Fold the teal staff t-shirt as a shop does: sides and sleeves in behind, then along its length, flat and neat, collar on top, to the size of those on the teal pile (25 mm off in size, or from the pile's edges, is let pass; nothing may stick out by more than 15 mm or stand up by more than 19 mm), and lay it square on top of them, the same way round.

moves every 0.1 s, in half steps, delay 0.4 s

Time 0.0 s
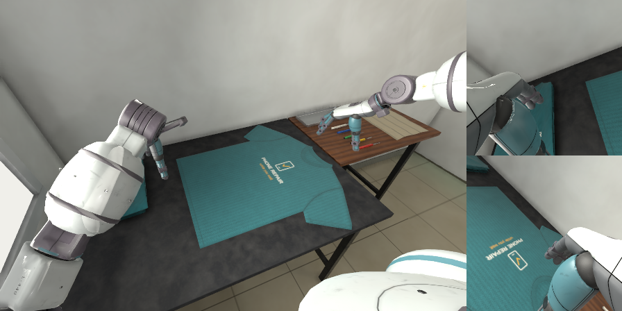C540 R597618415499600500435500576119t521486652i530630654m506630655e666515308 L431617384500600500565501424119t522514652i530370654m506370654e409609265

hold
B500498497
B499493489
B497486478
B495479467
B494473459
B494469453
B493467449
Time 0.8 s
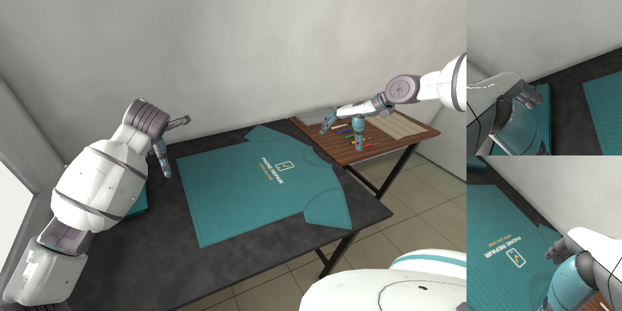C540 R601617415500600500436500577119t521486652i530630654m506630655e668515307 L435617387500600501563500423119t522514652i530370654m506370654e410609268

B493467448
B493468450
B493471454
B494475460
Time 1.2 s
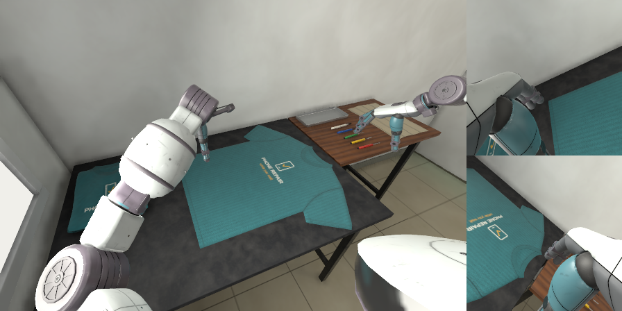C540 R638618415499600500447500585119t521486652i530630654m506630655e688515300 L470617409500600501553500415119t522514652i530370654m506370654e427609291

B496480468
B497486478
B499493489
hold
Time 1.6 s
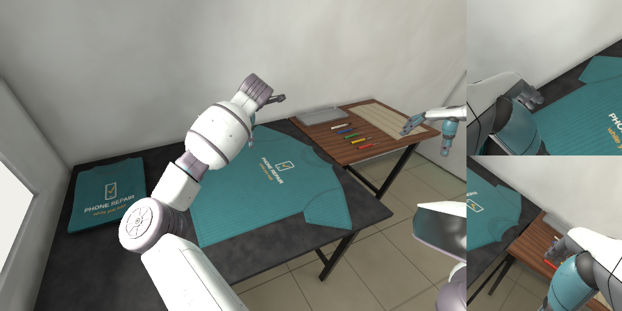C540 R679618409499600500460500592119t521486652i530630654m506630655e712515287 L511617427500600500540500408119t522514652i530370654m506370654e452609318

hold
hold
hold
hold
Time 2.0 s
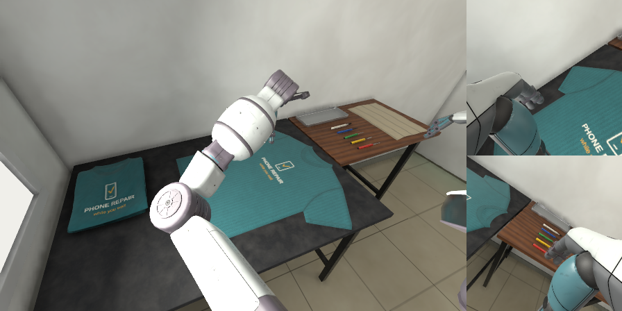C540 R694618405499600500465499594119t521486652i530630654m506630655e722515279 L528617433499600500535501406119t522514652i530370654m506370654e465609329

hold
R498500501
R498498504501500502500
R498498508505500504500
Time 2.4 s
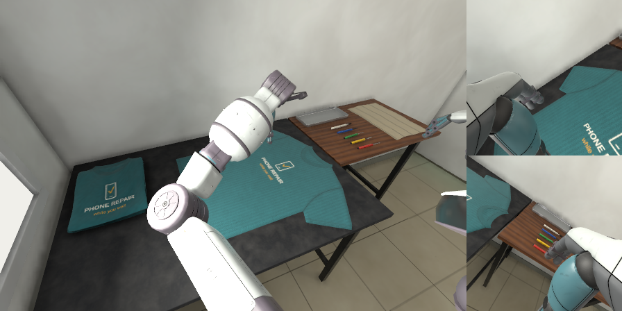C540 R693617405499600500465500594119t521486652i530630654m506630655e721515280 L527617432500600501535501406119t522514652i530370654m506370654e465609328

R500500512506500506500 L500500500
R499500514507500507500e518518498
R499498517509500511500e521522499
R497498523512500512500e525526499
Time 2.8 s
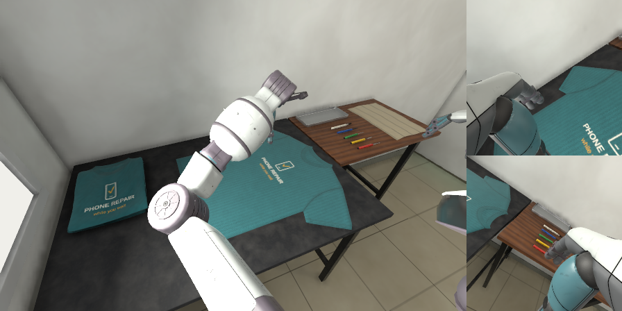C540 R693617405498600501465499594119t521486652i530630654m506630655e722515280 L527617432500600501535501406119t522514652i530370654m506370654e465609329

R500498526513500513500e529532501
R499498529516500514500e533538501
R499496533516502514500e536544501
R501496537517502516500e537548503
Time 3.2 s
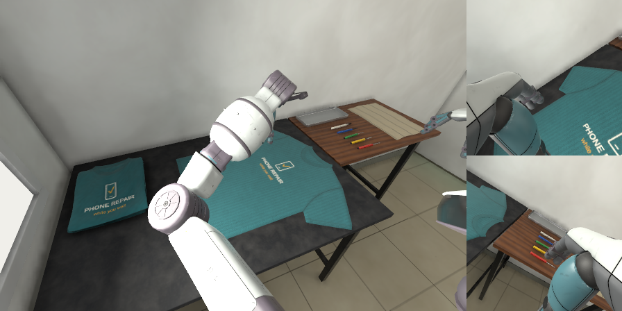C540 R692617409492599507465491593119t521486652i530630654m506630655e726519280 L527617432500600501535501406119t522514652i530370654m506370654e465609329

R504496540519504516500e538554505
R503498543520506518500e540558508
R502496546520506518500e540562511
R504498549520508518500e539568514
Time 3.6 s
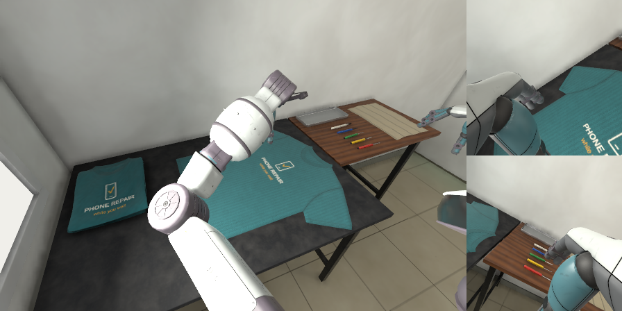C540 R692616416482597518468477592119t521486652i530630654m506630655e733527280 L527617432500600501535501406119t522514652i530370654m506370654e465609328

R505502553519508516500e538572519
R506502555519510516500e535574523
R506506555518512517500
R504508556517514516500
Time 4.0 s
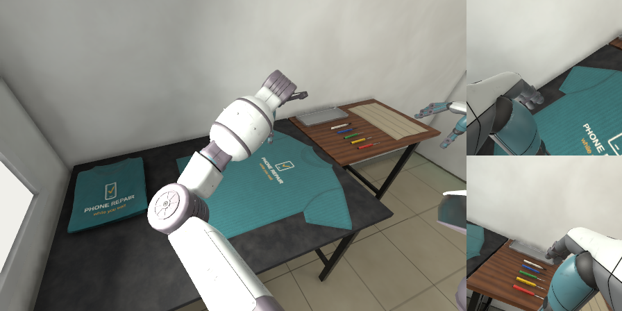C540 R692615427470590532475460588119t521486652i530630654m506630655e741539282 L527617432500600501535501406119t522514652i530370654m506370654e465609328

R502514560516516514500
R498516562514516515500e521586541
R494522562509516515500e517590546
R489528563506516513500e510584550
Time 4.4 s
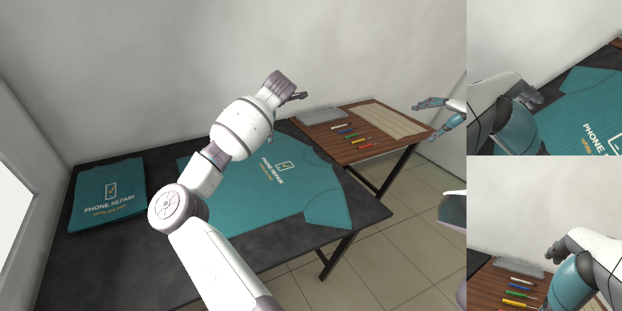C540 R693615439463580546488446584119t521486652i530630654m506630655e749555287 L527617432500600501535501406119t522514652i530370654m506370654e465609328

R481534561504516510500e505584553
R474536561501516509500e500582557
R465538561498514508500e492578564
R457540559494512506500e485574570
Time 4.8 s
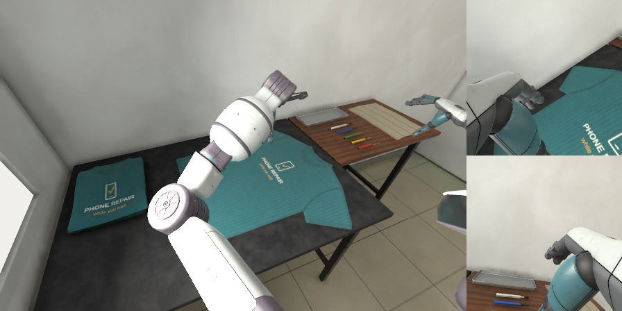C540 R692619453460572557505440580119t521486652i530630654m506630655e753573295 L527617432500600501535501406119t522514652i530370654m506370654e465609328

R447542556490510504500e478568572
R439540554489508502500
R433540551488506500500
R426536548486504497500e463548577
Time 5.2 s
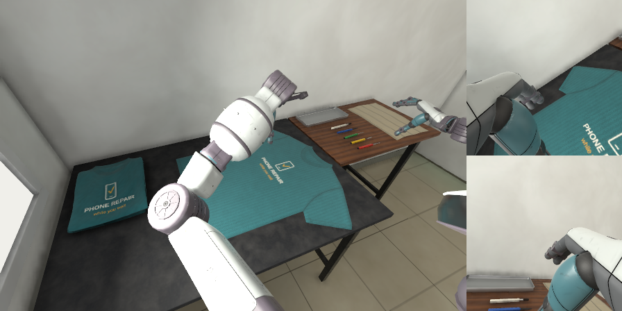C540 R686627466462570560517441579119t521486652i530630654m506630655e752590308 L527617432500600501535501406119t522514652i530370654m506370654e465609328

R424534544484502493500e457542576
R417526541485500491500e453534576
R417528537484498489500e448528576
R417520532484496489500
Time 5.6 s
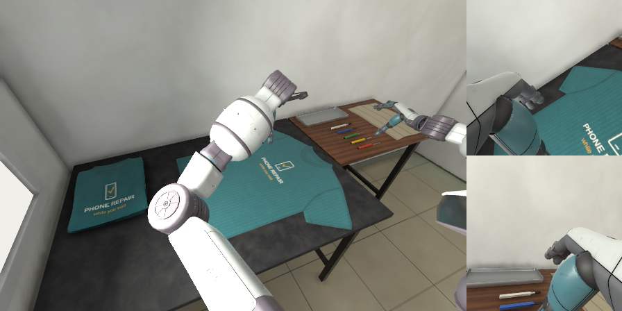C540 R672636477463575555521449583119t521486652i530630654m506630655e747603324 L527617432500600501535501406119t522514652i530370654m506370654e465609329

R415516526483494487500
R415510522483492484500
R412506517485490483500
R413504511484488486500
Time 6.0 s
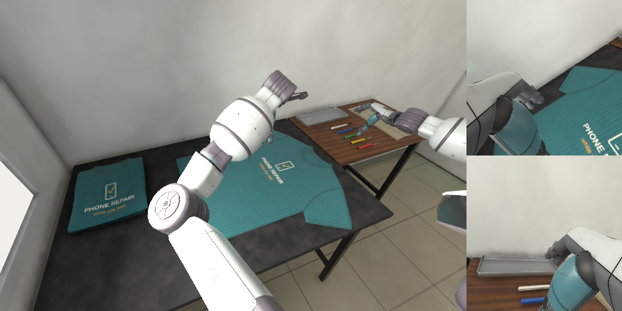C540 R655643486468584545517459589119t521486652i530630654m506630655e736611341 L527617433500600501535501406119t522514652i530370654m506370654e465609329

R414500506484486486500e442494554
R417496502486486485500e441488553
R418490496486484485500
R422490492486484485500
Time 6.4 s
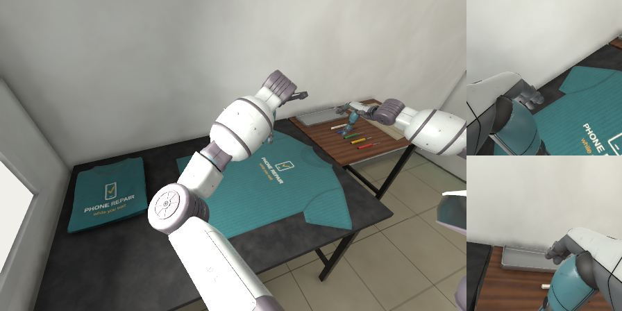C540 R636645489475592532507469595119t521486652i530630654m506630655e724615356 L527617432500600501535501406119t522514652i530370654m506370654e465609329

R425488489487484487500
R430486489489484486500
R436484488490484487500e452480532
R442484486491486489500
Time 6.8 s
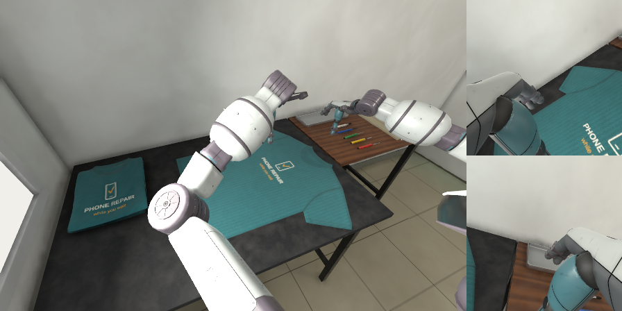C540 R618644488482597519493480598119t521486652i530630654m506630655e711614367 L527617432500600501535501406119t522514652i530370654m506370654e465609329

R447484486492486491500
R451486485492486491500
R458488486492488491500
R466488486493490493500
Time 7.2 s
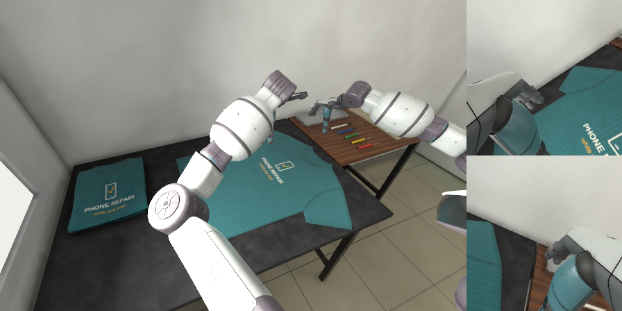C540 R604642485491599509479489597119t521486652i530630654m506630655e699611375 L527617433500600500535501406119t522514652i530370654m506370654e465609329

R472488489497492495500e479486511
R479490492498494497500e485488507
R484494493498494497500e489492505
R490498495
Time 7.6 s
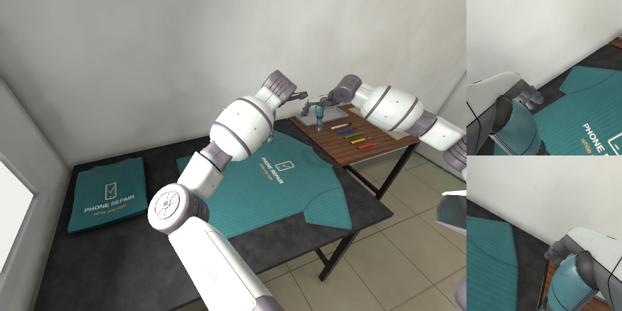C540 R594639482497600502470497595119t521486652i530630654m506630655e690608380 L527617433500600501535501406119t522514652i530370654m506370654e465609329

R494498499
hold
hold
R500502500 L497500499
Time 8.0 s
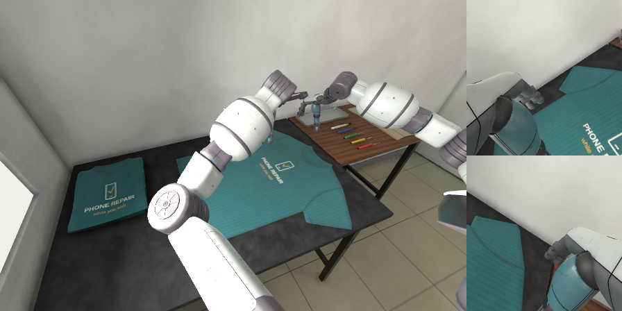C540 R590637480500600501465499594119t521486652i530630654m506630655e686606382 L527617432500600501535501406119t522514652i530370654m506370654e465609328

R498506501t500503501i500497501m500496500 L484502501t500497501i500503501m500504500
R497508502t500507501i500493501m500493500 L468506498t500493501i500507501m500507500
R495510503t500510501i500490501m500490500 L457508498t500490501i500510501m500510500
R495512503t500511500i500490500m500489500 L450510498t500489500i500510500m500511500
R495514503t500510500i500490500m500489500 L445510499t500490500i500510500m500511500
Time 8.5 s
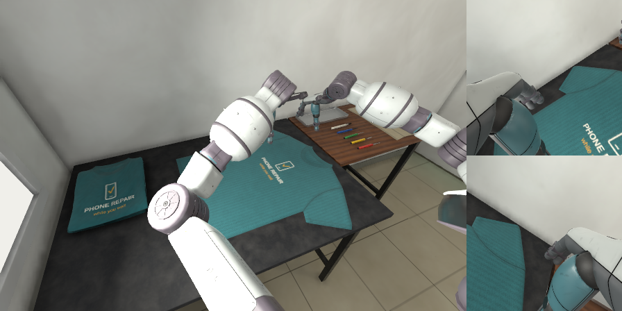C540 R590637480500600501465499594119t521486652i530630654m506630655e686606382 L527617432500600501535501406119t522514652i530370654m506370654e465609328

R495514503t500510500i500490500m500489500 L442512498t499490500i500510500m500511500
R492516502498500501500t500511500i500489500m500489500 L438514498t499489500i500511500m500511500e472506473
R492518502t500512500i500489500m500489500 L433516499t500488500i500511500m500511500e469506469
R493520504t500512500i500489500m500489500 L428518497t500488500i500511500m500511500e468508468
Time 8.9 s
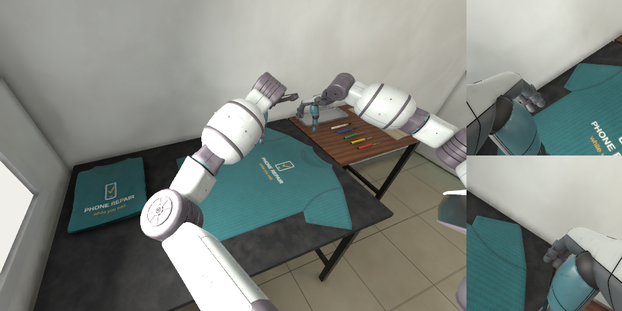C540 R589639480500600500465500594102t522497653i530619655m506620654e685607382 L518619432500600501535501406102t522503653i530381655m506380654e461611325

R493520504t500511500i500490500m500489500 L425520497t500490500i500510500m500511500e471512468
R492520502t500502500i500499500m500499500 L423522498t500492500i500504500m500505500e470508467
R492520502t501512499i500492499m500496499 L423524498500500500500t500498500i500505500m500505500
R495522503t500499500i500497500m500498500 L421528497t500498500
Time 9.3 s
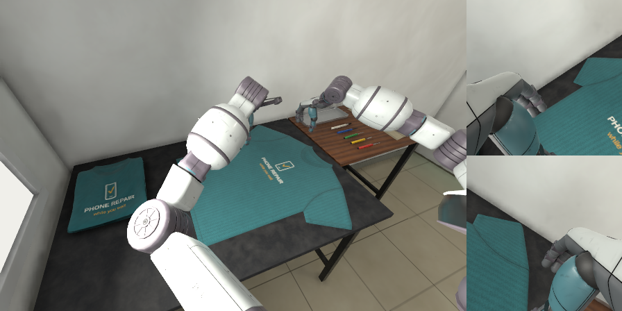C540 R587642481500600500465500594075t522510653i530605655m506606654e684608383 L505622432500600500535500406075t521490653i530395655m506394654e454612319

R493520504t500502500m500495500 L422530499m500501500
R495522503t500506500i500495500 L423532498t501491499i500507499m500503499
R495524503t501519497i500488498m500495499 L423534498t500499500i500500499m500501500
R497522502t499500500i500499500m500499500e496502500 L426540498i500499500e479512470
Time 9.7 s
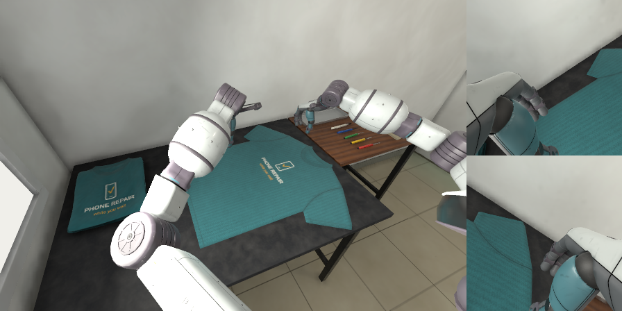C540 R586647482500600500465500594058t522519653i530598655m506599654e683611383 L488626431500600500535500406056t521480653i530403655m506403654e448615311

R495522503i500505500m500501500 L431542498m500499500e482510471
R497520502 L433542499m500499500
R496522500 L438546498
R497520502 L443550500
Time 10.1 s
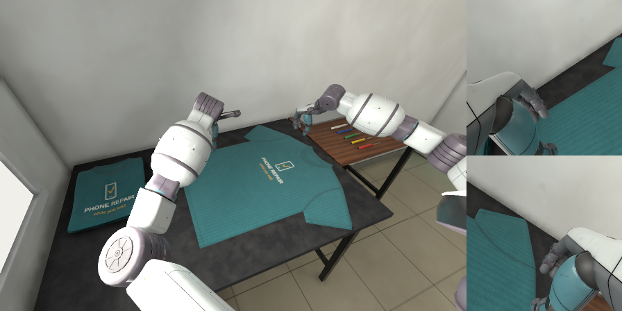C540 R585652482500600500465500594042t522528653i530589654m506593654e682613384 L471633431500600500535500406047t522475653i530409654m506407654e443619304

R497520502 L451548500
R498518501 L457550498
R499518498t501499500 L461548498
R500516500 L468546498e495512489
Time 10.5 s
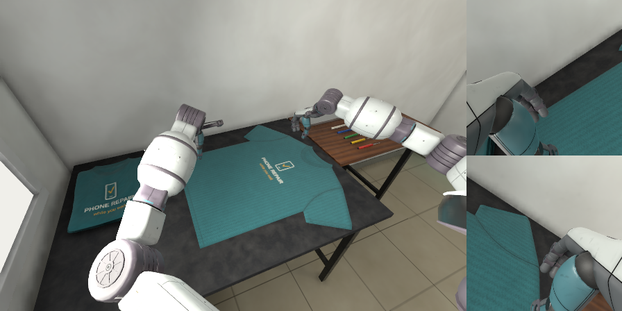C540 R584656483500600500465500594051t521523653i530594654m506594654e681614384 L457643430500600500535500406052t521478653i530406655m506406654e440622299

R498514501 L477544500e496510490
R498510501 L482540502500500500500
R500510500499500498500 L486536499
R500506500 L493520500
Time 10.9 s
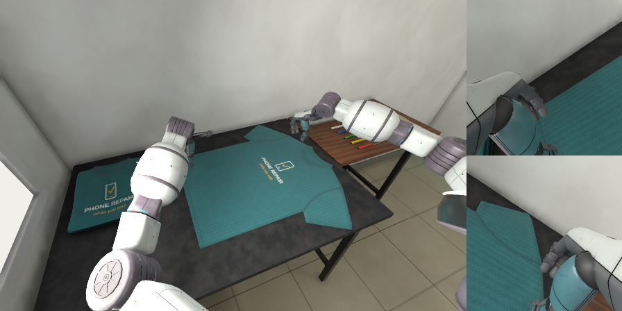C540 R583660483500600500465500594051t521522653i530594654m506594654e681616383 L447653430500600500535500406052t521478653i530406655m506406654e439626295

L497506499
hold
hold
hold
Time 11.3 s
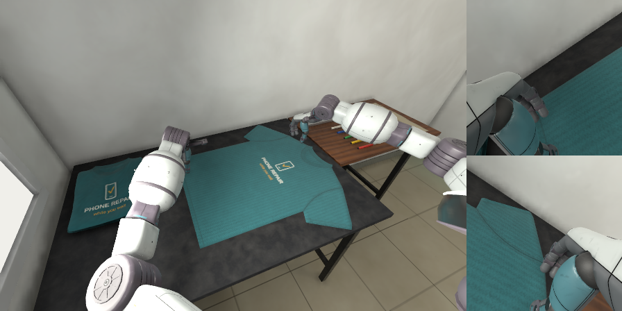C540 R583663483500600499465501594052t522522653i530594654m506594654e680617383 L443662430500600500535500406052t521478653i530406655m506406654e439629293

hold
R498500501 L498500501
L497500499
hold
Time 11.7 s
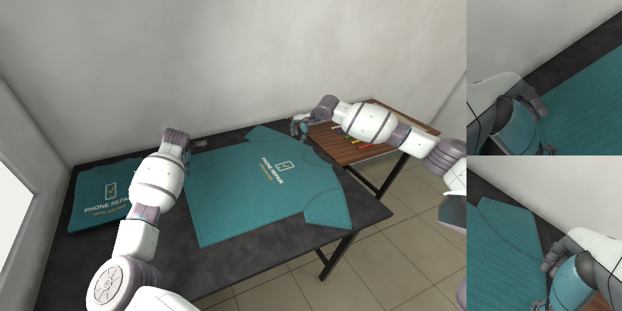C540 R583663483500600499465501594052t522522653i530594654m506594654e680617384 L442663430500600500535500406052t521478653i530406655m506406654e439629293

R500500500
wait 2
R497506499 L500506500
R496514498 L500512500
R496520498 L497518499
R497520499 L497518499
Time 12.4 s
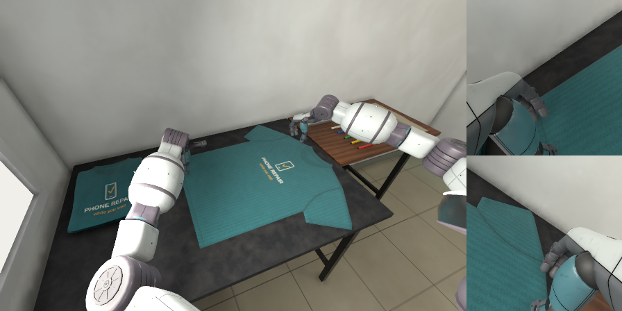C540 R583663483500600499465501594052t522522653i530594654m506594654e680617384 L442663430500600500535500406052t521478653i530406655m506406654e438629293

R497518499 L499516498
R496514498 L499514498
R497508499
L500502500
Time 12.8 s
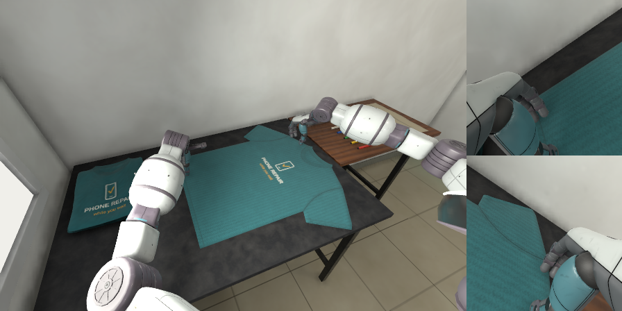C540 R582666483500600499465501594052t522522653i530594654m506594654e679618384 L442666430500600500535500406052t521478653i530406655m506406654e439630293

hold
hold
R500502500 L500504500
R500506500 L500506500
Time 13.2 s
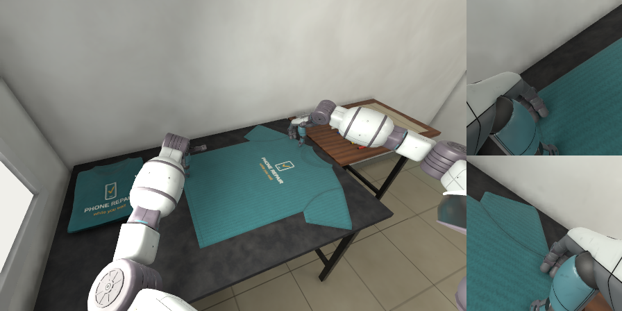C540 R582669483500600499465501594052t522522653i530594654m506594654e679619384 L441668430500600500535500406052t521478653i530406655m506406654e439631292

hold
hold
hold
R500502500 L500502500
R500504500 L500506500
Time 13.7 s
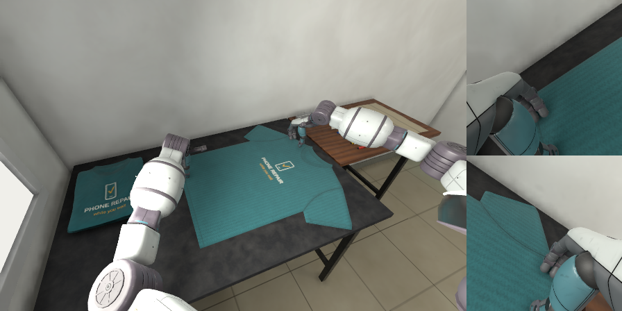C540 R582670483500600499465501594052t522522653i530594654m506594654e679620383 L441669430500600500535500406052t521478653i530406655m506406654e439632292

R500504500
hold
hold
Li500499500
R500502500
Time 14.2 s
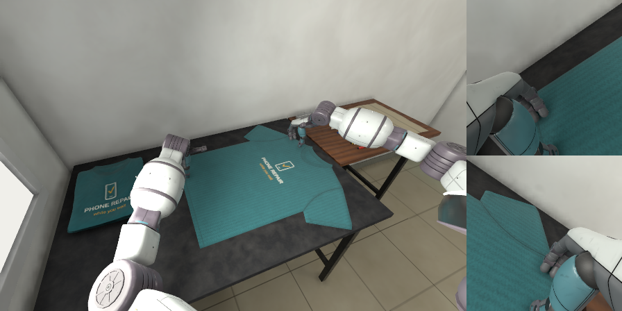C540 R582670483500600499465501594052t522522653i530594654m506594654e679620383 L441669430500600500535500406052t521478653i530406655m506406654e439632292

R500504500494500499500 L498506501497500499500
hold
R499506503 L499506503497500499500
L500506500t500499500m499500501
L500506500
Ri500500501 Li501499500
Rt500503500i500498500m500498500
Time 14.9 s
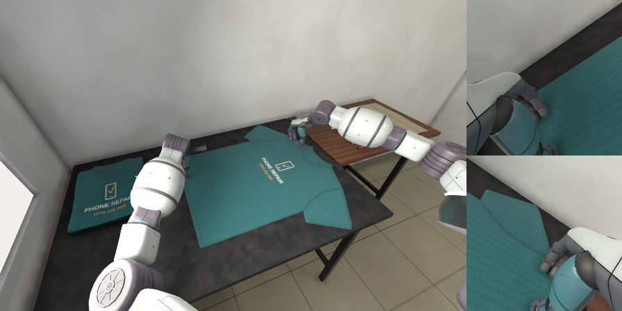C540 R582670482501600497465503594052t522522653i530594654m506594654e678620384 L441669430500600500535500406052t521479653i530406655m506406654e439632293

Rt500508499i500496500 Lt501492499i500505499m500503499
Rt501517497i500490498m500495499 Lt501485498i500509499m501505499
R499504498497500499500t501520496i500487498m500494499 Lt501482497i499512499m501506499
R499504498t502521495i500486497m500492498 Lt501478494i500515497m500509498
Rt501512498i500491499m500493499 Lt501486497i500511498
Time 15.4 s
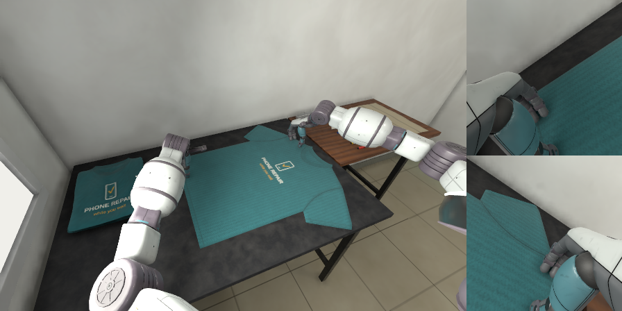C540 R582670483500600497465503594051t522522653i530593655m506594654e678620384 L441669430500600499535499406052t521478653i530406654m505406655e439632293

Rt500502501i500497500m500496500 Lt500496500i500505500m500505500
Rt498482505i500510503m500502502 Lt499504502i500499501
Ri500513503 Lt499508502i500497501m500499501
Ri500513503 Lt499512503i500493502m500497502
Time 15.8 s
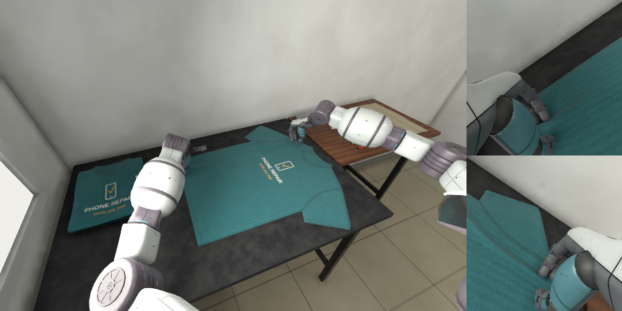C540 R582670483501600497465503594020t523543649i530581652m506587653e678620384 L441669430500600499535499406024t522459650i530418653m506413653e439632293

Ri500509502m500502501 Lt499513503i500492502m500496502
Lt499510502i500492501m500496501
Lt500506501i500493501m500496501
Ri501502500
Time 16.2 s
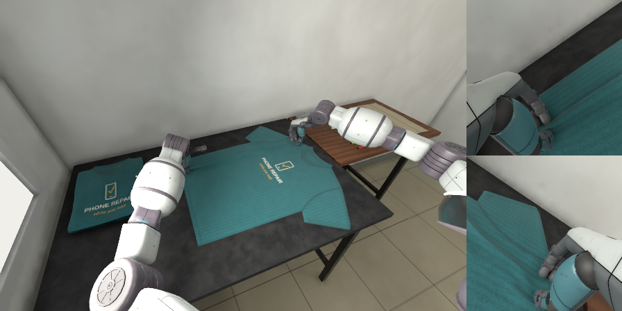C540 R582670482501600496465504594029t522535652i530584654m506585654e678620384 L441669430500600499535499406017t522457650i530422653m506418653e439632293

Li500496501m500497501
Rt500502500i500497500m500498500 Lt500499500i500499500m500500501
Rt500505499i500495499m500498499 Lt500497500m500501500
Rt501511498i500490498m500496499 Lt501491498i500504499m500503499
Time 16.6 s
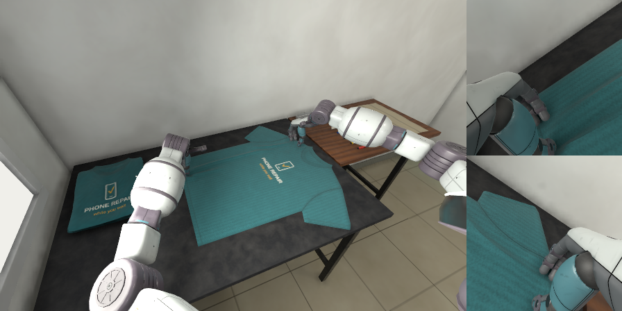C540 R582670482500600497465503594038t521530653i530590655m506587655e678620384 L441669430500600499535499406035t521469653i530414654m506414654e439632293

Rt501517496i500487497m500495498 Lt501486497i500508499m500504499
Rt502518495i500488497m500494498 Lt502481495i500512497m500506498
Rt502520494i499487497m500493498 Lt502476492i500516495m500508497
Rt502517494i499488496m500493498 Lt502479493i500515496m500509498
Ri500490497m500494499 Lt501485495i500511497m500507499
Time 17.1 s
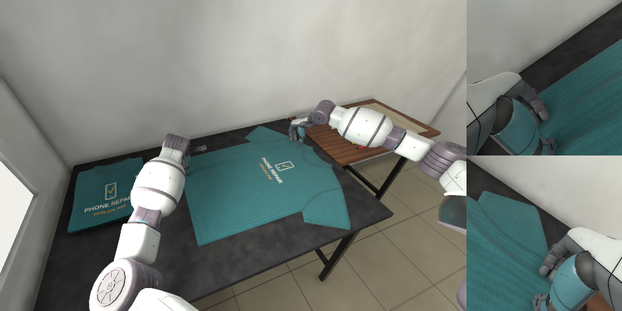C540 R582670483500600497465503594030t522534652i530585654m506585654e678620384 L441669430500600499535499406032t522467653i530414654m506415654e439632293

Rt501512496i500489497m500494499 Lt501488495i500511497m500505499
Lt501487495i499512496m500505499
Rt501515495i500487496m500495499 Lt501487495i499513496
Ri500486495m500495499 Lt501486495i499514496m500504500
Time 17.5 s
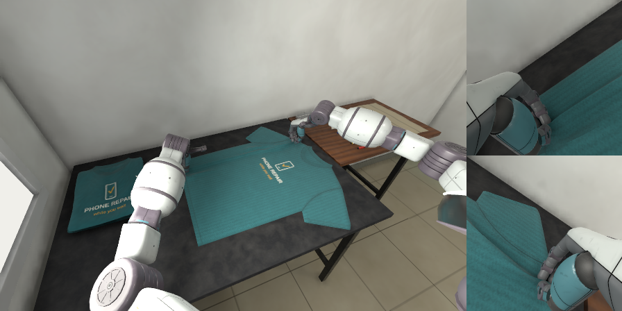C540 R582671482501600496465504594001t523553648i529572652m506577652e678620384 L441670430500600499535499406000t523445647i530427651m506424651e439632293

Rt501517493i500484494m500494499 Lt502484494i500516495m500504500
Rt501518492i499483494m500494499 Lt502482492i500517494m500505499
Rt501519492i499482494 Lt502481492i500519494m500505499
Rt501520491i499481493m501494498 Lt502480491i500519493
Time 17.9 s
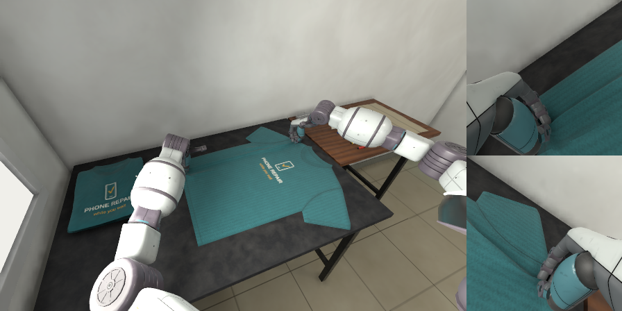C540 R582670482501600496465504594000t524554648i530572653m506572651e678620384 L441670430500600499535499406000t523444648i529427652m506429651e439632293

Rt502522491i499480493m501494498 Li499519493m501505499
Rt502522490i499480492 Lt503478490i499520492m501505498
Rt502523490i499480492m500495498
Rt502524489i499479491m500494498 Lt503477490m500505498
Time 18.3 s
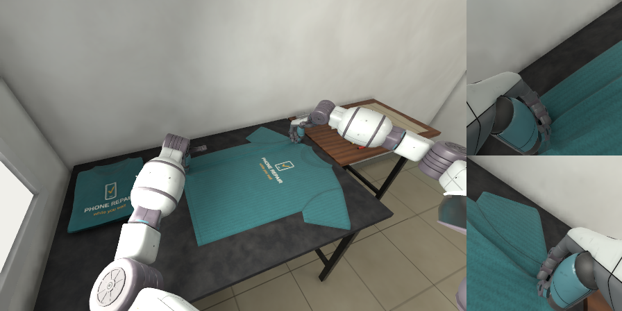C540 R582670482501600496465504594000t524554649i530572653m506569652e678620384 L441669430500600499535499406000t523444649i530428653m506432651e439632293

Lm500506498
Ri498478491 Lt503477489i498520492
Lt503477489
Rm500495498 Lt503476488i498521491m500507497
hold
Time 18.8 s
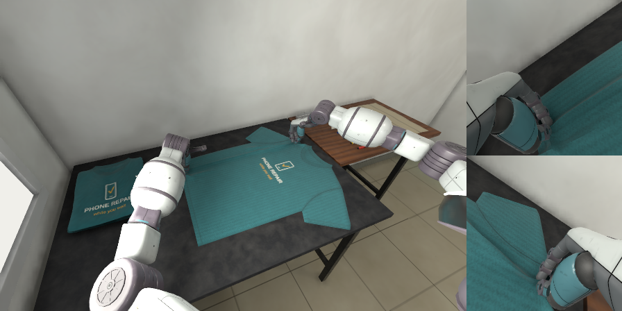C540 R582670482501600496465504594000t524555650i531571654m506565651e678620384 L441669430500600499535499406000t523444650i531429654m506433652e439632293

Rt502525489i498478491
Li499521491
Rt502525488i499477490
Rt502526488i500476490m501494498
hold
Lt504475488
Rm500494497
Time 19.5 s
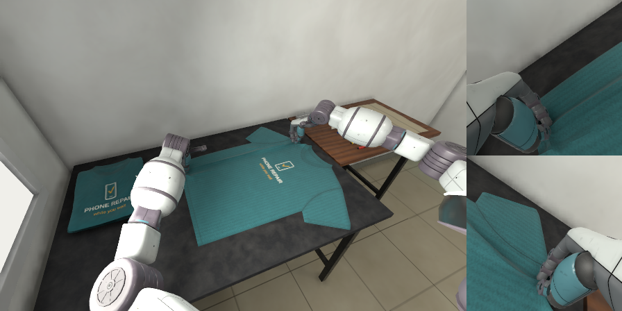C540 R581670482501600496465504594000t523555651i529571654m506564652e678620384 L442669430500600499535499406000t522444650i530430654m506434652e439632293

Rt502526487i497476490
hold
Li500522491
Rt502527487m501494497
L500502500m501507497
R502494496i499476489e506488501 L501494494
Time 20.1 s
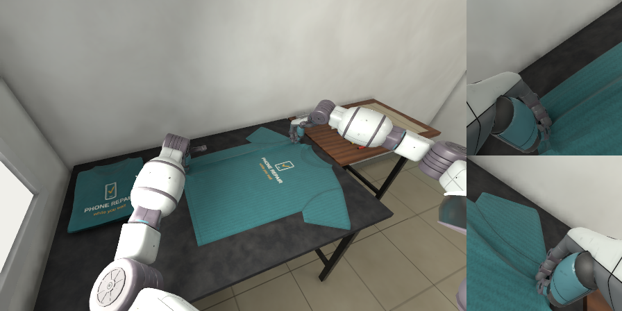C540 R582670482501600496465504594000t524555651i531570655m506563652e678620384 L442669430500600499535499406000t521444650i529430654m506434652e439632293

R505482490502500499500 L503482489
R507472484 L505472485t504474488
R509468480 L507464481e488482484
R508464479t501527487 L509464476501500502500
R509462476501500502500 L509462473i498522490m501507496
R511460472m500494497 L509462473502500499500
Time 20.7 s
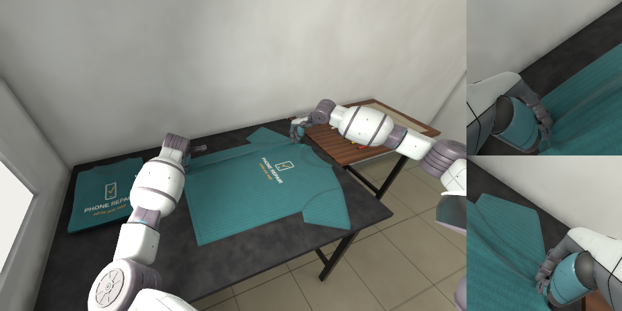C540 R582668482501600497465503594000t524555651i533570655m506563652e679618384 L442668429500600499535499406000t522445650i531431654m506435652e438631292

R512458469501500502500 L510458470502500499500t503474487
R512456467 L513458468i495520491m500508496
R514456466502500499500 L514454466500500500500
R512454462e529480487 L515454463501500502500
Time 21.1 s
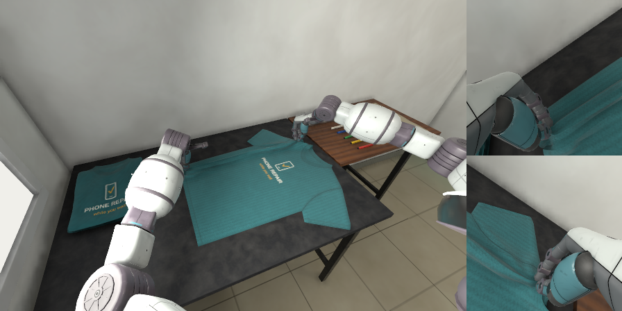C540 R584661477501600498465502594000t525556651i534570655m507563652e684616382 L444660424499600500535500406000t522444651i532431654m506435652e436628288

R515454460501500502500e532474487 L515454460
R514452458501500502500e533478485 L514454458502500499500e483482468
R518454456 L516454457e484478470
R517450455501500502500 L515450456500500500500
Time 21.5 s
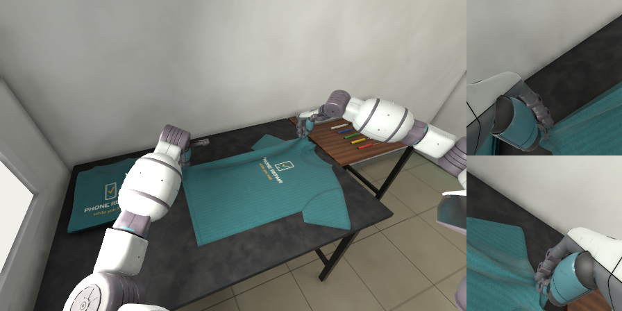C540 R586652470500600500465500594000t525556651i534570655m506562652e690613380 L446651417499600501535501406000t521443650i531432654m506434653e433626283

R517454455503500501500 L518454453500500500500
R517454455 L518452453503500501500
R517454452500500500500 L517454452
R517456452 L517456452
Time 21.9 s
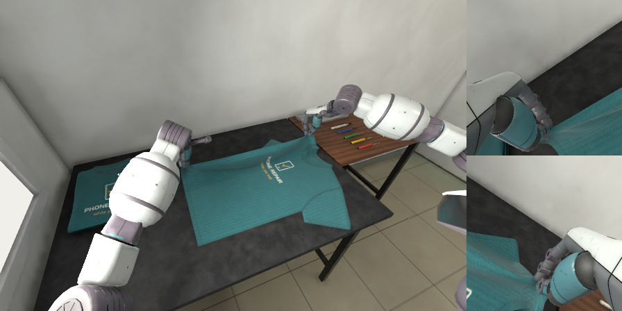C540 R590641461499600501465499594000t525556651i534570655m506562652e697608376 L450640408499600503535503406000t520443650i530432654m506434653e429622276

R517458452500500500500 L517456452500500500500
R518458453501500502500e528480480 L517460455e488480470
R518460453503500501500e530480479 L517460455500500500500
R517462455e526484482 L517460455500500500500
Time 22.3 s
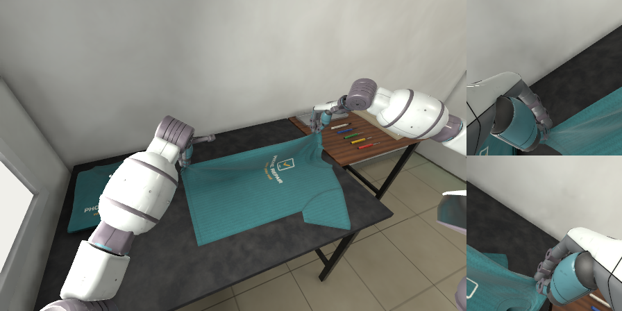C540 R594631451499600503465496594000t525556651i534570655m506562652e704605373 L454630398498600505535505406000t520443650i530432654m506434653e426619270

R515464456500500500500 L517464455501500502500
R515466460 L514466458
R515468460500500500500 L515470460500500500500
R514470461 L514472461
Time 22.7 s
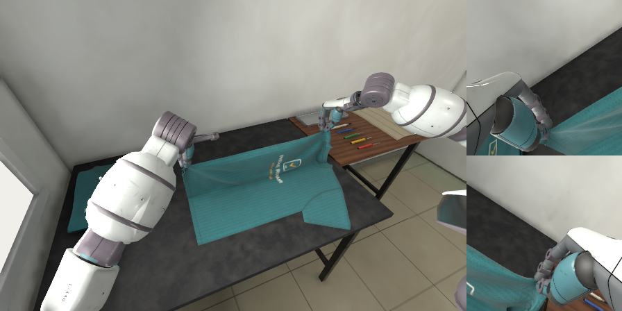C540 R598622440498600505465494594000t525556651i534570655m506562652e710602368 L457621388498600506535506407000t520443650i530432654m506434653e424615264

R515474463501500502500 L513474464502500499500
R512478467 L512476467
R512480469500500500500 L512478469500500500500
R511480472 L511482472e496484482
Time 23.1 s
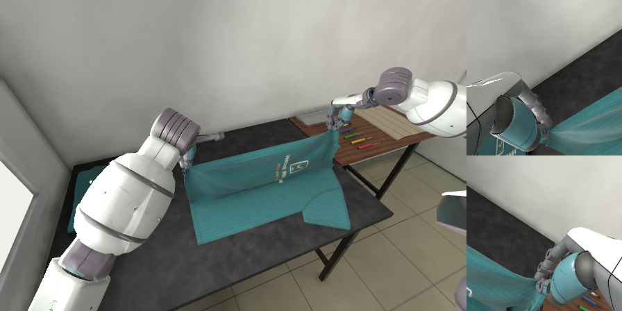C540 R601615431498600506465493593000t525556651i534570655m506562652e715599365 L461614379497600507535507407000t520443650i530432654m506434653e422612259

R509484476500500500500 L509486476
R505490485 L505490485500500500500
hold
hold
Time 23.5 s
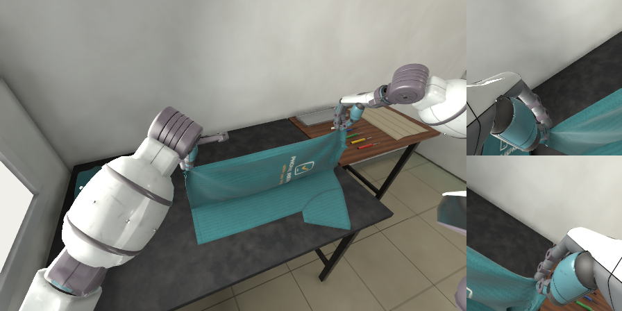C540 R604610424497600507465492593000t525556651i534570655m506562652e718598362 L464609371497600508535509407000t520443650i530432654m506434653e421610254

hold
hold
hold
hold
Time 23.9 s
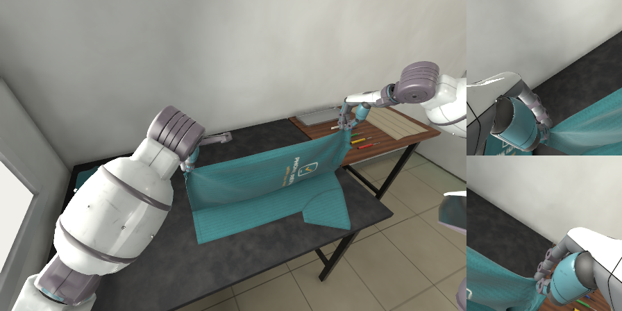C540 R605607420497600507465492593000t525556651i534570655m506562652e720597360 L465607367497600508535509407000t520443650i530432654m506434653e421608252

hold
hold
hold
hold
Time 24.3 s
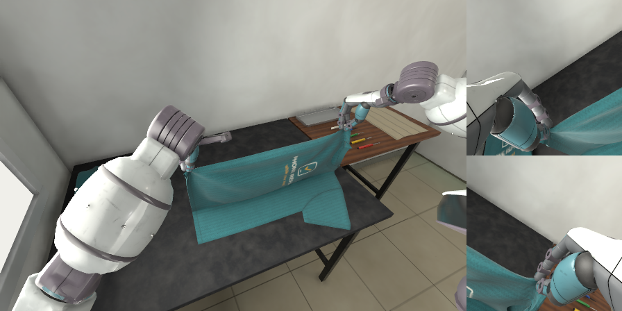C540 R605607420497600507465492593000t525556651i534570655m506562652e720597360 L465607368497600508535509407000t520443650i530432654m506434653e421608252

hold
hold
hold
hold
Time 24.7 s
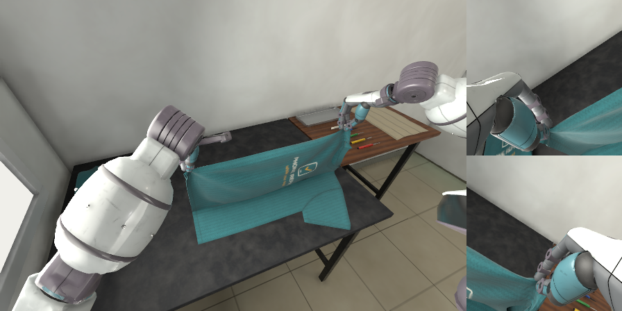C540 R605608420497600507465492593000t525556651i534570655m506562652e720597360 L465607368497600508535509407000t520443650i530432654m506434653e421608252

hold
hold
hold
hold
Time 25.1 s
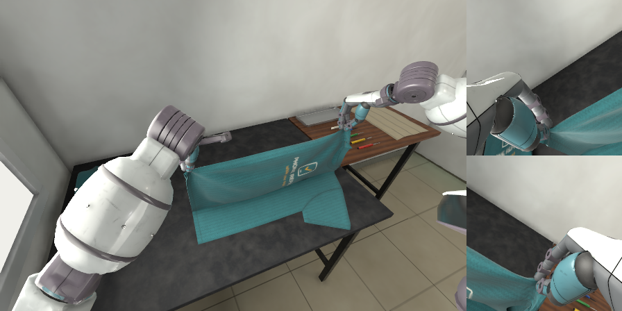C540 R605608420497600507465492593000t525556651i534570655m506562652e720597360 L465607368497600508535509407000t520443650i530432654m506434653e421608252

hold
hold
hold
hold
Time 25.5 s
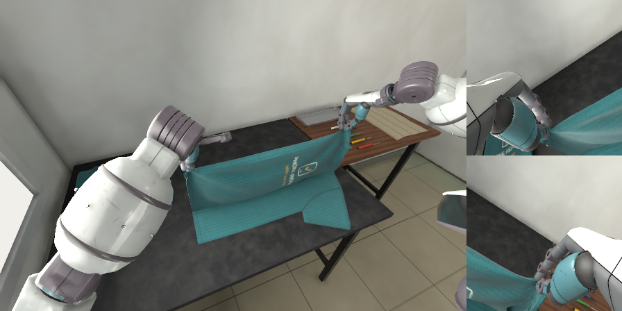C540 R605608420497600507465492593000t525556651i534570655m506562652e720597360 L465607368497600508535509407000t520443650i530432654m506434653e421608252

hold
R496508512 L495506510
R493514523 L490514522
R488522531e487500510 L489522532
R489524535 L488526533498500501500
R487526536500500500500 L487528536
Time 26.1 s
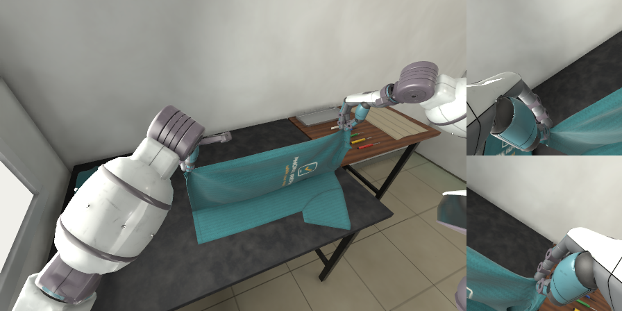C540 R605608420497600507465492593000t525556651i534570655m506562652e720597360 L465607368497600508535509407000t520443650i530432654m506434653e421608252

R488530538499500498500 L486530539499500498500
R486534542 L485532540499500498500
R483536545500500500500 L482536544
R483538545498500501500 L483538545498500501500
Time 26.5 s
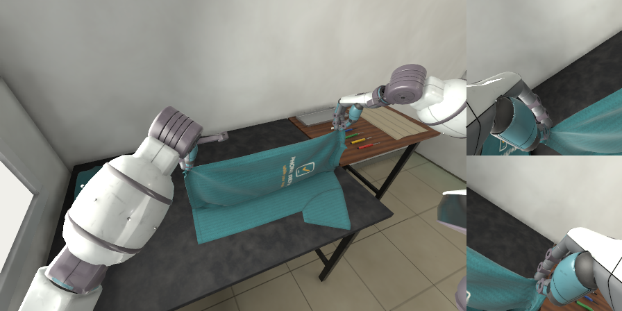C540 R603612426497600507465493593000t525556651i534570655m506562652e717598363 L463611374497600507535508407000t520443650i530432654m506434653e422610255

R482540547 L482540547
R483544548499500498500e474510518 L483544548500500500500
R483546548e475510517 L481546549500500500500
R483548548e477514516 L483548548499500498500
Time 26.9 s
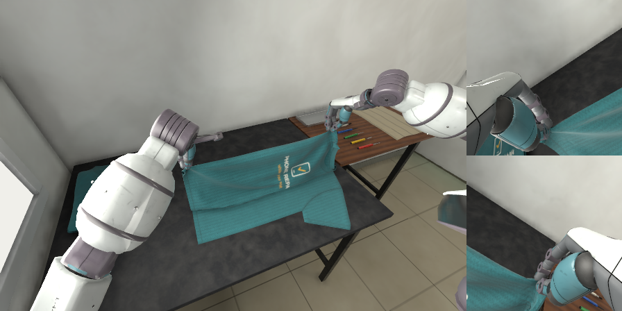C540 R600619435498600506465494593000t525556651i534570655m506562652e713601366 L459618382498600506535506406000t520443650i530432654m506434653e423613261

R483550548500502500500 L483550548e510516527
R481548549 L481550549500500500500e510514524
R483548548500500500500 L480548548500500500500e512514528
R483552545499500498500 L483552545498500501500
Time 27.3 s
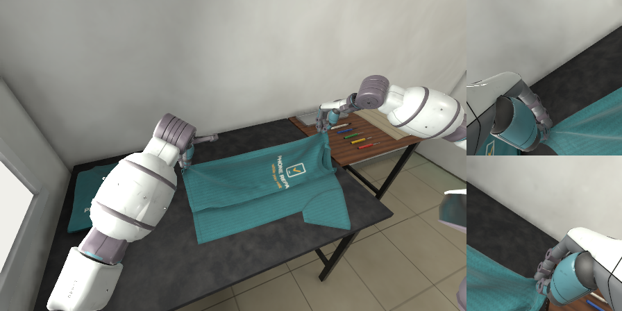C540 R595628445499600504465496593000t525556651i534570655m506562652e707604370 L456627393498600505535505406000t520443650i530432654m506434653e425617267

R483552545 L483550545
R485550544500500500500 L482550544500500500500
R486548542500500500500 L483548541
R486546539500500500500 L486546539500500500500
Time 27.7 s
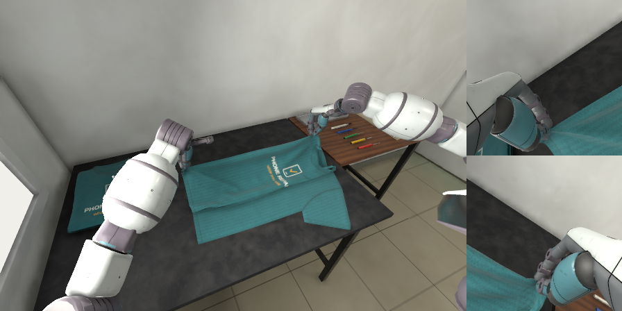C540 R592639456499600503465497594000t525556651i534570655m506562652e701607374 L452638404499600503535503406000t520443650i530432654m506434653e428621273

R485544537500500500500 L487544536
R488542533 L489542535500500500500
R488540531500500500500 L488542531e512508523
R489536528500500500500 L489538528498500501500
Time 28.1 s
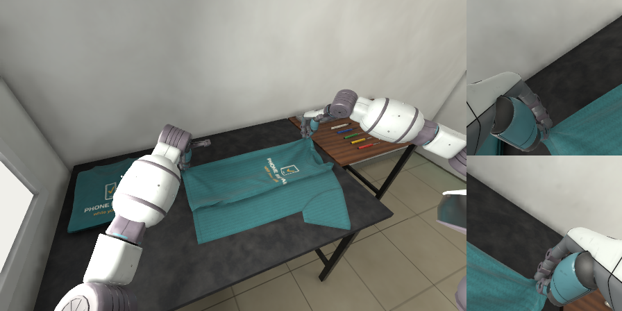C540 R588650466500600501465499594000t525556651i534570655m506562652e694612378 L448649413499600502535502406000t520443650i530432654m506434653e431625279

R490534525500500500500 L490532525
R493532523e480504510 L493530523500498500500
R495526519500500500500i495477490e484502508 L493526519m501509496
R495512510500500500500t500516492i496485493m500501499 L495514510500500500500t504486493i500512494m501503497
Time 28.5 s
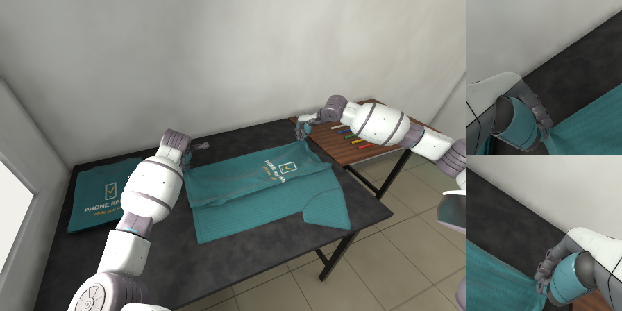C540 R585659473500600500465500594000t525556651i534570655m506562652e688616380 L445658421500600501535501406000t520443650i530432654m506434653e434628285

Rt498494500i497501498m500513502 Lt502508501i500497499m500492500
Rt499479502i500512500m500520503 Lt501523503i500486500m500484501
Rt499475503i499513500m500519503 Lt502526504i500484501m500488502
Lt501518502i500488501m500490501
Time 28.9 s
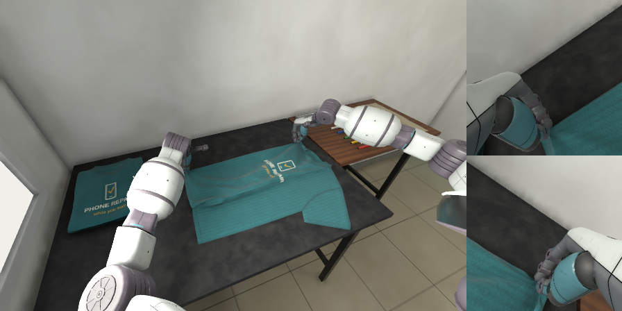C540 R583666478500600499465501594000t524556651i532570655m506562652e684617382 L443665426500600500535500406000t520443650i529432654m506434653e437630289

Rt500492500i500504500
Rt500499500m500501500 Lt500501500
hold
R499498503 L499498503
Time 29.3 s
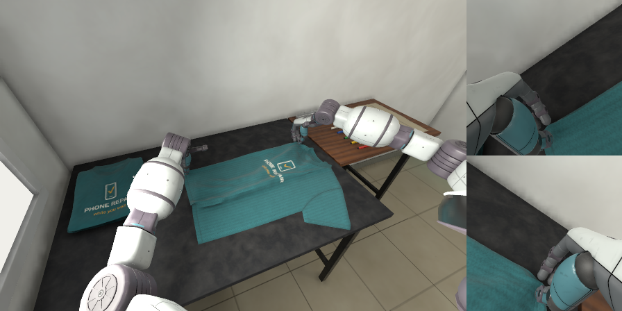C540 R583666478500600499465501594019t522540653i530579654m506580654e683618382 L443665426500600500535500406020t521461653i530421654m506421654e437630289

R499496506t500499500i500502500m500501500 L499494506t500501500i500498500m500498500
R497494507t500498500m500502500 L498494508t500502500
R498494508 L498494508
R498494508t500496500i500503500m500504500 L499496506t500504500i500497501m500496501
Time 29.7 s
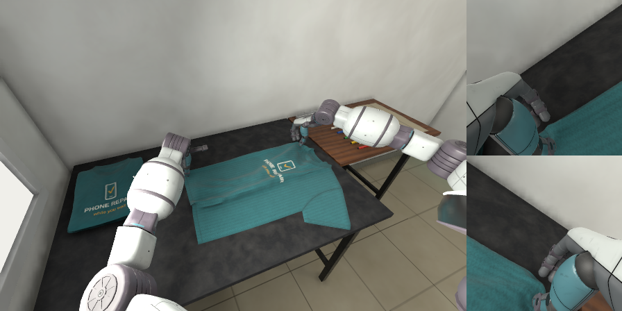C540 R583666479500600499465501594031t522532653i530584654m506584654e683618382 L443665426500600500535500406031t521468653i530417654m506417654e437630289

R497494507t500498500i500501500m500501500 L499494506t500502500i500499500m500498500
R496494505t500496500i500504500m500504500 L497494507t500504500i500496500m500495500
R497492507t500499500i500501500m500501500 L497492507t500501500i500499500m500499500
R499486506t500496500i500504500m500504500 L498488504t500504500i500496500m500496500
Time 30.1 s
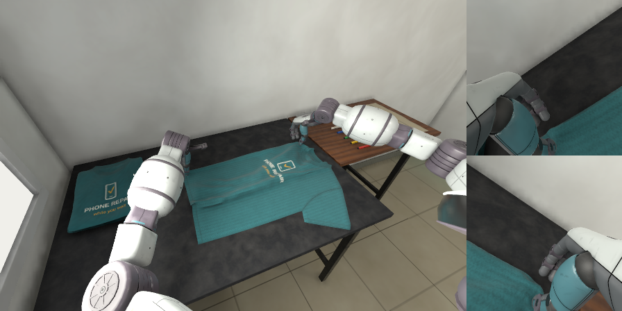C540 R583665480500600499465501594034t521531653i530585654m506586655e682617383 L442664428500600500535500406034t521469653i530415654m506415654e437630291

R499478503t500499500i500501500m500501500 L499478503t500501500i500499500m500499500
R498468501t500495500i500504500m500504500 L498470501t500505500i500496500m500496500
R498464501t500499500i500501500m500501500 L498464501t500501500i500499500m500499500
R499462503t500496500i500504500m500504500 L499462503t500504500i500496500m500496500
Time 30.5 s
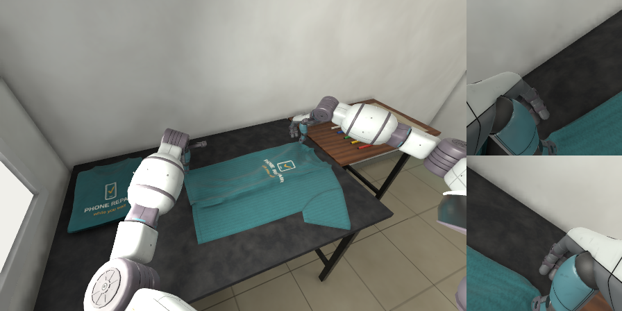C540 R582664481500600499465501594040t521528653i530589655m506589655e681617383 L442662429500600500535500406041t521472653i530412655m506411654e438629292

R501466502t500499500i500501500m500501500 L501464502t500501500i500499500m500499500
R499468503t500496500i500504500m500504500 L501468502t500504500i500496500m500496500e498480504
R499474503t500493500i500506500m500506500 L501474502t500507500i500493500m500494500
R500484500t500492500i500507500m500507500 L498484501t501508500i500492500m500493500
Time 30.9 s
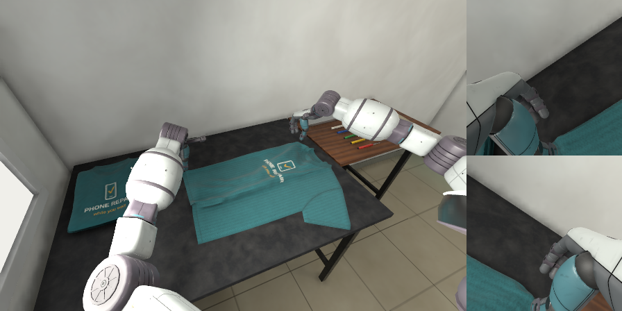C540 R582657482500600499465500594047t521524653i530592655m506592655e680615384 L442656429500600500535500406047t521476653i530409655m506408654e438627293

Li500495500
hold
Lt500501500
R501500497i500501500 L501500497i500499500
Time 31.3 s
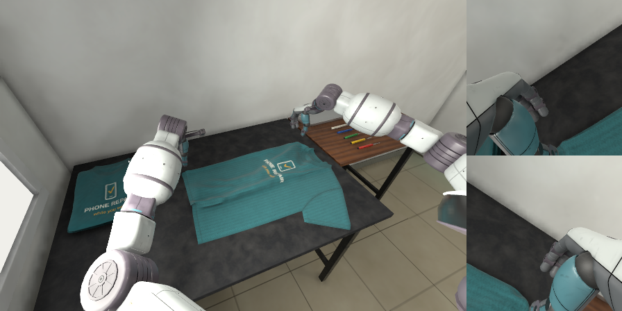C540 R582650482500600499465501594057t521519653i530597655m506597655e679612384 L442649430500600500535500406058t521481653i530403655m506403655e438623294

R507498484t500496500i500504500m500504500e516494495 L507498484t500504500i500496500m500496500
R512498467t500494500i500507500m500507500e532496487 L512498469t500506500i500493500m500493500
R517496455e540496485 L515496456m500494500
R519496446 L520496448
R522498440497500499500 L521500442
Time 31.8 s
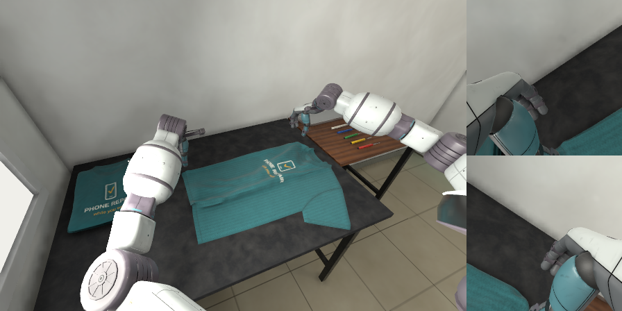C540 R582650482500600499465501594065t521515653i530600655m506601655e679612384 L442649430500600500535500406065t522485653i530400655m506399655e438623294

R524498436 L523498439
R525500430 L525500433e477498448
R527500425 L527502429e477496444
R529502421497500499500 L527504425496500498500e479496443
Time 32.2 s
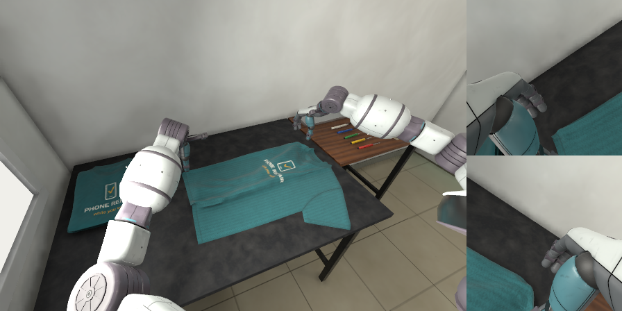C540 R585650473500600500465500594076t521510653i530607655m506607655e688611381 L445649421499600500535500406077t521490653i530393655m506393655e434624287

R529506421 L527508422e481498442
R529510421 L528512424e482496441
R529514421 L529516426
R528518424496500500500 L528520427
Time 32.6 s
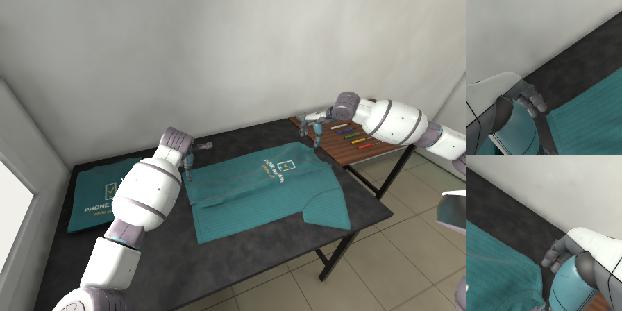C540 R591650458500600500465501594077t521510653i530607655m506607655e699612375 L451649407499600500535501406077t521491653i530393655m506393654e429625275

R526526428e545496466 L525526430
R523532434 L523530439
R521536442 L521536447
R518540453497500499500 L516540457
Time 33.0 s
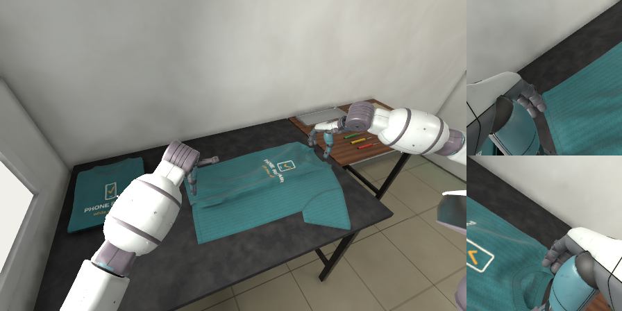C540 R597652441501600499465501594077t521510653i530607655m506607655e711612367 L457651390500600499535500406077t521491653i530393655m506393654e425624261

R513544464 L511542465497500499500
R509544473 L509542476e499500475
R507538484 L505538485e499500484
R503522493 L501522494
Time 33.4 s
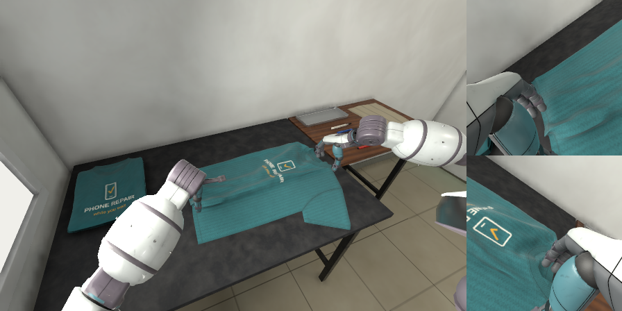C540 R602658426500600498465502594077t521510653i530607655m506607655e720612360 L462658377500600499535499406077t521491653i530393655m506393654e423625249

R501508497499500498500 L502508499
hold
R500500500
hold
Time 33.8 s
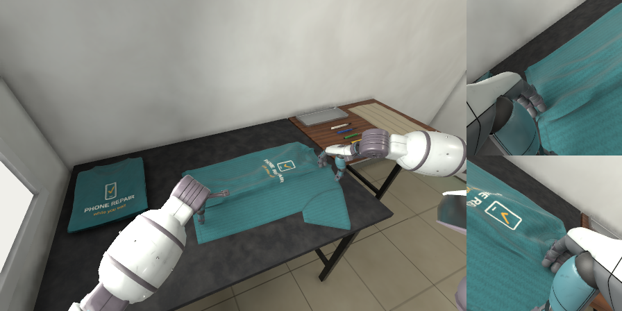C540 R605667420500600497465503594077t521510653i530607655m506607655e723614356 L464666371500600498535498406077t521491653i530393655m506393654e422625243

hold
R500502500 L500504500
R500504500
R500504500 L500504500
hold
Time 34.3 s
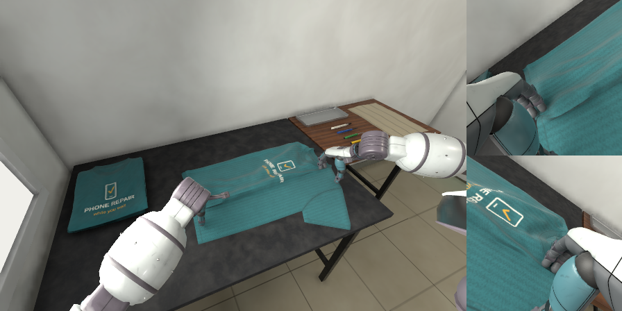C540 R605668420501600497465503594077t521510653i530607655m506607655e723614356 L464667371500600498535498406077t521491653i530393655m506393654e422626243

hold
hold
hold
hold
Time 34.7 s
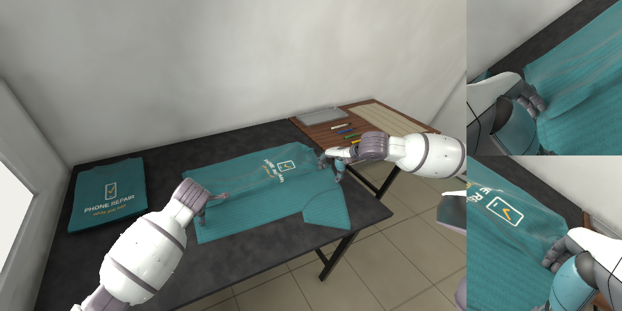C540 R605668420501600497465503594077t521510653i530607655m506607655e723614356 L464668371500600498535498406077t521491653i530393655m506393654e422626243

R500504500 L500502500
L500504500
R500504500 L500504500
hold
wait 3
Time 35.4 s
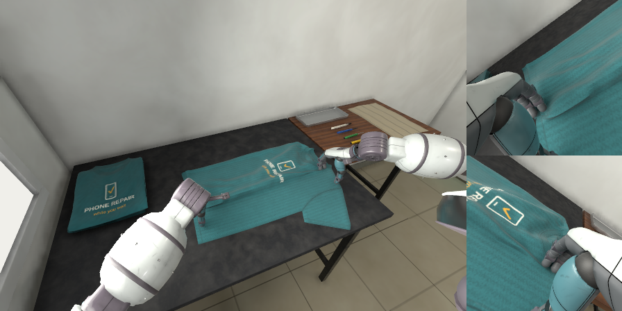C540 R605669420501600497465503594077t521510653i530607655m506607655e723614356 L464668371500600498535498406077t521491653i530393655m506393654e422626243

R500502500 L500504500
R500504500
L500504500
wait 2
R500504500 L500506500
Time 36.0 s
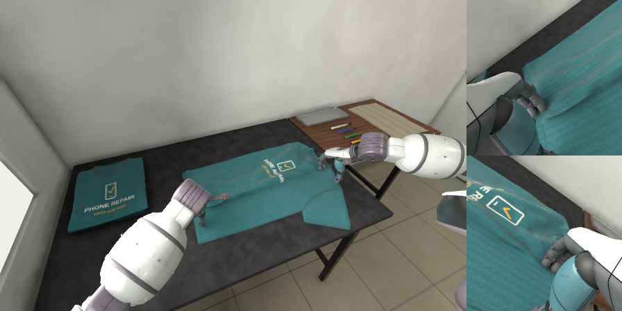C540 R605669420501600497465503594077t521510653i530607655m506607655e723615356 L464669371500600498535498406077t521491653i530393655m506393654e423626243

R500506500 L500508500
hold
hold
R498506501
Rm501499500 Li499500500
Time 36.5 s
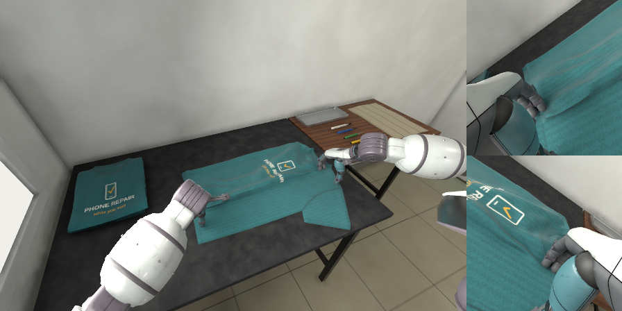C540 R605670420501600497465503594077t521510653i530607655m506608654e723615356 L464669371500600499535499406077t521491653i530393654m506393654e423626243

R500506500
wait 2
Li500501501
Rt501502500i500498500m500498500 L498506501t500498500i501502500m500502500
R499506503t501504500m500499500 L498506504t500497500m500501500
R499506506t501512500i500493500m500496500 Lt500491500i500506500m500503500
R497506507t501522498i500486499m500492499 L499506506t500498500i500502500
R497506507t502531495i500478498m500488499 L497506507t500497500i500505500m500505500
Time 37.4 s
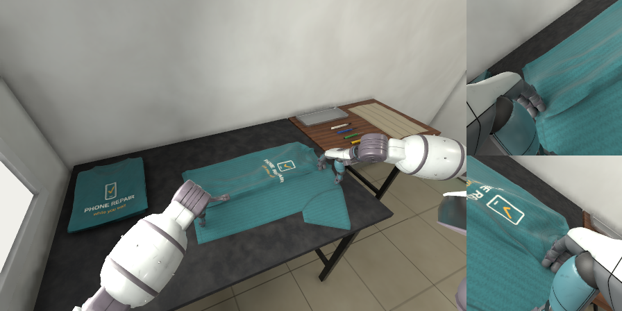C540 R605670420501600498465502594077t521509653i530607655m506607654e723615356 L464669371500600499535499406078t521491653i529393655m506393654e423626243

Rt501525495i500481498m500488499 L497506507t500494500i500505500m500502500
R499504506t501514497m500491499 L497506507t501482498i500512499m500505499
R497502507t499499501i500498500m500498501 Lt502470495i500519498m500509498
R497502507t499487503i500504501 L498506504t502468493i500523497m500513498
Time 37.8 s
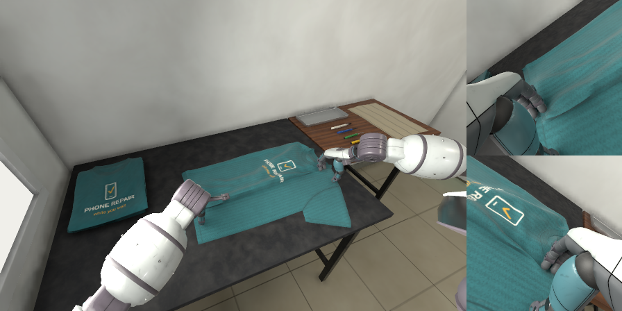C540 R604670421501600498465502594054t522525652i530598654m506601653e723615356 L464669371500600499535499406069t522486653i530396654m506396654e423627243

R499502506t498478504i500512502m500506502 L496506505t501479495m500512499
R499502506t499486503i500506502m499500502 L497504507t498519504i500491502m500500502
R497504507t499490501i500508501m499502501 L499502506i500483503
R497506507t500499501i500503501m500499501 L499502506t498520505i500485504m500499502
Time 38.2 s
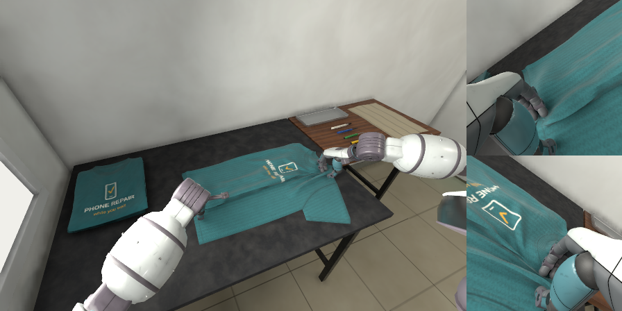C540 R604670422501600497465503594025t523541650i530584653m506590653e722615357 L464669373500600499535499406036t523464651i530410653m506404653e423627244

R497506507m500500501 L497506507t500507501i500489502m500501500
Rt500503500i500499500m500499500 L497508507t500499500i500497501
R497506507t500505500i500498500 L497508507t500495500i500502500
R497506507t501513498i500492499m500496499 L497508507t500496500i500504500m500502500
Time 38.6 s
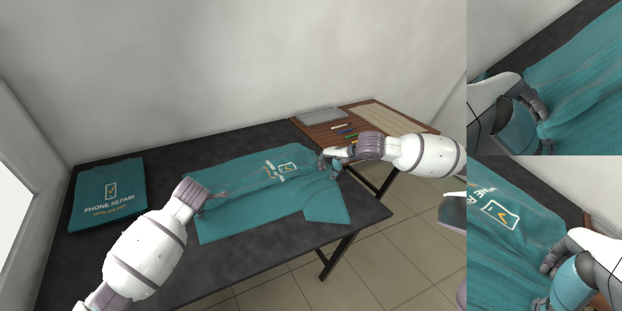C540 R604670423501600497465503594047t521524653i530592654m505592654e722615358 L463669373500600499535499406044t521472653i530409654m506407654e423627245

R497506507t502522495i500486497m500493498 L497508507t500499500i500502500m500500501
R499504506t503531490i500479494m501489497 L496508505t501491498i500507498m500504499
R499504506t502526492i500482495m500490498 L496508505t502479495i500514497m500507498
R497502507t501515495m500492499 L497508507t500501500i500501500m500501500
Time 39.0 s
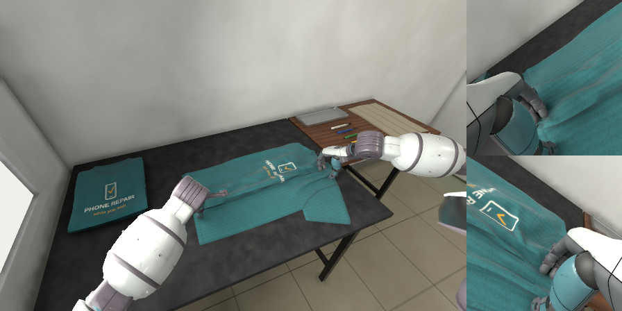C540 R603670424501600498465503594042t521527653i530590655m506591654e721616358 L463669375500600499535499406043t521472653i529408655m506409654e423628246

R497500507t500508498i500492499 L499506506t499504501i500500501m500502501
R499500506t500504499i500493499m500497500 L498504504t499508503i500498502m500502502
Rt499499501i500496500m500499501 Lm500504500
Rt499497502i500498500 Lt501489498i500504500m500504499
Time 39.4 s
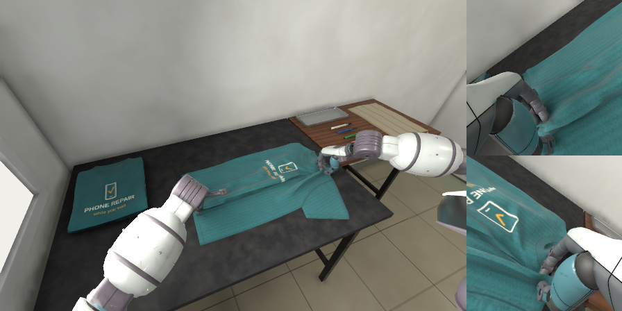C540 R603671425501600497465503594004t524552647i530574651m506579651e720616359 L462669376500600499535499406022t523459651i529419653m506415653e423628247

Rt499495503i500500501m500500502 Lt502477493i500512497m500508497
Rt499495502i500501501 Lt501481494i500510497m500506498
Rt499496502i500502501 L500506500t500494499i500504499m500503500
Rt499497501 Lt499505502i500497501m500499501
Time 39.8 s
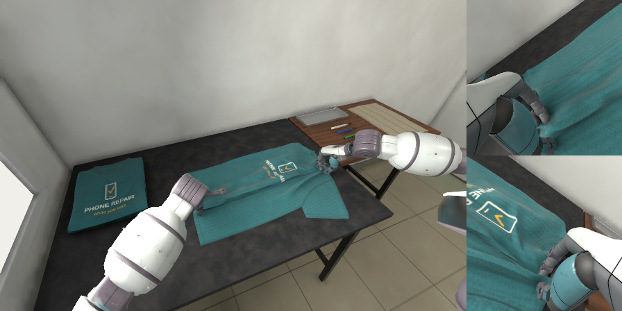C540 R603671426501600497465503594004t523550649i530573652m506577652e720616359 L462669377500600499535499406027t521466653i529420654m506417655e423628248

Rt499497501i500502501 Lt499507503i500496502
hold
Rt500498501i500502501 Lt500505502
Rt500498501 Lm500500501
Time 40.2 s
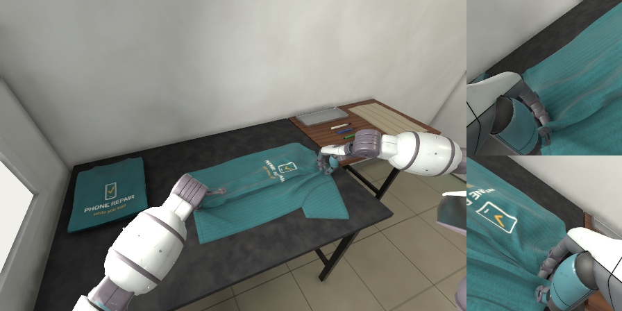C540 R603670426501600497465503594009t522545652i530573653m506576653e720616359 L462670377500600498535498406004t522450649i529428652m506422653e423628248

Lt500503501i501496502
hold
L498504501
L498500501496500498500i500497501
L498496501494500499500
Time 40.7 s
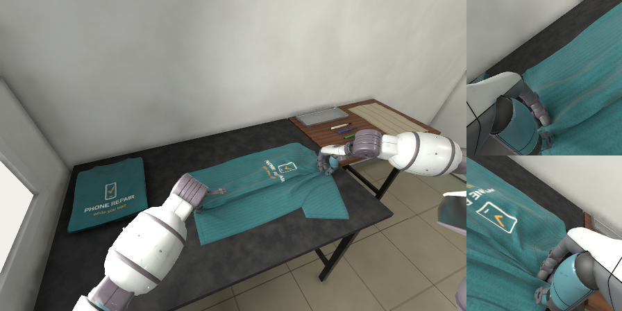C540 R603670426501600497465503594013t522542653i530574654m506576654e720616359 L462669376500600499535498406013t522458653i530427653m506422654e423628248

L499492503494500499500
L501490502t500501500
L502494499497500499500t500504500i500496500m500498500
L502498496i500497500m500499500
L502500496t500507500i500494500m500496500
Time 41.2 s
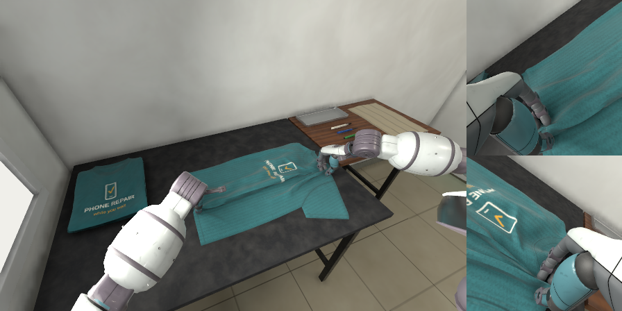C540 R603670426501600497465503594013t521542653i530574654m506576654e720616359 L462669376501600496535496406015t522459653i530425654m506422654e423628249

L501500494t500504500i500497500m500498500
L501500494t500506500i500495500m500495500
L502500496t500503500i500498500m500498500
L504500495t500505500i500495500m500495500
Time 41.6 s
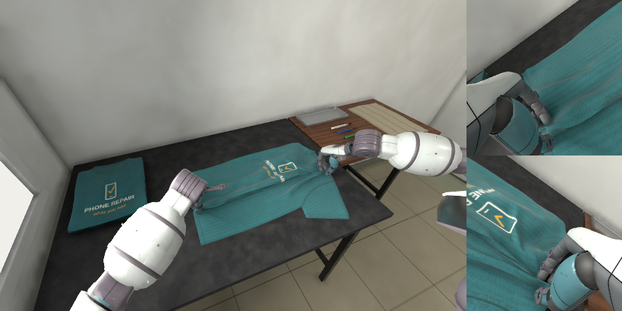C540 R603670426501600497465503594013t521541653i530574654m506576654e720616359 L462667376502600495535494407021t521462653i530421654m506420654e423628250

L503500493t500502500i500497500m500498500
L503500493t500505500i500495500m500495500
L502500496t500503500i500498500m500498500
L502500496t500506500i500495500m500495500
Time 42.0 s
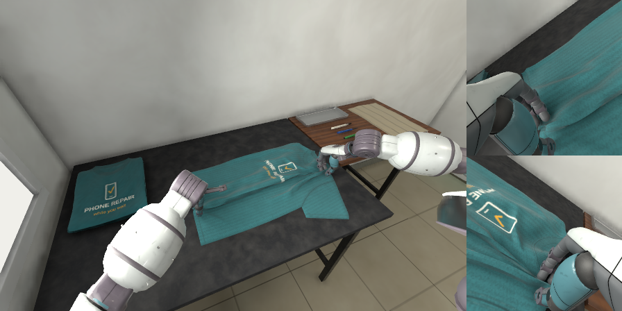C540 R603670426501600497465503594013t521541653i530574654m506576654e720616359 L463667375502600495535494407031t521468653i530417654m506416654e423628249

L502502496t500503500i500498500m500498500
L503502493t500505500i500495500m500495500
L503500493t500502500i500498500m500498500
L502500496t500505500i500495500m500495500
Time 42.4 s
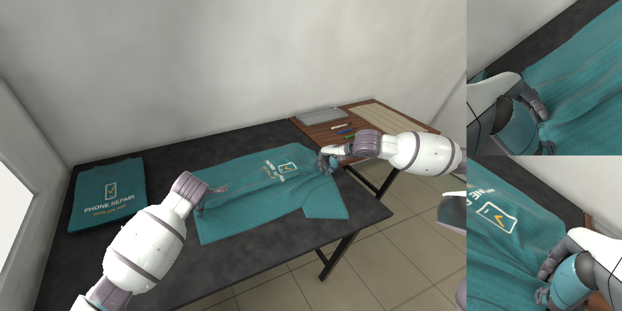C540 R603670426501600497465503594013t521541653i530574654m506576654e720616359 L463667373502600495535494406040t521472653i530412654m506412654e423627248

L502500496t500502500i500498500m500498500
L504500495t500505500i500495500m500495500
L504502495t501507501i500493500m500493500
L502504499t501510501i500490500m500490500
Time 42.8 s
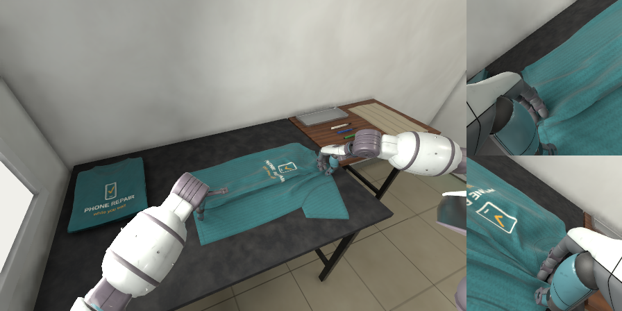C540 R603670426501600497465503594013t521541653i530574654m506576654e720616359 L464667372502600495535494407049t521476653i530408654m506407654e423627247

L500506500t500511500i500489500m500489500
Lt500509500i500492500m500492500
hold
Li500498500
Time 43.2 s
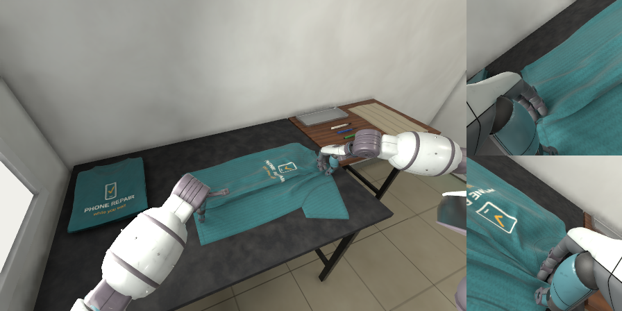C540 R603670426501600497465503594013t521541653i530574654m506576654e720616359 L465667371502600495535494407062t521483653i530401654m506401654e423627246

Li500498500
L500502500
L500504500
L500506500
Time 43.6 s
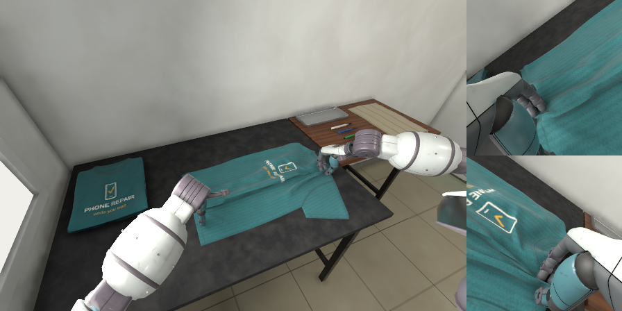C540 R603670426501600497465503594013t521541653i530574654m506576654e720616359 L465668371502600495535494407082t521493653i530392654m505391654e423627246

Li499499500e499494498
hold
hold
hold
hold
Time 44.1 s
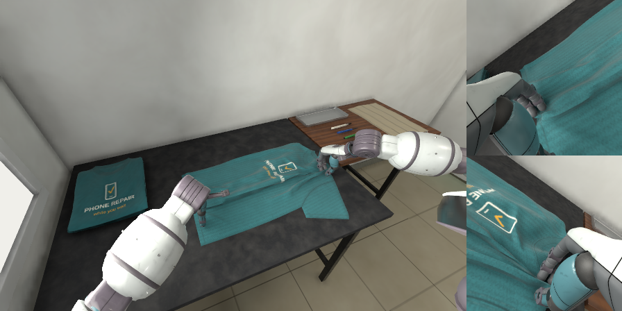C540 R603670426501600497465503594013t521541653i530574654m506576654e720616359 L465668371502600495535495406082t521494653i530391654m505391654e423627246

L498504501
L498506501m501499500
Li500500501
hold
Li501499500
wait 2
L500508500
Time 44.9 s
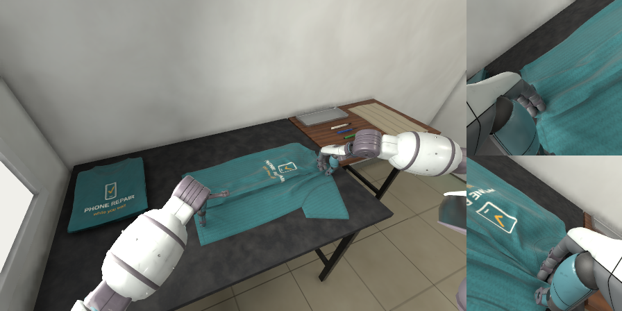C540 R603670426501600497465503594013t521541653i530574654m506577654e720616359 L465668371502600495535495406082t521494653i529391655m506391654e423626245

Lm499500500
hold
L498508501
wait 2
L500510500500500500500
L500512500i500499500
L500512500500500500500m500499501
Lt500499500i500502500m500502501
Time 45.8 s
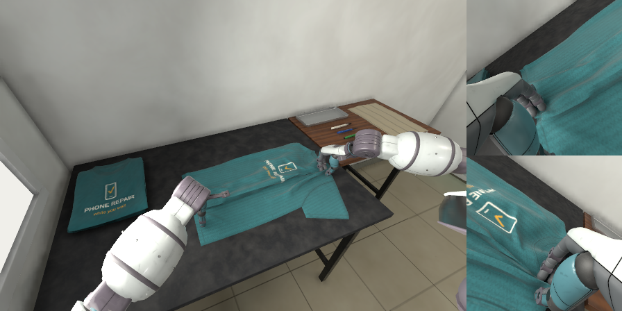C540 R603670426501600497465503594013t522541653i530574654m506577654e720616359 L465669371501600496535496406082t521494653i530391655m506391654e423627245

L498510504t500498500m500501500
L497510507t500491500i500506500m500503499
L497510507t500498500i500503500m500502500
L498510504494500499500t500496500i500504500m500504500
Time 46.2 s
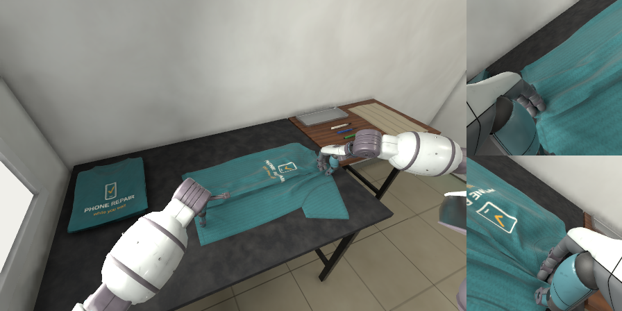C540 R603670425501600497465503594013t522541653i530575654m506577654e720616359 L465669371501600498535498406082t521494653i530391654m505391654e423627244

L498510504t500497500i500504501m500502501
L497510507t500489499i500508500m500503500
L497510507t500499500i500503500
Lt500498500i500504500m500505500
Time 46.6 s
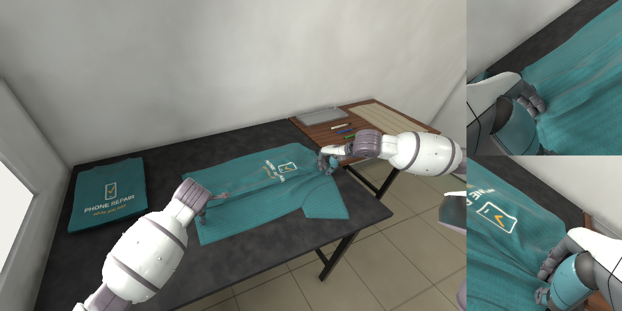C540 R603670426501600497465503594013t522541653i530574654m506577654e720616359 L464669372501600498535498406073t521488653i530395654m506394654e423627245

L498510504494500499500t500499500i500501500m500501500
L499510506t500490499i500506500m500502500
L497510507t500499500i500503500m500502500
L497510507t500498500i500505500m500504500
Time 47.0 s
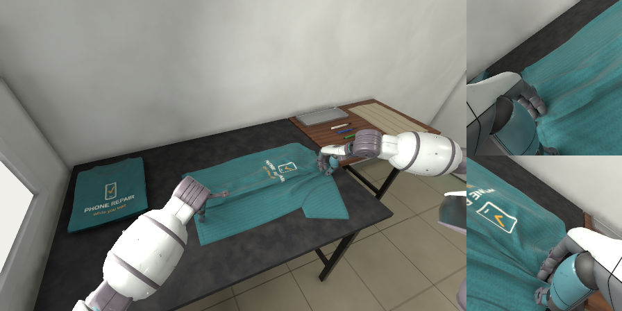C540 R603670426501600497465503594013t522541653i530574654m506577654e720616359 L464669373501600498535498406063t522482653i530399654m506398654e423627246

L498510504494500499500t500499501m500504501
L498510504t500496500i500504500m500504500
L499512506m500504500
L499512506t500496500i500503501m500505500
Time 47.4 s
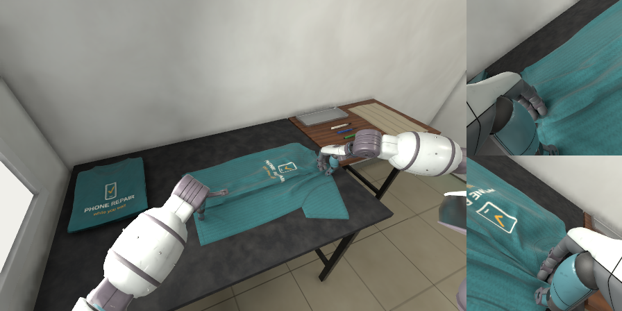C540 R603670426501600497465503594013t522541653i530574654m506577654e720616359 L464669374501600497535497406056t522478653i530403654m506401654e423628247

L498510504494500499500t500496500i500503501m500504500
L498510504i500503501m500504500
L498512504t500499500i500501500m500501500
Lt500491498i500506499m500503499
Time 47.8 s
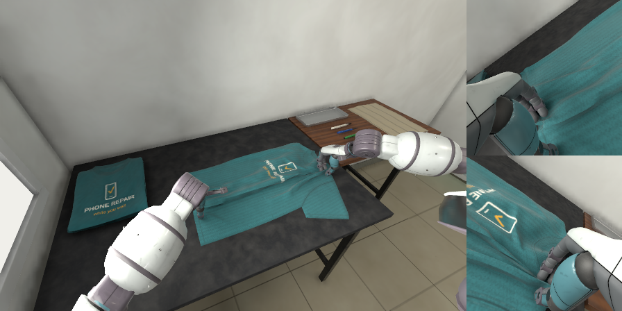C540 R603670426501600497465503594013t522541653i530574654m506577654e720616359 L463669375501600496535496406049t521476653i529407654m506406654e423628248

Lt500501500i501500500m500499500
Lt500494499i500504500m500502500
Lt500504501i500499501m500500501
Lt500498500i500501500
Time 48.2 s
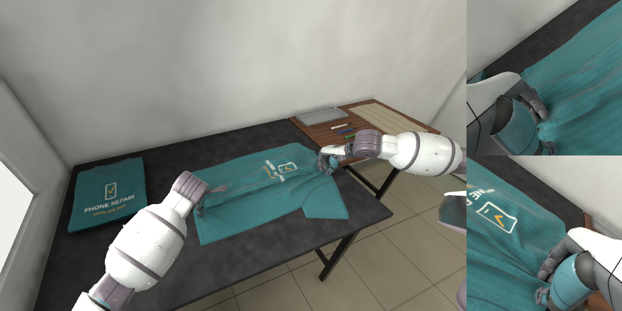C540 R603670426501600497465503594013t522541653i530574654m506577654e720616359 L463669376502600495535495406042t522473653i529410654m506411654e424628249

Lt500503501i500499501
hold
L500504500497500499500
L500498500t500502500i501498501m500498501
L500492500500500500500i501498500m500498500
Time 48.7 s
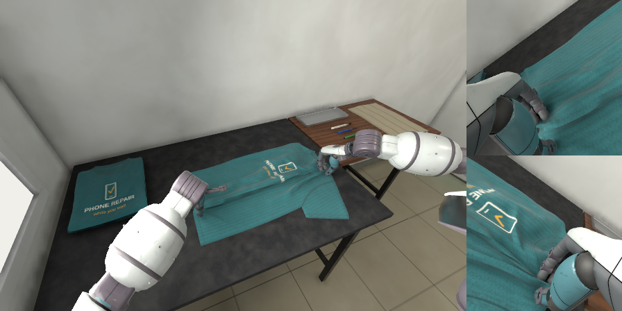C540 R603670426501600497465503594013t522541653i530574654m506577654e720616359 L463669376502600495535495406037t522470653i530413654m506412654e424628249

L501486502m500499500
L501484502501500502500t500504500i500495500m500497500
L501484502501500502500t500501500i500499500m500499500
L500490500t500504500i499497500m500496500
Lt500504500i500497500m500496500
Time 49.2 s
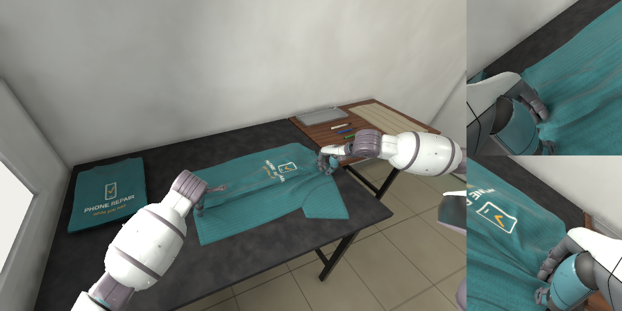C540 R603670426501600497465503594013t522541653i530574654m506576654e720616359 L463668376502600495535495406041t521472653i530411655m506411655e424628249

hold
Lt500503500i500498500
hold
hold
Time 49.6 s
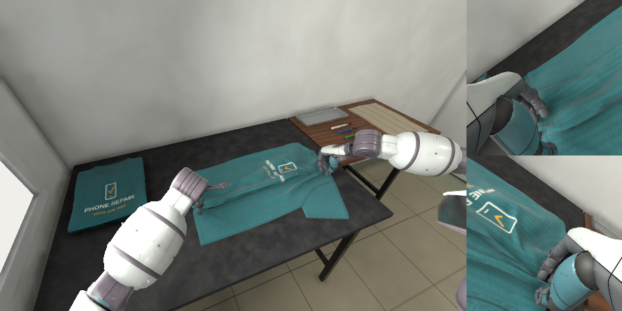C540 R603670426501600497465503594013t522541653i530574654m506576654e720616359 L463665376501600496535496406046t521475653i530408655m506409655e423627250

L502502499t500503500i500497500m500497500
hold
hold
hold
hold
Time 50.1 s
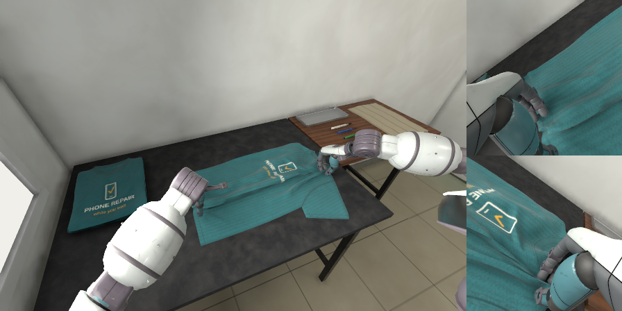C540 R603670426501600497465503594013t522541653i530574654m506576654e720616359 L463665376501600496535496406054t521479653i530405655m506405655e423627250

Lt500501500i500499500m500499500
Lt500503500i500497500m500497500
L503502501
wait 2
L500500500
Lt501501500i500499500m500499500
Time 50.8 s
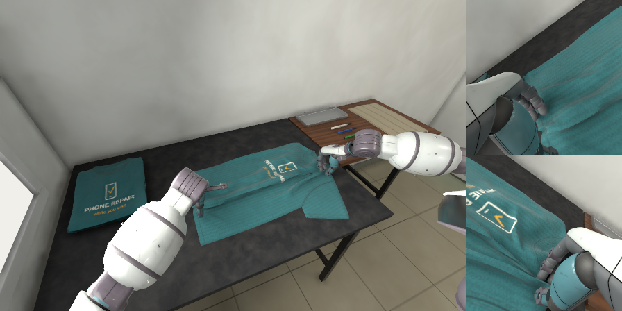C540 R603670426501600497465503594013t522541653i530574654m506576654e720616359 L463665376501600496535496406062t521483653i530401655m506400655e423627249

Lt501504500i500496500m500497500
hold
hold
Lt500501500
L502502499t500503500i500497500m500497500
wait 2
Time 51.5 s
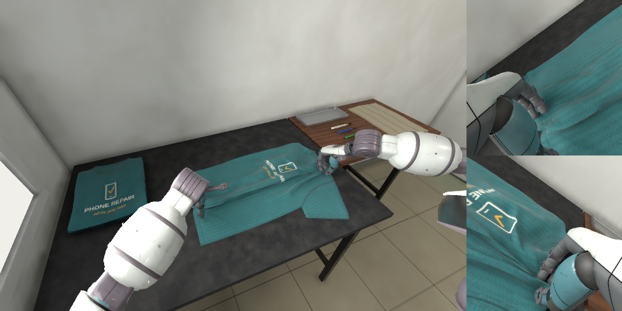C540 R603670426501600497465503594013t522541653i530574654m506576654e720616359 L463665376501600496535496406069t522487653i530397655m505397655e423627249

L500500500
Lt500504500i500497500m500496500
L502500499
Lt500503500
hold
Lt500503500i500497500m500497500
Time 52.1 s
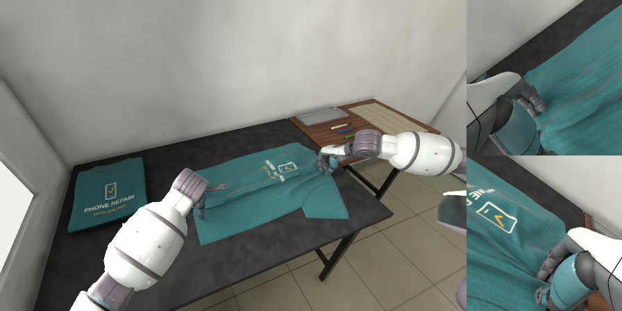C540 R603670426501600497465503594013t522541653i530574654m506576654e720616359 L464665376501600496535496406076t521490653i530394655m505394655e423627249

L500502500
hold
Lt500502500i500498500m500498500
Lt500504500i500496500m500497500
L502500499t500503500
hold
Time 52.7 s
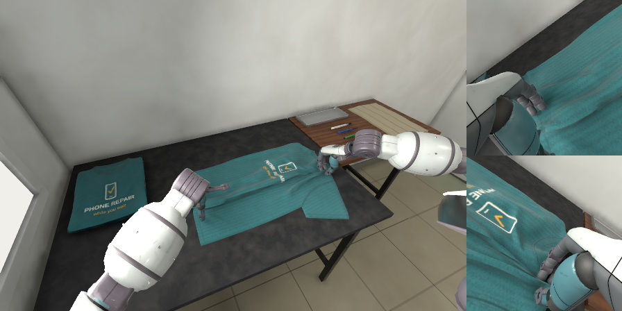C540 R603670426501600497465503594013t522541653i530574654m506576654e720616359 L464665375501600496535496406087t521496653i530388655m505388655e423627249

L501502502
L499506503
L500508500
L500508500
L500510500
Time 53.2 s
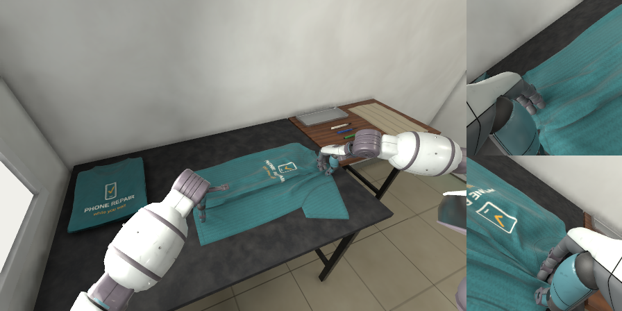C540 R603670426501600497465503594013t522541653i530574654m506576654e720616359 L464665375501600496535496406094t521499653i530385655m505385655e423627249

L500510500
L500510500
hold
hold
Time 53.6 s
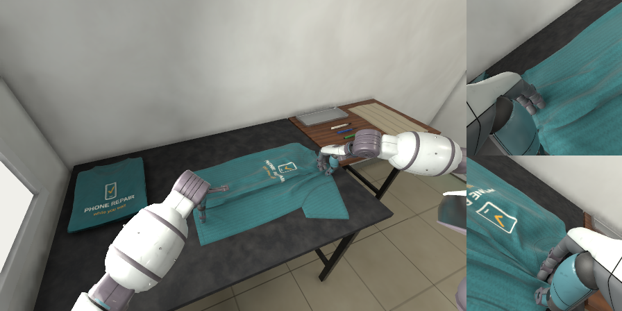C540 R603670426501600497465503594013t522541653i530574654m506576654e720616359 L464667375501600496535496406094t521499653i530385655m505385655e423628249

hold
L500504500i499501500
L498508501e498496497
hold
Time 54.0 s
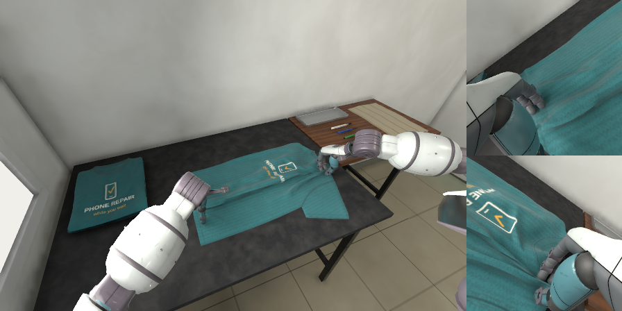C540 R603670426501600497465503594013t522541653i530574654m506576654e720616359 L464668375501600496535496406094t521499653i530384655m505385655e424628249

hold
hold
L500508500
L500510500m501499500
hold
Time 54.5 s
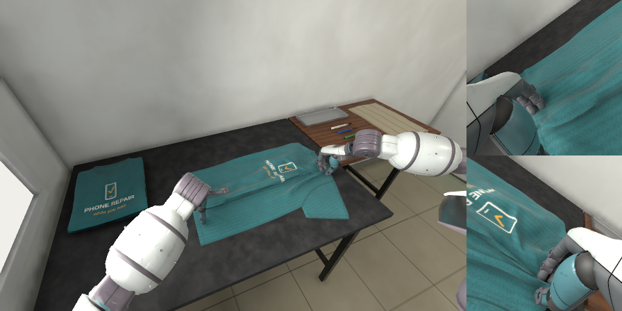C540 R603670426501600497465503594013t522541653i530574654m506577654e720616359 L464669375501600497535497406094t521499653i530385655m505385655e423628248

Li500501500
hold
hold
hold
L498512501i500501500
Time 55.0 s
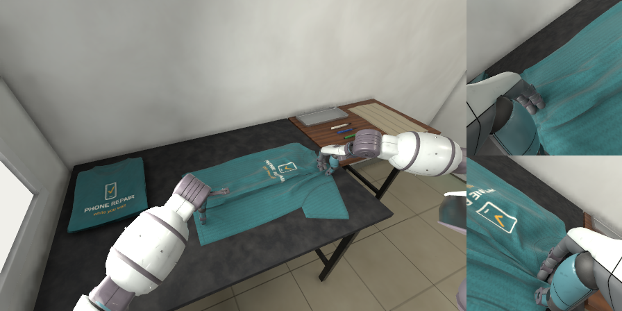C540 R603670426501600497465503594013t522541653i530574654m506577654e720616359 L464669375501600498535498406094t521499653i529385655m506385655e423628248

L498514501
hold
Lm500499499
Li501501500
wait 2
L500514500
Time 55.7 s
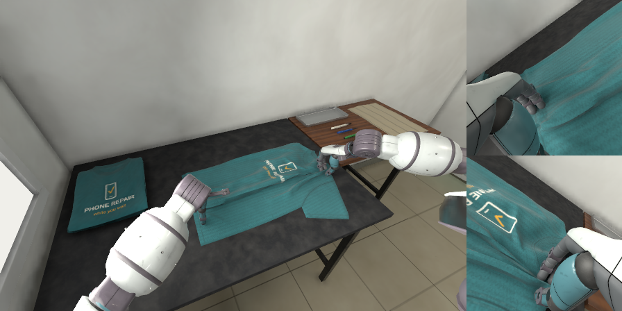C540 R603670425501600497465503594013t522541653i530575654m506577654e720616359 L464669375501600498535498406094t521499653i530385654m506385654e423628248

Lm499500501
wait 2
Li500501501
hold
L498514501i500503501
L498514504t500495500i500506500m501502500
L496514505t500499500i500501500m501501500
L496514505
L498514504t500491501i500507501m500504500
L499514506t500499500i500502500m500501500
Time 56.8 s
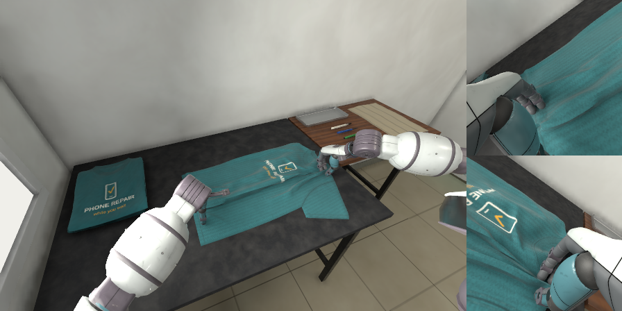C540 R603670425501600497465503594014t522541653i530575654m506577654e720616359 L464669375500600499535499406094t521499653i530385655m505385655e423628247

L497516507t500497500i500505500m500504500
Lt500499499m500505500
L498514504i500504500
L498514504t500497500m500504500
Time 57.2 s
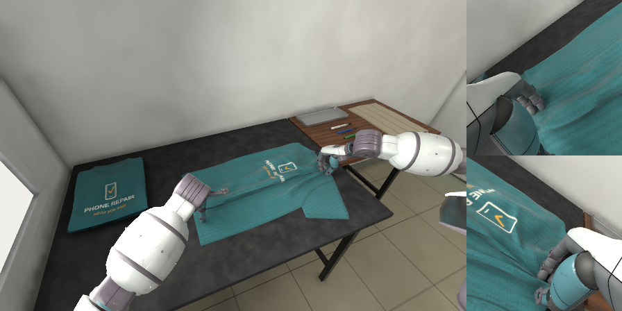C540 R603670425501600497465503594014t522541653i530575654m506577654e720616359 L464669376501600499535499406085t521494654i530389655m506388654e423628248

L498514504492500498500t500495500i500505500m500505500
L498514504t500491500i500507501m500503500
L499516506t499500500i500503501m500501500
L498516504t500499500i500504501m500503500
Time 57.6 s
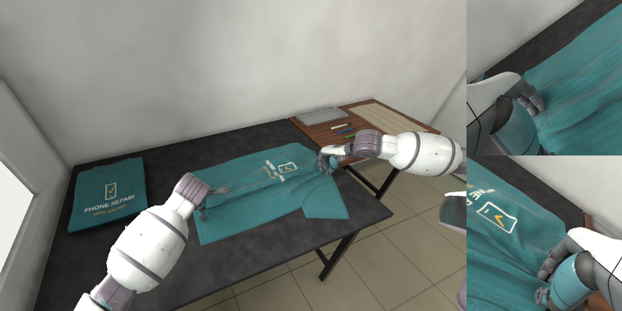C540 R603670425501600497465503594014t522541653i530575654m506577654e720616359 L463669377501600499535499406079t522492653i529392654m506392654e424629249

L498516504t500498500i500505500m500505500
L498516504t501491500i500505500m500503500
L498516504t500499500i500501500
L498516504t500499500i500503500m500503500
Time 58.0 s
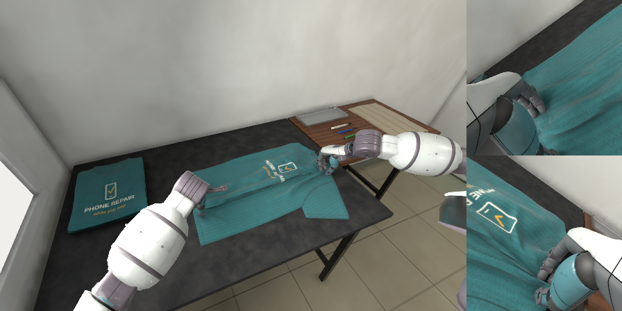C540 R603670425501600497465503594014t522541653i530575654m506577654e720616359 L463669378501600498535498406071t521487653i529396655m506396654e424629250

L498516504t500498500i500505500m500505500
L498516504492500498500t500496500i500505500m500505500
L498516504i500503501m500501500
Lt500488498i500509499m500504499
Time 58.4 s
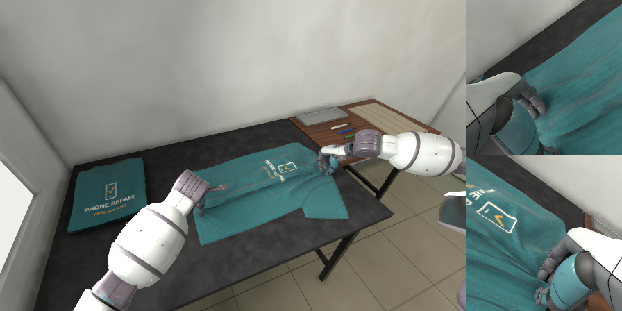C540 R603670425501600497465503594014t522541653i530575654m506577654e720616359 L463669379501600498535498406063t522483653i530399654m506399654e424629251

Lt500499500i500502501m500501500
Lt500496500i500504500m500503500
Lt500505501i500500501m500499501
hold
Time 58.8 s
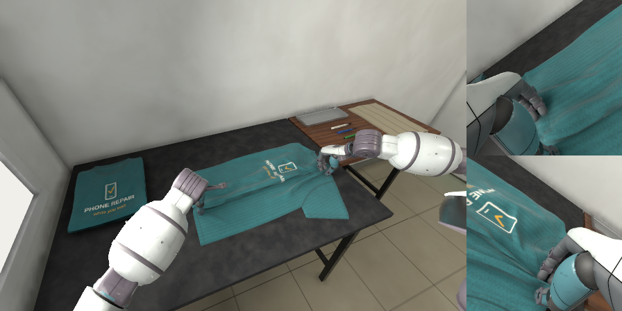C540 R603670425501600497465503594014t522541653i530575654m506577654e720616359 L462669380501600497535497406056t522480653i529403654m506404654e424629252

Li501500501
hold
L500516500492500498500
L500514500489500497500
L500514500489500497500
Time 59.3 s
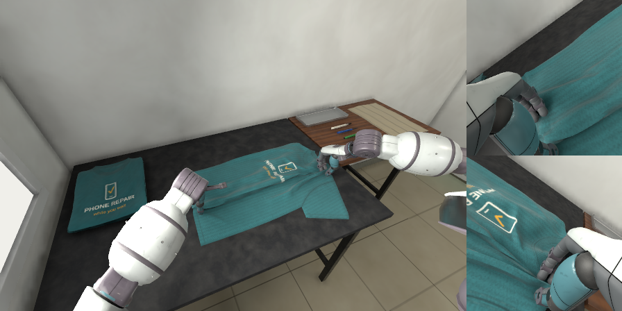C540 R603670425501600497465503594014t522541653i530575654m506577654e720616359 L462669380501600497535496406052t522478653i529405654m506406655e424629252

hold
hold
L500516500489500497500
L501516502485500495500
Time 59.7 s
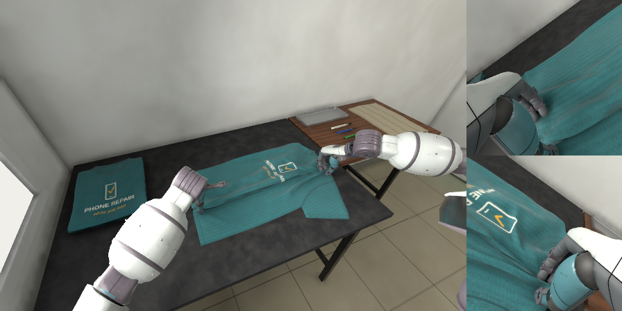C540 R603670425501600497465503594014t522541653i530575654m506577654e720616359 L462668380502600495535494407054t522479653i530405655m506405655e424629253

hold
hold
hold
L502510496t500503500i500498501m500497500
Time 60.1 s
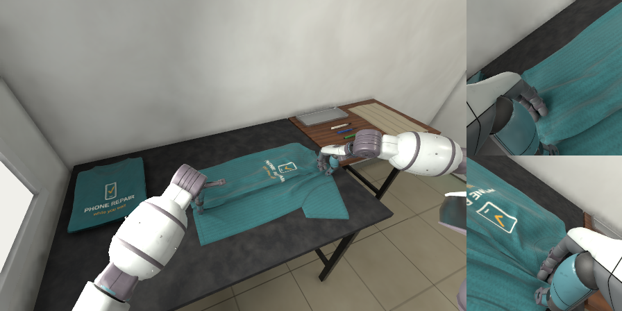C540 R603670425501600497465503594014t522541653i530575654m506577654e720616359 L462668380503600492535491407054t522479653i530404655m506405655e425629255

L501502494496502500500
L503494489498502501500i500498500
L505488485501500502500
L506482480504500502500
L508482474506500501500e492482472
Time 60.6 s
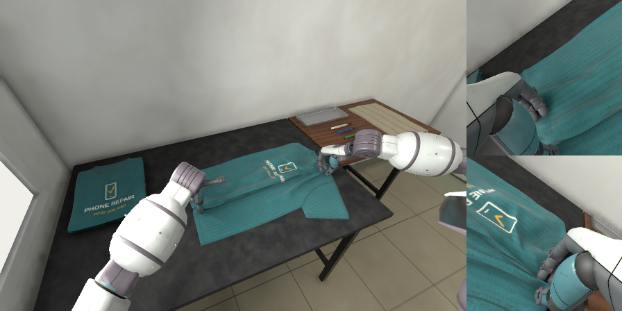C540 R603670425501600497465503594014t522541653i530575654m506577654e720616359 L462668380504599490535489407055t522479653i530404655m506404655e425629256

L507488470506500501500
L508494467506500501500
L510502466506500501500
L509506469506500501500
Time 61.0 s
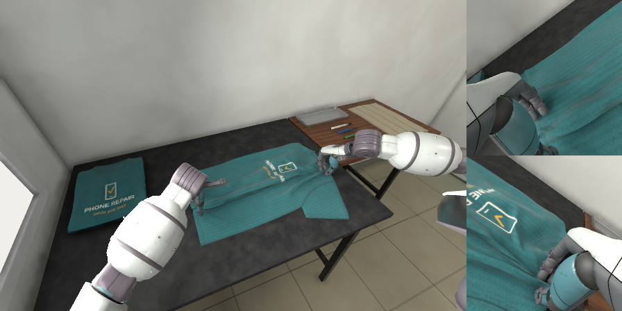C540 R603670426501600497465503594013t522541653i530574654m506576654e720616359 L463665377503600492535491407059t521481653i530402655m506402655e424628253

L507512472506500501500
L505516478506500501500
L503520486504500502500
L503518493503500501500
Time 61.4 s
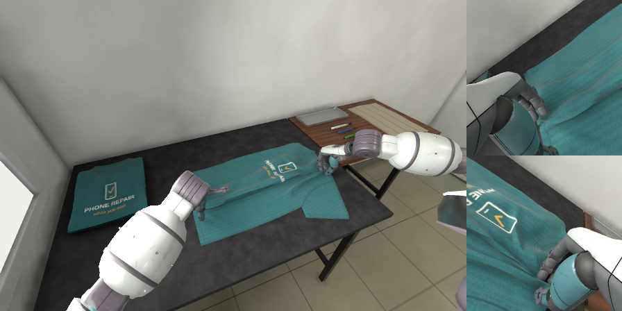C540 R603670426501600497465503594013t522541653i530574654m506576654e720616359 L465664370501600496535496406059t521481653i530402655m506402655e422625245

hold
hold
L500502500
hold
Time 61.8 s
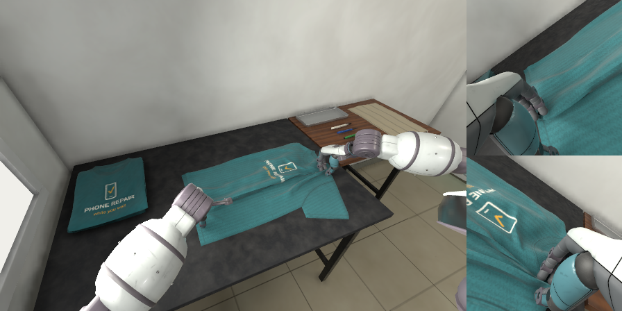C540 R603670426501600497465503594013t522541653i530574654m506576654e720616359 L466667365500600501535501406059t521481653i530402655m506402655e422624238

Li500501500
hold
hold
L498504501
L498506501
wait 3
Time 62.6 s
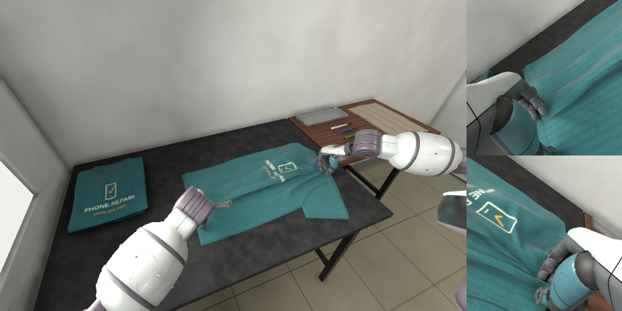C540 R603670426501600497465503594013t522541653i530574654m506576654e720616359 L466668365500600501535501406059t521482653i530402655m506402655e422625237

L500504500
L500508500
hold
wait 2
L501506502
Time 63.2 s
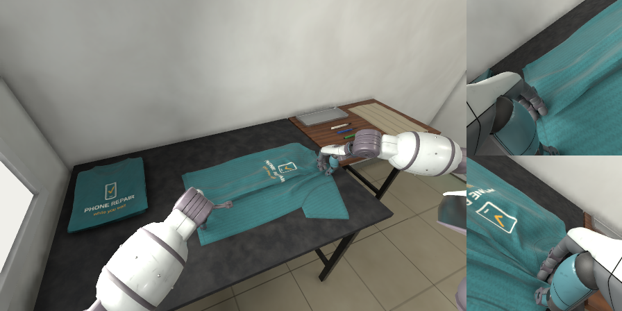C540 R603670426501600497465503594013t522541653i530574654m506576654e720616359 L466669365500600501535501406059t521482653i530402655m506402655e422625237

L501508502
L500508500i500500499m499500499
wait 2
Lm500499500
hold
L500510500m500499501
Li500500501
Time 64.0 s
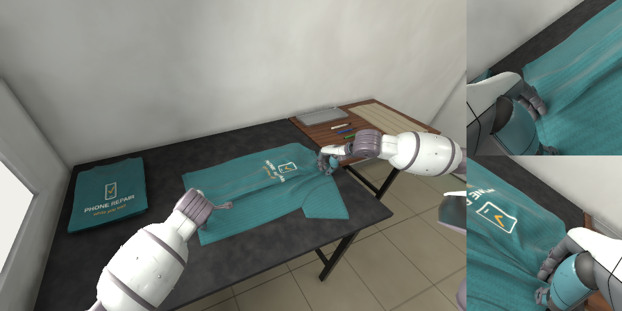C540 R603670426501600497465503594013t522541653i530574654m506576654e720616359 L466669365500600501535501406059t521482653i530402654m505403654e422625237

Lm500500501
Lt500501500
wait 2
L500510500501500502500m501499501
Lt500499500i500502500m501501500
L499510503501500502500t500496500i500503500
L498510504t501489499i500507499m500504499
L496510505t502479497i500513498m500507499
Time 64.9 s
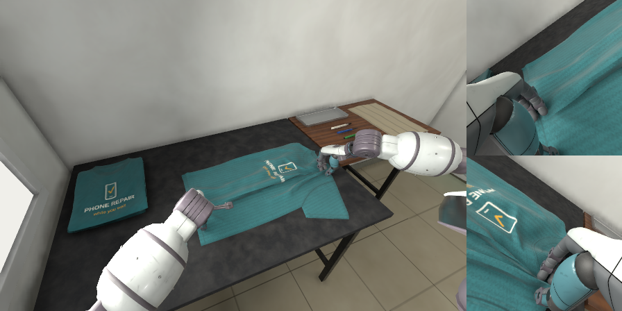C540 R603670426501600497465503594013t522541653i530574654m506577654e720616359 L466669365500600502535502406059t521482653i530402655m505403654e422625237

L497510507t503469494i500519497m500511498
L497510507503500501500t502473494i500518497m500511498
L499508506t501486497i500511498m500508499
L498506504t499499501i500504500m500505501
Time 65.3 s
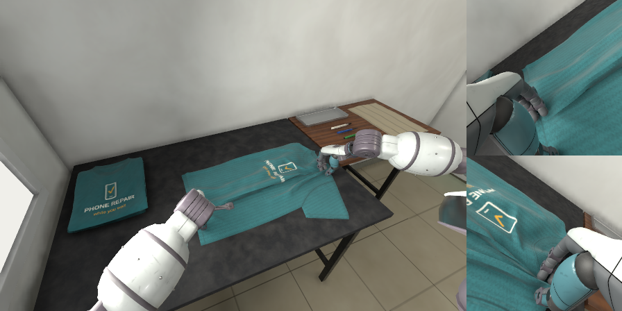C540 R603670426501600497465503594013t522541653i530574654m506577654e720616359 L466669365499600502535503406055t521480653i530405655m506404654e422625237

L498504504t499505502
L499504506500500500500t499508503i500498501m500500501
L499506506t499511503i500494502m500498501
L499506506t499514503i500491502m499495501
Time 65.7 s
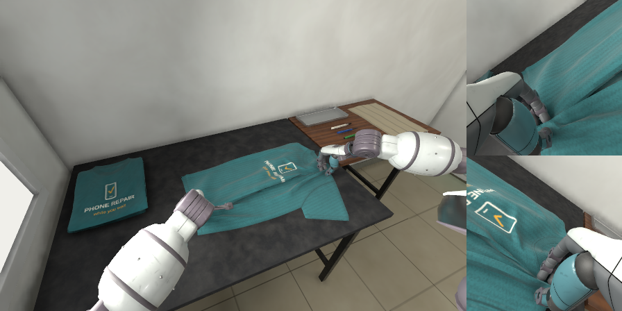C540 R603670426501600497465503594013t522541653i530574654m506576654e720616359 L466670367498600503535504406010t524450648i530423652m506417652e422626237

L499506506500500500500t499511503i500493502m499497502
L499508506t499509502i500495501
L499508506503500501500t499503501i500499501
L498510504t500501500
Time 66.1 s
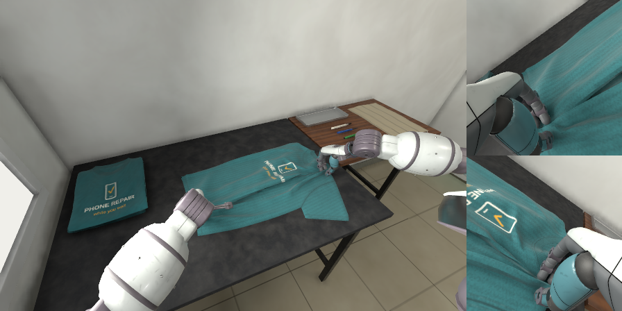C540 R603670426501600497465503594013t522541653i530574654m506576654e720616359 L465670367498600504535504406016t522458651i530423653m506419653e422626238

L498510504t500492499i500505499m500502499
L497510507t501482496i500511497m501505498
L497510507501500502500t502473492i500517495m501509497
Lt502477492i500515496m501508498
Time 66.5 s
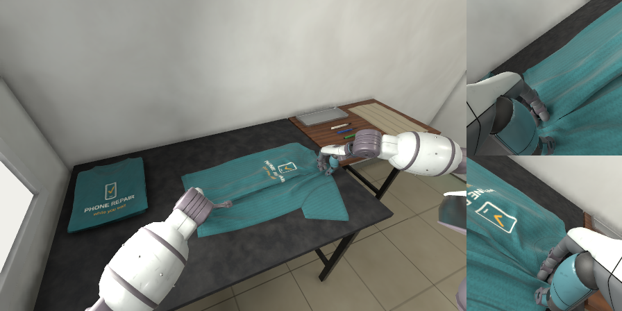C540 R603670426501600497465503594013t522541653i530574654m506577654e720616359 L465669368498600505535505406029t521466653i530416655m505416654e422626238

Lt501487496i500509497
Lt501493498i499506498m500503500
Lt500497499i499504499m500501500
L500506500500500500500t500500501i500502500m500501501
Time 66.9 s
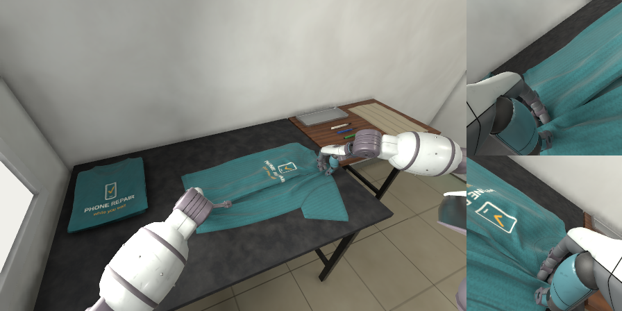C540 R603670426501600497465503594013t522541653i530574654m506576654e720616359 L465670369498600505535506407008t522451650i530426652m506421653e422627239

Lt500503502i500501501m500500501
Lt499504502i500499501
hold
Lt499503501
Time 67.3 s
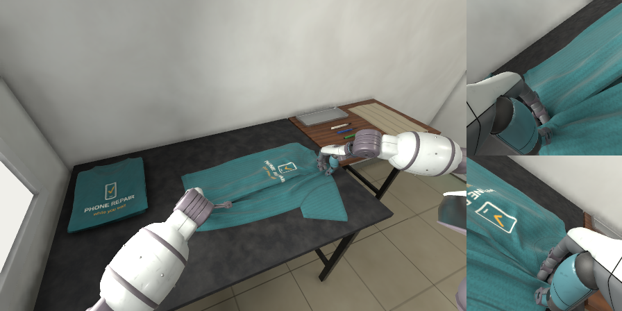C540 R603670426501600497465503594013t522541653i530574654m506576654e720616359 L465670369497600506535507407005t522450650i529426653m506424653e422627238

Lt499504501
hold
R498504501500500500500 L499508503t499504501
R499504503503500501500t500501500 L499508503500500500500t499504502i500499501m499500501
R499504503504500502500i500499501m500497501 L499508503i500502501m499503501
R499504503506500501500t501508498i500497499m500499500 L499510503t500496499i500504499m500501500
R498504504506500501500t502520493i500490496m500495498 L498510504500500500500t502483494i500513495m501506497
R498504504504500502500t503531488i499482493m500491496 Lt504471488i500520492m501510496
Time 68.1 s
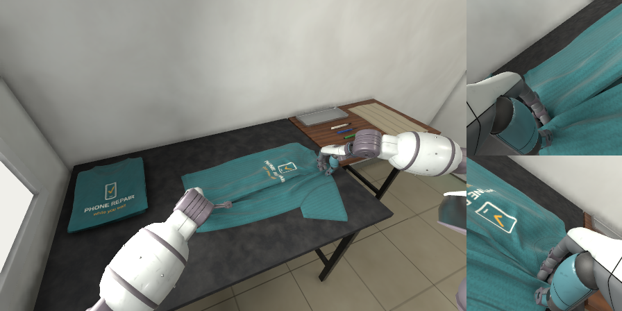C540 R603670426501600497465503594013t522541653i530574654m506577654e720616359 L465670370497600506535507407009t522454652i530425654m506424654e422627238

R500504504504500502500t503529487i499482493m501491496 Lt504471487i500520492m500511496
R499502503506500501500 L499508503
Rm501492497 Lt503472487
Ri500481492 L499508503500500500500
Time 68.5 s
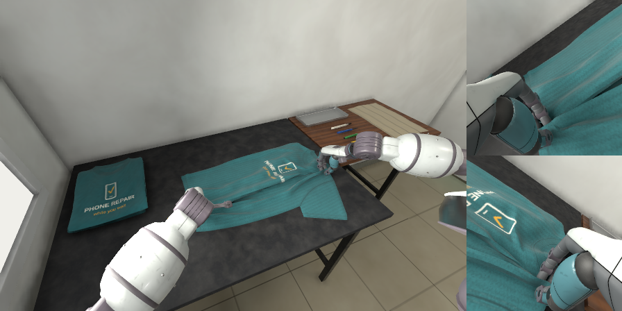C540 R602670426500600501465499594004t522548652i530571653m506574653e721616358 L465670370497600507535507407005t522452652i530428654m506425654e422627239

Rt503528487 Lt503472487
Lt503471487m501508496
Li497520492
Lm501509496
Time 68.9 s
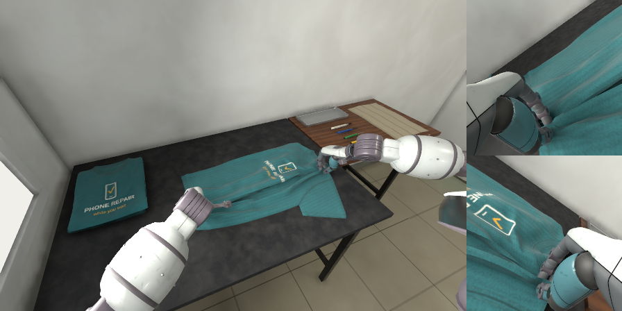C540 R602670427498600504465496594001t522550651i529571653m507572653e721617358 L464670370497600507535507407000t523450651i532429654m505429653e422627239

hold
hold
Li500521491
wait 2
R501494502 L498500501
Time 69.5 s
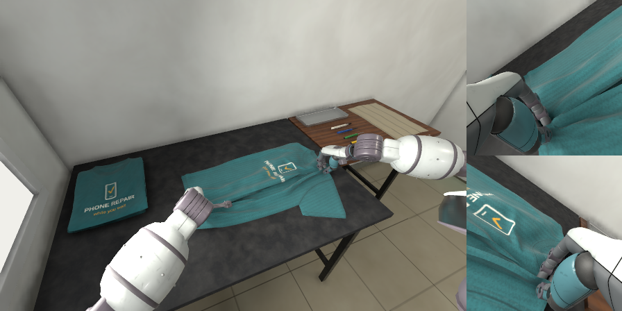C540 R602670427498600504465496594001t522550651i530571653m507572653e721617358 L464670371497600507535508407000t522449651i530429654m506429653e423627239

R501486502501500502500 L499492503500500500500e499488506
R499476503 L498480504e498488504
R499470503 L498470504
R499464503502500499500e498486504 L498466504
R499462503e499484503 L497464507
R499460503501500502500e501484502 L497460507
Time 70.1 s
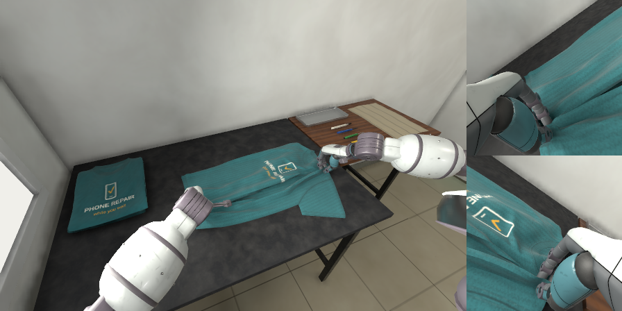C540 R602669427498600504465495594001t522550651i530571653m507572653e722616357 L464669371497600507535508407000t522449651i531429654m506429653e422626239

R499460503501500502500 L499460506
R501462502 L498460504
R499460503503500501500 L496458505501500502500
R499464503 L498464504
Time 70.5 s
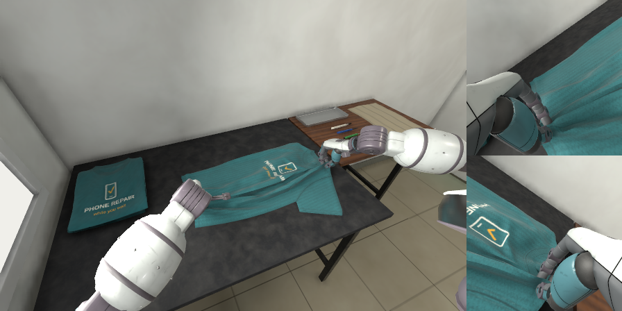C540 R602661427498600505465494594001t522550651i530571653m507572653e721614358 L464661372497600508535508407000t522449651i531429654m506430653e422624240

R499468503 L499468506
R499474503 L498472504
R501478502 L498478504
R500486500 L499486503
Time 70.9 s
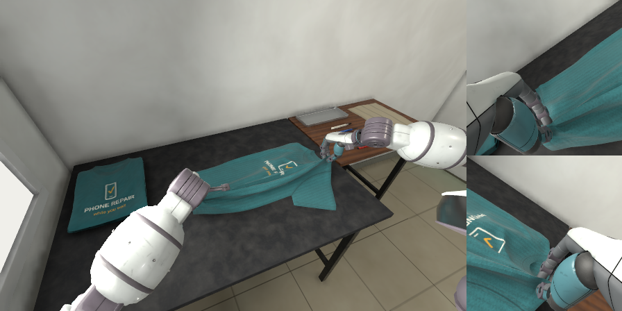C540 R602652428497600507465492593001t522550651i530571653m507572653e722611358 L463652373497600508535509407000t522449651i531429654m506430653e422622242

L500496500
hold
Lt503471487
hold
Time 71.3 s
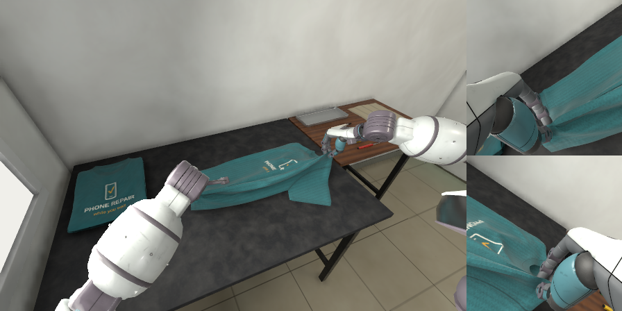C540 R602647428497600507465492593001t522550651i530571653m507572653e721610359 L463647374497600508535509407000t522449651i531429654m506430653e422621244

hold
hold
Lm501509496
hold
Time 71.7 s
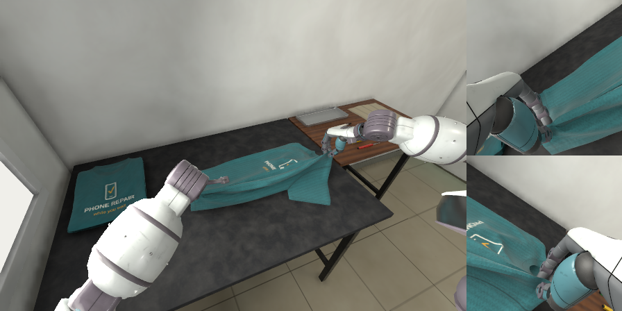C540 R602647428497600507465492593001t522550651i530571653m507572653e721610359 L463647374497600508535509407000t523449652i531429654m506430653e422621244

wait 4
R500488500503500501500 L498486501503500501500
R500474500 L498474501e498486501
R500464500504500502500 L498466501503500501500
R498462501504500502500 L498464501504500502500
R498462501506500501500e498484501 L498460501506500501500
R498458501506500501500e498482501 L497458499506500501500
R499454498506500501500e498482501 L497456499506500501500
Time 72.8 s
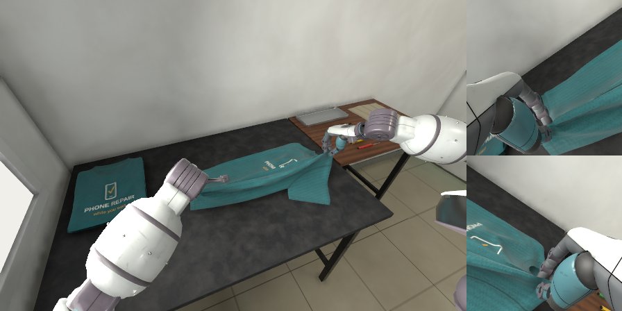C540 R602644429497600508465491593001t522550651i530571653m507572653e721609359 L462644374496600509535510407000t523449652i531429654m506430653e421620245

R499452498504500502500e501490502 L497454499504500502500
R499450498504500502500m500491496e501490502 L497448499506500501500
R498448497506500501500e501486502 L498448497506500501500i498522491m500509496
R497440495507500503500 L497442495507500503500
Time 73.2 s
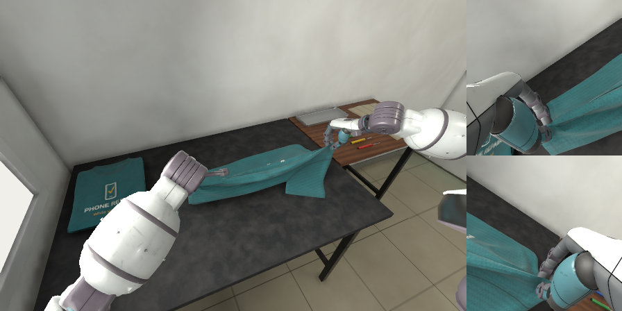C540 R602635429495599512466487593001t522550651i530571653m507572653e721606359 L462635374495599512535513407000t523449652i531429654m506429653e421617245

R500440493507500503500i499480492 L499442494507500503500t503471486
R500440493506500501500 L499440494507500503500
R500440493506500501500 L500440493507500503500e499480503
R501438490508500502500 L499438491507500503500e498474497
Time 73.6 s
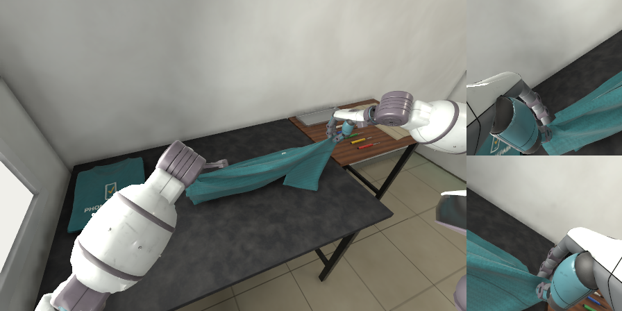C540 R601625429494599516466483592001t522550651i530571653m506572653e721603359 L461625374494598516535517408000t523449652i531429654m506429653e421615245

R502436487508500502500 L498436489507500503500e499478503
R502434485507500503500 L499434487507500503500e498482501
R502434485507500503500t503529487 L501436486507500503500
R502432485507500503500 L501434486508500502500
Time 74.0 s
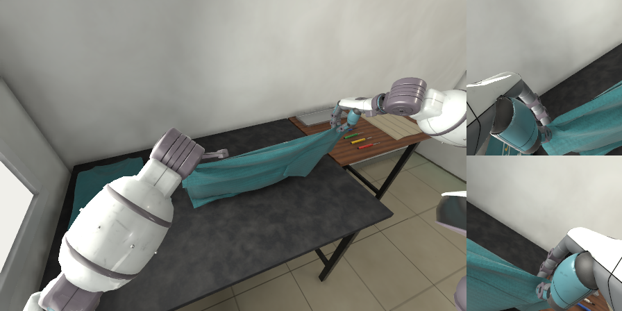C540 R601612427492598520466478592001t522550651i530571654m506571653e720600360 L461612373492597521534523409000t522449652i530429654m506430653e421612246

R503434482508500502500 L501434483508500502500
R502434480508500502500 L502434480507500503500
R503434477507500503500e498478501 L504436479507500503500
R504436476507500503500i499479491e502476499 L504436479507500503500
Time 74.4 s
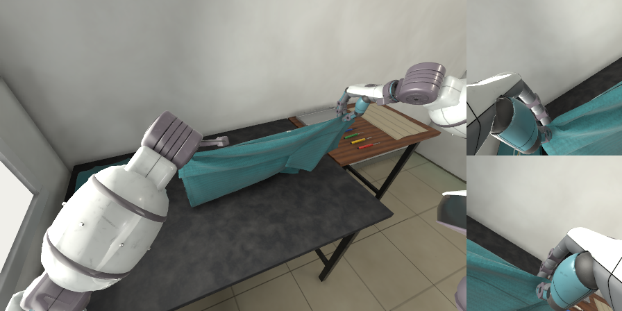C540 R601597424490596526467472590001t522550651i530571654m506571653e720596360 L461598370490596526533528410000t522449652i529429654m506430653e420607246

R506438475507500503500e500476496 L504436476507500503500
R506438475507500503500 L505438474508500502500
R507440472508500502500 L505440474508500502500
R506442471508500502500 L505442474507500503500e500478496
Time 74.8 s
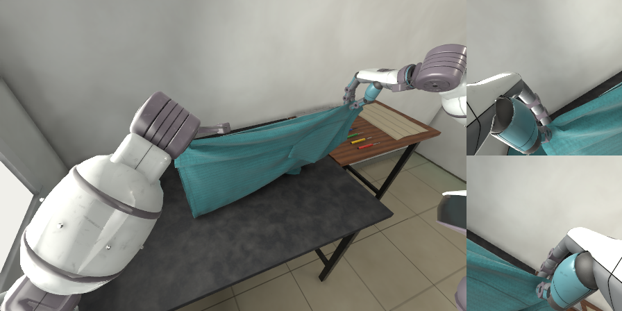C540 R602583420488594531467467588001t522550651i530572654m506572653e719592360 L461583367488594532533534412000t522449652i529429654m506430653e420604247

R506444471507500503500 L507446472507500503500e501474494
R508446471506500501500 L507448470507500503500
R510450470506500501500 L507450470507500503500
R509454469506500501500 L507452470506500501500
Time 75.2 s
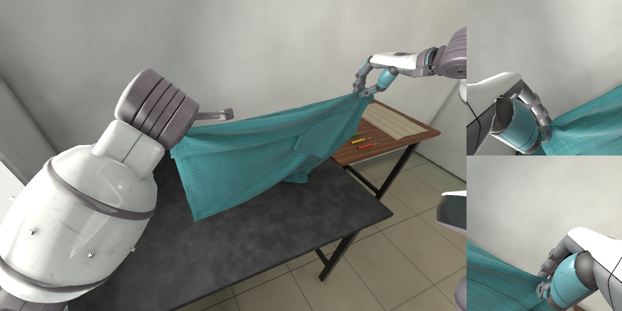C540 R603569415486592537468461586001t522550651i529572654m506572653e719588360 L462570361486592537532540414000t522449652i529429655m506430653e420600247

R509456469507500503500 L507454470506500501500
R509458469507500503500 L509460469506500501500
R511460468 L509464469506500501500
R510466470503500501500 L510466470504500502500
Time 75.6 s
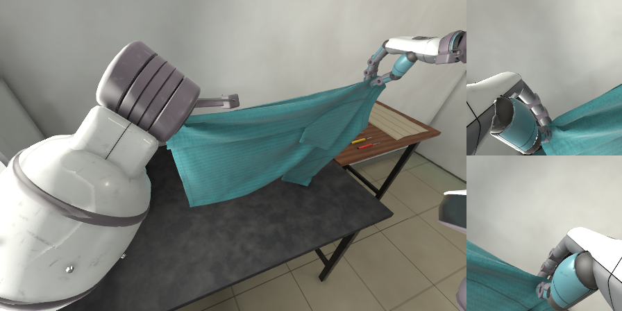C540 R605558409485590541469456584001t522550651i529572654m506572653e719583360 L464558355484590542531545416000t522448652i529429655m506430653e420595245

R510470470506500501500 L510468470504500502500
R511474472506500501500 L511474472504500502500
R509476473504500502500e507486489 L509478473504500502500
R509478473503500501500 L508478474504500502500e499492487
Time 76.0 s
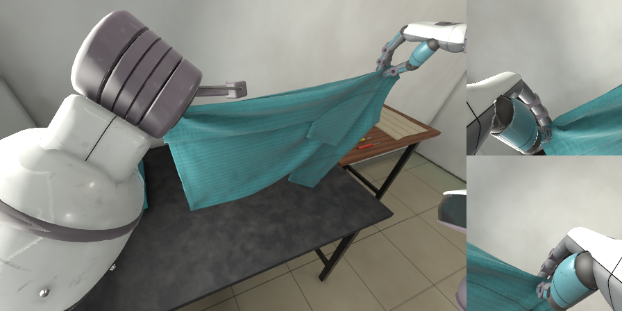C540 R607549402483588545469452582001t522550651i529572654m506572653e719580359 L466549349483588545531548418000t522448652i529428655m506430653e420593245

R509484476503500501500 L506482475503500501500
R505490485 L505490485
L502498496
L499500503500500500500
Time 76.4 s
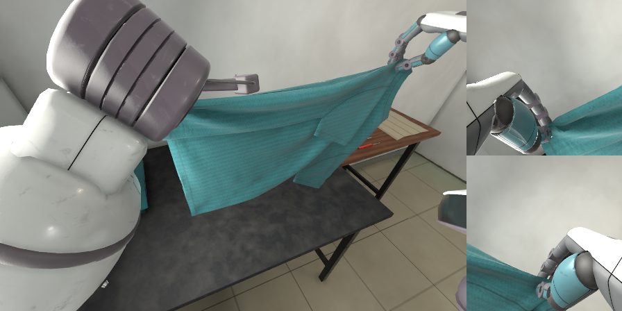C540 R609543396482586548470449581001t522550651i529572654m506572653e720578357 L468543343482586548530551420000t522448652i529428655m506430653e420590244

hold
hold
hold
hold
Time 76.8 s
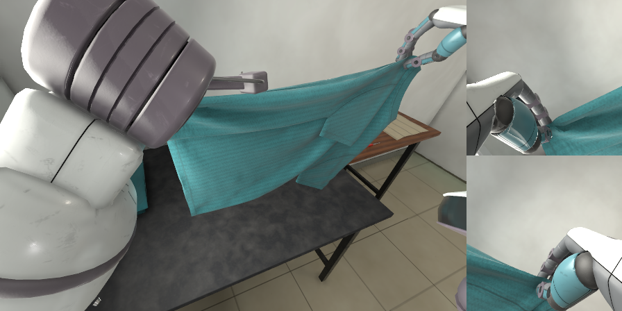C540 R610540393482585549470448580001t522550651i529572654m506572653e721576356 L469541339481585549530553420000t522448652i529428655m506430653e420589242

hold
hold
hold
hold
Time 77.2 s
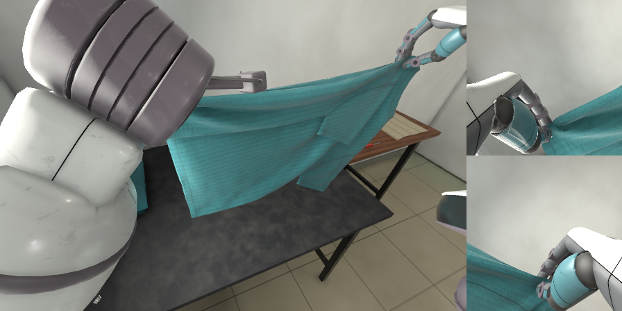C540 R610540393482585549470448580001t522550651i529572654m506572653e720576356 L469541339481585549530553420000t522448652i529428655m506430653e420589242

hold
hold
hold
hold
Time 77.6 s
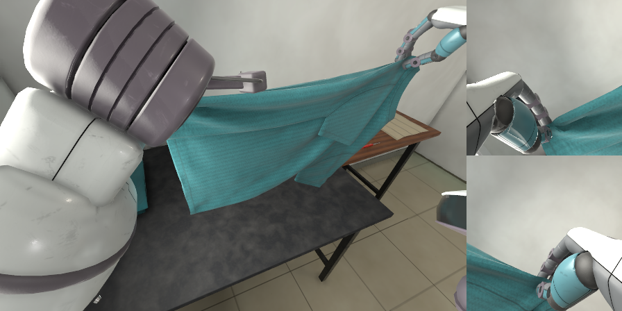C540 R610540393482585549470448580001t522550651i529572654m506572653e720576356 L469541340481585549530553420000t522448652i529428655m506430653e420589242

hold
hold
hold
hold
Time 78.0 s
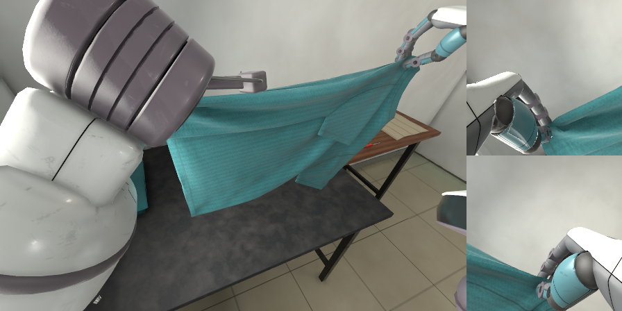C540 R610540393482585549470448580001t522550651i529572654m506572653e720576356 L469541340481585549530553420000t522448652i529428655m506430653e420589242

hold
hold
hold
hold
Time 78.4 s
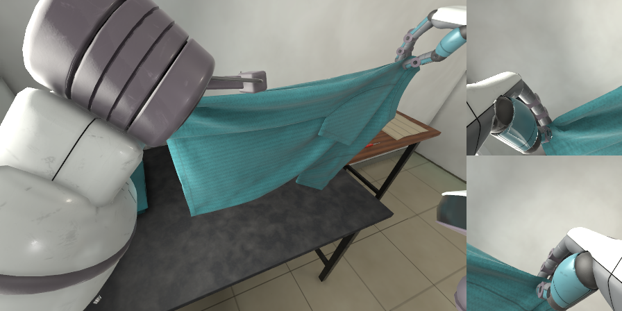C540 R610540393482585549470448580001t522550651i529572654m506572653e720576356 L469541340481585549530553420000t522448652i529428655m506430653e420589242

hold
R508512486 L504512483
R513524471 L509524469
R512530469497500499500 L509530469497500499500
R506530480 L505532481
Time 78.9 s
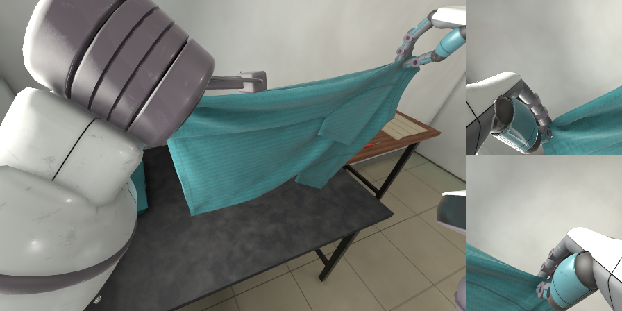C540 R610540393482585549470448580001t522550651i529572654m506572653e720576356 L469541340481585549530553420000t522448652i529428655m506430653e420589242

R499538503496500498500 L498538504
R494542520 L490540522497500499500
R489544532497500499500 L485544537496500498500
R487546536496500500500 L482544544496500498500
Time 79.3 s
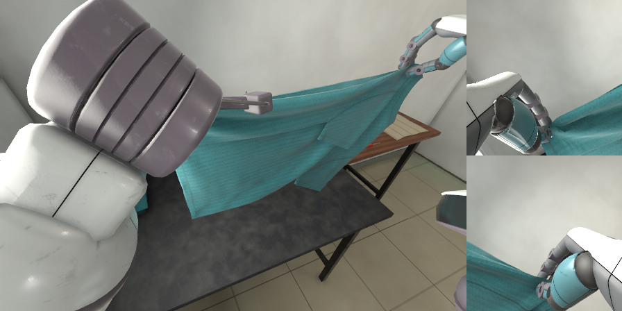C540 R612545388482586548470448580001t522550651i529572654m506572653e724578354 L470545335481585549530552420000t522448652i529428655m506430653e420591236

R486548539494500499500 L482546544496500498500e501512497
R485548540496500498500 L483546545496500498500
R484548543496500498500 L482548547496500500500
R483552545494500499500 L483552548494500499500
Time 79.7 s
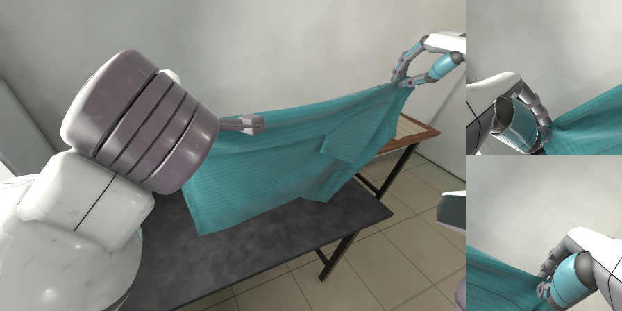C540 R611553391483587547470450581001t522550651i529572654m506572653e725582353 L469554338482586547530550419000t522448652i529429655m506430653e420594233

R482552551494500499500e495516508 L480552552496500498500
R482552551494500499500e495514508 L480552555494500499500
R480552552494500499500 L480552555494500499500
R481554556494500499500 L480554555494500499500
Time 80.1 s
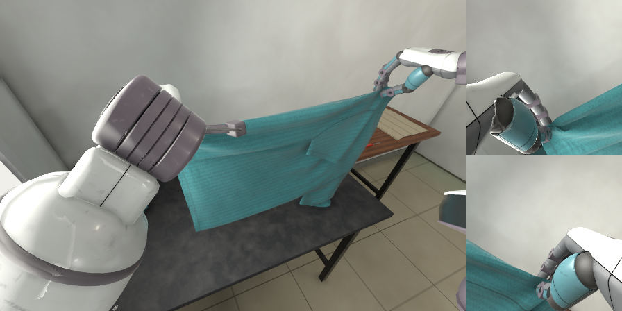C540 R607564400484589544469454583001t522550651i529572654m506572653e725586354 L465564348483588544531547417000t522448652i529429655m506430653e420598234

R479556558493500497500 L479554558494500499500e501516525
R478556560495500496500 L478556560494500499500e501516525
R477556561496500498500 L476556560495500496500
R477558561494500499500 L477556561495500496500
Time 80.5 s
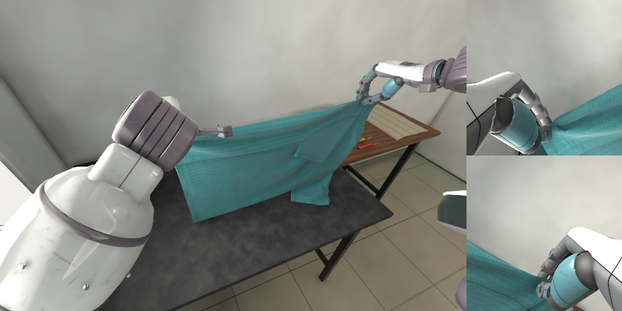C540 R603576411485591539469458585001t522550651i529572654m506572653e723590357 L461576360485591540531542415000t522448652i529429654m506430653e420602239

R478560563494500499500e479520520 L477560561494500499500
R479560565494500499500e477514519 L476560564494500499500
R476560564493500497500 L476560564494500499500
R477560561493500497500 L478560563494500499500
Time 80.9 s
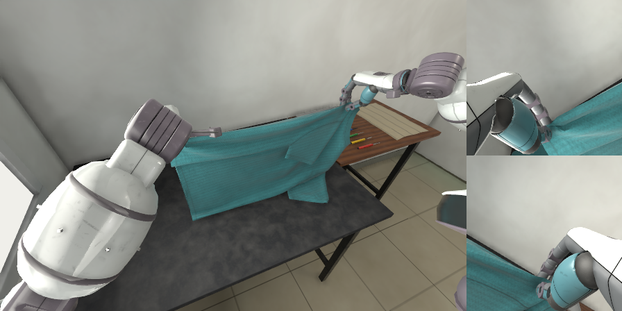C540 R599588424487593535468463587001t522550651i529572654m506572653e719594361 L456588372487593535532538413000t522448652i529429654m506430653e420606245

R477562561494500499500 L477564561493500497500
R478560563494500499500 L476560564493500497500
R477562561493500497500e470516523 L476560564492498498500
R478562560493500497500 L477560561492498498500e512516547
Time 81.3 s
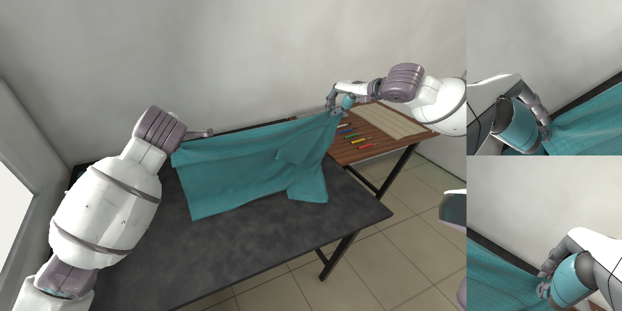C540 R594601437489595530467468589001t522550651i529572654m506572653e713598366 L451601386489595531533533411000t522449652i529429654m506430653e421611253

R478560560493500497500 L477560561493500497500e513512541
R478556560492500498500 L476554560494500499500e515514540
R479560558492500498500 L477562559492500498500e517520543
R479560558493500497500 L478560560493500497500t504470486
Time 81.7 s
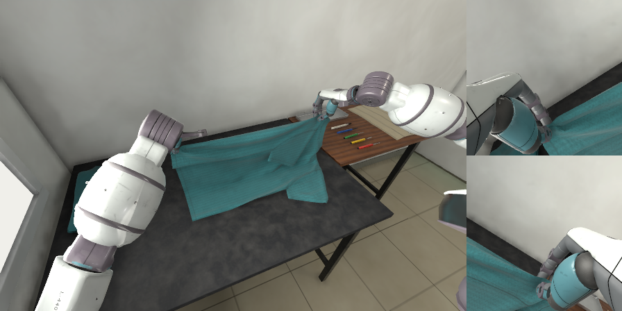C540 R588615450491597524466474591001t522550651i529572654m506572653e706603371 L446614400491597524534526410000t522449652i529429654m506430653e424617263

R479556558493500497500 L480558559494500499500
R481554556494500499500 L480554555494500499500
R481554554494500499500 L480552555494500499500m501509496
R480552552495500496500 L479552553494500499500
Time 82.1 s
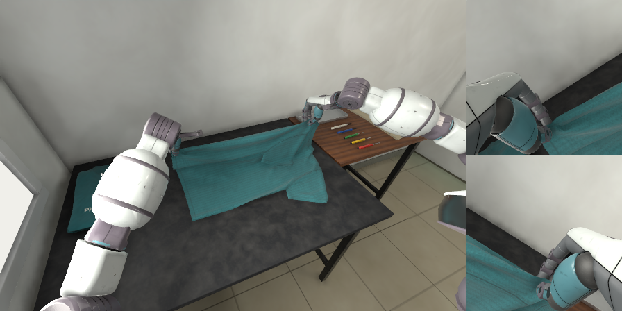C540 R584628463493598517465481592001t522550651i529571654m506572653e697606377 L441628413493598518534519408000t522449652i529429654m506430653e428620274

R480550552496500498500 L480550552494500499500
R481550549494502499500 L481548549494500499500e524504544
R483548545494502499500 L484546547494500499500e526500545
R483544545496500498500 L483544545494500499500
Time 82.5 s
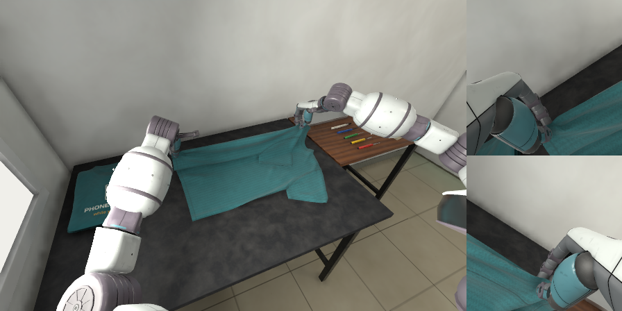C540 R579641475495599512465487593001t522550651i529571654m506572653e687610381 L436640425495599513534514407000t522449652i529429654m506430653e433623284

R486544542493500497500 L484546543493498497500
R485544540493500497500e449506513 L485544540493498497500
R485540540493500497500e446504512 L486540539494500499500
R486534539493500497500e444502511 L485534537493500500500
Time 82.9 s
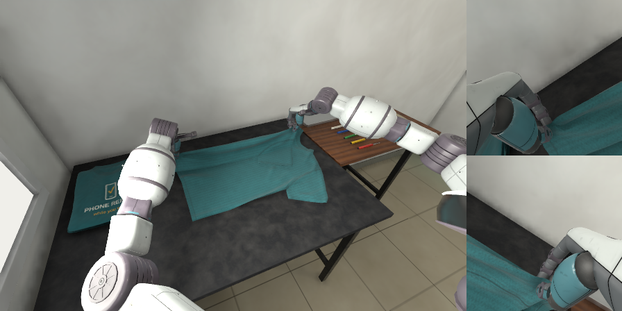C540 R575652485497600507465493594001t522550651i529571654m506571653e676614385 L432651436497600508534508406000t522449652i529429654m507430653e439625295

R487528536493500497500 L485526537492500498500m500509496
R486522539493500497500 L486520539494500499500
R486516539495500496500 L486518539494500499500
R486512534496500498500 L486514534494500499500
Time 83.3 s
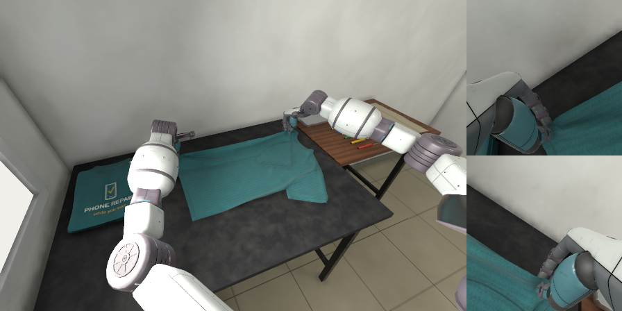C540 R572662494499600501465499594001t522550651i529571654m506571653e664616388 L429661445500600502535502406000t522449652i529429654m507430653e446625306

R492506521 L494508520i500522490
hold
hold
L499498498501500502500
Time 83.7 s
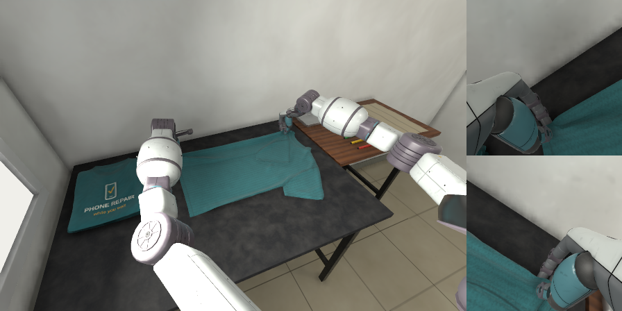C540 R569667502501600495465505593001t522550651i529571654m506571653e650616391 L426666453502600496535496406000t522449652i529429654m506430653e457622319

hold
Li495521491
R500502500 L500502500
hold
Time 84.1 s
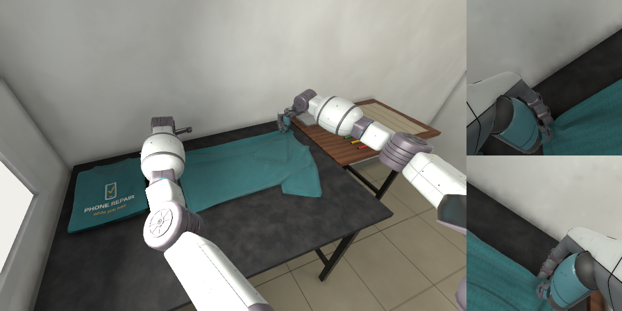C540 R568668505502600494465506593001t522550651i529571654m506571653e645615391 L425667455502600495535495406000t523449652i533430654m506432653e461620323

Li500523490
L498500501
L498502501
hold
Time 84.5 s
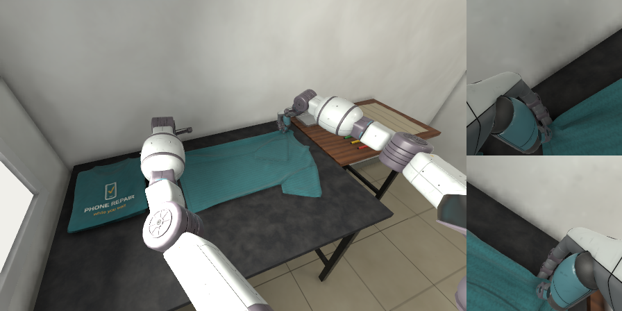C540 R568668505502600495465506593001t522550651i529571654m506571653e645615391 L425667455502600495535495406000t521448652i529429654m506432653e461620323

Rt503526489i500481493m500492497 Lt505474488i501521491m500507497
Rt501513495i500489496m500496499 Lt503487495i501512496m500502499
R500502500t500498501i500499500m500500501 Lt501503500i501502499m500497501
Rt499493501i500502500m500502501 Lt500509501i499498500m500495501
Rt499493502i500502501m500502501 Lt500509502i500497500m500495502
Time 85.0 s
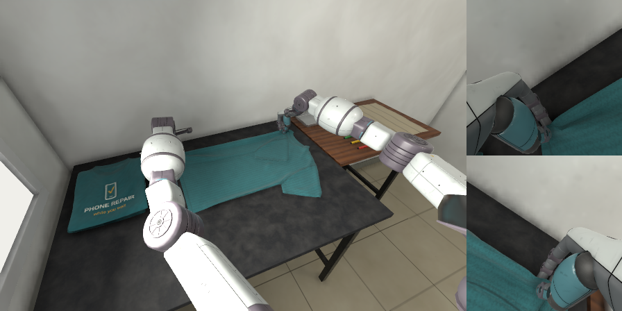C540 R568668505502600495465506593001t522550651i529571654m506571653e645616391 L425667455502600495535495406000t520448652i528429654m506432653e461620323

Rt499494501i500502501 Lt500508502i500497501
R501498502t500495500i500503500m500503500 Lt500505501i500497501m500497501
R499498503503500501500t500498500m500502500 L499500503503500501500t500502500i500498500m500498500
R498500504504500502500t500499500m500502500 L499500506506500501500t500501500i500498500m500498500
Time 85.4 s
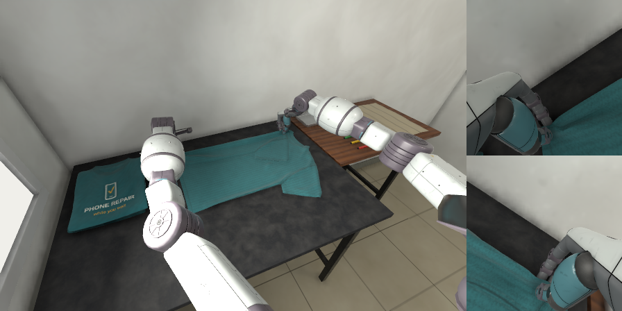C540 R568668505502600495465506593004t522547652i530572654m506572654e645616391 L425667455501600495535495406002t521452652i530429654m506429653e461620323

R499502506504500502500t500498500i500502500m500502500 L497500507t500502500i500498500m500498500
R499500506506500501500t500497500i500503500m500504500 L499500506504500502500i500498500m500498500
R497500507i500503500 L500498507504500502500t500503500i500497500m500497500
R499500506504500502500t500498500i500503500 L498500504506500501500t500501500i500498500m500498500
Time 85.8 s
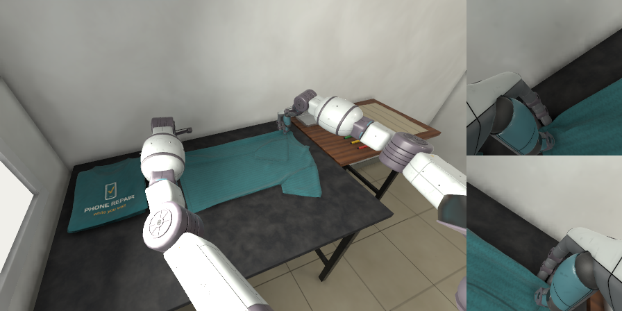C540 R568668505501600495465505593014t521540653i530575654m506575654e645616391 L425667456501600496535496406014t521460654i530425655m506425655e461620323

R498500504506500501500t500497500i500503500m500503500 L499498506506500501500t500504500i500496500m500496500
R499500506506500501500i500503500 L498502504504500502500t500502500i500499500m500498500
R497500507504500502500t500496500i500504500m500504500 L500500507504500502500t500505500i500496500m500496500
R500500507504500502500i500502500m500502500 L497502507506500501500t500501500i500499500m500499500
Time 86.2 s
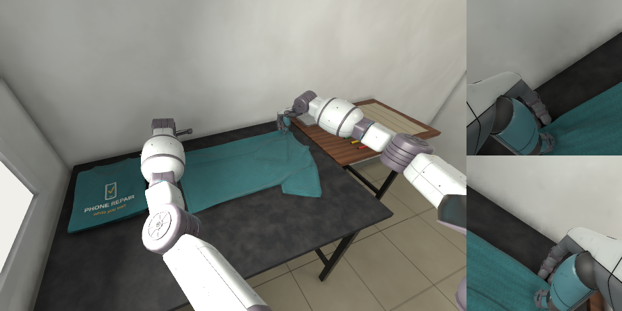C540 R568668506500600498465502594020t521538653i530578654m506578654e646616391 L424667457500600499535499406019t521462654i530423655m506423655e460621323

R498500508506500501500t501497500i500503500m500503500 L496500509506500501500t500503500i500496500m500496500
R496500509507500503500 L496500509506500501500
R494500509507500503500 L497498511507500503500
R497500511507500503500 L496500509507500503500
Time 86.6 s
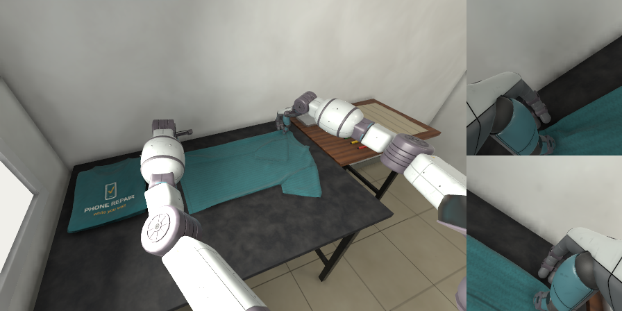C540 R567668508499600502465498594026t521535653i530582654m506582654e646617391 L424667458498600502535503406025t521465654i530420655m505419655e459622322

R496498512508500502500 L496500509508500502500
R496500509508500502500 L495500510508500502500
R495500510507500503500 L496500512507500503500
R498492508506500501500 L499492510507500503500
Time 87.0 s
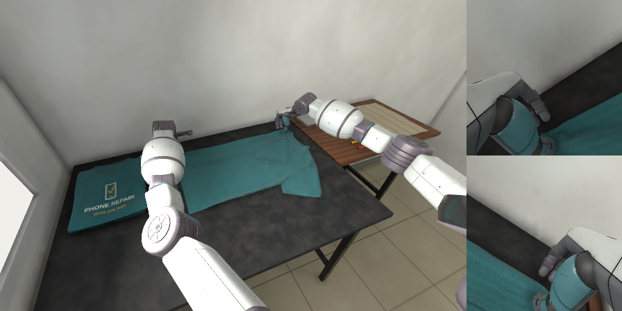C540 R566668510497600506465493593032t522532653i530584654m506584654e647618391 L423667460497600507535507407032t521468654i530416655m505416655e460623322

R498480504506500501500e512488500 L500480504507500503500
R500468500507500503500t500499500i500501500m500501500 L497470499507500503500t501501500i500499500
R501464497507500503500 L498464497506500501500e483490484
R502466499506500501500t500498500i500502500m500502500 L501464497506500501500t500502500i500498500m500499500e483488487
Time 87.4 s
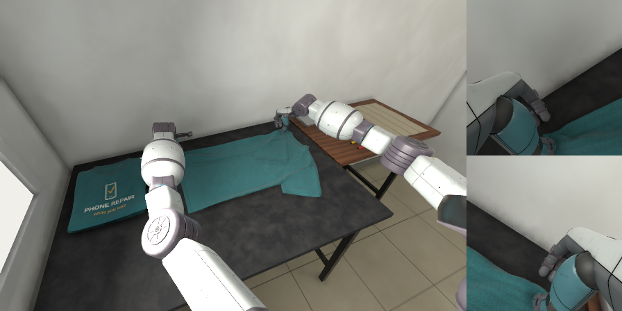C540 R565668512495599511465488593032t522532653i530584654m506584654e647619390 L422667463495599512535513407032t521468654i530416655m505415655e460624321

R502468499506500501500i500501500m500501500 L502468499506500501500m500498500
R502466492504500502500t500498500i500502500m500502500 L502468492506500501500t500502500
R508462479i500501500 L507462477i500499500m500498500
R513452464t500498500i500502500m500502500 L513452464t500502500i500498500
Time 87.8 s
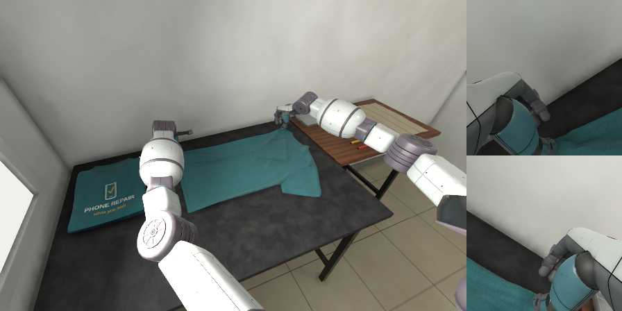C540 R565662513494599516465483592033t522531653i530585654m506585654e650617390 L421661463494598516535517408033t521469654i530415655m505415655e457623319

R517442455 L517442455m500498500
R518442453t500498500i500502500m500502500e553478491 L518440453t500502500
R515450460e544476492 L515450460t500502500i500499500m500498500
R509466473 L509466473i500499500
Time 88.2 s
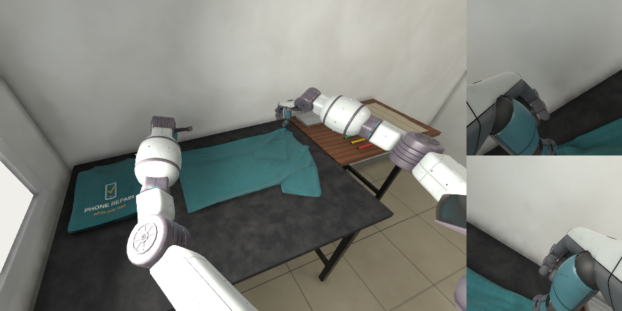C540 R566655511493598519466480592037t521529653i530587654m506587654e655615390 L422653461492598520534521409036t521470654i530414655m505413655e452622314

R504486488t500499500 L504486488
hold
hold
hold
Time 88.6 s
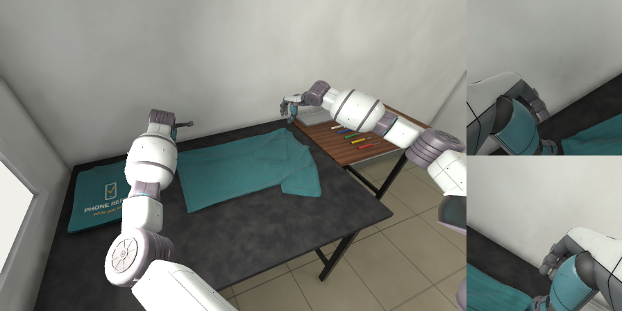C540 R570642502493598519466479592041t521528653i530589654m506589655e666610388 L426641452492598520534522409040t521472654i530412655m505411655e445621305

hold
hold
R499498498 L500498500
L500498500
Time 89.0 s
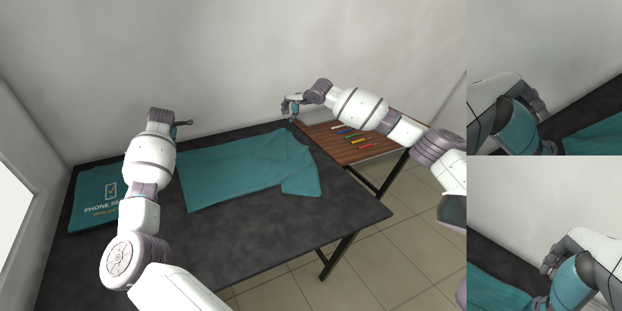C540 R570641500493598519466480592042t521527653i530589654m506589655e668610388 L427640450493598520534521408042t521473654i530411655m505411655e444620304

R500498500
hold
hold
R496512498 L498512501
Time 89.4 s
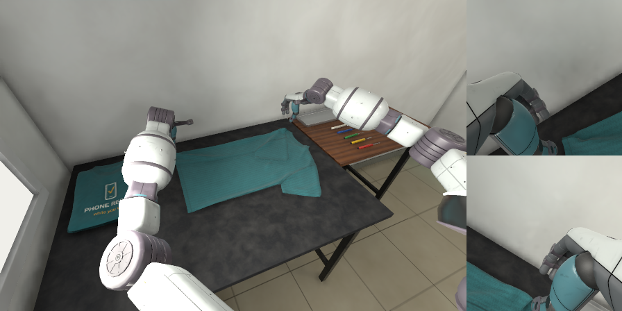C540 R570641500493598519466480592042t521527653i530589654m506589655e668609388 L427639450493598520534521408042t521473654i530411655m505411655e444620304

R495524496 L497524502
R494536494503500501500 L497534502
R493540493 L495538503501500502500e498512492
R492544491 L494542501e498516489
R491546489501500502500 L492546502503500501500e500520493
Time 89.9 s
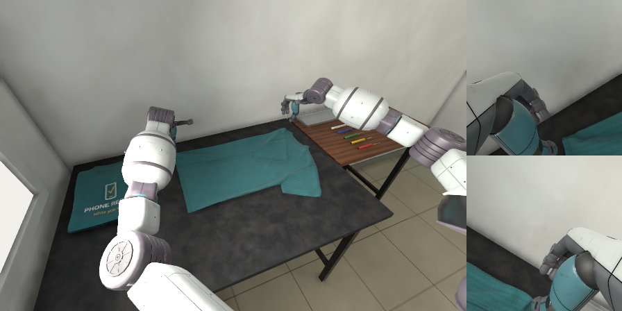C540 R570641500493598519466480592042t521527653i530589654m506589655e667610388 L427640450493598520534521408042t521473654i530411655m505410655e444621304

R489548490 L492548502e502524492
R490548492503500501500 L492550502503500501500e501522494
R489546490 L493546504
R492540491 L494542501
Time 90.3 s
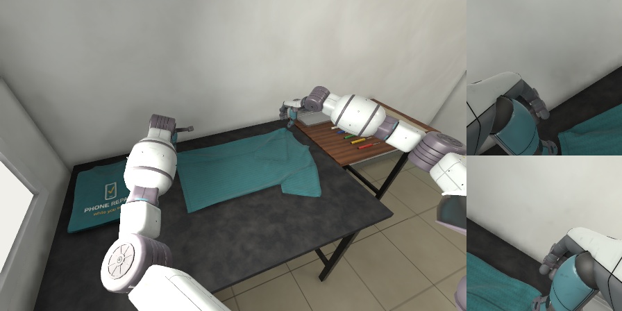C540 R568649498492598520466479592042t521527653i530589654m506589655e668614388 L425648451492598520534522409042t521473654i530411655m505410655e444624303

R495534491 L497532502
R496528493 L497526502501500502500
R496516498e502502499 L498516501
hold
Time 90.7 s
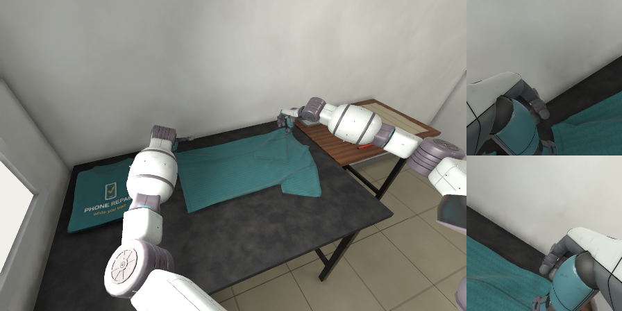C540 R566659496492597521466477591042t521527653i530589654m506589655e669619387 L424659452492597522534523409042t521473654i530411655m505410655e444628302

hold
hold
hold
R501502502 L500502500
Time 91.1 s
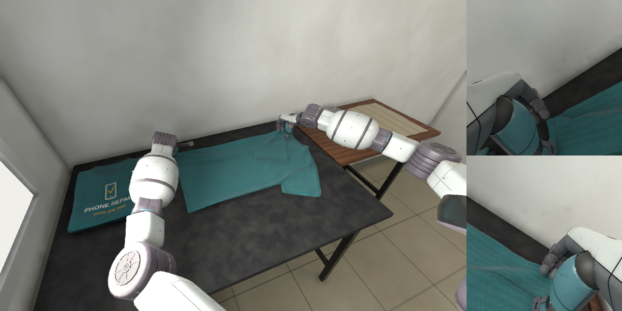C540 R565666495492597521466477591042t521527653i530589654m506589655e669622386 L423664452491597522534524409042t521473654i530411655m505410655e445631302

R500506500 L500504500
L500504500
R500502500
hold
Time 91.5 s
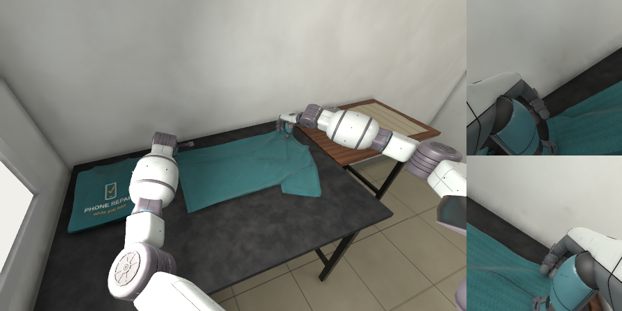C540 R565665495492597521466477591042t521527653i530589654m506589655e669622386 L423664452491597522534524409042t521473654i530411655m505410655e445631302

hold
hold
hold
L500502500
R500502500 L501502502
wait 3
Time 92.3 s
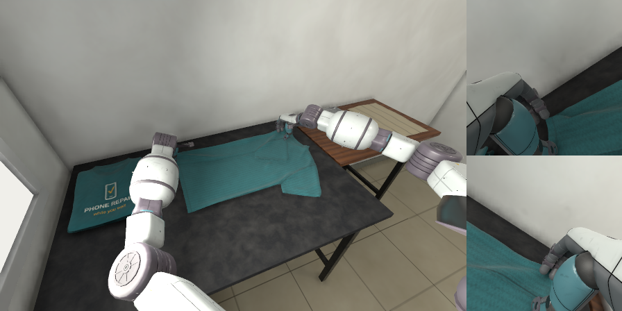C540 R565666495492597521466477591042t521527653i530589654m506589655e669622386 L423665452491597522534524409042t521473654i530411655m505410655e445632302

hold
R500502500 L500502500
R500506500 L500506500
hold
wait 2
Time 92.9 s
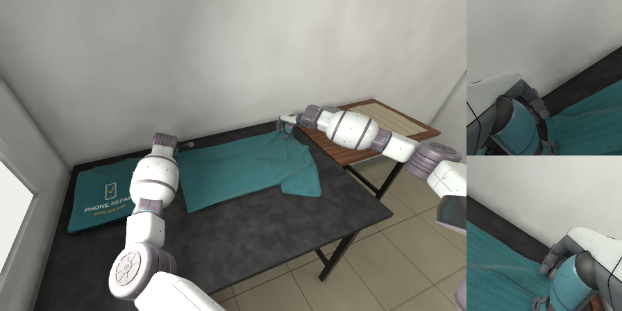C540 R565666495492597521466477591042t521527653i530589654m506589655e669622386 L423665452491597522534524409042t521473654i530411655m505410655e445632302

R500502500 L500502500
R501506502 L500506500
hold
R500502500
hold
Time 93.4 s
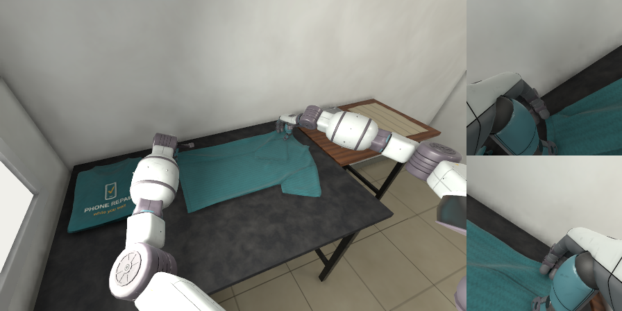C540 R565667495492597521466477591042t521527653i530589654m506589655e669622386 L423666452491597522534524409042t521473654i530411655m505410655e445632302

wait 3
R500504500
R500506500 Lt501501499
R500506500
hold
hold
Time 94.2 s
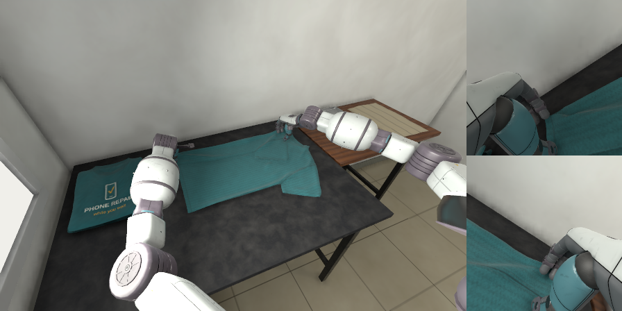C540 R565668495492597521466477591042t521527653i530589654m506589655e669623386 L423666452491597522534524409042t521473654i530411655m505410655e445632302

hold
Rt501498500 L498502501
Lt500501501
R499506503503500501500
L500502500
R500504500500500500500t500499501
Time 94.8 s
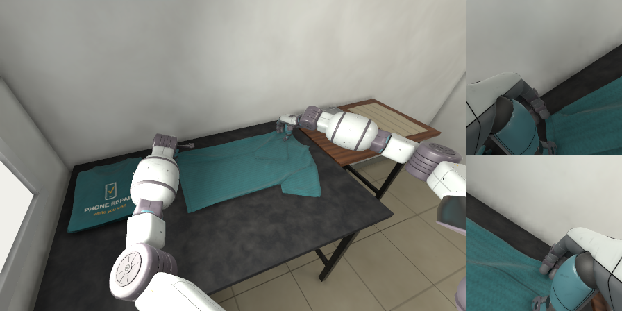C540 R565668495492597521466477591041t521528653i530589654m506589655e669623386 L423666452491597522534524409042t522473652i530411655m505410655e445632302

hold
hold
R502506499 L502502499
R502506496t500498500 L502504496
R503506493 L502504492
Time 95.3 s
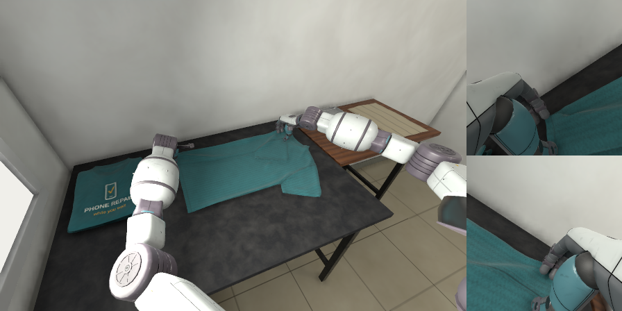C540 R565668495492597522466477591042t522527653i530589654m506589655e669623386 L423666452491597522534524409042t522473653i530411655m505410655e445632302

R504506491 L504502491
R505504490t500496501 L504502488t499502500
R505504490 L504502488
R505504490t500495501 L505502490
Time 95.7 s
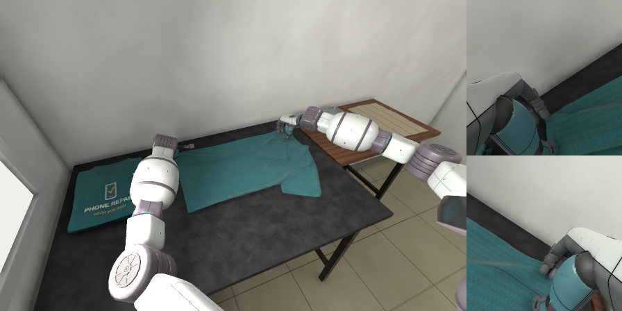C540 R565668494492597522466477591040t522528653i530589654m506589655e669623386 L423667451491597522534524409042t522473653i530411655m505410655e445633302

R504504491 L505502492
R505504492t500495500 L505502492
R504504495 L503502493
Rt500495500 L500502496
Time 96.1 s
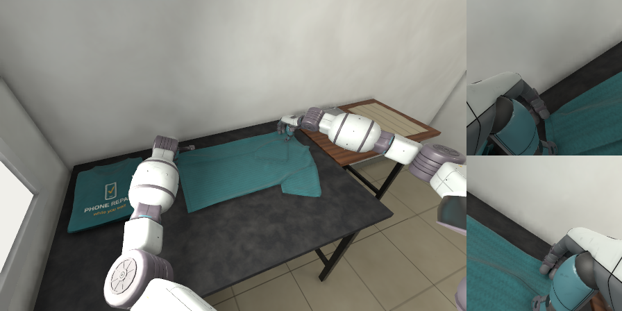C540 R567668492492597522466477591040t522528653i530589654m506589655e672623385 L424666449491597522534524409042t521473653i530411655m505410655e443633299

Rt499495500
hold
hold
Rt499496501
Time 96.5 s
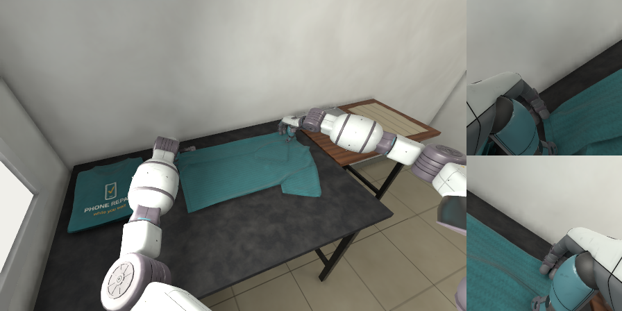C540 R568668491492597522466477591042t522527653i530589654m506589655e674624385 L425666447491597522534524409042t521473653i530411655m505410655e442634297

R498504501 L499502503t500501501
R496504505 L497502507
R494504509 L496502512
R493504511 L495504515e506492510
R492506514t500499500 L493504516t501500500
R492506514 L493504516
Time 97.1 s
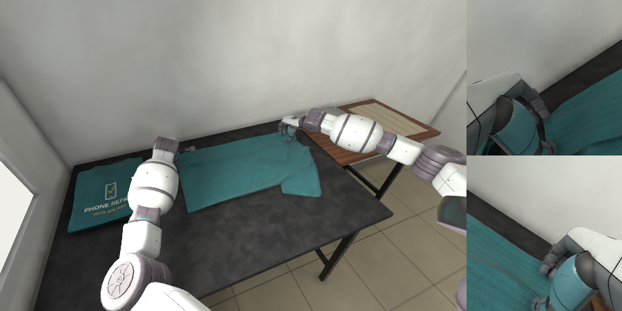C540 R568668491492597522466477591043t521526653i530589654m506589655e674624385 L425666447491597522534524409043t521474654i530411655m505410655e442634297

R491506512t500501500 L495504515t501499499
R491506512t501502500 L496504512
R495504510 L496502509500500500500
R497500507497500499500t501503500 L497496507499500498500
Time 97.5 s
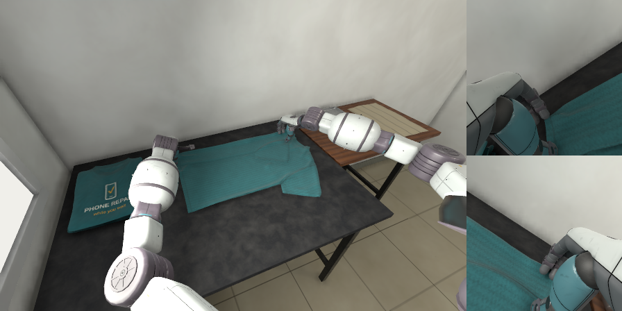C540 R566668493492597521466477591045t520523654i530589654m506589655e671623385 L424666450491597522534524409043t521474654i530411655m505410655e443632299

R499496506494500499500t501497500i500504500m500504500 L500490504496500498500t500504500i500497500m500497500
R497492507494500499500t501493500i500508500m500508500e489486505 L502486503493500497500t500506500i500495500m500495500
R496488505493500497500t501487499i500510500m500510500e485482507 L505484504492500498500t500505500
R499484506492500495500t500488500i500511500m500511500e481482507 L505484504492500498500t500502500
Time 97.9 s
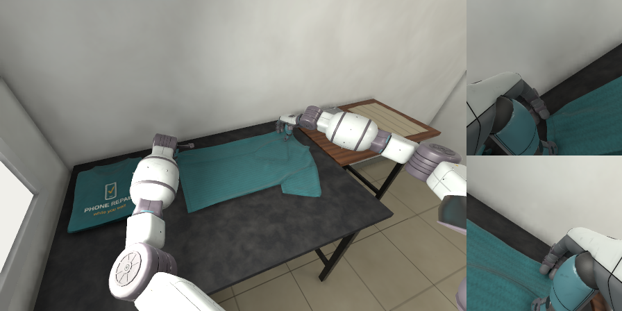C540 R565668495492597521466478591044t521525654i530589654m506589655e669623386 L423666452492597522534523409042t522473653i530411655m505410655e445632302

R497486507491500496500t500493500e478486506 L508488505491500496500
R498486508491500496500e476484507 L514490508490500495500
R499490510491500496500e473484510 L518500510489500497500
R497492514491500496500 L516502511489500497500
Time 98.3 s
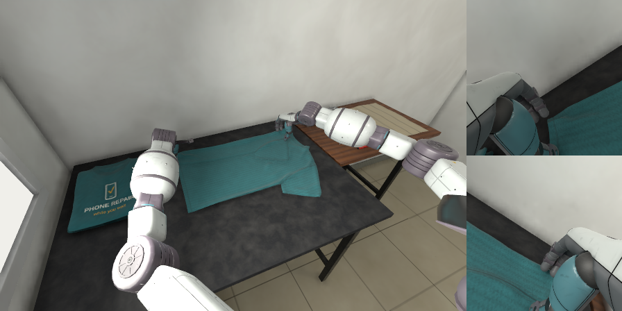C540 R565666496494599516465483592061t522516653i530598654m506598655e666621387 L424664452493598517534518408052t522478653i530406655m505406655e446629305

R497500511491500496500 L514504508491500496500
R496504509492500498500 L513508506491500496500
R500508507492500498500 L512508504492500498500
R501508506493500497500 L510506505494500499500
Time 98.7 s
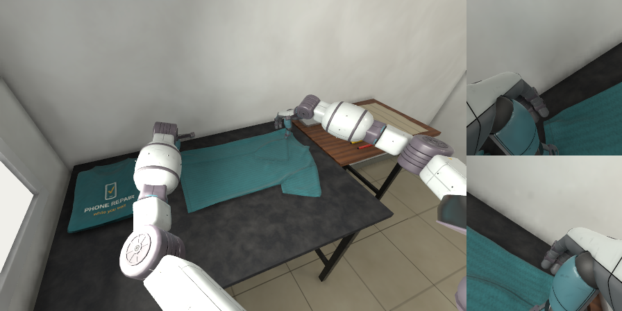C540 R565663497497600509465491593071t522512653i530604654m506604655e661617389 L427663454496599509535510407052t522478653i530406655m505406655e450626310

R500508504 L505506504494500499500
R498508501499500498500 L502508503497500499500
R500510500 L501508502
R500512500 L499512498
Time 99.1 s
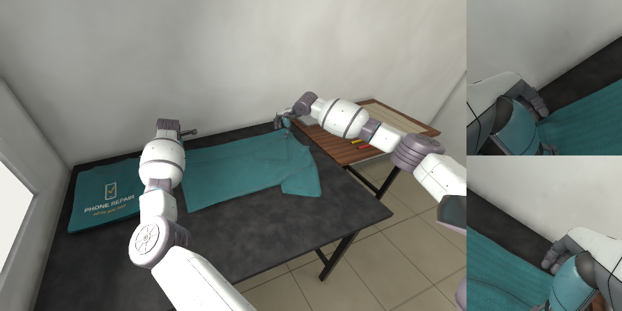C540 R564665499499600502465498594071t522512653i530604654m506604655e655616390 L430664455499600503535503406052t522478653i530406655m505406655e454624316

R500514500 L499512498
R500514500 L500510500
L500508500
R500504500
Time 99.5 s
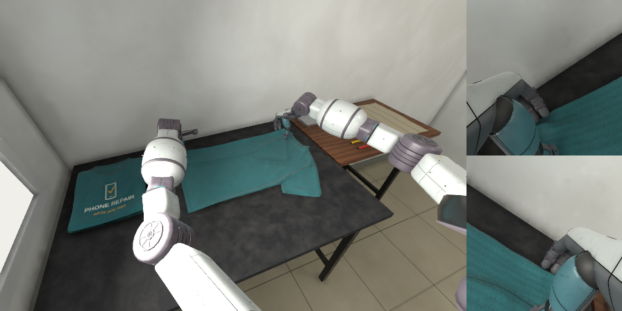C540 R564667499500600501465499594071t522512653i530604654m506604655e653616390 L430666455499600501535502406052t522478653i530406655m505406655e455624317

hold
hold
hold
R500504500 L500502500
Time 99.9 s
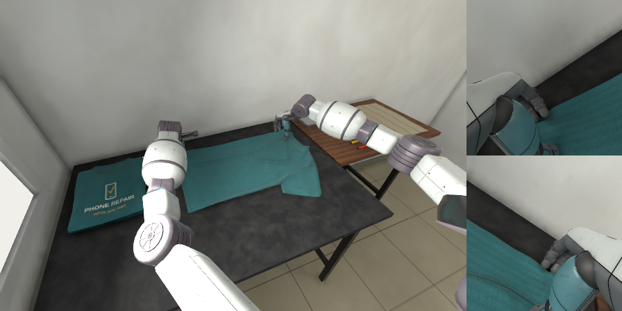C540 R564669499500600501465499594071t522512653i530604654m506604655e653618390 L430668455499600501535502406052t522478653i530406655m505406655e455625317

L500504500
R500504500
hold
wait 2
R501504502 L500504500
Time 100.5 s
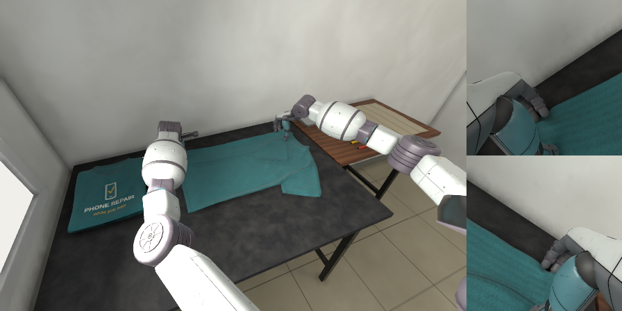C540 R564669499500600501465499594071t522512653i530604654m506604655e653618390 L430668455499600501535502406052t522478653i530406655m505406655e455625317

Ri500501500 L500506500
R500504500t499500500
hold
Lt499500500m501500499
hold
L498504501
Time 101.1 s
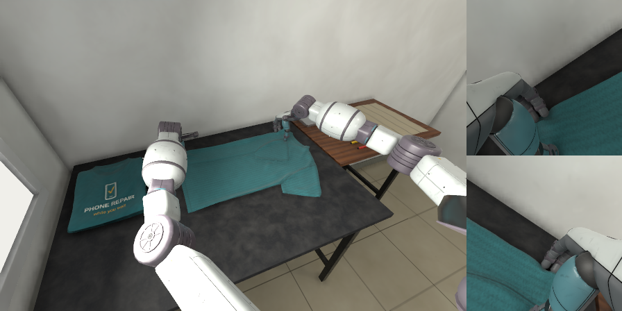C540 R564670499500600501465499594072t522511653i530604654m506604655e652618390 L430668455499600501535502406052t522478653i530406655m505406655e456625317

R500506500
L498506501t499501501
R501506502i500499500
R499508503500500500500
Rt500500499 L500506500500500500500
hold
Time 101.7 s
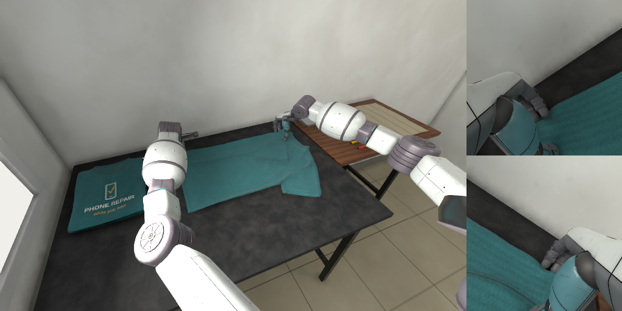C540 R564670499500600501465499594072t521512653i530605654m506604655e652618390 L430669455499600501535501406052t521478653i530406655m506406654e456625317

R500506500t500499500i500502501m500502500 Lt500503500i500499500m500499501
Rt500499500i500502500 L500506500500500500500t500504500i500498500m500498501
R502506499m500501500 L501506497i500499499m500499500
R501506497t500496500i500502500m500502500 L501506497t500506500i500496500m500497500
R501506497t500497500i500501500m500501500 L500506496t500504500i500499500m499499500
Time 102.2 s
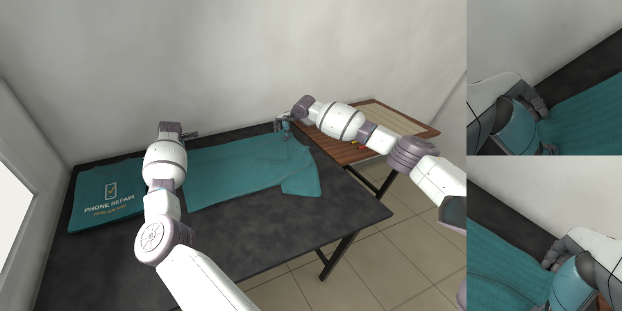C540 R564670499500600500465500594072t521511653i530604654m506604655e652618390 L430668455500600501535501406051t521477654i530406655m506406654e456625317

R501506497t500494501i500503500m500503500 L500506496t500507499i500496500m499496500
R501506497t500496501i500501500m500501500 L501506494t501504499i500499500m500499500
R501506497t500493500i500503500m500504500 L502506496t501508499i500496500m500496500
R502506496t500496500i500501500m500502500 L502506496t501505500i500499500m500499500
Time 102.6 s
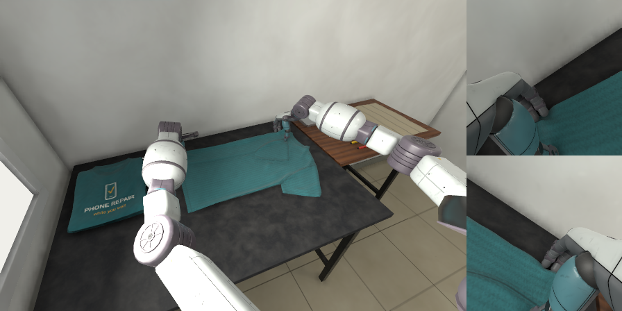C540 R564670499500600500465500594074t521511653i530606655m506606655e653618390 L430668455500600501535501406055t521480654i530404654m506404654e455625317

Rt501493500i500503500m500504500 L502506496t501508500i500496500m500495500
R502506499t501495500m500502500 L502504496t500504501i500498500m500498500
R501506497t501494500i500504500m500503500 L502506496t500506500i499495500m500495500
R501506497 Lt500506500i499496500m500496500
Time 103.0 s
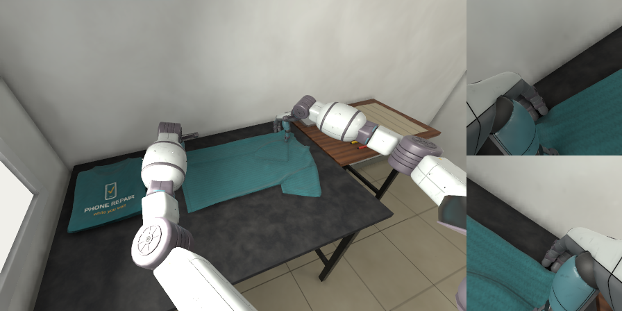C540 R564670498500600500465500594081t521507653i530608655m505608655e653618390 L430669454500600501535501406063t521485653i530401655m506401655e454626316

L501504497
Rt500499500 Li500498500
Rt500500499 Lt500502500
Rt500501500 L498504501t500500501
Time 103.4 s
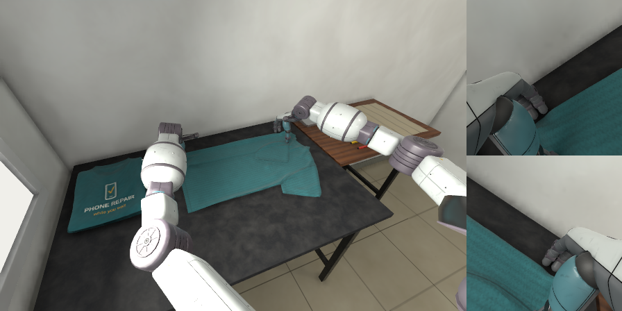C540 R565670497500600500465500594090t521501653i530612655m505612654e654619390 L431669453500600501535501406072t521490653i530398655m506397655e454626315

Rt500502500
Rt500503500 Lt500498501
R500504500 Lt500498500
R500502500508500502500t500503500 L500502500508500505500t500498500
R502496499516500507500t500503500 L499498498516500507500t500497500e472512466
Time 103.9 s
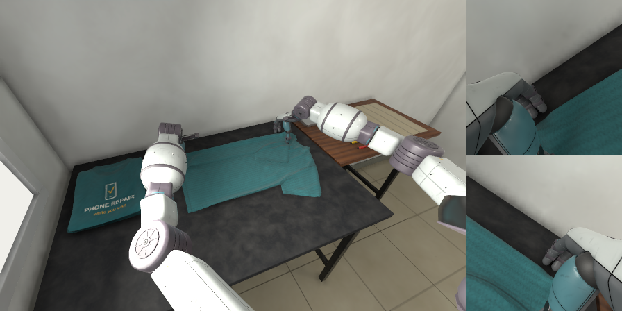C540 R565670497500600500465500594093t521499653i530613655m505613654e654619390 L431669452500600501535501406080t522494653i530394655m506394654e453627314

R501494497519500507500t500504501 L500496496519500507500
R501496497519500507500t500504501e540504492 L501496497518500506500t500496500
R497500499t500504501 L501500502512500504500
R499504506 L497502507t500497500
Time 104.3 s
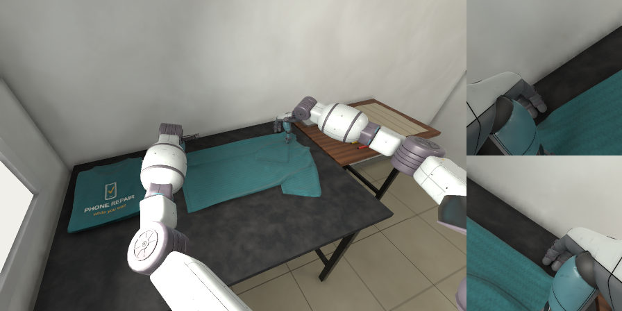C540 R565670497499600503465497594092t521500653i530613655m505613654e656619389 L431668452498600504535504406079t522494653i530394655m506394654e453627313

R495506510 L497504514
R494504513 L494504518t500498500
R494504513 L494504518
R495504515t501501500 L493504516
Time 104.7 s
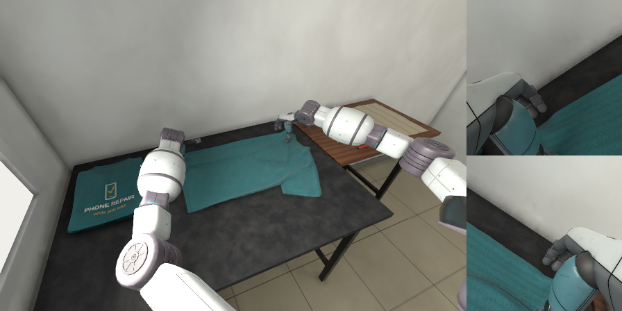C540 R565668497495599513465487593089t521503653i530613655m505613654e663620388 L431667452494599513535515407076t521491653i530394655m506394654e448629307

R495504515 L494504518
R494506513 L494504518
R493504511t500501500 L495504515
R495502510503500501500 L496502509
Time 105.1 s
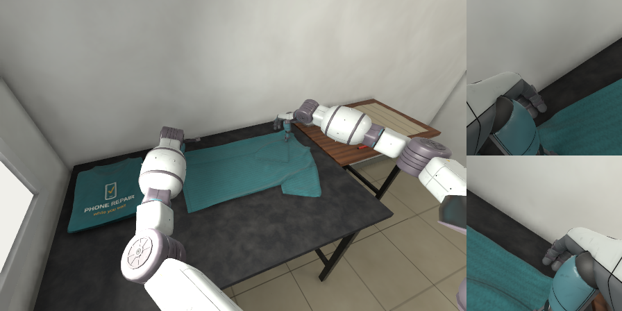C540 R564668499495599512465487593089t521504654i530613655m505613654e660619389 L430667455494599513535514407076t521490653i530394655m506394654e450629309

R497492507 L497492507
R499480503 L500480504t500499499
R501482502 L501480502
Rt499500500 Lt500501500
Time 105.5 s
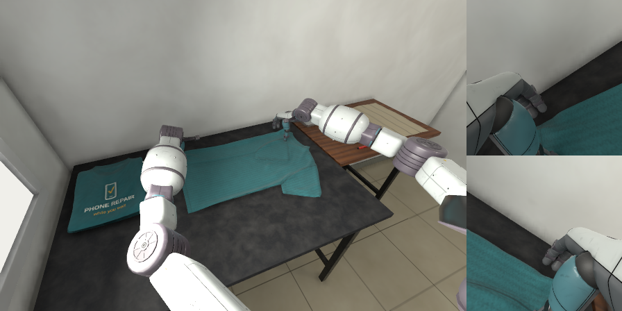C540 R563668502495599512465487593090t522503653i530613655m505613654e657619389 L429667458494599513535514407076t521490653i530394655m506394654e452628313

Rt500499500
hold
hold
hold
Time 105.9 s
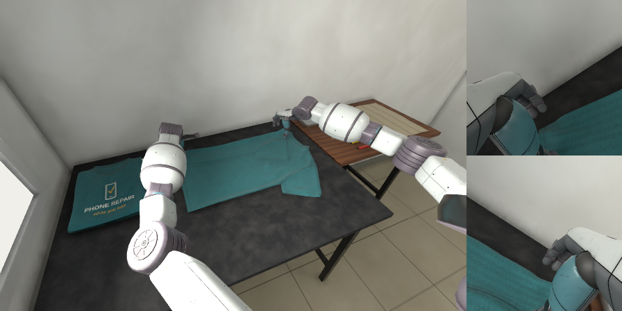C540 R563665502495599513465486593089t522504653i530613655m505613654e657618389 L429664458494599514535515408074t521489653i530394655m506394654e453627313

R501482490500504500500t500503500i500497500m500496500 L502486492t500496500i500503500m500504500
R502464480498506501500t500507500i500494500m500493500 L504474483499500498500t500493500i500506500m500507500
R503454467498506501500t500510500i500491500m500490500 L508464474t500490500i500510500m500510500
R504458457497508499500t500511500i500490500m500489500e529476498 L511464468t500489500i500511500m500511500
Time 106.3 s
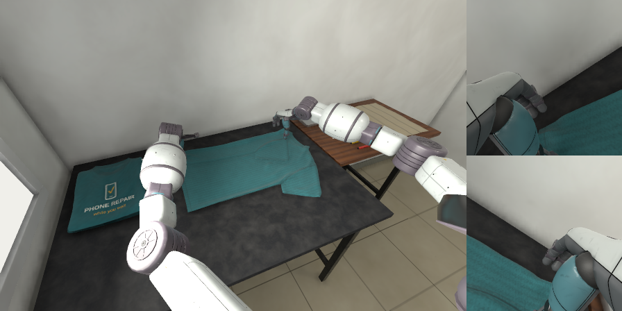C540 R563665502495599513465486593089t522503653i530613655m505613654e657618389 L429664459494599514535515408076t521490653i530394655m506394654e452627313

R507464446497510499500t500510500i500489500m500489500 L511468460497502499500t500490500i500511500m500511500e469490465
R506466438497510499500t500510500i500489500m500489500 L514470454t500491500i500510500m500505500
R507470428494510499500t500509500i500489500m500494500 L517468447496500498500t500493500i500505500m500505500
R506472421494512499500t500509500i500495500m500495500 L521474442t500498500i500504500m500504500
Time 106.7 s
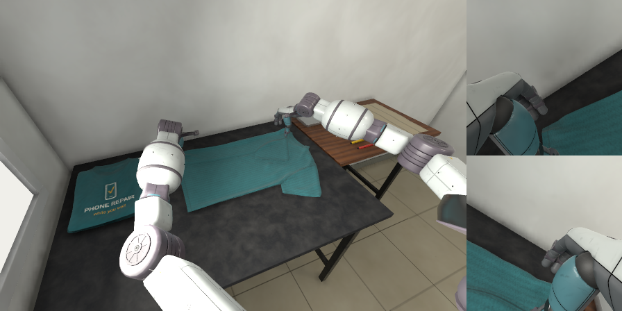C540 R564658497495599513469486594074t522511653i530606655m505605655e661616389 L430658454495599514535515407060t521482653i530402655m506402655e450626310

R507476416494512499500t500502500i500495500m500496500 L521476438496500498500t500502500i500501500m500501500
R508480410494512499500t500503500e536488490 L522480433t500496499i500505499m500502499
R508484406494514499500i500497500m500499500e536484490 L523484430496500498500t500499500i500501500m500501500
R509484403494514499500t500508499i500494499m500497499 L524486429496500498500t500498500i500502500m500501500e469494446
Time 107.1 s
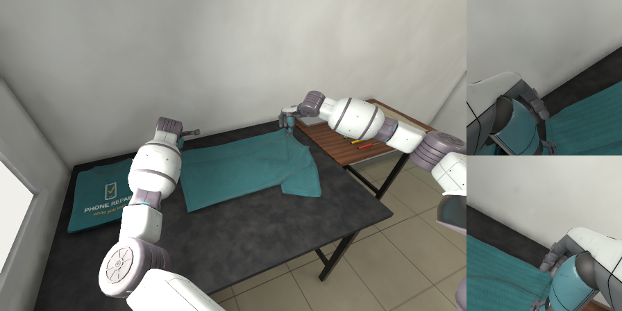C540 R566651483496599511477488597050t522522653i530592655m505593655e669613387 L433652444495599512535513407040t521472653i529412655m506411655e443625302

R508490401494514499500t499500500i500499500m500499500 L525490426496500498500t500493499i500504499m500503500e470494443
R509492400494514499500t499500500i500501500 L527492425494500499500t500499500i501500500m500501500e473494441
R508496399493514500500m500501500 L527496425493500497500i500498500
R510498402493514500500t500499500i500502500m500501500 L528498427
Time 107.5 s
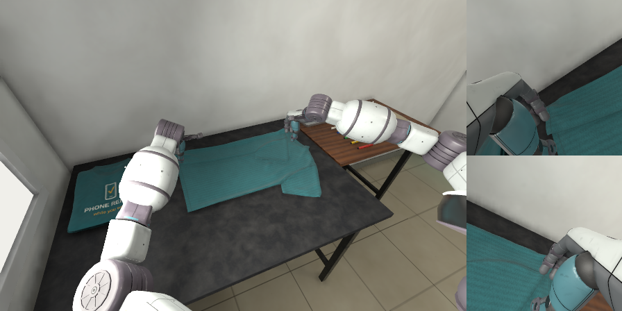C540 R567647463498599510487490599042t522526653i530589655m506590655e678611385 L439647429496599511535511407036t522471653i529415654m506413654e436625290

R510504405493514497500 L526504428m500499500
R508506406493512497500e502500499 L524506429496502498500i500499500
R508510410493512497500e500500500 L522508433493500497500
R509512415494512499500e500504500 L522510437
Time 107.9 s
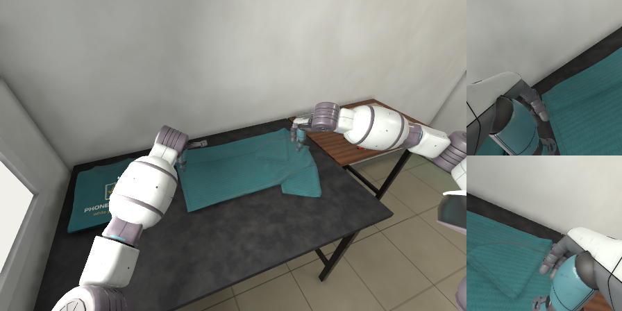C540 R570645442498600507497492600041t521527653i530589655m506589654e683610383 L444646413496600508535509407034t521469653i530415654m506415654e430624277

R508516422494512499500e496506500 L521514442496500498500
R509518426494510499500e496508500 L519516446
R507522435494510499500e497500502 L517516452496500498500
R507526442496508498500e499482503 L516522457
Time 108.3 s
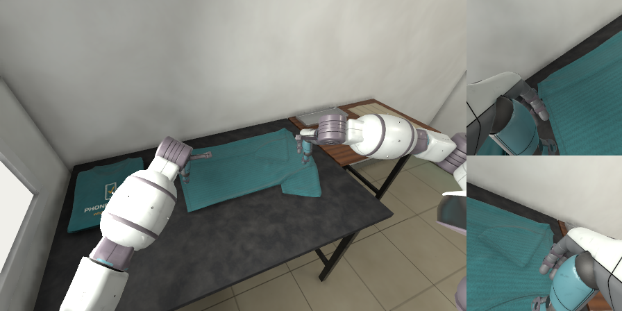C540 R572646422499600505507495600042t521527653i530589655m506589654e685611382 L450647398497600506535507407035t521470653i530414654m506414654e426624265

R508524453496508498500e499468503 L512522467
R507524463496506498500e497470502 L509522473497500499500
R504516479497504499500e498484501 L505516485
R500506493
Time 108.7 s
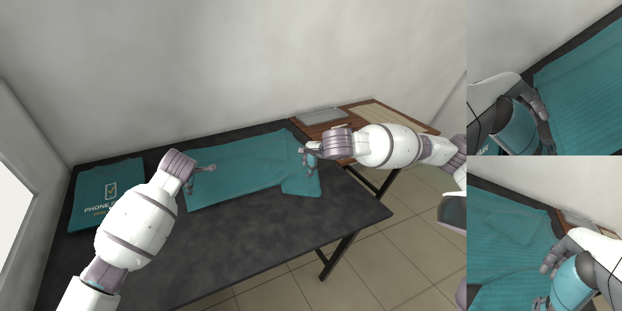C540 R574650406499600503515497599042t521527653i530589655m506589654e685612382 L454651386498600504535505407035t521470653i530414654m506414654e423624255

R500502500497500499500
L501500502
hold
R500500500t500501500i500499500 L500500500t500499500i500501500m500501500
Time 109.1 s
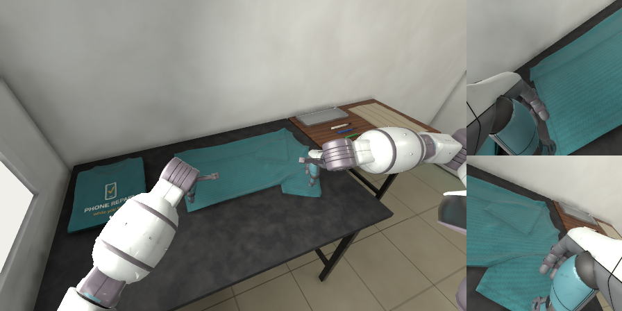C540 R575654400500600502518498598042t521527653i530589655m506589654e686607382 L456654381498600503535504407035t521470653i530414654m506414654e423624250

R500508500 L500508500t500498500
R498518501 L499516503t501494499i500504499m500502499
R499526503502498499500 L499524503t500500501i501500500m500499500
R498530504 L499528503t500501500i500500501m500500501
R497532502500498500500 L499530503i500499501m500500501
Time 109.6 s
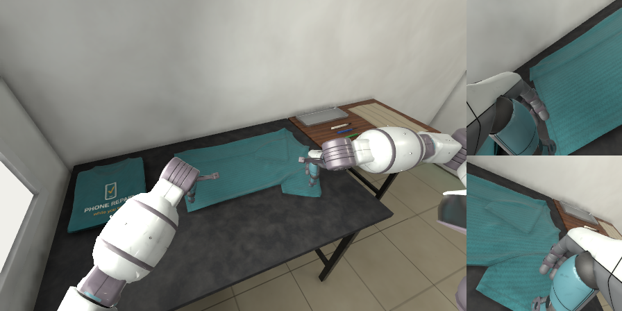C540 R575654400500600501518499598042t521527653i530589655m506589654e685607382 L456655382498600503535503407035t521470653i530414654m506414654e423624250

R498534501500498500500e502510499 L499530503
R498534501501496502500 L499530503e501504497
R497530502 L499530503
R498526501502498499500 L499524503
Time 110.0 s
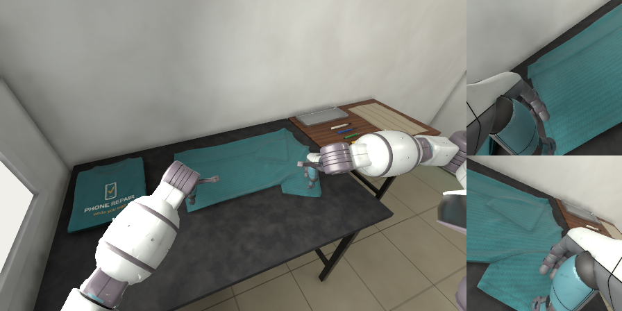C540 R575659400501600502517498598041t521527653i530588655m506589654e685609382 L456659382499600503535503406032t522468653i530415654m506414654e423626250

R498520501 L501520502
R498510501 L498510501
R500504500 L500504500
hold
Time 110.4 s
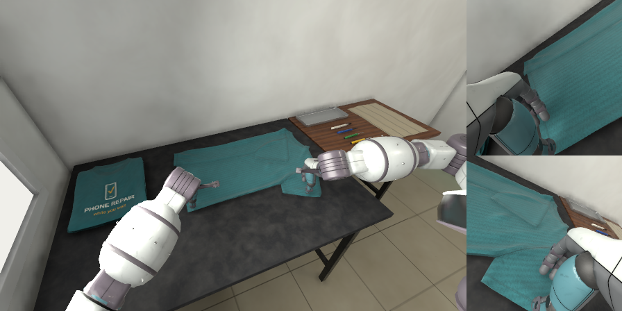C540 R574666401500600502515498599041t521527653i530588655m506589654e686612382 L455665383498600503535503406033t521468653i530415655m506415655e423627250

hold
R500502500 L500502500
R500506500 L500504500
L500504500
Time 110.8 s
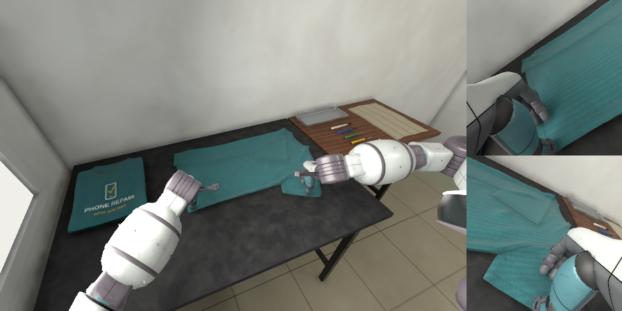C540 R574669401501600502515497599041t521527653i530588655m506589654e685613382 L456668383499600503535503406033t521468653i530415655m506415655e424628249

hold
hold
hold
R500502500 L500504500
R500506500 L500506500
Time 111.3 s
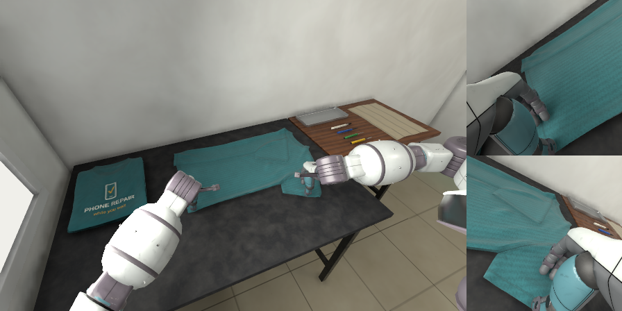C540 R574670401501600502515497599041t521528653i530588655m506589654e685614382 L456669383499600503535503407033t521468653i530415655m506415655e424628249

hold
hold
Rt500499500
Lt500501501
hold
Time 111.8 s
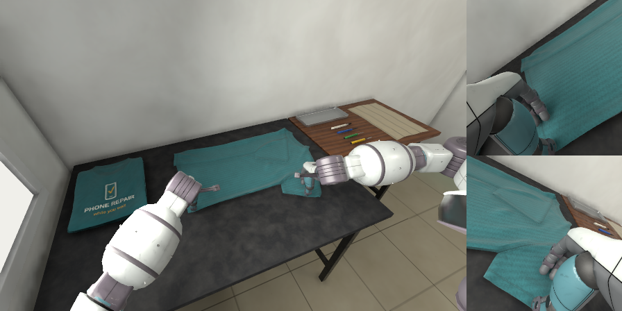C540 R574670401501600502515497599040t521528653i530588655m506589654e685614382 L456669383498600503535504407033t521468653i530415655m506415655e424628249

R501504502 L498504501
R501506502 L498506501
Rt500499500
hold
Rt500498500
Lt499501500
hold
R500506500504500500500 L500506500
R499506498507500500500t500500501i500498500m500499500 L500506500503500501500t500499500i500502500m500502500
R500506500t500502500 Lm500501500
R500506504503500498500t501513498i500491498m500496499 L498506504503500501500t501494499i500504499m500502499
R500508507t502525494i500484496m501491498 Lt501487497i500508498m500504499
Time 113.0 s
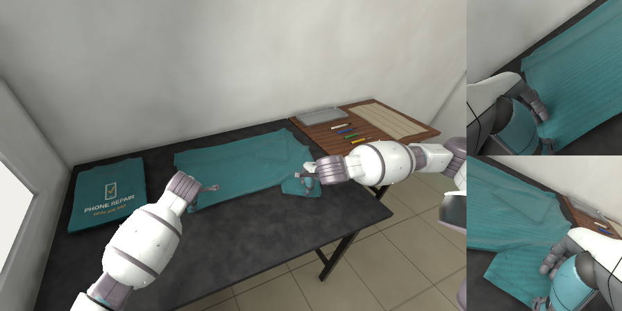C540 R574670401501600502515498599041t521527653i530588655m506589654e685614382 L456669383499600503535503406033t522468653i530415655m506415655e424629249

R500508507t503533490i499479494m501488497 L497508507t502480495i500512497m500506498
R501504506t503525491i499483495m500489497 L499506506503502501500t502474492i500516495m500509497
R501500506503500501500t502515495i500489497m500492498 L498502504t502477492i500515495m500509497
R500500504t501512496m500495499 L498500501501500502500t501485494i500511496
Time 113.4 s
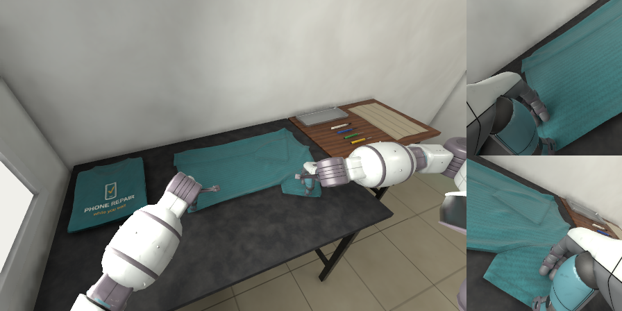C540 R574670401501600505515495599036t521530653i530585654m506588654e685615382 L456669383498600504535505407030t521467653i530417655m506417654e424629249

R500500504i500489497m500496500 L498502504t501487495m500505499
R501500506t501511496 L499502506503500501500i499512496
R501500506502500499500t501511497i499489497m500497501 Lt501486495i499513496m501505500
R500500504t501510497 L499502503i499514496
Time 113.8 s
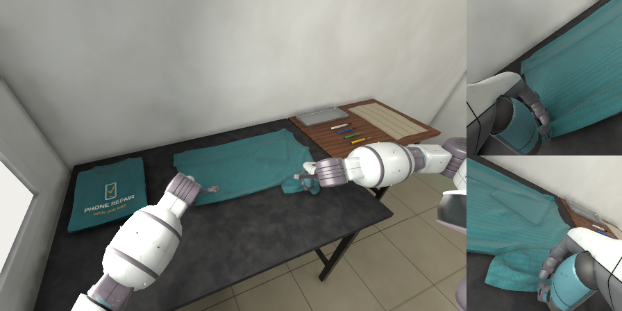C540 R575671402501600506515494599001t523551648i529572651m506575651e685615382 L455670384498600506535506406001t523448649i530428652m506425652e424629249

R500502504t501514495i500486496m500496500 L498502504t502482493i499516495m501506499
R501502506t501515494i500485495m500496499 L499502506501500502500i500517494
R501502506t502519492i500483494m500495498 L499502506t502479491i500518493m500506497
R500502507502500499500t502521491i499482493m500495498 L499504506m500506498
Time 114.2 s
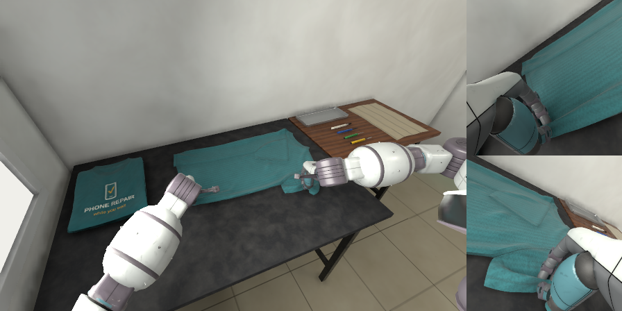C540 R575671403501600507515493599000t523552649i530572652m506571651e686615382 L455670385498600507535507407000t523447649i530428653m506428652e424629249

Rt502522491i499481493 L498504504502500499500t501478490i499519492
R499502503t502523490i499480492m500495498 Lt501477489i498520492
R501502502501500502500t502524490i500479492 L498504501501500502500t502476489i498521492m500504498
Rt502525489i500478491m501495498
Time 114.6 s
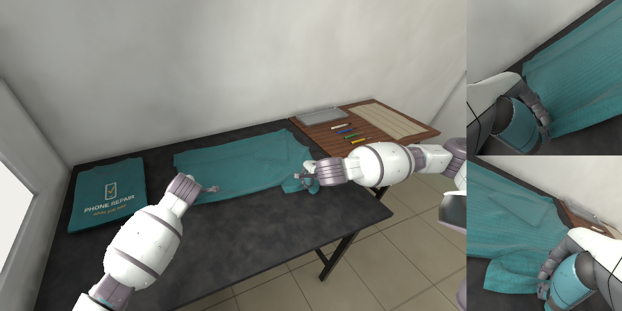C540 R575671404501600508515492599000t523551650i530571653m506568652e686615382 L455670386497600507535508407000t524448650i530428653m507432652e424630249

L501502502500500500500m500505498
Rt502525489i498478491m501495499 Lt503475489i501522491
Rm500494498
Rt502526489 L500504500
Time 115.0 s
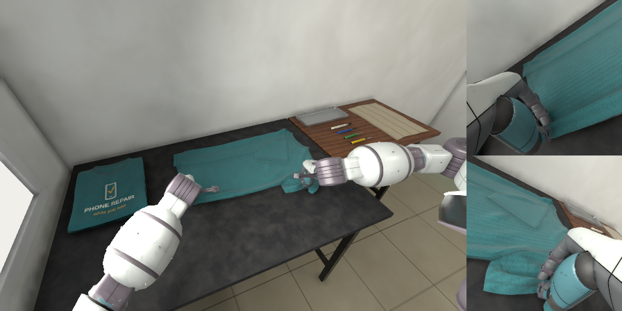C540 R575671405501600509515491598000t523552650i530571654m506566651e686615381 L454670386497600509535509407000t523448650i529428654m506434651e424630249

Rt502527488i496478490m500493497 Lt502474488m500505498
Li498523491
Ri498477490
hold
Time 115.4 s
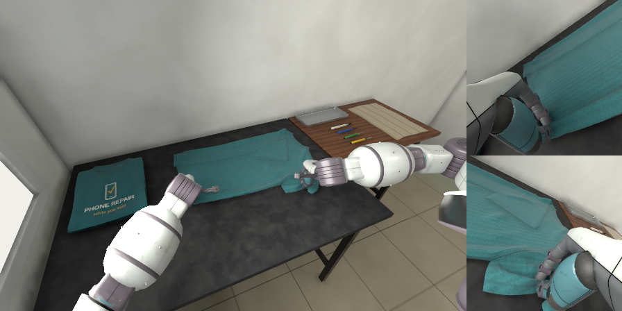C540 R575670405501600509515491598000t523552651i533569654m506566652e686615381 L454670386497600509535509407000t524448650i530428654m506435651e424630249

Lt503473488
Ri505475490 Li501524490
Lm501504498
Rt505528487
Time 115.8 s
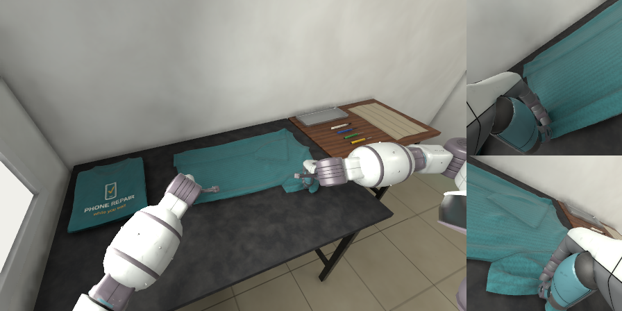C540 R575670405501600509515491598000t520552651i524571654m505566652e686615381 L454670386497600509535509407000t522448651i528428654m506436651e424630249

Rm501493497 Lm501505498
hold
hold
R498486504499498498500e499484503 L498498501
R496468509499496498500 L498492504
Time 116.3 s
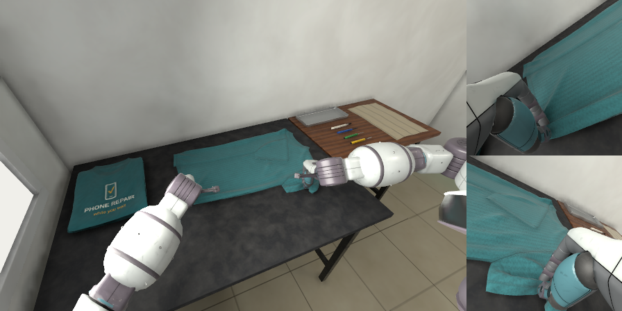C540 R575670405501600509515491598000t520551651i525570655m505566652e686615381 L454670386497600509535509407000t521448651i524428654m506436651e424630249

R496458512500496500500t505529487 L498488504
R496458512498496501500m501493497 L499486506497500499500t505472487
R495458515497494499500 L499484506
R493460519497492499500e501474502 L498484508
R492460521497490499500i504475489m501492496 L495486508497500499500e498490508
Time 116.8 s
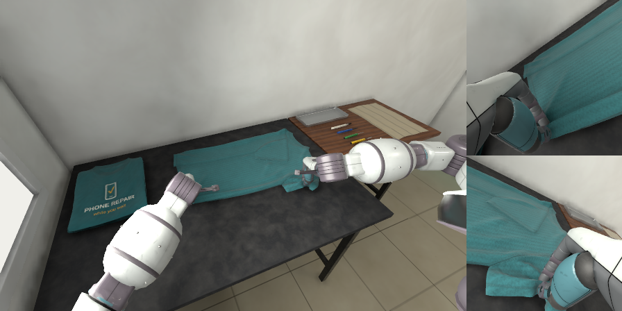C540 R575666406502600509513491599000t520551651i525570655m506565652e686612382 L454669387497600509535509407000t521448651i524428654m506436651e424630250

R491458524497490499500 L496486509
R490458530497488499500 L496484512497500499500
R489462532497486499500 L496486512
R487462536497484499500 L495484515496500498500
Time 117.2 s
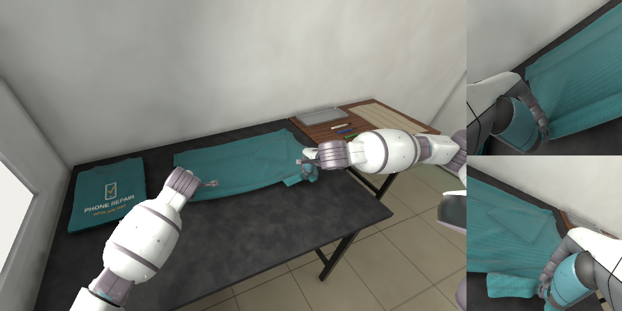C540 R573657410502600507508493599000t521551651i525570655m506565653e686608382 L454665388497600507535508407000t521448651i524428654m506436651e424629252

R485464540497482499500 L495486515
R483466545497480499500 L493488516496500498500
R484470547496480500500e498482501 L493488519494500499500
R484474550496480500500 L494488520494500499500
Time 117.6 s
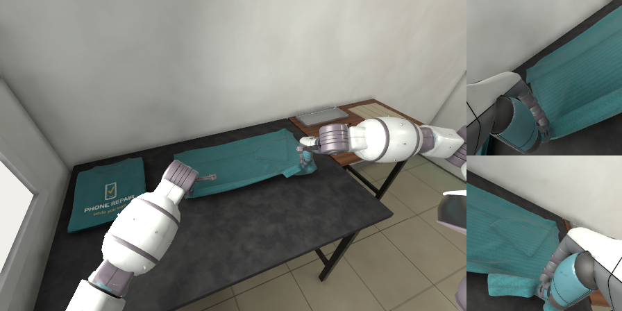C540 R571649416502600505498495600000t520551652i524570655m506565653e687603382 L453662390498600505535505406000t521448651i525428654m506436651e424627255

R481476554494478499500 L494492520494500499500
R480484555494476499500 L491492520
R480488555496476500500 L492494521494500499500
R481494556496476500500e481496507 L492496521494500499500
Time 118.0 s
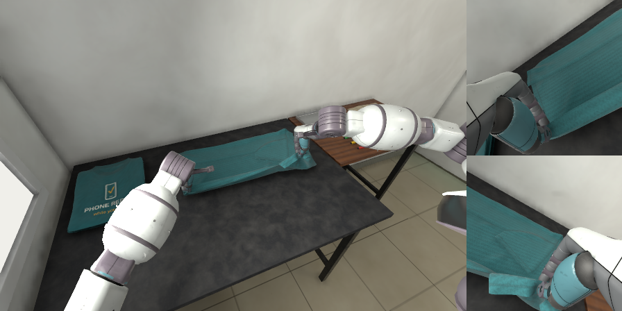C540 R567641426503600502484499599000t521551652i525570655m506565653e686600382 L451659394499600501535501406000t521448651i525428654m506436651e425627260

R481498556496476500500e481496507 L492498521494500499500
R480504555496476500500 L492500521494500499500
R481510554494476499500 L492500521496500498500
R483516553496478498500 L491502520496500498500
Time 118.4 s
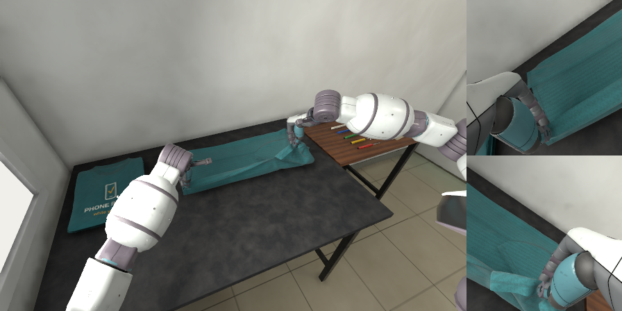C540 R563638438504600498466503594000t521551652i525570655m506565653e682599384 L450658398501600497535497406000t521448651i525428654m506436651e426627266

R483520548497480499500 L492506517494498499500
R484524543497480499500 L493508516
R485526540497482499500e472508508 L494506518497500499500
R487528536497484499500 L495508515497500499500e505494516
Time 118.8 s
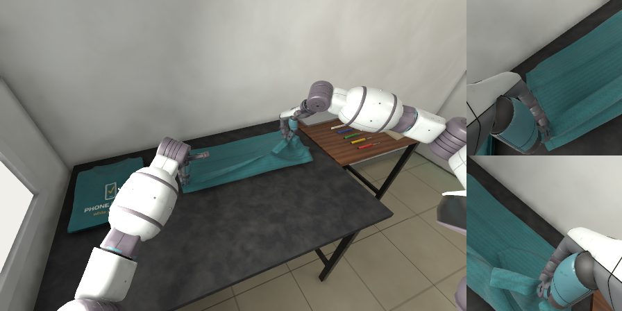C540 R559639449506600494450508586000t521551652i525570655m506565653e676599386 L448658403502600494535493406000t521448651i525428654m506436651e428627272

R488530533497486499500 L496510512497500499500
R490534530497488499500 L495510510497500499500
R491538527498490501500 L496512509
R493536523500490500500 L496512509497500499500
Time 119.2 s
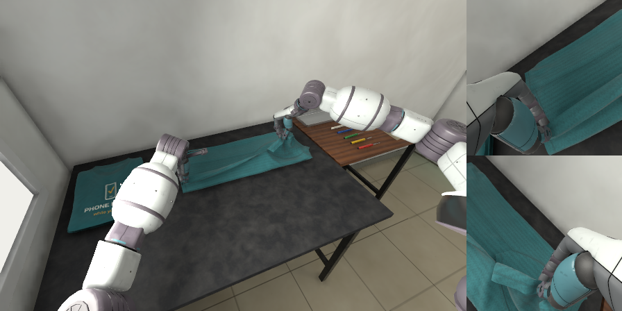C540 R555644459508599492438511578000t521551652i525570655m506565653e669601388 L447659406503599490535490407000t521448651i525428654m506436651e430627276

R494536518500492500500 L497512507
R492536514500492500500 L499510506
R494536513499494498500 L499512506499500498500
R497538511499496498500 L498514504
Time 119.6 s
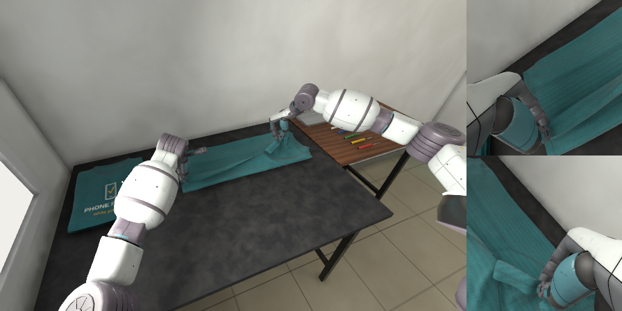C540 R553652465509599490432513572000t521551652i525570655m506565653e663605390 L446661409504599489535488407000t521448651i525428654m506436651e431627279

R498540508500496500500 L499514503
R498524504
hold
hold
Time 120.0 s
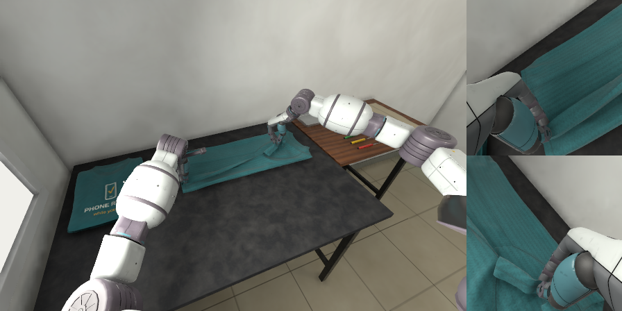C540 R552660468511599490428515568000t521551652i525570655m506565653e659609390 L445664410505599487535486407000t521448651i525428654m506436651e432627281

hold
R500502500
L498502501
R499502503
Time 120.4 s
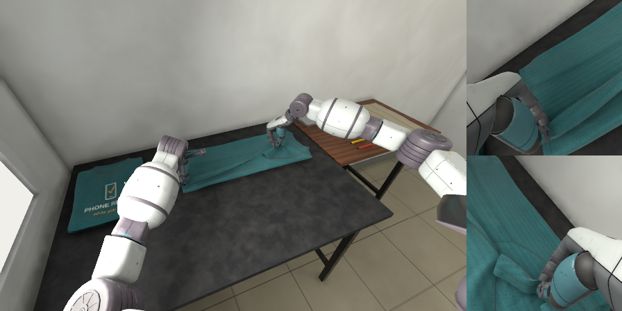C540 R552664469511599490427514567000t521551652i525570655m506565653e658612390 L445665410505599487535486407000t521448651i525428654m506436651e432628281

R499502506501500502500 L498500501501500502500
R497504507502500503500e501494502 L499500503504500502500
R495504508502500503500e500498500 L501502502
R495502508502500503500 L500502500503500501500
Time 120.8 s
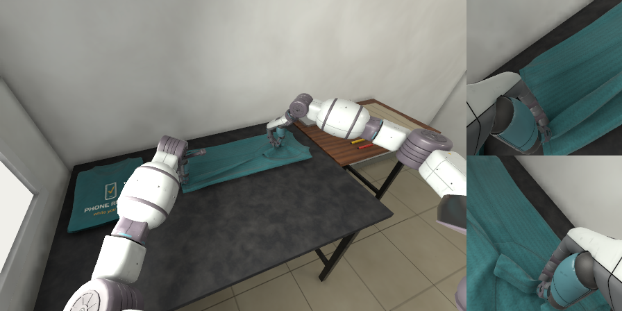C540 R552664469511599490427514567000t521551652i525570655m506565653e658612390 L445666410505599487535486407000t521448651i525428654m506436651e432628281

R496502505 L498502501503500501500t504473487
R499502503t503521491i504480492m500496498 Lt503481492i504520492m500502499
Rt501505498i504492497m500503500 Lt501497499i504509497m500496502
Rt500493501i503502499m500507501 Lt500508502i503500500m500491503
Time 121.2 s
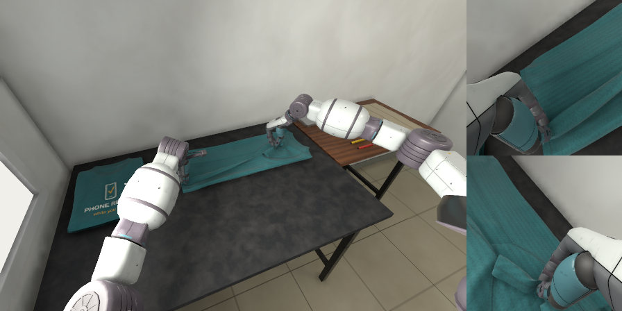C540 R551665470509599491427512567000t521551652i525570655m506565653e658612390 L445666410504599489535488407000t521448651i525428655m506436651e432629280

Rt499491502i502503500m500508502 Lt498510502i502498500m500491503
Rt499491502i501504500m500507502 Lt498511502m500493502
Rm500503501 Lt499505501i501498500m500498500
R498500501t500497500i500503500m500502500 L499500503t500503500i500498500m500498500
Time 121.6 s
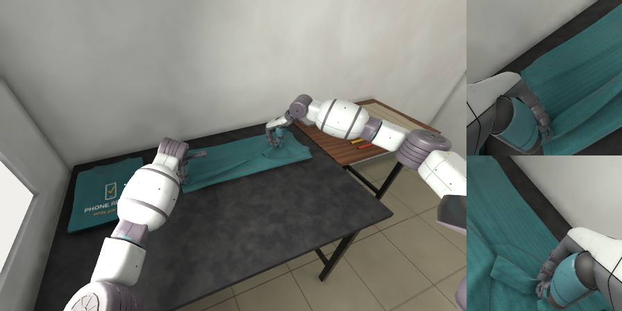C540 R550665471508599492427511567000t523551652i529570655m506567653e657612390 L445666411504599490535489407000t523448651i528428655m506434652e432629280

R496500505t500499500i500501500 L499500506m500499500
R494500506t500498500i500503500m500503500 L497500507t500503500i500496500m500497500
R495500503t500499500i500501500m500501500 L497500507t500501500i500498500m500499500
R495500503t500496500i500504500m500504500 L499500506t500504500i500496500m500496500
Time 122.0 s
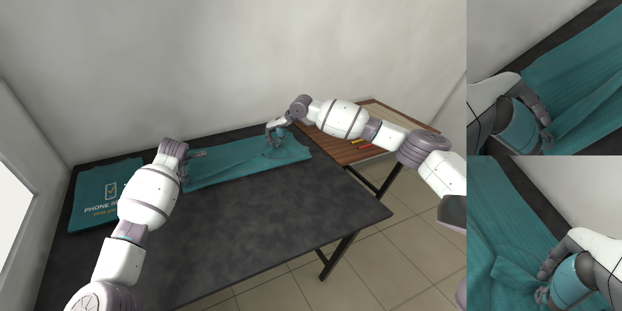C540 R550665471508599492427511567012t521541654i530574654m506574655e657612390 L445666411504599490535489407012t521459653i530427654m506426654e432629280

R496500505t500499500i500501500m500501500 L499498506t500501500i500499500m500498500
R496500505t500496500i500504500m500504500 L499500506t500505500i500496500m500495500
R495500503t500499500i500501500m500501500 L499500506t500501500i500499500m500499500
R495500503t500496500i500504500m500504500 L497500507t501505500i500495500m500496500
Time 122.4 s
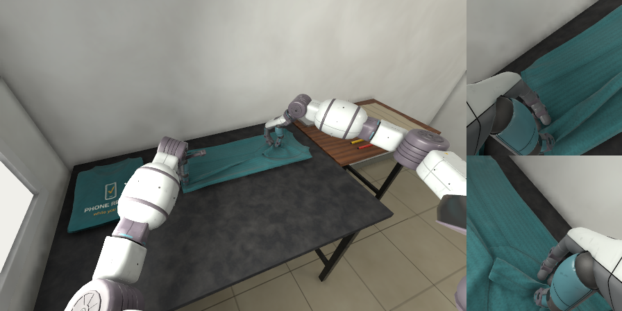C540 R549665472508599492427511567016t521540653i530576654m506576654e656612390 L444666412504599490535489407016t521460653i530423654m506424654e432629281

R496500505t500496500i500504500m500504500 L497500507m500497500
R491500508 L496500512
R487502513 L494500518t500501500
R483502515 L492500521
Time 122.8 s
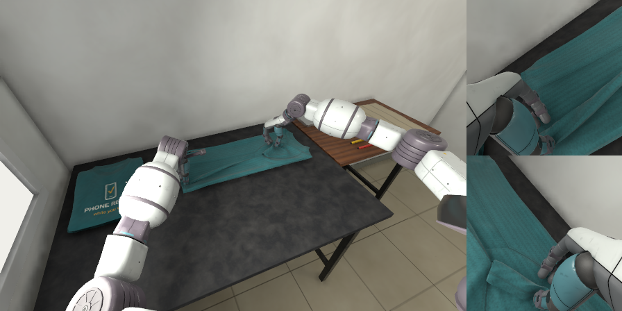C540 R548665473508599492427511567022t521537653i530579654m506580654e654612390 L444666413504599490535489407023t521464653i530420654m506420655e433629282

R482502516 L492502521
R482500516 L492502521
R483500515 L492502521
R483500515 L494502520
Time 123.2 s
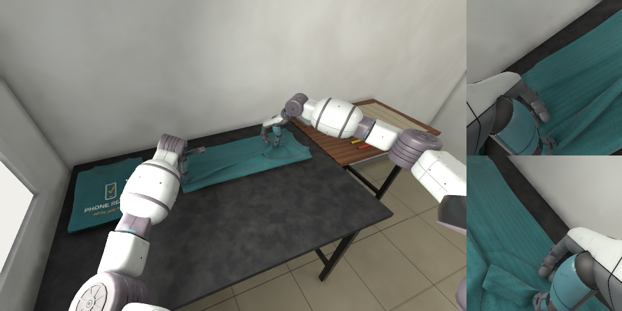C540 R546665475508599492427511567030t521533654i530583654m506583654e651612391 L443666416504599490535489407030t522467653i530417654m506417655e434629284

R486502516 L492500521
R483502515 L492500521
R483502515 L494500520e508492516
R483500515 L491502520e507490519
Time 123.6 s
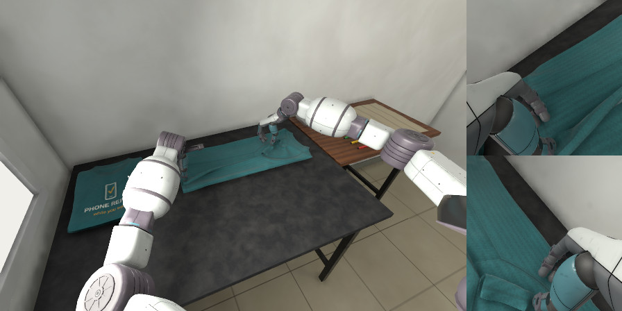C540 R542665478508599491427512567030t521533654i530583654m506583654e644612391 L441666421504599490535489407030t522467653i530417654m506417655e436629289

R485496514t500499500i500501500m500501500 L491498520t500502500i500498500m500498500
R487486510t500498500i500502500m500502500 L495488515
R493472507t500499500i500501500m500501500 L499472510
R497458507t500497500i500503500m500503500e491474501 L499458506t500503500i500497500m500497500
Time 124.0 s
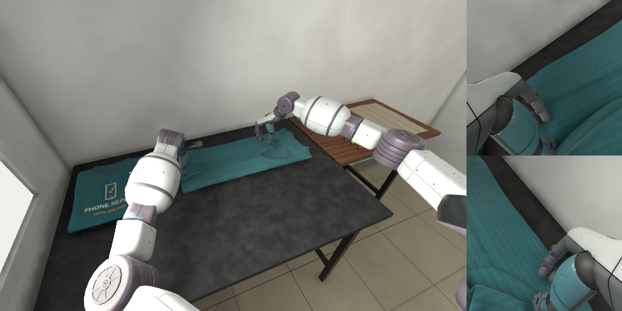C540 R539666481508599491427512567030t521533654i530583654m506583654e638612391 L440666425504599490535489407030t522467653i530417654m506417655e438628293

R494452506t500499500i500501500m500501500e488468500 L497452507t500502500i500499500m500498500
R491450505t501495500i500504500m500504500 L495450508t500504500i500496500m500496500
R491452505t501499500i500501500m500501500 L496452509t500502500i500499500m500499500
R494458506t500496500i500504500m500504500 L498458508t500504500i500496500m500496500
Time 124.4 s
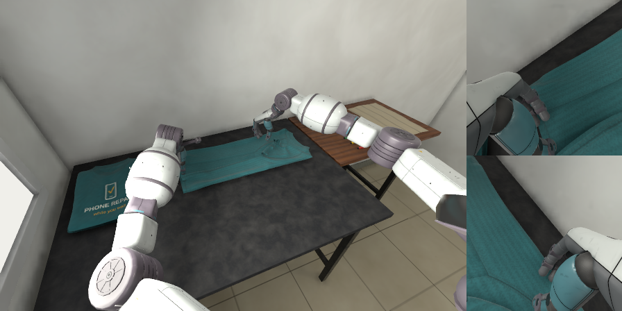C540 R536662484508599491427512567032t521532653i530585654m506585655e633611392 L438663428504599490535489407034t521469653i530415655m506415655e439626296

R496466505t500496500i500503500m500503500 L500466507
R499480503m500503500 L499480503t500503500
L498494501
hold
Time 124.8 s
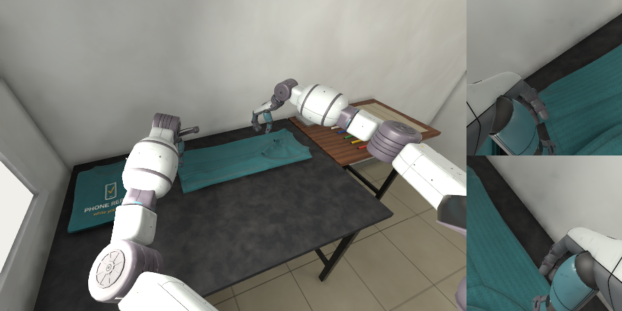C540 R535651485508599492427511567039t521528653i530588654m506588655e630604392 L438652430504599490535489407040t521472653i530412655m506412655e440622299

R498502501
R500500500t500501500m500499500
R509500495
R520502490503502501500
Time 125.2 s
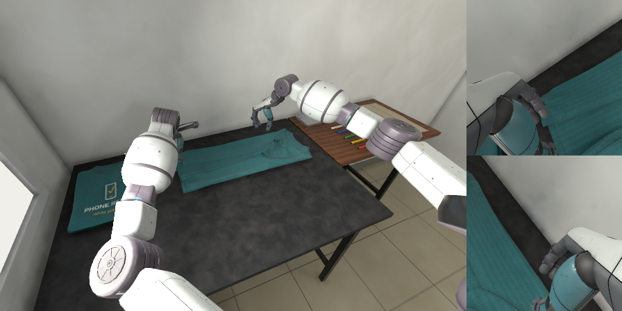C540 R535647485508599492427511567045t521525653i530591654m506591655e628602392 L438648431504599490535489407046t521475653i530409655m506409655e441619301

R529506489 L502500499
R534506486
R534510484
R536514482499502503500
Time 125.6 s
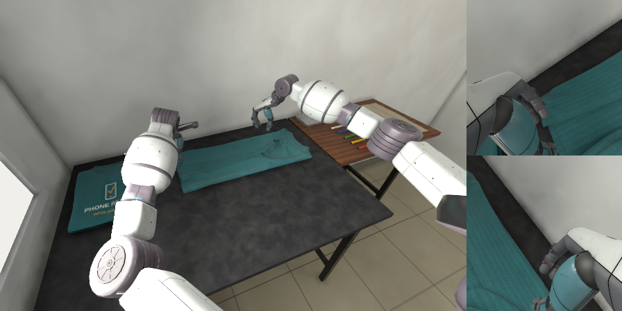C540 R536648484508599492427511567044t521525653i530591654m506590655e629602392 L437648431504599490535489407046t521475653i530409655m506409655e441619301

R534520484e556510496
R536528485e551512495
R528532488501502502500e542516495
R521536489e535520495
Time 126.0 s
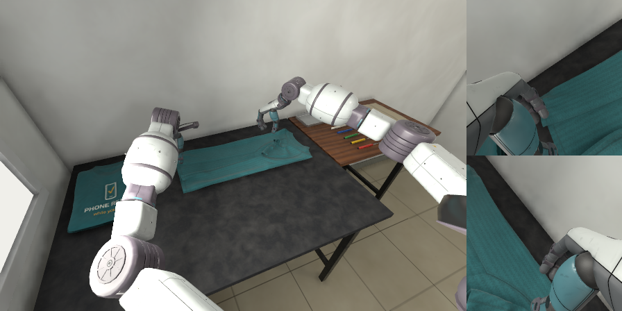C540 R543650481507600493427510568044t521526653i530591654m506590655e640604392 L438648431504599490535489407046t521475653i530409655m506409655e441619300

R515536491e524516497
R511536495
R505530497500502500500
R502524496501502502500
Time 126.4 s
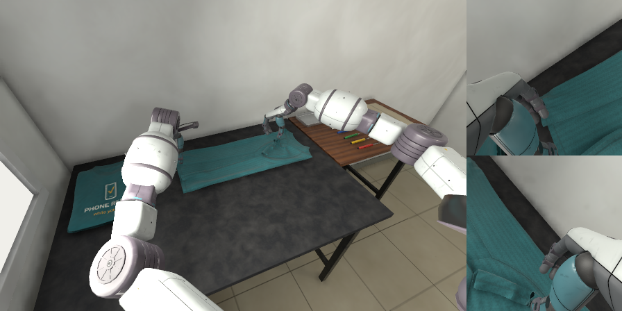C540 R550656478506600494428508569044t521526653i530591654m506590655e652607391 L438648431504599490535489407046t521475653i530409655m506409655e441619300

R502514499
hold
hold
hold
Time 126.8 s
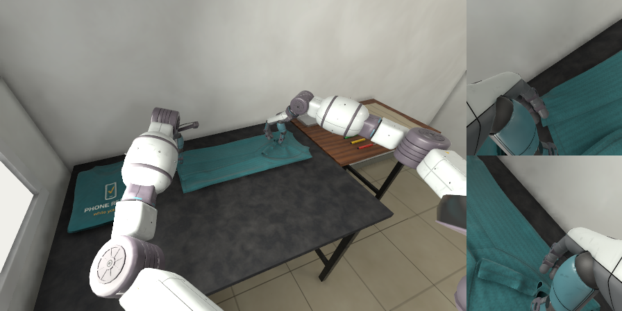C540 R551663477506600494429508570044t521526653i530591654m506590655e656611390 L438648431504599490535489407046t521475653i530409655m506409655e441620300

Rt500503500i500497500m500497500
R499498498t500505499m500498499
R497496499t501516497i499491499m500495499
R497496499t500502500i500499500m500498500
Rt500499500i500499500m500500501
Rt500506499i500494499m500497500
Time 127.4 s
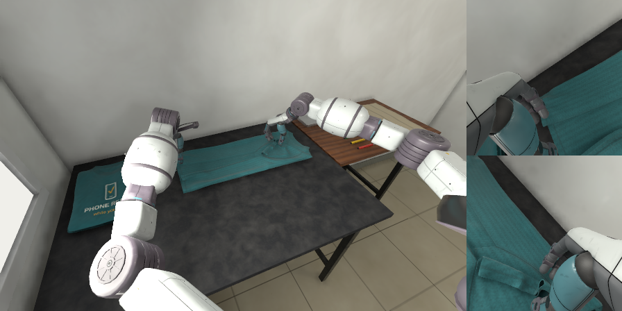C540 R552664477505600494429507570043t521526653i530590654m506590655e656612390 L438648431504599490535489407046t521475653i530409655m506409655e441620300

Rt500498500i500500501m500499500
Rt500501501i500498501m500496500
Rt500505499i500496499m500497499
Rt500498501i500498500m500499500
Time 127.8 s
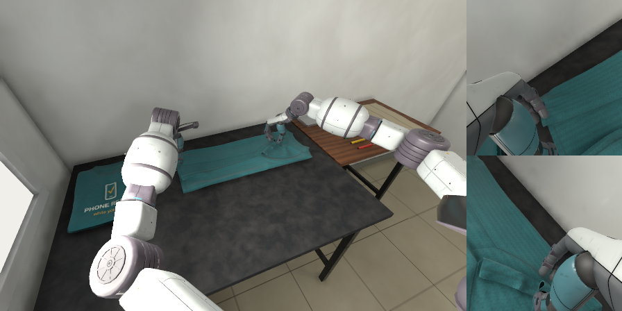C540 R551663477505600494429507570033t522533653i530586654m506586654e656612390 L438648431504599490535489407046t521475653i530409655m506409655e441620300

Rt500501500i500497499m500499500
Rt500506499i500494499m500497500
Rt500501500i500498500m500498500
Rt500502500
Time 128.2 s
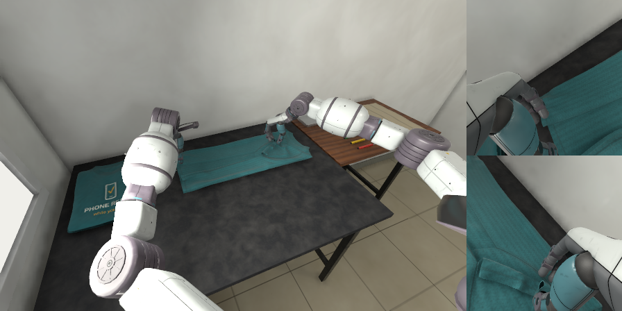C540 R551663477505600494429507570027t522535653i530582655m506583654e656612390 L438648431504599490535489407046t521475653i530409655m506409655e441620300

Rt501508498i500496499m500497499
Rt500500501i500500501m500498501
Ri500501500m500500501
Rt500505499i500496499m500498500
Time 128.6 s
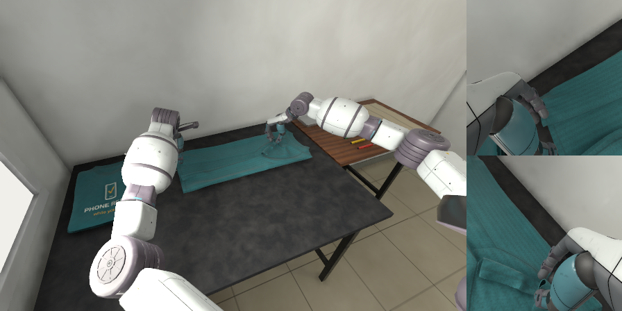C540 R551663477505600494429507570019t522539652i530577654m506581654e656612390 L438648431504599490535489407046t521475653i530409655m506409655e441620300

Rt502518494i500487496m500493497
Ri500488497
Rt499495502i500504502m500499501
Rt499493503i500504502m500503502
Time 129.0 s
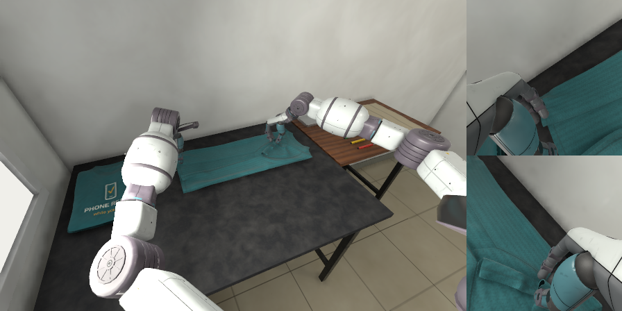C540 R551663477505600494429507570018t522540653i530577654m506579655e656612390 L438648431504599490535489407046t521475653i530409655m506409655e441620300

Rt500506499i500495499m500499500
Rt502522492i499484494m500492497
Rt503527489i499482493m500490496
Rt503523490i499483493m500492497
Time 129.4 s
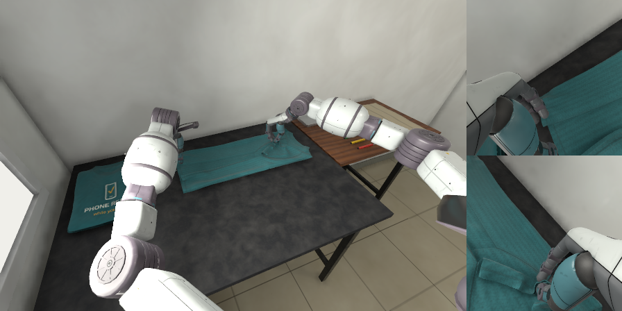C540 R551663477505600494429507570004t522548651i530572653m506574653e656612390 L438648431504599490535489407046t521475653i530409655m506409655e441620300

Rt504523490i500482493m501494498
Rt504523489
Rt505524489i500481492m501494498
Rt504524489i499481492m500493498
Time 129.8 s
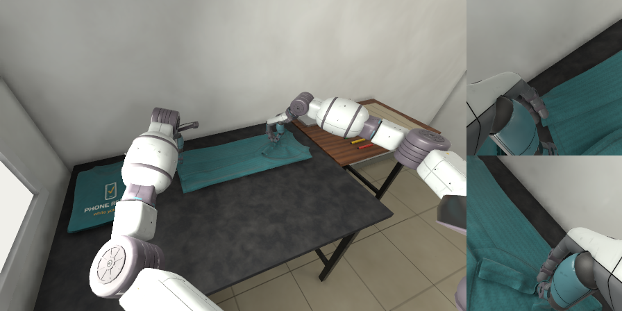C540 R551663477505600494429507570000t521553650i529569653m506568651e656612390 L438648431504599490535489407046t521475653i530409655m506409655e441620300

Ri498481492m500493497
R500498500t504525489m500492497
R499496503499500498500
R499492506i498481492
R498490508499500498500t505525488
R496488509498502497500i499480491m501491496
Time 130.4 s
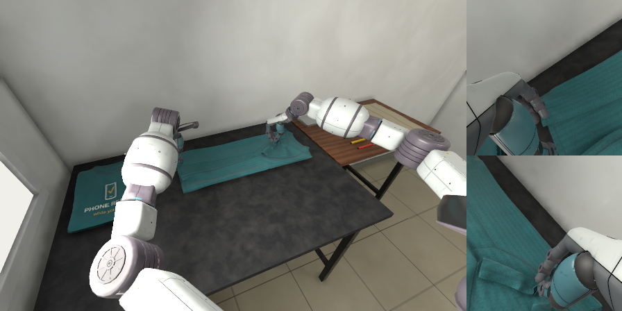C540 R551663477505600494429507570000t521554650i531567653m506568652e656612390 L438648431504599490535489407046t521475653i530409655m506409655e441620300

R497488511496502498500t505526488
R498490515496502498500i499480491
R498492520498502497500
R496496521497502495500
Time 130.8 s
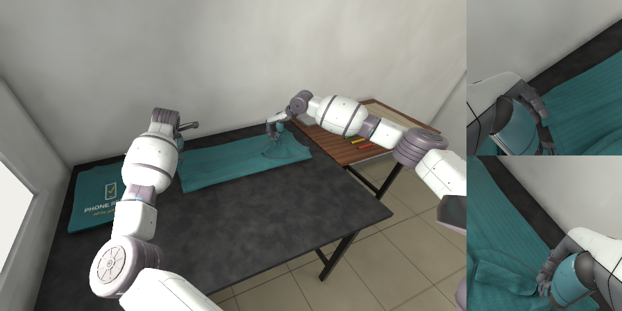C540 R551661478506600493429509570000t520554650i529568654m506568653e654611391 L438648431503599490535489407046t521475653i530409655m506409655e441620300

R497500523497502495500
R496504521498502497500
R498508520498502497500
R498510520497502495500
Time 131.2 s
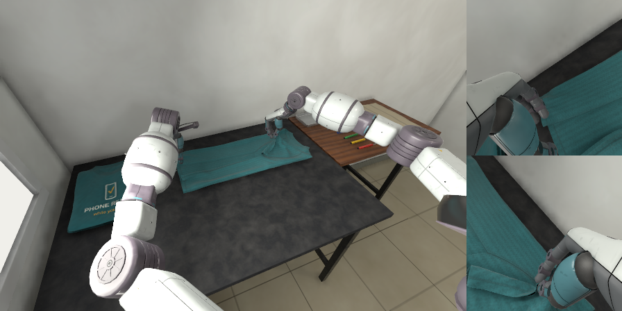C540 R550659482508599491430513571000t521554651i532567654m506568653e649609391 L438648431503599490535489407046t521475653i530409655m506409655e441620300

R499512517497502495500
R498512513498502497500
R499514510498502497500
R500514507
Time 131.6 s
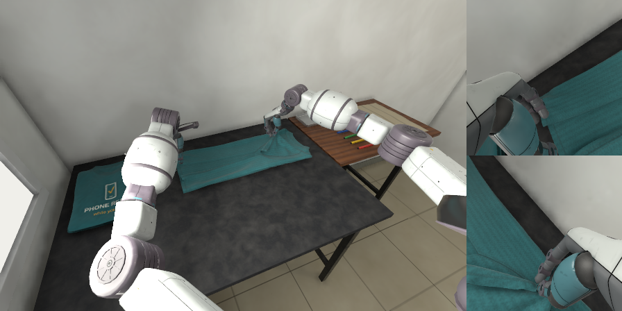C540 R550661486511599488432517571000t521554651i532567654m506568653e641608392 L438648431503599490535489407046t521475653i530409655m506409655e441620300

R500512507499500498500
R500510504499500498500
R498506501
hold
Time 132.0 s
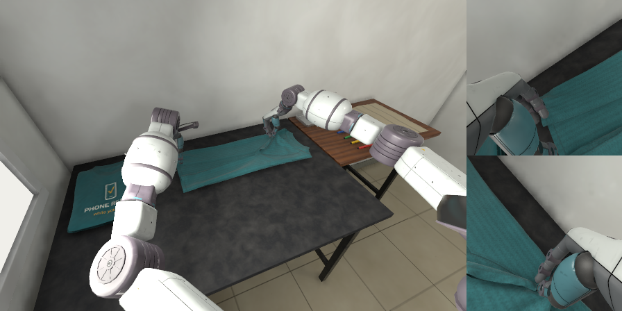C540 R550663489513598485433520572000t521554651i532567654m506568653e634608392 L438648431503599490535489407046t521475653i530409655m506409655e441620300

hold
hold
hold
hold
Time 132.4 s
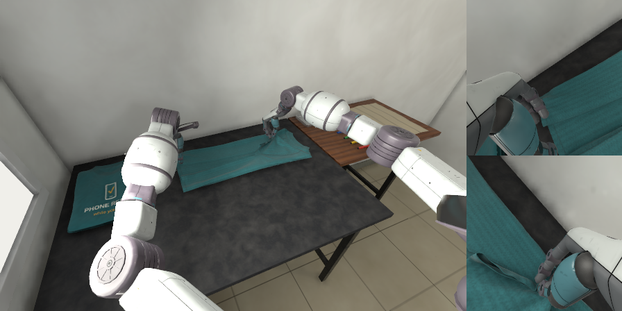C540 R550665489514598484434521572000t521554651i532567654m506568653e631609392 L438648431504599490535489407046t521475653i530409655m506409655e441620300

hold
R501502497
R499502494
R499504491
R498504489
R498504489
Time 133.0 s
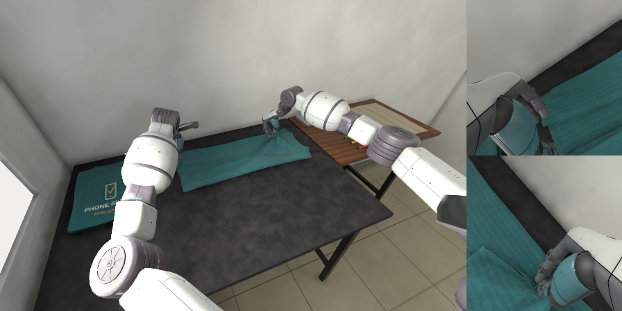C540 R550665489514598484434521572000t521554651i532567654m506568653e631609392 L438648431504599490535489407046t521475653i530409655m506409655e441620300

R498502489e508496502
R499502491e508496502
R499502494m500491496e506496501
R500504496t503518492i497486494m500494497
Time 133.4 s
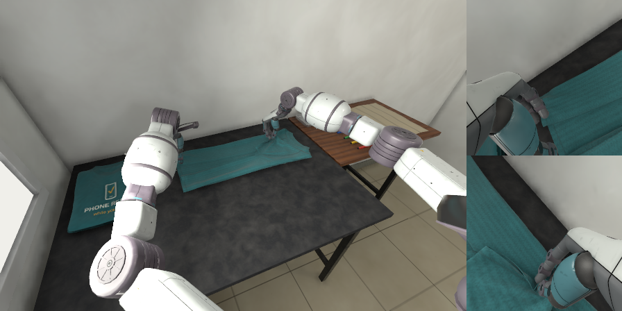C540 R549666487514598485434521572000t521554651i532567654m506568653e633610392 L438648431504599490535489407046t521475653i530409655m506409655e441620300

Rt501502499i498497498m500499500
Rt501491502i498504500m500504501
Rt501489503i499505501
Rt502489503i499504501m500504501
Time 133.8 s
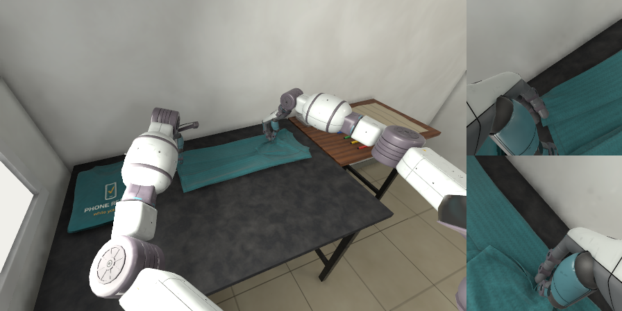C540 R549667486514598485434521572000t521554651i532567654m506568653e635609392 L438648431504599490535489407046t521475653i530409655m506409655e441619300

Ri500504501m500503501
R498500501t500497500
R498500504t500500499m500501500
R496498505t500498500i500502500m500503500
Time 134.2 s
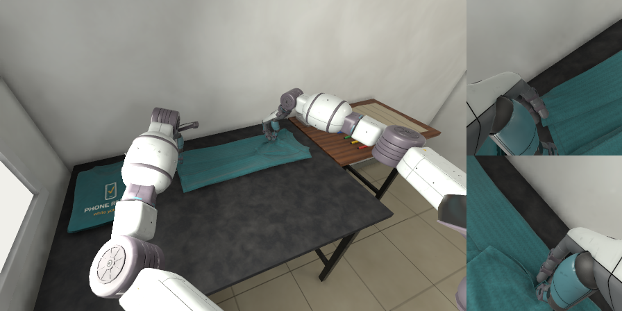C540 R549667486514598485434521572005t521546653i529571654m506572654e636609392 L438648431504599490535489407046t521475653i530409655m506409655e441619300

R496498505t500499500i500501500m500501500
R496500505t500496500i500504500m500504500
R496500505t500499500i500501500m500501500
R496500505t500496500i500504500m500504500
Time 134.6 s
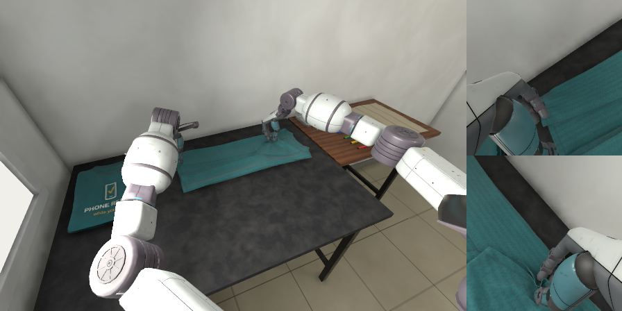C540 R549667486514598484434521572012t522542653i530574655m506574655e635609392 L438648431504599490535489407046t521475653i530409655m506409655e441619300

R496498505i500503500m500503500
R491498508t500497500m500503500
R487500513
R486500516
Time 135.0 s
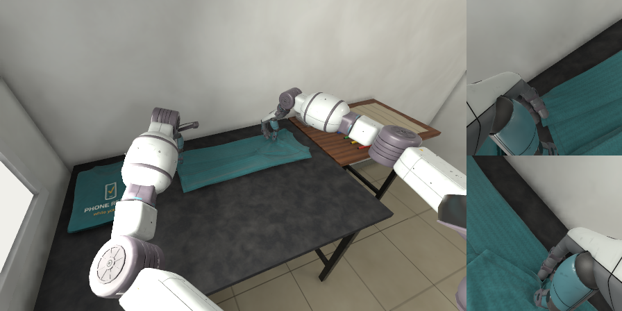C540 R548666487514598484434521572017t521539653i530577655m506577655e633609392 L438648431503599490535489407046t521475653i530409655m506409655e441619300

R486500516
R488500515
R488500515
R487500517
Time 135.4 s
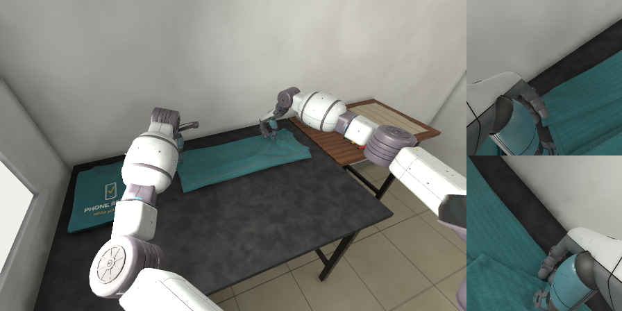C540 R546666489514598484434521572023t521536653i530580655m506580655e628609391 L438648431503599490535489407046t521475653i530409655m506409655e441619300

R488496515500502500500t500499500i500501500m500501500
R495480508503504501500t500498500i500502500m500502500
R511462503506508501500t500499500i500501500m500501500
R529450498508512505500t500496500i500503500m500503500
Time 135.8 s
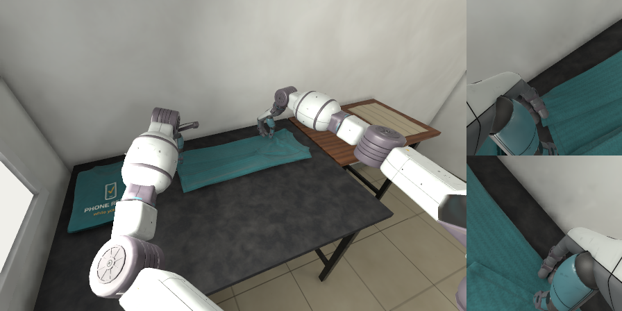C540 R543666492514598484434521572024t521536653i530580655m506580655e619608390 L438648431503599490535489407046t521475653i530409655m506409655e441619300

R544446494509512506500t500499500i500501500m500501500
R553444491509514506500t500496500i500504500m500504500e614480510
R560444487507516507500t500499500i500501500m500501500e614478503
R566446485507516507500t500496500i500504500m500504500e609480498
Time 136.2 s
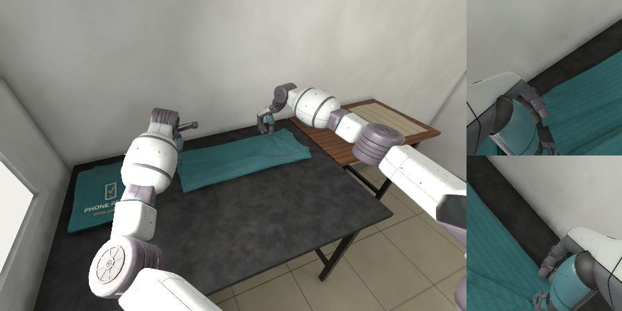C540 R543661494513598486437519575026t521535653i530581655m506582655e617605390 L437649431504599490535489407046t521475653i530409655m506409655e441619300

R569452486507516507500t500499500i500501500m500501500
R565458488509514506500t500496500i500504500m500504500
R559460489508514505500t500499500i500501500m500501500
R551468487505512504500t500496500i500504500m500504500
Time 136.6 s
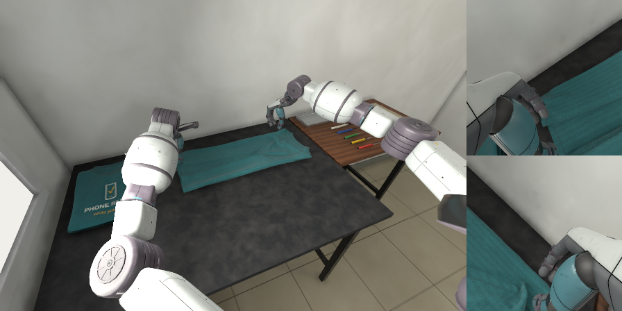C540 R555649492507599492445510583032t521532653i530584655m506585655e641602392 L438648431504599490535489407046t521475653i530409655m506409655e441619300

R540476489503508505500t500495500i500505500m500505500
R523488495501504502500
R507498500500502500500
hold
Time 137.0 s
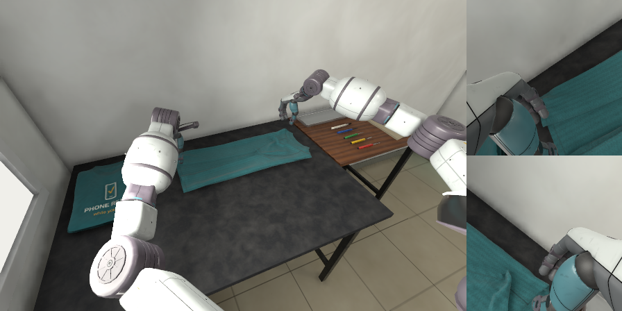C540 R569640490502600498454503589038t521529653i530587655m506588655e661599390 L438648431504599490535489407046t521475653i530409655m506409655e441620301

hold
R486504497t501503500i500497500m500498500
R471508494500502500500t501507500i500494500m500494500e482496504
R458514493t501510500i500491500m500491500e474496507
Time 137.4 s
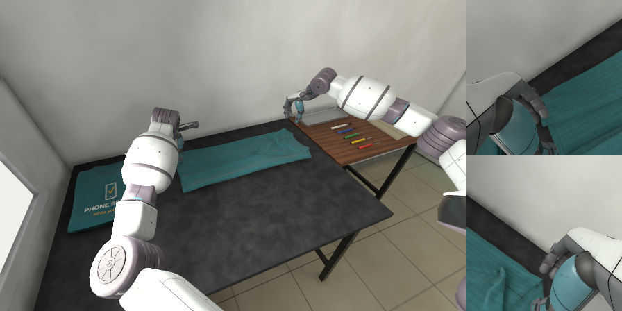C540 R573637489500600499457500590047t521524653i530592655m506592655e668599388 L438648431504599490535489407046t521475653i530409655m506409655e441620300

R454518493502502499500t500511500i500489500m500489500
R446522493502504499500t500510500i500494500m500489500
R444526492501504502500t500503500i500494500m500494500
R441532492501502502500t500502500i500496500m500496500
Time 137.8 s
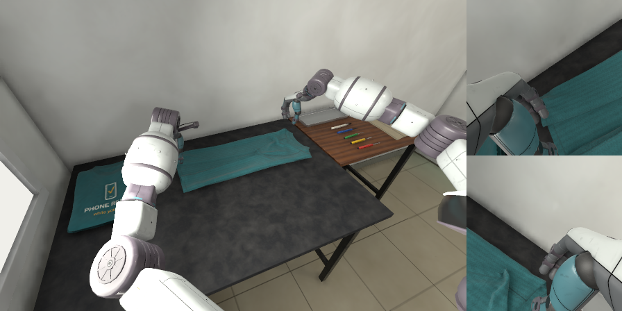C540 R569639488500600499458501591039t521528653i530588655m506589655e666598389 L438648431503599490535489407046t521475653i530409655m506409655e441620300

R443536491501504502500i500496499m500499499
R443540491t500508498i500494498m500496499e458512505
R446544493502504499500t500502500i500499500m500499500e460510504
R454548493t500503499i500498500m500499500e464514503
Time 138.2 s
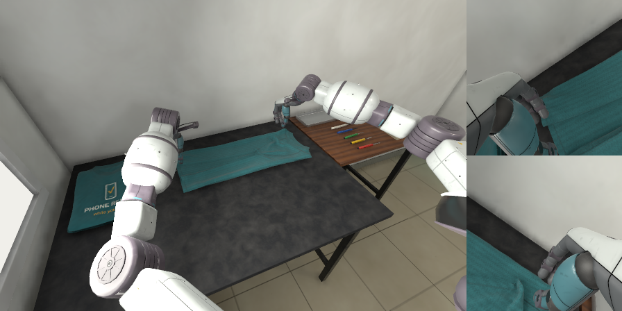C540 R557644486500600500460500592020t522538653i530579655m506578655e659600390 L438648431504599490535489407046t521475653i530409655m506409655e441620301

R464556494503502501500t500497501i500502501m500501500
R474550500503504501500m500501500
R485550498
R493544500501502502500
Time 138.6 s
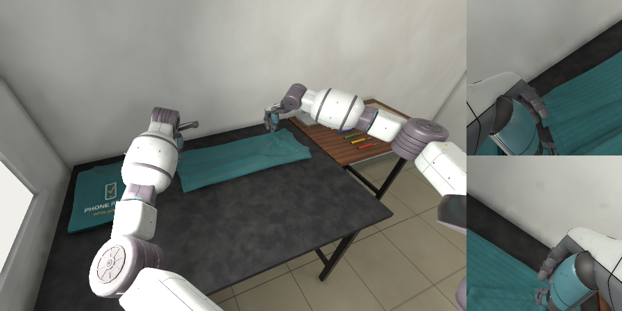C540 R545653485500600501462499593012t522542653i530575654m506575654e650603391 L438648431503599490535489407046t521475653i530409655m506409655e441619300

R501536502
R510520505
R518508506
R523500507
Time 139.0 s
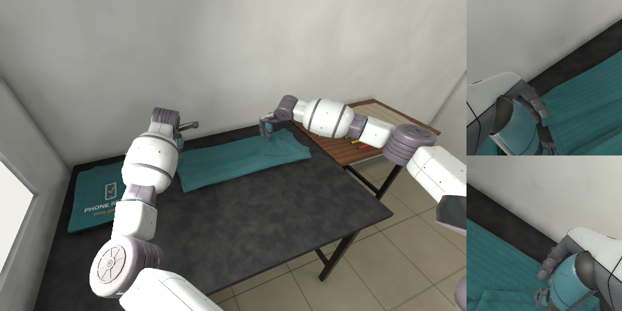C540 R540664484500600501464499593015t522540653i530576655m506576654e645608392 L438648431504599490535489407046t521475653i530409655m506409655e441620301

R526498508e516494499
R527500509e518492498
R530500510
R534502510
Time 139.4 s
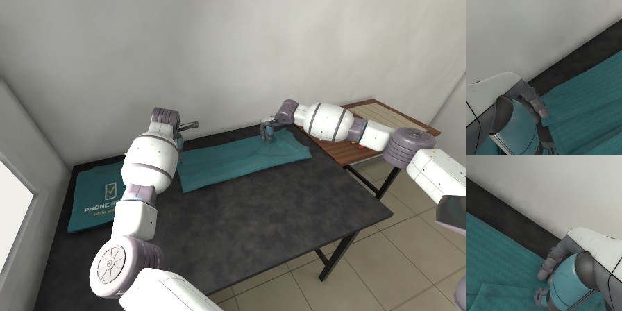C540 R542668485499600502465498594015t522540653i530576655m506576654e646611391 L438648431504599490535489407046t521475653i530409655m506409655e441620300

R535500511
R532500511
R535500511
R535500511
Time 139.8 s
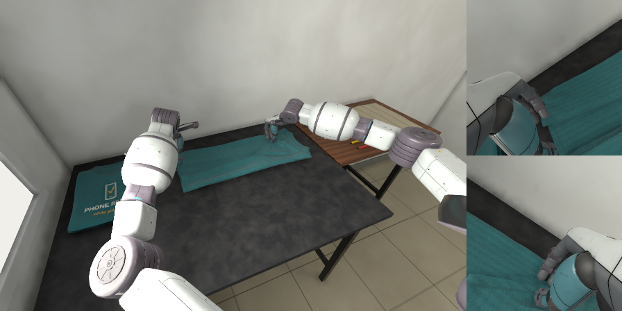C540 R549668487499600502465498594015t522540653i530576655m506576654e650610391 L438649431504599490535489407046t521475653i530409655m506409655e441619300

R532500511
R529500508
R527500509
R521502508e510494501
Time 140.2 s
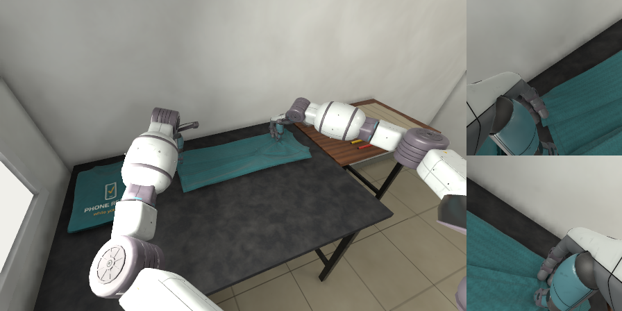C540 R556668490499600502465498594015t522540653i530576655m506576654e655611390 L438648431504599490535489407046t521475653i530409655m506409655e441619300

R518498506t499498500i500502500m500502500
R512482504499496498500t500497500i500503500m500503500
R507464503499490498500t500499500i500501500m500502500
R497448499499484498500t500496500i500504500m500504500
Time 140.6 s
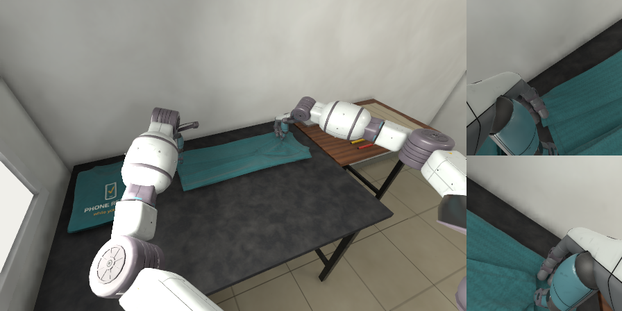C540 R562668492499600502465498593016t522540653i530576655m506576654e659611390 L438648431504599490535489407046t521475653i530409655m506409655e441619300

R491442496497480499500t500499500i500502500m500501500
R482438494497478499500t500495500i500505500m500504500
R480442494497480499500t500499500i500501500m500501500e485472502
R480450494498482501500t500496500i500504500m500504500
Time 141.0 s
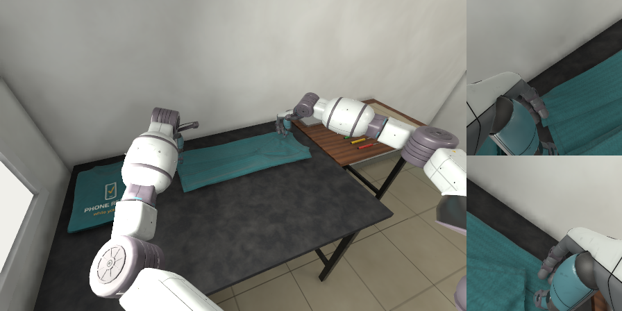C540 R564663492500600501460499592020t522538653i530578655m506578654e661609390 L438648431504599490535489407046t521475653i530409655m506409655e441620300

R481460495500486500500t500495500i500505500m500506500
R489480497500492500500
Rm500503500
hold
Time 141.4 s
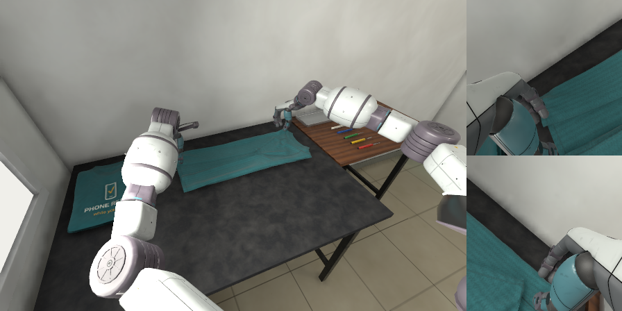C540 R561650491500600500446500584027t521534653i530582655m506582654e658604390 L438648431504599490535489407046t521475653i530409655m506409655e441619300

Rt500499500
hold
R501500497
R502500496 L502500496 B502501500
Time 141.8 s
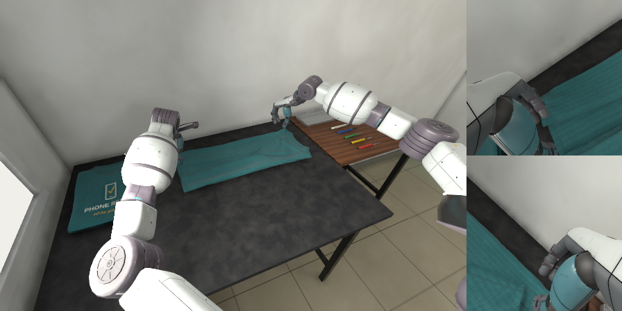C540 R559646490500600500442500581037t521530653i530587655m506587654e657602391 L438649431504599490535489407046t521475653i530409655m506409655e441619300

R504500495 L503500493 B504501500
R503500493 L503502493 B505501500
R504502491 L506502491 B505501500
R507500489 L510500489 B506502500
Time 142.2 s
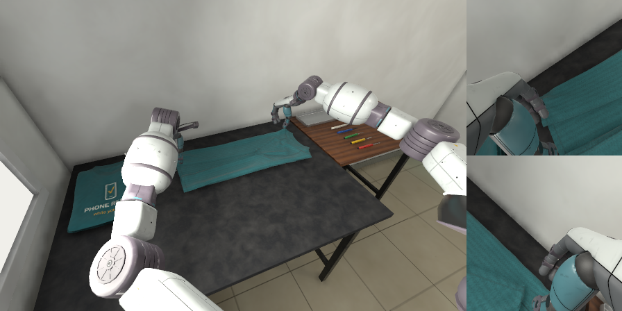C540 R559646490500600500442500581037t521529653i530587655m506587654e657602391 L438648431504599490535489407046t521475653i530409655m506409655e441619300

R509498485 L508498486 B508502500
R509500485 L509498485 B509502500
R511502484 L509502485 B510502500
R513502483 L512502481e488498481 B511502500
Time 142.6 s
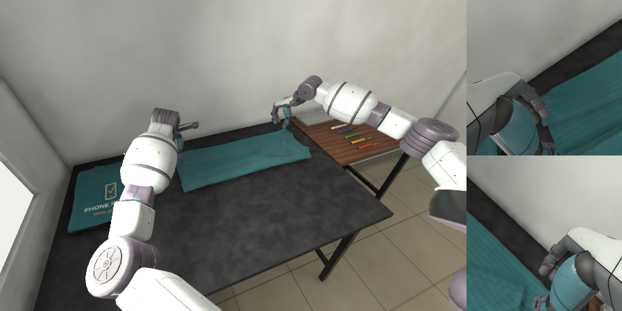C540 R559646490500600500442500581037t521529653i530587655m506587654e658603392 L438649430503599490535489407046t521475653i530409655m506409655e439620300

R514498480 L512500478 B512502500
R512500478 L514498477 B513503500
R513500476e526494496 L514500477 B514503500
R515502474 L514502477 B514503500
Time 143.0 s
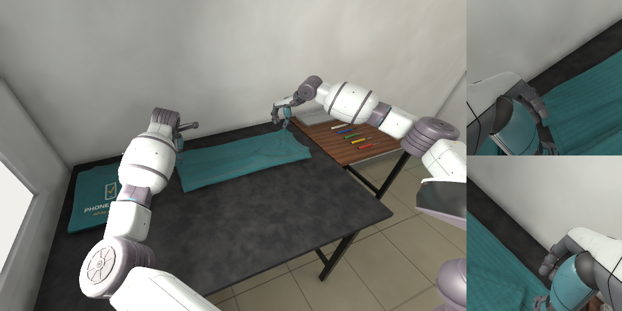C540 R559646490500600500442500581037t521529653i530587655m506587654e660603394 L437649430503599490535490407046t521475653i530409655m506409655e435621301

R515500474 L516502476 B515503500
R518500475 L517498473 B515503500
R517500473 L518498472 B516503500
R518502472497500499500 L517500471e489496479 B516503501
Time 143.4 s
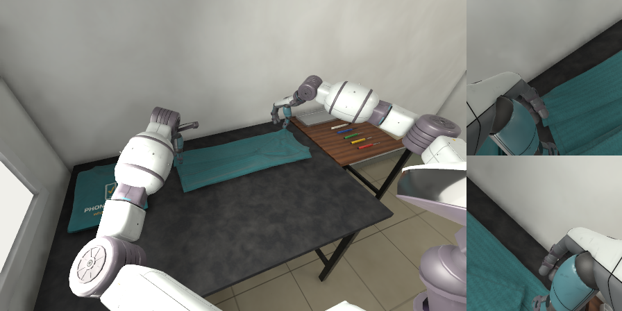C540 R559646490500600500442500581037t521529653i530587655m506587654e663603398 L437649430503599490535490407046t521475653i530409655m506409655e429621301

R518500472 L515500472 B516503500
R517500471 L517500471 B517504500
R519500470 L520500471 B517504500
R517500471 L517500473 B517503500
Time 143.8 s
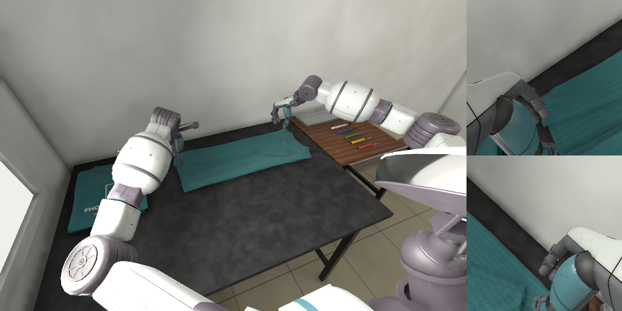C540 R559646490500600500442500581037t521529653i530587655m506587654e667603401 L438648430503599490535490407046t521475653i530409655m506409655e424623302

R518500472 L518502472 B516503500
R518500472e528494488 L518498472 B516503500
R518500472e528492488 L515498472 B516503500
R514498473 L517500473 B515503500
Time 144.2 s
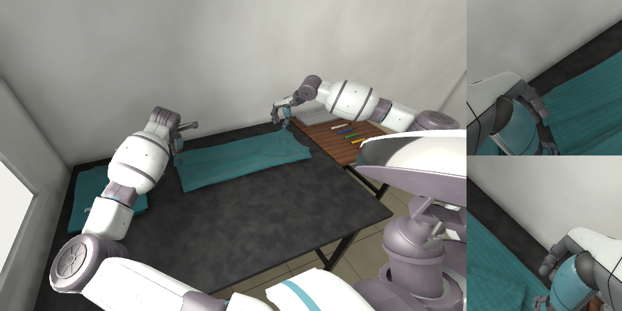C540 R558646490500600499442501581037t521529653i530587655m506587654e669603405 L437648430503599490535490407046t521475653i530409655m506409655e417622303

R515502474 L517502473 B515504500
R513500476 L516498476 B515503500
R514500477 L514500477 B514503500
R515500479 L515502479 B512503500
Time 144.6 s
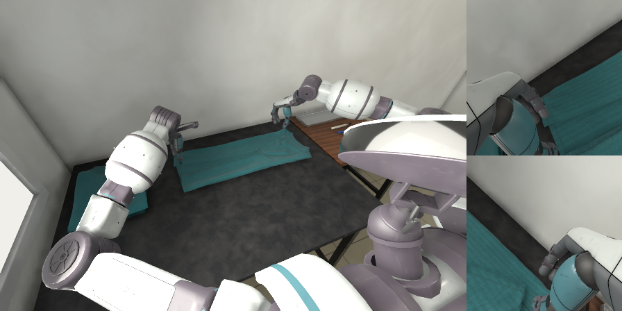C540 R559646490500600499442501581037t521529653i530587655m506587654e672602409 L437648430503599490535490407046t521475653i530409655m506409655e412623305

R515500479 L512498478 B512502500
R514498480 L511498479e493492485 B511502500
R511500484 L511500484 B510502500
R509500485 L509500485 B509502500
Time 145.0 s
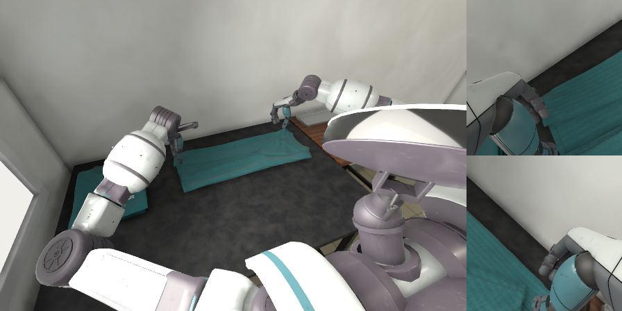C540 R558646490500600499442501581037t521529653i530587655m506587654e673603412 L437649430504599490535490407046t521475653i530409655m506409655e407623307

R508500486 L508500486 B508502500
R507500489 L507500489 B507502500
R505500490 L505498490 B506501500
R505500492 L505498492 B504500500
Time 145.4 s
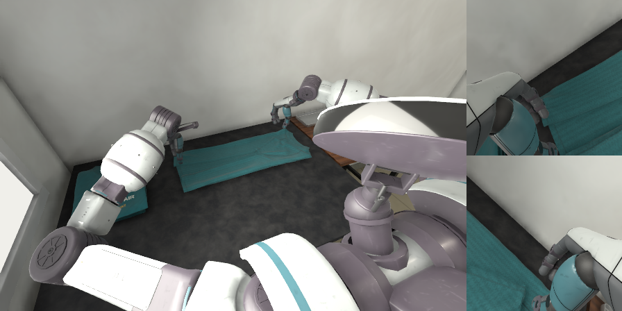C540 R559646490500600499442501581037t521529653i530587655m506587654e675603414 L437649430504599490535489407046t521475653i530409655m506409655e403622308

R504500495 L504500495 B503500500
hold
R501500497
hold
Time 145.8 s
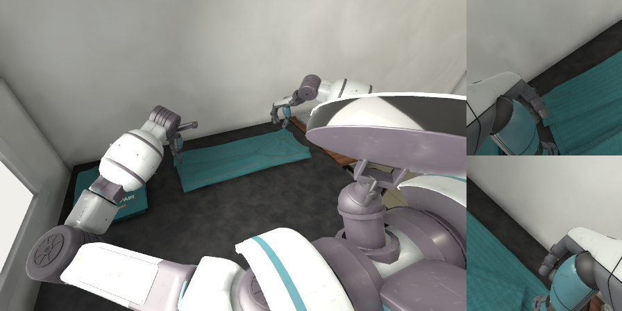C540 R558646490500600499442501581037t521529653i530587655m506587654e675603415 L437648430504599490535489407046t521475653i530409655m506409655e401623309

R500500500
hold
hold
R497500499 Lt500499500m500501500
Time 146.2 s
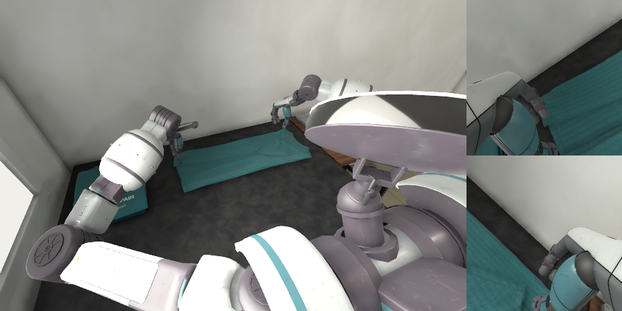C540 R559646490500600499442501581037t521529653i530587655m506587654e675603415 L437649430504599490535489407046t521475653i530409655m506409655e401623309

R482496497500494500500t500498500i500502500m500502500 L502500496500506500500t500498500i500501500
R464494491500490500500 L503498493502512499500t501494499i500503499m500502499
R450494488500486500500 L503498489502516499500t500499500i500501500m500501500
R445494487500484500500 L503498489502518499500t500496500i500503500m500502500
R442492486500484500500 L504498488502520499500t500494500i500504500m500503500
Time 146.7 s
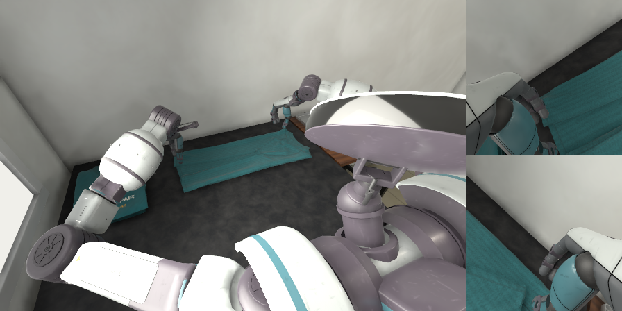C540 R558646490500600499441501581038t521529653i530587655m506587654e675603415 L437648430504599490535489407045t521475653i530409655m506409655e401623309

R439492486501482502500e459494521 L506500487502522499500t500501500i500500501m501500500
R431494484501480502500e454494521 L506498487502524499500i500498500m500499500
R427494481500478500500e453498522 L506498487503526498500
R421496478500478500500e448500523 L507498484502528496500
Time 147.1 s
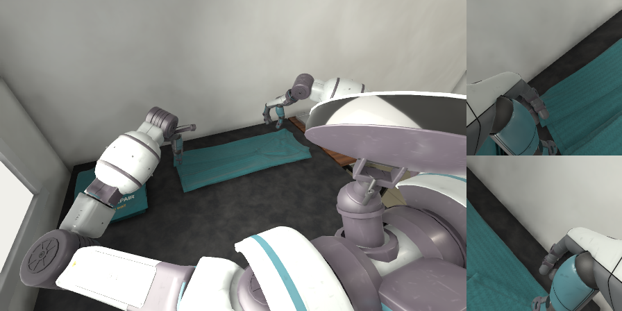C540 R547644488500600499433501574041t521527653i530589655m506589654e669604419 L438648428503600491523490403039t521471653i530412654m506411654e400623306

R418498478500478500500e439502523 L508502483501528497500
R415494477501476502500e440502521 L509498485503528498500
R414500475501474502500e437506520 L508502483503530498500
R412500475499474503500e430506520 L507502481501532497500
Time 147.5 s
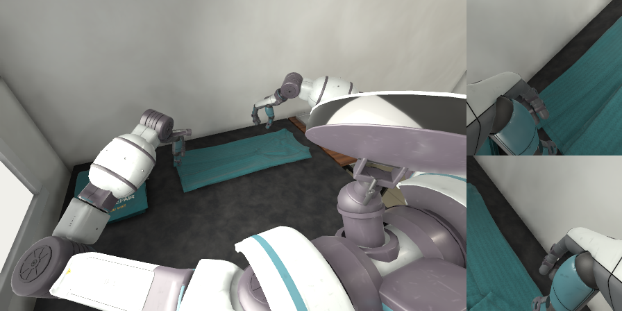C540 R532643484500600499422501563041t521527653i530589655m506589654e660603423 L440648425501600492504492400041t521472653i530411654m506411654e399622302

R407500475500474500500e426504517 L508502483501532497500
R406504473500472500500e421506516 L509504485503532498500
R405506472501472502500e417512514 L510508482503534498500
R408506472501474502500e419508510 L510508482502534496500
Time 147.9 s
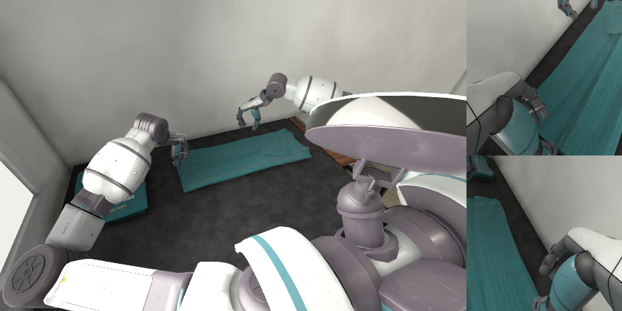C540 R514643478500600500412500548041t521527653i530589655m506589654e646604428 L442648422501600494482494402041t521473653i530411654m506411654e398623297

R408508472501474502500e415508507 L509508485502532496500
R408510472501472502500e415512503 L509510488501532497500
R408512472501472502500e408514500 L509512488502532499500
R411512473500474500500e408512496 L509514488503532498500
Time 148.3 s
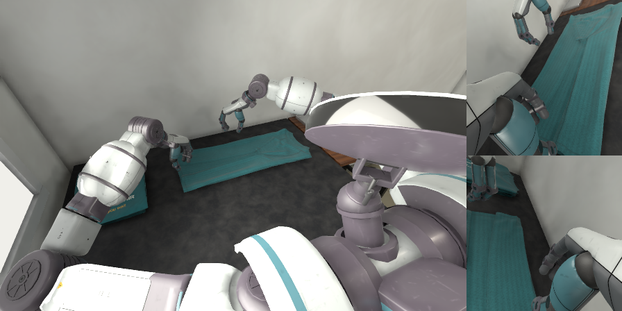C540 R493643472500600500404500528041t521527653i530589655m506589654e628605432 L444649418500600496457496410042t521473653i530411654m506411654e397623294

R414514471500476500500e409512493 L509514488501530497500
R417516471501476502500e414512490 L508514490501530497500
R422518475501476502500e416512486 L507514493502528499500
R427520477501478502500e417512483 L509514495502526499500
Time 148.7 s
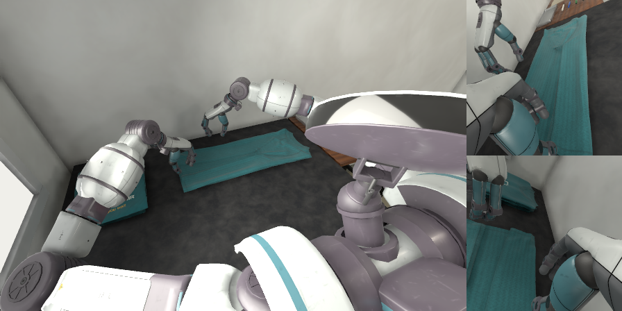C540 R473646466499600499400499508041t521527653i530589655m506589654e609607433 L446651415500600498437498423042t521473653i530411654m506411654e398625294

R429520476501478502500e419510479 L507512496502526499500
R434522477501480502500 L505512497502524499500
R441524480500482500500 L504514495501522497500
R447526483500484500500 L505512497502522499500
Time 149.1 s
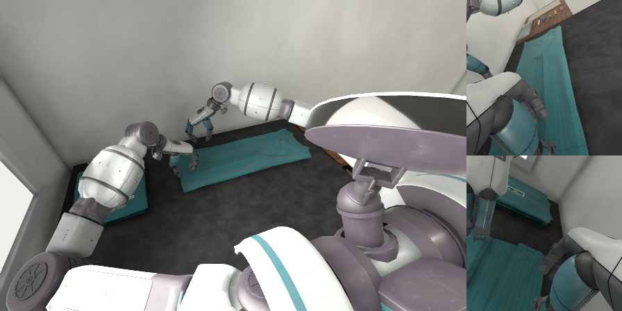C540 R456649460499600499401499489041t521527653i530589655m506589654e589610430 L447654413501600499421500438042t521473653i530411654m506411654e398627295

R453528484501484502500 L504510500502520499500
R460528485501486502500 L504510500502516499500
R468526487502488499500e457494480 L503508498500514500500
R481514493e475488490 L502504499500508500500
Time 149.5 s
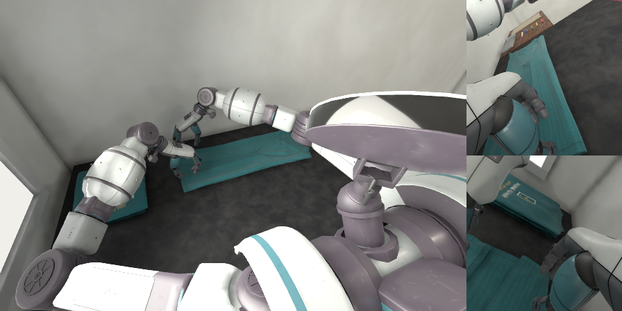C540 R442654456499600499403499475041t521527653i530589655m506589654e572612425 L449657412502600500412502453042t521473653i530411654m506411654e399629298

R494502499501498502500e493494500
hold
hold
hold
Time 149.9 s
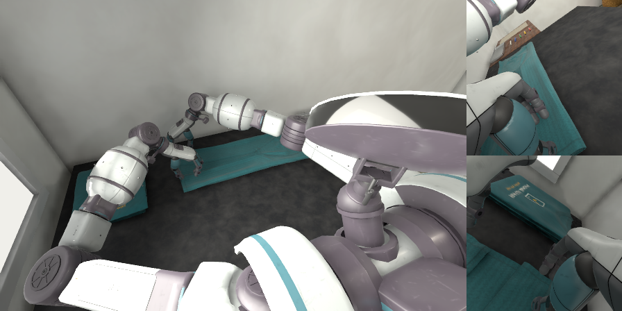C540 R434660453499600499406499465041t521527653i530589655m506589654e560614420 L449659412502600501407503465042t521473653i530411654m506411654e400631300

hold
R500506500t500497500i500503500m500503500 L500508500t500504500i500496500m500496500
R501512502t500494500i500506500m500506500e501498502 L503514501t500507500i500494500m500494500
R503518501501500497500 L506520501
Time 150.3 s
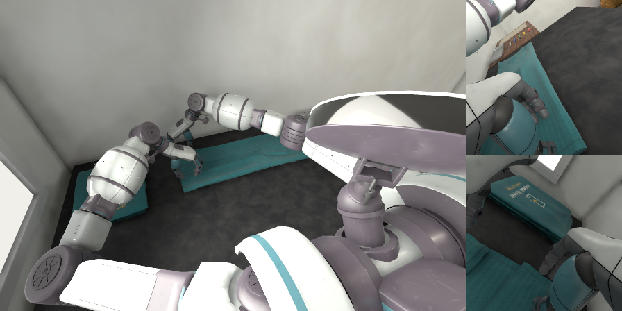C540 R434660453498600499406498465041t521527653i530589655m506589654e560613420 L450659412503600501407503465042t521473653i530411654m506411654e400631301

R503520501 L506520501
R502522499 L504522502
R502522499 L504522502
R504520500 L503520501
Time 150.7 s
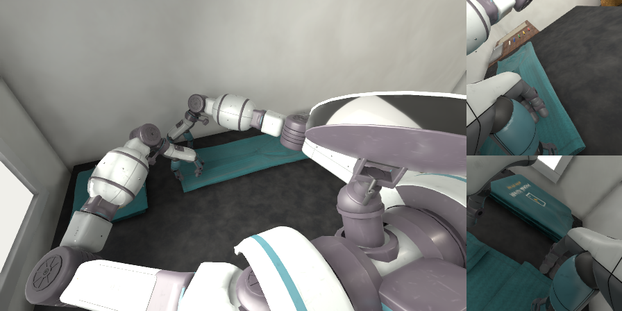C540 R434662453498600499406498465049t521523653i530593655m505593654e560613420 L450661412503600501407503464050t521477653i530406654m506406654e401632300

R503516501 L503516501e500498500
L503508501
hold
hold
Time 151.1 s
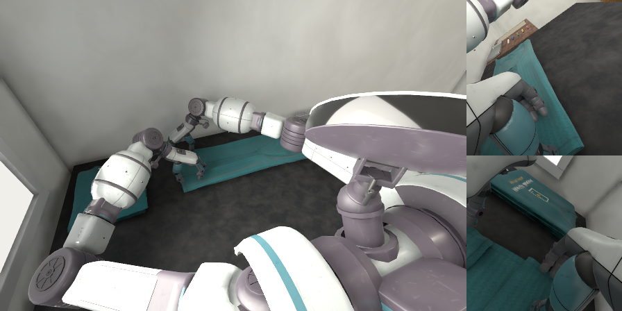C540 R434666452499600499406499465053t521521653i530595655m505595654e560615420 L451666413503600501407503464054t521479653i530405654m506405654e401634300

hold
hold
hold
R502500499
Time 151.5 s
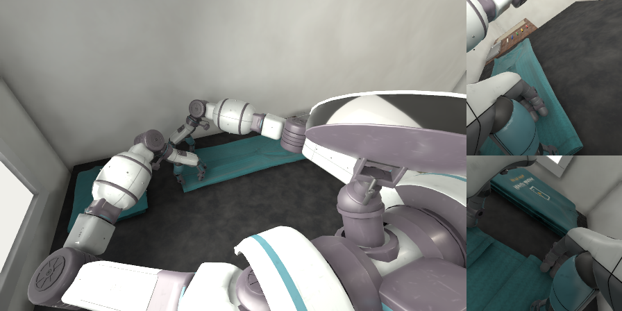C540 R435668453499600500406499465053t521521653i530595655m505595654e560616419 L451667413503600501407503464054t521479653i530405654m506405654e401634300

hold
R503500501 L503500501
hold
L500500500
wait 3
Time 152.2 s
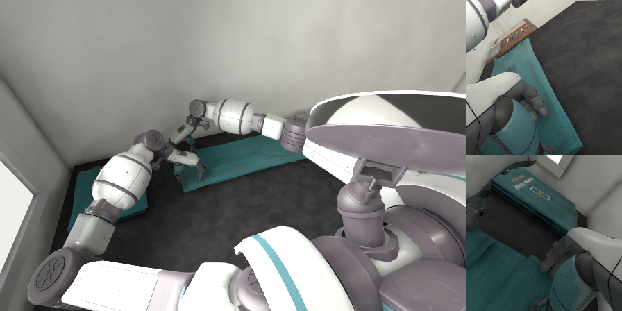C540 R435668452499600500406499465053t521521653i530595655m505595654e561616420 L451667413503600501407503464054t521479653i530405654m506405654e401634300

hold
R500504500 L500504500
R500506500 L500506500
hold
hold
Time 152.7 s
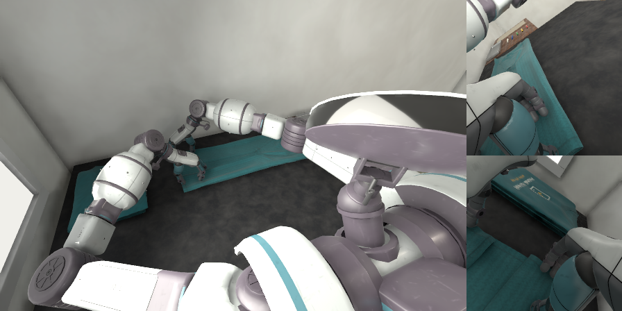C540 R435668453499600500406499465053t521521653i530595655m505595654e561616420 L451667413503600501407503464054t521479653i530405654m506405654e401634300

hold
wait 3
R500504500 L500504500
R500506500 L500506500
hold
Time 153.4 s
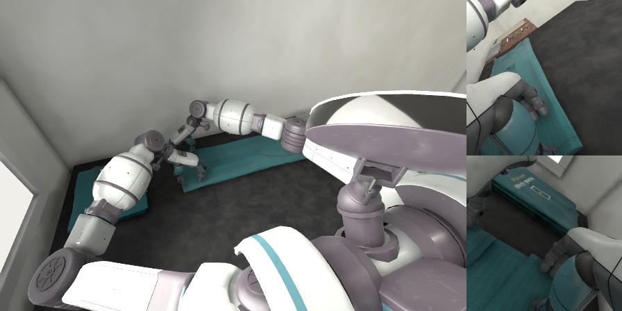C540 R435668453499600500406499465053t521521653i530595655m505595654e561616420 L451668413503600501407503464054t521479653i530405654m506405654e401634300

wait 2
Lt500500501
R500502500 L500502500
R500504500 L500504500
R500506500m501501500 L500508500
R500506500t501499500
hold
Lt501499500
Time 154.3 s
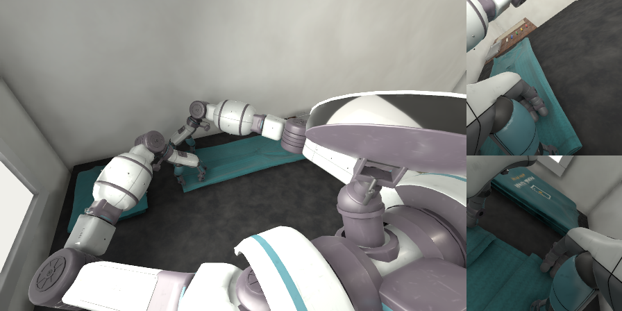C540 R435669453499600500406499465053t521521653i530595655m505595654e561617420 L451668413502600501407503464054t521479653i530405654m506405654e401634300

hold
Ri500501499
hold
Rm499500501
Lt501500499
R498506501i500500501
R498508501
Rt501499500
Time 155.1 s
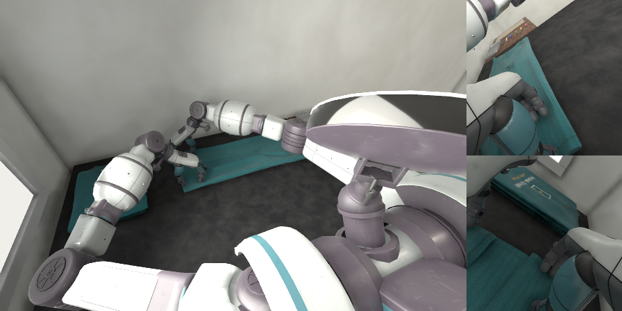C540 R435669452499600500406499465054t521521653i530596654m506595654e561617420 L452669413502600501407502464054t521479654i530405654m506405654e401634300

Lt502499500
Rm500501500
Lt502499501
Rt501499501
hold
L498508501
Rm500502500
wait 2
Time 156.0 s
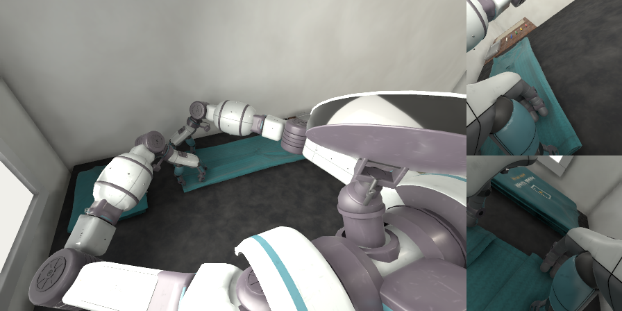C540 R435670452499600500406499465054t521521653i530595655m506595655e561617420 L452669413502600501407502464054t521479653i530405654m506405654e401634300

hold
hold
Rt501499499
Lt501500500
hold
Rm501500501
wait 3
Rt501500501m500501500
hold
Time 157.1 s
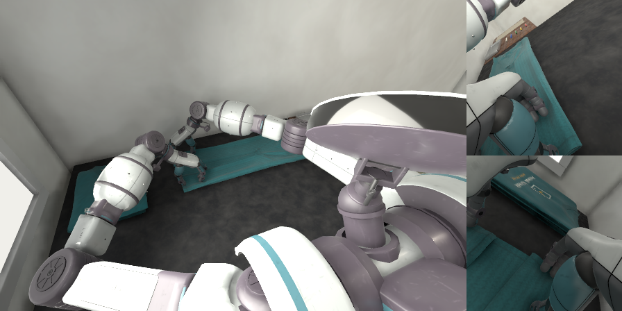C540 R435670452499600500406499465054t521520653i530595655m506595655e561617420 L451669413502600501407502465054t522479653i530405654m506405654e401634300

Lm501499500
hold
R500508500m499501500 L500508500500500500500
Rm499500500 Lt500498500i500502500m500502500
R504508502t500506499i500496499m500498499 L501508502t500494500i500503500
R504508502498500501500t501515498i500490499m500495499 L504508502t501484498i500509499m499505499
R505508504t502526494i500483497m500491498 L505508504t502472494i500517497m500509498
R505508504t503533491i500479495m500488497 L504508502500500496500t503466490i500522495m500512497
R505506504t502525493i500483496m500489498 L504506502t502476493m500511498
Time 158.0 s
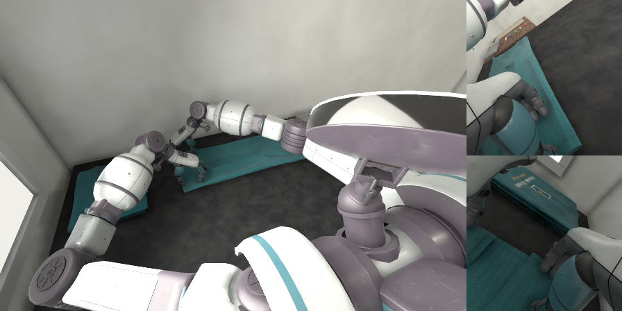C540 R435669452499600500406499465054t521521653i530595655m506595654e561617420 L452669413501600501407501465054t521479653i530405654m507405654e401634300

R506504501t501512497m500492499 L504504502t501490497i500509498m500508499
R506502501501500502500t499502501i500495500m500495501 L504502502t500500502i500504500m500504501
R507502503t499498502i500497501 L504502502t499503502i500503500
R505502504498500501500t499495502i500499501m500499501 L504502502501500497500t499505503i500501501m500501501
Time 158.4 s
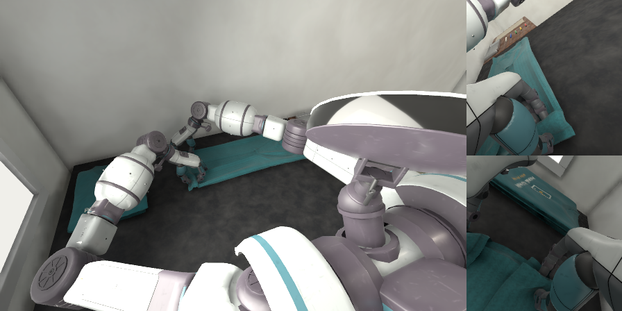C540 R436670453498600499406498465018t523544649i530579652m506586652e562618420 L453669413502600501407502465016t523454648i530421652m506414652e402635301

R505504504t499495502i500500501m500499501 L504502502t499505502
R505504504t499493503i500503501m500501502 L504504502t499507502i500498501m500499501
R507504503500500500500t498489504i500505502 L506504501t499511504i500496502m500500502
R507506503t498489504i500505502 L504504502t499506502m500498501
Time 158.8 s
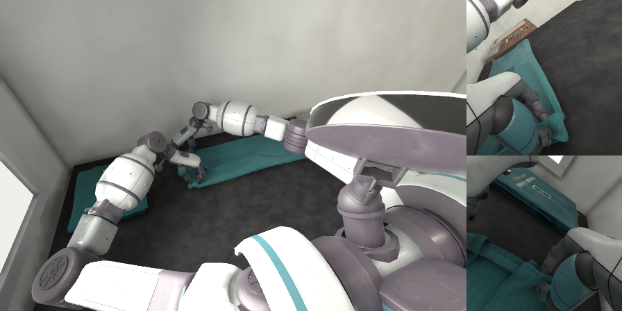C540 R437670453497600500406497465005t523551648i530575652m506579652e564619421 L453669414503600501407503464007t523450649i530425652m506421653e402635301

R508506505t499494502i500501501m500499501 L504506502502502499500t500498500i500501500m500501500
R506508506498500501500t500500501m500499500 L504508502t501486496i500509497m500504498
R505510504t501509498i500494498m500496499e509502504 L504506502501500497500t502477493i500515495m500508497
R505510504t502517495i500489497m500494498e509498504 L505506504t503475490i499517494m500509497
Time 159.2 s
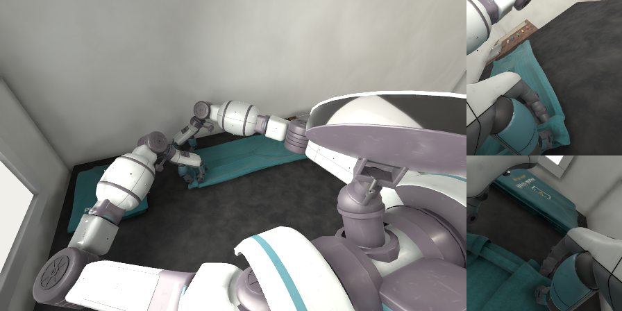C540 R438670453497600499406497465014t522544651i530577653m506580654e565619421 L455669414504600501407505464014t522456651i530423653m506420654e402636301

R505508504t503525490i499483494m500491496 L505504504t503478490i499516494m500508497
R504506502t503526489i499483494m501491497 L505504504t503477490i499517493m500508497
R504506502499500503500i499483493m501492497 L504504502501500497500
R506506501t503525489 L506504501t503477490i500518493
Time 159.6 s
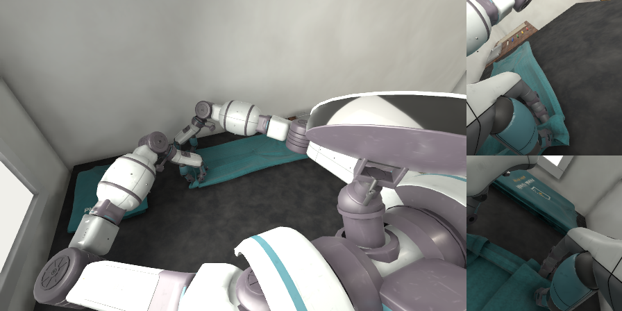C540 R439669454496600498406496465015t522542653i530577654m506579654e567619422 L455669414505600502406506465005t522450650i530426653m506423653e402636301

R507506503i500482493m500492497 L506506501i500519493m501508497
Rt503525489 L504506502
Ri501481493 L501504502499500498500t503476490
Rt503526489m500492497 Li501520493m500508497
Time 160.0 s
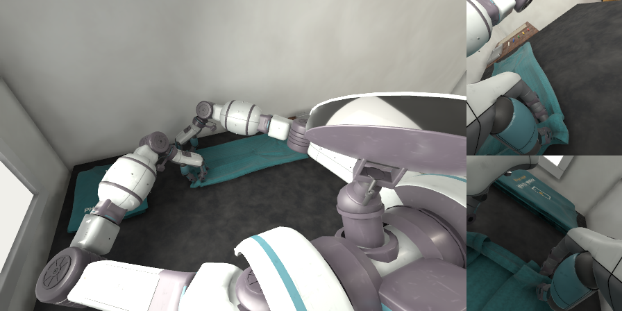C540 R440670454495600498406495465002t522550651i529572653m506573653e568619423 L456669415506600503407507465003t522449650i529426653m506425652e402637302

hold
Rt503526488i499480492m501491497 Lt503475489m500509497
Rt503527488 Li499521492m501510497
hold
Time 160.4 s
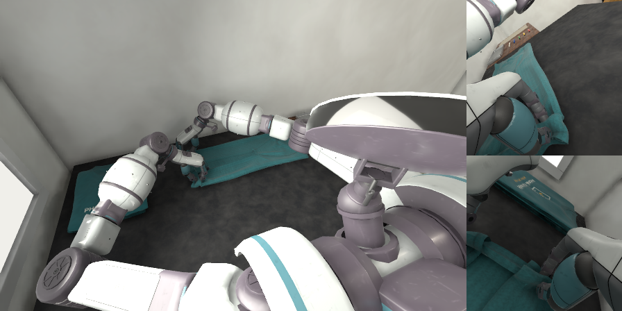C540 R441670454495600498406494465002t522551651i529573653m506573653e569619423 L457669415507600503407507465003t522449650i528426653m506426653e402637302

Ri500479492m500491496 Lt503474488m501510496
Li500522491
Lt503473488
Rm500490496
hold
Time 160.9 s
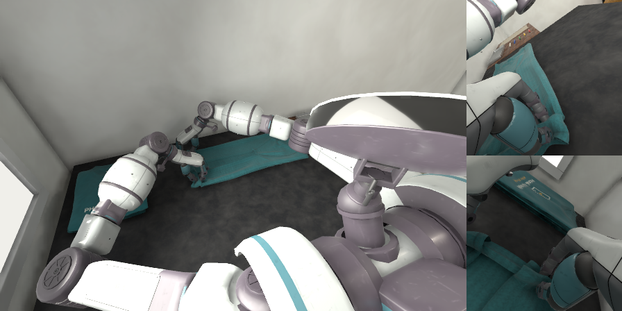C540 R441670455495600498406494465001t523551651i530573654m506573653e569619423 L457669415507600503407508465002t523449651i529426654m506427654e402637302

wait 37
R505486504 L506488501
R510466505 L509468504
R513454506t502528487i498479491 L515456505e498480513
R517450504 L518452506
R519448505 L518450506501500502500
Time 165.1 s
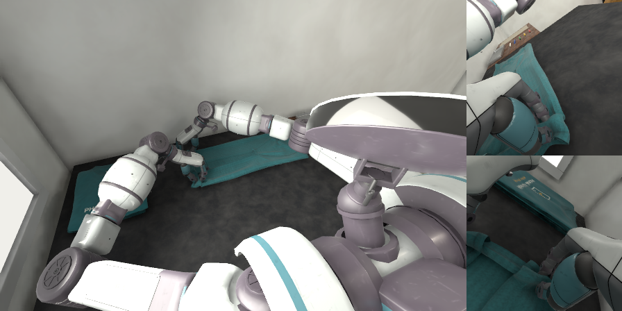C540 R441670455495600498406494465001t523550651i531573654m505572653e569619423 L457669415507600503407508465002t523449651i531426654m506427654e402637302

R520450506 L520452506
R522446510498500501500e522474510 L522450510498500501500
R528444511e528470511 L526446512
R533444512e532468511 L531444512
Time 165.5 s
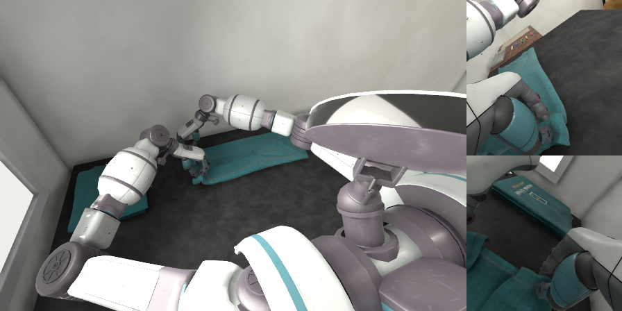C540 R444661456495600498406495465001t522550651i529573654m505571653e572615425 L460661416507600503407507465002t523449651i531426654m506427654e402634305

R536444513 L535444511499500503500
R541444513 L539446514
R544444515 L544448515
R549448519 L548448517499500503500e512474547
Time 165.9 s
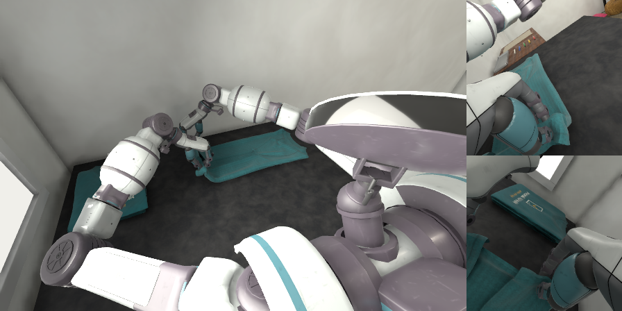C540 R449650458494600498406494465001t522550651i529573654m505571653e577610427 L464650418506600502407506465002t523449651i531426654m506427654e403631310

R552448520498500501500 L552450520e515470552
R559450520 L556452519
R562452521e549478507 L559454520499500503500
R566458523500500500500e554478507 L563458522
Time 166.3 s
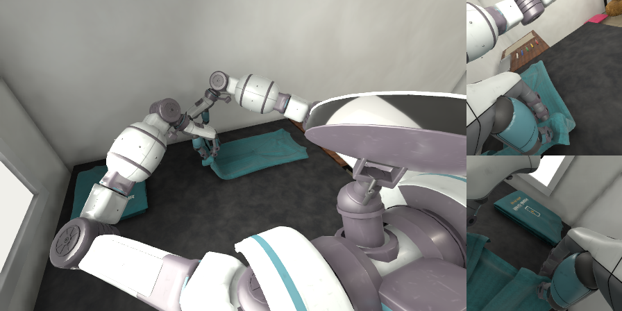C540 R458637460494600498407494465001t522550651i529573654m505571653e584604429 L473638421505600502407505465002t523449651i531426654m506427654e405627319

R570462525 L567462525499500503500
R572468526498500501500 L570470525499500503500
R575474527 L572474526499500503500
R577482526e558496502 L575480527499500503500
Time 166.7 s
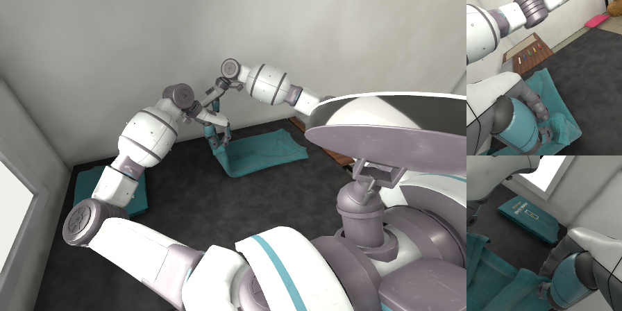C540 R470627465494600497407493465001t522550651i529573654m505571653e594600431 L485627425503600501406503465002t523449651i531426654m506427654e409621330

R578486527e555494501 L575484527499500503500
R578490527498500501500e558498499 L575492527499500503500
R578498527 L575498527499500503500
R577508526 L574506525499502503500e545488550
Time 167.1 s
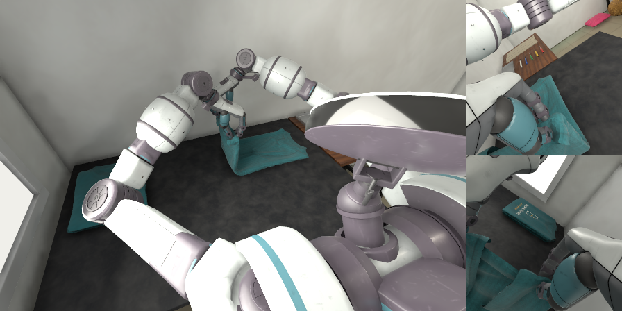C540 R485619470493600497407492465001t522550651i529573654m505571653e606598433 L500620430500600500407500465002t523449651i531426654m506427654e416617344

R575514527 L572512526500502504500m500510496e541486543
R572518526 L570516525
R570522525 L569522524499500503500
R566530523498500501500 L565528521499500503500
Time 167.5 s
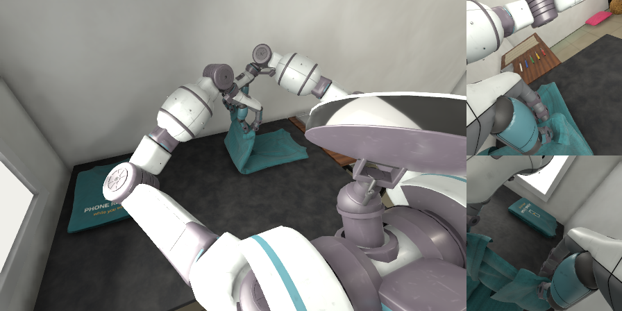C540 R502617476492600497407491465001t522550651i529573654m505571653e619598433 L516618436498600499407498465002t523449651i531426654m506427654e426614356

R565536521e547516492 L562534521
R560540522 L558538521501500502500t502472487
R554540519 L554540519499500503500
R550546516 L548542517e531510521
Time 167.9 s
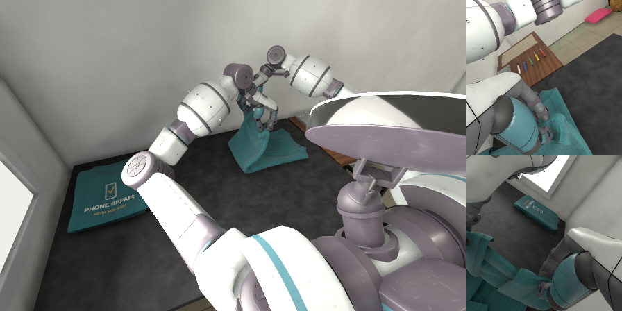C540 R518621482492600497407491465001t522550651i529573654m505571653e630601432 L531621441495600498406495465002t523450651i531427654m506427654e435612366

R548548517500500500500 L543544516501500502500
R542550514 L541546513501500502500
R538550512 L538548512
R532550511 L532548511
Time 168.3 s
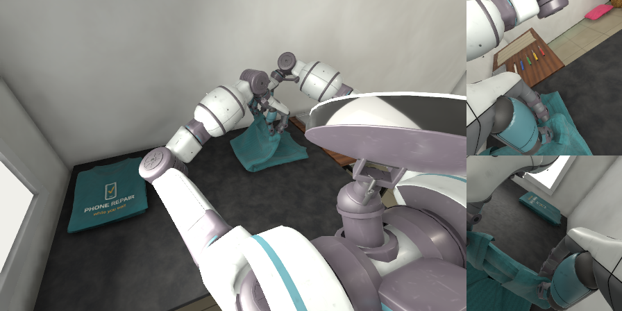C540 R531629486491600496407490465001t522550651i529573654m505571653e639606430 L544629446493600497407493465002t523450651i531427654m506427654e444615373

R528548511e518520491 L527548509501500502500
R525548510e518516491 L524548509
R523548507e516518492 L523546507
R520548506e512522493 L518546506500500500500
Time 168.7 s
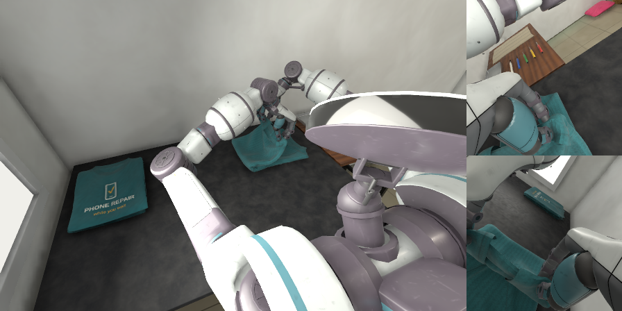C540 R541640489491599496407490465001t522550651i529573654m505571653e645612428 L553639449492600497407491465002t523450651i531427654m506427654e451619376

R516546507e509518495 L515544505
R513544506e507520493 L512544504
R511544503e507520493 L511540503
R507526500501500502500e509512495 L508524502500500500500
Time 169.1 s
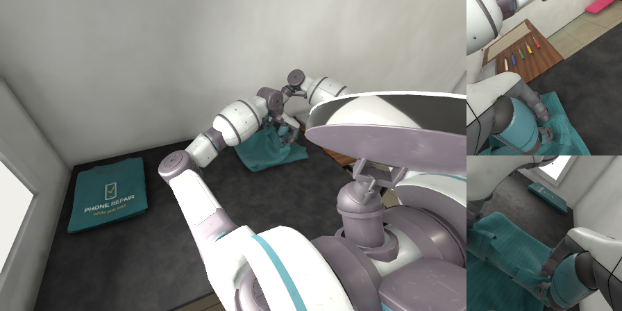C540 R546651491491599496407490465001t522550651i529573654m505571653e649616426 L558650451491600497407490465002t523450651i531427654m506427654e455624378

Re504502500
hold
hold
hold
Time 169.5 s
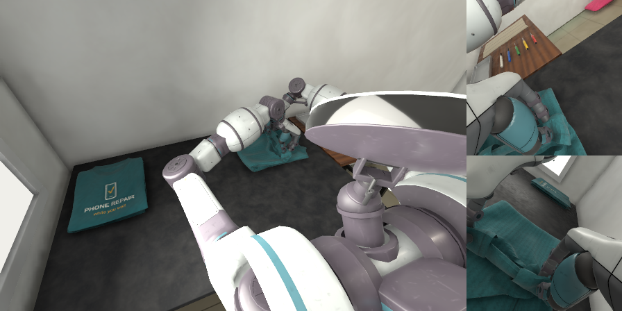C540 R549660493491599496407490465001t522550651i529573654m505571653e651620425 L561659452491600497407490465002t523450651i531427654m506427654e457628378

hold
hold
R500500500
hold
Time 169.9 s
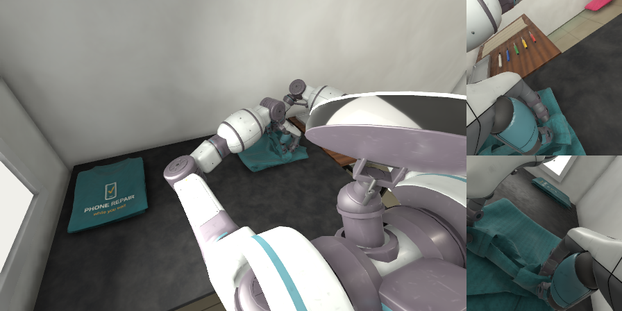C540 R550661493490599496407489465001t522550651i529573654m505571653e651620425 L562660452491600497407490465002t523450651i531427654m506427654e457629378

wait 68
R504498502499500498500 L509498504t502472488
R510496505501500497500t502520492i501484494m501494498 L519498507501500497500t501480492i498516494m500507497
R512498504502500496500t500502499i501496499m501501500 L519500507502500496500t499498499i498504498m500500499
R509500504502500496500t499493501i501501500m500502501 L510502505502500496500t498507501i499500500m500499500
R507500503t499487502i500505501m500506501 L507500503501500494500t498513502i500496501m500495501
R507500503500500496500t499490502i500503501m500503501 L507500503501500494500i500497501m500497501
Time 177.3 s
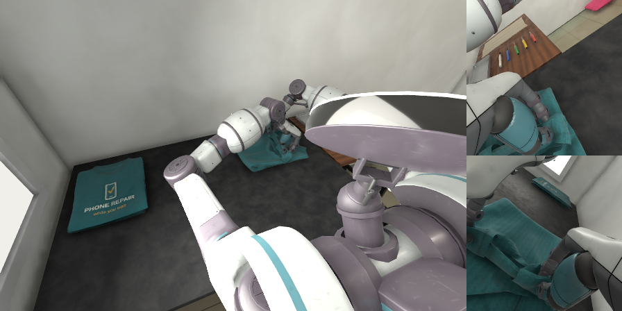C540 R550661493491599496407490465001t522550651i529573654m505571653e651620425 L562660452491600497407490465002t523450651i531427654m506427654e458629378

R509500504501500494500t499491501i500505501m500505501 L509502504502500496500t499510501i500495500m500495500
R509500504502500496500t500498500i500501500m500501500 L511502503502500496500t500502500i500499500m500499500
R511500503502500496500t500497500i500504500m500504500 L511500503501500494500t500502500i500496500m500496500
R511500503t500501500i500501500m500501500 L511500503501500494500t501500500i500499500m500499500
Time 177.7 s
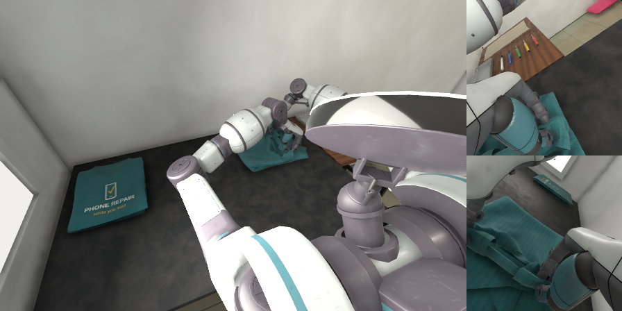C540 R552661494493600497407492465009t522544652i530574654m506574654e652620425 L565660454494600498407494465010t522456652i530425654m506426654e459630379

R509500504501500497500t500497500i500504500m500504500 L510500505t500504500i500495500m500495500
R512502504501500494500t500499500i500501500m500501500 L510502505502500496500t500501500i500499500m500499500
R512500504t500496500i500504500m500504500 L512500504501500494500t500504500i500496500m500496500e503502501
R513500506502500496500t500499500i500501500m500501500 L511500503501500494500t500501500i500499500m500499500
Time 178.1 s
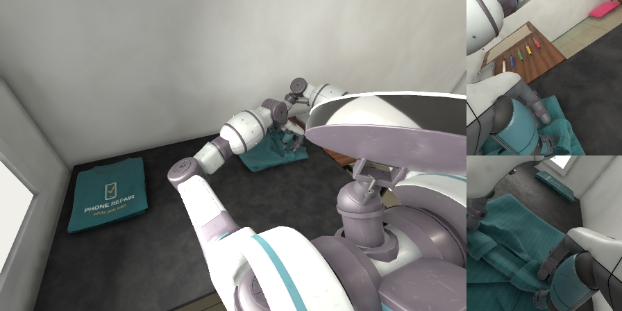C540 R554661495496600499406496465020t521537653i530578655m506578654e652619425 L568660454497600499406497465022t521464653i530422655m506421655e460632378

R513500506502500496500t500496500i500504500m500504500 L514500503502500496500t500504500i500496500m500496500
R515502505500500496500t500499500i500501500m500501500 L515502505502500496500t500501500i500499500m500499500
R515500505500500496500t500496500i500504500m500504500 L513500506502500496500t500504500i500496500m500496500
R515500505502500496500t500499500i500501500m500501500 L513500506501500494500t500501500i500499500m500499500
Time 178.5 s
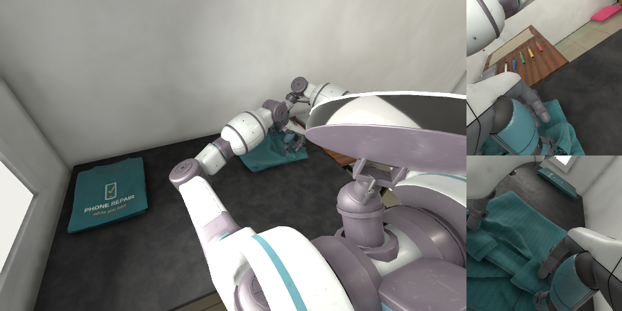C540 R557661495499600499406499465026t521535653i530581655m506581655e653618425 L570660455501600500406501465027t521466653i530418655m506418655e461633379

R515500505502500496500t501496500i500504500m500504500 L515500505501500494500t501504500i500496500m500496500
R516498507502500496500t501499500i500500499m500501500 L517500504502500496500t501501500i500499500m500499500
R516498507502500496500t500496500i500503500m500503500 L518498506502500496500t500504500i500496500m500496500
R518498506500500496500t500499500i500501500m500501500e504488500 L516496507501500494500t500501500i500499500m500499500
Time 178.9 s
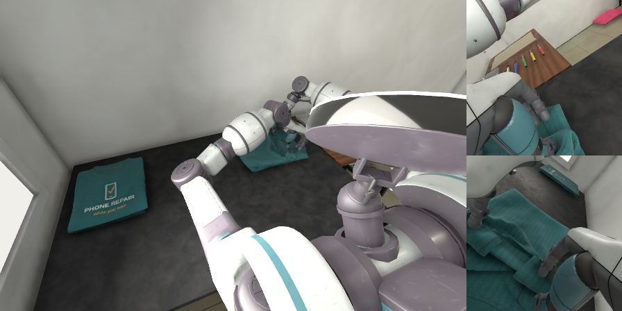C540 R560661497502600500406502465031t521532653i530584655m506584655e653617425 L573660457504600502406504465033t521469653i530415655m506415655e462634379

R518498506500500496500t500496500i500504500m500504500 L516496507501500494500t500505500i500496500m500496500
R516496507502500496500t500499500i500501500m500501500 L516498507502500496500t500501500i500499500m500499500
R518500506502500496500t500496500i500504500m500504500 L519498507502500496500t500504500i500496500m500496500
R519498507501500497500t500499500i500501500m500501500 L519498507502500496500t500501500i500499500m500499500
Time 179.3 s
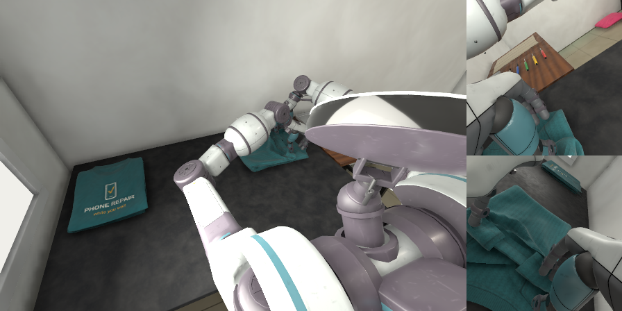C540 R564661498504600502406505465037t521529653i530586654m506587655e654616425 L577660458507600503407508465039t521471653i530412655m506412655e464636379

R519498507501500497500t500496500i500504500m500504500 L520498506502500496500t500505500i500496500m500496500
R516498507502500496500t500493500i500506500m500506500 L518498506501500494500t500507500i500494500m500494500
R511498503t500490500i500510500m500509500 L509500504t500510500i500491500m500491500
Rt500489500i500511500m500510500 Lt500511500i500489500m500489500
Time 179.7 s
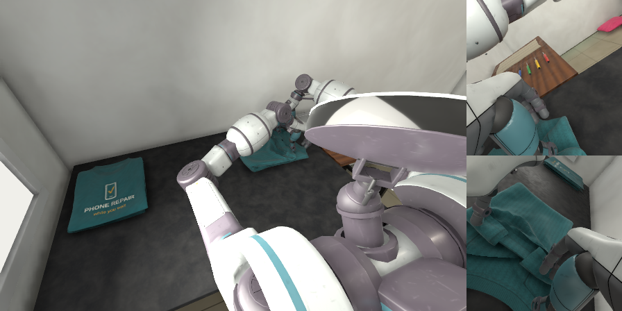C540 R568661499507600503407508465042t521527653i530589655m506590655e655615424 L580660459510599504407511465045t521474653i530409655m506409655e467637380

R500500500t500489500i500511500m500511500 L500500500t500511500i500490500m500490500
Rt500491500i500508500 Li500493500
hold
hold
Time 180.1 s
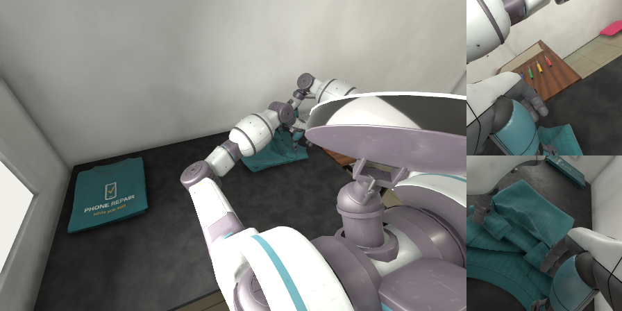C540 R571660501509599504407510465056t521520653i530596655m506597655e656614424 L584659461513599505407514465059t521482653i530402655m506402655e469638381

hold
R493494493t500502500i499498500m500498500 L494494499t500497500i500501500m500502500
R485488488t500505500i499495500m500495500 L489486497t500494500i500504500m500505500e487486498
R477484486i500495500 L481482493
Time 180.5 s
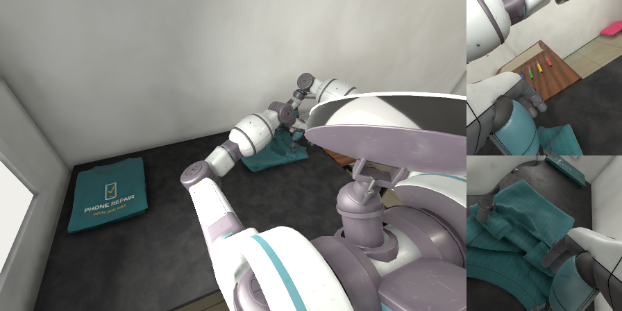C540 R571660501509599504407510465078t521508653i530608655m506607655e656614424 L584659461513599505407514465079t521492653i530392655m506392655e469638381

R471484487t500504500i500495500m500496500 L472484489t500495500i500504500m500505500
R464488487t500499500i501500500m500499500 L466490486t501500500i499500500m500501500
R458494486t501506500i500496500m500497500e482492509 L458494486t501494500i500504500m500502500
R456500485t500501500i500499500m500499500 L456500485t501500500i500501500m500501500
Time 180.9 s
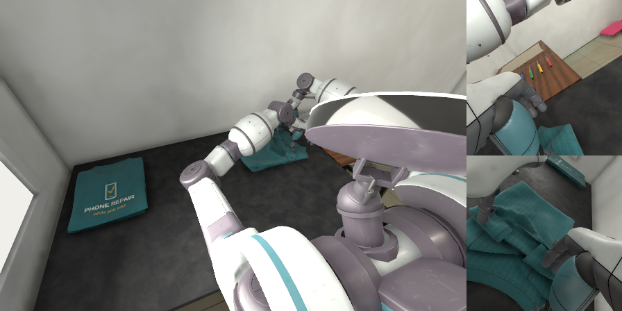C540 R570659499509599504407510465076t521509653i530606655m506606655e656614424 L583658460513599505407514465076t521490653i530393655m506394655e468637381

R457504484t500501500 L457504484t500498500i500502500m500502500
R464514487t500500499 L466512486t499502500i500501500m500500499
R472518489t500501500 L473518491
R482520494t500501500 L484522493m500499500
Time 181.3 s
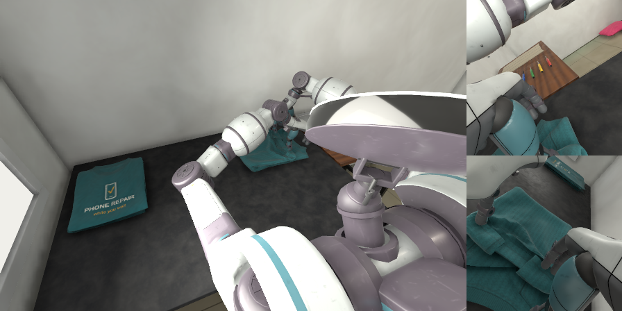C540 R562657496510599504407510465069t521512653i530602655m506602655e653613425 L576655457513599505407514465068t522486653i530396655m506398655e462636378

R492520498500500500500 L491522496
R503518501 L503518501
R514514503 L512512504
R523508507 L521508508
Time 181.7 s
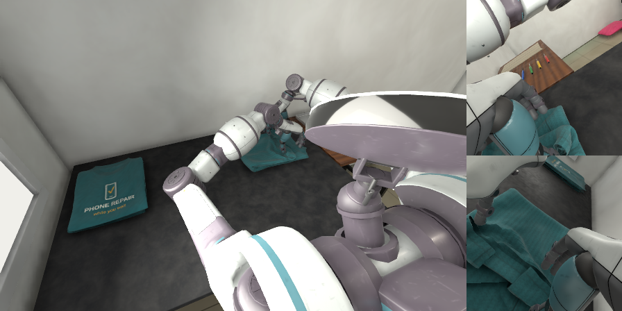C540 R554659493510599504407510465066t522515653i530601655m506601655e650614426 L568658455514599505407515465066t521485653i530399655m506399654e455639373

R527504509 L525504510
R528502511e511494498 L528500511e519490516
R528500511e512492497 L530500510
R530498510 L530500510
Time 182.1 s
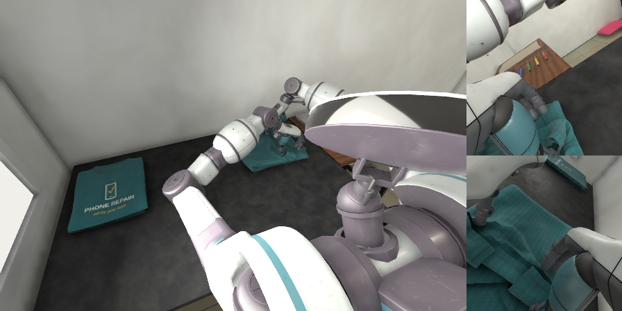C540 R554663493510599504407511465065t522515653i530601655m506601655e650616426 L568661455514599505407514465066t521485653i530399655m506398655e455641373

R531500512 L531500512
R531502512 L531500512
R528502511 L528500511
R518500506 L518500506
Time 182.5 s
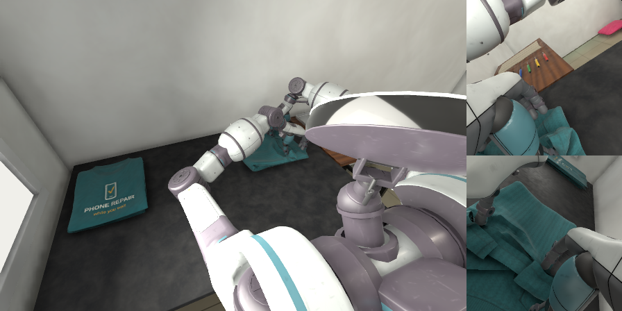C540 R560663496510599504407510465066t522515653i530601655m506601655e653615425 L574662457513599505407514465067t521485653i530399655m506398655e460640376

hold
hold
hold
hold
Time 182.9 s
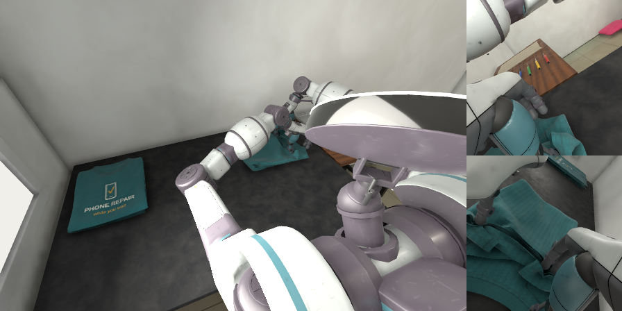C540 R567663498510599504407510465066t522515653i530601655m506601655e655615424 L580662459513599505407514465067t521486653i530399655m506398655e466639379

L501500502
hold
hold
R507500503 L508500502
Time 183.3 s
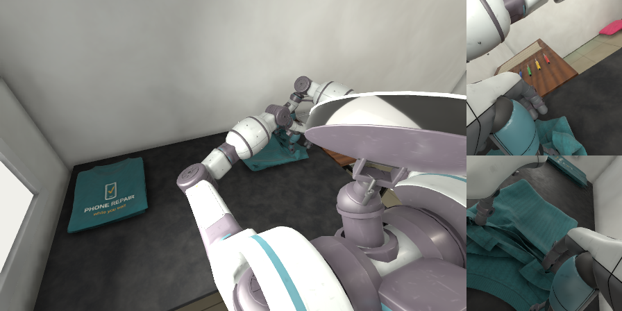C540 R567663498510599504407510465066t522515653i530601655m506601655e655615424 L581662459513599505407514465067t521486653i530399655m506398655e466639379

R516500507 L515500505
R521500508 L521500508
R524502509 L524500509
R525500510 L524500509
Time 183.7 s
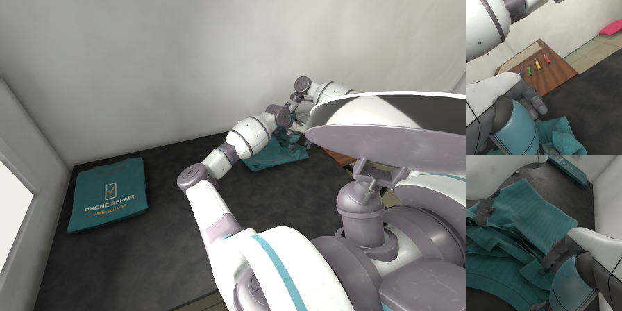C540 R567663498510599504407510465066t522515653i530601655m506601655e656615424 L581662460513599505407514465067t521486653i530399655m506398655e466639379

R525500510e508492498 L524500509
R524500509 L527500509
R527500509 L525500510
R524502509 L524500509
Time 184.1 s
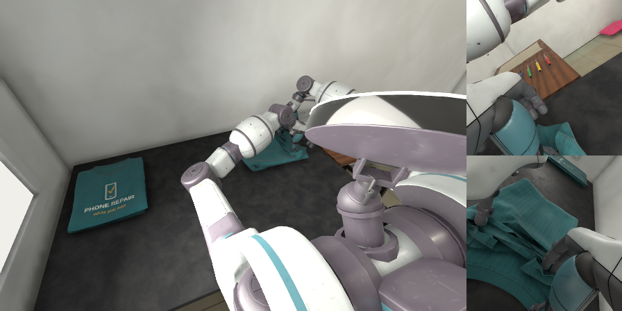C540 R571663500510599504407510465066t522515653i530601655m506601655e657616424 L585662461513599505407514465067t521486653i530399655m506398655e470639381

R519500507 L519500507
R511500503 L509500504
hold
R500500500
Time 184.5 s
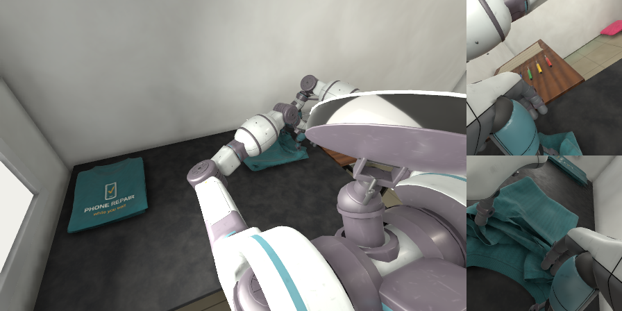C540 R577663502510599504407510465066t522515653i530601655m506601655e659615423 L591662463513599505407514465067t521486653i530399655m506398655e475638383

L500500500
hold
L501498502t500498500i500502500m500502500
R501496502 L504490502t500495500i500505500m500505500
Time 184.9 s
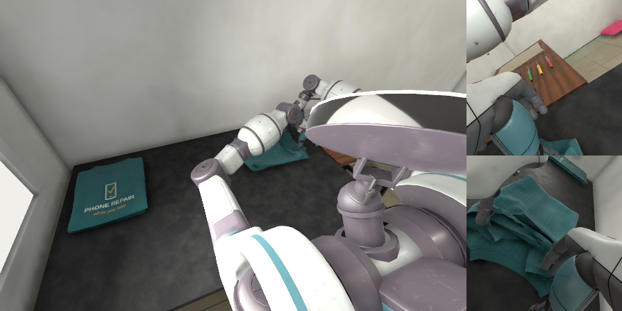C540 R580663503510599504407510465066t522515653i530601655m506601655e659615423 L593662464513599505407514465067t521486653i530399655m506398655e478638384

R505492504 L507480503499500503500m500505500
R509490506 L503472505t500496500i500505500m500505500
R510490508498500501500 L495468508498500504500t500496500i500505500m500505500e502468511
R506488510 L483468510499500506500t500496500m500504500
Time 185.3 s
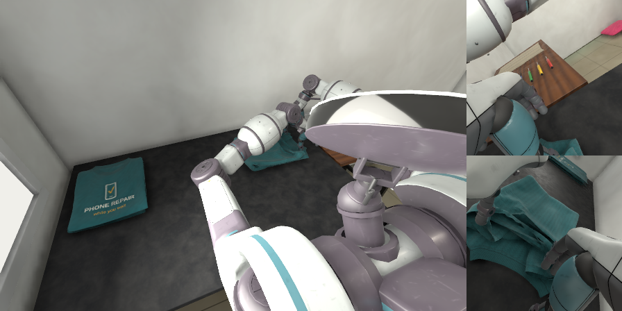C540 R580663503510599504407510465066t522515653i530601655m506601655e659615423 L593661464513599505407514465065t521485653i530400655m506399655e478638384

R505486511 L474470511499500506500t500496500
R504486514501500502500 L464474510498500504500t500495499i500505499m500502499
R503484517 L459478509498500504500t500499500i500501500m500501500
R503484517 L454484509499500506500i500499500
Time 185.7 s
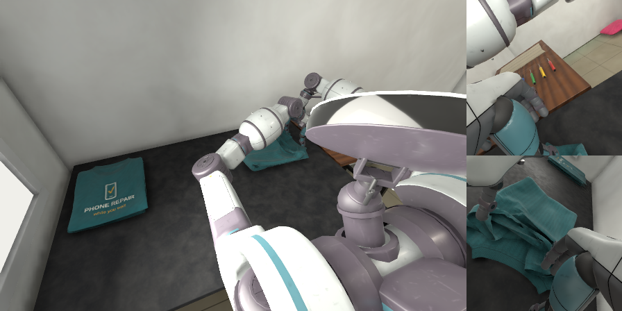C540 R581661504509600503407510465066t522515653i530601655m506601655e659614423 L593655465511599504407512465053t521479653i530406655m506406655e479633386

R502484518500500500500 L453488508499500506500i500498500
R502486518498500501500 L451492509499500506500
R499488517 L453498508499500506500
R499488517 L455500507498500504500
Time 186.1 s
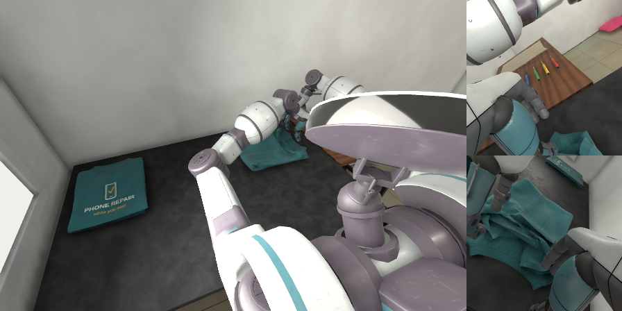C540 R582658508508600503407509465066t522515653i530601655m506601655e657613424 L585650467508600503407508465046t521476653i530410655m506408654e477628386

R499488517 L456504506498500504500e478490495
R498488515501500502500e484486508 L461506505498500504500
R498490513 L467506504498500504500
R500492512 L472504503
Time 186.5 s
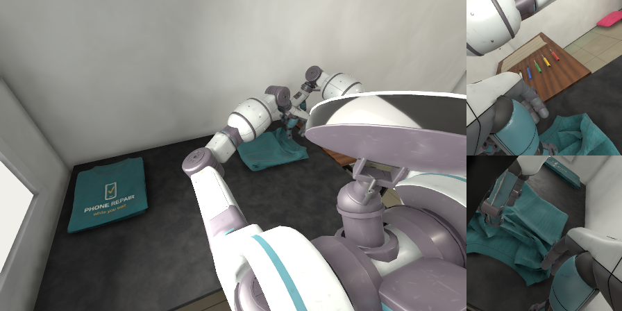C540 R582655511507600502407508465066t522515653i530601655m506601655e652611426 L575649469504600502406504465048t521477653i530408654m506408655e472626385

R499494510 L476504503499500503500
L485504502499500503500
hold
hold
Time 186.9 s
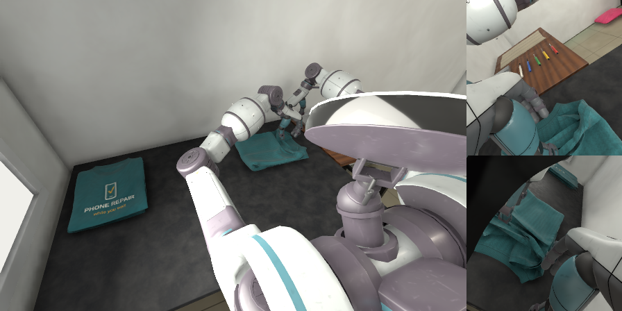C540 R582653514507600502407507465066t522515653i530601655m506601655e649609427 L566650470502600500406502465048t521477653i530408654m506408655e468625384

hold
hold
L506504506502500499500t500501500i500498500m500498500
L509510511502500496500t500505500i500495500m500495500
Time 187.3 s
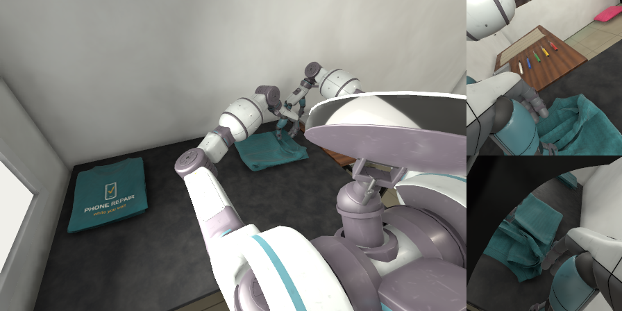C540 R582652515507600503407507465066t522515653i530601655m506601655e647608428 L564650470500600500406500465048t521477653i530408654m506408655e466625383

L505518511502500492500t500508500i500492500m500491500
L497524511504500488500i500493500
L495530510506500487500t500505500
L496532509504500488500
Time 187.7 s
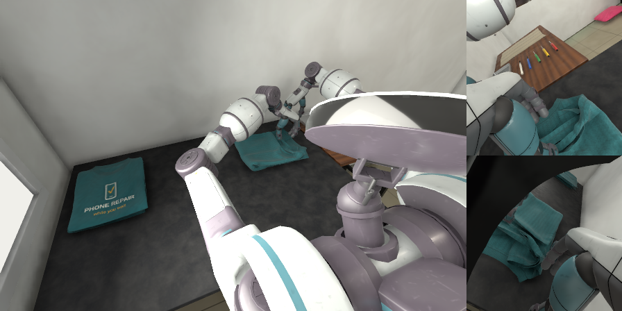C540 R582652515507600503407507465066t522515653i530601655m506601655e647608428 L565651471501600501406501465049t521477653i530407654m506407655e467625383

L500530507504500488500
L501526506506498487500
L500522504504500491500
L501518502501500494500
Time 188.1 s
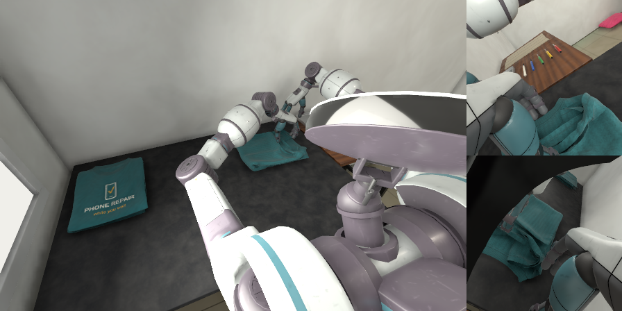C540 R582652515507600503407507465066t522515653i530601655m506601655e647608428 L565656474509600504407510465065t521485653i530400654m506399655e466631382

L506512501
L508508502
L513502506
L519500507e511494507
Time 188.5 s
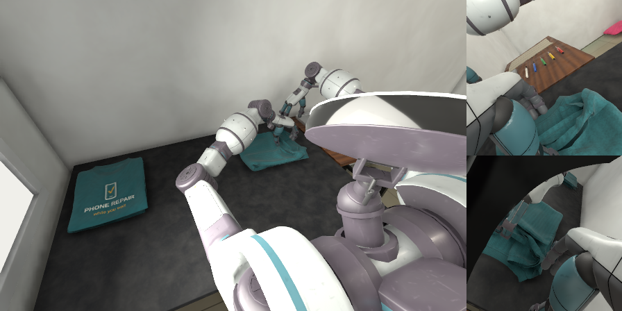C540 R582652515507600503407507465066t522515653i530601655m506601655e647608428 L565662475517598506408518466066t521485653i530399654m506399655e465639379

L523500507e515492509
L526500508e521494511
L527500509e522496510
L525500510e520496509
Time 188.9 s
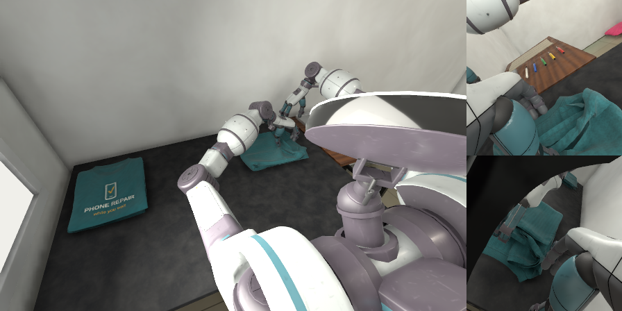C540 R582652515507600503407507465066t522515653i530601655m506601655e647608428 L567663476517598507408519465066t521485653i530399654m506399655e467640379

L524500509e520496509
L521500508e519498507
L519500507502500499500e515498505
L515500505
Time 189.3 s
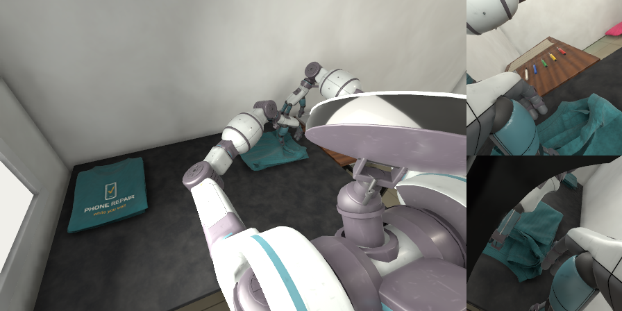C540 R582652515507600503407507465066t522515653i530601655m506601655e647608428 L573663478517598506408519465066t521486653i530399654m506399655e471639381

hold
L501500502
hold
hold
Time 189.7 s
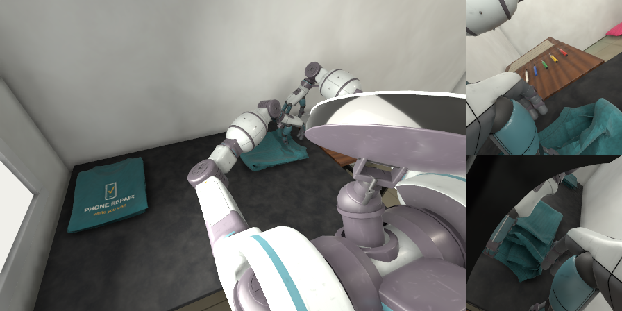C540 R582652515507600503407507465066t522515653i530601655m506601655e647608428 L577663479518598507408519466066t521486653i530399654m506399655e475638383

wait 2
L507500503
L515500505
L520500506
L523502507
L527502509
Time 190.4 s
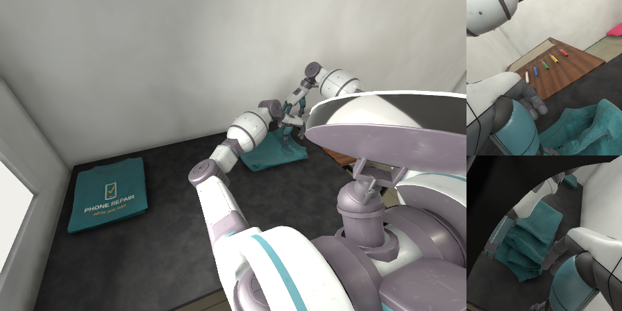C540 R582652515507600503407507465066t522515653i530601655m506601655e647608428 L578663480518598507408519466066t521486653i530399654m506399655e476638383

L525502510
L527502509e521488511
L527504509e516480511
L525502510e516480511
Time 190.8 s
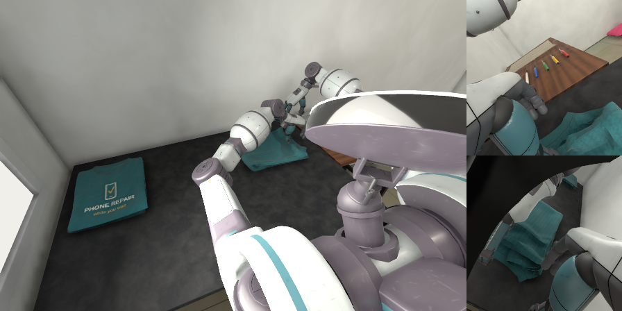C540 R582652515507600503407507465066t522515653i530601655m506601655e647608428 L582663481518598507408519466066t521486653i530399654m506399655e480637385

L524500509e519482512
L526502508e514480508
L524500509e515478509
L521496508e515478509
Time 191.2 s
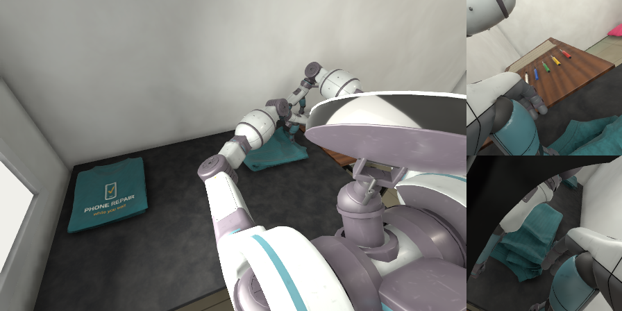C540 R582652515507600503407507465066t522515653i530601655m506601655e647608428 L587664483518598507408519466066t521486653i530399654m506399655e484635387

L521492508e515476509
L521488508e517478508
L519482507t501499500e512472509
L514476503e505462509
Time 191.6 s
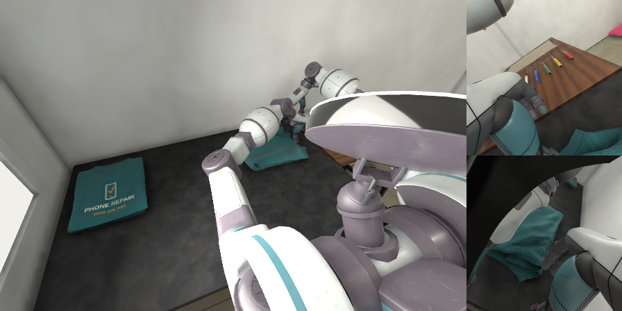C540 R582652515507600503407507465066t522515653i530601655m506601655e647608428 L593664485518598507408519465066t521486653i530399654m506399655e488630389

L509468504e501454509
L506468501e498452508
L503472501e497458507
L501482502t500499500e498472504
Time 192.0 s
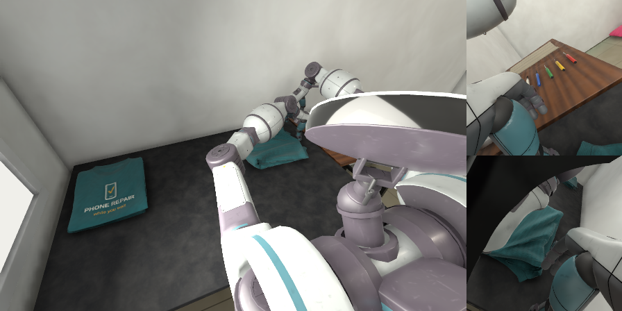C540 R582652515507600503407507465066t522515653i530601655m506601655e647608428 L597661487518598507408519465066t521486653i530399654m506399655e491625391

hold
L500500500
hold
hold
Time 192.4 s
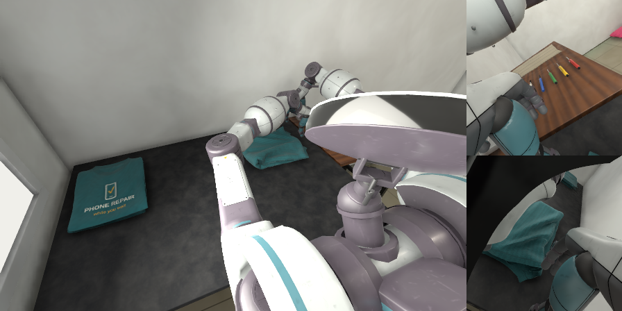C540 R582652515507600503407507465066t522515653i530601655m506601655e647608428 L599655487518598507408519465066t522485653i530399654m506399655e491615393

L500500500
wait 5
L496490498500494500500t500498500i500502500m500502500e485482498
L494480494500486500500t500495500i500505500m500505500e473466498
L488474491500482500500m500505500e465462496
L485476488499480498500t499495500i500505500m500505500e460466492
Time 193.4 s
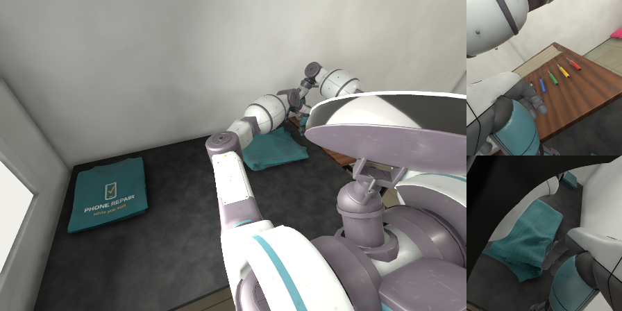C540 R582652515507600503407507465066t522515653i530601655m506601655e647608428 L599654487518598507408519465066t522485653i530399654m506399655e491614393

L483476484499480498500t499496500i500504500m500504500
L481478484498478501500i500502500m500501500
L477478481498476501500t501489498i500507499m500504499
L476478480500476500500t500499500i500501500m500501500
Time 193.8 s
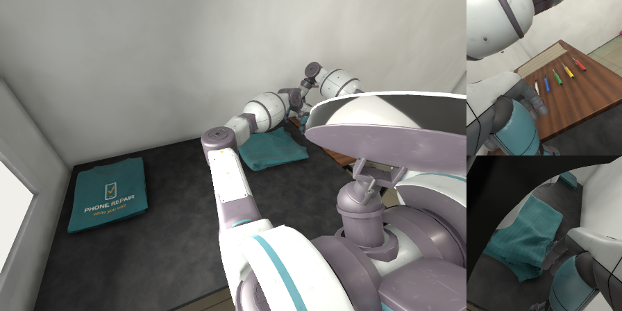C540 R582652515507600503407507465066t522515653i530601655m506601655e647608428 L597651486517598508411519458058t522482653i530403654m506403655e486608392

L471480476500474500500i500499500e456444482
L470480474500472500500
L467482473500470500500
L466484472497468499500
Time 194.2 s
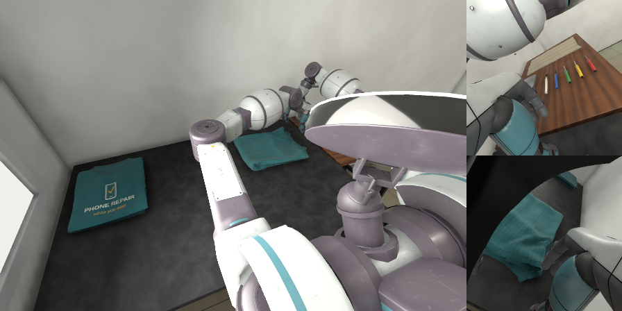C540 R582652515507600503407507465066t522515653i530601655m506601655e647608428 L593646483516598510420519443049t521476653i530408654m506406654e477600390

L465486470497468499500e469454479
L462488469498468501500
L461490467498466501500
L460492469498464501500
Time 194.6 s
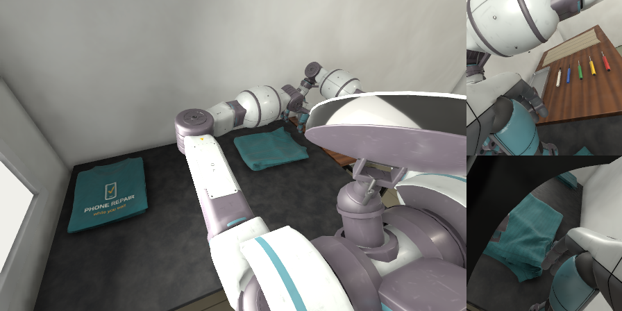C540 R582652515507600503407507465066t522515653i530601655m506601655e647608428 L586642477513598514433519428049t521477653i530407654m506407654e468588386

L460490469498464501500e482476485
L458492467497464502500e483470484
L457494465497464502500e484478486
L457494465498464501500e484480486
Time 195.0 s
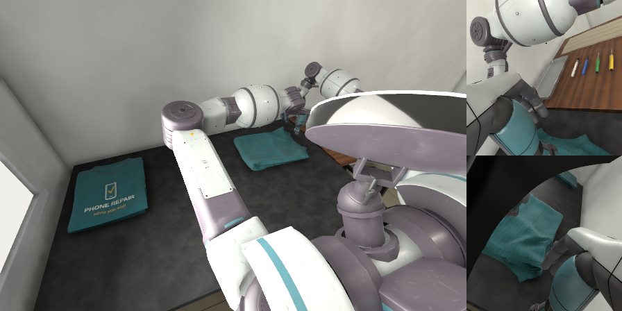C540 R582652515507600503407507465066t522515653i530601655m506601655e647608428 L578639471510598515453518414050t521477653i530407654m506407654e461580381

L457498465498462501500e491478489
L456496466498462501500
L456498466497462502500
L456500466497464502500
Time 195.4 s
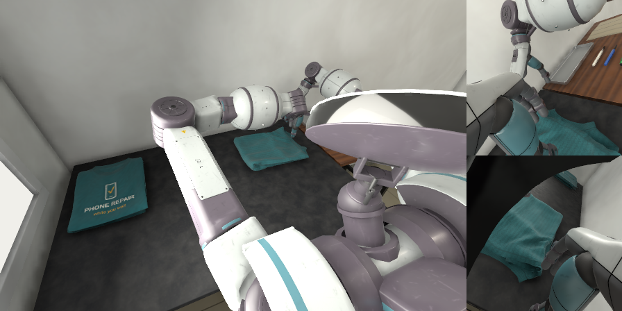C540 R582652515507600503407507465066t522515653i530601655m506601655e647608428 L569637463506598517478517404050t521477653i530407654m506407654e456575378

L458500467497464502500e499482494
L457502468497464502500e501480494
L458502467497464502500e502484496
L458502467497464502500e503488498
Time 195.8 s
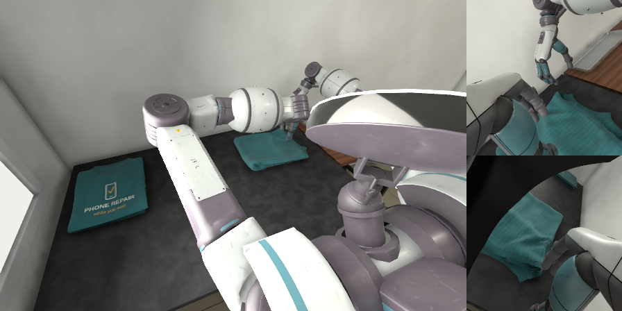C540 R582652515507600503407507465066t522515653i530601655m506601655e647608428 L559637456502599517506517402050t521477653i530407654m506407654e454572375

L458504470497464502500e501488497
L459504471497466502500e507476496
L461506470497468502500e510476496
L462504472497468502500e509486499
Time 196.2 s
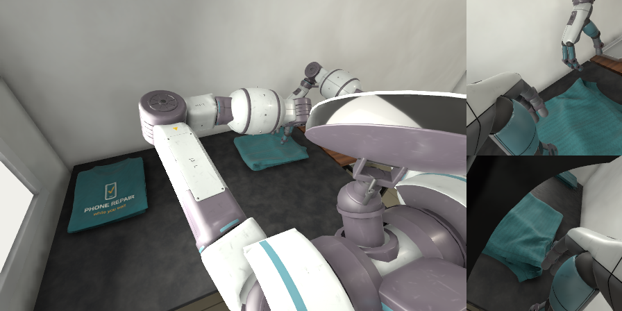C540 R582652515507600503407507465066t522515653i530601655m506601655e647608428 L549637449498599516532516407050t521477653i530407654m506407654e452569374

L463506474497468502500e506496501
L465506474497470502500e500498500
L466508476497472502500e503498501
L469506479497474502500e505482497
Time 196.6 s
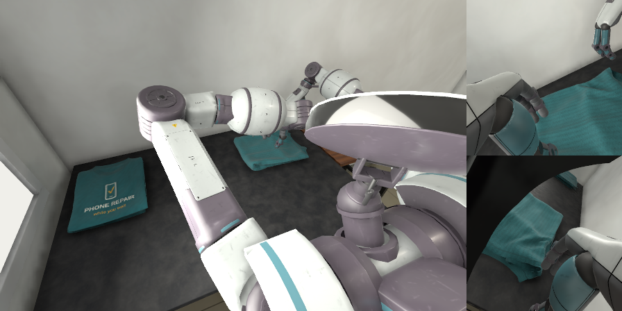C540 R582652515507600503407507465066t522515653i530601655m506601655e647608428 L540637442494599514554515417050t521477653i530407654m506407654e453565372

L471506480496476500500e509466492
L471504480496478500500e507474493
L474506481498478501500e502488496
L476506484498480501500e504482495
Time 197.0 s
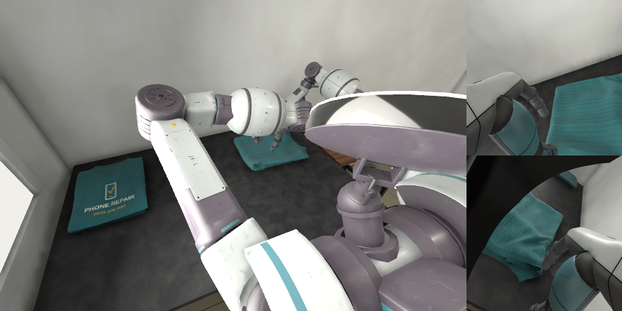C540 R582652515507600503407507465066t522515653i530601655m506601655e647608428 L532638437491599512572515432050t521477653i530407654m506407654e452565372

L477506486498482501500e507474493
L481502488498484501500e507474493
L489500493498490501500
L496500498
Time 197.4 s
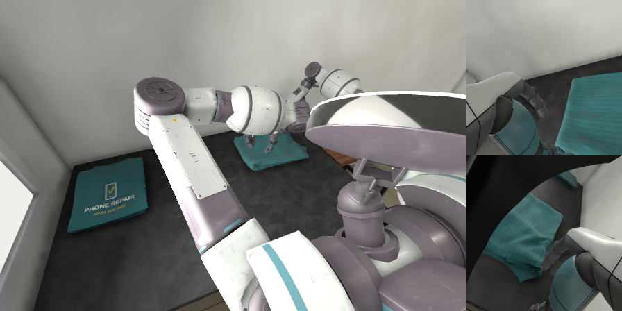C540 R582652515507600503407507465066t522515653i530601655m506601655e647608428 L526640432489599509582514445050t521477653i530407654m506407654e453560370

hold
hold
hold
hold
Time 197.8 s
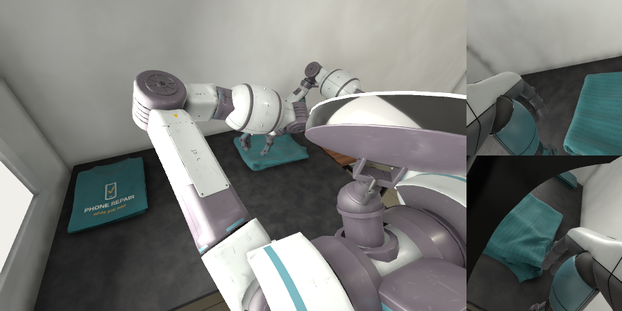C540 R582652515507600503407507465066t522515653i530601655m506601655e647608428 L522640430488599507588514454050t521477653i530407654m506407654e454556369

B500499500
B500498501
R500500500 B499498501
R499500498 B499497501
R498500497 B499496502
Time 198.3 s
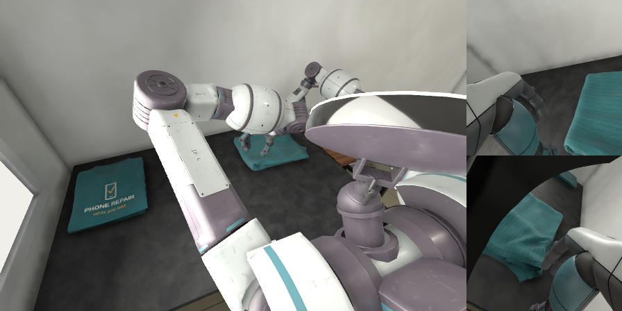C540 R582652515507600503407507465066t522515653i530601655m506601655e647608428 L522640430488599506588514454050t521477653i530407654m506407654e454556369

B500496502
R497502499 B500496502
R496500498500502500500 B499495502
R496500498 B499494503
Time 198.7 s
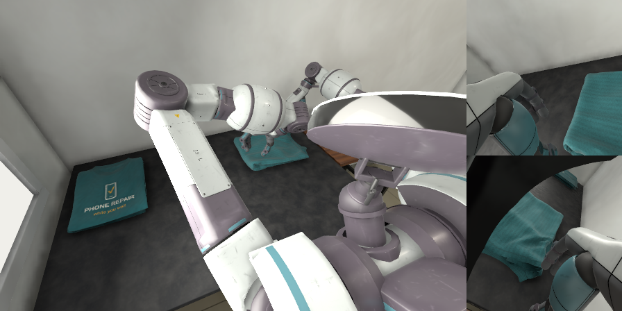C540 R582652515507600503407507465066t522515653i530601655m506601655e648608428 L522640430488599506588514455050t521477653i530407654m506407654e455556369

R498498497 B499493503
R496500498498502501500 B499492503
R496502498 B499492503
R495500496500502500500 B499492504
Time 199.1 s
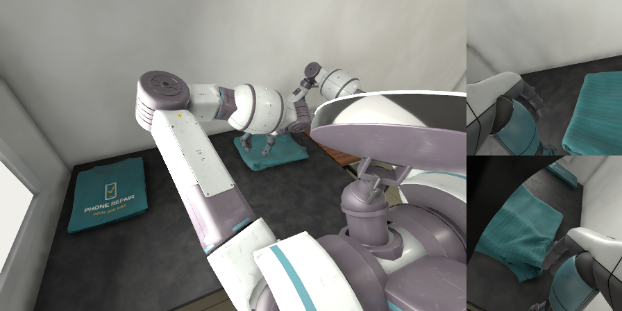C540 R582652515507600503407507465066t522515653i530601655m506601655e649608429 L523641430488599506588514455050t521477653i530407654m506407654e456556369

R495498496 B498491504
R497498495 B498491504
R497500495500502500500 B498490504
R495502496 B499489505
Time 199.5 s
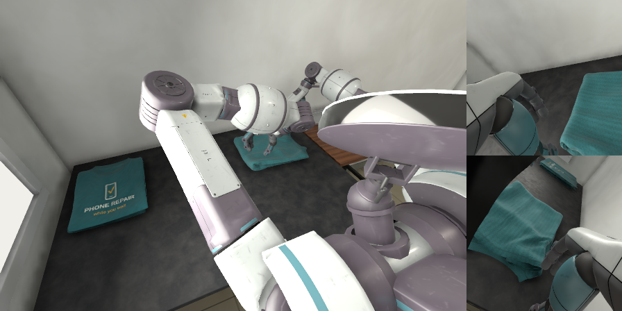C540 R582652516507600502407507465066t522515653i530601655m506601655e651609430 L525640430488599506589514456050t521477653i530407654m506407654e458556368

R495502496500502500500 B499489505
R495502496 B498489505
R494500494500502500500 B498488505
R493498493 B498487506
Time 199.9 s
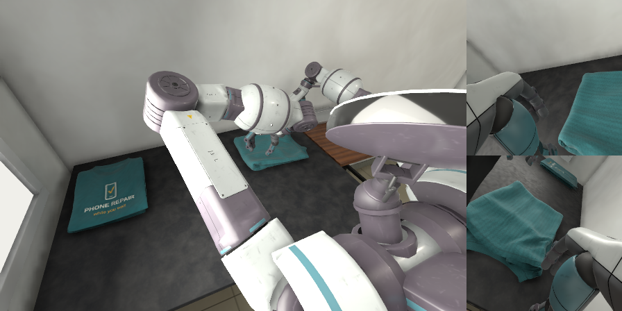C540 R582652515507600502407507465066t522515653i530601655m506601655e654609431 L527640430488599506589514457050t521477653i530407654m506407654e461556367

R496500493500502500500 B498487506
R494502494498504501500 B498487506
R494500494 B498486506
R491500494500502500500 B498486506
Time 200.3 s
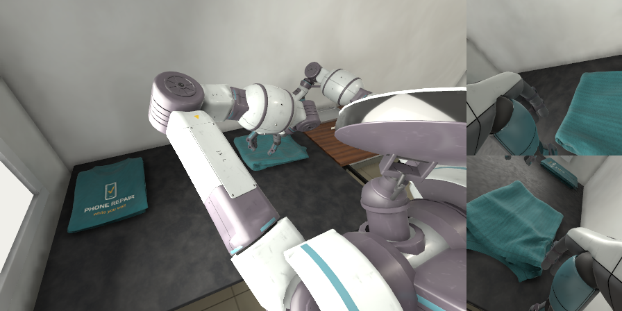C540 R582652515507600503407507465066t522515653i530601655m506601655e657609434 L530640431487599506590514459050t521477653i530407654m506407654e465556367

R493500493 B497485506
R493500493500502500500 B497485507
R494500494501504502500 B498485507
R491500494 B498485507
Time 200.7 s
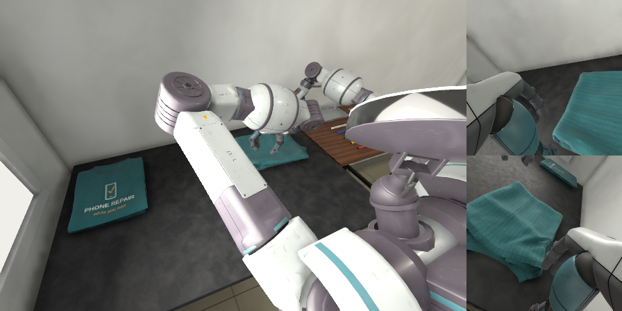C540 R582652515507600502407507465066t522515653i530601655m506601655e661610436 L533640431487599506591514460050t521477653i530407654m506407654e469556366

R491500494500502500500 B498484507
R493500493500504500500 B497484507
R494500494500504500500 B497483507
R493500493e504494500 B497483507
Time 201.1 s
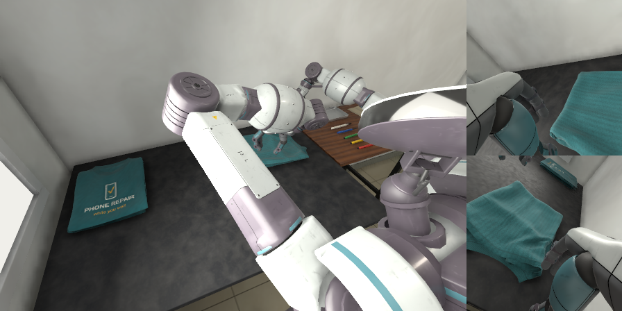C540 R582652515506600503407507465066t522515653i530601655m506601655e666610439 L536640431487599505592514462050t521477653i530407654m506407654e473556365

R490498492500502500500 B498483508
R493500493500504500500 B498483507
R491502494 B498483507
R493502493498504501500 B497483508
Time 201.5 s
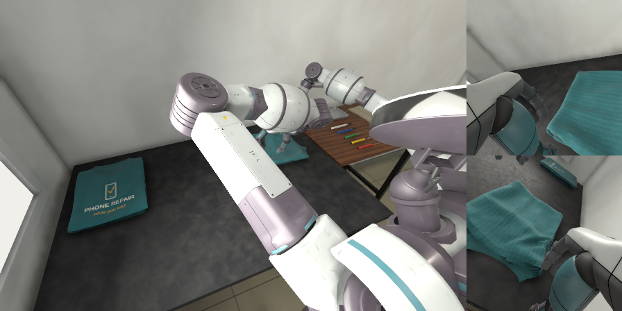C540 R582652515507600503407507465066t522515653i530601655m506601655e670611442 L540640432487599505592514464050t521477653i530407654m506407654e478556365

R490500492 B497483508
R492500491500502500500 B497483508
R490498492500502500500 B497483508
R491500494500504500500 B497482508
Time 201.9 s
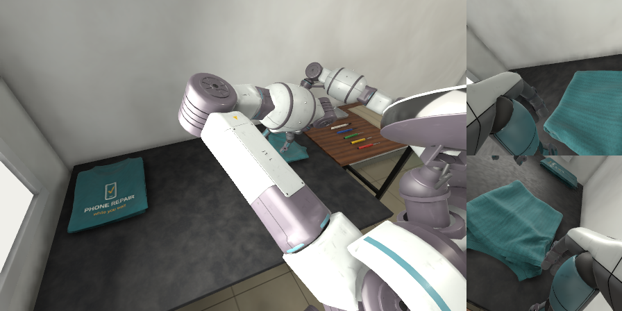C540 R582652516507600502407507465066t522515653i530601655m506601655e675610446 L543640433487599505593514466050t521477653i530407654m506407654e483556364

R490500492 B498482507
R493500493500504500500 B498482507
R491500494 B497483508
R490500492500502500500 B497483508
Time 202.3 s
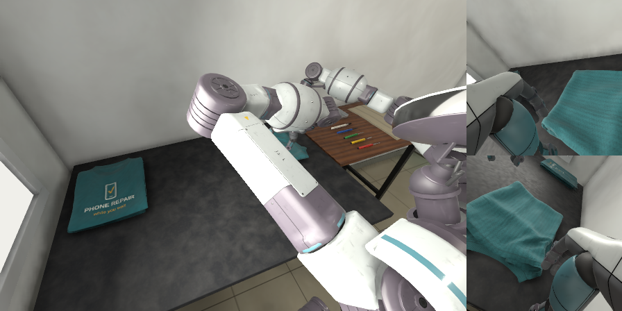C540 R581652515507600502407507465066t522515653i530601655m506601655e678610449 L547640434487599504594514469050t521477653i530407654m506407654e489556363

R491498489500502500500 B497483508
R493500493500504500500 B498483507
R493502493 B498483507
R491502494501502502500 B497483507
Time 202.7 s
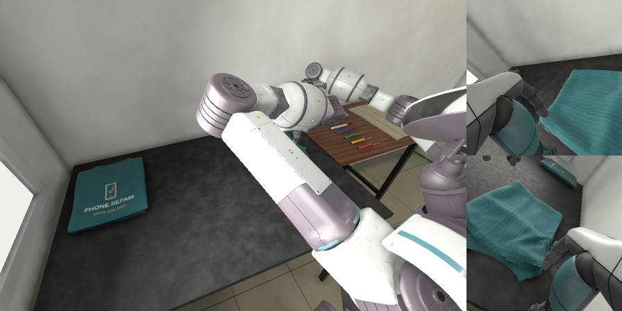C540 R582652516507600502407507465066t522515653i530601655m506601655e682611453 L551641435487599504595514471050t521477653i530407654m506407654e494556363

R491500494501504502500 B497483508
R493498493 B498483508
R493498493500502500500 B498484507
R491502494500502500500 B497484507
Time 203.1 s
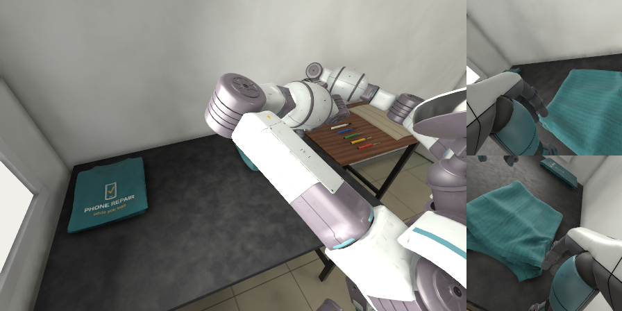C540 R582652516507600502407507465066t522515653i530601655m506601655e686611457 L554640436487599504595514473050t521477653i530407654m506407654e499556363

R491502494500504500500 B497484507
R493498493 B498485507
R495498491500502500500 B498485506
R491500494 B498485506
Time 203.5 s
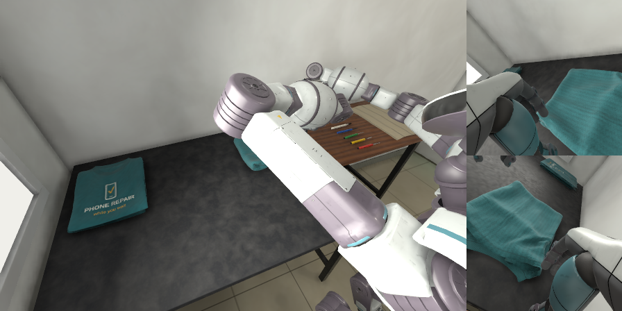C540 R582652516507600503407507465066t522515653i530601655m506601655e689611461 L558640437487599504596514475050t521477653i530407654m506407654e504556363

R492502495498502501500 B498486507
R494502494498504501500e503492501 B498486507
R493500493e504490500 B498486506
R494498494500502500500e500498500 B498487505
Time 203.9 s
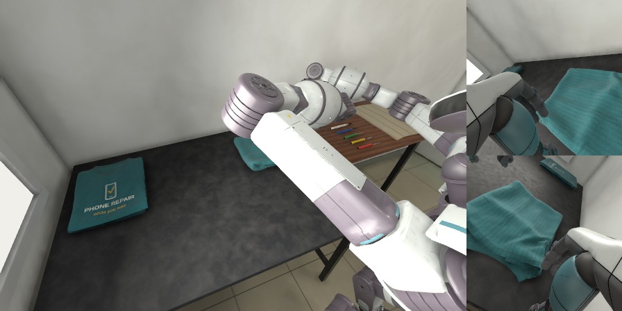C540 R582652516507600503407507465066t522515653i530601655m506601655e692611465 L561640438487599503596514477050t521477653i530407654m506407654e509556363

R494500494500502500500 B498487505
R494500494 B498488506
R494498494500502500500 B498488506
R494500494 B498489505
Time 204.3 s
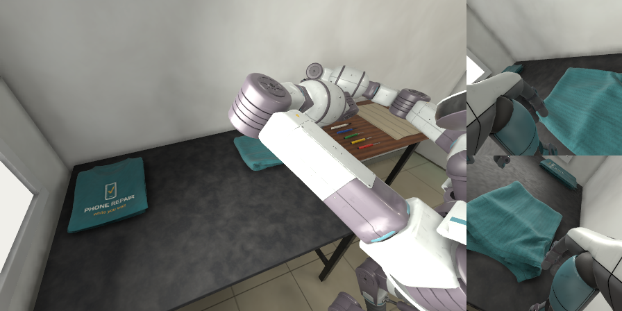C540 R582652516506600502407507465066t522515653i530601655m506601655e695610469 L564640439486599503597514479050t521477653i530407654m506407654e514556363

R494500494500502500500 B498489504
R495500496500502500500 B498490504
R496500498500502500500 B498490504
R495500496 B499491504
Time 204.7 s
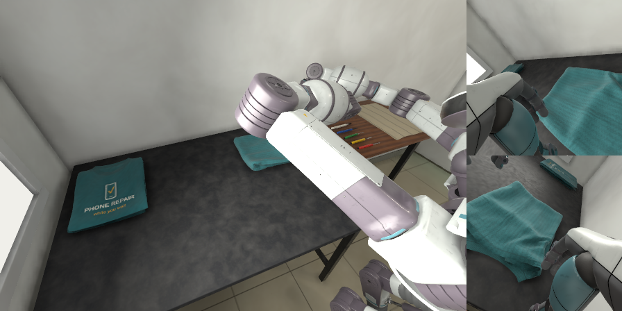C540 R582652516507600502407507465066t522515653i530601655m506601655e697611472 L566640440486599503597514480050t521477653i530407654m506407654e517556363

R495500496500502500500 B499491504
R495500496 B499492504
R495500496 B499492504
B499493503
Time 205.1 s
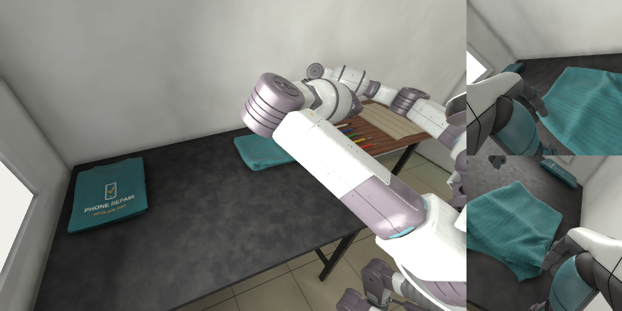C540 R582652516507600502407507465066t522515653i530601655m506601655e698611474 L569640441486599503597514482050t521477653i530407654m506407654e521556363

R498500497500502500500 B499494503
R498500497 B499494502
R496500498 B499495502
R497500499 B499496502
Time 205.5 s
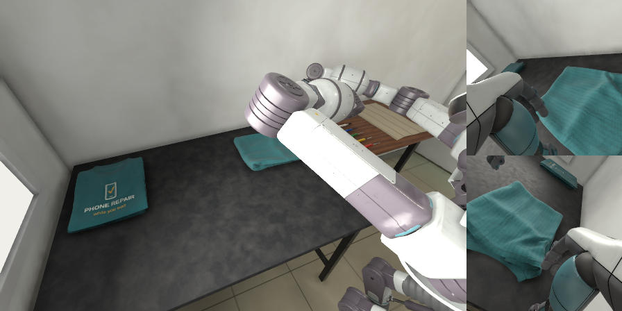C540 R582652516507600502407507464066t522515653i530601655m506601655e699611477 L570640442486599502598514483050t521477653i530407654m506407654e523556364

B499496502
B499496502
R499500498500502500500
B500498501
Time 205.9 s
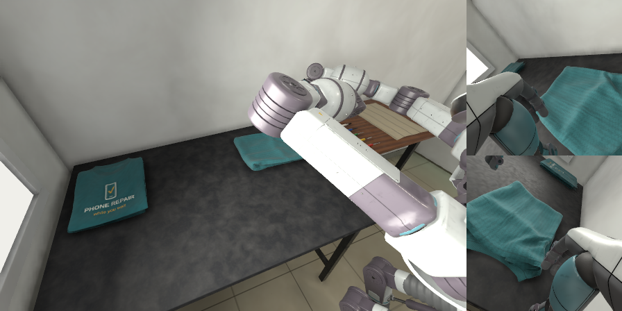C540 R582652516507600502407507465066t522515653i530601655m506601655e700611478 L571640442486599502598514483050t521477653i530407654m506407654e525556364

hold
hold
hold
hold
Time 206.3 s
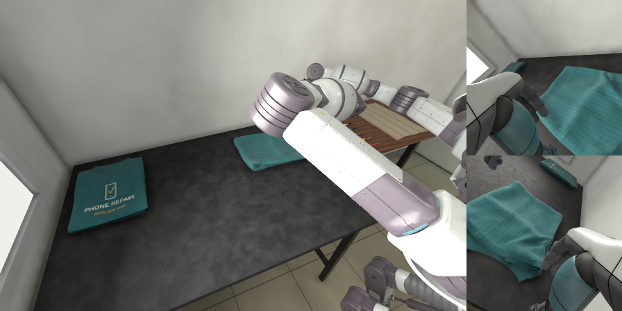C540 R582652516507600502407507465066t522515653i530601655m506601655e701611479 L572640442486599502598514484050t521477653i530407654m506407654e526556364

R491498494
R482496485
R466500476502500499500
R452506468
R434510458502500496500e455496499
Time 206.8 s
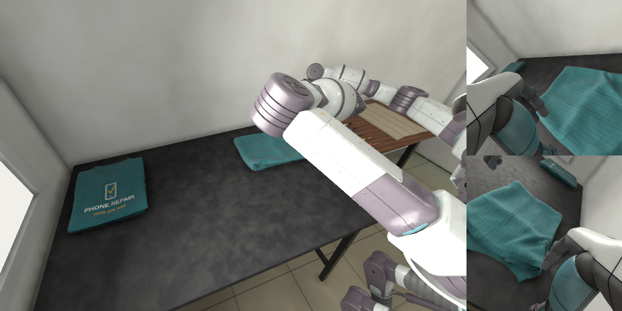C540 R582652516507600502407507465066t522515653i530601655m506601655e701611479 L572640442486599502598514484050t521477653i530407654m506407654e526556364

R425512450e443496500
R417514445501500497500e437500497
R420518446501500497500e436502495
R425520450502500496500
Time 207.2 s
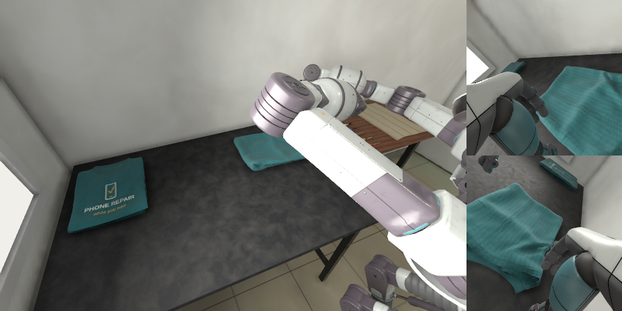C540 R575652511507600503407508465066t522515653i530601655m506601655e696611479 L572640442486599502598514484050t521477653i530407654m506407654e526556364

R434522458
R451524469502500499500
R467526480501500497500
R488524491
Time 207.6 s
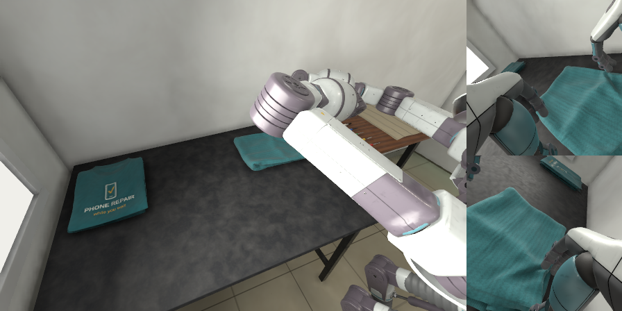C540 R558655500510599503407511465066t522515653i530601655m506601655e682611479 L572640442486599502598514484050t521477653i530407654m506407654e526556364

R503520501
R521512511
R532506513e534498505
R542502514
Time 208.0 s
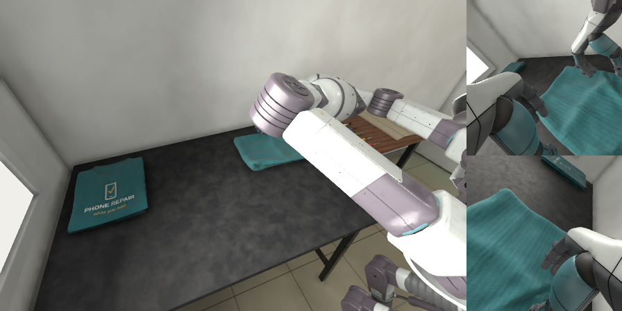C540 R547660493513599504407514466066t522515653i530601655m506601655e672613477 L572640442486599502598514484050t521477653i530407654m506407654e526556364

R546500514
R548500517
R550500521
R552500520
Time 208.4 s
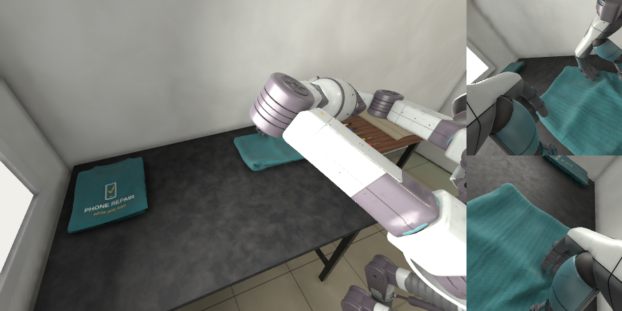C540 R550663494513599504407514466066t522515653i530601655m506601655e675614477 L572640442486599502598514484050t521477653i530407654m506407654e526556364

R554500519e549496503
R552500520e546494502
R552498520e543496502
R551502518
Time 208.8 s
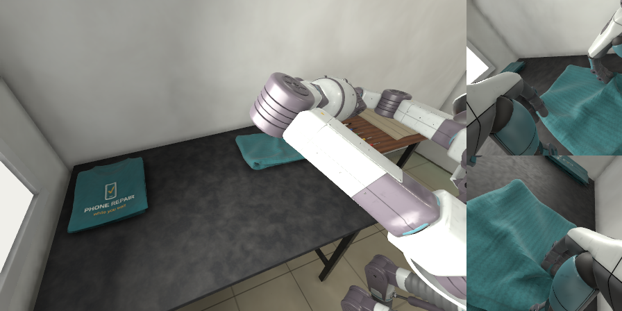C540 R561663498513599505407513466066t522515653i530601655m506602655e685615479 L572640442486599502598514484050t521477653i530407654m506407654e526556364

R549500519
R543498516m500499499
R538494516
R534490514
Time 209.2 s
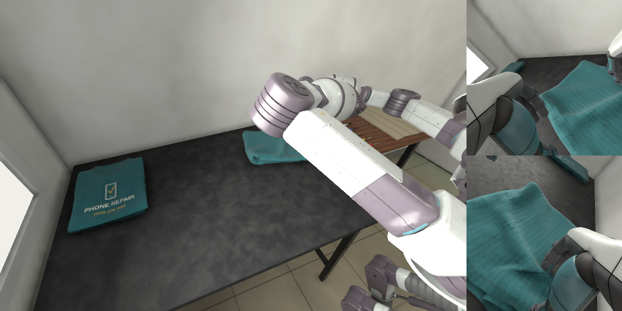C540 R572663502513599505407513465066t522515653i530601655m506602655e695614479 L572640442486599502598514484050t521477653i530407654m506407654e526556364

R529484513
R521476511
R513468510e506480501
R504466507
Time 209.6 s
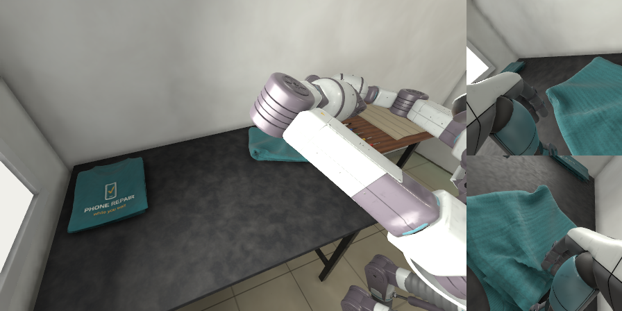C540 R582663506513599504407513465065t522515653i530601655m506601654e703614479 L572640442486599502598514484050t521477653i530407654m506407654e526556364

R496468505m500500501
R497482502
hold
Rm500499500
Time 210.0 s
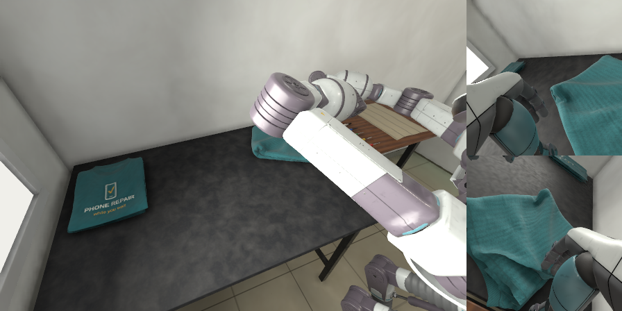C540 R587658508513599504407513465065t522515653i530601655m506601654e707612479 L572640442486599502598514484050t521477653i530407654m506407654e526556364

hold
hold
hold
Rm500499499
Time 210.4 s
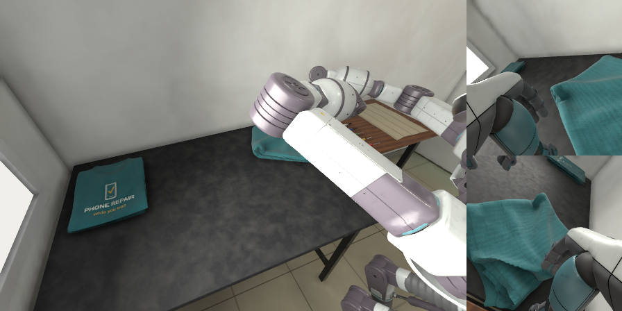C540 R586654509513599504407514465066t521515653i530601655m506602655e706610479 L572641442486599502598514484050t521477653i530407654m506407654e526556364

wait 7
R500494500501502502500t500503500i500497500m500497500 L507502503t500503500i500498500m500497500
R502488499500504504500t500505500i500495500m500495500 L512504504500502500500t500504500i500497500m500496500
R506484499499506506500i500495500 L518508506
R508484498499508506500i500498500m500499500 L519508507500502500500
R509484495498508508500t500511499i500493499m500497500 L521510508
R512484493498510508500t500499500i500499500m500500501 L522510510501502502500
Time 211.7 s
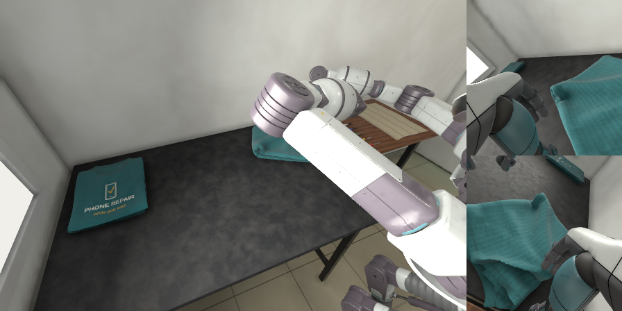C540 R586653509512599505407513466063t522516653i530600655m506600654e706610479 L573641443486599502598514484052t521478653i530406654m506406655e527556364

R516484492498510508500t500506500i500495500m500497500 L523512511501504502500
R520486490499510510500t500496500i500503500m500499500 L525514510
R523494488499512510500i500502500 L524518509500502500500e517504520
R523500488497512511500 L526518508500504500500
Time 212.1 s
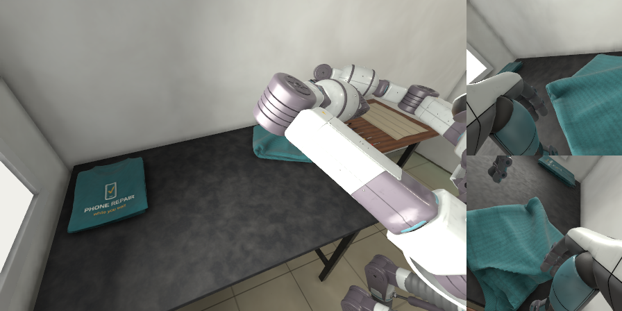C540 R588649508507600503404508472050t522524653i530594654m506597654e711610478 L577643444486599502597514482057t521481653i530404654m506403655e529557367

R523506488497512511500t500498500e551502487 L526520508
R521512489497512511500 L522520510500502500500
R520516490498510508500 L521522508500504500500
R516520492498510508500 L520522509
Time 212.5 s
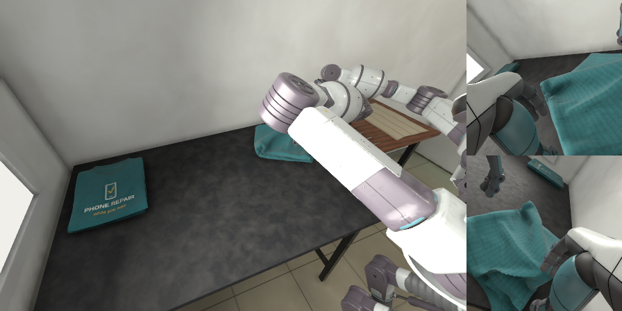C540 R592647505501600502402501480053t522522653i530595654m506596655e720611477 L582646447486599503597515480057t521481653i530404654m506403655e532559372

R510520494498510508500 L519522507500502500500
R509520495498510508500 L518520506500502500500
R506520494498508508500 L514520503501502502500
R505518497498508508500 L511518503501502502500
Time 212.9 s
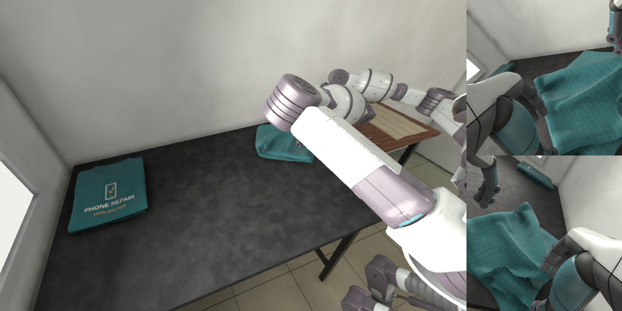C540 R596650503494600501401494488054t521521653i530595655m506596655e730612474 L587651448485599503596515478057t521481653i530404654m506403655e536561377

R503516498500508507500 L509516504500502500500
R502514499499506506500 L508512505500502500500
L504508502
hold
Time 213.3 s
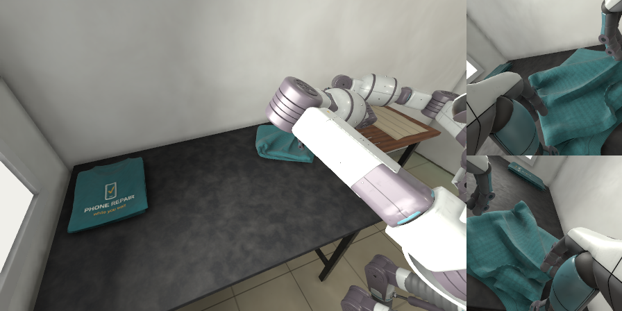C540 R597654502488599500401488495054t521521653i530595655m506596655e736614472 L590655449485599504596516476057t521481653i530404654m506403655e538564380

hold
hold
hold
hold
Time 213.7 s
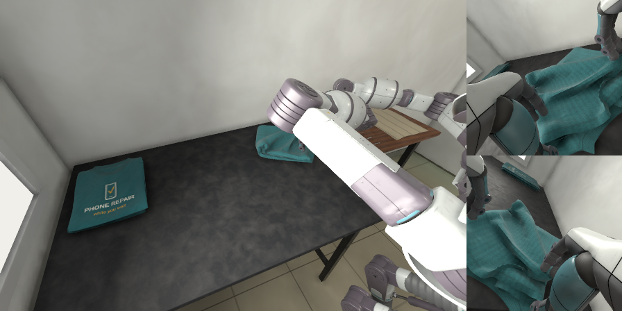C540 R597656502484599499401484499054t521521653i530595655m506596655e739615470 L592657450485599504596516475057t521481653i530404654m506403655e539566382

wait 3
Rt500497500i500503500m500503500
R500500500502500499500t500498500i500502500m500501500
R500500500501500497500t500495500i500505500m500504500
R498500501t500499500i500501500m500501500
R496500505501500497500t500496500i500504500m500504500
R495500503500500496500t500499500i500501500m500501500
R493500504500500496500t500495500i500504500m500504500
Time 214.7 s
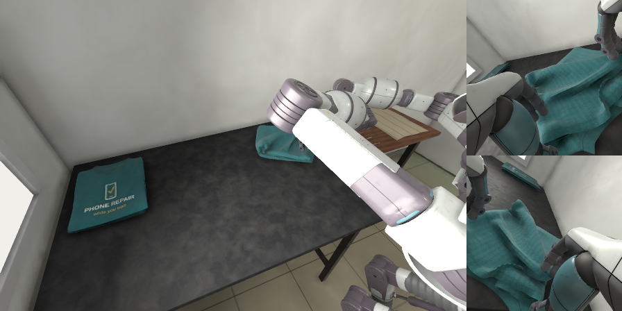C540 R597656502485599500401485499058t521519653i530597655m506598655e739615470 L592657450485599504596516475057t521481653i530404654m506403655e539566382

R493500504t500499500i500501500m500501500
R493498504500500496500t500496500i500504500m500504500
R490498504500500496500t500499500i500501500m500501500
R490498504500500496500t500496500i500504500m500504500
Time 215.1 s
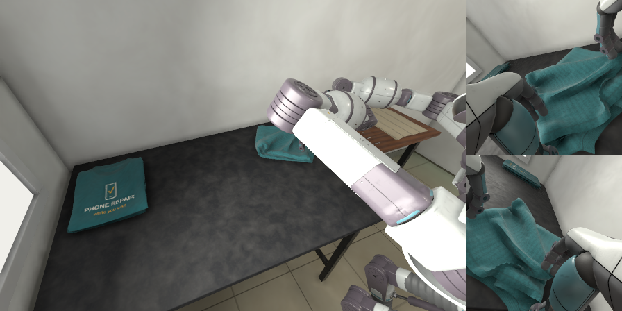C540 R597656502487599500401487499064t521516653i530601655m506601655e737615471 L592657450485599504596516475057t521481653i530404654m506403655e539566382

R490500504501500494500t500499500i500501500m500501500
R491498505t500496500i500504500m500504500
R491498505500500496500t500499500i500501500m500501500
R491498505500500496500t500496500i500504500m500504500
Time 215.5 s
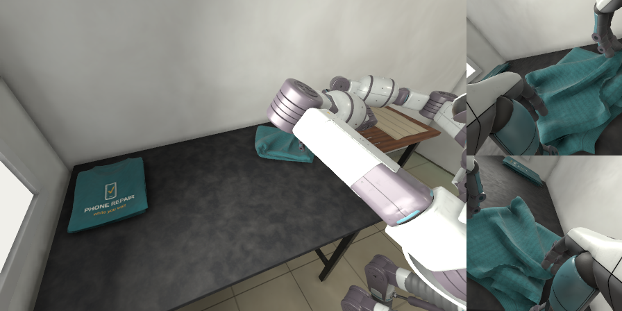C540 R595656503490599500401490499070t521513653i530604655m506604655e734615472 L592657450485599504596516475057t521481653i530404654m506403655e539566382

R490498504500500496500t500499500i500501500m500501500
R492498502500500496500t500495500i500504500m500504500
R493498504t500499500i500501500m500501500e489490505
R493498504501500497500t500496500i500504500m500504500 Le504490500
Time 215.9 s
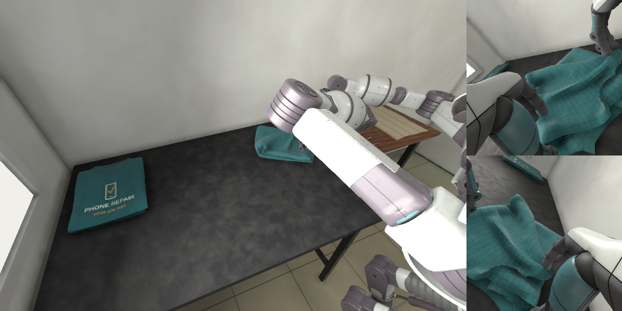C540 R594656504493600500400493499076t521510653i530607655m506607655e730614474 L592657450485599504596516475057t521481653i530404654m506403655e539566382

R495498503502500496500t500493500i500506500m500506500
R492498502502500496500t500490500i500509500m500509500
R489500502501500497500t500489500i500511500m500511500
R489500502499500498500t501491500i500509500m500509500
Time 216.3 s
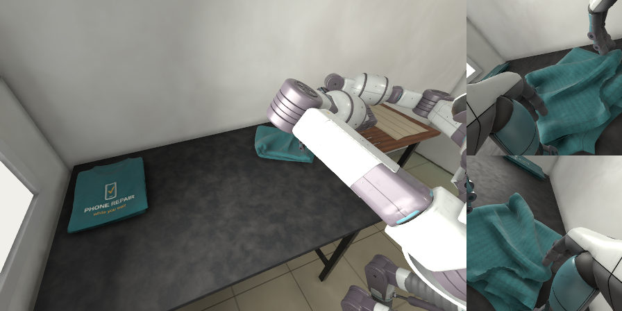C540 R592656505496600499400496499082t521507653i530610655m506610655e727613475 L592657450485599504596516475057t521481653i530404654m506403655e539566382

R494500501499500498500
R497498502
hold
hold
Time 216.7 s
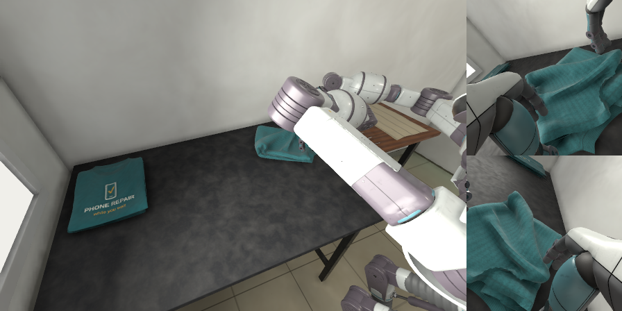C540 R590655506499600500400499499101t521497653i530619655m506619655e724612475 L592657450485599504596516475057t521481653i530404654m506403655e540565382

hold
R508492505t500503500i500497500m500497500
R512484509501498502500t500506501i499497501m500499500
R516480507500496504500t500501500i499500500
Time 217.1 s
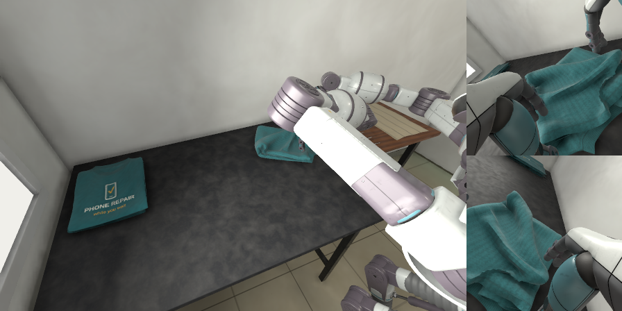C540 R589655506500600500400500499112t522492653i530624655m505624655e723612476 L592657450485599504596516475057t521481653i530404654m506403655e540565382

R515484502t499502500i500498500m500497500
R515490498499496503500t499503500m500496500
R514494496499496503500t500505500i500496500m500494500
R517498497499498503500i500494500m500495500
R520498497500498504500t500504500i500496500m500495500
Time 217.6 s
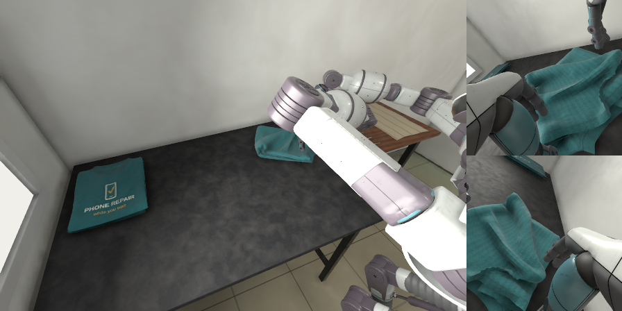C540 R591652507498600500400498497106t522496654i530622655m505622655e725612475 L592657450485599504596516475057t521481653i530404654m506403655e540565382

R520500495500496504500i500494500m500495500
R519500493499496503500t500504500m500495500
R520502495499496503500t500507500i500494500m500495500
R520502495499496503500t500509500i500497500m500495500 L500500500
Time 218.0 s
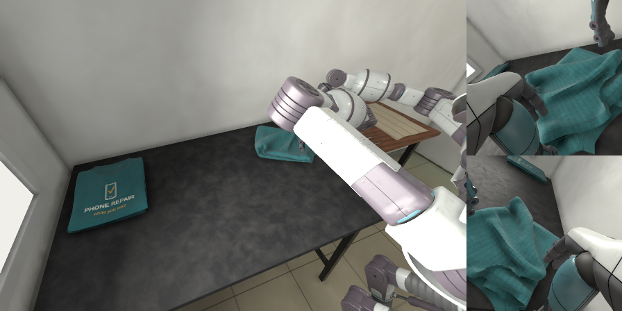C540 R595651507496600500400496495097t522500654i530618655m506617655e729612474 L591657450485599504596516475057t521481653i530404654m506403655e540565382

R516502492499496503500t500508500i500495500m500495500
R513500494499498503500t500503500m500495500
R510502496498498504500t500502500i500494500m500495500
R509504495498496504500t500503500i500492500m500495500
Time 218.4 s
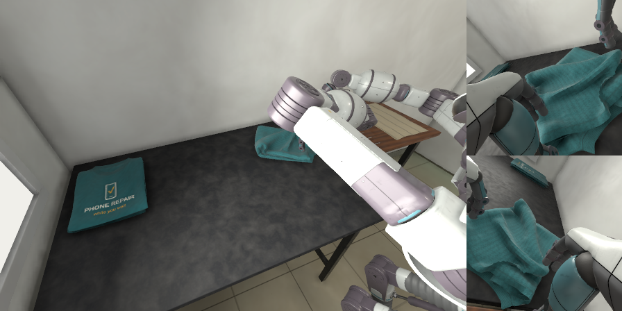C540 R599651505493600500401493492086t522504654i530611655m506611655e734613473 L592657450485599504596516475057t521481653i530404654m506403655e540565382

R509510495499496503500t500507500i500491500m500495500
R507512496499496503500t500509500i500497500m500495500
R505514497499496503500t500508500i500497500m500495500 L500502500
R503514498499498503500t500502500i500495500m500495500 L500506500
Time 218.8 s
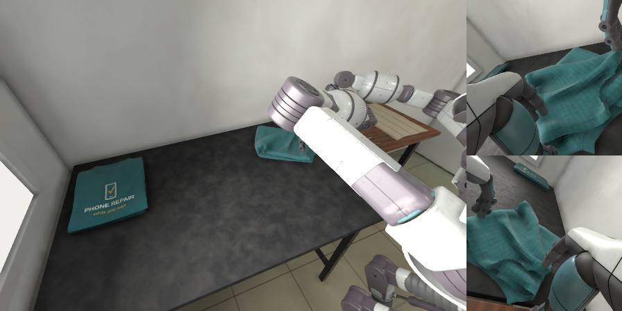C540 R602651504491600499401491490074t522511654i530606655m506605655e737613471 L592657450485599504596516475057t521481653i530404654m506403655e540565382

R503516498499498503500t500503500m500495500 L500510500
R502518499499496503500t500504499i500496499m500498499e505504497 L500510500
R499520498t500513498i500492498m500495499e502502499 L500510500499500498500
R496520498t500501500i500499500m500499500e502502499 L500512500
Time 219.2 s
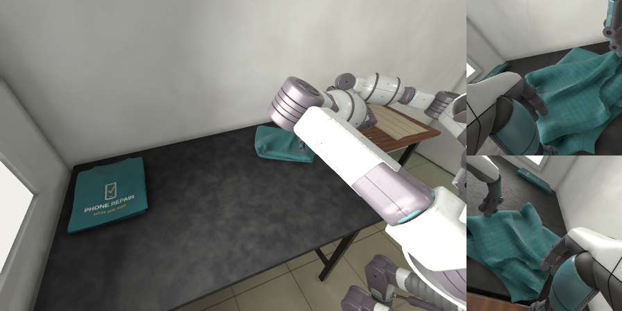C540 R603653503488599498402488487058t522519654i530599655m506599655e739614470 L592657450485599504596516475057t521481653i530404654m506403655e540565382

R493522497 L500514500
R492520498 L500514500
R489518497 L500514500
R485516498 L500512500
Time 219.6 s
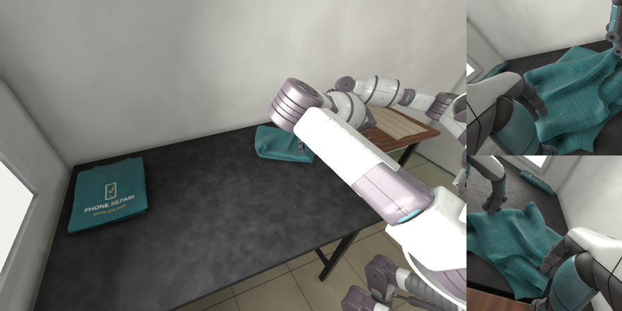C540 R604657503487599498402486485047t522525653i530592654m506594654e740615470 L592659450485599504596515475057t521481653i530404654m506403655e540566382

R482516497 L500512500
R480516498 L500514500
R485514498 L500512500501500497500
R490512499 L500510500
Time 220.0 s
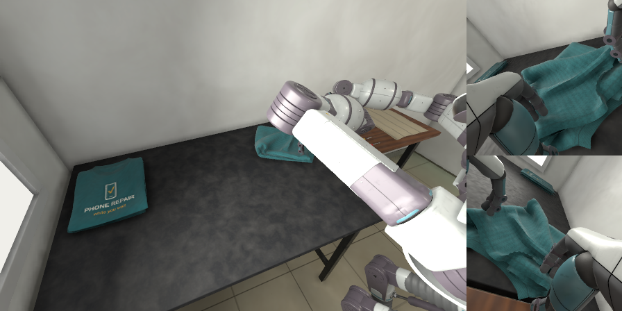C540 R602661502487599498402486485049t522523654i530592655m506593654e739617470 L592663450485599503596515475057t521481653i530404654m506403655e540568383

R494512499 L499508498
R497510499 L500508500
R498506501
L500502500
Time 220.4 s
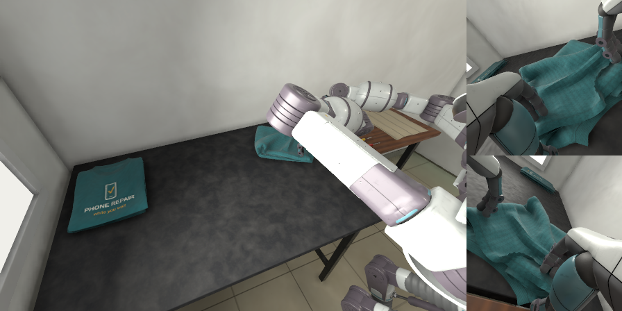C540 R598665502487599498402487485049t522523654i530593655m506593654e736619471 L592665450486599504596514475057t521481653i530404654m506403655e539570384

hold
hold
hold
hold
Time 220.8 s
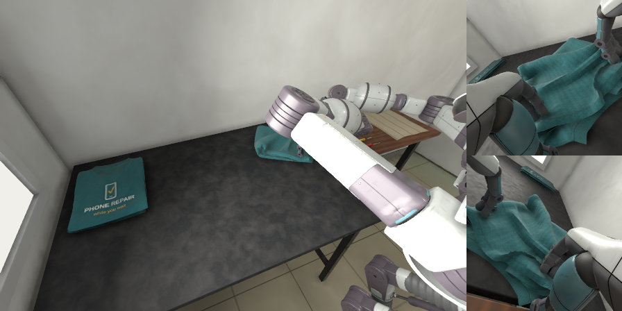C540 R597667502487599498402486485049t522523654i530593655m506593654e735620471 L592667450487599504596514475057t521481653i530404654m506403654e539571384

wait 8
R500502500
R500506500 L500504500m500499500
R500510500 L500508500
R500508500
R500504500
Lm500501500
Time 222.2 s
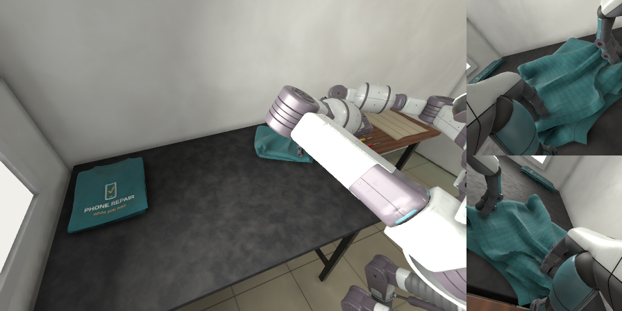C540 R597667502487599498402486485049t522523654i530593655m506593654e735620471 L592667450487599504596514475057t521481653i530404654m506403654e539571384

hold
hold
hold
hold
R500502500 L500502500
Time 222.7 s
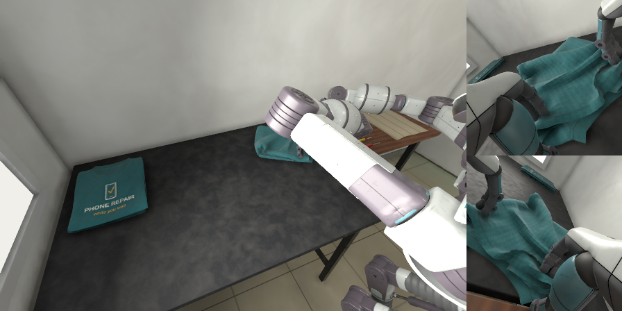C540 R597668502487599498402486485049t522523654i530593655m506593654e735620471 L592668450487599504596514475057t521481653i530404654m506403654e539572384

R500504500 L500504500
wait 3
Ri500501500
hold
hold
R500502500 L500504500
R500504500
R500504500
L500502500
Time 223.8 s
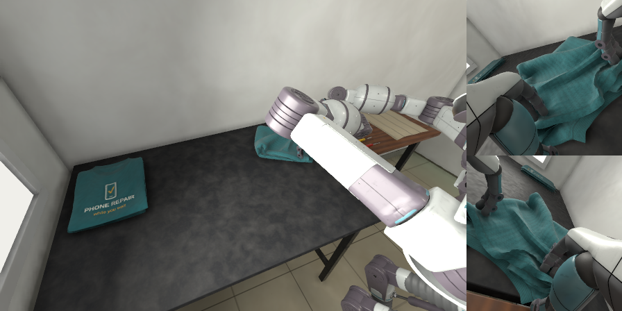C540 R597669502487599498402486485049t522523654i530593655m506593654e735620471 L592668450487599504596514475057t521481653i530404654m506403654e539572384

Ri501500499
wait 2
Rt500499499
hold
Lt501500500
R500502500i499500501 L500504500m500499500
R500504500
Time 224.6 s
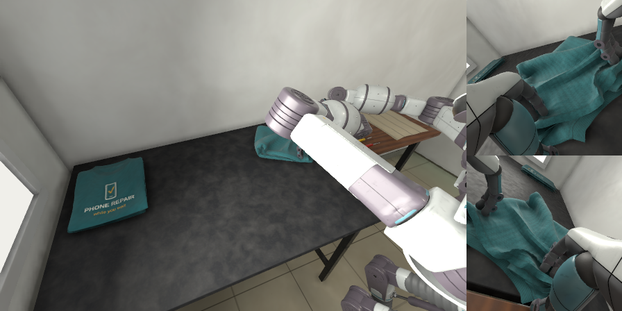C540 R597669502487599498402487485050t522523653i530593654m506593654e735620471 L592668450487599504596514475057t521481653i530404654m506403654e539573384

Rt499500501
hold
Lm501501500
Li500499501
hold
hold
Rt500499500 Lt500501500m499501500
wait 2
Ri501500500 Li500500499
Ri501500499
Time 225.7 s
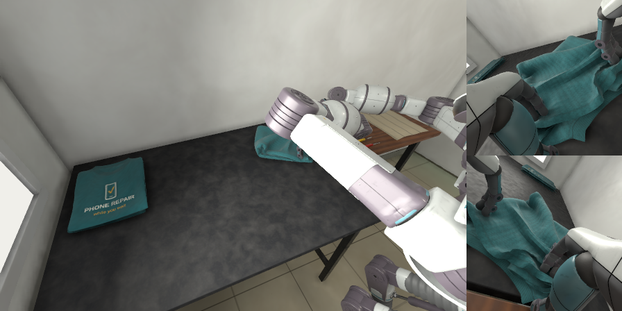C540 R597669501487599498402487485049t521523653i529593655m506593654e735620471 L592669450487599504596514475057t521480653i530403655m506403654e539573384

hold
hold
Ri500501500 Lt500501500
hold
hold
Lt500502500
hold
Ri499500501
Lm500499500
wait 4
Rm500501500
Ri501500500 Lm500501500
hold
hold
hold
Rt500498500
Lm501500501
Ri500500499m500499500
Lt501501501
hold
hold
Rt500499500i499500500 Lm499500499
Lt500502500
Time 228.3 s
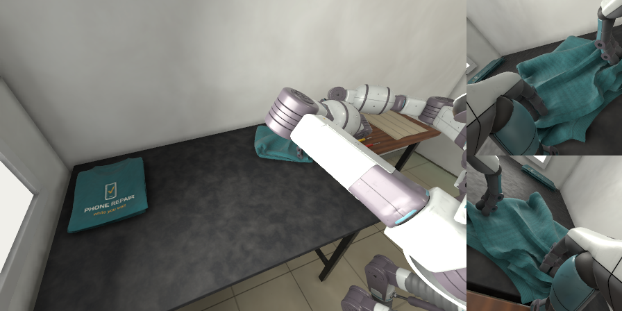C540 R597669501487599498402487485050t521523653i530593654m506593654e735620471 L592669450487599504596514475057t521481653i530403654m506403655e539573384

hold
Rm500501500
Ri500499501
hold
hold
Ri501500500
hold
Lt500502499
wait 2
Lt500502500
hold
Rm500499500 Lm500500501
hold
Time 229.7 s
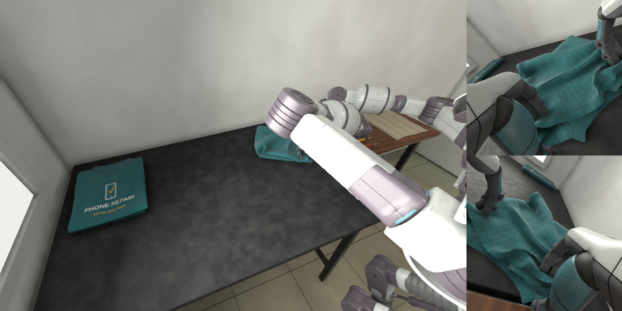C540 R597669501487599498402487485050t521523653i530593655m506594654e735621471 L592669450487599504596514475058t521481653i530403654m506403654e539573384

Lt500501501
hold
Ri499500499
hold
Rm500501501
Lm501500499
Ri500500501
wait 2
Ri501500500m500500499
Ri501499500m500498500 Lt500501500m499500500
R498504501500500504500t500501500m500499499 L498504501t500500499
R498506501500500507500t500505500i500496500m500498500 L497504502499500503500t500494499i500503500m500501500
R498508501498500508500t501513499i500492499m500496499 L497504502t501485498i500509499m500504499
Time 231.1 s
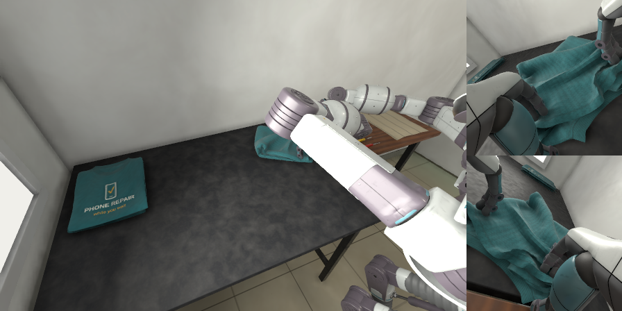C540 R597669501487599498402487485050t521523653i529593655m506593655e735621471 L592668450487599504596514475058t521481653i530403654m507403654e539573384

R496508500t501523496i499486497m500493498 L495504503500500504500t502473496i500516498m500508499
R493508500499500506500t502525494i499484496m500490498 Lt502475495i500517497m500510498
Rt502524493i500483496m500489498 L494500501501500502500t502477494i500516497m500511498
R493502497500500504500t502523494i500489498 L496500500502500503500t498514504i500494502m500498502
R489500497500500504500t501518495i500495499 L494502501t498520505i500491503m500499502
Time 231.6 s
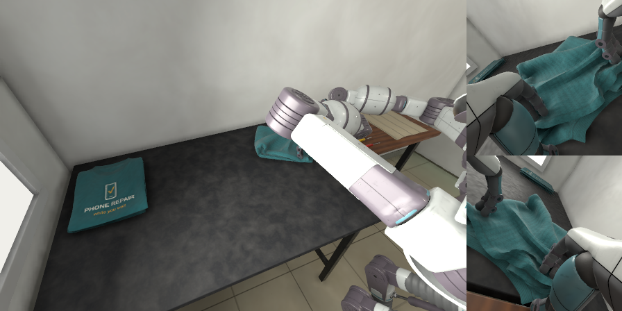C540 R597669502483599498403483485044t522526653i530589655m506591654e736621470 L591669450486599503596515475050t522476652i530406654m506404654e539573384

R487500498499500506500t501517496i500499501m500498501 L494502501499500503500t498513504i500494502m500497502
R486502497499500506500t501512497i500502501 L492502502499500503500t500492498i500507499m500503499
R486502497500500507500t500512498i500503502 L494504501500500504500t502480495i500513497m500505498
R486504497498500508500t500510498m500500501 L494504501502500503500t502482495i500512497m500506498
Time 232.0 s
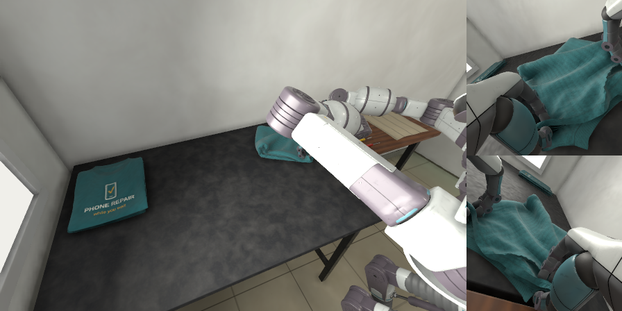C540 R597670502481598497403481486019t522536652i530571651m506579652e737622470 L591669451483598504595517475013t523452648i530422652m506415652e540572385

R486504497498500508500 L494502501502500503500t502483495i500511497m500506499e509490504
R487506498498500508500m500500501 L494502501501500506500t501491498e507490503
R487506498498500508500t502519496i500498500m500498500e502504499 L494500501501500506500t501487495i500510497m500506499e509496506
R487508498499500510500t502524495i500495499m500496499 L494502501501500506500t501488496m500506499
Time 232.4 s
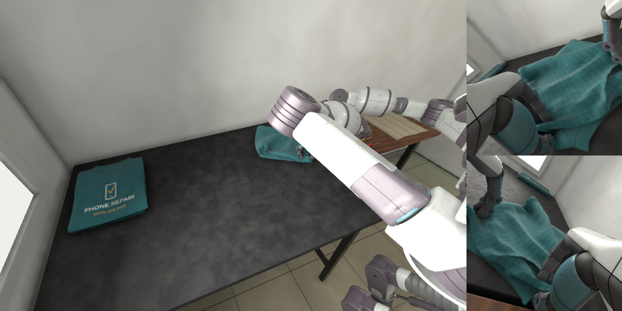C540 R596669502478598497403478486021t522532653i530572652m506577653e737623470 L589669451481598505595520475020t522458651i530421653m506415653e541572385

R485508498500500512500t503534490i500489496m500493497 L495502503501500506500t501486495i499512497m500506499
R485510495498500513500t503537489i500489496m500494498 L494504501501500506500t501487495
R481510495497500514500t504541486i500489495m500494497 L494504501502500508500t501483493i499516495m500506499
R479510496498500515500t504542486i500493497m500496499 L492504502502500508500t501484494i500515495
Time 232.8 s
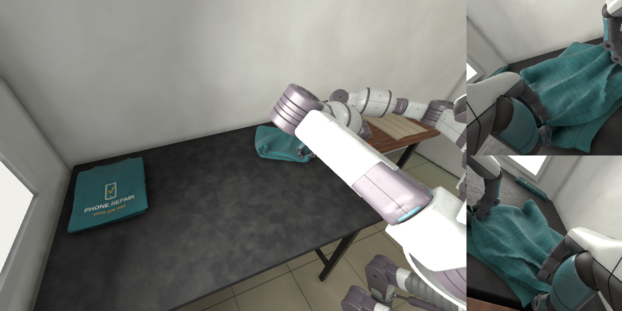C540 R595669501475597496404474486025t521529654i529573653m506577654e738623469 L588669451477597506594524476004t523447648i530427652m506420652e542571386

R478512495497500514500t504543485i500495498m500496499 L492504502501500509500t502480491i500518493m501507498
R475512494498498513500 L492504502500500507500t502480491
R472512493499498510500t504543485i500497500m500497500 L494504501500500504500t501481492i500517494m500505499
Rt503541486 Lt501483493i500516494m500504499
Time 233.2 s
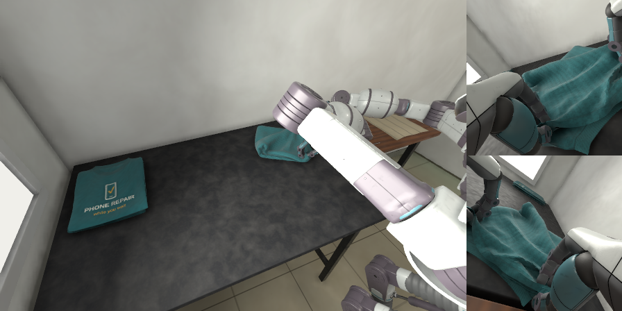C540 R596669502470595496406470486014t522531654i529561649m506570651e740624468 L588669451472596508593529476001t523447649i529427653m506424652e544571388

Rt503538488i500500501 Lt501484494i499515495
Rt502537489i500501501m500499501 Lt501481492i499518493m500505498
Rt502536490i500501502 Lt501480491
Rt503541487i500498500m500498500 Lt502478490i499520492m500506498
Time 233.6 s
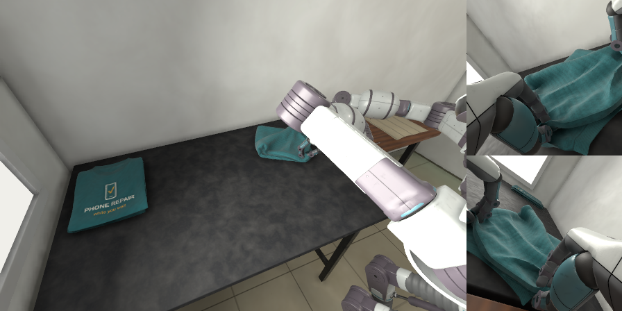C540 R596668502467594495407466486009t522532654i530557647m506566650e741625468 L587669451466594508591535476000t524447649i530427653m506427652e547571389

Rt504548483i499493497m501496498 Lt502477490i499521492m501506498
Rt504549482i499492496m501495498 Lt502476489
Rt504549482 Li500522491m501507497
Lt502475488m500507497
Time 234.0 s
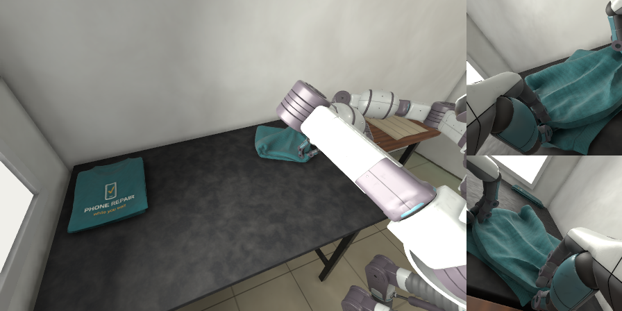C540 R596668502467594495407467486010t522530655i530557649m506564651e741625468 L587669451466594508591535476000t524447650i530427654m506427652e547570389

Rt504549482
Ri501495498m500499500 Li499523491
Rm500498500
Rt504549482i500494498
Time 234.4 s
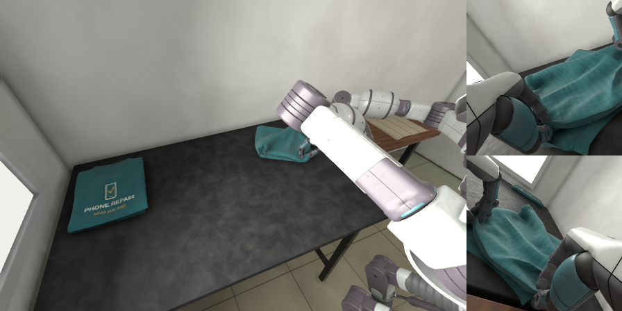C540 R596668502467594495407467486004t522532655i528553648m507560649e741625468 L587669451466594508591535476000t524447650i530427654m506428652e547570389

Rt504550482 Lt502474488m500507497
Rm500498499
Rt504551481i500494497m500498499
Ri501493497
Rt504552481m500498500 L492506502
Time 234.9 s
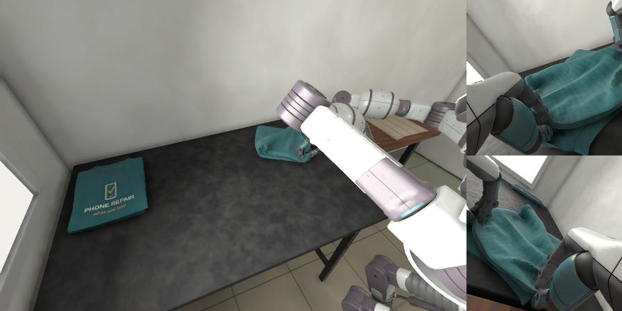C540 R596668502467594495407467486002t522532655i530552648m507559650e741625468 L587669451466594508591535476000t524447650i532428654m506429652e547570389

L490510504i497523490
Ri501493496m500498499 L490510504
Rt505553480i501492496m500497499
hold
Lt504474488
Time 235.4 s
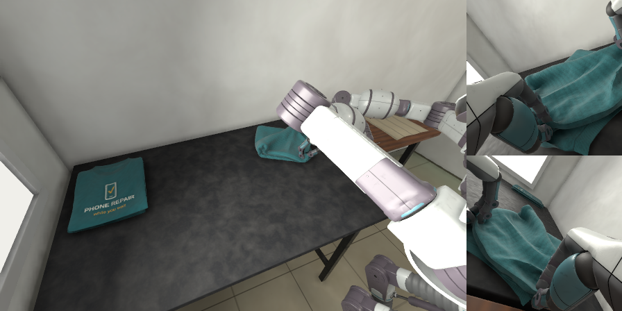C540 R596668502467594495407467486002t522532656i527552649m507557650e741625468 L587669451466594508591535476000t524446651i532427655m505430652e547571389

hold
R472514493
R485508498 L492504502
R501500502 L492502502
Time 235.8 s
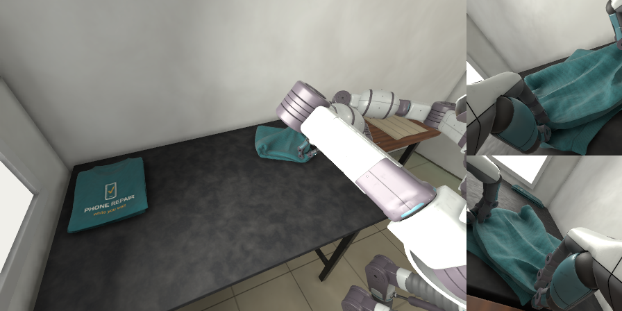C540 R596668502467594495407467486000t522532656i530551649m507556650e741625468 L587669452466594508591535476000t521446651i527427654m505429652e547571389

R506494501 L494498501
R502490499 L497494499
R496484498 L499488498m501507497
R494482499 L499484498
R494480499i497487493 L500482500e501480494
R493478500 L500480500i502524490
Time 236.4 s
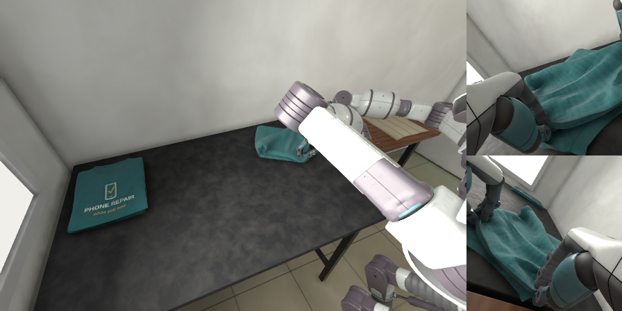C540 R597668502466594495407465486000t521537656i531554650m507557651e743625467 L585669452467594508591534477000t521446651i527427654m505429652e546570389

R493478500 L500478500
R491480501i499485493 L500480500
R493488500t507543482e498488504 L500488500
Re501490502
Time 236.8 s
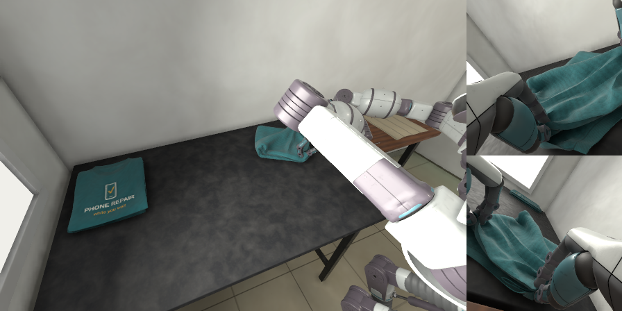C540 R596664502464593495408463486000t520542655i531557651m506560652e743625467 L585666452467594508591534477000t521446651i527427654m506430652e546568388

Ri499484492 L500498500
Rm500493497
L500500500
hold
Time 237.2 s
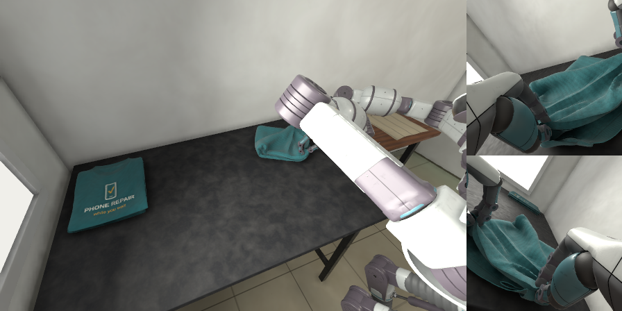C540 R595660502464593495408463486000t519543655i529558652m506560652e742623468 L586662452467594508591534476000t522446651i529427655m506430652e546566387

hold
L504498500
L506496499
hold
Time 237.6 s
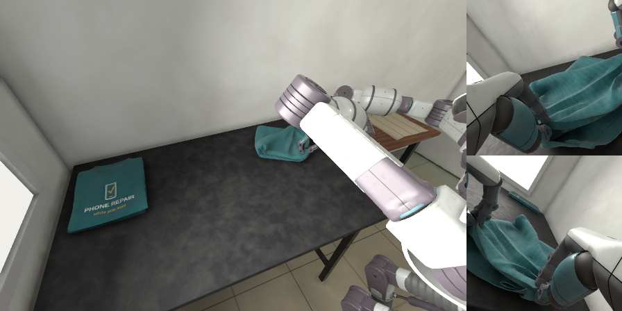C540 R595660502464593495408463486000t519543655i530558652m505560652e742623468 L586661452467594508591534476000t522446651i529427655m506430652e546565387

hold
hold
hold
R497490499500502500500 L497490499
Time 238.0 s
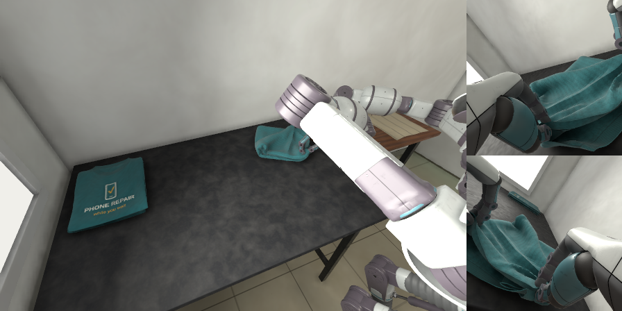C540 R595660502464593495408463486000t519543655i530559652m505560652e742623468 L586661452467594508591534476000t522446651i529427655m506430652e546565387

R496480500 L493480500499500498500
R493474500499502498500 L491472501501500497500
R491472501499502498500 L490472499501500497500
R491470501502504499500 L490470499498500497500e488476481
R491468501502504499500 L491468501498500497500e487474480
R490464499 L488462500e486474478
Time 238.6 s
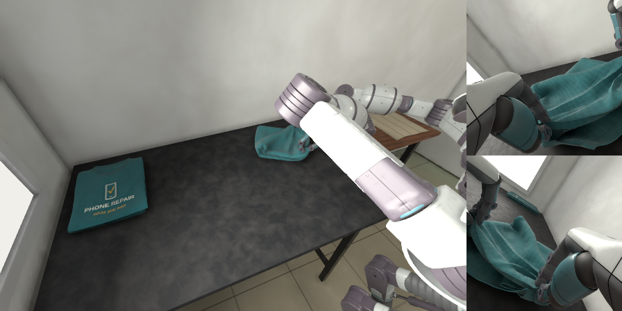C540 R595658502464593495408463487000t519543655i530559652m505560652e742622468 L586658452467594508591534476000t522446651i529427655m506430652e545564386

R488464500501502497500 L486462499501500497500e486478478
R487464501501504497500 L484462501500500496500e482478474
R484460501499506498500 L484460501e484476474
R486460499 L481458500499500498500
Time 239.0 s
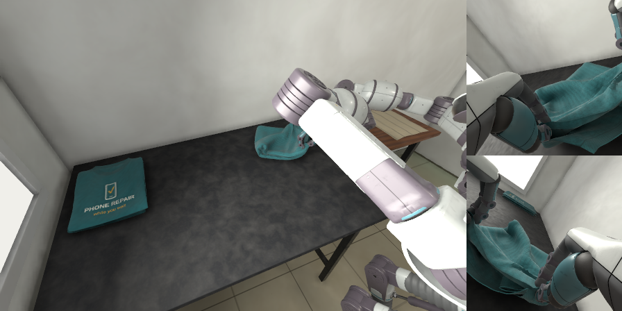C540 R593651502464593496407464489000t519543655i530559652m505560652e741620469 L584651451470595508592531476000t522446651i529427655m506430652e543560382

R485456498500504500500 L480456498499500498500
R481456500500506500500 L478456499499500498500
R478454499500506500500 L477456500
R478454499500506500500 L474454500499502498500e485474467
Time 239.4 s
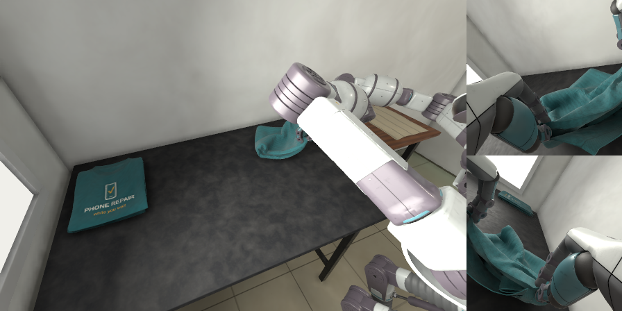C540 R589642502466594497406466492000t519543655i530559652m505561652e738617471 L580643451472596507593529476000t522446651i529427655m506430652e540555377

R478452499501506502500 L471452499e485472464
R477452497501506502500e482476509 L471452499e484476466
R477452497500506500500 L471454499499500498500e485480467
R476452499500506500500 L469452500e484478466
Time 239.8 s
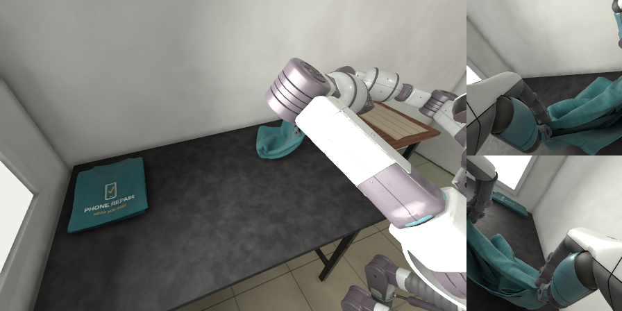C540 R586633502466594498406466496000t519544655i530559652m505561652e734614472 L575633451473596507593528475000t522446651i529427655m506430652e536551371

R475454497500508500500 L468454498e484480466
R475454497500508500500 L467454497502502499500e485482464
R475454497502506499500 L467456497e485484464
R472456496503506501500 L466456498501502502500e486484466
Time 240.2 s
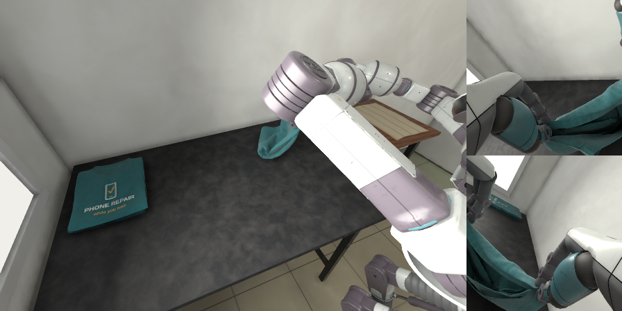C540 R581623502466594500406466500000t519544655i530559652m505561652e730609474 L569623451474596506593527475000t522446651i529427655m506430652e533545363

R471456494501508502500 L466456498e489482467
R474458495500508500500 L463456497
R472458493500506500500 L463458497501502502500
R471458494500506500500 L463460497
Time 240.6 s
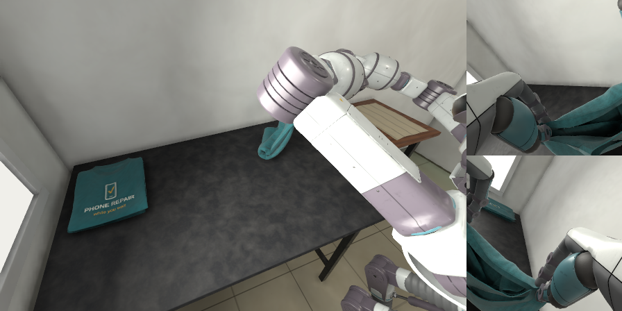C540 R575613501466594502406466504000t519544655i530559652m505561652e724604476 L562613451475596507593526474000t522446651i529427655m506431652e529541356

R471460494500506500500 L465462496499502503500
R475462494501506502500 L466462495e492484468
R477464493501506502500 L466462495501502502500
R480464494500506500500 L469462496
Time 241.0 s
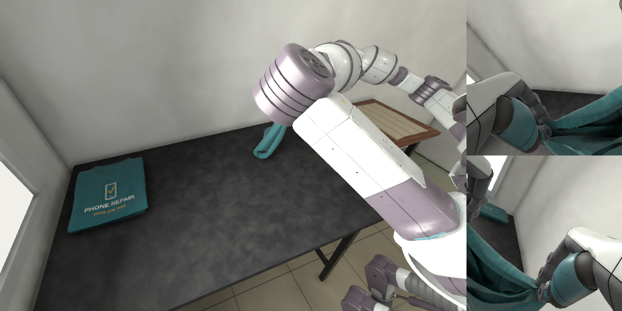C540 R569604500466594503406466509000t519544655i530559652m505561652e718600477 L554604450474596508592527473000t522446651i529427655m506431652e526538349

R478464495500506500500e479472501 L470466497501500502500
R480466494500506500500e479474501 L471468499502502503500
R482466494500506500500e479478501 L473470498500504504500e487506482
R484470493500506500500 L476470496500502504500e478520488
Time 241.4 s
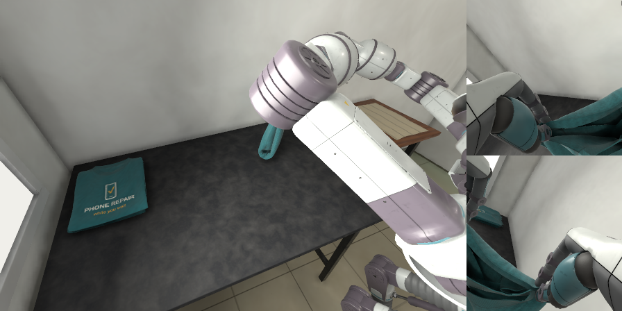C540 R563596499466594505407466513000t519544655i530559652m505561652e712596478 L547595449473596508591529471000t522446651i529427655m506431652e524536342

R485470495503506501500 L477472497502502503500e484514489
R488476496503506501500m502492496 L478474499502502503500
R490474495500504500500 L480474498500502504500
R490476495500504500500m501492496 L485478498500502504500
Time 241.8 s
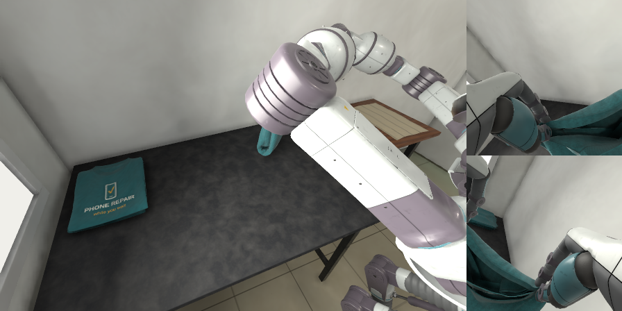C540 R559588498466594506408466518000t519544655i530559652m505561652e707591479 L540588449471595509590531470000t522446651i529427655m506431652e522536337

R491480496 L486480497502502503500
R494490499500502500500 L492488498
hold
hold
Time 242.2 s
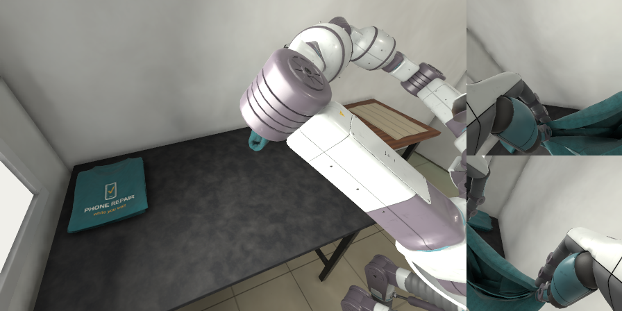C540 R556583497467594508408466521000t520544655i530559652m507561652e703587478 L536583448468594510589533469000t522446651i529427655m506431652e520537335

hold
hold
R499498498
L499498498
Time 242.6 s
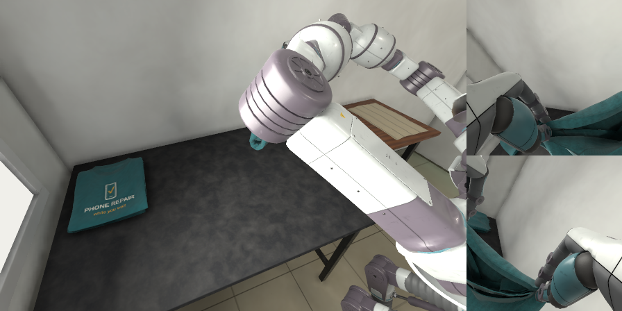C540 R555581496467594508409466522000t519544655i530559653m506561652e701586478 L534581448468594512589534469000t522446651i529427655m506431652e519537333

R499498498
R499498498
hold
hold
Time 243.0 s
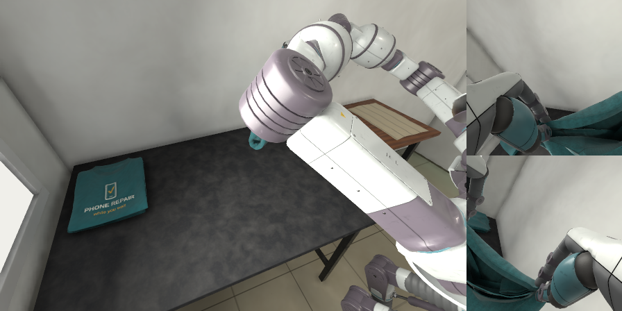C540 R555581496467594508409466522000t519544655i530559653m506561652e701586478 L534581448468594512589534469000t522446651i529427655m506431652e519537333

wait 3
R496500493500502500500 L492498495500502500500
R492498486498504501500 L482498490500504500500e481520484
R486498481498506501500 L476498484500504500500e473528479
R483498480500506500500 L473502483500506500500e473530479
R483498480501506502500 L472498485500506500500
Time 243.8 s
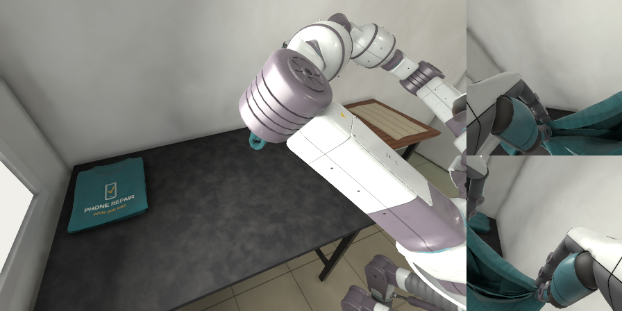C540 R555580496467594508409466522000t519544655i530559653m506561652e701586478 L534581448468594512588534469000t522446651i529427655m506431652e519537333

R486498478501506502500 L471500483500506500500
R485498476498508501500 L472498482501506502500
R484498474498508501500 L471498480501506502500e476526468
R480500472500508500500 L466498479500508500500e471540468
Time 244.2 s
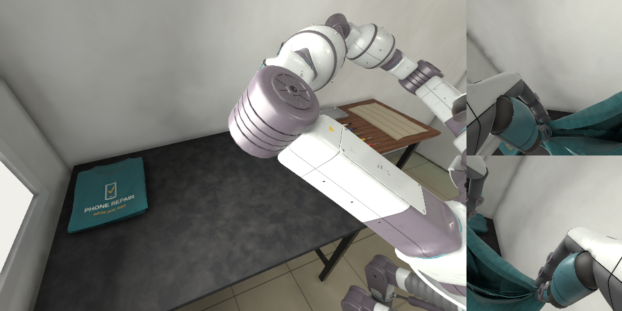C540 R552580492467594509410465526000t519544655i530559653m506561652e699584478 L529580445468594513587534465000t523446651i529427655m506431652e514541329

R479500470500508500500e485484498 L463500478500508500500e473536463
R478498469498508501500 L463500478500508500500
R480494468499508503500 L465496477501508502500e478530460
R481498465501510502500 L464496475501508502500e473544460
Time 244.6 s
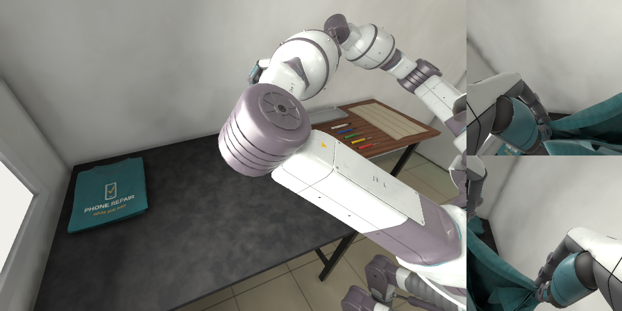C540 R549580487466594510412465531000t519544655i530559653m506561652e697583478 L523580441468594515585535461000t523446651i529427655m506431652e510546322

R478500464500510500500 L461500475500508500500e477540458
R475500464498510501500 L458500474500508500500
R477498463499510503500 L460500473501510502500e481536453
R478496460499510503500 L462496472501510502500e479546454
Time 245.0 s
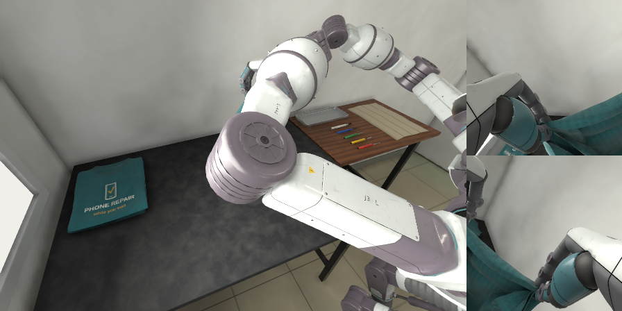C540 R544580480466593512414464537000t519544655i530559653m506561652e693581478 L515580436468593517582536456000t523446651i529427655m506431652e504553313

R479496459498510501500 L461498470500510500500
R477500458500510500500 L461500470500510500500
R477500458500512500500e467480492 L461498470503510501500
R477500455498512501500e463476490 L461498467503510501500
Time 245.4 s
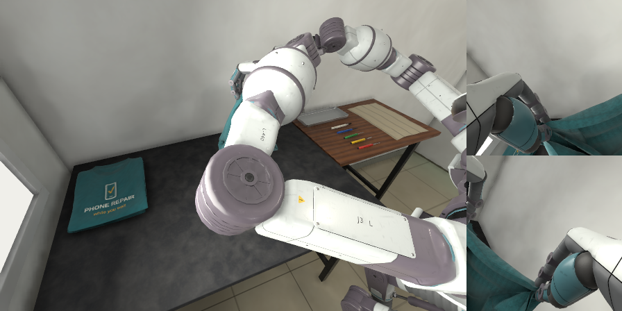C540 R539579472466593514418463544000t519544655i530559653m506561652e687578477 L506580431469593519579537450000t523446651i529427655m506431652e500561304

R477498455499512503500 L461498467501510502500
R476498454501512502500 L464500468500510500500
R476500456500512500500 L464502468500510500500
R477500455500512500500 L462500469500510500500
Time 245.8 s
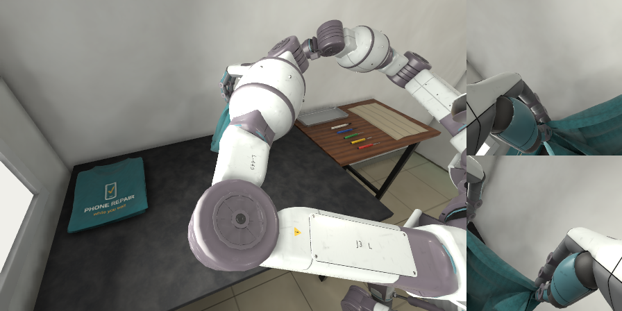C540 R534579463466593516422463551000t519544655i530559653m506561652e680575476 L498579425470593522575537445000t523446651i529427655m506431652e497568293

R478502453501512502500e457480484 L464500468500512500500
R480500452501512502500e459478483 L464498468500512500500e504516453
R481498453501512502500e456480482 L464498468500510500500e505514455
R481498453499512503500e455480481 L468498471502510499500e505514459
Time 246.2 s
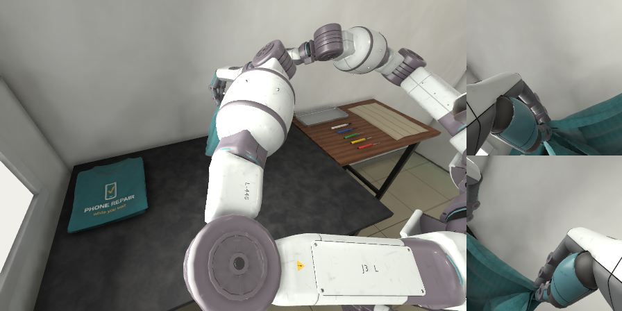C540 R529579454467592519427462558000t519544655i530559653m506561652e671571473 L490579418471593524570537439000t523446651i529427655m506431652e496572282

R481500453498512501500e454482479 L469502472502510499500e505516459
R482500455500512500500e453482477 L469500472500510500500
R482500455500510500500e455482476 L469498472500510500500
R482500455501510502500e458484477 L470498474500510500500
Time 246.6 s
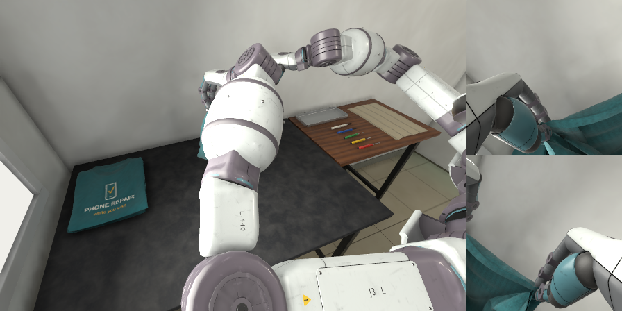C540 R525579443467592522434461564000t520544655i530559653m506561652e661567470 L482579411474593526565537434000t523446651i529427655m506431652e497576272

R485500457501510502500e459484476 L472500473500508500500
R487498459500510500500e458484474 L474500476500508500500
R485498460498510501500e461484475 L476500477500508500500
R485498460499510503500 L477498479502508499500
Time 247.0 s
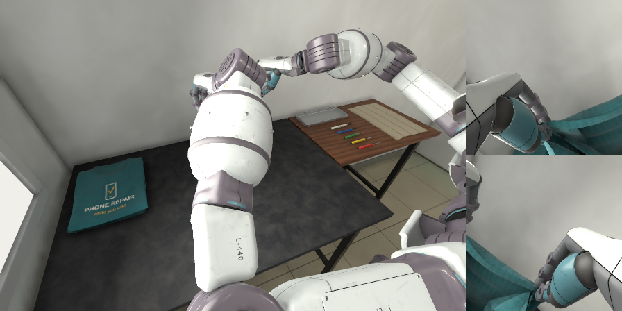C540 R521579434468592524439461569000t520544655i530559653m506561652e651564465 L475579405476593528560537429000t523446651i529427655m506431652e498580264

R489500462501510502500 L477500479500508500500
R490500464500508500500 L479500480500506500500
R489500467500508500500 L480498482500506500500
R489500471500508500500 L482498483500506500500
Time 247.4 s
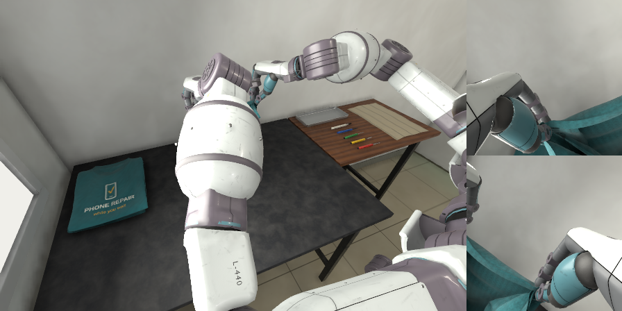C540 R517579425469591526445460574000t520544655i530559653m506561652e643560460 L470579400478593530555537425000t523446651i529427655m506431652e499582258

R491500470501506502500 L483500484500506500500
R492500472501506502500 L486500485500506500500
R493500476 L487500487
R494500487500502500500e490490487 L492500491500502500500
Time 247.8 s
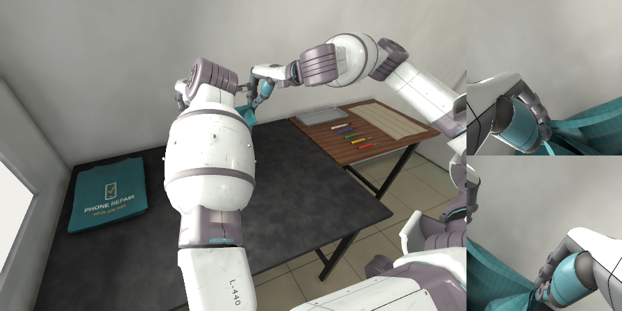C540 R515579417470591528450460577000t520544655i530559653m506561652e635558454 L465579396479593531551537423000t523446651i529427655m506431652e500584254

R500500496
L501498502
hold
hold
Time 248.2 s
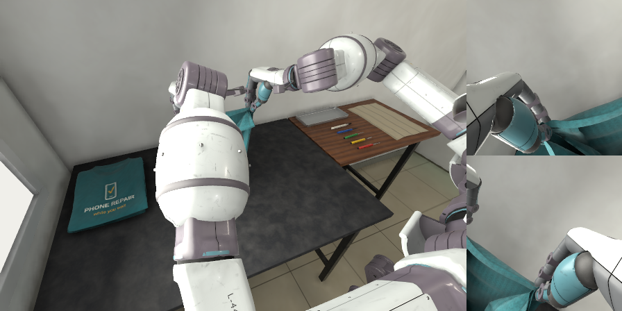C540 R513579412470591530453459578000t520544655i530559653m506561652e630557450 L462579393480593532549537421000t523446651i529427655m506431652e501586252

hold
R500500500
R501502502
hold
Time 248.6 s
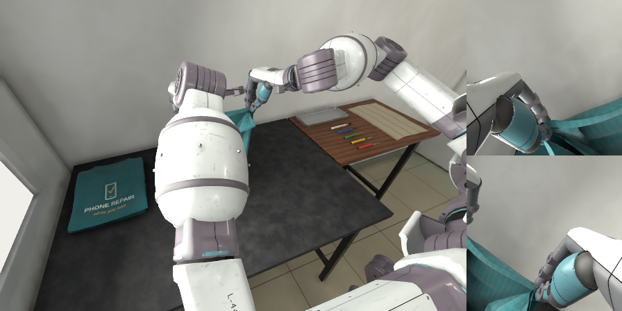C540 R513579412470591530453459578000t520544655i530559653m506561652e629556450 L462579393480593532549537421000t523446651i529427655m506431652e501586252

hold
hold
hold
hold
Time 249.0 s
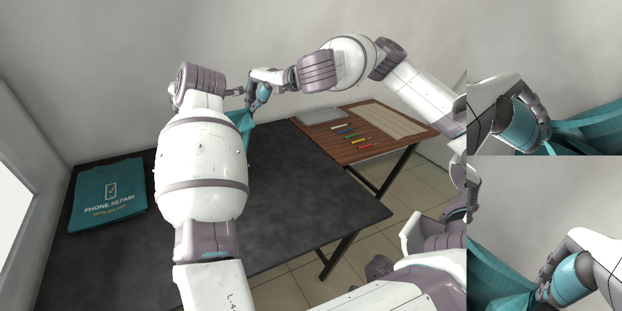C540 R513579412470591530453459578000t520544655i530559653m506561652e630556450 L462579393480593532549537421000t523446651i529427655m506431652e501586252

hold
hold
hold
hold
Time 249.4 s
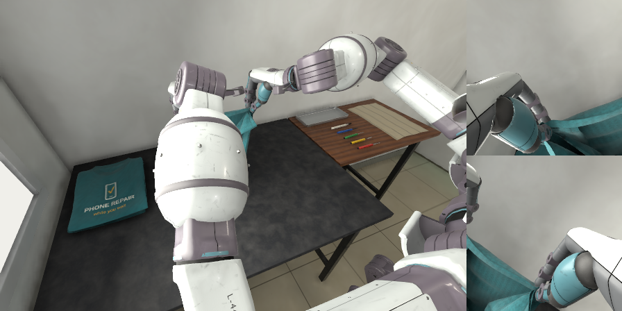C540 R513579412470591530453459578000t520544655i530559653m506561652e630557450 L462579393480593532549537421000t523446651i529427655m506431652e501586252

hold
hold
hold
hold
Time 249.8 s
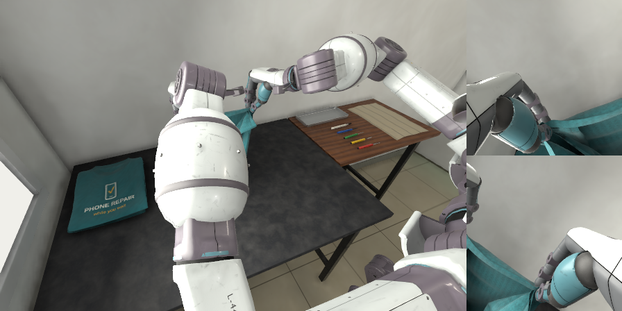C540 R513579412470591530453459578000t520544655i530559653m506561652e630557450 L462579393480593532549537421000t523446651i529427655m506431652e501586252

hold
hold
hold
hold
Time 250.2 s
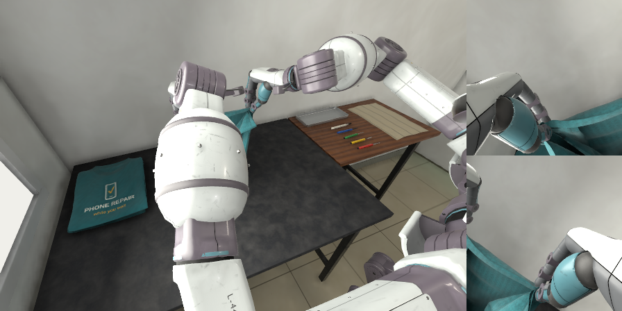C540 R513579412470591530453459578000t520544655i530559653m506561652e630557450 L462579393480593532549537421000t523446651i529427655m506431652e501586252

B500501500
B500504500
B499508500
B499511500
B498514500
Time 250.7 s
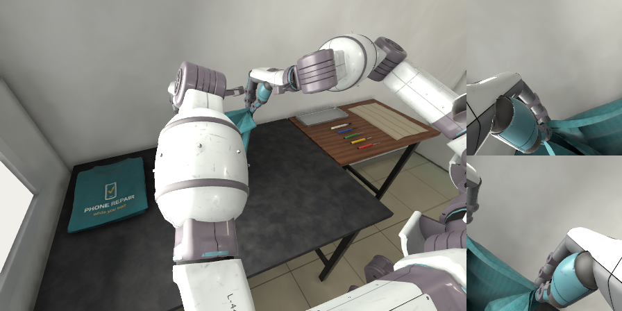C540 R513579412470591530453459578000t520544655i530559653m506561652e630557450 L462579393480593532549537421000t523446651i529427655m506431652e501586252

B498517501
B498520501
B498522500
B497525500
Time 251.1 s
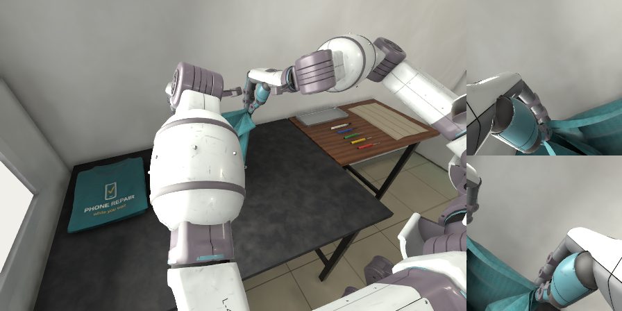C540 R511579410470591530453459578000t520544655i530559653m506561652e628557448 L460579391480593531549537421000t523446651i529427655m506431652e499586250

B497527500
B497530501
B497532501
B496534501
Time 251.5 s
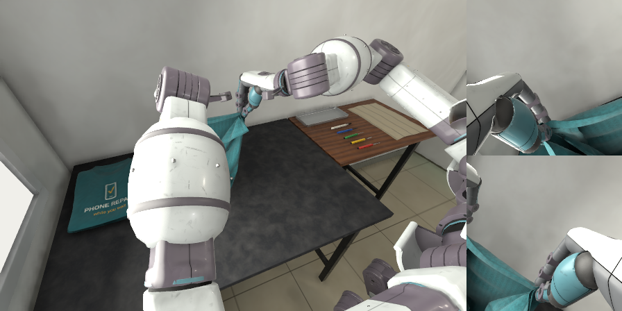C540 R505579404470591530453459578000t520544655i530559653m506561652e621557442 L454579385480593532549537421000t523446651i529427655m506431652e493586243

B496535500
B496536500
B496537501
B496539501
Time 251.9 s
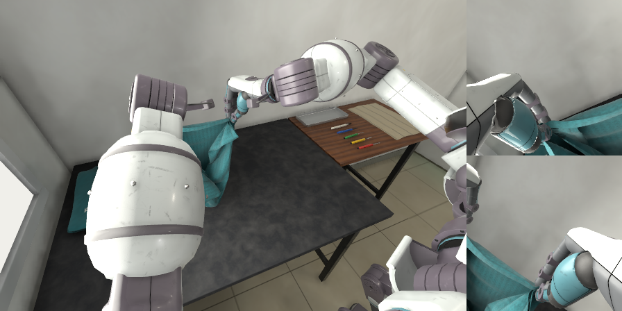C540 R496579395470591529453459578000t520544655i530559653m506561652e612557433 L445579376480593531549537421000t523446651i529427655m506431652e484586234

B496539501
B496539501
B496539501
B496540500
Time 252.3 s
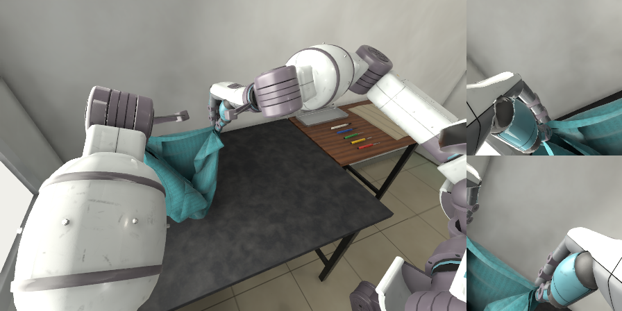C540 R485579383470591529453459578000t520544655i530559653m506561652e601557421 L434579364480593531549537421000t523446651i529427655m506431652e473586223

B496539500
B496538501
B496537501
B496536501
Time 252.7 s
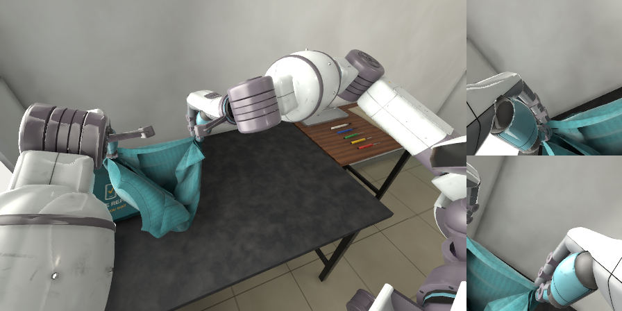C540 R472579371470591529453459578000t520544655i530559653m506561652e588557409 L421579351480593531549537421000t523446651i529427655m506431652e461586210

B496534500
B496532500
B496530501
B497529501
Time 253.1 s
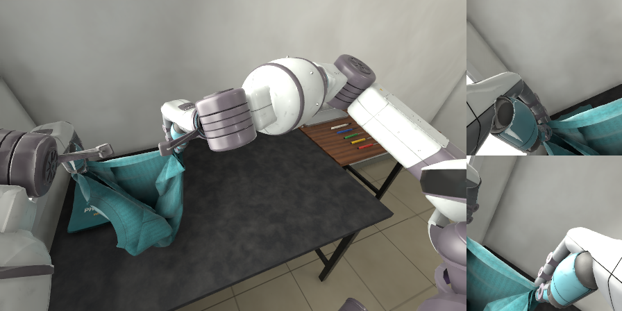C540 R460579358470591529453459578000t520544655i530559653m506561652e576557397 L409579339480593531549537421000t523446651i529427655m506431652e449586198

B498526501
B498523500
B498521500
B498518500
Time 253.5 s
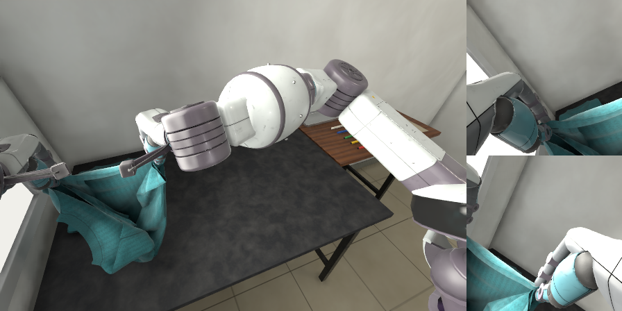C540 R450579348470591529452459578000t520544655i530559653m506561652e566557387 L399579328480593531549537421000t523446651i529427655m506431652e439586187

B498515500
B498512500
B499509500
B500505501
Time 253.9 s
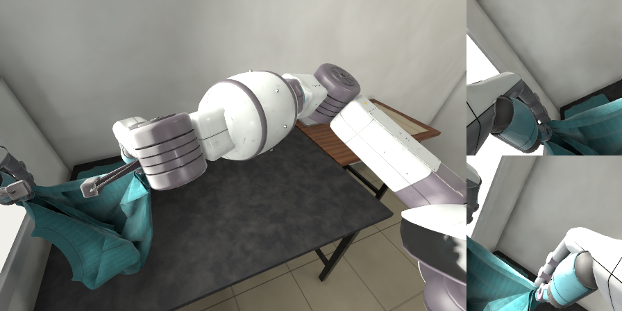C540 R442580340470591529452459578000t520544655i530559653m506561652e558557379 L391579321480593531550537421000t523446651i529427655m506431652e432586180

hold
hold
hold
hold
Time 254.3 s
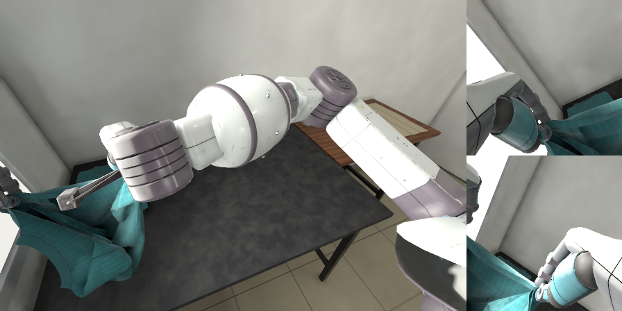C540 R438579336470591529452459578000t520544655i530559653m506561652e554557375 L388579316480593531550537422000t523446651i529427655m506431652e428586176

hold
hold
hold
hold
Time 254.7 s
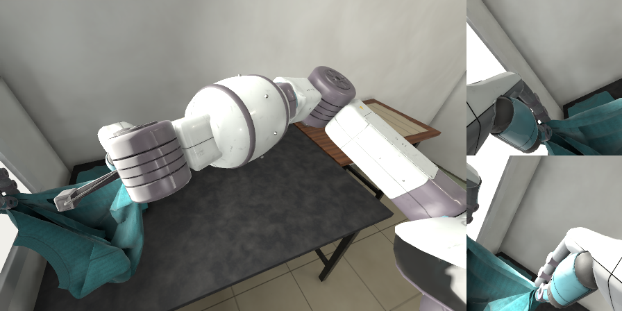C540 R438579336470591529452459578000t520544655i530559653m506561652e554557375 L387579316480593531550537422000t523446651i529427655m506431652e428586175

hold
hold
hold
L500500500
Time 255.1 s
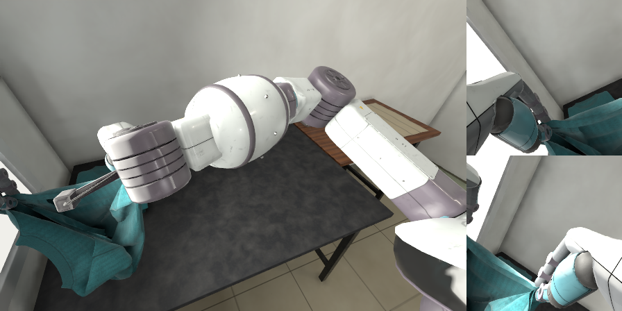C540 R438579336470591529452459578000t520544655i530559653m506561652e554557375 L387579316480593531550537422000t523446651i529427655m506431652e428586175

hold
hold
hold
hold
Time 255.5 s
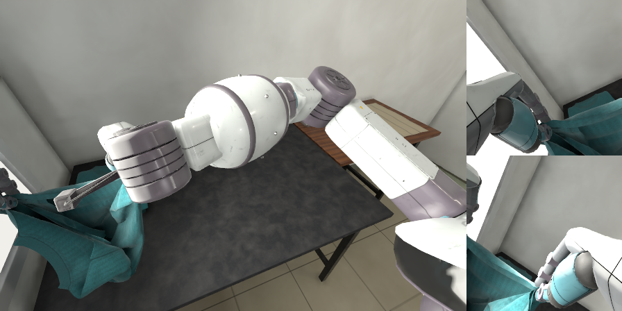C540 R438579336470591529452459578000t520544655i530559653m506561652e554557375 L387579316480593531550537422000t523446651i529427655m506431652e428586175

hold
hold
hold
hold
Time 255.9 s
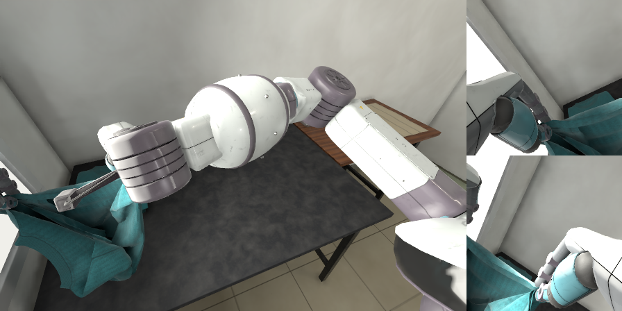C540 R438579336470591529452459578000t520544655i530559653m506561652e554557375 L387579316480593531550537422000t523446651i529427655m506431652e428586175

hold
hold
R490502495 L490500495
R479504492 L478502490
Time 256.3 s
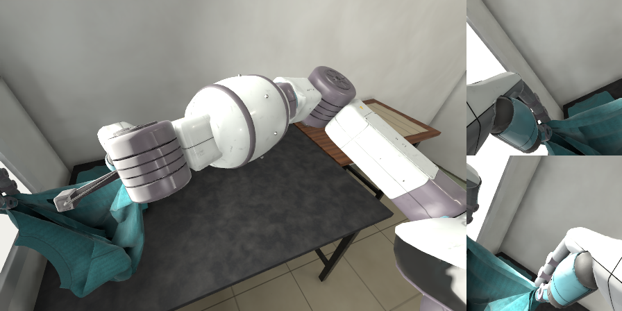C540 R438579336470591529452459578000t520544655i530559653m506561652e554557375 L387579316480593531550537422000t523446651i529427655m506431652e428586175

R472506489 L469506488
R470506490 L469510488
R471510492 L471512492
R474512495 L474512495
R477516497e488504491 L478516499
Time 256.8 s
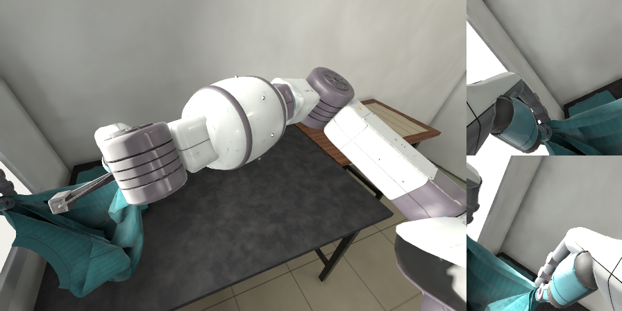C540 R436580335470591529452459578000t520544655i530559653m506561652e552557374 L385580315480593531550537421000t523446651i529427655m506431652e428586175

R480520503498500501500 L482520502
R485528507497500499500 L483528503
R486538508 L485536507497500499500
R486544508499500498500 L486544508
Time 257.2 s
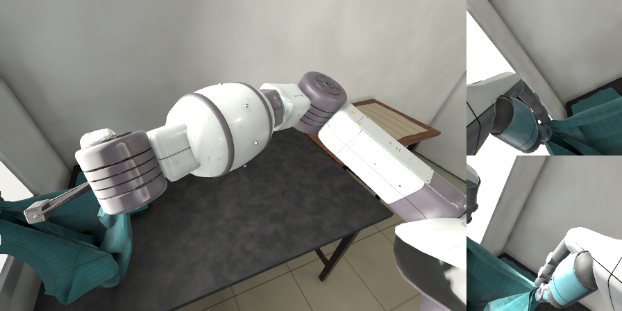C540 R430582333470591529452459578000t520544655i530559653m506561652e547558371 L379582313480593531550537422000t523446651i529427655m506431652e428588174

R487546510497500499500e493522504 L487546510497498499500
R485542514496500498500e497522507 L486542511496498498500
R485536518496498498500e498524508 L486536516
R485532526496498498500e502522511 L485530526497500499500
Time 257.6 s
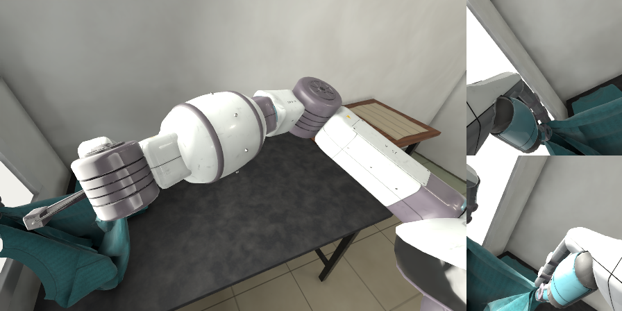C540 R426588334471591528452460578000t520544655i530559653m506561652e545562370 L375588314480593531550536421000t523446651i529427655m506431652e428589174

R485528533496500498500e501520509 L484528531496500498500
R483524541494500499500e504516510 L484524538496500498500
R483522545494500499500 L482524544496500498500e489490540
R483522548496500498500 L483522548496500498500
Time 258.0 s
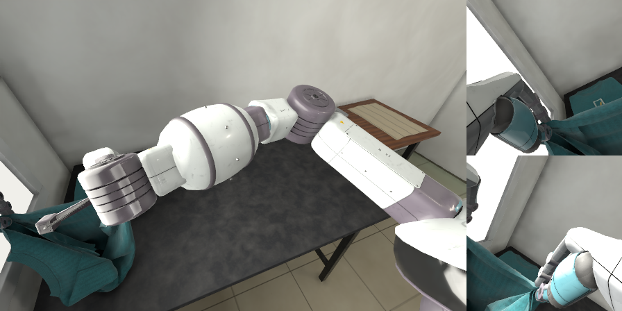C540 R423597337472593526451463579000t520544655i530559653m506561652e544567372 L372597317481594528551534421000t523446651i529427655m506431652e427591176

R484520550496500498500 L483518548497498499500
R483520548494500499500 L483520545497498499500
R482518547494500499500 L483518545496500498500
R482518544496500498500 L482518544496500498500
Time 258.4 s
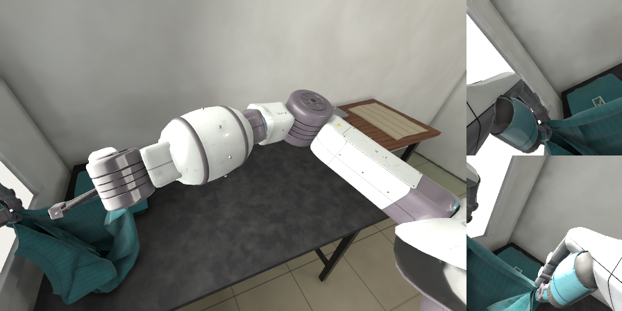C540 R419603345474594522450467580000t520545655i530559653m506561652e545571374 L368603325484595526551530420000t523446651i529427655m506431652e424589184

R484516543496500498500e502506503 L483518541496500498500
R486516542496500498500 L485516540497500499500
R485514540497500499500 L485514540497500499500e497490544
R486514539497500499500 L485514537496498498500
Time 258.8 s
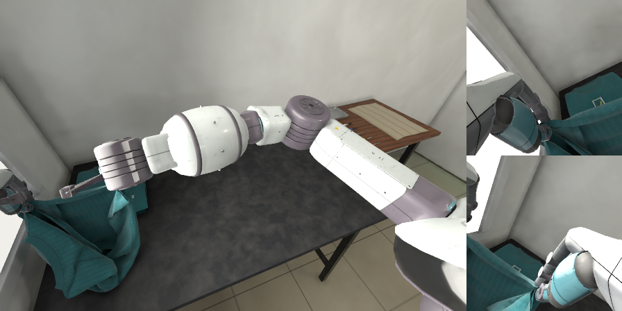C540 R415608355476595519449471581000t520545655i530559653m506561652e545576376 L365607335485596523552527419000t523446651i529427655m506431652e422588195

R485514537497500499500 L485512537496498498500
R487514536496500498500 L487512536497500499500
R486512534 L486512534497500499500
R489510532497500499500 L487512532497500499500
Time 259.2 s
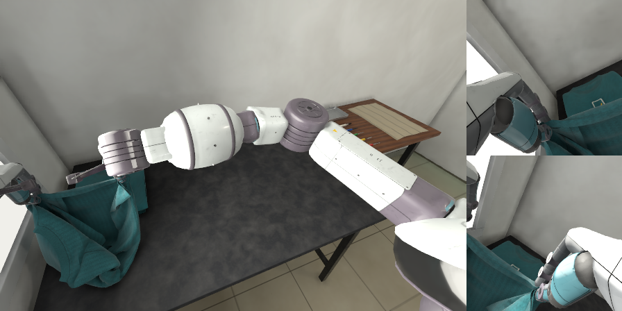C540 R412611364478596516449475582000t520545655i530560653m506561652e545578377 L361611344487597520553524418000t523446651i529427655m506431652e420588206

R490508530497500499500 L488510531497500499500
R489508528497500499500e499500498 L491508527497500499500
R490508525497500499500t506541482 L492506526497500499500
R491506524 L490506522
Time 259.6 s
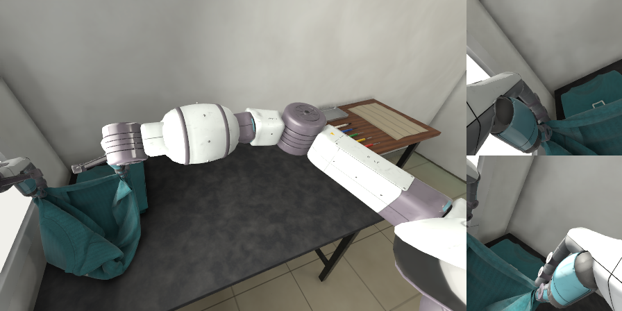C540 R408614372480597514448478583000t520545655i530560653m506561652e544581377 L358614351489598518554521418000t523446651i529427655m506431652e419587216

R494504520499500498500 L491504520498500501500
R496502512 L495504510
L500500504500500500500
hold
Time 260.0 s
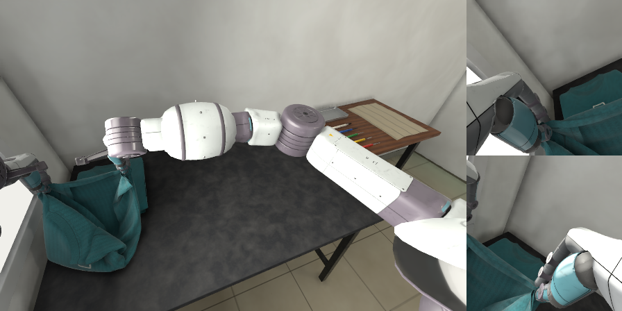C540 R406616378481597511448480583000t520545655i530560653m506561652e544582376 L356616357490598515554518418000t523446651i529427655m506431652e419587224

L499498498
hold
hold
hold
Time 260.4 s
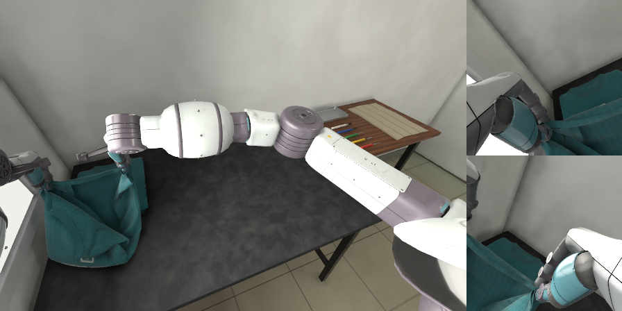C540 R405617381482598511448481583000t520545655i530560653m506561652e543583376 L355617360490598514554517417000t523446651i529427655m506431652e420587228

L498500501
hold
hold
hold
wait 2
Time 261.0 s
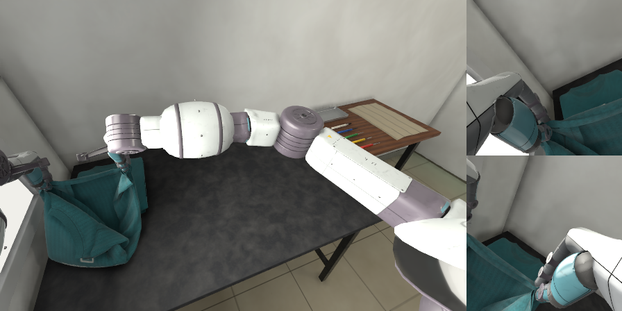C540 R405617381481598511448481583000t520545655i530560653m506561652e543583376 L354617360490598515554518418000t523446651i529427655m506431652e420587228

R501506502498500501500 L502506503499500498500e500494507
R501512506497500499500 L501512506
R502518511 L501518509497500499500
R500520512496500498500 L500520512496500498500
R500524512496500498500 L501524513496502498500
R501524513496502498500 L501524513496502498500
R501526513496502498500 L501526513496500498500
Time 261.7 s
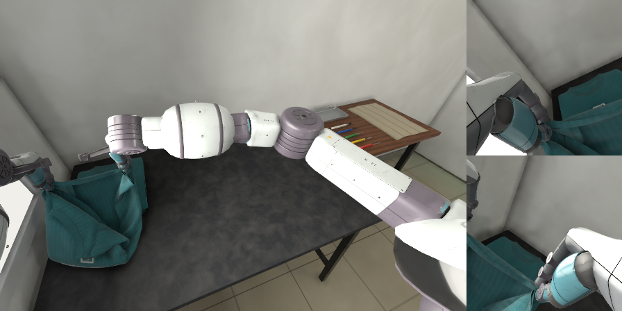C540 R405618382482598510448482583000t520545655i530560653m506561652e543584376 L355619361491599514554517417000t523446651i529427655m506431652e420587229

R501526513496500498500 L501526513496500498500
R501526513496500498500 L501526513496500498500
R502526515496502498500e501510502 L503526512496502498500
R503524512496502498500e501508502 L502524511494502499500
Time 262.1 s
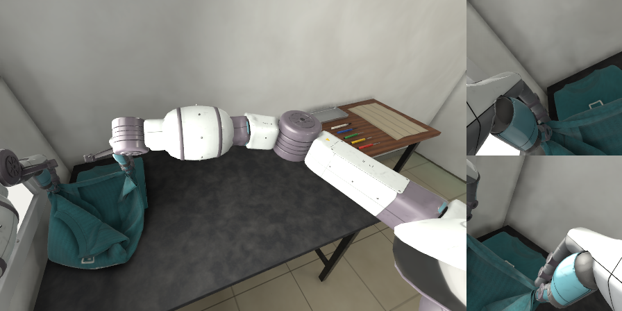C540 R406624384483598507448485584000t520545655i530560653m506561652e543587377 L355624364493599511553513417000t523446651i529427655m506431652e420589233

R502520511496500498500e501508502 L501522509496500498500
R501518509496500498500e500508500 L502518511496500498500
R500514507 L500512507
R500508504 L500506504
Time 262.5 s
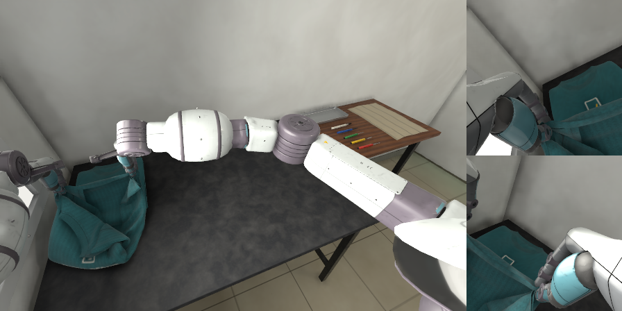C540 R406629387485599504448489585000t520545655i530560653m506561652e543590377 L355630366495600508553510416000t523446651i529427655m506431652e420591237

hold
L500500500
hold
hold
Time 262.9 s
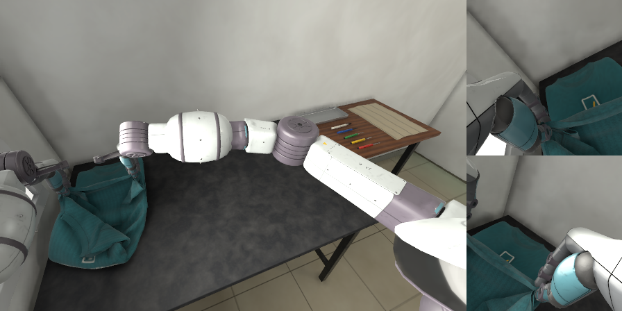C540 R406633389487599502448491585000t520545655i530560653m506561652e543591377 L356633368496600506553507416000t523446651i529427655m506431652e421591241

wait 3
B507498500
B520495500
B534492500
B546489500
B554487500
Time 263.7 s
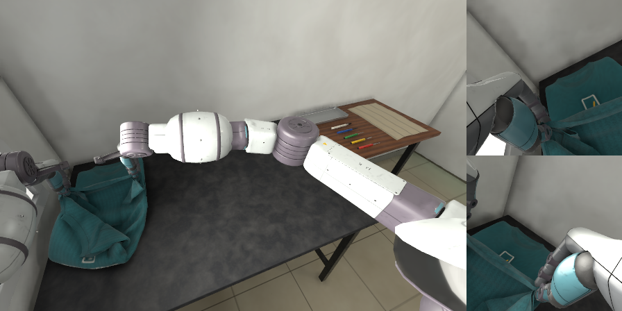C540 R406633389486599502448491585000t520545655i530560653m506561652e543592377 L356633368496600506553507416000t523446651i529427655m506431652e421592241

B557487500
B554488500
B547489500
B537491500
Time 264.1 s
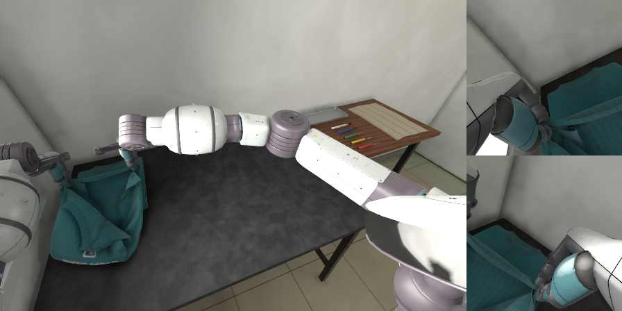C540 R401632400486599503448490585000t520545655i530560653m506561652e537592389 L350633380496600506553508416000t523446651i529427655m506431652e415592253

B523494500
hold
hold
hold
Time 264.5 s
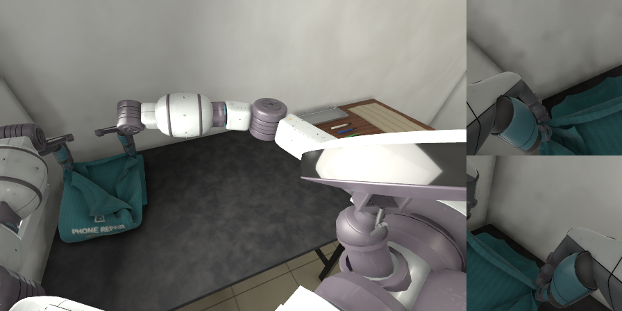C540 R389634423487599502448491585000t520545655i530560653m506561652e527592411 L339634402496600506553507416000t523446651i529427655m506431652e405592274

hold
hold
hold
hold
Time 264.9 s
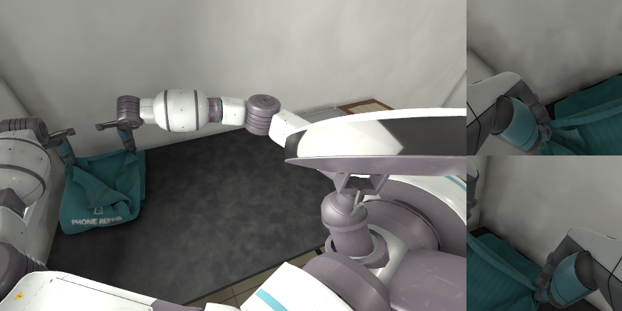C540 R387633428487599502448491585000t520545655i530560653m506561652e524592417 L336634408496600505553507416000t523446651i529427655m506431652e402592280

hold
hold
hold
hold
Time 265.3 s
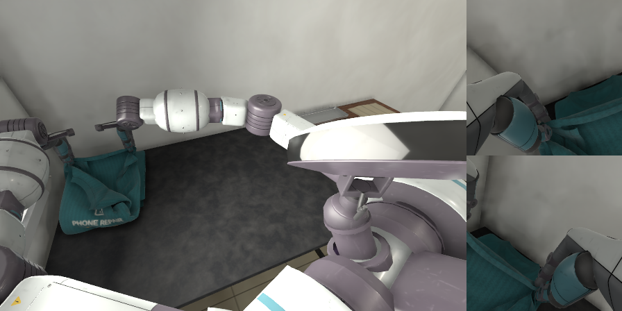C540 R387633428487599502448491585000t520545655i530560653m506561652e524592416 L337634407496600506553507416000t523446651i529427655m506431652e402592280

hold
hold
R501492497 L502492499
R502484496503500501500 L502484499503502501500
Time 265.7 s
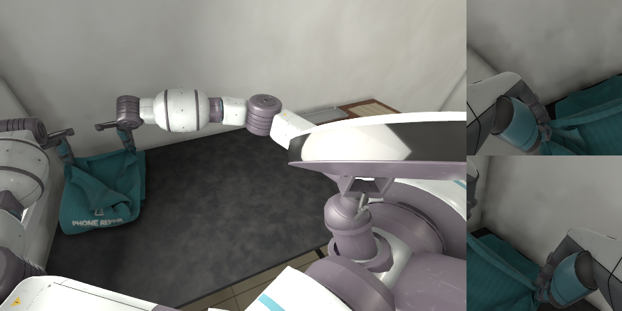C540 R387633427486599502448491585000t520545655i530560653m506561652e524591416 L337633407496600506553507416000t523446651i529427655m506431652e402592280

R504478495504500502500 L502478499504502502500
R504476495504502502500 L501476497504502502500
R504472495504502502500 L501472497504502502500
R504470495504502502500 L501468497504502502500
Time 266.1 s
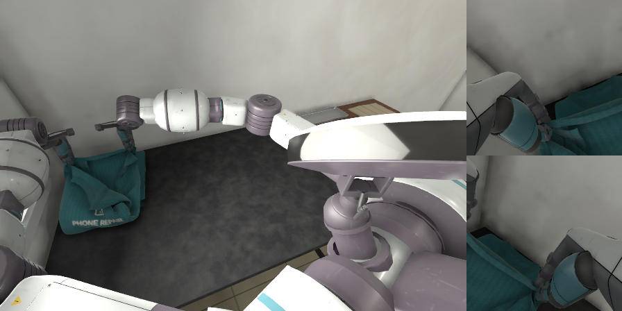C540 R387633428486599502448491585000t520545655i530560653m506561652e524591416 L337633407496600506553507416000t523446651i529427655m506431652e402591280

R506470494504502502500 L503466498507502503500
R505468492504500502500 L504466500507502503500
R505466492505500504500e506474501 L503468498504502502500
R506466494507502503500e507474500 L503468498504502502500
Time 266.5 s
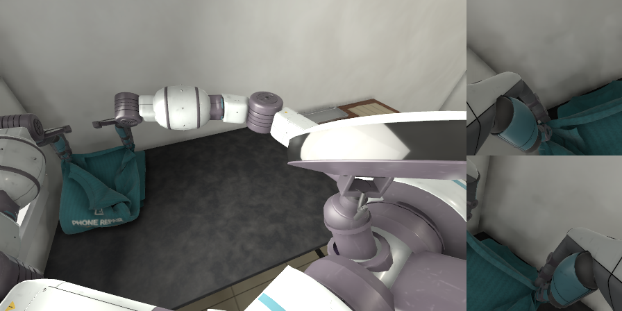C540 R388627426485599505449488585000t520545655i530560653m506561652e525589417 L337628407494599509552510415000t523446651i529427655m506431652e402590278

R507468496e504482500 L503468498504500502500
R504470495504500502500e504484500 L503470498504500502500e501486486
R502470496504500502500 L502472499504502502500
R504474495504500502500 L503472498504502502500
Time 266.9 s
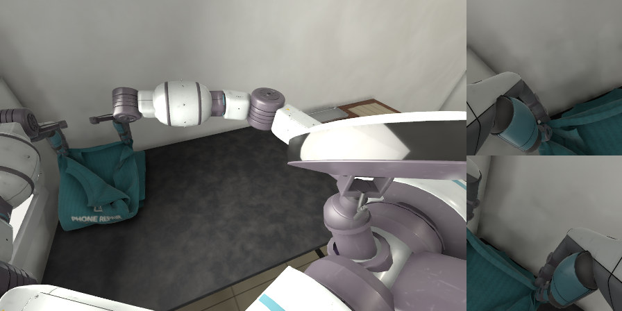C540 R389620425482598509450484585000t520545655i530560653m506561652e526585417 L338620407492599513550515415000t523446651i529427655m506431652e402589275

R504480495 L504478500504500502500
R503482498503500501500 L503482501
L500490500503500501500
hold
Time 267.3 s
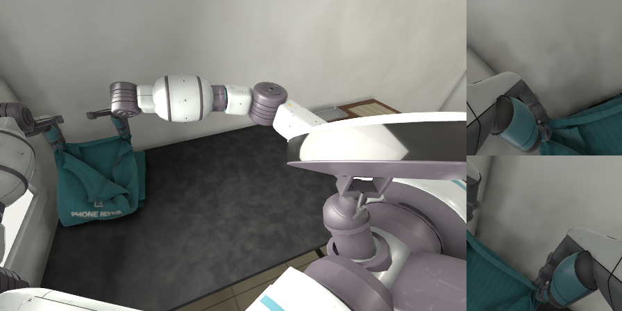C540 R390614424481597512451480585000t520545655i530560653m506561652e527581417 L338614406491598516549518415000t523446651i529427655m506431652e402586273

R500500500
hold
hold
hold
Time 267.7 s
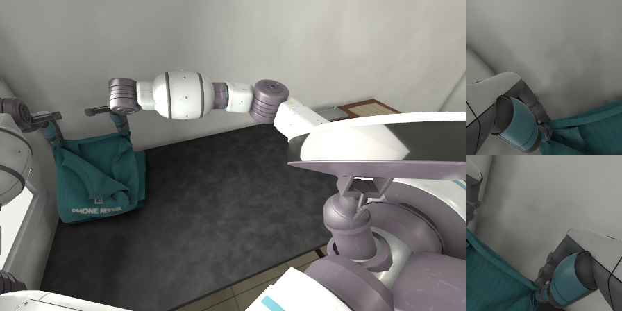C540 R390610424480597514451478584000t520545655i530560653m506561652e528579417 L339610406490598518549521415000t523446651i529427655m506431652e402586272

hold
hold
hold
hold
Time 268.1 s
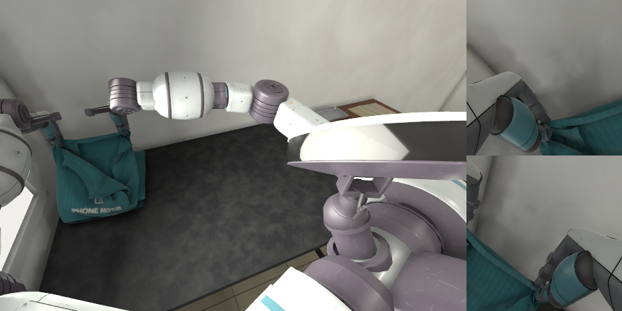C540 R390610424480597514451478584000t520545655i530560653m506561652e528579417 L339610406490598518549521415000t523446651i529427655m506431652e401586272

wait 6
L501500502
R497506507 L498506508
R497512514500502500500 L495512515
R494516518 L493516519
R493518519 L494518520
R492520521 L492522521
R493524523502500499500 L492522521501502502500
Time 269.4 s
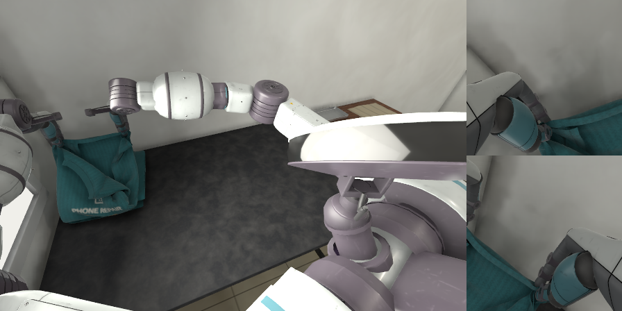C540 R390611425480597514451478584000t520545655i530560653m506561652e528580417 L338611407490598518549521415000t523446651i529427655m506431652e402586272

R493526523 L491524524
R491528524e494510499 L490526525
R492528526500502500500 L492532526501500502500
R492530526 L492532526
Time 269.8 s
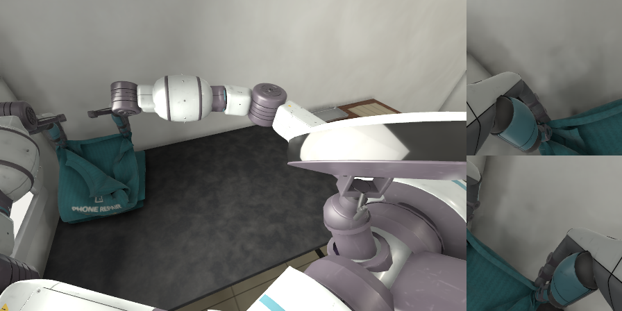C540 R388615429480597514451478585000t520545655i530560653m506561652e527582417 L337615411490598518549521415000t523446651i529427655m506431652e402588277

R491534524502502499500 L491534524503500501500
R491536524 L491536524e504512526
R493536523 L491538524e505510527
R493538523502502499500 L491536524501500502500
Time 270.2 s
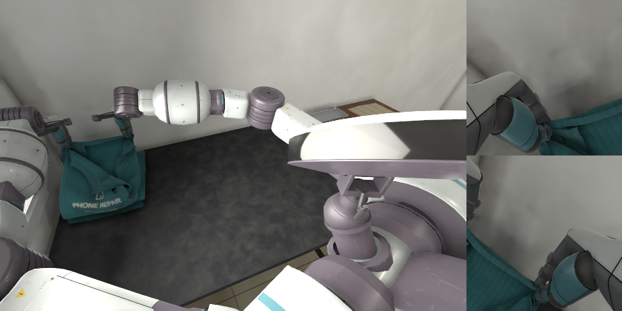C540 R387621434481597514452478585000t520545655i530560653m506561652e526585416 L335621417489598519548522415000t523446651i529427655m506431652e403590283

R493538523 L494538525
R492540521502500499500e490514495 L493542523501500502500
R495540522503500498500 L491542520
R495540519 L495540519501502502500
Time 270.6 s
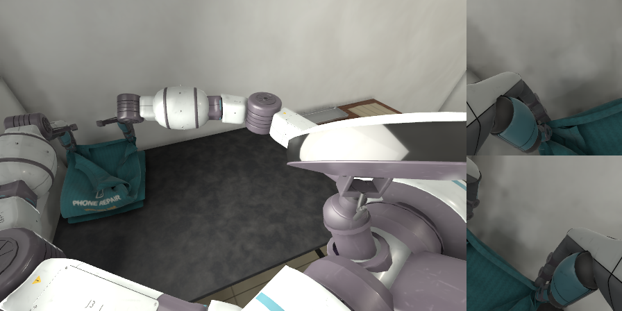C540 R385629440482597515452478585000t520545655i530560653m506561652e524590416 L333629422489597520548523415000t523446651i529427655m506431652e404593289

R496540517502502499500 L495540515
R497540514 L495538515503500501500
R496538512499500498500 L497538514
R497538511499500498500 L495536510
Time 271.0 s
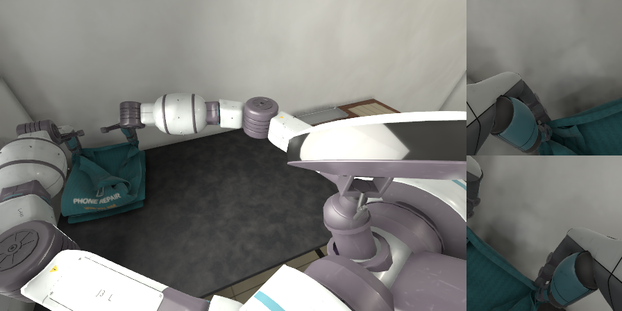C540 R383638444484597517452477585000t520545655i530560653m506561652e522593415 L331638427489597520547523415000t523446651i529427655m506431652e406598295

R496534509 L497532511
R498532508e493510497 L498530508
R498530508501500497500 L497528507
R500528507 L497526507e506506513
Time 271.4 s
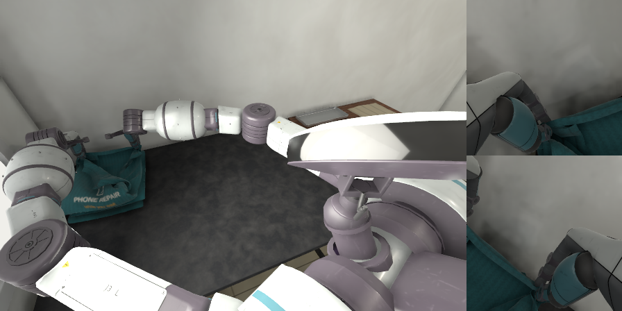C540 R382646447485598516452478585000t520545655i530560653m506561652e520599413 L330646430489597521547524415000t523446651i529427655m506431652e407603299

R499526506 L499524506
R499522506500502500500 L500520504
R499512503 L501514502
L498504501
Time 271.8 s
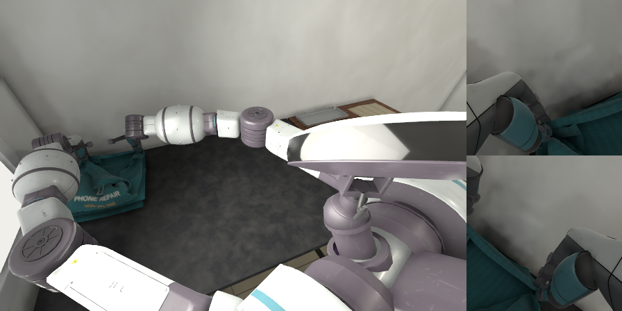C540 R382653449486598517452479585000t520545655i530560653m506561652e519601412 L330653432489597521547524415000t523446651i529427655m506431652e408606302

hold
hold
R500502500
hold
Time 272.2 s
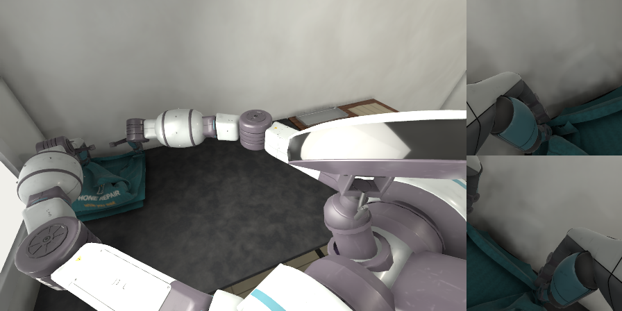C540 R382657450487598517453479586000t520545655i530560653m506561653e518604411 L330656433488597521547524415000t523446651i529427655m506431652e409608303

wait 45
R500502500499500498500
R499506503494500494500 L498504501494500499500
R498508504489500490500 L498508504491500496500
R496510505488500488500 L499510506490500495500
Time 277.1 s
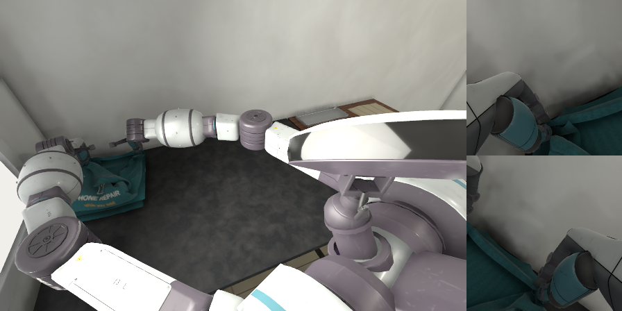C540 R382657450487598517453479586000t520545655i530560653m506561653e518604411 L330656433488597521547524415000t523446651i529427655m506431652e409608303

R498512504491502489500 L499510503490500495500
R498510501494502494500 L498506501
hold
hold
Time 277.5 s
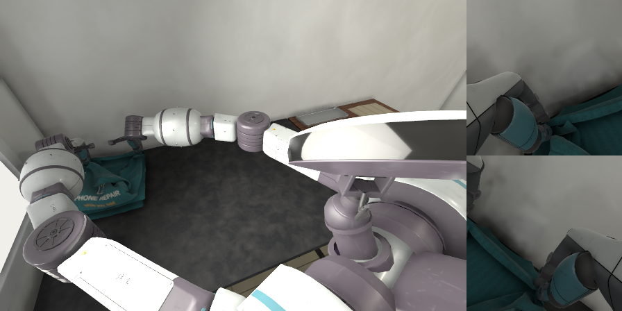C540 R382658450492599511452486587000t520545655i530560653m506561653e516604409 L329657433490598517547520414000t523446651i529427655m506431652e410607307

hold
hold
hold
hold
hold
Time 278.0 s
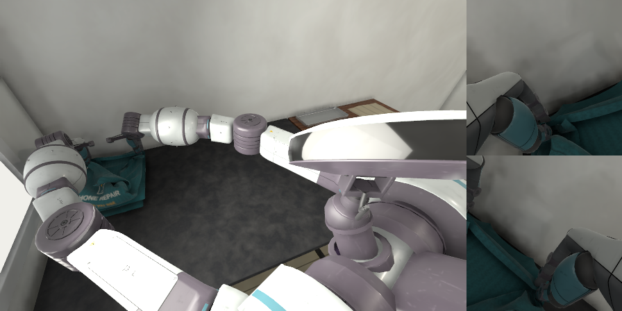C540 R382658450495600508452491587000t520545654i530560653m506561653e512604405 L330657433492599514548516414000t523446651i529427655m506431652e413607312

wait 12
R499506498 L500504496
R499506494 L499506491
R499506491 L499506487
R498506489i498482491 L501504486
R500506488 L501504483
R499506487i498482491 L500504481
R499504487 L500504481
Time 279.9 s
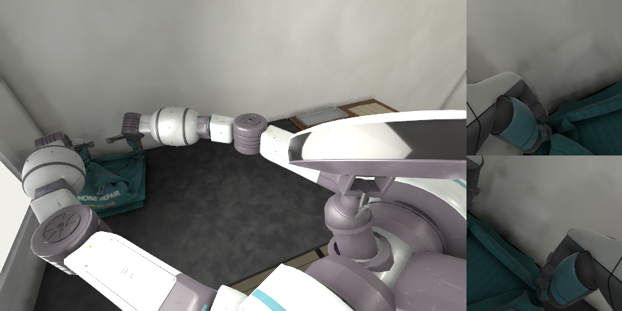C540 R382658449495600508452491587000t520545654i530560653m506561653e513604405 L330657432492599514548516414000t523446651i529427655m506431652e412607310

R498504485 L499506484499500498500
R500504488 L501506486
R499504491 L501504490
L499502494
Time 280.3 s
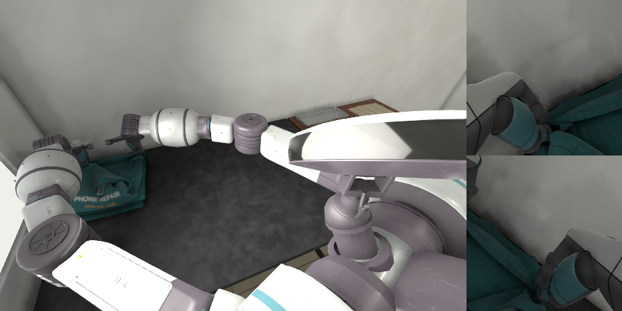C540 R382659447495600508452491587000t520546654i531560653m506562653e513604406 L330657429492599514548516414000t523446651i529427655m506431652e409607304

R500504496
L499502498
hold
hold
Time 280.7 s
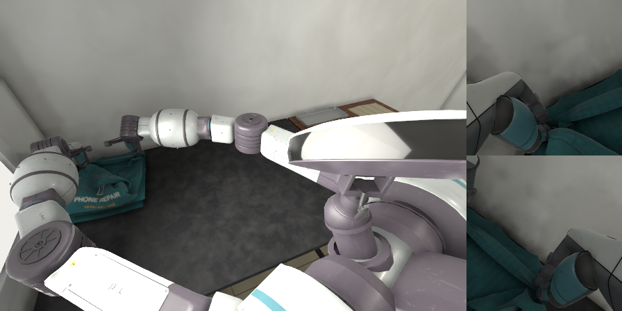C540 R382659445495600508452491587000t520546654i530560653m506562653e513604406 L330658426492599514548516414000t523446651i529427655m506431652e408607300

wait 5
R500502500 L499500503501500502500
R501500502503500501500 L498496508503500501500
R501496506506500501500 L497494511504500502500
R501496509 L499494514504500502500
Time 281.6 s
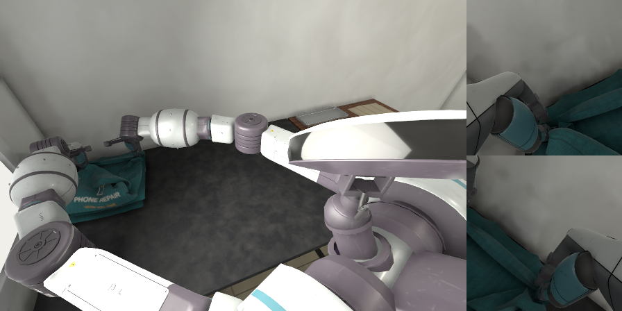C540 R382659445495600508452491587000t520546654i530560653m506562653e513604407 L330658426492599514548516414000t523446651i529427655m506431652e407607300

R502496511504500502500 L499496517504500502500
R503496512505500504500 L497498518507500503500
R504498514505500504500 L499500517507500503500
R502500511504500502500 L499502517504500502500
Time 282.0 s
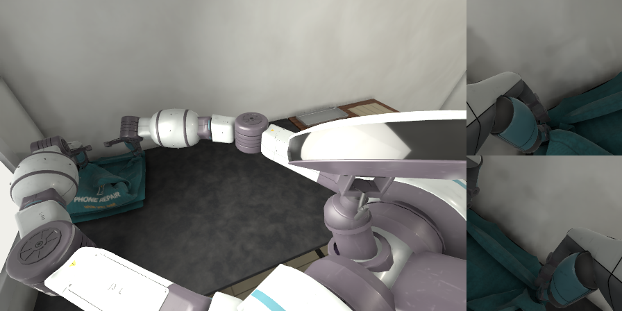C540 R382658445495599510452489587000t520546654i530560653m506562653e514604407 L330657427491598516548518414000t523446651i529427655m506431652e408607301

R502502508506500501500e506494506 L499502514504500502500
R502504508 L498504513e504498507
R501502506t505530488i499489495m501496498 L497504507t501483492i500518493m500503499
R498500504t503516495i499498499m501500500 L497500507t499498499i501508497m500499501
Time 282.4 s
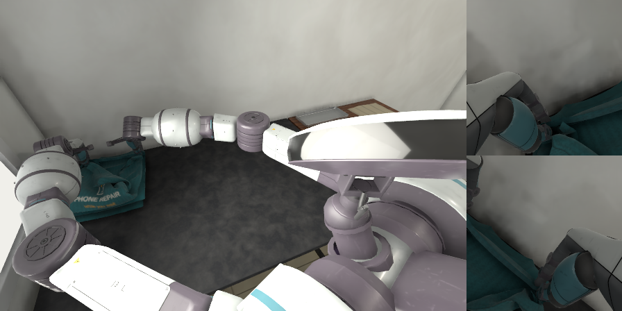C540 R383657448492599513452485587000t520546654i530560653m506562653e516604409 L330656431489598519547522415000t523446651i529427655m506431652e409608303

R497500507t502502498i499509501m500507501 L497502507t498512503i501498500m500493503
R495500508t502504499i499507502m500504502 L496502509i501500500m500496502
R495500510t502500499i499509501m499506501 L495502510t498515502i500495501m500493502
R492500510t502500499m500504501 L495502510t499509501i500499500m500499500
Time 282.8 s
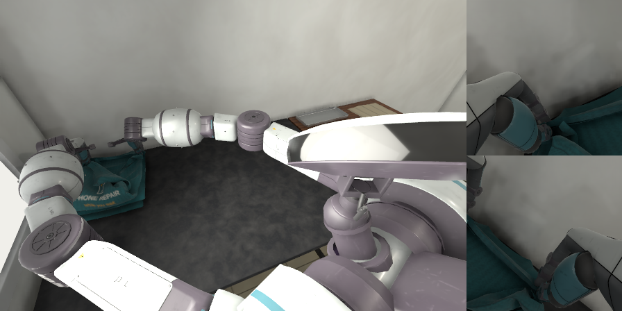C540 R383658449492599515452483586000t520546654i531560653m506562653e516603410 L329656433489597521547524415000t523446651i529427655m506431652e409608305

R493500511t501496499i500508499m500507500 L493500511t500510500i500496500m500496500
R493498511t500498500i500501500m500501500 L493498511t500506500i500499500m500499500
R494498513501500502500t500496501i500502500m500503500 L494498513501500502500t500508500i500496500m500496500
R494496513t500494500i500503500m500504499 L494496513t500509500i500494500m500494500
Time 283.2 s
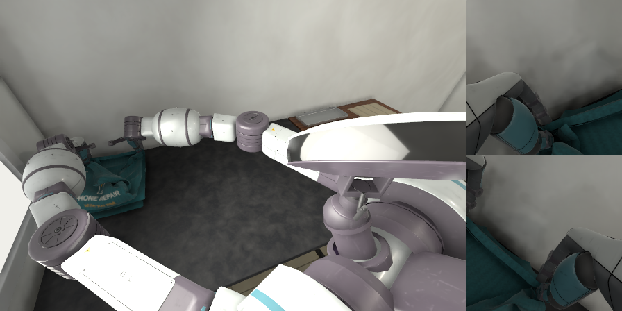C540 R382658451492599515452483586002t521547653i530570655m506569655e515604408 L329656435489597521547524415013t521459653i530425655m506425655e411608309

R495494510t500491500i500508500m500508500 L494494513i500494500
R495490508t500491500i500508500m500508500 L494490509
R496484505m500506500 L497484507t501501500
R498478504 L497478502t501498500
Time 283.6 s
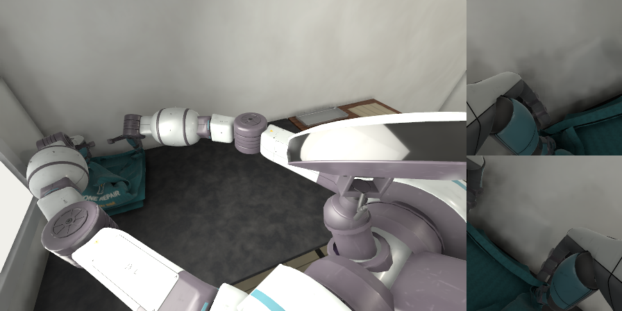C540 R380657454492599515452483586009t522543653i529574655m506573655e513604406 L327656438488597521547524415025t521468653i530423655m506422654e414608314

R500472500 L500472500t500495500
R502468499 L502470499t500494500
R504466495 L503466493
R507466489e509474511 L505464490
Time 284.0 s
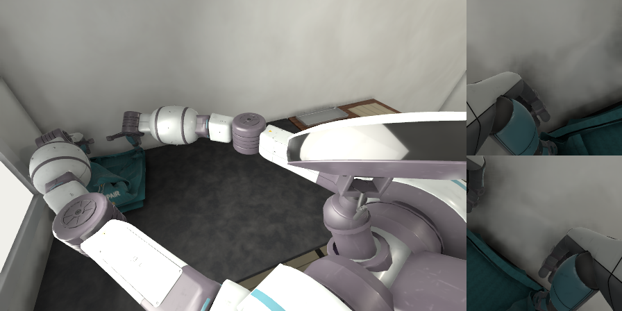C540 R379654456491598515452483586027t522534653i529582655m506582654e512603405 L326653440488597521547524415036t521473653i530417655m506417654e417607319

R508466486 L507464484
R507466484 L509468485
R505482490 L504482488
hold
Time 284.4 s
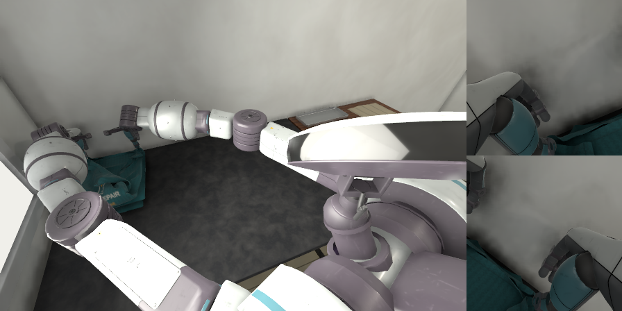C540 R380648455491598515452483586028t522534653i529582655m506583654e512600405 L327646439488597521547524415030t522467653i530417655m506417654e416604318

R499502503
hold
hold
hold
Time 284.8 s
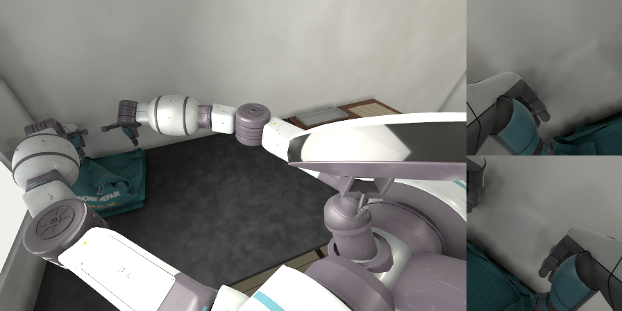C540 R381642452491598516452482586028t522534653i529582655m506583654e515596408 L328641436488597521547524415029t522467653i530417655m506417654e412601311

R502498499 L502498499
hold
L500498500
hold
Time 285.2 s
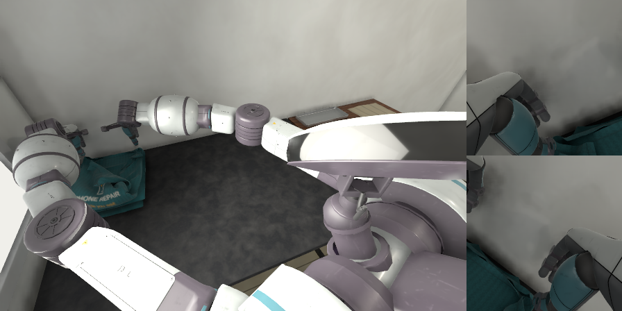C540 R381642452491598515452483586028t522534653i529582655m506583654e514596407 L328641436488597521547524415029t522467653i530417655m506417654e412601311

hold
hold
R506486491499500498500t500497500i500503500m500503500 L503488493499500498500t500504500i500496500m500496500
R512472481496498498500t500494500i500506500m500505500 L506476487496500498500t500505500i500494500m500495500e495478484
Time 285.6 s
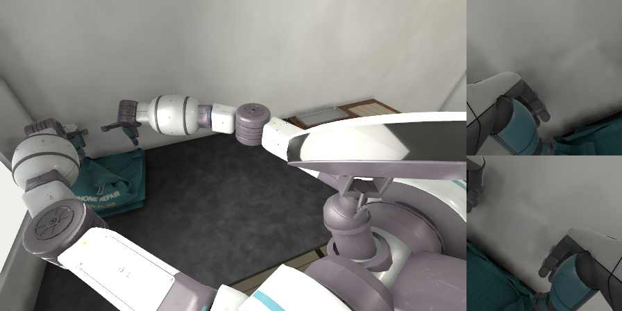C540 R381642452491598515452482586028t522534653i529582655m506583654e515596408 L328641436488597521547524415029t522467653i530417655m506417654e412601310

R520464471m500505500 L510468478i500495500m500495500
R526466463496498498500 L514468473496500498500
R529472456495498496500 L514470466495498496500t500501500
R530474449493496497500e529476524 L516472462495498496500
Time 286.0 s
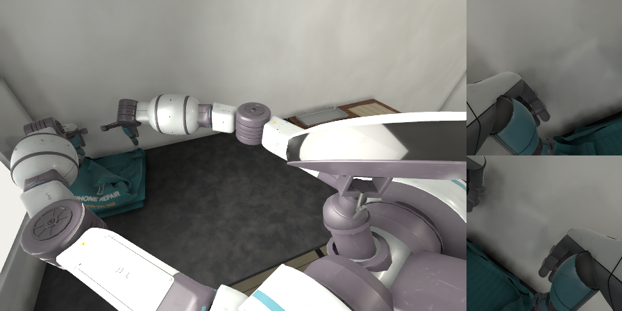C540 R382640451492599515452483586031t522532653i529584655m506584654e515595408 L328639435489597521547523415033t522469653i530415655m506415654e411601310

R536478445492496495500 L518476453493500497500
R541478437492496495500 L521476450493500497500
R545484432492498495500 L523478446494500494500
R546486430491498494500e529488520 L524482443494500494500e484480439
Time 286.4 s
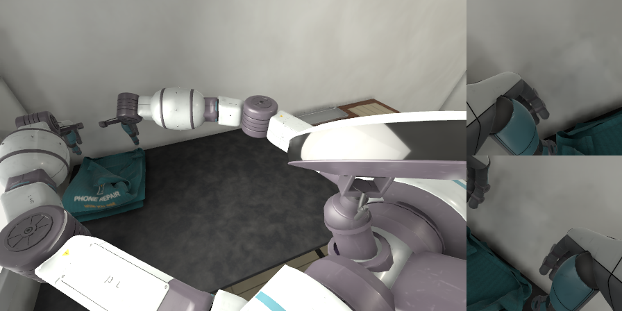C540 R388633442493599512450486586039t521528653i529588655m506588654e520591413 L332633429490598517548520415040t521472653i530412655m506412654e408596302

R545490428491496494500e524482516 L523484441492500495500
R545490428493496493500 L523486439492500495500
R545492428492496495500 L526488439494498494500
R546496430492496495500 L524494440494498494500
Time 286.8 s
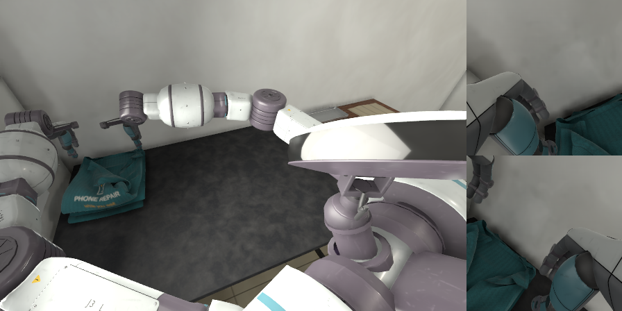C540 R397629429495600507448491585040t521528653i529588655m506588654e528588419 L336628418492599513549515414040t521472653i530412655m506412654e404593289

R545498432491496494500e519494512 L524496443492500495500
R544498433491496494500e511490507 L523496446492500495500
R541498437492498495500 L521496447492500495500
R536498440494498494500 L519494451494500494500e498492459
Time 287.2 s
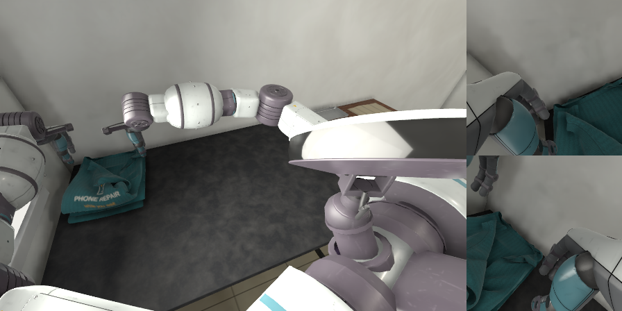C540 R407627413498600503446496584040t521528653i529588655m506588654e533586422 L342625404495599509550510414040t521472653i530412655m506412654e401589275

R532500445494498494500 L518498456495500496500e499488461
R529502452494498494500 L515500460495500496500e501492467
R526500458495498496500 L513498464495500496500e502500468
R521500466496498498500 L513500471496500498500
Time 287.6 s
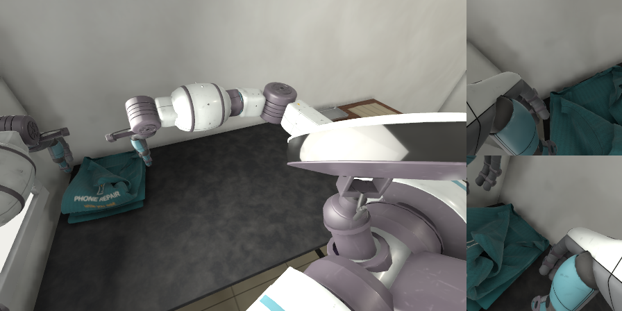C540 R417626399500600498444502583040t521528653i529588655m506588654e537585425 L347624392497600504550505414040t521472653i530412655m506412654e400589263

R514502480 L507502484
hold
R500502500
hold
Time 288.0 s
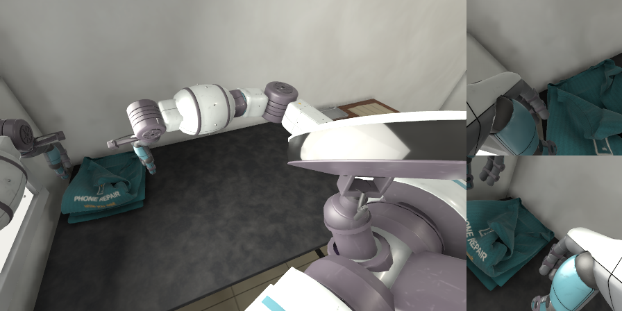C540 R423626389503600495442506582040t521528653i529588655m506588654e538584425 L350624384500600501551501414040t521472653i530412655m506412654e400587255

hold
hold
Lt505498500i500495500m500499500
L500500500t534484498i501472499m500484504
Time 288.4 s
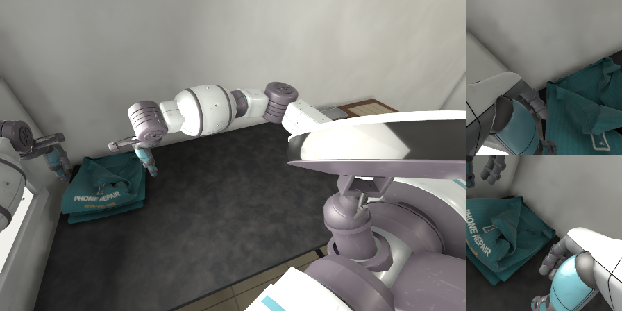C540 R424627387504600495442506581040t521528653i529588655m506588654e538585425 L351624383500600500551500414040t521472653i530412655m506412654e400588253

Lt559458483i504445491m500450502
Lt559435463i507424470m500427490
Lt528424447i506441468m501425474
Lt493437453i504469476m501454476
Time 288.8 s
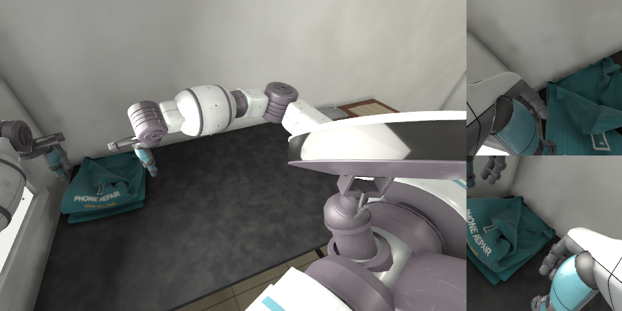C540 R424627387504600495442507581040t521528653i529588655m506588654e538585425 L351624382500600500551500414041t525471653i530409655m506411655e400588253

Lt483463471i501490490
Lt488486490i501499499m500498498
Lt496503506i501508508m500532518
Lt492515517i502521518m500597514
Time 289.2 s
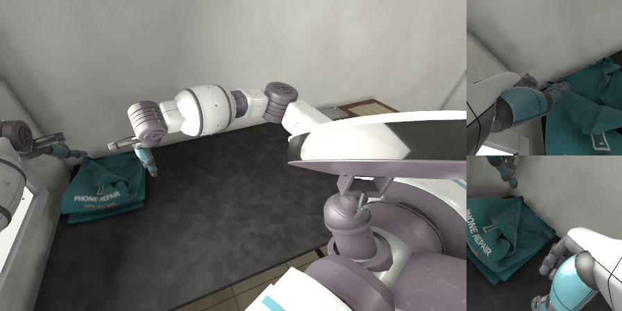C540 R424627387504600495442507581040t521528653i529588655m506588654e538585425 L351624383500600500551500414049t591398611i537329627m506328642e400588253

Lt481523521i503526520m501625465
Lt473525519i502528518m502593432
Lt477515507m501537438
Lt486507503i500512506
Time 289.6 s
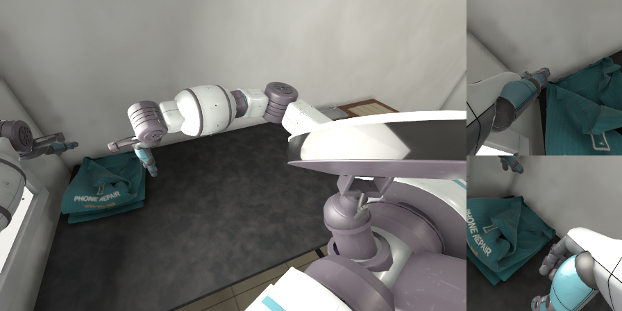C540 R424627387504600495442507581040t521528653i529588655m506588654e538585425 L351624382500600500551500414022t574377597i538330627m506338647e400588253

Lt497503499m500501492
Lt500502500m500499494
Rt505502500i501505501m500501501
Rt536519497i502528499m500517504
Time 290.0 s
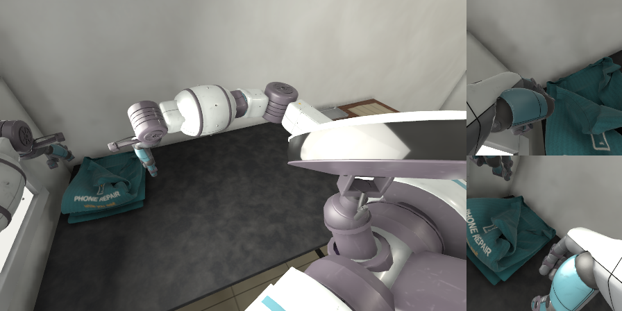C540 R424627387504600495442507581040t521528653i529588655m506588654e538585425 L351624382500600500551500414000t546402617i540360648m508451588e400588253

Rt560544482i504557490m500548503
Rt559566462i506569476m500573490
Rt526575447i505554472m501575474
Rt492562452i504529479m501547475
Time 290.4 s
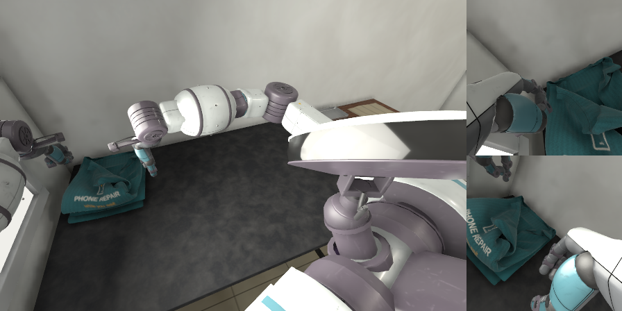C540 R424627387504600495442507581041t525529653i530591655m506589655e538585425 L351624382500600500551500414000t545404617i540364650m508450581e400588253

Rt482537472i502513489m501521485
Rt487514490i501503497m500503497
Rt495497507i501492508m500469518
Rt492485517i503484514m500403515
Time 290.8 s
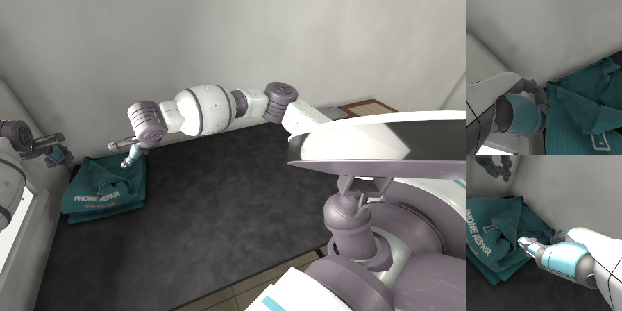C540 R424627387504600495442507581044t592603610i536665631m506672642e538585425 L351624382500600500551500414000t545404617i540364650m508450580e400588253

Rt482478522i503470521m501374467
Rt468478518i500475515m501407428
Rt468487510i501484509m501463434
Rt478496501i500491504
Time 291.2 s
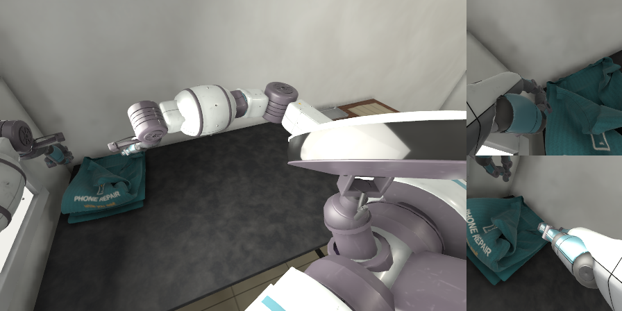C540 R424627387504600495442507581022t576623597i538668630m506663646e538585425 L351624382500600500551500414000t545404617i540364650m508450580e400588253

Rt486495497i501496502m500500492
Rt495495493i500496501
R495500508500498500500t500490499 L499500506500498500500
R490502522t499495500 L494502518
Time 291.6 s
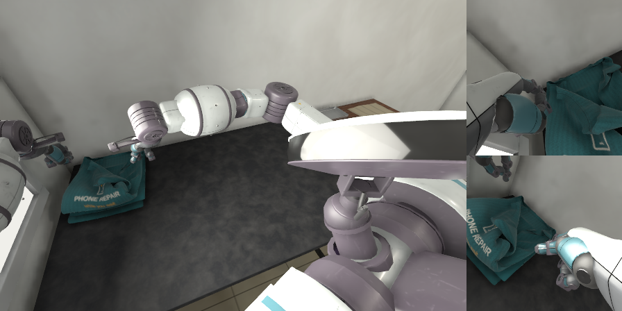C540 R424627387504600495442507581000t558602621i540641648m507550585e538585425 L351624382500600500551500414000t545404617i540364650m508450580e400588253

R487504536500498500500t499496500 L490504530500496500500
R483504545500498500500 L489506535500496500500
R479504550501496502500e508500505 L486506539501496502500
R478504551 L486506542501494502500
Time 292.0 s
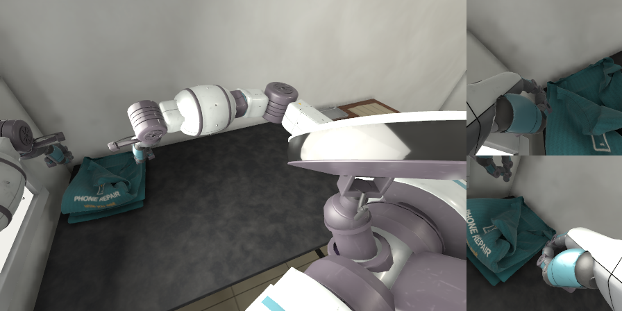C540 R423627388504600495441507581000t545599617i540636649m507550581e538585425 L351624383500600500551500414000t545404617i540364650m508450580e400588254

R476506557501496502500 L485508544501494502500
R474508561501496502500 L483510548501494502500e506496548
R473510566502496503500 L480516552501494502500e505496558
R471512567502496503500e501508502 L481516554501494502500e508498559
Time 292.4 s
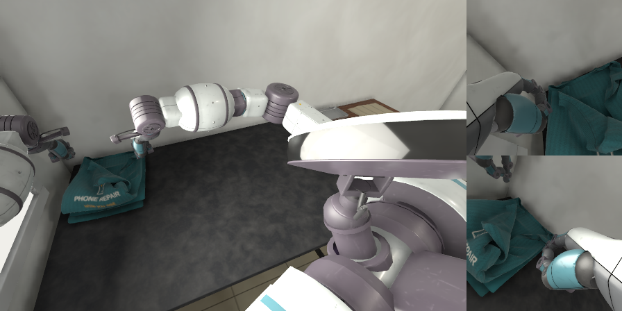C540 R419628398504600495440506580000t545596617i540636649m507550581e539586426 L348625391500600501554500416000t545404617i540364650m508450580e400588261

R472518569503496501500 L481522554501492502500
R469510571504494502500 L481514556502492503500
R472524569502494503500 L482528551502492503500
R470524573502496503500 L481528554502492503500
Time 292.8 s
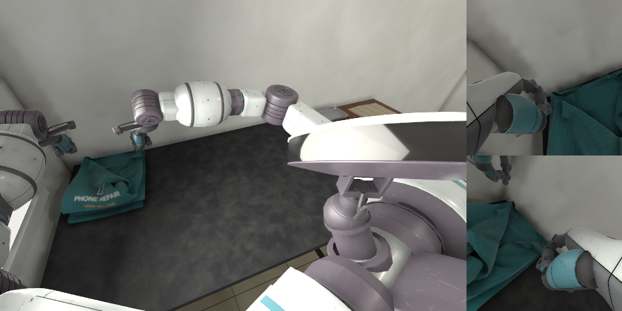C540 R414630411503600496437506578000t545596617i540636649m507550581e539588427 L344628402500600501558501418000t545404617i540364650m508450580e401587273

R470526570502496503500e490514495 L482534551501492502500
R471528567502496503500 L484536547501494502500
R473532563504496502500 L486538542502494503500
R475536558504496502500 L487540541502494503500
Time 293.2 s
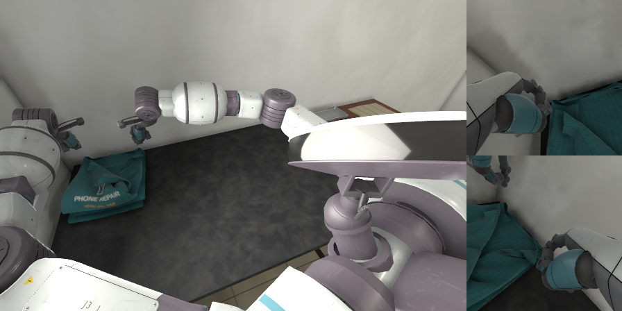C540 R407633427503600497434504575000t545596617i540636649m507550581e538591426 L340632413499600502562503422000t545404617i540364650m508450580e404589287

R477536554504496502500 L487540536501494502500
R478538549502496503500 L490540530501494502500
R480540540502496503500e485518491 L491538524501494502500
R485540533 L493536519501494502500e512510528
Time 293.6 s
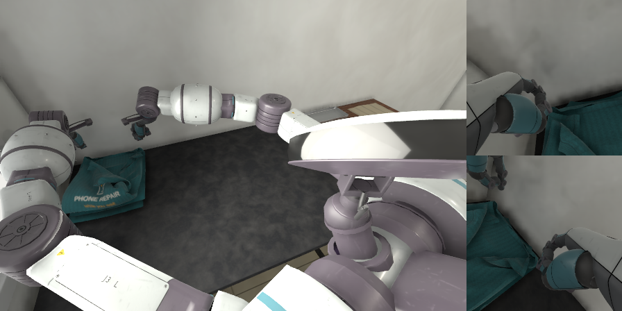C540 R401639441502600498432503573000t545596617i540636649m507550581e534594424 L337640424498600503566504425000t545404617i540364650m508450580e408593300

R488536526503496501500 L496534517501494502500
R490536522 L496530512
R493526516501498502500 L496522509501498502500
hold
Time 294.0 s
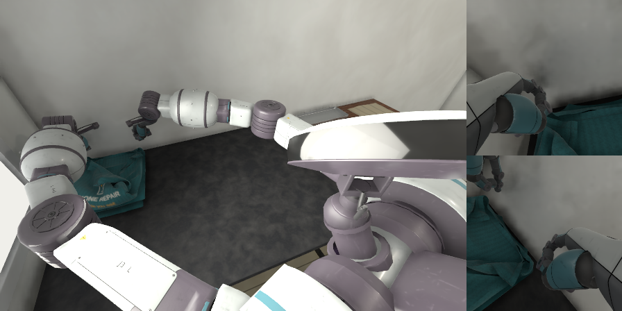C540 R396648451501600499430501571000t545596617i540636649m507550581e530599421 L334648430498600503569504428000t545404617i540364650m508450580e412597310

hold
hold
hold
R497508499 L500508500
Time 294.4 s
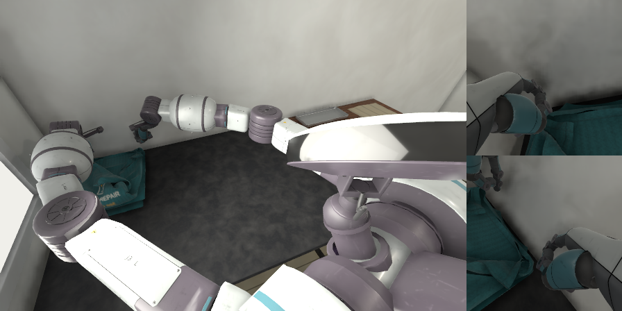C540 R394654456501600499429501570000t545596617i540636649m507550581e528603420 L333654433497600504571505430000t545404617i540364650m508450580e414600314

R494516499 L500516500
R493522497 L499522498
R493524497 L501524497
R493526497 L502526499
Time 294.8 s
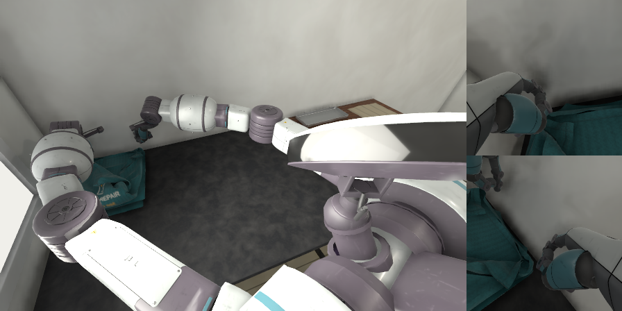C540 R394654455500600500429500570000t545596617i540636649m507550581e528603420 L333654432496600504571505430000t545404617i540364650m508450580e414600314

R493526497 L502526499
R494522499 L500524500
R494516499 L500518500
R497508499
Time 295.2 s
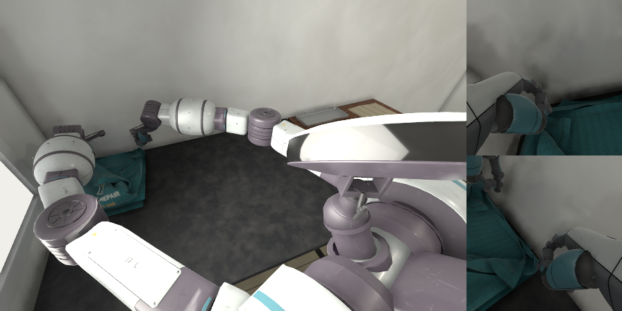C540 R393659455500600500429501570000t545596617i540636649m507550581e527605419 L333658432496600504571505430000t545404617i540364650m508450580e413602314

hold
R503500501
hold
L500502500
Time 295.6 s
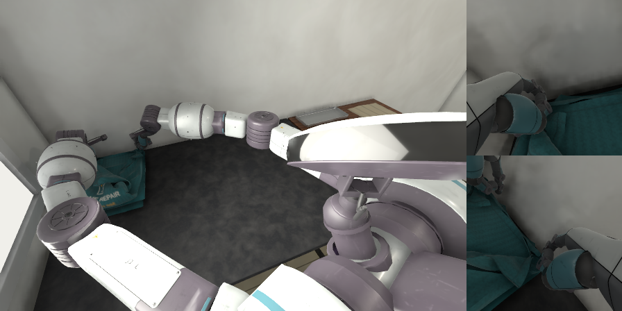C540 R392663454500600500429501570000t545596617i540636649m507550581e525608417 L334663432496600504571505430000t545404617i540364650m508450580e413604313

hold
R498502501 L500502500
L500504500
hold
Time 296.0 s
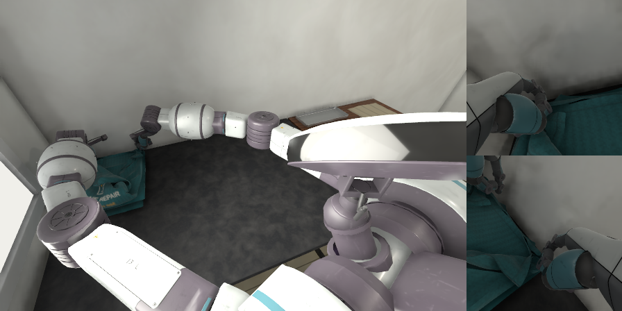C540 R392663454500600500429500570000t545596617i540636649m507550581e525608418 L334663432496600504571505430000t545404617i540364650m508450580e413604313

hold
hold
hold
hold
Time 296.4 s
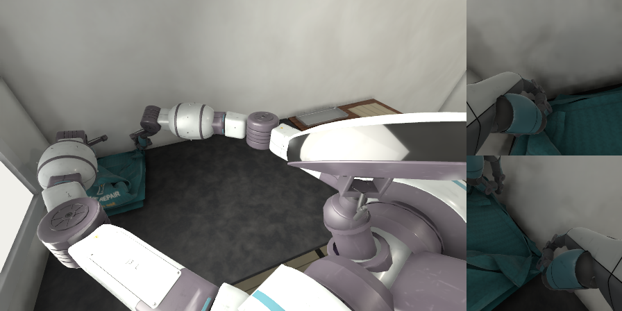C540 R392663455500600500429500570000t545596617i540636649m507550581e525608417 L334664432496600504571505430000t545404617i540364650m508450580e413605313

hold
R500506500 L500506500
R500512500 L500510500
R500516500e500500500 L500514500
R500514500 L500514500
L500514500
R498510501 L498512501
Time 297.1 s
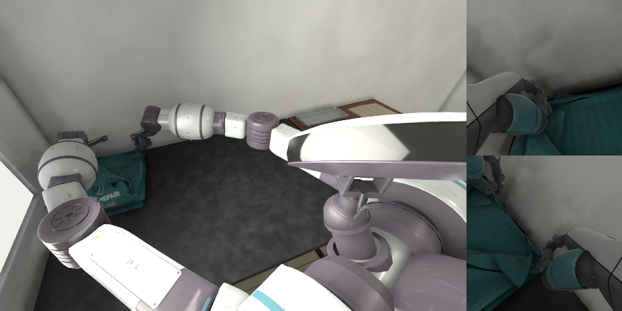C540 R392664455500600500429500570000t545596617i540636649m507550581e525609417 L334664432496600504571505430000t545404617i540363650m508450580e413605314

Ri500499501 Li499503501
hold
hold
Li500504501
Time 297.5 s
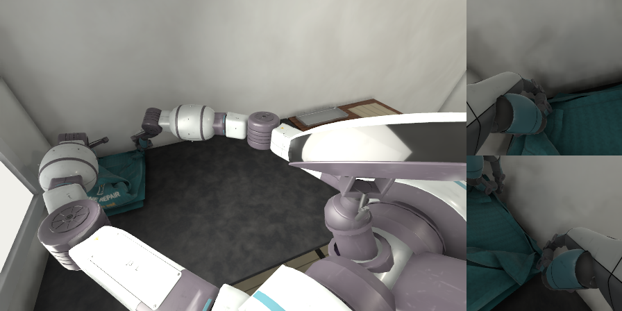C540 R392665454499600500429499570000t545596617i540637649m507550581e525609418 L334665432496600505571507430000t545404617i541362649m508450580e413606313

hold
Li500504501
hold
Ri500498501 Li500504502
Li500505502
hold
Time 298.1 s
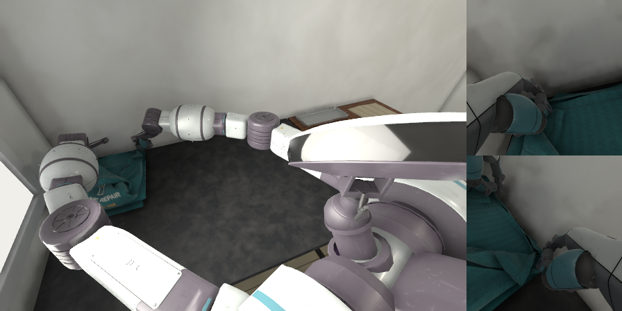C540 R392666455499600500429499570000t545596617i540637649m507550581e526609418 L333666432496600505571506430000t545404617i540363649m508450580e413606313

hold
Li501504501
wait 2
Li501504502
hold
Li500503502
Li500502501
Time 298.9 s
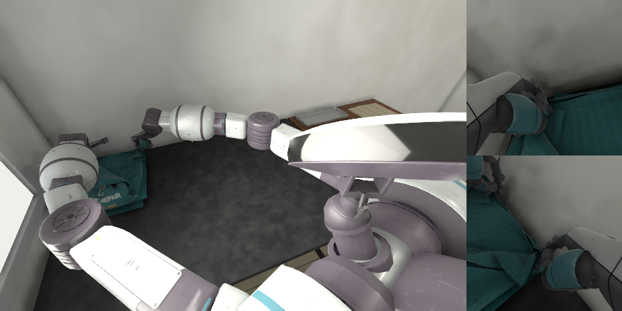C540 R392666455499600500429499570000t545596617i540636650m507550581e526609418 L333666432496600505571506430000t545404617i540365649m508450580e413606313

hold
Ri500498500
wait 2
Li500501500
hold
Ri499498501
hold
Li501501501
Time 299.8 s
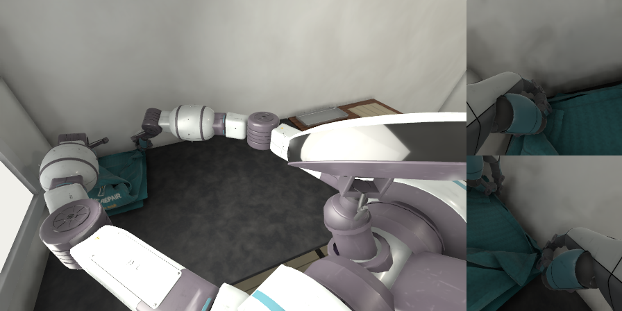C540 R392666455499600500429499570000t545596617i540636649m507550581e525609418 L333666432496600504571506430000t545404617i540365650m508450580e413606314

Ri499499501
hold
Li500501500
R502506499 L501502497
R502506496i500499500 L501502494
R503506493 L501500490
R502504492 L503500489
R503504489 L502500485i500503501
R502504487 L504500483
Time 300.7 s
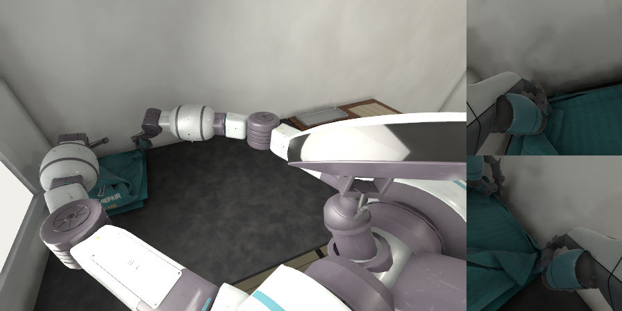C540 R392666454499600500429499570000t545596617i540636650m507550581e526609418 L334666432496600504571505430000t545404617i540364650m508450580e413606313

R501504486i500497501 L502500485i499503501
R501502486i500497502 L502500485e490490480
R502502487i500497502 L505500485
R502502487 L503500486
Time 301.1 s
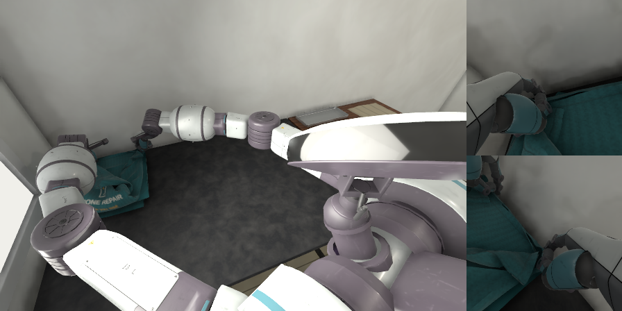C540 R392666453499600500429499570000t545596617i540637649m507550581e526609418 L334666429496600504571505430000t545404617i541363649m508450580e411606309

R502504487 L502502485i500501500
R502504487i501498500 L502500487
R501504490 L503500489
R502504492 L502500492
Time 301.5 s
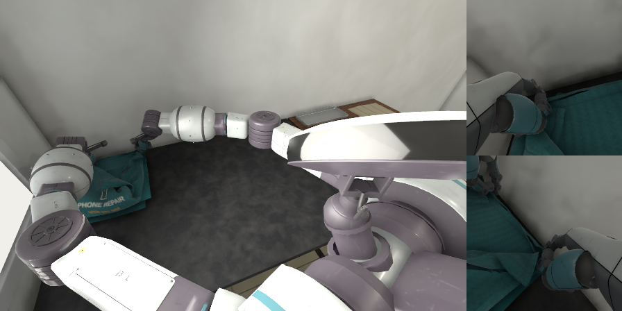C540 R392665451499600500429499570000t545596617i540637650m507550581e527609419 L335666426496600504571505430000t545404617i540365650m508450580e409604304

Ri500497501
hold
hold
Li500501501
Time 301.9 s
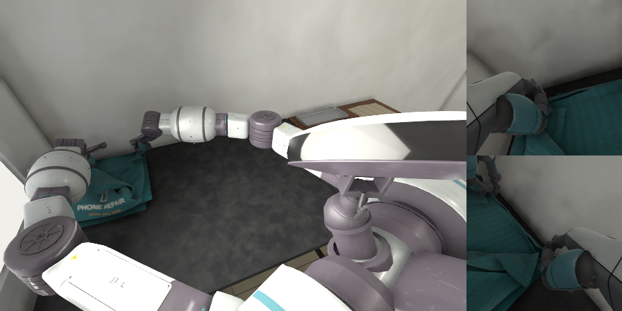C540 R393665448500600500429500570000t545596617i540637649m507550581e528609419 L336666423496600504571505430000t545404617i540365650m508450580e407604300

hold
L500500500i500500501
hold
L500500500
Rt499500501 Li500500499
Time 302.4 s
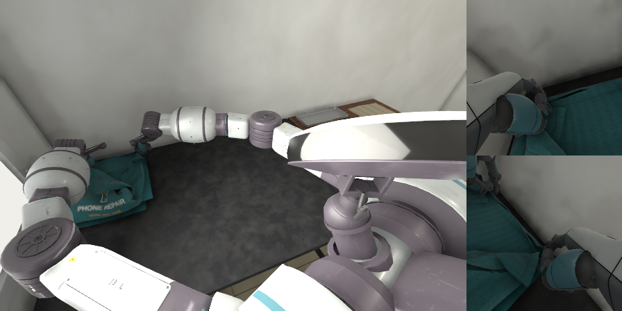C540 R393666448500600500429500570000t544596617i540636650m507550581e528609420 L336666423496600504571505430000t545404617i540365650m508450580e407604300

hold
Li500499499
Ri499500500
Rt501500499i500501500
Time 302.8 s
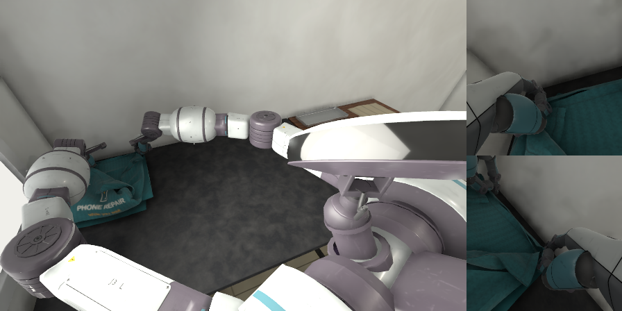C540 R393666448500600500429500570000t544596617i540635650m507550581e528609419 L336666423496600504571505430000t545404617i540364650m508450580e407604300

hold
Ri500501499
Ri500501499
hold
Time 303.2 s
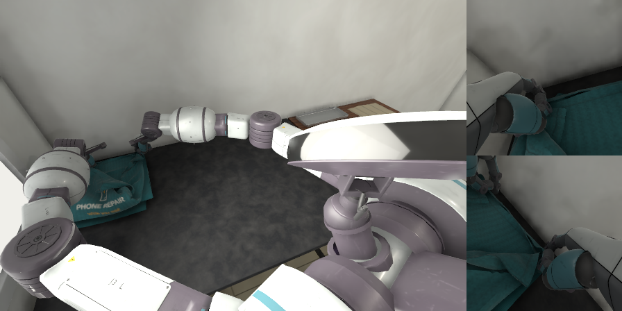C540 R393666448500600500429500570000t544596618i540634650m507550581e528609419 L336666423496600504571505430000t545404617i540364649m508450580e407604300

Ri501501500
hold
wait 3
R500500496 L500500496
R499500491 L499500494
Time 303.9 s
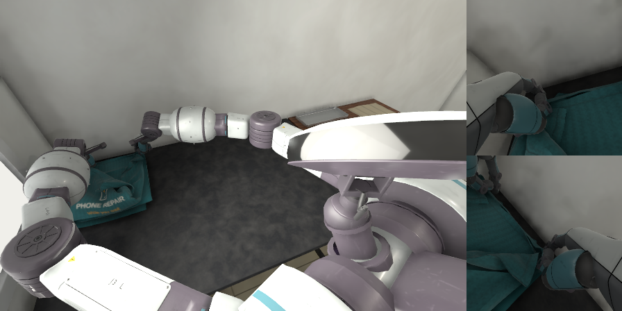C540 R393666448500600500429500570000t545596617i540637649m507550581e528609419 L336666423496600504571505430000t545404617i540364649m508450580e407604300

R499500487 L498500489
R499502484i501498501 L500500488
R499502484 L499500487
R499502484i502497501 L496500486
R500502481 L498500485
R500502481 L499500487
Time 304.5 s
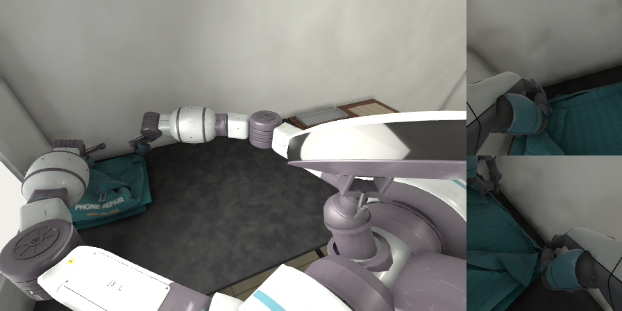C540 R393666446500600500429500570000t545596617i540637649m507550581e528609419 L336666422496600504571505430000t545404617i540364649m508450580e407604298

R498500482 L499500487
R498500482 L498500485
R499502484i500498501 L499500487
R501502486 L498500489
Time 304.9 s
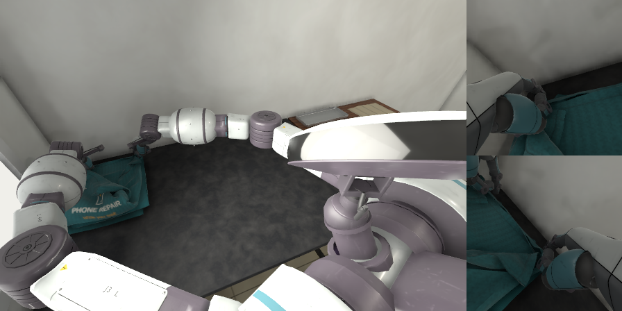C540 R393666443500600500429500570000t545596617i541637649m507550581e528609420 L335666419496600504571505430000t545404617i540364649m508450580e405603295

R500500488 L498500489
R498502489i500497501 L499500491
R499502494
hold
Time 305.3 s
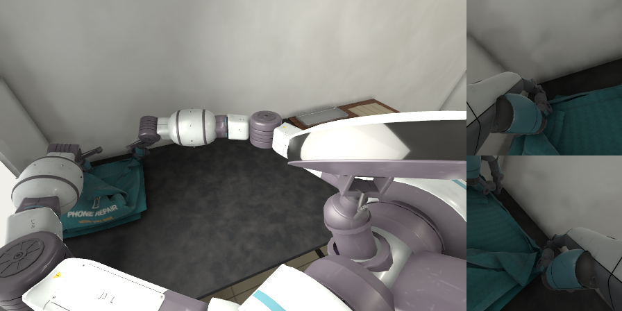C540 R393666439500600500429500570000t545596617i541636650m507550581e528609420 L335666416496600504571505430000t545404617i540364649m508450580e404603291

Ri501498500
L500502500
hold
hold
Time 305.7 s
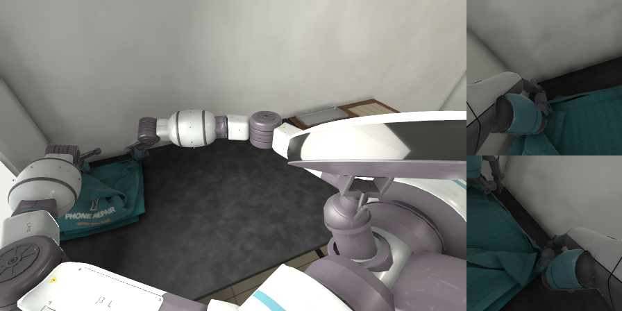C540 R393666437500600500429500570000t545596617i540636650m507550581e528609420 L335666414496600504571505430000t545404617i540364649m508450580e404603290

hold
hold
Ri500498501
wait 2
R500488500e503486501 L498488501
R501474502 L499476503
R504462500i500499501 L501466502
R508460498i500502500 L503462498e497480499
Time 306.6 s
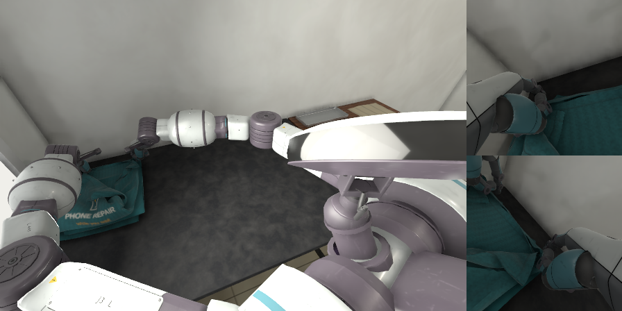C540 R393666437500600500429500570000t545596617i540636649m507550581e528609420 L335666414496600504571505430000t545404617i540364649m508450580e404603290

R512454493 L505458497e498476492
R518452487i500501499 L509456492e496476486
R525454480 L514454484e494478475
R531456474 L517456478e493478469
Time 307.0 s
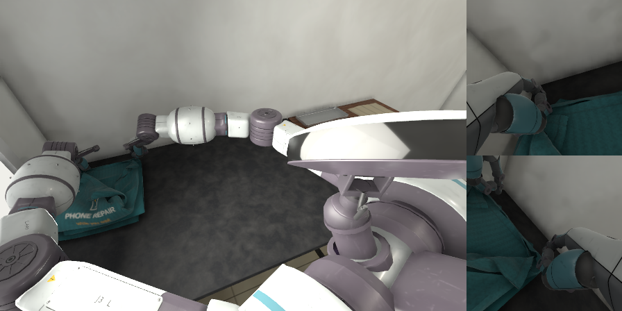C540 R393661437500600500429500570000t545596617i540634650m507550581e529606420 L335662414496600504571505430000t545404617i540364649m508450580e404602290

R534462472 L518458472e494478459
R537468468 L522462470e491482463
R537472468 L521468469e494480459
R534476467 L523474469e495482461
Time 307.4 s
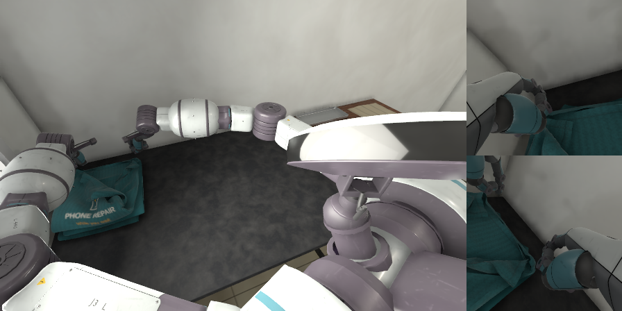C540 R397651434500600500429500570000t545596617i540635650m507550581e532601423 L337652412496600504571505430000t545404617i540364649m508450580e403597286

R531478469 L520476471e496488460
R532486471 L520482471
R526488477 L518486475
R521490480 L515488482
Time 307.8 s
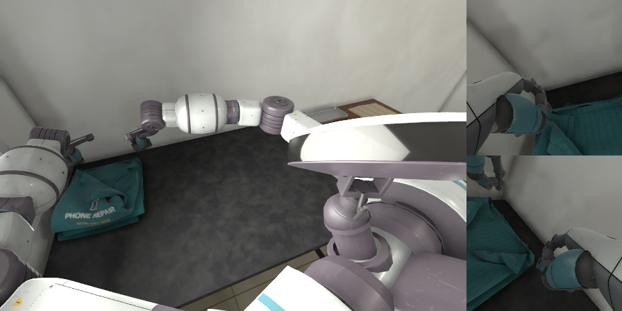C540 R405644428500600500429500570000t545596617i540636649m507550581e539597427 L341644406496600504571505430000t545404617i540364649m508450580e402592277

R512494488 L508496490
hold
hold
hold
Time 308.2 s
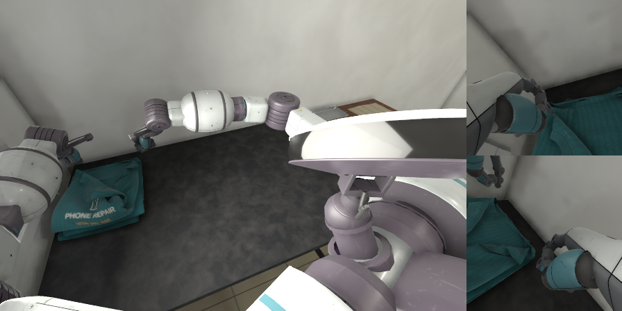C540 R411640422500600500429500570000t545596617i540636649m507550581e544595430 L346640400496600504571506430000t545404617i540364649m508450580e401590269

R496508490500492500500
R492518479500484500500
R488532472500476500500
R483542468500470500500e498522501 L500500500
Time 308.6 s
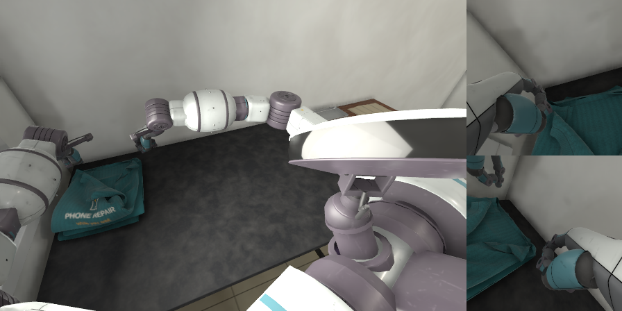C540 R413639420500600500429500570000t545596617i540636649m507550581e545595430 L347639399496600504571505430000t545404617i540364649m508450580e401590268

R480550472500468500500e501526502
R483552480498468501500e501532502
R488550491498472501500
R491546501498476501500
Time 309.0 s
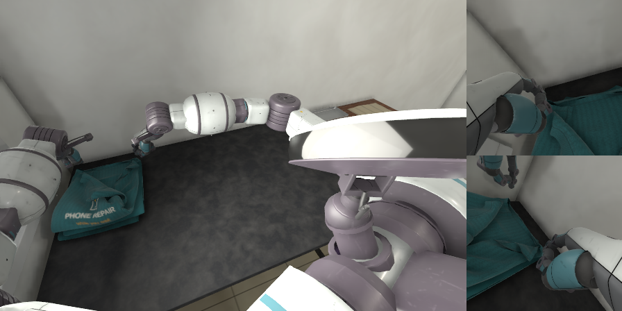C540 R411643416500600500421500562000t545596617i540636649m507550581e544598430 L347639399496600504571505430000t545404617i540364649m508450580e401590268

R490534511501482502500
R488522515501490502500
R483510515498496501500
R476506515
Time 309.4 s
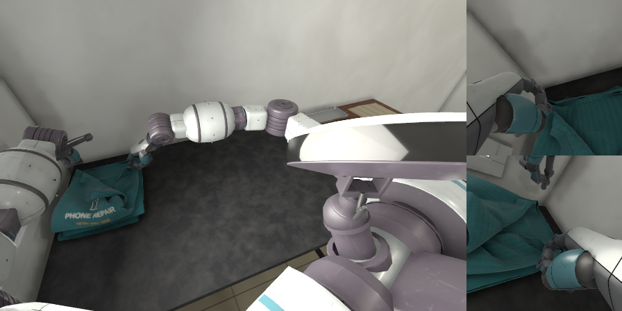C540 R408654412501600500409501542000t545596617i540636649m507550581e544604430 L347639399497600504571505430000t545404617i540364649m508450580e400591268

R473502517
R471500518
R469500519e474494485
R469502519
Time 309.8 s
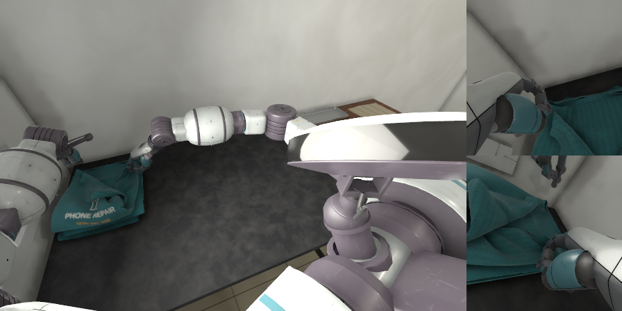C540 R405659414500600500406500534000t545596617i540636649m507550581e543608430 L347639399496600504571505430000t545404617i540364649m508450580e400591268

R468502517
R471502518
R470502516
R469502519
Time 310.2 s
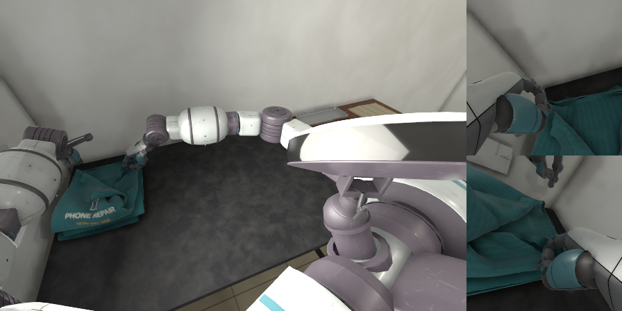C540 R399660418500600499406501534000t545596617i540636649m507550581e538608427 L347639399496600504571505430000t545404617i540364649m508450580e400591268

R468502517
R470500521
R471500518
R472500520
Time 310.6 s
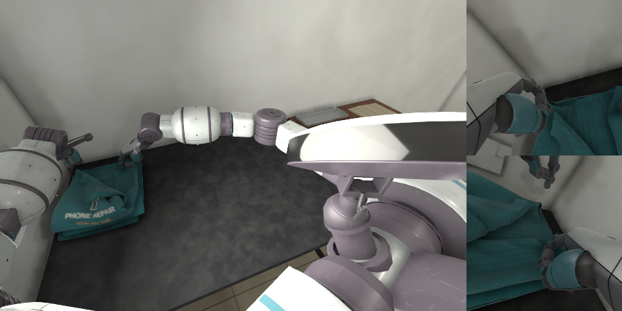C540 R392660422500600499406501534000t545596617i540636649m507550581e532608423 L347639399496600504571505430000t545404617i540364649m508450580e400591268

R473498517e471490476
R474494518
R474486516
R480482513
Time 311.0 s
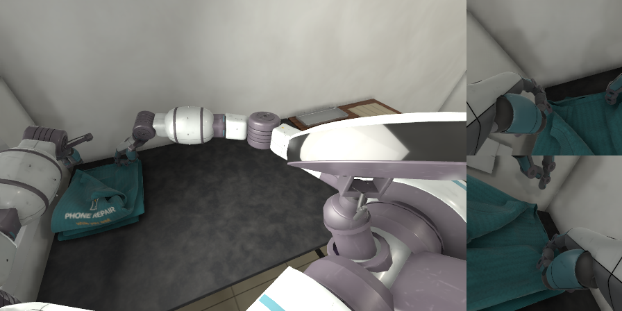C540 R385660426500600499406501534000t545596617i540636649m507550581e525609418 L347639399496600504571505430000t545404617i540364649m508450580e400591268

R485472509
R491464505
R499462503
R503464498
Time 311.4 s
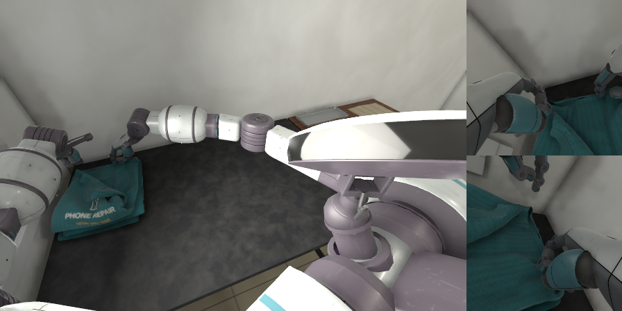C540 R380659430500600499406500533000t545596617i540636649m507550581e519607412 L347639399496600504571505430000t545404617i540364649m508450580e401590268

R503480498
hold
R500502500
hold
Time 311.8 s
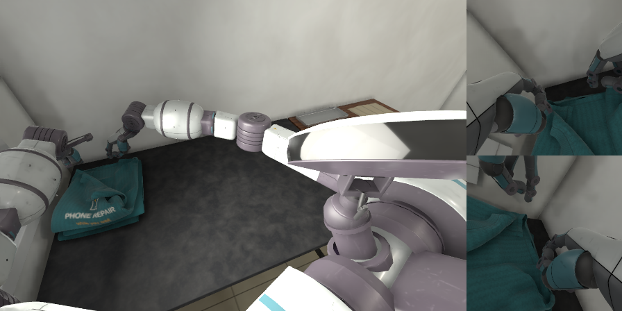C540 R378652431500600499406500533000t545596617i540636649m507550581e516604409 L347639399497600504571505430000t545404617i540364649m508450580e401590268

R503500498
R521502485500508500500
R541504470500516500500e548492543
R559508459500522500500e563490553
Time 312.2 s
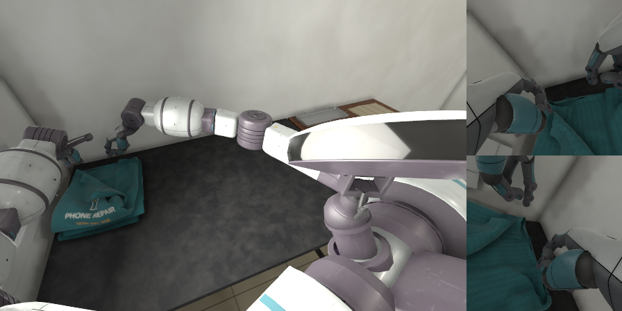C540 R378649431500600500406500534000t545596617i540636649m507550581e517603410 L347639399497600504571505430000t545404617i540364649m508450580e401590268

R569512453500526500500e561492549
R562520452499528498500e544498534
R547524457499528498500e526500519
R529530471499524498500
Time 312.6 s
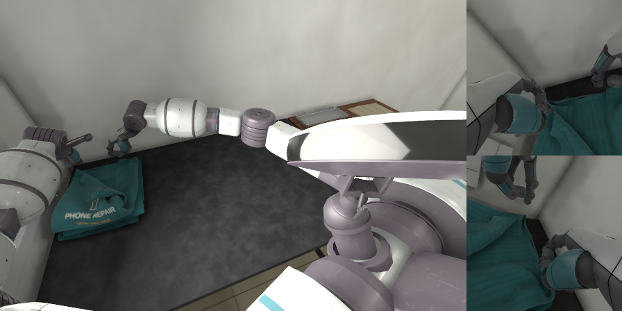C540 R382650428500600500408500539000t545596617i540636649m507550581e522602415 L346639399497600504571505430000t545404617i540364649m508450580e401590268

R513532487499518498500
R504524502
R499516514
R497508523
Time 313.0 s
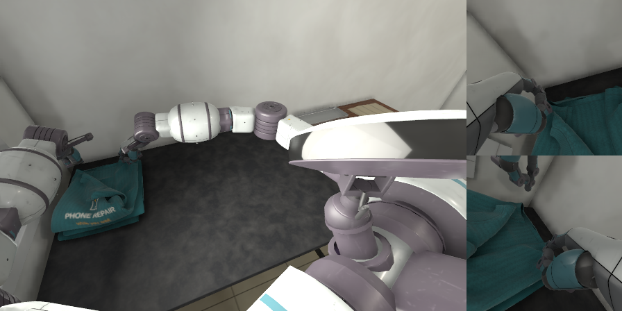C540 R395654418499600500418499557000t545596617i540636649m507550581e532601423 L347639399496600504571505430000t545404617i540364649m508450580e401590268

R494506525
R492504526
R492502526
R493502528
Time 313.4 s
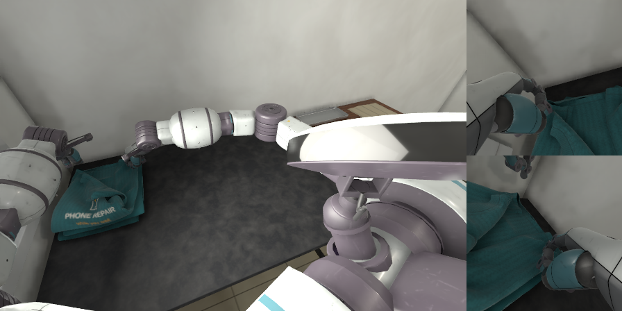C540 R397659418499600500423500564000t545596617i540636649m507550581e533604423 L347639399497600504571505430000t545404617i540364649m508450580e400591268

R493500528e493494497
R494500529
R496498528
R497500525
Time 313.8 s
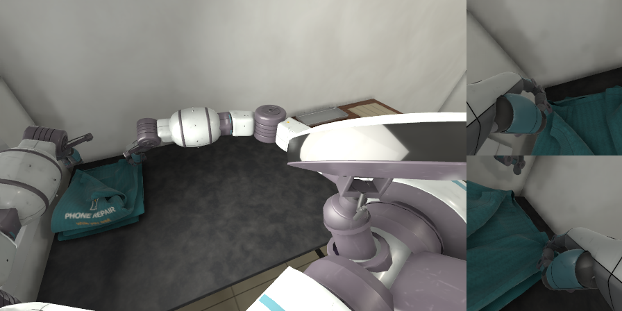C540 R396660423500600500423500563000t545596617i540636649m507550581e532605423 L347639399497600504571505430000t545404617i540364649m508450580e400591268

R496498524
R497492525
R497484523
R501472516
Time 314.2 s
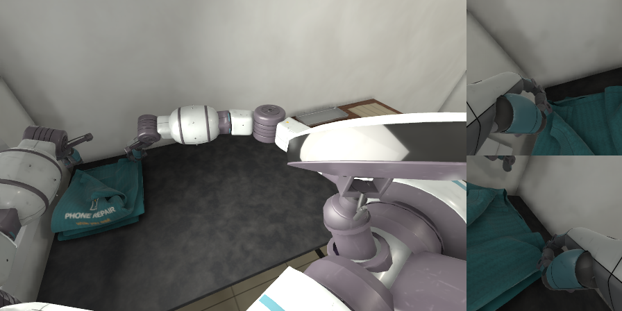C540 R395660429500600500422500563000t545596617i540636649m507550581e531604422 L347639399496600504571505430000t545404617i540364649m508450580e400591268

R504464510
R507460500500502500500
R509460492499502498500e504472502
R514458484499502498500e508468505
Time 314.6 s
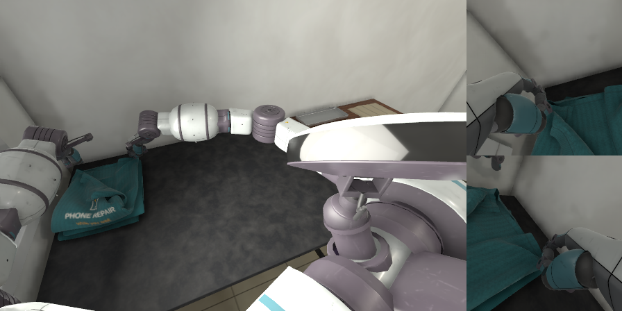C540 R394658435500600500423500563000t545596617i540636649m507550581e531604422 L347639399497600504571505430000t545404617i540364649m508450580e400591268

R520454479499502498500
R527452472499502498500
R534452463498502497500
R540456459498504497500
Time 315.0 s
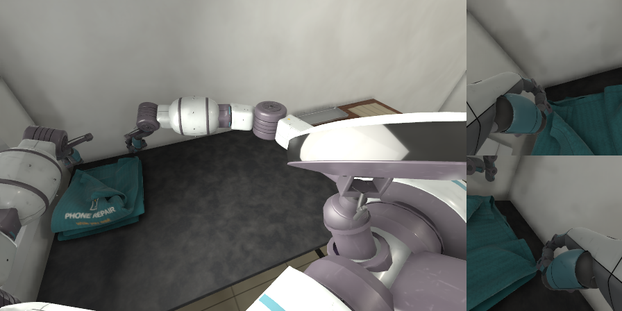C540 R395650435500600500423500564000t545596617i540636649m507550581e532600423 L347639399497600504571505430000t545404617i540364649m508450580e400591268

R546460453e532472518
R550466448496502498500e534472517 Le499494498
R554470446495504496500e530476514
R554472446e530482514
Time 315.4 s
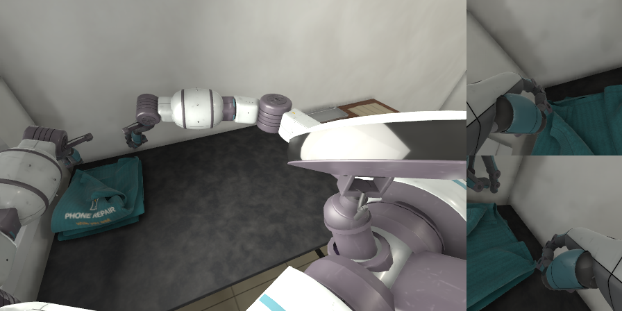C540 R401640429501600499424502565000t545596617i540636649m507550581e536594425 L347639399497600504571505430000t545404617i540364649m508450580e401590268

R554480446498502497500e523486511
R552486447497504495500e525486510
R549486449e521482508
R547494455498502497500
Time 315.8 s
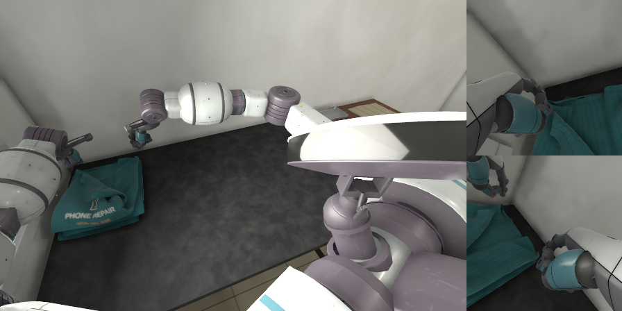C540 R412632418502600498426503567000t545596617i540636649m507550581e543589429 L347639399497600504571505430000t545404617i540364649m508450580e401589268

R541492460498502497500
R535496465
R529498471498502497500
R516500483
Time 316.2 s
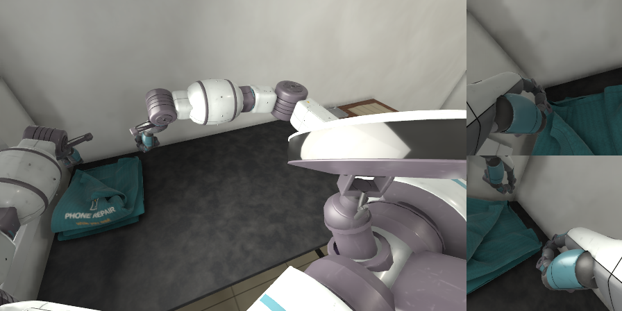C540 R423628407503600497427505569000t545596617i540636649m507550581e549586432 L347639399497600504571505430000t545404617i540364649m508450580e401589268

R504498495
R499500498
hold
hold
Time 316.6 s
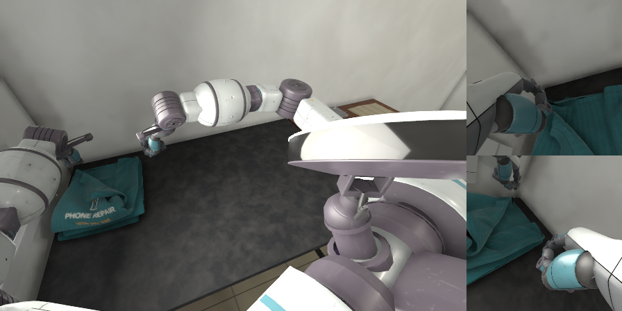C540 R431627399504600496429506570000t545596617i540636649m507550581e552585433 L347639399497600504571505430000t545404617i540364649m508450580e401590268

hold
Rt500498503i499500500
Rt498481519i497499502m500498514
Rt491446537i493496503m500513549
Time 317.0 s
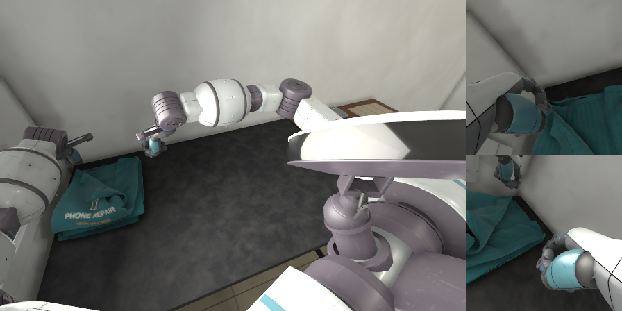C540 R432627398505600495429507570000t545596617i540636649m507550581e552585433 L347639399497600504571505430000t545404617i540364649m508450580e401590268

Rt484414535i491492504m499552569
Rt483419519i493495503m499579556
Rt485441500m499567525
Rt491468494
Rm499513499
hold
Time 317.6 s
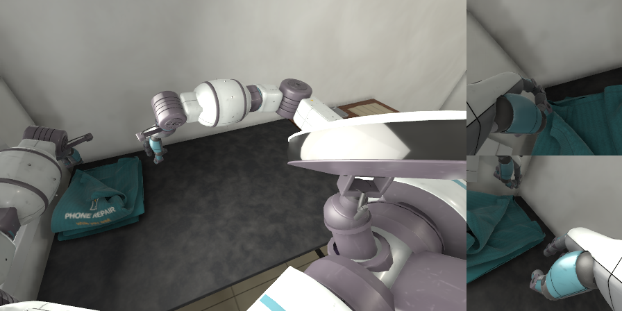C540 R432627398505600495429507570027t537548653i534632652m507561629e552585433 L347639399497600504571505430000t545404617i540364649m508450580e401589268

hold
hold
hold
Lt500503503
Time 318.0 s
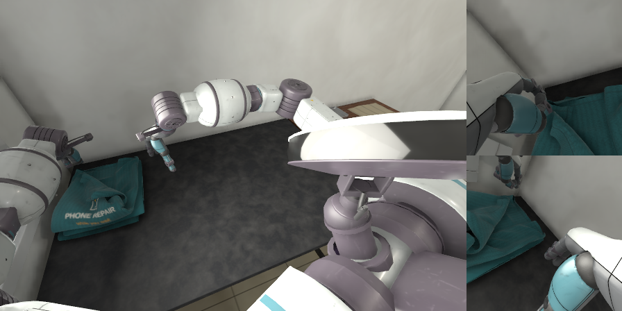C540 R432627398505600495429507570119t522488652i530629654m506628654e552585433 L347639399497600504571505430000t545404617i540364649m508450580e401589268

Lt498520520i497502502m500502514
Lt492551535i493504503m499487548
Lt486582534i491508504m499448569
Lt484581518i493505502m498422556
Lt484561502i496503501m499433526
Lt489534495
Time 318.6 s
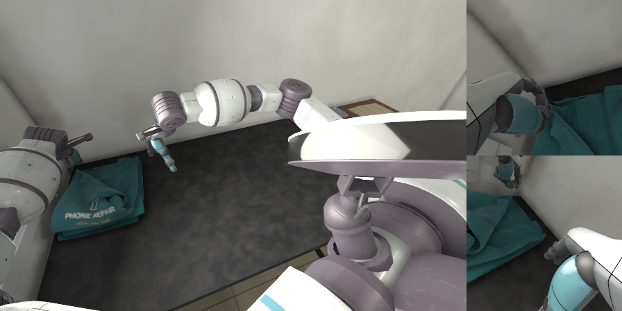C540 R432627398505600495429507570119t522486652i530629654m505630654e552585433 L347639399497600504571505430000t544408623i540364650m508451583e401589268

Lt494516496m500487500
Lt498507498m500495500
hold
hold
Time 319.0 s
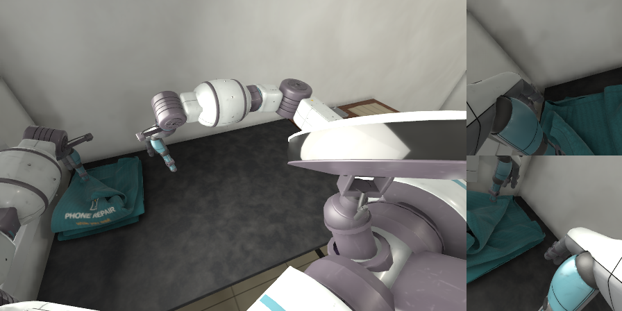C540 R432627398505600495429507570119t522486652i530629654m505630654e552585433 L347639399497600504571505430101t528497656i530370653m506383655e401590268

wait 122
L504498495500504500500t500497501i500507502m500503500
L506494491500506500500t500494502i500509502m500506500
L510492489500508500500t500491501i500509501m500509500
L513492490500512500500t500495501m500505500
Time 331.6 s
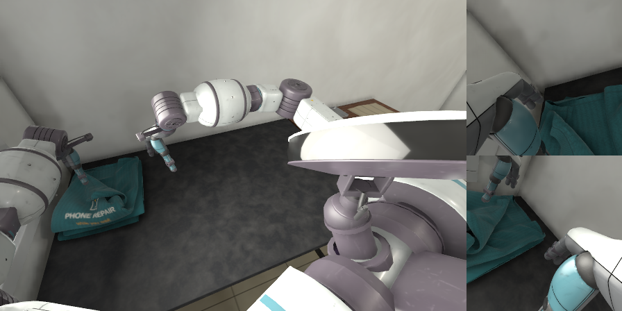C540 R432627398505600495429507570119t522486652i530629654m505630654e552585433 L347639399497600504571505430119t522514652i530370653m506370655e401589268

L513494487499514498500t499496500i500503500m500504500
L513494487499514498500t499496500i500504500m500504500
L515492486499514498500i500505500m500504500
L517492485499514498500t500496500m500505500
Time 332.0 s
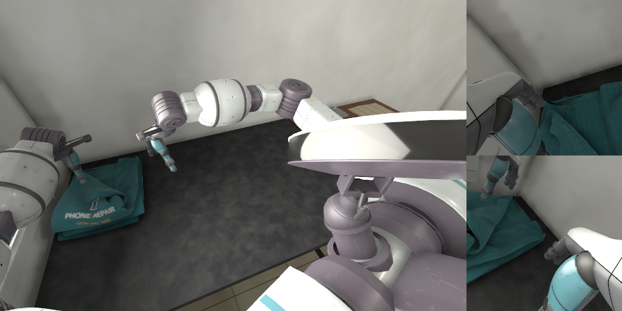C540 R432627398505600495429507570119t522486652i530629654m505630654e552585433 L348638397496600504567505426107t522506654i530380655m506377655e400590265

L517492482500516500500t500497500i500504500m500505500
L519492481500518500500t500496500i500504500m500505500
L521492480497518499500i500504500m500505500
L521494480496518498500t500496500i500504500m500505500
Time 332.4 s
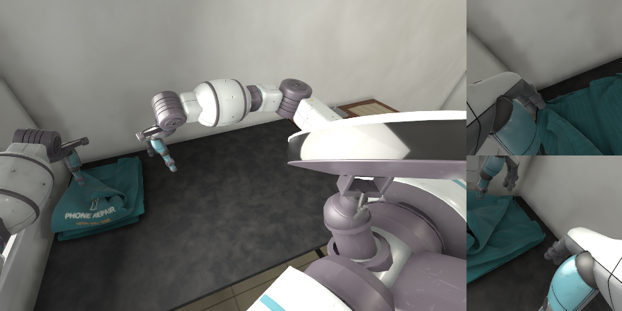C540 R432627398505600495429507570119t522486652i530629654m505630654e552585433 L352636394497600503559504419098t521502654i530385655m506382655e400590261

L521494480499518498500t500494500i500505500m500505500
L521496480499518498500t500496500m500505500e501496476
L522498479499518498500t500494500i500505500m500505500
L523496481499520498500t500497500i500505500m500505500
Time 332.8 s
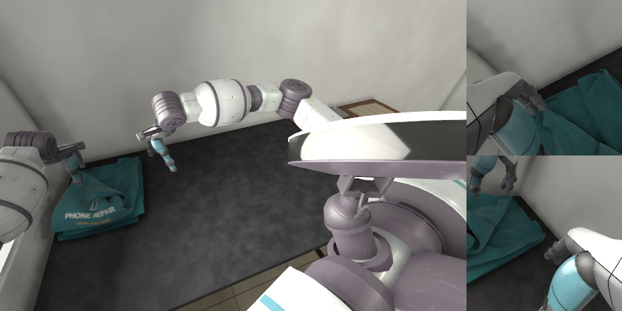C540 R432627398505600495429507570119t522486652i530629654m505630654e552585433 L356635390497600503548504412088t521498654i530390655m506388655e400591256

L523498481499520498500t500494500i500505500m500505500
L522500482499518498500t500497500i500505500m500505500
L521502480498516497500t500494500i500505500m500505500
L519502481498516497500t500496500i500505500m500505500
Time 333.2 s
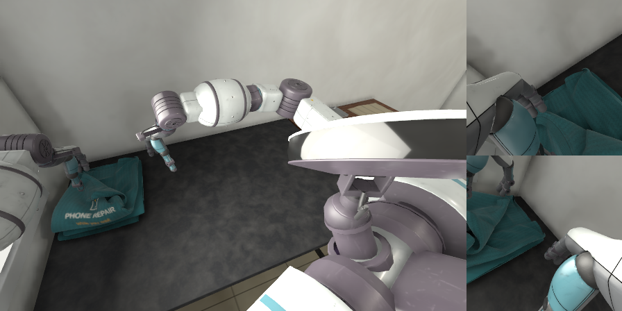C540 R432627398505600495429507570119t522486652i530629654m505630654e552585433 L361634385498600502535503407077t521492654i530395655m506394655e400591251

L520502483499518498500t500494500i500504500m500505500
L521504485499516498500i500505500m500505500
L519504486499514498500t500496500i500504500m500505500
L516504488499514498500t500496500i500505500m500506500
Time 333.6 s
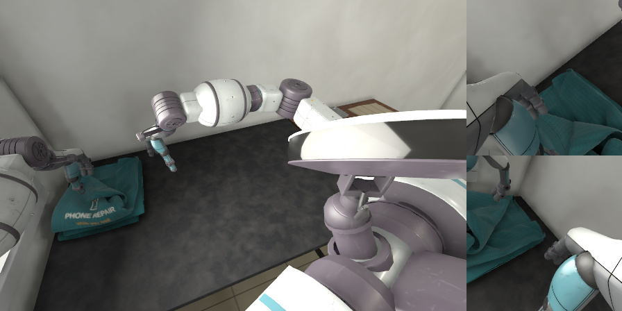C540 R432627398505600495429507570119t522486652i530629654m505630654e552585433 L366634381499600502523502403065t521486654i529402655m506400655e400592247

L513504487497514499500t500496500
L514504489497512499500t500495500
L513504490500510500500t500495500
L511504491500508500500t500496499i500503499m500502499
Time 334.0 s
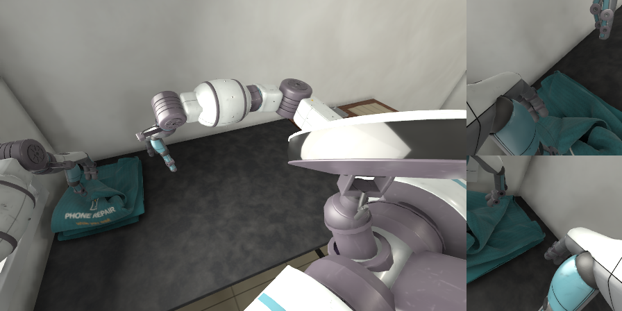C540 R432627398505600495429507570119t522486652i530629654m505630654e552585433 L370635378500600501511501401054t521481654i529407655m506406655e401594244

Li501500500m499500500
Lt500499500
Lm500499500
hold
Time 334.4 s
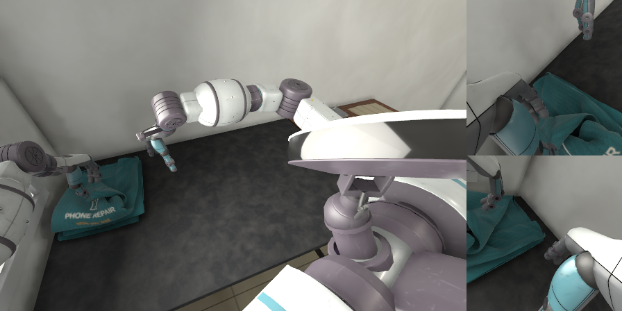C540 R432627398505600495429507570119t522486652i530629654m505630654e552585433 L373635375499600500502500400046t521476654i529410655m506410655e401595242

hold
hold
hold
hold
hold
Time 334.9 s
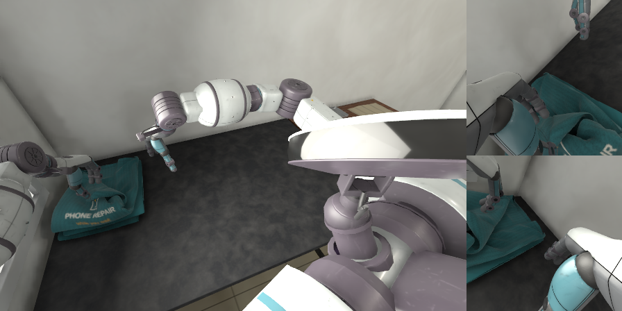C540 R432627398505600495429507570119t522486652i530629654m505630654e552585433 L373636375500600500501500400044t521474653i530410655m506410654e401595241

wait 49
L500508500502500499500e501496494
L500516500504500500500
L498524501506500499500
L498528501507500500500
L497530502507500500500
L497532502507500500500
L498530501509500499500
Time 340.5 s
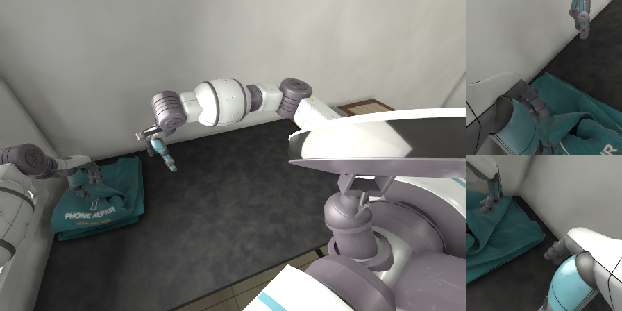C540 R432627398505600495429507570119t522486652i530629654m505630654e552584433 L373637375500600501501501400044t521474653i530410655m506410654e401595240

L498528501509500499500t500498500i499502500m500501500
L498524501507500500500t500497500
L498520501t500492498i500505499m500502499
L500510500503500501500t501487497i500508498m500504499
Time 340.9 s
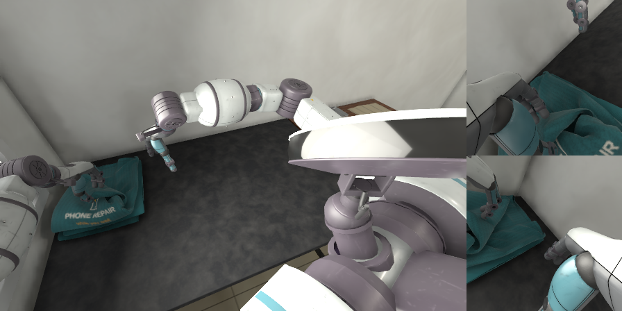C540 R432627398505600495429507570119t522486652i530629654m505630654e552585433 L372643376500600507501507400044t521474653i530410655m506410654e401598238

hold
L500500500t500495499i500503500
Lt500497500i500502500m500502500
Lt500496500i500503500m500503500
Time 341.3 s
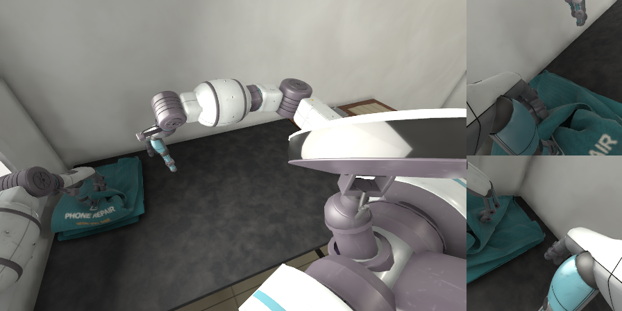C540 R432627398505600495429507570119t522486652i530629654m505630654e552585433 L372649376500599511501511401039t521471653i530412654m506411654e402601236

Lt501492499i500506499m500504500
Lt501487497i500509498m500506499
Lt501486496i500510498m500507499
Li500508498m500506499
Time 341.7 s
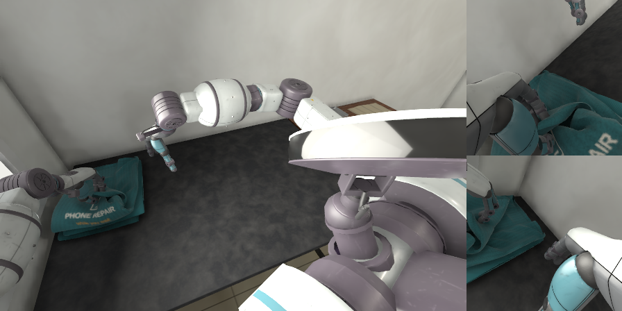C540 R432627398505600495429507570119t522486652i530629654m505630654e552585433 L372649376500599512501512401024t522461651i530418653m506414653e402601236

Lt501492497i500507498m500505499
Lt500493498i500507498m500504499
Lt501491497i500509497m500504499
Lt501487496i499512497m500505499
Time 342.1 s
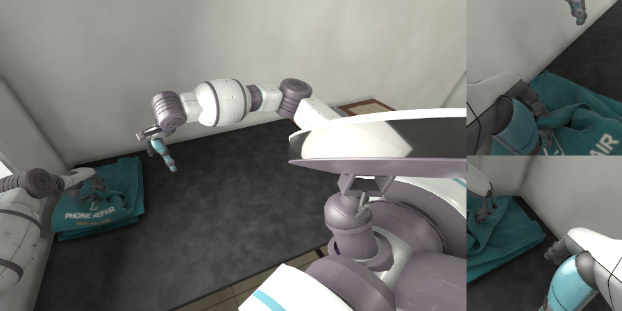C540 R432627398505600495429507570119t522486652i530629654m505630654e552585433 L372649376500599512501512401006t523450649i530426652m506421653e402601236

Lt502484494i499514496m500506499
Lt502481492i499517494m500506498
Lt503479491i500519493m500507498
hold
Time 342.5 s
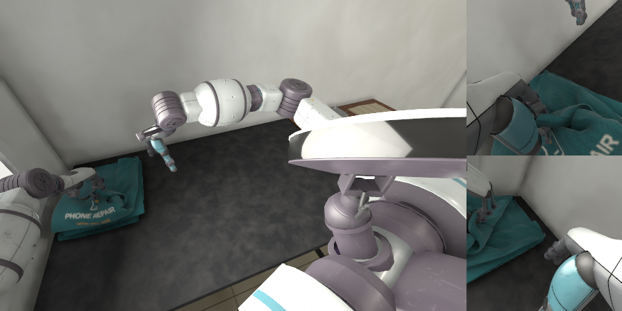C540 R432627398505600495429507570119t522486652i530629654m505630654e552585433 L372649376500599512501512401001t523448649i530427652m506426652e402601236

Lt503478490i500520492
Lt503478490i499520492m501506498
Lt503477490i498521492
hold
Lm500506498
Lt504476489i499522491m500507497
Li500522491
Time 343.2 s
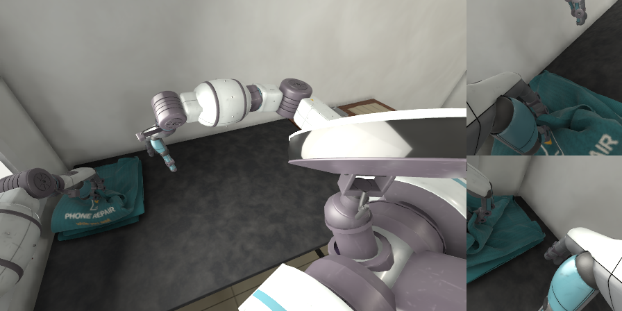C540 R432627398505600495429507570119t522486652i530629654m505630654e552585433 L372649376500599512501512401000t522446649i531428654m506431652e402601236

hold
Lm501507497
Lt504475489
hold
Lm500508497
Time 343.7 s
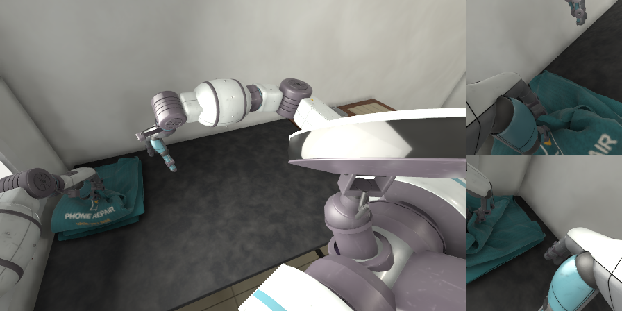C540 R432627398505600495429507570119t522486652i530629654m505630654e552585433 L372649376500599512501512401000t521446650i529428654m506431652e402601236

Li498522491
hold
Lt504475488
Li496521491m501509496
Lt504474488
hold
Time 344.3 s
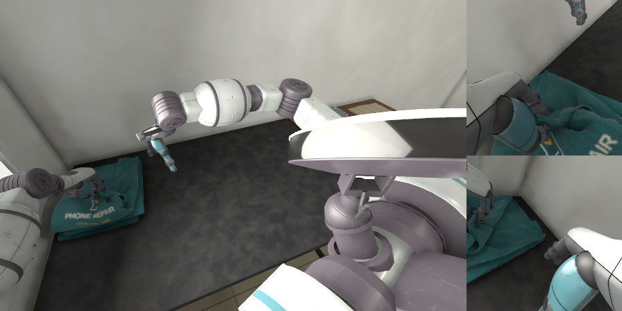C540 R432627398505600495429507570119t522486652i530629654m505630654e552585433 L372649376500599512501512401000t521446650i532429654m506431653e402601236

Li499522490
hold
hold
hold
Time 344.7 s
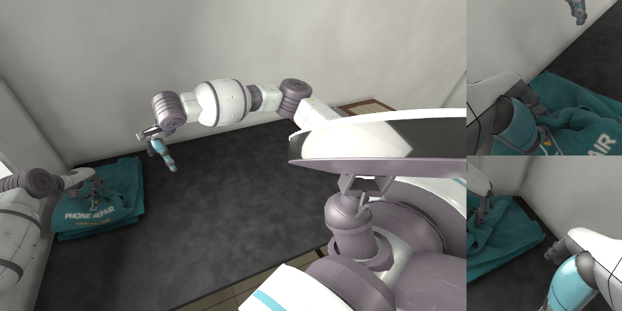C540 R432627398505600495429507570119t522486652i530629654m505630654e552585433 L372649376500599512501512401000t519446650i529430654m506431653e402601236

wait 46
L501490502
L499478503500502500500
L499470506
L498468508498502501500e497484514
Re500498500 L499466510497502499500e498482513
L499464510497502499500e497486518
L498462513500502500500e497488518
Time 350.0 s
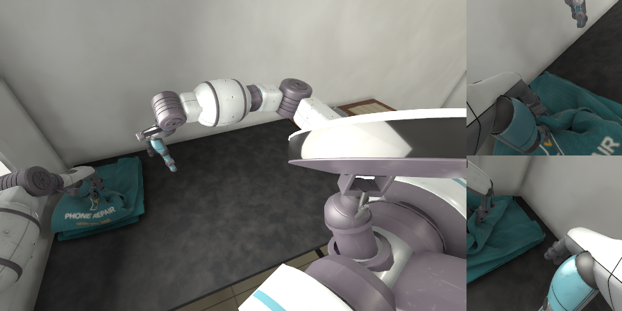C540 R432627398505600495429507570119t522486652i530629654m505630654e552585433 L372647377500599512501512401000t519446650i530430654m506431653e402601236

L501466513498504501500e499488517
L500462519498504501500e496484528
L499460522497506499500e497486533
L500460526497508499500e496486540
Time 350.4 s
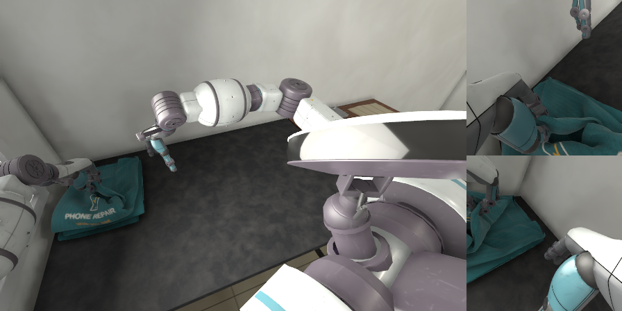C540 R432627399505600495429507570119t522486652i530629654m505630654e552584433 L372639379500599511499511401000t519446650i530430654m506431653e401598239

L500452535498510501500e497480549
L502458538498510501500e497484553
L505462542497510499500e499482559
L504472545497510499500e501484558
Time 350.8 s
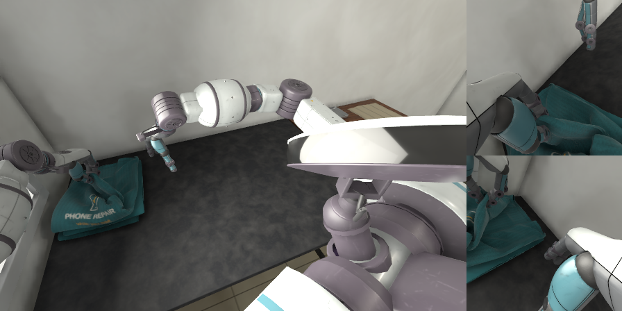C540 R432628398505600495429507570119t522486652i530628654m505630654e552585433 L372632382500600510496510401000t519446650i530430654m506431653e400595245

L505478546498510501500
L508494547497510502500
L509498549498510501500
L511508552498510501500
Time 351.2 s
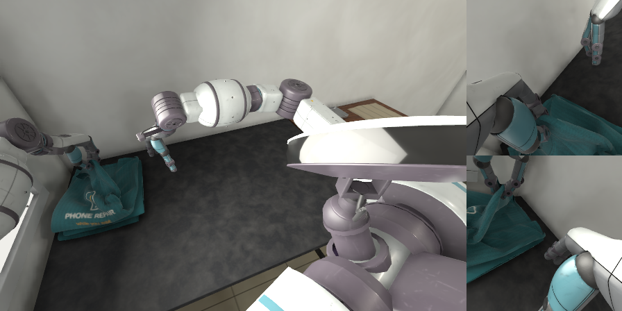C540 R432627398505600495429507570119t522486652i530628654m505630654e552585433 L372622390501600508488508401000t519446650i530430654m506431653e400592256

L513512551498510501500
L515516552498510501500
L513516548498510501500e510498558
L514516545497510502500e512498554
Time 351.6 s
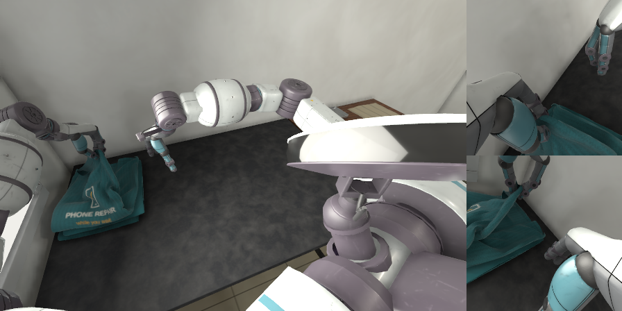C540 R432627398505600495429507570119t522486652i530628654m505630654e552585433 L374620400501600506481506402000t520446650i530430654m506431653e401590269

L512516542498508501500e512500549
L511522538498506501500
L509518534498506501500
L510524531497506502500
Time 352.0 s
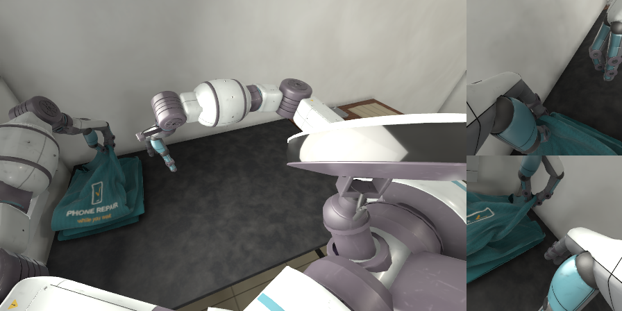C540 R432627398505600495429507570119t522486652i530628654m505630654e552585433 L376623411501600504473504404000t520446650i530430654m506431653e402591281

L508522528
L509522525498504501500
L506522522498504501500
L505522520498504501500
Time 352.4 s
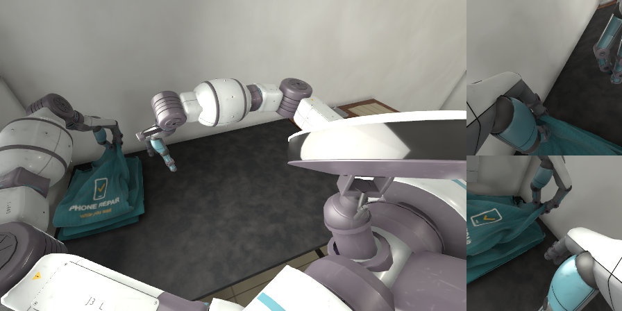C540 R432627398505600495429507570119t522486652i530628654m505630654e552584433 L379627419501600502468502405000t520446650i530430654m506431653e405591292

L506520517
hold
L501502502
hold
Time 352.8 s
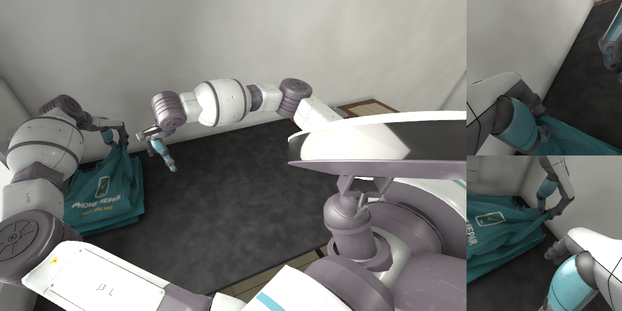C540 R432627398505600495429507570119t522486652i530628654m505630654e552584433 L380632425500600500465501406000t520446650i530430654m506431653e407593299

hold
hold
hold
hold
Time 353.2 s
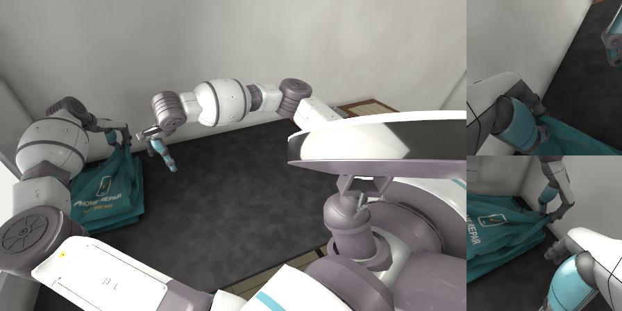C540 R432627398505600495429507570119t522486652i530628654m505630654e552584433 L381634427500600500464500407000t520446650i530430654m506431653e408594301

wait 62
L499500503500502500500
L500504504
L501510509
L503516512500502500500
L504518514
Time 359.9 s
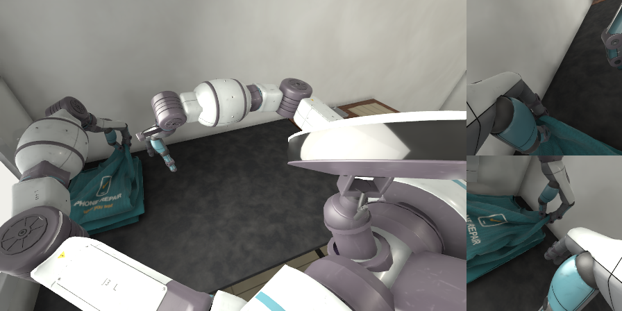C540 R432627398505600495429507570119t522486652i530628654m505630654e552584433 L381634427500600500464500407000t520446650i530430654m506431653e408594301

L503522517500502500500
L502522518500502500500e509504518
L503524517500502500500
L503524517500502500500
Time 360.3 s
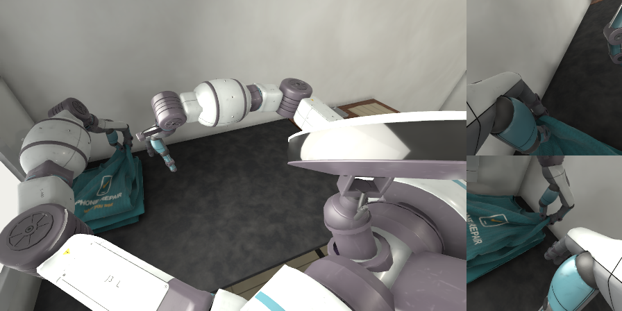C540 R432627398505600495429507570119t522486652i530628654m505630654e552584433 L381637429500600500462500407000t520446650i530430654m506431653e409596303

L503528517500504500500
L501528516
L502526515
L503526512
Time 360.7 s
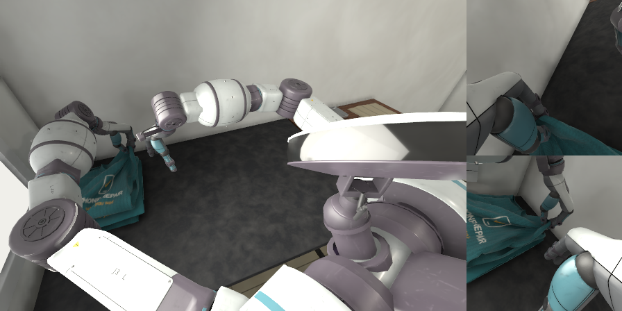C540 R432627398505600495429507570119t522486652i530628654m505630654e552585433 L382642433500600500461500408000t520446650i530430654m506431653e410597307

L502524511501502502500
L499522510
L499518510
L502516508
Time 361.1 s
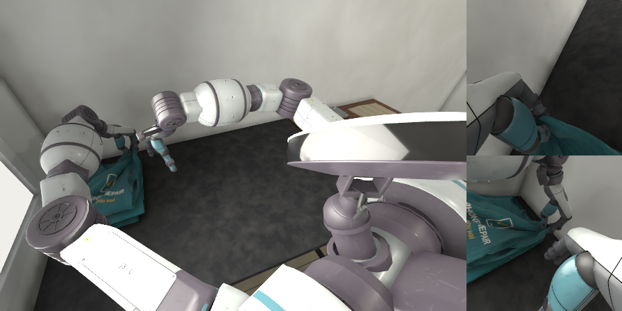C540 R432627398505600495429507570119t522486652i530628654m505630654e552585433 L382648436500600500460500408000t520446650i530430654m506431653e413600312

hold
hold
hold
hold
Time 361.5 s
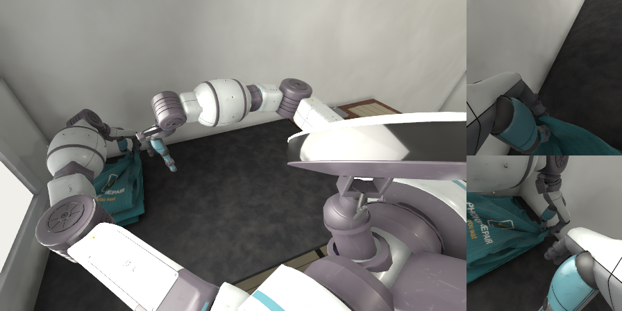C540 R432627398505600495429507570119t522486652i530628654m505630654e552585433 L382652438500600500459500409000t520446651i530430654m506431653e414603314

L498502501
hold
hold
hold
hold
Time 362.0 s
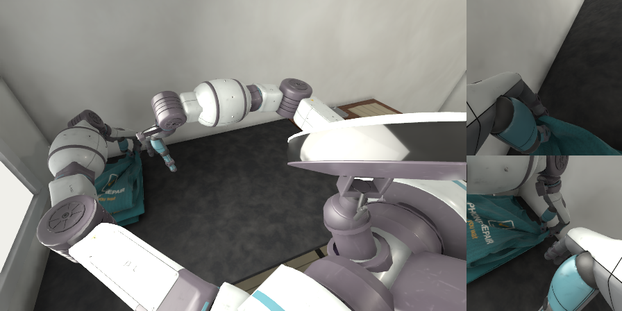C540 R432627398505600495429507570119t522486652i530628654m505630654e552585433 L383653438500600500459500409000t520446651i530430654m506431653e414603315

hold
L500500500
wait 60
L505498511t505477489i499520491m501508496
L505496520t504489496i499512495m500504498
L507500519t502507501i500499499m500496500
R501500502 L505504511t502510503i500498500m500498501
L501504506502500499500t502514503i500494501m500494501
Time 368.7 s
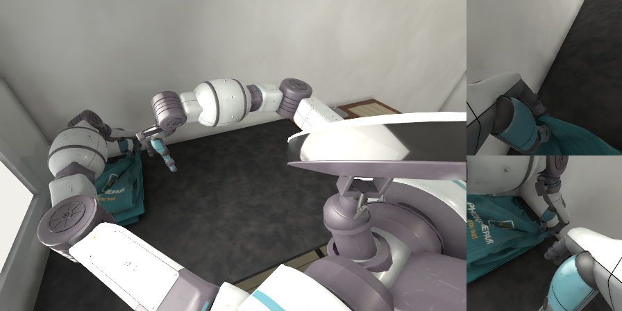C540 R432627398505600495429507570119t522486652i530628654m505630654e552585433 L382653439500600500459500409000t520446651i530430654m506431653e414604315

L501504506i500495501m500497501
L504504507502500499500t500507500i500494500m500495500
L505502509503498498500t500501500i500499500m500499500e500498500
L505500511507498496500t500502500i500497500m500497500
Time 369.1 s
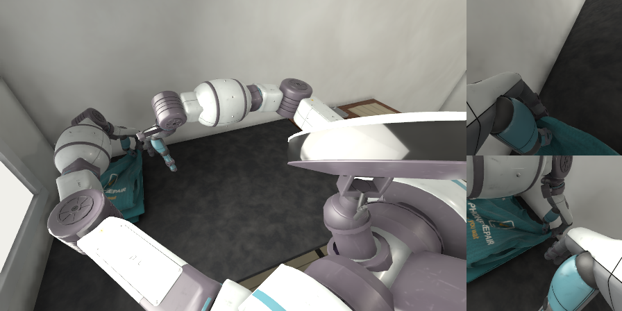C540 R432627399505600495429507570119t522486652i530628654m505630654e552585433 L384653442500600500459500409004t521453652i530429654m506428654e416604319

L505498511510498496500t500501500i500499500
L506500513510496496500t500505500i500495500m500495500
L504498514511496495500t500501500i500499500m500499500
L505498516511496495500t500504500i500496500m500496500
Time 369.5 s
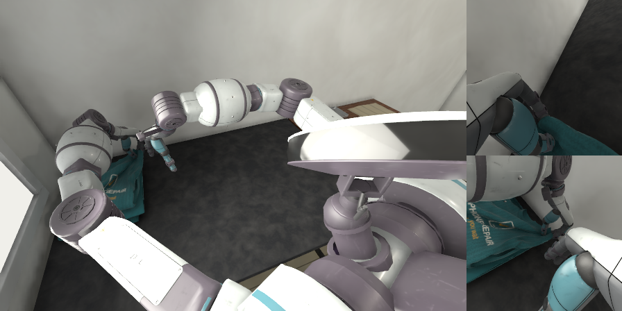C540 R432627399505600495429507570119t522486652i530628654m505630654e552584433 L384653444501600502460503409017t521461653i530423655m506424654e417604319

L506498517508496498500t500501500i500499500m500499500
L508498521503494498500t500505500i500495500m500495500
L508496521502494499500t500501500i500499500m500499500
L507494519t500504500i500496500m500496500
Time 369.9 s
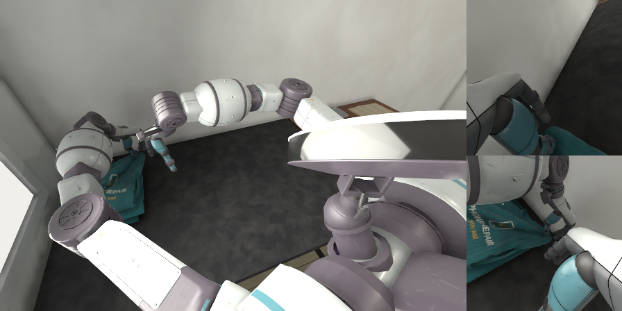C540 R432627398505600495429507570119t522486652i530628654m505630654e552584433 L386653447504599510462511408024t521464653i530420655m506420654e416606318

L507488515500496500500t500506500i500494500m500494500
L505482511t500509500i500491500m500491500
L502474508501498502500
L502466503
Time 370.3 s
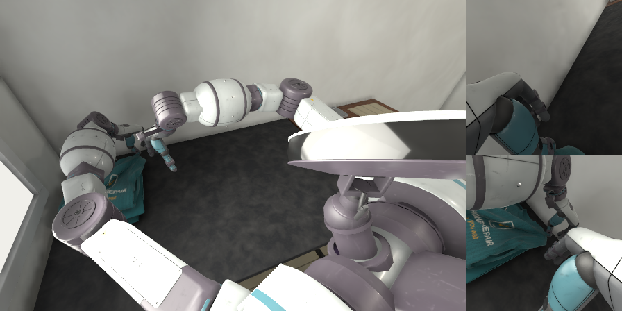C540 R432627399505600495429507570119t522486652i530628654m505630654e552584433 L387652452505599513466514407030t521467653i530417655m506417654e417607319

L499460498500498500500e497472495
L492468491499496498500
L487478482497492499500
L484484477497488499500
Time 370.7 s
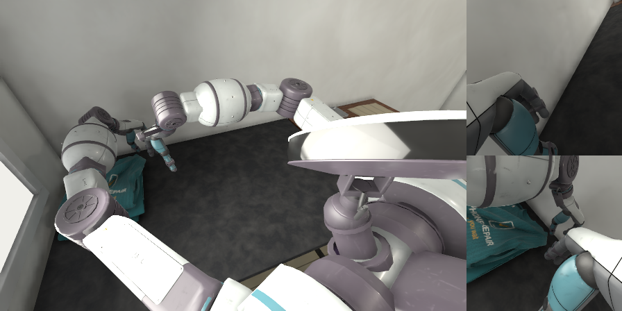C540 R432627398505600495429507570119t522486652i530628654m505630654e552584433 L388648454504599513467514407047t521475653i530408655m506408654e418605321

L482482474498484501500
L478482469498482501500
L477480467497482499500
L475480464497482499500
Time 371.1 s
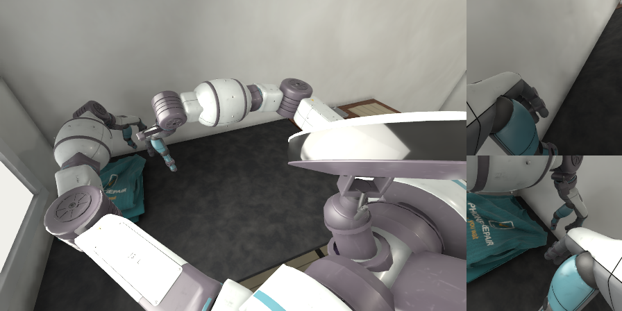C540 R432627399505600495429507570119t522486652i530628654m505630654e552584433 L386642451504599512472513405048t521476653i530408655m506408654e416600319

L471482461497480499500
L468484459497478499500e481476450
L468484456497478499500e482472455
L467482454497476499500e483472454
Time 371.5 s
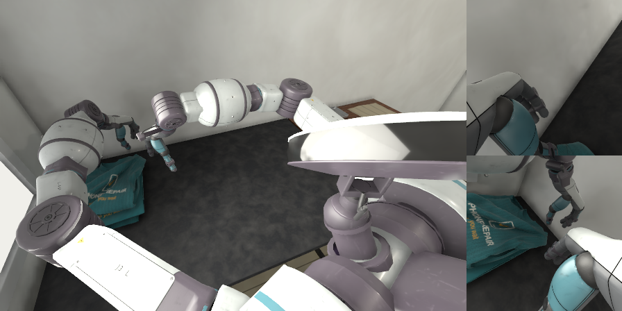C540 R432627398505600495429507570119t522486652i530628654m505630654e552584433 L382638444503599511485511402048t521476653i530408655m506408654e412597310

L466486453496476500500
L463488452496476500500
L463492452494476499500
L462490453497476499500
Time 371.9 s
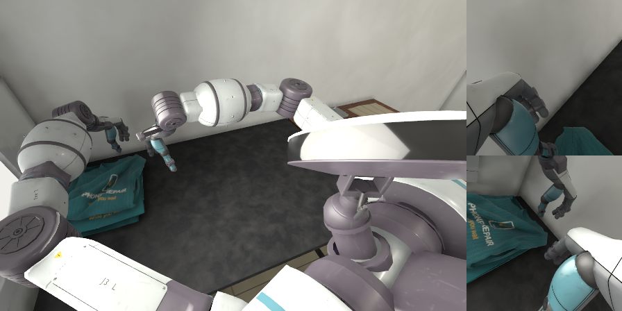C540 R432627398505600495429507570119t522486652i530628654m505630654e552584433 L375634435502600509501509400048t521476653i530408655m506408654e407592299

L463492452497476499500e491480459
L463494452496476500500e494476464
L466494455496476500500
L467494457496478500500
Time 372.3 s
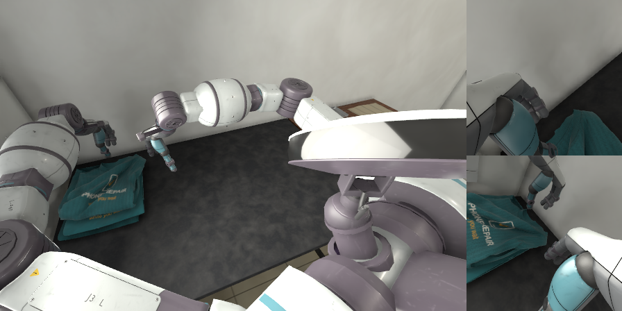C540 R432627398505600495429507570119t522486652i530628654m505630654e552584433 L367631425501600506520506402048t521476653i530408655m506408654e405588289

L468502456496480500500
L470500462497480499500
L471500464497482499500
L476500468496484500500e499488484
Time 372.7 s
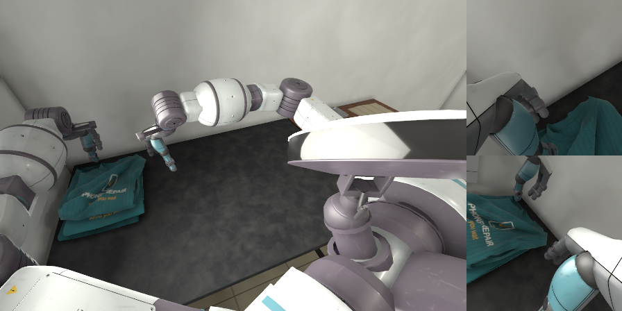C540 R432627398505600495429507570119t522486652i530628654m505630654e552584433 L359630414500600504537504407048t521476653i530408655m506408654e403584281

L477500470496484500500e501486486
L479500473498486501500
L481502477498488501500
L490500487
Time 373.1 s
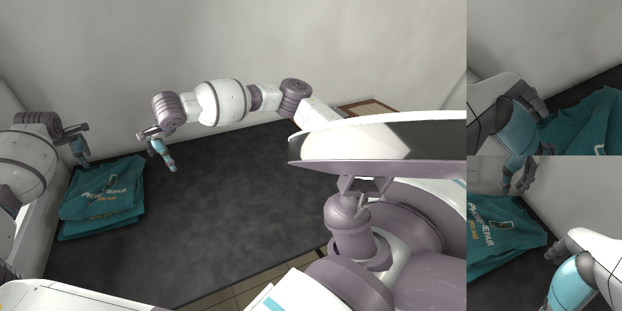C540 R432627398505600495429507570119t522486652i530628654m505630654e552584433 L353630406500600502550502413048t521476653i530408655m506408654e402583275

hold
hold
hold
hold
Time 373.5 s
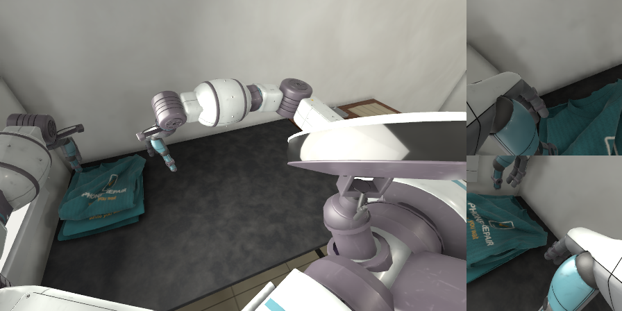C540 R432627398505600495429507570119t522486652i530628654m505630654e552585433 L348630400500600500558500419048t521476653i530408655m506408654e402582271

hold
hold
hold
hold
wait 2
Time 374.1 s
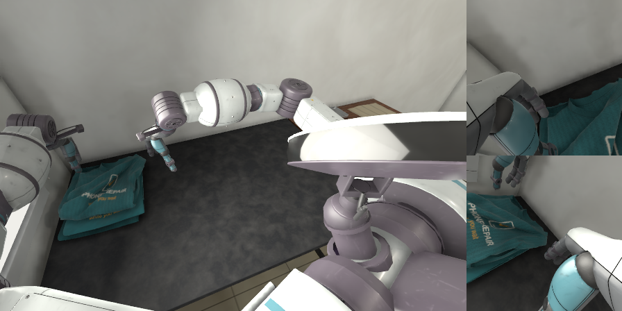C540 R432627398505600495429507570119t522486652i530628654m505630654e552584433 L349631400500600500558500419048t521476653i530408655m506408654e402582271

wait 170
R482500494501500502500
R460500489502498503500
R447504486503498505500 L497500499
R443506483505498504500e455498476
R437506482506498506500e453494473
R435506481506498506500e452498471
R434512480507498507500e448506469
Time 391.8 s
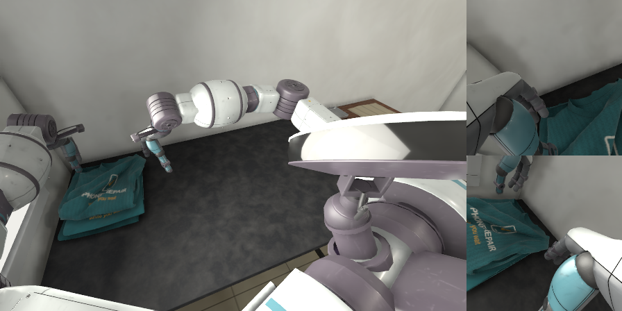C540 R426627397504600496428505569119t522486652i530628654m505630654e549585432 L349631400500600500558500419048t521476653i530408655m506408654e402582271

R433516478507498507500e450508468
R433516478508496509500e452510468
R434520477506496510500e455514469
R439524477506498510500e458516470
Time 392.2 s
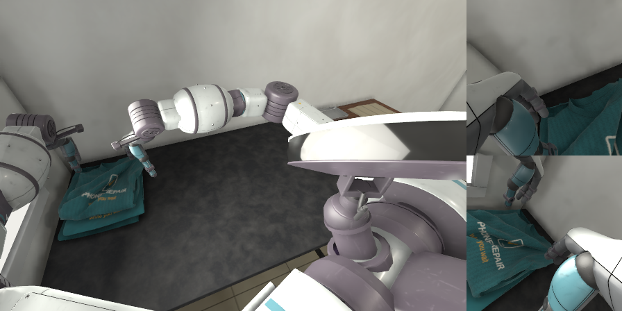C540 R413628393500600500427500568119t522486652i530628654m505630654e539584426 L348631400500600500558500419048t521476653i530408655m506408654e402582271

R442524479508498509500e460514469
R447534479509496511500e464520473
R449542478510494513500e472524477
R464550484509494511500e483528487
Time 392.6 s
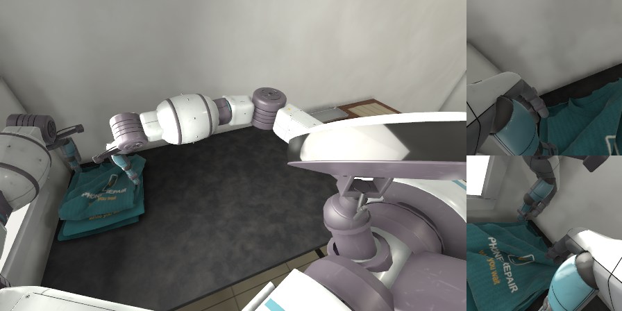C540 R398632389495600505426493567119t522486652i530628654m505630654e528587418 L348631400500600500558500419048t521476653i530408655m506408654e402582271

R480550491508496509500
R493546497
R499540498
R500524500
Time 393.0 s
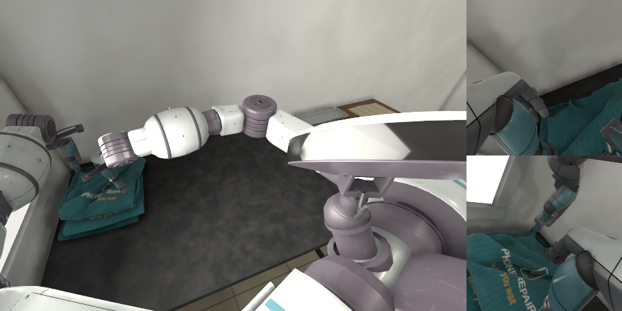C540 R386640384488599511424483563119t522486652i530628654m505630654e520590412 L348631400500600500558500419048t521476653i530408655m506408654e402582271

hold
R502500499
hold
hold
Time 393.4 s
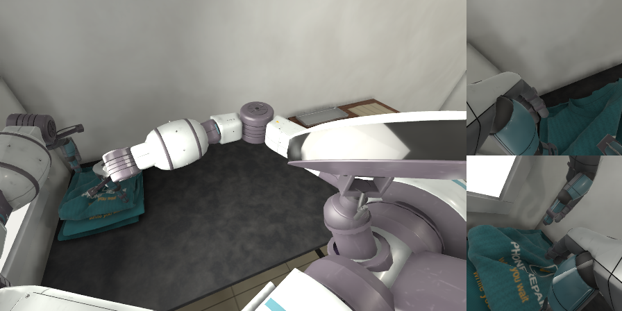C540 R384649384484598513424479562119t522486652i530628654m505630654e518596411 L348631400500600500558500419048t521476653i530408655m506408654e402582271

hold
hold
hold
hold
R500508500
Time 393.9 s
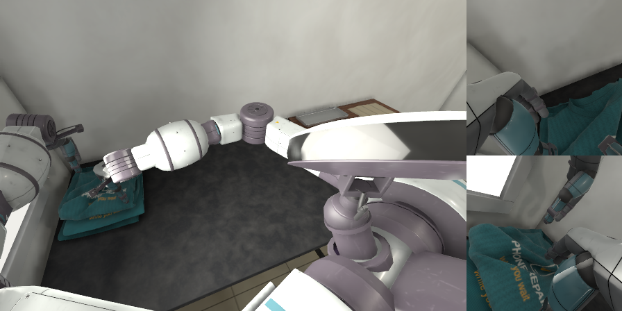C540 R385649383484598513424479562119t522486652i530628654m505630654e518597411 L348631400500600500558500419048t521476653i530408655m506408654e402582271

R500516500
R500520500e500506500
R500518500e500502500
R500510500
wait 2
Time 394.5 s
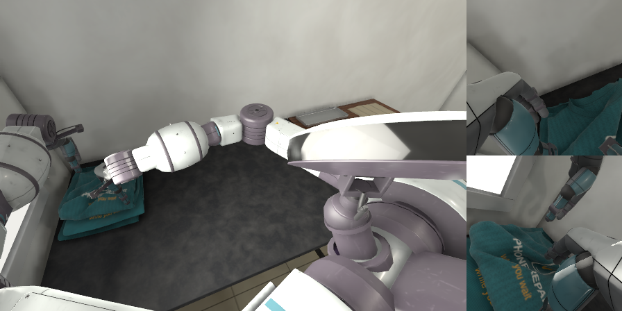C540 R385652383484598513424480562119t522486652i530628654m505630654e518598411 L348631400500600500558500419048t521476653i530408655m506408654e402582271

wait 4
R500502500
R500504500
R500504500
hold
hold
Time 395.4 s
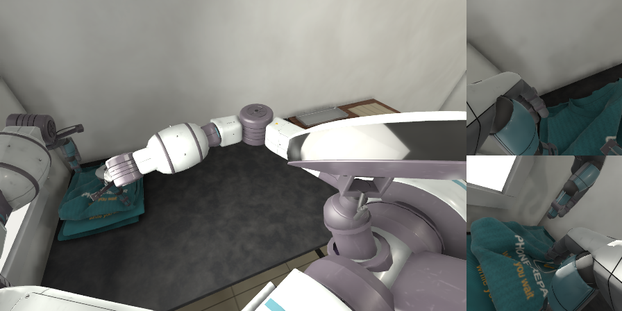C540 R385653383484598513424479562119t522486652i530628654m505630654e518598411 L348631400500600500558500419048t521476653i530408655m506408654e402582271

hold
hold
Rt499500500
hold
R500502500
R500504500
R500504500
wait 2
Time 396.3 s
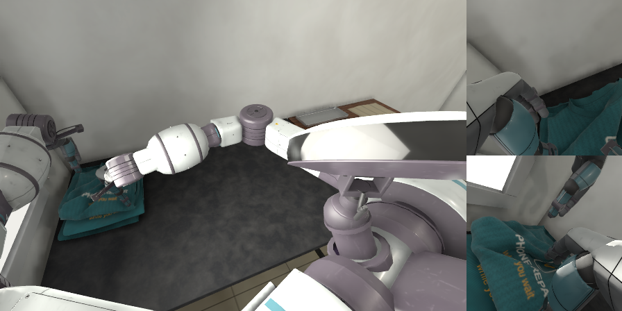C540 R385654383484598513424479562119t521486652i530628654m505630654e518599411 L348631400500600500558500419048t521476653i530408655m506408654e402582271

R500504500
hold
R500504500
hold
Rt501500500
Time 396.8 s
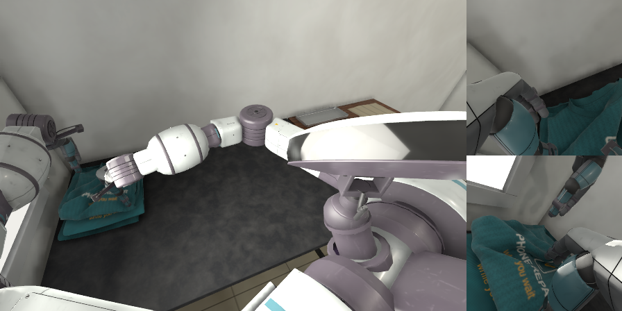C540 R385655383484598513424480562119t521486652i530628654m505630654e518599411 L348631400500600500558500419048t521476653i530408655m506408654e402582271

hold
hold
R500502500
R500504500
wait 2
R498502501
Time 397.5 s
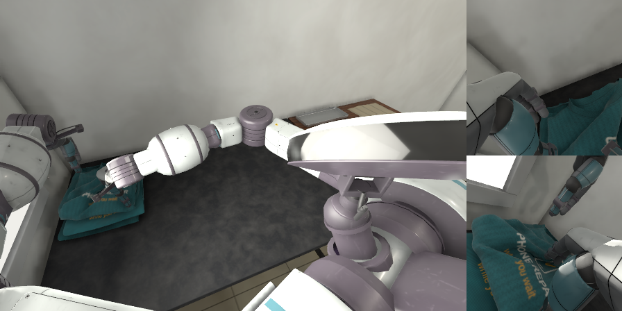C540 R385655383484598513424480562119t522486652i530628654m505630654e518600411 L348631400500600500558500419048t521476653i530408655m506408654e402582271

hold
hold
hold
hold
R500504500
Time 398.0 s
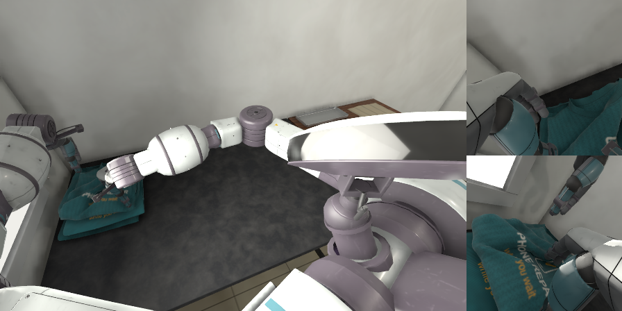C540 R385656384484598513424480562119t522486652i530628654m505630654e518600411 L348631400500600500558500419048t521476653i530408655m506408654e402582271

hold
R500504500
Rt500501499
hold
Rt500502500
hold
Rt501504501
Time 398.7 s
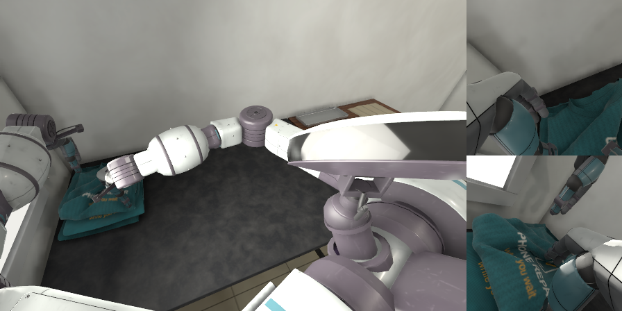C540 R385656383485598513424480562119t522486652i530628654m505630654e518600411 L348630400500600500558500419048t521476653i530408655m506408654e402582271

Rt501506501
Rt501506501
R498504501t501504501
hold
Rt501502501
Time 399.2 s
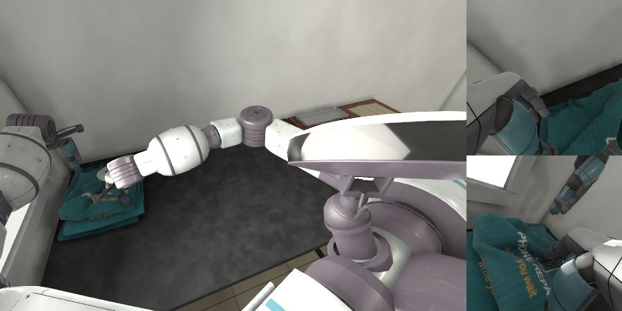C540 R385656383485598513424480562119t521487651i530628654m505630654e518600411 L348630400500600500558500419048t521476653i530408655m506408654e402582271

R500504500
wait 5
Rt502501500
R498506501
hold
hold
hold
Rt501501500
hold
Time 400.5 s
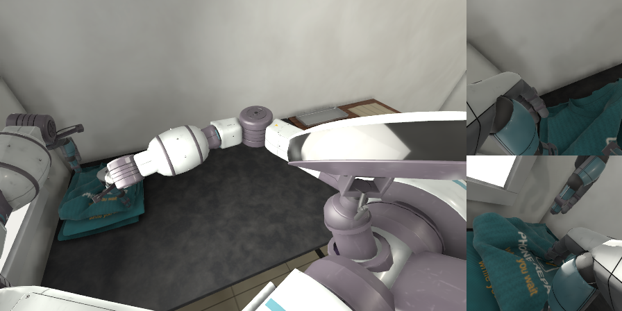C540 R385656383485598513424480562118t522490652i530628654m505630654e518600411 L348630400500600500558500419048t521476653i530408655m506408654e402582271

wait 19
Rt502502500
hold
hold
hold
hold
hold
hold
hold
hold
hold
R501504502
R504504500
R507504500
R509504499t501501501
R511504498
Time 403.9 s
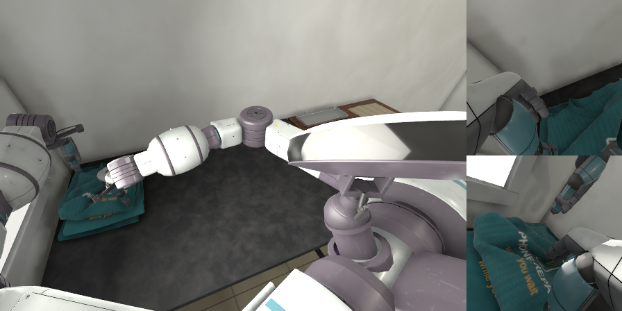C540 R385657383485598513424480562119t522490651i530628654m505630654e518600411 L348630400500600500558500419048t521476653i530408655m506408654e402582271

R513506499
R514506501t499499499
R514504501t498499499
R514504501
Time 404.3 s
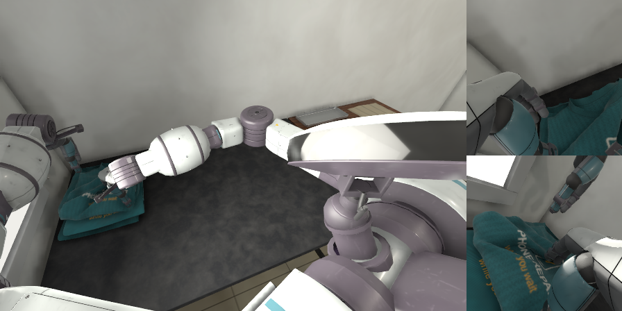C540 R386656383485598513424480562117t524492652i530628654m505630654e519601412 L348630400500600500558500419048t521476653i530408655m506408654e402582271

R513504499
R511502498t498499500e509494506
R509502499t498499500e505492504
R509500499
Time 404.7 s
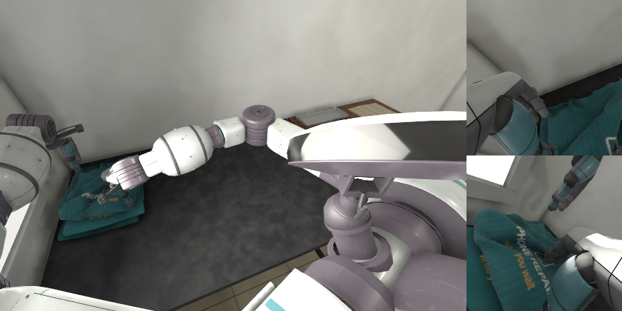C540 R389657383484598513424480562116t524493652i530628654m505630654e521601414 L348631400500600500558500419048t521476653i530408655m506408654e402582271

R507500500
hold
R503500501t499499500
Rt500496500
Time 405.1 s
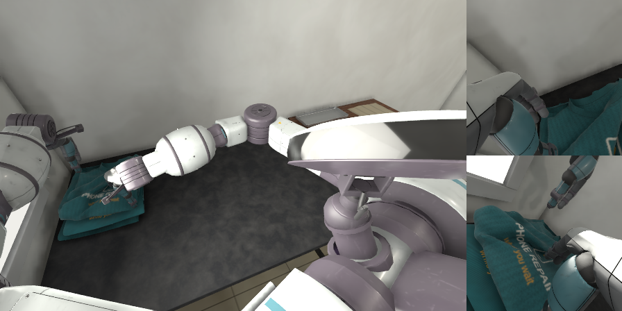C540 R391657383484598513424479562117t522492651i530628654m505630654e522600415 L348630400500600500558500419048t521476653i530408655m506408654e402581271

R500500500t500495500
hold
Rt500498500
hold
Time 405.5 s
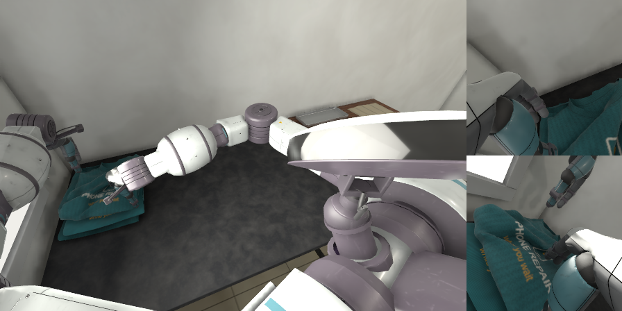C540 R392657383484598513424479562117t522492652i530628654m505630654e523600416 L348631400500600500558500419048t521476653i530408655m506408654e402581271

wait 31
R500496500t500509502i500497501m500496501 L501500494
R500492500t500513502i500493501m500493501 L503500489500498500500
R500488500t500515501i500490500m500490500 L503500482
R500486500t500513500i500491499m500489499 L504500479500496500500
R500486500t500511500m500489500 L504500479
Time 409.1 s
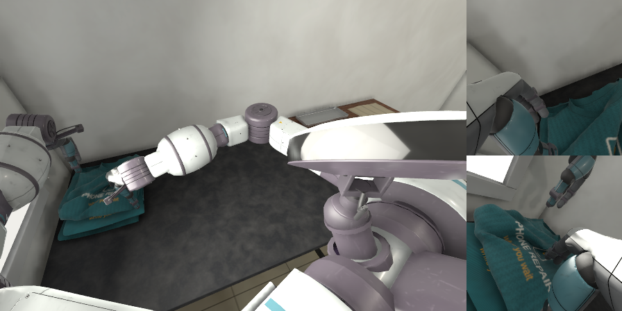C540 R392657383484598513424479562119t521486652i530628654m505630654e523600416 L348631400500600500558500419048t521476653i530408655m506408654e402581271

R500486500t500510500i500496499m500490500 L504500479499498498500
R500486500t500511500i500493500m500490500 L504500476499496498500
R500488500t500511500i500490500m500489500 L506500475500496500500
R500490500t500511500i500489500m500489500 L505500474500496500500
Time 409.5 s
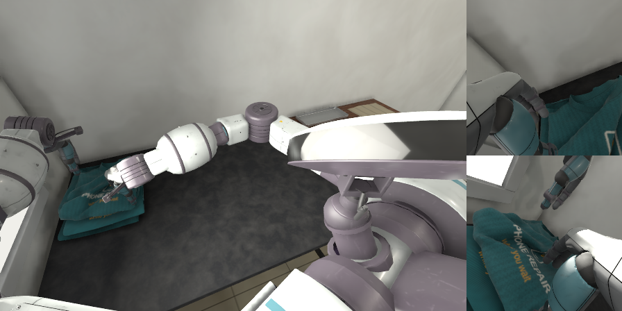C540 R392654383484598513424479562092t521504653i530616655m506618654e523599416 L349631396499600500560500420048t521476653i530408655m506408654e402582267

R500490500t500509500i500489500m500489500 L503500470500496500500e499496472
R499494498499502498500t500508500i500489500m500489500 L506500471500496500500e501490471
R501496497497506499500t500508500i500489500m500489500 L506500471500496500500e502494468
R501496494497506499500t500508500i500489500m500489500e494492494 L506500468499496498500e500502469
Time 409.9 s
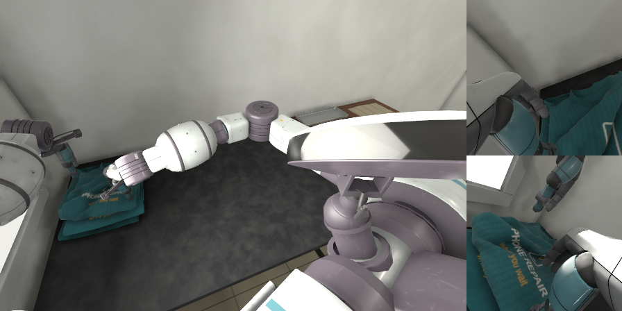C540 R392652383484598513424479562069t521517653i530607654m506605655e523598416 L350631391500600500562500421048t521476653i530408655m506408654e401582262

R503496493498506497500t500507500i500489500m500495500 L503500467499496498500
R504496491498506497500t500502500i500495500m500495500 L504498469500496500500
R505498490498506497500t500502500i500495500m500496500 L506500468500496500500
R506498487498506497500t500502500i500499500m500498500 L506500468500496500500
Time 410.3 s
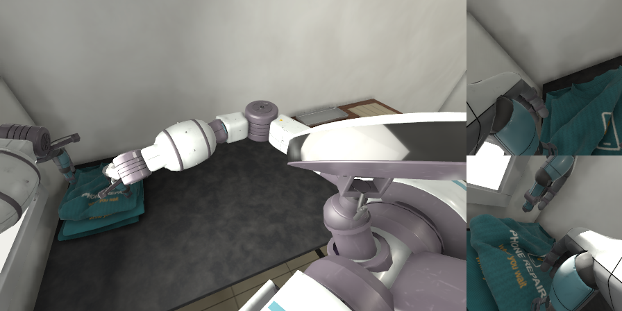C540 R393650382485598512426481564045t521527653i530593654m506591655e523597416 L351631385500600500564500423048t521476653i530408655m506408654e401581255

R508498486498506497500t501511498i500493499m500496499 L506500471500496500500
R507498484496506498500t500501500i501500500m500499500 L506502471499496498500
R507498484496506498500i500499500 L506502471499496498500
R508500483499506498500i500502501 L504502472500496500500
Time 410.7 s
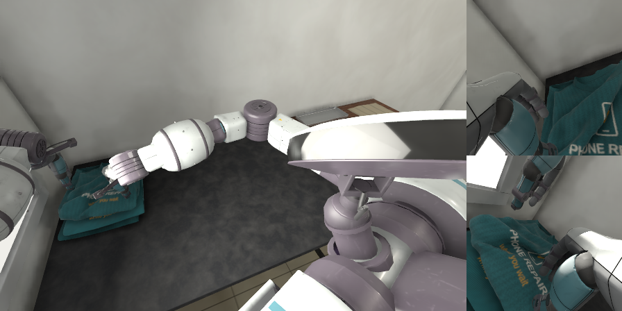C540 R394650380488599511428483568033t521531653i530585655m506585655e521596414 L353631378500600500567500425048t521476653i530408655m506408654e402582248

R508500483499506498500 L505502474
R507500484498504497500 L504502476500498500500e504498479
R508500486498504497500e494494494 L504502479499496498500
R508498486499504498500e494492494 L505502481
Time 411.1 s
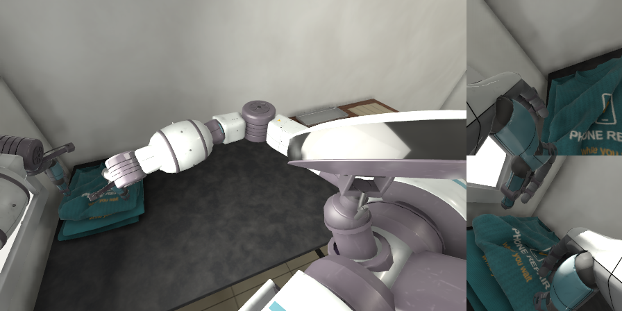C540 R395649377490599509431486571028t521534653i530583654m506583654e520596413 L354631371500600500569500428048t521476653i530408655m506408654e402583242

R507498484499504498500e493492493 L505502481500498500500
R506500487499504498500 L503502482
R504500488499502498500 L501502486500498500500
L500502493
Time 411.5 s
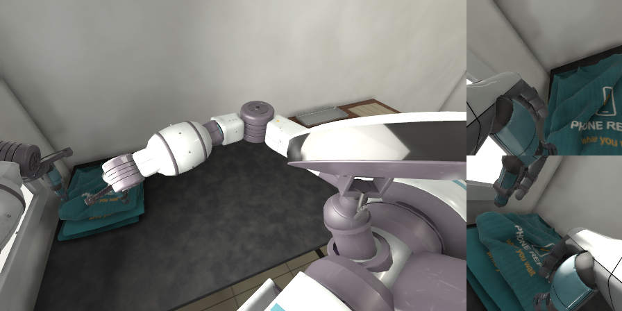C540 R397649373492599509434488574030t521533653i530584655m506583654e518596411 L355631367500600500571500429048t521476653i530408655m506408654e403583237

R502500499
L500500500
hold
hold
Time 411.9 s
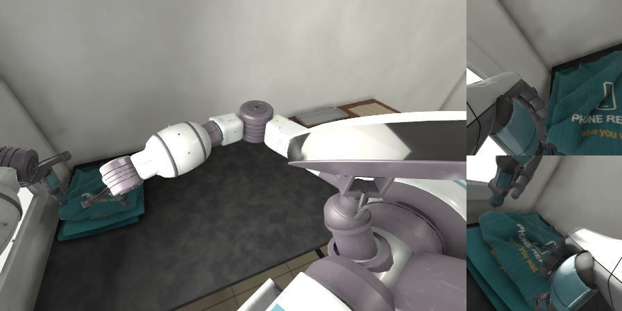C540 R398649370493599508435489575030t521533653i530584655m506583654e517595410 L355632363500600500571500430048t521476653i530408655m506408654e403584233

hold
R498502501t500497500i500502500m500503500 L497506499501502502500
R497504502501498502500t500494500i500506500m500506500 L494512499502502503500
R494506501501496502500t500492500i500507500m500508500 L492518495505502504500
R494508501501494502500 L492520495506504506500
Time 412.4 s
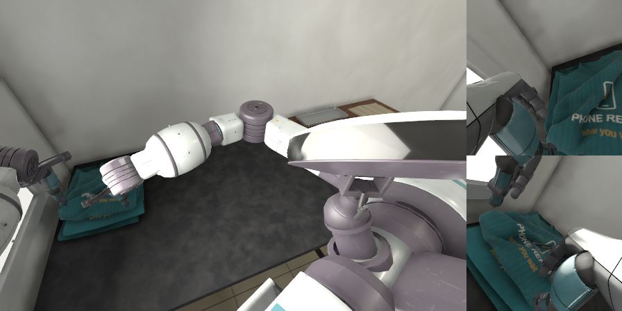C540 R399649371493599508435489575030t521533653i530584655m506583654e517595410 L355632363500600500571500430048t521476653i530408655m506408654e403584233

R496508500503494501500 L492522495506504506500
R497508502503494501500 L492526495506504506500
R497508502501496502500 L492528495509506506500
R498510501501496502500 L492528495509506506500
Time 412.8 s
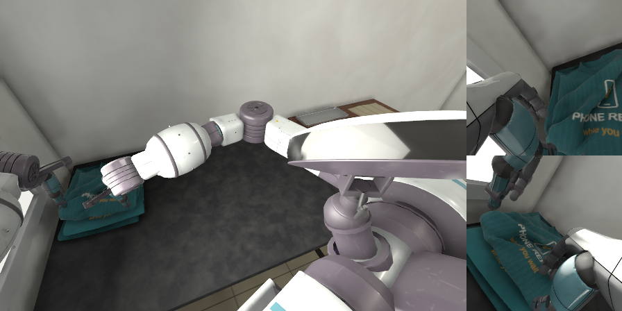C540 R398650371492599508434489574042t521526653i530590655m506590655e517595410 L354635362498600503570504429048t521476653i530408655m506408654e404585231

R499512498 L495530496509506506500
R500512500 L498532497507504507500
R500512500 L498532497506502506500
R500512500 L500530500505502504500e501508490
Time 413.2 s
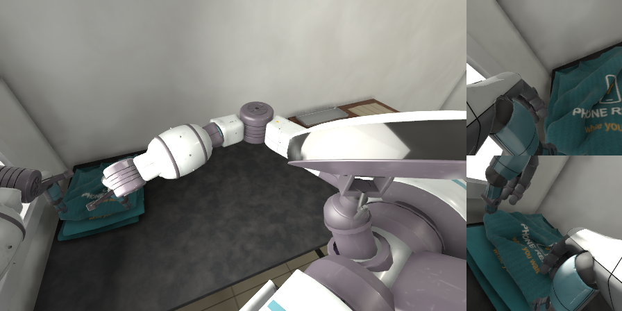C540 R397652371491599509431487571046t521525653i530591655m506592655e518596411 L352640362493599508567511427048t521476653i530408655m506408654e404589227

R500512500 L500528500504502502500e501504494
R500510500 L500526500504500502500e501504494
R500508500 L501526497
R500508500 L501522497501500502500
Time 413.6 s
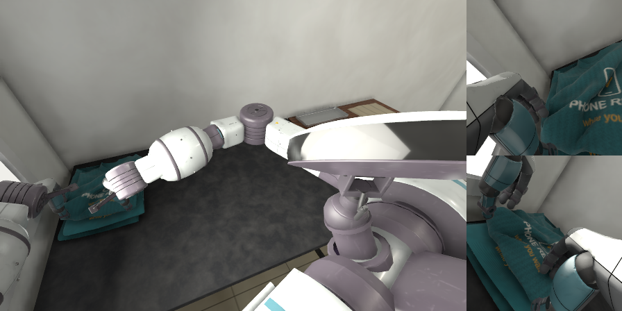C540 R397654371491599510430486571046t521525653i530591655m506592655e518598411 L351647361489599513564517425048t521476653i530408655m506408654e405592224

R500508500 L502520499501500502500
R500508500 L500516500
L500510500
Rm500499500
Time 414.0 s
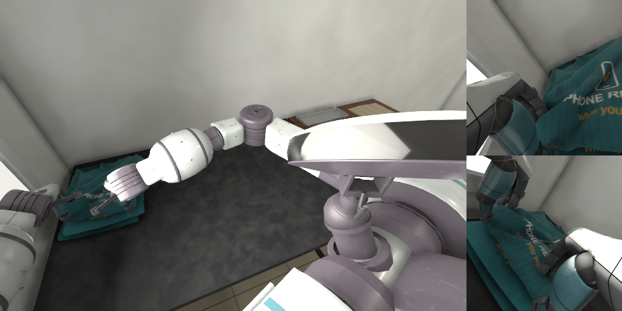C540 R397656371491599510430486571046t521525653i530591655m506592655e518599411 L351652361487598515564520426048t521476653i530408655m506408654e405593223

Ri500500499
hold
hold
R500506500 L498506501498500497500
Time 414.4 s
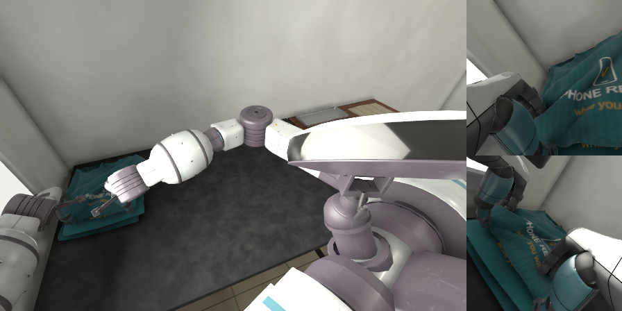C540 R397657371491599510430486571046t521525653i530591655m506592654e518600411 L351655361487598515564520426048t521476653i530408655m506408654e405595223

R502510499 L499512503495500496500
R502510499 L499510503
Rm500501500
Ri500500501
hold
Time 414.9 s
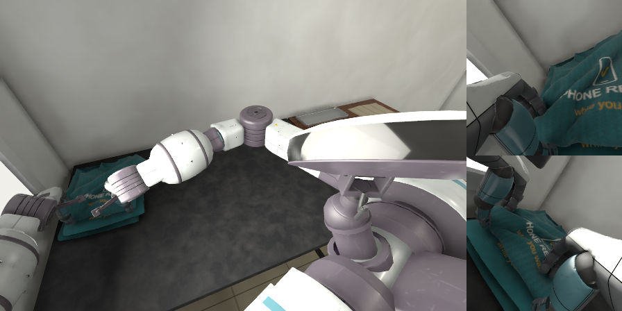C540 R397658371491599510430486571046t521524653i530591654m506591654e518600411 L351655361487598515564519426048t521476653i530408655m506408654e405595223

L500502500
R498502501497500499500
Rm501500500
Li500501500
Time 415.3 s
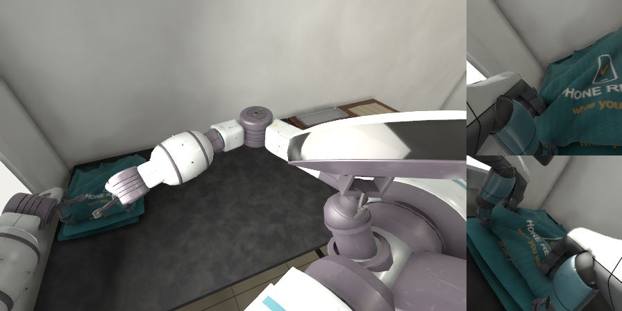C540 R397659371490599510431486571046t521524653i530592654m506591654e518601411 L351657361488598513564518425048t521476653i530408654m506408654e405595224

R500504500
R500506500i500499499 L497504499
hold
Rm499500500 L500502500
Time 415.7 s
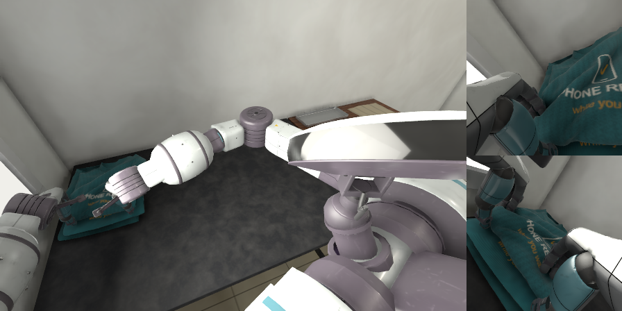C540 R397659371491599509431487571047t521524653i530592655m506592654e518601411 L351657361488598513564518425048t521476653i530408654m506408654e405595224

Li500499500
hold
hold
Rm500500501
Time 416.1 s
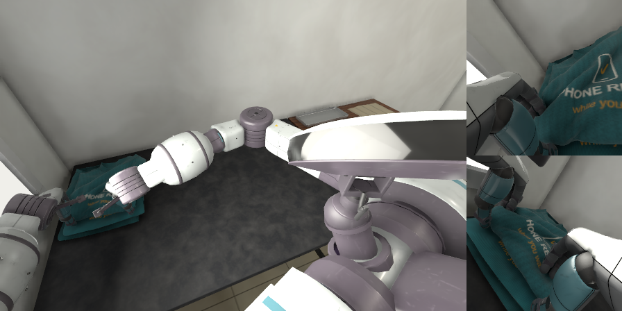C540 R397659371490599509431487571046t521524653i530591654m507591654e518601412 L351657361488598513564518425048t521476653i530409654m506408654e405595224

Ri500500501
hold
L498502501
Ri500499500 L498504501
hold
L500504500
Li500500501
hold
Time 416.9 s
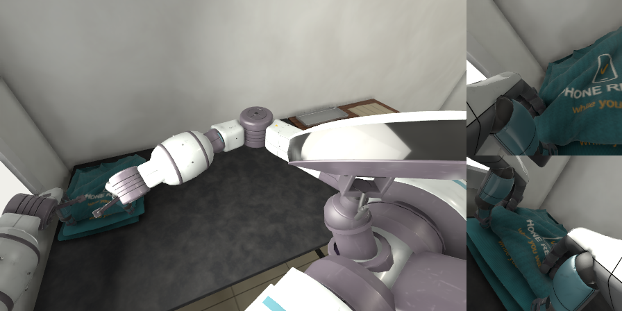C540 R397659371490599509431487571046t521524653i530591655m506591655e518601412 L351657361488598513564518425048t521476653i530408654m506408654e405595224

Rm500500499
hold
hold
Ri500499499 L498502501i501499499
L498504501
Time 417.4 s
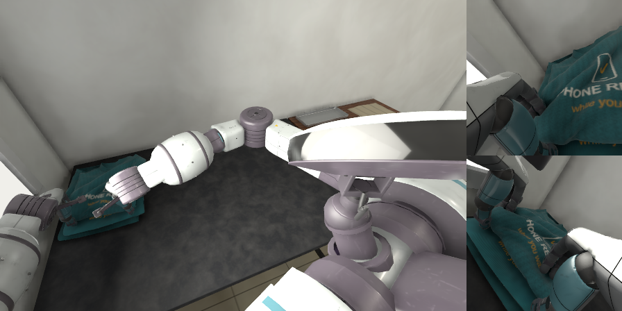C540 R397659371490599509431487571046t521524653i530591655m506591655e518601412 L351658361488598513564518425048t521476653i530408655m506408654e405595224

Rm500500501
hold
L500502500
Li499500500
Ri500500501
hold
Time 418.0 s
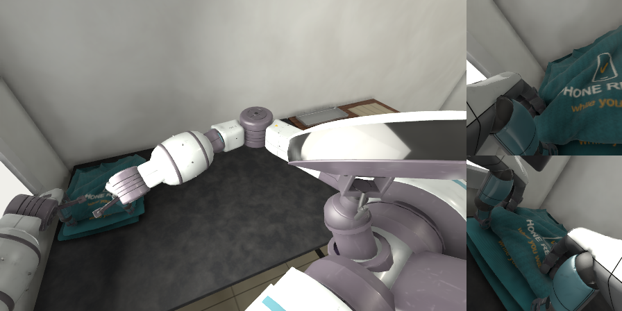C540 R397659371490599509431487571046t521524653i530591654m506591654e518601412 L351658361488598513564518425048t521476653i531408654m506408654e405595224

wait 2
Li500500501
Rm500501500
L500504500
L500506500
hold
Ri500500499 L498504501
Lt501500500
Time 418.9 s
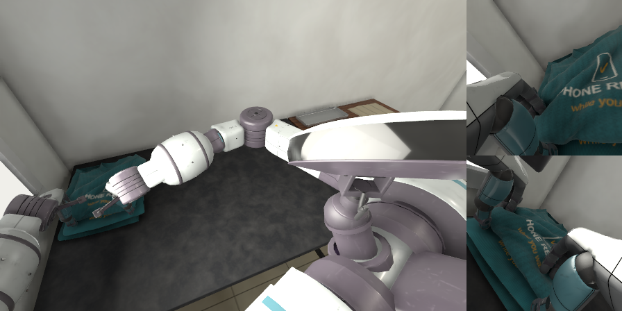C540 R397659371490599509431487571046t521524653i530591655m506591655e518601412 L351658361488598513564518425048t521476653i530408655m506408654e405595224

Li500500499
Rm501500500
hold
R500504500
Ri500500501
hold
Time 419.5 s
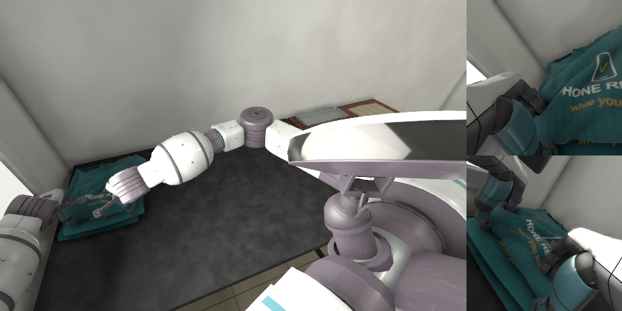C540 R397659371491599509431487571046t521524653i530591654m506592654e518601412 L351658361488598513564518425048t521476653i530408655m506408654e404595224

Rm499500500
hold
R498504501 Lt500501500i500500501
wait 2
L500504500
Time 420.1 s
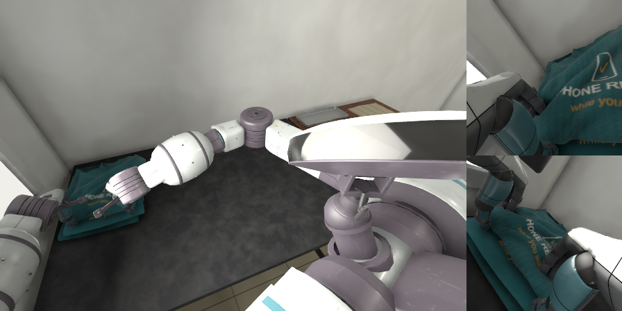C540 R397659371490599509431487571046t521524653i530591655m506591654e518601412 L351658361488598513564518425048t521476653i530408654m506408654e404595224

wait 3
Rm500500501
Rt500504500i500495500m500497501 Lt500497500i500505500m500504500
Rt500506500i500494500m500495500 Lt500495500i500507500m500505500
Ri500494500m500494500 L498504501m500505500
Rt500505500i500493500m500494500 Lt500496500i500507499m500505500
Rt500504500i500493500m500495500 L498502501t500496500i500507499m500505500
Rt500504500i500493500m500494500 Lt500496500i500507500m500505500
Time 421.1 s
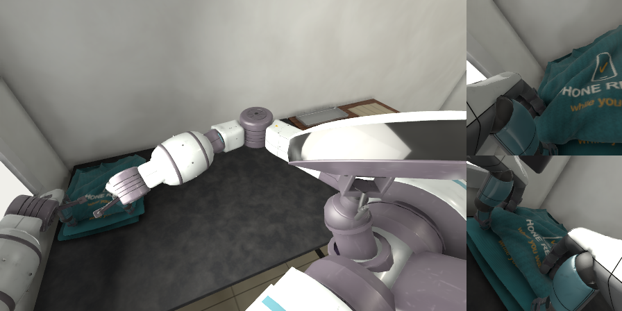C540 R397659371490599509431487571043t521526653i530589655m506590655e518601412 L351658361488598513564518425045t521475653i530410655m506409654e404595224

Rt500505500i500492500m500494500 Lt500496500i500505500m500505500
Rt500505500i500492499m500494500 Lt500496500i500506500m500505500
Rt500505500i500491499m500494500 Lt500496500i500507499m500505500
Rt500505500i500491499m500494499 Lt500495500i500507500m500505500
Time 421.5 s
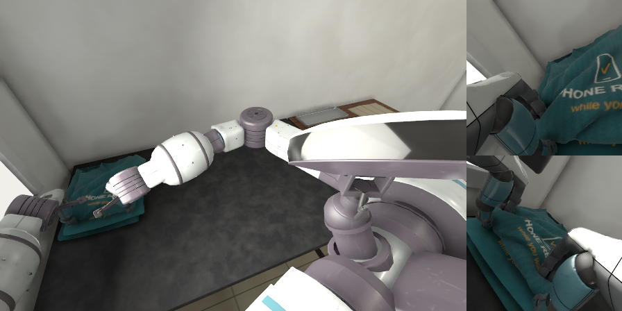C540 R397659371490599509431487571031t521532653i530583655m506584655e518601412 L351659362488598513564518425033t522470653i530417655m506416655e404595224

Rt500505499m500493499 Lt500495500i500507500m500505500
Rt500506499i500493499m500494499 Lt500495500i500506500m500505500
Ri500493500m500494500 Lt499495500i500508499m500505500
Rt500504500i500493499m500495500 Lt499495500i500509499m500506500
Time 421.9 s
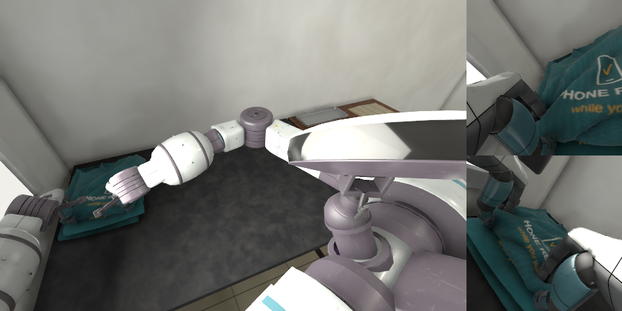C540 R397659371490599509431487571019t521537654i530575655m506578655e518601412 L351659362488598513564518425024t522466653i530423655m506421655e404595224

Rt499504500i500492499m500494500 Lt500494500i500509499m500506500
Rt499505500i500496499m500493499 Lt500493499i500508499m500506499
Rt499506500m500493499 Lt500492499i500503499m500507499
Rt500508498i500493498m501496498 Lt500497499m500507499
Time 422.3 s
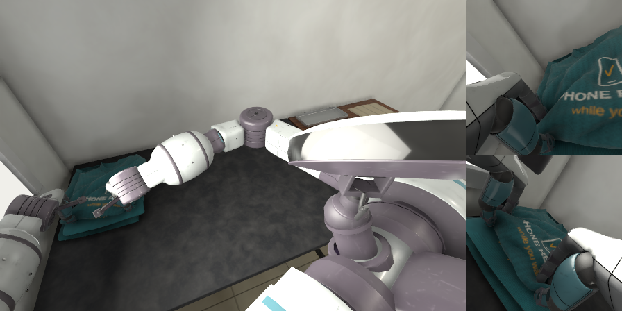C540 R397659371490599509431487571009t522541653i530569656m506572655e518601412 L351658362488598514564518425013t522461654i530428656m506427655e404595224

Rt501522493i499483494m501492496
Rt503534486i499475489m501488493 Lt500495499i500506499m501502499
Rt504537483i498473487m501486493 Lt501482495i499513496m501505497
Rt504537484m501487494 Lt503469489i499521491m501509494
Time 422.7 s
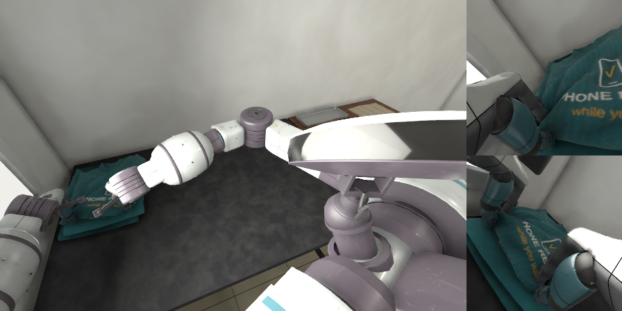C540 R397659371490599509431487571004t522542654i530566656m505568656e518601412 L351658361488598514564518425007t521459654i530431656m505433655e404595224

Lt504461483i498527487m501513493
Lt504462484
Rt503537484 Li497525488
R498506501
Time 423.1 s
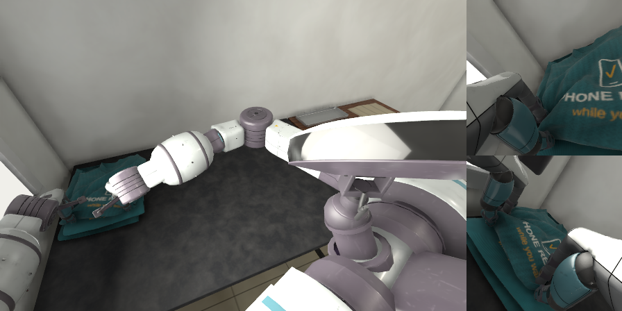C540 R397659371490599509431487571001t522544654i530564655m506566654e518601411 L351658361488598514564518425004t522458654i530433656m506434655e404595224

Re500494500
Rm501487494
R498504501 L498502501
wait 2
R498506501t503538483m501487493
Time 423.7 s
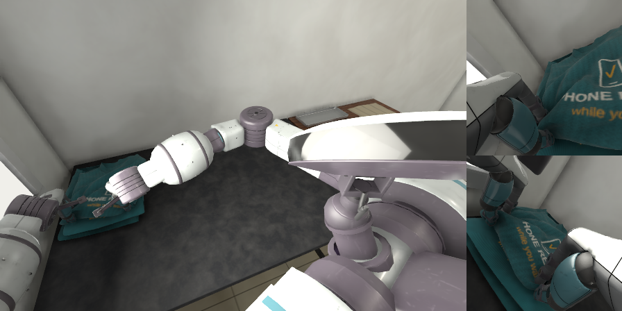C540 R397659371490599509431487571001t523544654i531564655m506566655e518601411 L351658361488598513564518425003t522457654i531433655m506434655e404595224

L498502501
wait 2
R497504502
L497502502
hold
R499506503i497473488 L499502503
hold
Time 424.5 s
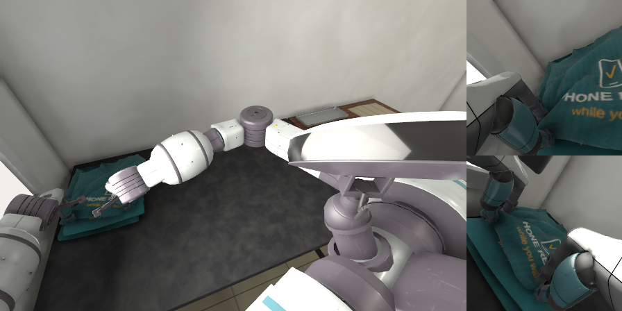C540 R397659371491599509431487571001t523544654i531564655m506566655e518600411 L351658362488598513564518425003t522457654i531433655m506434655e404595224

L498502501
R498504504
hold
hold
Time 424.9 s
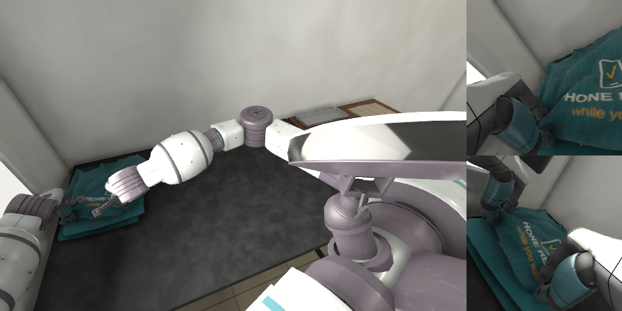C540 R397659372491599509430487571001t523543654i531563655m506565655e518600411 L351658362488598513564518425003t522457654i531433655m506434655e404595225

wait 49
R499502503 L498498501
R501498502 L500494500
R503494501 L502492499
R503492501502498499500 L503492498500498500500
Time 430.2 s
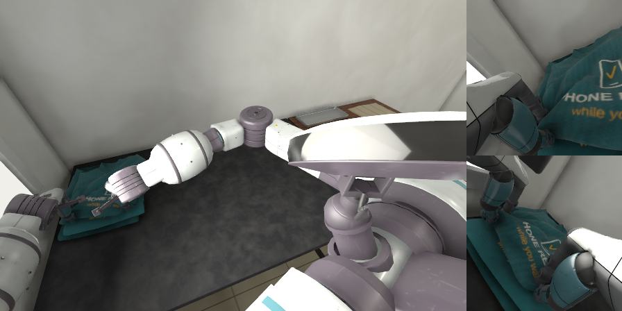C540 R396659372491599509430487571001t523543654i530563655m506565655e518600411 L351658362488598513564518425003t522457654i531433655m506434655e404595225

R503490498 L504490495
R505490497500498500500 L506492494
R505494497 L506494494500498500500
R505496497500498500500 L507496493
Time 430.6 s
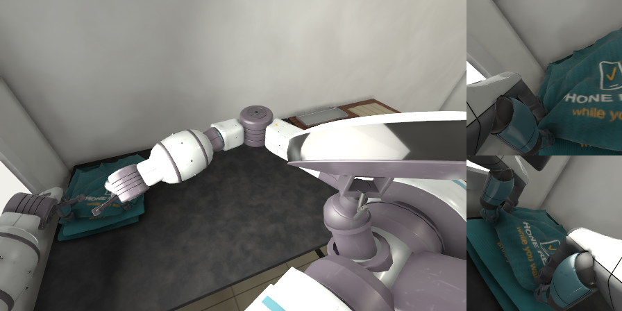C540 R397658372491599509430487571001t523543654i530563655m506565655e518600412 L351657362488598513564518425003t522457654i531433655m506434655e404595224

R507498496500498500500 L508498490499498498500
R509496495500498500500 L507498489499496498500
R509498492500496500500 L508498490
R509498492 L510498489500498500500e503492489
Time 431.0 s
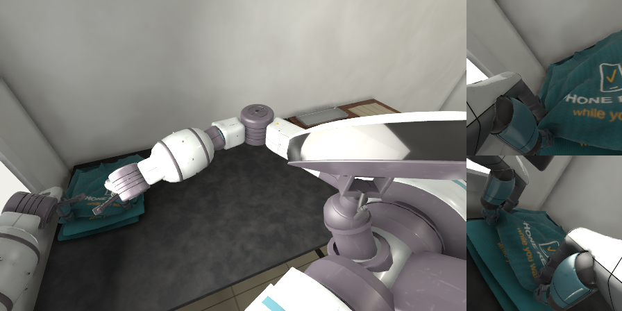C540 R398656371491599509429487569001t523543654i530563655m506565655e519599412 L352655361488598513565518426003t522457654i531433655m506434655e405595223

R509500492 L512498488
R509498492499498498500 L512496488500498500500
R509498492 L510500487500498500500
R509500492500498500500e505492504 L509500488500498500500
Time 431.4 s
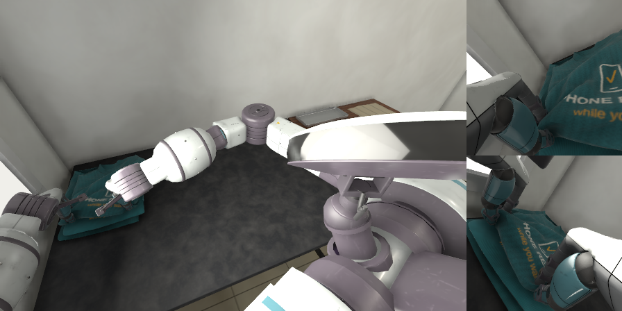C540 R399656370490599509428487568001t523543654i530563655m506565655e520599413 L354655358489599513567517428003t522457654i531433655m506434655e405595221

R509500492500498500500 L510500489500498500500
R507500493500498500500 L510498489500498500500
R507500493 L508500490
R506500494500498500500 L506500491500498500500
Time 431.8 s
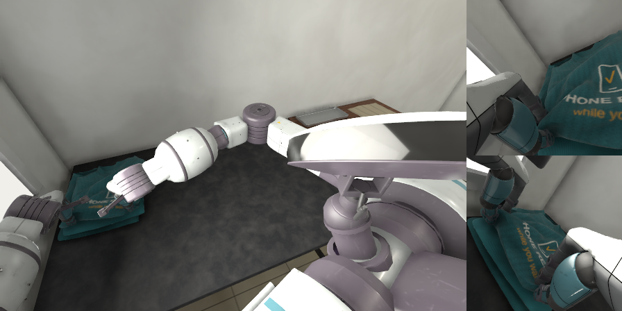C540 R401656368491599509427487567001t523543654i530563655m506565655e521599414 L357654356488599513568517429003t522457654i531433655m506434655e406594218

R502500496
hold
hold
hold
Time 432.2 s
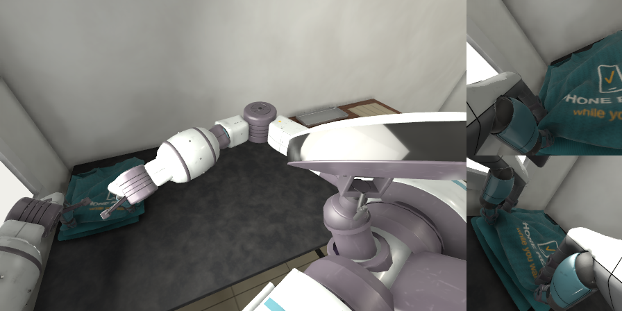C540 R403655367490599509426487566001t523543654i530563655m506565655e521598414 L358654354488599512569517429003t522457654i531433655m506434655e407595216

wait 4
R503500498 L503500501
R506500499 L504500500
R506498499 L507500500500502500500
R508498498 L509498499
R510500496 L509498499500502500500
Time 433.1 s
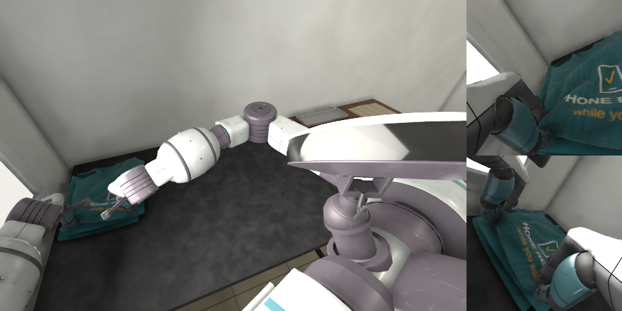C540 R403656367490599509426487566001t523543654i530563655m506565655e522598415 L359654353488599512569517430003t522457654i531433655m506434655e407595215

R511500498500502500500 L509498499
R511500498 L510500501500502500500
R512498497 L510500501
R512498497 L510498501500502500500
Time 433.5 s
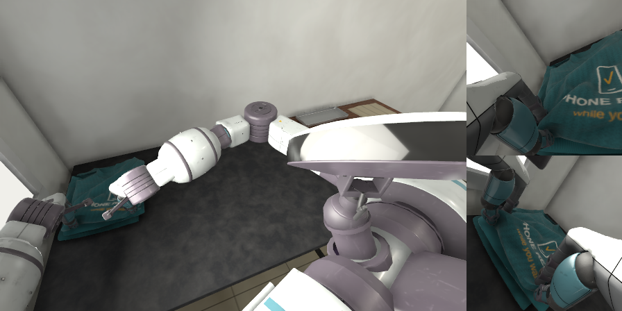C540 R405655366490599509426487566001t523543654i530563655m506565655e522598415 L360654353488599512569517429003t522457654i531433655m506434655e408595215

R510498496 L510498501
R510500496 L510498501
R508500498499502498500 L509500499500502500500
R506500499 L507500500
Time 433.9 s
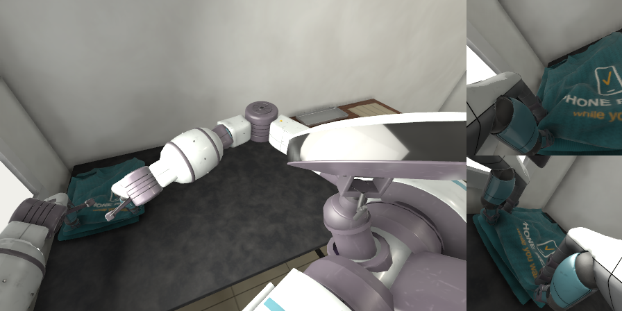C540 R407655366490599509426487566001t523543654i530563655m506565655e523598416 L362654353488599512568517429003t522457654i531433655m506434655e408596214

R505498497 L506500501
hold
R503500501
hold
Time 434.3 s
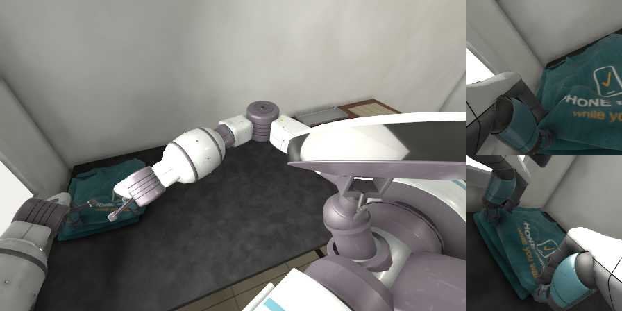C540 R409655365491599509427487567001t523543654i530563655m506565655e524598417 L364654353488599512567517428003t522457654i531433655m506434655e408596214

hold
hold
R501500497
R501500494 L500500500500502500500
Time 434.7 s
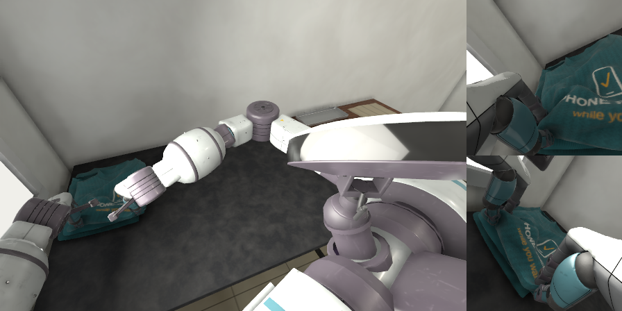C540 R410655365491599509427487567001t523543654i530563655m506565655e524598417 L365654353488599512567517428003t522457654i531433655m506434655e408596214

R502500492
R502500492e499492498 L499502498500502500500
R502500492500502500500
R502500492 L499502498500502500500
R504502491 L498504501
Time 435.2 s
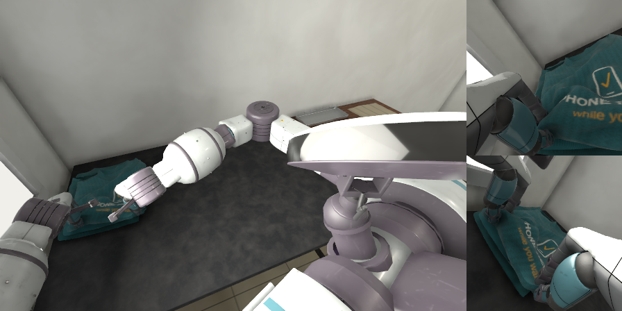C540 R410655364491599509427487567001t523543654i530563655m506565655e524598417 L365654354488599513566517427003t522457654i531433655m506434655e408596214

R503502493 L498504501500502500500
R501502494
R501500494500502500500 L500500500501502502500
hold
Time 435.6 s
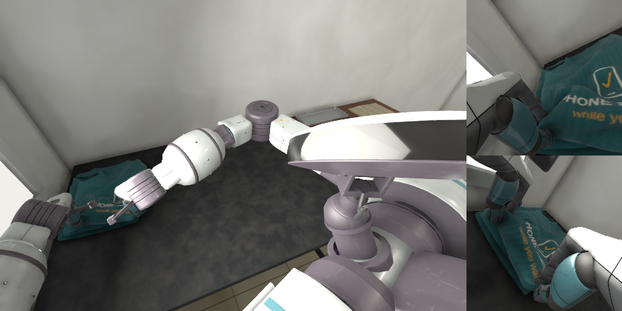C540 R410655363491599509428487568001t523543654i530563655m506565655e523597416 L365654353489599513565517426003t522457654i531433655m506434655e408596214

R502500499
hold
hold
hold
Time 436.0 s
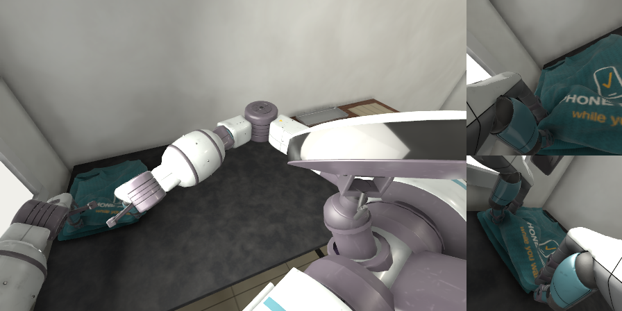C540 R411655361491599509428487568001t523543654i530563655m506565655e523598415 L364655354488598513564517425003t522457654i531433655m506434655e408596214

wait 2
R498500501 L499502498
R496502500 L496504498
R496502500 L495504496
R494502501 L494506494
R494502501 L494506494
R494504501 L495506496
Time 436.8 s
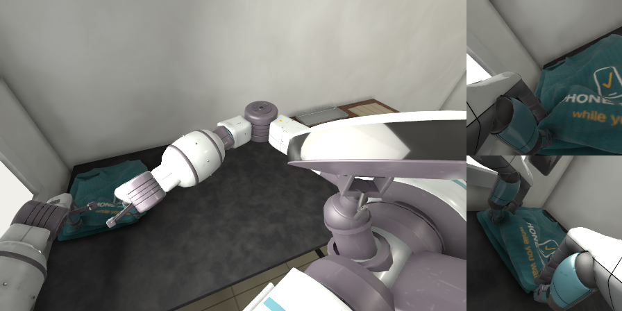C540 R411656362491599509428487568001t523543654i530563655m506565655e523598415 L364655353488598513564518425003t522457654i531433655m506434655e408596213

R496502500 L497504495
R496502500t503538484i498475488 L497504495
Rt502526490i499487494m500497497 Lt502475490i498514493m500504496
Rt500501497i500509499m499513499 Lt500499497i499493498m500488499
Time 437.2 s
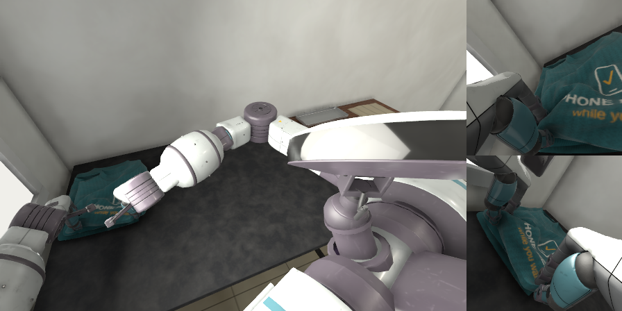C540 R409656362491599509428487568001t523543654i530563655m506565655e522598415 L363656352488598513564518425003t522457654i531433655m506434655e408596213

Rt499485499i500522500m500521500 Lt500516499i499481500m500478500
Rt498480500i499526499m500518500 Lt500520501i500477500m500482500
Rt499480501i499521500m500516501 Lt500521501i500480500m500485500
Rt500492500i500509499m500508500 Lt500508501i500491500m500494500
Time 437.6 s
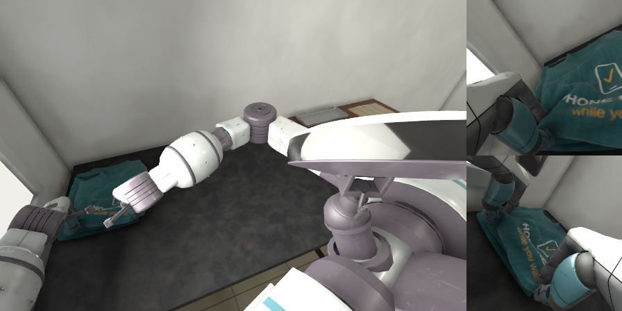C540 R409657362491599509428487568001t523544654i531565655m506566654e522599414 L363657352488598513564518425003t522456653i530432655m506433655e409597212

Ri500502500 Lt500501500i500499500
Rt500501500i500499500m500501500
hold
hold
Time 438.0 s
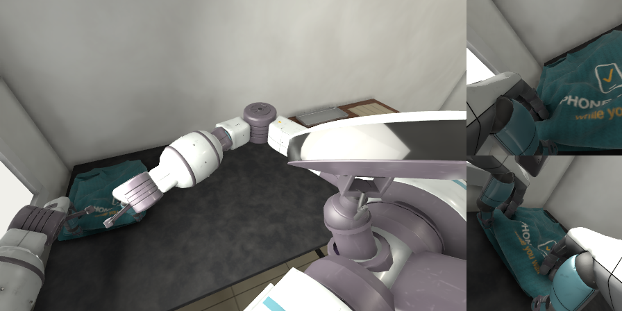C540 R409657362491599509428487568043t521525653i530590654m506588654e522599414 L363657352488598513564518425045t521475653i529409655m506411654e409597212

hold
R500486500 L498486501499500498500
R498472501 L498472501
R498464501e504478502 L501462502498500497500
R501464502e503476501 L501464502
R499464503e503478501 L499464503496500498500
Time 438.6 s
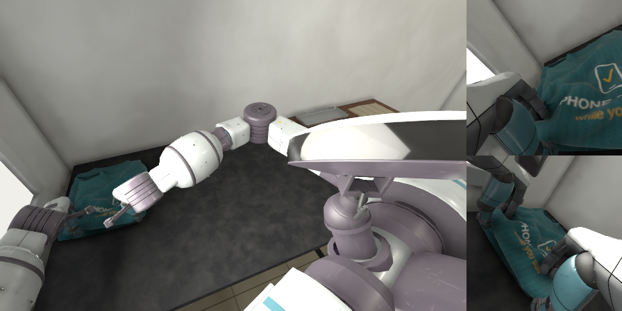C540 R409656362491599509428487568044t522525653i530590654m506591654e522599414 L363657352488598513564517425045t522475653i529409655m506410654e409597212

R497466507499500498500e503482501 L498466504496500498500
R494470513496500498500e504486502 L496470509496500498500
R493472523496500498500 L493472519495500496500e492482526
R489474540495500496500 L490474530495500496500e487478541
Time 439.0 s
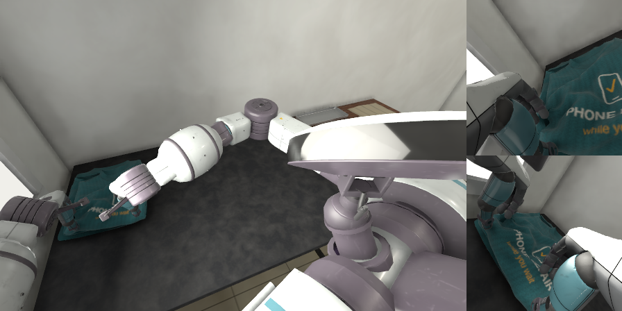C540 R409649362491599509428487568044t521525653i530590654m506591654e522595414 L363649352490599512564515425045t522475653i529409655m506410654e408595213

R484474554495500496500 L487472541495498496500e485478549
R480478566495500496500 L485478549494498494500e484476562
R478482572 L481482554494498494500
R478488575498500497500 L480486555493498497500
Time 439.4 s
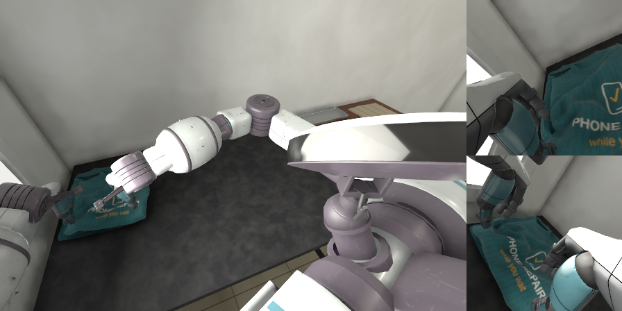C540 R407642366493600507428490568044t521525653i530590654m506591654e523591415 L361642354493599509565511425045t522475653i529409655m506410654e407592216

R476492571495500496500 L481490554493500497500
R478496567495500496500e505500504 L483496553496500498500
R479500565498500497500 L483500548496498498500
R479500562499502498500 L483502545496498498500e495488557
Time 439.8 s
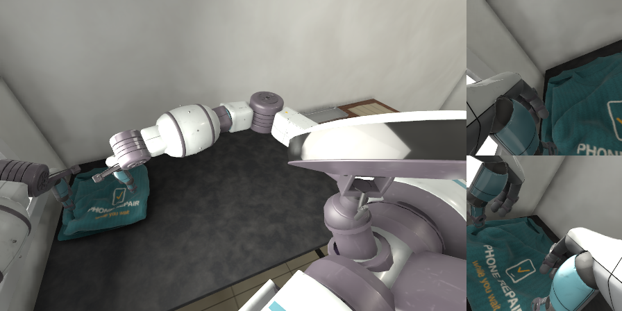C540 R403638380496600504428494569044t521525653i530590654m506591654e526590417 L358638365497600504566505425045t522475653i529409655m506410654e404587229

R480502559497502499500 L483502545498500497500e497486556
R480502559496500498500 L483502545498500497500
R479502558498500497500 L482502544
R480504555499502498500 L481504542497498499500
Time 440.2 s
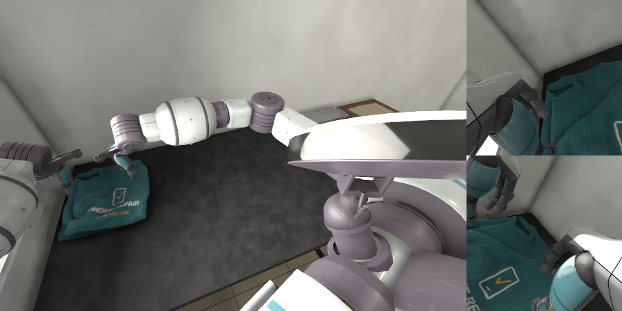C540 R398637395500600501428499569044t521525653i530590654m506591654e527590418 L354637376500600500567501426045t522475653i529409655m506410654e402585243

R482506551497502499500e491502494 L483506541497498499500
R484508550497500499500e491500494 L486506539497500499500
R484506547499500498500 L487508536497500499500
R486508542 L487510532499500498500
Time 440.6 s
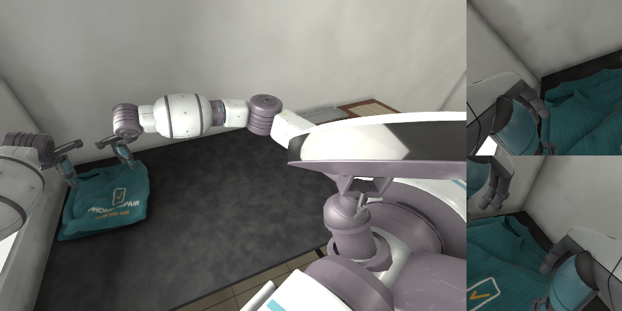C540 R394638407502600498428503569044t521525653i530590654m506591654e525592417 L351637385502600498567498426045t522475653i529409655m506410654e401583255

R484508538499500498500 L486508530499500498500
R486508534 L488508526497498499500
R489506528500502500500 L491508524
R496504517500502500500 L497504514500500500500
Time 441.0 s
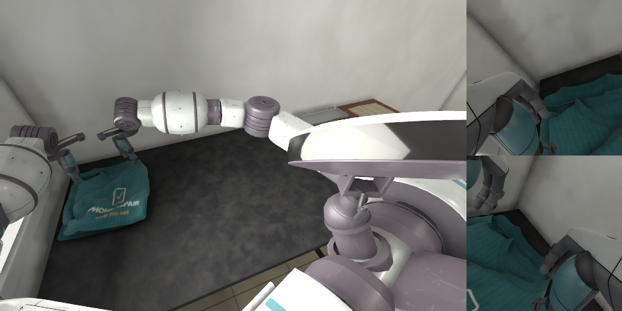C540 R390639417504600496428506570044t521525653i530590654m506591654e523593415 L348639394504600496567495426045t522475653i529409655m506410654e401583267

R499502506
hold
hold
hold
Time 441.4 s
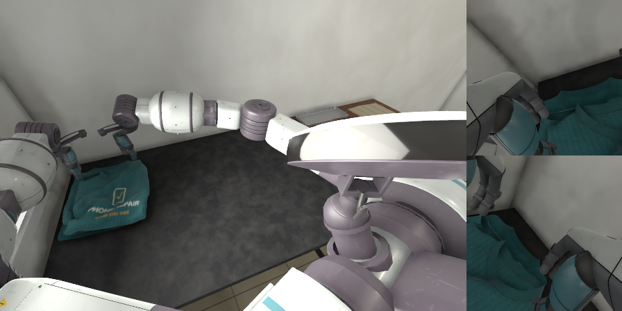C540 R387641424505600495429507570044t521525653i530590654m506591654e520594412 L345641399505600495568493427045t522475653i529409655m506410654e402584275

hold
R496504505 L498504504
R493510507499502498500 L497510507
R489516509497504499500 L497514511e501502516
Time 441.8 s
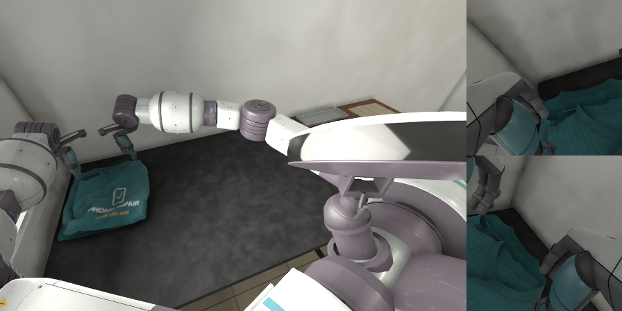C540 R387641424505600495429507570044t521525653i530590654m506591654e519594412 L345640399505600495567493427045t522475653i529409655m506410654e402585275

R487520510497506499500 L496518512e502500515
R488522512498506497500 L497518511
R490522511498506497500 L498520508
R491526505498506497500 L498524508
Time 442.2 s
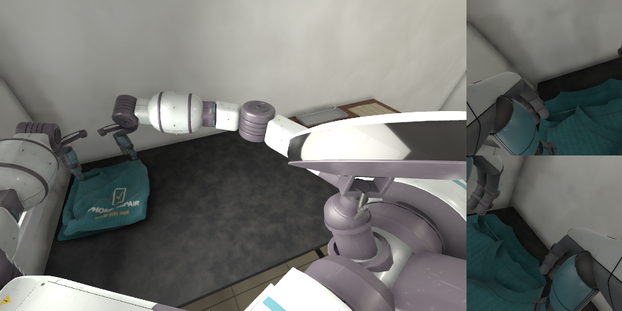C540 R386642425506600494430508571044t521525653i530590654m506591654e518595411 L345642400505600495567493427045t522475653i529409655m506410654e402585276

R493528507499506498500 L497524507
R494526506499506498500 L499524506
R498524504499504498500 L499522503
R498524501499502498500e496504493 L501520502
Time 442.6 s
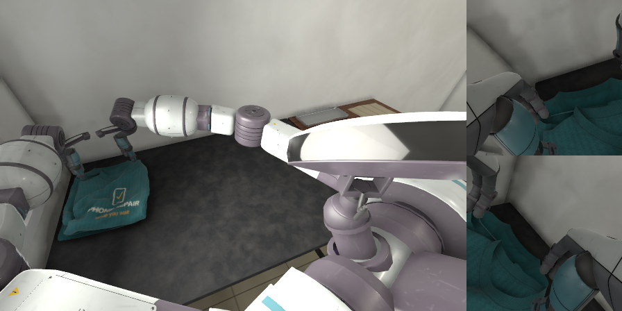C540 R384647427507599492433511574044t521525653i530590654m506591654e514597407 L344646402505600495567493427045t522475653i529409655m506410654e403586279

R499524503 L500520500
R500518500500502500500 L500518500
R500516500 L500514500
R500510500 L500508500
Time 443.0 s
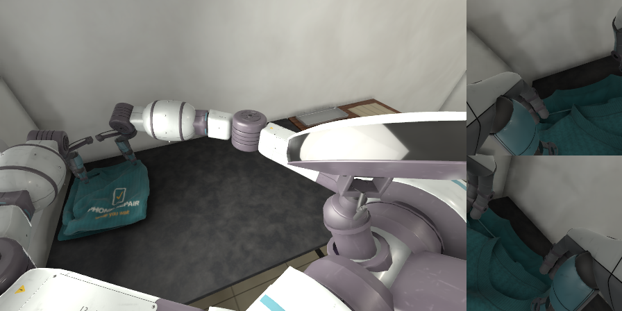C540 R383653428509599490436513576044t521525653i530590654m506591654e511600404 L344651403505600495567493426045t522475653i529409655m506410654e402588281

hold
hold
hold
R500498500497500499500
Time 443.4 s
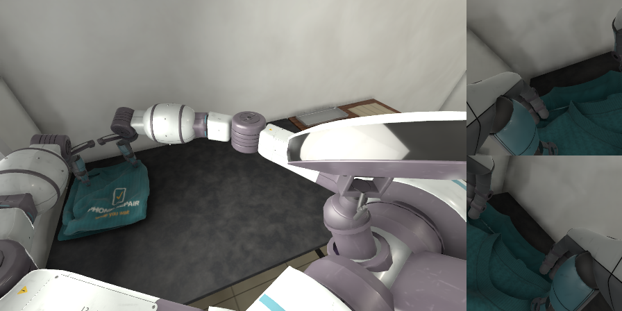C540 R383657429509599490437513576044t521525653i530590654m506591654e511601404 L344655403505600495567493426045t522475653i529409655m506410654e402590281

R500500500
R499506498500500500500 L502504499501500502500
R501512497 L504508495
L504508495503500501500
hold
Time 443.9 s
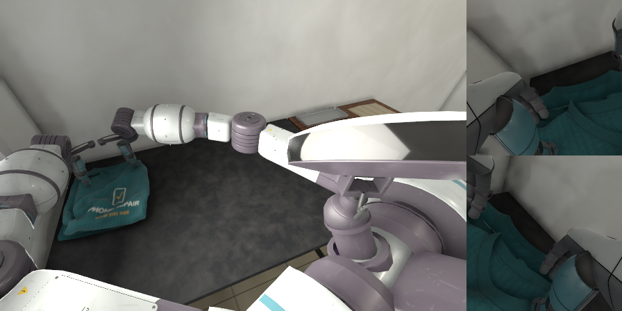C540 R383657428509599489437514576044t521525653i530590654m506591654e511601404 L344655403505600495567493427045t522475653i529409655m506410654e402590281

L500500500500500500500
L500500500
hold
R500502500
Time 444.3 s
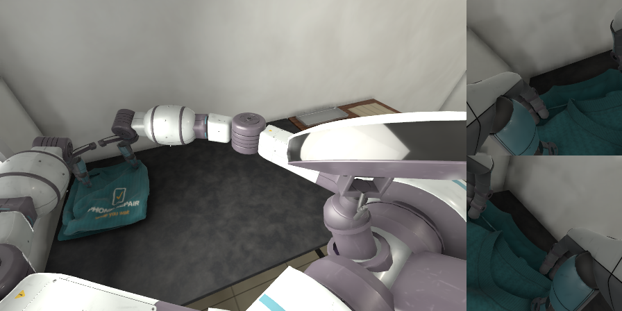C540 R383658428509599489437514576044t521526653i530590654m506591654e511602404 L345656403504600496567495426045t522475653i529409655m506410654e402591279

R500504500
hold
hold
hold
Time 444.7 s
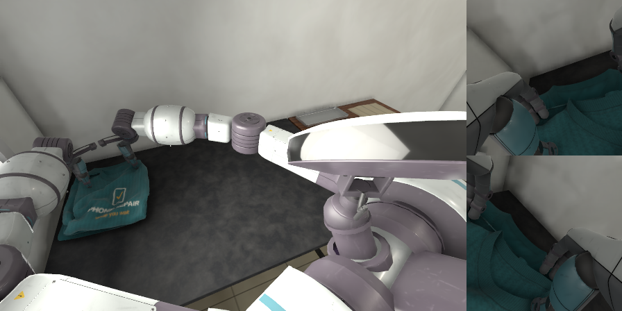C540 R383658428509599489437514576044t521526653i530590654m506591654e511602404 L345656403504600496567495426045t522475653i529409655m506410654e402591279

R500502500
R500504500
hold
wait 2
R500502500504500502500 L499504498502500503500
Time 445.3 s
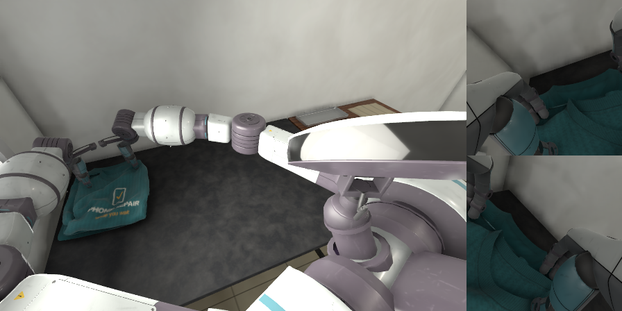C540 R383659428509599489437514576044t522526653i530590654m506591654e511603404 L345656403504600496567495426045t522475653i529409655m506410654e402591279

R500504500508500505500t500500501 L499508498506500506500
Le498498489
R502500499502500503500
Rt499501500 L501500502
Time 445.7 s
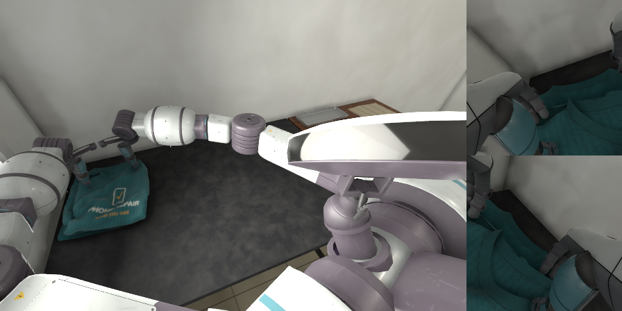C540 R383659428509599489437514576044t522526653i530590654m506591654e511603404 L345656403503600496568495426045t522475653i529409655m506410654e402591279

R500504500500500500500
hold
hold
hold
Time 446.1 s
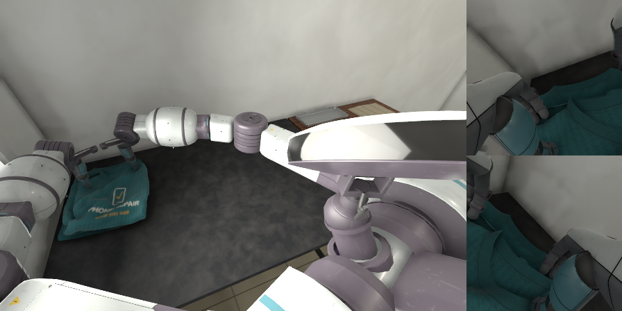C540 R383659428506600493437509577044t522526654i530590654m506591654e513603406 L344657402501600499568498426045t522475653i529409655m506410654e402591277

L501502502501500502500
Rt500503499i500499500m500499500 L503504501504500502500t500498500i500502500m500502500
Rt500507499i500496500m500495500 L502504499504500502500t500495500i500505500m500505500
L499502498t500495500i500506500
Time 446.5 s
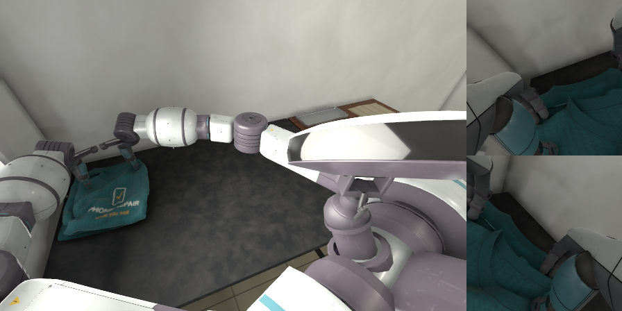C540 R383659428506600492437510577044t521526654i530590654m506591654e513603406 L344657402501600499568498426045t522475653i529409655m506410654e402591277

Rt500504500i500496500m500495500 Lt500495500i500506500m500505500
R499502503t500503500i500496500m500495500 Lt500496500i500506500m500505500
Rt500503500i500496500m500495500 Lt500496500i500506500m500505500
Rt500504500i500496500m500495500 Lt500496500i500506500m500505500
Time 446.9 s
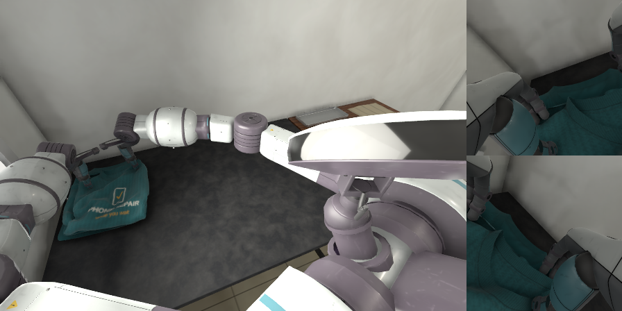C540 R383659428506600492437510577038t521529653i530588654m506588654e513603406 L345657402500600501568501426039t522472653i529412655m506413654e401591275

R500500500t500505500i500496500m500495500 Lt500495500i500506500m500505500
Rt500505500i500496500m500495500 Li500506500m500505500
Rt500505500i500496500m500495500 Lt499495500i500506500m500505500
Rt500505500i500496500m500495500 Lt499495500i500506500m500505500
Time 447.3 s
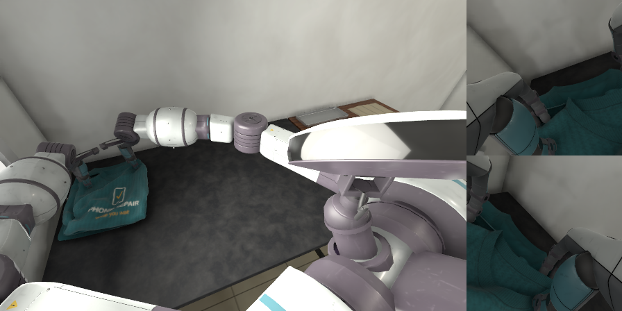C540 R383660428506600492437510577030t521532653i530583654m506582654e513603406 L345657402500600501568501426028t522468653i529420655m506419655e401591275

Rt500506500i500496500m500495500 Lt500494500i500506500m500505500
Rt500506500i500496500m500495500 Lt500494500i500507500m500506500
Rt500507499i500495500m500495500 Lt500493500i500507500m500506500
Rt500507499i500495500m500495500 Lt500493499i500508499m500506499
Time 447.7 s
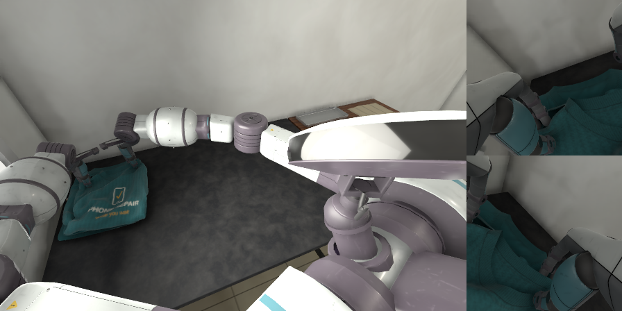C540 R383659428506600493437510577020t521536654i530578654m506576654e513603406 L345657402500600501568501426017t521463654i529427655m506424655e401591275

Rt500507499i500495500m500495500 Lt500492499m500506499
Ri500495500m500495500 Lt500492499m500506499
Rt500505500i500495500m500494500 Lt500497499i500504499m500505500
Rt500506500i500494500m500494500 Lm500506500
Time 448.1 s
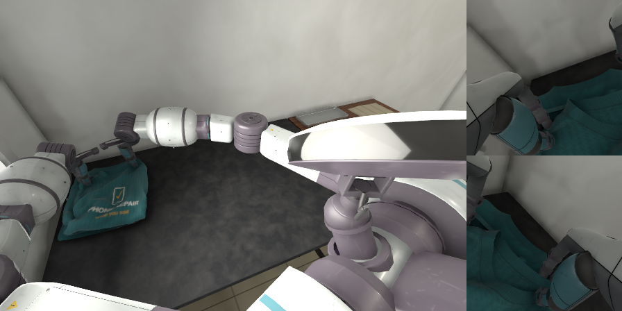C540 R383659428506600493437510577009t521541654i530573655m506570655e513603406 L345657402500600501568501426006t521458654i529434656m506431655e401591275

Rt500507500i500494500m500494499 Lt501483495i500512496m500505498
Rt500503499i500493499 Lt503469489i499519492m501508495
Rt501517494i500489496m500492496 Lt505459483i498525488m501510493
Rt503531488i499481492m501488494
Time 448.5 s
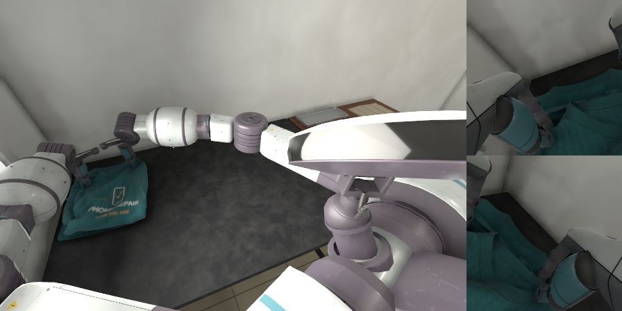C540 R383659428506600493437510577001t521545654i530568655m506565656e513603406 L345657402500600501568501426001t521457654i530436655m506435655e401591275

Rt505542482i498475488m502486492 Lm501510494
hold
Ri497475488
R498504501
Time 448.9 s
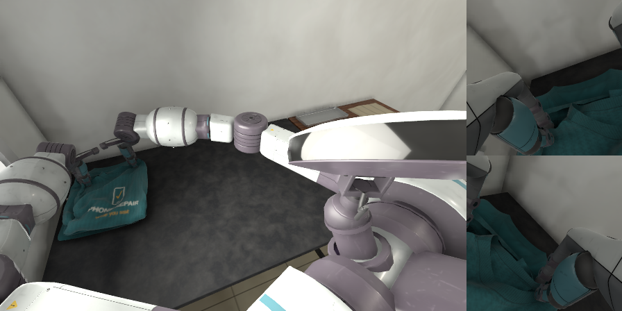C540 R383659428506600493437510577000t522545654i530564655m505562655e513603406 L345657402500600501568501426000t522456654i531437655m506438654e401591275

L498502501
hold
R498504501
hold
hold
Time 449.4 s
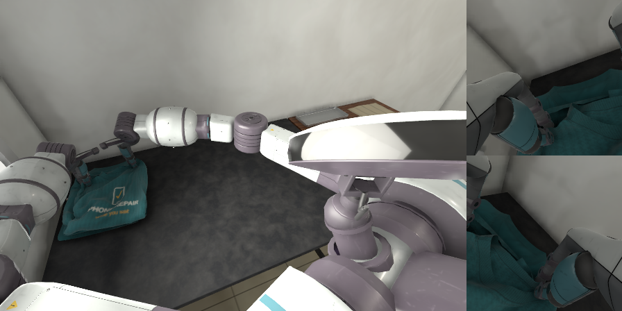C540 R383659428506600493437510577000t523547654i531564655m511562655e513603406 L345657402500600501568501426000t522455654i531436655m506438654e401591275

R498506501
hold
R498504501 L498502501
R497504502
hold
hold
R499504503
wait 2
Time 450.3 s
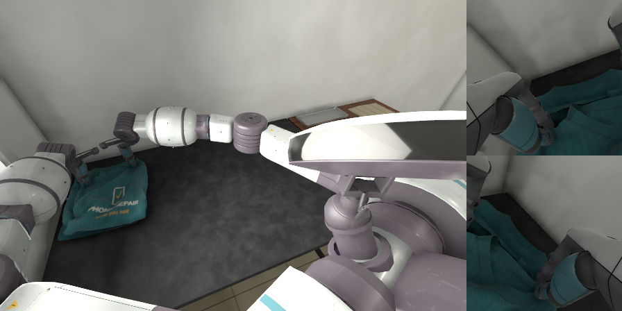C540 R383659429506600493437510577000t523547654i531564655m511562655e512603405 L345657403500600501568501426000t522455654i531436655m506438654e401591275

L498502501
R498504504
hold
hold
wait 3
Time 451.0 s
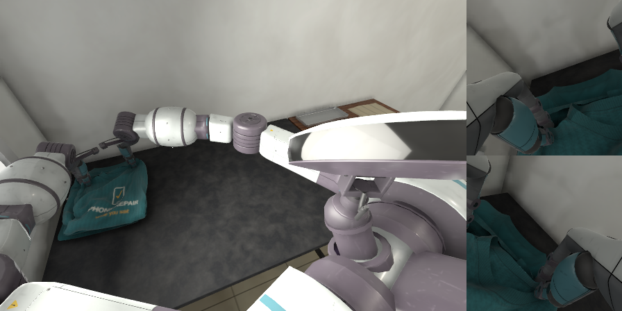C540 R382659429506600493437510577000t523547654i531564655m511562655e512603405 L344657403500600501568501426000t522455654i531436655m506438654e401591275

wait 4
L498504501
hold
hold
L498502501
hold
hold
hold
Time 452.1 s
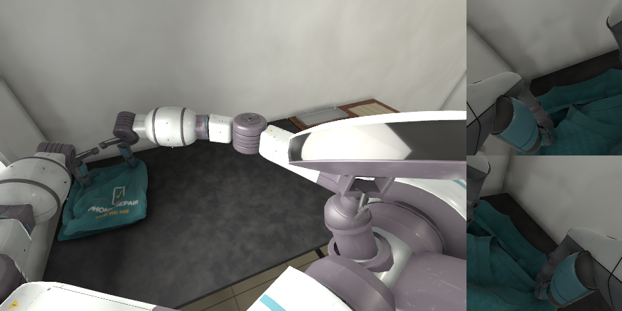C540 R382659429506600493437510577000t523547654i531564655m511562655e512603405 L344657403500600501568501426000t522455654i531436655m506438654e401591275

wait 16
R499502503 L498500501
R499498503 L497496502
R498494501 L497492502
R497492502501500502500 L498492504
R497488502501498502500 L499490503
R499486503 L499488503
R499486503501500502500 L497486502
R498488501503500501500 L497488502
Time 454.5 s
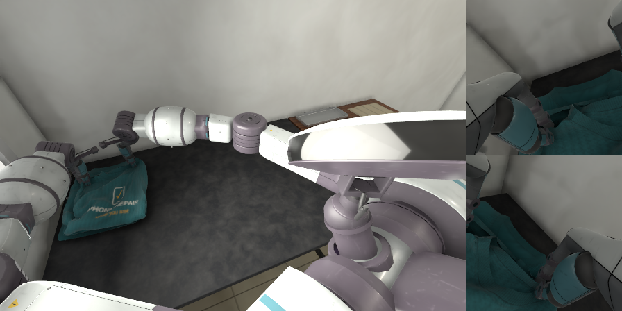C540 R382658429506600493437510577000t523547654i531564655m511562655e512603405 L344657403500600501568501426000t522455654i531436655m506438654e401591276

R497488502503498501500 L497488502
R497490502 L498490504497500499500
R498492501 L499490503
R500494500 L499492503500500500500
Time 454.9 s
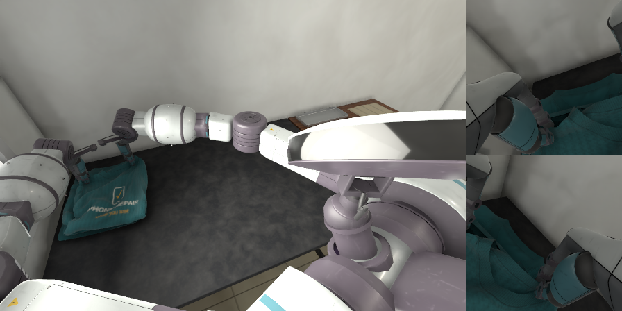C540 R382656429505600493436509576000t523547654i531564655m511562655e512602405 L344654403500600501568501426000t522455654i531436655m506438654e402590276

R500496500
R500498500
hold
hold
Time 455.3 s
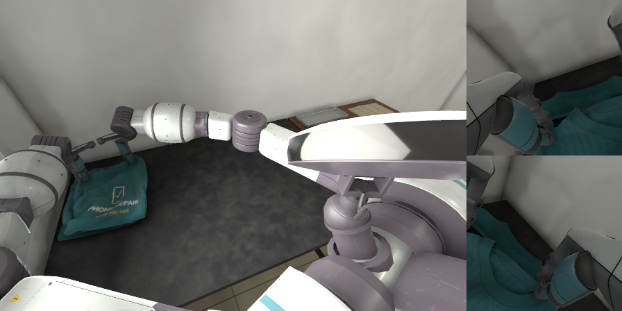C540 R381653430505600494435507576000t523547654i531564655m511562655e512600405 L343652404500600500568500426000t522455654i531436655m506438654e402590278

hold
hold
L502498499
hold
hold
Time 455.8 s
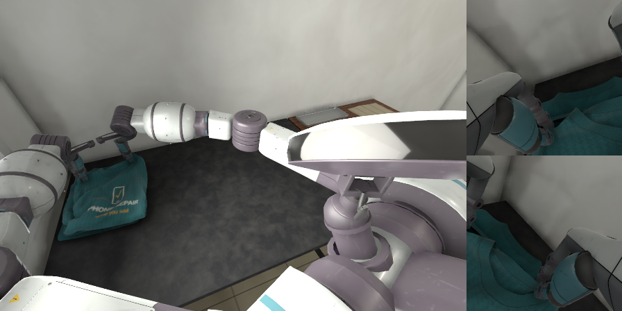C540 R381653430505600494435507576000t523547654i531564655m511562655e512600405 L343651404500600500568500426000t522455654i531436655m506438654e402590277

hold
R497498502501500502500 L498498504
R495496503 L494496506
R495494503501498502500 L493496507
R493494504503498501500 L491496505e504490507
R491494505504500502500 L491494508501500502500e504490510
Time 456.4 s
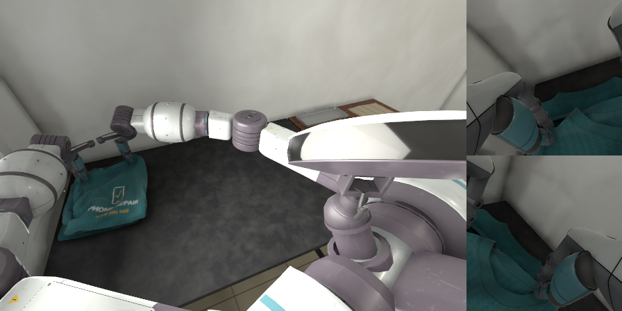C540 R381653430505600495435507576000t523547654i531564655m511562655e512600405 L343651404500600500568500426000t522455654i531436655m506438654e402589277

R490494504502500503500 L489492509e504496510
R491496505502498503500 L490498511
R490498506 L488498512501500502500
R490498506504498502500 L490498513
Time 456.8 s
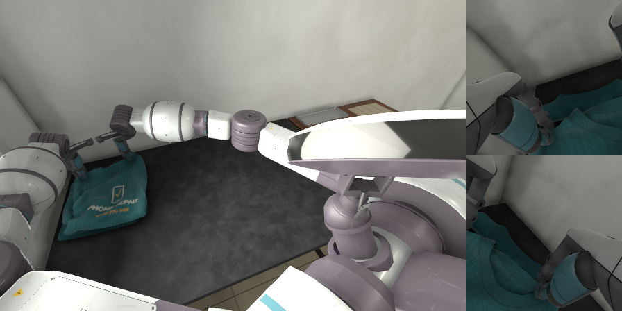C540 R380652431504600496435506575000t523547654i531564655m511562655e511600404 L341650405500600500568500426000t522455654i531436655m506438654e402589279

R490498506 L486498511
R491498508 L488498512
R489500509502500503500 L490500513501500502500
R489502509 L491502515
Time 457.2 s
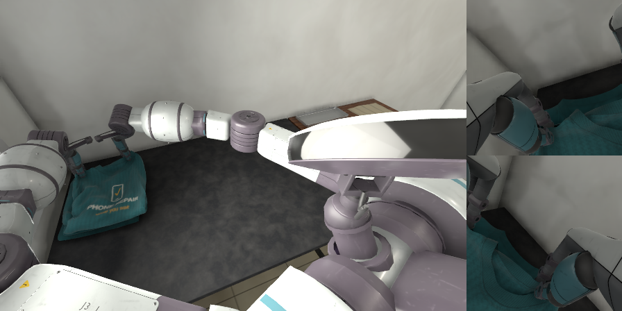C540 R378651432502600497434503575000t523547654i531564655m511562655e510599403 L339649408499600501568501426000t522455654i531436655m506438654e403589282

R491502508503498501500 L490502513501500502500
R490502506503498501500 L490502513
R491502505 L490504511
R493504507501500502500 L492504510501500502500
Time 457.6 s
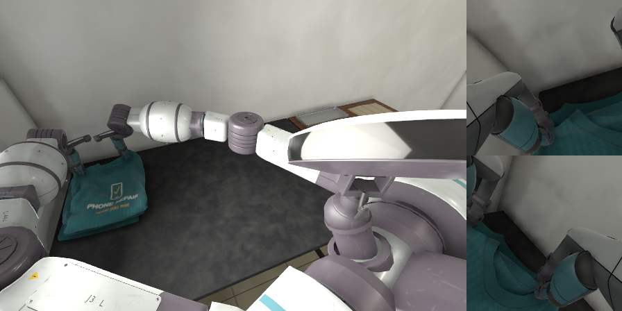C540 R375651434500600499433501575000t523547654i531564655m511562655e508600401 L337649410498600501568502426000t522455654i531436655m506438654e404589286

R493504507 L491504508
R494504506501498502500 L494502509
R493502504 L494502509
R498500504501500502500
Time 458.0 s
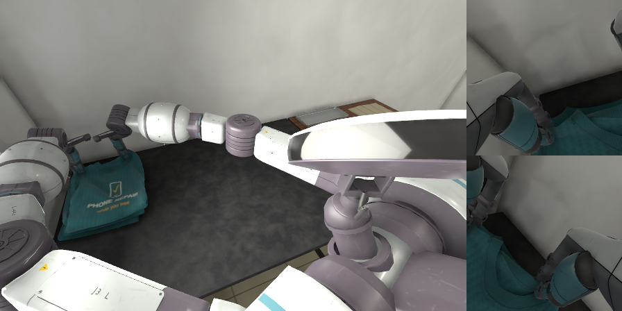C540 R373651435500600500433500574000t523547654i531564655m511562655e506600398 L334650413498600502568502426000t522455654i531436655m506438654e405591290

hold
R501500502
L500500500
L500500500502500499500
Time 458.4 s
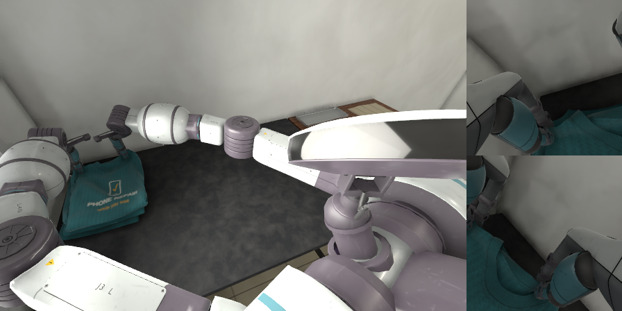C540 R372652436499600501432499573000t523547654i531564655m511562655e505601396 L333650415497600502568503426000t522455654i531436655m506438654e405592293

hold
hold
hold
hold
R503504501
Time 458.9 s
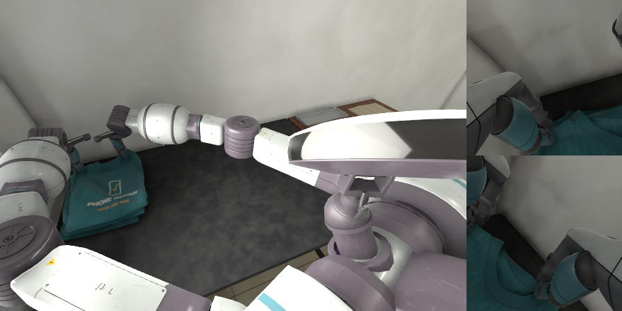C540 R372652436499600501432498574000t523547654i531564655m511562655e505601396 L333650415498600502568503426000t522455654i531436655m506438654e405592293

R503508501499500498500
R504510500
R503510498499500498500
R504512500
R503510498499500498500t503538483i497476489
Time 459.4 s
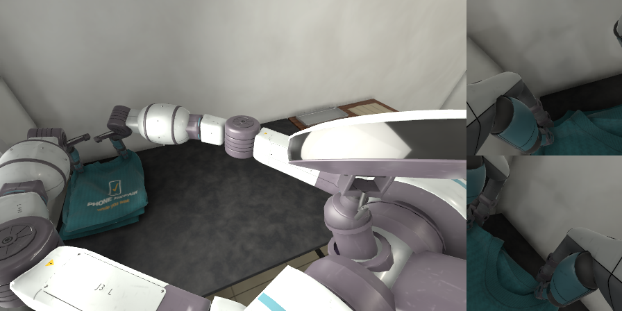C540 R372652437499600501432498574000t523547654i531564655m511562655e505601397 L333650415498600503568503426000t522455654i531436655m506438654e405592293

Rt502525490i498491496m495497497
Rt499498497i499510499m496513499
Rt499479500i499525500m498528501
Rt500474500i499524500m499524500
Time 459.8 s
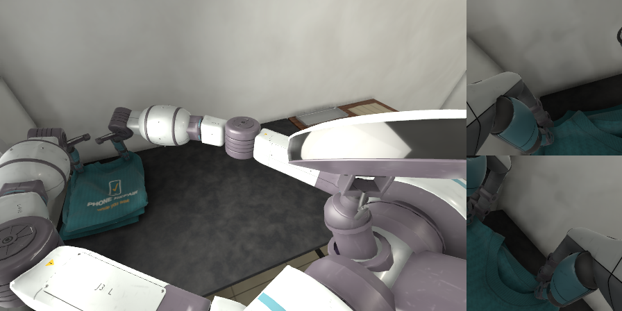C540 R373655436500600500432500574000t523547654i531564655m511562655e506602397 L333650415498600503568503426000t522455654i531436655m506438654e405592293

Ri500520500m499517500
Rt500492499i500507499m499507499
Rt500499500
hold
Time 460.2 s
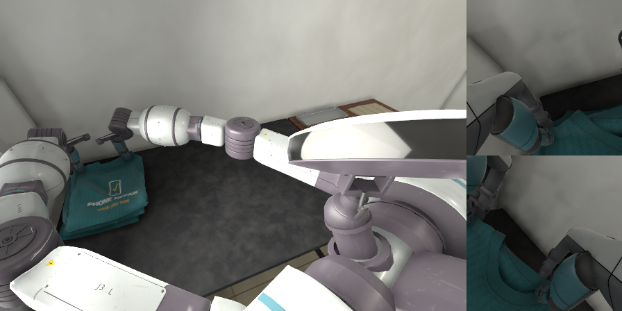C540 R373655436500600500432500574021t521538653i530579655m507580655e506602397 L333650415498600503568503426000t522455654i531436655m506438654e405592293

hold
hold
hold
R502484499
R503468498501500502500e506478513
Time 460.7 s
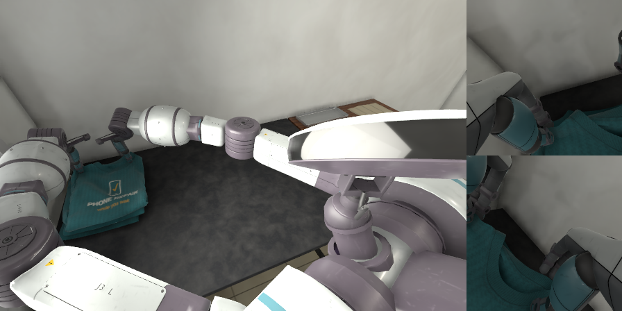C540 R373655436500600500432500574046t521524654i530591654m506591654e506602397 L333650415498600503568503426000t522455654i531436655m506438654e405592293

R504458495e511472514 L500500500
R509458492501500502500
R515458486502498503500
R523462481502498503500
R535468469502498503500
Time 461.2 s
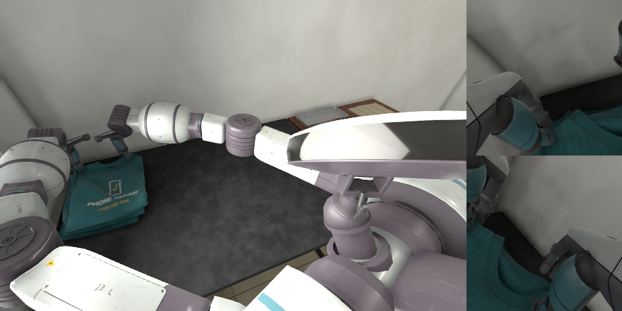C540 R374651436500600501432499574046t521524654i530591654m506591654e506600398 L333650415498600503568503426000t522455654i531436655m506438654e405592293

R545468458504496502500
R549474454504496502500e554476549
R547480450501496502500
R546488448500496500500
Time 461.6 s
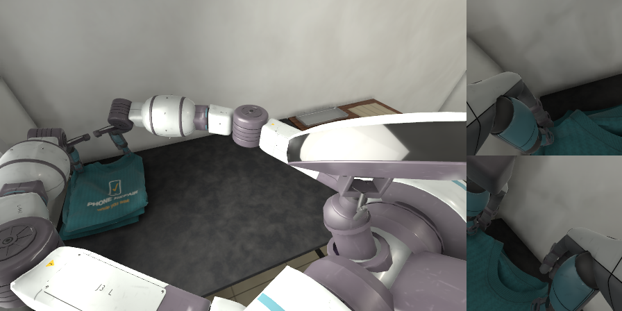C540 R378642432497600503432496573046t521525654i530591654m506591654e512596405 L333650415498600503568503426000t522455654i531436655m506438654e405592293

R544494449500498500500
R541494449500498500500e534490524
R540494450e528488518
R539496453500498500500e524488516
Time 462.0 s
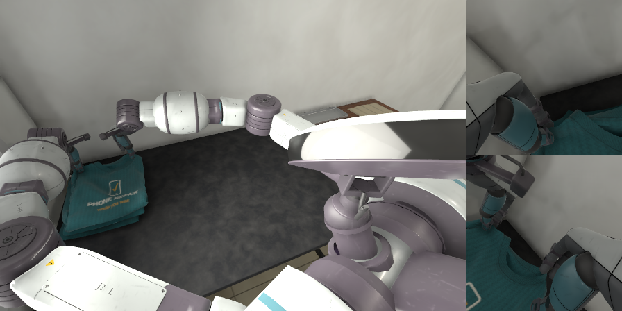C540 R388637422494600506430492571046t521525654i530591654m506591654e524591416 L333650415498600503568503426000t522455654i531436655m506438654e405592293

R536498452
R534500456499498498500
R528498462499498498500
R524500466500498500500
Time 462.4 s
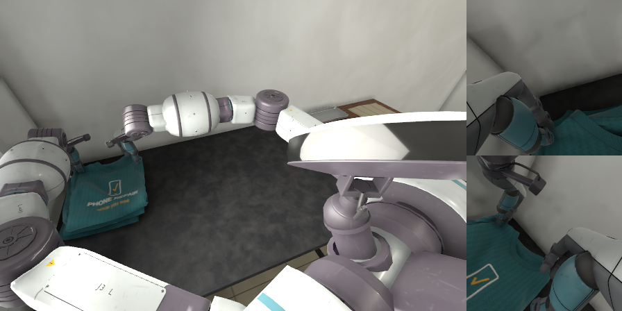C540 R397635411493600507429490570046t521525654i530591654m506591654e531590421 L333650415498600503568503426000t522455654i531436655m506438654e405593293

R522500470
R513500483
hold
hold
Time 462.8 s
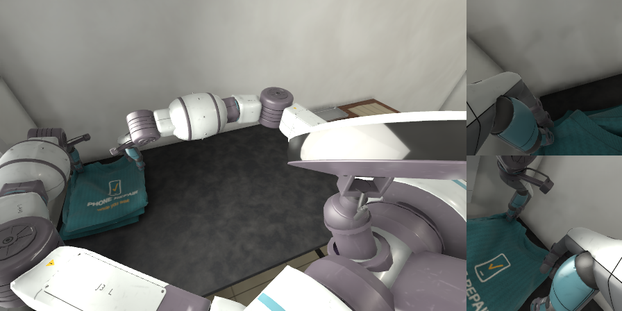C540 R404635402492599507428490569046t521525654i530591654m506591654e535589424 L333650415498600503568503426000t522455654i531436655m506438654e405592293

hold
R501502486
R503502470e491492494
R503504458e488494491
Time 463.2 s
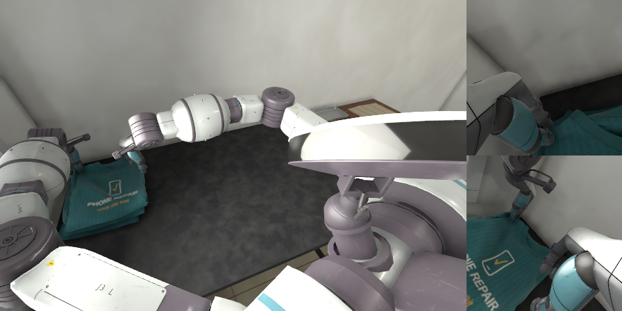C540 R406635399492599507428489568046t521525654i530591654m506591654e536589425 L333650415498600503568503426000t522455654i531436655m506438654e405592293

R502506454503500501500e487494490
R501510452
R500512451
R497518450500500500500
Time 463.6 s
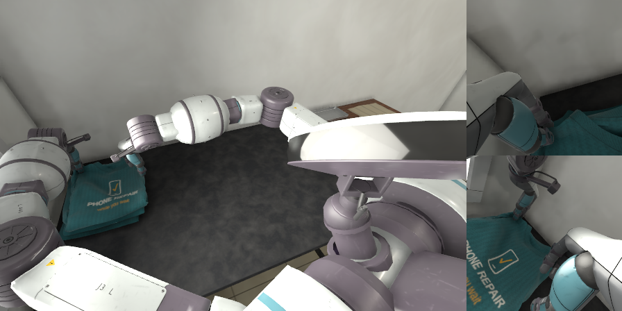C540 R407635395492599507428490569046t521525654i530591654m506591654e536588424 L333650415498600503568503426000t522455654i531436655m506438654e405592293

R494520452
R494524456
R494528459501500502500
R493532466e484512489
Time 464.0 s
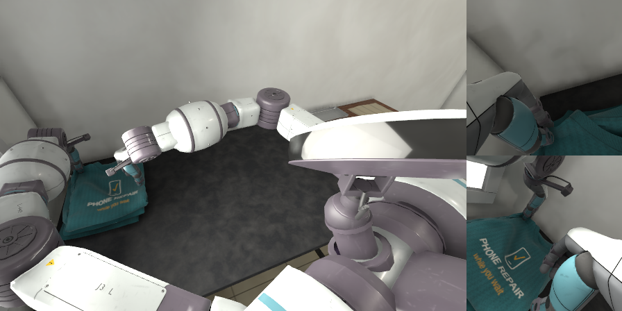C540 R407637385492599508428488568046t521525654i530591654m506591654e532588422 L333650415498600503568503426000t522455654i531436655m506438654e405592293

R493534469e483510487
R493532476e483512487
R492526484
R496518490
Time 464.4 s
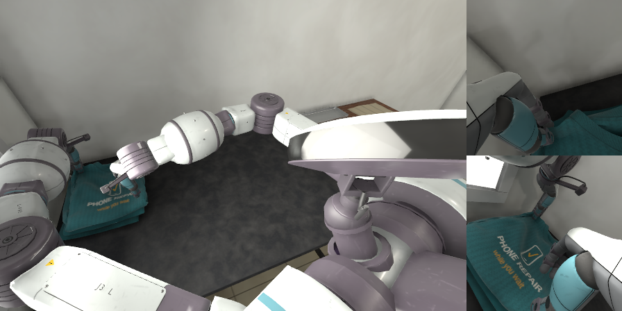C540 R405643375491599509428487568046t521525654i530591654m506591654e527591418 L333650415498600503568503426000t522455654i531436655m506438654e405592293

hold
hold
hold
R500506500
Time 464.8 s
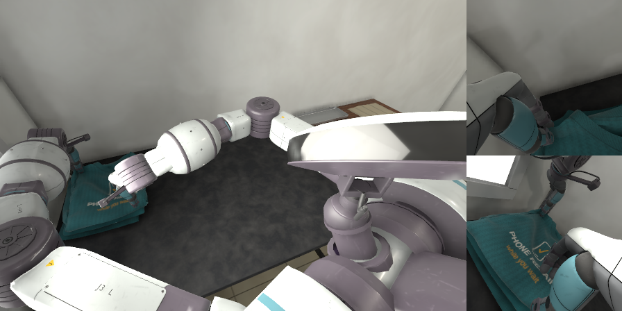C540 R404649371491599509428487568046t521525654i530591654m506591654e524594416 L333650415498600503568503426000t522455654i531436655m506438654e405592293

R500512500
R500516500
R500518500
R500522500
R500524500
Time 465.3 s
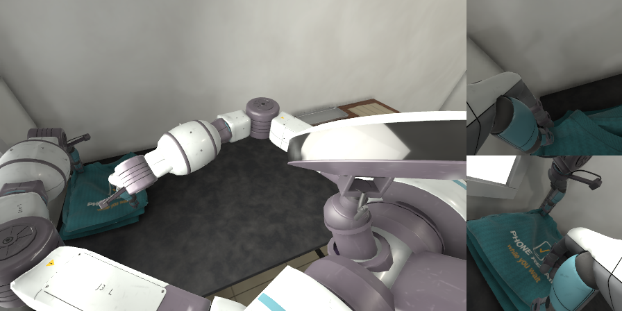C540 R404650371491599509428487568046t521525654i530591654m506591654e523595416 L333650415498600503568503426000t522455654i531436655m506438654e405592293

R499522498
R499520498e500504500
R500518500
R500514500
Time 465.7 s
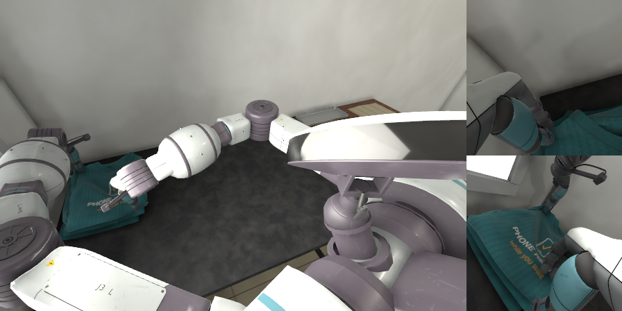C540 R404654371491599509428487568046t521525654i530591654m506591654e523597416 L333650415498600503568503426000t522455654i531436655m506438654e405592293

hold
R500504500
hold
hold
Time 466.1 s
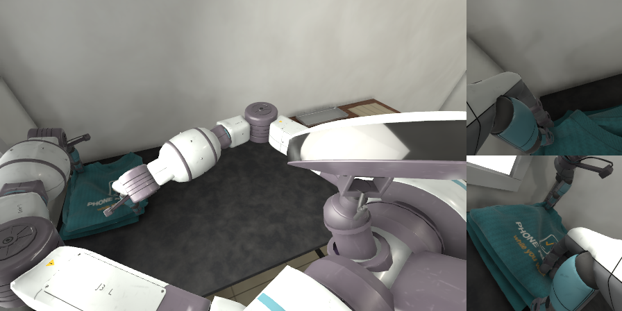C540 R404658371491599509428487568046t521525654i530591654m506592654e523599416 L333650415498600503568503426000t522455654i531436655m506438654e405592293

Ri500499501
hold
Rm499499501
R500504500
hold
Rm500499500
hold
Ri500500499
Rm500499499
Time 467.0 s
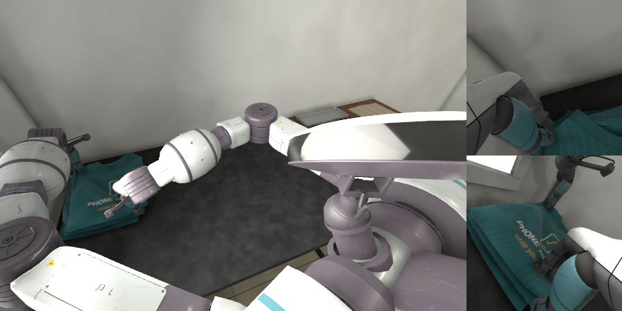C540 R404659370490599509428487568046t521524654i530591655m505592655e523600416 L333650415498600503568503426000t522455654i531436655m506438654e405592293

Rt500503499i500496499m500496499
R498504501t500506500m500494500
Ri500496500m500495500
Rt500504500i500496500m500495500 L501502497
R500504500t500504500i500496500m500494500
R498504501t500504500i500496500 L501502497
Rt500504500i500496500m500494500
Rt500504500i500495500m500494499
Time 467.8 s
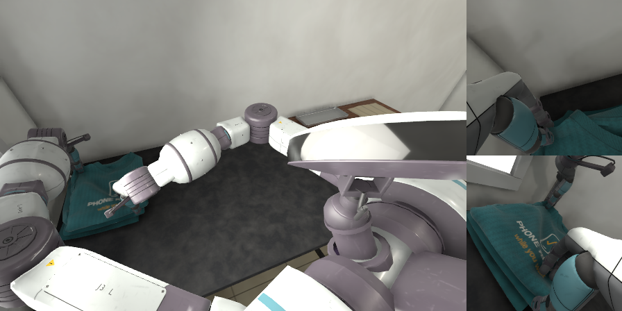C540 R404659371490599509428487568038t521529653i530588654m505588655e523600416 L333650415498600503568503426000t522455654i531436655m506438654e405592293

R500504500t500504500i500495500m500494499 L501500497
R498504501t500504500i500495500m500494500 L501502497
Rt500504500i500494500m500495500
R498504501t500505500i500494500m500495500 L499502498
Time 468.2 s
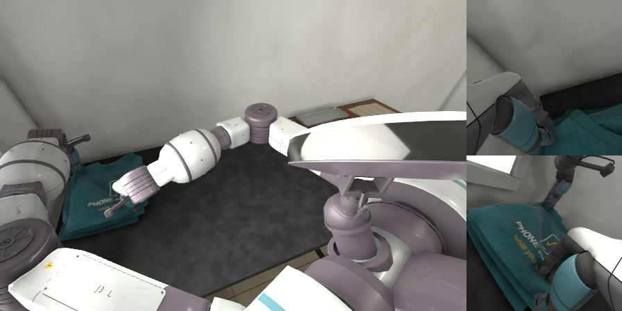C540 R403659371490599509428487568030t522533653i530585655m505583655e523600415 L333650414498600503568503426000t522455654i531436655m506438654e405592292

Rt500505500i500493500m500494500
Rt500505500i500493500m500494500 L501502497
R500504500t499505499i500492499m501493499 L501502497
R499504503t499506499i500492499m501493499
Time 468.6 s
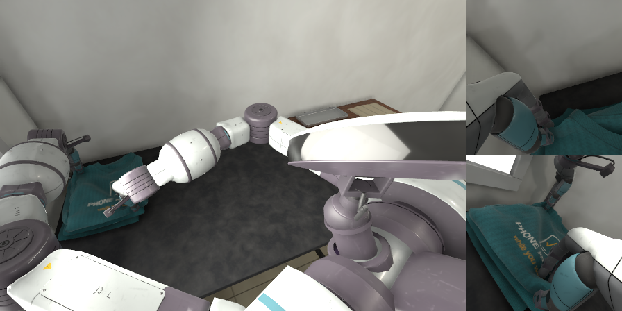C540 R403659371490599509428487568021t522537653i530581655m505578655e523600415 L333651414498600503568503426000t522455654i531436655m506438654e405592291

Ri500492499m500493499 L499500498
Rm500494500 L501502497
Rt499501500i500497499m500498499
R498506501t501515496i500489496m501494497 L501502497e498494501
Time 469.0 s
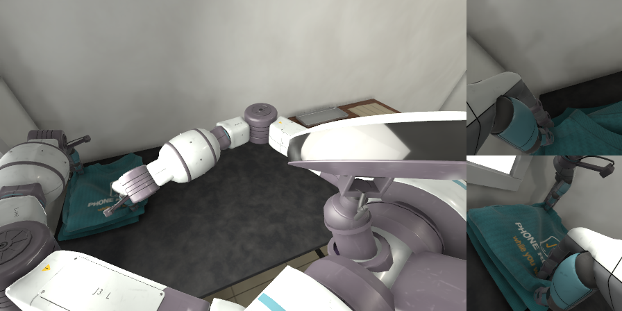C540 R403659371490599509428487568011t522542654i530574655m505573655e523600415 L334651413498600503568503426000t522455654i531436655m506438654e405593291

R499506503t502528489i499481492m501489494 Le501492497
Rt504536484i499476489m501486493
hold
hold
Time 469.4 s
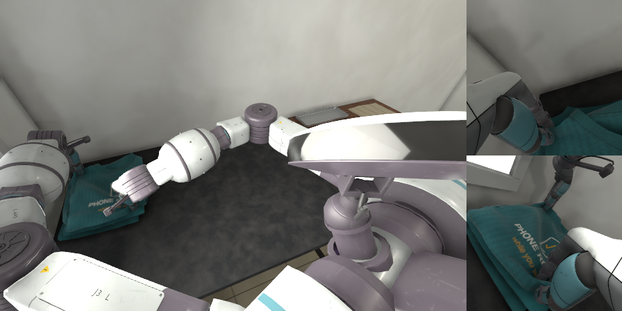C540 R403659372490599509428487568006t522543654i530570655m506569656e523600415 L334651413498600503568504426000t522455654i531436655m506438654e404593290

hold
Ri495477490
hold
hold
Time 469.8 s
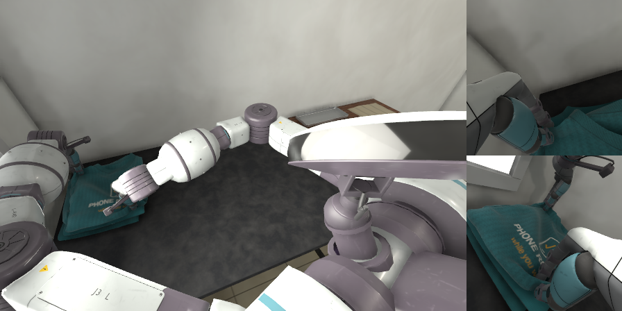C540 R403659372490599509428487568002t523546653i533568655m506568655e523600415 L334651413498600503568504426000t522455654i531436655m506438654e404592290

Rt502535484
Rm500486494
hold
R499504498t502536484
R499500498i493478490 L499502498
R501496497
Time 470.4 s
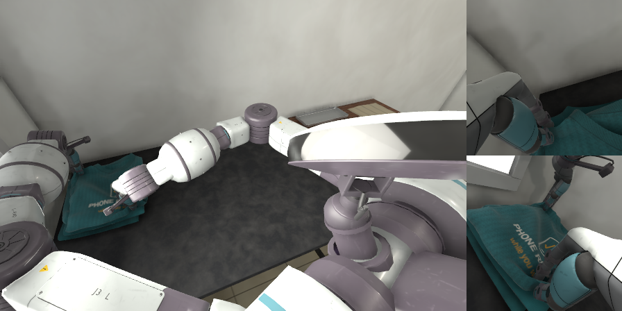C540 R403659372490599509428487569001t524545653i535567655m506568655e523600415 L334651413498600503568503426000t522455654i531436655m506438654e404592290

R500494496t502537484 L501502497
R499492494i494477489
R500494493m502487493 L501500497
R500496493 L501500494
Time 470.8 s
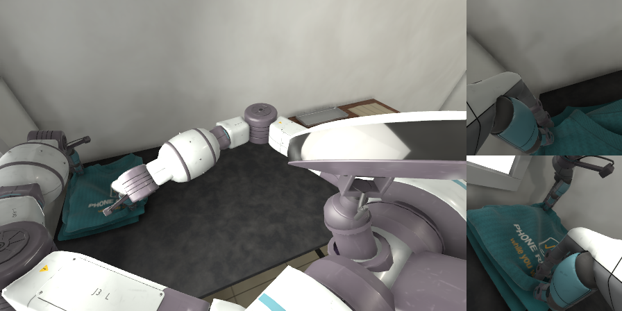C540 R402658372491599509428487569001t524545654i535567655m505567655e522600415 L334651413498600503568503426000t522455654i531436655m506438654e404592290

R499496491i496476489m502486493
R500498488500502500500 L502502496
R500498488 L502502496
R500500488500502500500 L501502494
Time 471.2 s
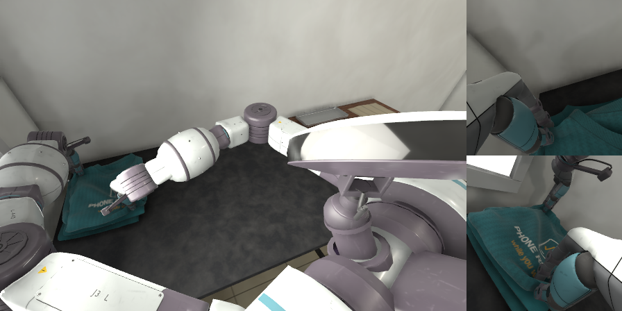C540 R402657371491599509428487568001t523545654i533567655m505567655e522599415 L334651412498600503568503426000t522455654i531436655m506438654e404592289

R500498488500502500500 L501500494
R502500487500502500500e494492494 L501500494
R503500489500502500500 L501500494
R501500490 L501500494
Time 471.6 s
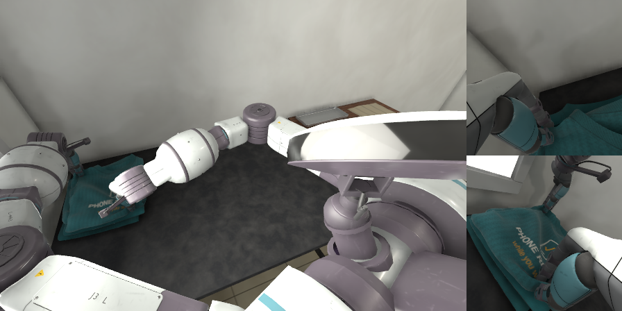C540 R402657369491599509429487569001t522545654i530567655m506566655e521599414 L334652411498600503568503426000t522455654i531436655m506438654e404592288

R499500491 L501502494
R501500494500502500500
R501500497
hold
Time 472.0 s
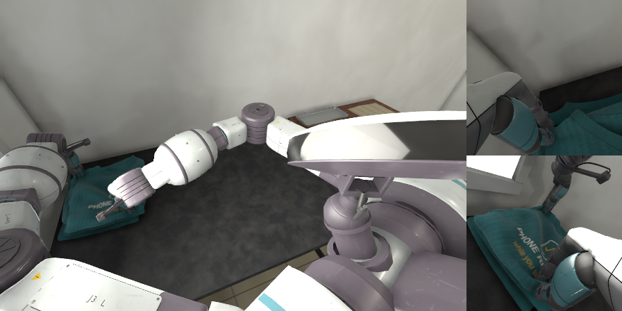C540 R403656366491599509430487570001t522545654i529567655m506566655e520598413 L335652410498600503568503426000t522455654i531436655m506438654e403591286

hold
hold
hold
hold
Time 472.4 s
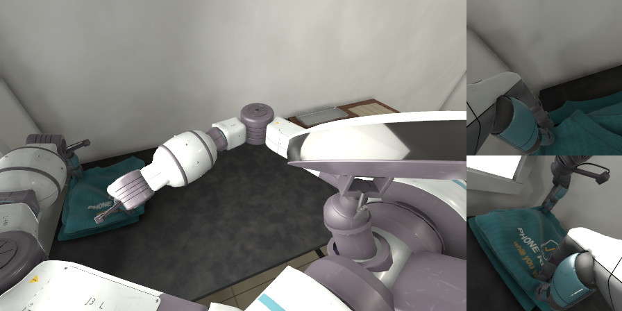C540 R402656365491599509431487571001t522545654i529567655m506566655e519598412 L335652409498600503568503426000t522455654i531436655m506438654e403591285

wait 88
R502500496 L502500499
R504500495 L502500496
R503500493500498500500 L501500494
R504500491 L503500493
R505500490 L504500495
R505500490 L504500495
R504498491499498498500 L503500493
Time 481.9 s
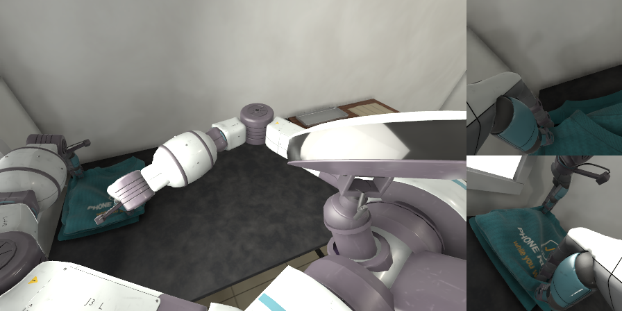C540 R403656364491599509431487571001t522545654i529567655m506566655e519598412 L335652409498600503568503426000t522455654i531436655m506438654e403591285

R504498491 L503500493
R505500492 L501500494
R503500493 L502500496
hold
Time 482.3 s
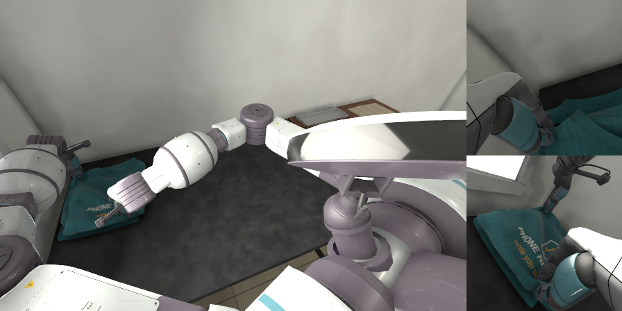C540 R404656362491599509430487570001t522545654i529567655m506566655e519598412 L336652408498600503568503426000t522455654i531436655m506438654e403591283

hold
hold
L500500500
hold
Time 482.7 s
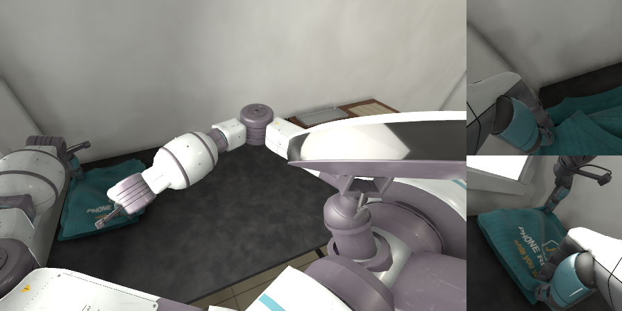C540 R405656361491599509429487570001t522545654i529567655m506566655e519598412 L337652407498600503568503426000t522455654i531436655m506438654e402591282

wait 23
L500500496497500499500
L502502492495500496500
L501504490494500494500
L501506490493500493500
L499506491491500494500
L500508493490500492500
L501512494490500492500
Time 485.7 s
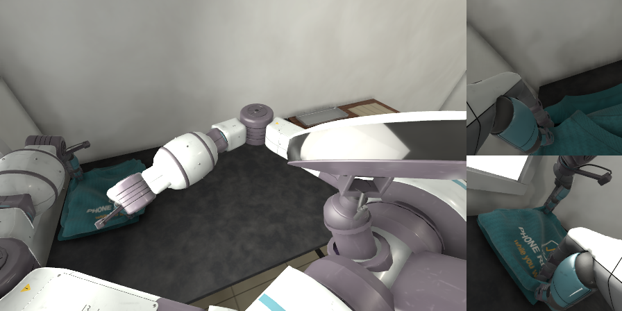C540 R405656361491599509429487570001t522545654i529567655m506566655e518598412 L337652406499600501568501426000t522455654i531436655m506438654e402591282

L500514496493500493500
L498512497494500494500
L499510498495500496500
L500506500496500498500
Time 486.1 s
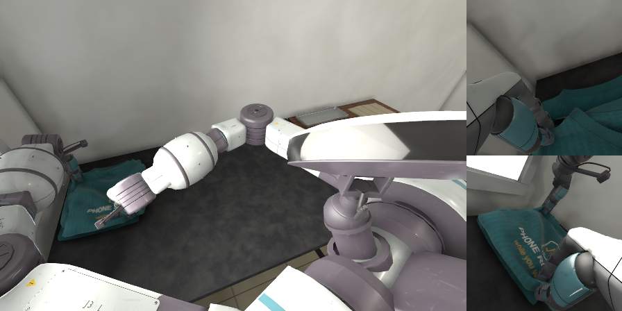C540 R405656361491599509429487570001t522545654i529567655m506566655e518598412 L337654404505600495568493427000t522455654i531436655m506438654e403592285

hold
hold
hold
hold
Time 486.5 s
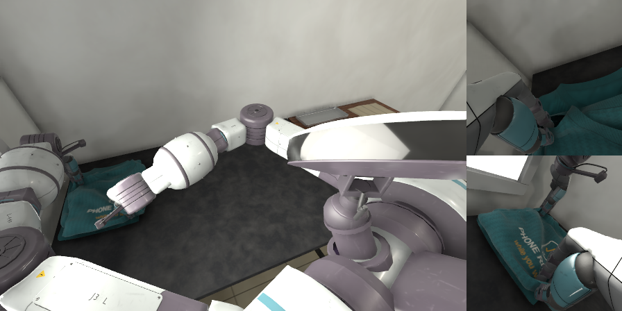C540 R405656361491599509429487570001t522545654i529567655m506566655e518598412 L337656403509599491567487427000t522455654i531436655m506438654e404593288

hold
hold
hold
L500504500
L500506500
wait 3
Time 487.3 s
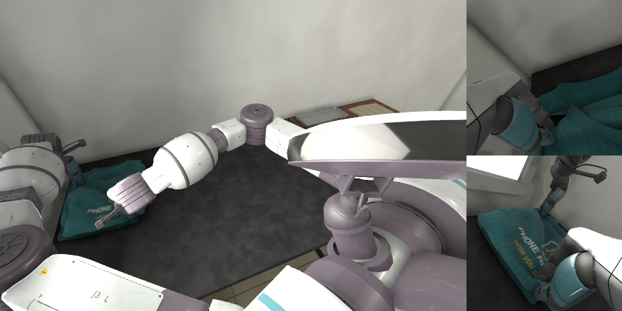C540 R405656361491599509429487570001t522545654i529567655m506566655e518598412 L337657403510599490567486427000t522455654i531436655m506438654e404593289

L500504500
L500506500
Le502492499
hold
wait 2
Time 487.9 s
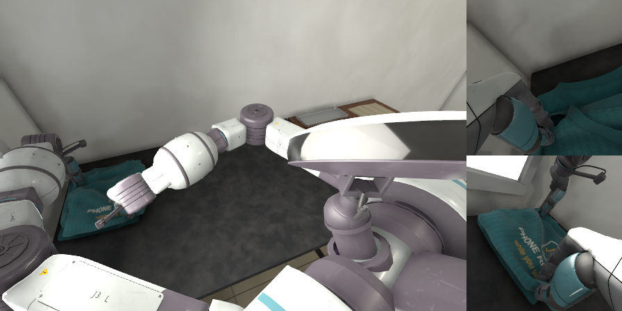C540 R405656361491599509429487570001t522545654i529567655m506566655e518598412 L337657403510599490567486427000t522455654i531436655m506438654e404593289

hold
hold
hold
L499504498
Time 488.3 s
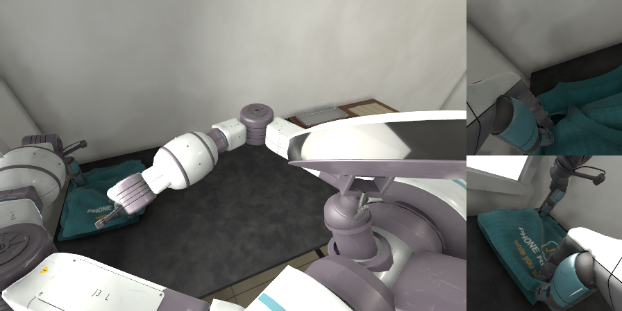C540 R405656361491599509429487570001t522545654i529567655m506566655e518598412 L337658403510599490567486427000t522455654i531436655m506438654e404592289

L499506498
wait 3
L501504502
L502504503
L503504505
L504504507
L505504509
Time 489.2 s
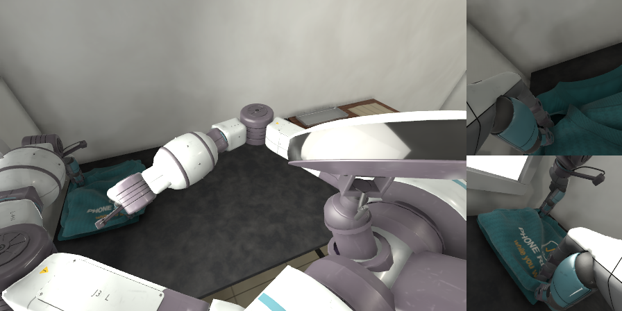C540 R405656361491599509429487570001t522545654i529567655m506566655e518598412 L337658403510599490567486427000t522455654i531436655m506438654e404593289

L508504509
L508504509
L506504510
L506504510
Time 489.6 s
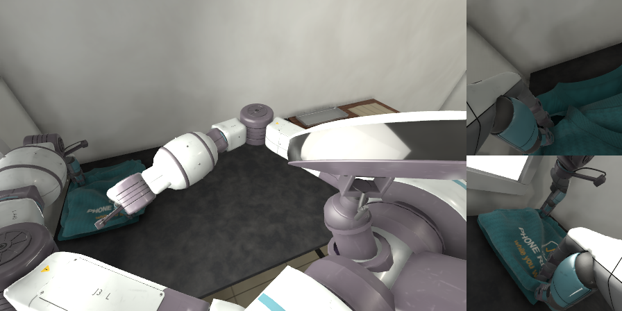C540 R405656361491599509429487570001t522545654i529567655m506566655e518598412 L338658404510599490567486427000t522455654i531436655m506438654e404593290

L506504510
L508504509
L507502507
L504502507
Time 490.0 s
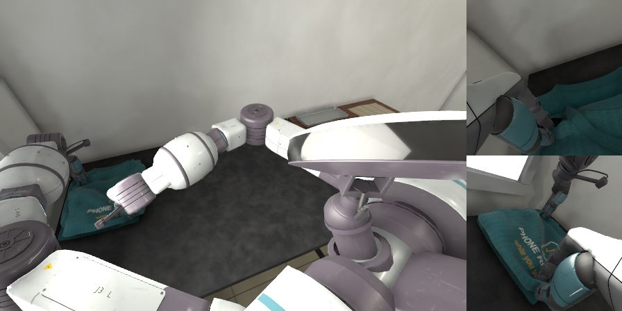C540 R405656361491599509429487570001t522545654i529567655m506566655e518598412 L339658405510599490567486427000t522455654i531436655m506438654e405593291

hold
hold
hold
R498502501
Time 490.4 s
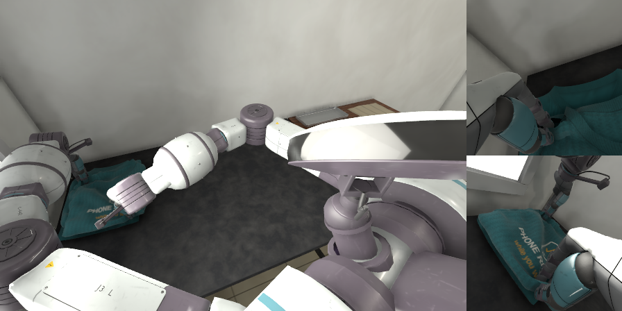C540 R405656361491599509429487570001t522545654i529567655m506566655e518598412 L340658407509599490567486427000t522455654i531436655m506438654e405593292

R498504504i499476489m501487494
Rt502524490i500487493m500496496
Rt500500498i500507499m500512499
Rt499482500i499515499m500516499
Rt499478500i499521500m500521500
Rt499480500i500520500m500516500
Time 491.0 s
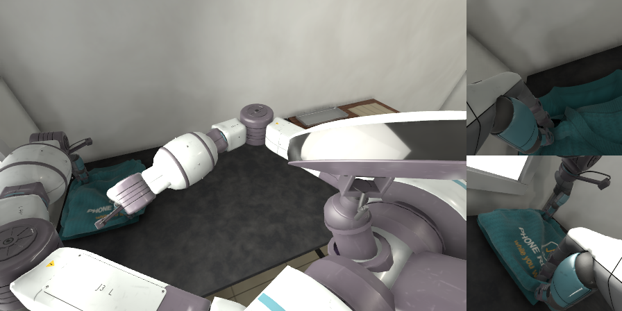C540 R404656361491599509429487570001t522545654i530567655m506566655e518599412 L340658407510599490567486427000t522455654i531436655m506438654e405593292

Rt500492500i500510501m500509501
Rt500499500i500503500m500502500
hold
hold
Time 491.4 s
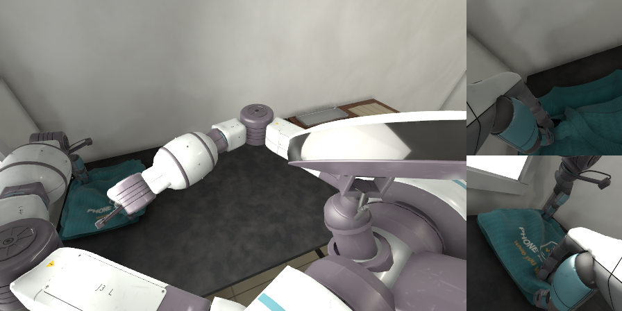C540 R404656361491599509429487570028t521533653i530580654m506582654e518599412 L340658407510599490567486427000t522455654i531436655m506438654e405593292

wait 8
R500484500
R498468501e499478498
R498458501e503470501
R498458501
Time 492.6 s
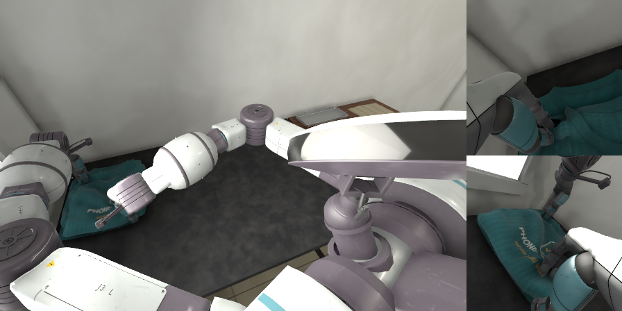C540 R404656361491599509429487570044t521526653i530590654m506590654e518599412 L340658407510599490567486427000t522455654i531436655m506438654e405593292

R498460504499500498500
R498466508 L501504502
R498470520496498498500
R498474534496496498500
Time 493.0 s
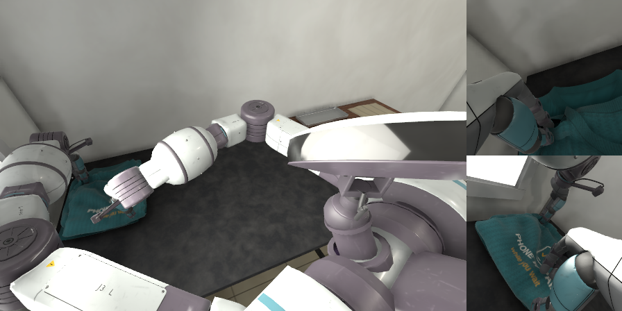C540 R404650361491599509429487570044t521526653i530590654m506590654e519595412 L340658407510599490567486427000t522455654i531436655m506438654e405593292

R496474554498496497500e524488520
R494474567498496497500e528486523
R492478578496496498500e528488523
R490484583496498498500
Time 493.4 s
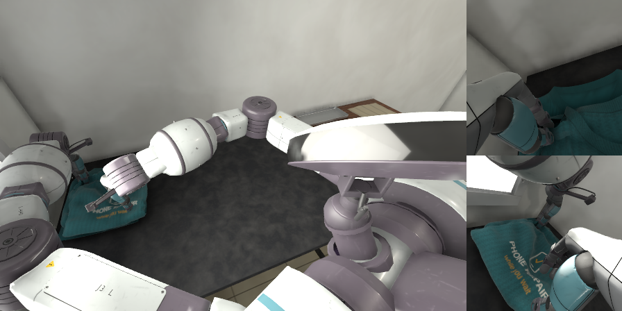C540 R404642364492599507428490569044t521526653i530590654m506590654e520592412 L340658407510599490567486427000t522455654i531436655m506438654e405593292

R488490583496498498500
R483496579495496496500
R478500575495496496500e510506508
R477502573498498497500e501502502
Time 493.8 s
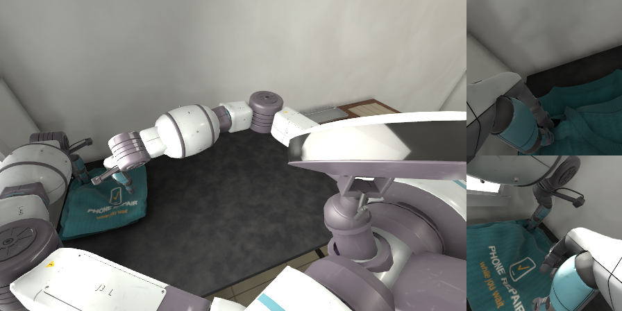C540 R402637379495600505426493567044t521526653i530590654m506590654e525589417 L340658407510599490567486427000t522455654i531436655m506438654e405593292

R474506572498500497500e499504498
R473508571495500496500e489508493
R471510572495498496500e488510491
R471510567498498497500
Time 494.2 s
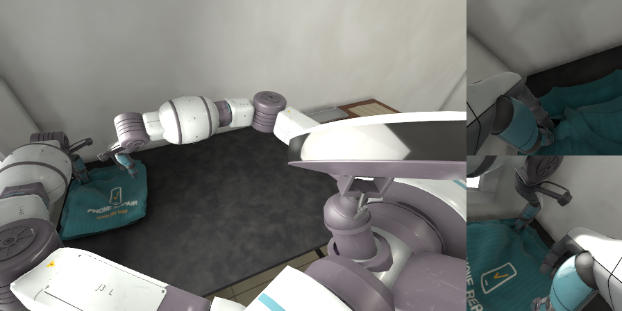C540 R399636396498600501424498565044t521526653i530590654m506590654e528590419 L340658407509599490567486427000t522455654i531436655m506438654e405593292

R470512563498498497500
R470514558498498497500
R470514551498498497500
R473516545498500497500
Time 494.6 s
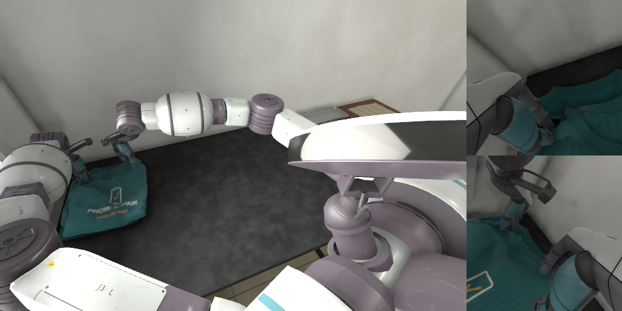C540 R393638411502600498424503565044t521526653i530590654m506590654e526592418 L340658407509599490567486427000t522455654i531436655m506438654e405593292

R475520539498500497500
R477526535499500498500
R478532530499500498500
R481534526499500498500
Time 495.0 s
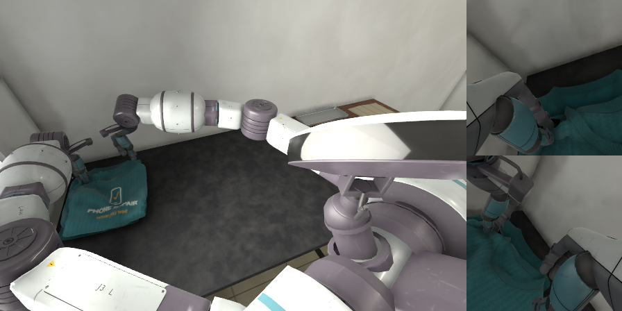C540 R387641423506600495423507563044t521526653i530590654m506590654e521594413 L340658407509599490567486427000t522455654i531436655m506438654e405593292

R481530523499500498500
R484526519499500498500
R490518511
hold
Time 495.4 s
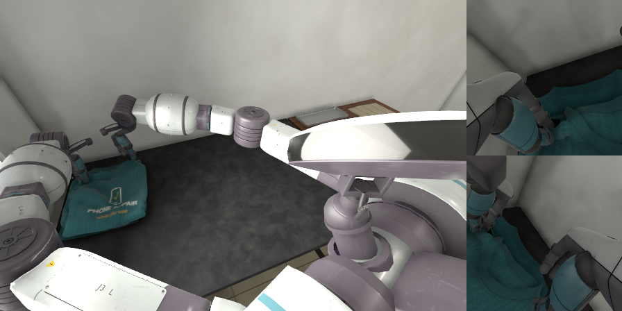C540 R382647430508599493423511563044t521526653i530590654m506590654e514597407 L340658407509599490567486427000t522455654i531436655m506438654e405593292

hold
hold
R500506500
R500510500
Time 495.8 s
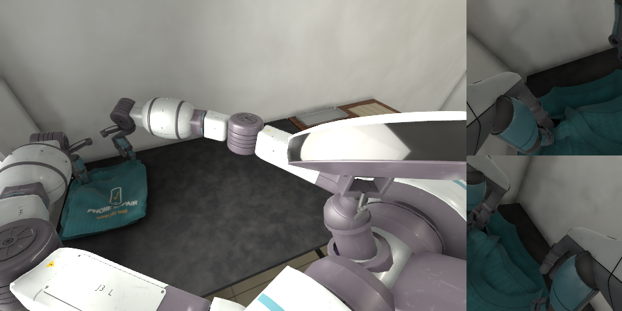C540 R379651433510599492423513563044t521526653i530590654m506590654e508600400 L340658407510599490567486427000t522455654i531436655m506438654e405593292

R500514500e499500503
R500516500
R500518500
R500520500
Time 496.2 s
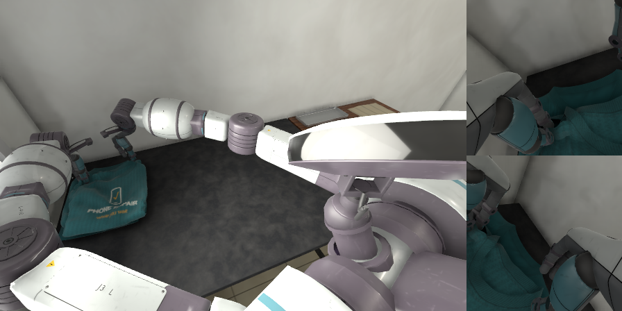C540 R379652433509599492423512563044t521526653i530590654m506590654e508600401 L340658407510599490567486427000t522455654i531436655m506438654e405593292

R500518500
R500516500
R501514502
R501512502
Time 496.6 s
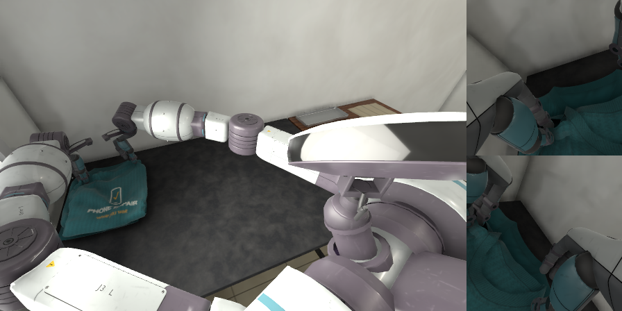C540 R380655433509599492423512563044t521526653i530590654m506590654e509601401 L340658407510599490567486427000t522455654i531436655m506438654e405593292

R500508500
hold
hold
hold
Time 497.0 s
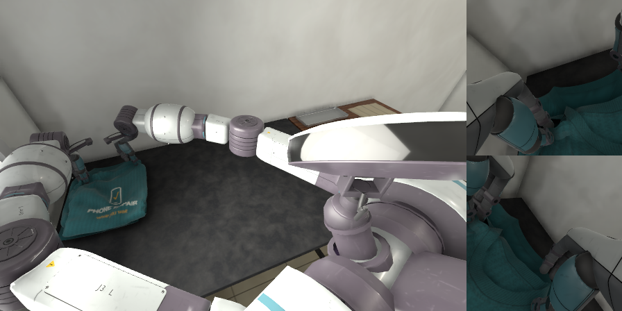C540 R380658433509599492423512563044t521526653i530590654m506590654e509603401 L340658407510599490567486427000t522455654i531436655m506438654e405593292

Rt500504500i500498500m500497500
R499502503t500505500i500496500m500496500
Rt500505500m500496500
Rt500504500i500496500m500496500
Rt500504500i500496500m500496500
Ri500496500m500496500
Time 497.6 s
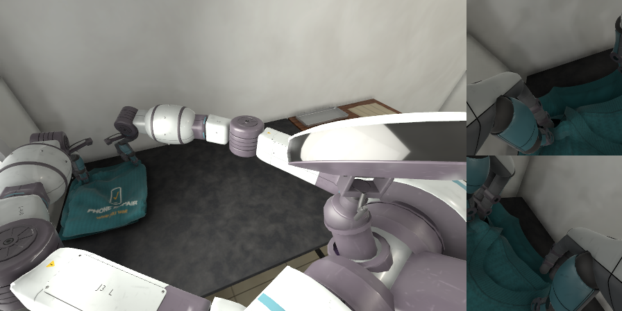C540 R380659433509599492423512563043t521526653i530590654m506590654e509604402 L340658407510599490567486427000t522455654i531436655m506438654e405593292

Rt500503500i500496500m500496500
Rt500504500i500496500m500496500
Ri500496500m500496500
Rt500504500i500496500m500496500
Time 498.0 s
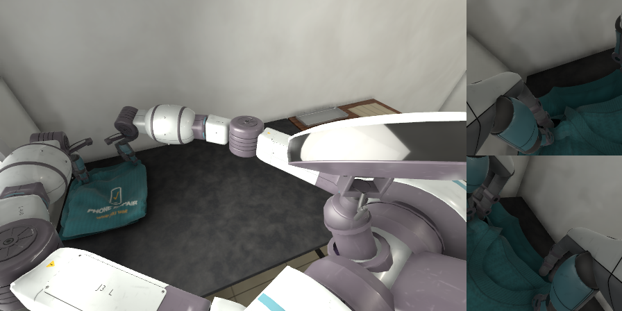C540 R380659433509599492423512563032t521532653i530585654m506584654e509604401 L340658407510599490567486427000t522455654i531436655m506438654e405593292

Rt500504500i500496500m500496500
Rt500504500i500496500m500496500
Rt500505500i500496500m500496500
Rt500505500i500496500m500496500
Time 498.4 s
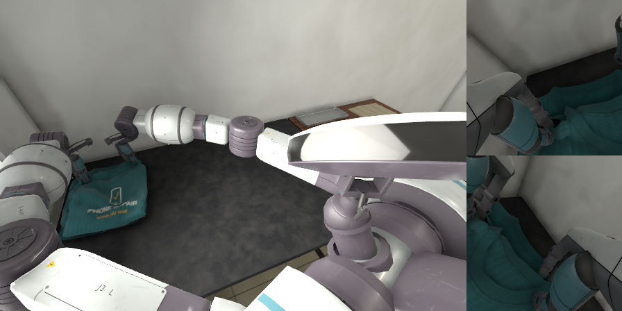C540 R380659433509599492423512563024t522535653i530580654m506579654e509604401 L340658407510599490567486427000t522455654i531436655m506438654e405593292

Rt500505500i500496500m500496500
Rt500505500i500496500m500496500
Rt500506499i500496500m500496500
Rt500506499i500495500m500496500
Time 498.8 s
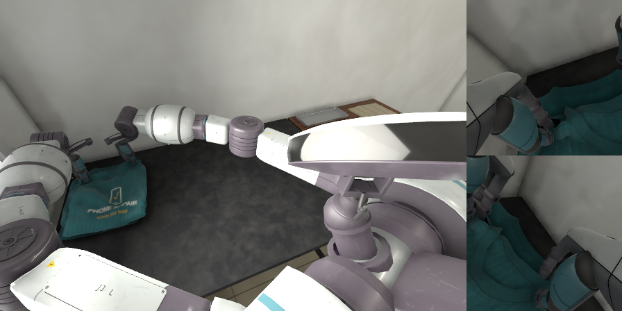C540 R380659433509599492423512563015t522539653i530575654m506575654e509604401 L340658407510599490567486427000t522455654i531436655m506438654e405593292

Rt500506500i500495500m500496500
Ri500495500m500495500
Rt500505500i500494500m500495500
Rt500508499i500493499m500495500
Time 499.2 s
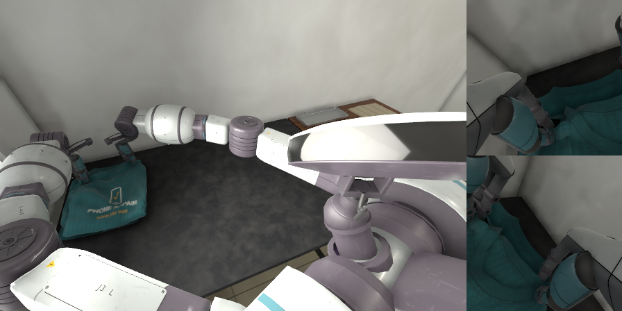C540 R380659433509599492423512563005t522544654i530571655m506570654e509604401 L340658407510599490567486427000t522455654i531436655m506438654e405593292

Rt500510497i500494498m500498499
Rt502524492i499485494m501493496
Rt504537485i498477490m501488494
Rt504540482i498473488m501487493
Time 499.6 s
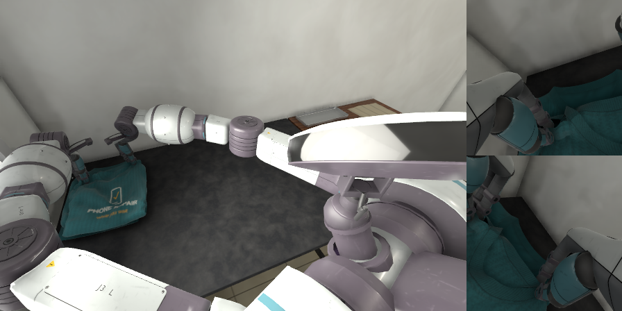C540 R380659433509599492423512563000t522546654i530567656m506565655e509604401 L340658407510599490567486427000t522455654i531436655m506438654e405593292

hold
hold
hold
hold
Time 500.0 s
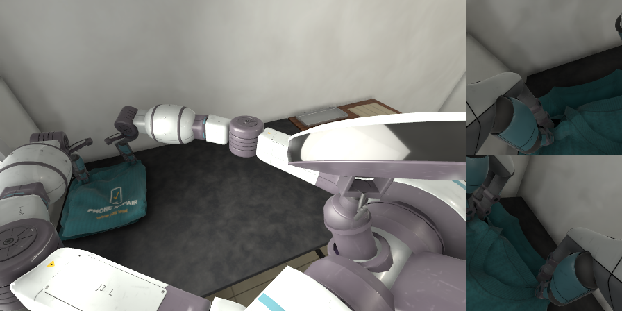C540 R380659433509599492423512563000t522549654i531566656m506563654e509604401 L340658407510599490567486427000t522455654i531436655m506438654e405593292

hold
R498502501
hold
hold
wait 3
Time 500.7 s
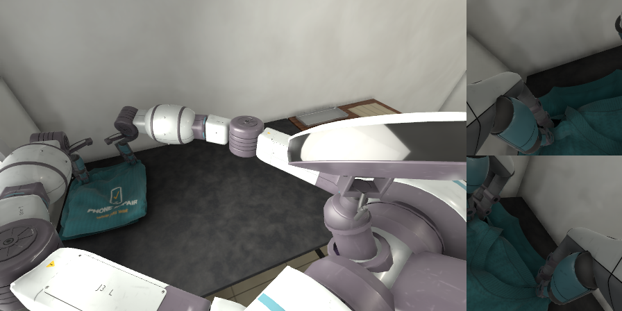C540 R380659433509599492423512563000t521550654i531565656m505562654e509604401 L340658407510599490567486427000t522455654i531436655m506438654e405593292

hold
hold
R498502501
hold
R498502501
hold
hold
R498502501
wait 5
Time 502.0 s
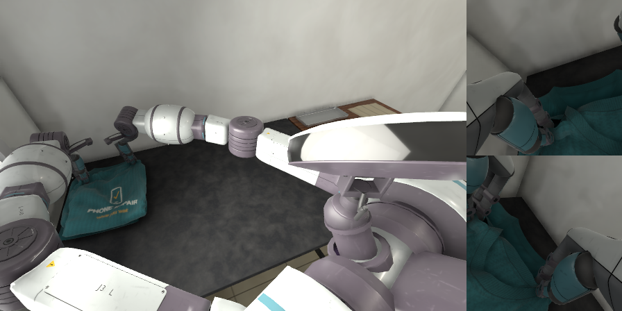C540 R379659433509599492423512563000t521550654i531565656m505562654e508604401 L340658407510599490567486427000t522455654i531436655m506438654e405593292

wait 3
R498496501
R498490501501500502500 L501504502
R497486502502498503500
R498486504 L500504500
R496486505502498503500
R493486504502496503500
R493488504502496503500 L501504502
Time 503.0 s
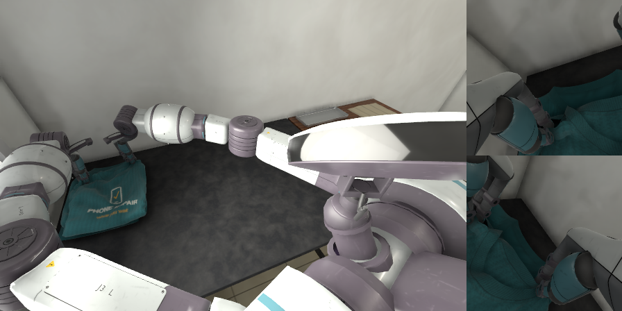C540 R379658433509599493423511563000t521550654i531565656m505562654e509603401 L340658407510599490567486427000t522455654i531436655m506438654e405593292

R491494505505496504500
R491498508505496504500
R491500508504496507500
R489500509504496507500
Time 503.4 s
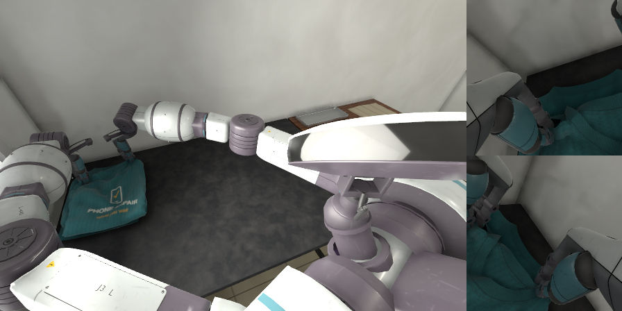C540 R378654434506600494421509561000t521550654i531565656m505562654e509602402 L340658407510599490567486427000t522455654i531436655m506438654e405593292

R487502510504494507500
R486502508504494507500
R487502510503496505500
R488500512503496505500
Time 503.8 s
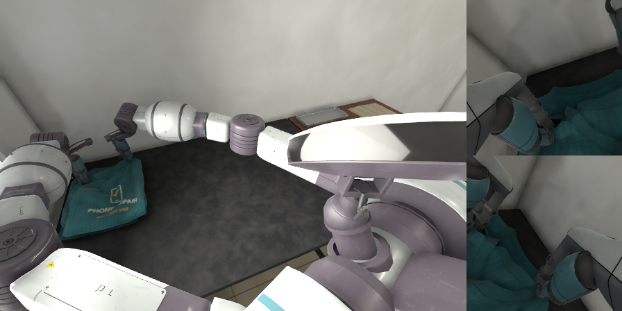C540 R376654435503600498419503559000t521550654i531565656m505562654e510602402 L340658407510599490567486427000t522455654i531436655m506438654e405593292

R487502510503496505500
R490502511503496505500
R491502508
R494502506
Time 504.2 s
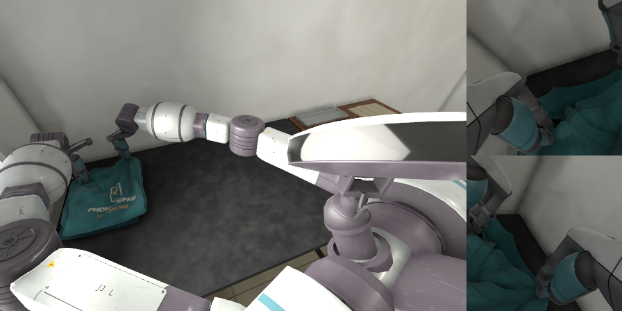C540 R373654437499600501417499556000t521550654i531565656m505562654e509603402 L340658407510599490567486427000t522455654i531436655m506438654e405593292

R496502500501500502500
hold
hold
hold
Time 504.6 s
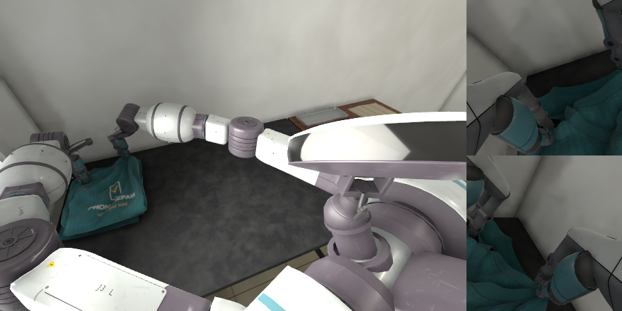C540 R371654439496600502416495554000t521550654i531565656m505562654e508604401 L340658407510599490567486427000t522455654i531436655m506438654e405593292

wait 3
L500498500
R500500500 L500492500501500502500
R501498502 L498488501
L497484502501500502500
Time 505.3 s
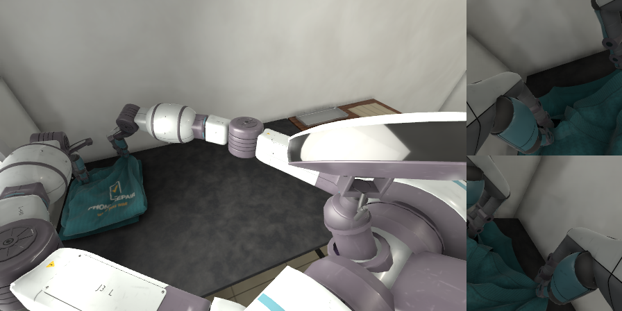C540 R371654439495600503416495554000t521550654i531565656m505562654e508604401 L340658407510599490567486427000t522455654i531436655m506438654e405593292

L497482502503500501500
R500500500 L497482502504500502500
L494486501
R501498502 L493488504502500503500
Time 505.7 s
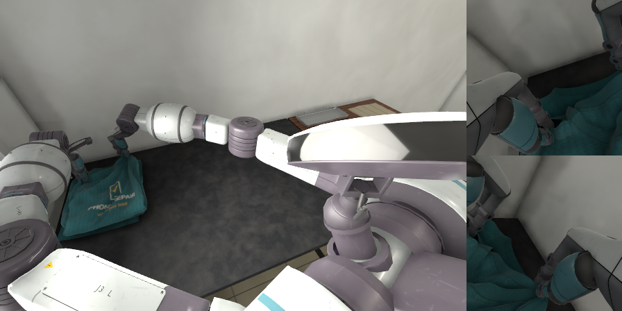C540 R371654439495600503416495554000t521550654i531565656m505562654e509604401 L340657407509599490567487427000t522455654i531436655m506438654e405592292

L491490508505500504500
R502500503500502500500 L488492512505500504500
R504502502 L485494514505500504500
L484496517505500504500
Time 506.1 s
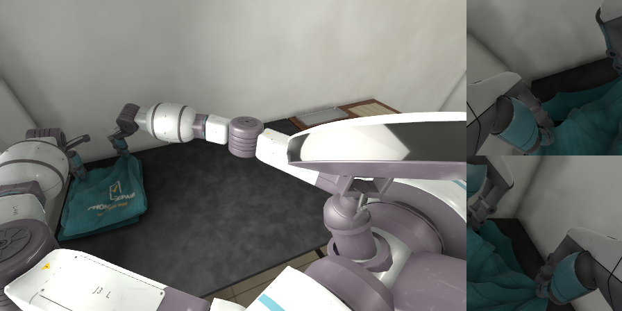C540 R371653439495600503416495554000t521550654i531565656m505562654e509604401 L339653408507599492567489427000t522454654i531436655m506438654e405591291

R503502505500502500500 L484496517505500504500e505496516
L486498516505500504500
R502500503500502500500 L490500513503500505500
R502500503500502500500e498492501 L490504513503500505500
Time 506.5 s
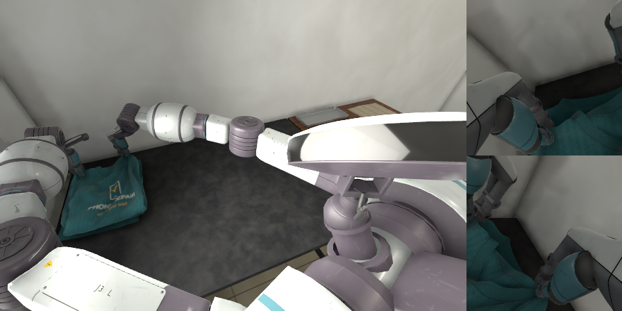C540 R371653440495600503416495554000t521550654i531565656m505562654e509604402 L336651410504600496568494427000t522454654i531436655m506438654e405592292

R502502503500504500500 L490504513
R502502503 L490504511504500502500
R501504502 L490506511
R501502502500502500500 L492508510502500503500
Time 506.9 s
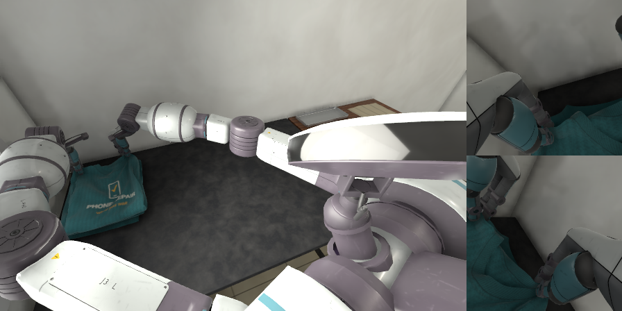C540 R372654440495600503417495556000t521550654i531565656m505562654e509604402 L333651414501600498568498426000t522454654i531436655m506438654e406592296

R500502500 L494506509
R501502502 L494504506501500502500
hold
L499502503
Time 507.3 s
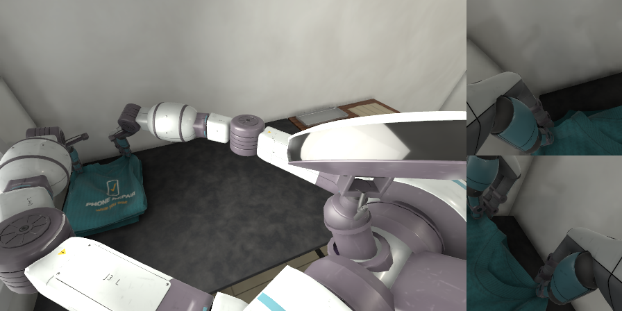C540 R372654441495600503418495557000t521550654i531565656m505562654e510603402 L331652416500600500568500426000t522454654i531436655m506438654e407593298

hold
hold
hold
hold
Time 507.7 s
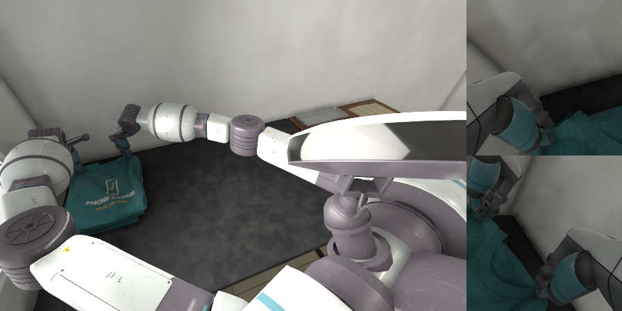C540 R372654441496600503418495558000t521550654i531565656m505562654e510603402 L330653417499600501568501426000t522454654i531436655m506438654e408594300

hold
R500502500 L500502500
R501506502 L500504500
R501508502 L499508503
R499508503 L499510503499500498500
R499510503 L499510503
R501510502 L498510501
R502508503 L501510502
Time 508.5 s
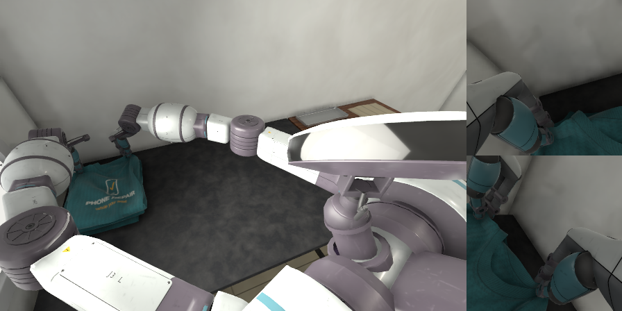C540 R373655441496600503418495558000t521550654i531565656m505562654e510604402 L330654417499600501568502426000t522454654i531436655m506438654e408594300

R502508503 L501510502
R501508502 L499508503499500498500
R500506500 L499506503
L501504502
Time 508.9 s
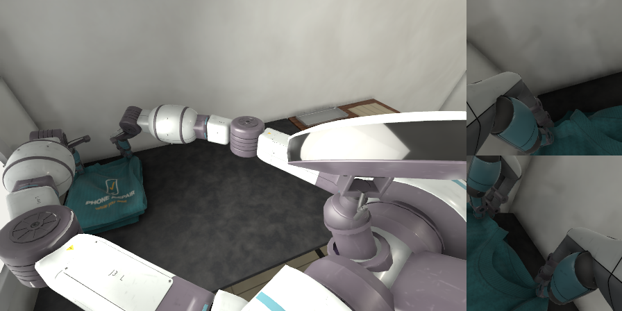C540 R373657442496600503418495558000t521550654i531565656m505562654e510605402 L330656418499600500568501427000t522454654i531436655m506438654e408596302

hold
hold
hold
hold
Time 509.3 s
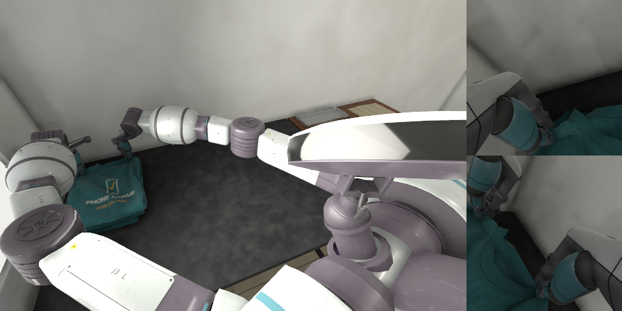C540 R373658442496600503418495558000t521550654i531565656m505562654e510606403 L330657418500600500568500427000t522454654i531436655m506438654e409597303

R498500501t505537483i497475488m501490495 L497500502m501509495
R497500502t503525489i498486493m501497497 L494500506t503474489i498515493m500502497
R497500502t501502497i499505499m501510500 L495500508t501496497i499496499m500488500
R498500504t500485499i499509498m501518501 L494502506t500512499i499483500m500479501
R498500504t500481500i499517499m500519501 L493500504t500516500i499481499m500480501
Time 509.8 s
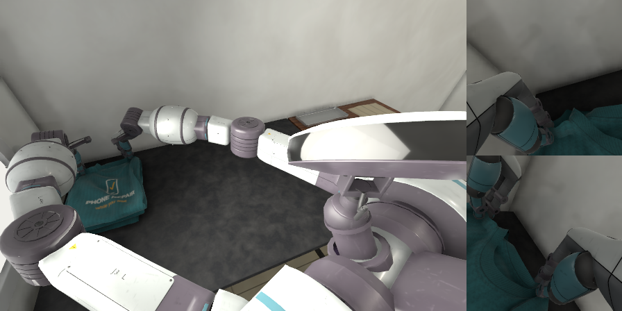C540 R373658442496600503418495558000t521550654i531565656m505562654e510606403 L330657418500600500568500427000t522454654i531436655m506438654e408597303

R497500502t501479501i499517500m500515501 L494500506t500518501i499481499m500486501
R497498502t500492500i500509500m500506500 L497498507t500508500i500492499m500496500
Rt500499500i500501500m500501500 L497500507t500502500i500499500
R498498501m500498500 L494500506t500499500
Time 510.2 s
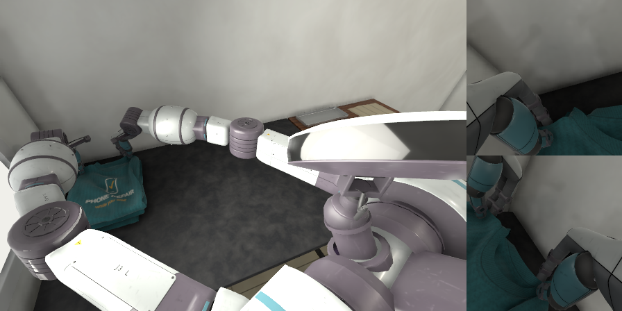C540 R372658443496600503418495558007t521545652i530571654m506574654e509606402 L329657419500600500568500427013t522458652i530426655m506423654e410597305

R497500502 L493500504
R497500502 L496500505t500499500
R497500502 L496502505
hold
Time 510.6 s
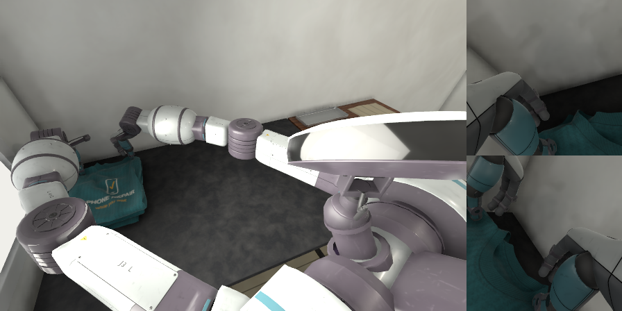C540 R372658443496600503418495558030t521533653i530583654m506584654e508605400 L328657421500600500568500426034t522470653i530415654m506415654e411598308

L498500501
hold
hold
R502488499 L500488500
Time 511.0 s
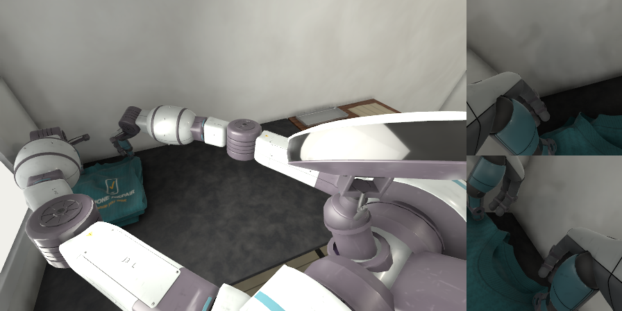C540 R371658443496600503418495558028t521533653i530582654m506582654e507605399 L327657422500600500568500426033t522469653i530416654m506415654e412599311

R503476501 L502476499
R506466499 L503466498
R509466495 L502464496
R511466495 L504464495
R513466494499502498500 L506466494e495474484
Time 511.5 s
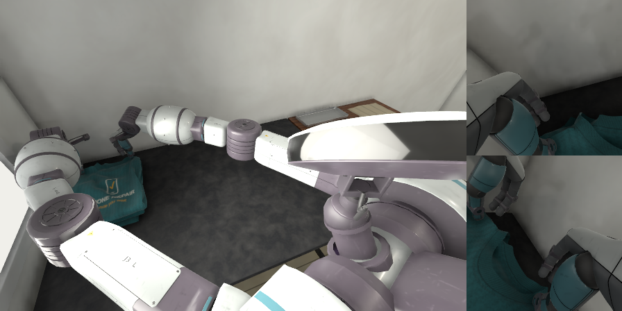C540 R371657443496600503418495558028t521533653i530582654m506582654e507605399 L326656422500600500568500427033t522469653i530416654m506415654e413599312

R518468496 L506470491
R523468491500502500500e527478533 L509468488
R531472490500502500500e537478541 L510470482
R537470487497502499500 L511470479
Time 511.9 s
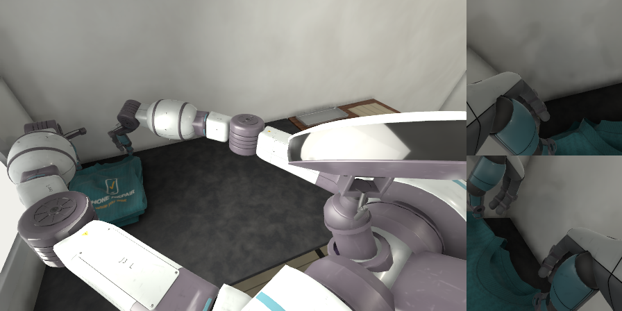C540 R373650443495600503418494558028t521533653i530582654m506582654e510602402 L327649421500600500568500427033t522469653i530416654m506415654e412595310

R542470484497504499500 L513472476
R547474481 L515476472
R551478480499502498500 L515476467
R556478480498502497500 L515478467
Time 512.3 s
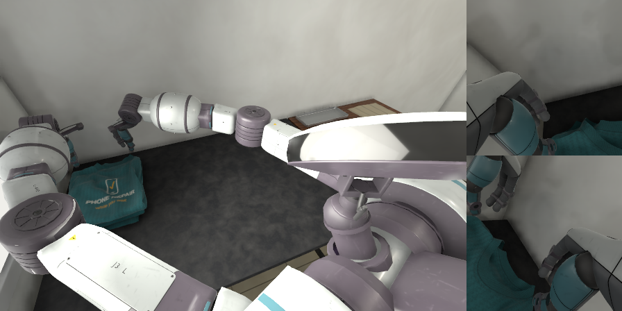C540 R378643441496600504420495559028t521533653i530582654m506582654e516597409 L329642419500600500568500427033t522469653i530416654m506415654e410590304

R557482479498504497500e550484535 L517484466
R556486480e553482533 L516488464
R553490479497502499500 L515490467
R551494480 L514494470
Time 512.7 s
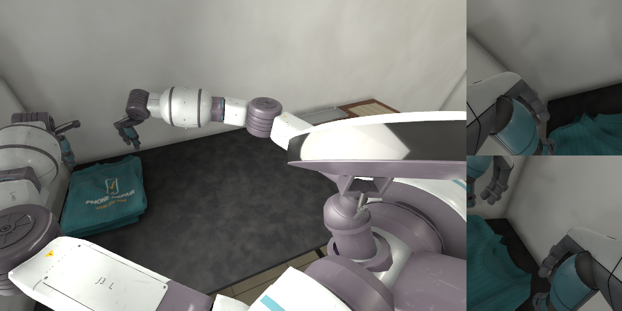C540 R388637437496600503421495561028t521533653i530582654m506582654e527594419 L332636413500600500568500427033t522469653i530416654m506415654e406586294

R548498482499502498500 L514498473e496490463
R538500486 L510498475
R521500489 L508498486
R508500498
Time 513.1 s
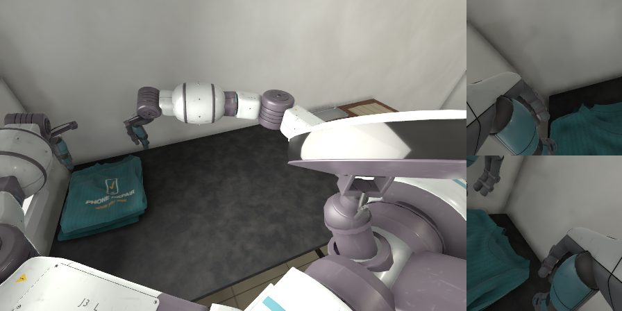C540 R400634433496600503422495563028t521533653i530582654m506582654e538591426 L336633405500600500568500427033t522469653i530416654m506415654e404583283

hold
L498502501
hold
hold
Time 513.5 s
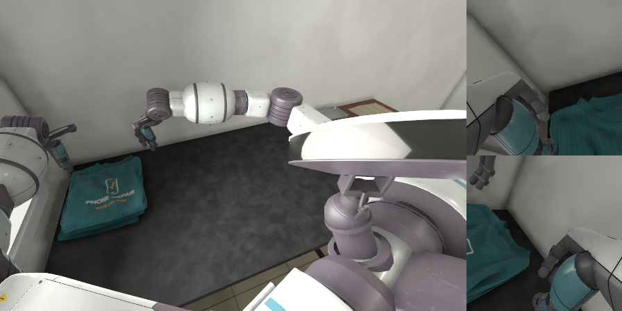C540 R408633430496600503423495563028t521533653i530582654m506582654e545592430 L338633400500600500568500427033t522469653i530416654m506415654e403582276

R499498498 L500498500
hold
R500500500
hold
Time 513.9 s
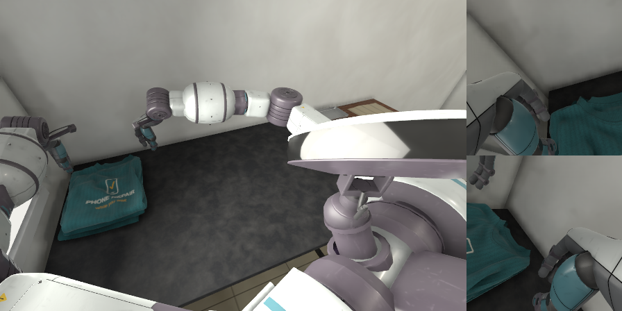C540 R408634430497600502423496563028t521533653i530582654m506582654e545591430 L338633400500600500568500427033t522469653i530416654m506415654e403582276

hold
hold
R507498489 L504498488
R515498474 L509498473
R522496463e513488506 L513496464
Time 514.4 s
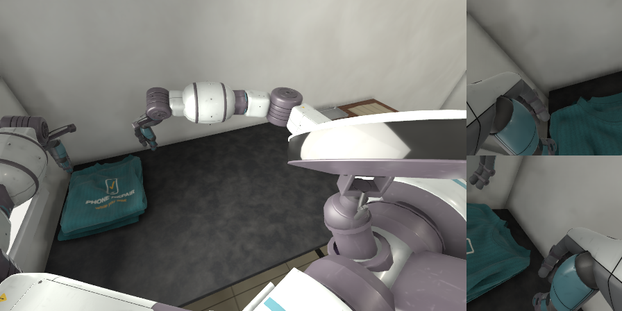C540 R408633430497600502423496563028t521533653i530582654m506582654e545591430 L338633400500600500568500426033t522469653i530416654m506415654e403582276

R524496459499500498500 L517494459
R527496455 L518496453500498500500
R529498452 L519498451e498494443
R531498448 L520498448e500494439
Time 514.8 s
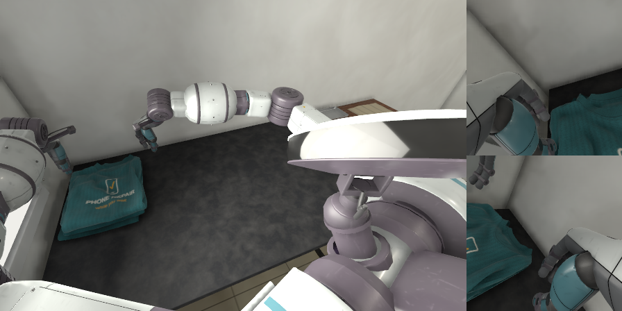C540 R410633426497600502423496563028t521533653i530582654m506582654e546591431 L339633397500600500568500426033t522469653i530416654m506415654e402582273

R535496446 L520494445e500500439
R535496446 L522496444499498498500e501504441
R532496445 L523496446e504500441
R531496448 L521496447
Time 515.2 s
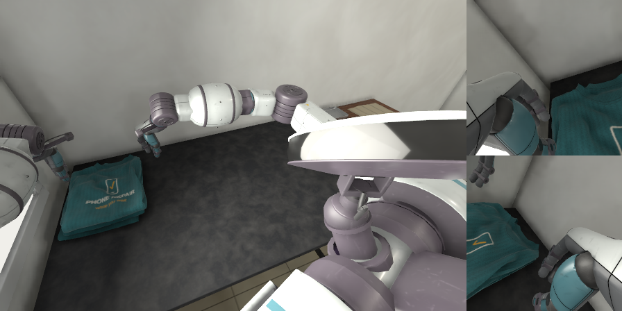C540 R417632416497600502423496563028t521533653i530582654m506582654e549590432 L343632387500600500568500427033t522469653i530416654m506415654e401581261

R530496449e506490501 L521496450499498498500
R527496453e506490501 L518496453
R526498458e506492501 L517496459
R521498466e503496501 L514498466
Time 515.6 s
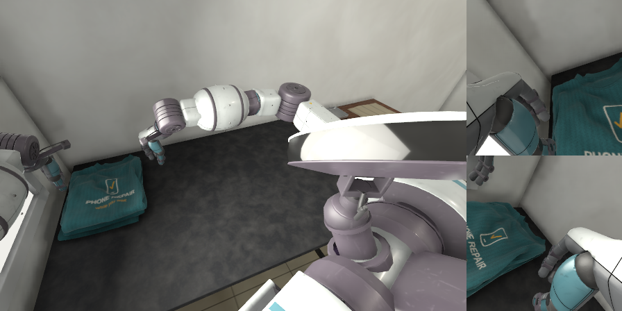C540 R424632404497600502423496563028t521533653i530582654m506582654e552589434 L348631375500600500569500428033t522469653i530416654m506415654e402581248

R515498472e503494501 L511500472
R508500483 L506502482
hold
hold
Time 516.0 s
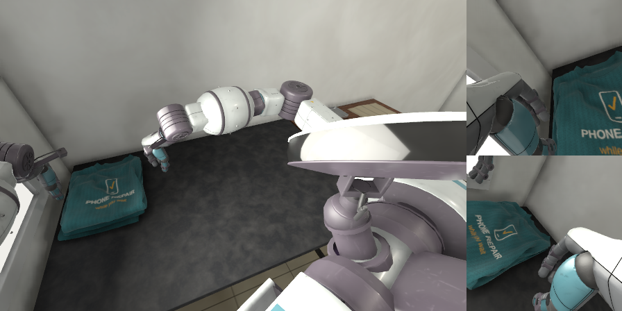C540 R430631395497600502423496563028t521533653i530582654m506582654e554587434 L352630365500600500570500428033t522469653i530416654m506415654e403583237

R501502502
hold
hold
Lt505497501i500495501m500499501
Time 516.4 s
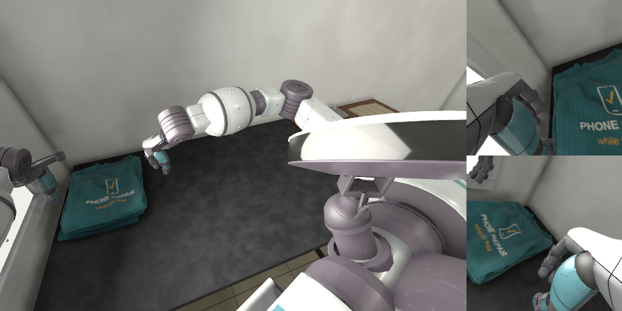C540 R432631391497600502423497563028t521533653i530582654m506582654e554586434 L353630362500600500570500428033t522469653i530416654m506415654e404583233

Lt535482497i502472500m500483505
L500500500t558458482i504438489m499452504
Lt558437462i506427475m500417486
Lt527428447i506442471m501423475
Lt491439453i504466475m501446469
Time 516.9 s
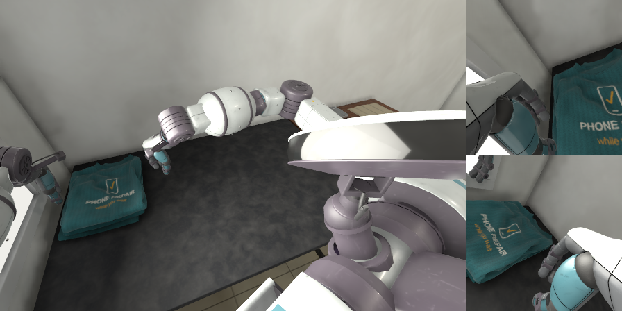C540 R432631392498600502423497563028t521533653i530582654m506582654e554586434 L353630362500600500570500428033t522468653i530415655m506415654e404583233

Lt483464471
Lt493489490i501496496m500493493
Lt498505507i501509509m500522515
Lt493515517i502524520m500592524
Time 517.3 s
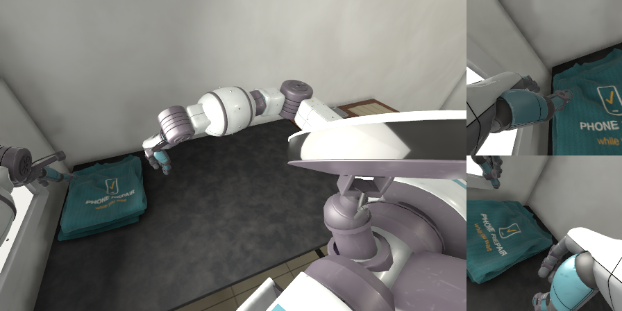C540 R432631392498600502423497563028t521533653i530582654m506582654e554586434 L353630362500600500570500428050t591408619i535339635m506336647e404583233

Lt481522522i503529522m501630480
Lt472523518i503522514m502606437
Lt476516510i501514507m501548434
Lt487508503i500511505
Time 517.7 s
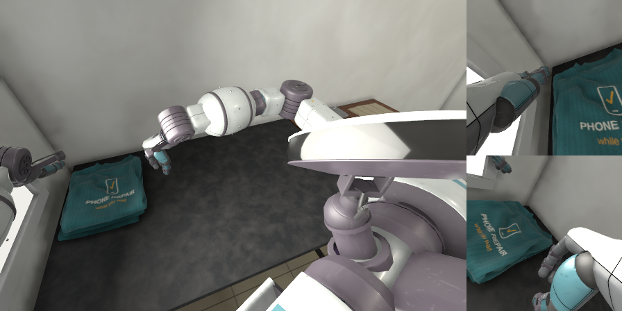C540 R432631392498600502423497563028t521533653i530582654m506582654e554586434 L353630362500600500570500428032t577375594i538327625m506319633e404583233

Lt495503499m500501491
Lt499503500m500499493
Rt505503501i500506501m500501500 Lm500498494
Rt535518497i502529501m499516505 Lt500502500
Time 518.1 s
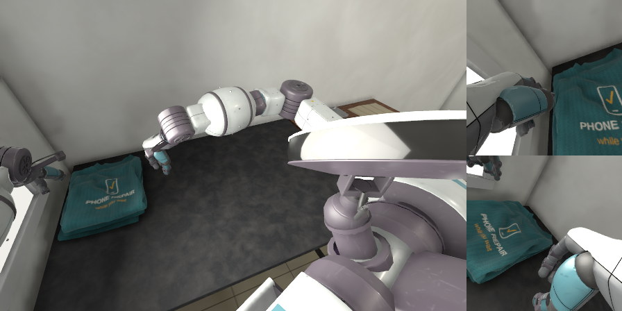C540 R432631392498600502423497563028t521533653i530582654m506582654e554586434 L353630362500600500570499428000t549400617i541357646m508451594e404583233

Rt558541482i504560491m499544505
Rt558561461i507581470m500582489
Rt527570447i506562468m501582473
Rt497558453i503529480
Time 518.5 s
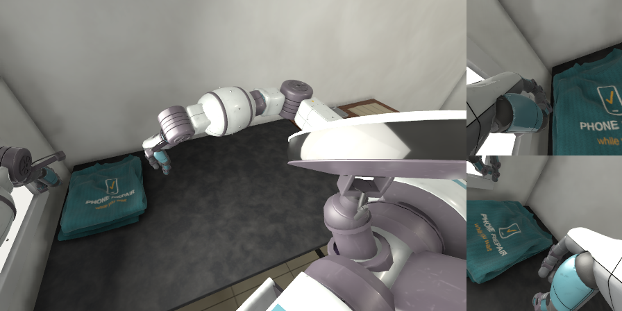C540 R432631392498600502423497563028t522534653i530583654m506582654e554586434 L353630362500600500570500428000t544404617i540364650m508451581e404583233

Rt483535472i501509492m501522484
Rt492511491i501501499m500504497
Rt494497507i501492508m500476515
Rt492486517i503484514m500406517
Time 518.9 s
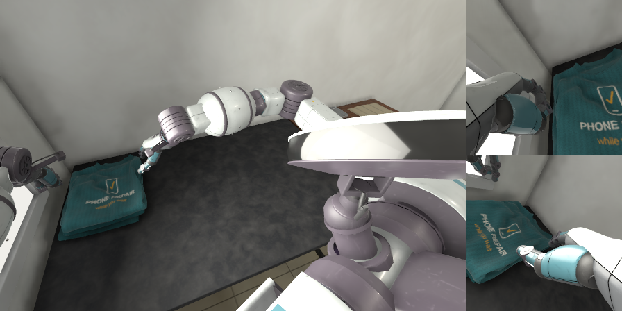C540 R432631392498600502423497563049t590593619i536665632m505661649e554586434 L353630362500600500570500428000t544404617i540364650m508450580e404583233

Rt481479521i503471520m501373471
Rt472477517i502475516m502402429
Rt477483510i501482510
Ri500490504
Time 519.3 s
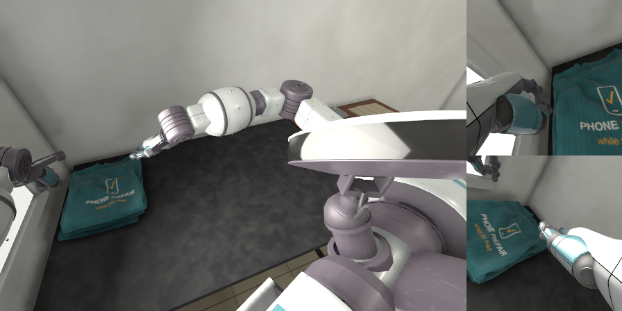C540 R432631392498600502423497563028t577625594i538671627m506677638e554586434 L353630362500600500570500428000t544404617i540364650m508450580e404583233

Rt496497501m500500492
Rt499498500
R494500501t500498499 L504502502501498502500
R480504503500498500500 L510506505
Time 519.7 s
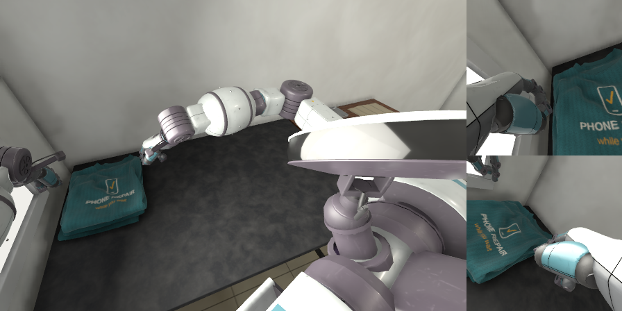C540 R432631392498600502423497563000t549601617i540641648m508550588e554586434 L353630362500600500570500428000t544404617i540364650m508450580e404583233

R469508503500496500500 L515510509
R463512504500496500500 L519514512
R459514506499496498500 L520518514501500502500
R458518505499494498500 L523520514
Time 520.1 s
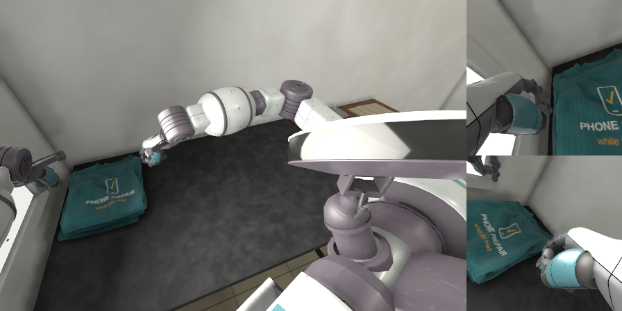C540 R432631392498600502423497563000t545597617i540636649m508550580e553586434 L354630362500600500570500429000t544404617i540364650m508450580e404583233

R457520503500494500500 L522522512503500501500
R457524503498494501500e474514488 L522524512503500501500
R458526505498494501500e477512489 L522526512501498502500
R463528504500492500500 L521530511502498503500
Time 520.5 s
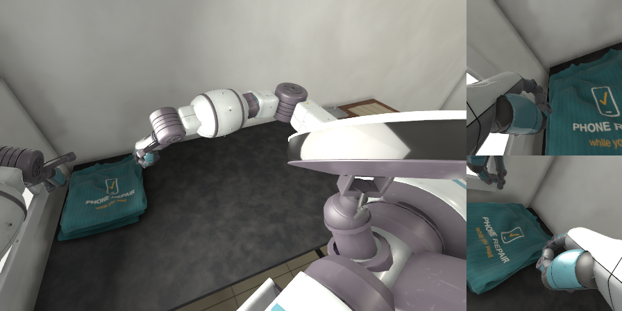C540 R424633393499600502421498561000t545596617i540636649m508550580e548588431 L358633365499600501570501429000t544404617i540364650m508450580e403584233

R467530504500492500500 L518532510e500500500
R471532502500494500500 L513534506503500501500
R477532500500494500500 L510530505
R483534499500494500500 L507536503
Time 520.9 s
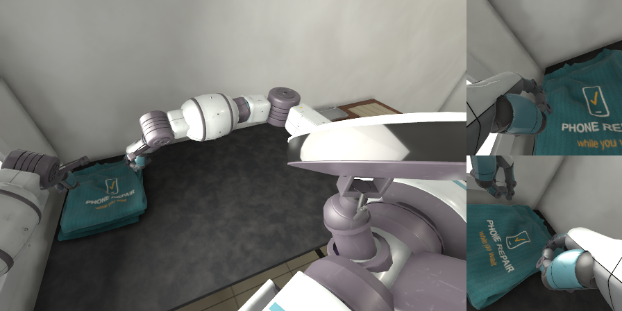C540 R415638393499600500418499557000t545596617i540636649m508550580e542591429 L362639367498600502571503430000t544404617i540364650m508450580e403586234

R487534498 L504534502501500502500
R489536497498498501500 L506534501
R492536498498496501500e493516497 L504534500500500500500
R494534499 L503532501
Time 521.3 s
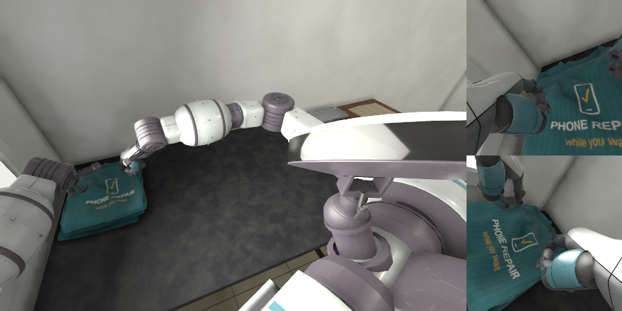C540 R408645393500600500415500553000t545596617i540636649m508550580e538595426 L365645369497600503571505430000t544404617i540364650m508450580e403587234

R494530499501498502500 L501528502
R497528499 L501524502
R500518500500498500500 L500516500
R500508500
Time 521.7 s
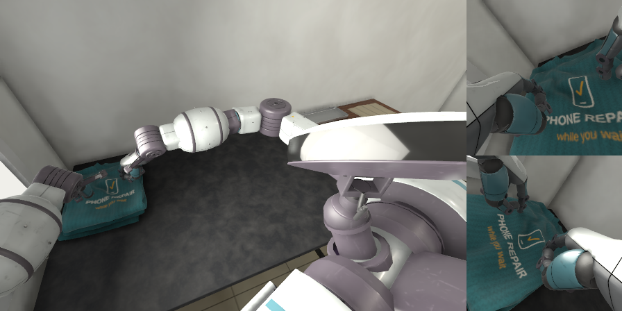C540 R406653393501600499414501550000t545596617i540636649m508550580e536600426 L366653369496600504571505430000t544404617i540364650m508450580e402589235

L502502499
hold
hold
hold
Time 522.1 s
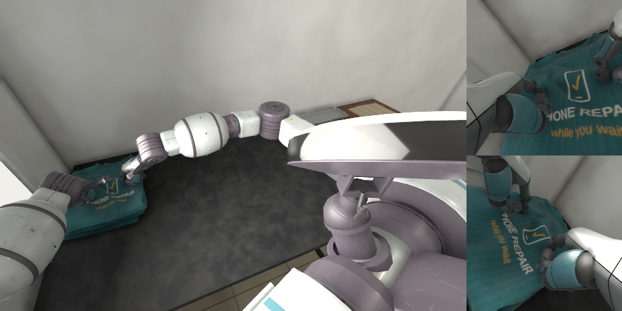C540 R405658393500600500413500549000t545596617i540636649m508550580e536603425 L366658370496600504571505430000t544404617i540364650m508450580e402591235

hold
L498502501
hold
Li499500499
R498502501
hold
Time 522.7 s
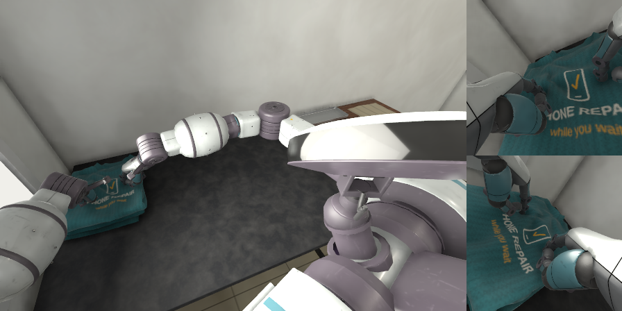C540 R405658393500600500413500549000t545596617i540636649m508550580e536603425 L367658370496600504571505430000t544404617i540364650m508450580e402591235

R500500500
hold
R504500502 L497500499i500500501
R507500503 L493500497i501500501
R508500502 L490500495
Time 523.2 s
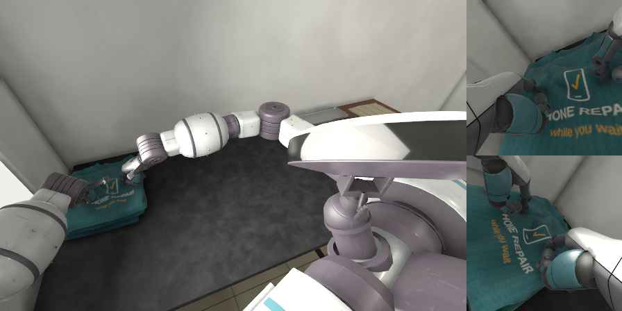C540 R405659393500600500413500549000t545596617i540636649m508550580e536603425 L366659370496600504571505430000t544404617i539364649m508450580e402591235

R510500501 L488502496
R511500503 L487502494
R512500504 L484500493e499492498
R512500504 L484500493
R514500503 L482500494
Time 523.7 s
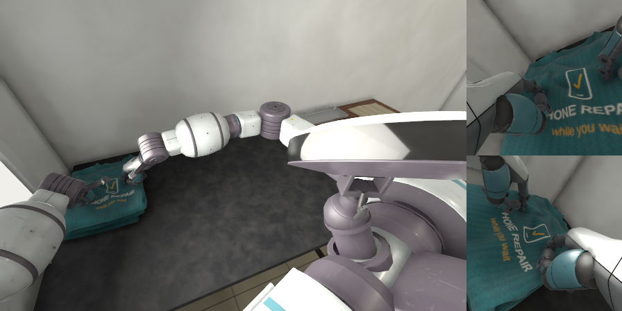C540 R406658394500600500413500549000t545596617i540636649m508550580e537603426 L365658369496600504571505430000t544404617i540364650m508450580e402592235

R514502503e511494507 L481500493
R515502505 L481500493i499499500
R515500505 L483500492
R515500505 L481502493
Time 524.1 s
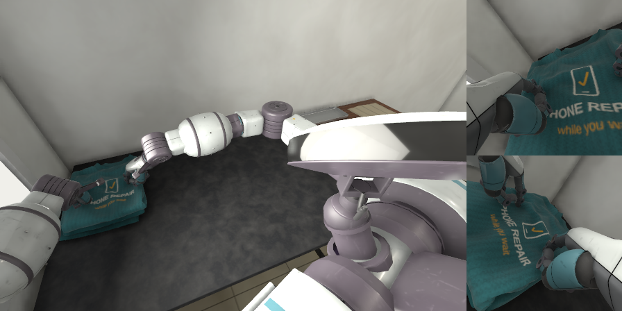C540 R409658394500600500413500549000t545596617i540636649m508550580e539603428 L362659368496600504571505430000t544404617i541364650m508450580e402591234

R514500503 L481502493
R512500504 L481502493
R512502504 L483500492
R512502504 L484500493
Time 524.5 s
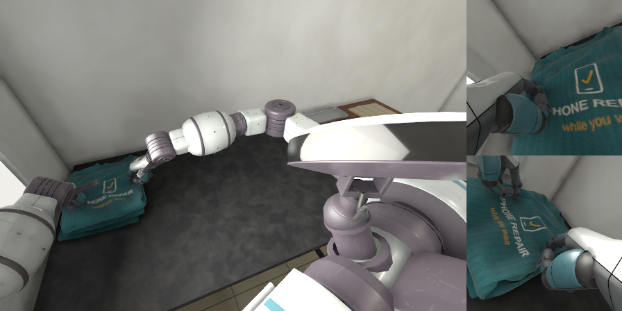C540 R412659395500600500413500549000t545596617i540636649m508550580e542603429 L358659366496600504571505430000t544404617i541364650m508450580e402591233

R511500503 L487500494i498500499
R511500503i499500501 L488502496
R508500502 L488502496
R507500503 L491502496
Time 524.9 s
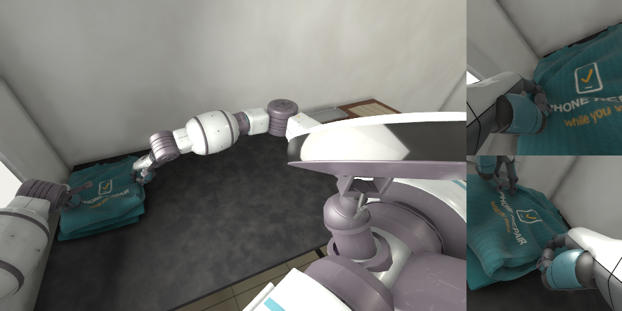C540 R415659396500600500413500549000t545596617i540636649m508550580e545603431 L355659365496600504571505430000t544404617i541364650m508450580e403592233

Ri500499500 L493500497
L497500499
hold
Li500500501
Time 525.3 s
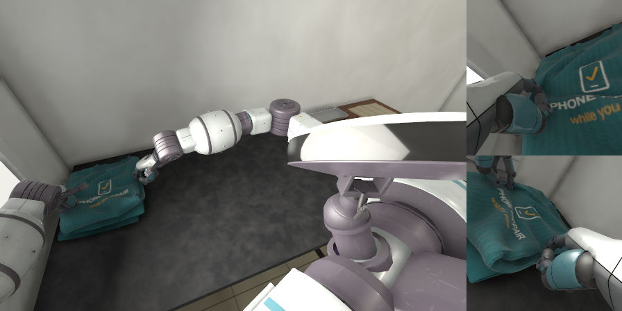C540 R417659397500600500413500549000t545596617i540637650m508550580e547603432 L352659364496600504571505430000t544404617i540364649m508450580e403592232

hold
hold
hold
hold
Li500499499
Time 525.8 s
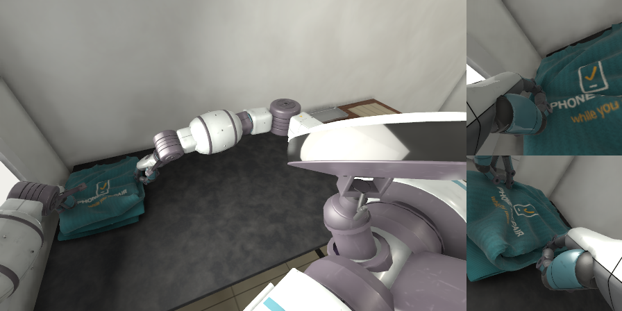C540 R417659397500600500413500549000t545596617i540636650m508550580e547603432 L351659363496600504571505430000t544404617i539364649m508450580e403592232

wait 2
R500490500
R500480500 L500502500
R500472500e503478501
R502470499
R501470497 L502502499
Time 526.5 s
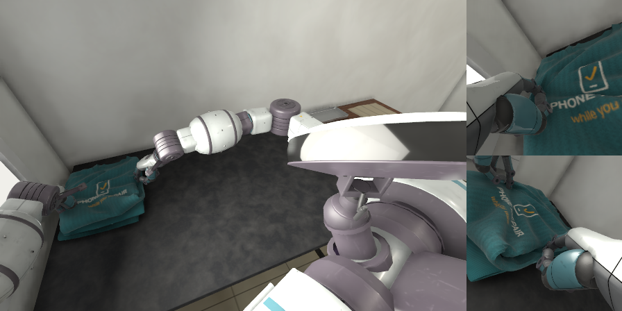C540 R417658397500600500413500549000t545596617i540636650m508550580e547603432 L351659363496600504571505430000t544404617i540364649m508450580e403592232

R501474497
R499478498 L501502502
R498484497 L503500501
R495488489500502500500 L504500500i501500500
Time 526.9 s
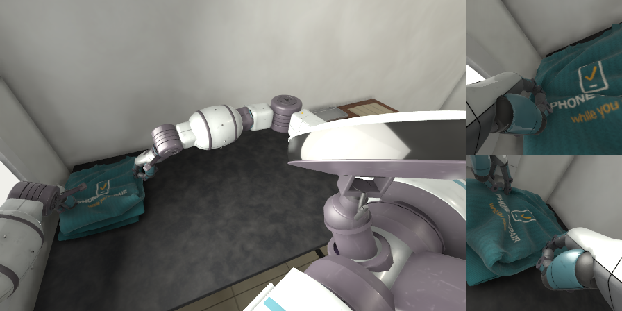C540 R418652397500600500413500549000t545596617i540636650m508550580e547599432 L351659363496600504571505430000t544404617i540364649m508450580e403592232

R493490481 L504500500
R487492471500502500500 L506502501i501501501
R482494464500502500500e468488482 L506502501i500501501
R480494460500502500500 L507500500
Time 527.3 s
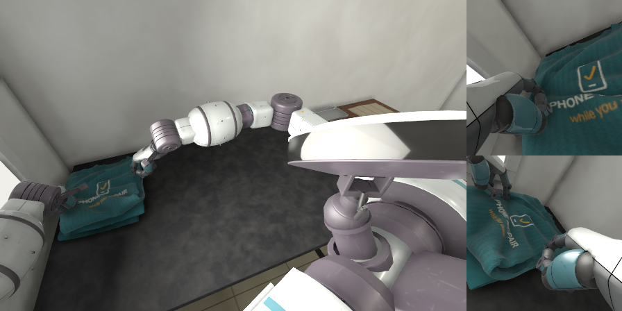C540 R417648396500600500413500549000t545596617i540636650m508550580e547597432 L352659363496600504571505430000t544404617i540363649m508450580e403592232

R480496460500504500500 L507500500
R484498463 L508500502
R486502466500502500500 L508502502i499502500
R487508468500504500500 L507500500
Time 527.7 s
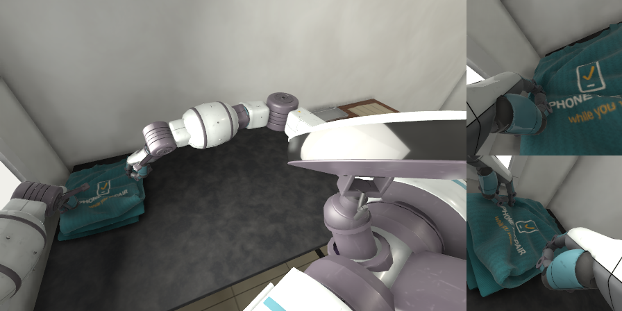C540 R414646389500600500414500551000t545596617i540636650m508550580e543596429 L353659363496600504571505430000t544404617i541363650m508450580e403592232

R488516470500504500500 L507500500
R490520473e480502486 L507500500
R494524483500502500500
R498524489500502500500 L503500501
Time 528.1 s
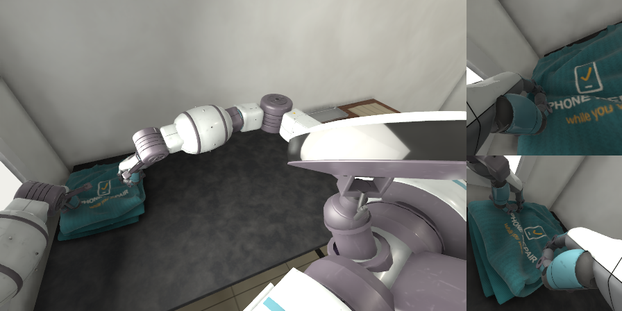C540 R411646381500600500415500553000t545596617i540636650m508550580e536595425 L355659364496600504571505430000t544404617i540364650m508450580e403592232

R500526496500502500500 L503502501
R501524497
R501526497 Li501500501
R500524500
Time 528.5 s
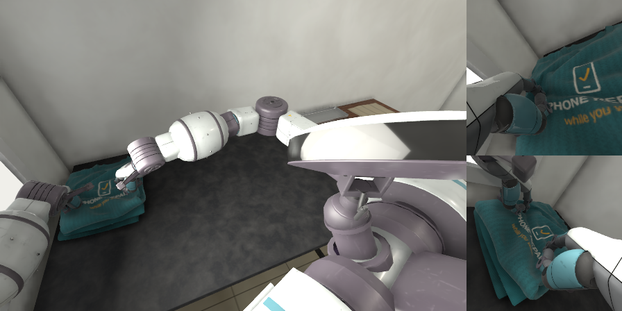C540 R409651376500600500416500555000t545596617i540636650m508550580e532596423 L356659364496600504571505430000t544404617i540364649m508450580e403592231

R500522500 L501500502
R500514500
hold
hold
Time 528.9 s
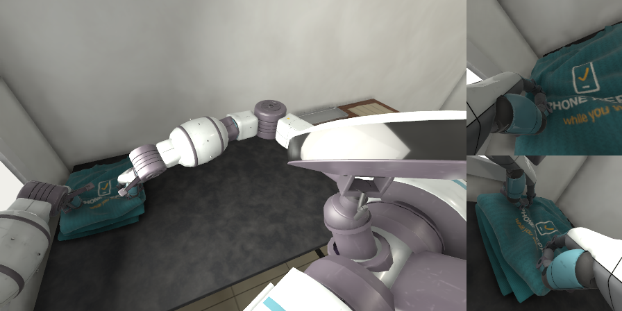C540 R410656376500600500417500555000t545596617i540636650m508550580e531600422 L356659364496600504571505430000t544404617i540364650m508450580e403592231

Li500500499
L500498500
R501502502 L500486500
R501506502 L500470500e499486498
R500506500 L499454503e502480503
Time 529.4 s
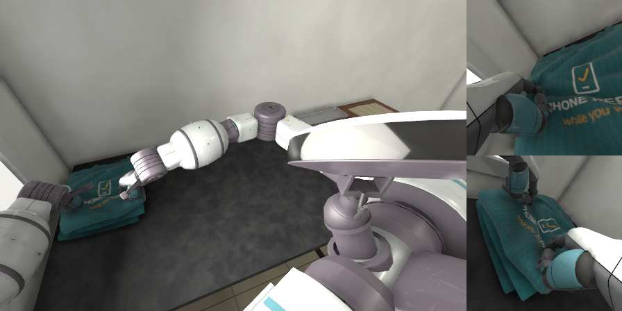C540 R409658376500600500417500555000t545596617i540636650m508550580e531602422 L356659364496600504571505430000t544404617i540364650m508450580e403592232

R500504500 L500450504
R500504500 L499468503
L498488501
hold
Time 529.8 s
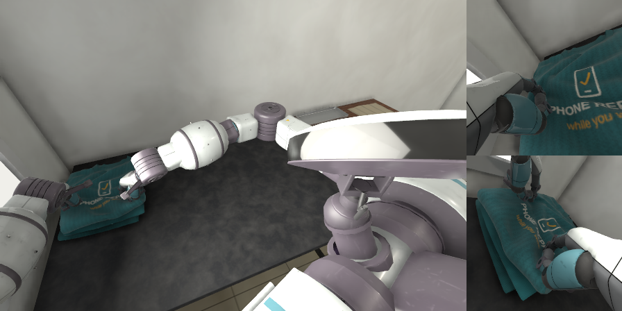C540 R410659376500600500417500555000t545596617i540636650m508550580e532602422 L356655364496600504571505430000t544404617i540364649m508450580e403591231

hold
Ri500501500
hold
R502500499e500492500
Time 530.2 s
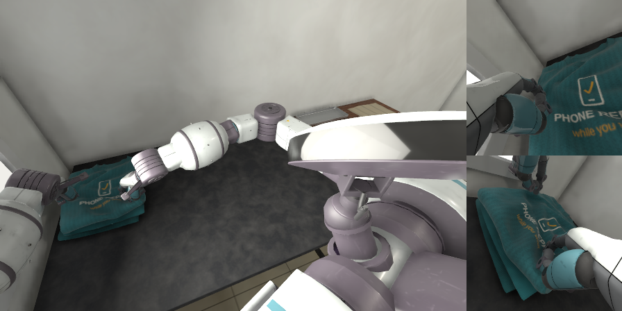C540 R410660376500600500417500555000t545596617i540636650m508550580e532603422 L356649364496600504571505430000t544404617i540364649m508450580e403589232

R506500499
R508500498
R508502498i500499500
R510500496
R511500495
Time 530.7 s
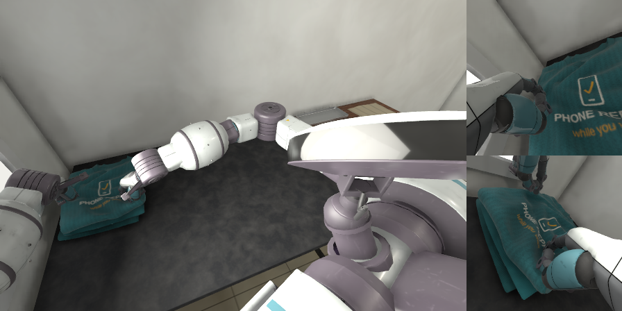C540 R410660376500600500417500555000t545596617i540637650m508550580e532602422 L356649364496600504571505430000t544404617i540364649m508450580e403589232

R511500495i500498500
R510500496
R510500496
R509502495
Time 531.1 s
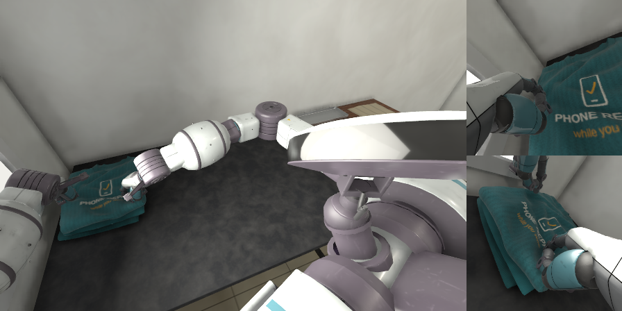C540 R412660375500600500417500555000t545596617i540637649m508550580e533602423 L356649364496600504571505430000t544404617i540364649m508450580e403589232

R507502496
R506500499
hold
hold
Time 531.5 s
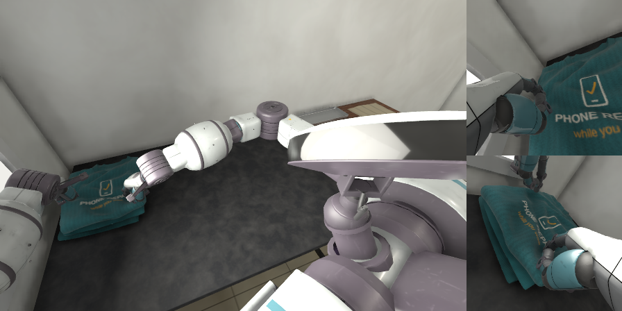C540 R414660374500600500417500555000t545596617i540636649m508550580e534602424 L356649364496600504571505430000t544404617i540364649m508450580e403589232

Ri500499501
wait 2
R500488500 L500496500
R501476502 L499494498
R501468502e504478502 L500490496
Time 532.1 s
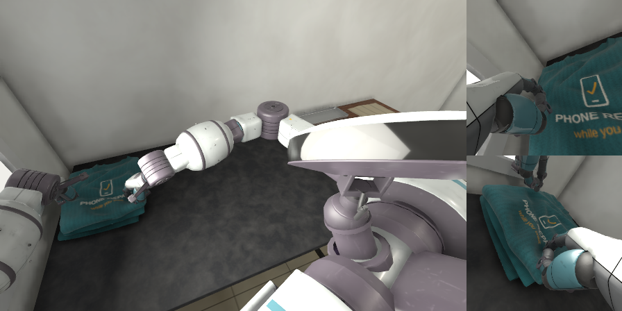C540 R415660374500600500417500555000t545596617i540636649m508550580e534602424 L356649364496600504571505430000t544404617i540364649m508450580e403589232

R500468504i500501500e504478502 L500490496
R500472507e503482501 L500488496
R499478510 L500488496
R496486521500498500500 L500488496
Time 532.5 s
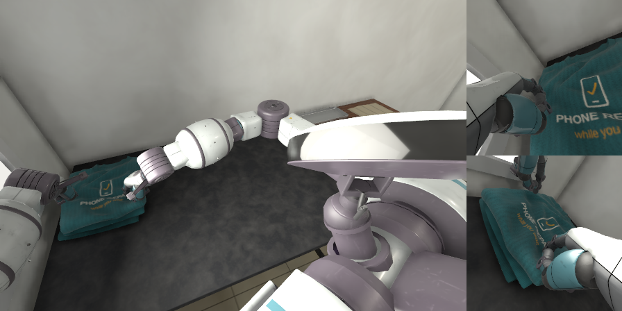C540 R415656374500600500417500555000t545596617i540635650m508550580e535601425 L356648364496600504571505430000t544404617i540364649m508450580e403589231

R492492533 L500488496
R489494547500498500500 L500486496
R486496551500496500500 L500486496
R488500545e515498509 L499486494
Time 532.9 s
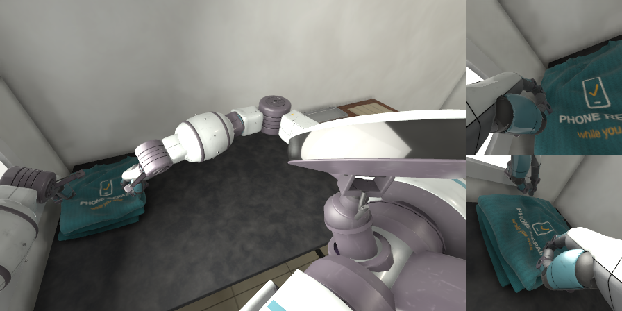C540 R415651376500600500416500555000t545596617i540636650m508550580e535597425 L356646363496600504571505430000t544404617i540364649m508450580e403588230

R492502533500498500500 L499484494
R495510519 L499484494
R497520511 L500486496
R499532506 L500490496
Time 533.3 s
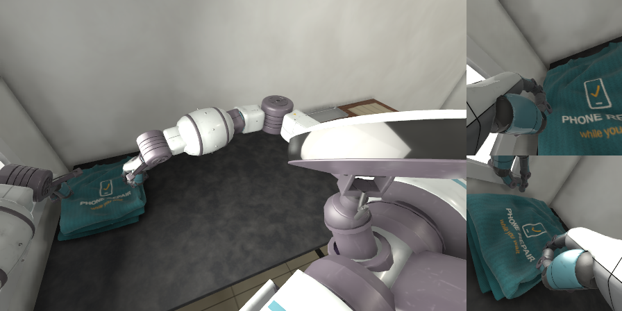C540 R412650386500600500415501553000t545596617i540636650m508550580e538597426 L356643362496600504571505430000t544404617i540364649m508450580e404588229

R498536504 L498492497
R499534503 L498492497
R499530503 L501492497
R500518500e500504500
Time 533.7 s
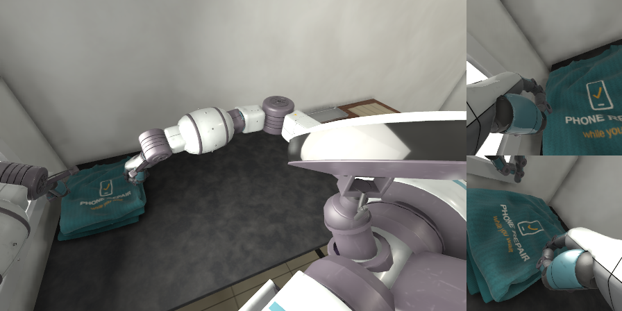C540 R412653390501600500415501552000t545596617i540636650m508550580e539598427 L356640361496600504571505430000t544404617i540364649m508450580e404587228

hold
hold
hold
Ri500499500
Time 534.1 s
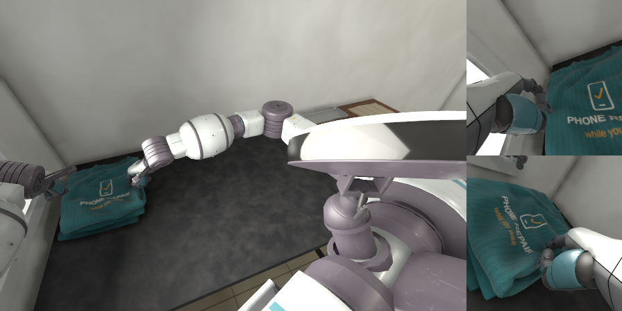C540 R411660390500600500415500552000t545596617i540636650m508550580e539603427 L356638360496600504571505430000t544404617i540364649m508450580e404587228

hold
R503502501
R506502501
R507500503
R508500502i499499500
R509500504
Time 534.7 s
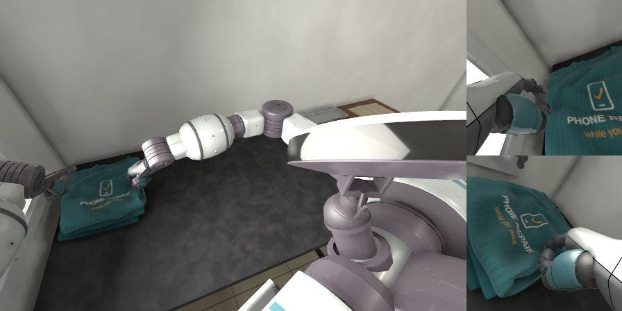C540 R411660390500600500415500552000t545596617i540636650m508550580e539602427 L356638360496600504571505430000t544404617i540364649m508450580e404587228

R509500504
R509500504
R511502503
R511500503
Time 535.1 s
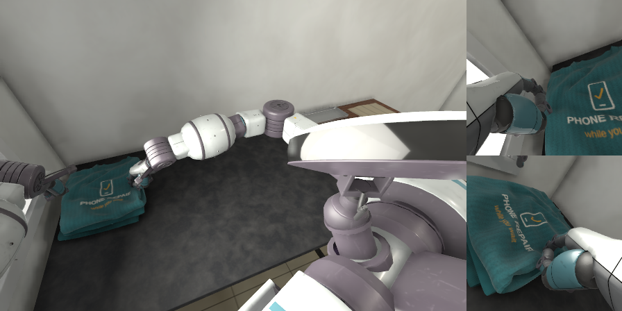C540 R413660390500600500415500552000t545596617i540636649m508550580e540603428 L356638360496600504571505430000t544404617i540364649m508450580e404587228

R508500502
R506500501
R506502501
hold
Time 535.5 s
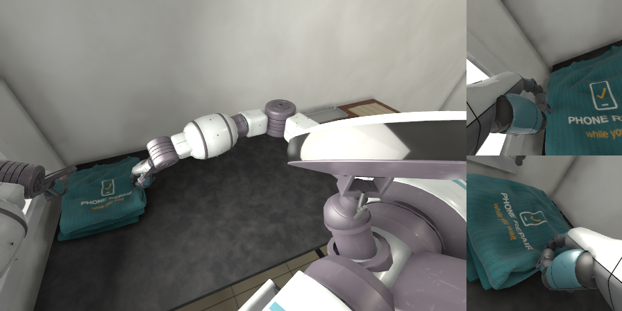C540 R415660391500600500415500552000t545596617i540636649m508550580e542603429 L356638360496600504571505430000t544404617i540364649m508450580e404587228

Ri500498501
hold
hold
hold
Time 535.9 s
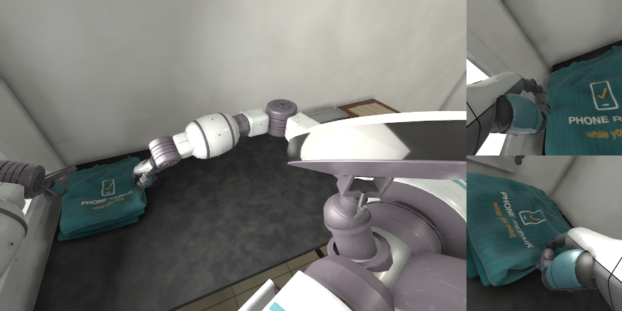C540 R416660391500600500415500552000t545596617i540637649m508550580e543603430 L356638360496600504571505430000t544404617i540364649m508450580e404587228

R500488500 L499498498
R503476501 L500494496
R504466500e507476503 L500492496
R504462500i500501500 L501490494
R506460501 L500490493
R507460500 L499490491
R512460500500502500500 L499488491
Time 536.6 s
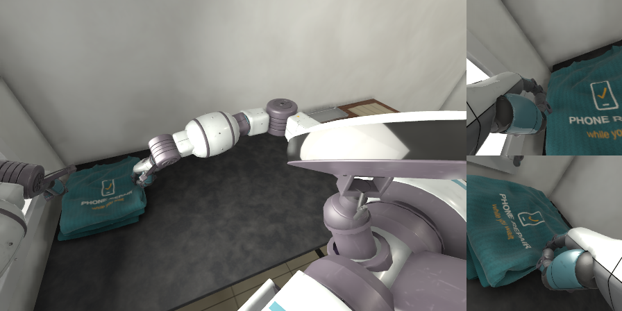C540 R416657392500600500415500552000t545596617i540635650m508550580e544602430 L356637360496600504571505430000t544404617i540364649m508450580e404587227

R516462499501506502500e509474504 L499486491500502500500
R524462497501508502500 L499486491e503492493
R530460496501506502500 L499488491
R536464497501506502500 L501486490
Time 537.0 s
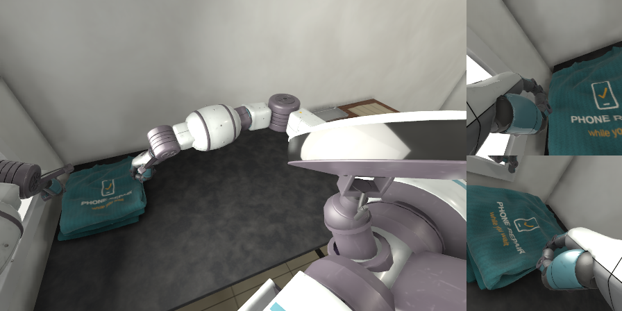C540 R418649392500600500415500552000t545596617i540636650m508550580e545597431 L356635358496600504571505430000t544404617i540364649m508450580e405587226

R541468498500508500500 L501490490
R542470495500508500500 L500488493
R544474494500506500500 L500488493
R544480494500506500500 L500490493
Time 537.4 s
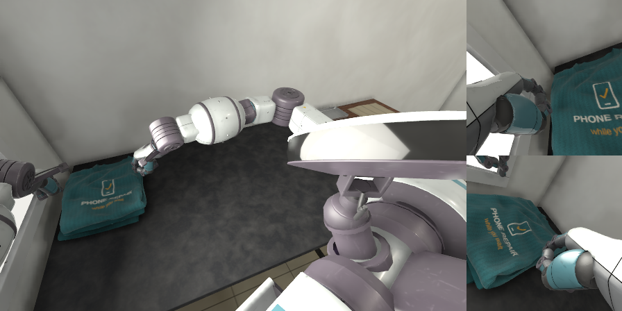C540 R423640391499600501417498556000t545596617i540636650m508550580e548592432 L356632357496600504570505429000t544404617i540364649m508450580e405586224

R542484495502506499500e527482509 L500492496
R536486497502504499500 L500492496500502500500
R531488497500502500500 L500494496
R518496498500502500500
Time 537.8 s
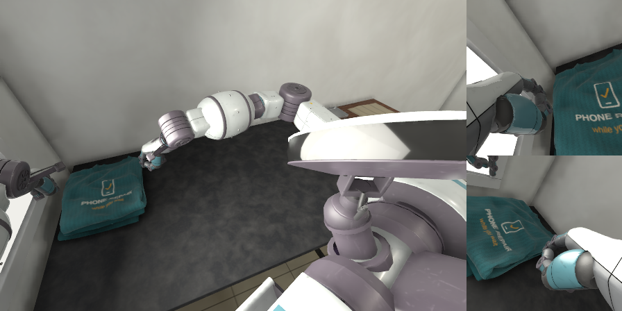C540 R432634390497600501421497561000t545596617i540636650m508550580e554589434 L356630355496600504571505429000t544404617i540364649m508450580e406586223

L499500498
hold
R500500500
L502500499
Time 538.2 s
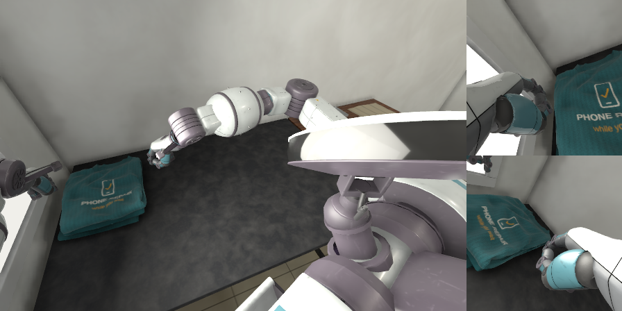C540 R440631390497600502423496563000t545596617i540636650m508550580e560586436 L356628353496600504570505429000t544404617i540364649m508450580e406586222

L510502487
L520506471500498500500
R499500498 L526510458
L530514453500498500500
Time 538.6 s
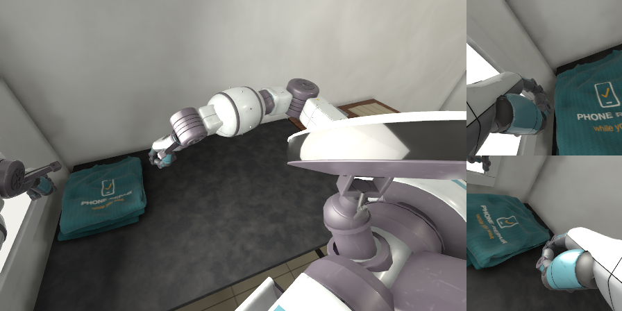C540 R441631390497600502423496564000t545596617i540636650m508550580e560586436 L355628353496600504570505429000t544404617i540364649m508450580e406586222

L530522453
L528526457499498498500
L522530463499498498500
L514534470499498498500
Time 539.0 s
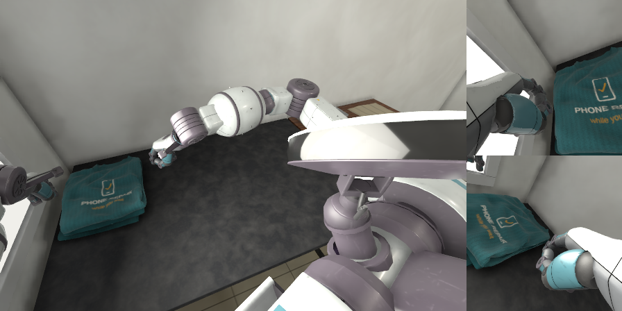C540 R441631390497600502423496564000t545596617i540636650m508550580e560586436 L359629348496600504571506429000t544404617i540364649m508450580e408588216

L507540481499498498500
L501542490500498500500e506506491
L497544495e505502492
L495544496
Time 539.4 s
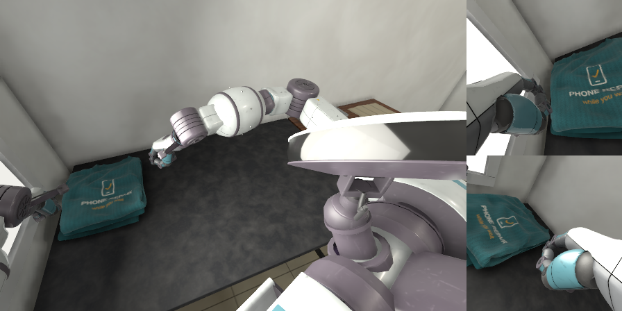C540 R441631390497600502423496564000t545596617i540636650m508550580e560586436 L365635339496600504572506430000t544404617i540364649m508450580e412593206

L495542496
L498536497
L499522498
hold
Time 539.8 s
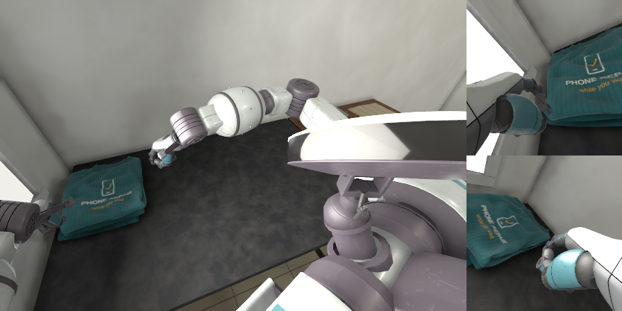C540 R441631390497600502423496564000t545596617i540636650m508550580e560586436 L366644336496600504573505431000t544404617i540364649m508450580e413595203

hold
hold
hold
L503516501
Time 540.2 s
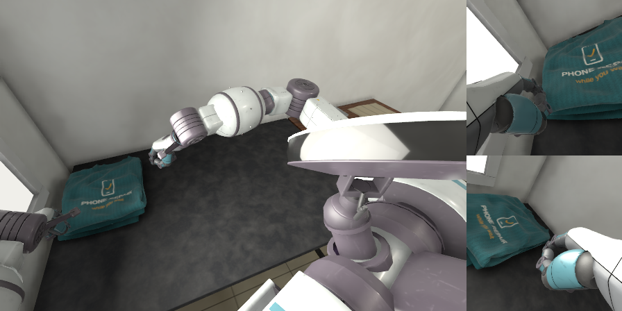C540 R441631390497600502423496564000t545596617i540636650m508550580e560586436 L365651335496600504572505431000t544404617i540364649m508450580e413596202

L506532501
L506542501
L506538501
L503524501
hold
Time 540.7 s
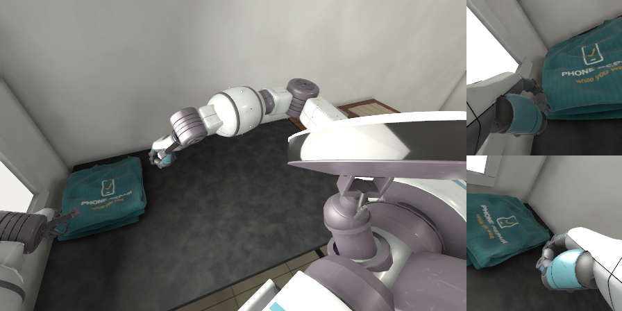C540 R441631390497600502423496564000t545596617i540636650m508550580e560586436 L365652335496600504573505431000t544404617i540364649m508450580e413596202

hold
L500496500
L500468500i500501501
L498442504
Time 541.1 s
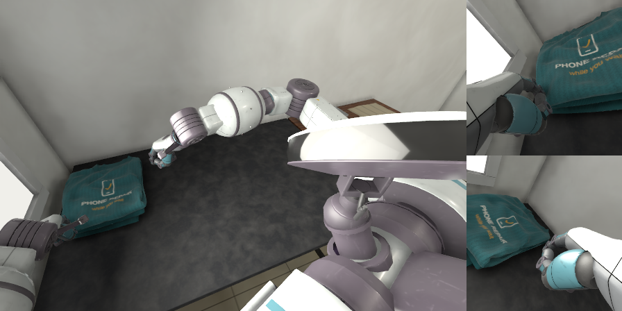C540 R441631390497600502423496564000t545596617i540636650m508550580e560586436 L366660335496600504573505431000t544404617i540364649m508450580e413598203

L487450517
L475480532e484480536
L467500539e482480544
L468508536
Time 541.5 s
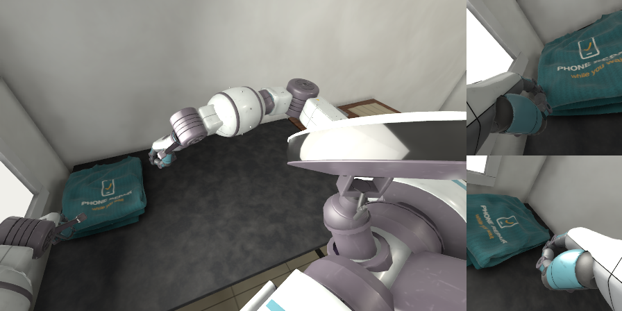C540 R441631390497600502423496564000t545596617i540636650m508550580e560586436 L366655335496600504573506431000t544405617i540364650m508450580e413598202

L483522522
L498532508
L506540501
L507536500
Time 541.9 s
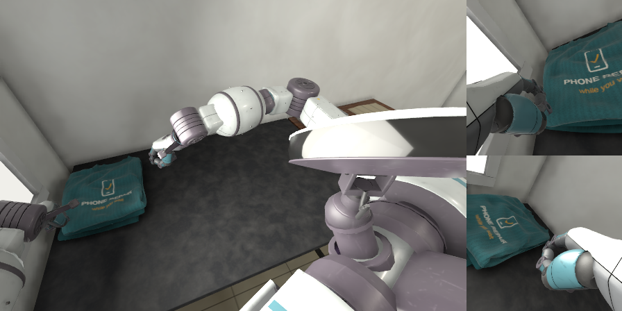C540 R441631390497600502423496564000t545596617i540636650m508550580e560585436 L361651342496600504572505431000t544405617i540364650m508450580e410594209

L504524500
L500508500
hold
L500496500
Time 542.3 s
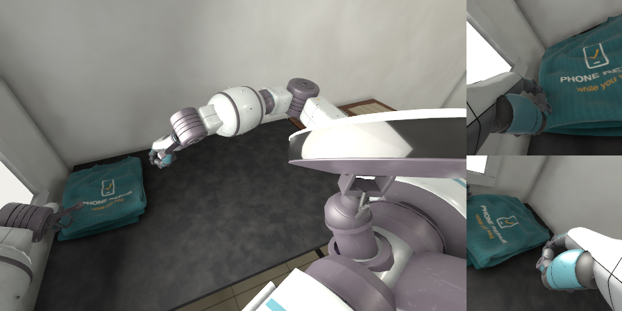C540 R441631390497600502423496564000t545596617i540636650m508550580e560586436 L360658344496600503573505431000t544405617i540364650m508450580e409595212

L500468500i500500499
L498442504
Re501500502 L487450517e493478519
L475478532i500499500
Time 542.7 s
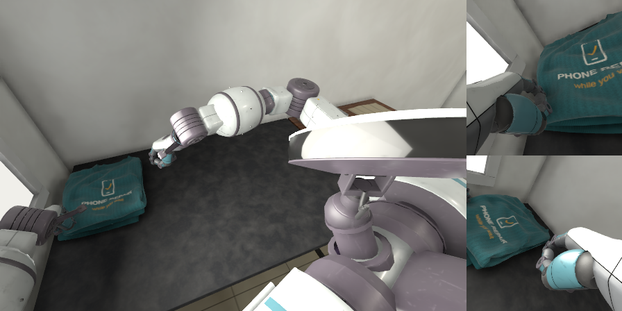C540 R441631390497600502423496564000t545596617i540636650m508550580e560586436 L360659344496600504573506431000t544405617i540364650m508450580e409595212

L469498540
L470510539
L482522525
L498532508
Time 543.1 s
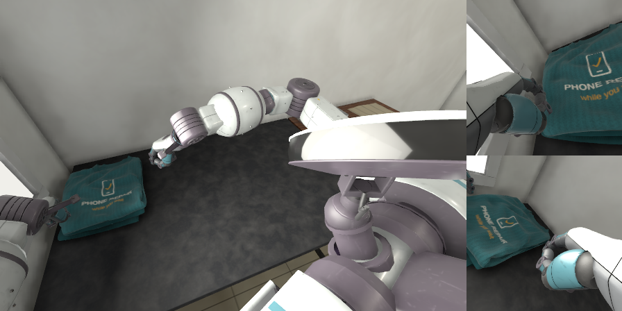C540 R441631390497600502423496564000t545596617i540636650m508550580e560586436 L359651346496600504573506431000t544405617i540364649m508450580e408593213

L504538500
L504536500
L504524500
hold
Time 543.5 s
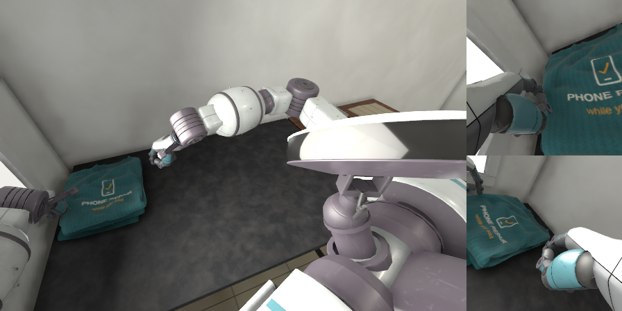C540 R441631390497600502423496564000t545596617i540636650m508550580e560586436 L354654353497600503573505431000t544405617i540364649m508450580e405592222

L500500500
L500494500
Re500500500 L500468500i500501501e501484502
L500442500
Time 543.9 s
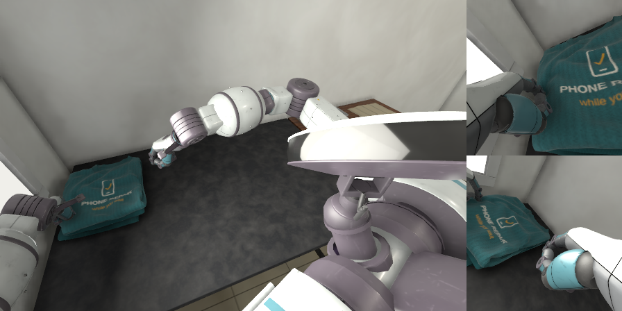C540 R441631390497600502423496564000t545596617i540636650m508550580e560586436 L355660353496600504573505431000t544405617i540363649m508450580e405594222

L501452502
hold
hold
Li500500499
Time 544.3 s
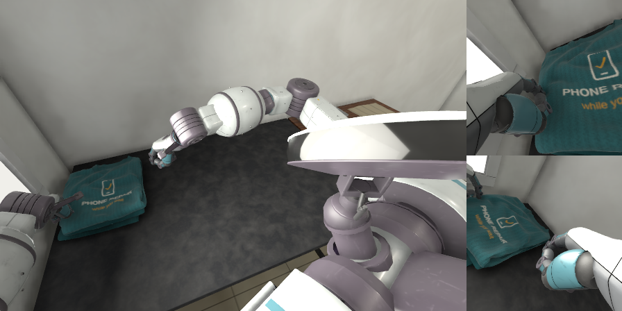C540 R441631390497600502423496564000t545596617i540636650m508550580e560586436 L354655353496600504573506431000t544405617i540364650m508450580e405593222

hold
hold
Li500499500
L500498500
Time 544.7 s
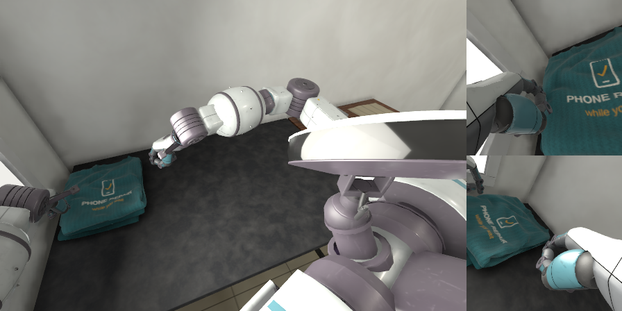C540 R441631390497600502423496564000t545596617i540636650m508550580e560586436 L355651353496600504573505431000t544405617i540364650m508450580e406591222

hold
L500500500
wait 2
L489498516
L477496535
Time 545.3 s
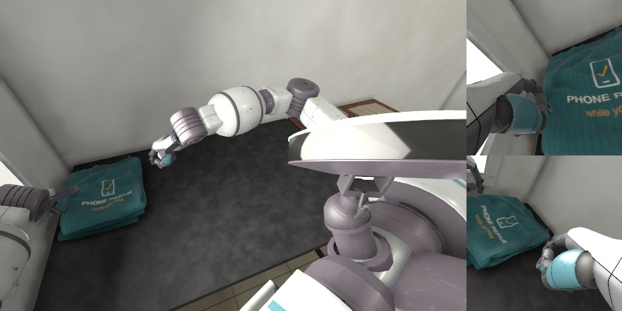C540 R441631390497600502423496564000t545596617i540636650m508550580e560586436 L355651353496600504573505431000t544405617i540364650m508450580e406591222

L473500545
L476506541
L487520524e494496529
L500532507
L506538501
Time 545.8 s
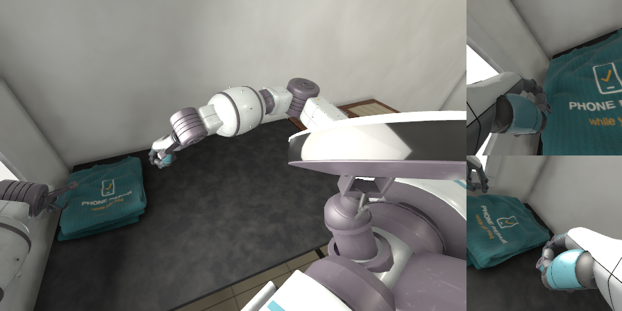C540 R441631390497600502423496564000t545596617i540636650m508550580e560585436 L352650358496600504573505431000t544405617i540364650m508450580e404590226

L506538501
L504526502
hold
hold
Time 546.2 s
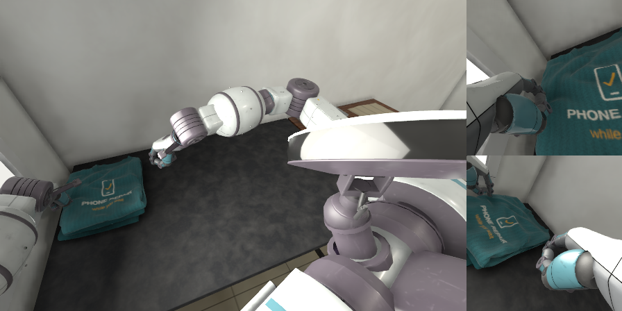C540 R441631390497600502423496564000t545596617i540636650m508550580e560586436 L349655362496600503573505431000t544405617i540364650m508450580e403590232

L502494499
L500468500i500501500
L498442504
L490450518e498478520
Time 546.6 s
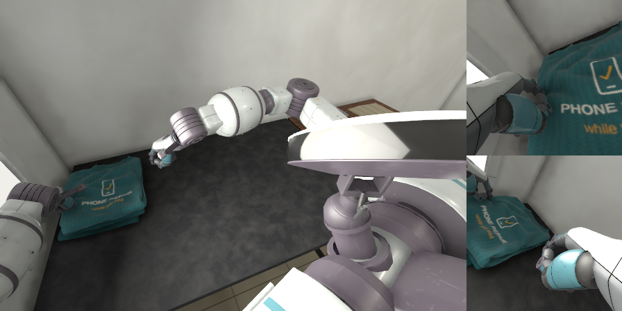C540 R441631390497600502423496564000t545596617i540636650m508550580e560586436 L350659363496600504573506431000t544405617i540363649m508450580e403592232

L484476536e495480538
L478500544
L478512541
L488520526
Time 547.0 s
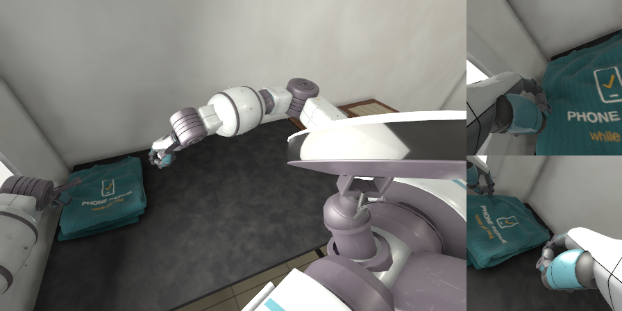C540 R441631390497600502423496564000t545596617i540636650m508550580e560586436 L350651363496600504573506431000t544405617i540364650m508450580e403591232

L501532509
L506536501
L506536501
L503526501
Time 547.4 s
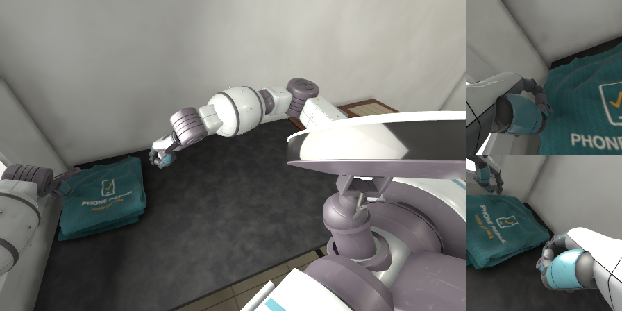C540 R441631390497600502423496564000t545596617i540636650m508550580e560586436 L345652372497600503573505431000t544405617i540364649m508450580e401588241

hold
hold
L502494499
L500468500e500482500
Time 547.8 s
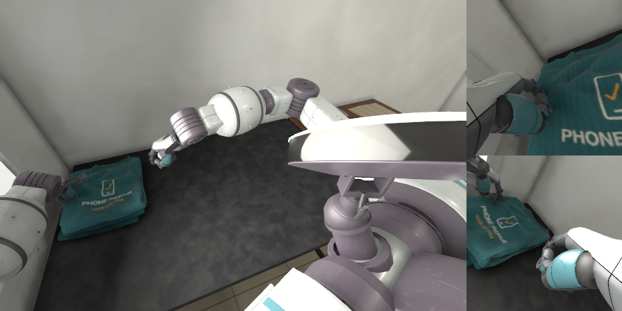C540 R441631390497600502423496564000t545596617i540636650m508550580e560586436 L346659372496600503573505431000t544405617i540364649m508450580e401591243

L500442500i500499500e503474498
L501452502
L502484499
Li500501500
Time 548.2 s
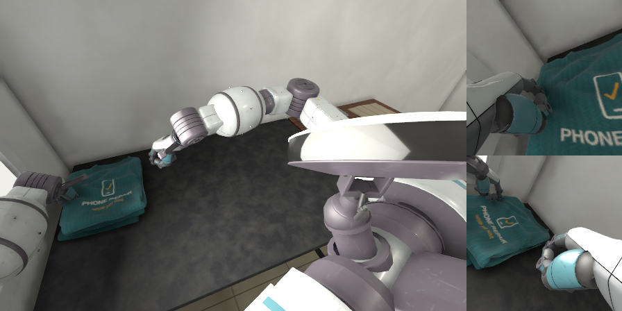C540 R441631390497600502423496564000t545596617i540636650m508550580e560586436 L346658372496600504573505431000t544405617i540364649m508450580e401591243

hold
hold
hold
L503484498
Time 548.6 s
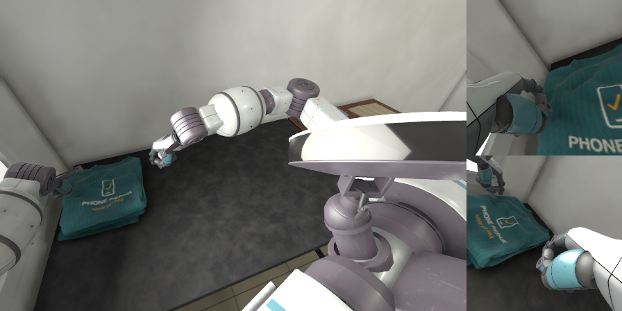C540 R441631390497600502423496564000t545596617i540636650m508550580e560586436 L347651372496600504573505431000t544405617i540363649m508450580e401588242

L503468493500502500500
L504456488
L508454483500502500500
L512452478
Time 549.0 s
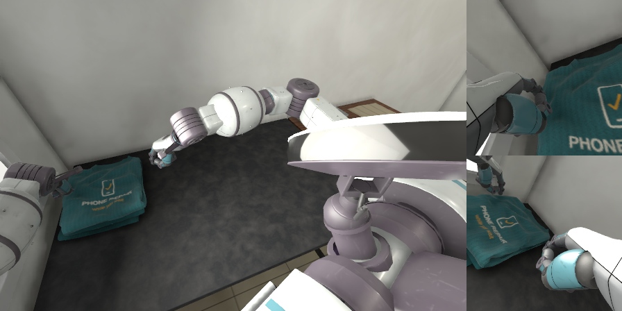C540 R441631390497600502423496564000t545596617i540636650m508550580e560586436 L346651372496600504573505431000t544405617i540364649m508450580e401588242

L513454471499502498500e507486470
L517456466e509488464
L520460460e510492459
L520466457500502500500e511498456
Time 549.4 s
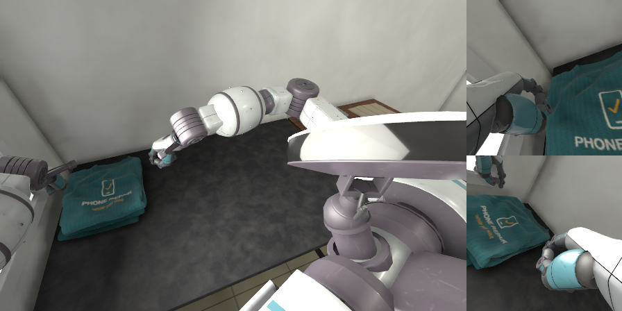C540 R441631390497600502423496564000t545596617i540636650m508550580e560586436 L348641369496600504572506430000t544405617i540364649m508450580e402586239

L519470455
L517478459
L514486466
L509494480
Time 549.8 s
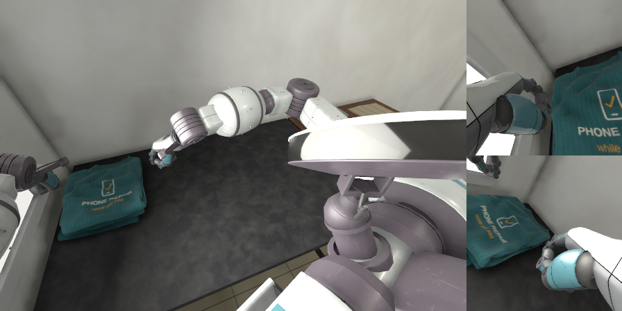C540 R441631390497600502423496564000t545596617i540636650m508550580e560586436 L352632362496600504571506430000t544405617i540364649m508450580e404584231

hold
hold
hold
hold
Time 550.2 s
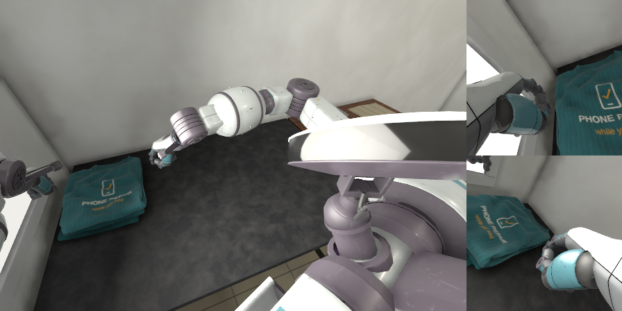C540 R441631390497600502423496564000t545596617i540636650m508550580e560586436 L355628353496600504570506429000t544405617i540364649m508450580e406585222

hold
L495502510497498502500
L490506525495496503500
L485510537491494505500
L482514539490492506500e490478556
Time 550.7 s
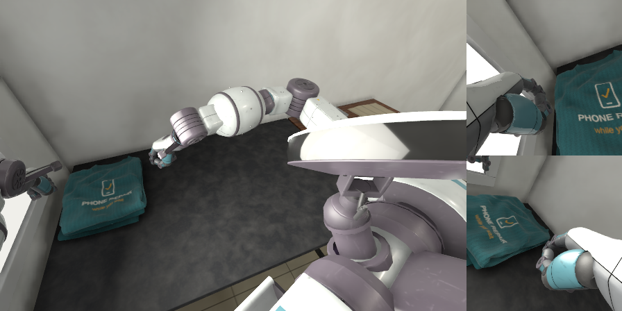C540 R441631390497600502423496564000t545596617i540636650m508550580e560586436 L356628353496600504570505429000t544405617i540364649m508450580e406585222

L481516542490490506500
L482518544490490506500
L479524546489490509500
L477526547487488510500
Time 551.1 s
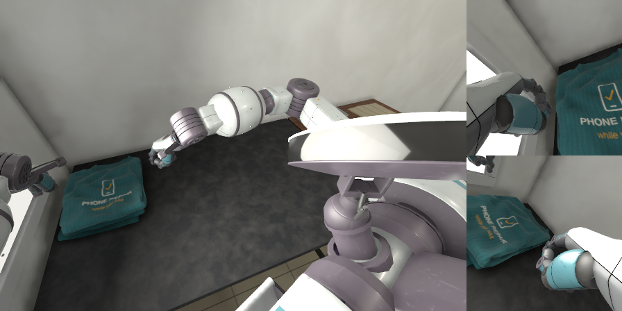C540 R441631390497600502423496564000t545596617i540636650m508550580e560586436 L354629357494600500572504431000t544405617i540364649m508450580e405584228

L476528545487488510500
L476530545487488510500e499486578
L475534543488488507500
L475532543488488507500
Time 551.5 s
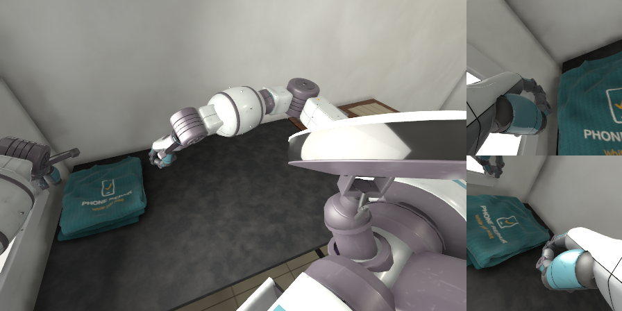C540 R441631390497600502423496564000t545596617i540636650m508550580e560586436 L349633366490599492577502436000t544405617i540364649m508450580e402580242

L476536538488488507500
L480538533488488507500
L486538523491490505500
L491536512493494504500
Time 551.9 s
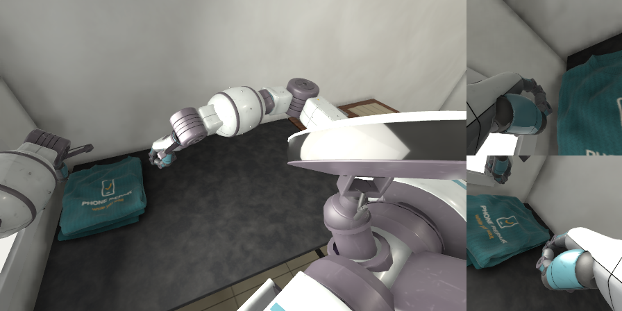C540 R441631390497600502423496564000t545596617i540636650m508550580e560586436 L343640376486597481583501444000t544405617i540364649m508450580e402578259

L492532502e502506518
L494528499
L496518498
hold
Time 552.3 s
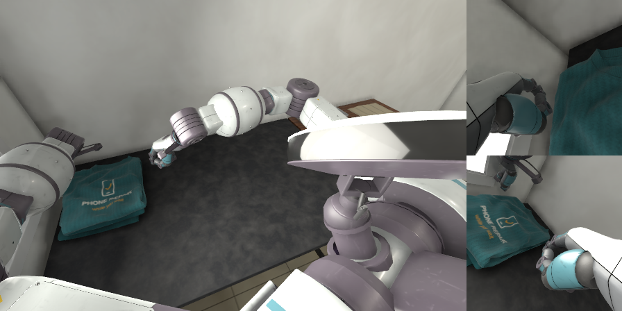C540 R441631390497600502423496564000t545596617i540636650m508550580e560586436 L339648382485595472587500451000t544405617i540364649m508450580e403581275

hold
hold
L500504500498496497500
L499508503495494491500
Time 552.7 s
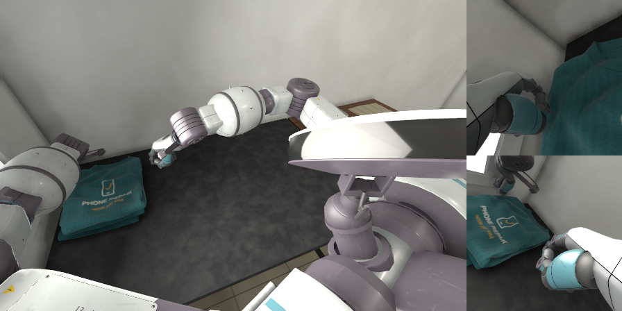C540 R441631390497600502423496564000t545596617i540636650m508550580e560585436 L338654383484594470588500452000t544405617i540364649m508450580e403582277

L500510507494494490500
L502510508495494489500
L506506506
L509500504499498498500
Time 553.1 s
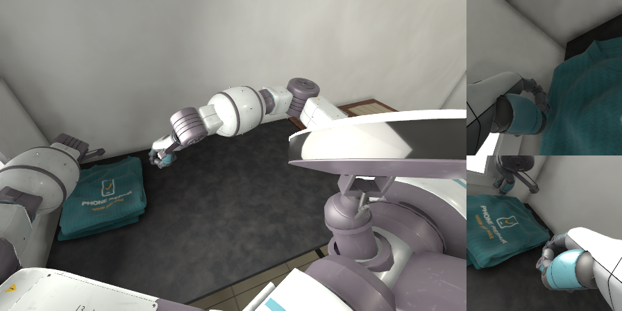C540 R441631390497600502423496564000t545596617i540636650m508550580e560585436 L338654382486594469589498454000t544405617i540364649m508450580e403583278

L515498505
L516498507
L515500505
L512500504
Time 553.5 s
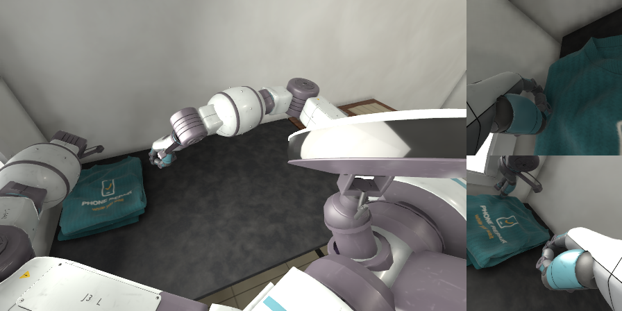C540 R441631390497600502423496564000t545596617i540636650m508550580e560585436 L339656384493594466590491457000t544405617i540364649m508450580e404584283

L507500503
hold
hold
hold
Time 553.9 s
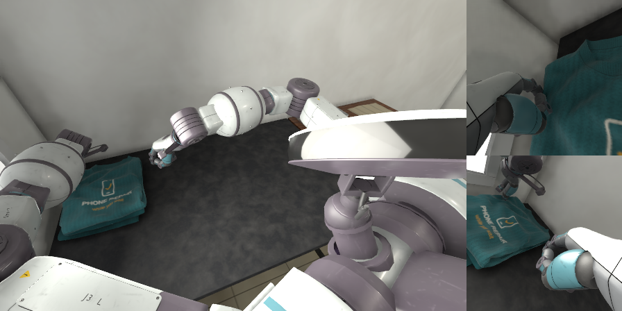C540 R441631390497600502423496564000t545596617i540636650m508550580e560585436 L342656385493594465590491457000t544405617i540364649m508450580e404584283

L493500497
L484500493
L479500492
L481500493
L490498495
hold
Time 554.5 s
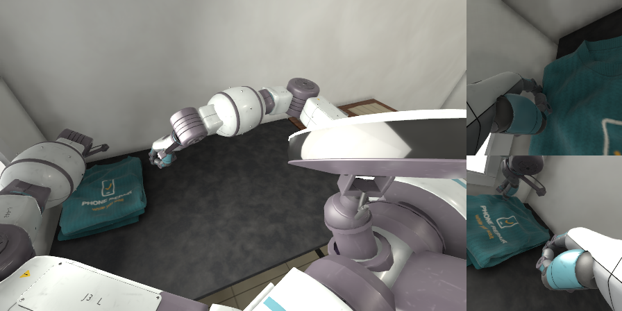C540 R441631390497600502423496564000t545596617i540636650m508550580e560585436 L342656385493594465590491457000t544405617i540364649m508450580e404584283

L500500500
hold
hold
hold
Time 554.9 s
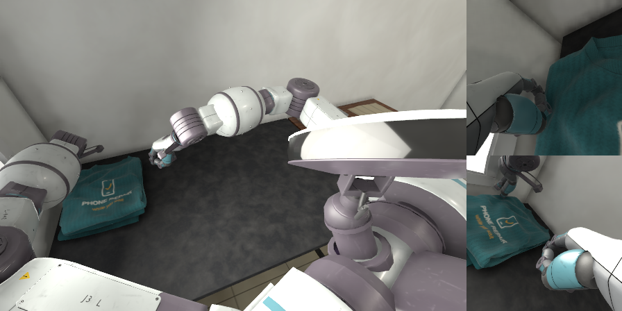C540 R441631390497600502423496564000t545596617i540636650m508550580e560585436 L338655383493594465590491457000t544405617i540364649m508450580e404584283

L490500525e508496532
L481500549
L480500559
L485502552
L499502533
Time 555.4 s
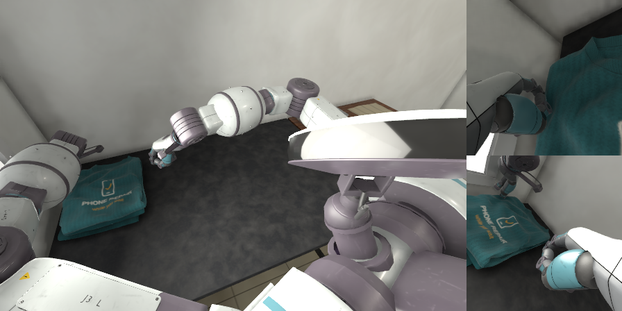C540 R441631390497600502423496564000t545596617i540636650m508550580e560585436 L338656383493594465590491457000t544405617i540364649m508450580e404584283

L514500515
L520498506
L520498506
L513500506
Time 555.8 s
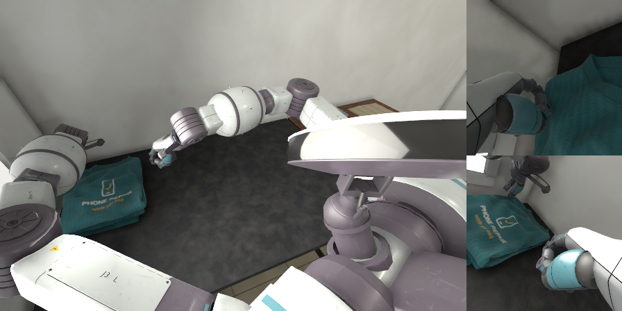C540 R441631390497600502423496564000t545596617i540636650m508550580e560586436 L334656394494594465590490457000t544405617i540364649m508450580e407586297

hold
hold
L497500499
L484500493
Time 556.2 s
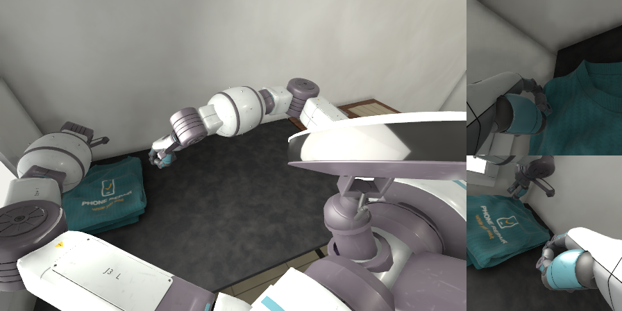C540 R441631389497600502423496563000t545596617i540636650m508550580e560586436 L338655397493594465590491457000t544405617i540364649m508450580e408586298

L473500486e499500498
L482502474e493496481
L500500465e488492461
L510500459e487486452
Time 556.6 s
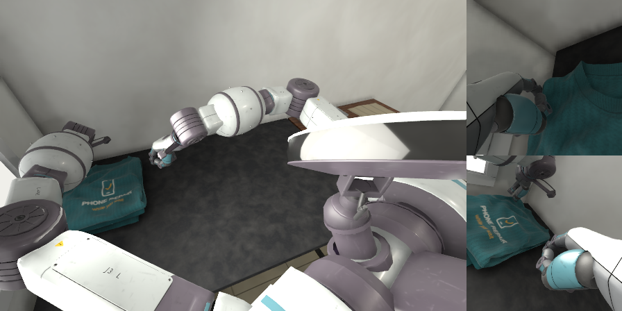C540 R441631390497600502423496564000t545596617i540636650m508550580e560586436 L338656397493594465590491457000t544405617i540364649m508450580e408586298

L515498463e488490453
L519498481e493494474
L525504499
L526496515
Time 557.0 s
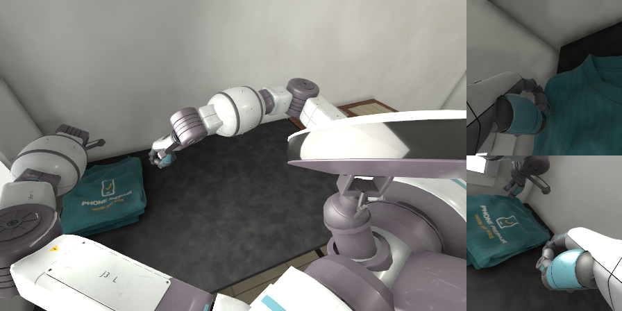C540 R441631390497600502423496564000t545596617i540636650m508550580e560586436 L335656392493594465590491457000t544405617i540364649m508450580e406586294

L526502512
L516500507
hold
L500500500
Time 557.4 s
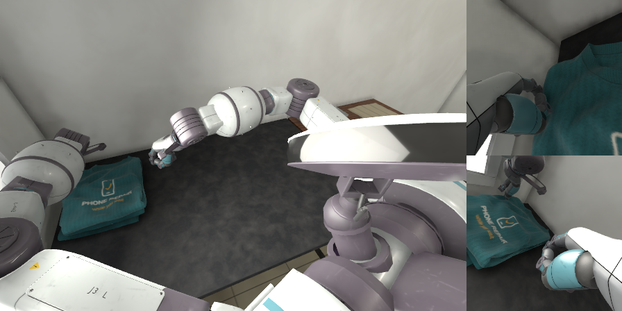C540 R441631390497600502423496564000t545596617i540636650m508550580e560586436 L339655388493594466590491457000t544405617i540364649m508450580e405584287

L496502498
L479500492
L464500487
L472500489
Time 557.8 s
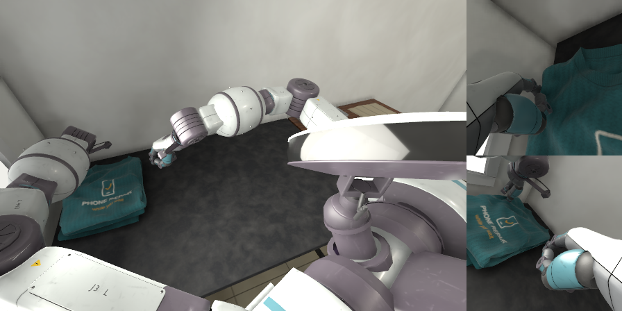C540 R441631390497600502423496564000t545596617i540636650m508550580e560586436 L343655389493594465590491457000t544405617i540364649m508450580e405584288

hold
hold
hold
L500500500
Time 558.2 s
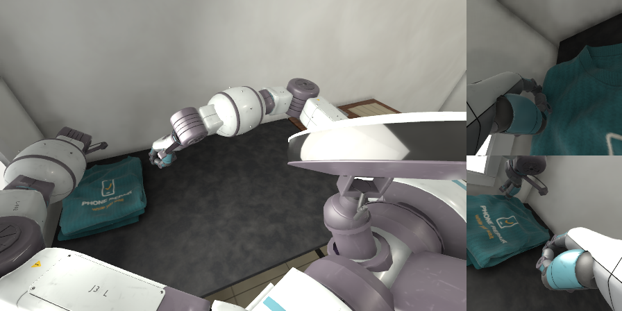C540 R441631390497600502423496564000t545596617i540636650m508550580e560586436 L339656388493594465590491457000t544405617i540364649m508450580e405585288

hold
hold
L498502501
hold
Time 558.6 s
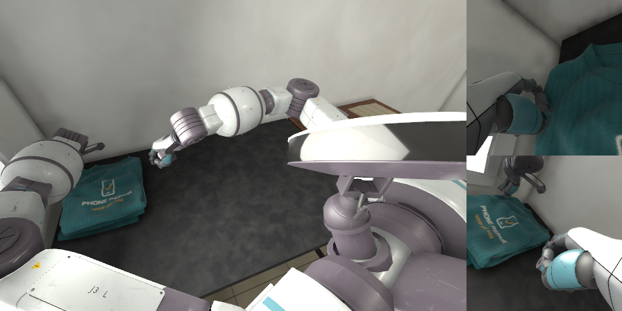C540 R441631390497600502423496564000t545596617i540636650m508550580e560586436 L337656387493594465590491457000t544405617i540364649m508450580e405585287

hold
hold
L506500482e496490479
L510500466
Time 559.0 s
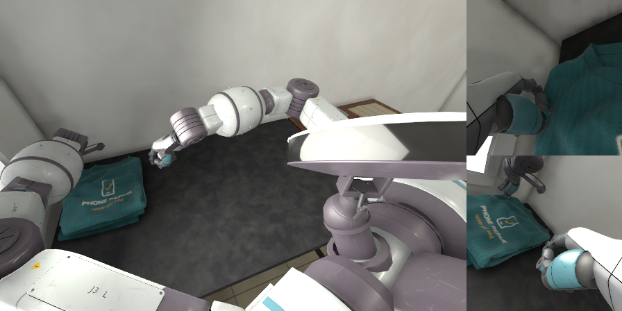C540 R441631390497600502423496564000t545596617i540636650m508550580e560586436 L337656387493594465590491457000t544405617i540364649m508450580e405585287

L512498458
L514498461
L519500481
L524500501
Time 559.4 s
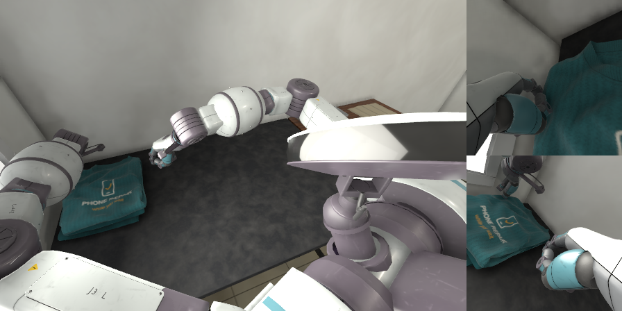C540 R441631390497600502423496564000t545596617i540636650m508550580e560586436 L338656385493594465590491457000t544405617i540364649m508450580e404584286

L526500512
L525500510
L515500505e503492501
hold
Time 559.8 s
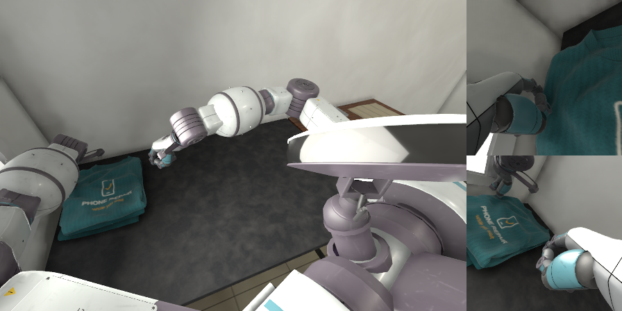C540 R441631389497600502423496563000t545596617i540636650m508550580e560586436 L342656379493594466590491457000t544405617i540364649m508450580e403583277

hold
L497502499
L480500494
L464500484
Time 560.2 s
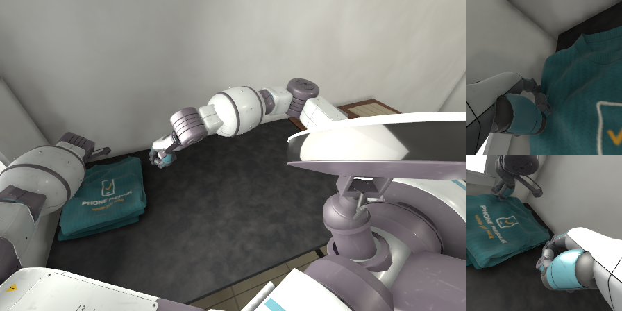C540 R441631390497600502423496564000t545596617i540636650m508550580e560586436 L346656381493594466590491457000t544405617i540364649m508450580e403582278

L477500474499496498500
L502498468499492498500
L514496466498492497500
L518496468498496497500e498490471
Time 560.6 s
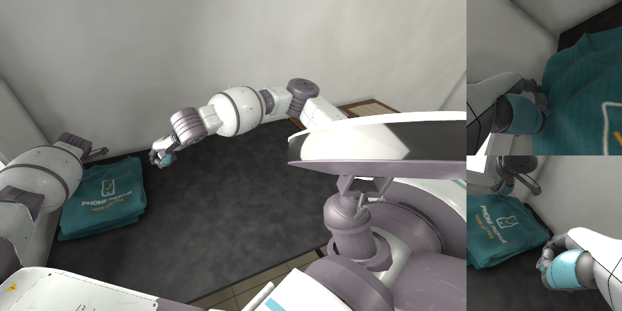C540 R441631390497600502423496564000t545596617i540636650m508550580e560586436 L343656380493594465590491457000t544405617i540364649m508450580e403582278

L517498482
L521500499499498498500
L525502510
L523500511
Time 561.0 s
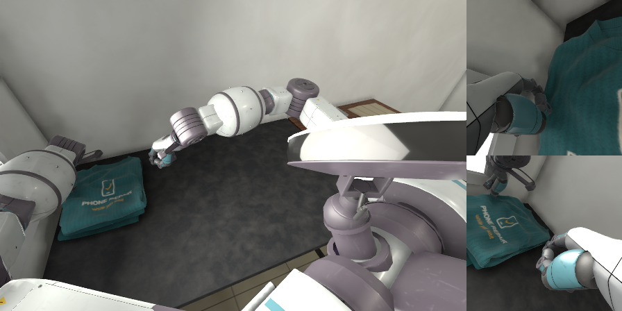C540 R441631390497600502423496564000t545596617i540636650m508550580e560586436 L343655373496593464592489461000t544405617i540364649m508450580e402583273

L513500506
hold
hold
L497500499
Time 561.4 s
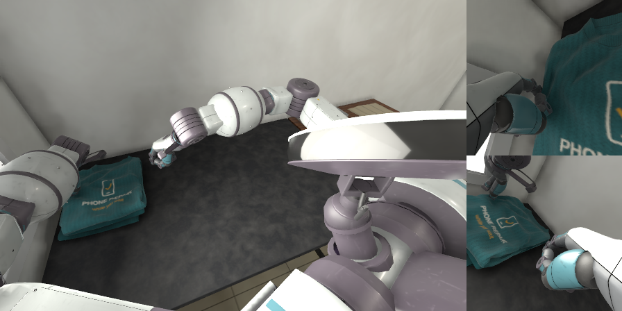C540 R441631390497600502423496564000t545596617i540636650m508550580e560586436 L348655373497593464592488462000t544405617i540364649m508450580e402582271

L482500494
L469498488
L475482490
L492468498e503482498
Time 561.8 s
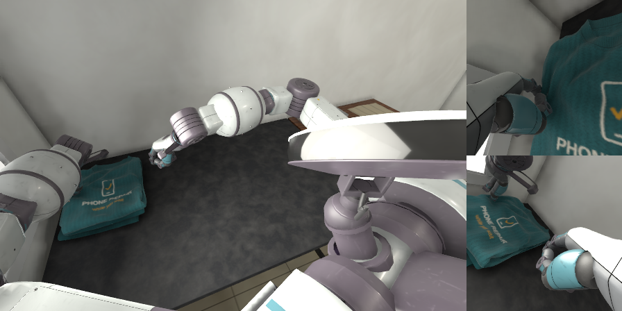C540 R441631390497600502423496564000t545596617i540636650m508550580e560586436 L349655373497593464592488462000t544405617i540364649m508450580e402582272

L501474502
L503488501
hold
hold
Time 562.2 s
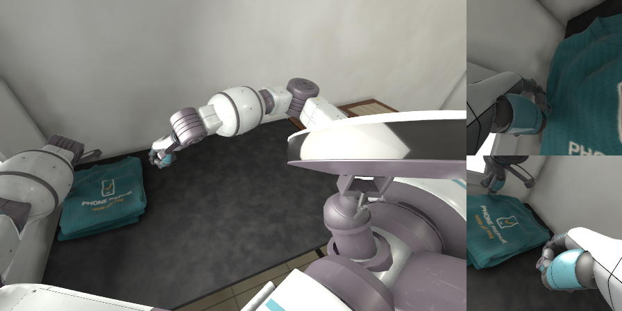C540 R441631390497600502423496564000t545596617i540636650m508550580e560586436 L344653371498593464592487462000t544405617i540364649m508450580e402582271

L502492496504504500500
L505480492507508500500
L506472487512510500500
L507470481513512502500
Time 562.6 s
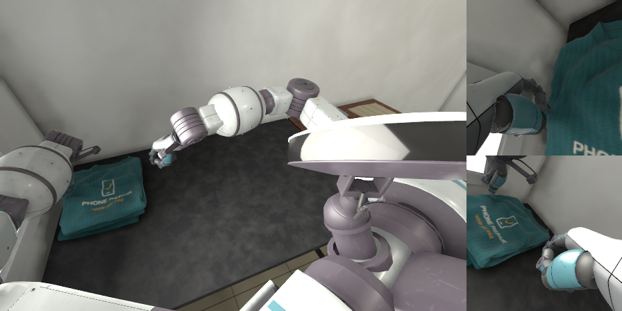C540 R441631390497600502423496564000t545596617i540636650m508550580e560586436 L345650371497593464592488462000t544405617i540364649m508450580e402580271

L508468479514514501500
L511468479516516499500
L513466476515516498500
L514466473516516495500e505498431
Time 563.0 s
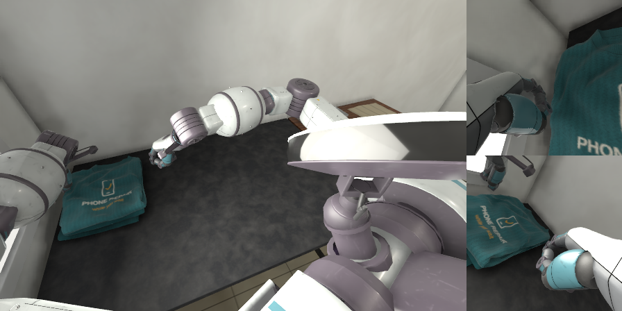C540 R441631390497600502423496564000t545596617i540636650m508550580e560586436 L346646370495595470589491456000t544405617i540364649m508450580e402579265

L515468472516516495500
L516470469516514495500
L516472469516514495500
L516476469513514494500
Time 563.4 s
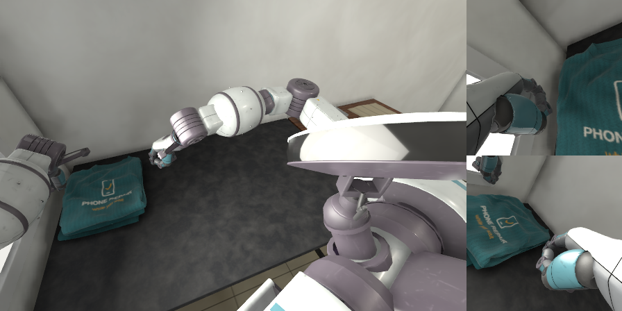C540 R441631390497600502423496564000t545596617i540636650m508550580e560586436 L348639365492598481583496445000t544405617i540364649m508450580e402580250

L515478472513512494500
L514482473511512495500
L513486476510510496500
L511488479508508498500
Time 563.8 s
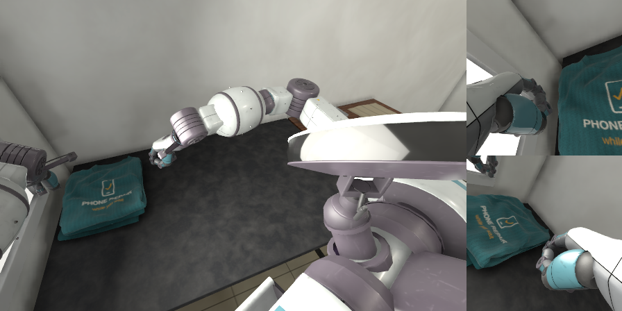C540 R441631390497600502423496564000t545596617i540636650m508550580e560586436 L352632359493600494576501436000t544405617i540364649m508450580e403582235

L507494489
L502498496
L500500500502500499500
hold
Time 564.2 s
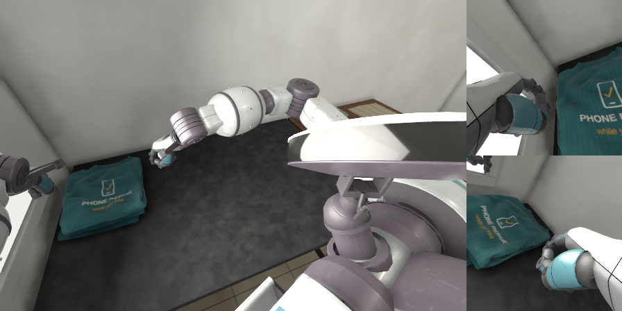C540 R441631390497600502423496564000t545596617i540636650m508550580e560586436 L355629354495600502571505430000t544405617i540364649m508450580e405585224

hold
R500506493 L493500519499498498500
R500512488 L486502539e489482544
R498518485500502500500 L483506553496496498500
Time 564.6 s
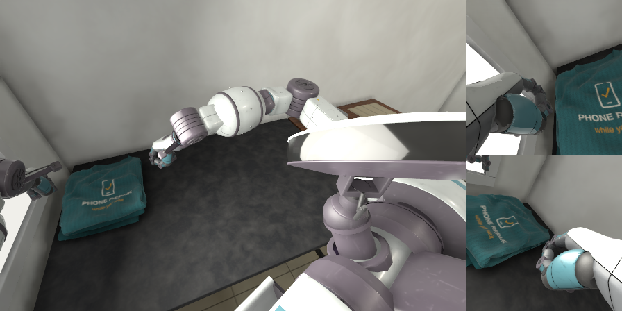C540 R441631390497600502423496564000t545596617i540636650m508550580e560586436 L356628353496600504570506429000t544405617i540364649m508450580e406586222

R497522483 L481510556496496498500
R496526479 L480514559496496498500
R498528478500502500500 L478516560499496498500
R495530477 L477520561499494498500e492490571
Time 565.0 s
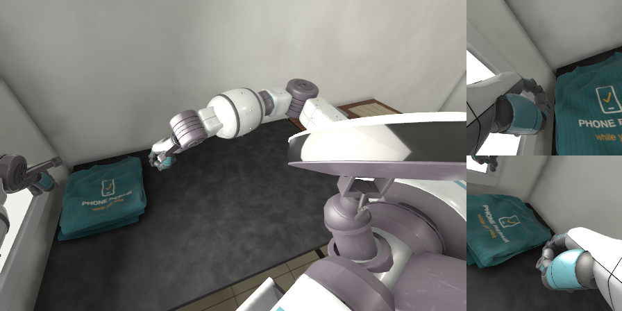C540 R441632388497600502423496564000t545596617i540636650m508550580e559586436 L354628358497600503571504430000t544405617i540364649m508450580e405584226

R494534478501502502500 L478524560497494499500e494488574
R494538478 L480526559497494499500
R493540481e481516493 L480530555498494497500
R490540483500502500500e478514490 L480532548498494497500
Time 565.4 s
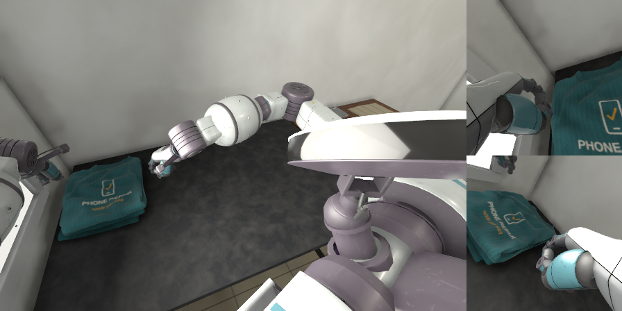C540 R440638383497600502424496565000t545596617i540636650m508550580e556589435 L349631371500600501573501432000t544405617i540364649m508450580e402582241

R488538484e478518490 L481532542
R489540486e481524493 L484538536498498501500
R488540488501500502500e484522493 L488540531
R489536490e487520494 L491542527
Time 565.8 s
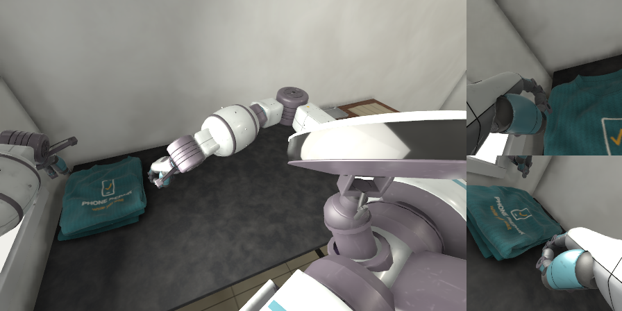C540 R438646379497600503425496566000t545596617i540636650m508550580e552593434 L345637383503600498576497435000t544405617i540364649m508450580e401581257

R490534492e486518492 L491540520
R492532491 L492536514
R493526493 L495532510
R495514496 L497518507
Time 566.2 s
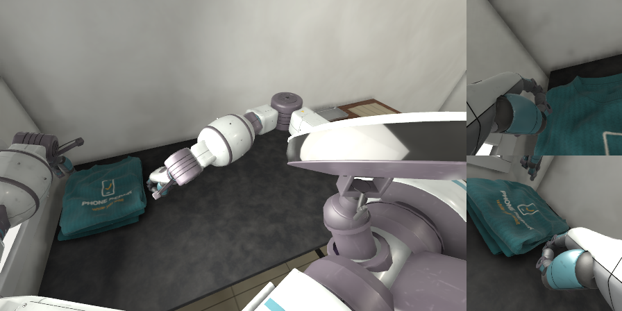C540 R436655376496600503425495566000t545596617i540636650m508550580e547597432 L341646391503600497577496436000t544405617i540364649m508450580e401584267

hold
hold
hold
hold
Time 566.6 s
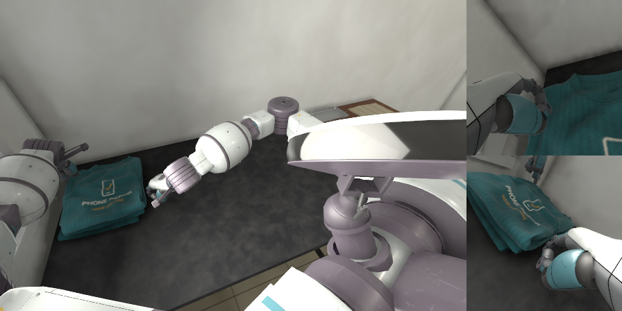C540 R434661375496600503425495566000t545596617i540636650m508550580e545601431 L340653394503600497577496436000t544405617i540364649m508450580e401587272

hold
R494508506 L498512501
R487514510 L498522501
R483512506 L500526500
R480504498 L500520500
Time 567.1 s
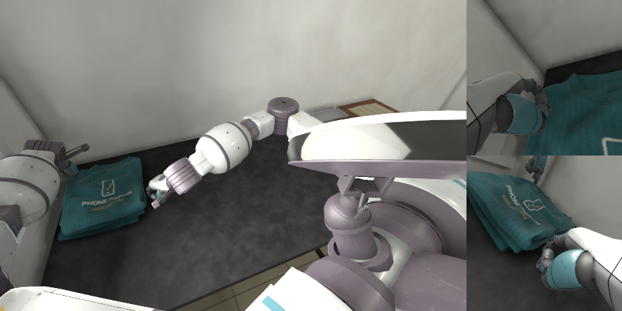C540 R434661374496600503425495566000t545596617i540636650m508550580e545601431 L340653394503600497577496436000t544405617i540364649m508450580e401587272

R481498493 L500512500
R481498493
R482496494e486492492
R485496495
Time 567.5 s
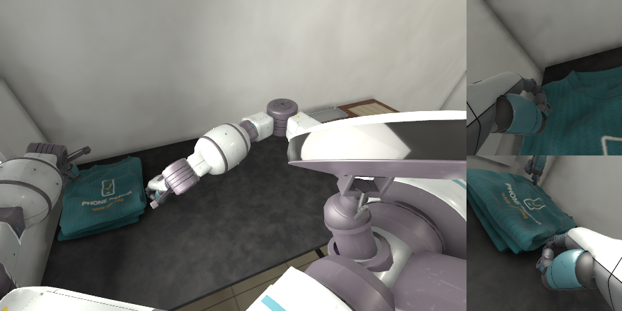C540 R432663376496600503425495566000t545596617i540636650m508550580e544603430 L340657394503600497577496436000t544405617i540364649m508450580e401589272

R491496496 L502500503
L504500507
L505500509
R504500502 L505502509i500499501
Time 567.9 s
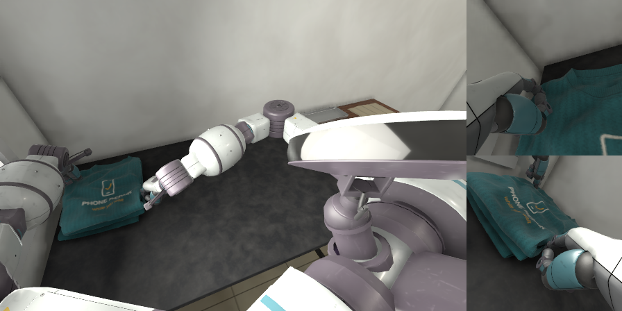C540 R428663374496600503425495566000t545596617i540636650m508550580e540602428 L340658394503600497577496436000t544405617i540364649m508450580e401590272

R521502508 L505502509
R537502510 L504500507e501494506
R537502499 L505498509i500501500e503490505
R526502477 L505498509i500500499
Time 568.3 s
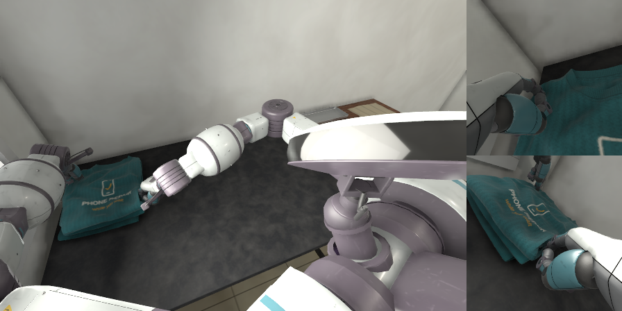C540 R427662374496600503425495566000t545596617i540636650m508550580e539602428 L340658395503600497577496436000t544405617i540364649m508450580e401590273

R516502464 L502500508i500500499
R510504463e482498490 L501504506
R497500476 L502502508
R487500487 L505500509
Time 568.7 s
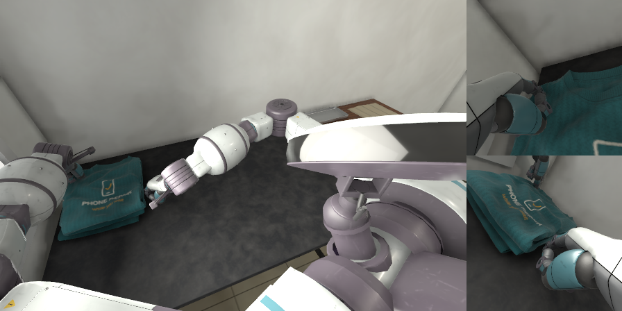C540 R433663375496600503425494566000t545596617i540636650m508550580e544603430 L342658397503600497577496436000t544405617i540363650m508450580e401589275

R481500493
R481500495
R482496494
R484496493 L500498500
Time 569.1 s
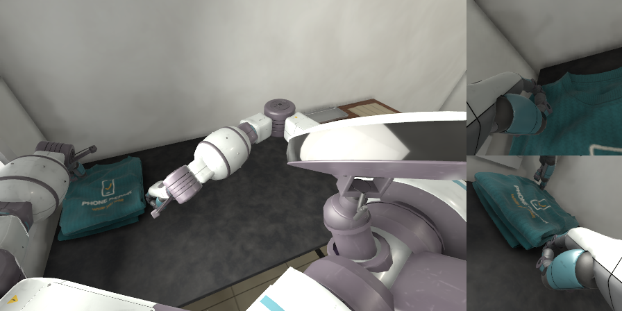C540 R434663368496600504425494566000t545596617i540636650m508550580e541602429 L342658399503600497577496437000t544405617i540363649m508450580e402589276

R491496496 L500490500
L500480500
L500472500
R504500502 L500470500
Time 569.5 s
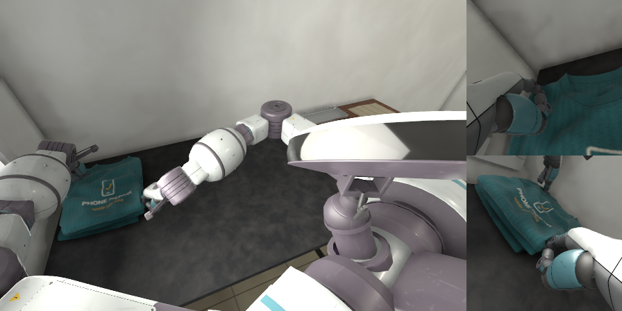C540 R431663367496600503425495566000t545596617i540636650m508550580e538603427 L343658399503600497577496436000t544405617i540363649m508450580e402589277

R521502508e519494512 L502476499
R539500514 L501482497
R537484515 L502486496
R524474509 L502488496
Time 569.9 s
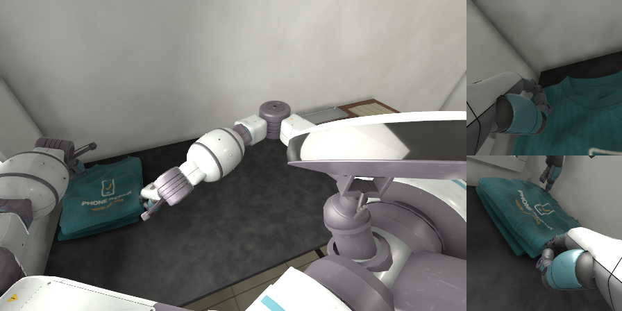C540 R429662366496600503425495566000t545596617i540636650m508550580e537603426 L343655399503600497577496436000t544405617i540363649m508450580e402588277

R511480503
hold
R498500501
hold
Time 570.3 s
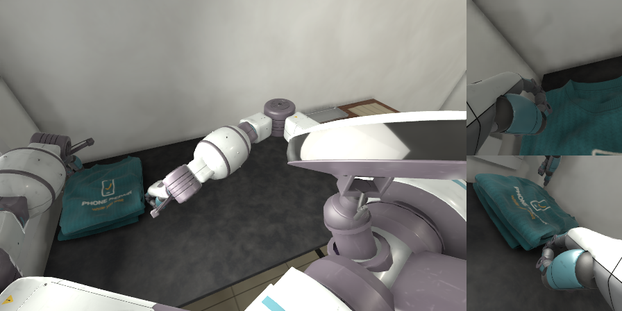C540 R436661368496600504425494566000t545596617i540636650m508550580e542601429 L343650399503600497577496436000t544405617i540363649m508450580e402586276

hold
hold
hold
L503500501
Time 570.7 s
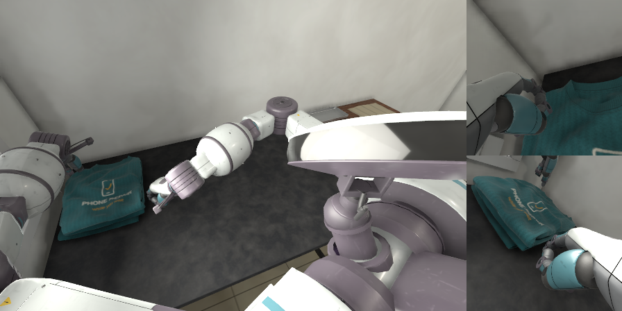C540 R437659369496600503425495566000t545596617i540636650m508550580e544600430 L343650398503600497577496436000t544405617i540363649m508450580e402586275

hold
L500498500
hold
hold
R501488506 L501490494
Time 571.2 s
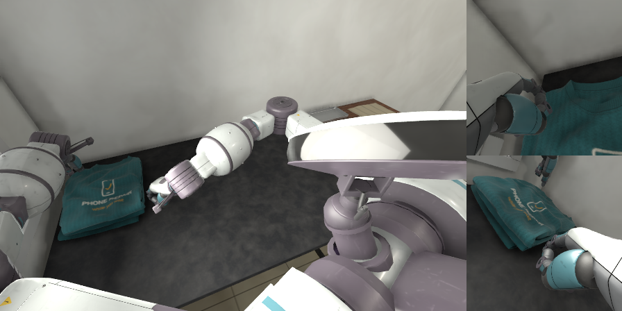C540 R437659369496600503425495566000t545596617i540636650m508550580e544600430 L343650399503600497577496436000t544405617i540363649m508450580e402586275

R505476511 L504478488
R508468516e517478508 L506466482e504480479
R507464519e516472507 L507464477
R505460520 L508464471
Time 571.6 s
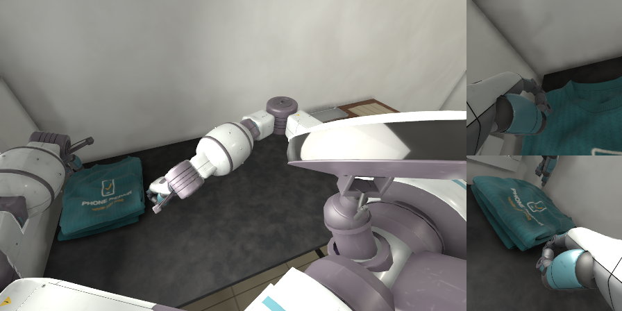C540 R437659369496600503425495566000t545596617i540636650m508550580e543600430 L343649399503600497577496436000t544405617i540363649m508450580e402586275

R506462522 L508466467
R506462525 L510468459502502499500
R505464527499498498500 L514470454503504501500
R506464525 L514472447502504503500
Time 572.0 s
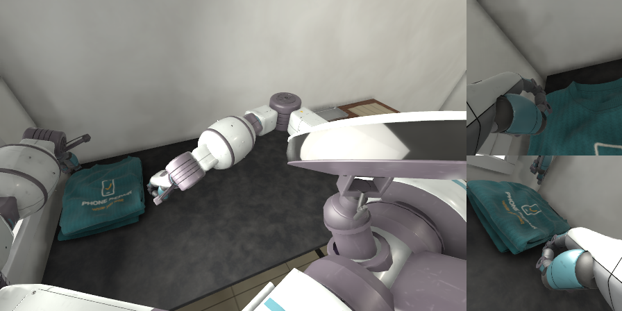C540 R438652372496600504425494566000t545596617i540636650m508550580e547596431 L344643395502600497577497436000t544405617i540363649m508450580e402583271

R505464527e521478508 L517474443502506503500e502492431
R505466527500498500500e521478508 L518476437504506502500e504492422
R504468526e520482506 L517476433504506502500
R503472524499498498500 L516480431
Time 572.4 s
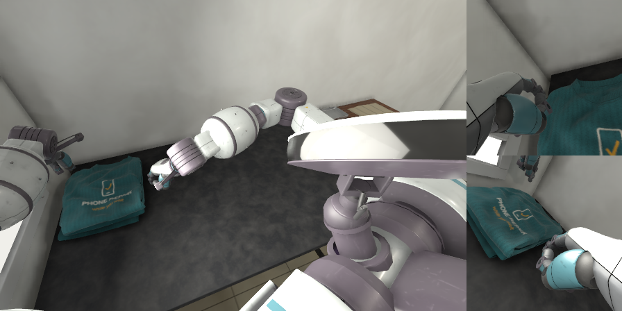C540 R439644377496600503425495566000t545596617i540636650m508550580e551592433 L347636387502600499576498435000t544405617i540363649m508450580e401581260

R500476523 L517486433501504502500
R500480523 L517490436501506502500
R501482521 L516492438503506501500
R501486516500498500500 L514494447
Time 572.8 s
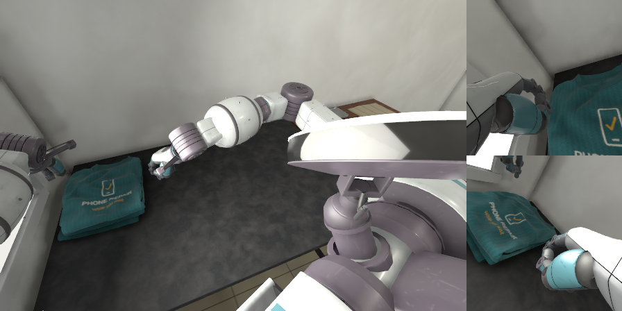C540 R440637383496600503424495565000t545596617i540636650m508550580e556588435 L350631373498600502573502432000t544405617i540363649m508450580e402580244

R500490512 L512498455500502500500
R501496509 L508500474
L502500492
hold
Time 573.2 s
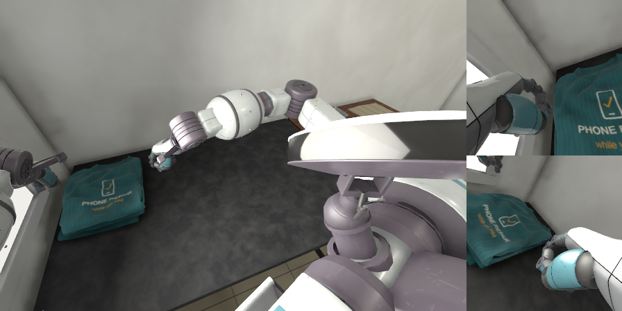C540 R441632388497600502423496564000t545596617i540636650m508550580e559587436 L354628359496600503571505430000t544405617i540363649m508450580e405584228

hold
hold
hold
R501500497
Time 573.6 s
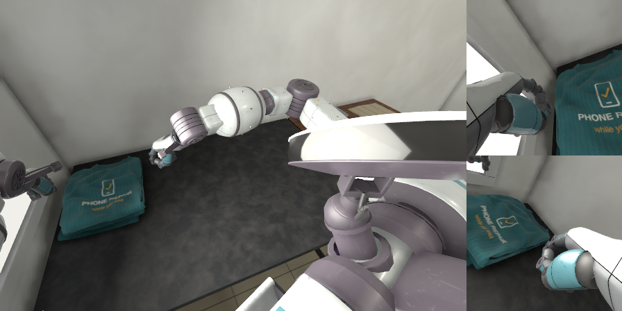C540 R441631390497600502423496564000t545596617i540636650m508550580e560586436 L356628353496600504570505429000t544405617i540363649m508450580e406586221

L497500499
hold
hold
hold
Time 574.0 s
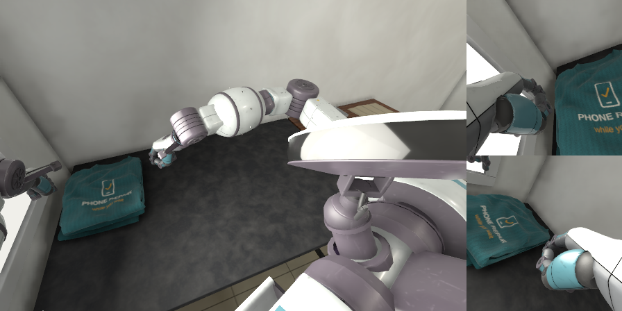C540 R441631390497600502423496563000t545596617i540636650m508550580e560586436 L356628353496600504570505429000t544405617i540363649m508450580e406586222

L495502515
L488506531499498498500e491486536
L485510544498496497500e490480548
L484512550496494498500
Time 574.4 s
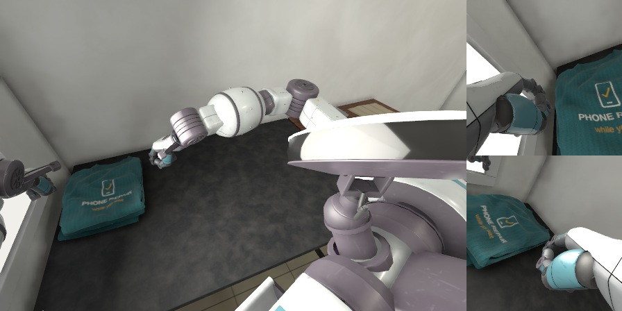C540 R441631389497600502423496564000t545596617i540636650m508550580e560586436 L355628353496600503570505429000t544405617i540363649m508450580e406586222

R500500500 L482516551496494498500
L480522552496494498500
L478528551498494497500
L477530550498494497500
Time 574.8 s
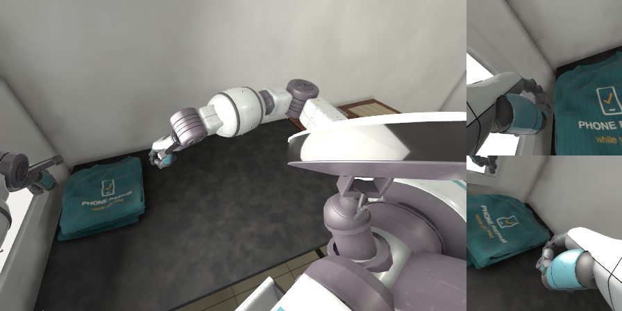C540 R441631389497600502423496564000t545596617i540636650m508550580e560587436 L353630360498600502572503430000t544405617i540363649m508450580e405583228

L475532548496494498500e494500562
L475534543497494499500e496496559
L478538537
L480542529500498500500
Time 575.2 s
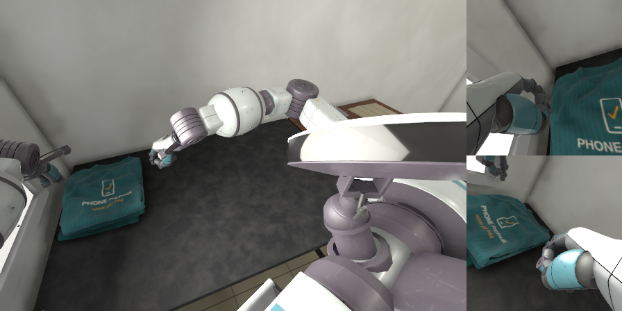C540 R441631389497600502423496564000t545596617i540636650m508550580e560587436 L348634371501600499575499434000t544405617i540363649m508450580e402582242

L482544525
L483542522
L487538517
L490530513
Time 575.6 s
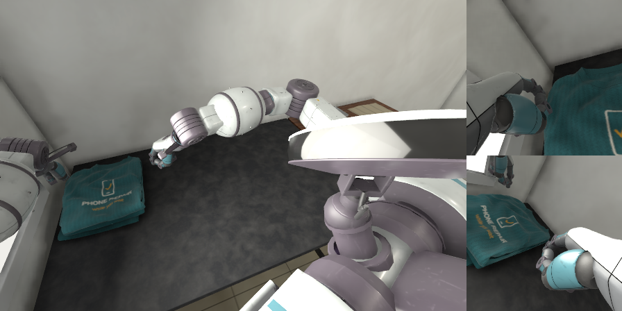C540 R441631389497600502423496564000t545596617i540636650m508550580e560586436 L344642380503600497577496436000t544405617i540363649m508450580e401582255

L495518508
hold
hold
L499512498
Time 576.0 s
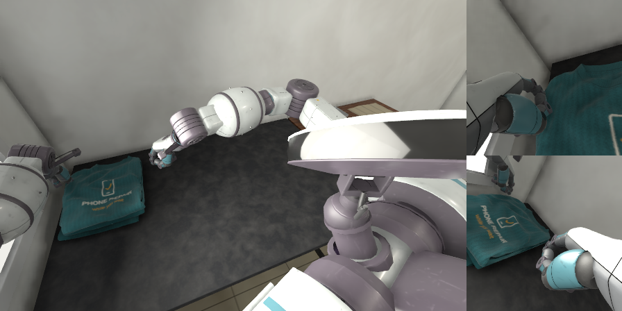C540 R441631389497600502423496564000t545596617i540636650m508550580e560586436 L340651384503600497577496437000t544405617i540363649m508450580e401586261

L500524500e500502500
L500528500
L500522500
L500514500
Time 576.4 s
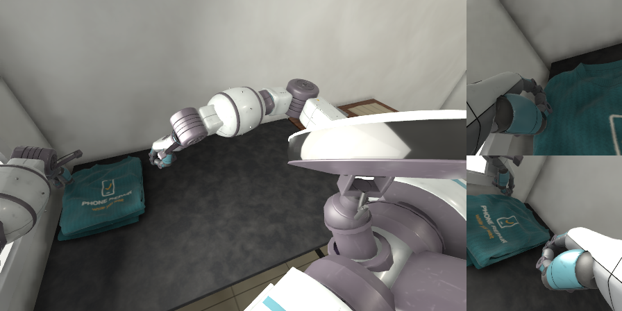C540 R441631389497600502423496563000t545596617i540636650m508550580e560586436 L340652385503600498577496437000t544405617i540363649m508450580e401587262

hold
L504502502i500501500
L507500503
L509500504i500501501
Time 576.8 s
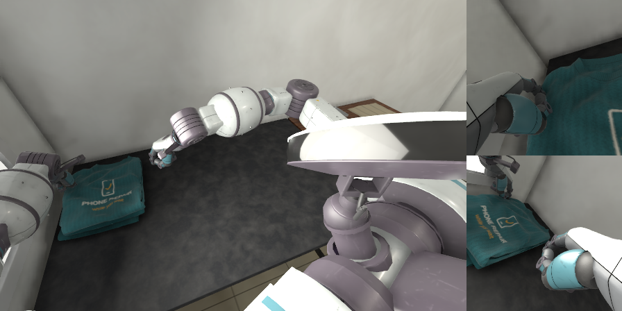C540 R441631390497600502423496564000t545596617i540636650m508550580e560587436 L340658385503600498577496437000t544405617i540363649m508450580e400588263

L508500502
L507500503
L508500505
L510502505
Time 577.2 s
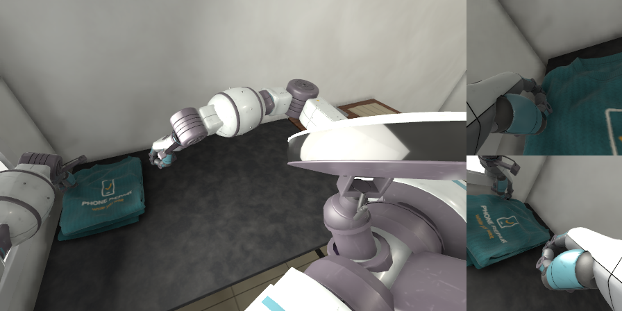C540 R441631389497600502423496564000t545596617i540636650m508550580e560587436 L341658385503600498577496437000t544405617i540364649m508450580e400589263

L509502504
L509500504
L508500505i501501500
L508502505
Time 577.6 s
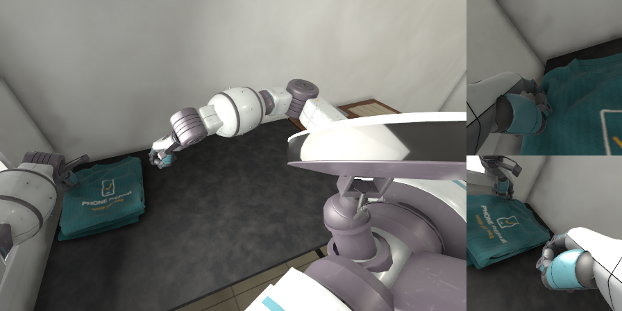C540 R441631389497600502423496563000t545596617i540636650m508550580e560587436 L342658386503600498577497437000t544405617i540364650m508450580e400589263

L508502502i501501500
L508500502
L507500503
L505502504
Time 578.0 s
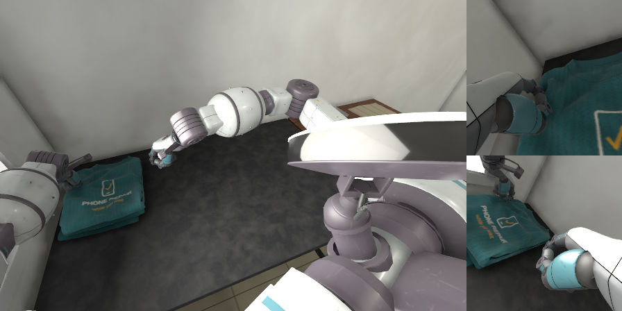C540 R441631389497600502423496564000t545596617i540636650m508550580e560587436 L344658387503600498577497437000t544405617i540364650m508450580e400589263

hold
hold
L500498500
L500490500
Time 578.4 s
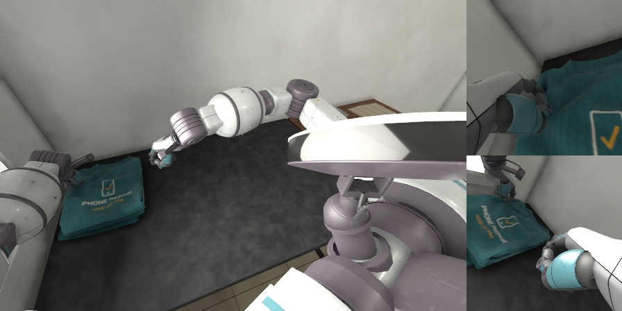C540 R441631389497600502423496563000t545596617i540636650m508550580e560587436 L346658387503600498577497437000t544405617i540364650m508450580e400589263

L500478500i500501500
L500468500e502482499
L500464500e502482499
L500476500i500499500e503486498
Le500498500
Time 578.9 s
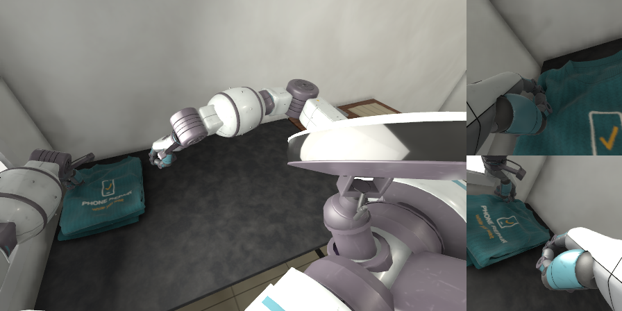C540 R441631389497600502423496564000t545596617i540636650m508550580e560587436 L346657388503600498577496437000t544405617i540364650m508450580e400588263

hold
L500500500
L502496499
L503484493
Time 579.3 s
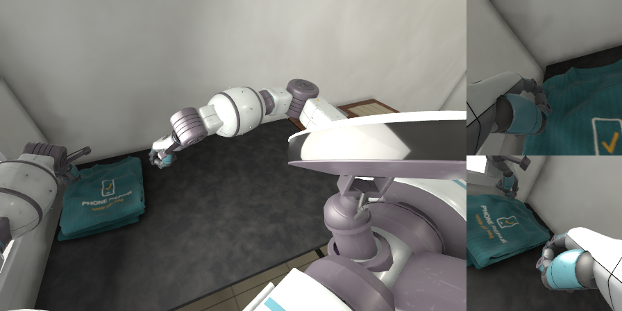C540 R441631389497600502423496564000t545596617i540636650m508550580e560586436 L346651388503600498577496437000t544405617i540365650m508450580e401585263

L504472488
L507462484
L508458479
L509458473e503482470
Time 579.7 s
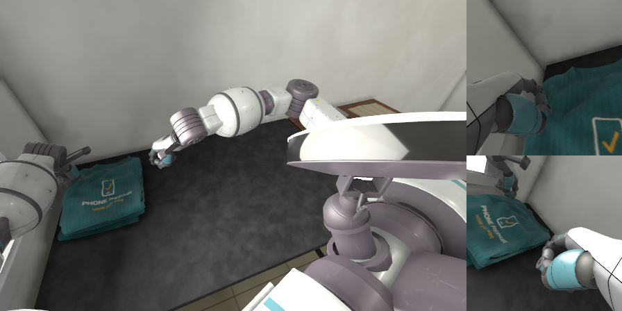C540 R441631389497600502423496564000t545596617i540636650m508550580e560587436 L346651387503600498577496437000t544405617i540364650m508450580e401585263

L511458468500502500500e504478465
L512460462501504502500
L515468456502506503500
L515468451504506502500
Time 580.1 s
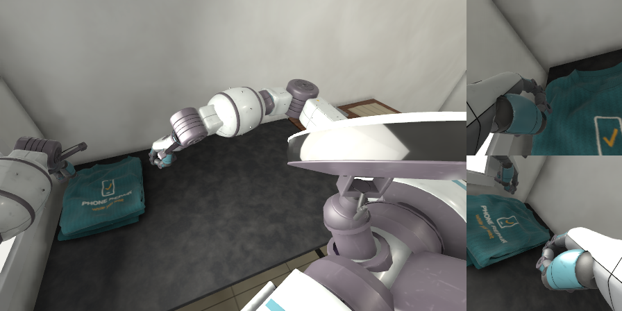C540 R441631389497600502423496563000t545596617i540636650m508550580e560587436 L347644384503600498577497437000t544405617i540364650m508450580e401583258

L513472445504506502500
L514476442504506502500
L515478444502506503500
L513484445501506502500e512506439
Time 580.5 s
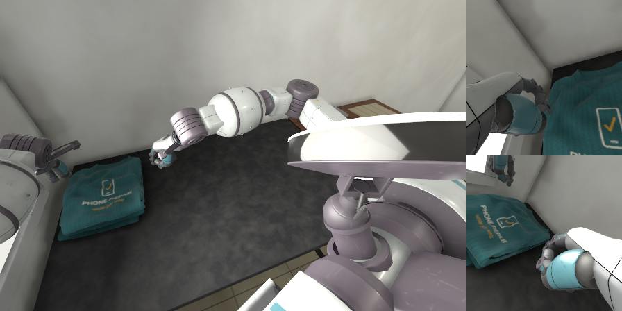C540 R441631390497600502423496564000t545596617i540636650m508550580e560587436 L350635376501600499576499435000t544405617i540364650m508450580e402581248

L512490448501504502500e512508443
L511496453503504501500e512510448
L509498461
L505498478500502500500
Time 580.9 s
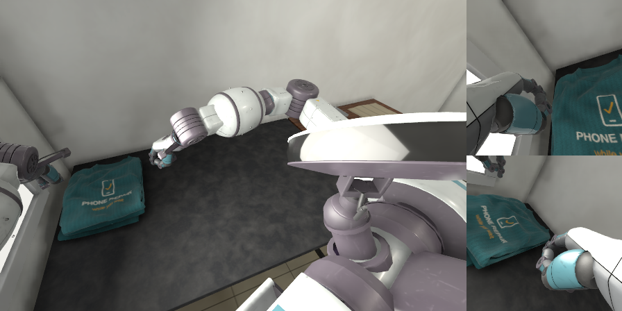C540 R441631389497600502423496563000t545596617i540636650m508550580e560587436 L353630364498600502573503431000t544405617i540364650m508450580e404583234

hold
hold
L498500501
hold
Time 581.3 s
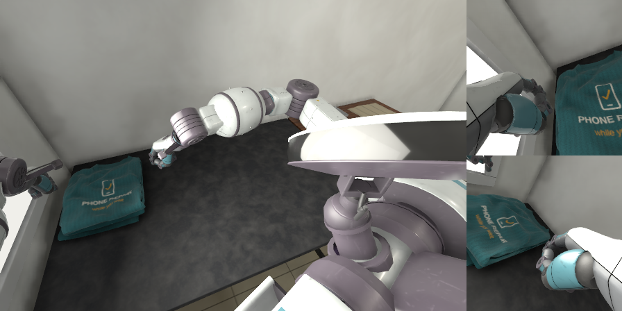C540 R441631389497600502423496563000t545596617i540636650m508550580e560587436 L355628354496600504570505429000t544405617i540364650m508450580e406585222

Lt499508510i498501501m500501506
Lt495536531i495503502m500500528
Lt489571538i492505503m499468563
Lt483584527i492506503m498429566
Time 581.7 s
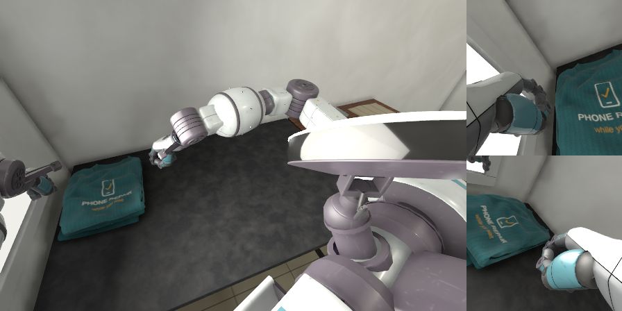C540 R441631390497600502423496564000t545596617i540636650m508550580e560586436 L356628353496600503570505429000t544405617i540364650m508450580e406585222

Lt484566509i494504502m499431543
Lt487546497m499455512
Lm500477500
Lt496514497
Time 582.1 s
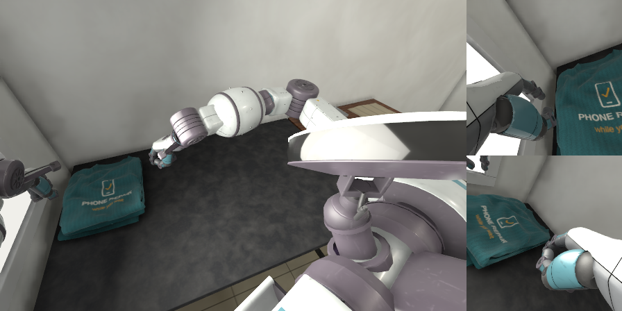C540 R441631389497600502423496563000t545596617i540636650m508550580e560586436 L356628353496600503570505429008t540436646i536366651m507449612e406585222

hold
hold
hold
hold
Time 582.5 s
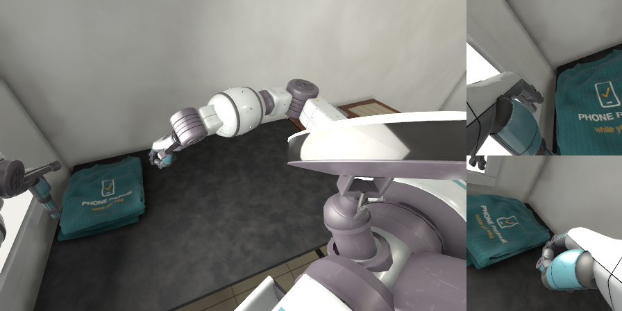C540 R441631389497600502423496564000t545596617i540636650m508550580e560586436 L356628353496600503570505429114t523508653i530370653m506378655e406585222

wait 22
L496502509t500493502i500504501m500502500
L494502520t500489502i500508501m500505500
L492502529t500487501i500510501m500509500
L491502531499502498500t500488500i500510500m500511500
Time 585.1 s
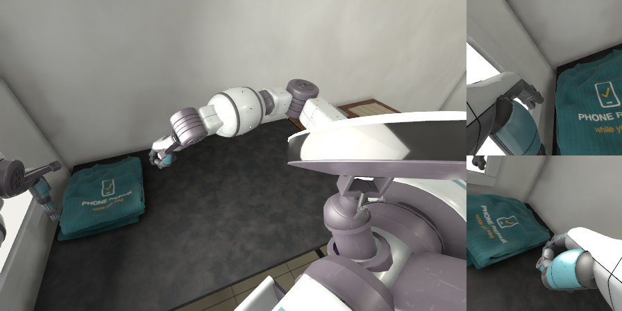C540 R441631389497600502423496564000t545596617i540636650m508550580e560586436 L356628353496600503570505429119t521514652i530370653m506370654e406585222

L489504532t500489500i500510500m500511500
L489504535t500490500i500510500m500511500
L488508538t500489500i500511500m500511500
L489510540497500499500t500489500i500511500m500511500e492490545
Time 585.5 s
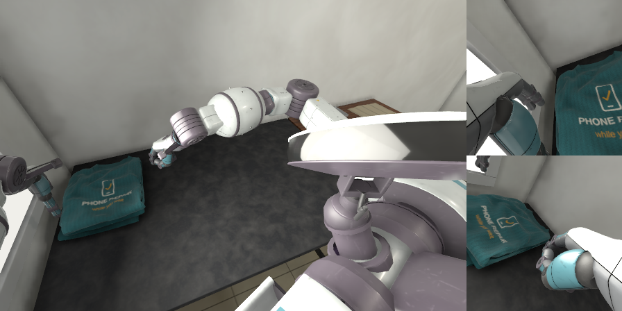C540 R441631389497600502423496564000t545596617i540636650m508550580e560586436 L354628357497600503570505429106t522504654i530378655m506375654e405584225

L487510541t500489500i500511500m500511500e493488546
L488512542t500490500i500511500m500511500e495488545
L490516541499500498500t500491500i500511500m500511500
L487514541t500492500i500506500m500511500
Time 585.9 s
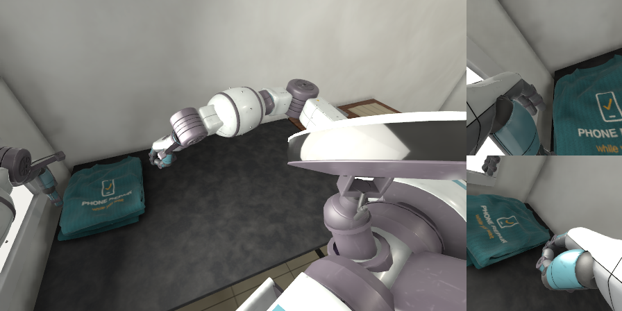C540 R441631389497600502423496564000t545596617i540636650m508550580e560586436 L352629364498600503570504428080t522491653i529391655m506389654e404583233

L487514541500502500500t500499500i500505500m500505500
L491518539500502500500t500498500i500504500m500505500
L491518539499500498500i500502500m500501500
L491518536t501489498i500507498m500504499
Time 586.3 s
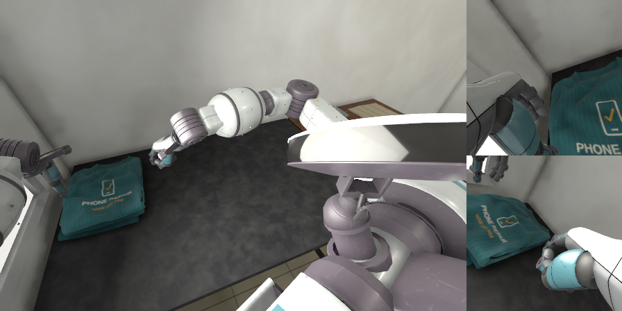C540 R441631389497600502423496564000t545596617i540636650m508550580e560587436 L350632373499600501570501428053t521478653i529405655m506403654e402581244

L493520535500502500500t500498500i500501500m500501500
L491520531t500496499i500504499m500502500
L494522529t499503501i500497501m500500501e500502531
L494524525e499504529
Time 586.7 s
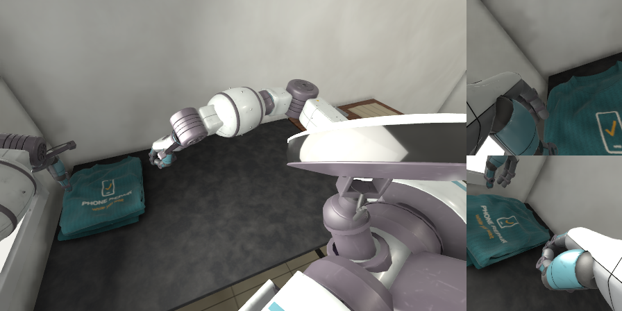C540 R441631389497600502423496564000t545596617i540636650m508550580e560587436 L347636382500600500569500428044t521475653i529411655m506410654e401582253

L496524524e500506526
L496526521500502500500t500501500e501508521
L496522517
L497514514
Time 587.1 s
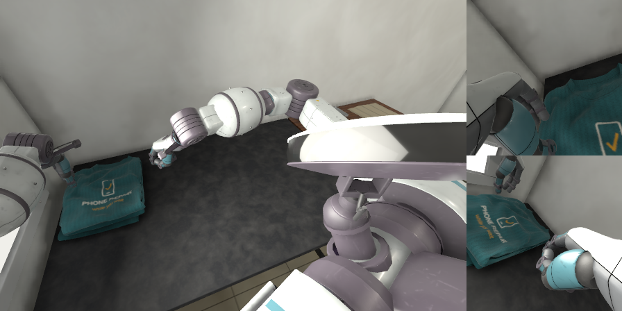C540 R441631389497600502423496564000t545596617i540636650m508550580e560587436 L346640389501600500568499427036t522470653i529414654m506412654e401583261

L500508507501500502500
hold
hold
hold
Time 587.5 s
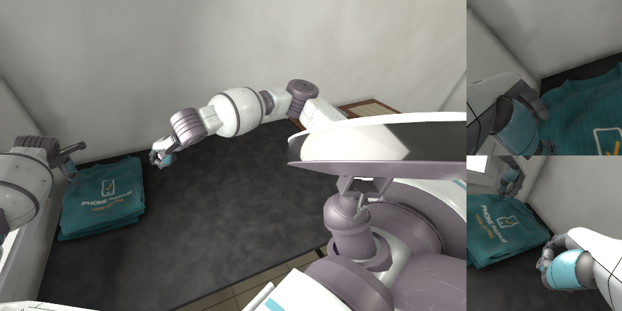C540 R441631389497600502423496564000t545596617i540636650m508550580e560587436 L345645393501600500568499426040t521472653i529412655m506412655e401584266

L499516506
L498530508
L499540510
L500538507
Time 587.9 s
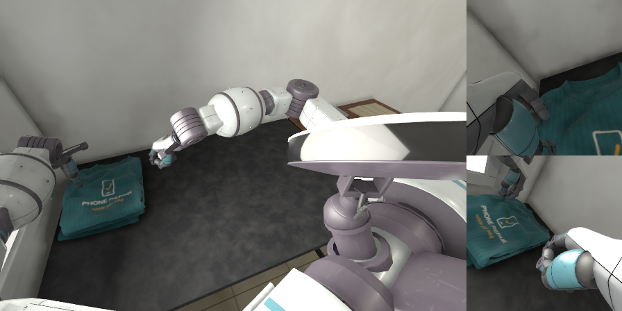C540 R441631389497600502423496563000t545596617i540636650m508550580e560587436 L345646394500600500568500426040t521472653i529412655m506412655e401585267

L500532504
L500524500
L500514500e499502503
L502510499e499498503
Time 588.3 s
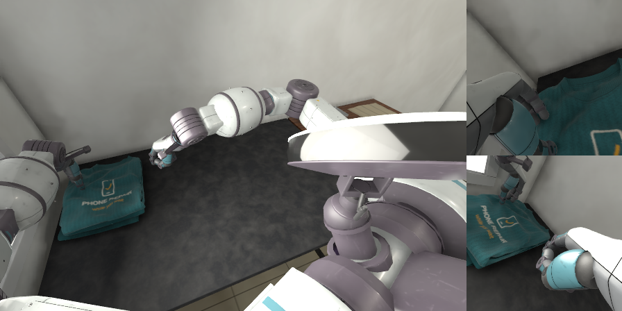C540 R441631389497600502423496564000t545596617i540636650m508550580e560587436 L344652395500600500568500427040t521472653i529412655m506412655e401587268

Le500498500
L500504500i501500500
hold
L500502500
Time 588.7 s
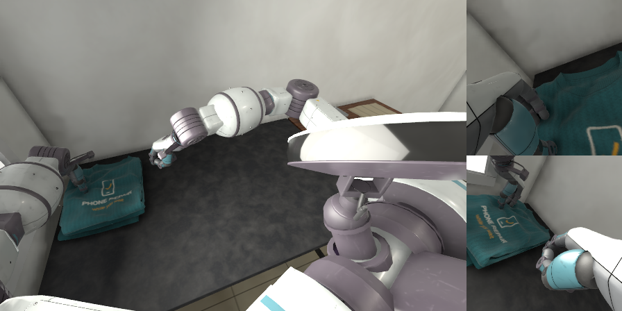C540 R441631389497600502423496563000t545596617i540636650m508550580e560587436 L344657396500600500568500427040t521472653i529412655m506412655e401590269

L500492500m499499500
L500478500
L499462498
L496454493
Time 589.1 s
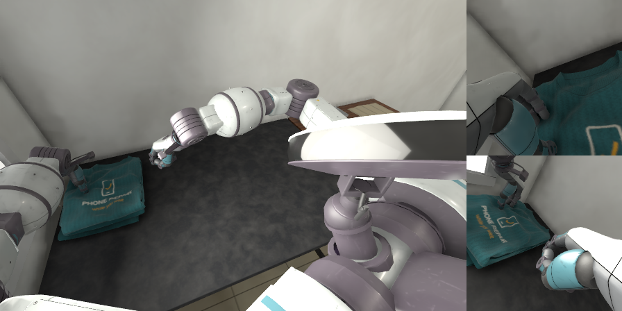C540 R441631389497600502423496563000t545596617i540636650m508550580e560586436 L344657396500600500568500427040t521472653i530412655m506412655e401589269

L490464473m501501500
L485480453e498490459
L481498442e497496450
L484508447e497502453
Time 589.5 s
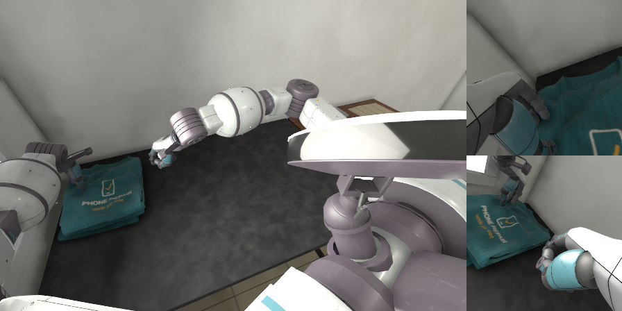C540 R441631389497600502423496564000t545596617i540636650m508550580e560586436 L344651396500600500568500427040t521472653i530412655m505411655e401588269

L491526463
L498532485
L502536496
L502532499
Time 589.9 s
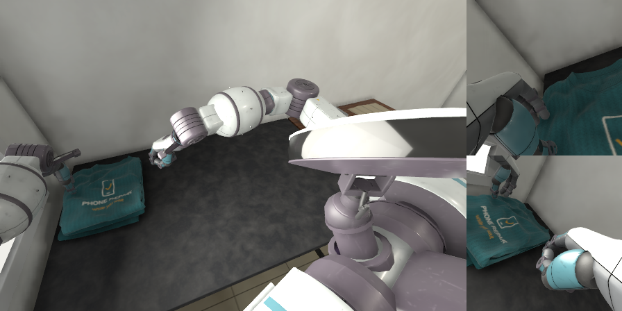C540 R441631389497600502423496563000t545596617i540636650m508550580e560586436 L341648386500600500568500427040t521472653i530412655m506412655e401586261

L500524500
L502516499
L501508502i499500500
hold
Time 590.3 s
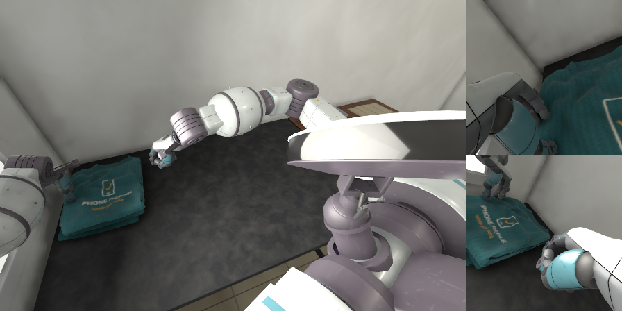C540 R441631390497600502423496564000t545596617i540636650m508550580e560586436 L341655382500600500568500426040t521472653i530412655m506412655e400589257

L500504500m499499500
hold
hold
L500502500t501501500
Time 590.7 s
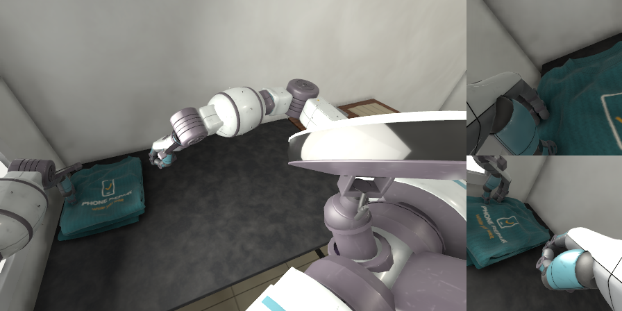C540 R441631389497600502423496563000t545596617i540636650m508550580e560586436 L341657382500600500568500426039t521472653i530412655m506412655e400590257

L500490500
L500474500
L500458500i501500500m501500500e502478499
L501454502
L501468502
hold
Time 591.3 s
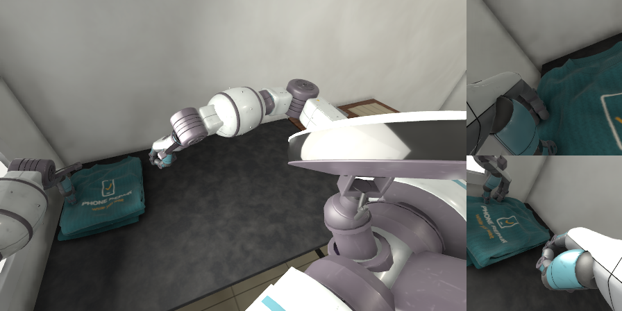C540 R441631389497600502423496564000t545596617i540636650m508550580e560586436 L341656382500600500568500426040t521472653i529412655m505412655e400590257

L500500500
hold
hold
L502486496
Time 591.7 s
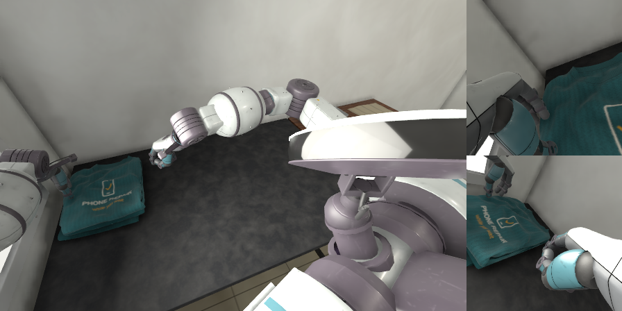C540 R441631389497600502423496564000t545596617i540636650m508550580e560586436 L341648382500600500568500426041t522473653i530412655m506411655e401586256

L506472491t500502500i500498500m500498500
L510464487501498502500t500505500i500494500m500495500
L513462483t500509500i500491500m500491500
L514460477501498502500t500511500i499489500m500490500
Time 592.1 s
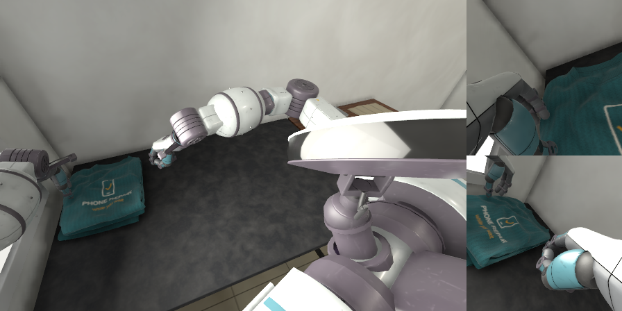C540 R441631389497600502423496564000t545596617i540636650m508550580e560586436 L341648382500600500568500426041t522473653i530412655m506411655e401586256

L517464473t500512500i499489500m500489500e505484466
L521468469t500511500i500489500m500489500e506484461
L523472465501500502500t500511500i500489500m500489500
L522474459503498501500t500511500i500489500m500489500
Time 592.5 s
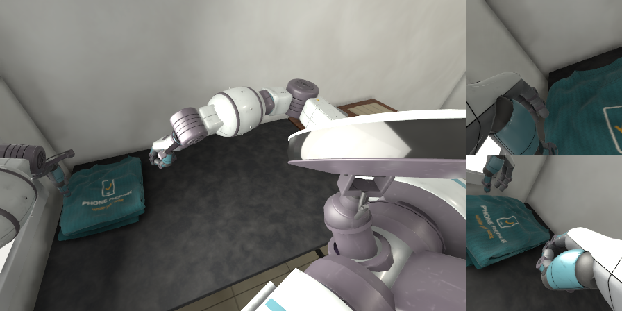C540 R441631389497600502423496563000t545596617i540636650m508550580e560586436 L343641380499600501568501427050t522477653i530406655m506407655e401584252

L523476453t500512500i500489500m500489500
L522478451500500500500t500512500i500489500m500489500
L522482451500500500500t500511500i500492500m500489500
L523488453500498500500t500510499i500494500m500489500e511504449
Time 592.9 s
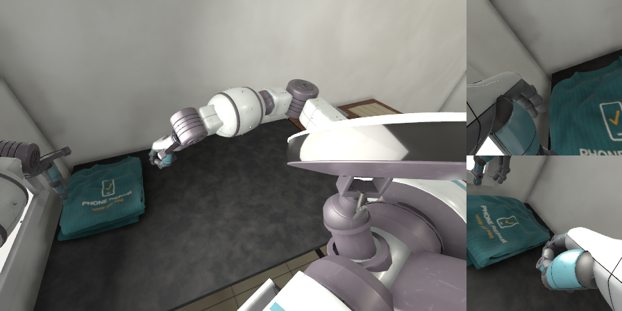C540 R441631390497600502423496564000t545596617i540636650m508550580e560587436 L347634373498600502569503428078t522491653i530392655m506393655e402582244

L521492454500498500500t500508498i500494499m500491499e511502453
L518496461500500500500t500505499i500494499e510508459
L514498466500500500500i500495499e510506463
L507500481m500499500e505506481
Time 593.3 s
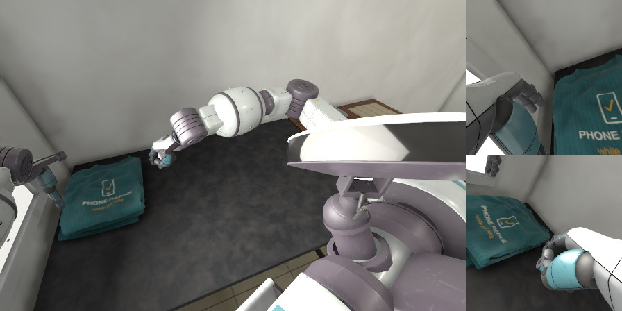C540 R441631389497600502423496563000t545596617i540636650m508550580e560587436 L352629363497600503569504428107t521506653i530378655m506379655e404583232

L501500494e501502494
hold
L500502500
hold
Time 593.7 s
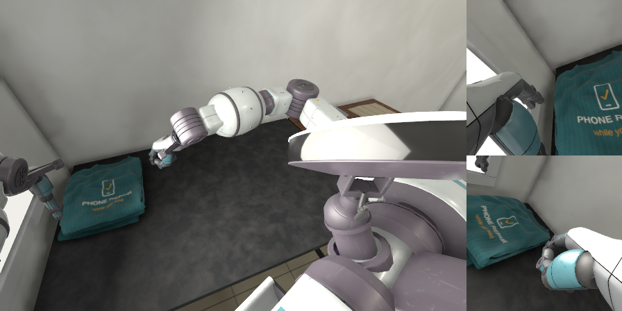C540 R441631389497600502423496564000t545596617i540636650m508550580e560587436 L356628354496600504570505429119t521514652i530370654m506370654e406585222

hold
Lt506496502i500496499
Lt542471502i502485493m500491499
Lt570434487i505467481m500470493
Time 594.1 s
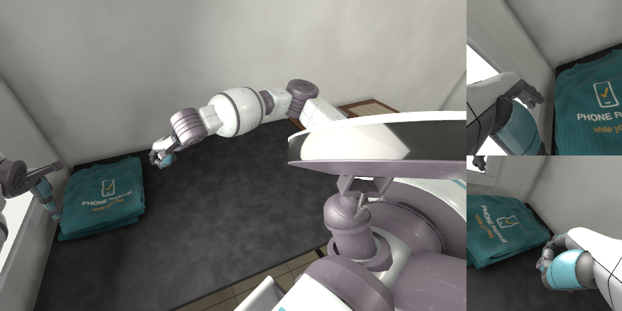C540 R441631390497600502423496564000t545596617i540636650m508550580e560586436 L356628353496600503570505429119t521514652i530371654m506369654e406585222

Lt566402462i507460472m500458485
Lt521392443i505472478m500460481
Lt485419452m501475484
Lt474457474i501494494m501487489
Lt484488495i501499498m500497496
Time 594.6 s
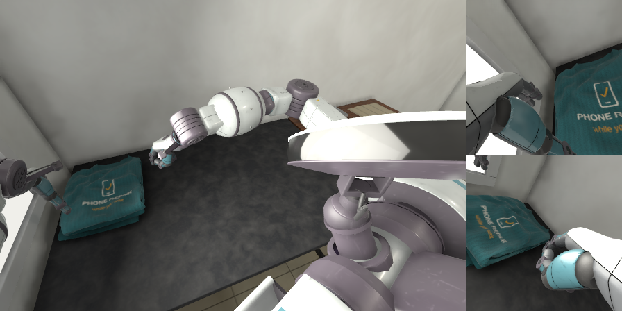C540 R441631389497600502423496564000t545596617i540636650m508550580e560586436 L356628353496600503570505429111t563488654i532355647m506358653e406585222

Lt494503507i502509508m500530518
Lt491513516i503517515m500598517
Lt481520519i502532522m501628469
Lt472522516i502526516m501597434
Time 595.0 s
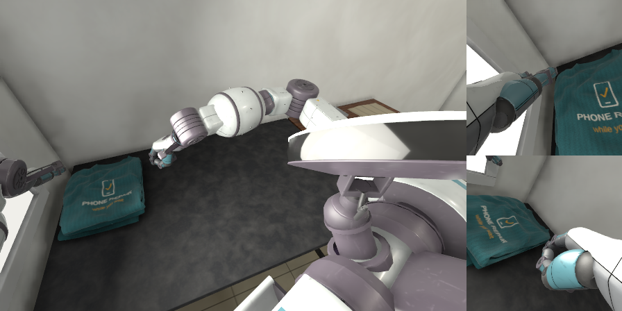C540 R441631389497600502423496564000t545596617i540636650m508550580e560586436 L356628353496600503570505429036t582378595i537326624m506317633e406585222

Lt477515508
Lt486506501i500509504
Lt496503500m500501492
Lt499503500m500499493
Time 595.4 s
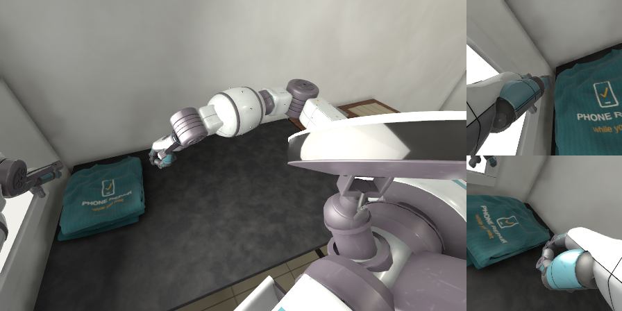C540 R441631389497600502423496564000t545596617i540636650m508550580e560586436 L356628353496600503570505429000t568387610i540343638m507412647e406585222

L498502504498498501500i500501501m500499494
L494506513495496503500
L489510521492492502500
L485514526488490503500
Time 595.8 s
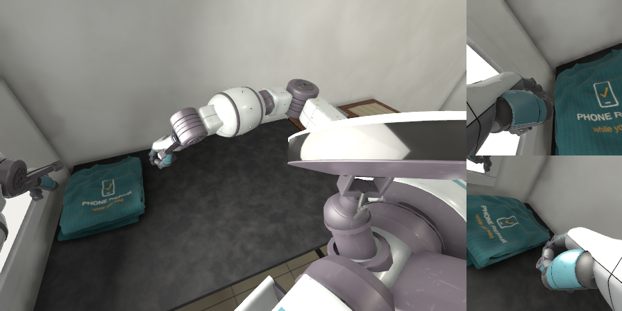C540 R441631389497600502423496564000t545596617i540636650m508550580e560586436 L356628353496600503570505429000t544401616i540363649m507451586e406585222

L483518529486490504500
L482520532485488507500
L482522532484488505500
L482524532483486506500e493480572
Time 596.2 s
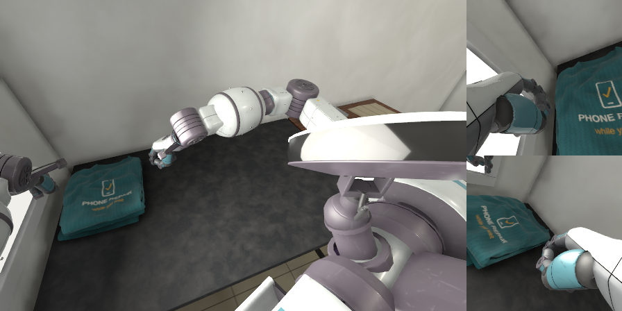C540 R441631389497600502423496564000t545596617i540636650m508550580e560586436 L355629355495600500572503431000t544404617i540364650m507450580e405584226

L482528532483486506500e495478576
L482528535483484506500
L482530535484484505500
L479534534485482502500
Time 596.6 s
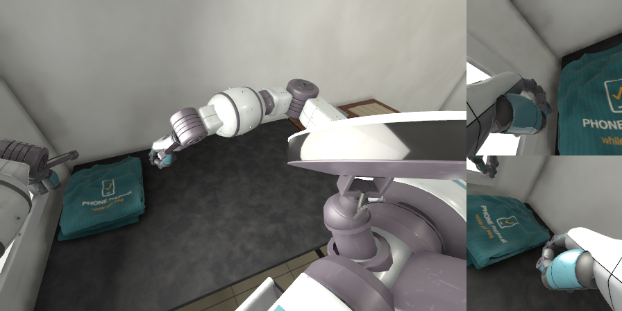C540 R441631389497600502423496564000t545596617i540636650m508550580e560586436 L351634361493599488578498437000t544404617i540364650m507450580e403581239

L481534530485482502500
L485534526488482503500
L491532515490486504500
L494532506
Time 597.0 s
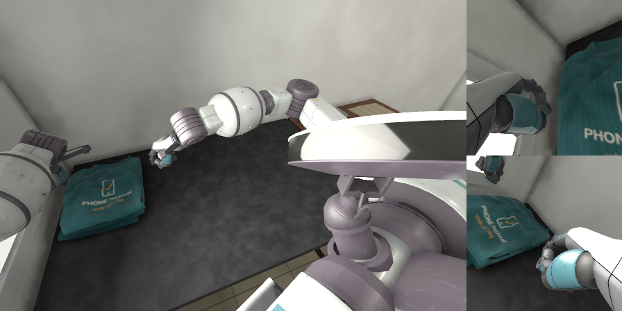C540 R441631389497600502423496564000t545596617i540636650m508550580e560586436 L347640368492597475585493448000t544404617i540364650m507450580e402578256

L496528500e500506507
L496526498500500500500e499506503
L499518498e499504503
L499510498
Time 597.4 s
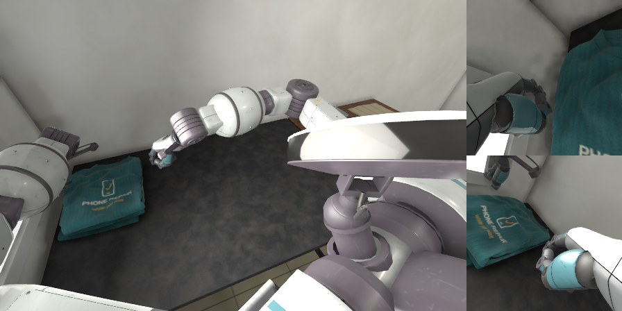C540 R441631390497600502423496564000t545596617i540636650m508550580e560586436 L344647373496594465591489460000t544404617i540364650m507450580e402579271

hold
hold
hold
L500510500
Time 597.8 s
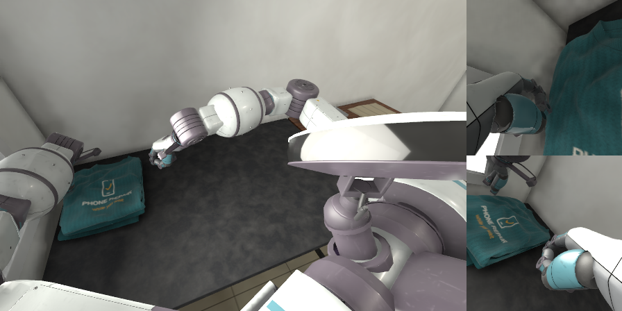C540 R441631389497600502423496564000t545596617i540636650m508550580e560587436 L343653373496593464591489461000t544404617i540364650m507450580e402581272

L501520502
L509516504
L519504507
L521498508
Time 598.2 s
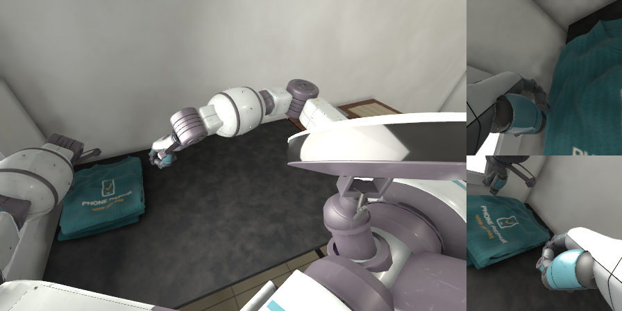C540 R441631389497600502423496564000t545596617i540636650m508550580e560587436 L343653373495593465591489461000t544404617i540364650m507450580e402581272

L521498508
L513500506
L504500502
hold
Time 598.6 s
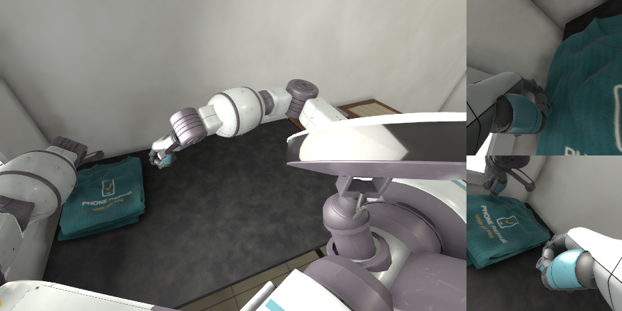C540 R441631389497600502423496564000t545596617i540636650m508550580e560587436 L345655373496593465591489461000t544404617i540364650m507450580e402582272

L496500498
L484500493
L471500492
L472502503500502500500e502498511
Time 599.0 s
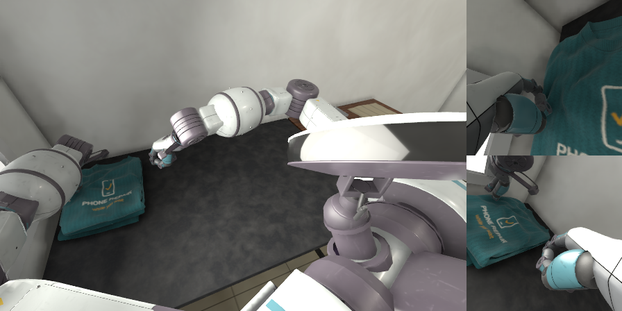C540 R441631389497600502423496564000t545596617i540636650m508550580e560587436 L348655375495593465591490461000t544404617i540364650m507450580e402582273

L478502518501504502500
L485500528502506503500
L489502528
L504502521
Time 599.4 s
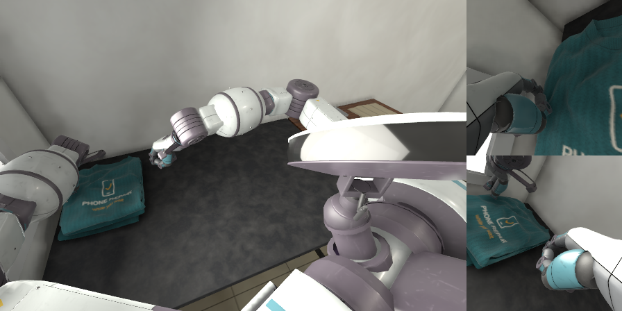C540 R441631389497600502423496564000t545596617i540636650m508550580e560587436 L344655373496593465591489461000t544404617i540364650m507450580e402582273

L517500513
L525500510501502502500
L524498509
L515500505
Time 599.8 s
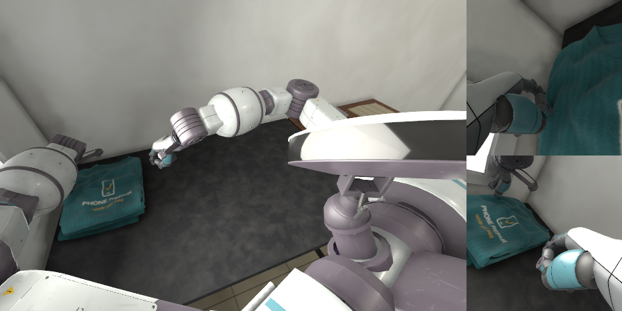C540 R441631389497600502423496564000t545596617i540636650m508550580e560586436 L341655378494594465590491458000t544404617i540364650m507450580e403583278

hold
hold
L496500498
L481500493
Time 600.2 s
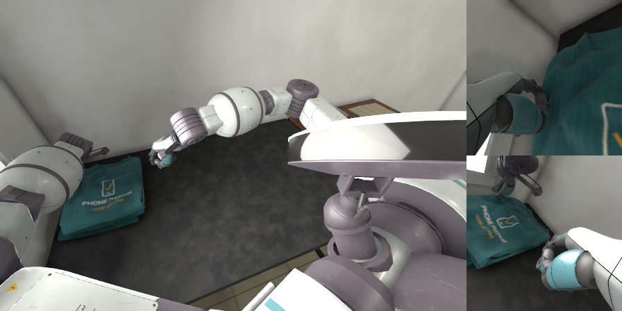C540 R441631389497600502423496563000t545596617i540636650m508550580e560586436 L345656381492594466590491457000t544404617i540364650m507450580e403582278

L466500490e501498502
L466500502
L478500521
L487500532
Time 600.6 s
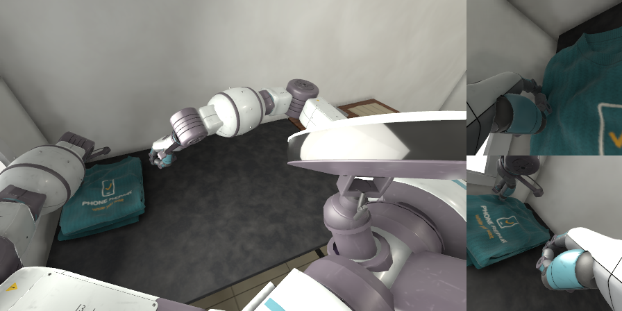C540 R441631389497600502423496564000t545596617i540636650m508550580e560586436 L345656381492594466590491457000t544404617i540364650m507450580e403582278

L491500531
L506500522
L519502512
L524500509
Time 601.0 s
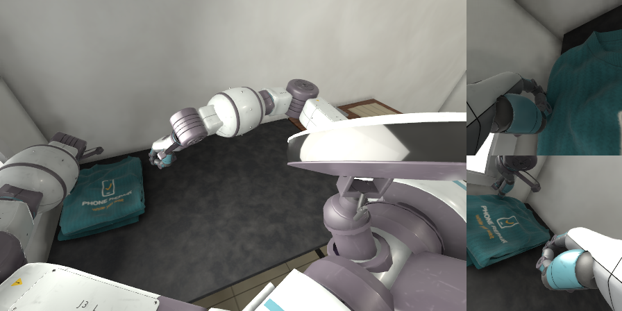C540 R441631389497600502423496563000t545596617i540636650m508550580e560587436 L339656382493594466590491457000t544404617i540364650m507450580e403583281

L524498509
L516500507
hold
hold
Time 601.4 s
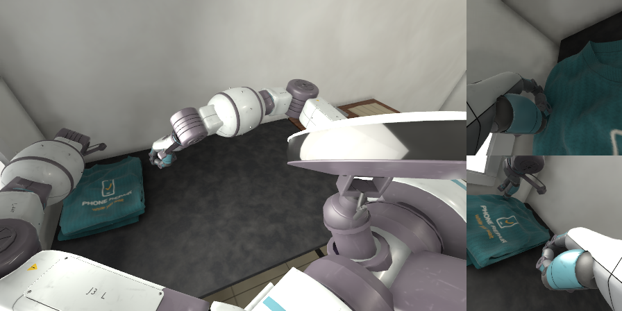C540 R441631390497600502423496564000t545596617i540636650m508550580e560587436 L340656387493594466590491457000t544404617i540364650m507450580e404584286

L496500498
L481500493e500498500
L467496488e500496500
L473480491
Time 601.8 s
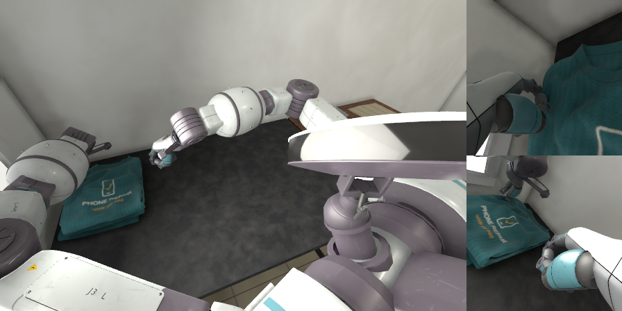C540 R441631389497600502423496564000t545596617i540636650m508550580e560587436 L343656388492594466590492457000t544404617i540364650m507450580e404584286

L488468496
L500472500500500500500
hold
hold
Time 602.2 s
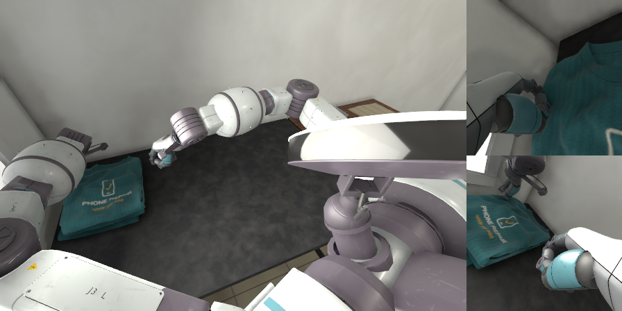C540 R441631389497600502423496563000t545596617i540636650m508550580e560586436 L339655387493594466590491457000t544404617i540364650m507450580e404583286

hold
hold
hold
L504486495504502500500
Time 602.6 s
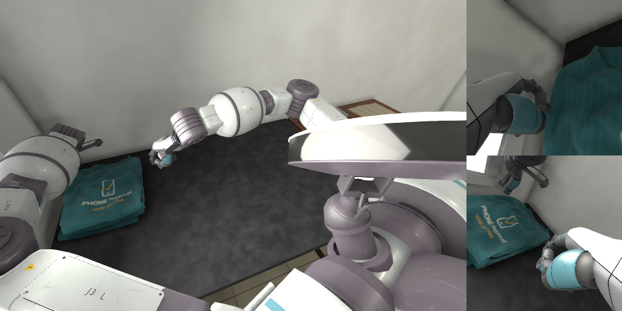C540 R441631389497600502423496564000t545596617i540636650m508550580e560587436 L338650386493594466590491457000t544404617i540364650m507450580e405582286

L506472491508506498500
L508462483511508498500
L512462481512510497500
L514464477514510496500e492486441
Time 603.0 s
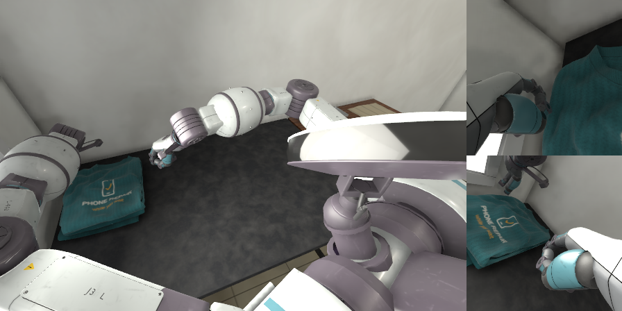C540 R441631389497600502423496564000t545596617i540636650m508550580e560587436 L338651386493594466590491457000t544404617i540364650m507450580e405582286

L516464476514510496500
L520468471514512496500
L521470466511512495500
L523470460511512495500
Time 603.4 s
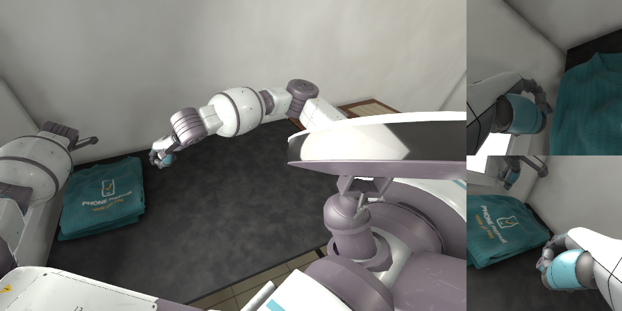C540 R441631389497600502423496563000t545596617i540636650m508550580e560587436 L340644384492596473587494451000t544404617i540364650m507450580e403580276

L523472458511512495500
L523474453513512494500e504502418
L522478449513512494500
L523482446511510495500
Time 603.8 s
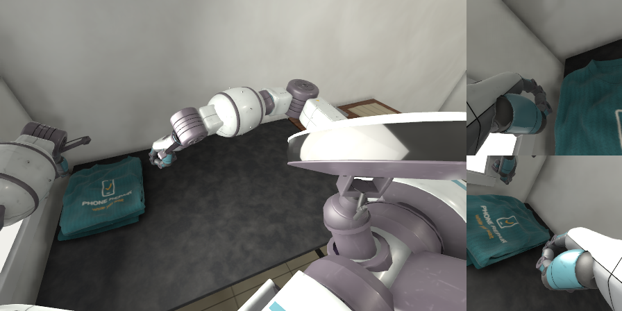C540 R441631389497600502423496564000t545596617i540636650m508550580e560587436 L344637378492598483582497444000t544404617i540364650m507450580e402578261

L524486448510510496500
L522490451510510496500
L519492455509508495500
L517496459507506496500
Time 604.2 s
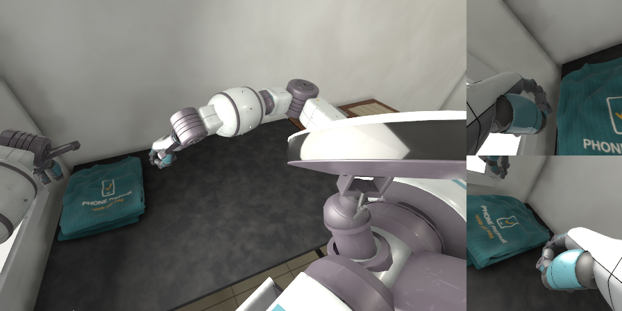C540 R441631389497600502423496563000t545596617i540636650m508550580e560586436 L349631368493600493577501436000t544404617i540364650m507450580e402579244

L514498466505506497500
L508502479503504498500
L503502493
hold
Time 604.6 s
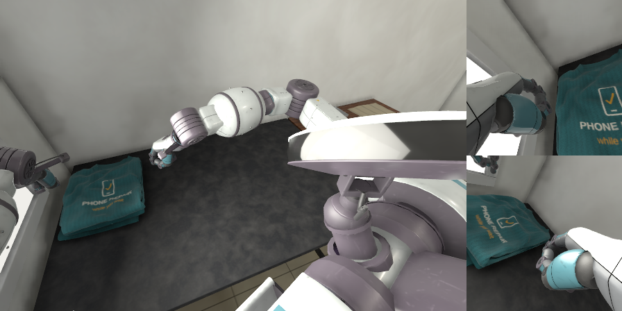C540 R441631389497600502423496563000t545596617i540636650m508550580e560586436 L354628358495600501572504431000t544404617i540364650m507450580e405584228

hold
hold
hold
R504492500 L505490497e501490502
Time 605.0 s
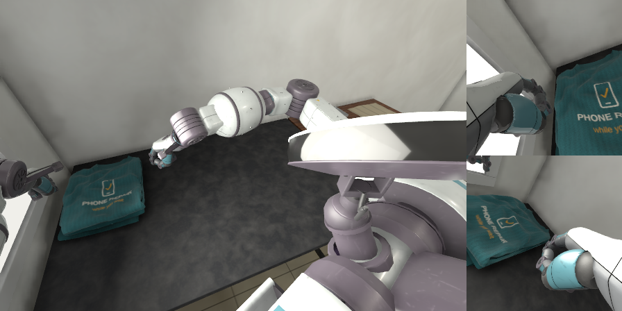C540 R441631389497600502423496564000t545596617i540636650m508550580e560586436 L357628353496600504570506429000t544404617i540364650m507450580e406586221

R511486498 L511482495
R516480495500502500500 L518474496500498500500
R517478494 L520470495
R518476496500502500500e509480499 L522466494500498500500
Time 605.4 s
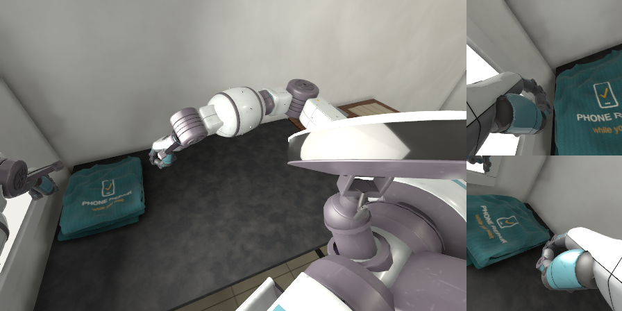C540 R441631389497600502423496564000t545596617i540636650m508550580e560586436 L357628353496600504570505429000t544404617i540364650m507450580e406586222

R520474497500504500500e512476500 L525466494500498500500
R521474496 L523466495e501502497
R518476496499502498500 L520468495500498500500e498508501
R514480496 L518476496e500502500
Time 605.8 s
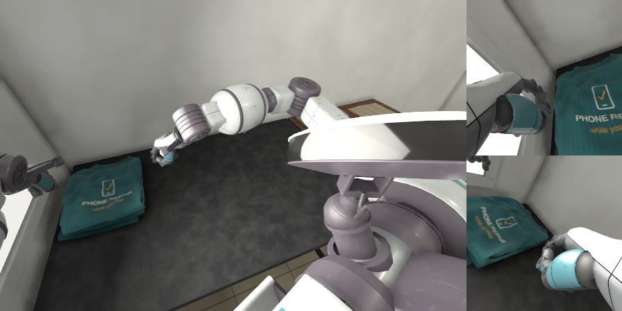C540 R444627389497600502423496564000t545596617i540636650m508550580e561585437 L360623352496600504571505430000t544404617i540364650m507450580e407585220

R510484496 L514480496499498498500
R508494498 L508490498
hold
hold
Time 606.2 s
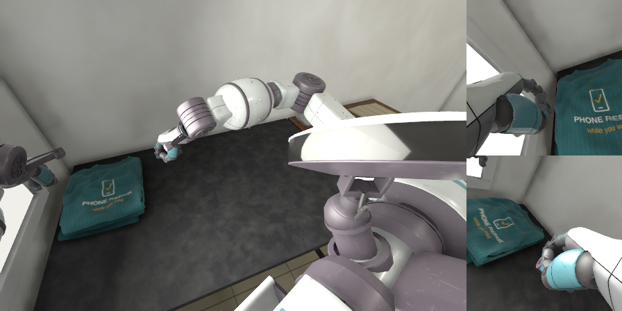C540 R448622388497600502425496566000t545596617i540636650m508550580e564581437 L365616351496600504572506431000t544404617i540364650m507450580e407585219

L500500500
hold
hold
Lt500502502i499500500
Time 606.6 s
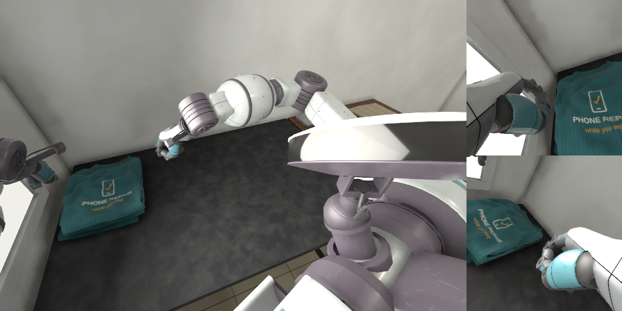C540 R450619387498600502425497566000t545596617i540636650m508550580e565579437 L367613351497600504573505431000t544404617i540364650m507450580e407584219

Lt498519519i497501502m500502514
Lt491557537i493504503m500487549
Lt483589534i491506503m499448569
Lt483581518i493506502m499422556
Lt485559500m499433526
Lt491529495
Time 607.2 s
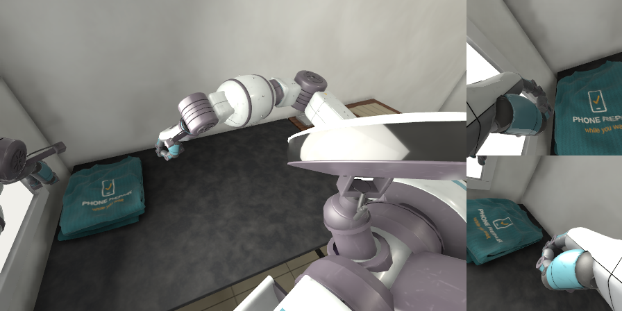C540 R450620387498600502425497566000t545596617i540636650m508550580e565579437 L367613351497600504572505431000t544413628i538364651m507453588e407584219

Lt495514496m499487499
hold
hold
Lm500499500
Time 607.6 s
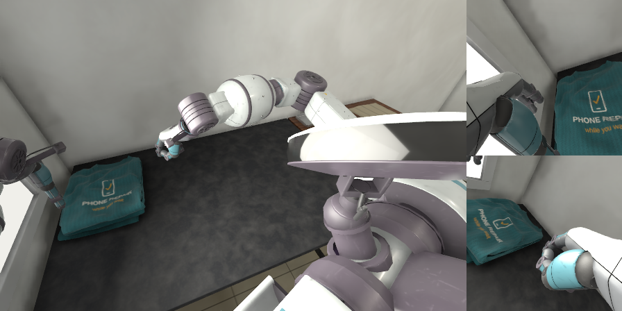C540 R450620387498600502425497566000t545596617i540636650m508550580e565579437 L367613351497600504572505431111t524505654i530370653m506377655e407584219

hold
Rt500498503i499500500
Rt498482519i497498502m500498514
Rt491446537i493496503m499514549
Rt484414534i492494503m498552569
Rt483418518i493494502m498578556
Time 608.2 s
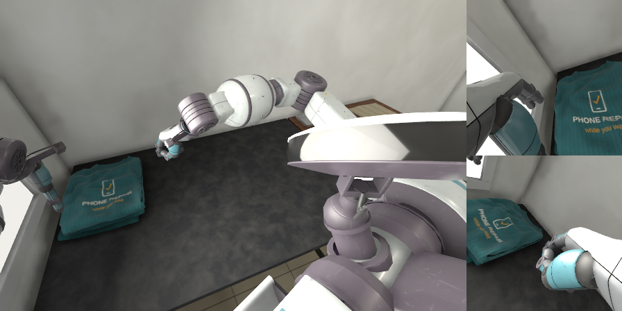C540 R450620387498600502425497566000t545596617i540636650m508550580e565579437 L367613351497600504572505431119t521514652i530370653m506370654e407584219

Rt484439500i496497501m499567526
Rt490469495
Rt495485496m500513499
hold
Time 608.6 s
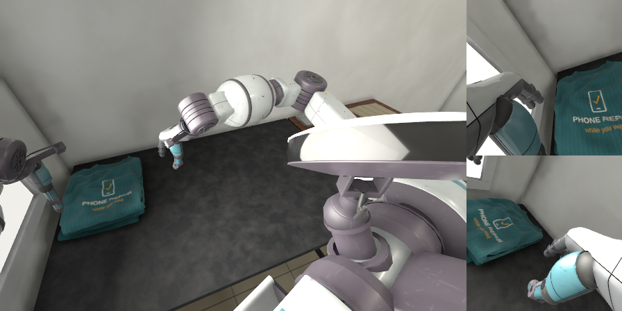C540 R450620387498600502425497566051t534532656i532632653m506576643e565579437 L367613351497600504572505431119t521513652i530370653m506370654e407584219

hold
hold
hold
hold
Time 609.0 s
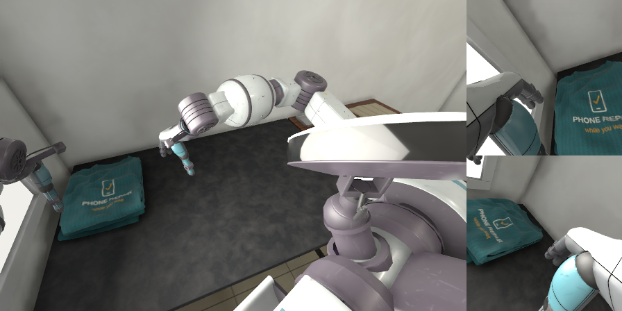C540 R450620387498600502425497566119t522487652i530630653m506629655e565579437 L367613351497600504572505431119t521513652i530370653m506370654e407584219

hold
hold
hold
hold
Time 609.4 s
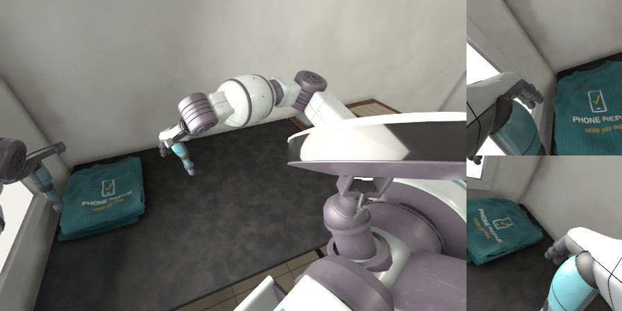C540 R450620387498600502425497566119t521486651i530630653m506630654e565579437 L367613351497600504572505431119t521513652i530370653m506370654e407584219

hold
hold
hold
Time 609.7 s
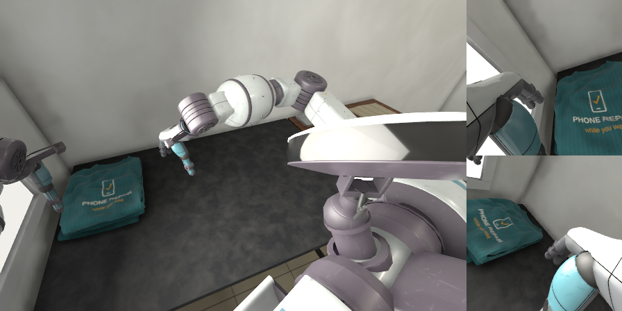C540 R450620387498600502425497566119t521486651i530630653m506630654e565579437 L367613351497600504572505431119t521513652i530370653m506370654e407584219

hold
hold
hold
hold
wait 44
done
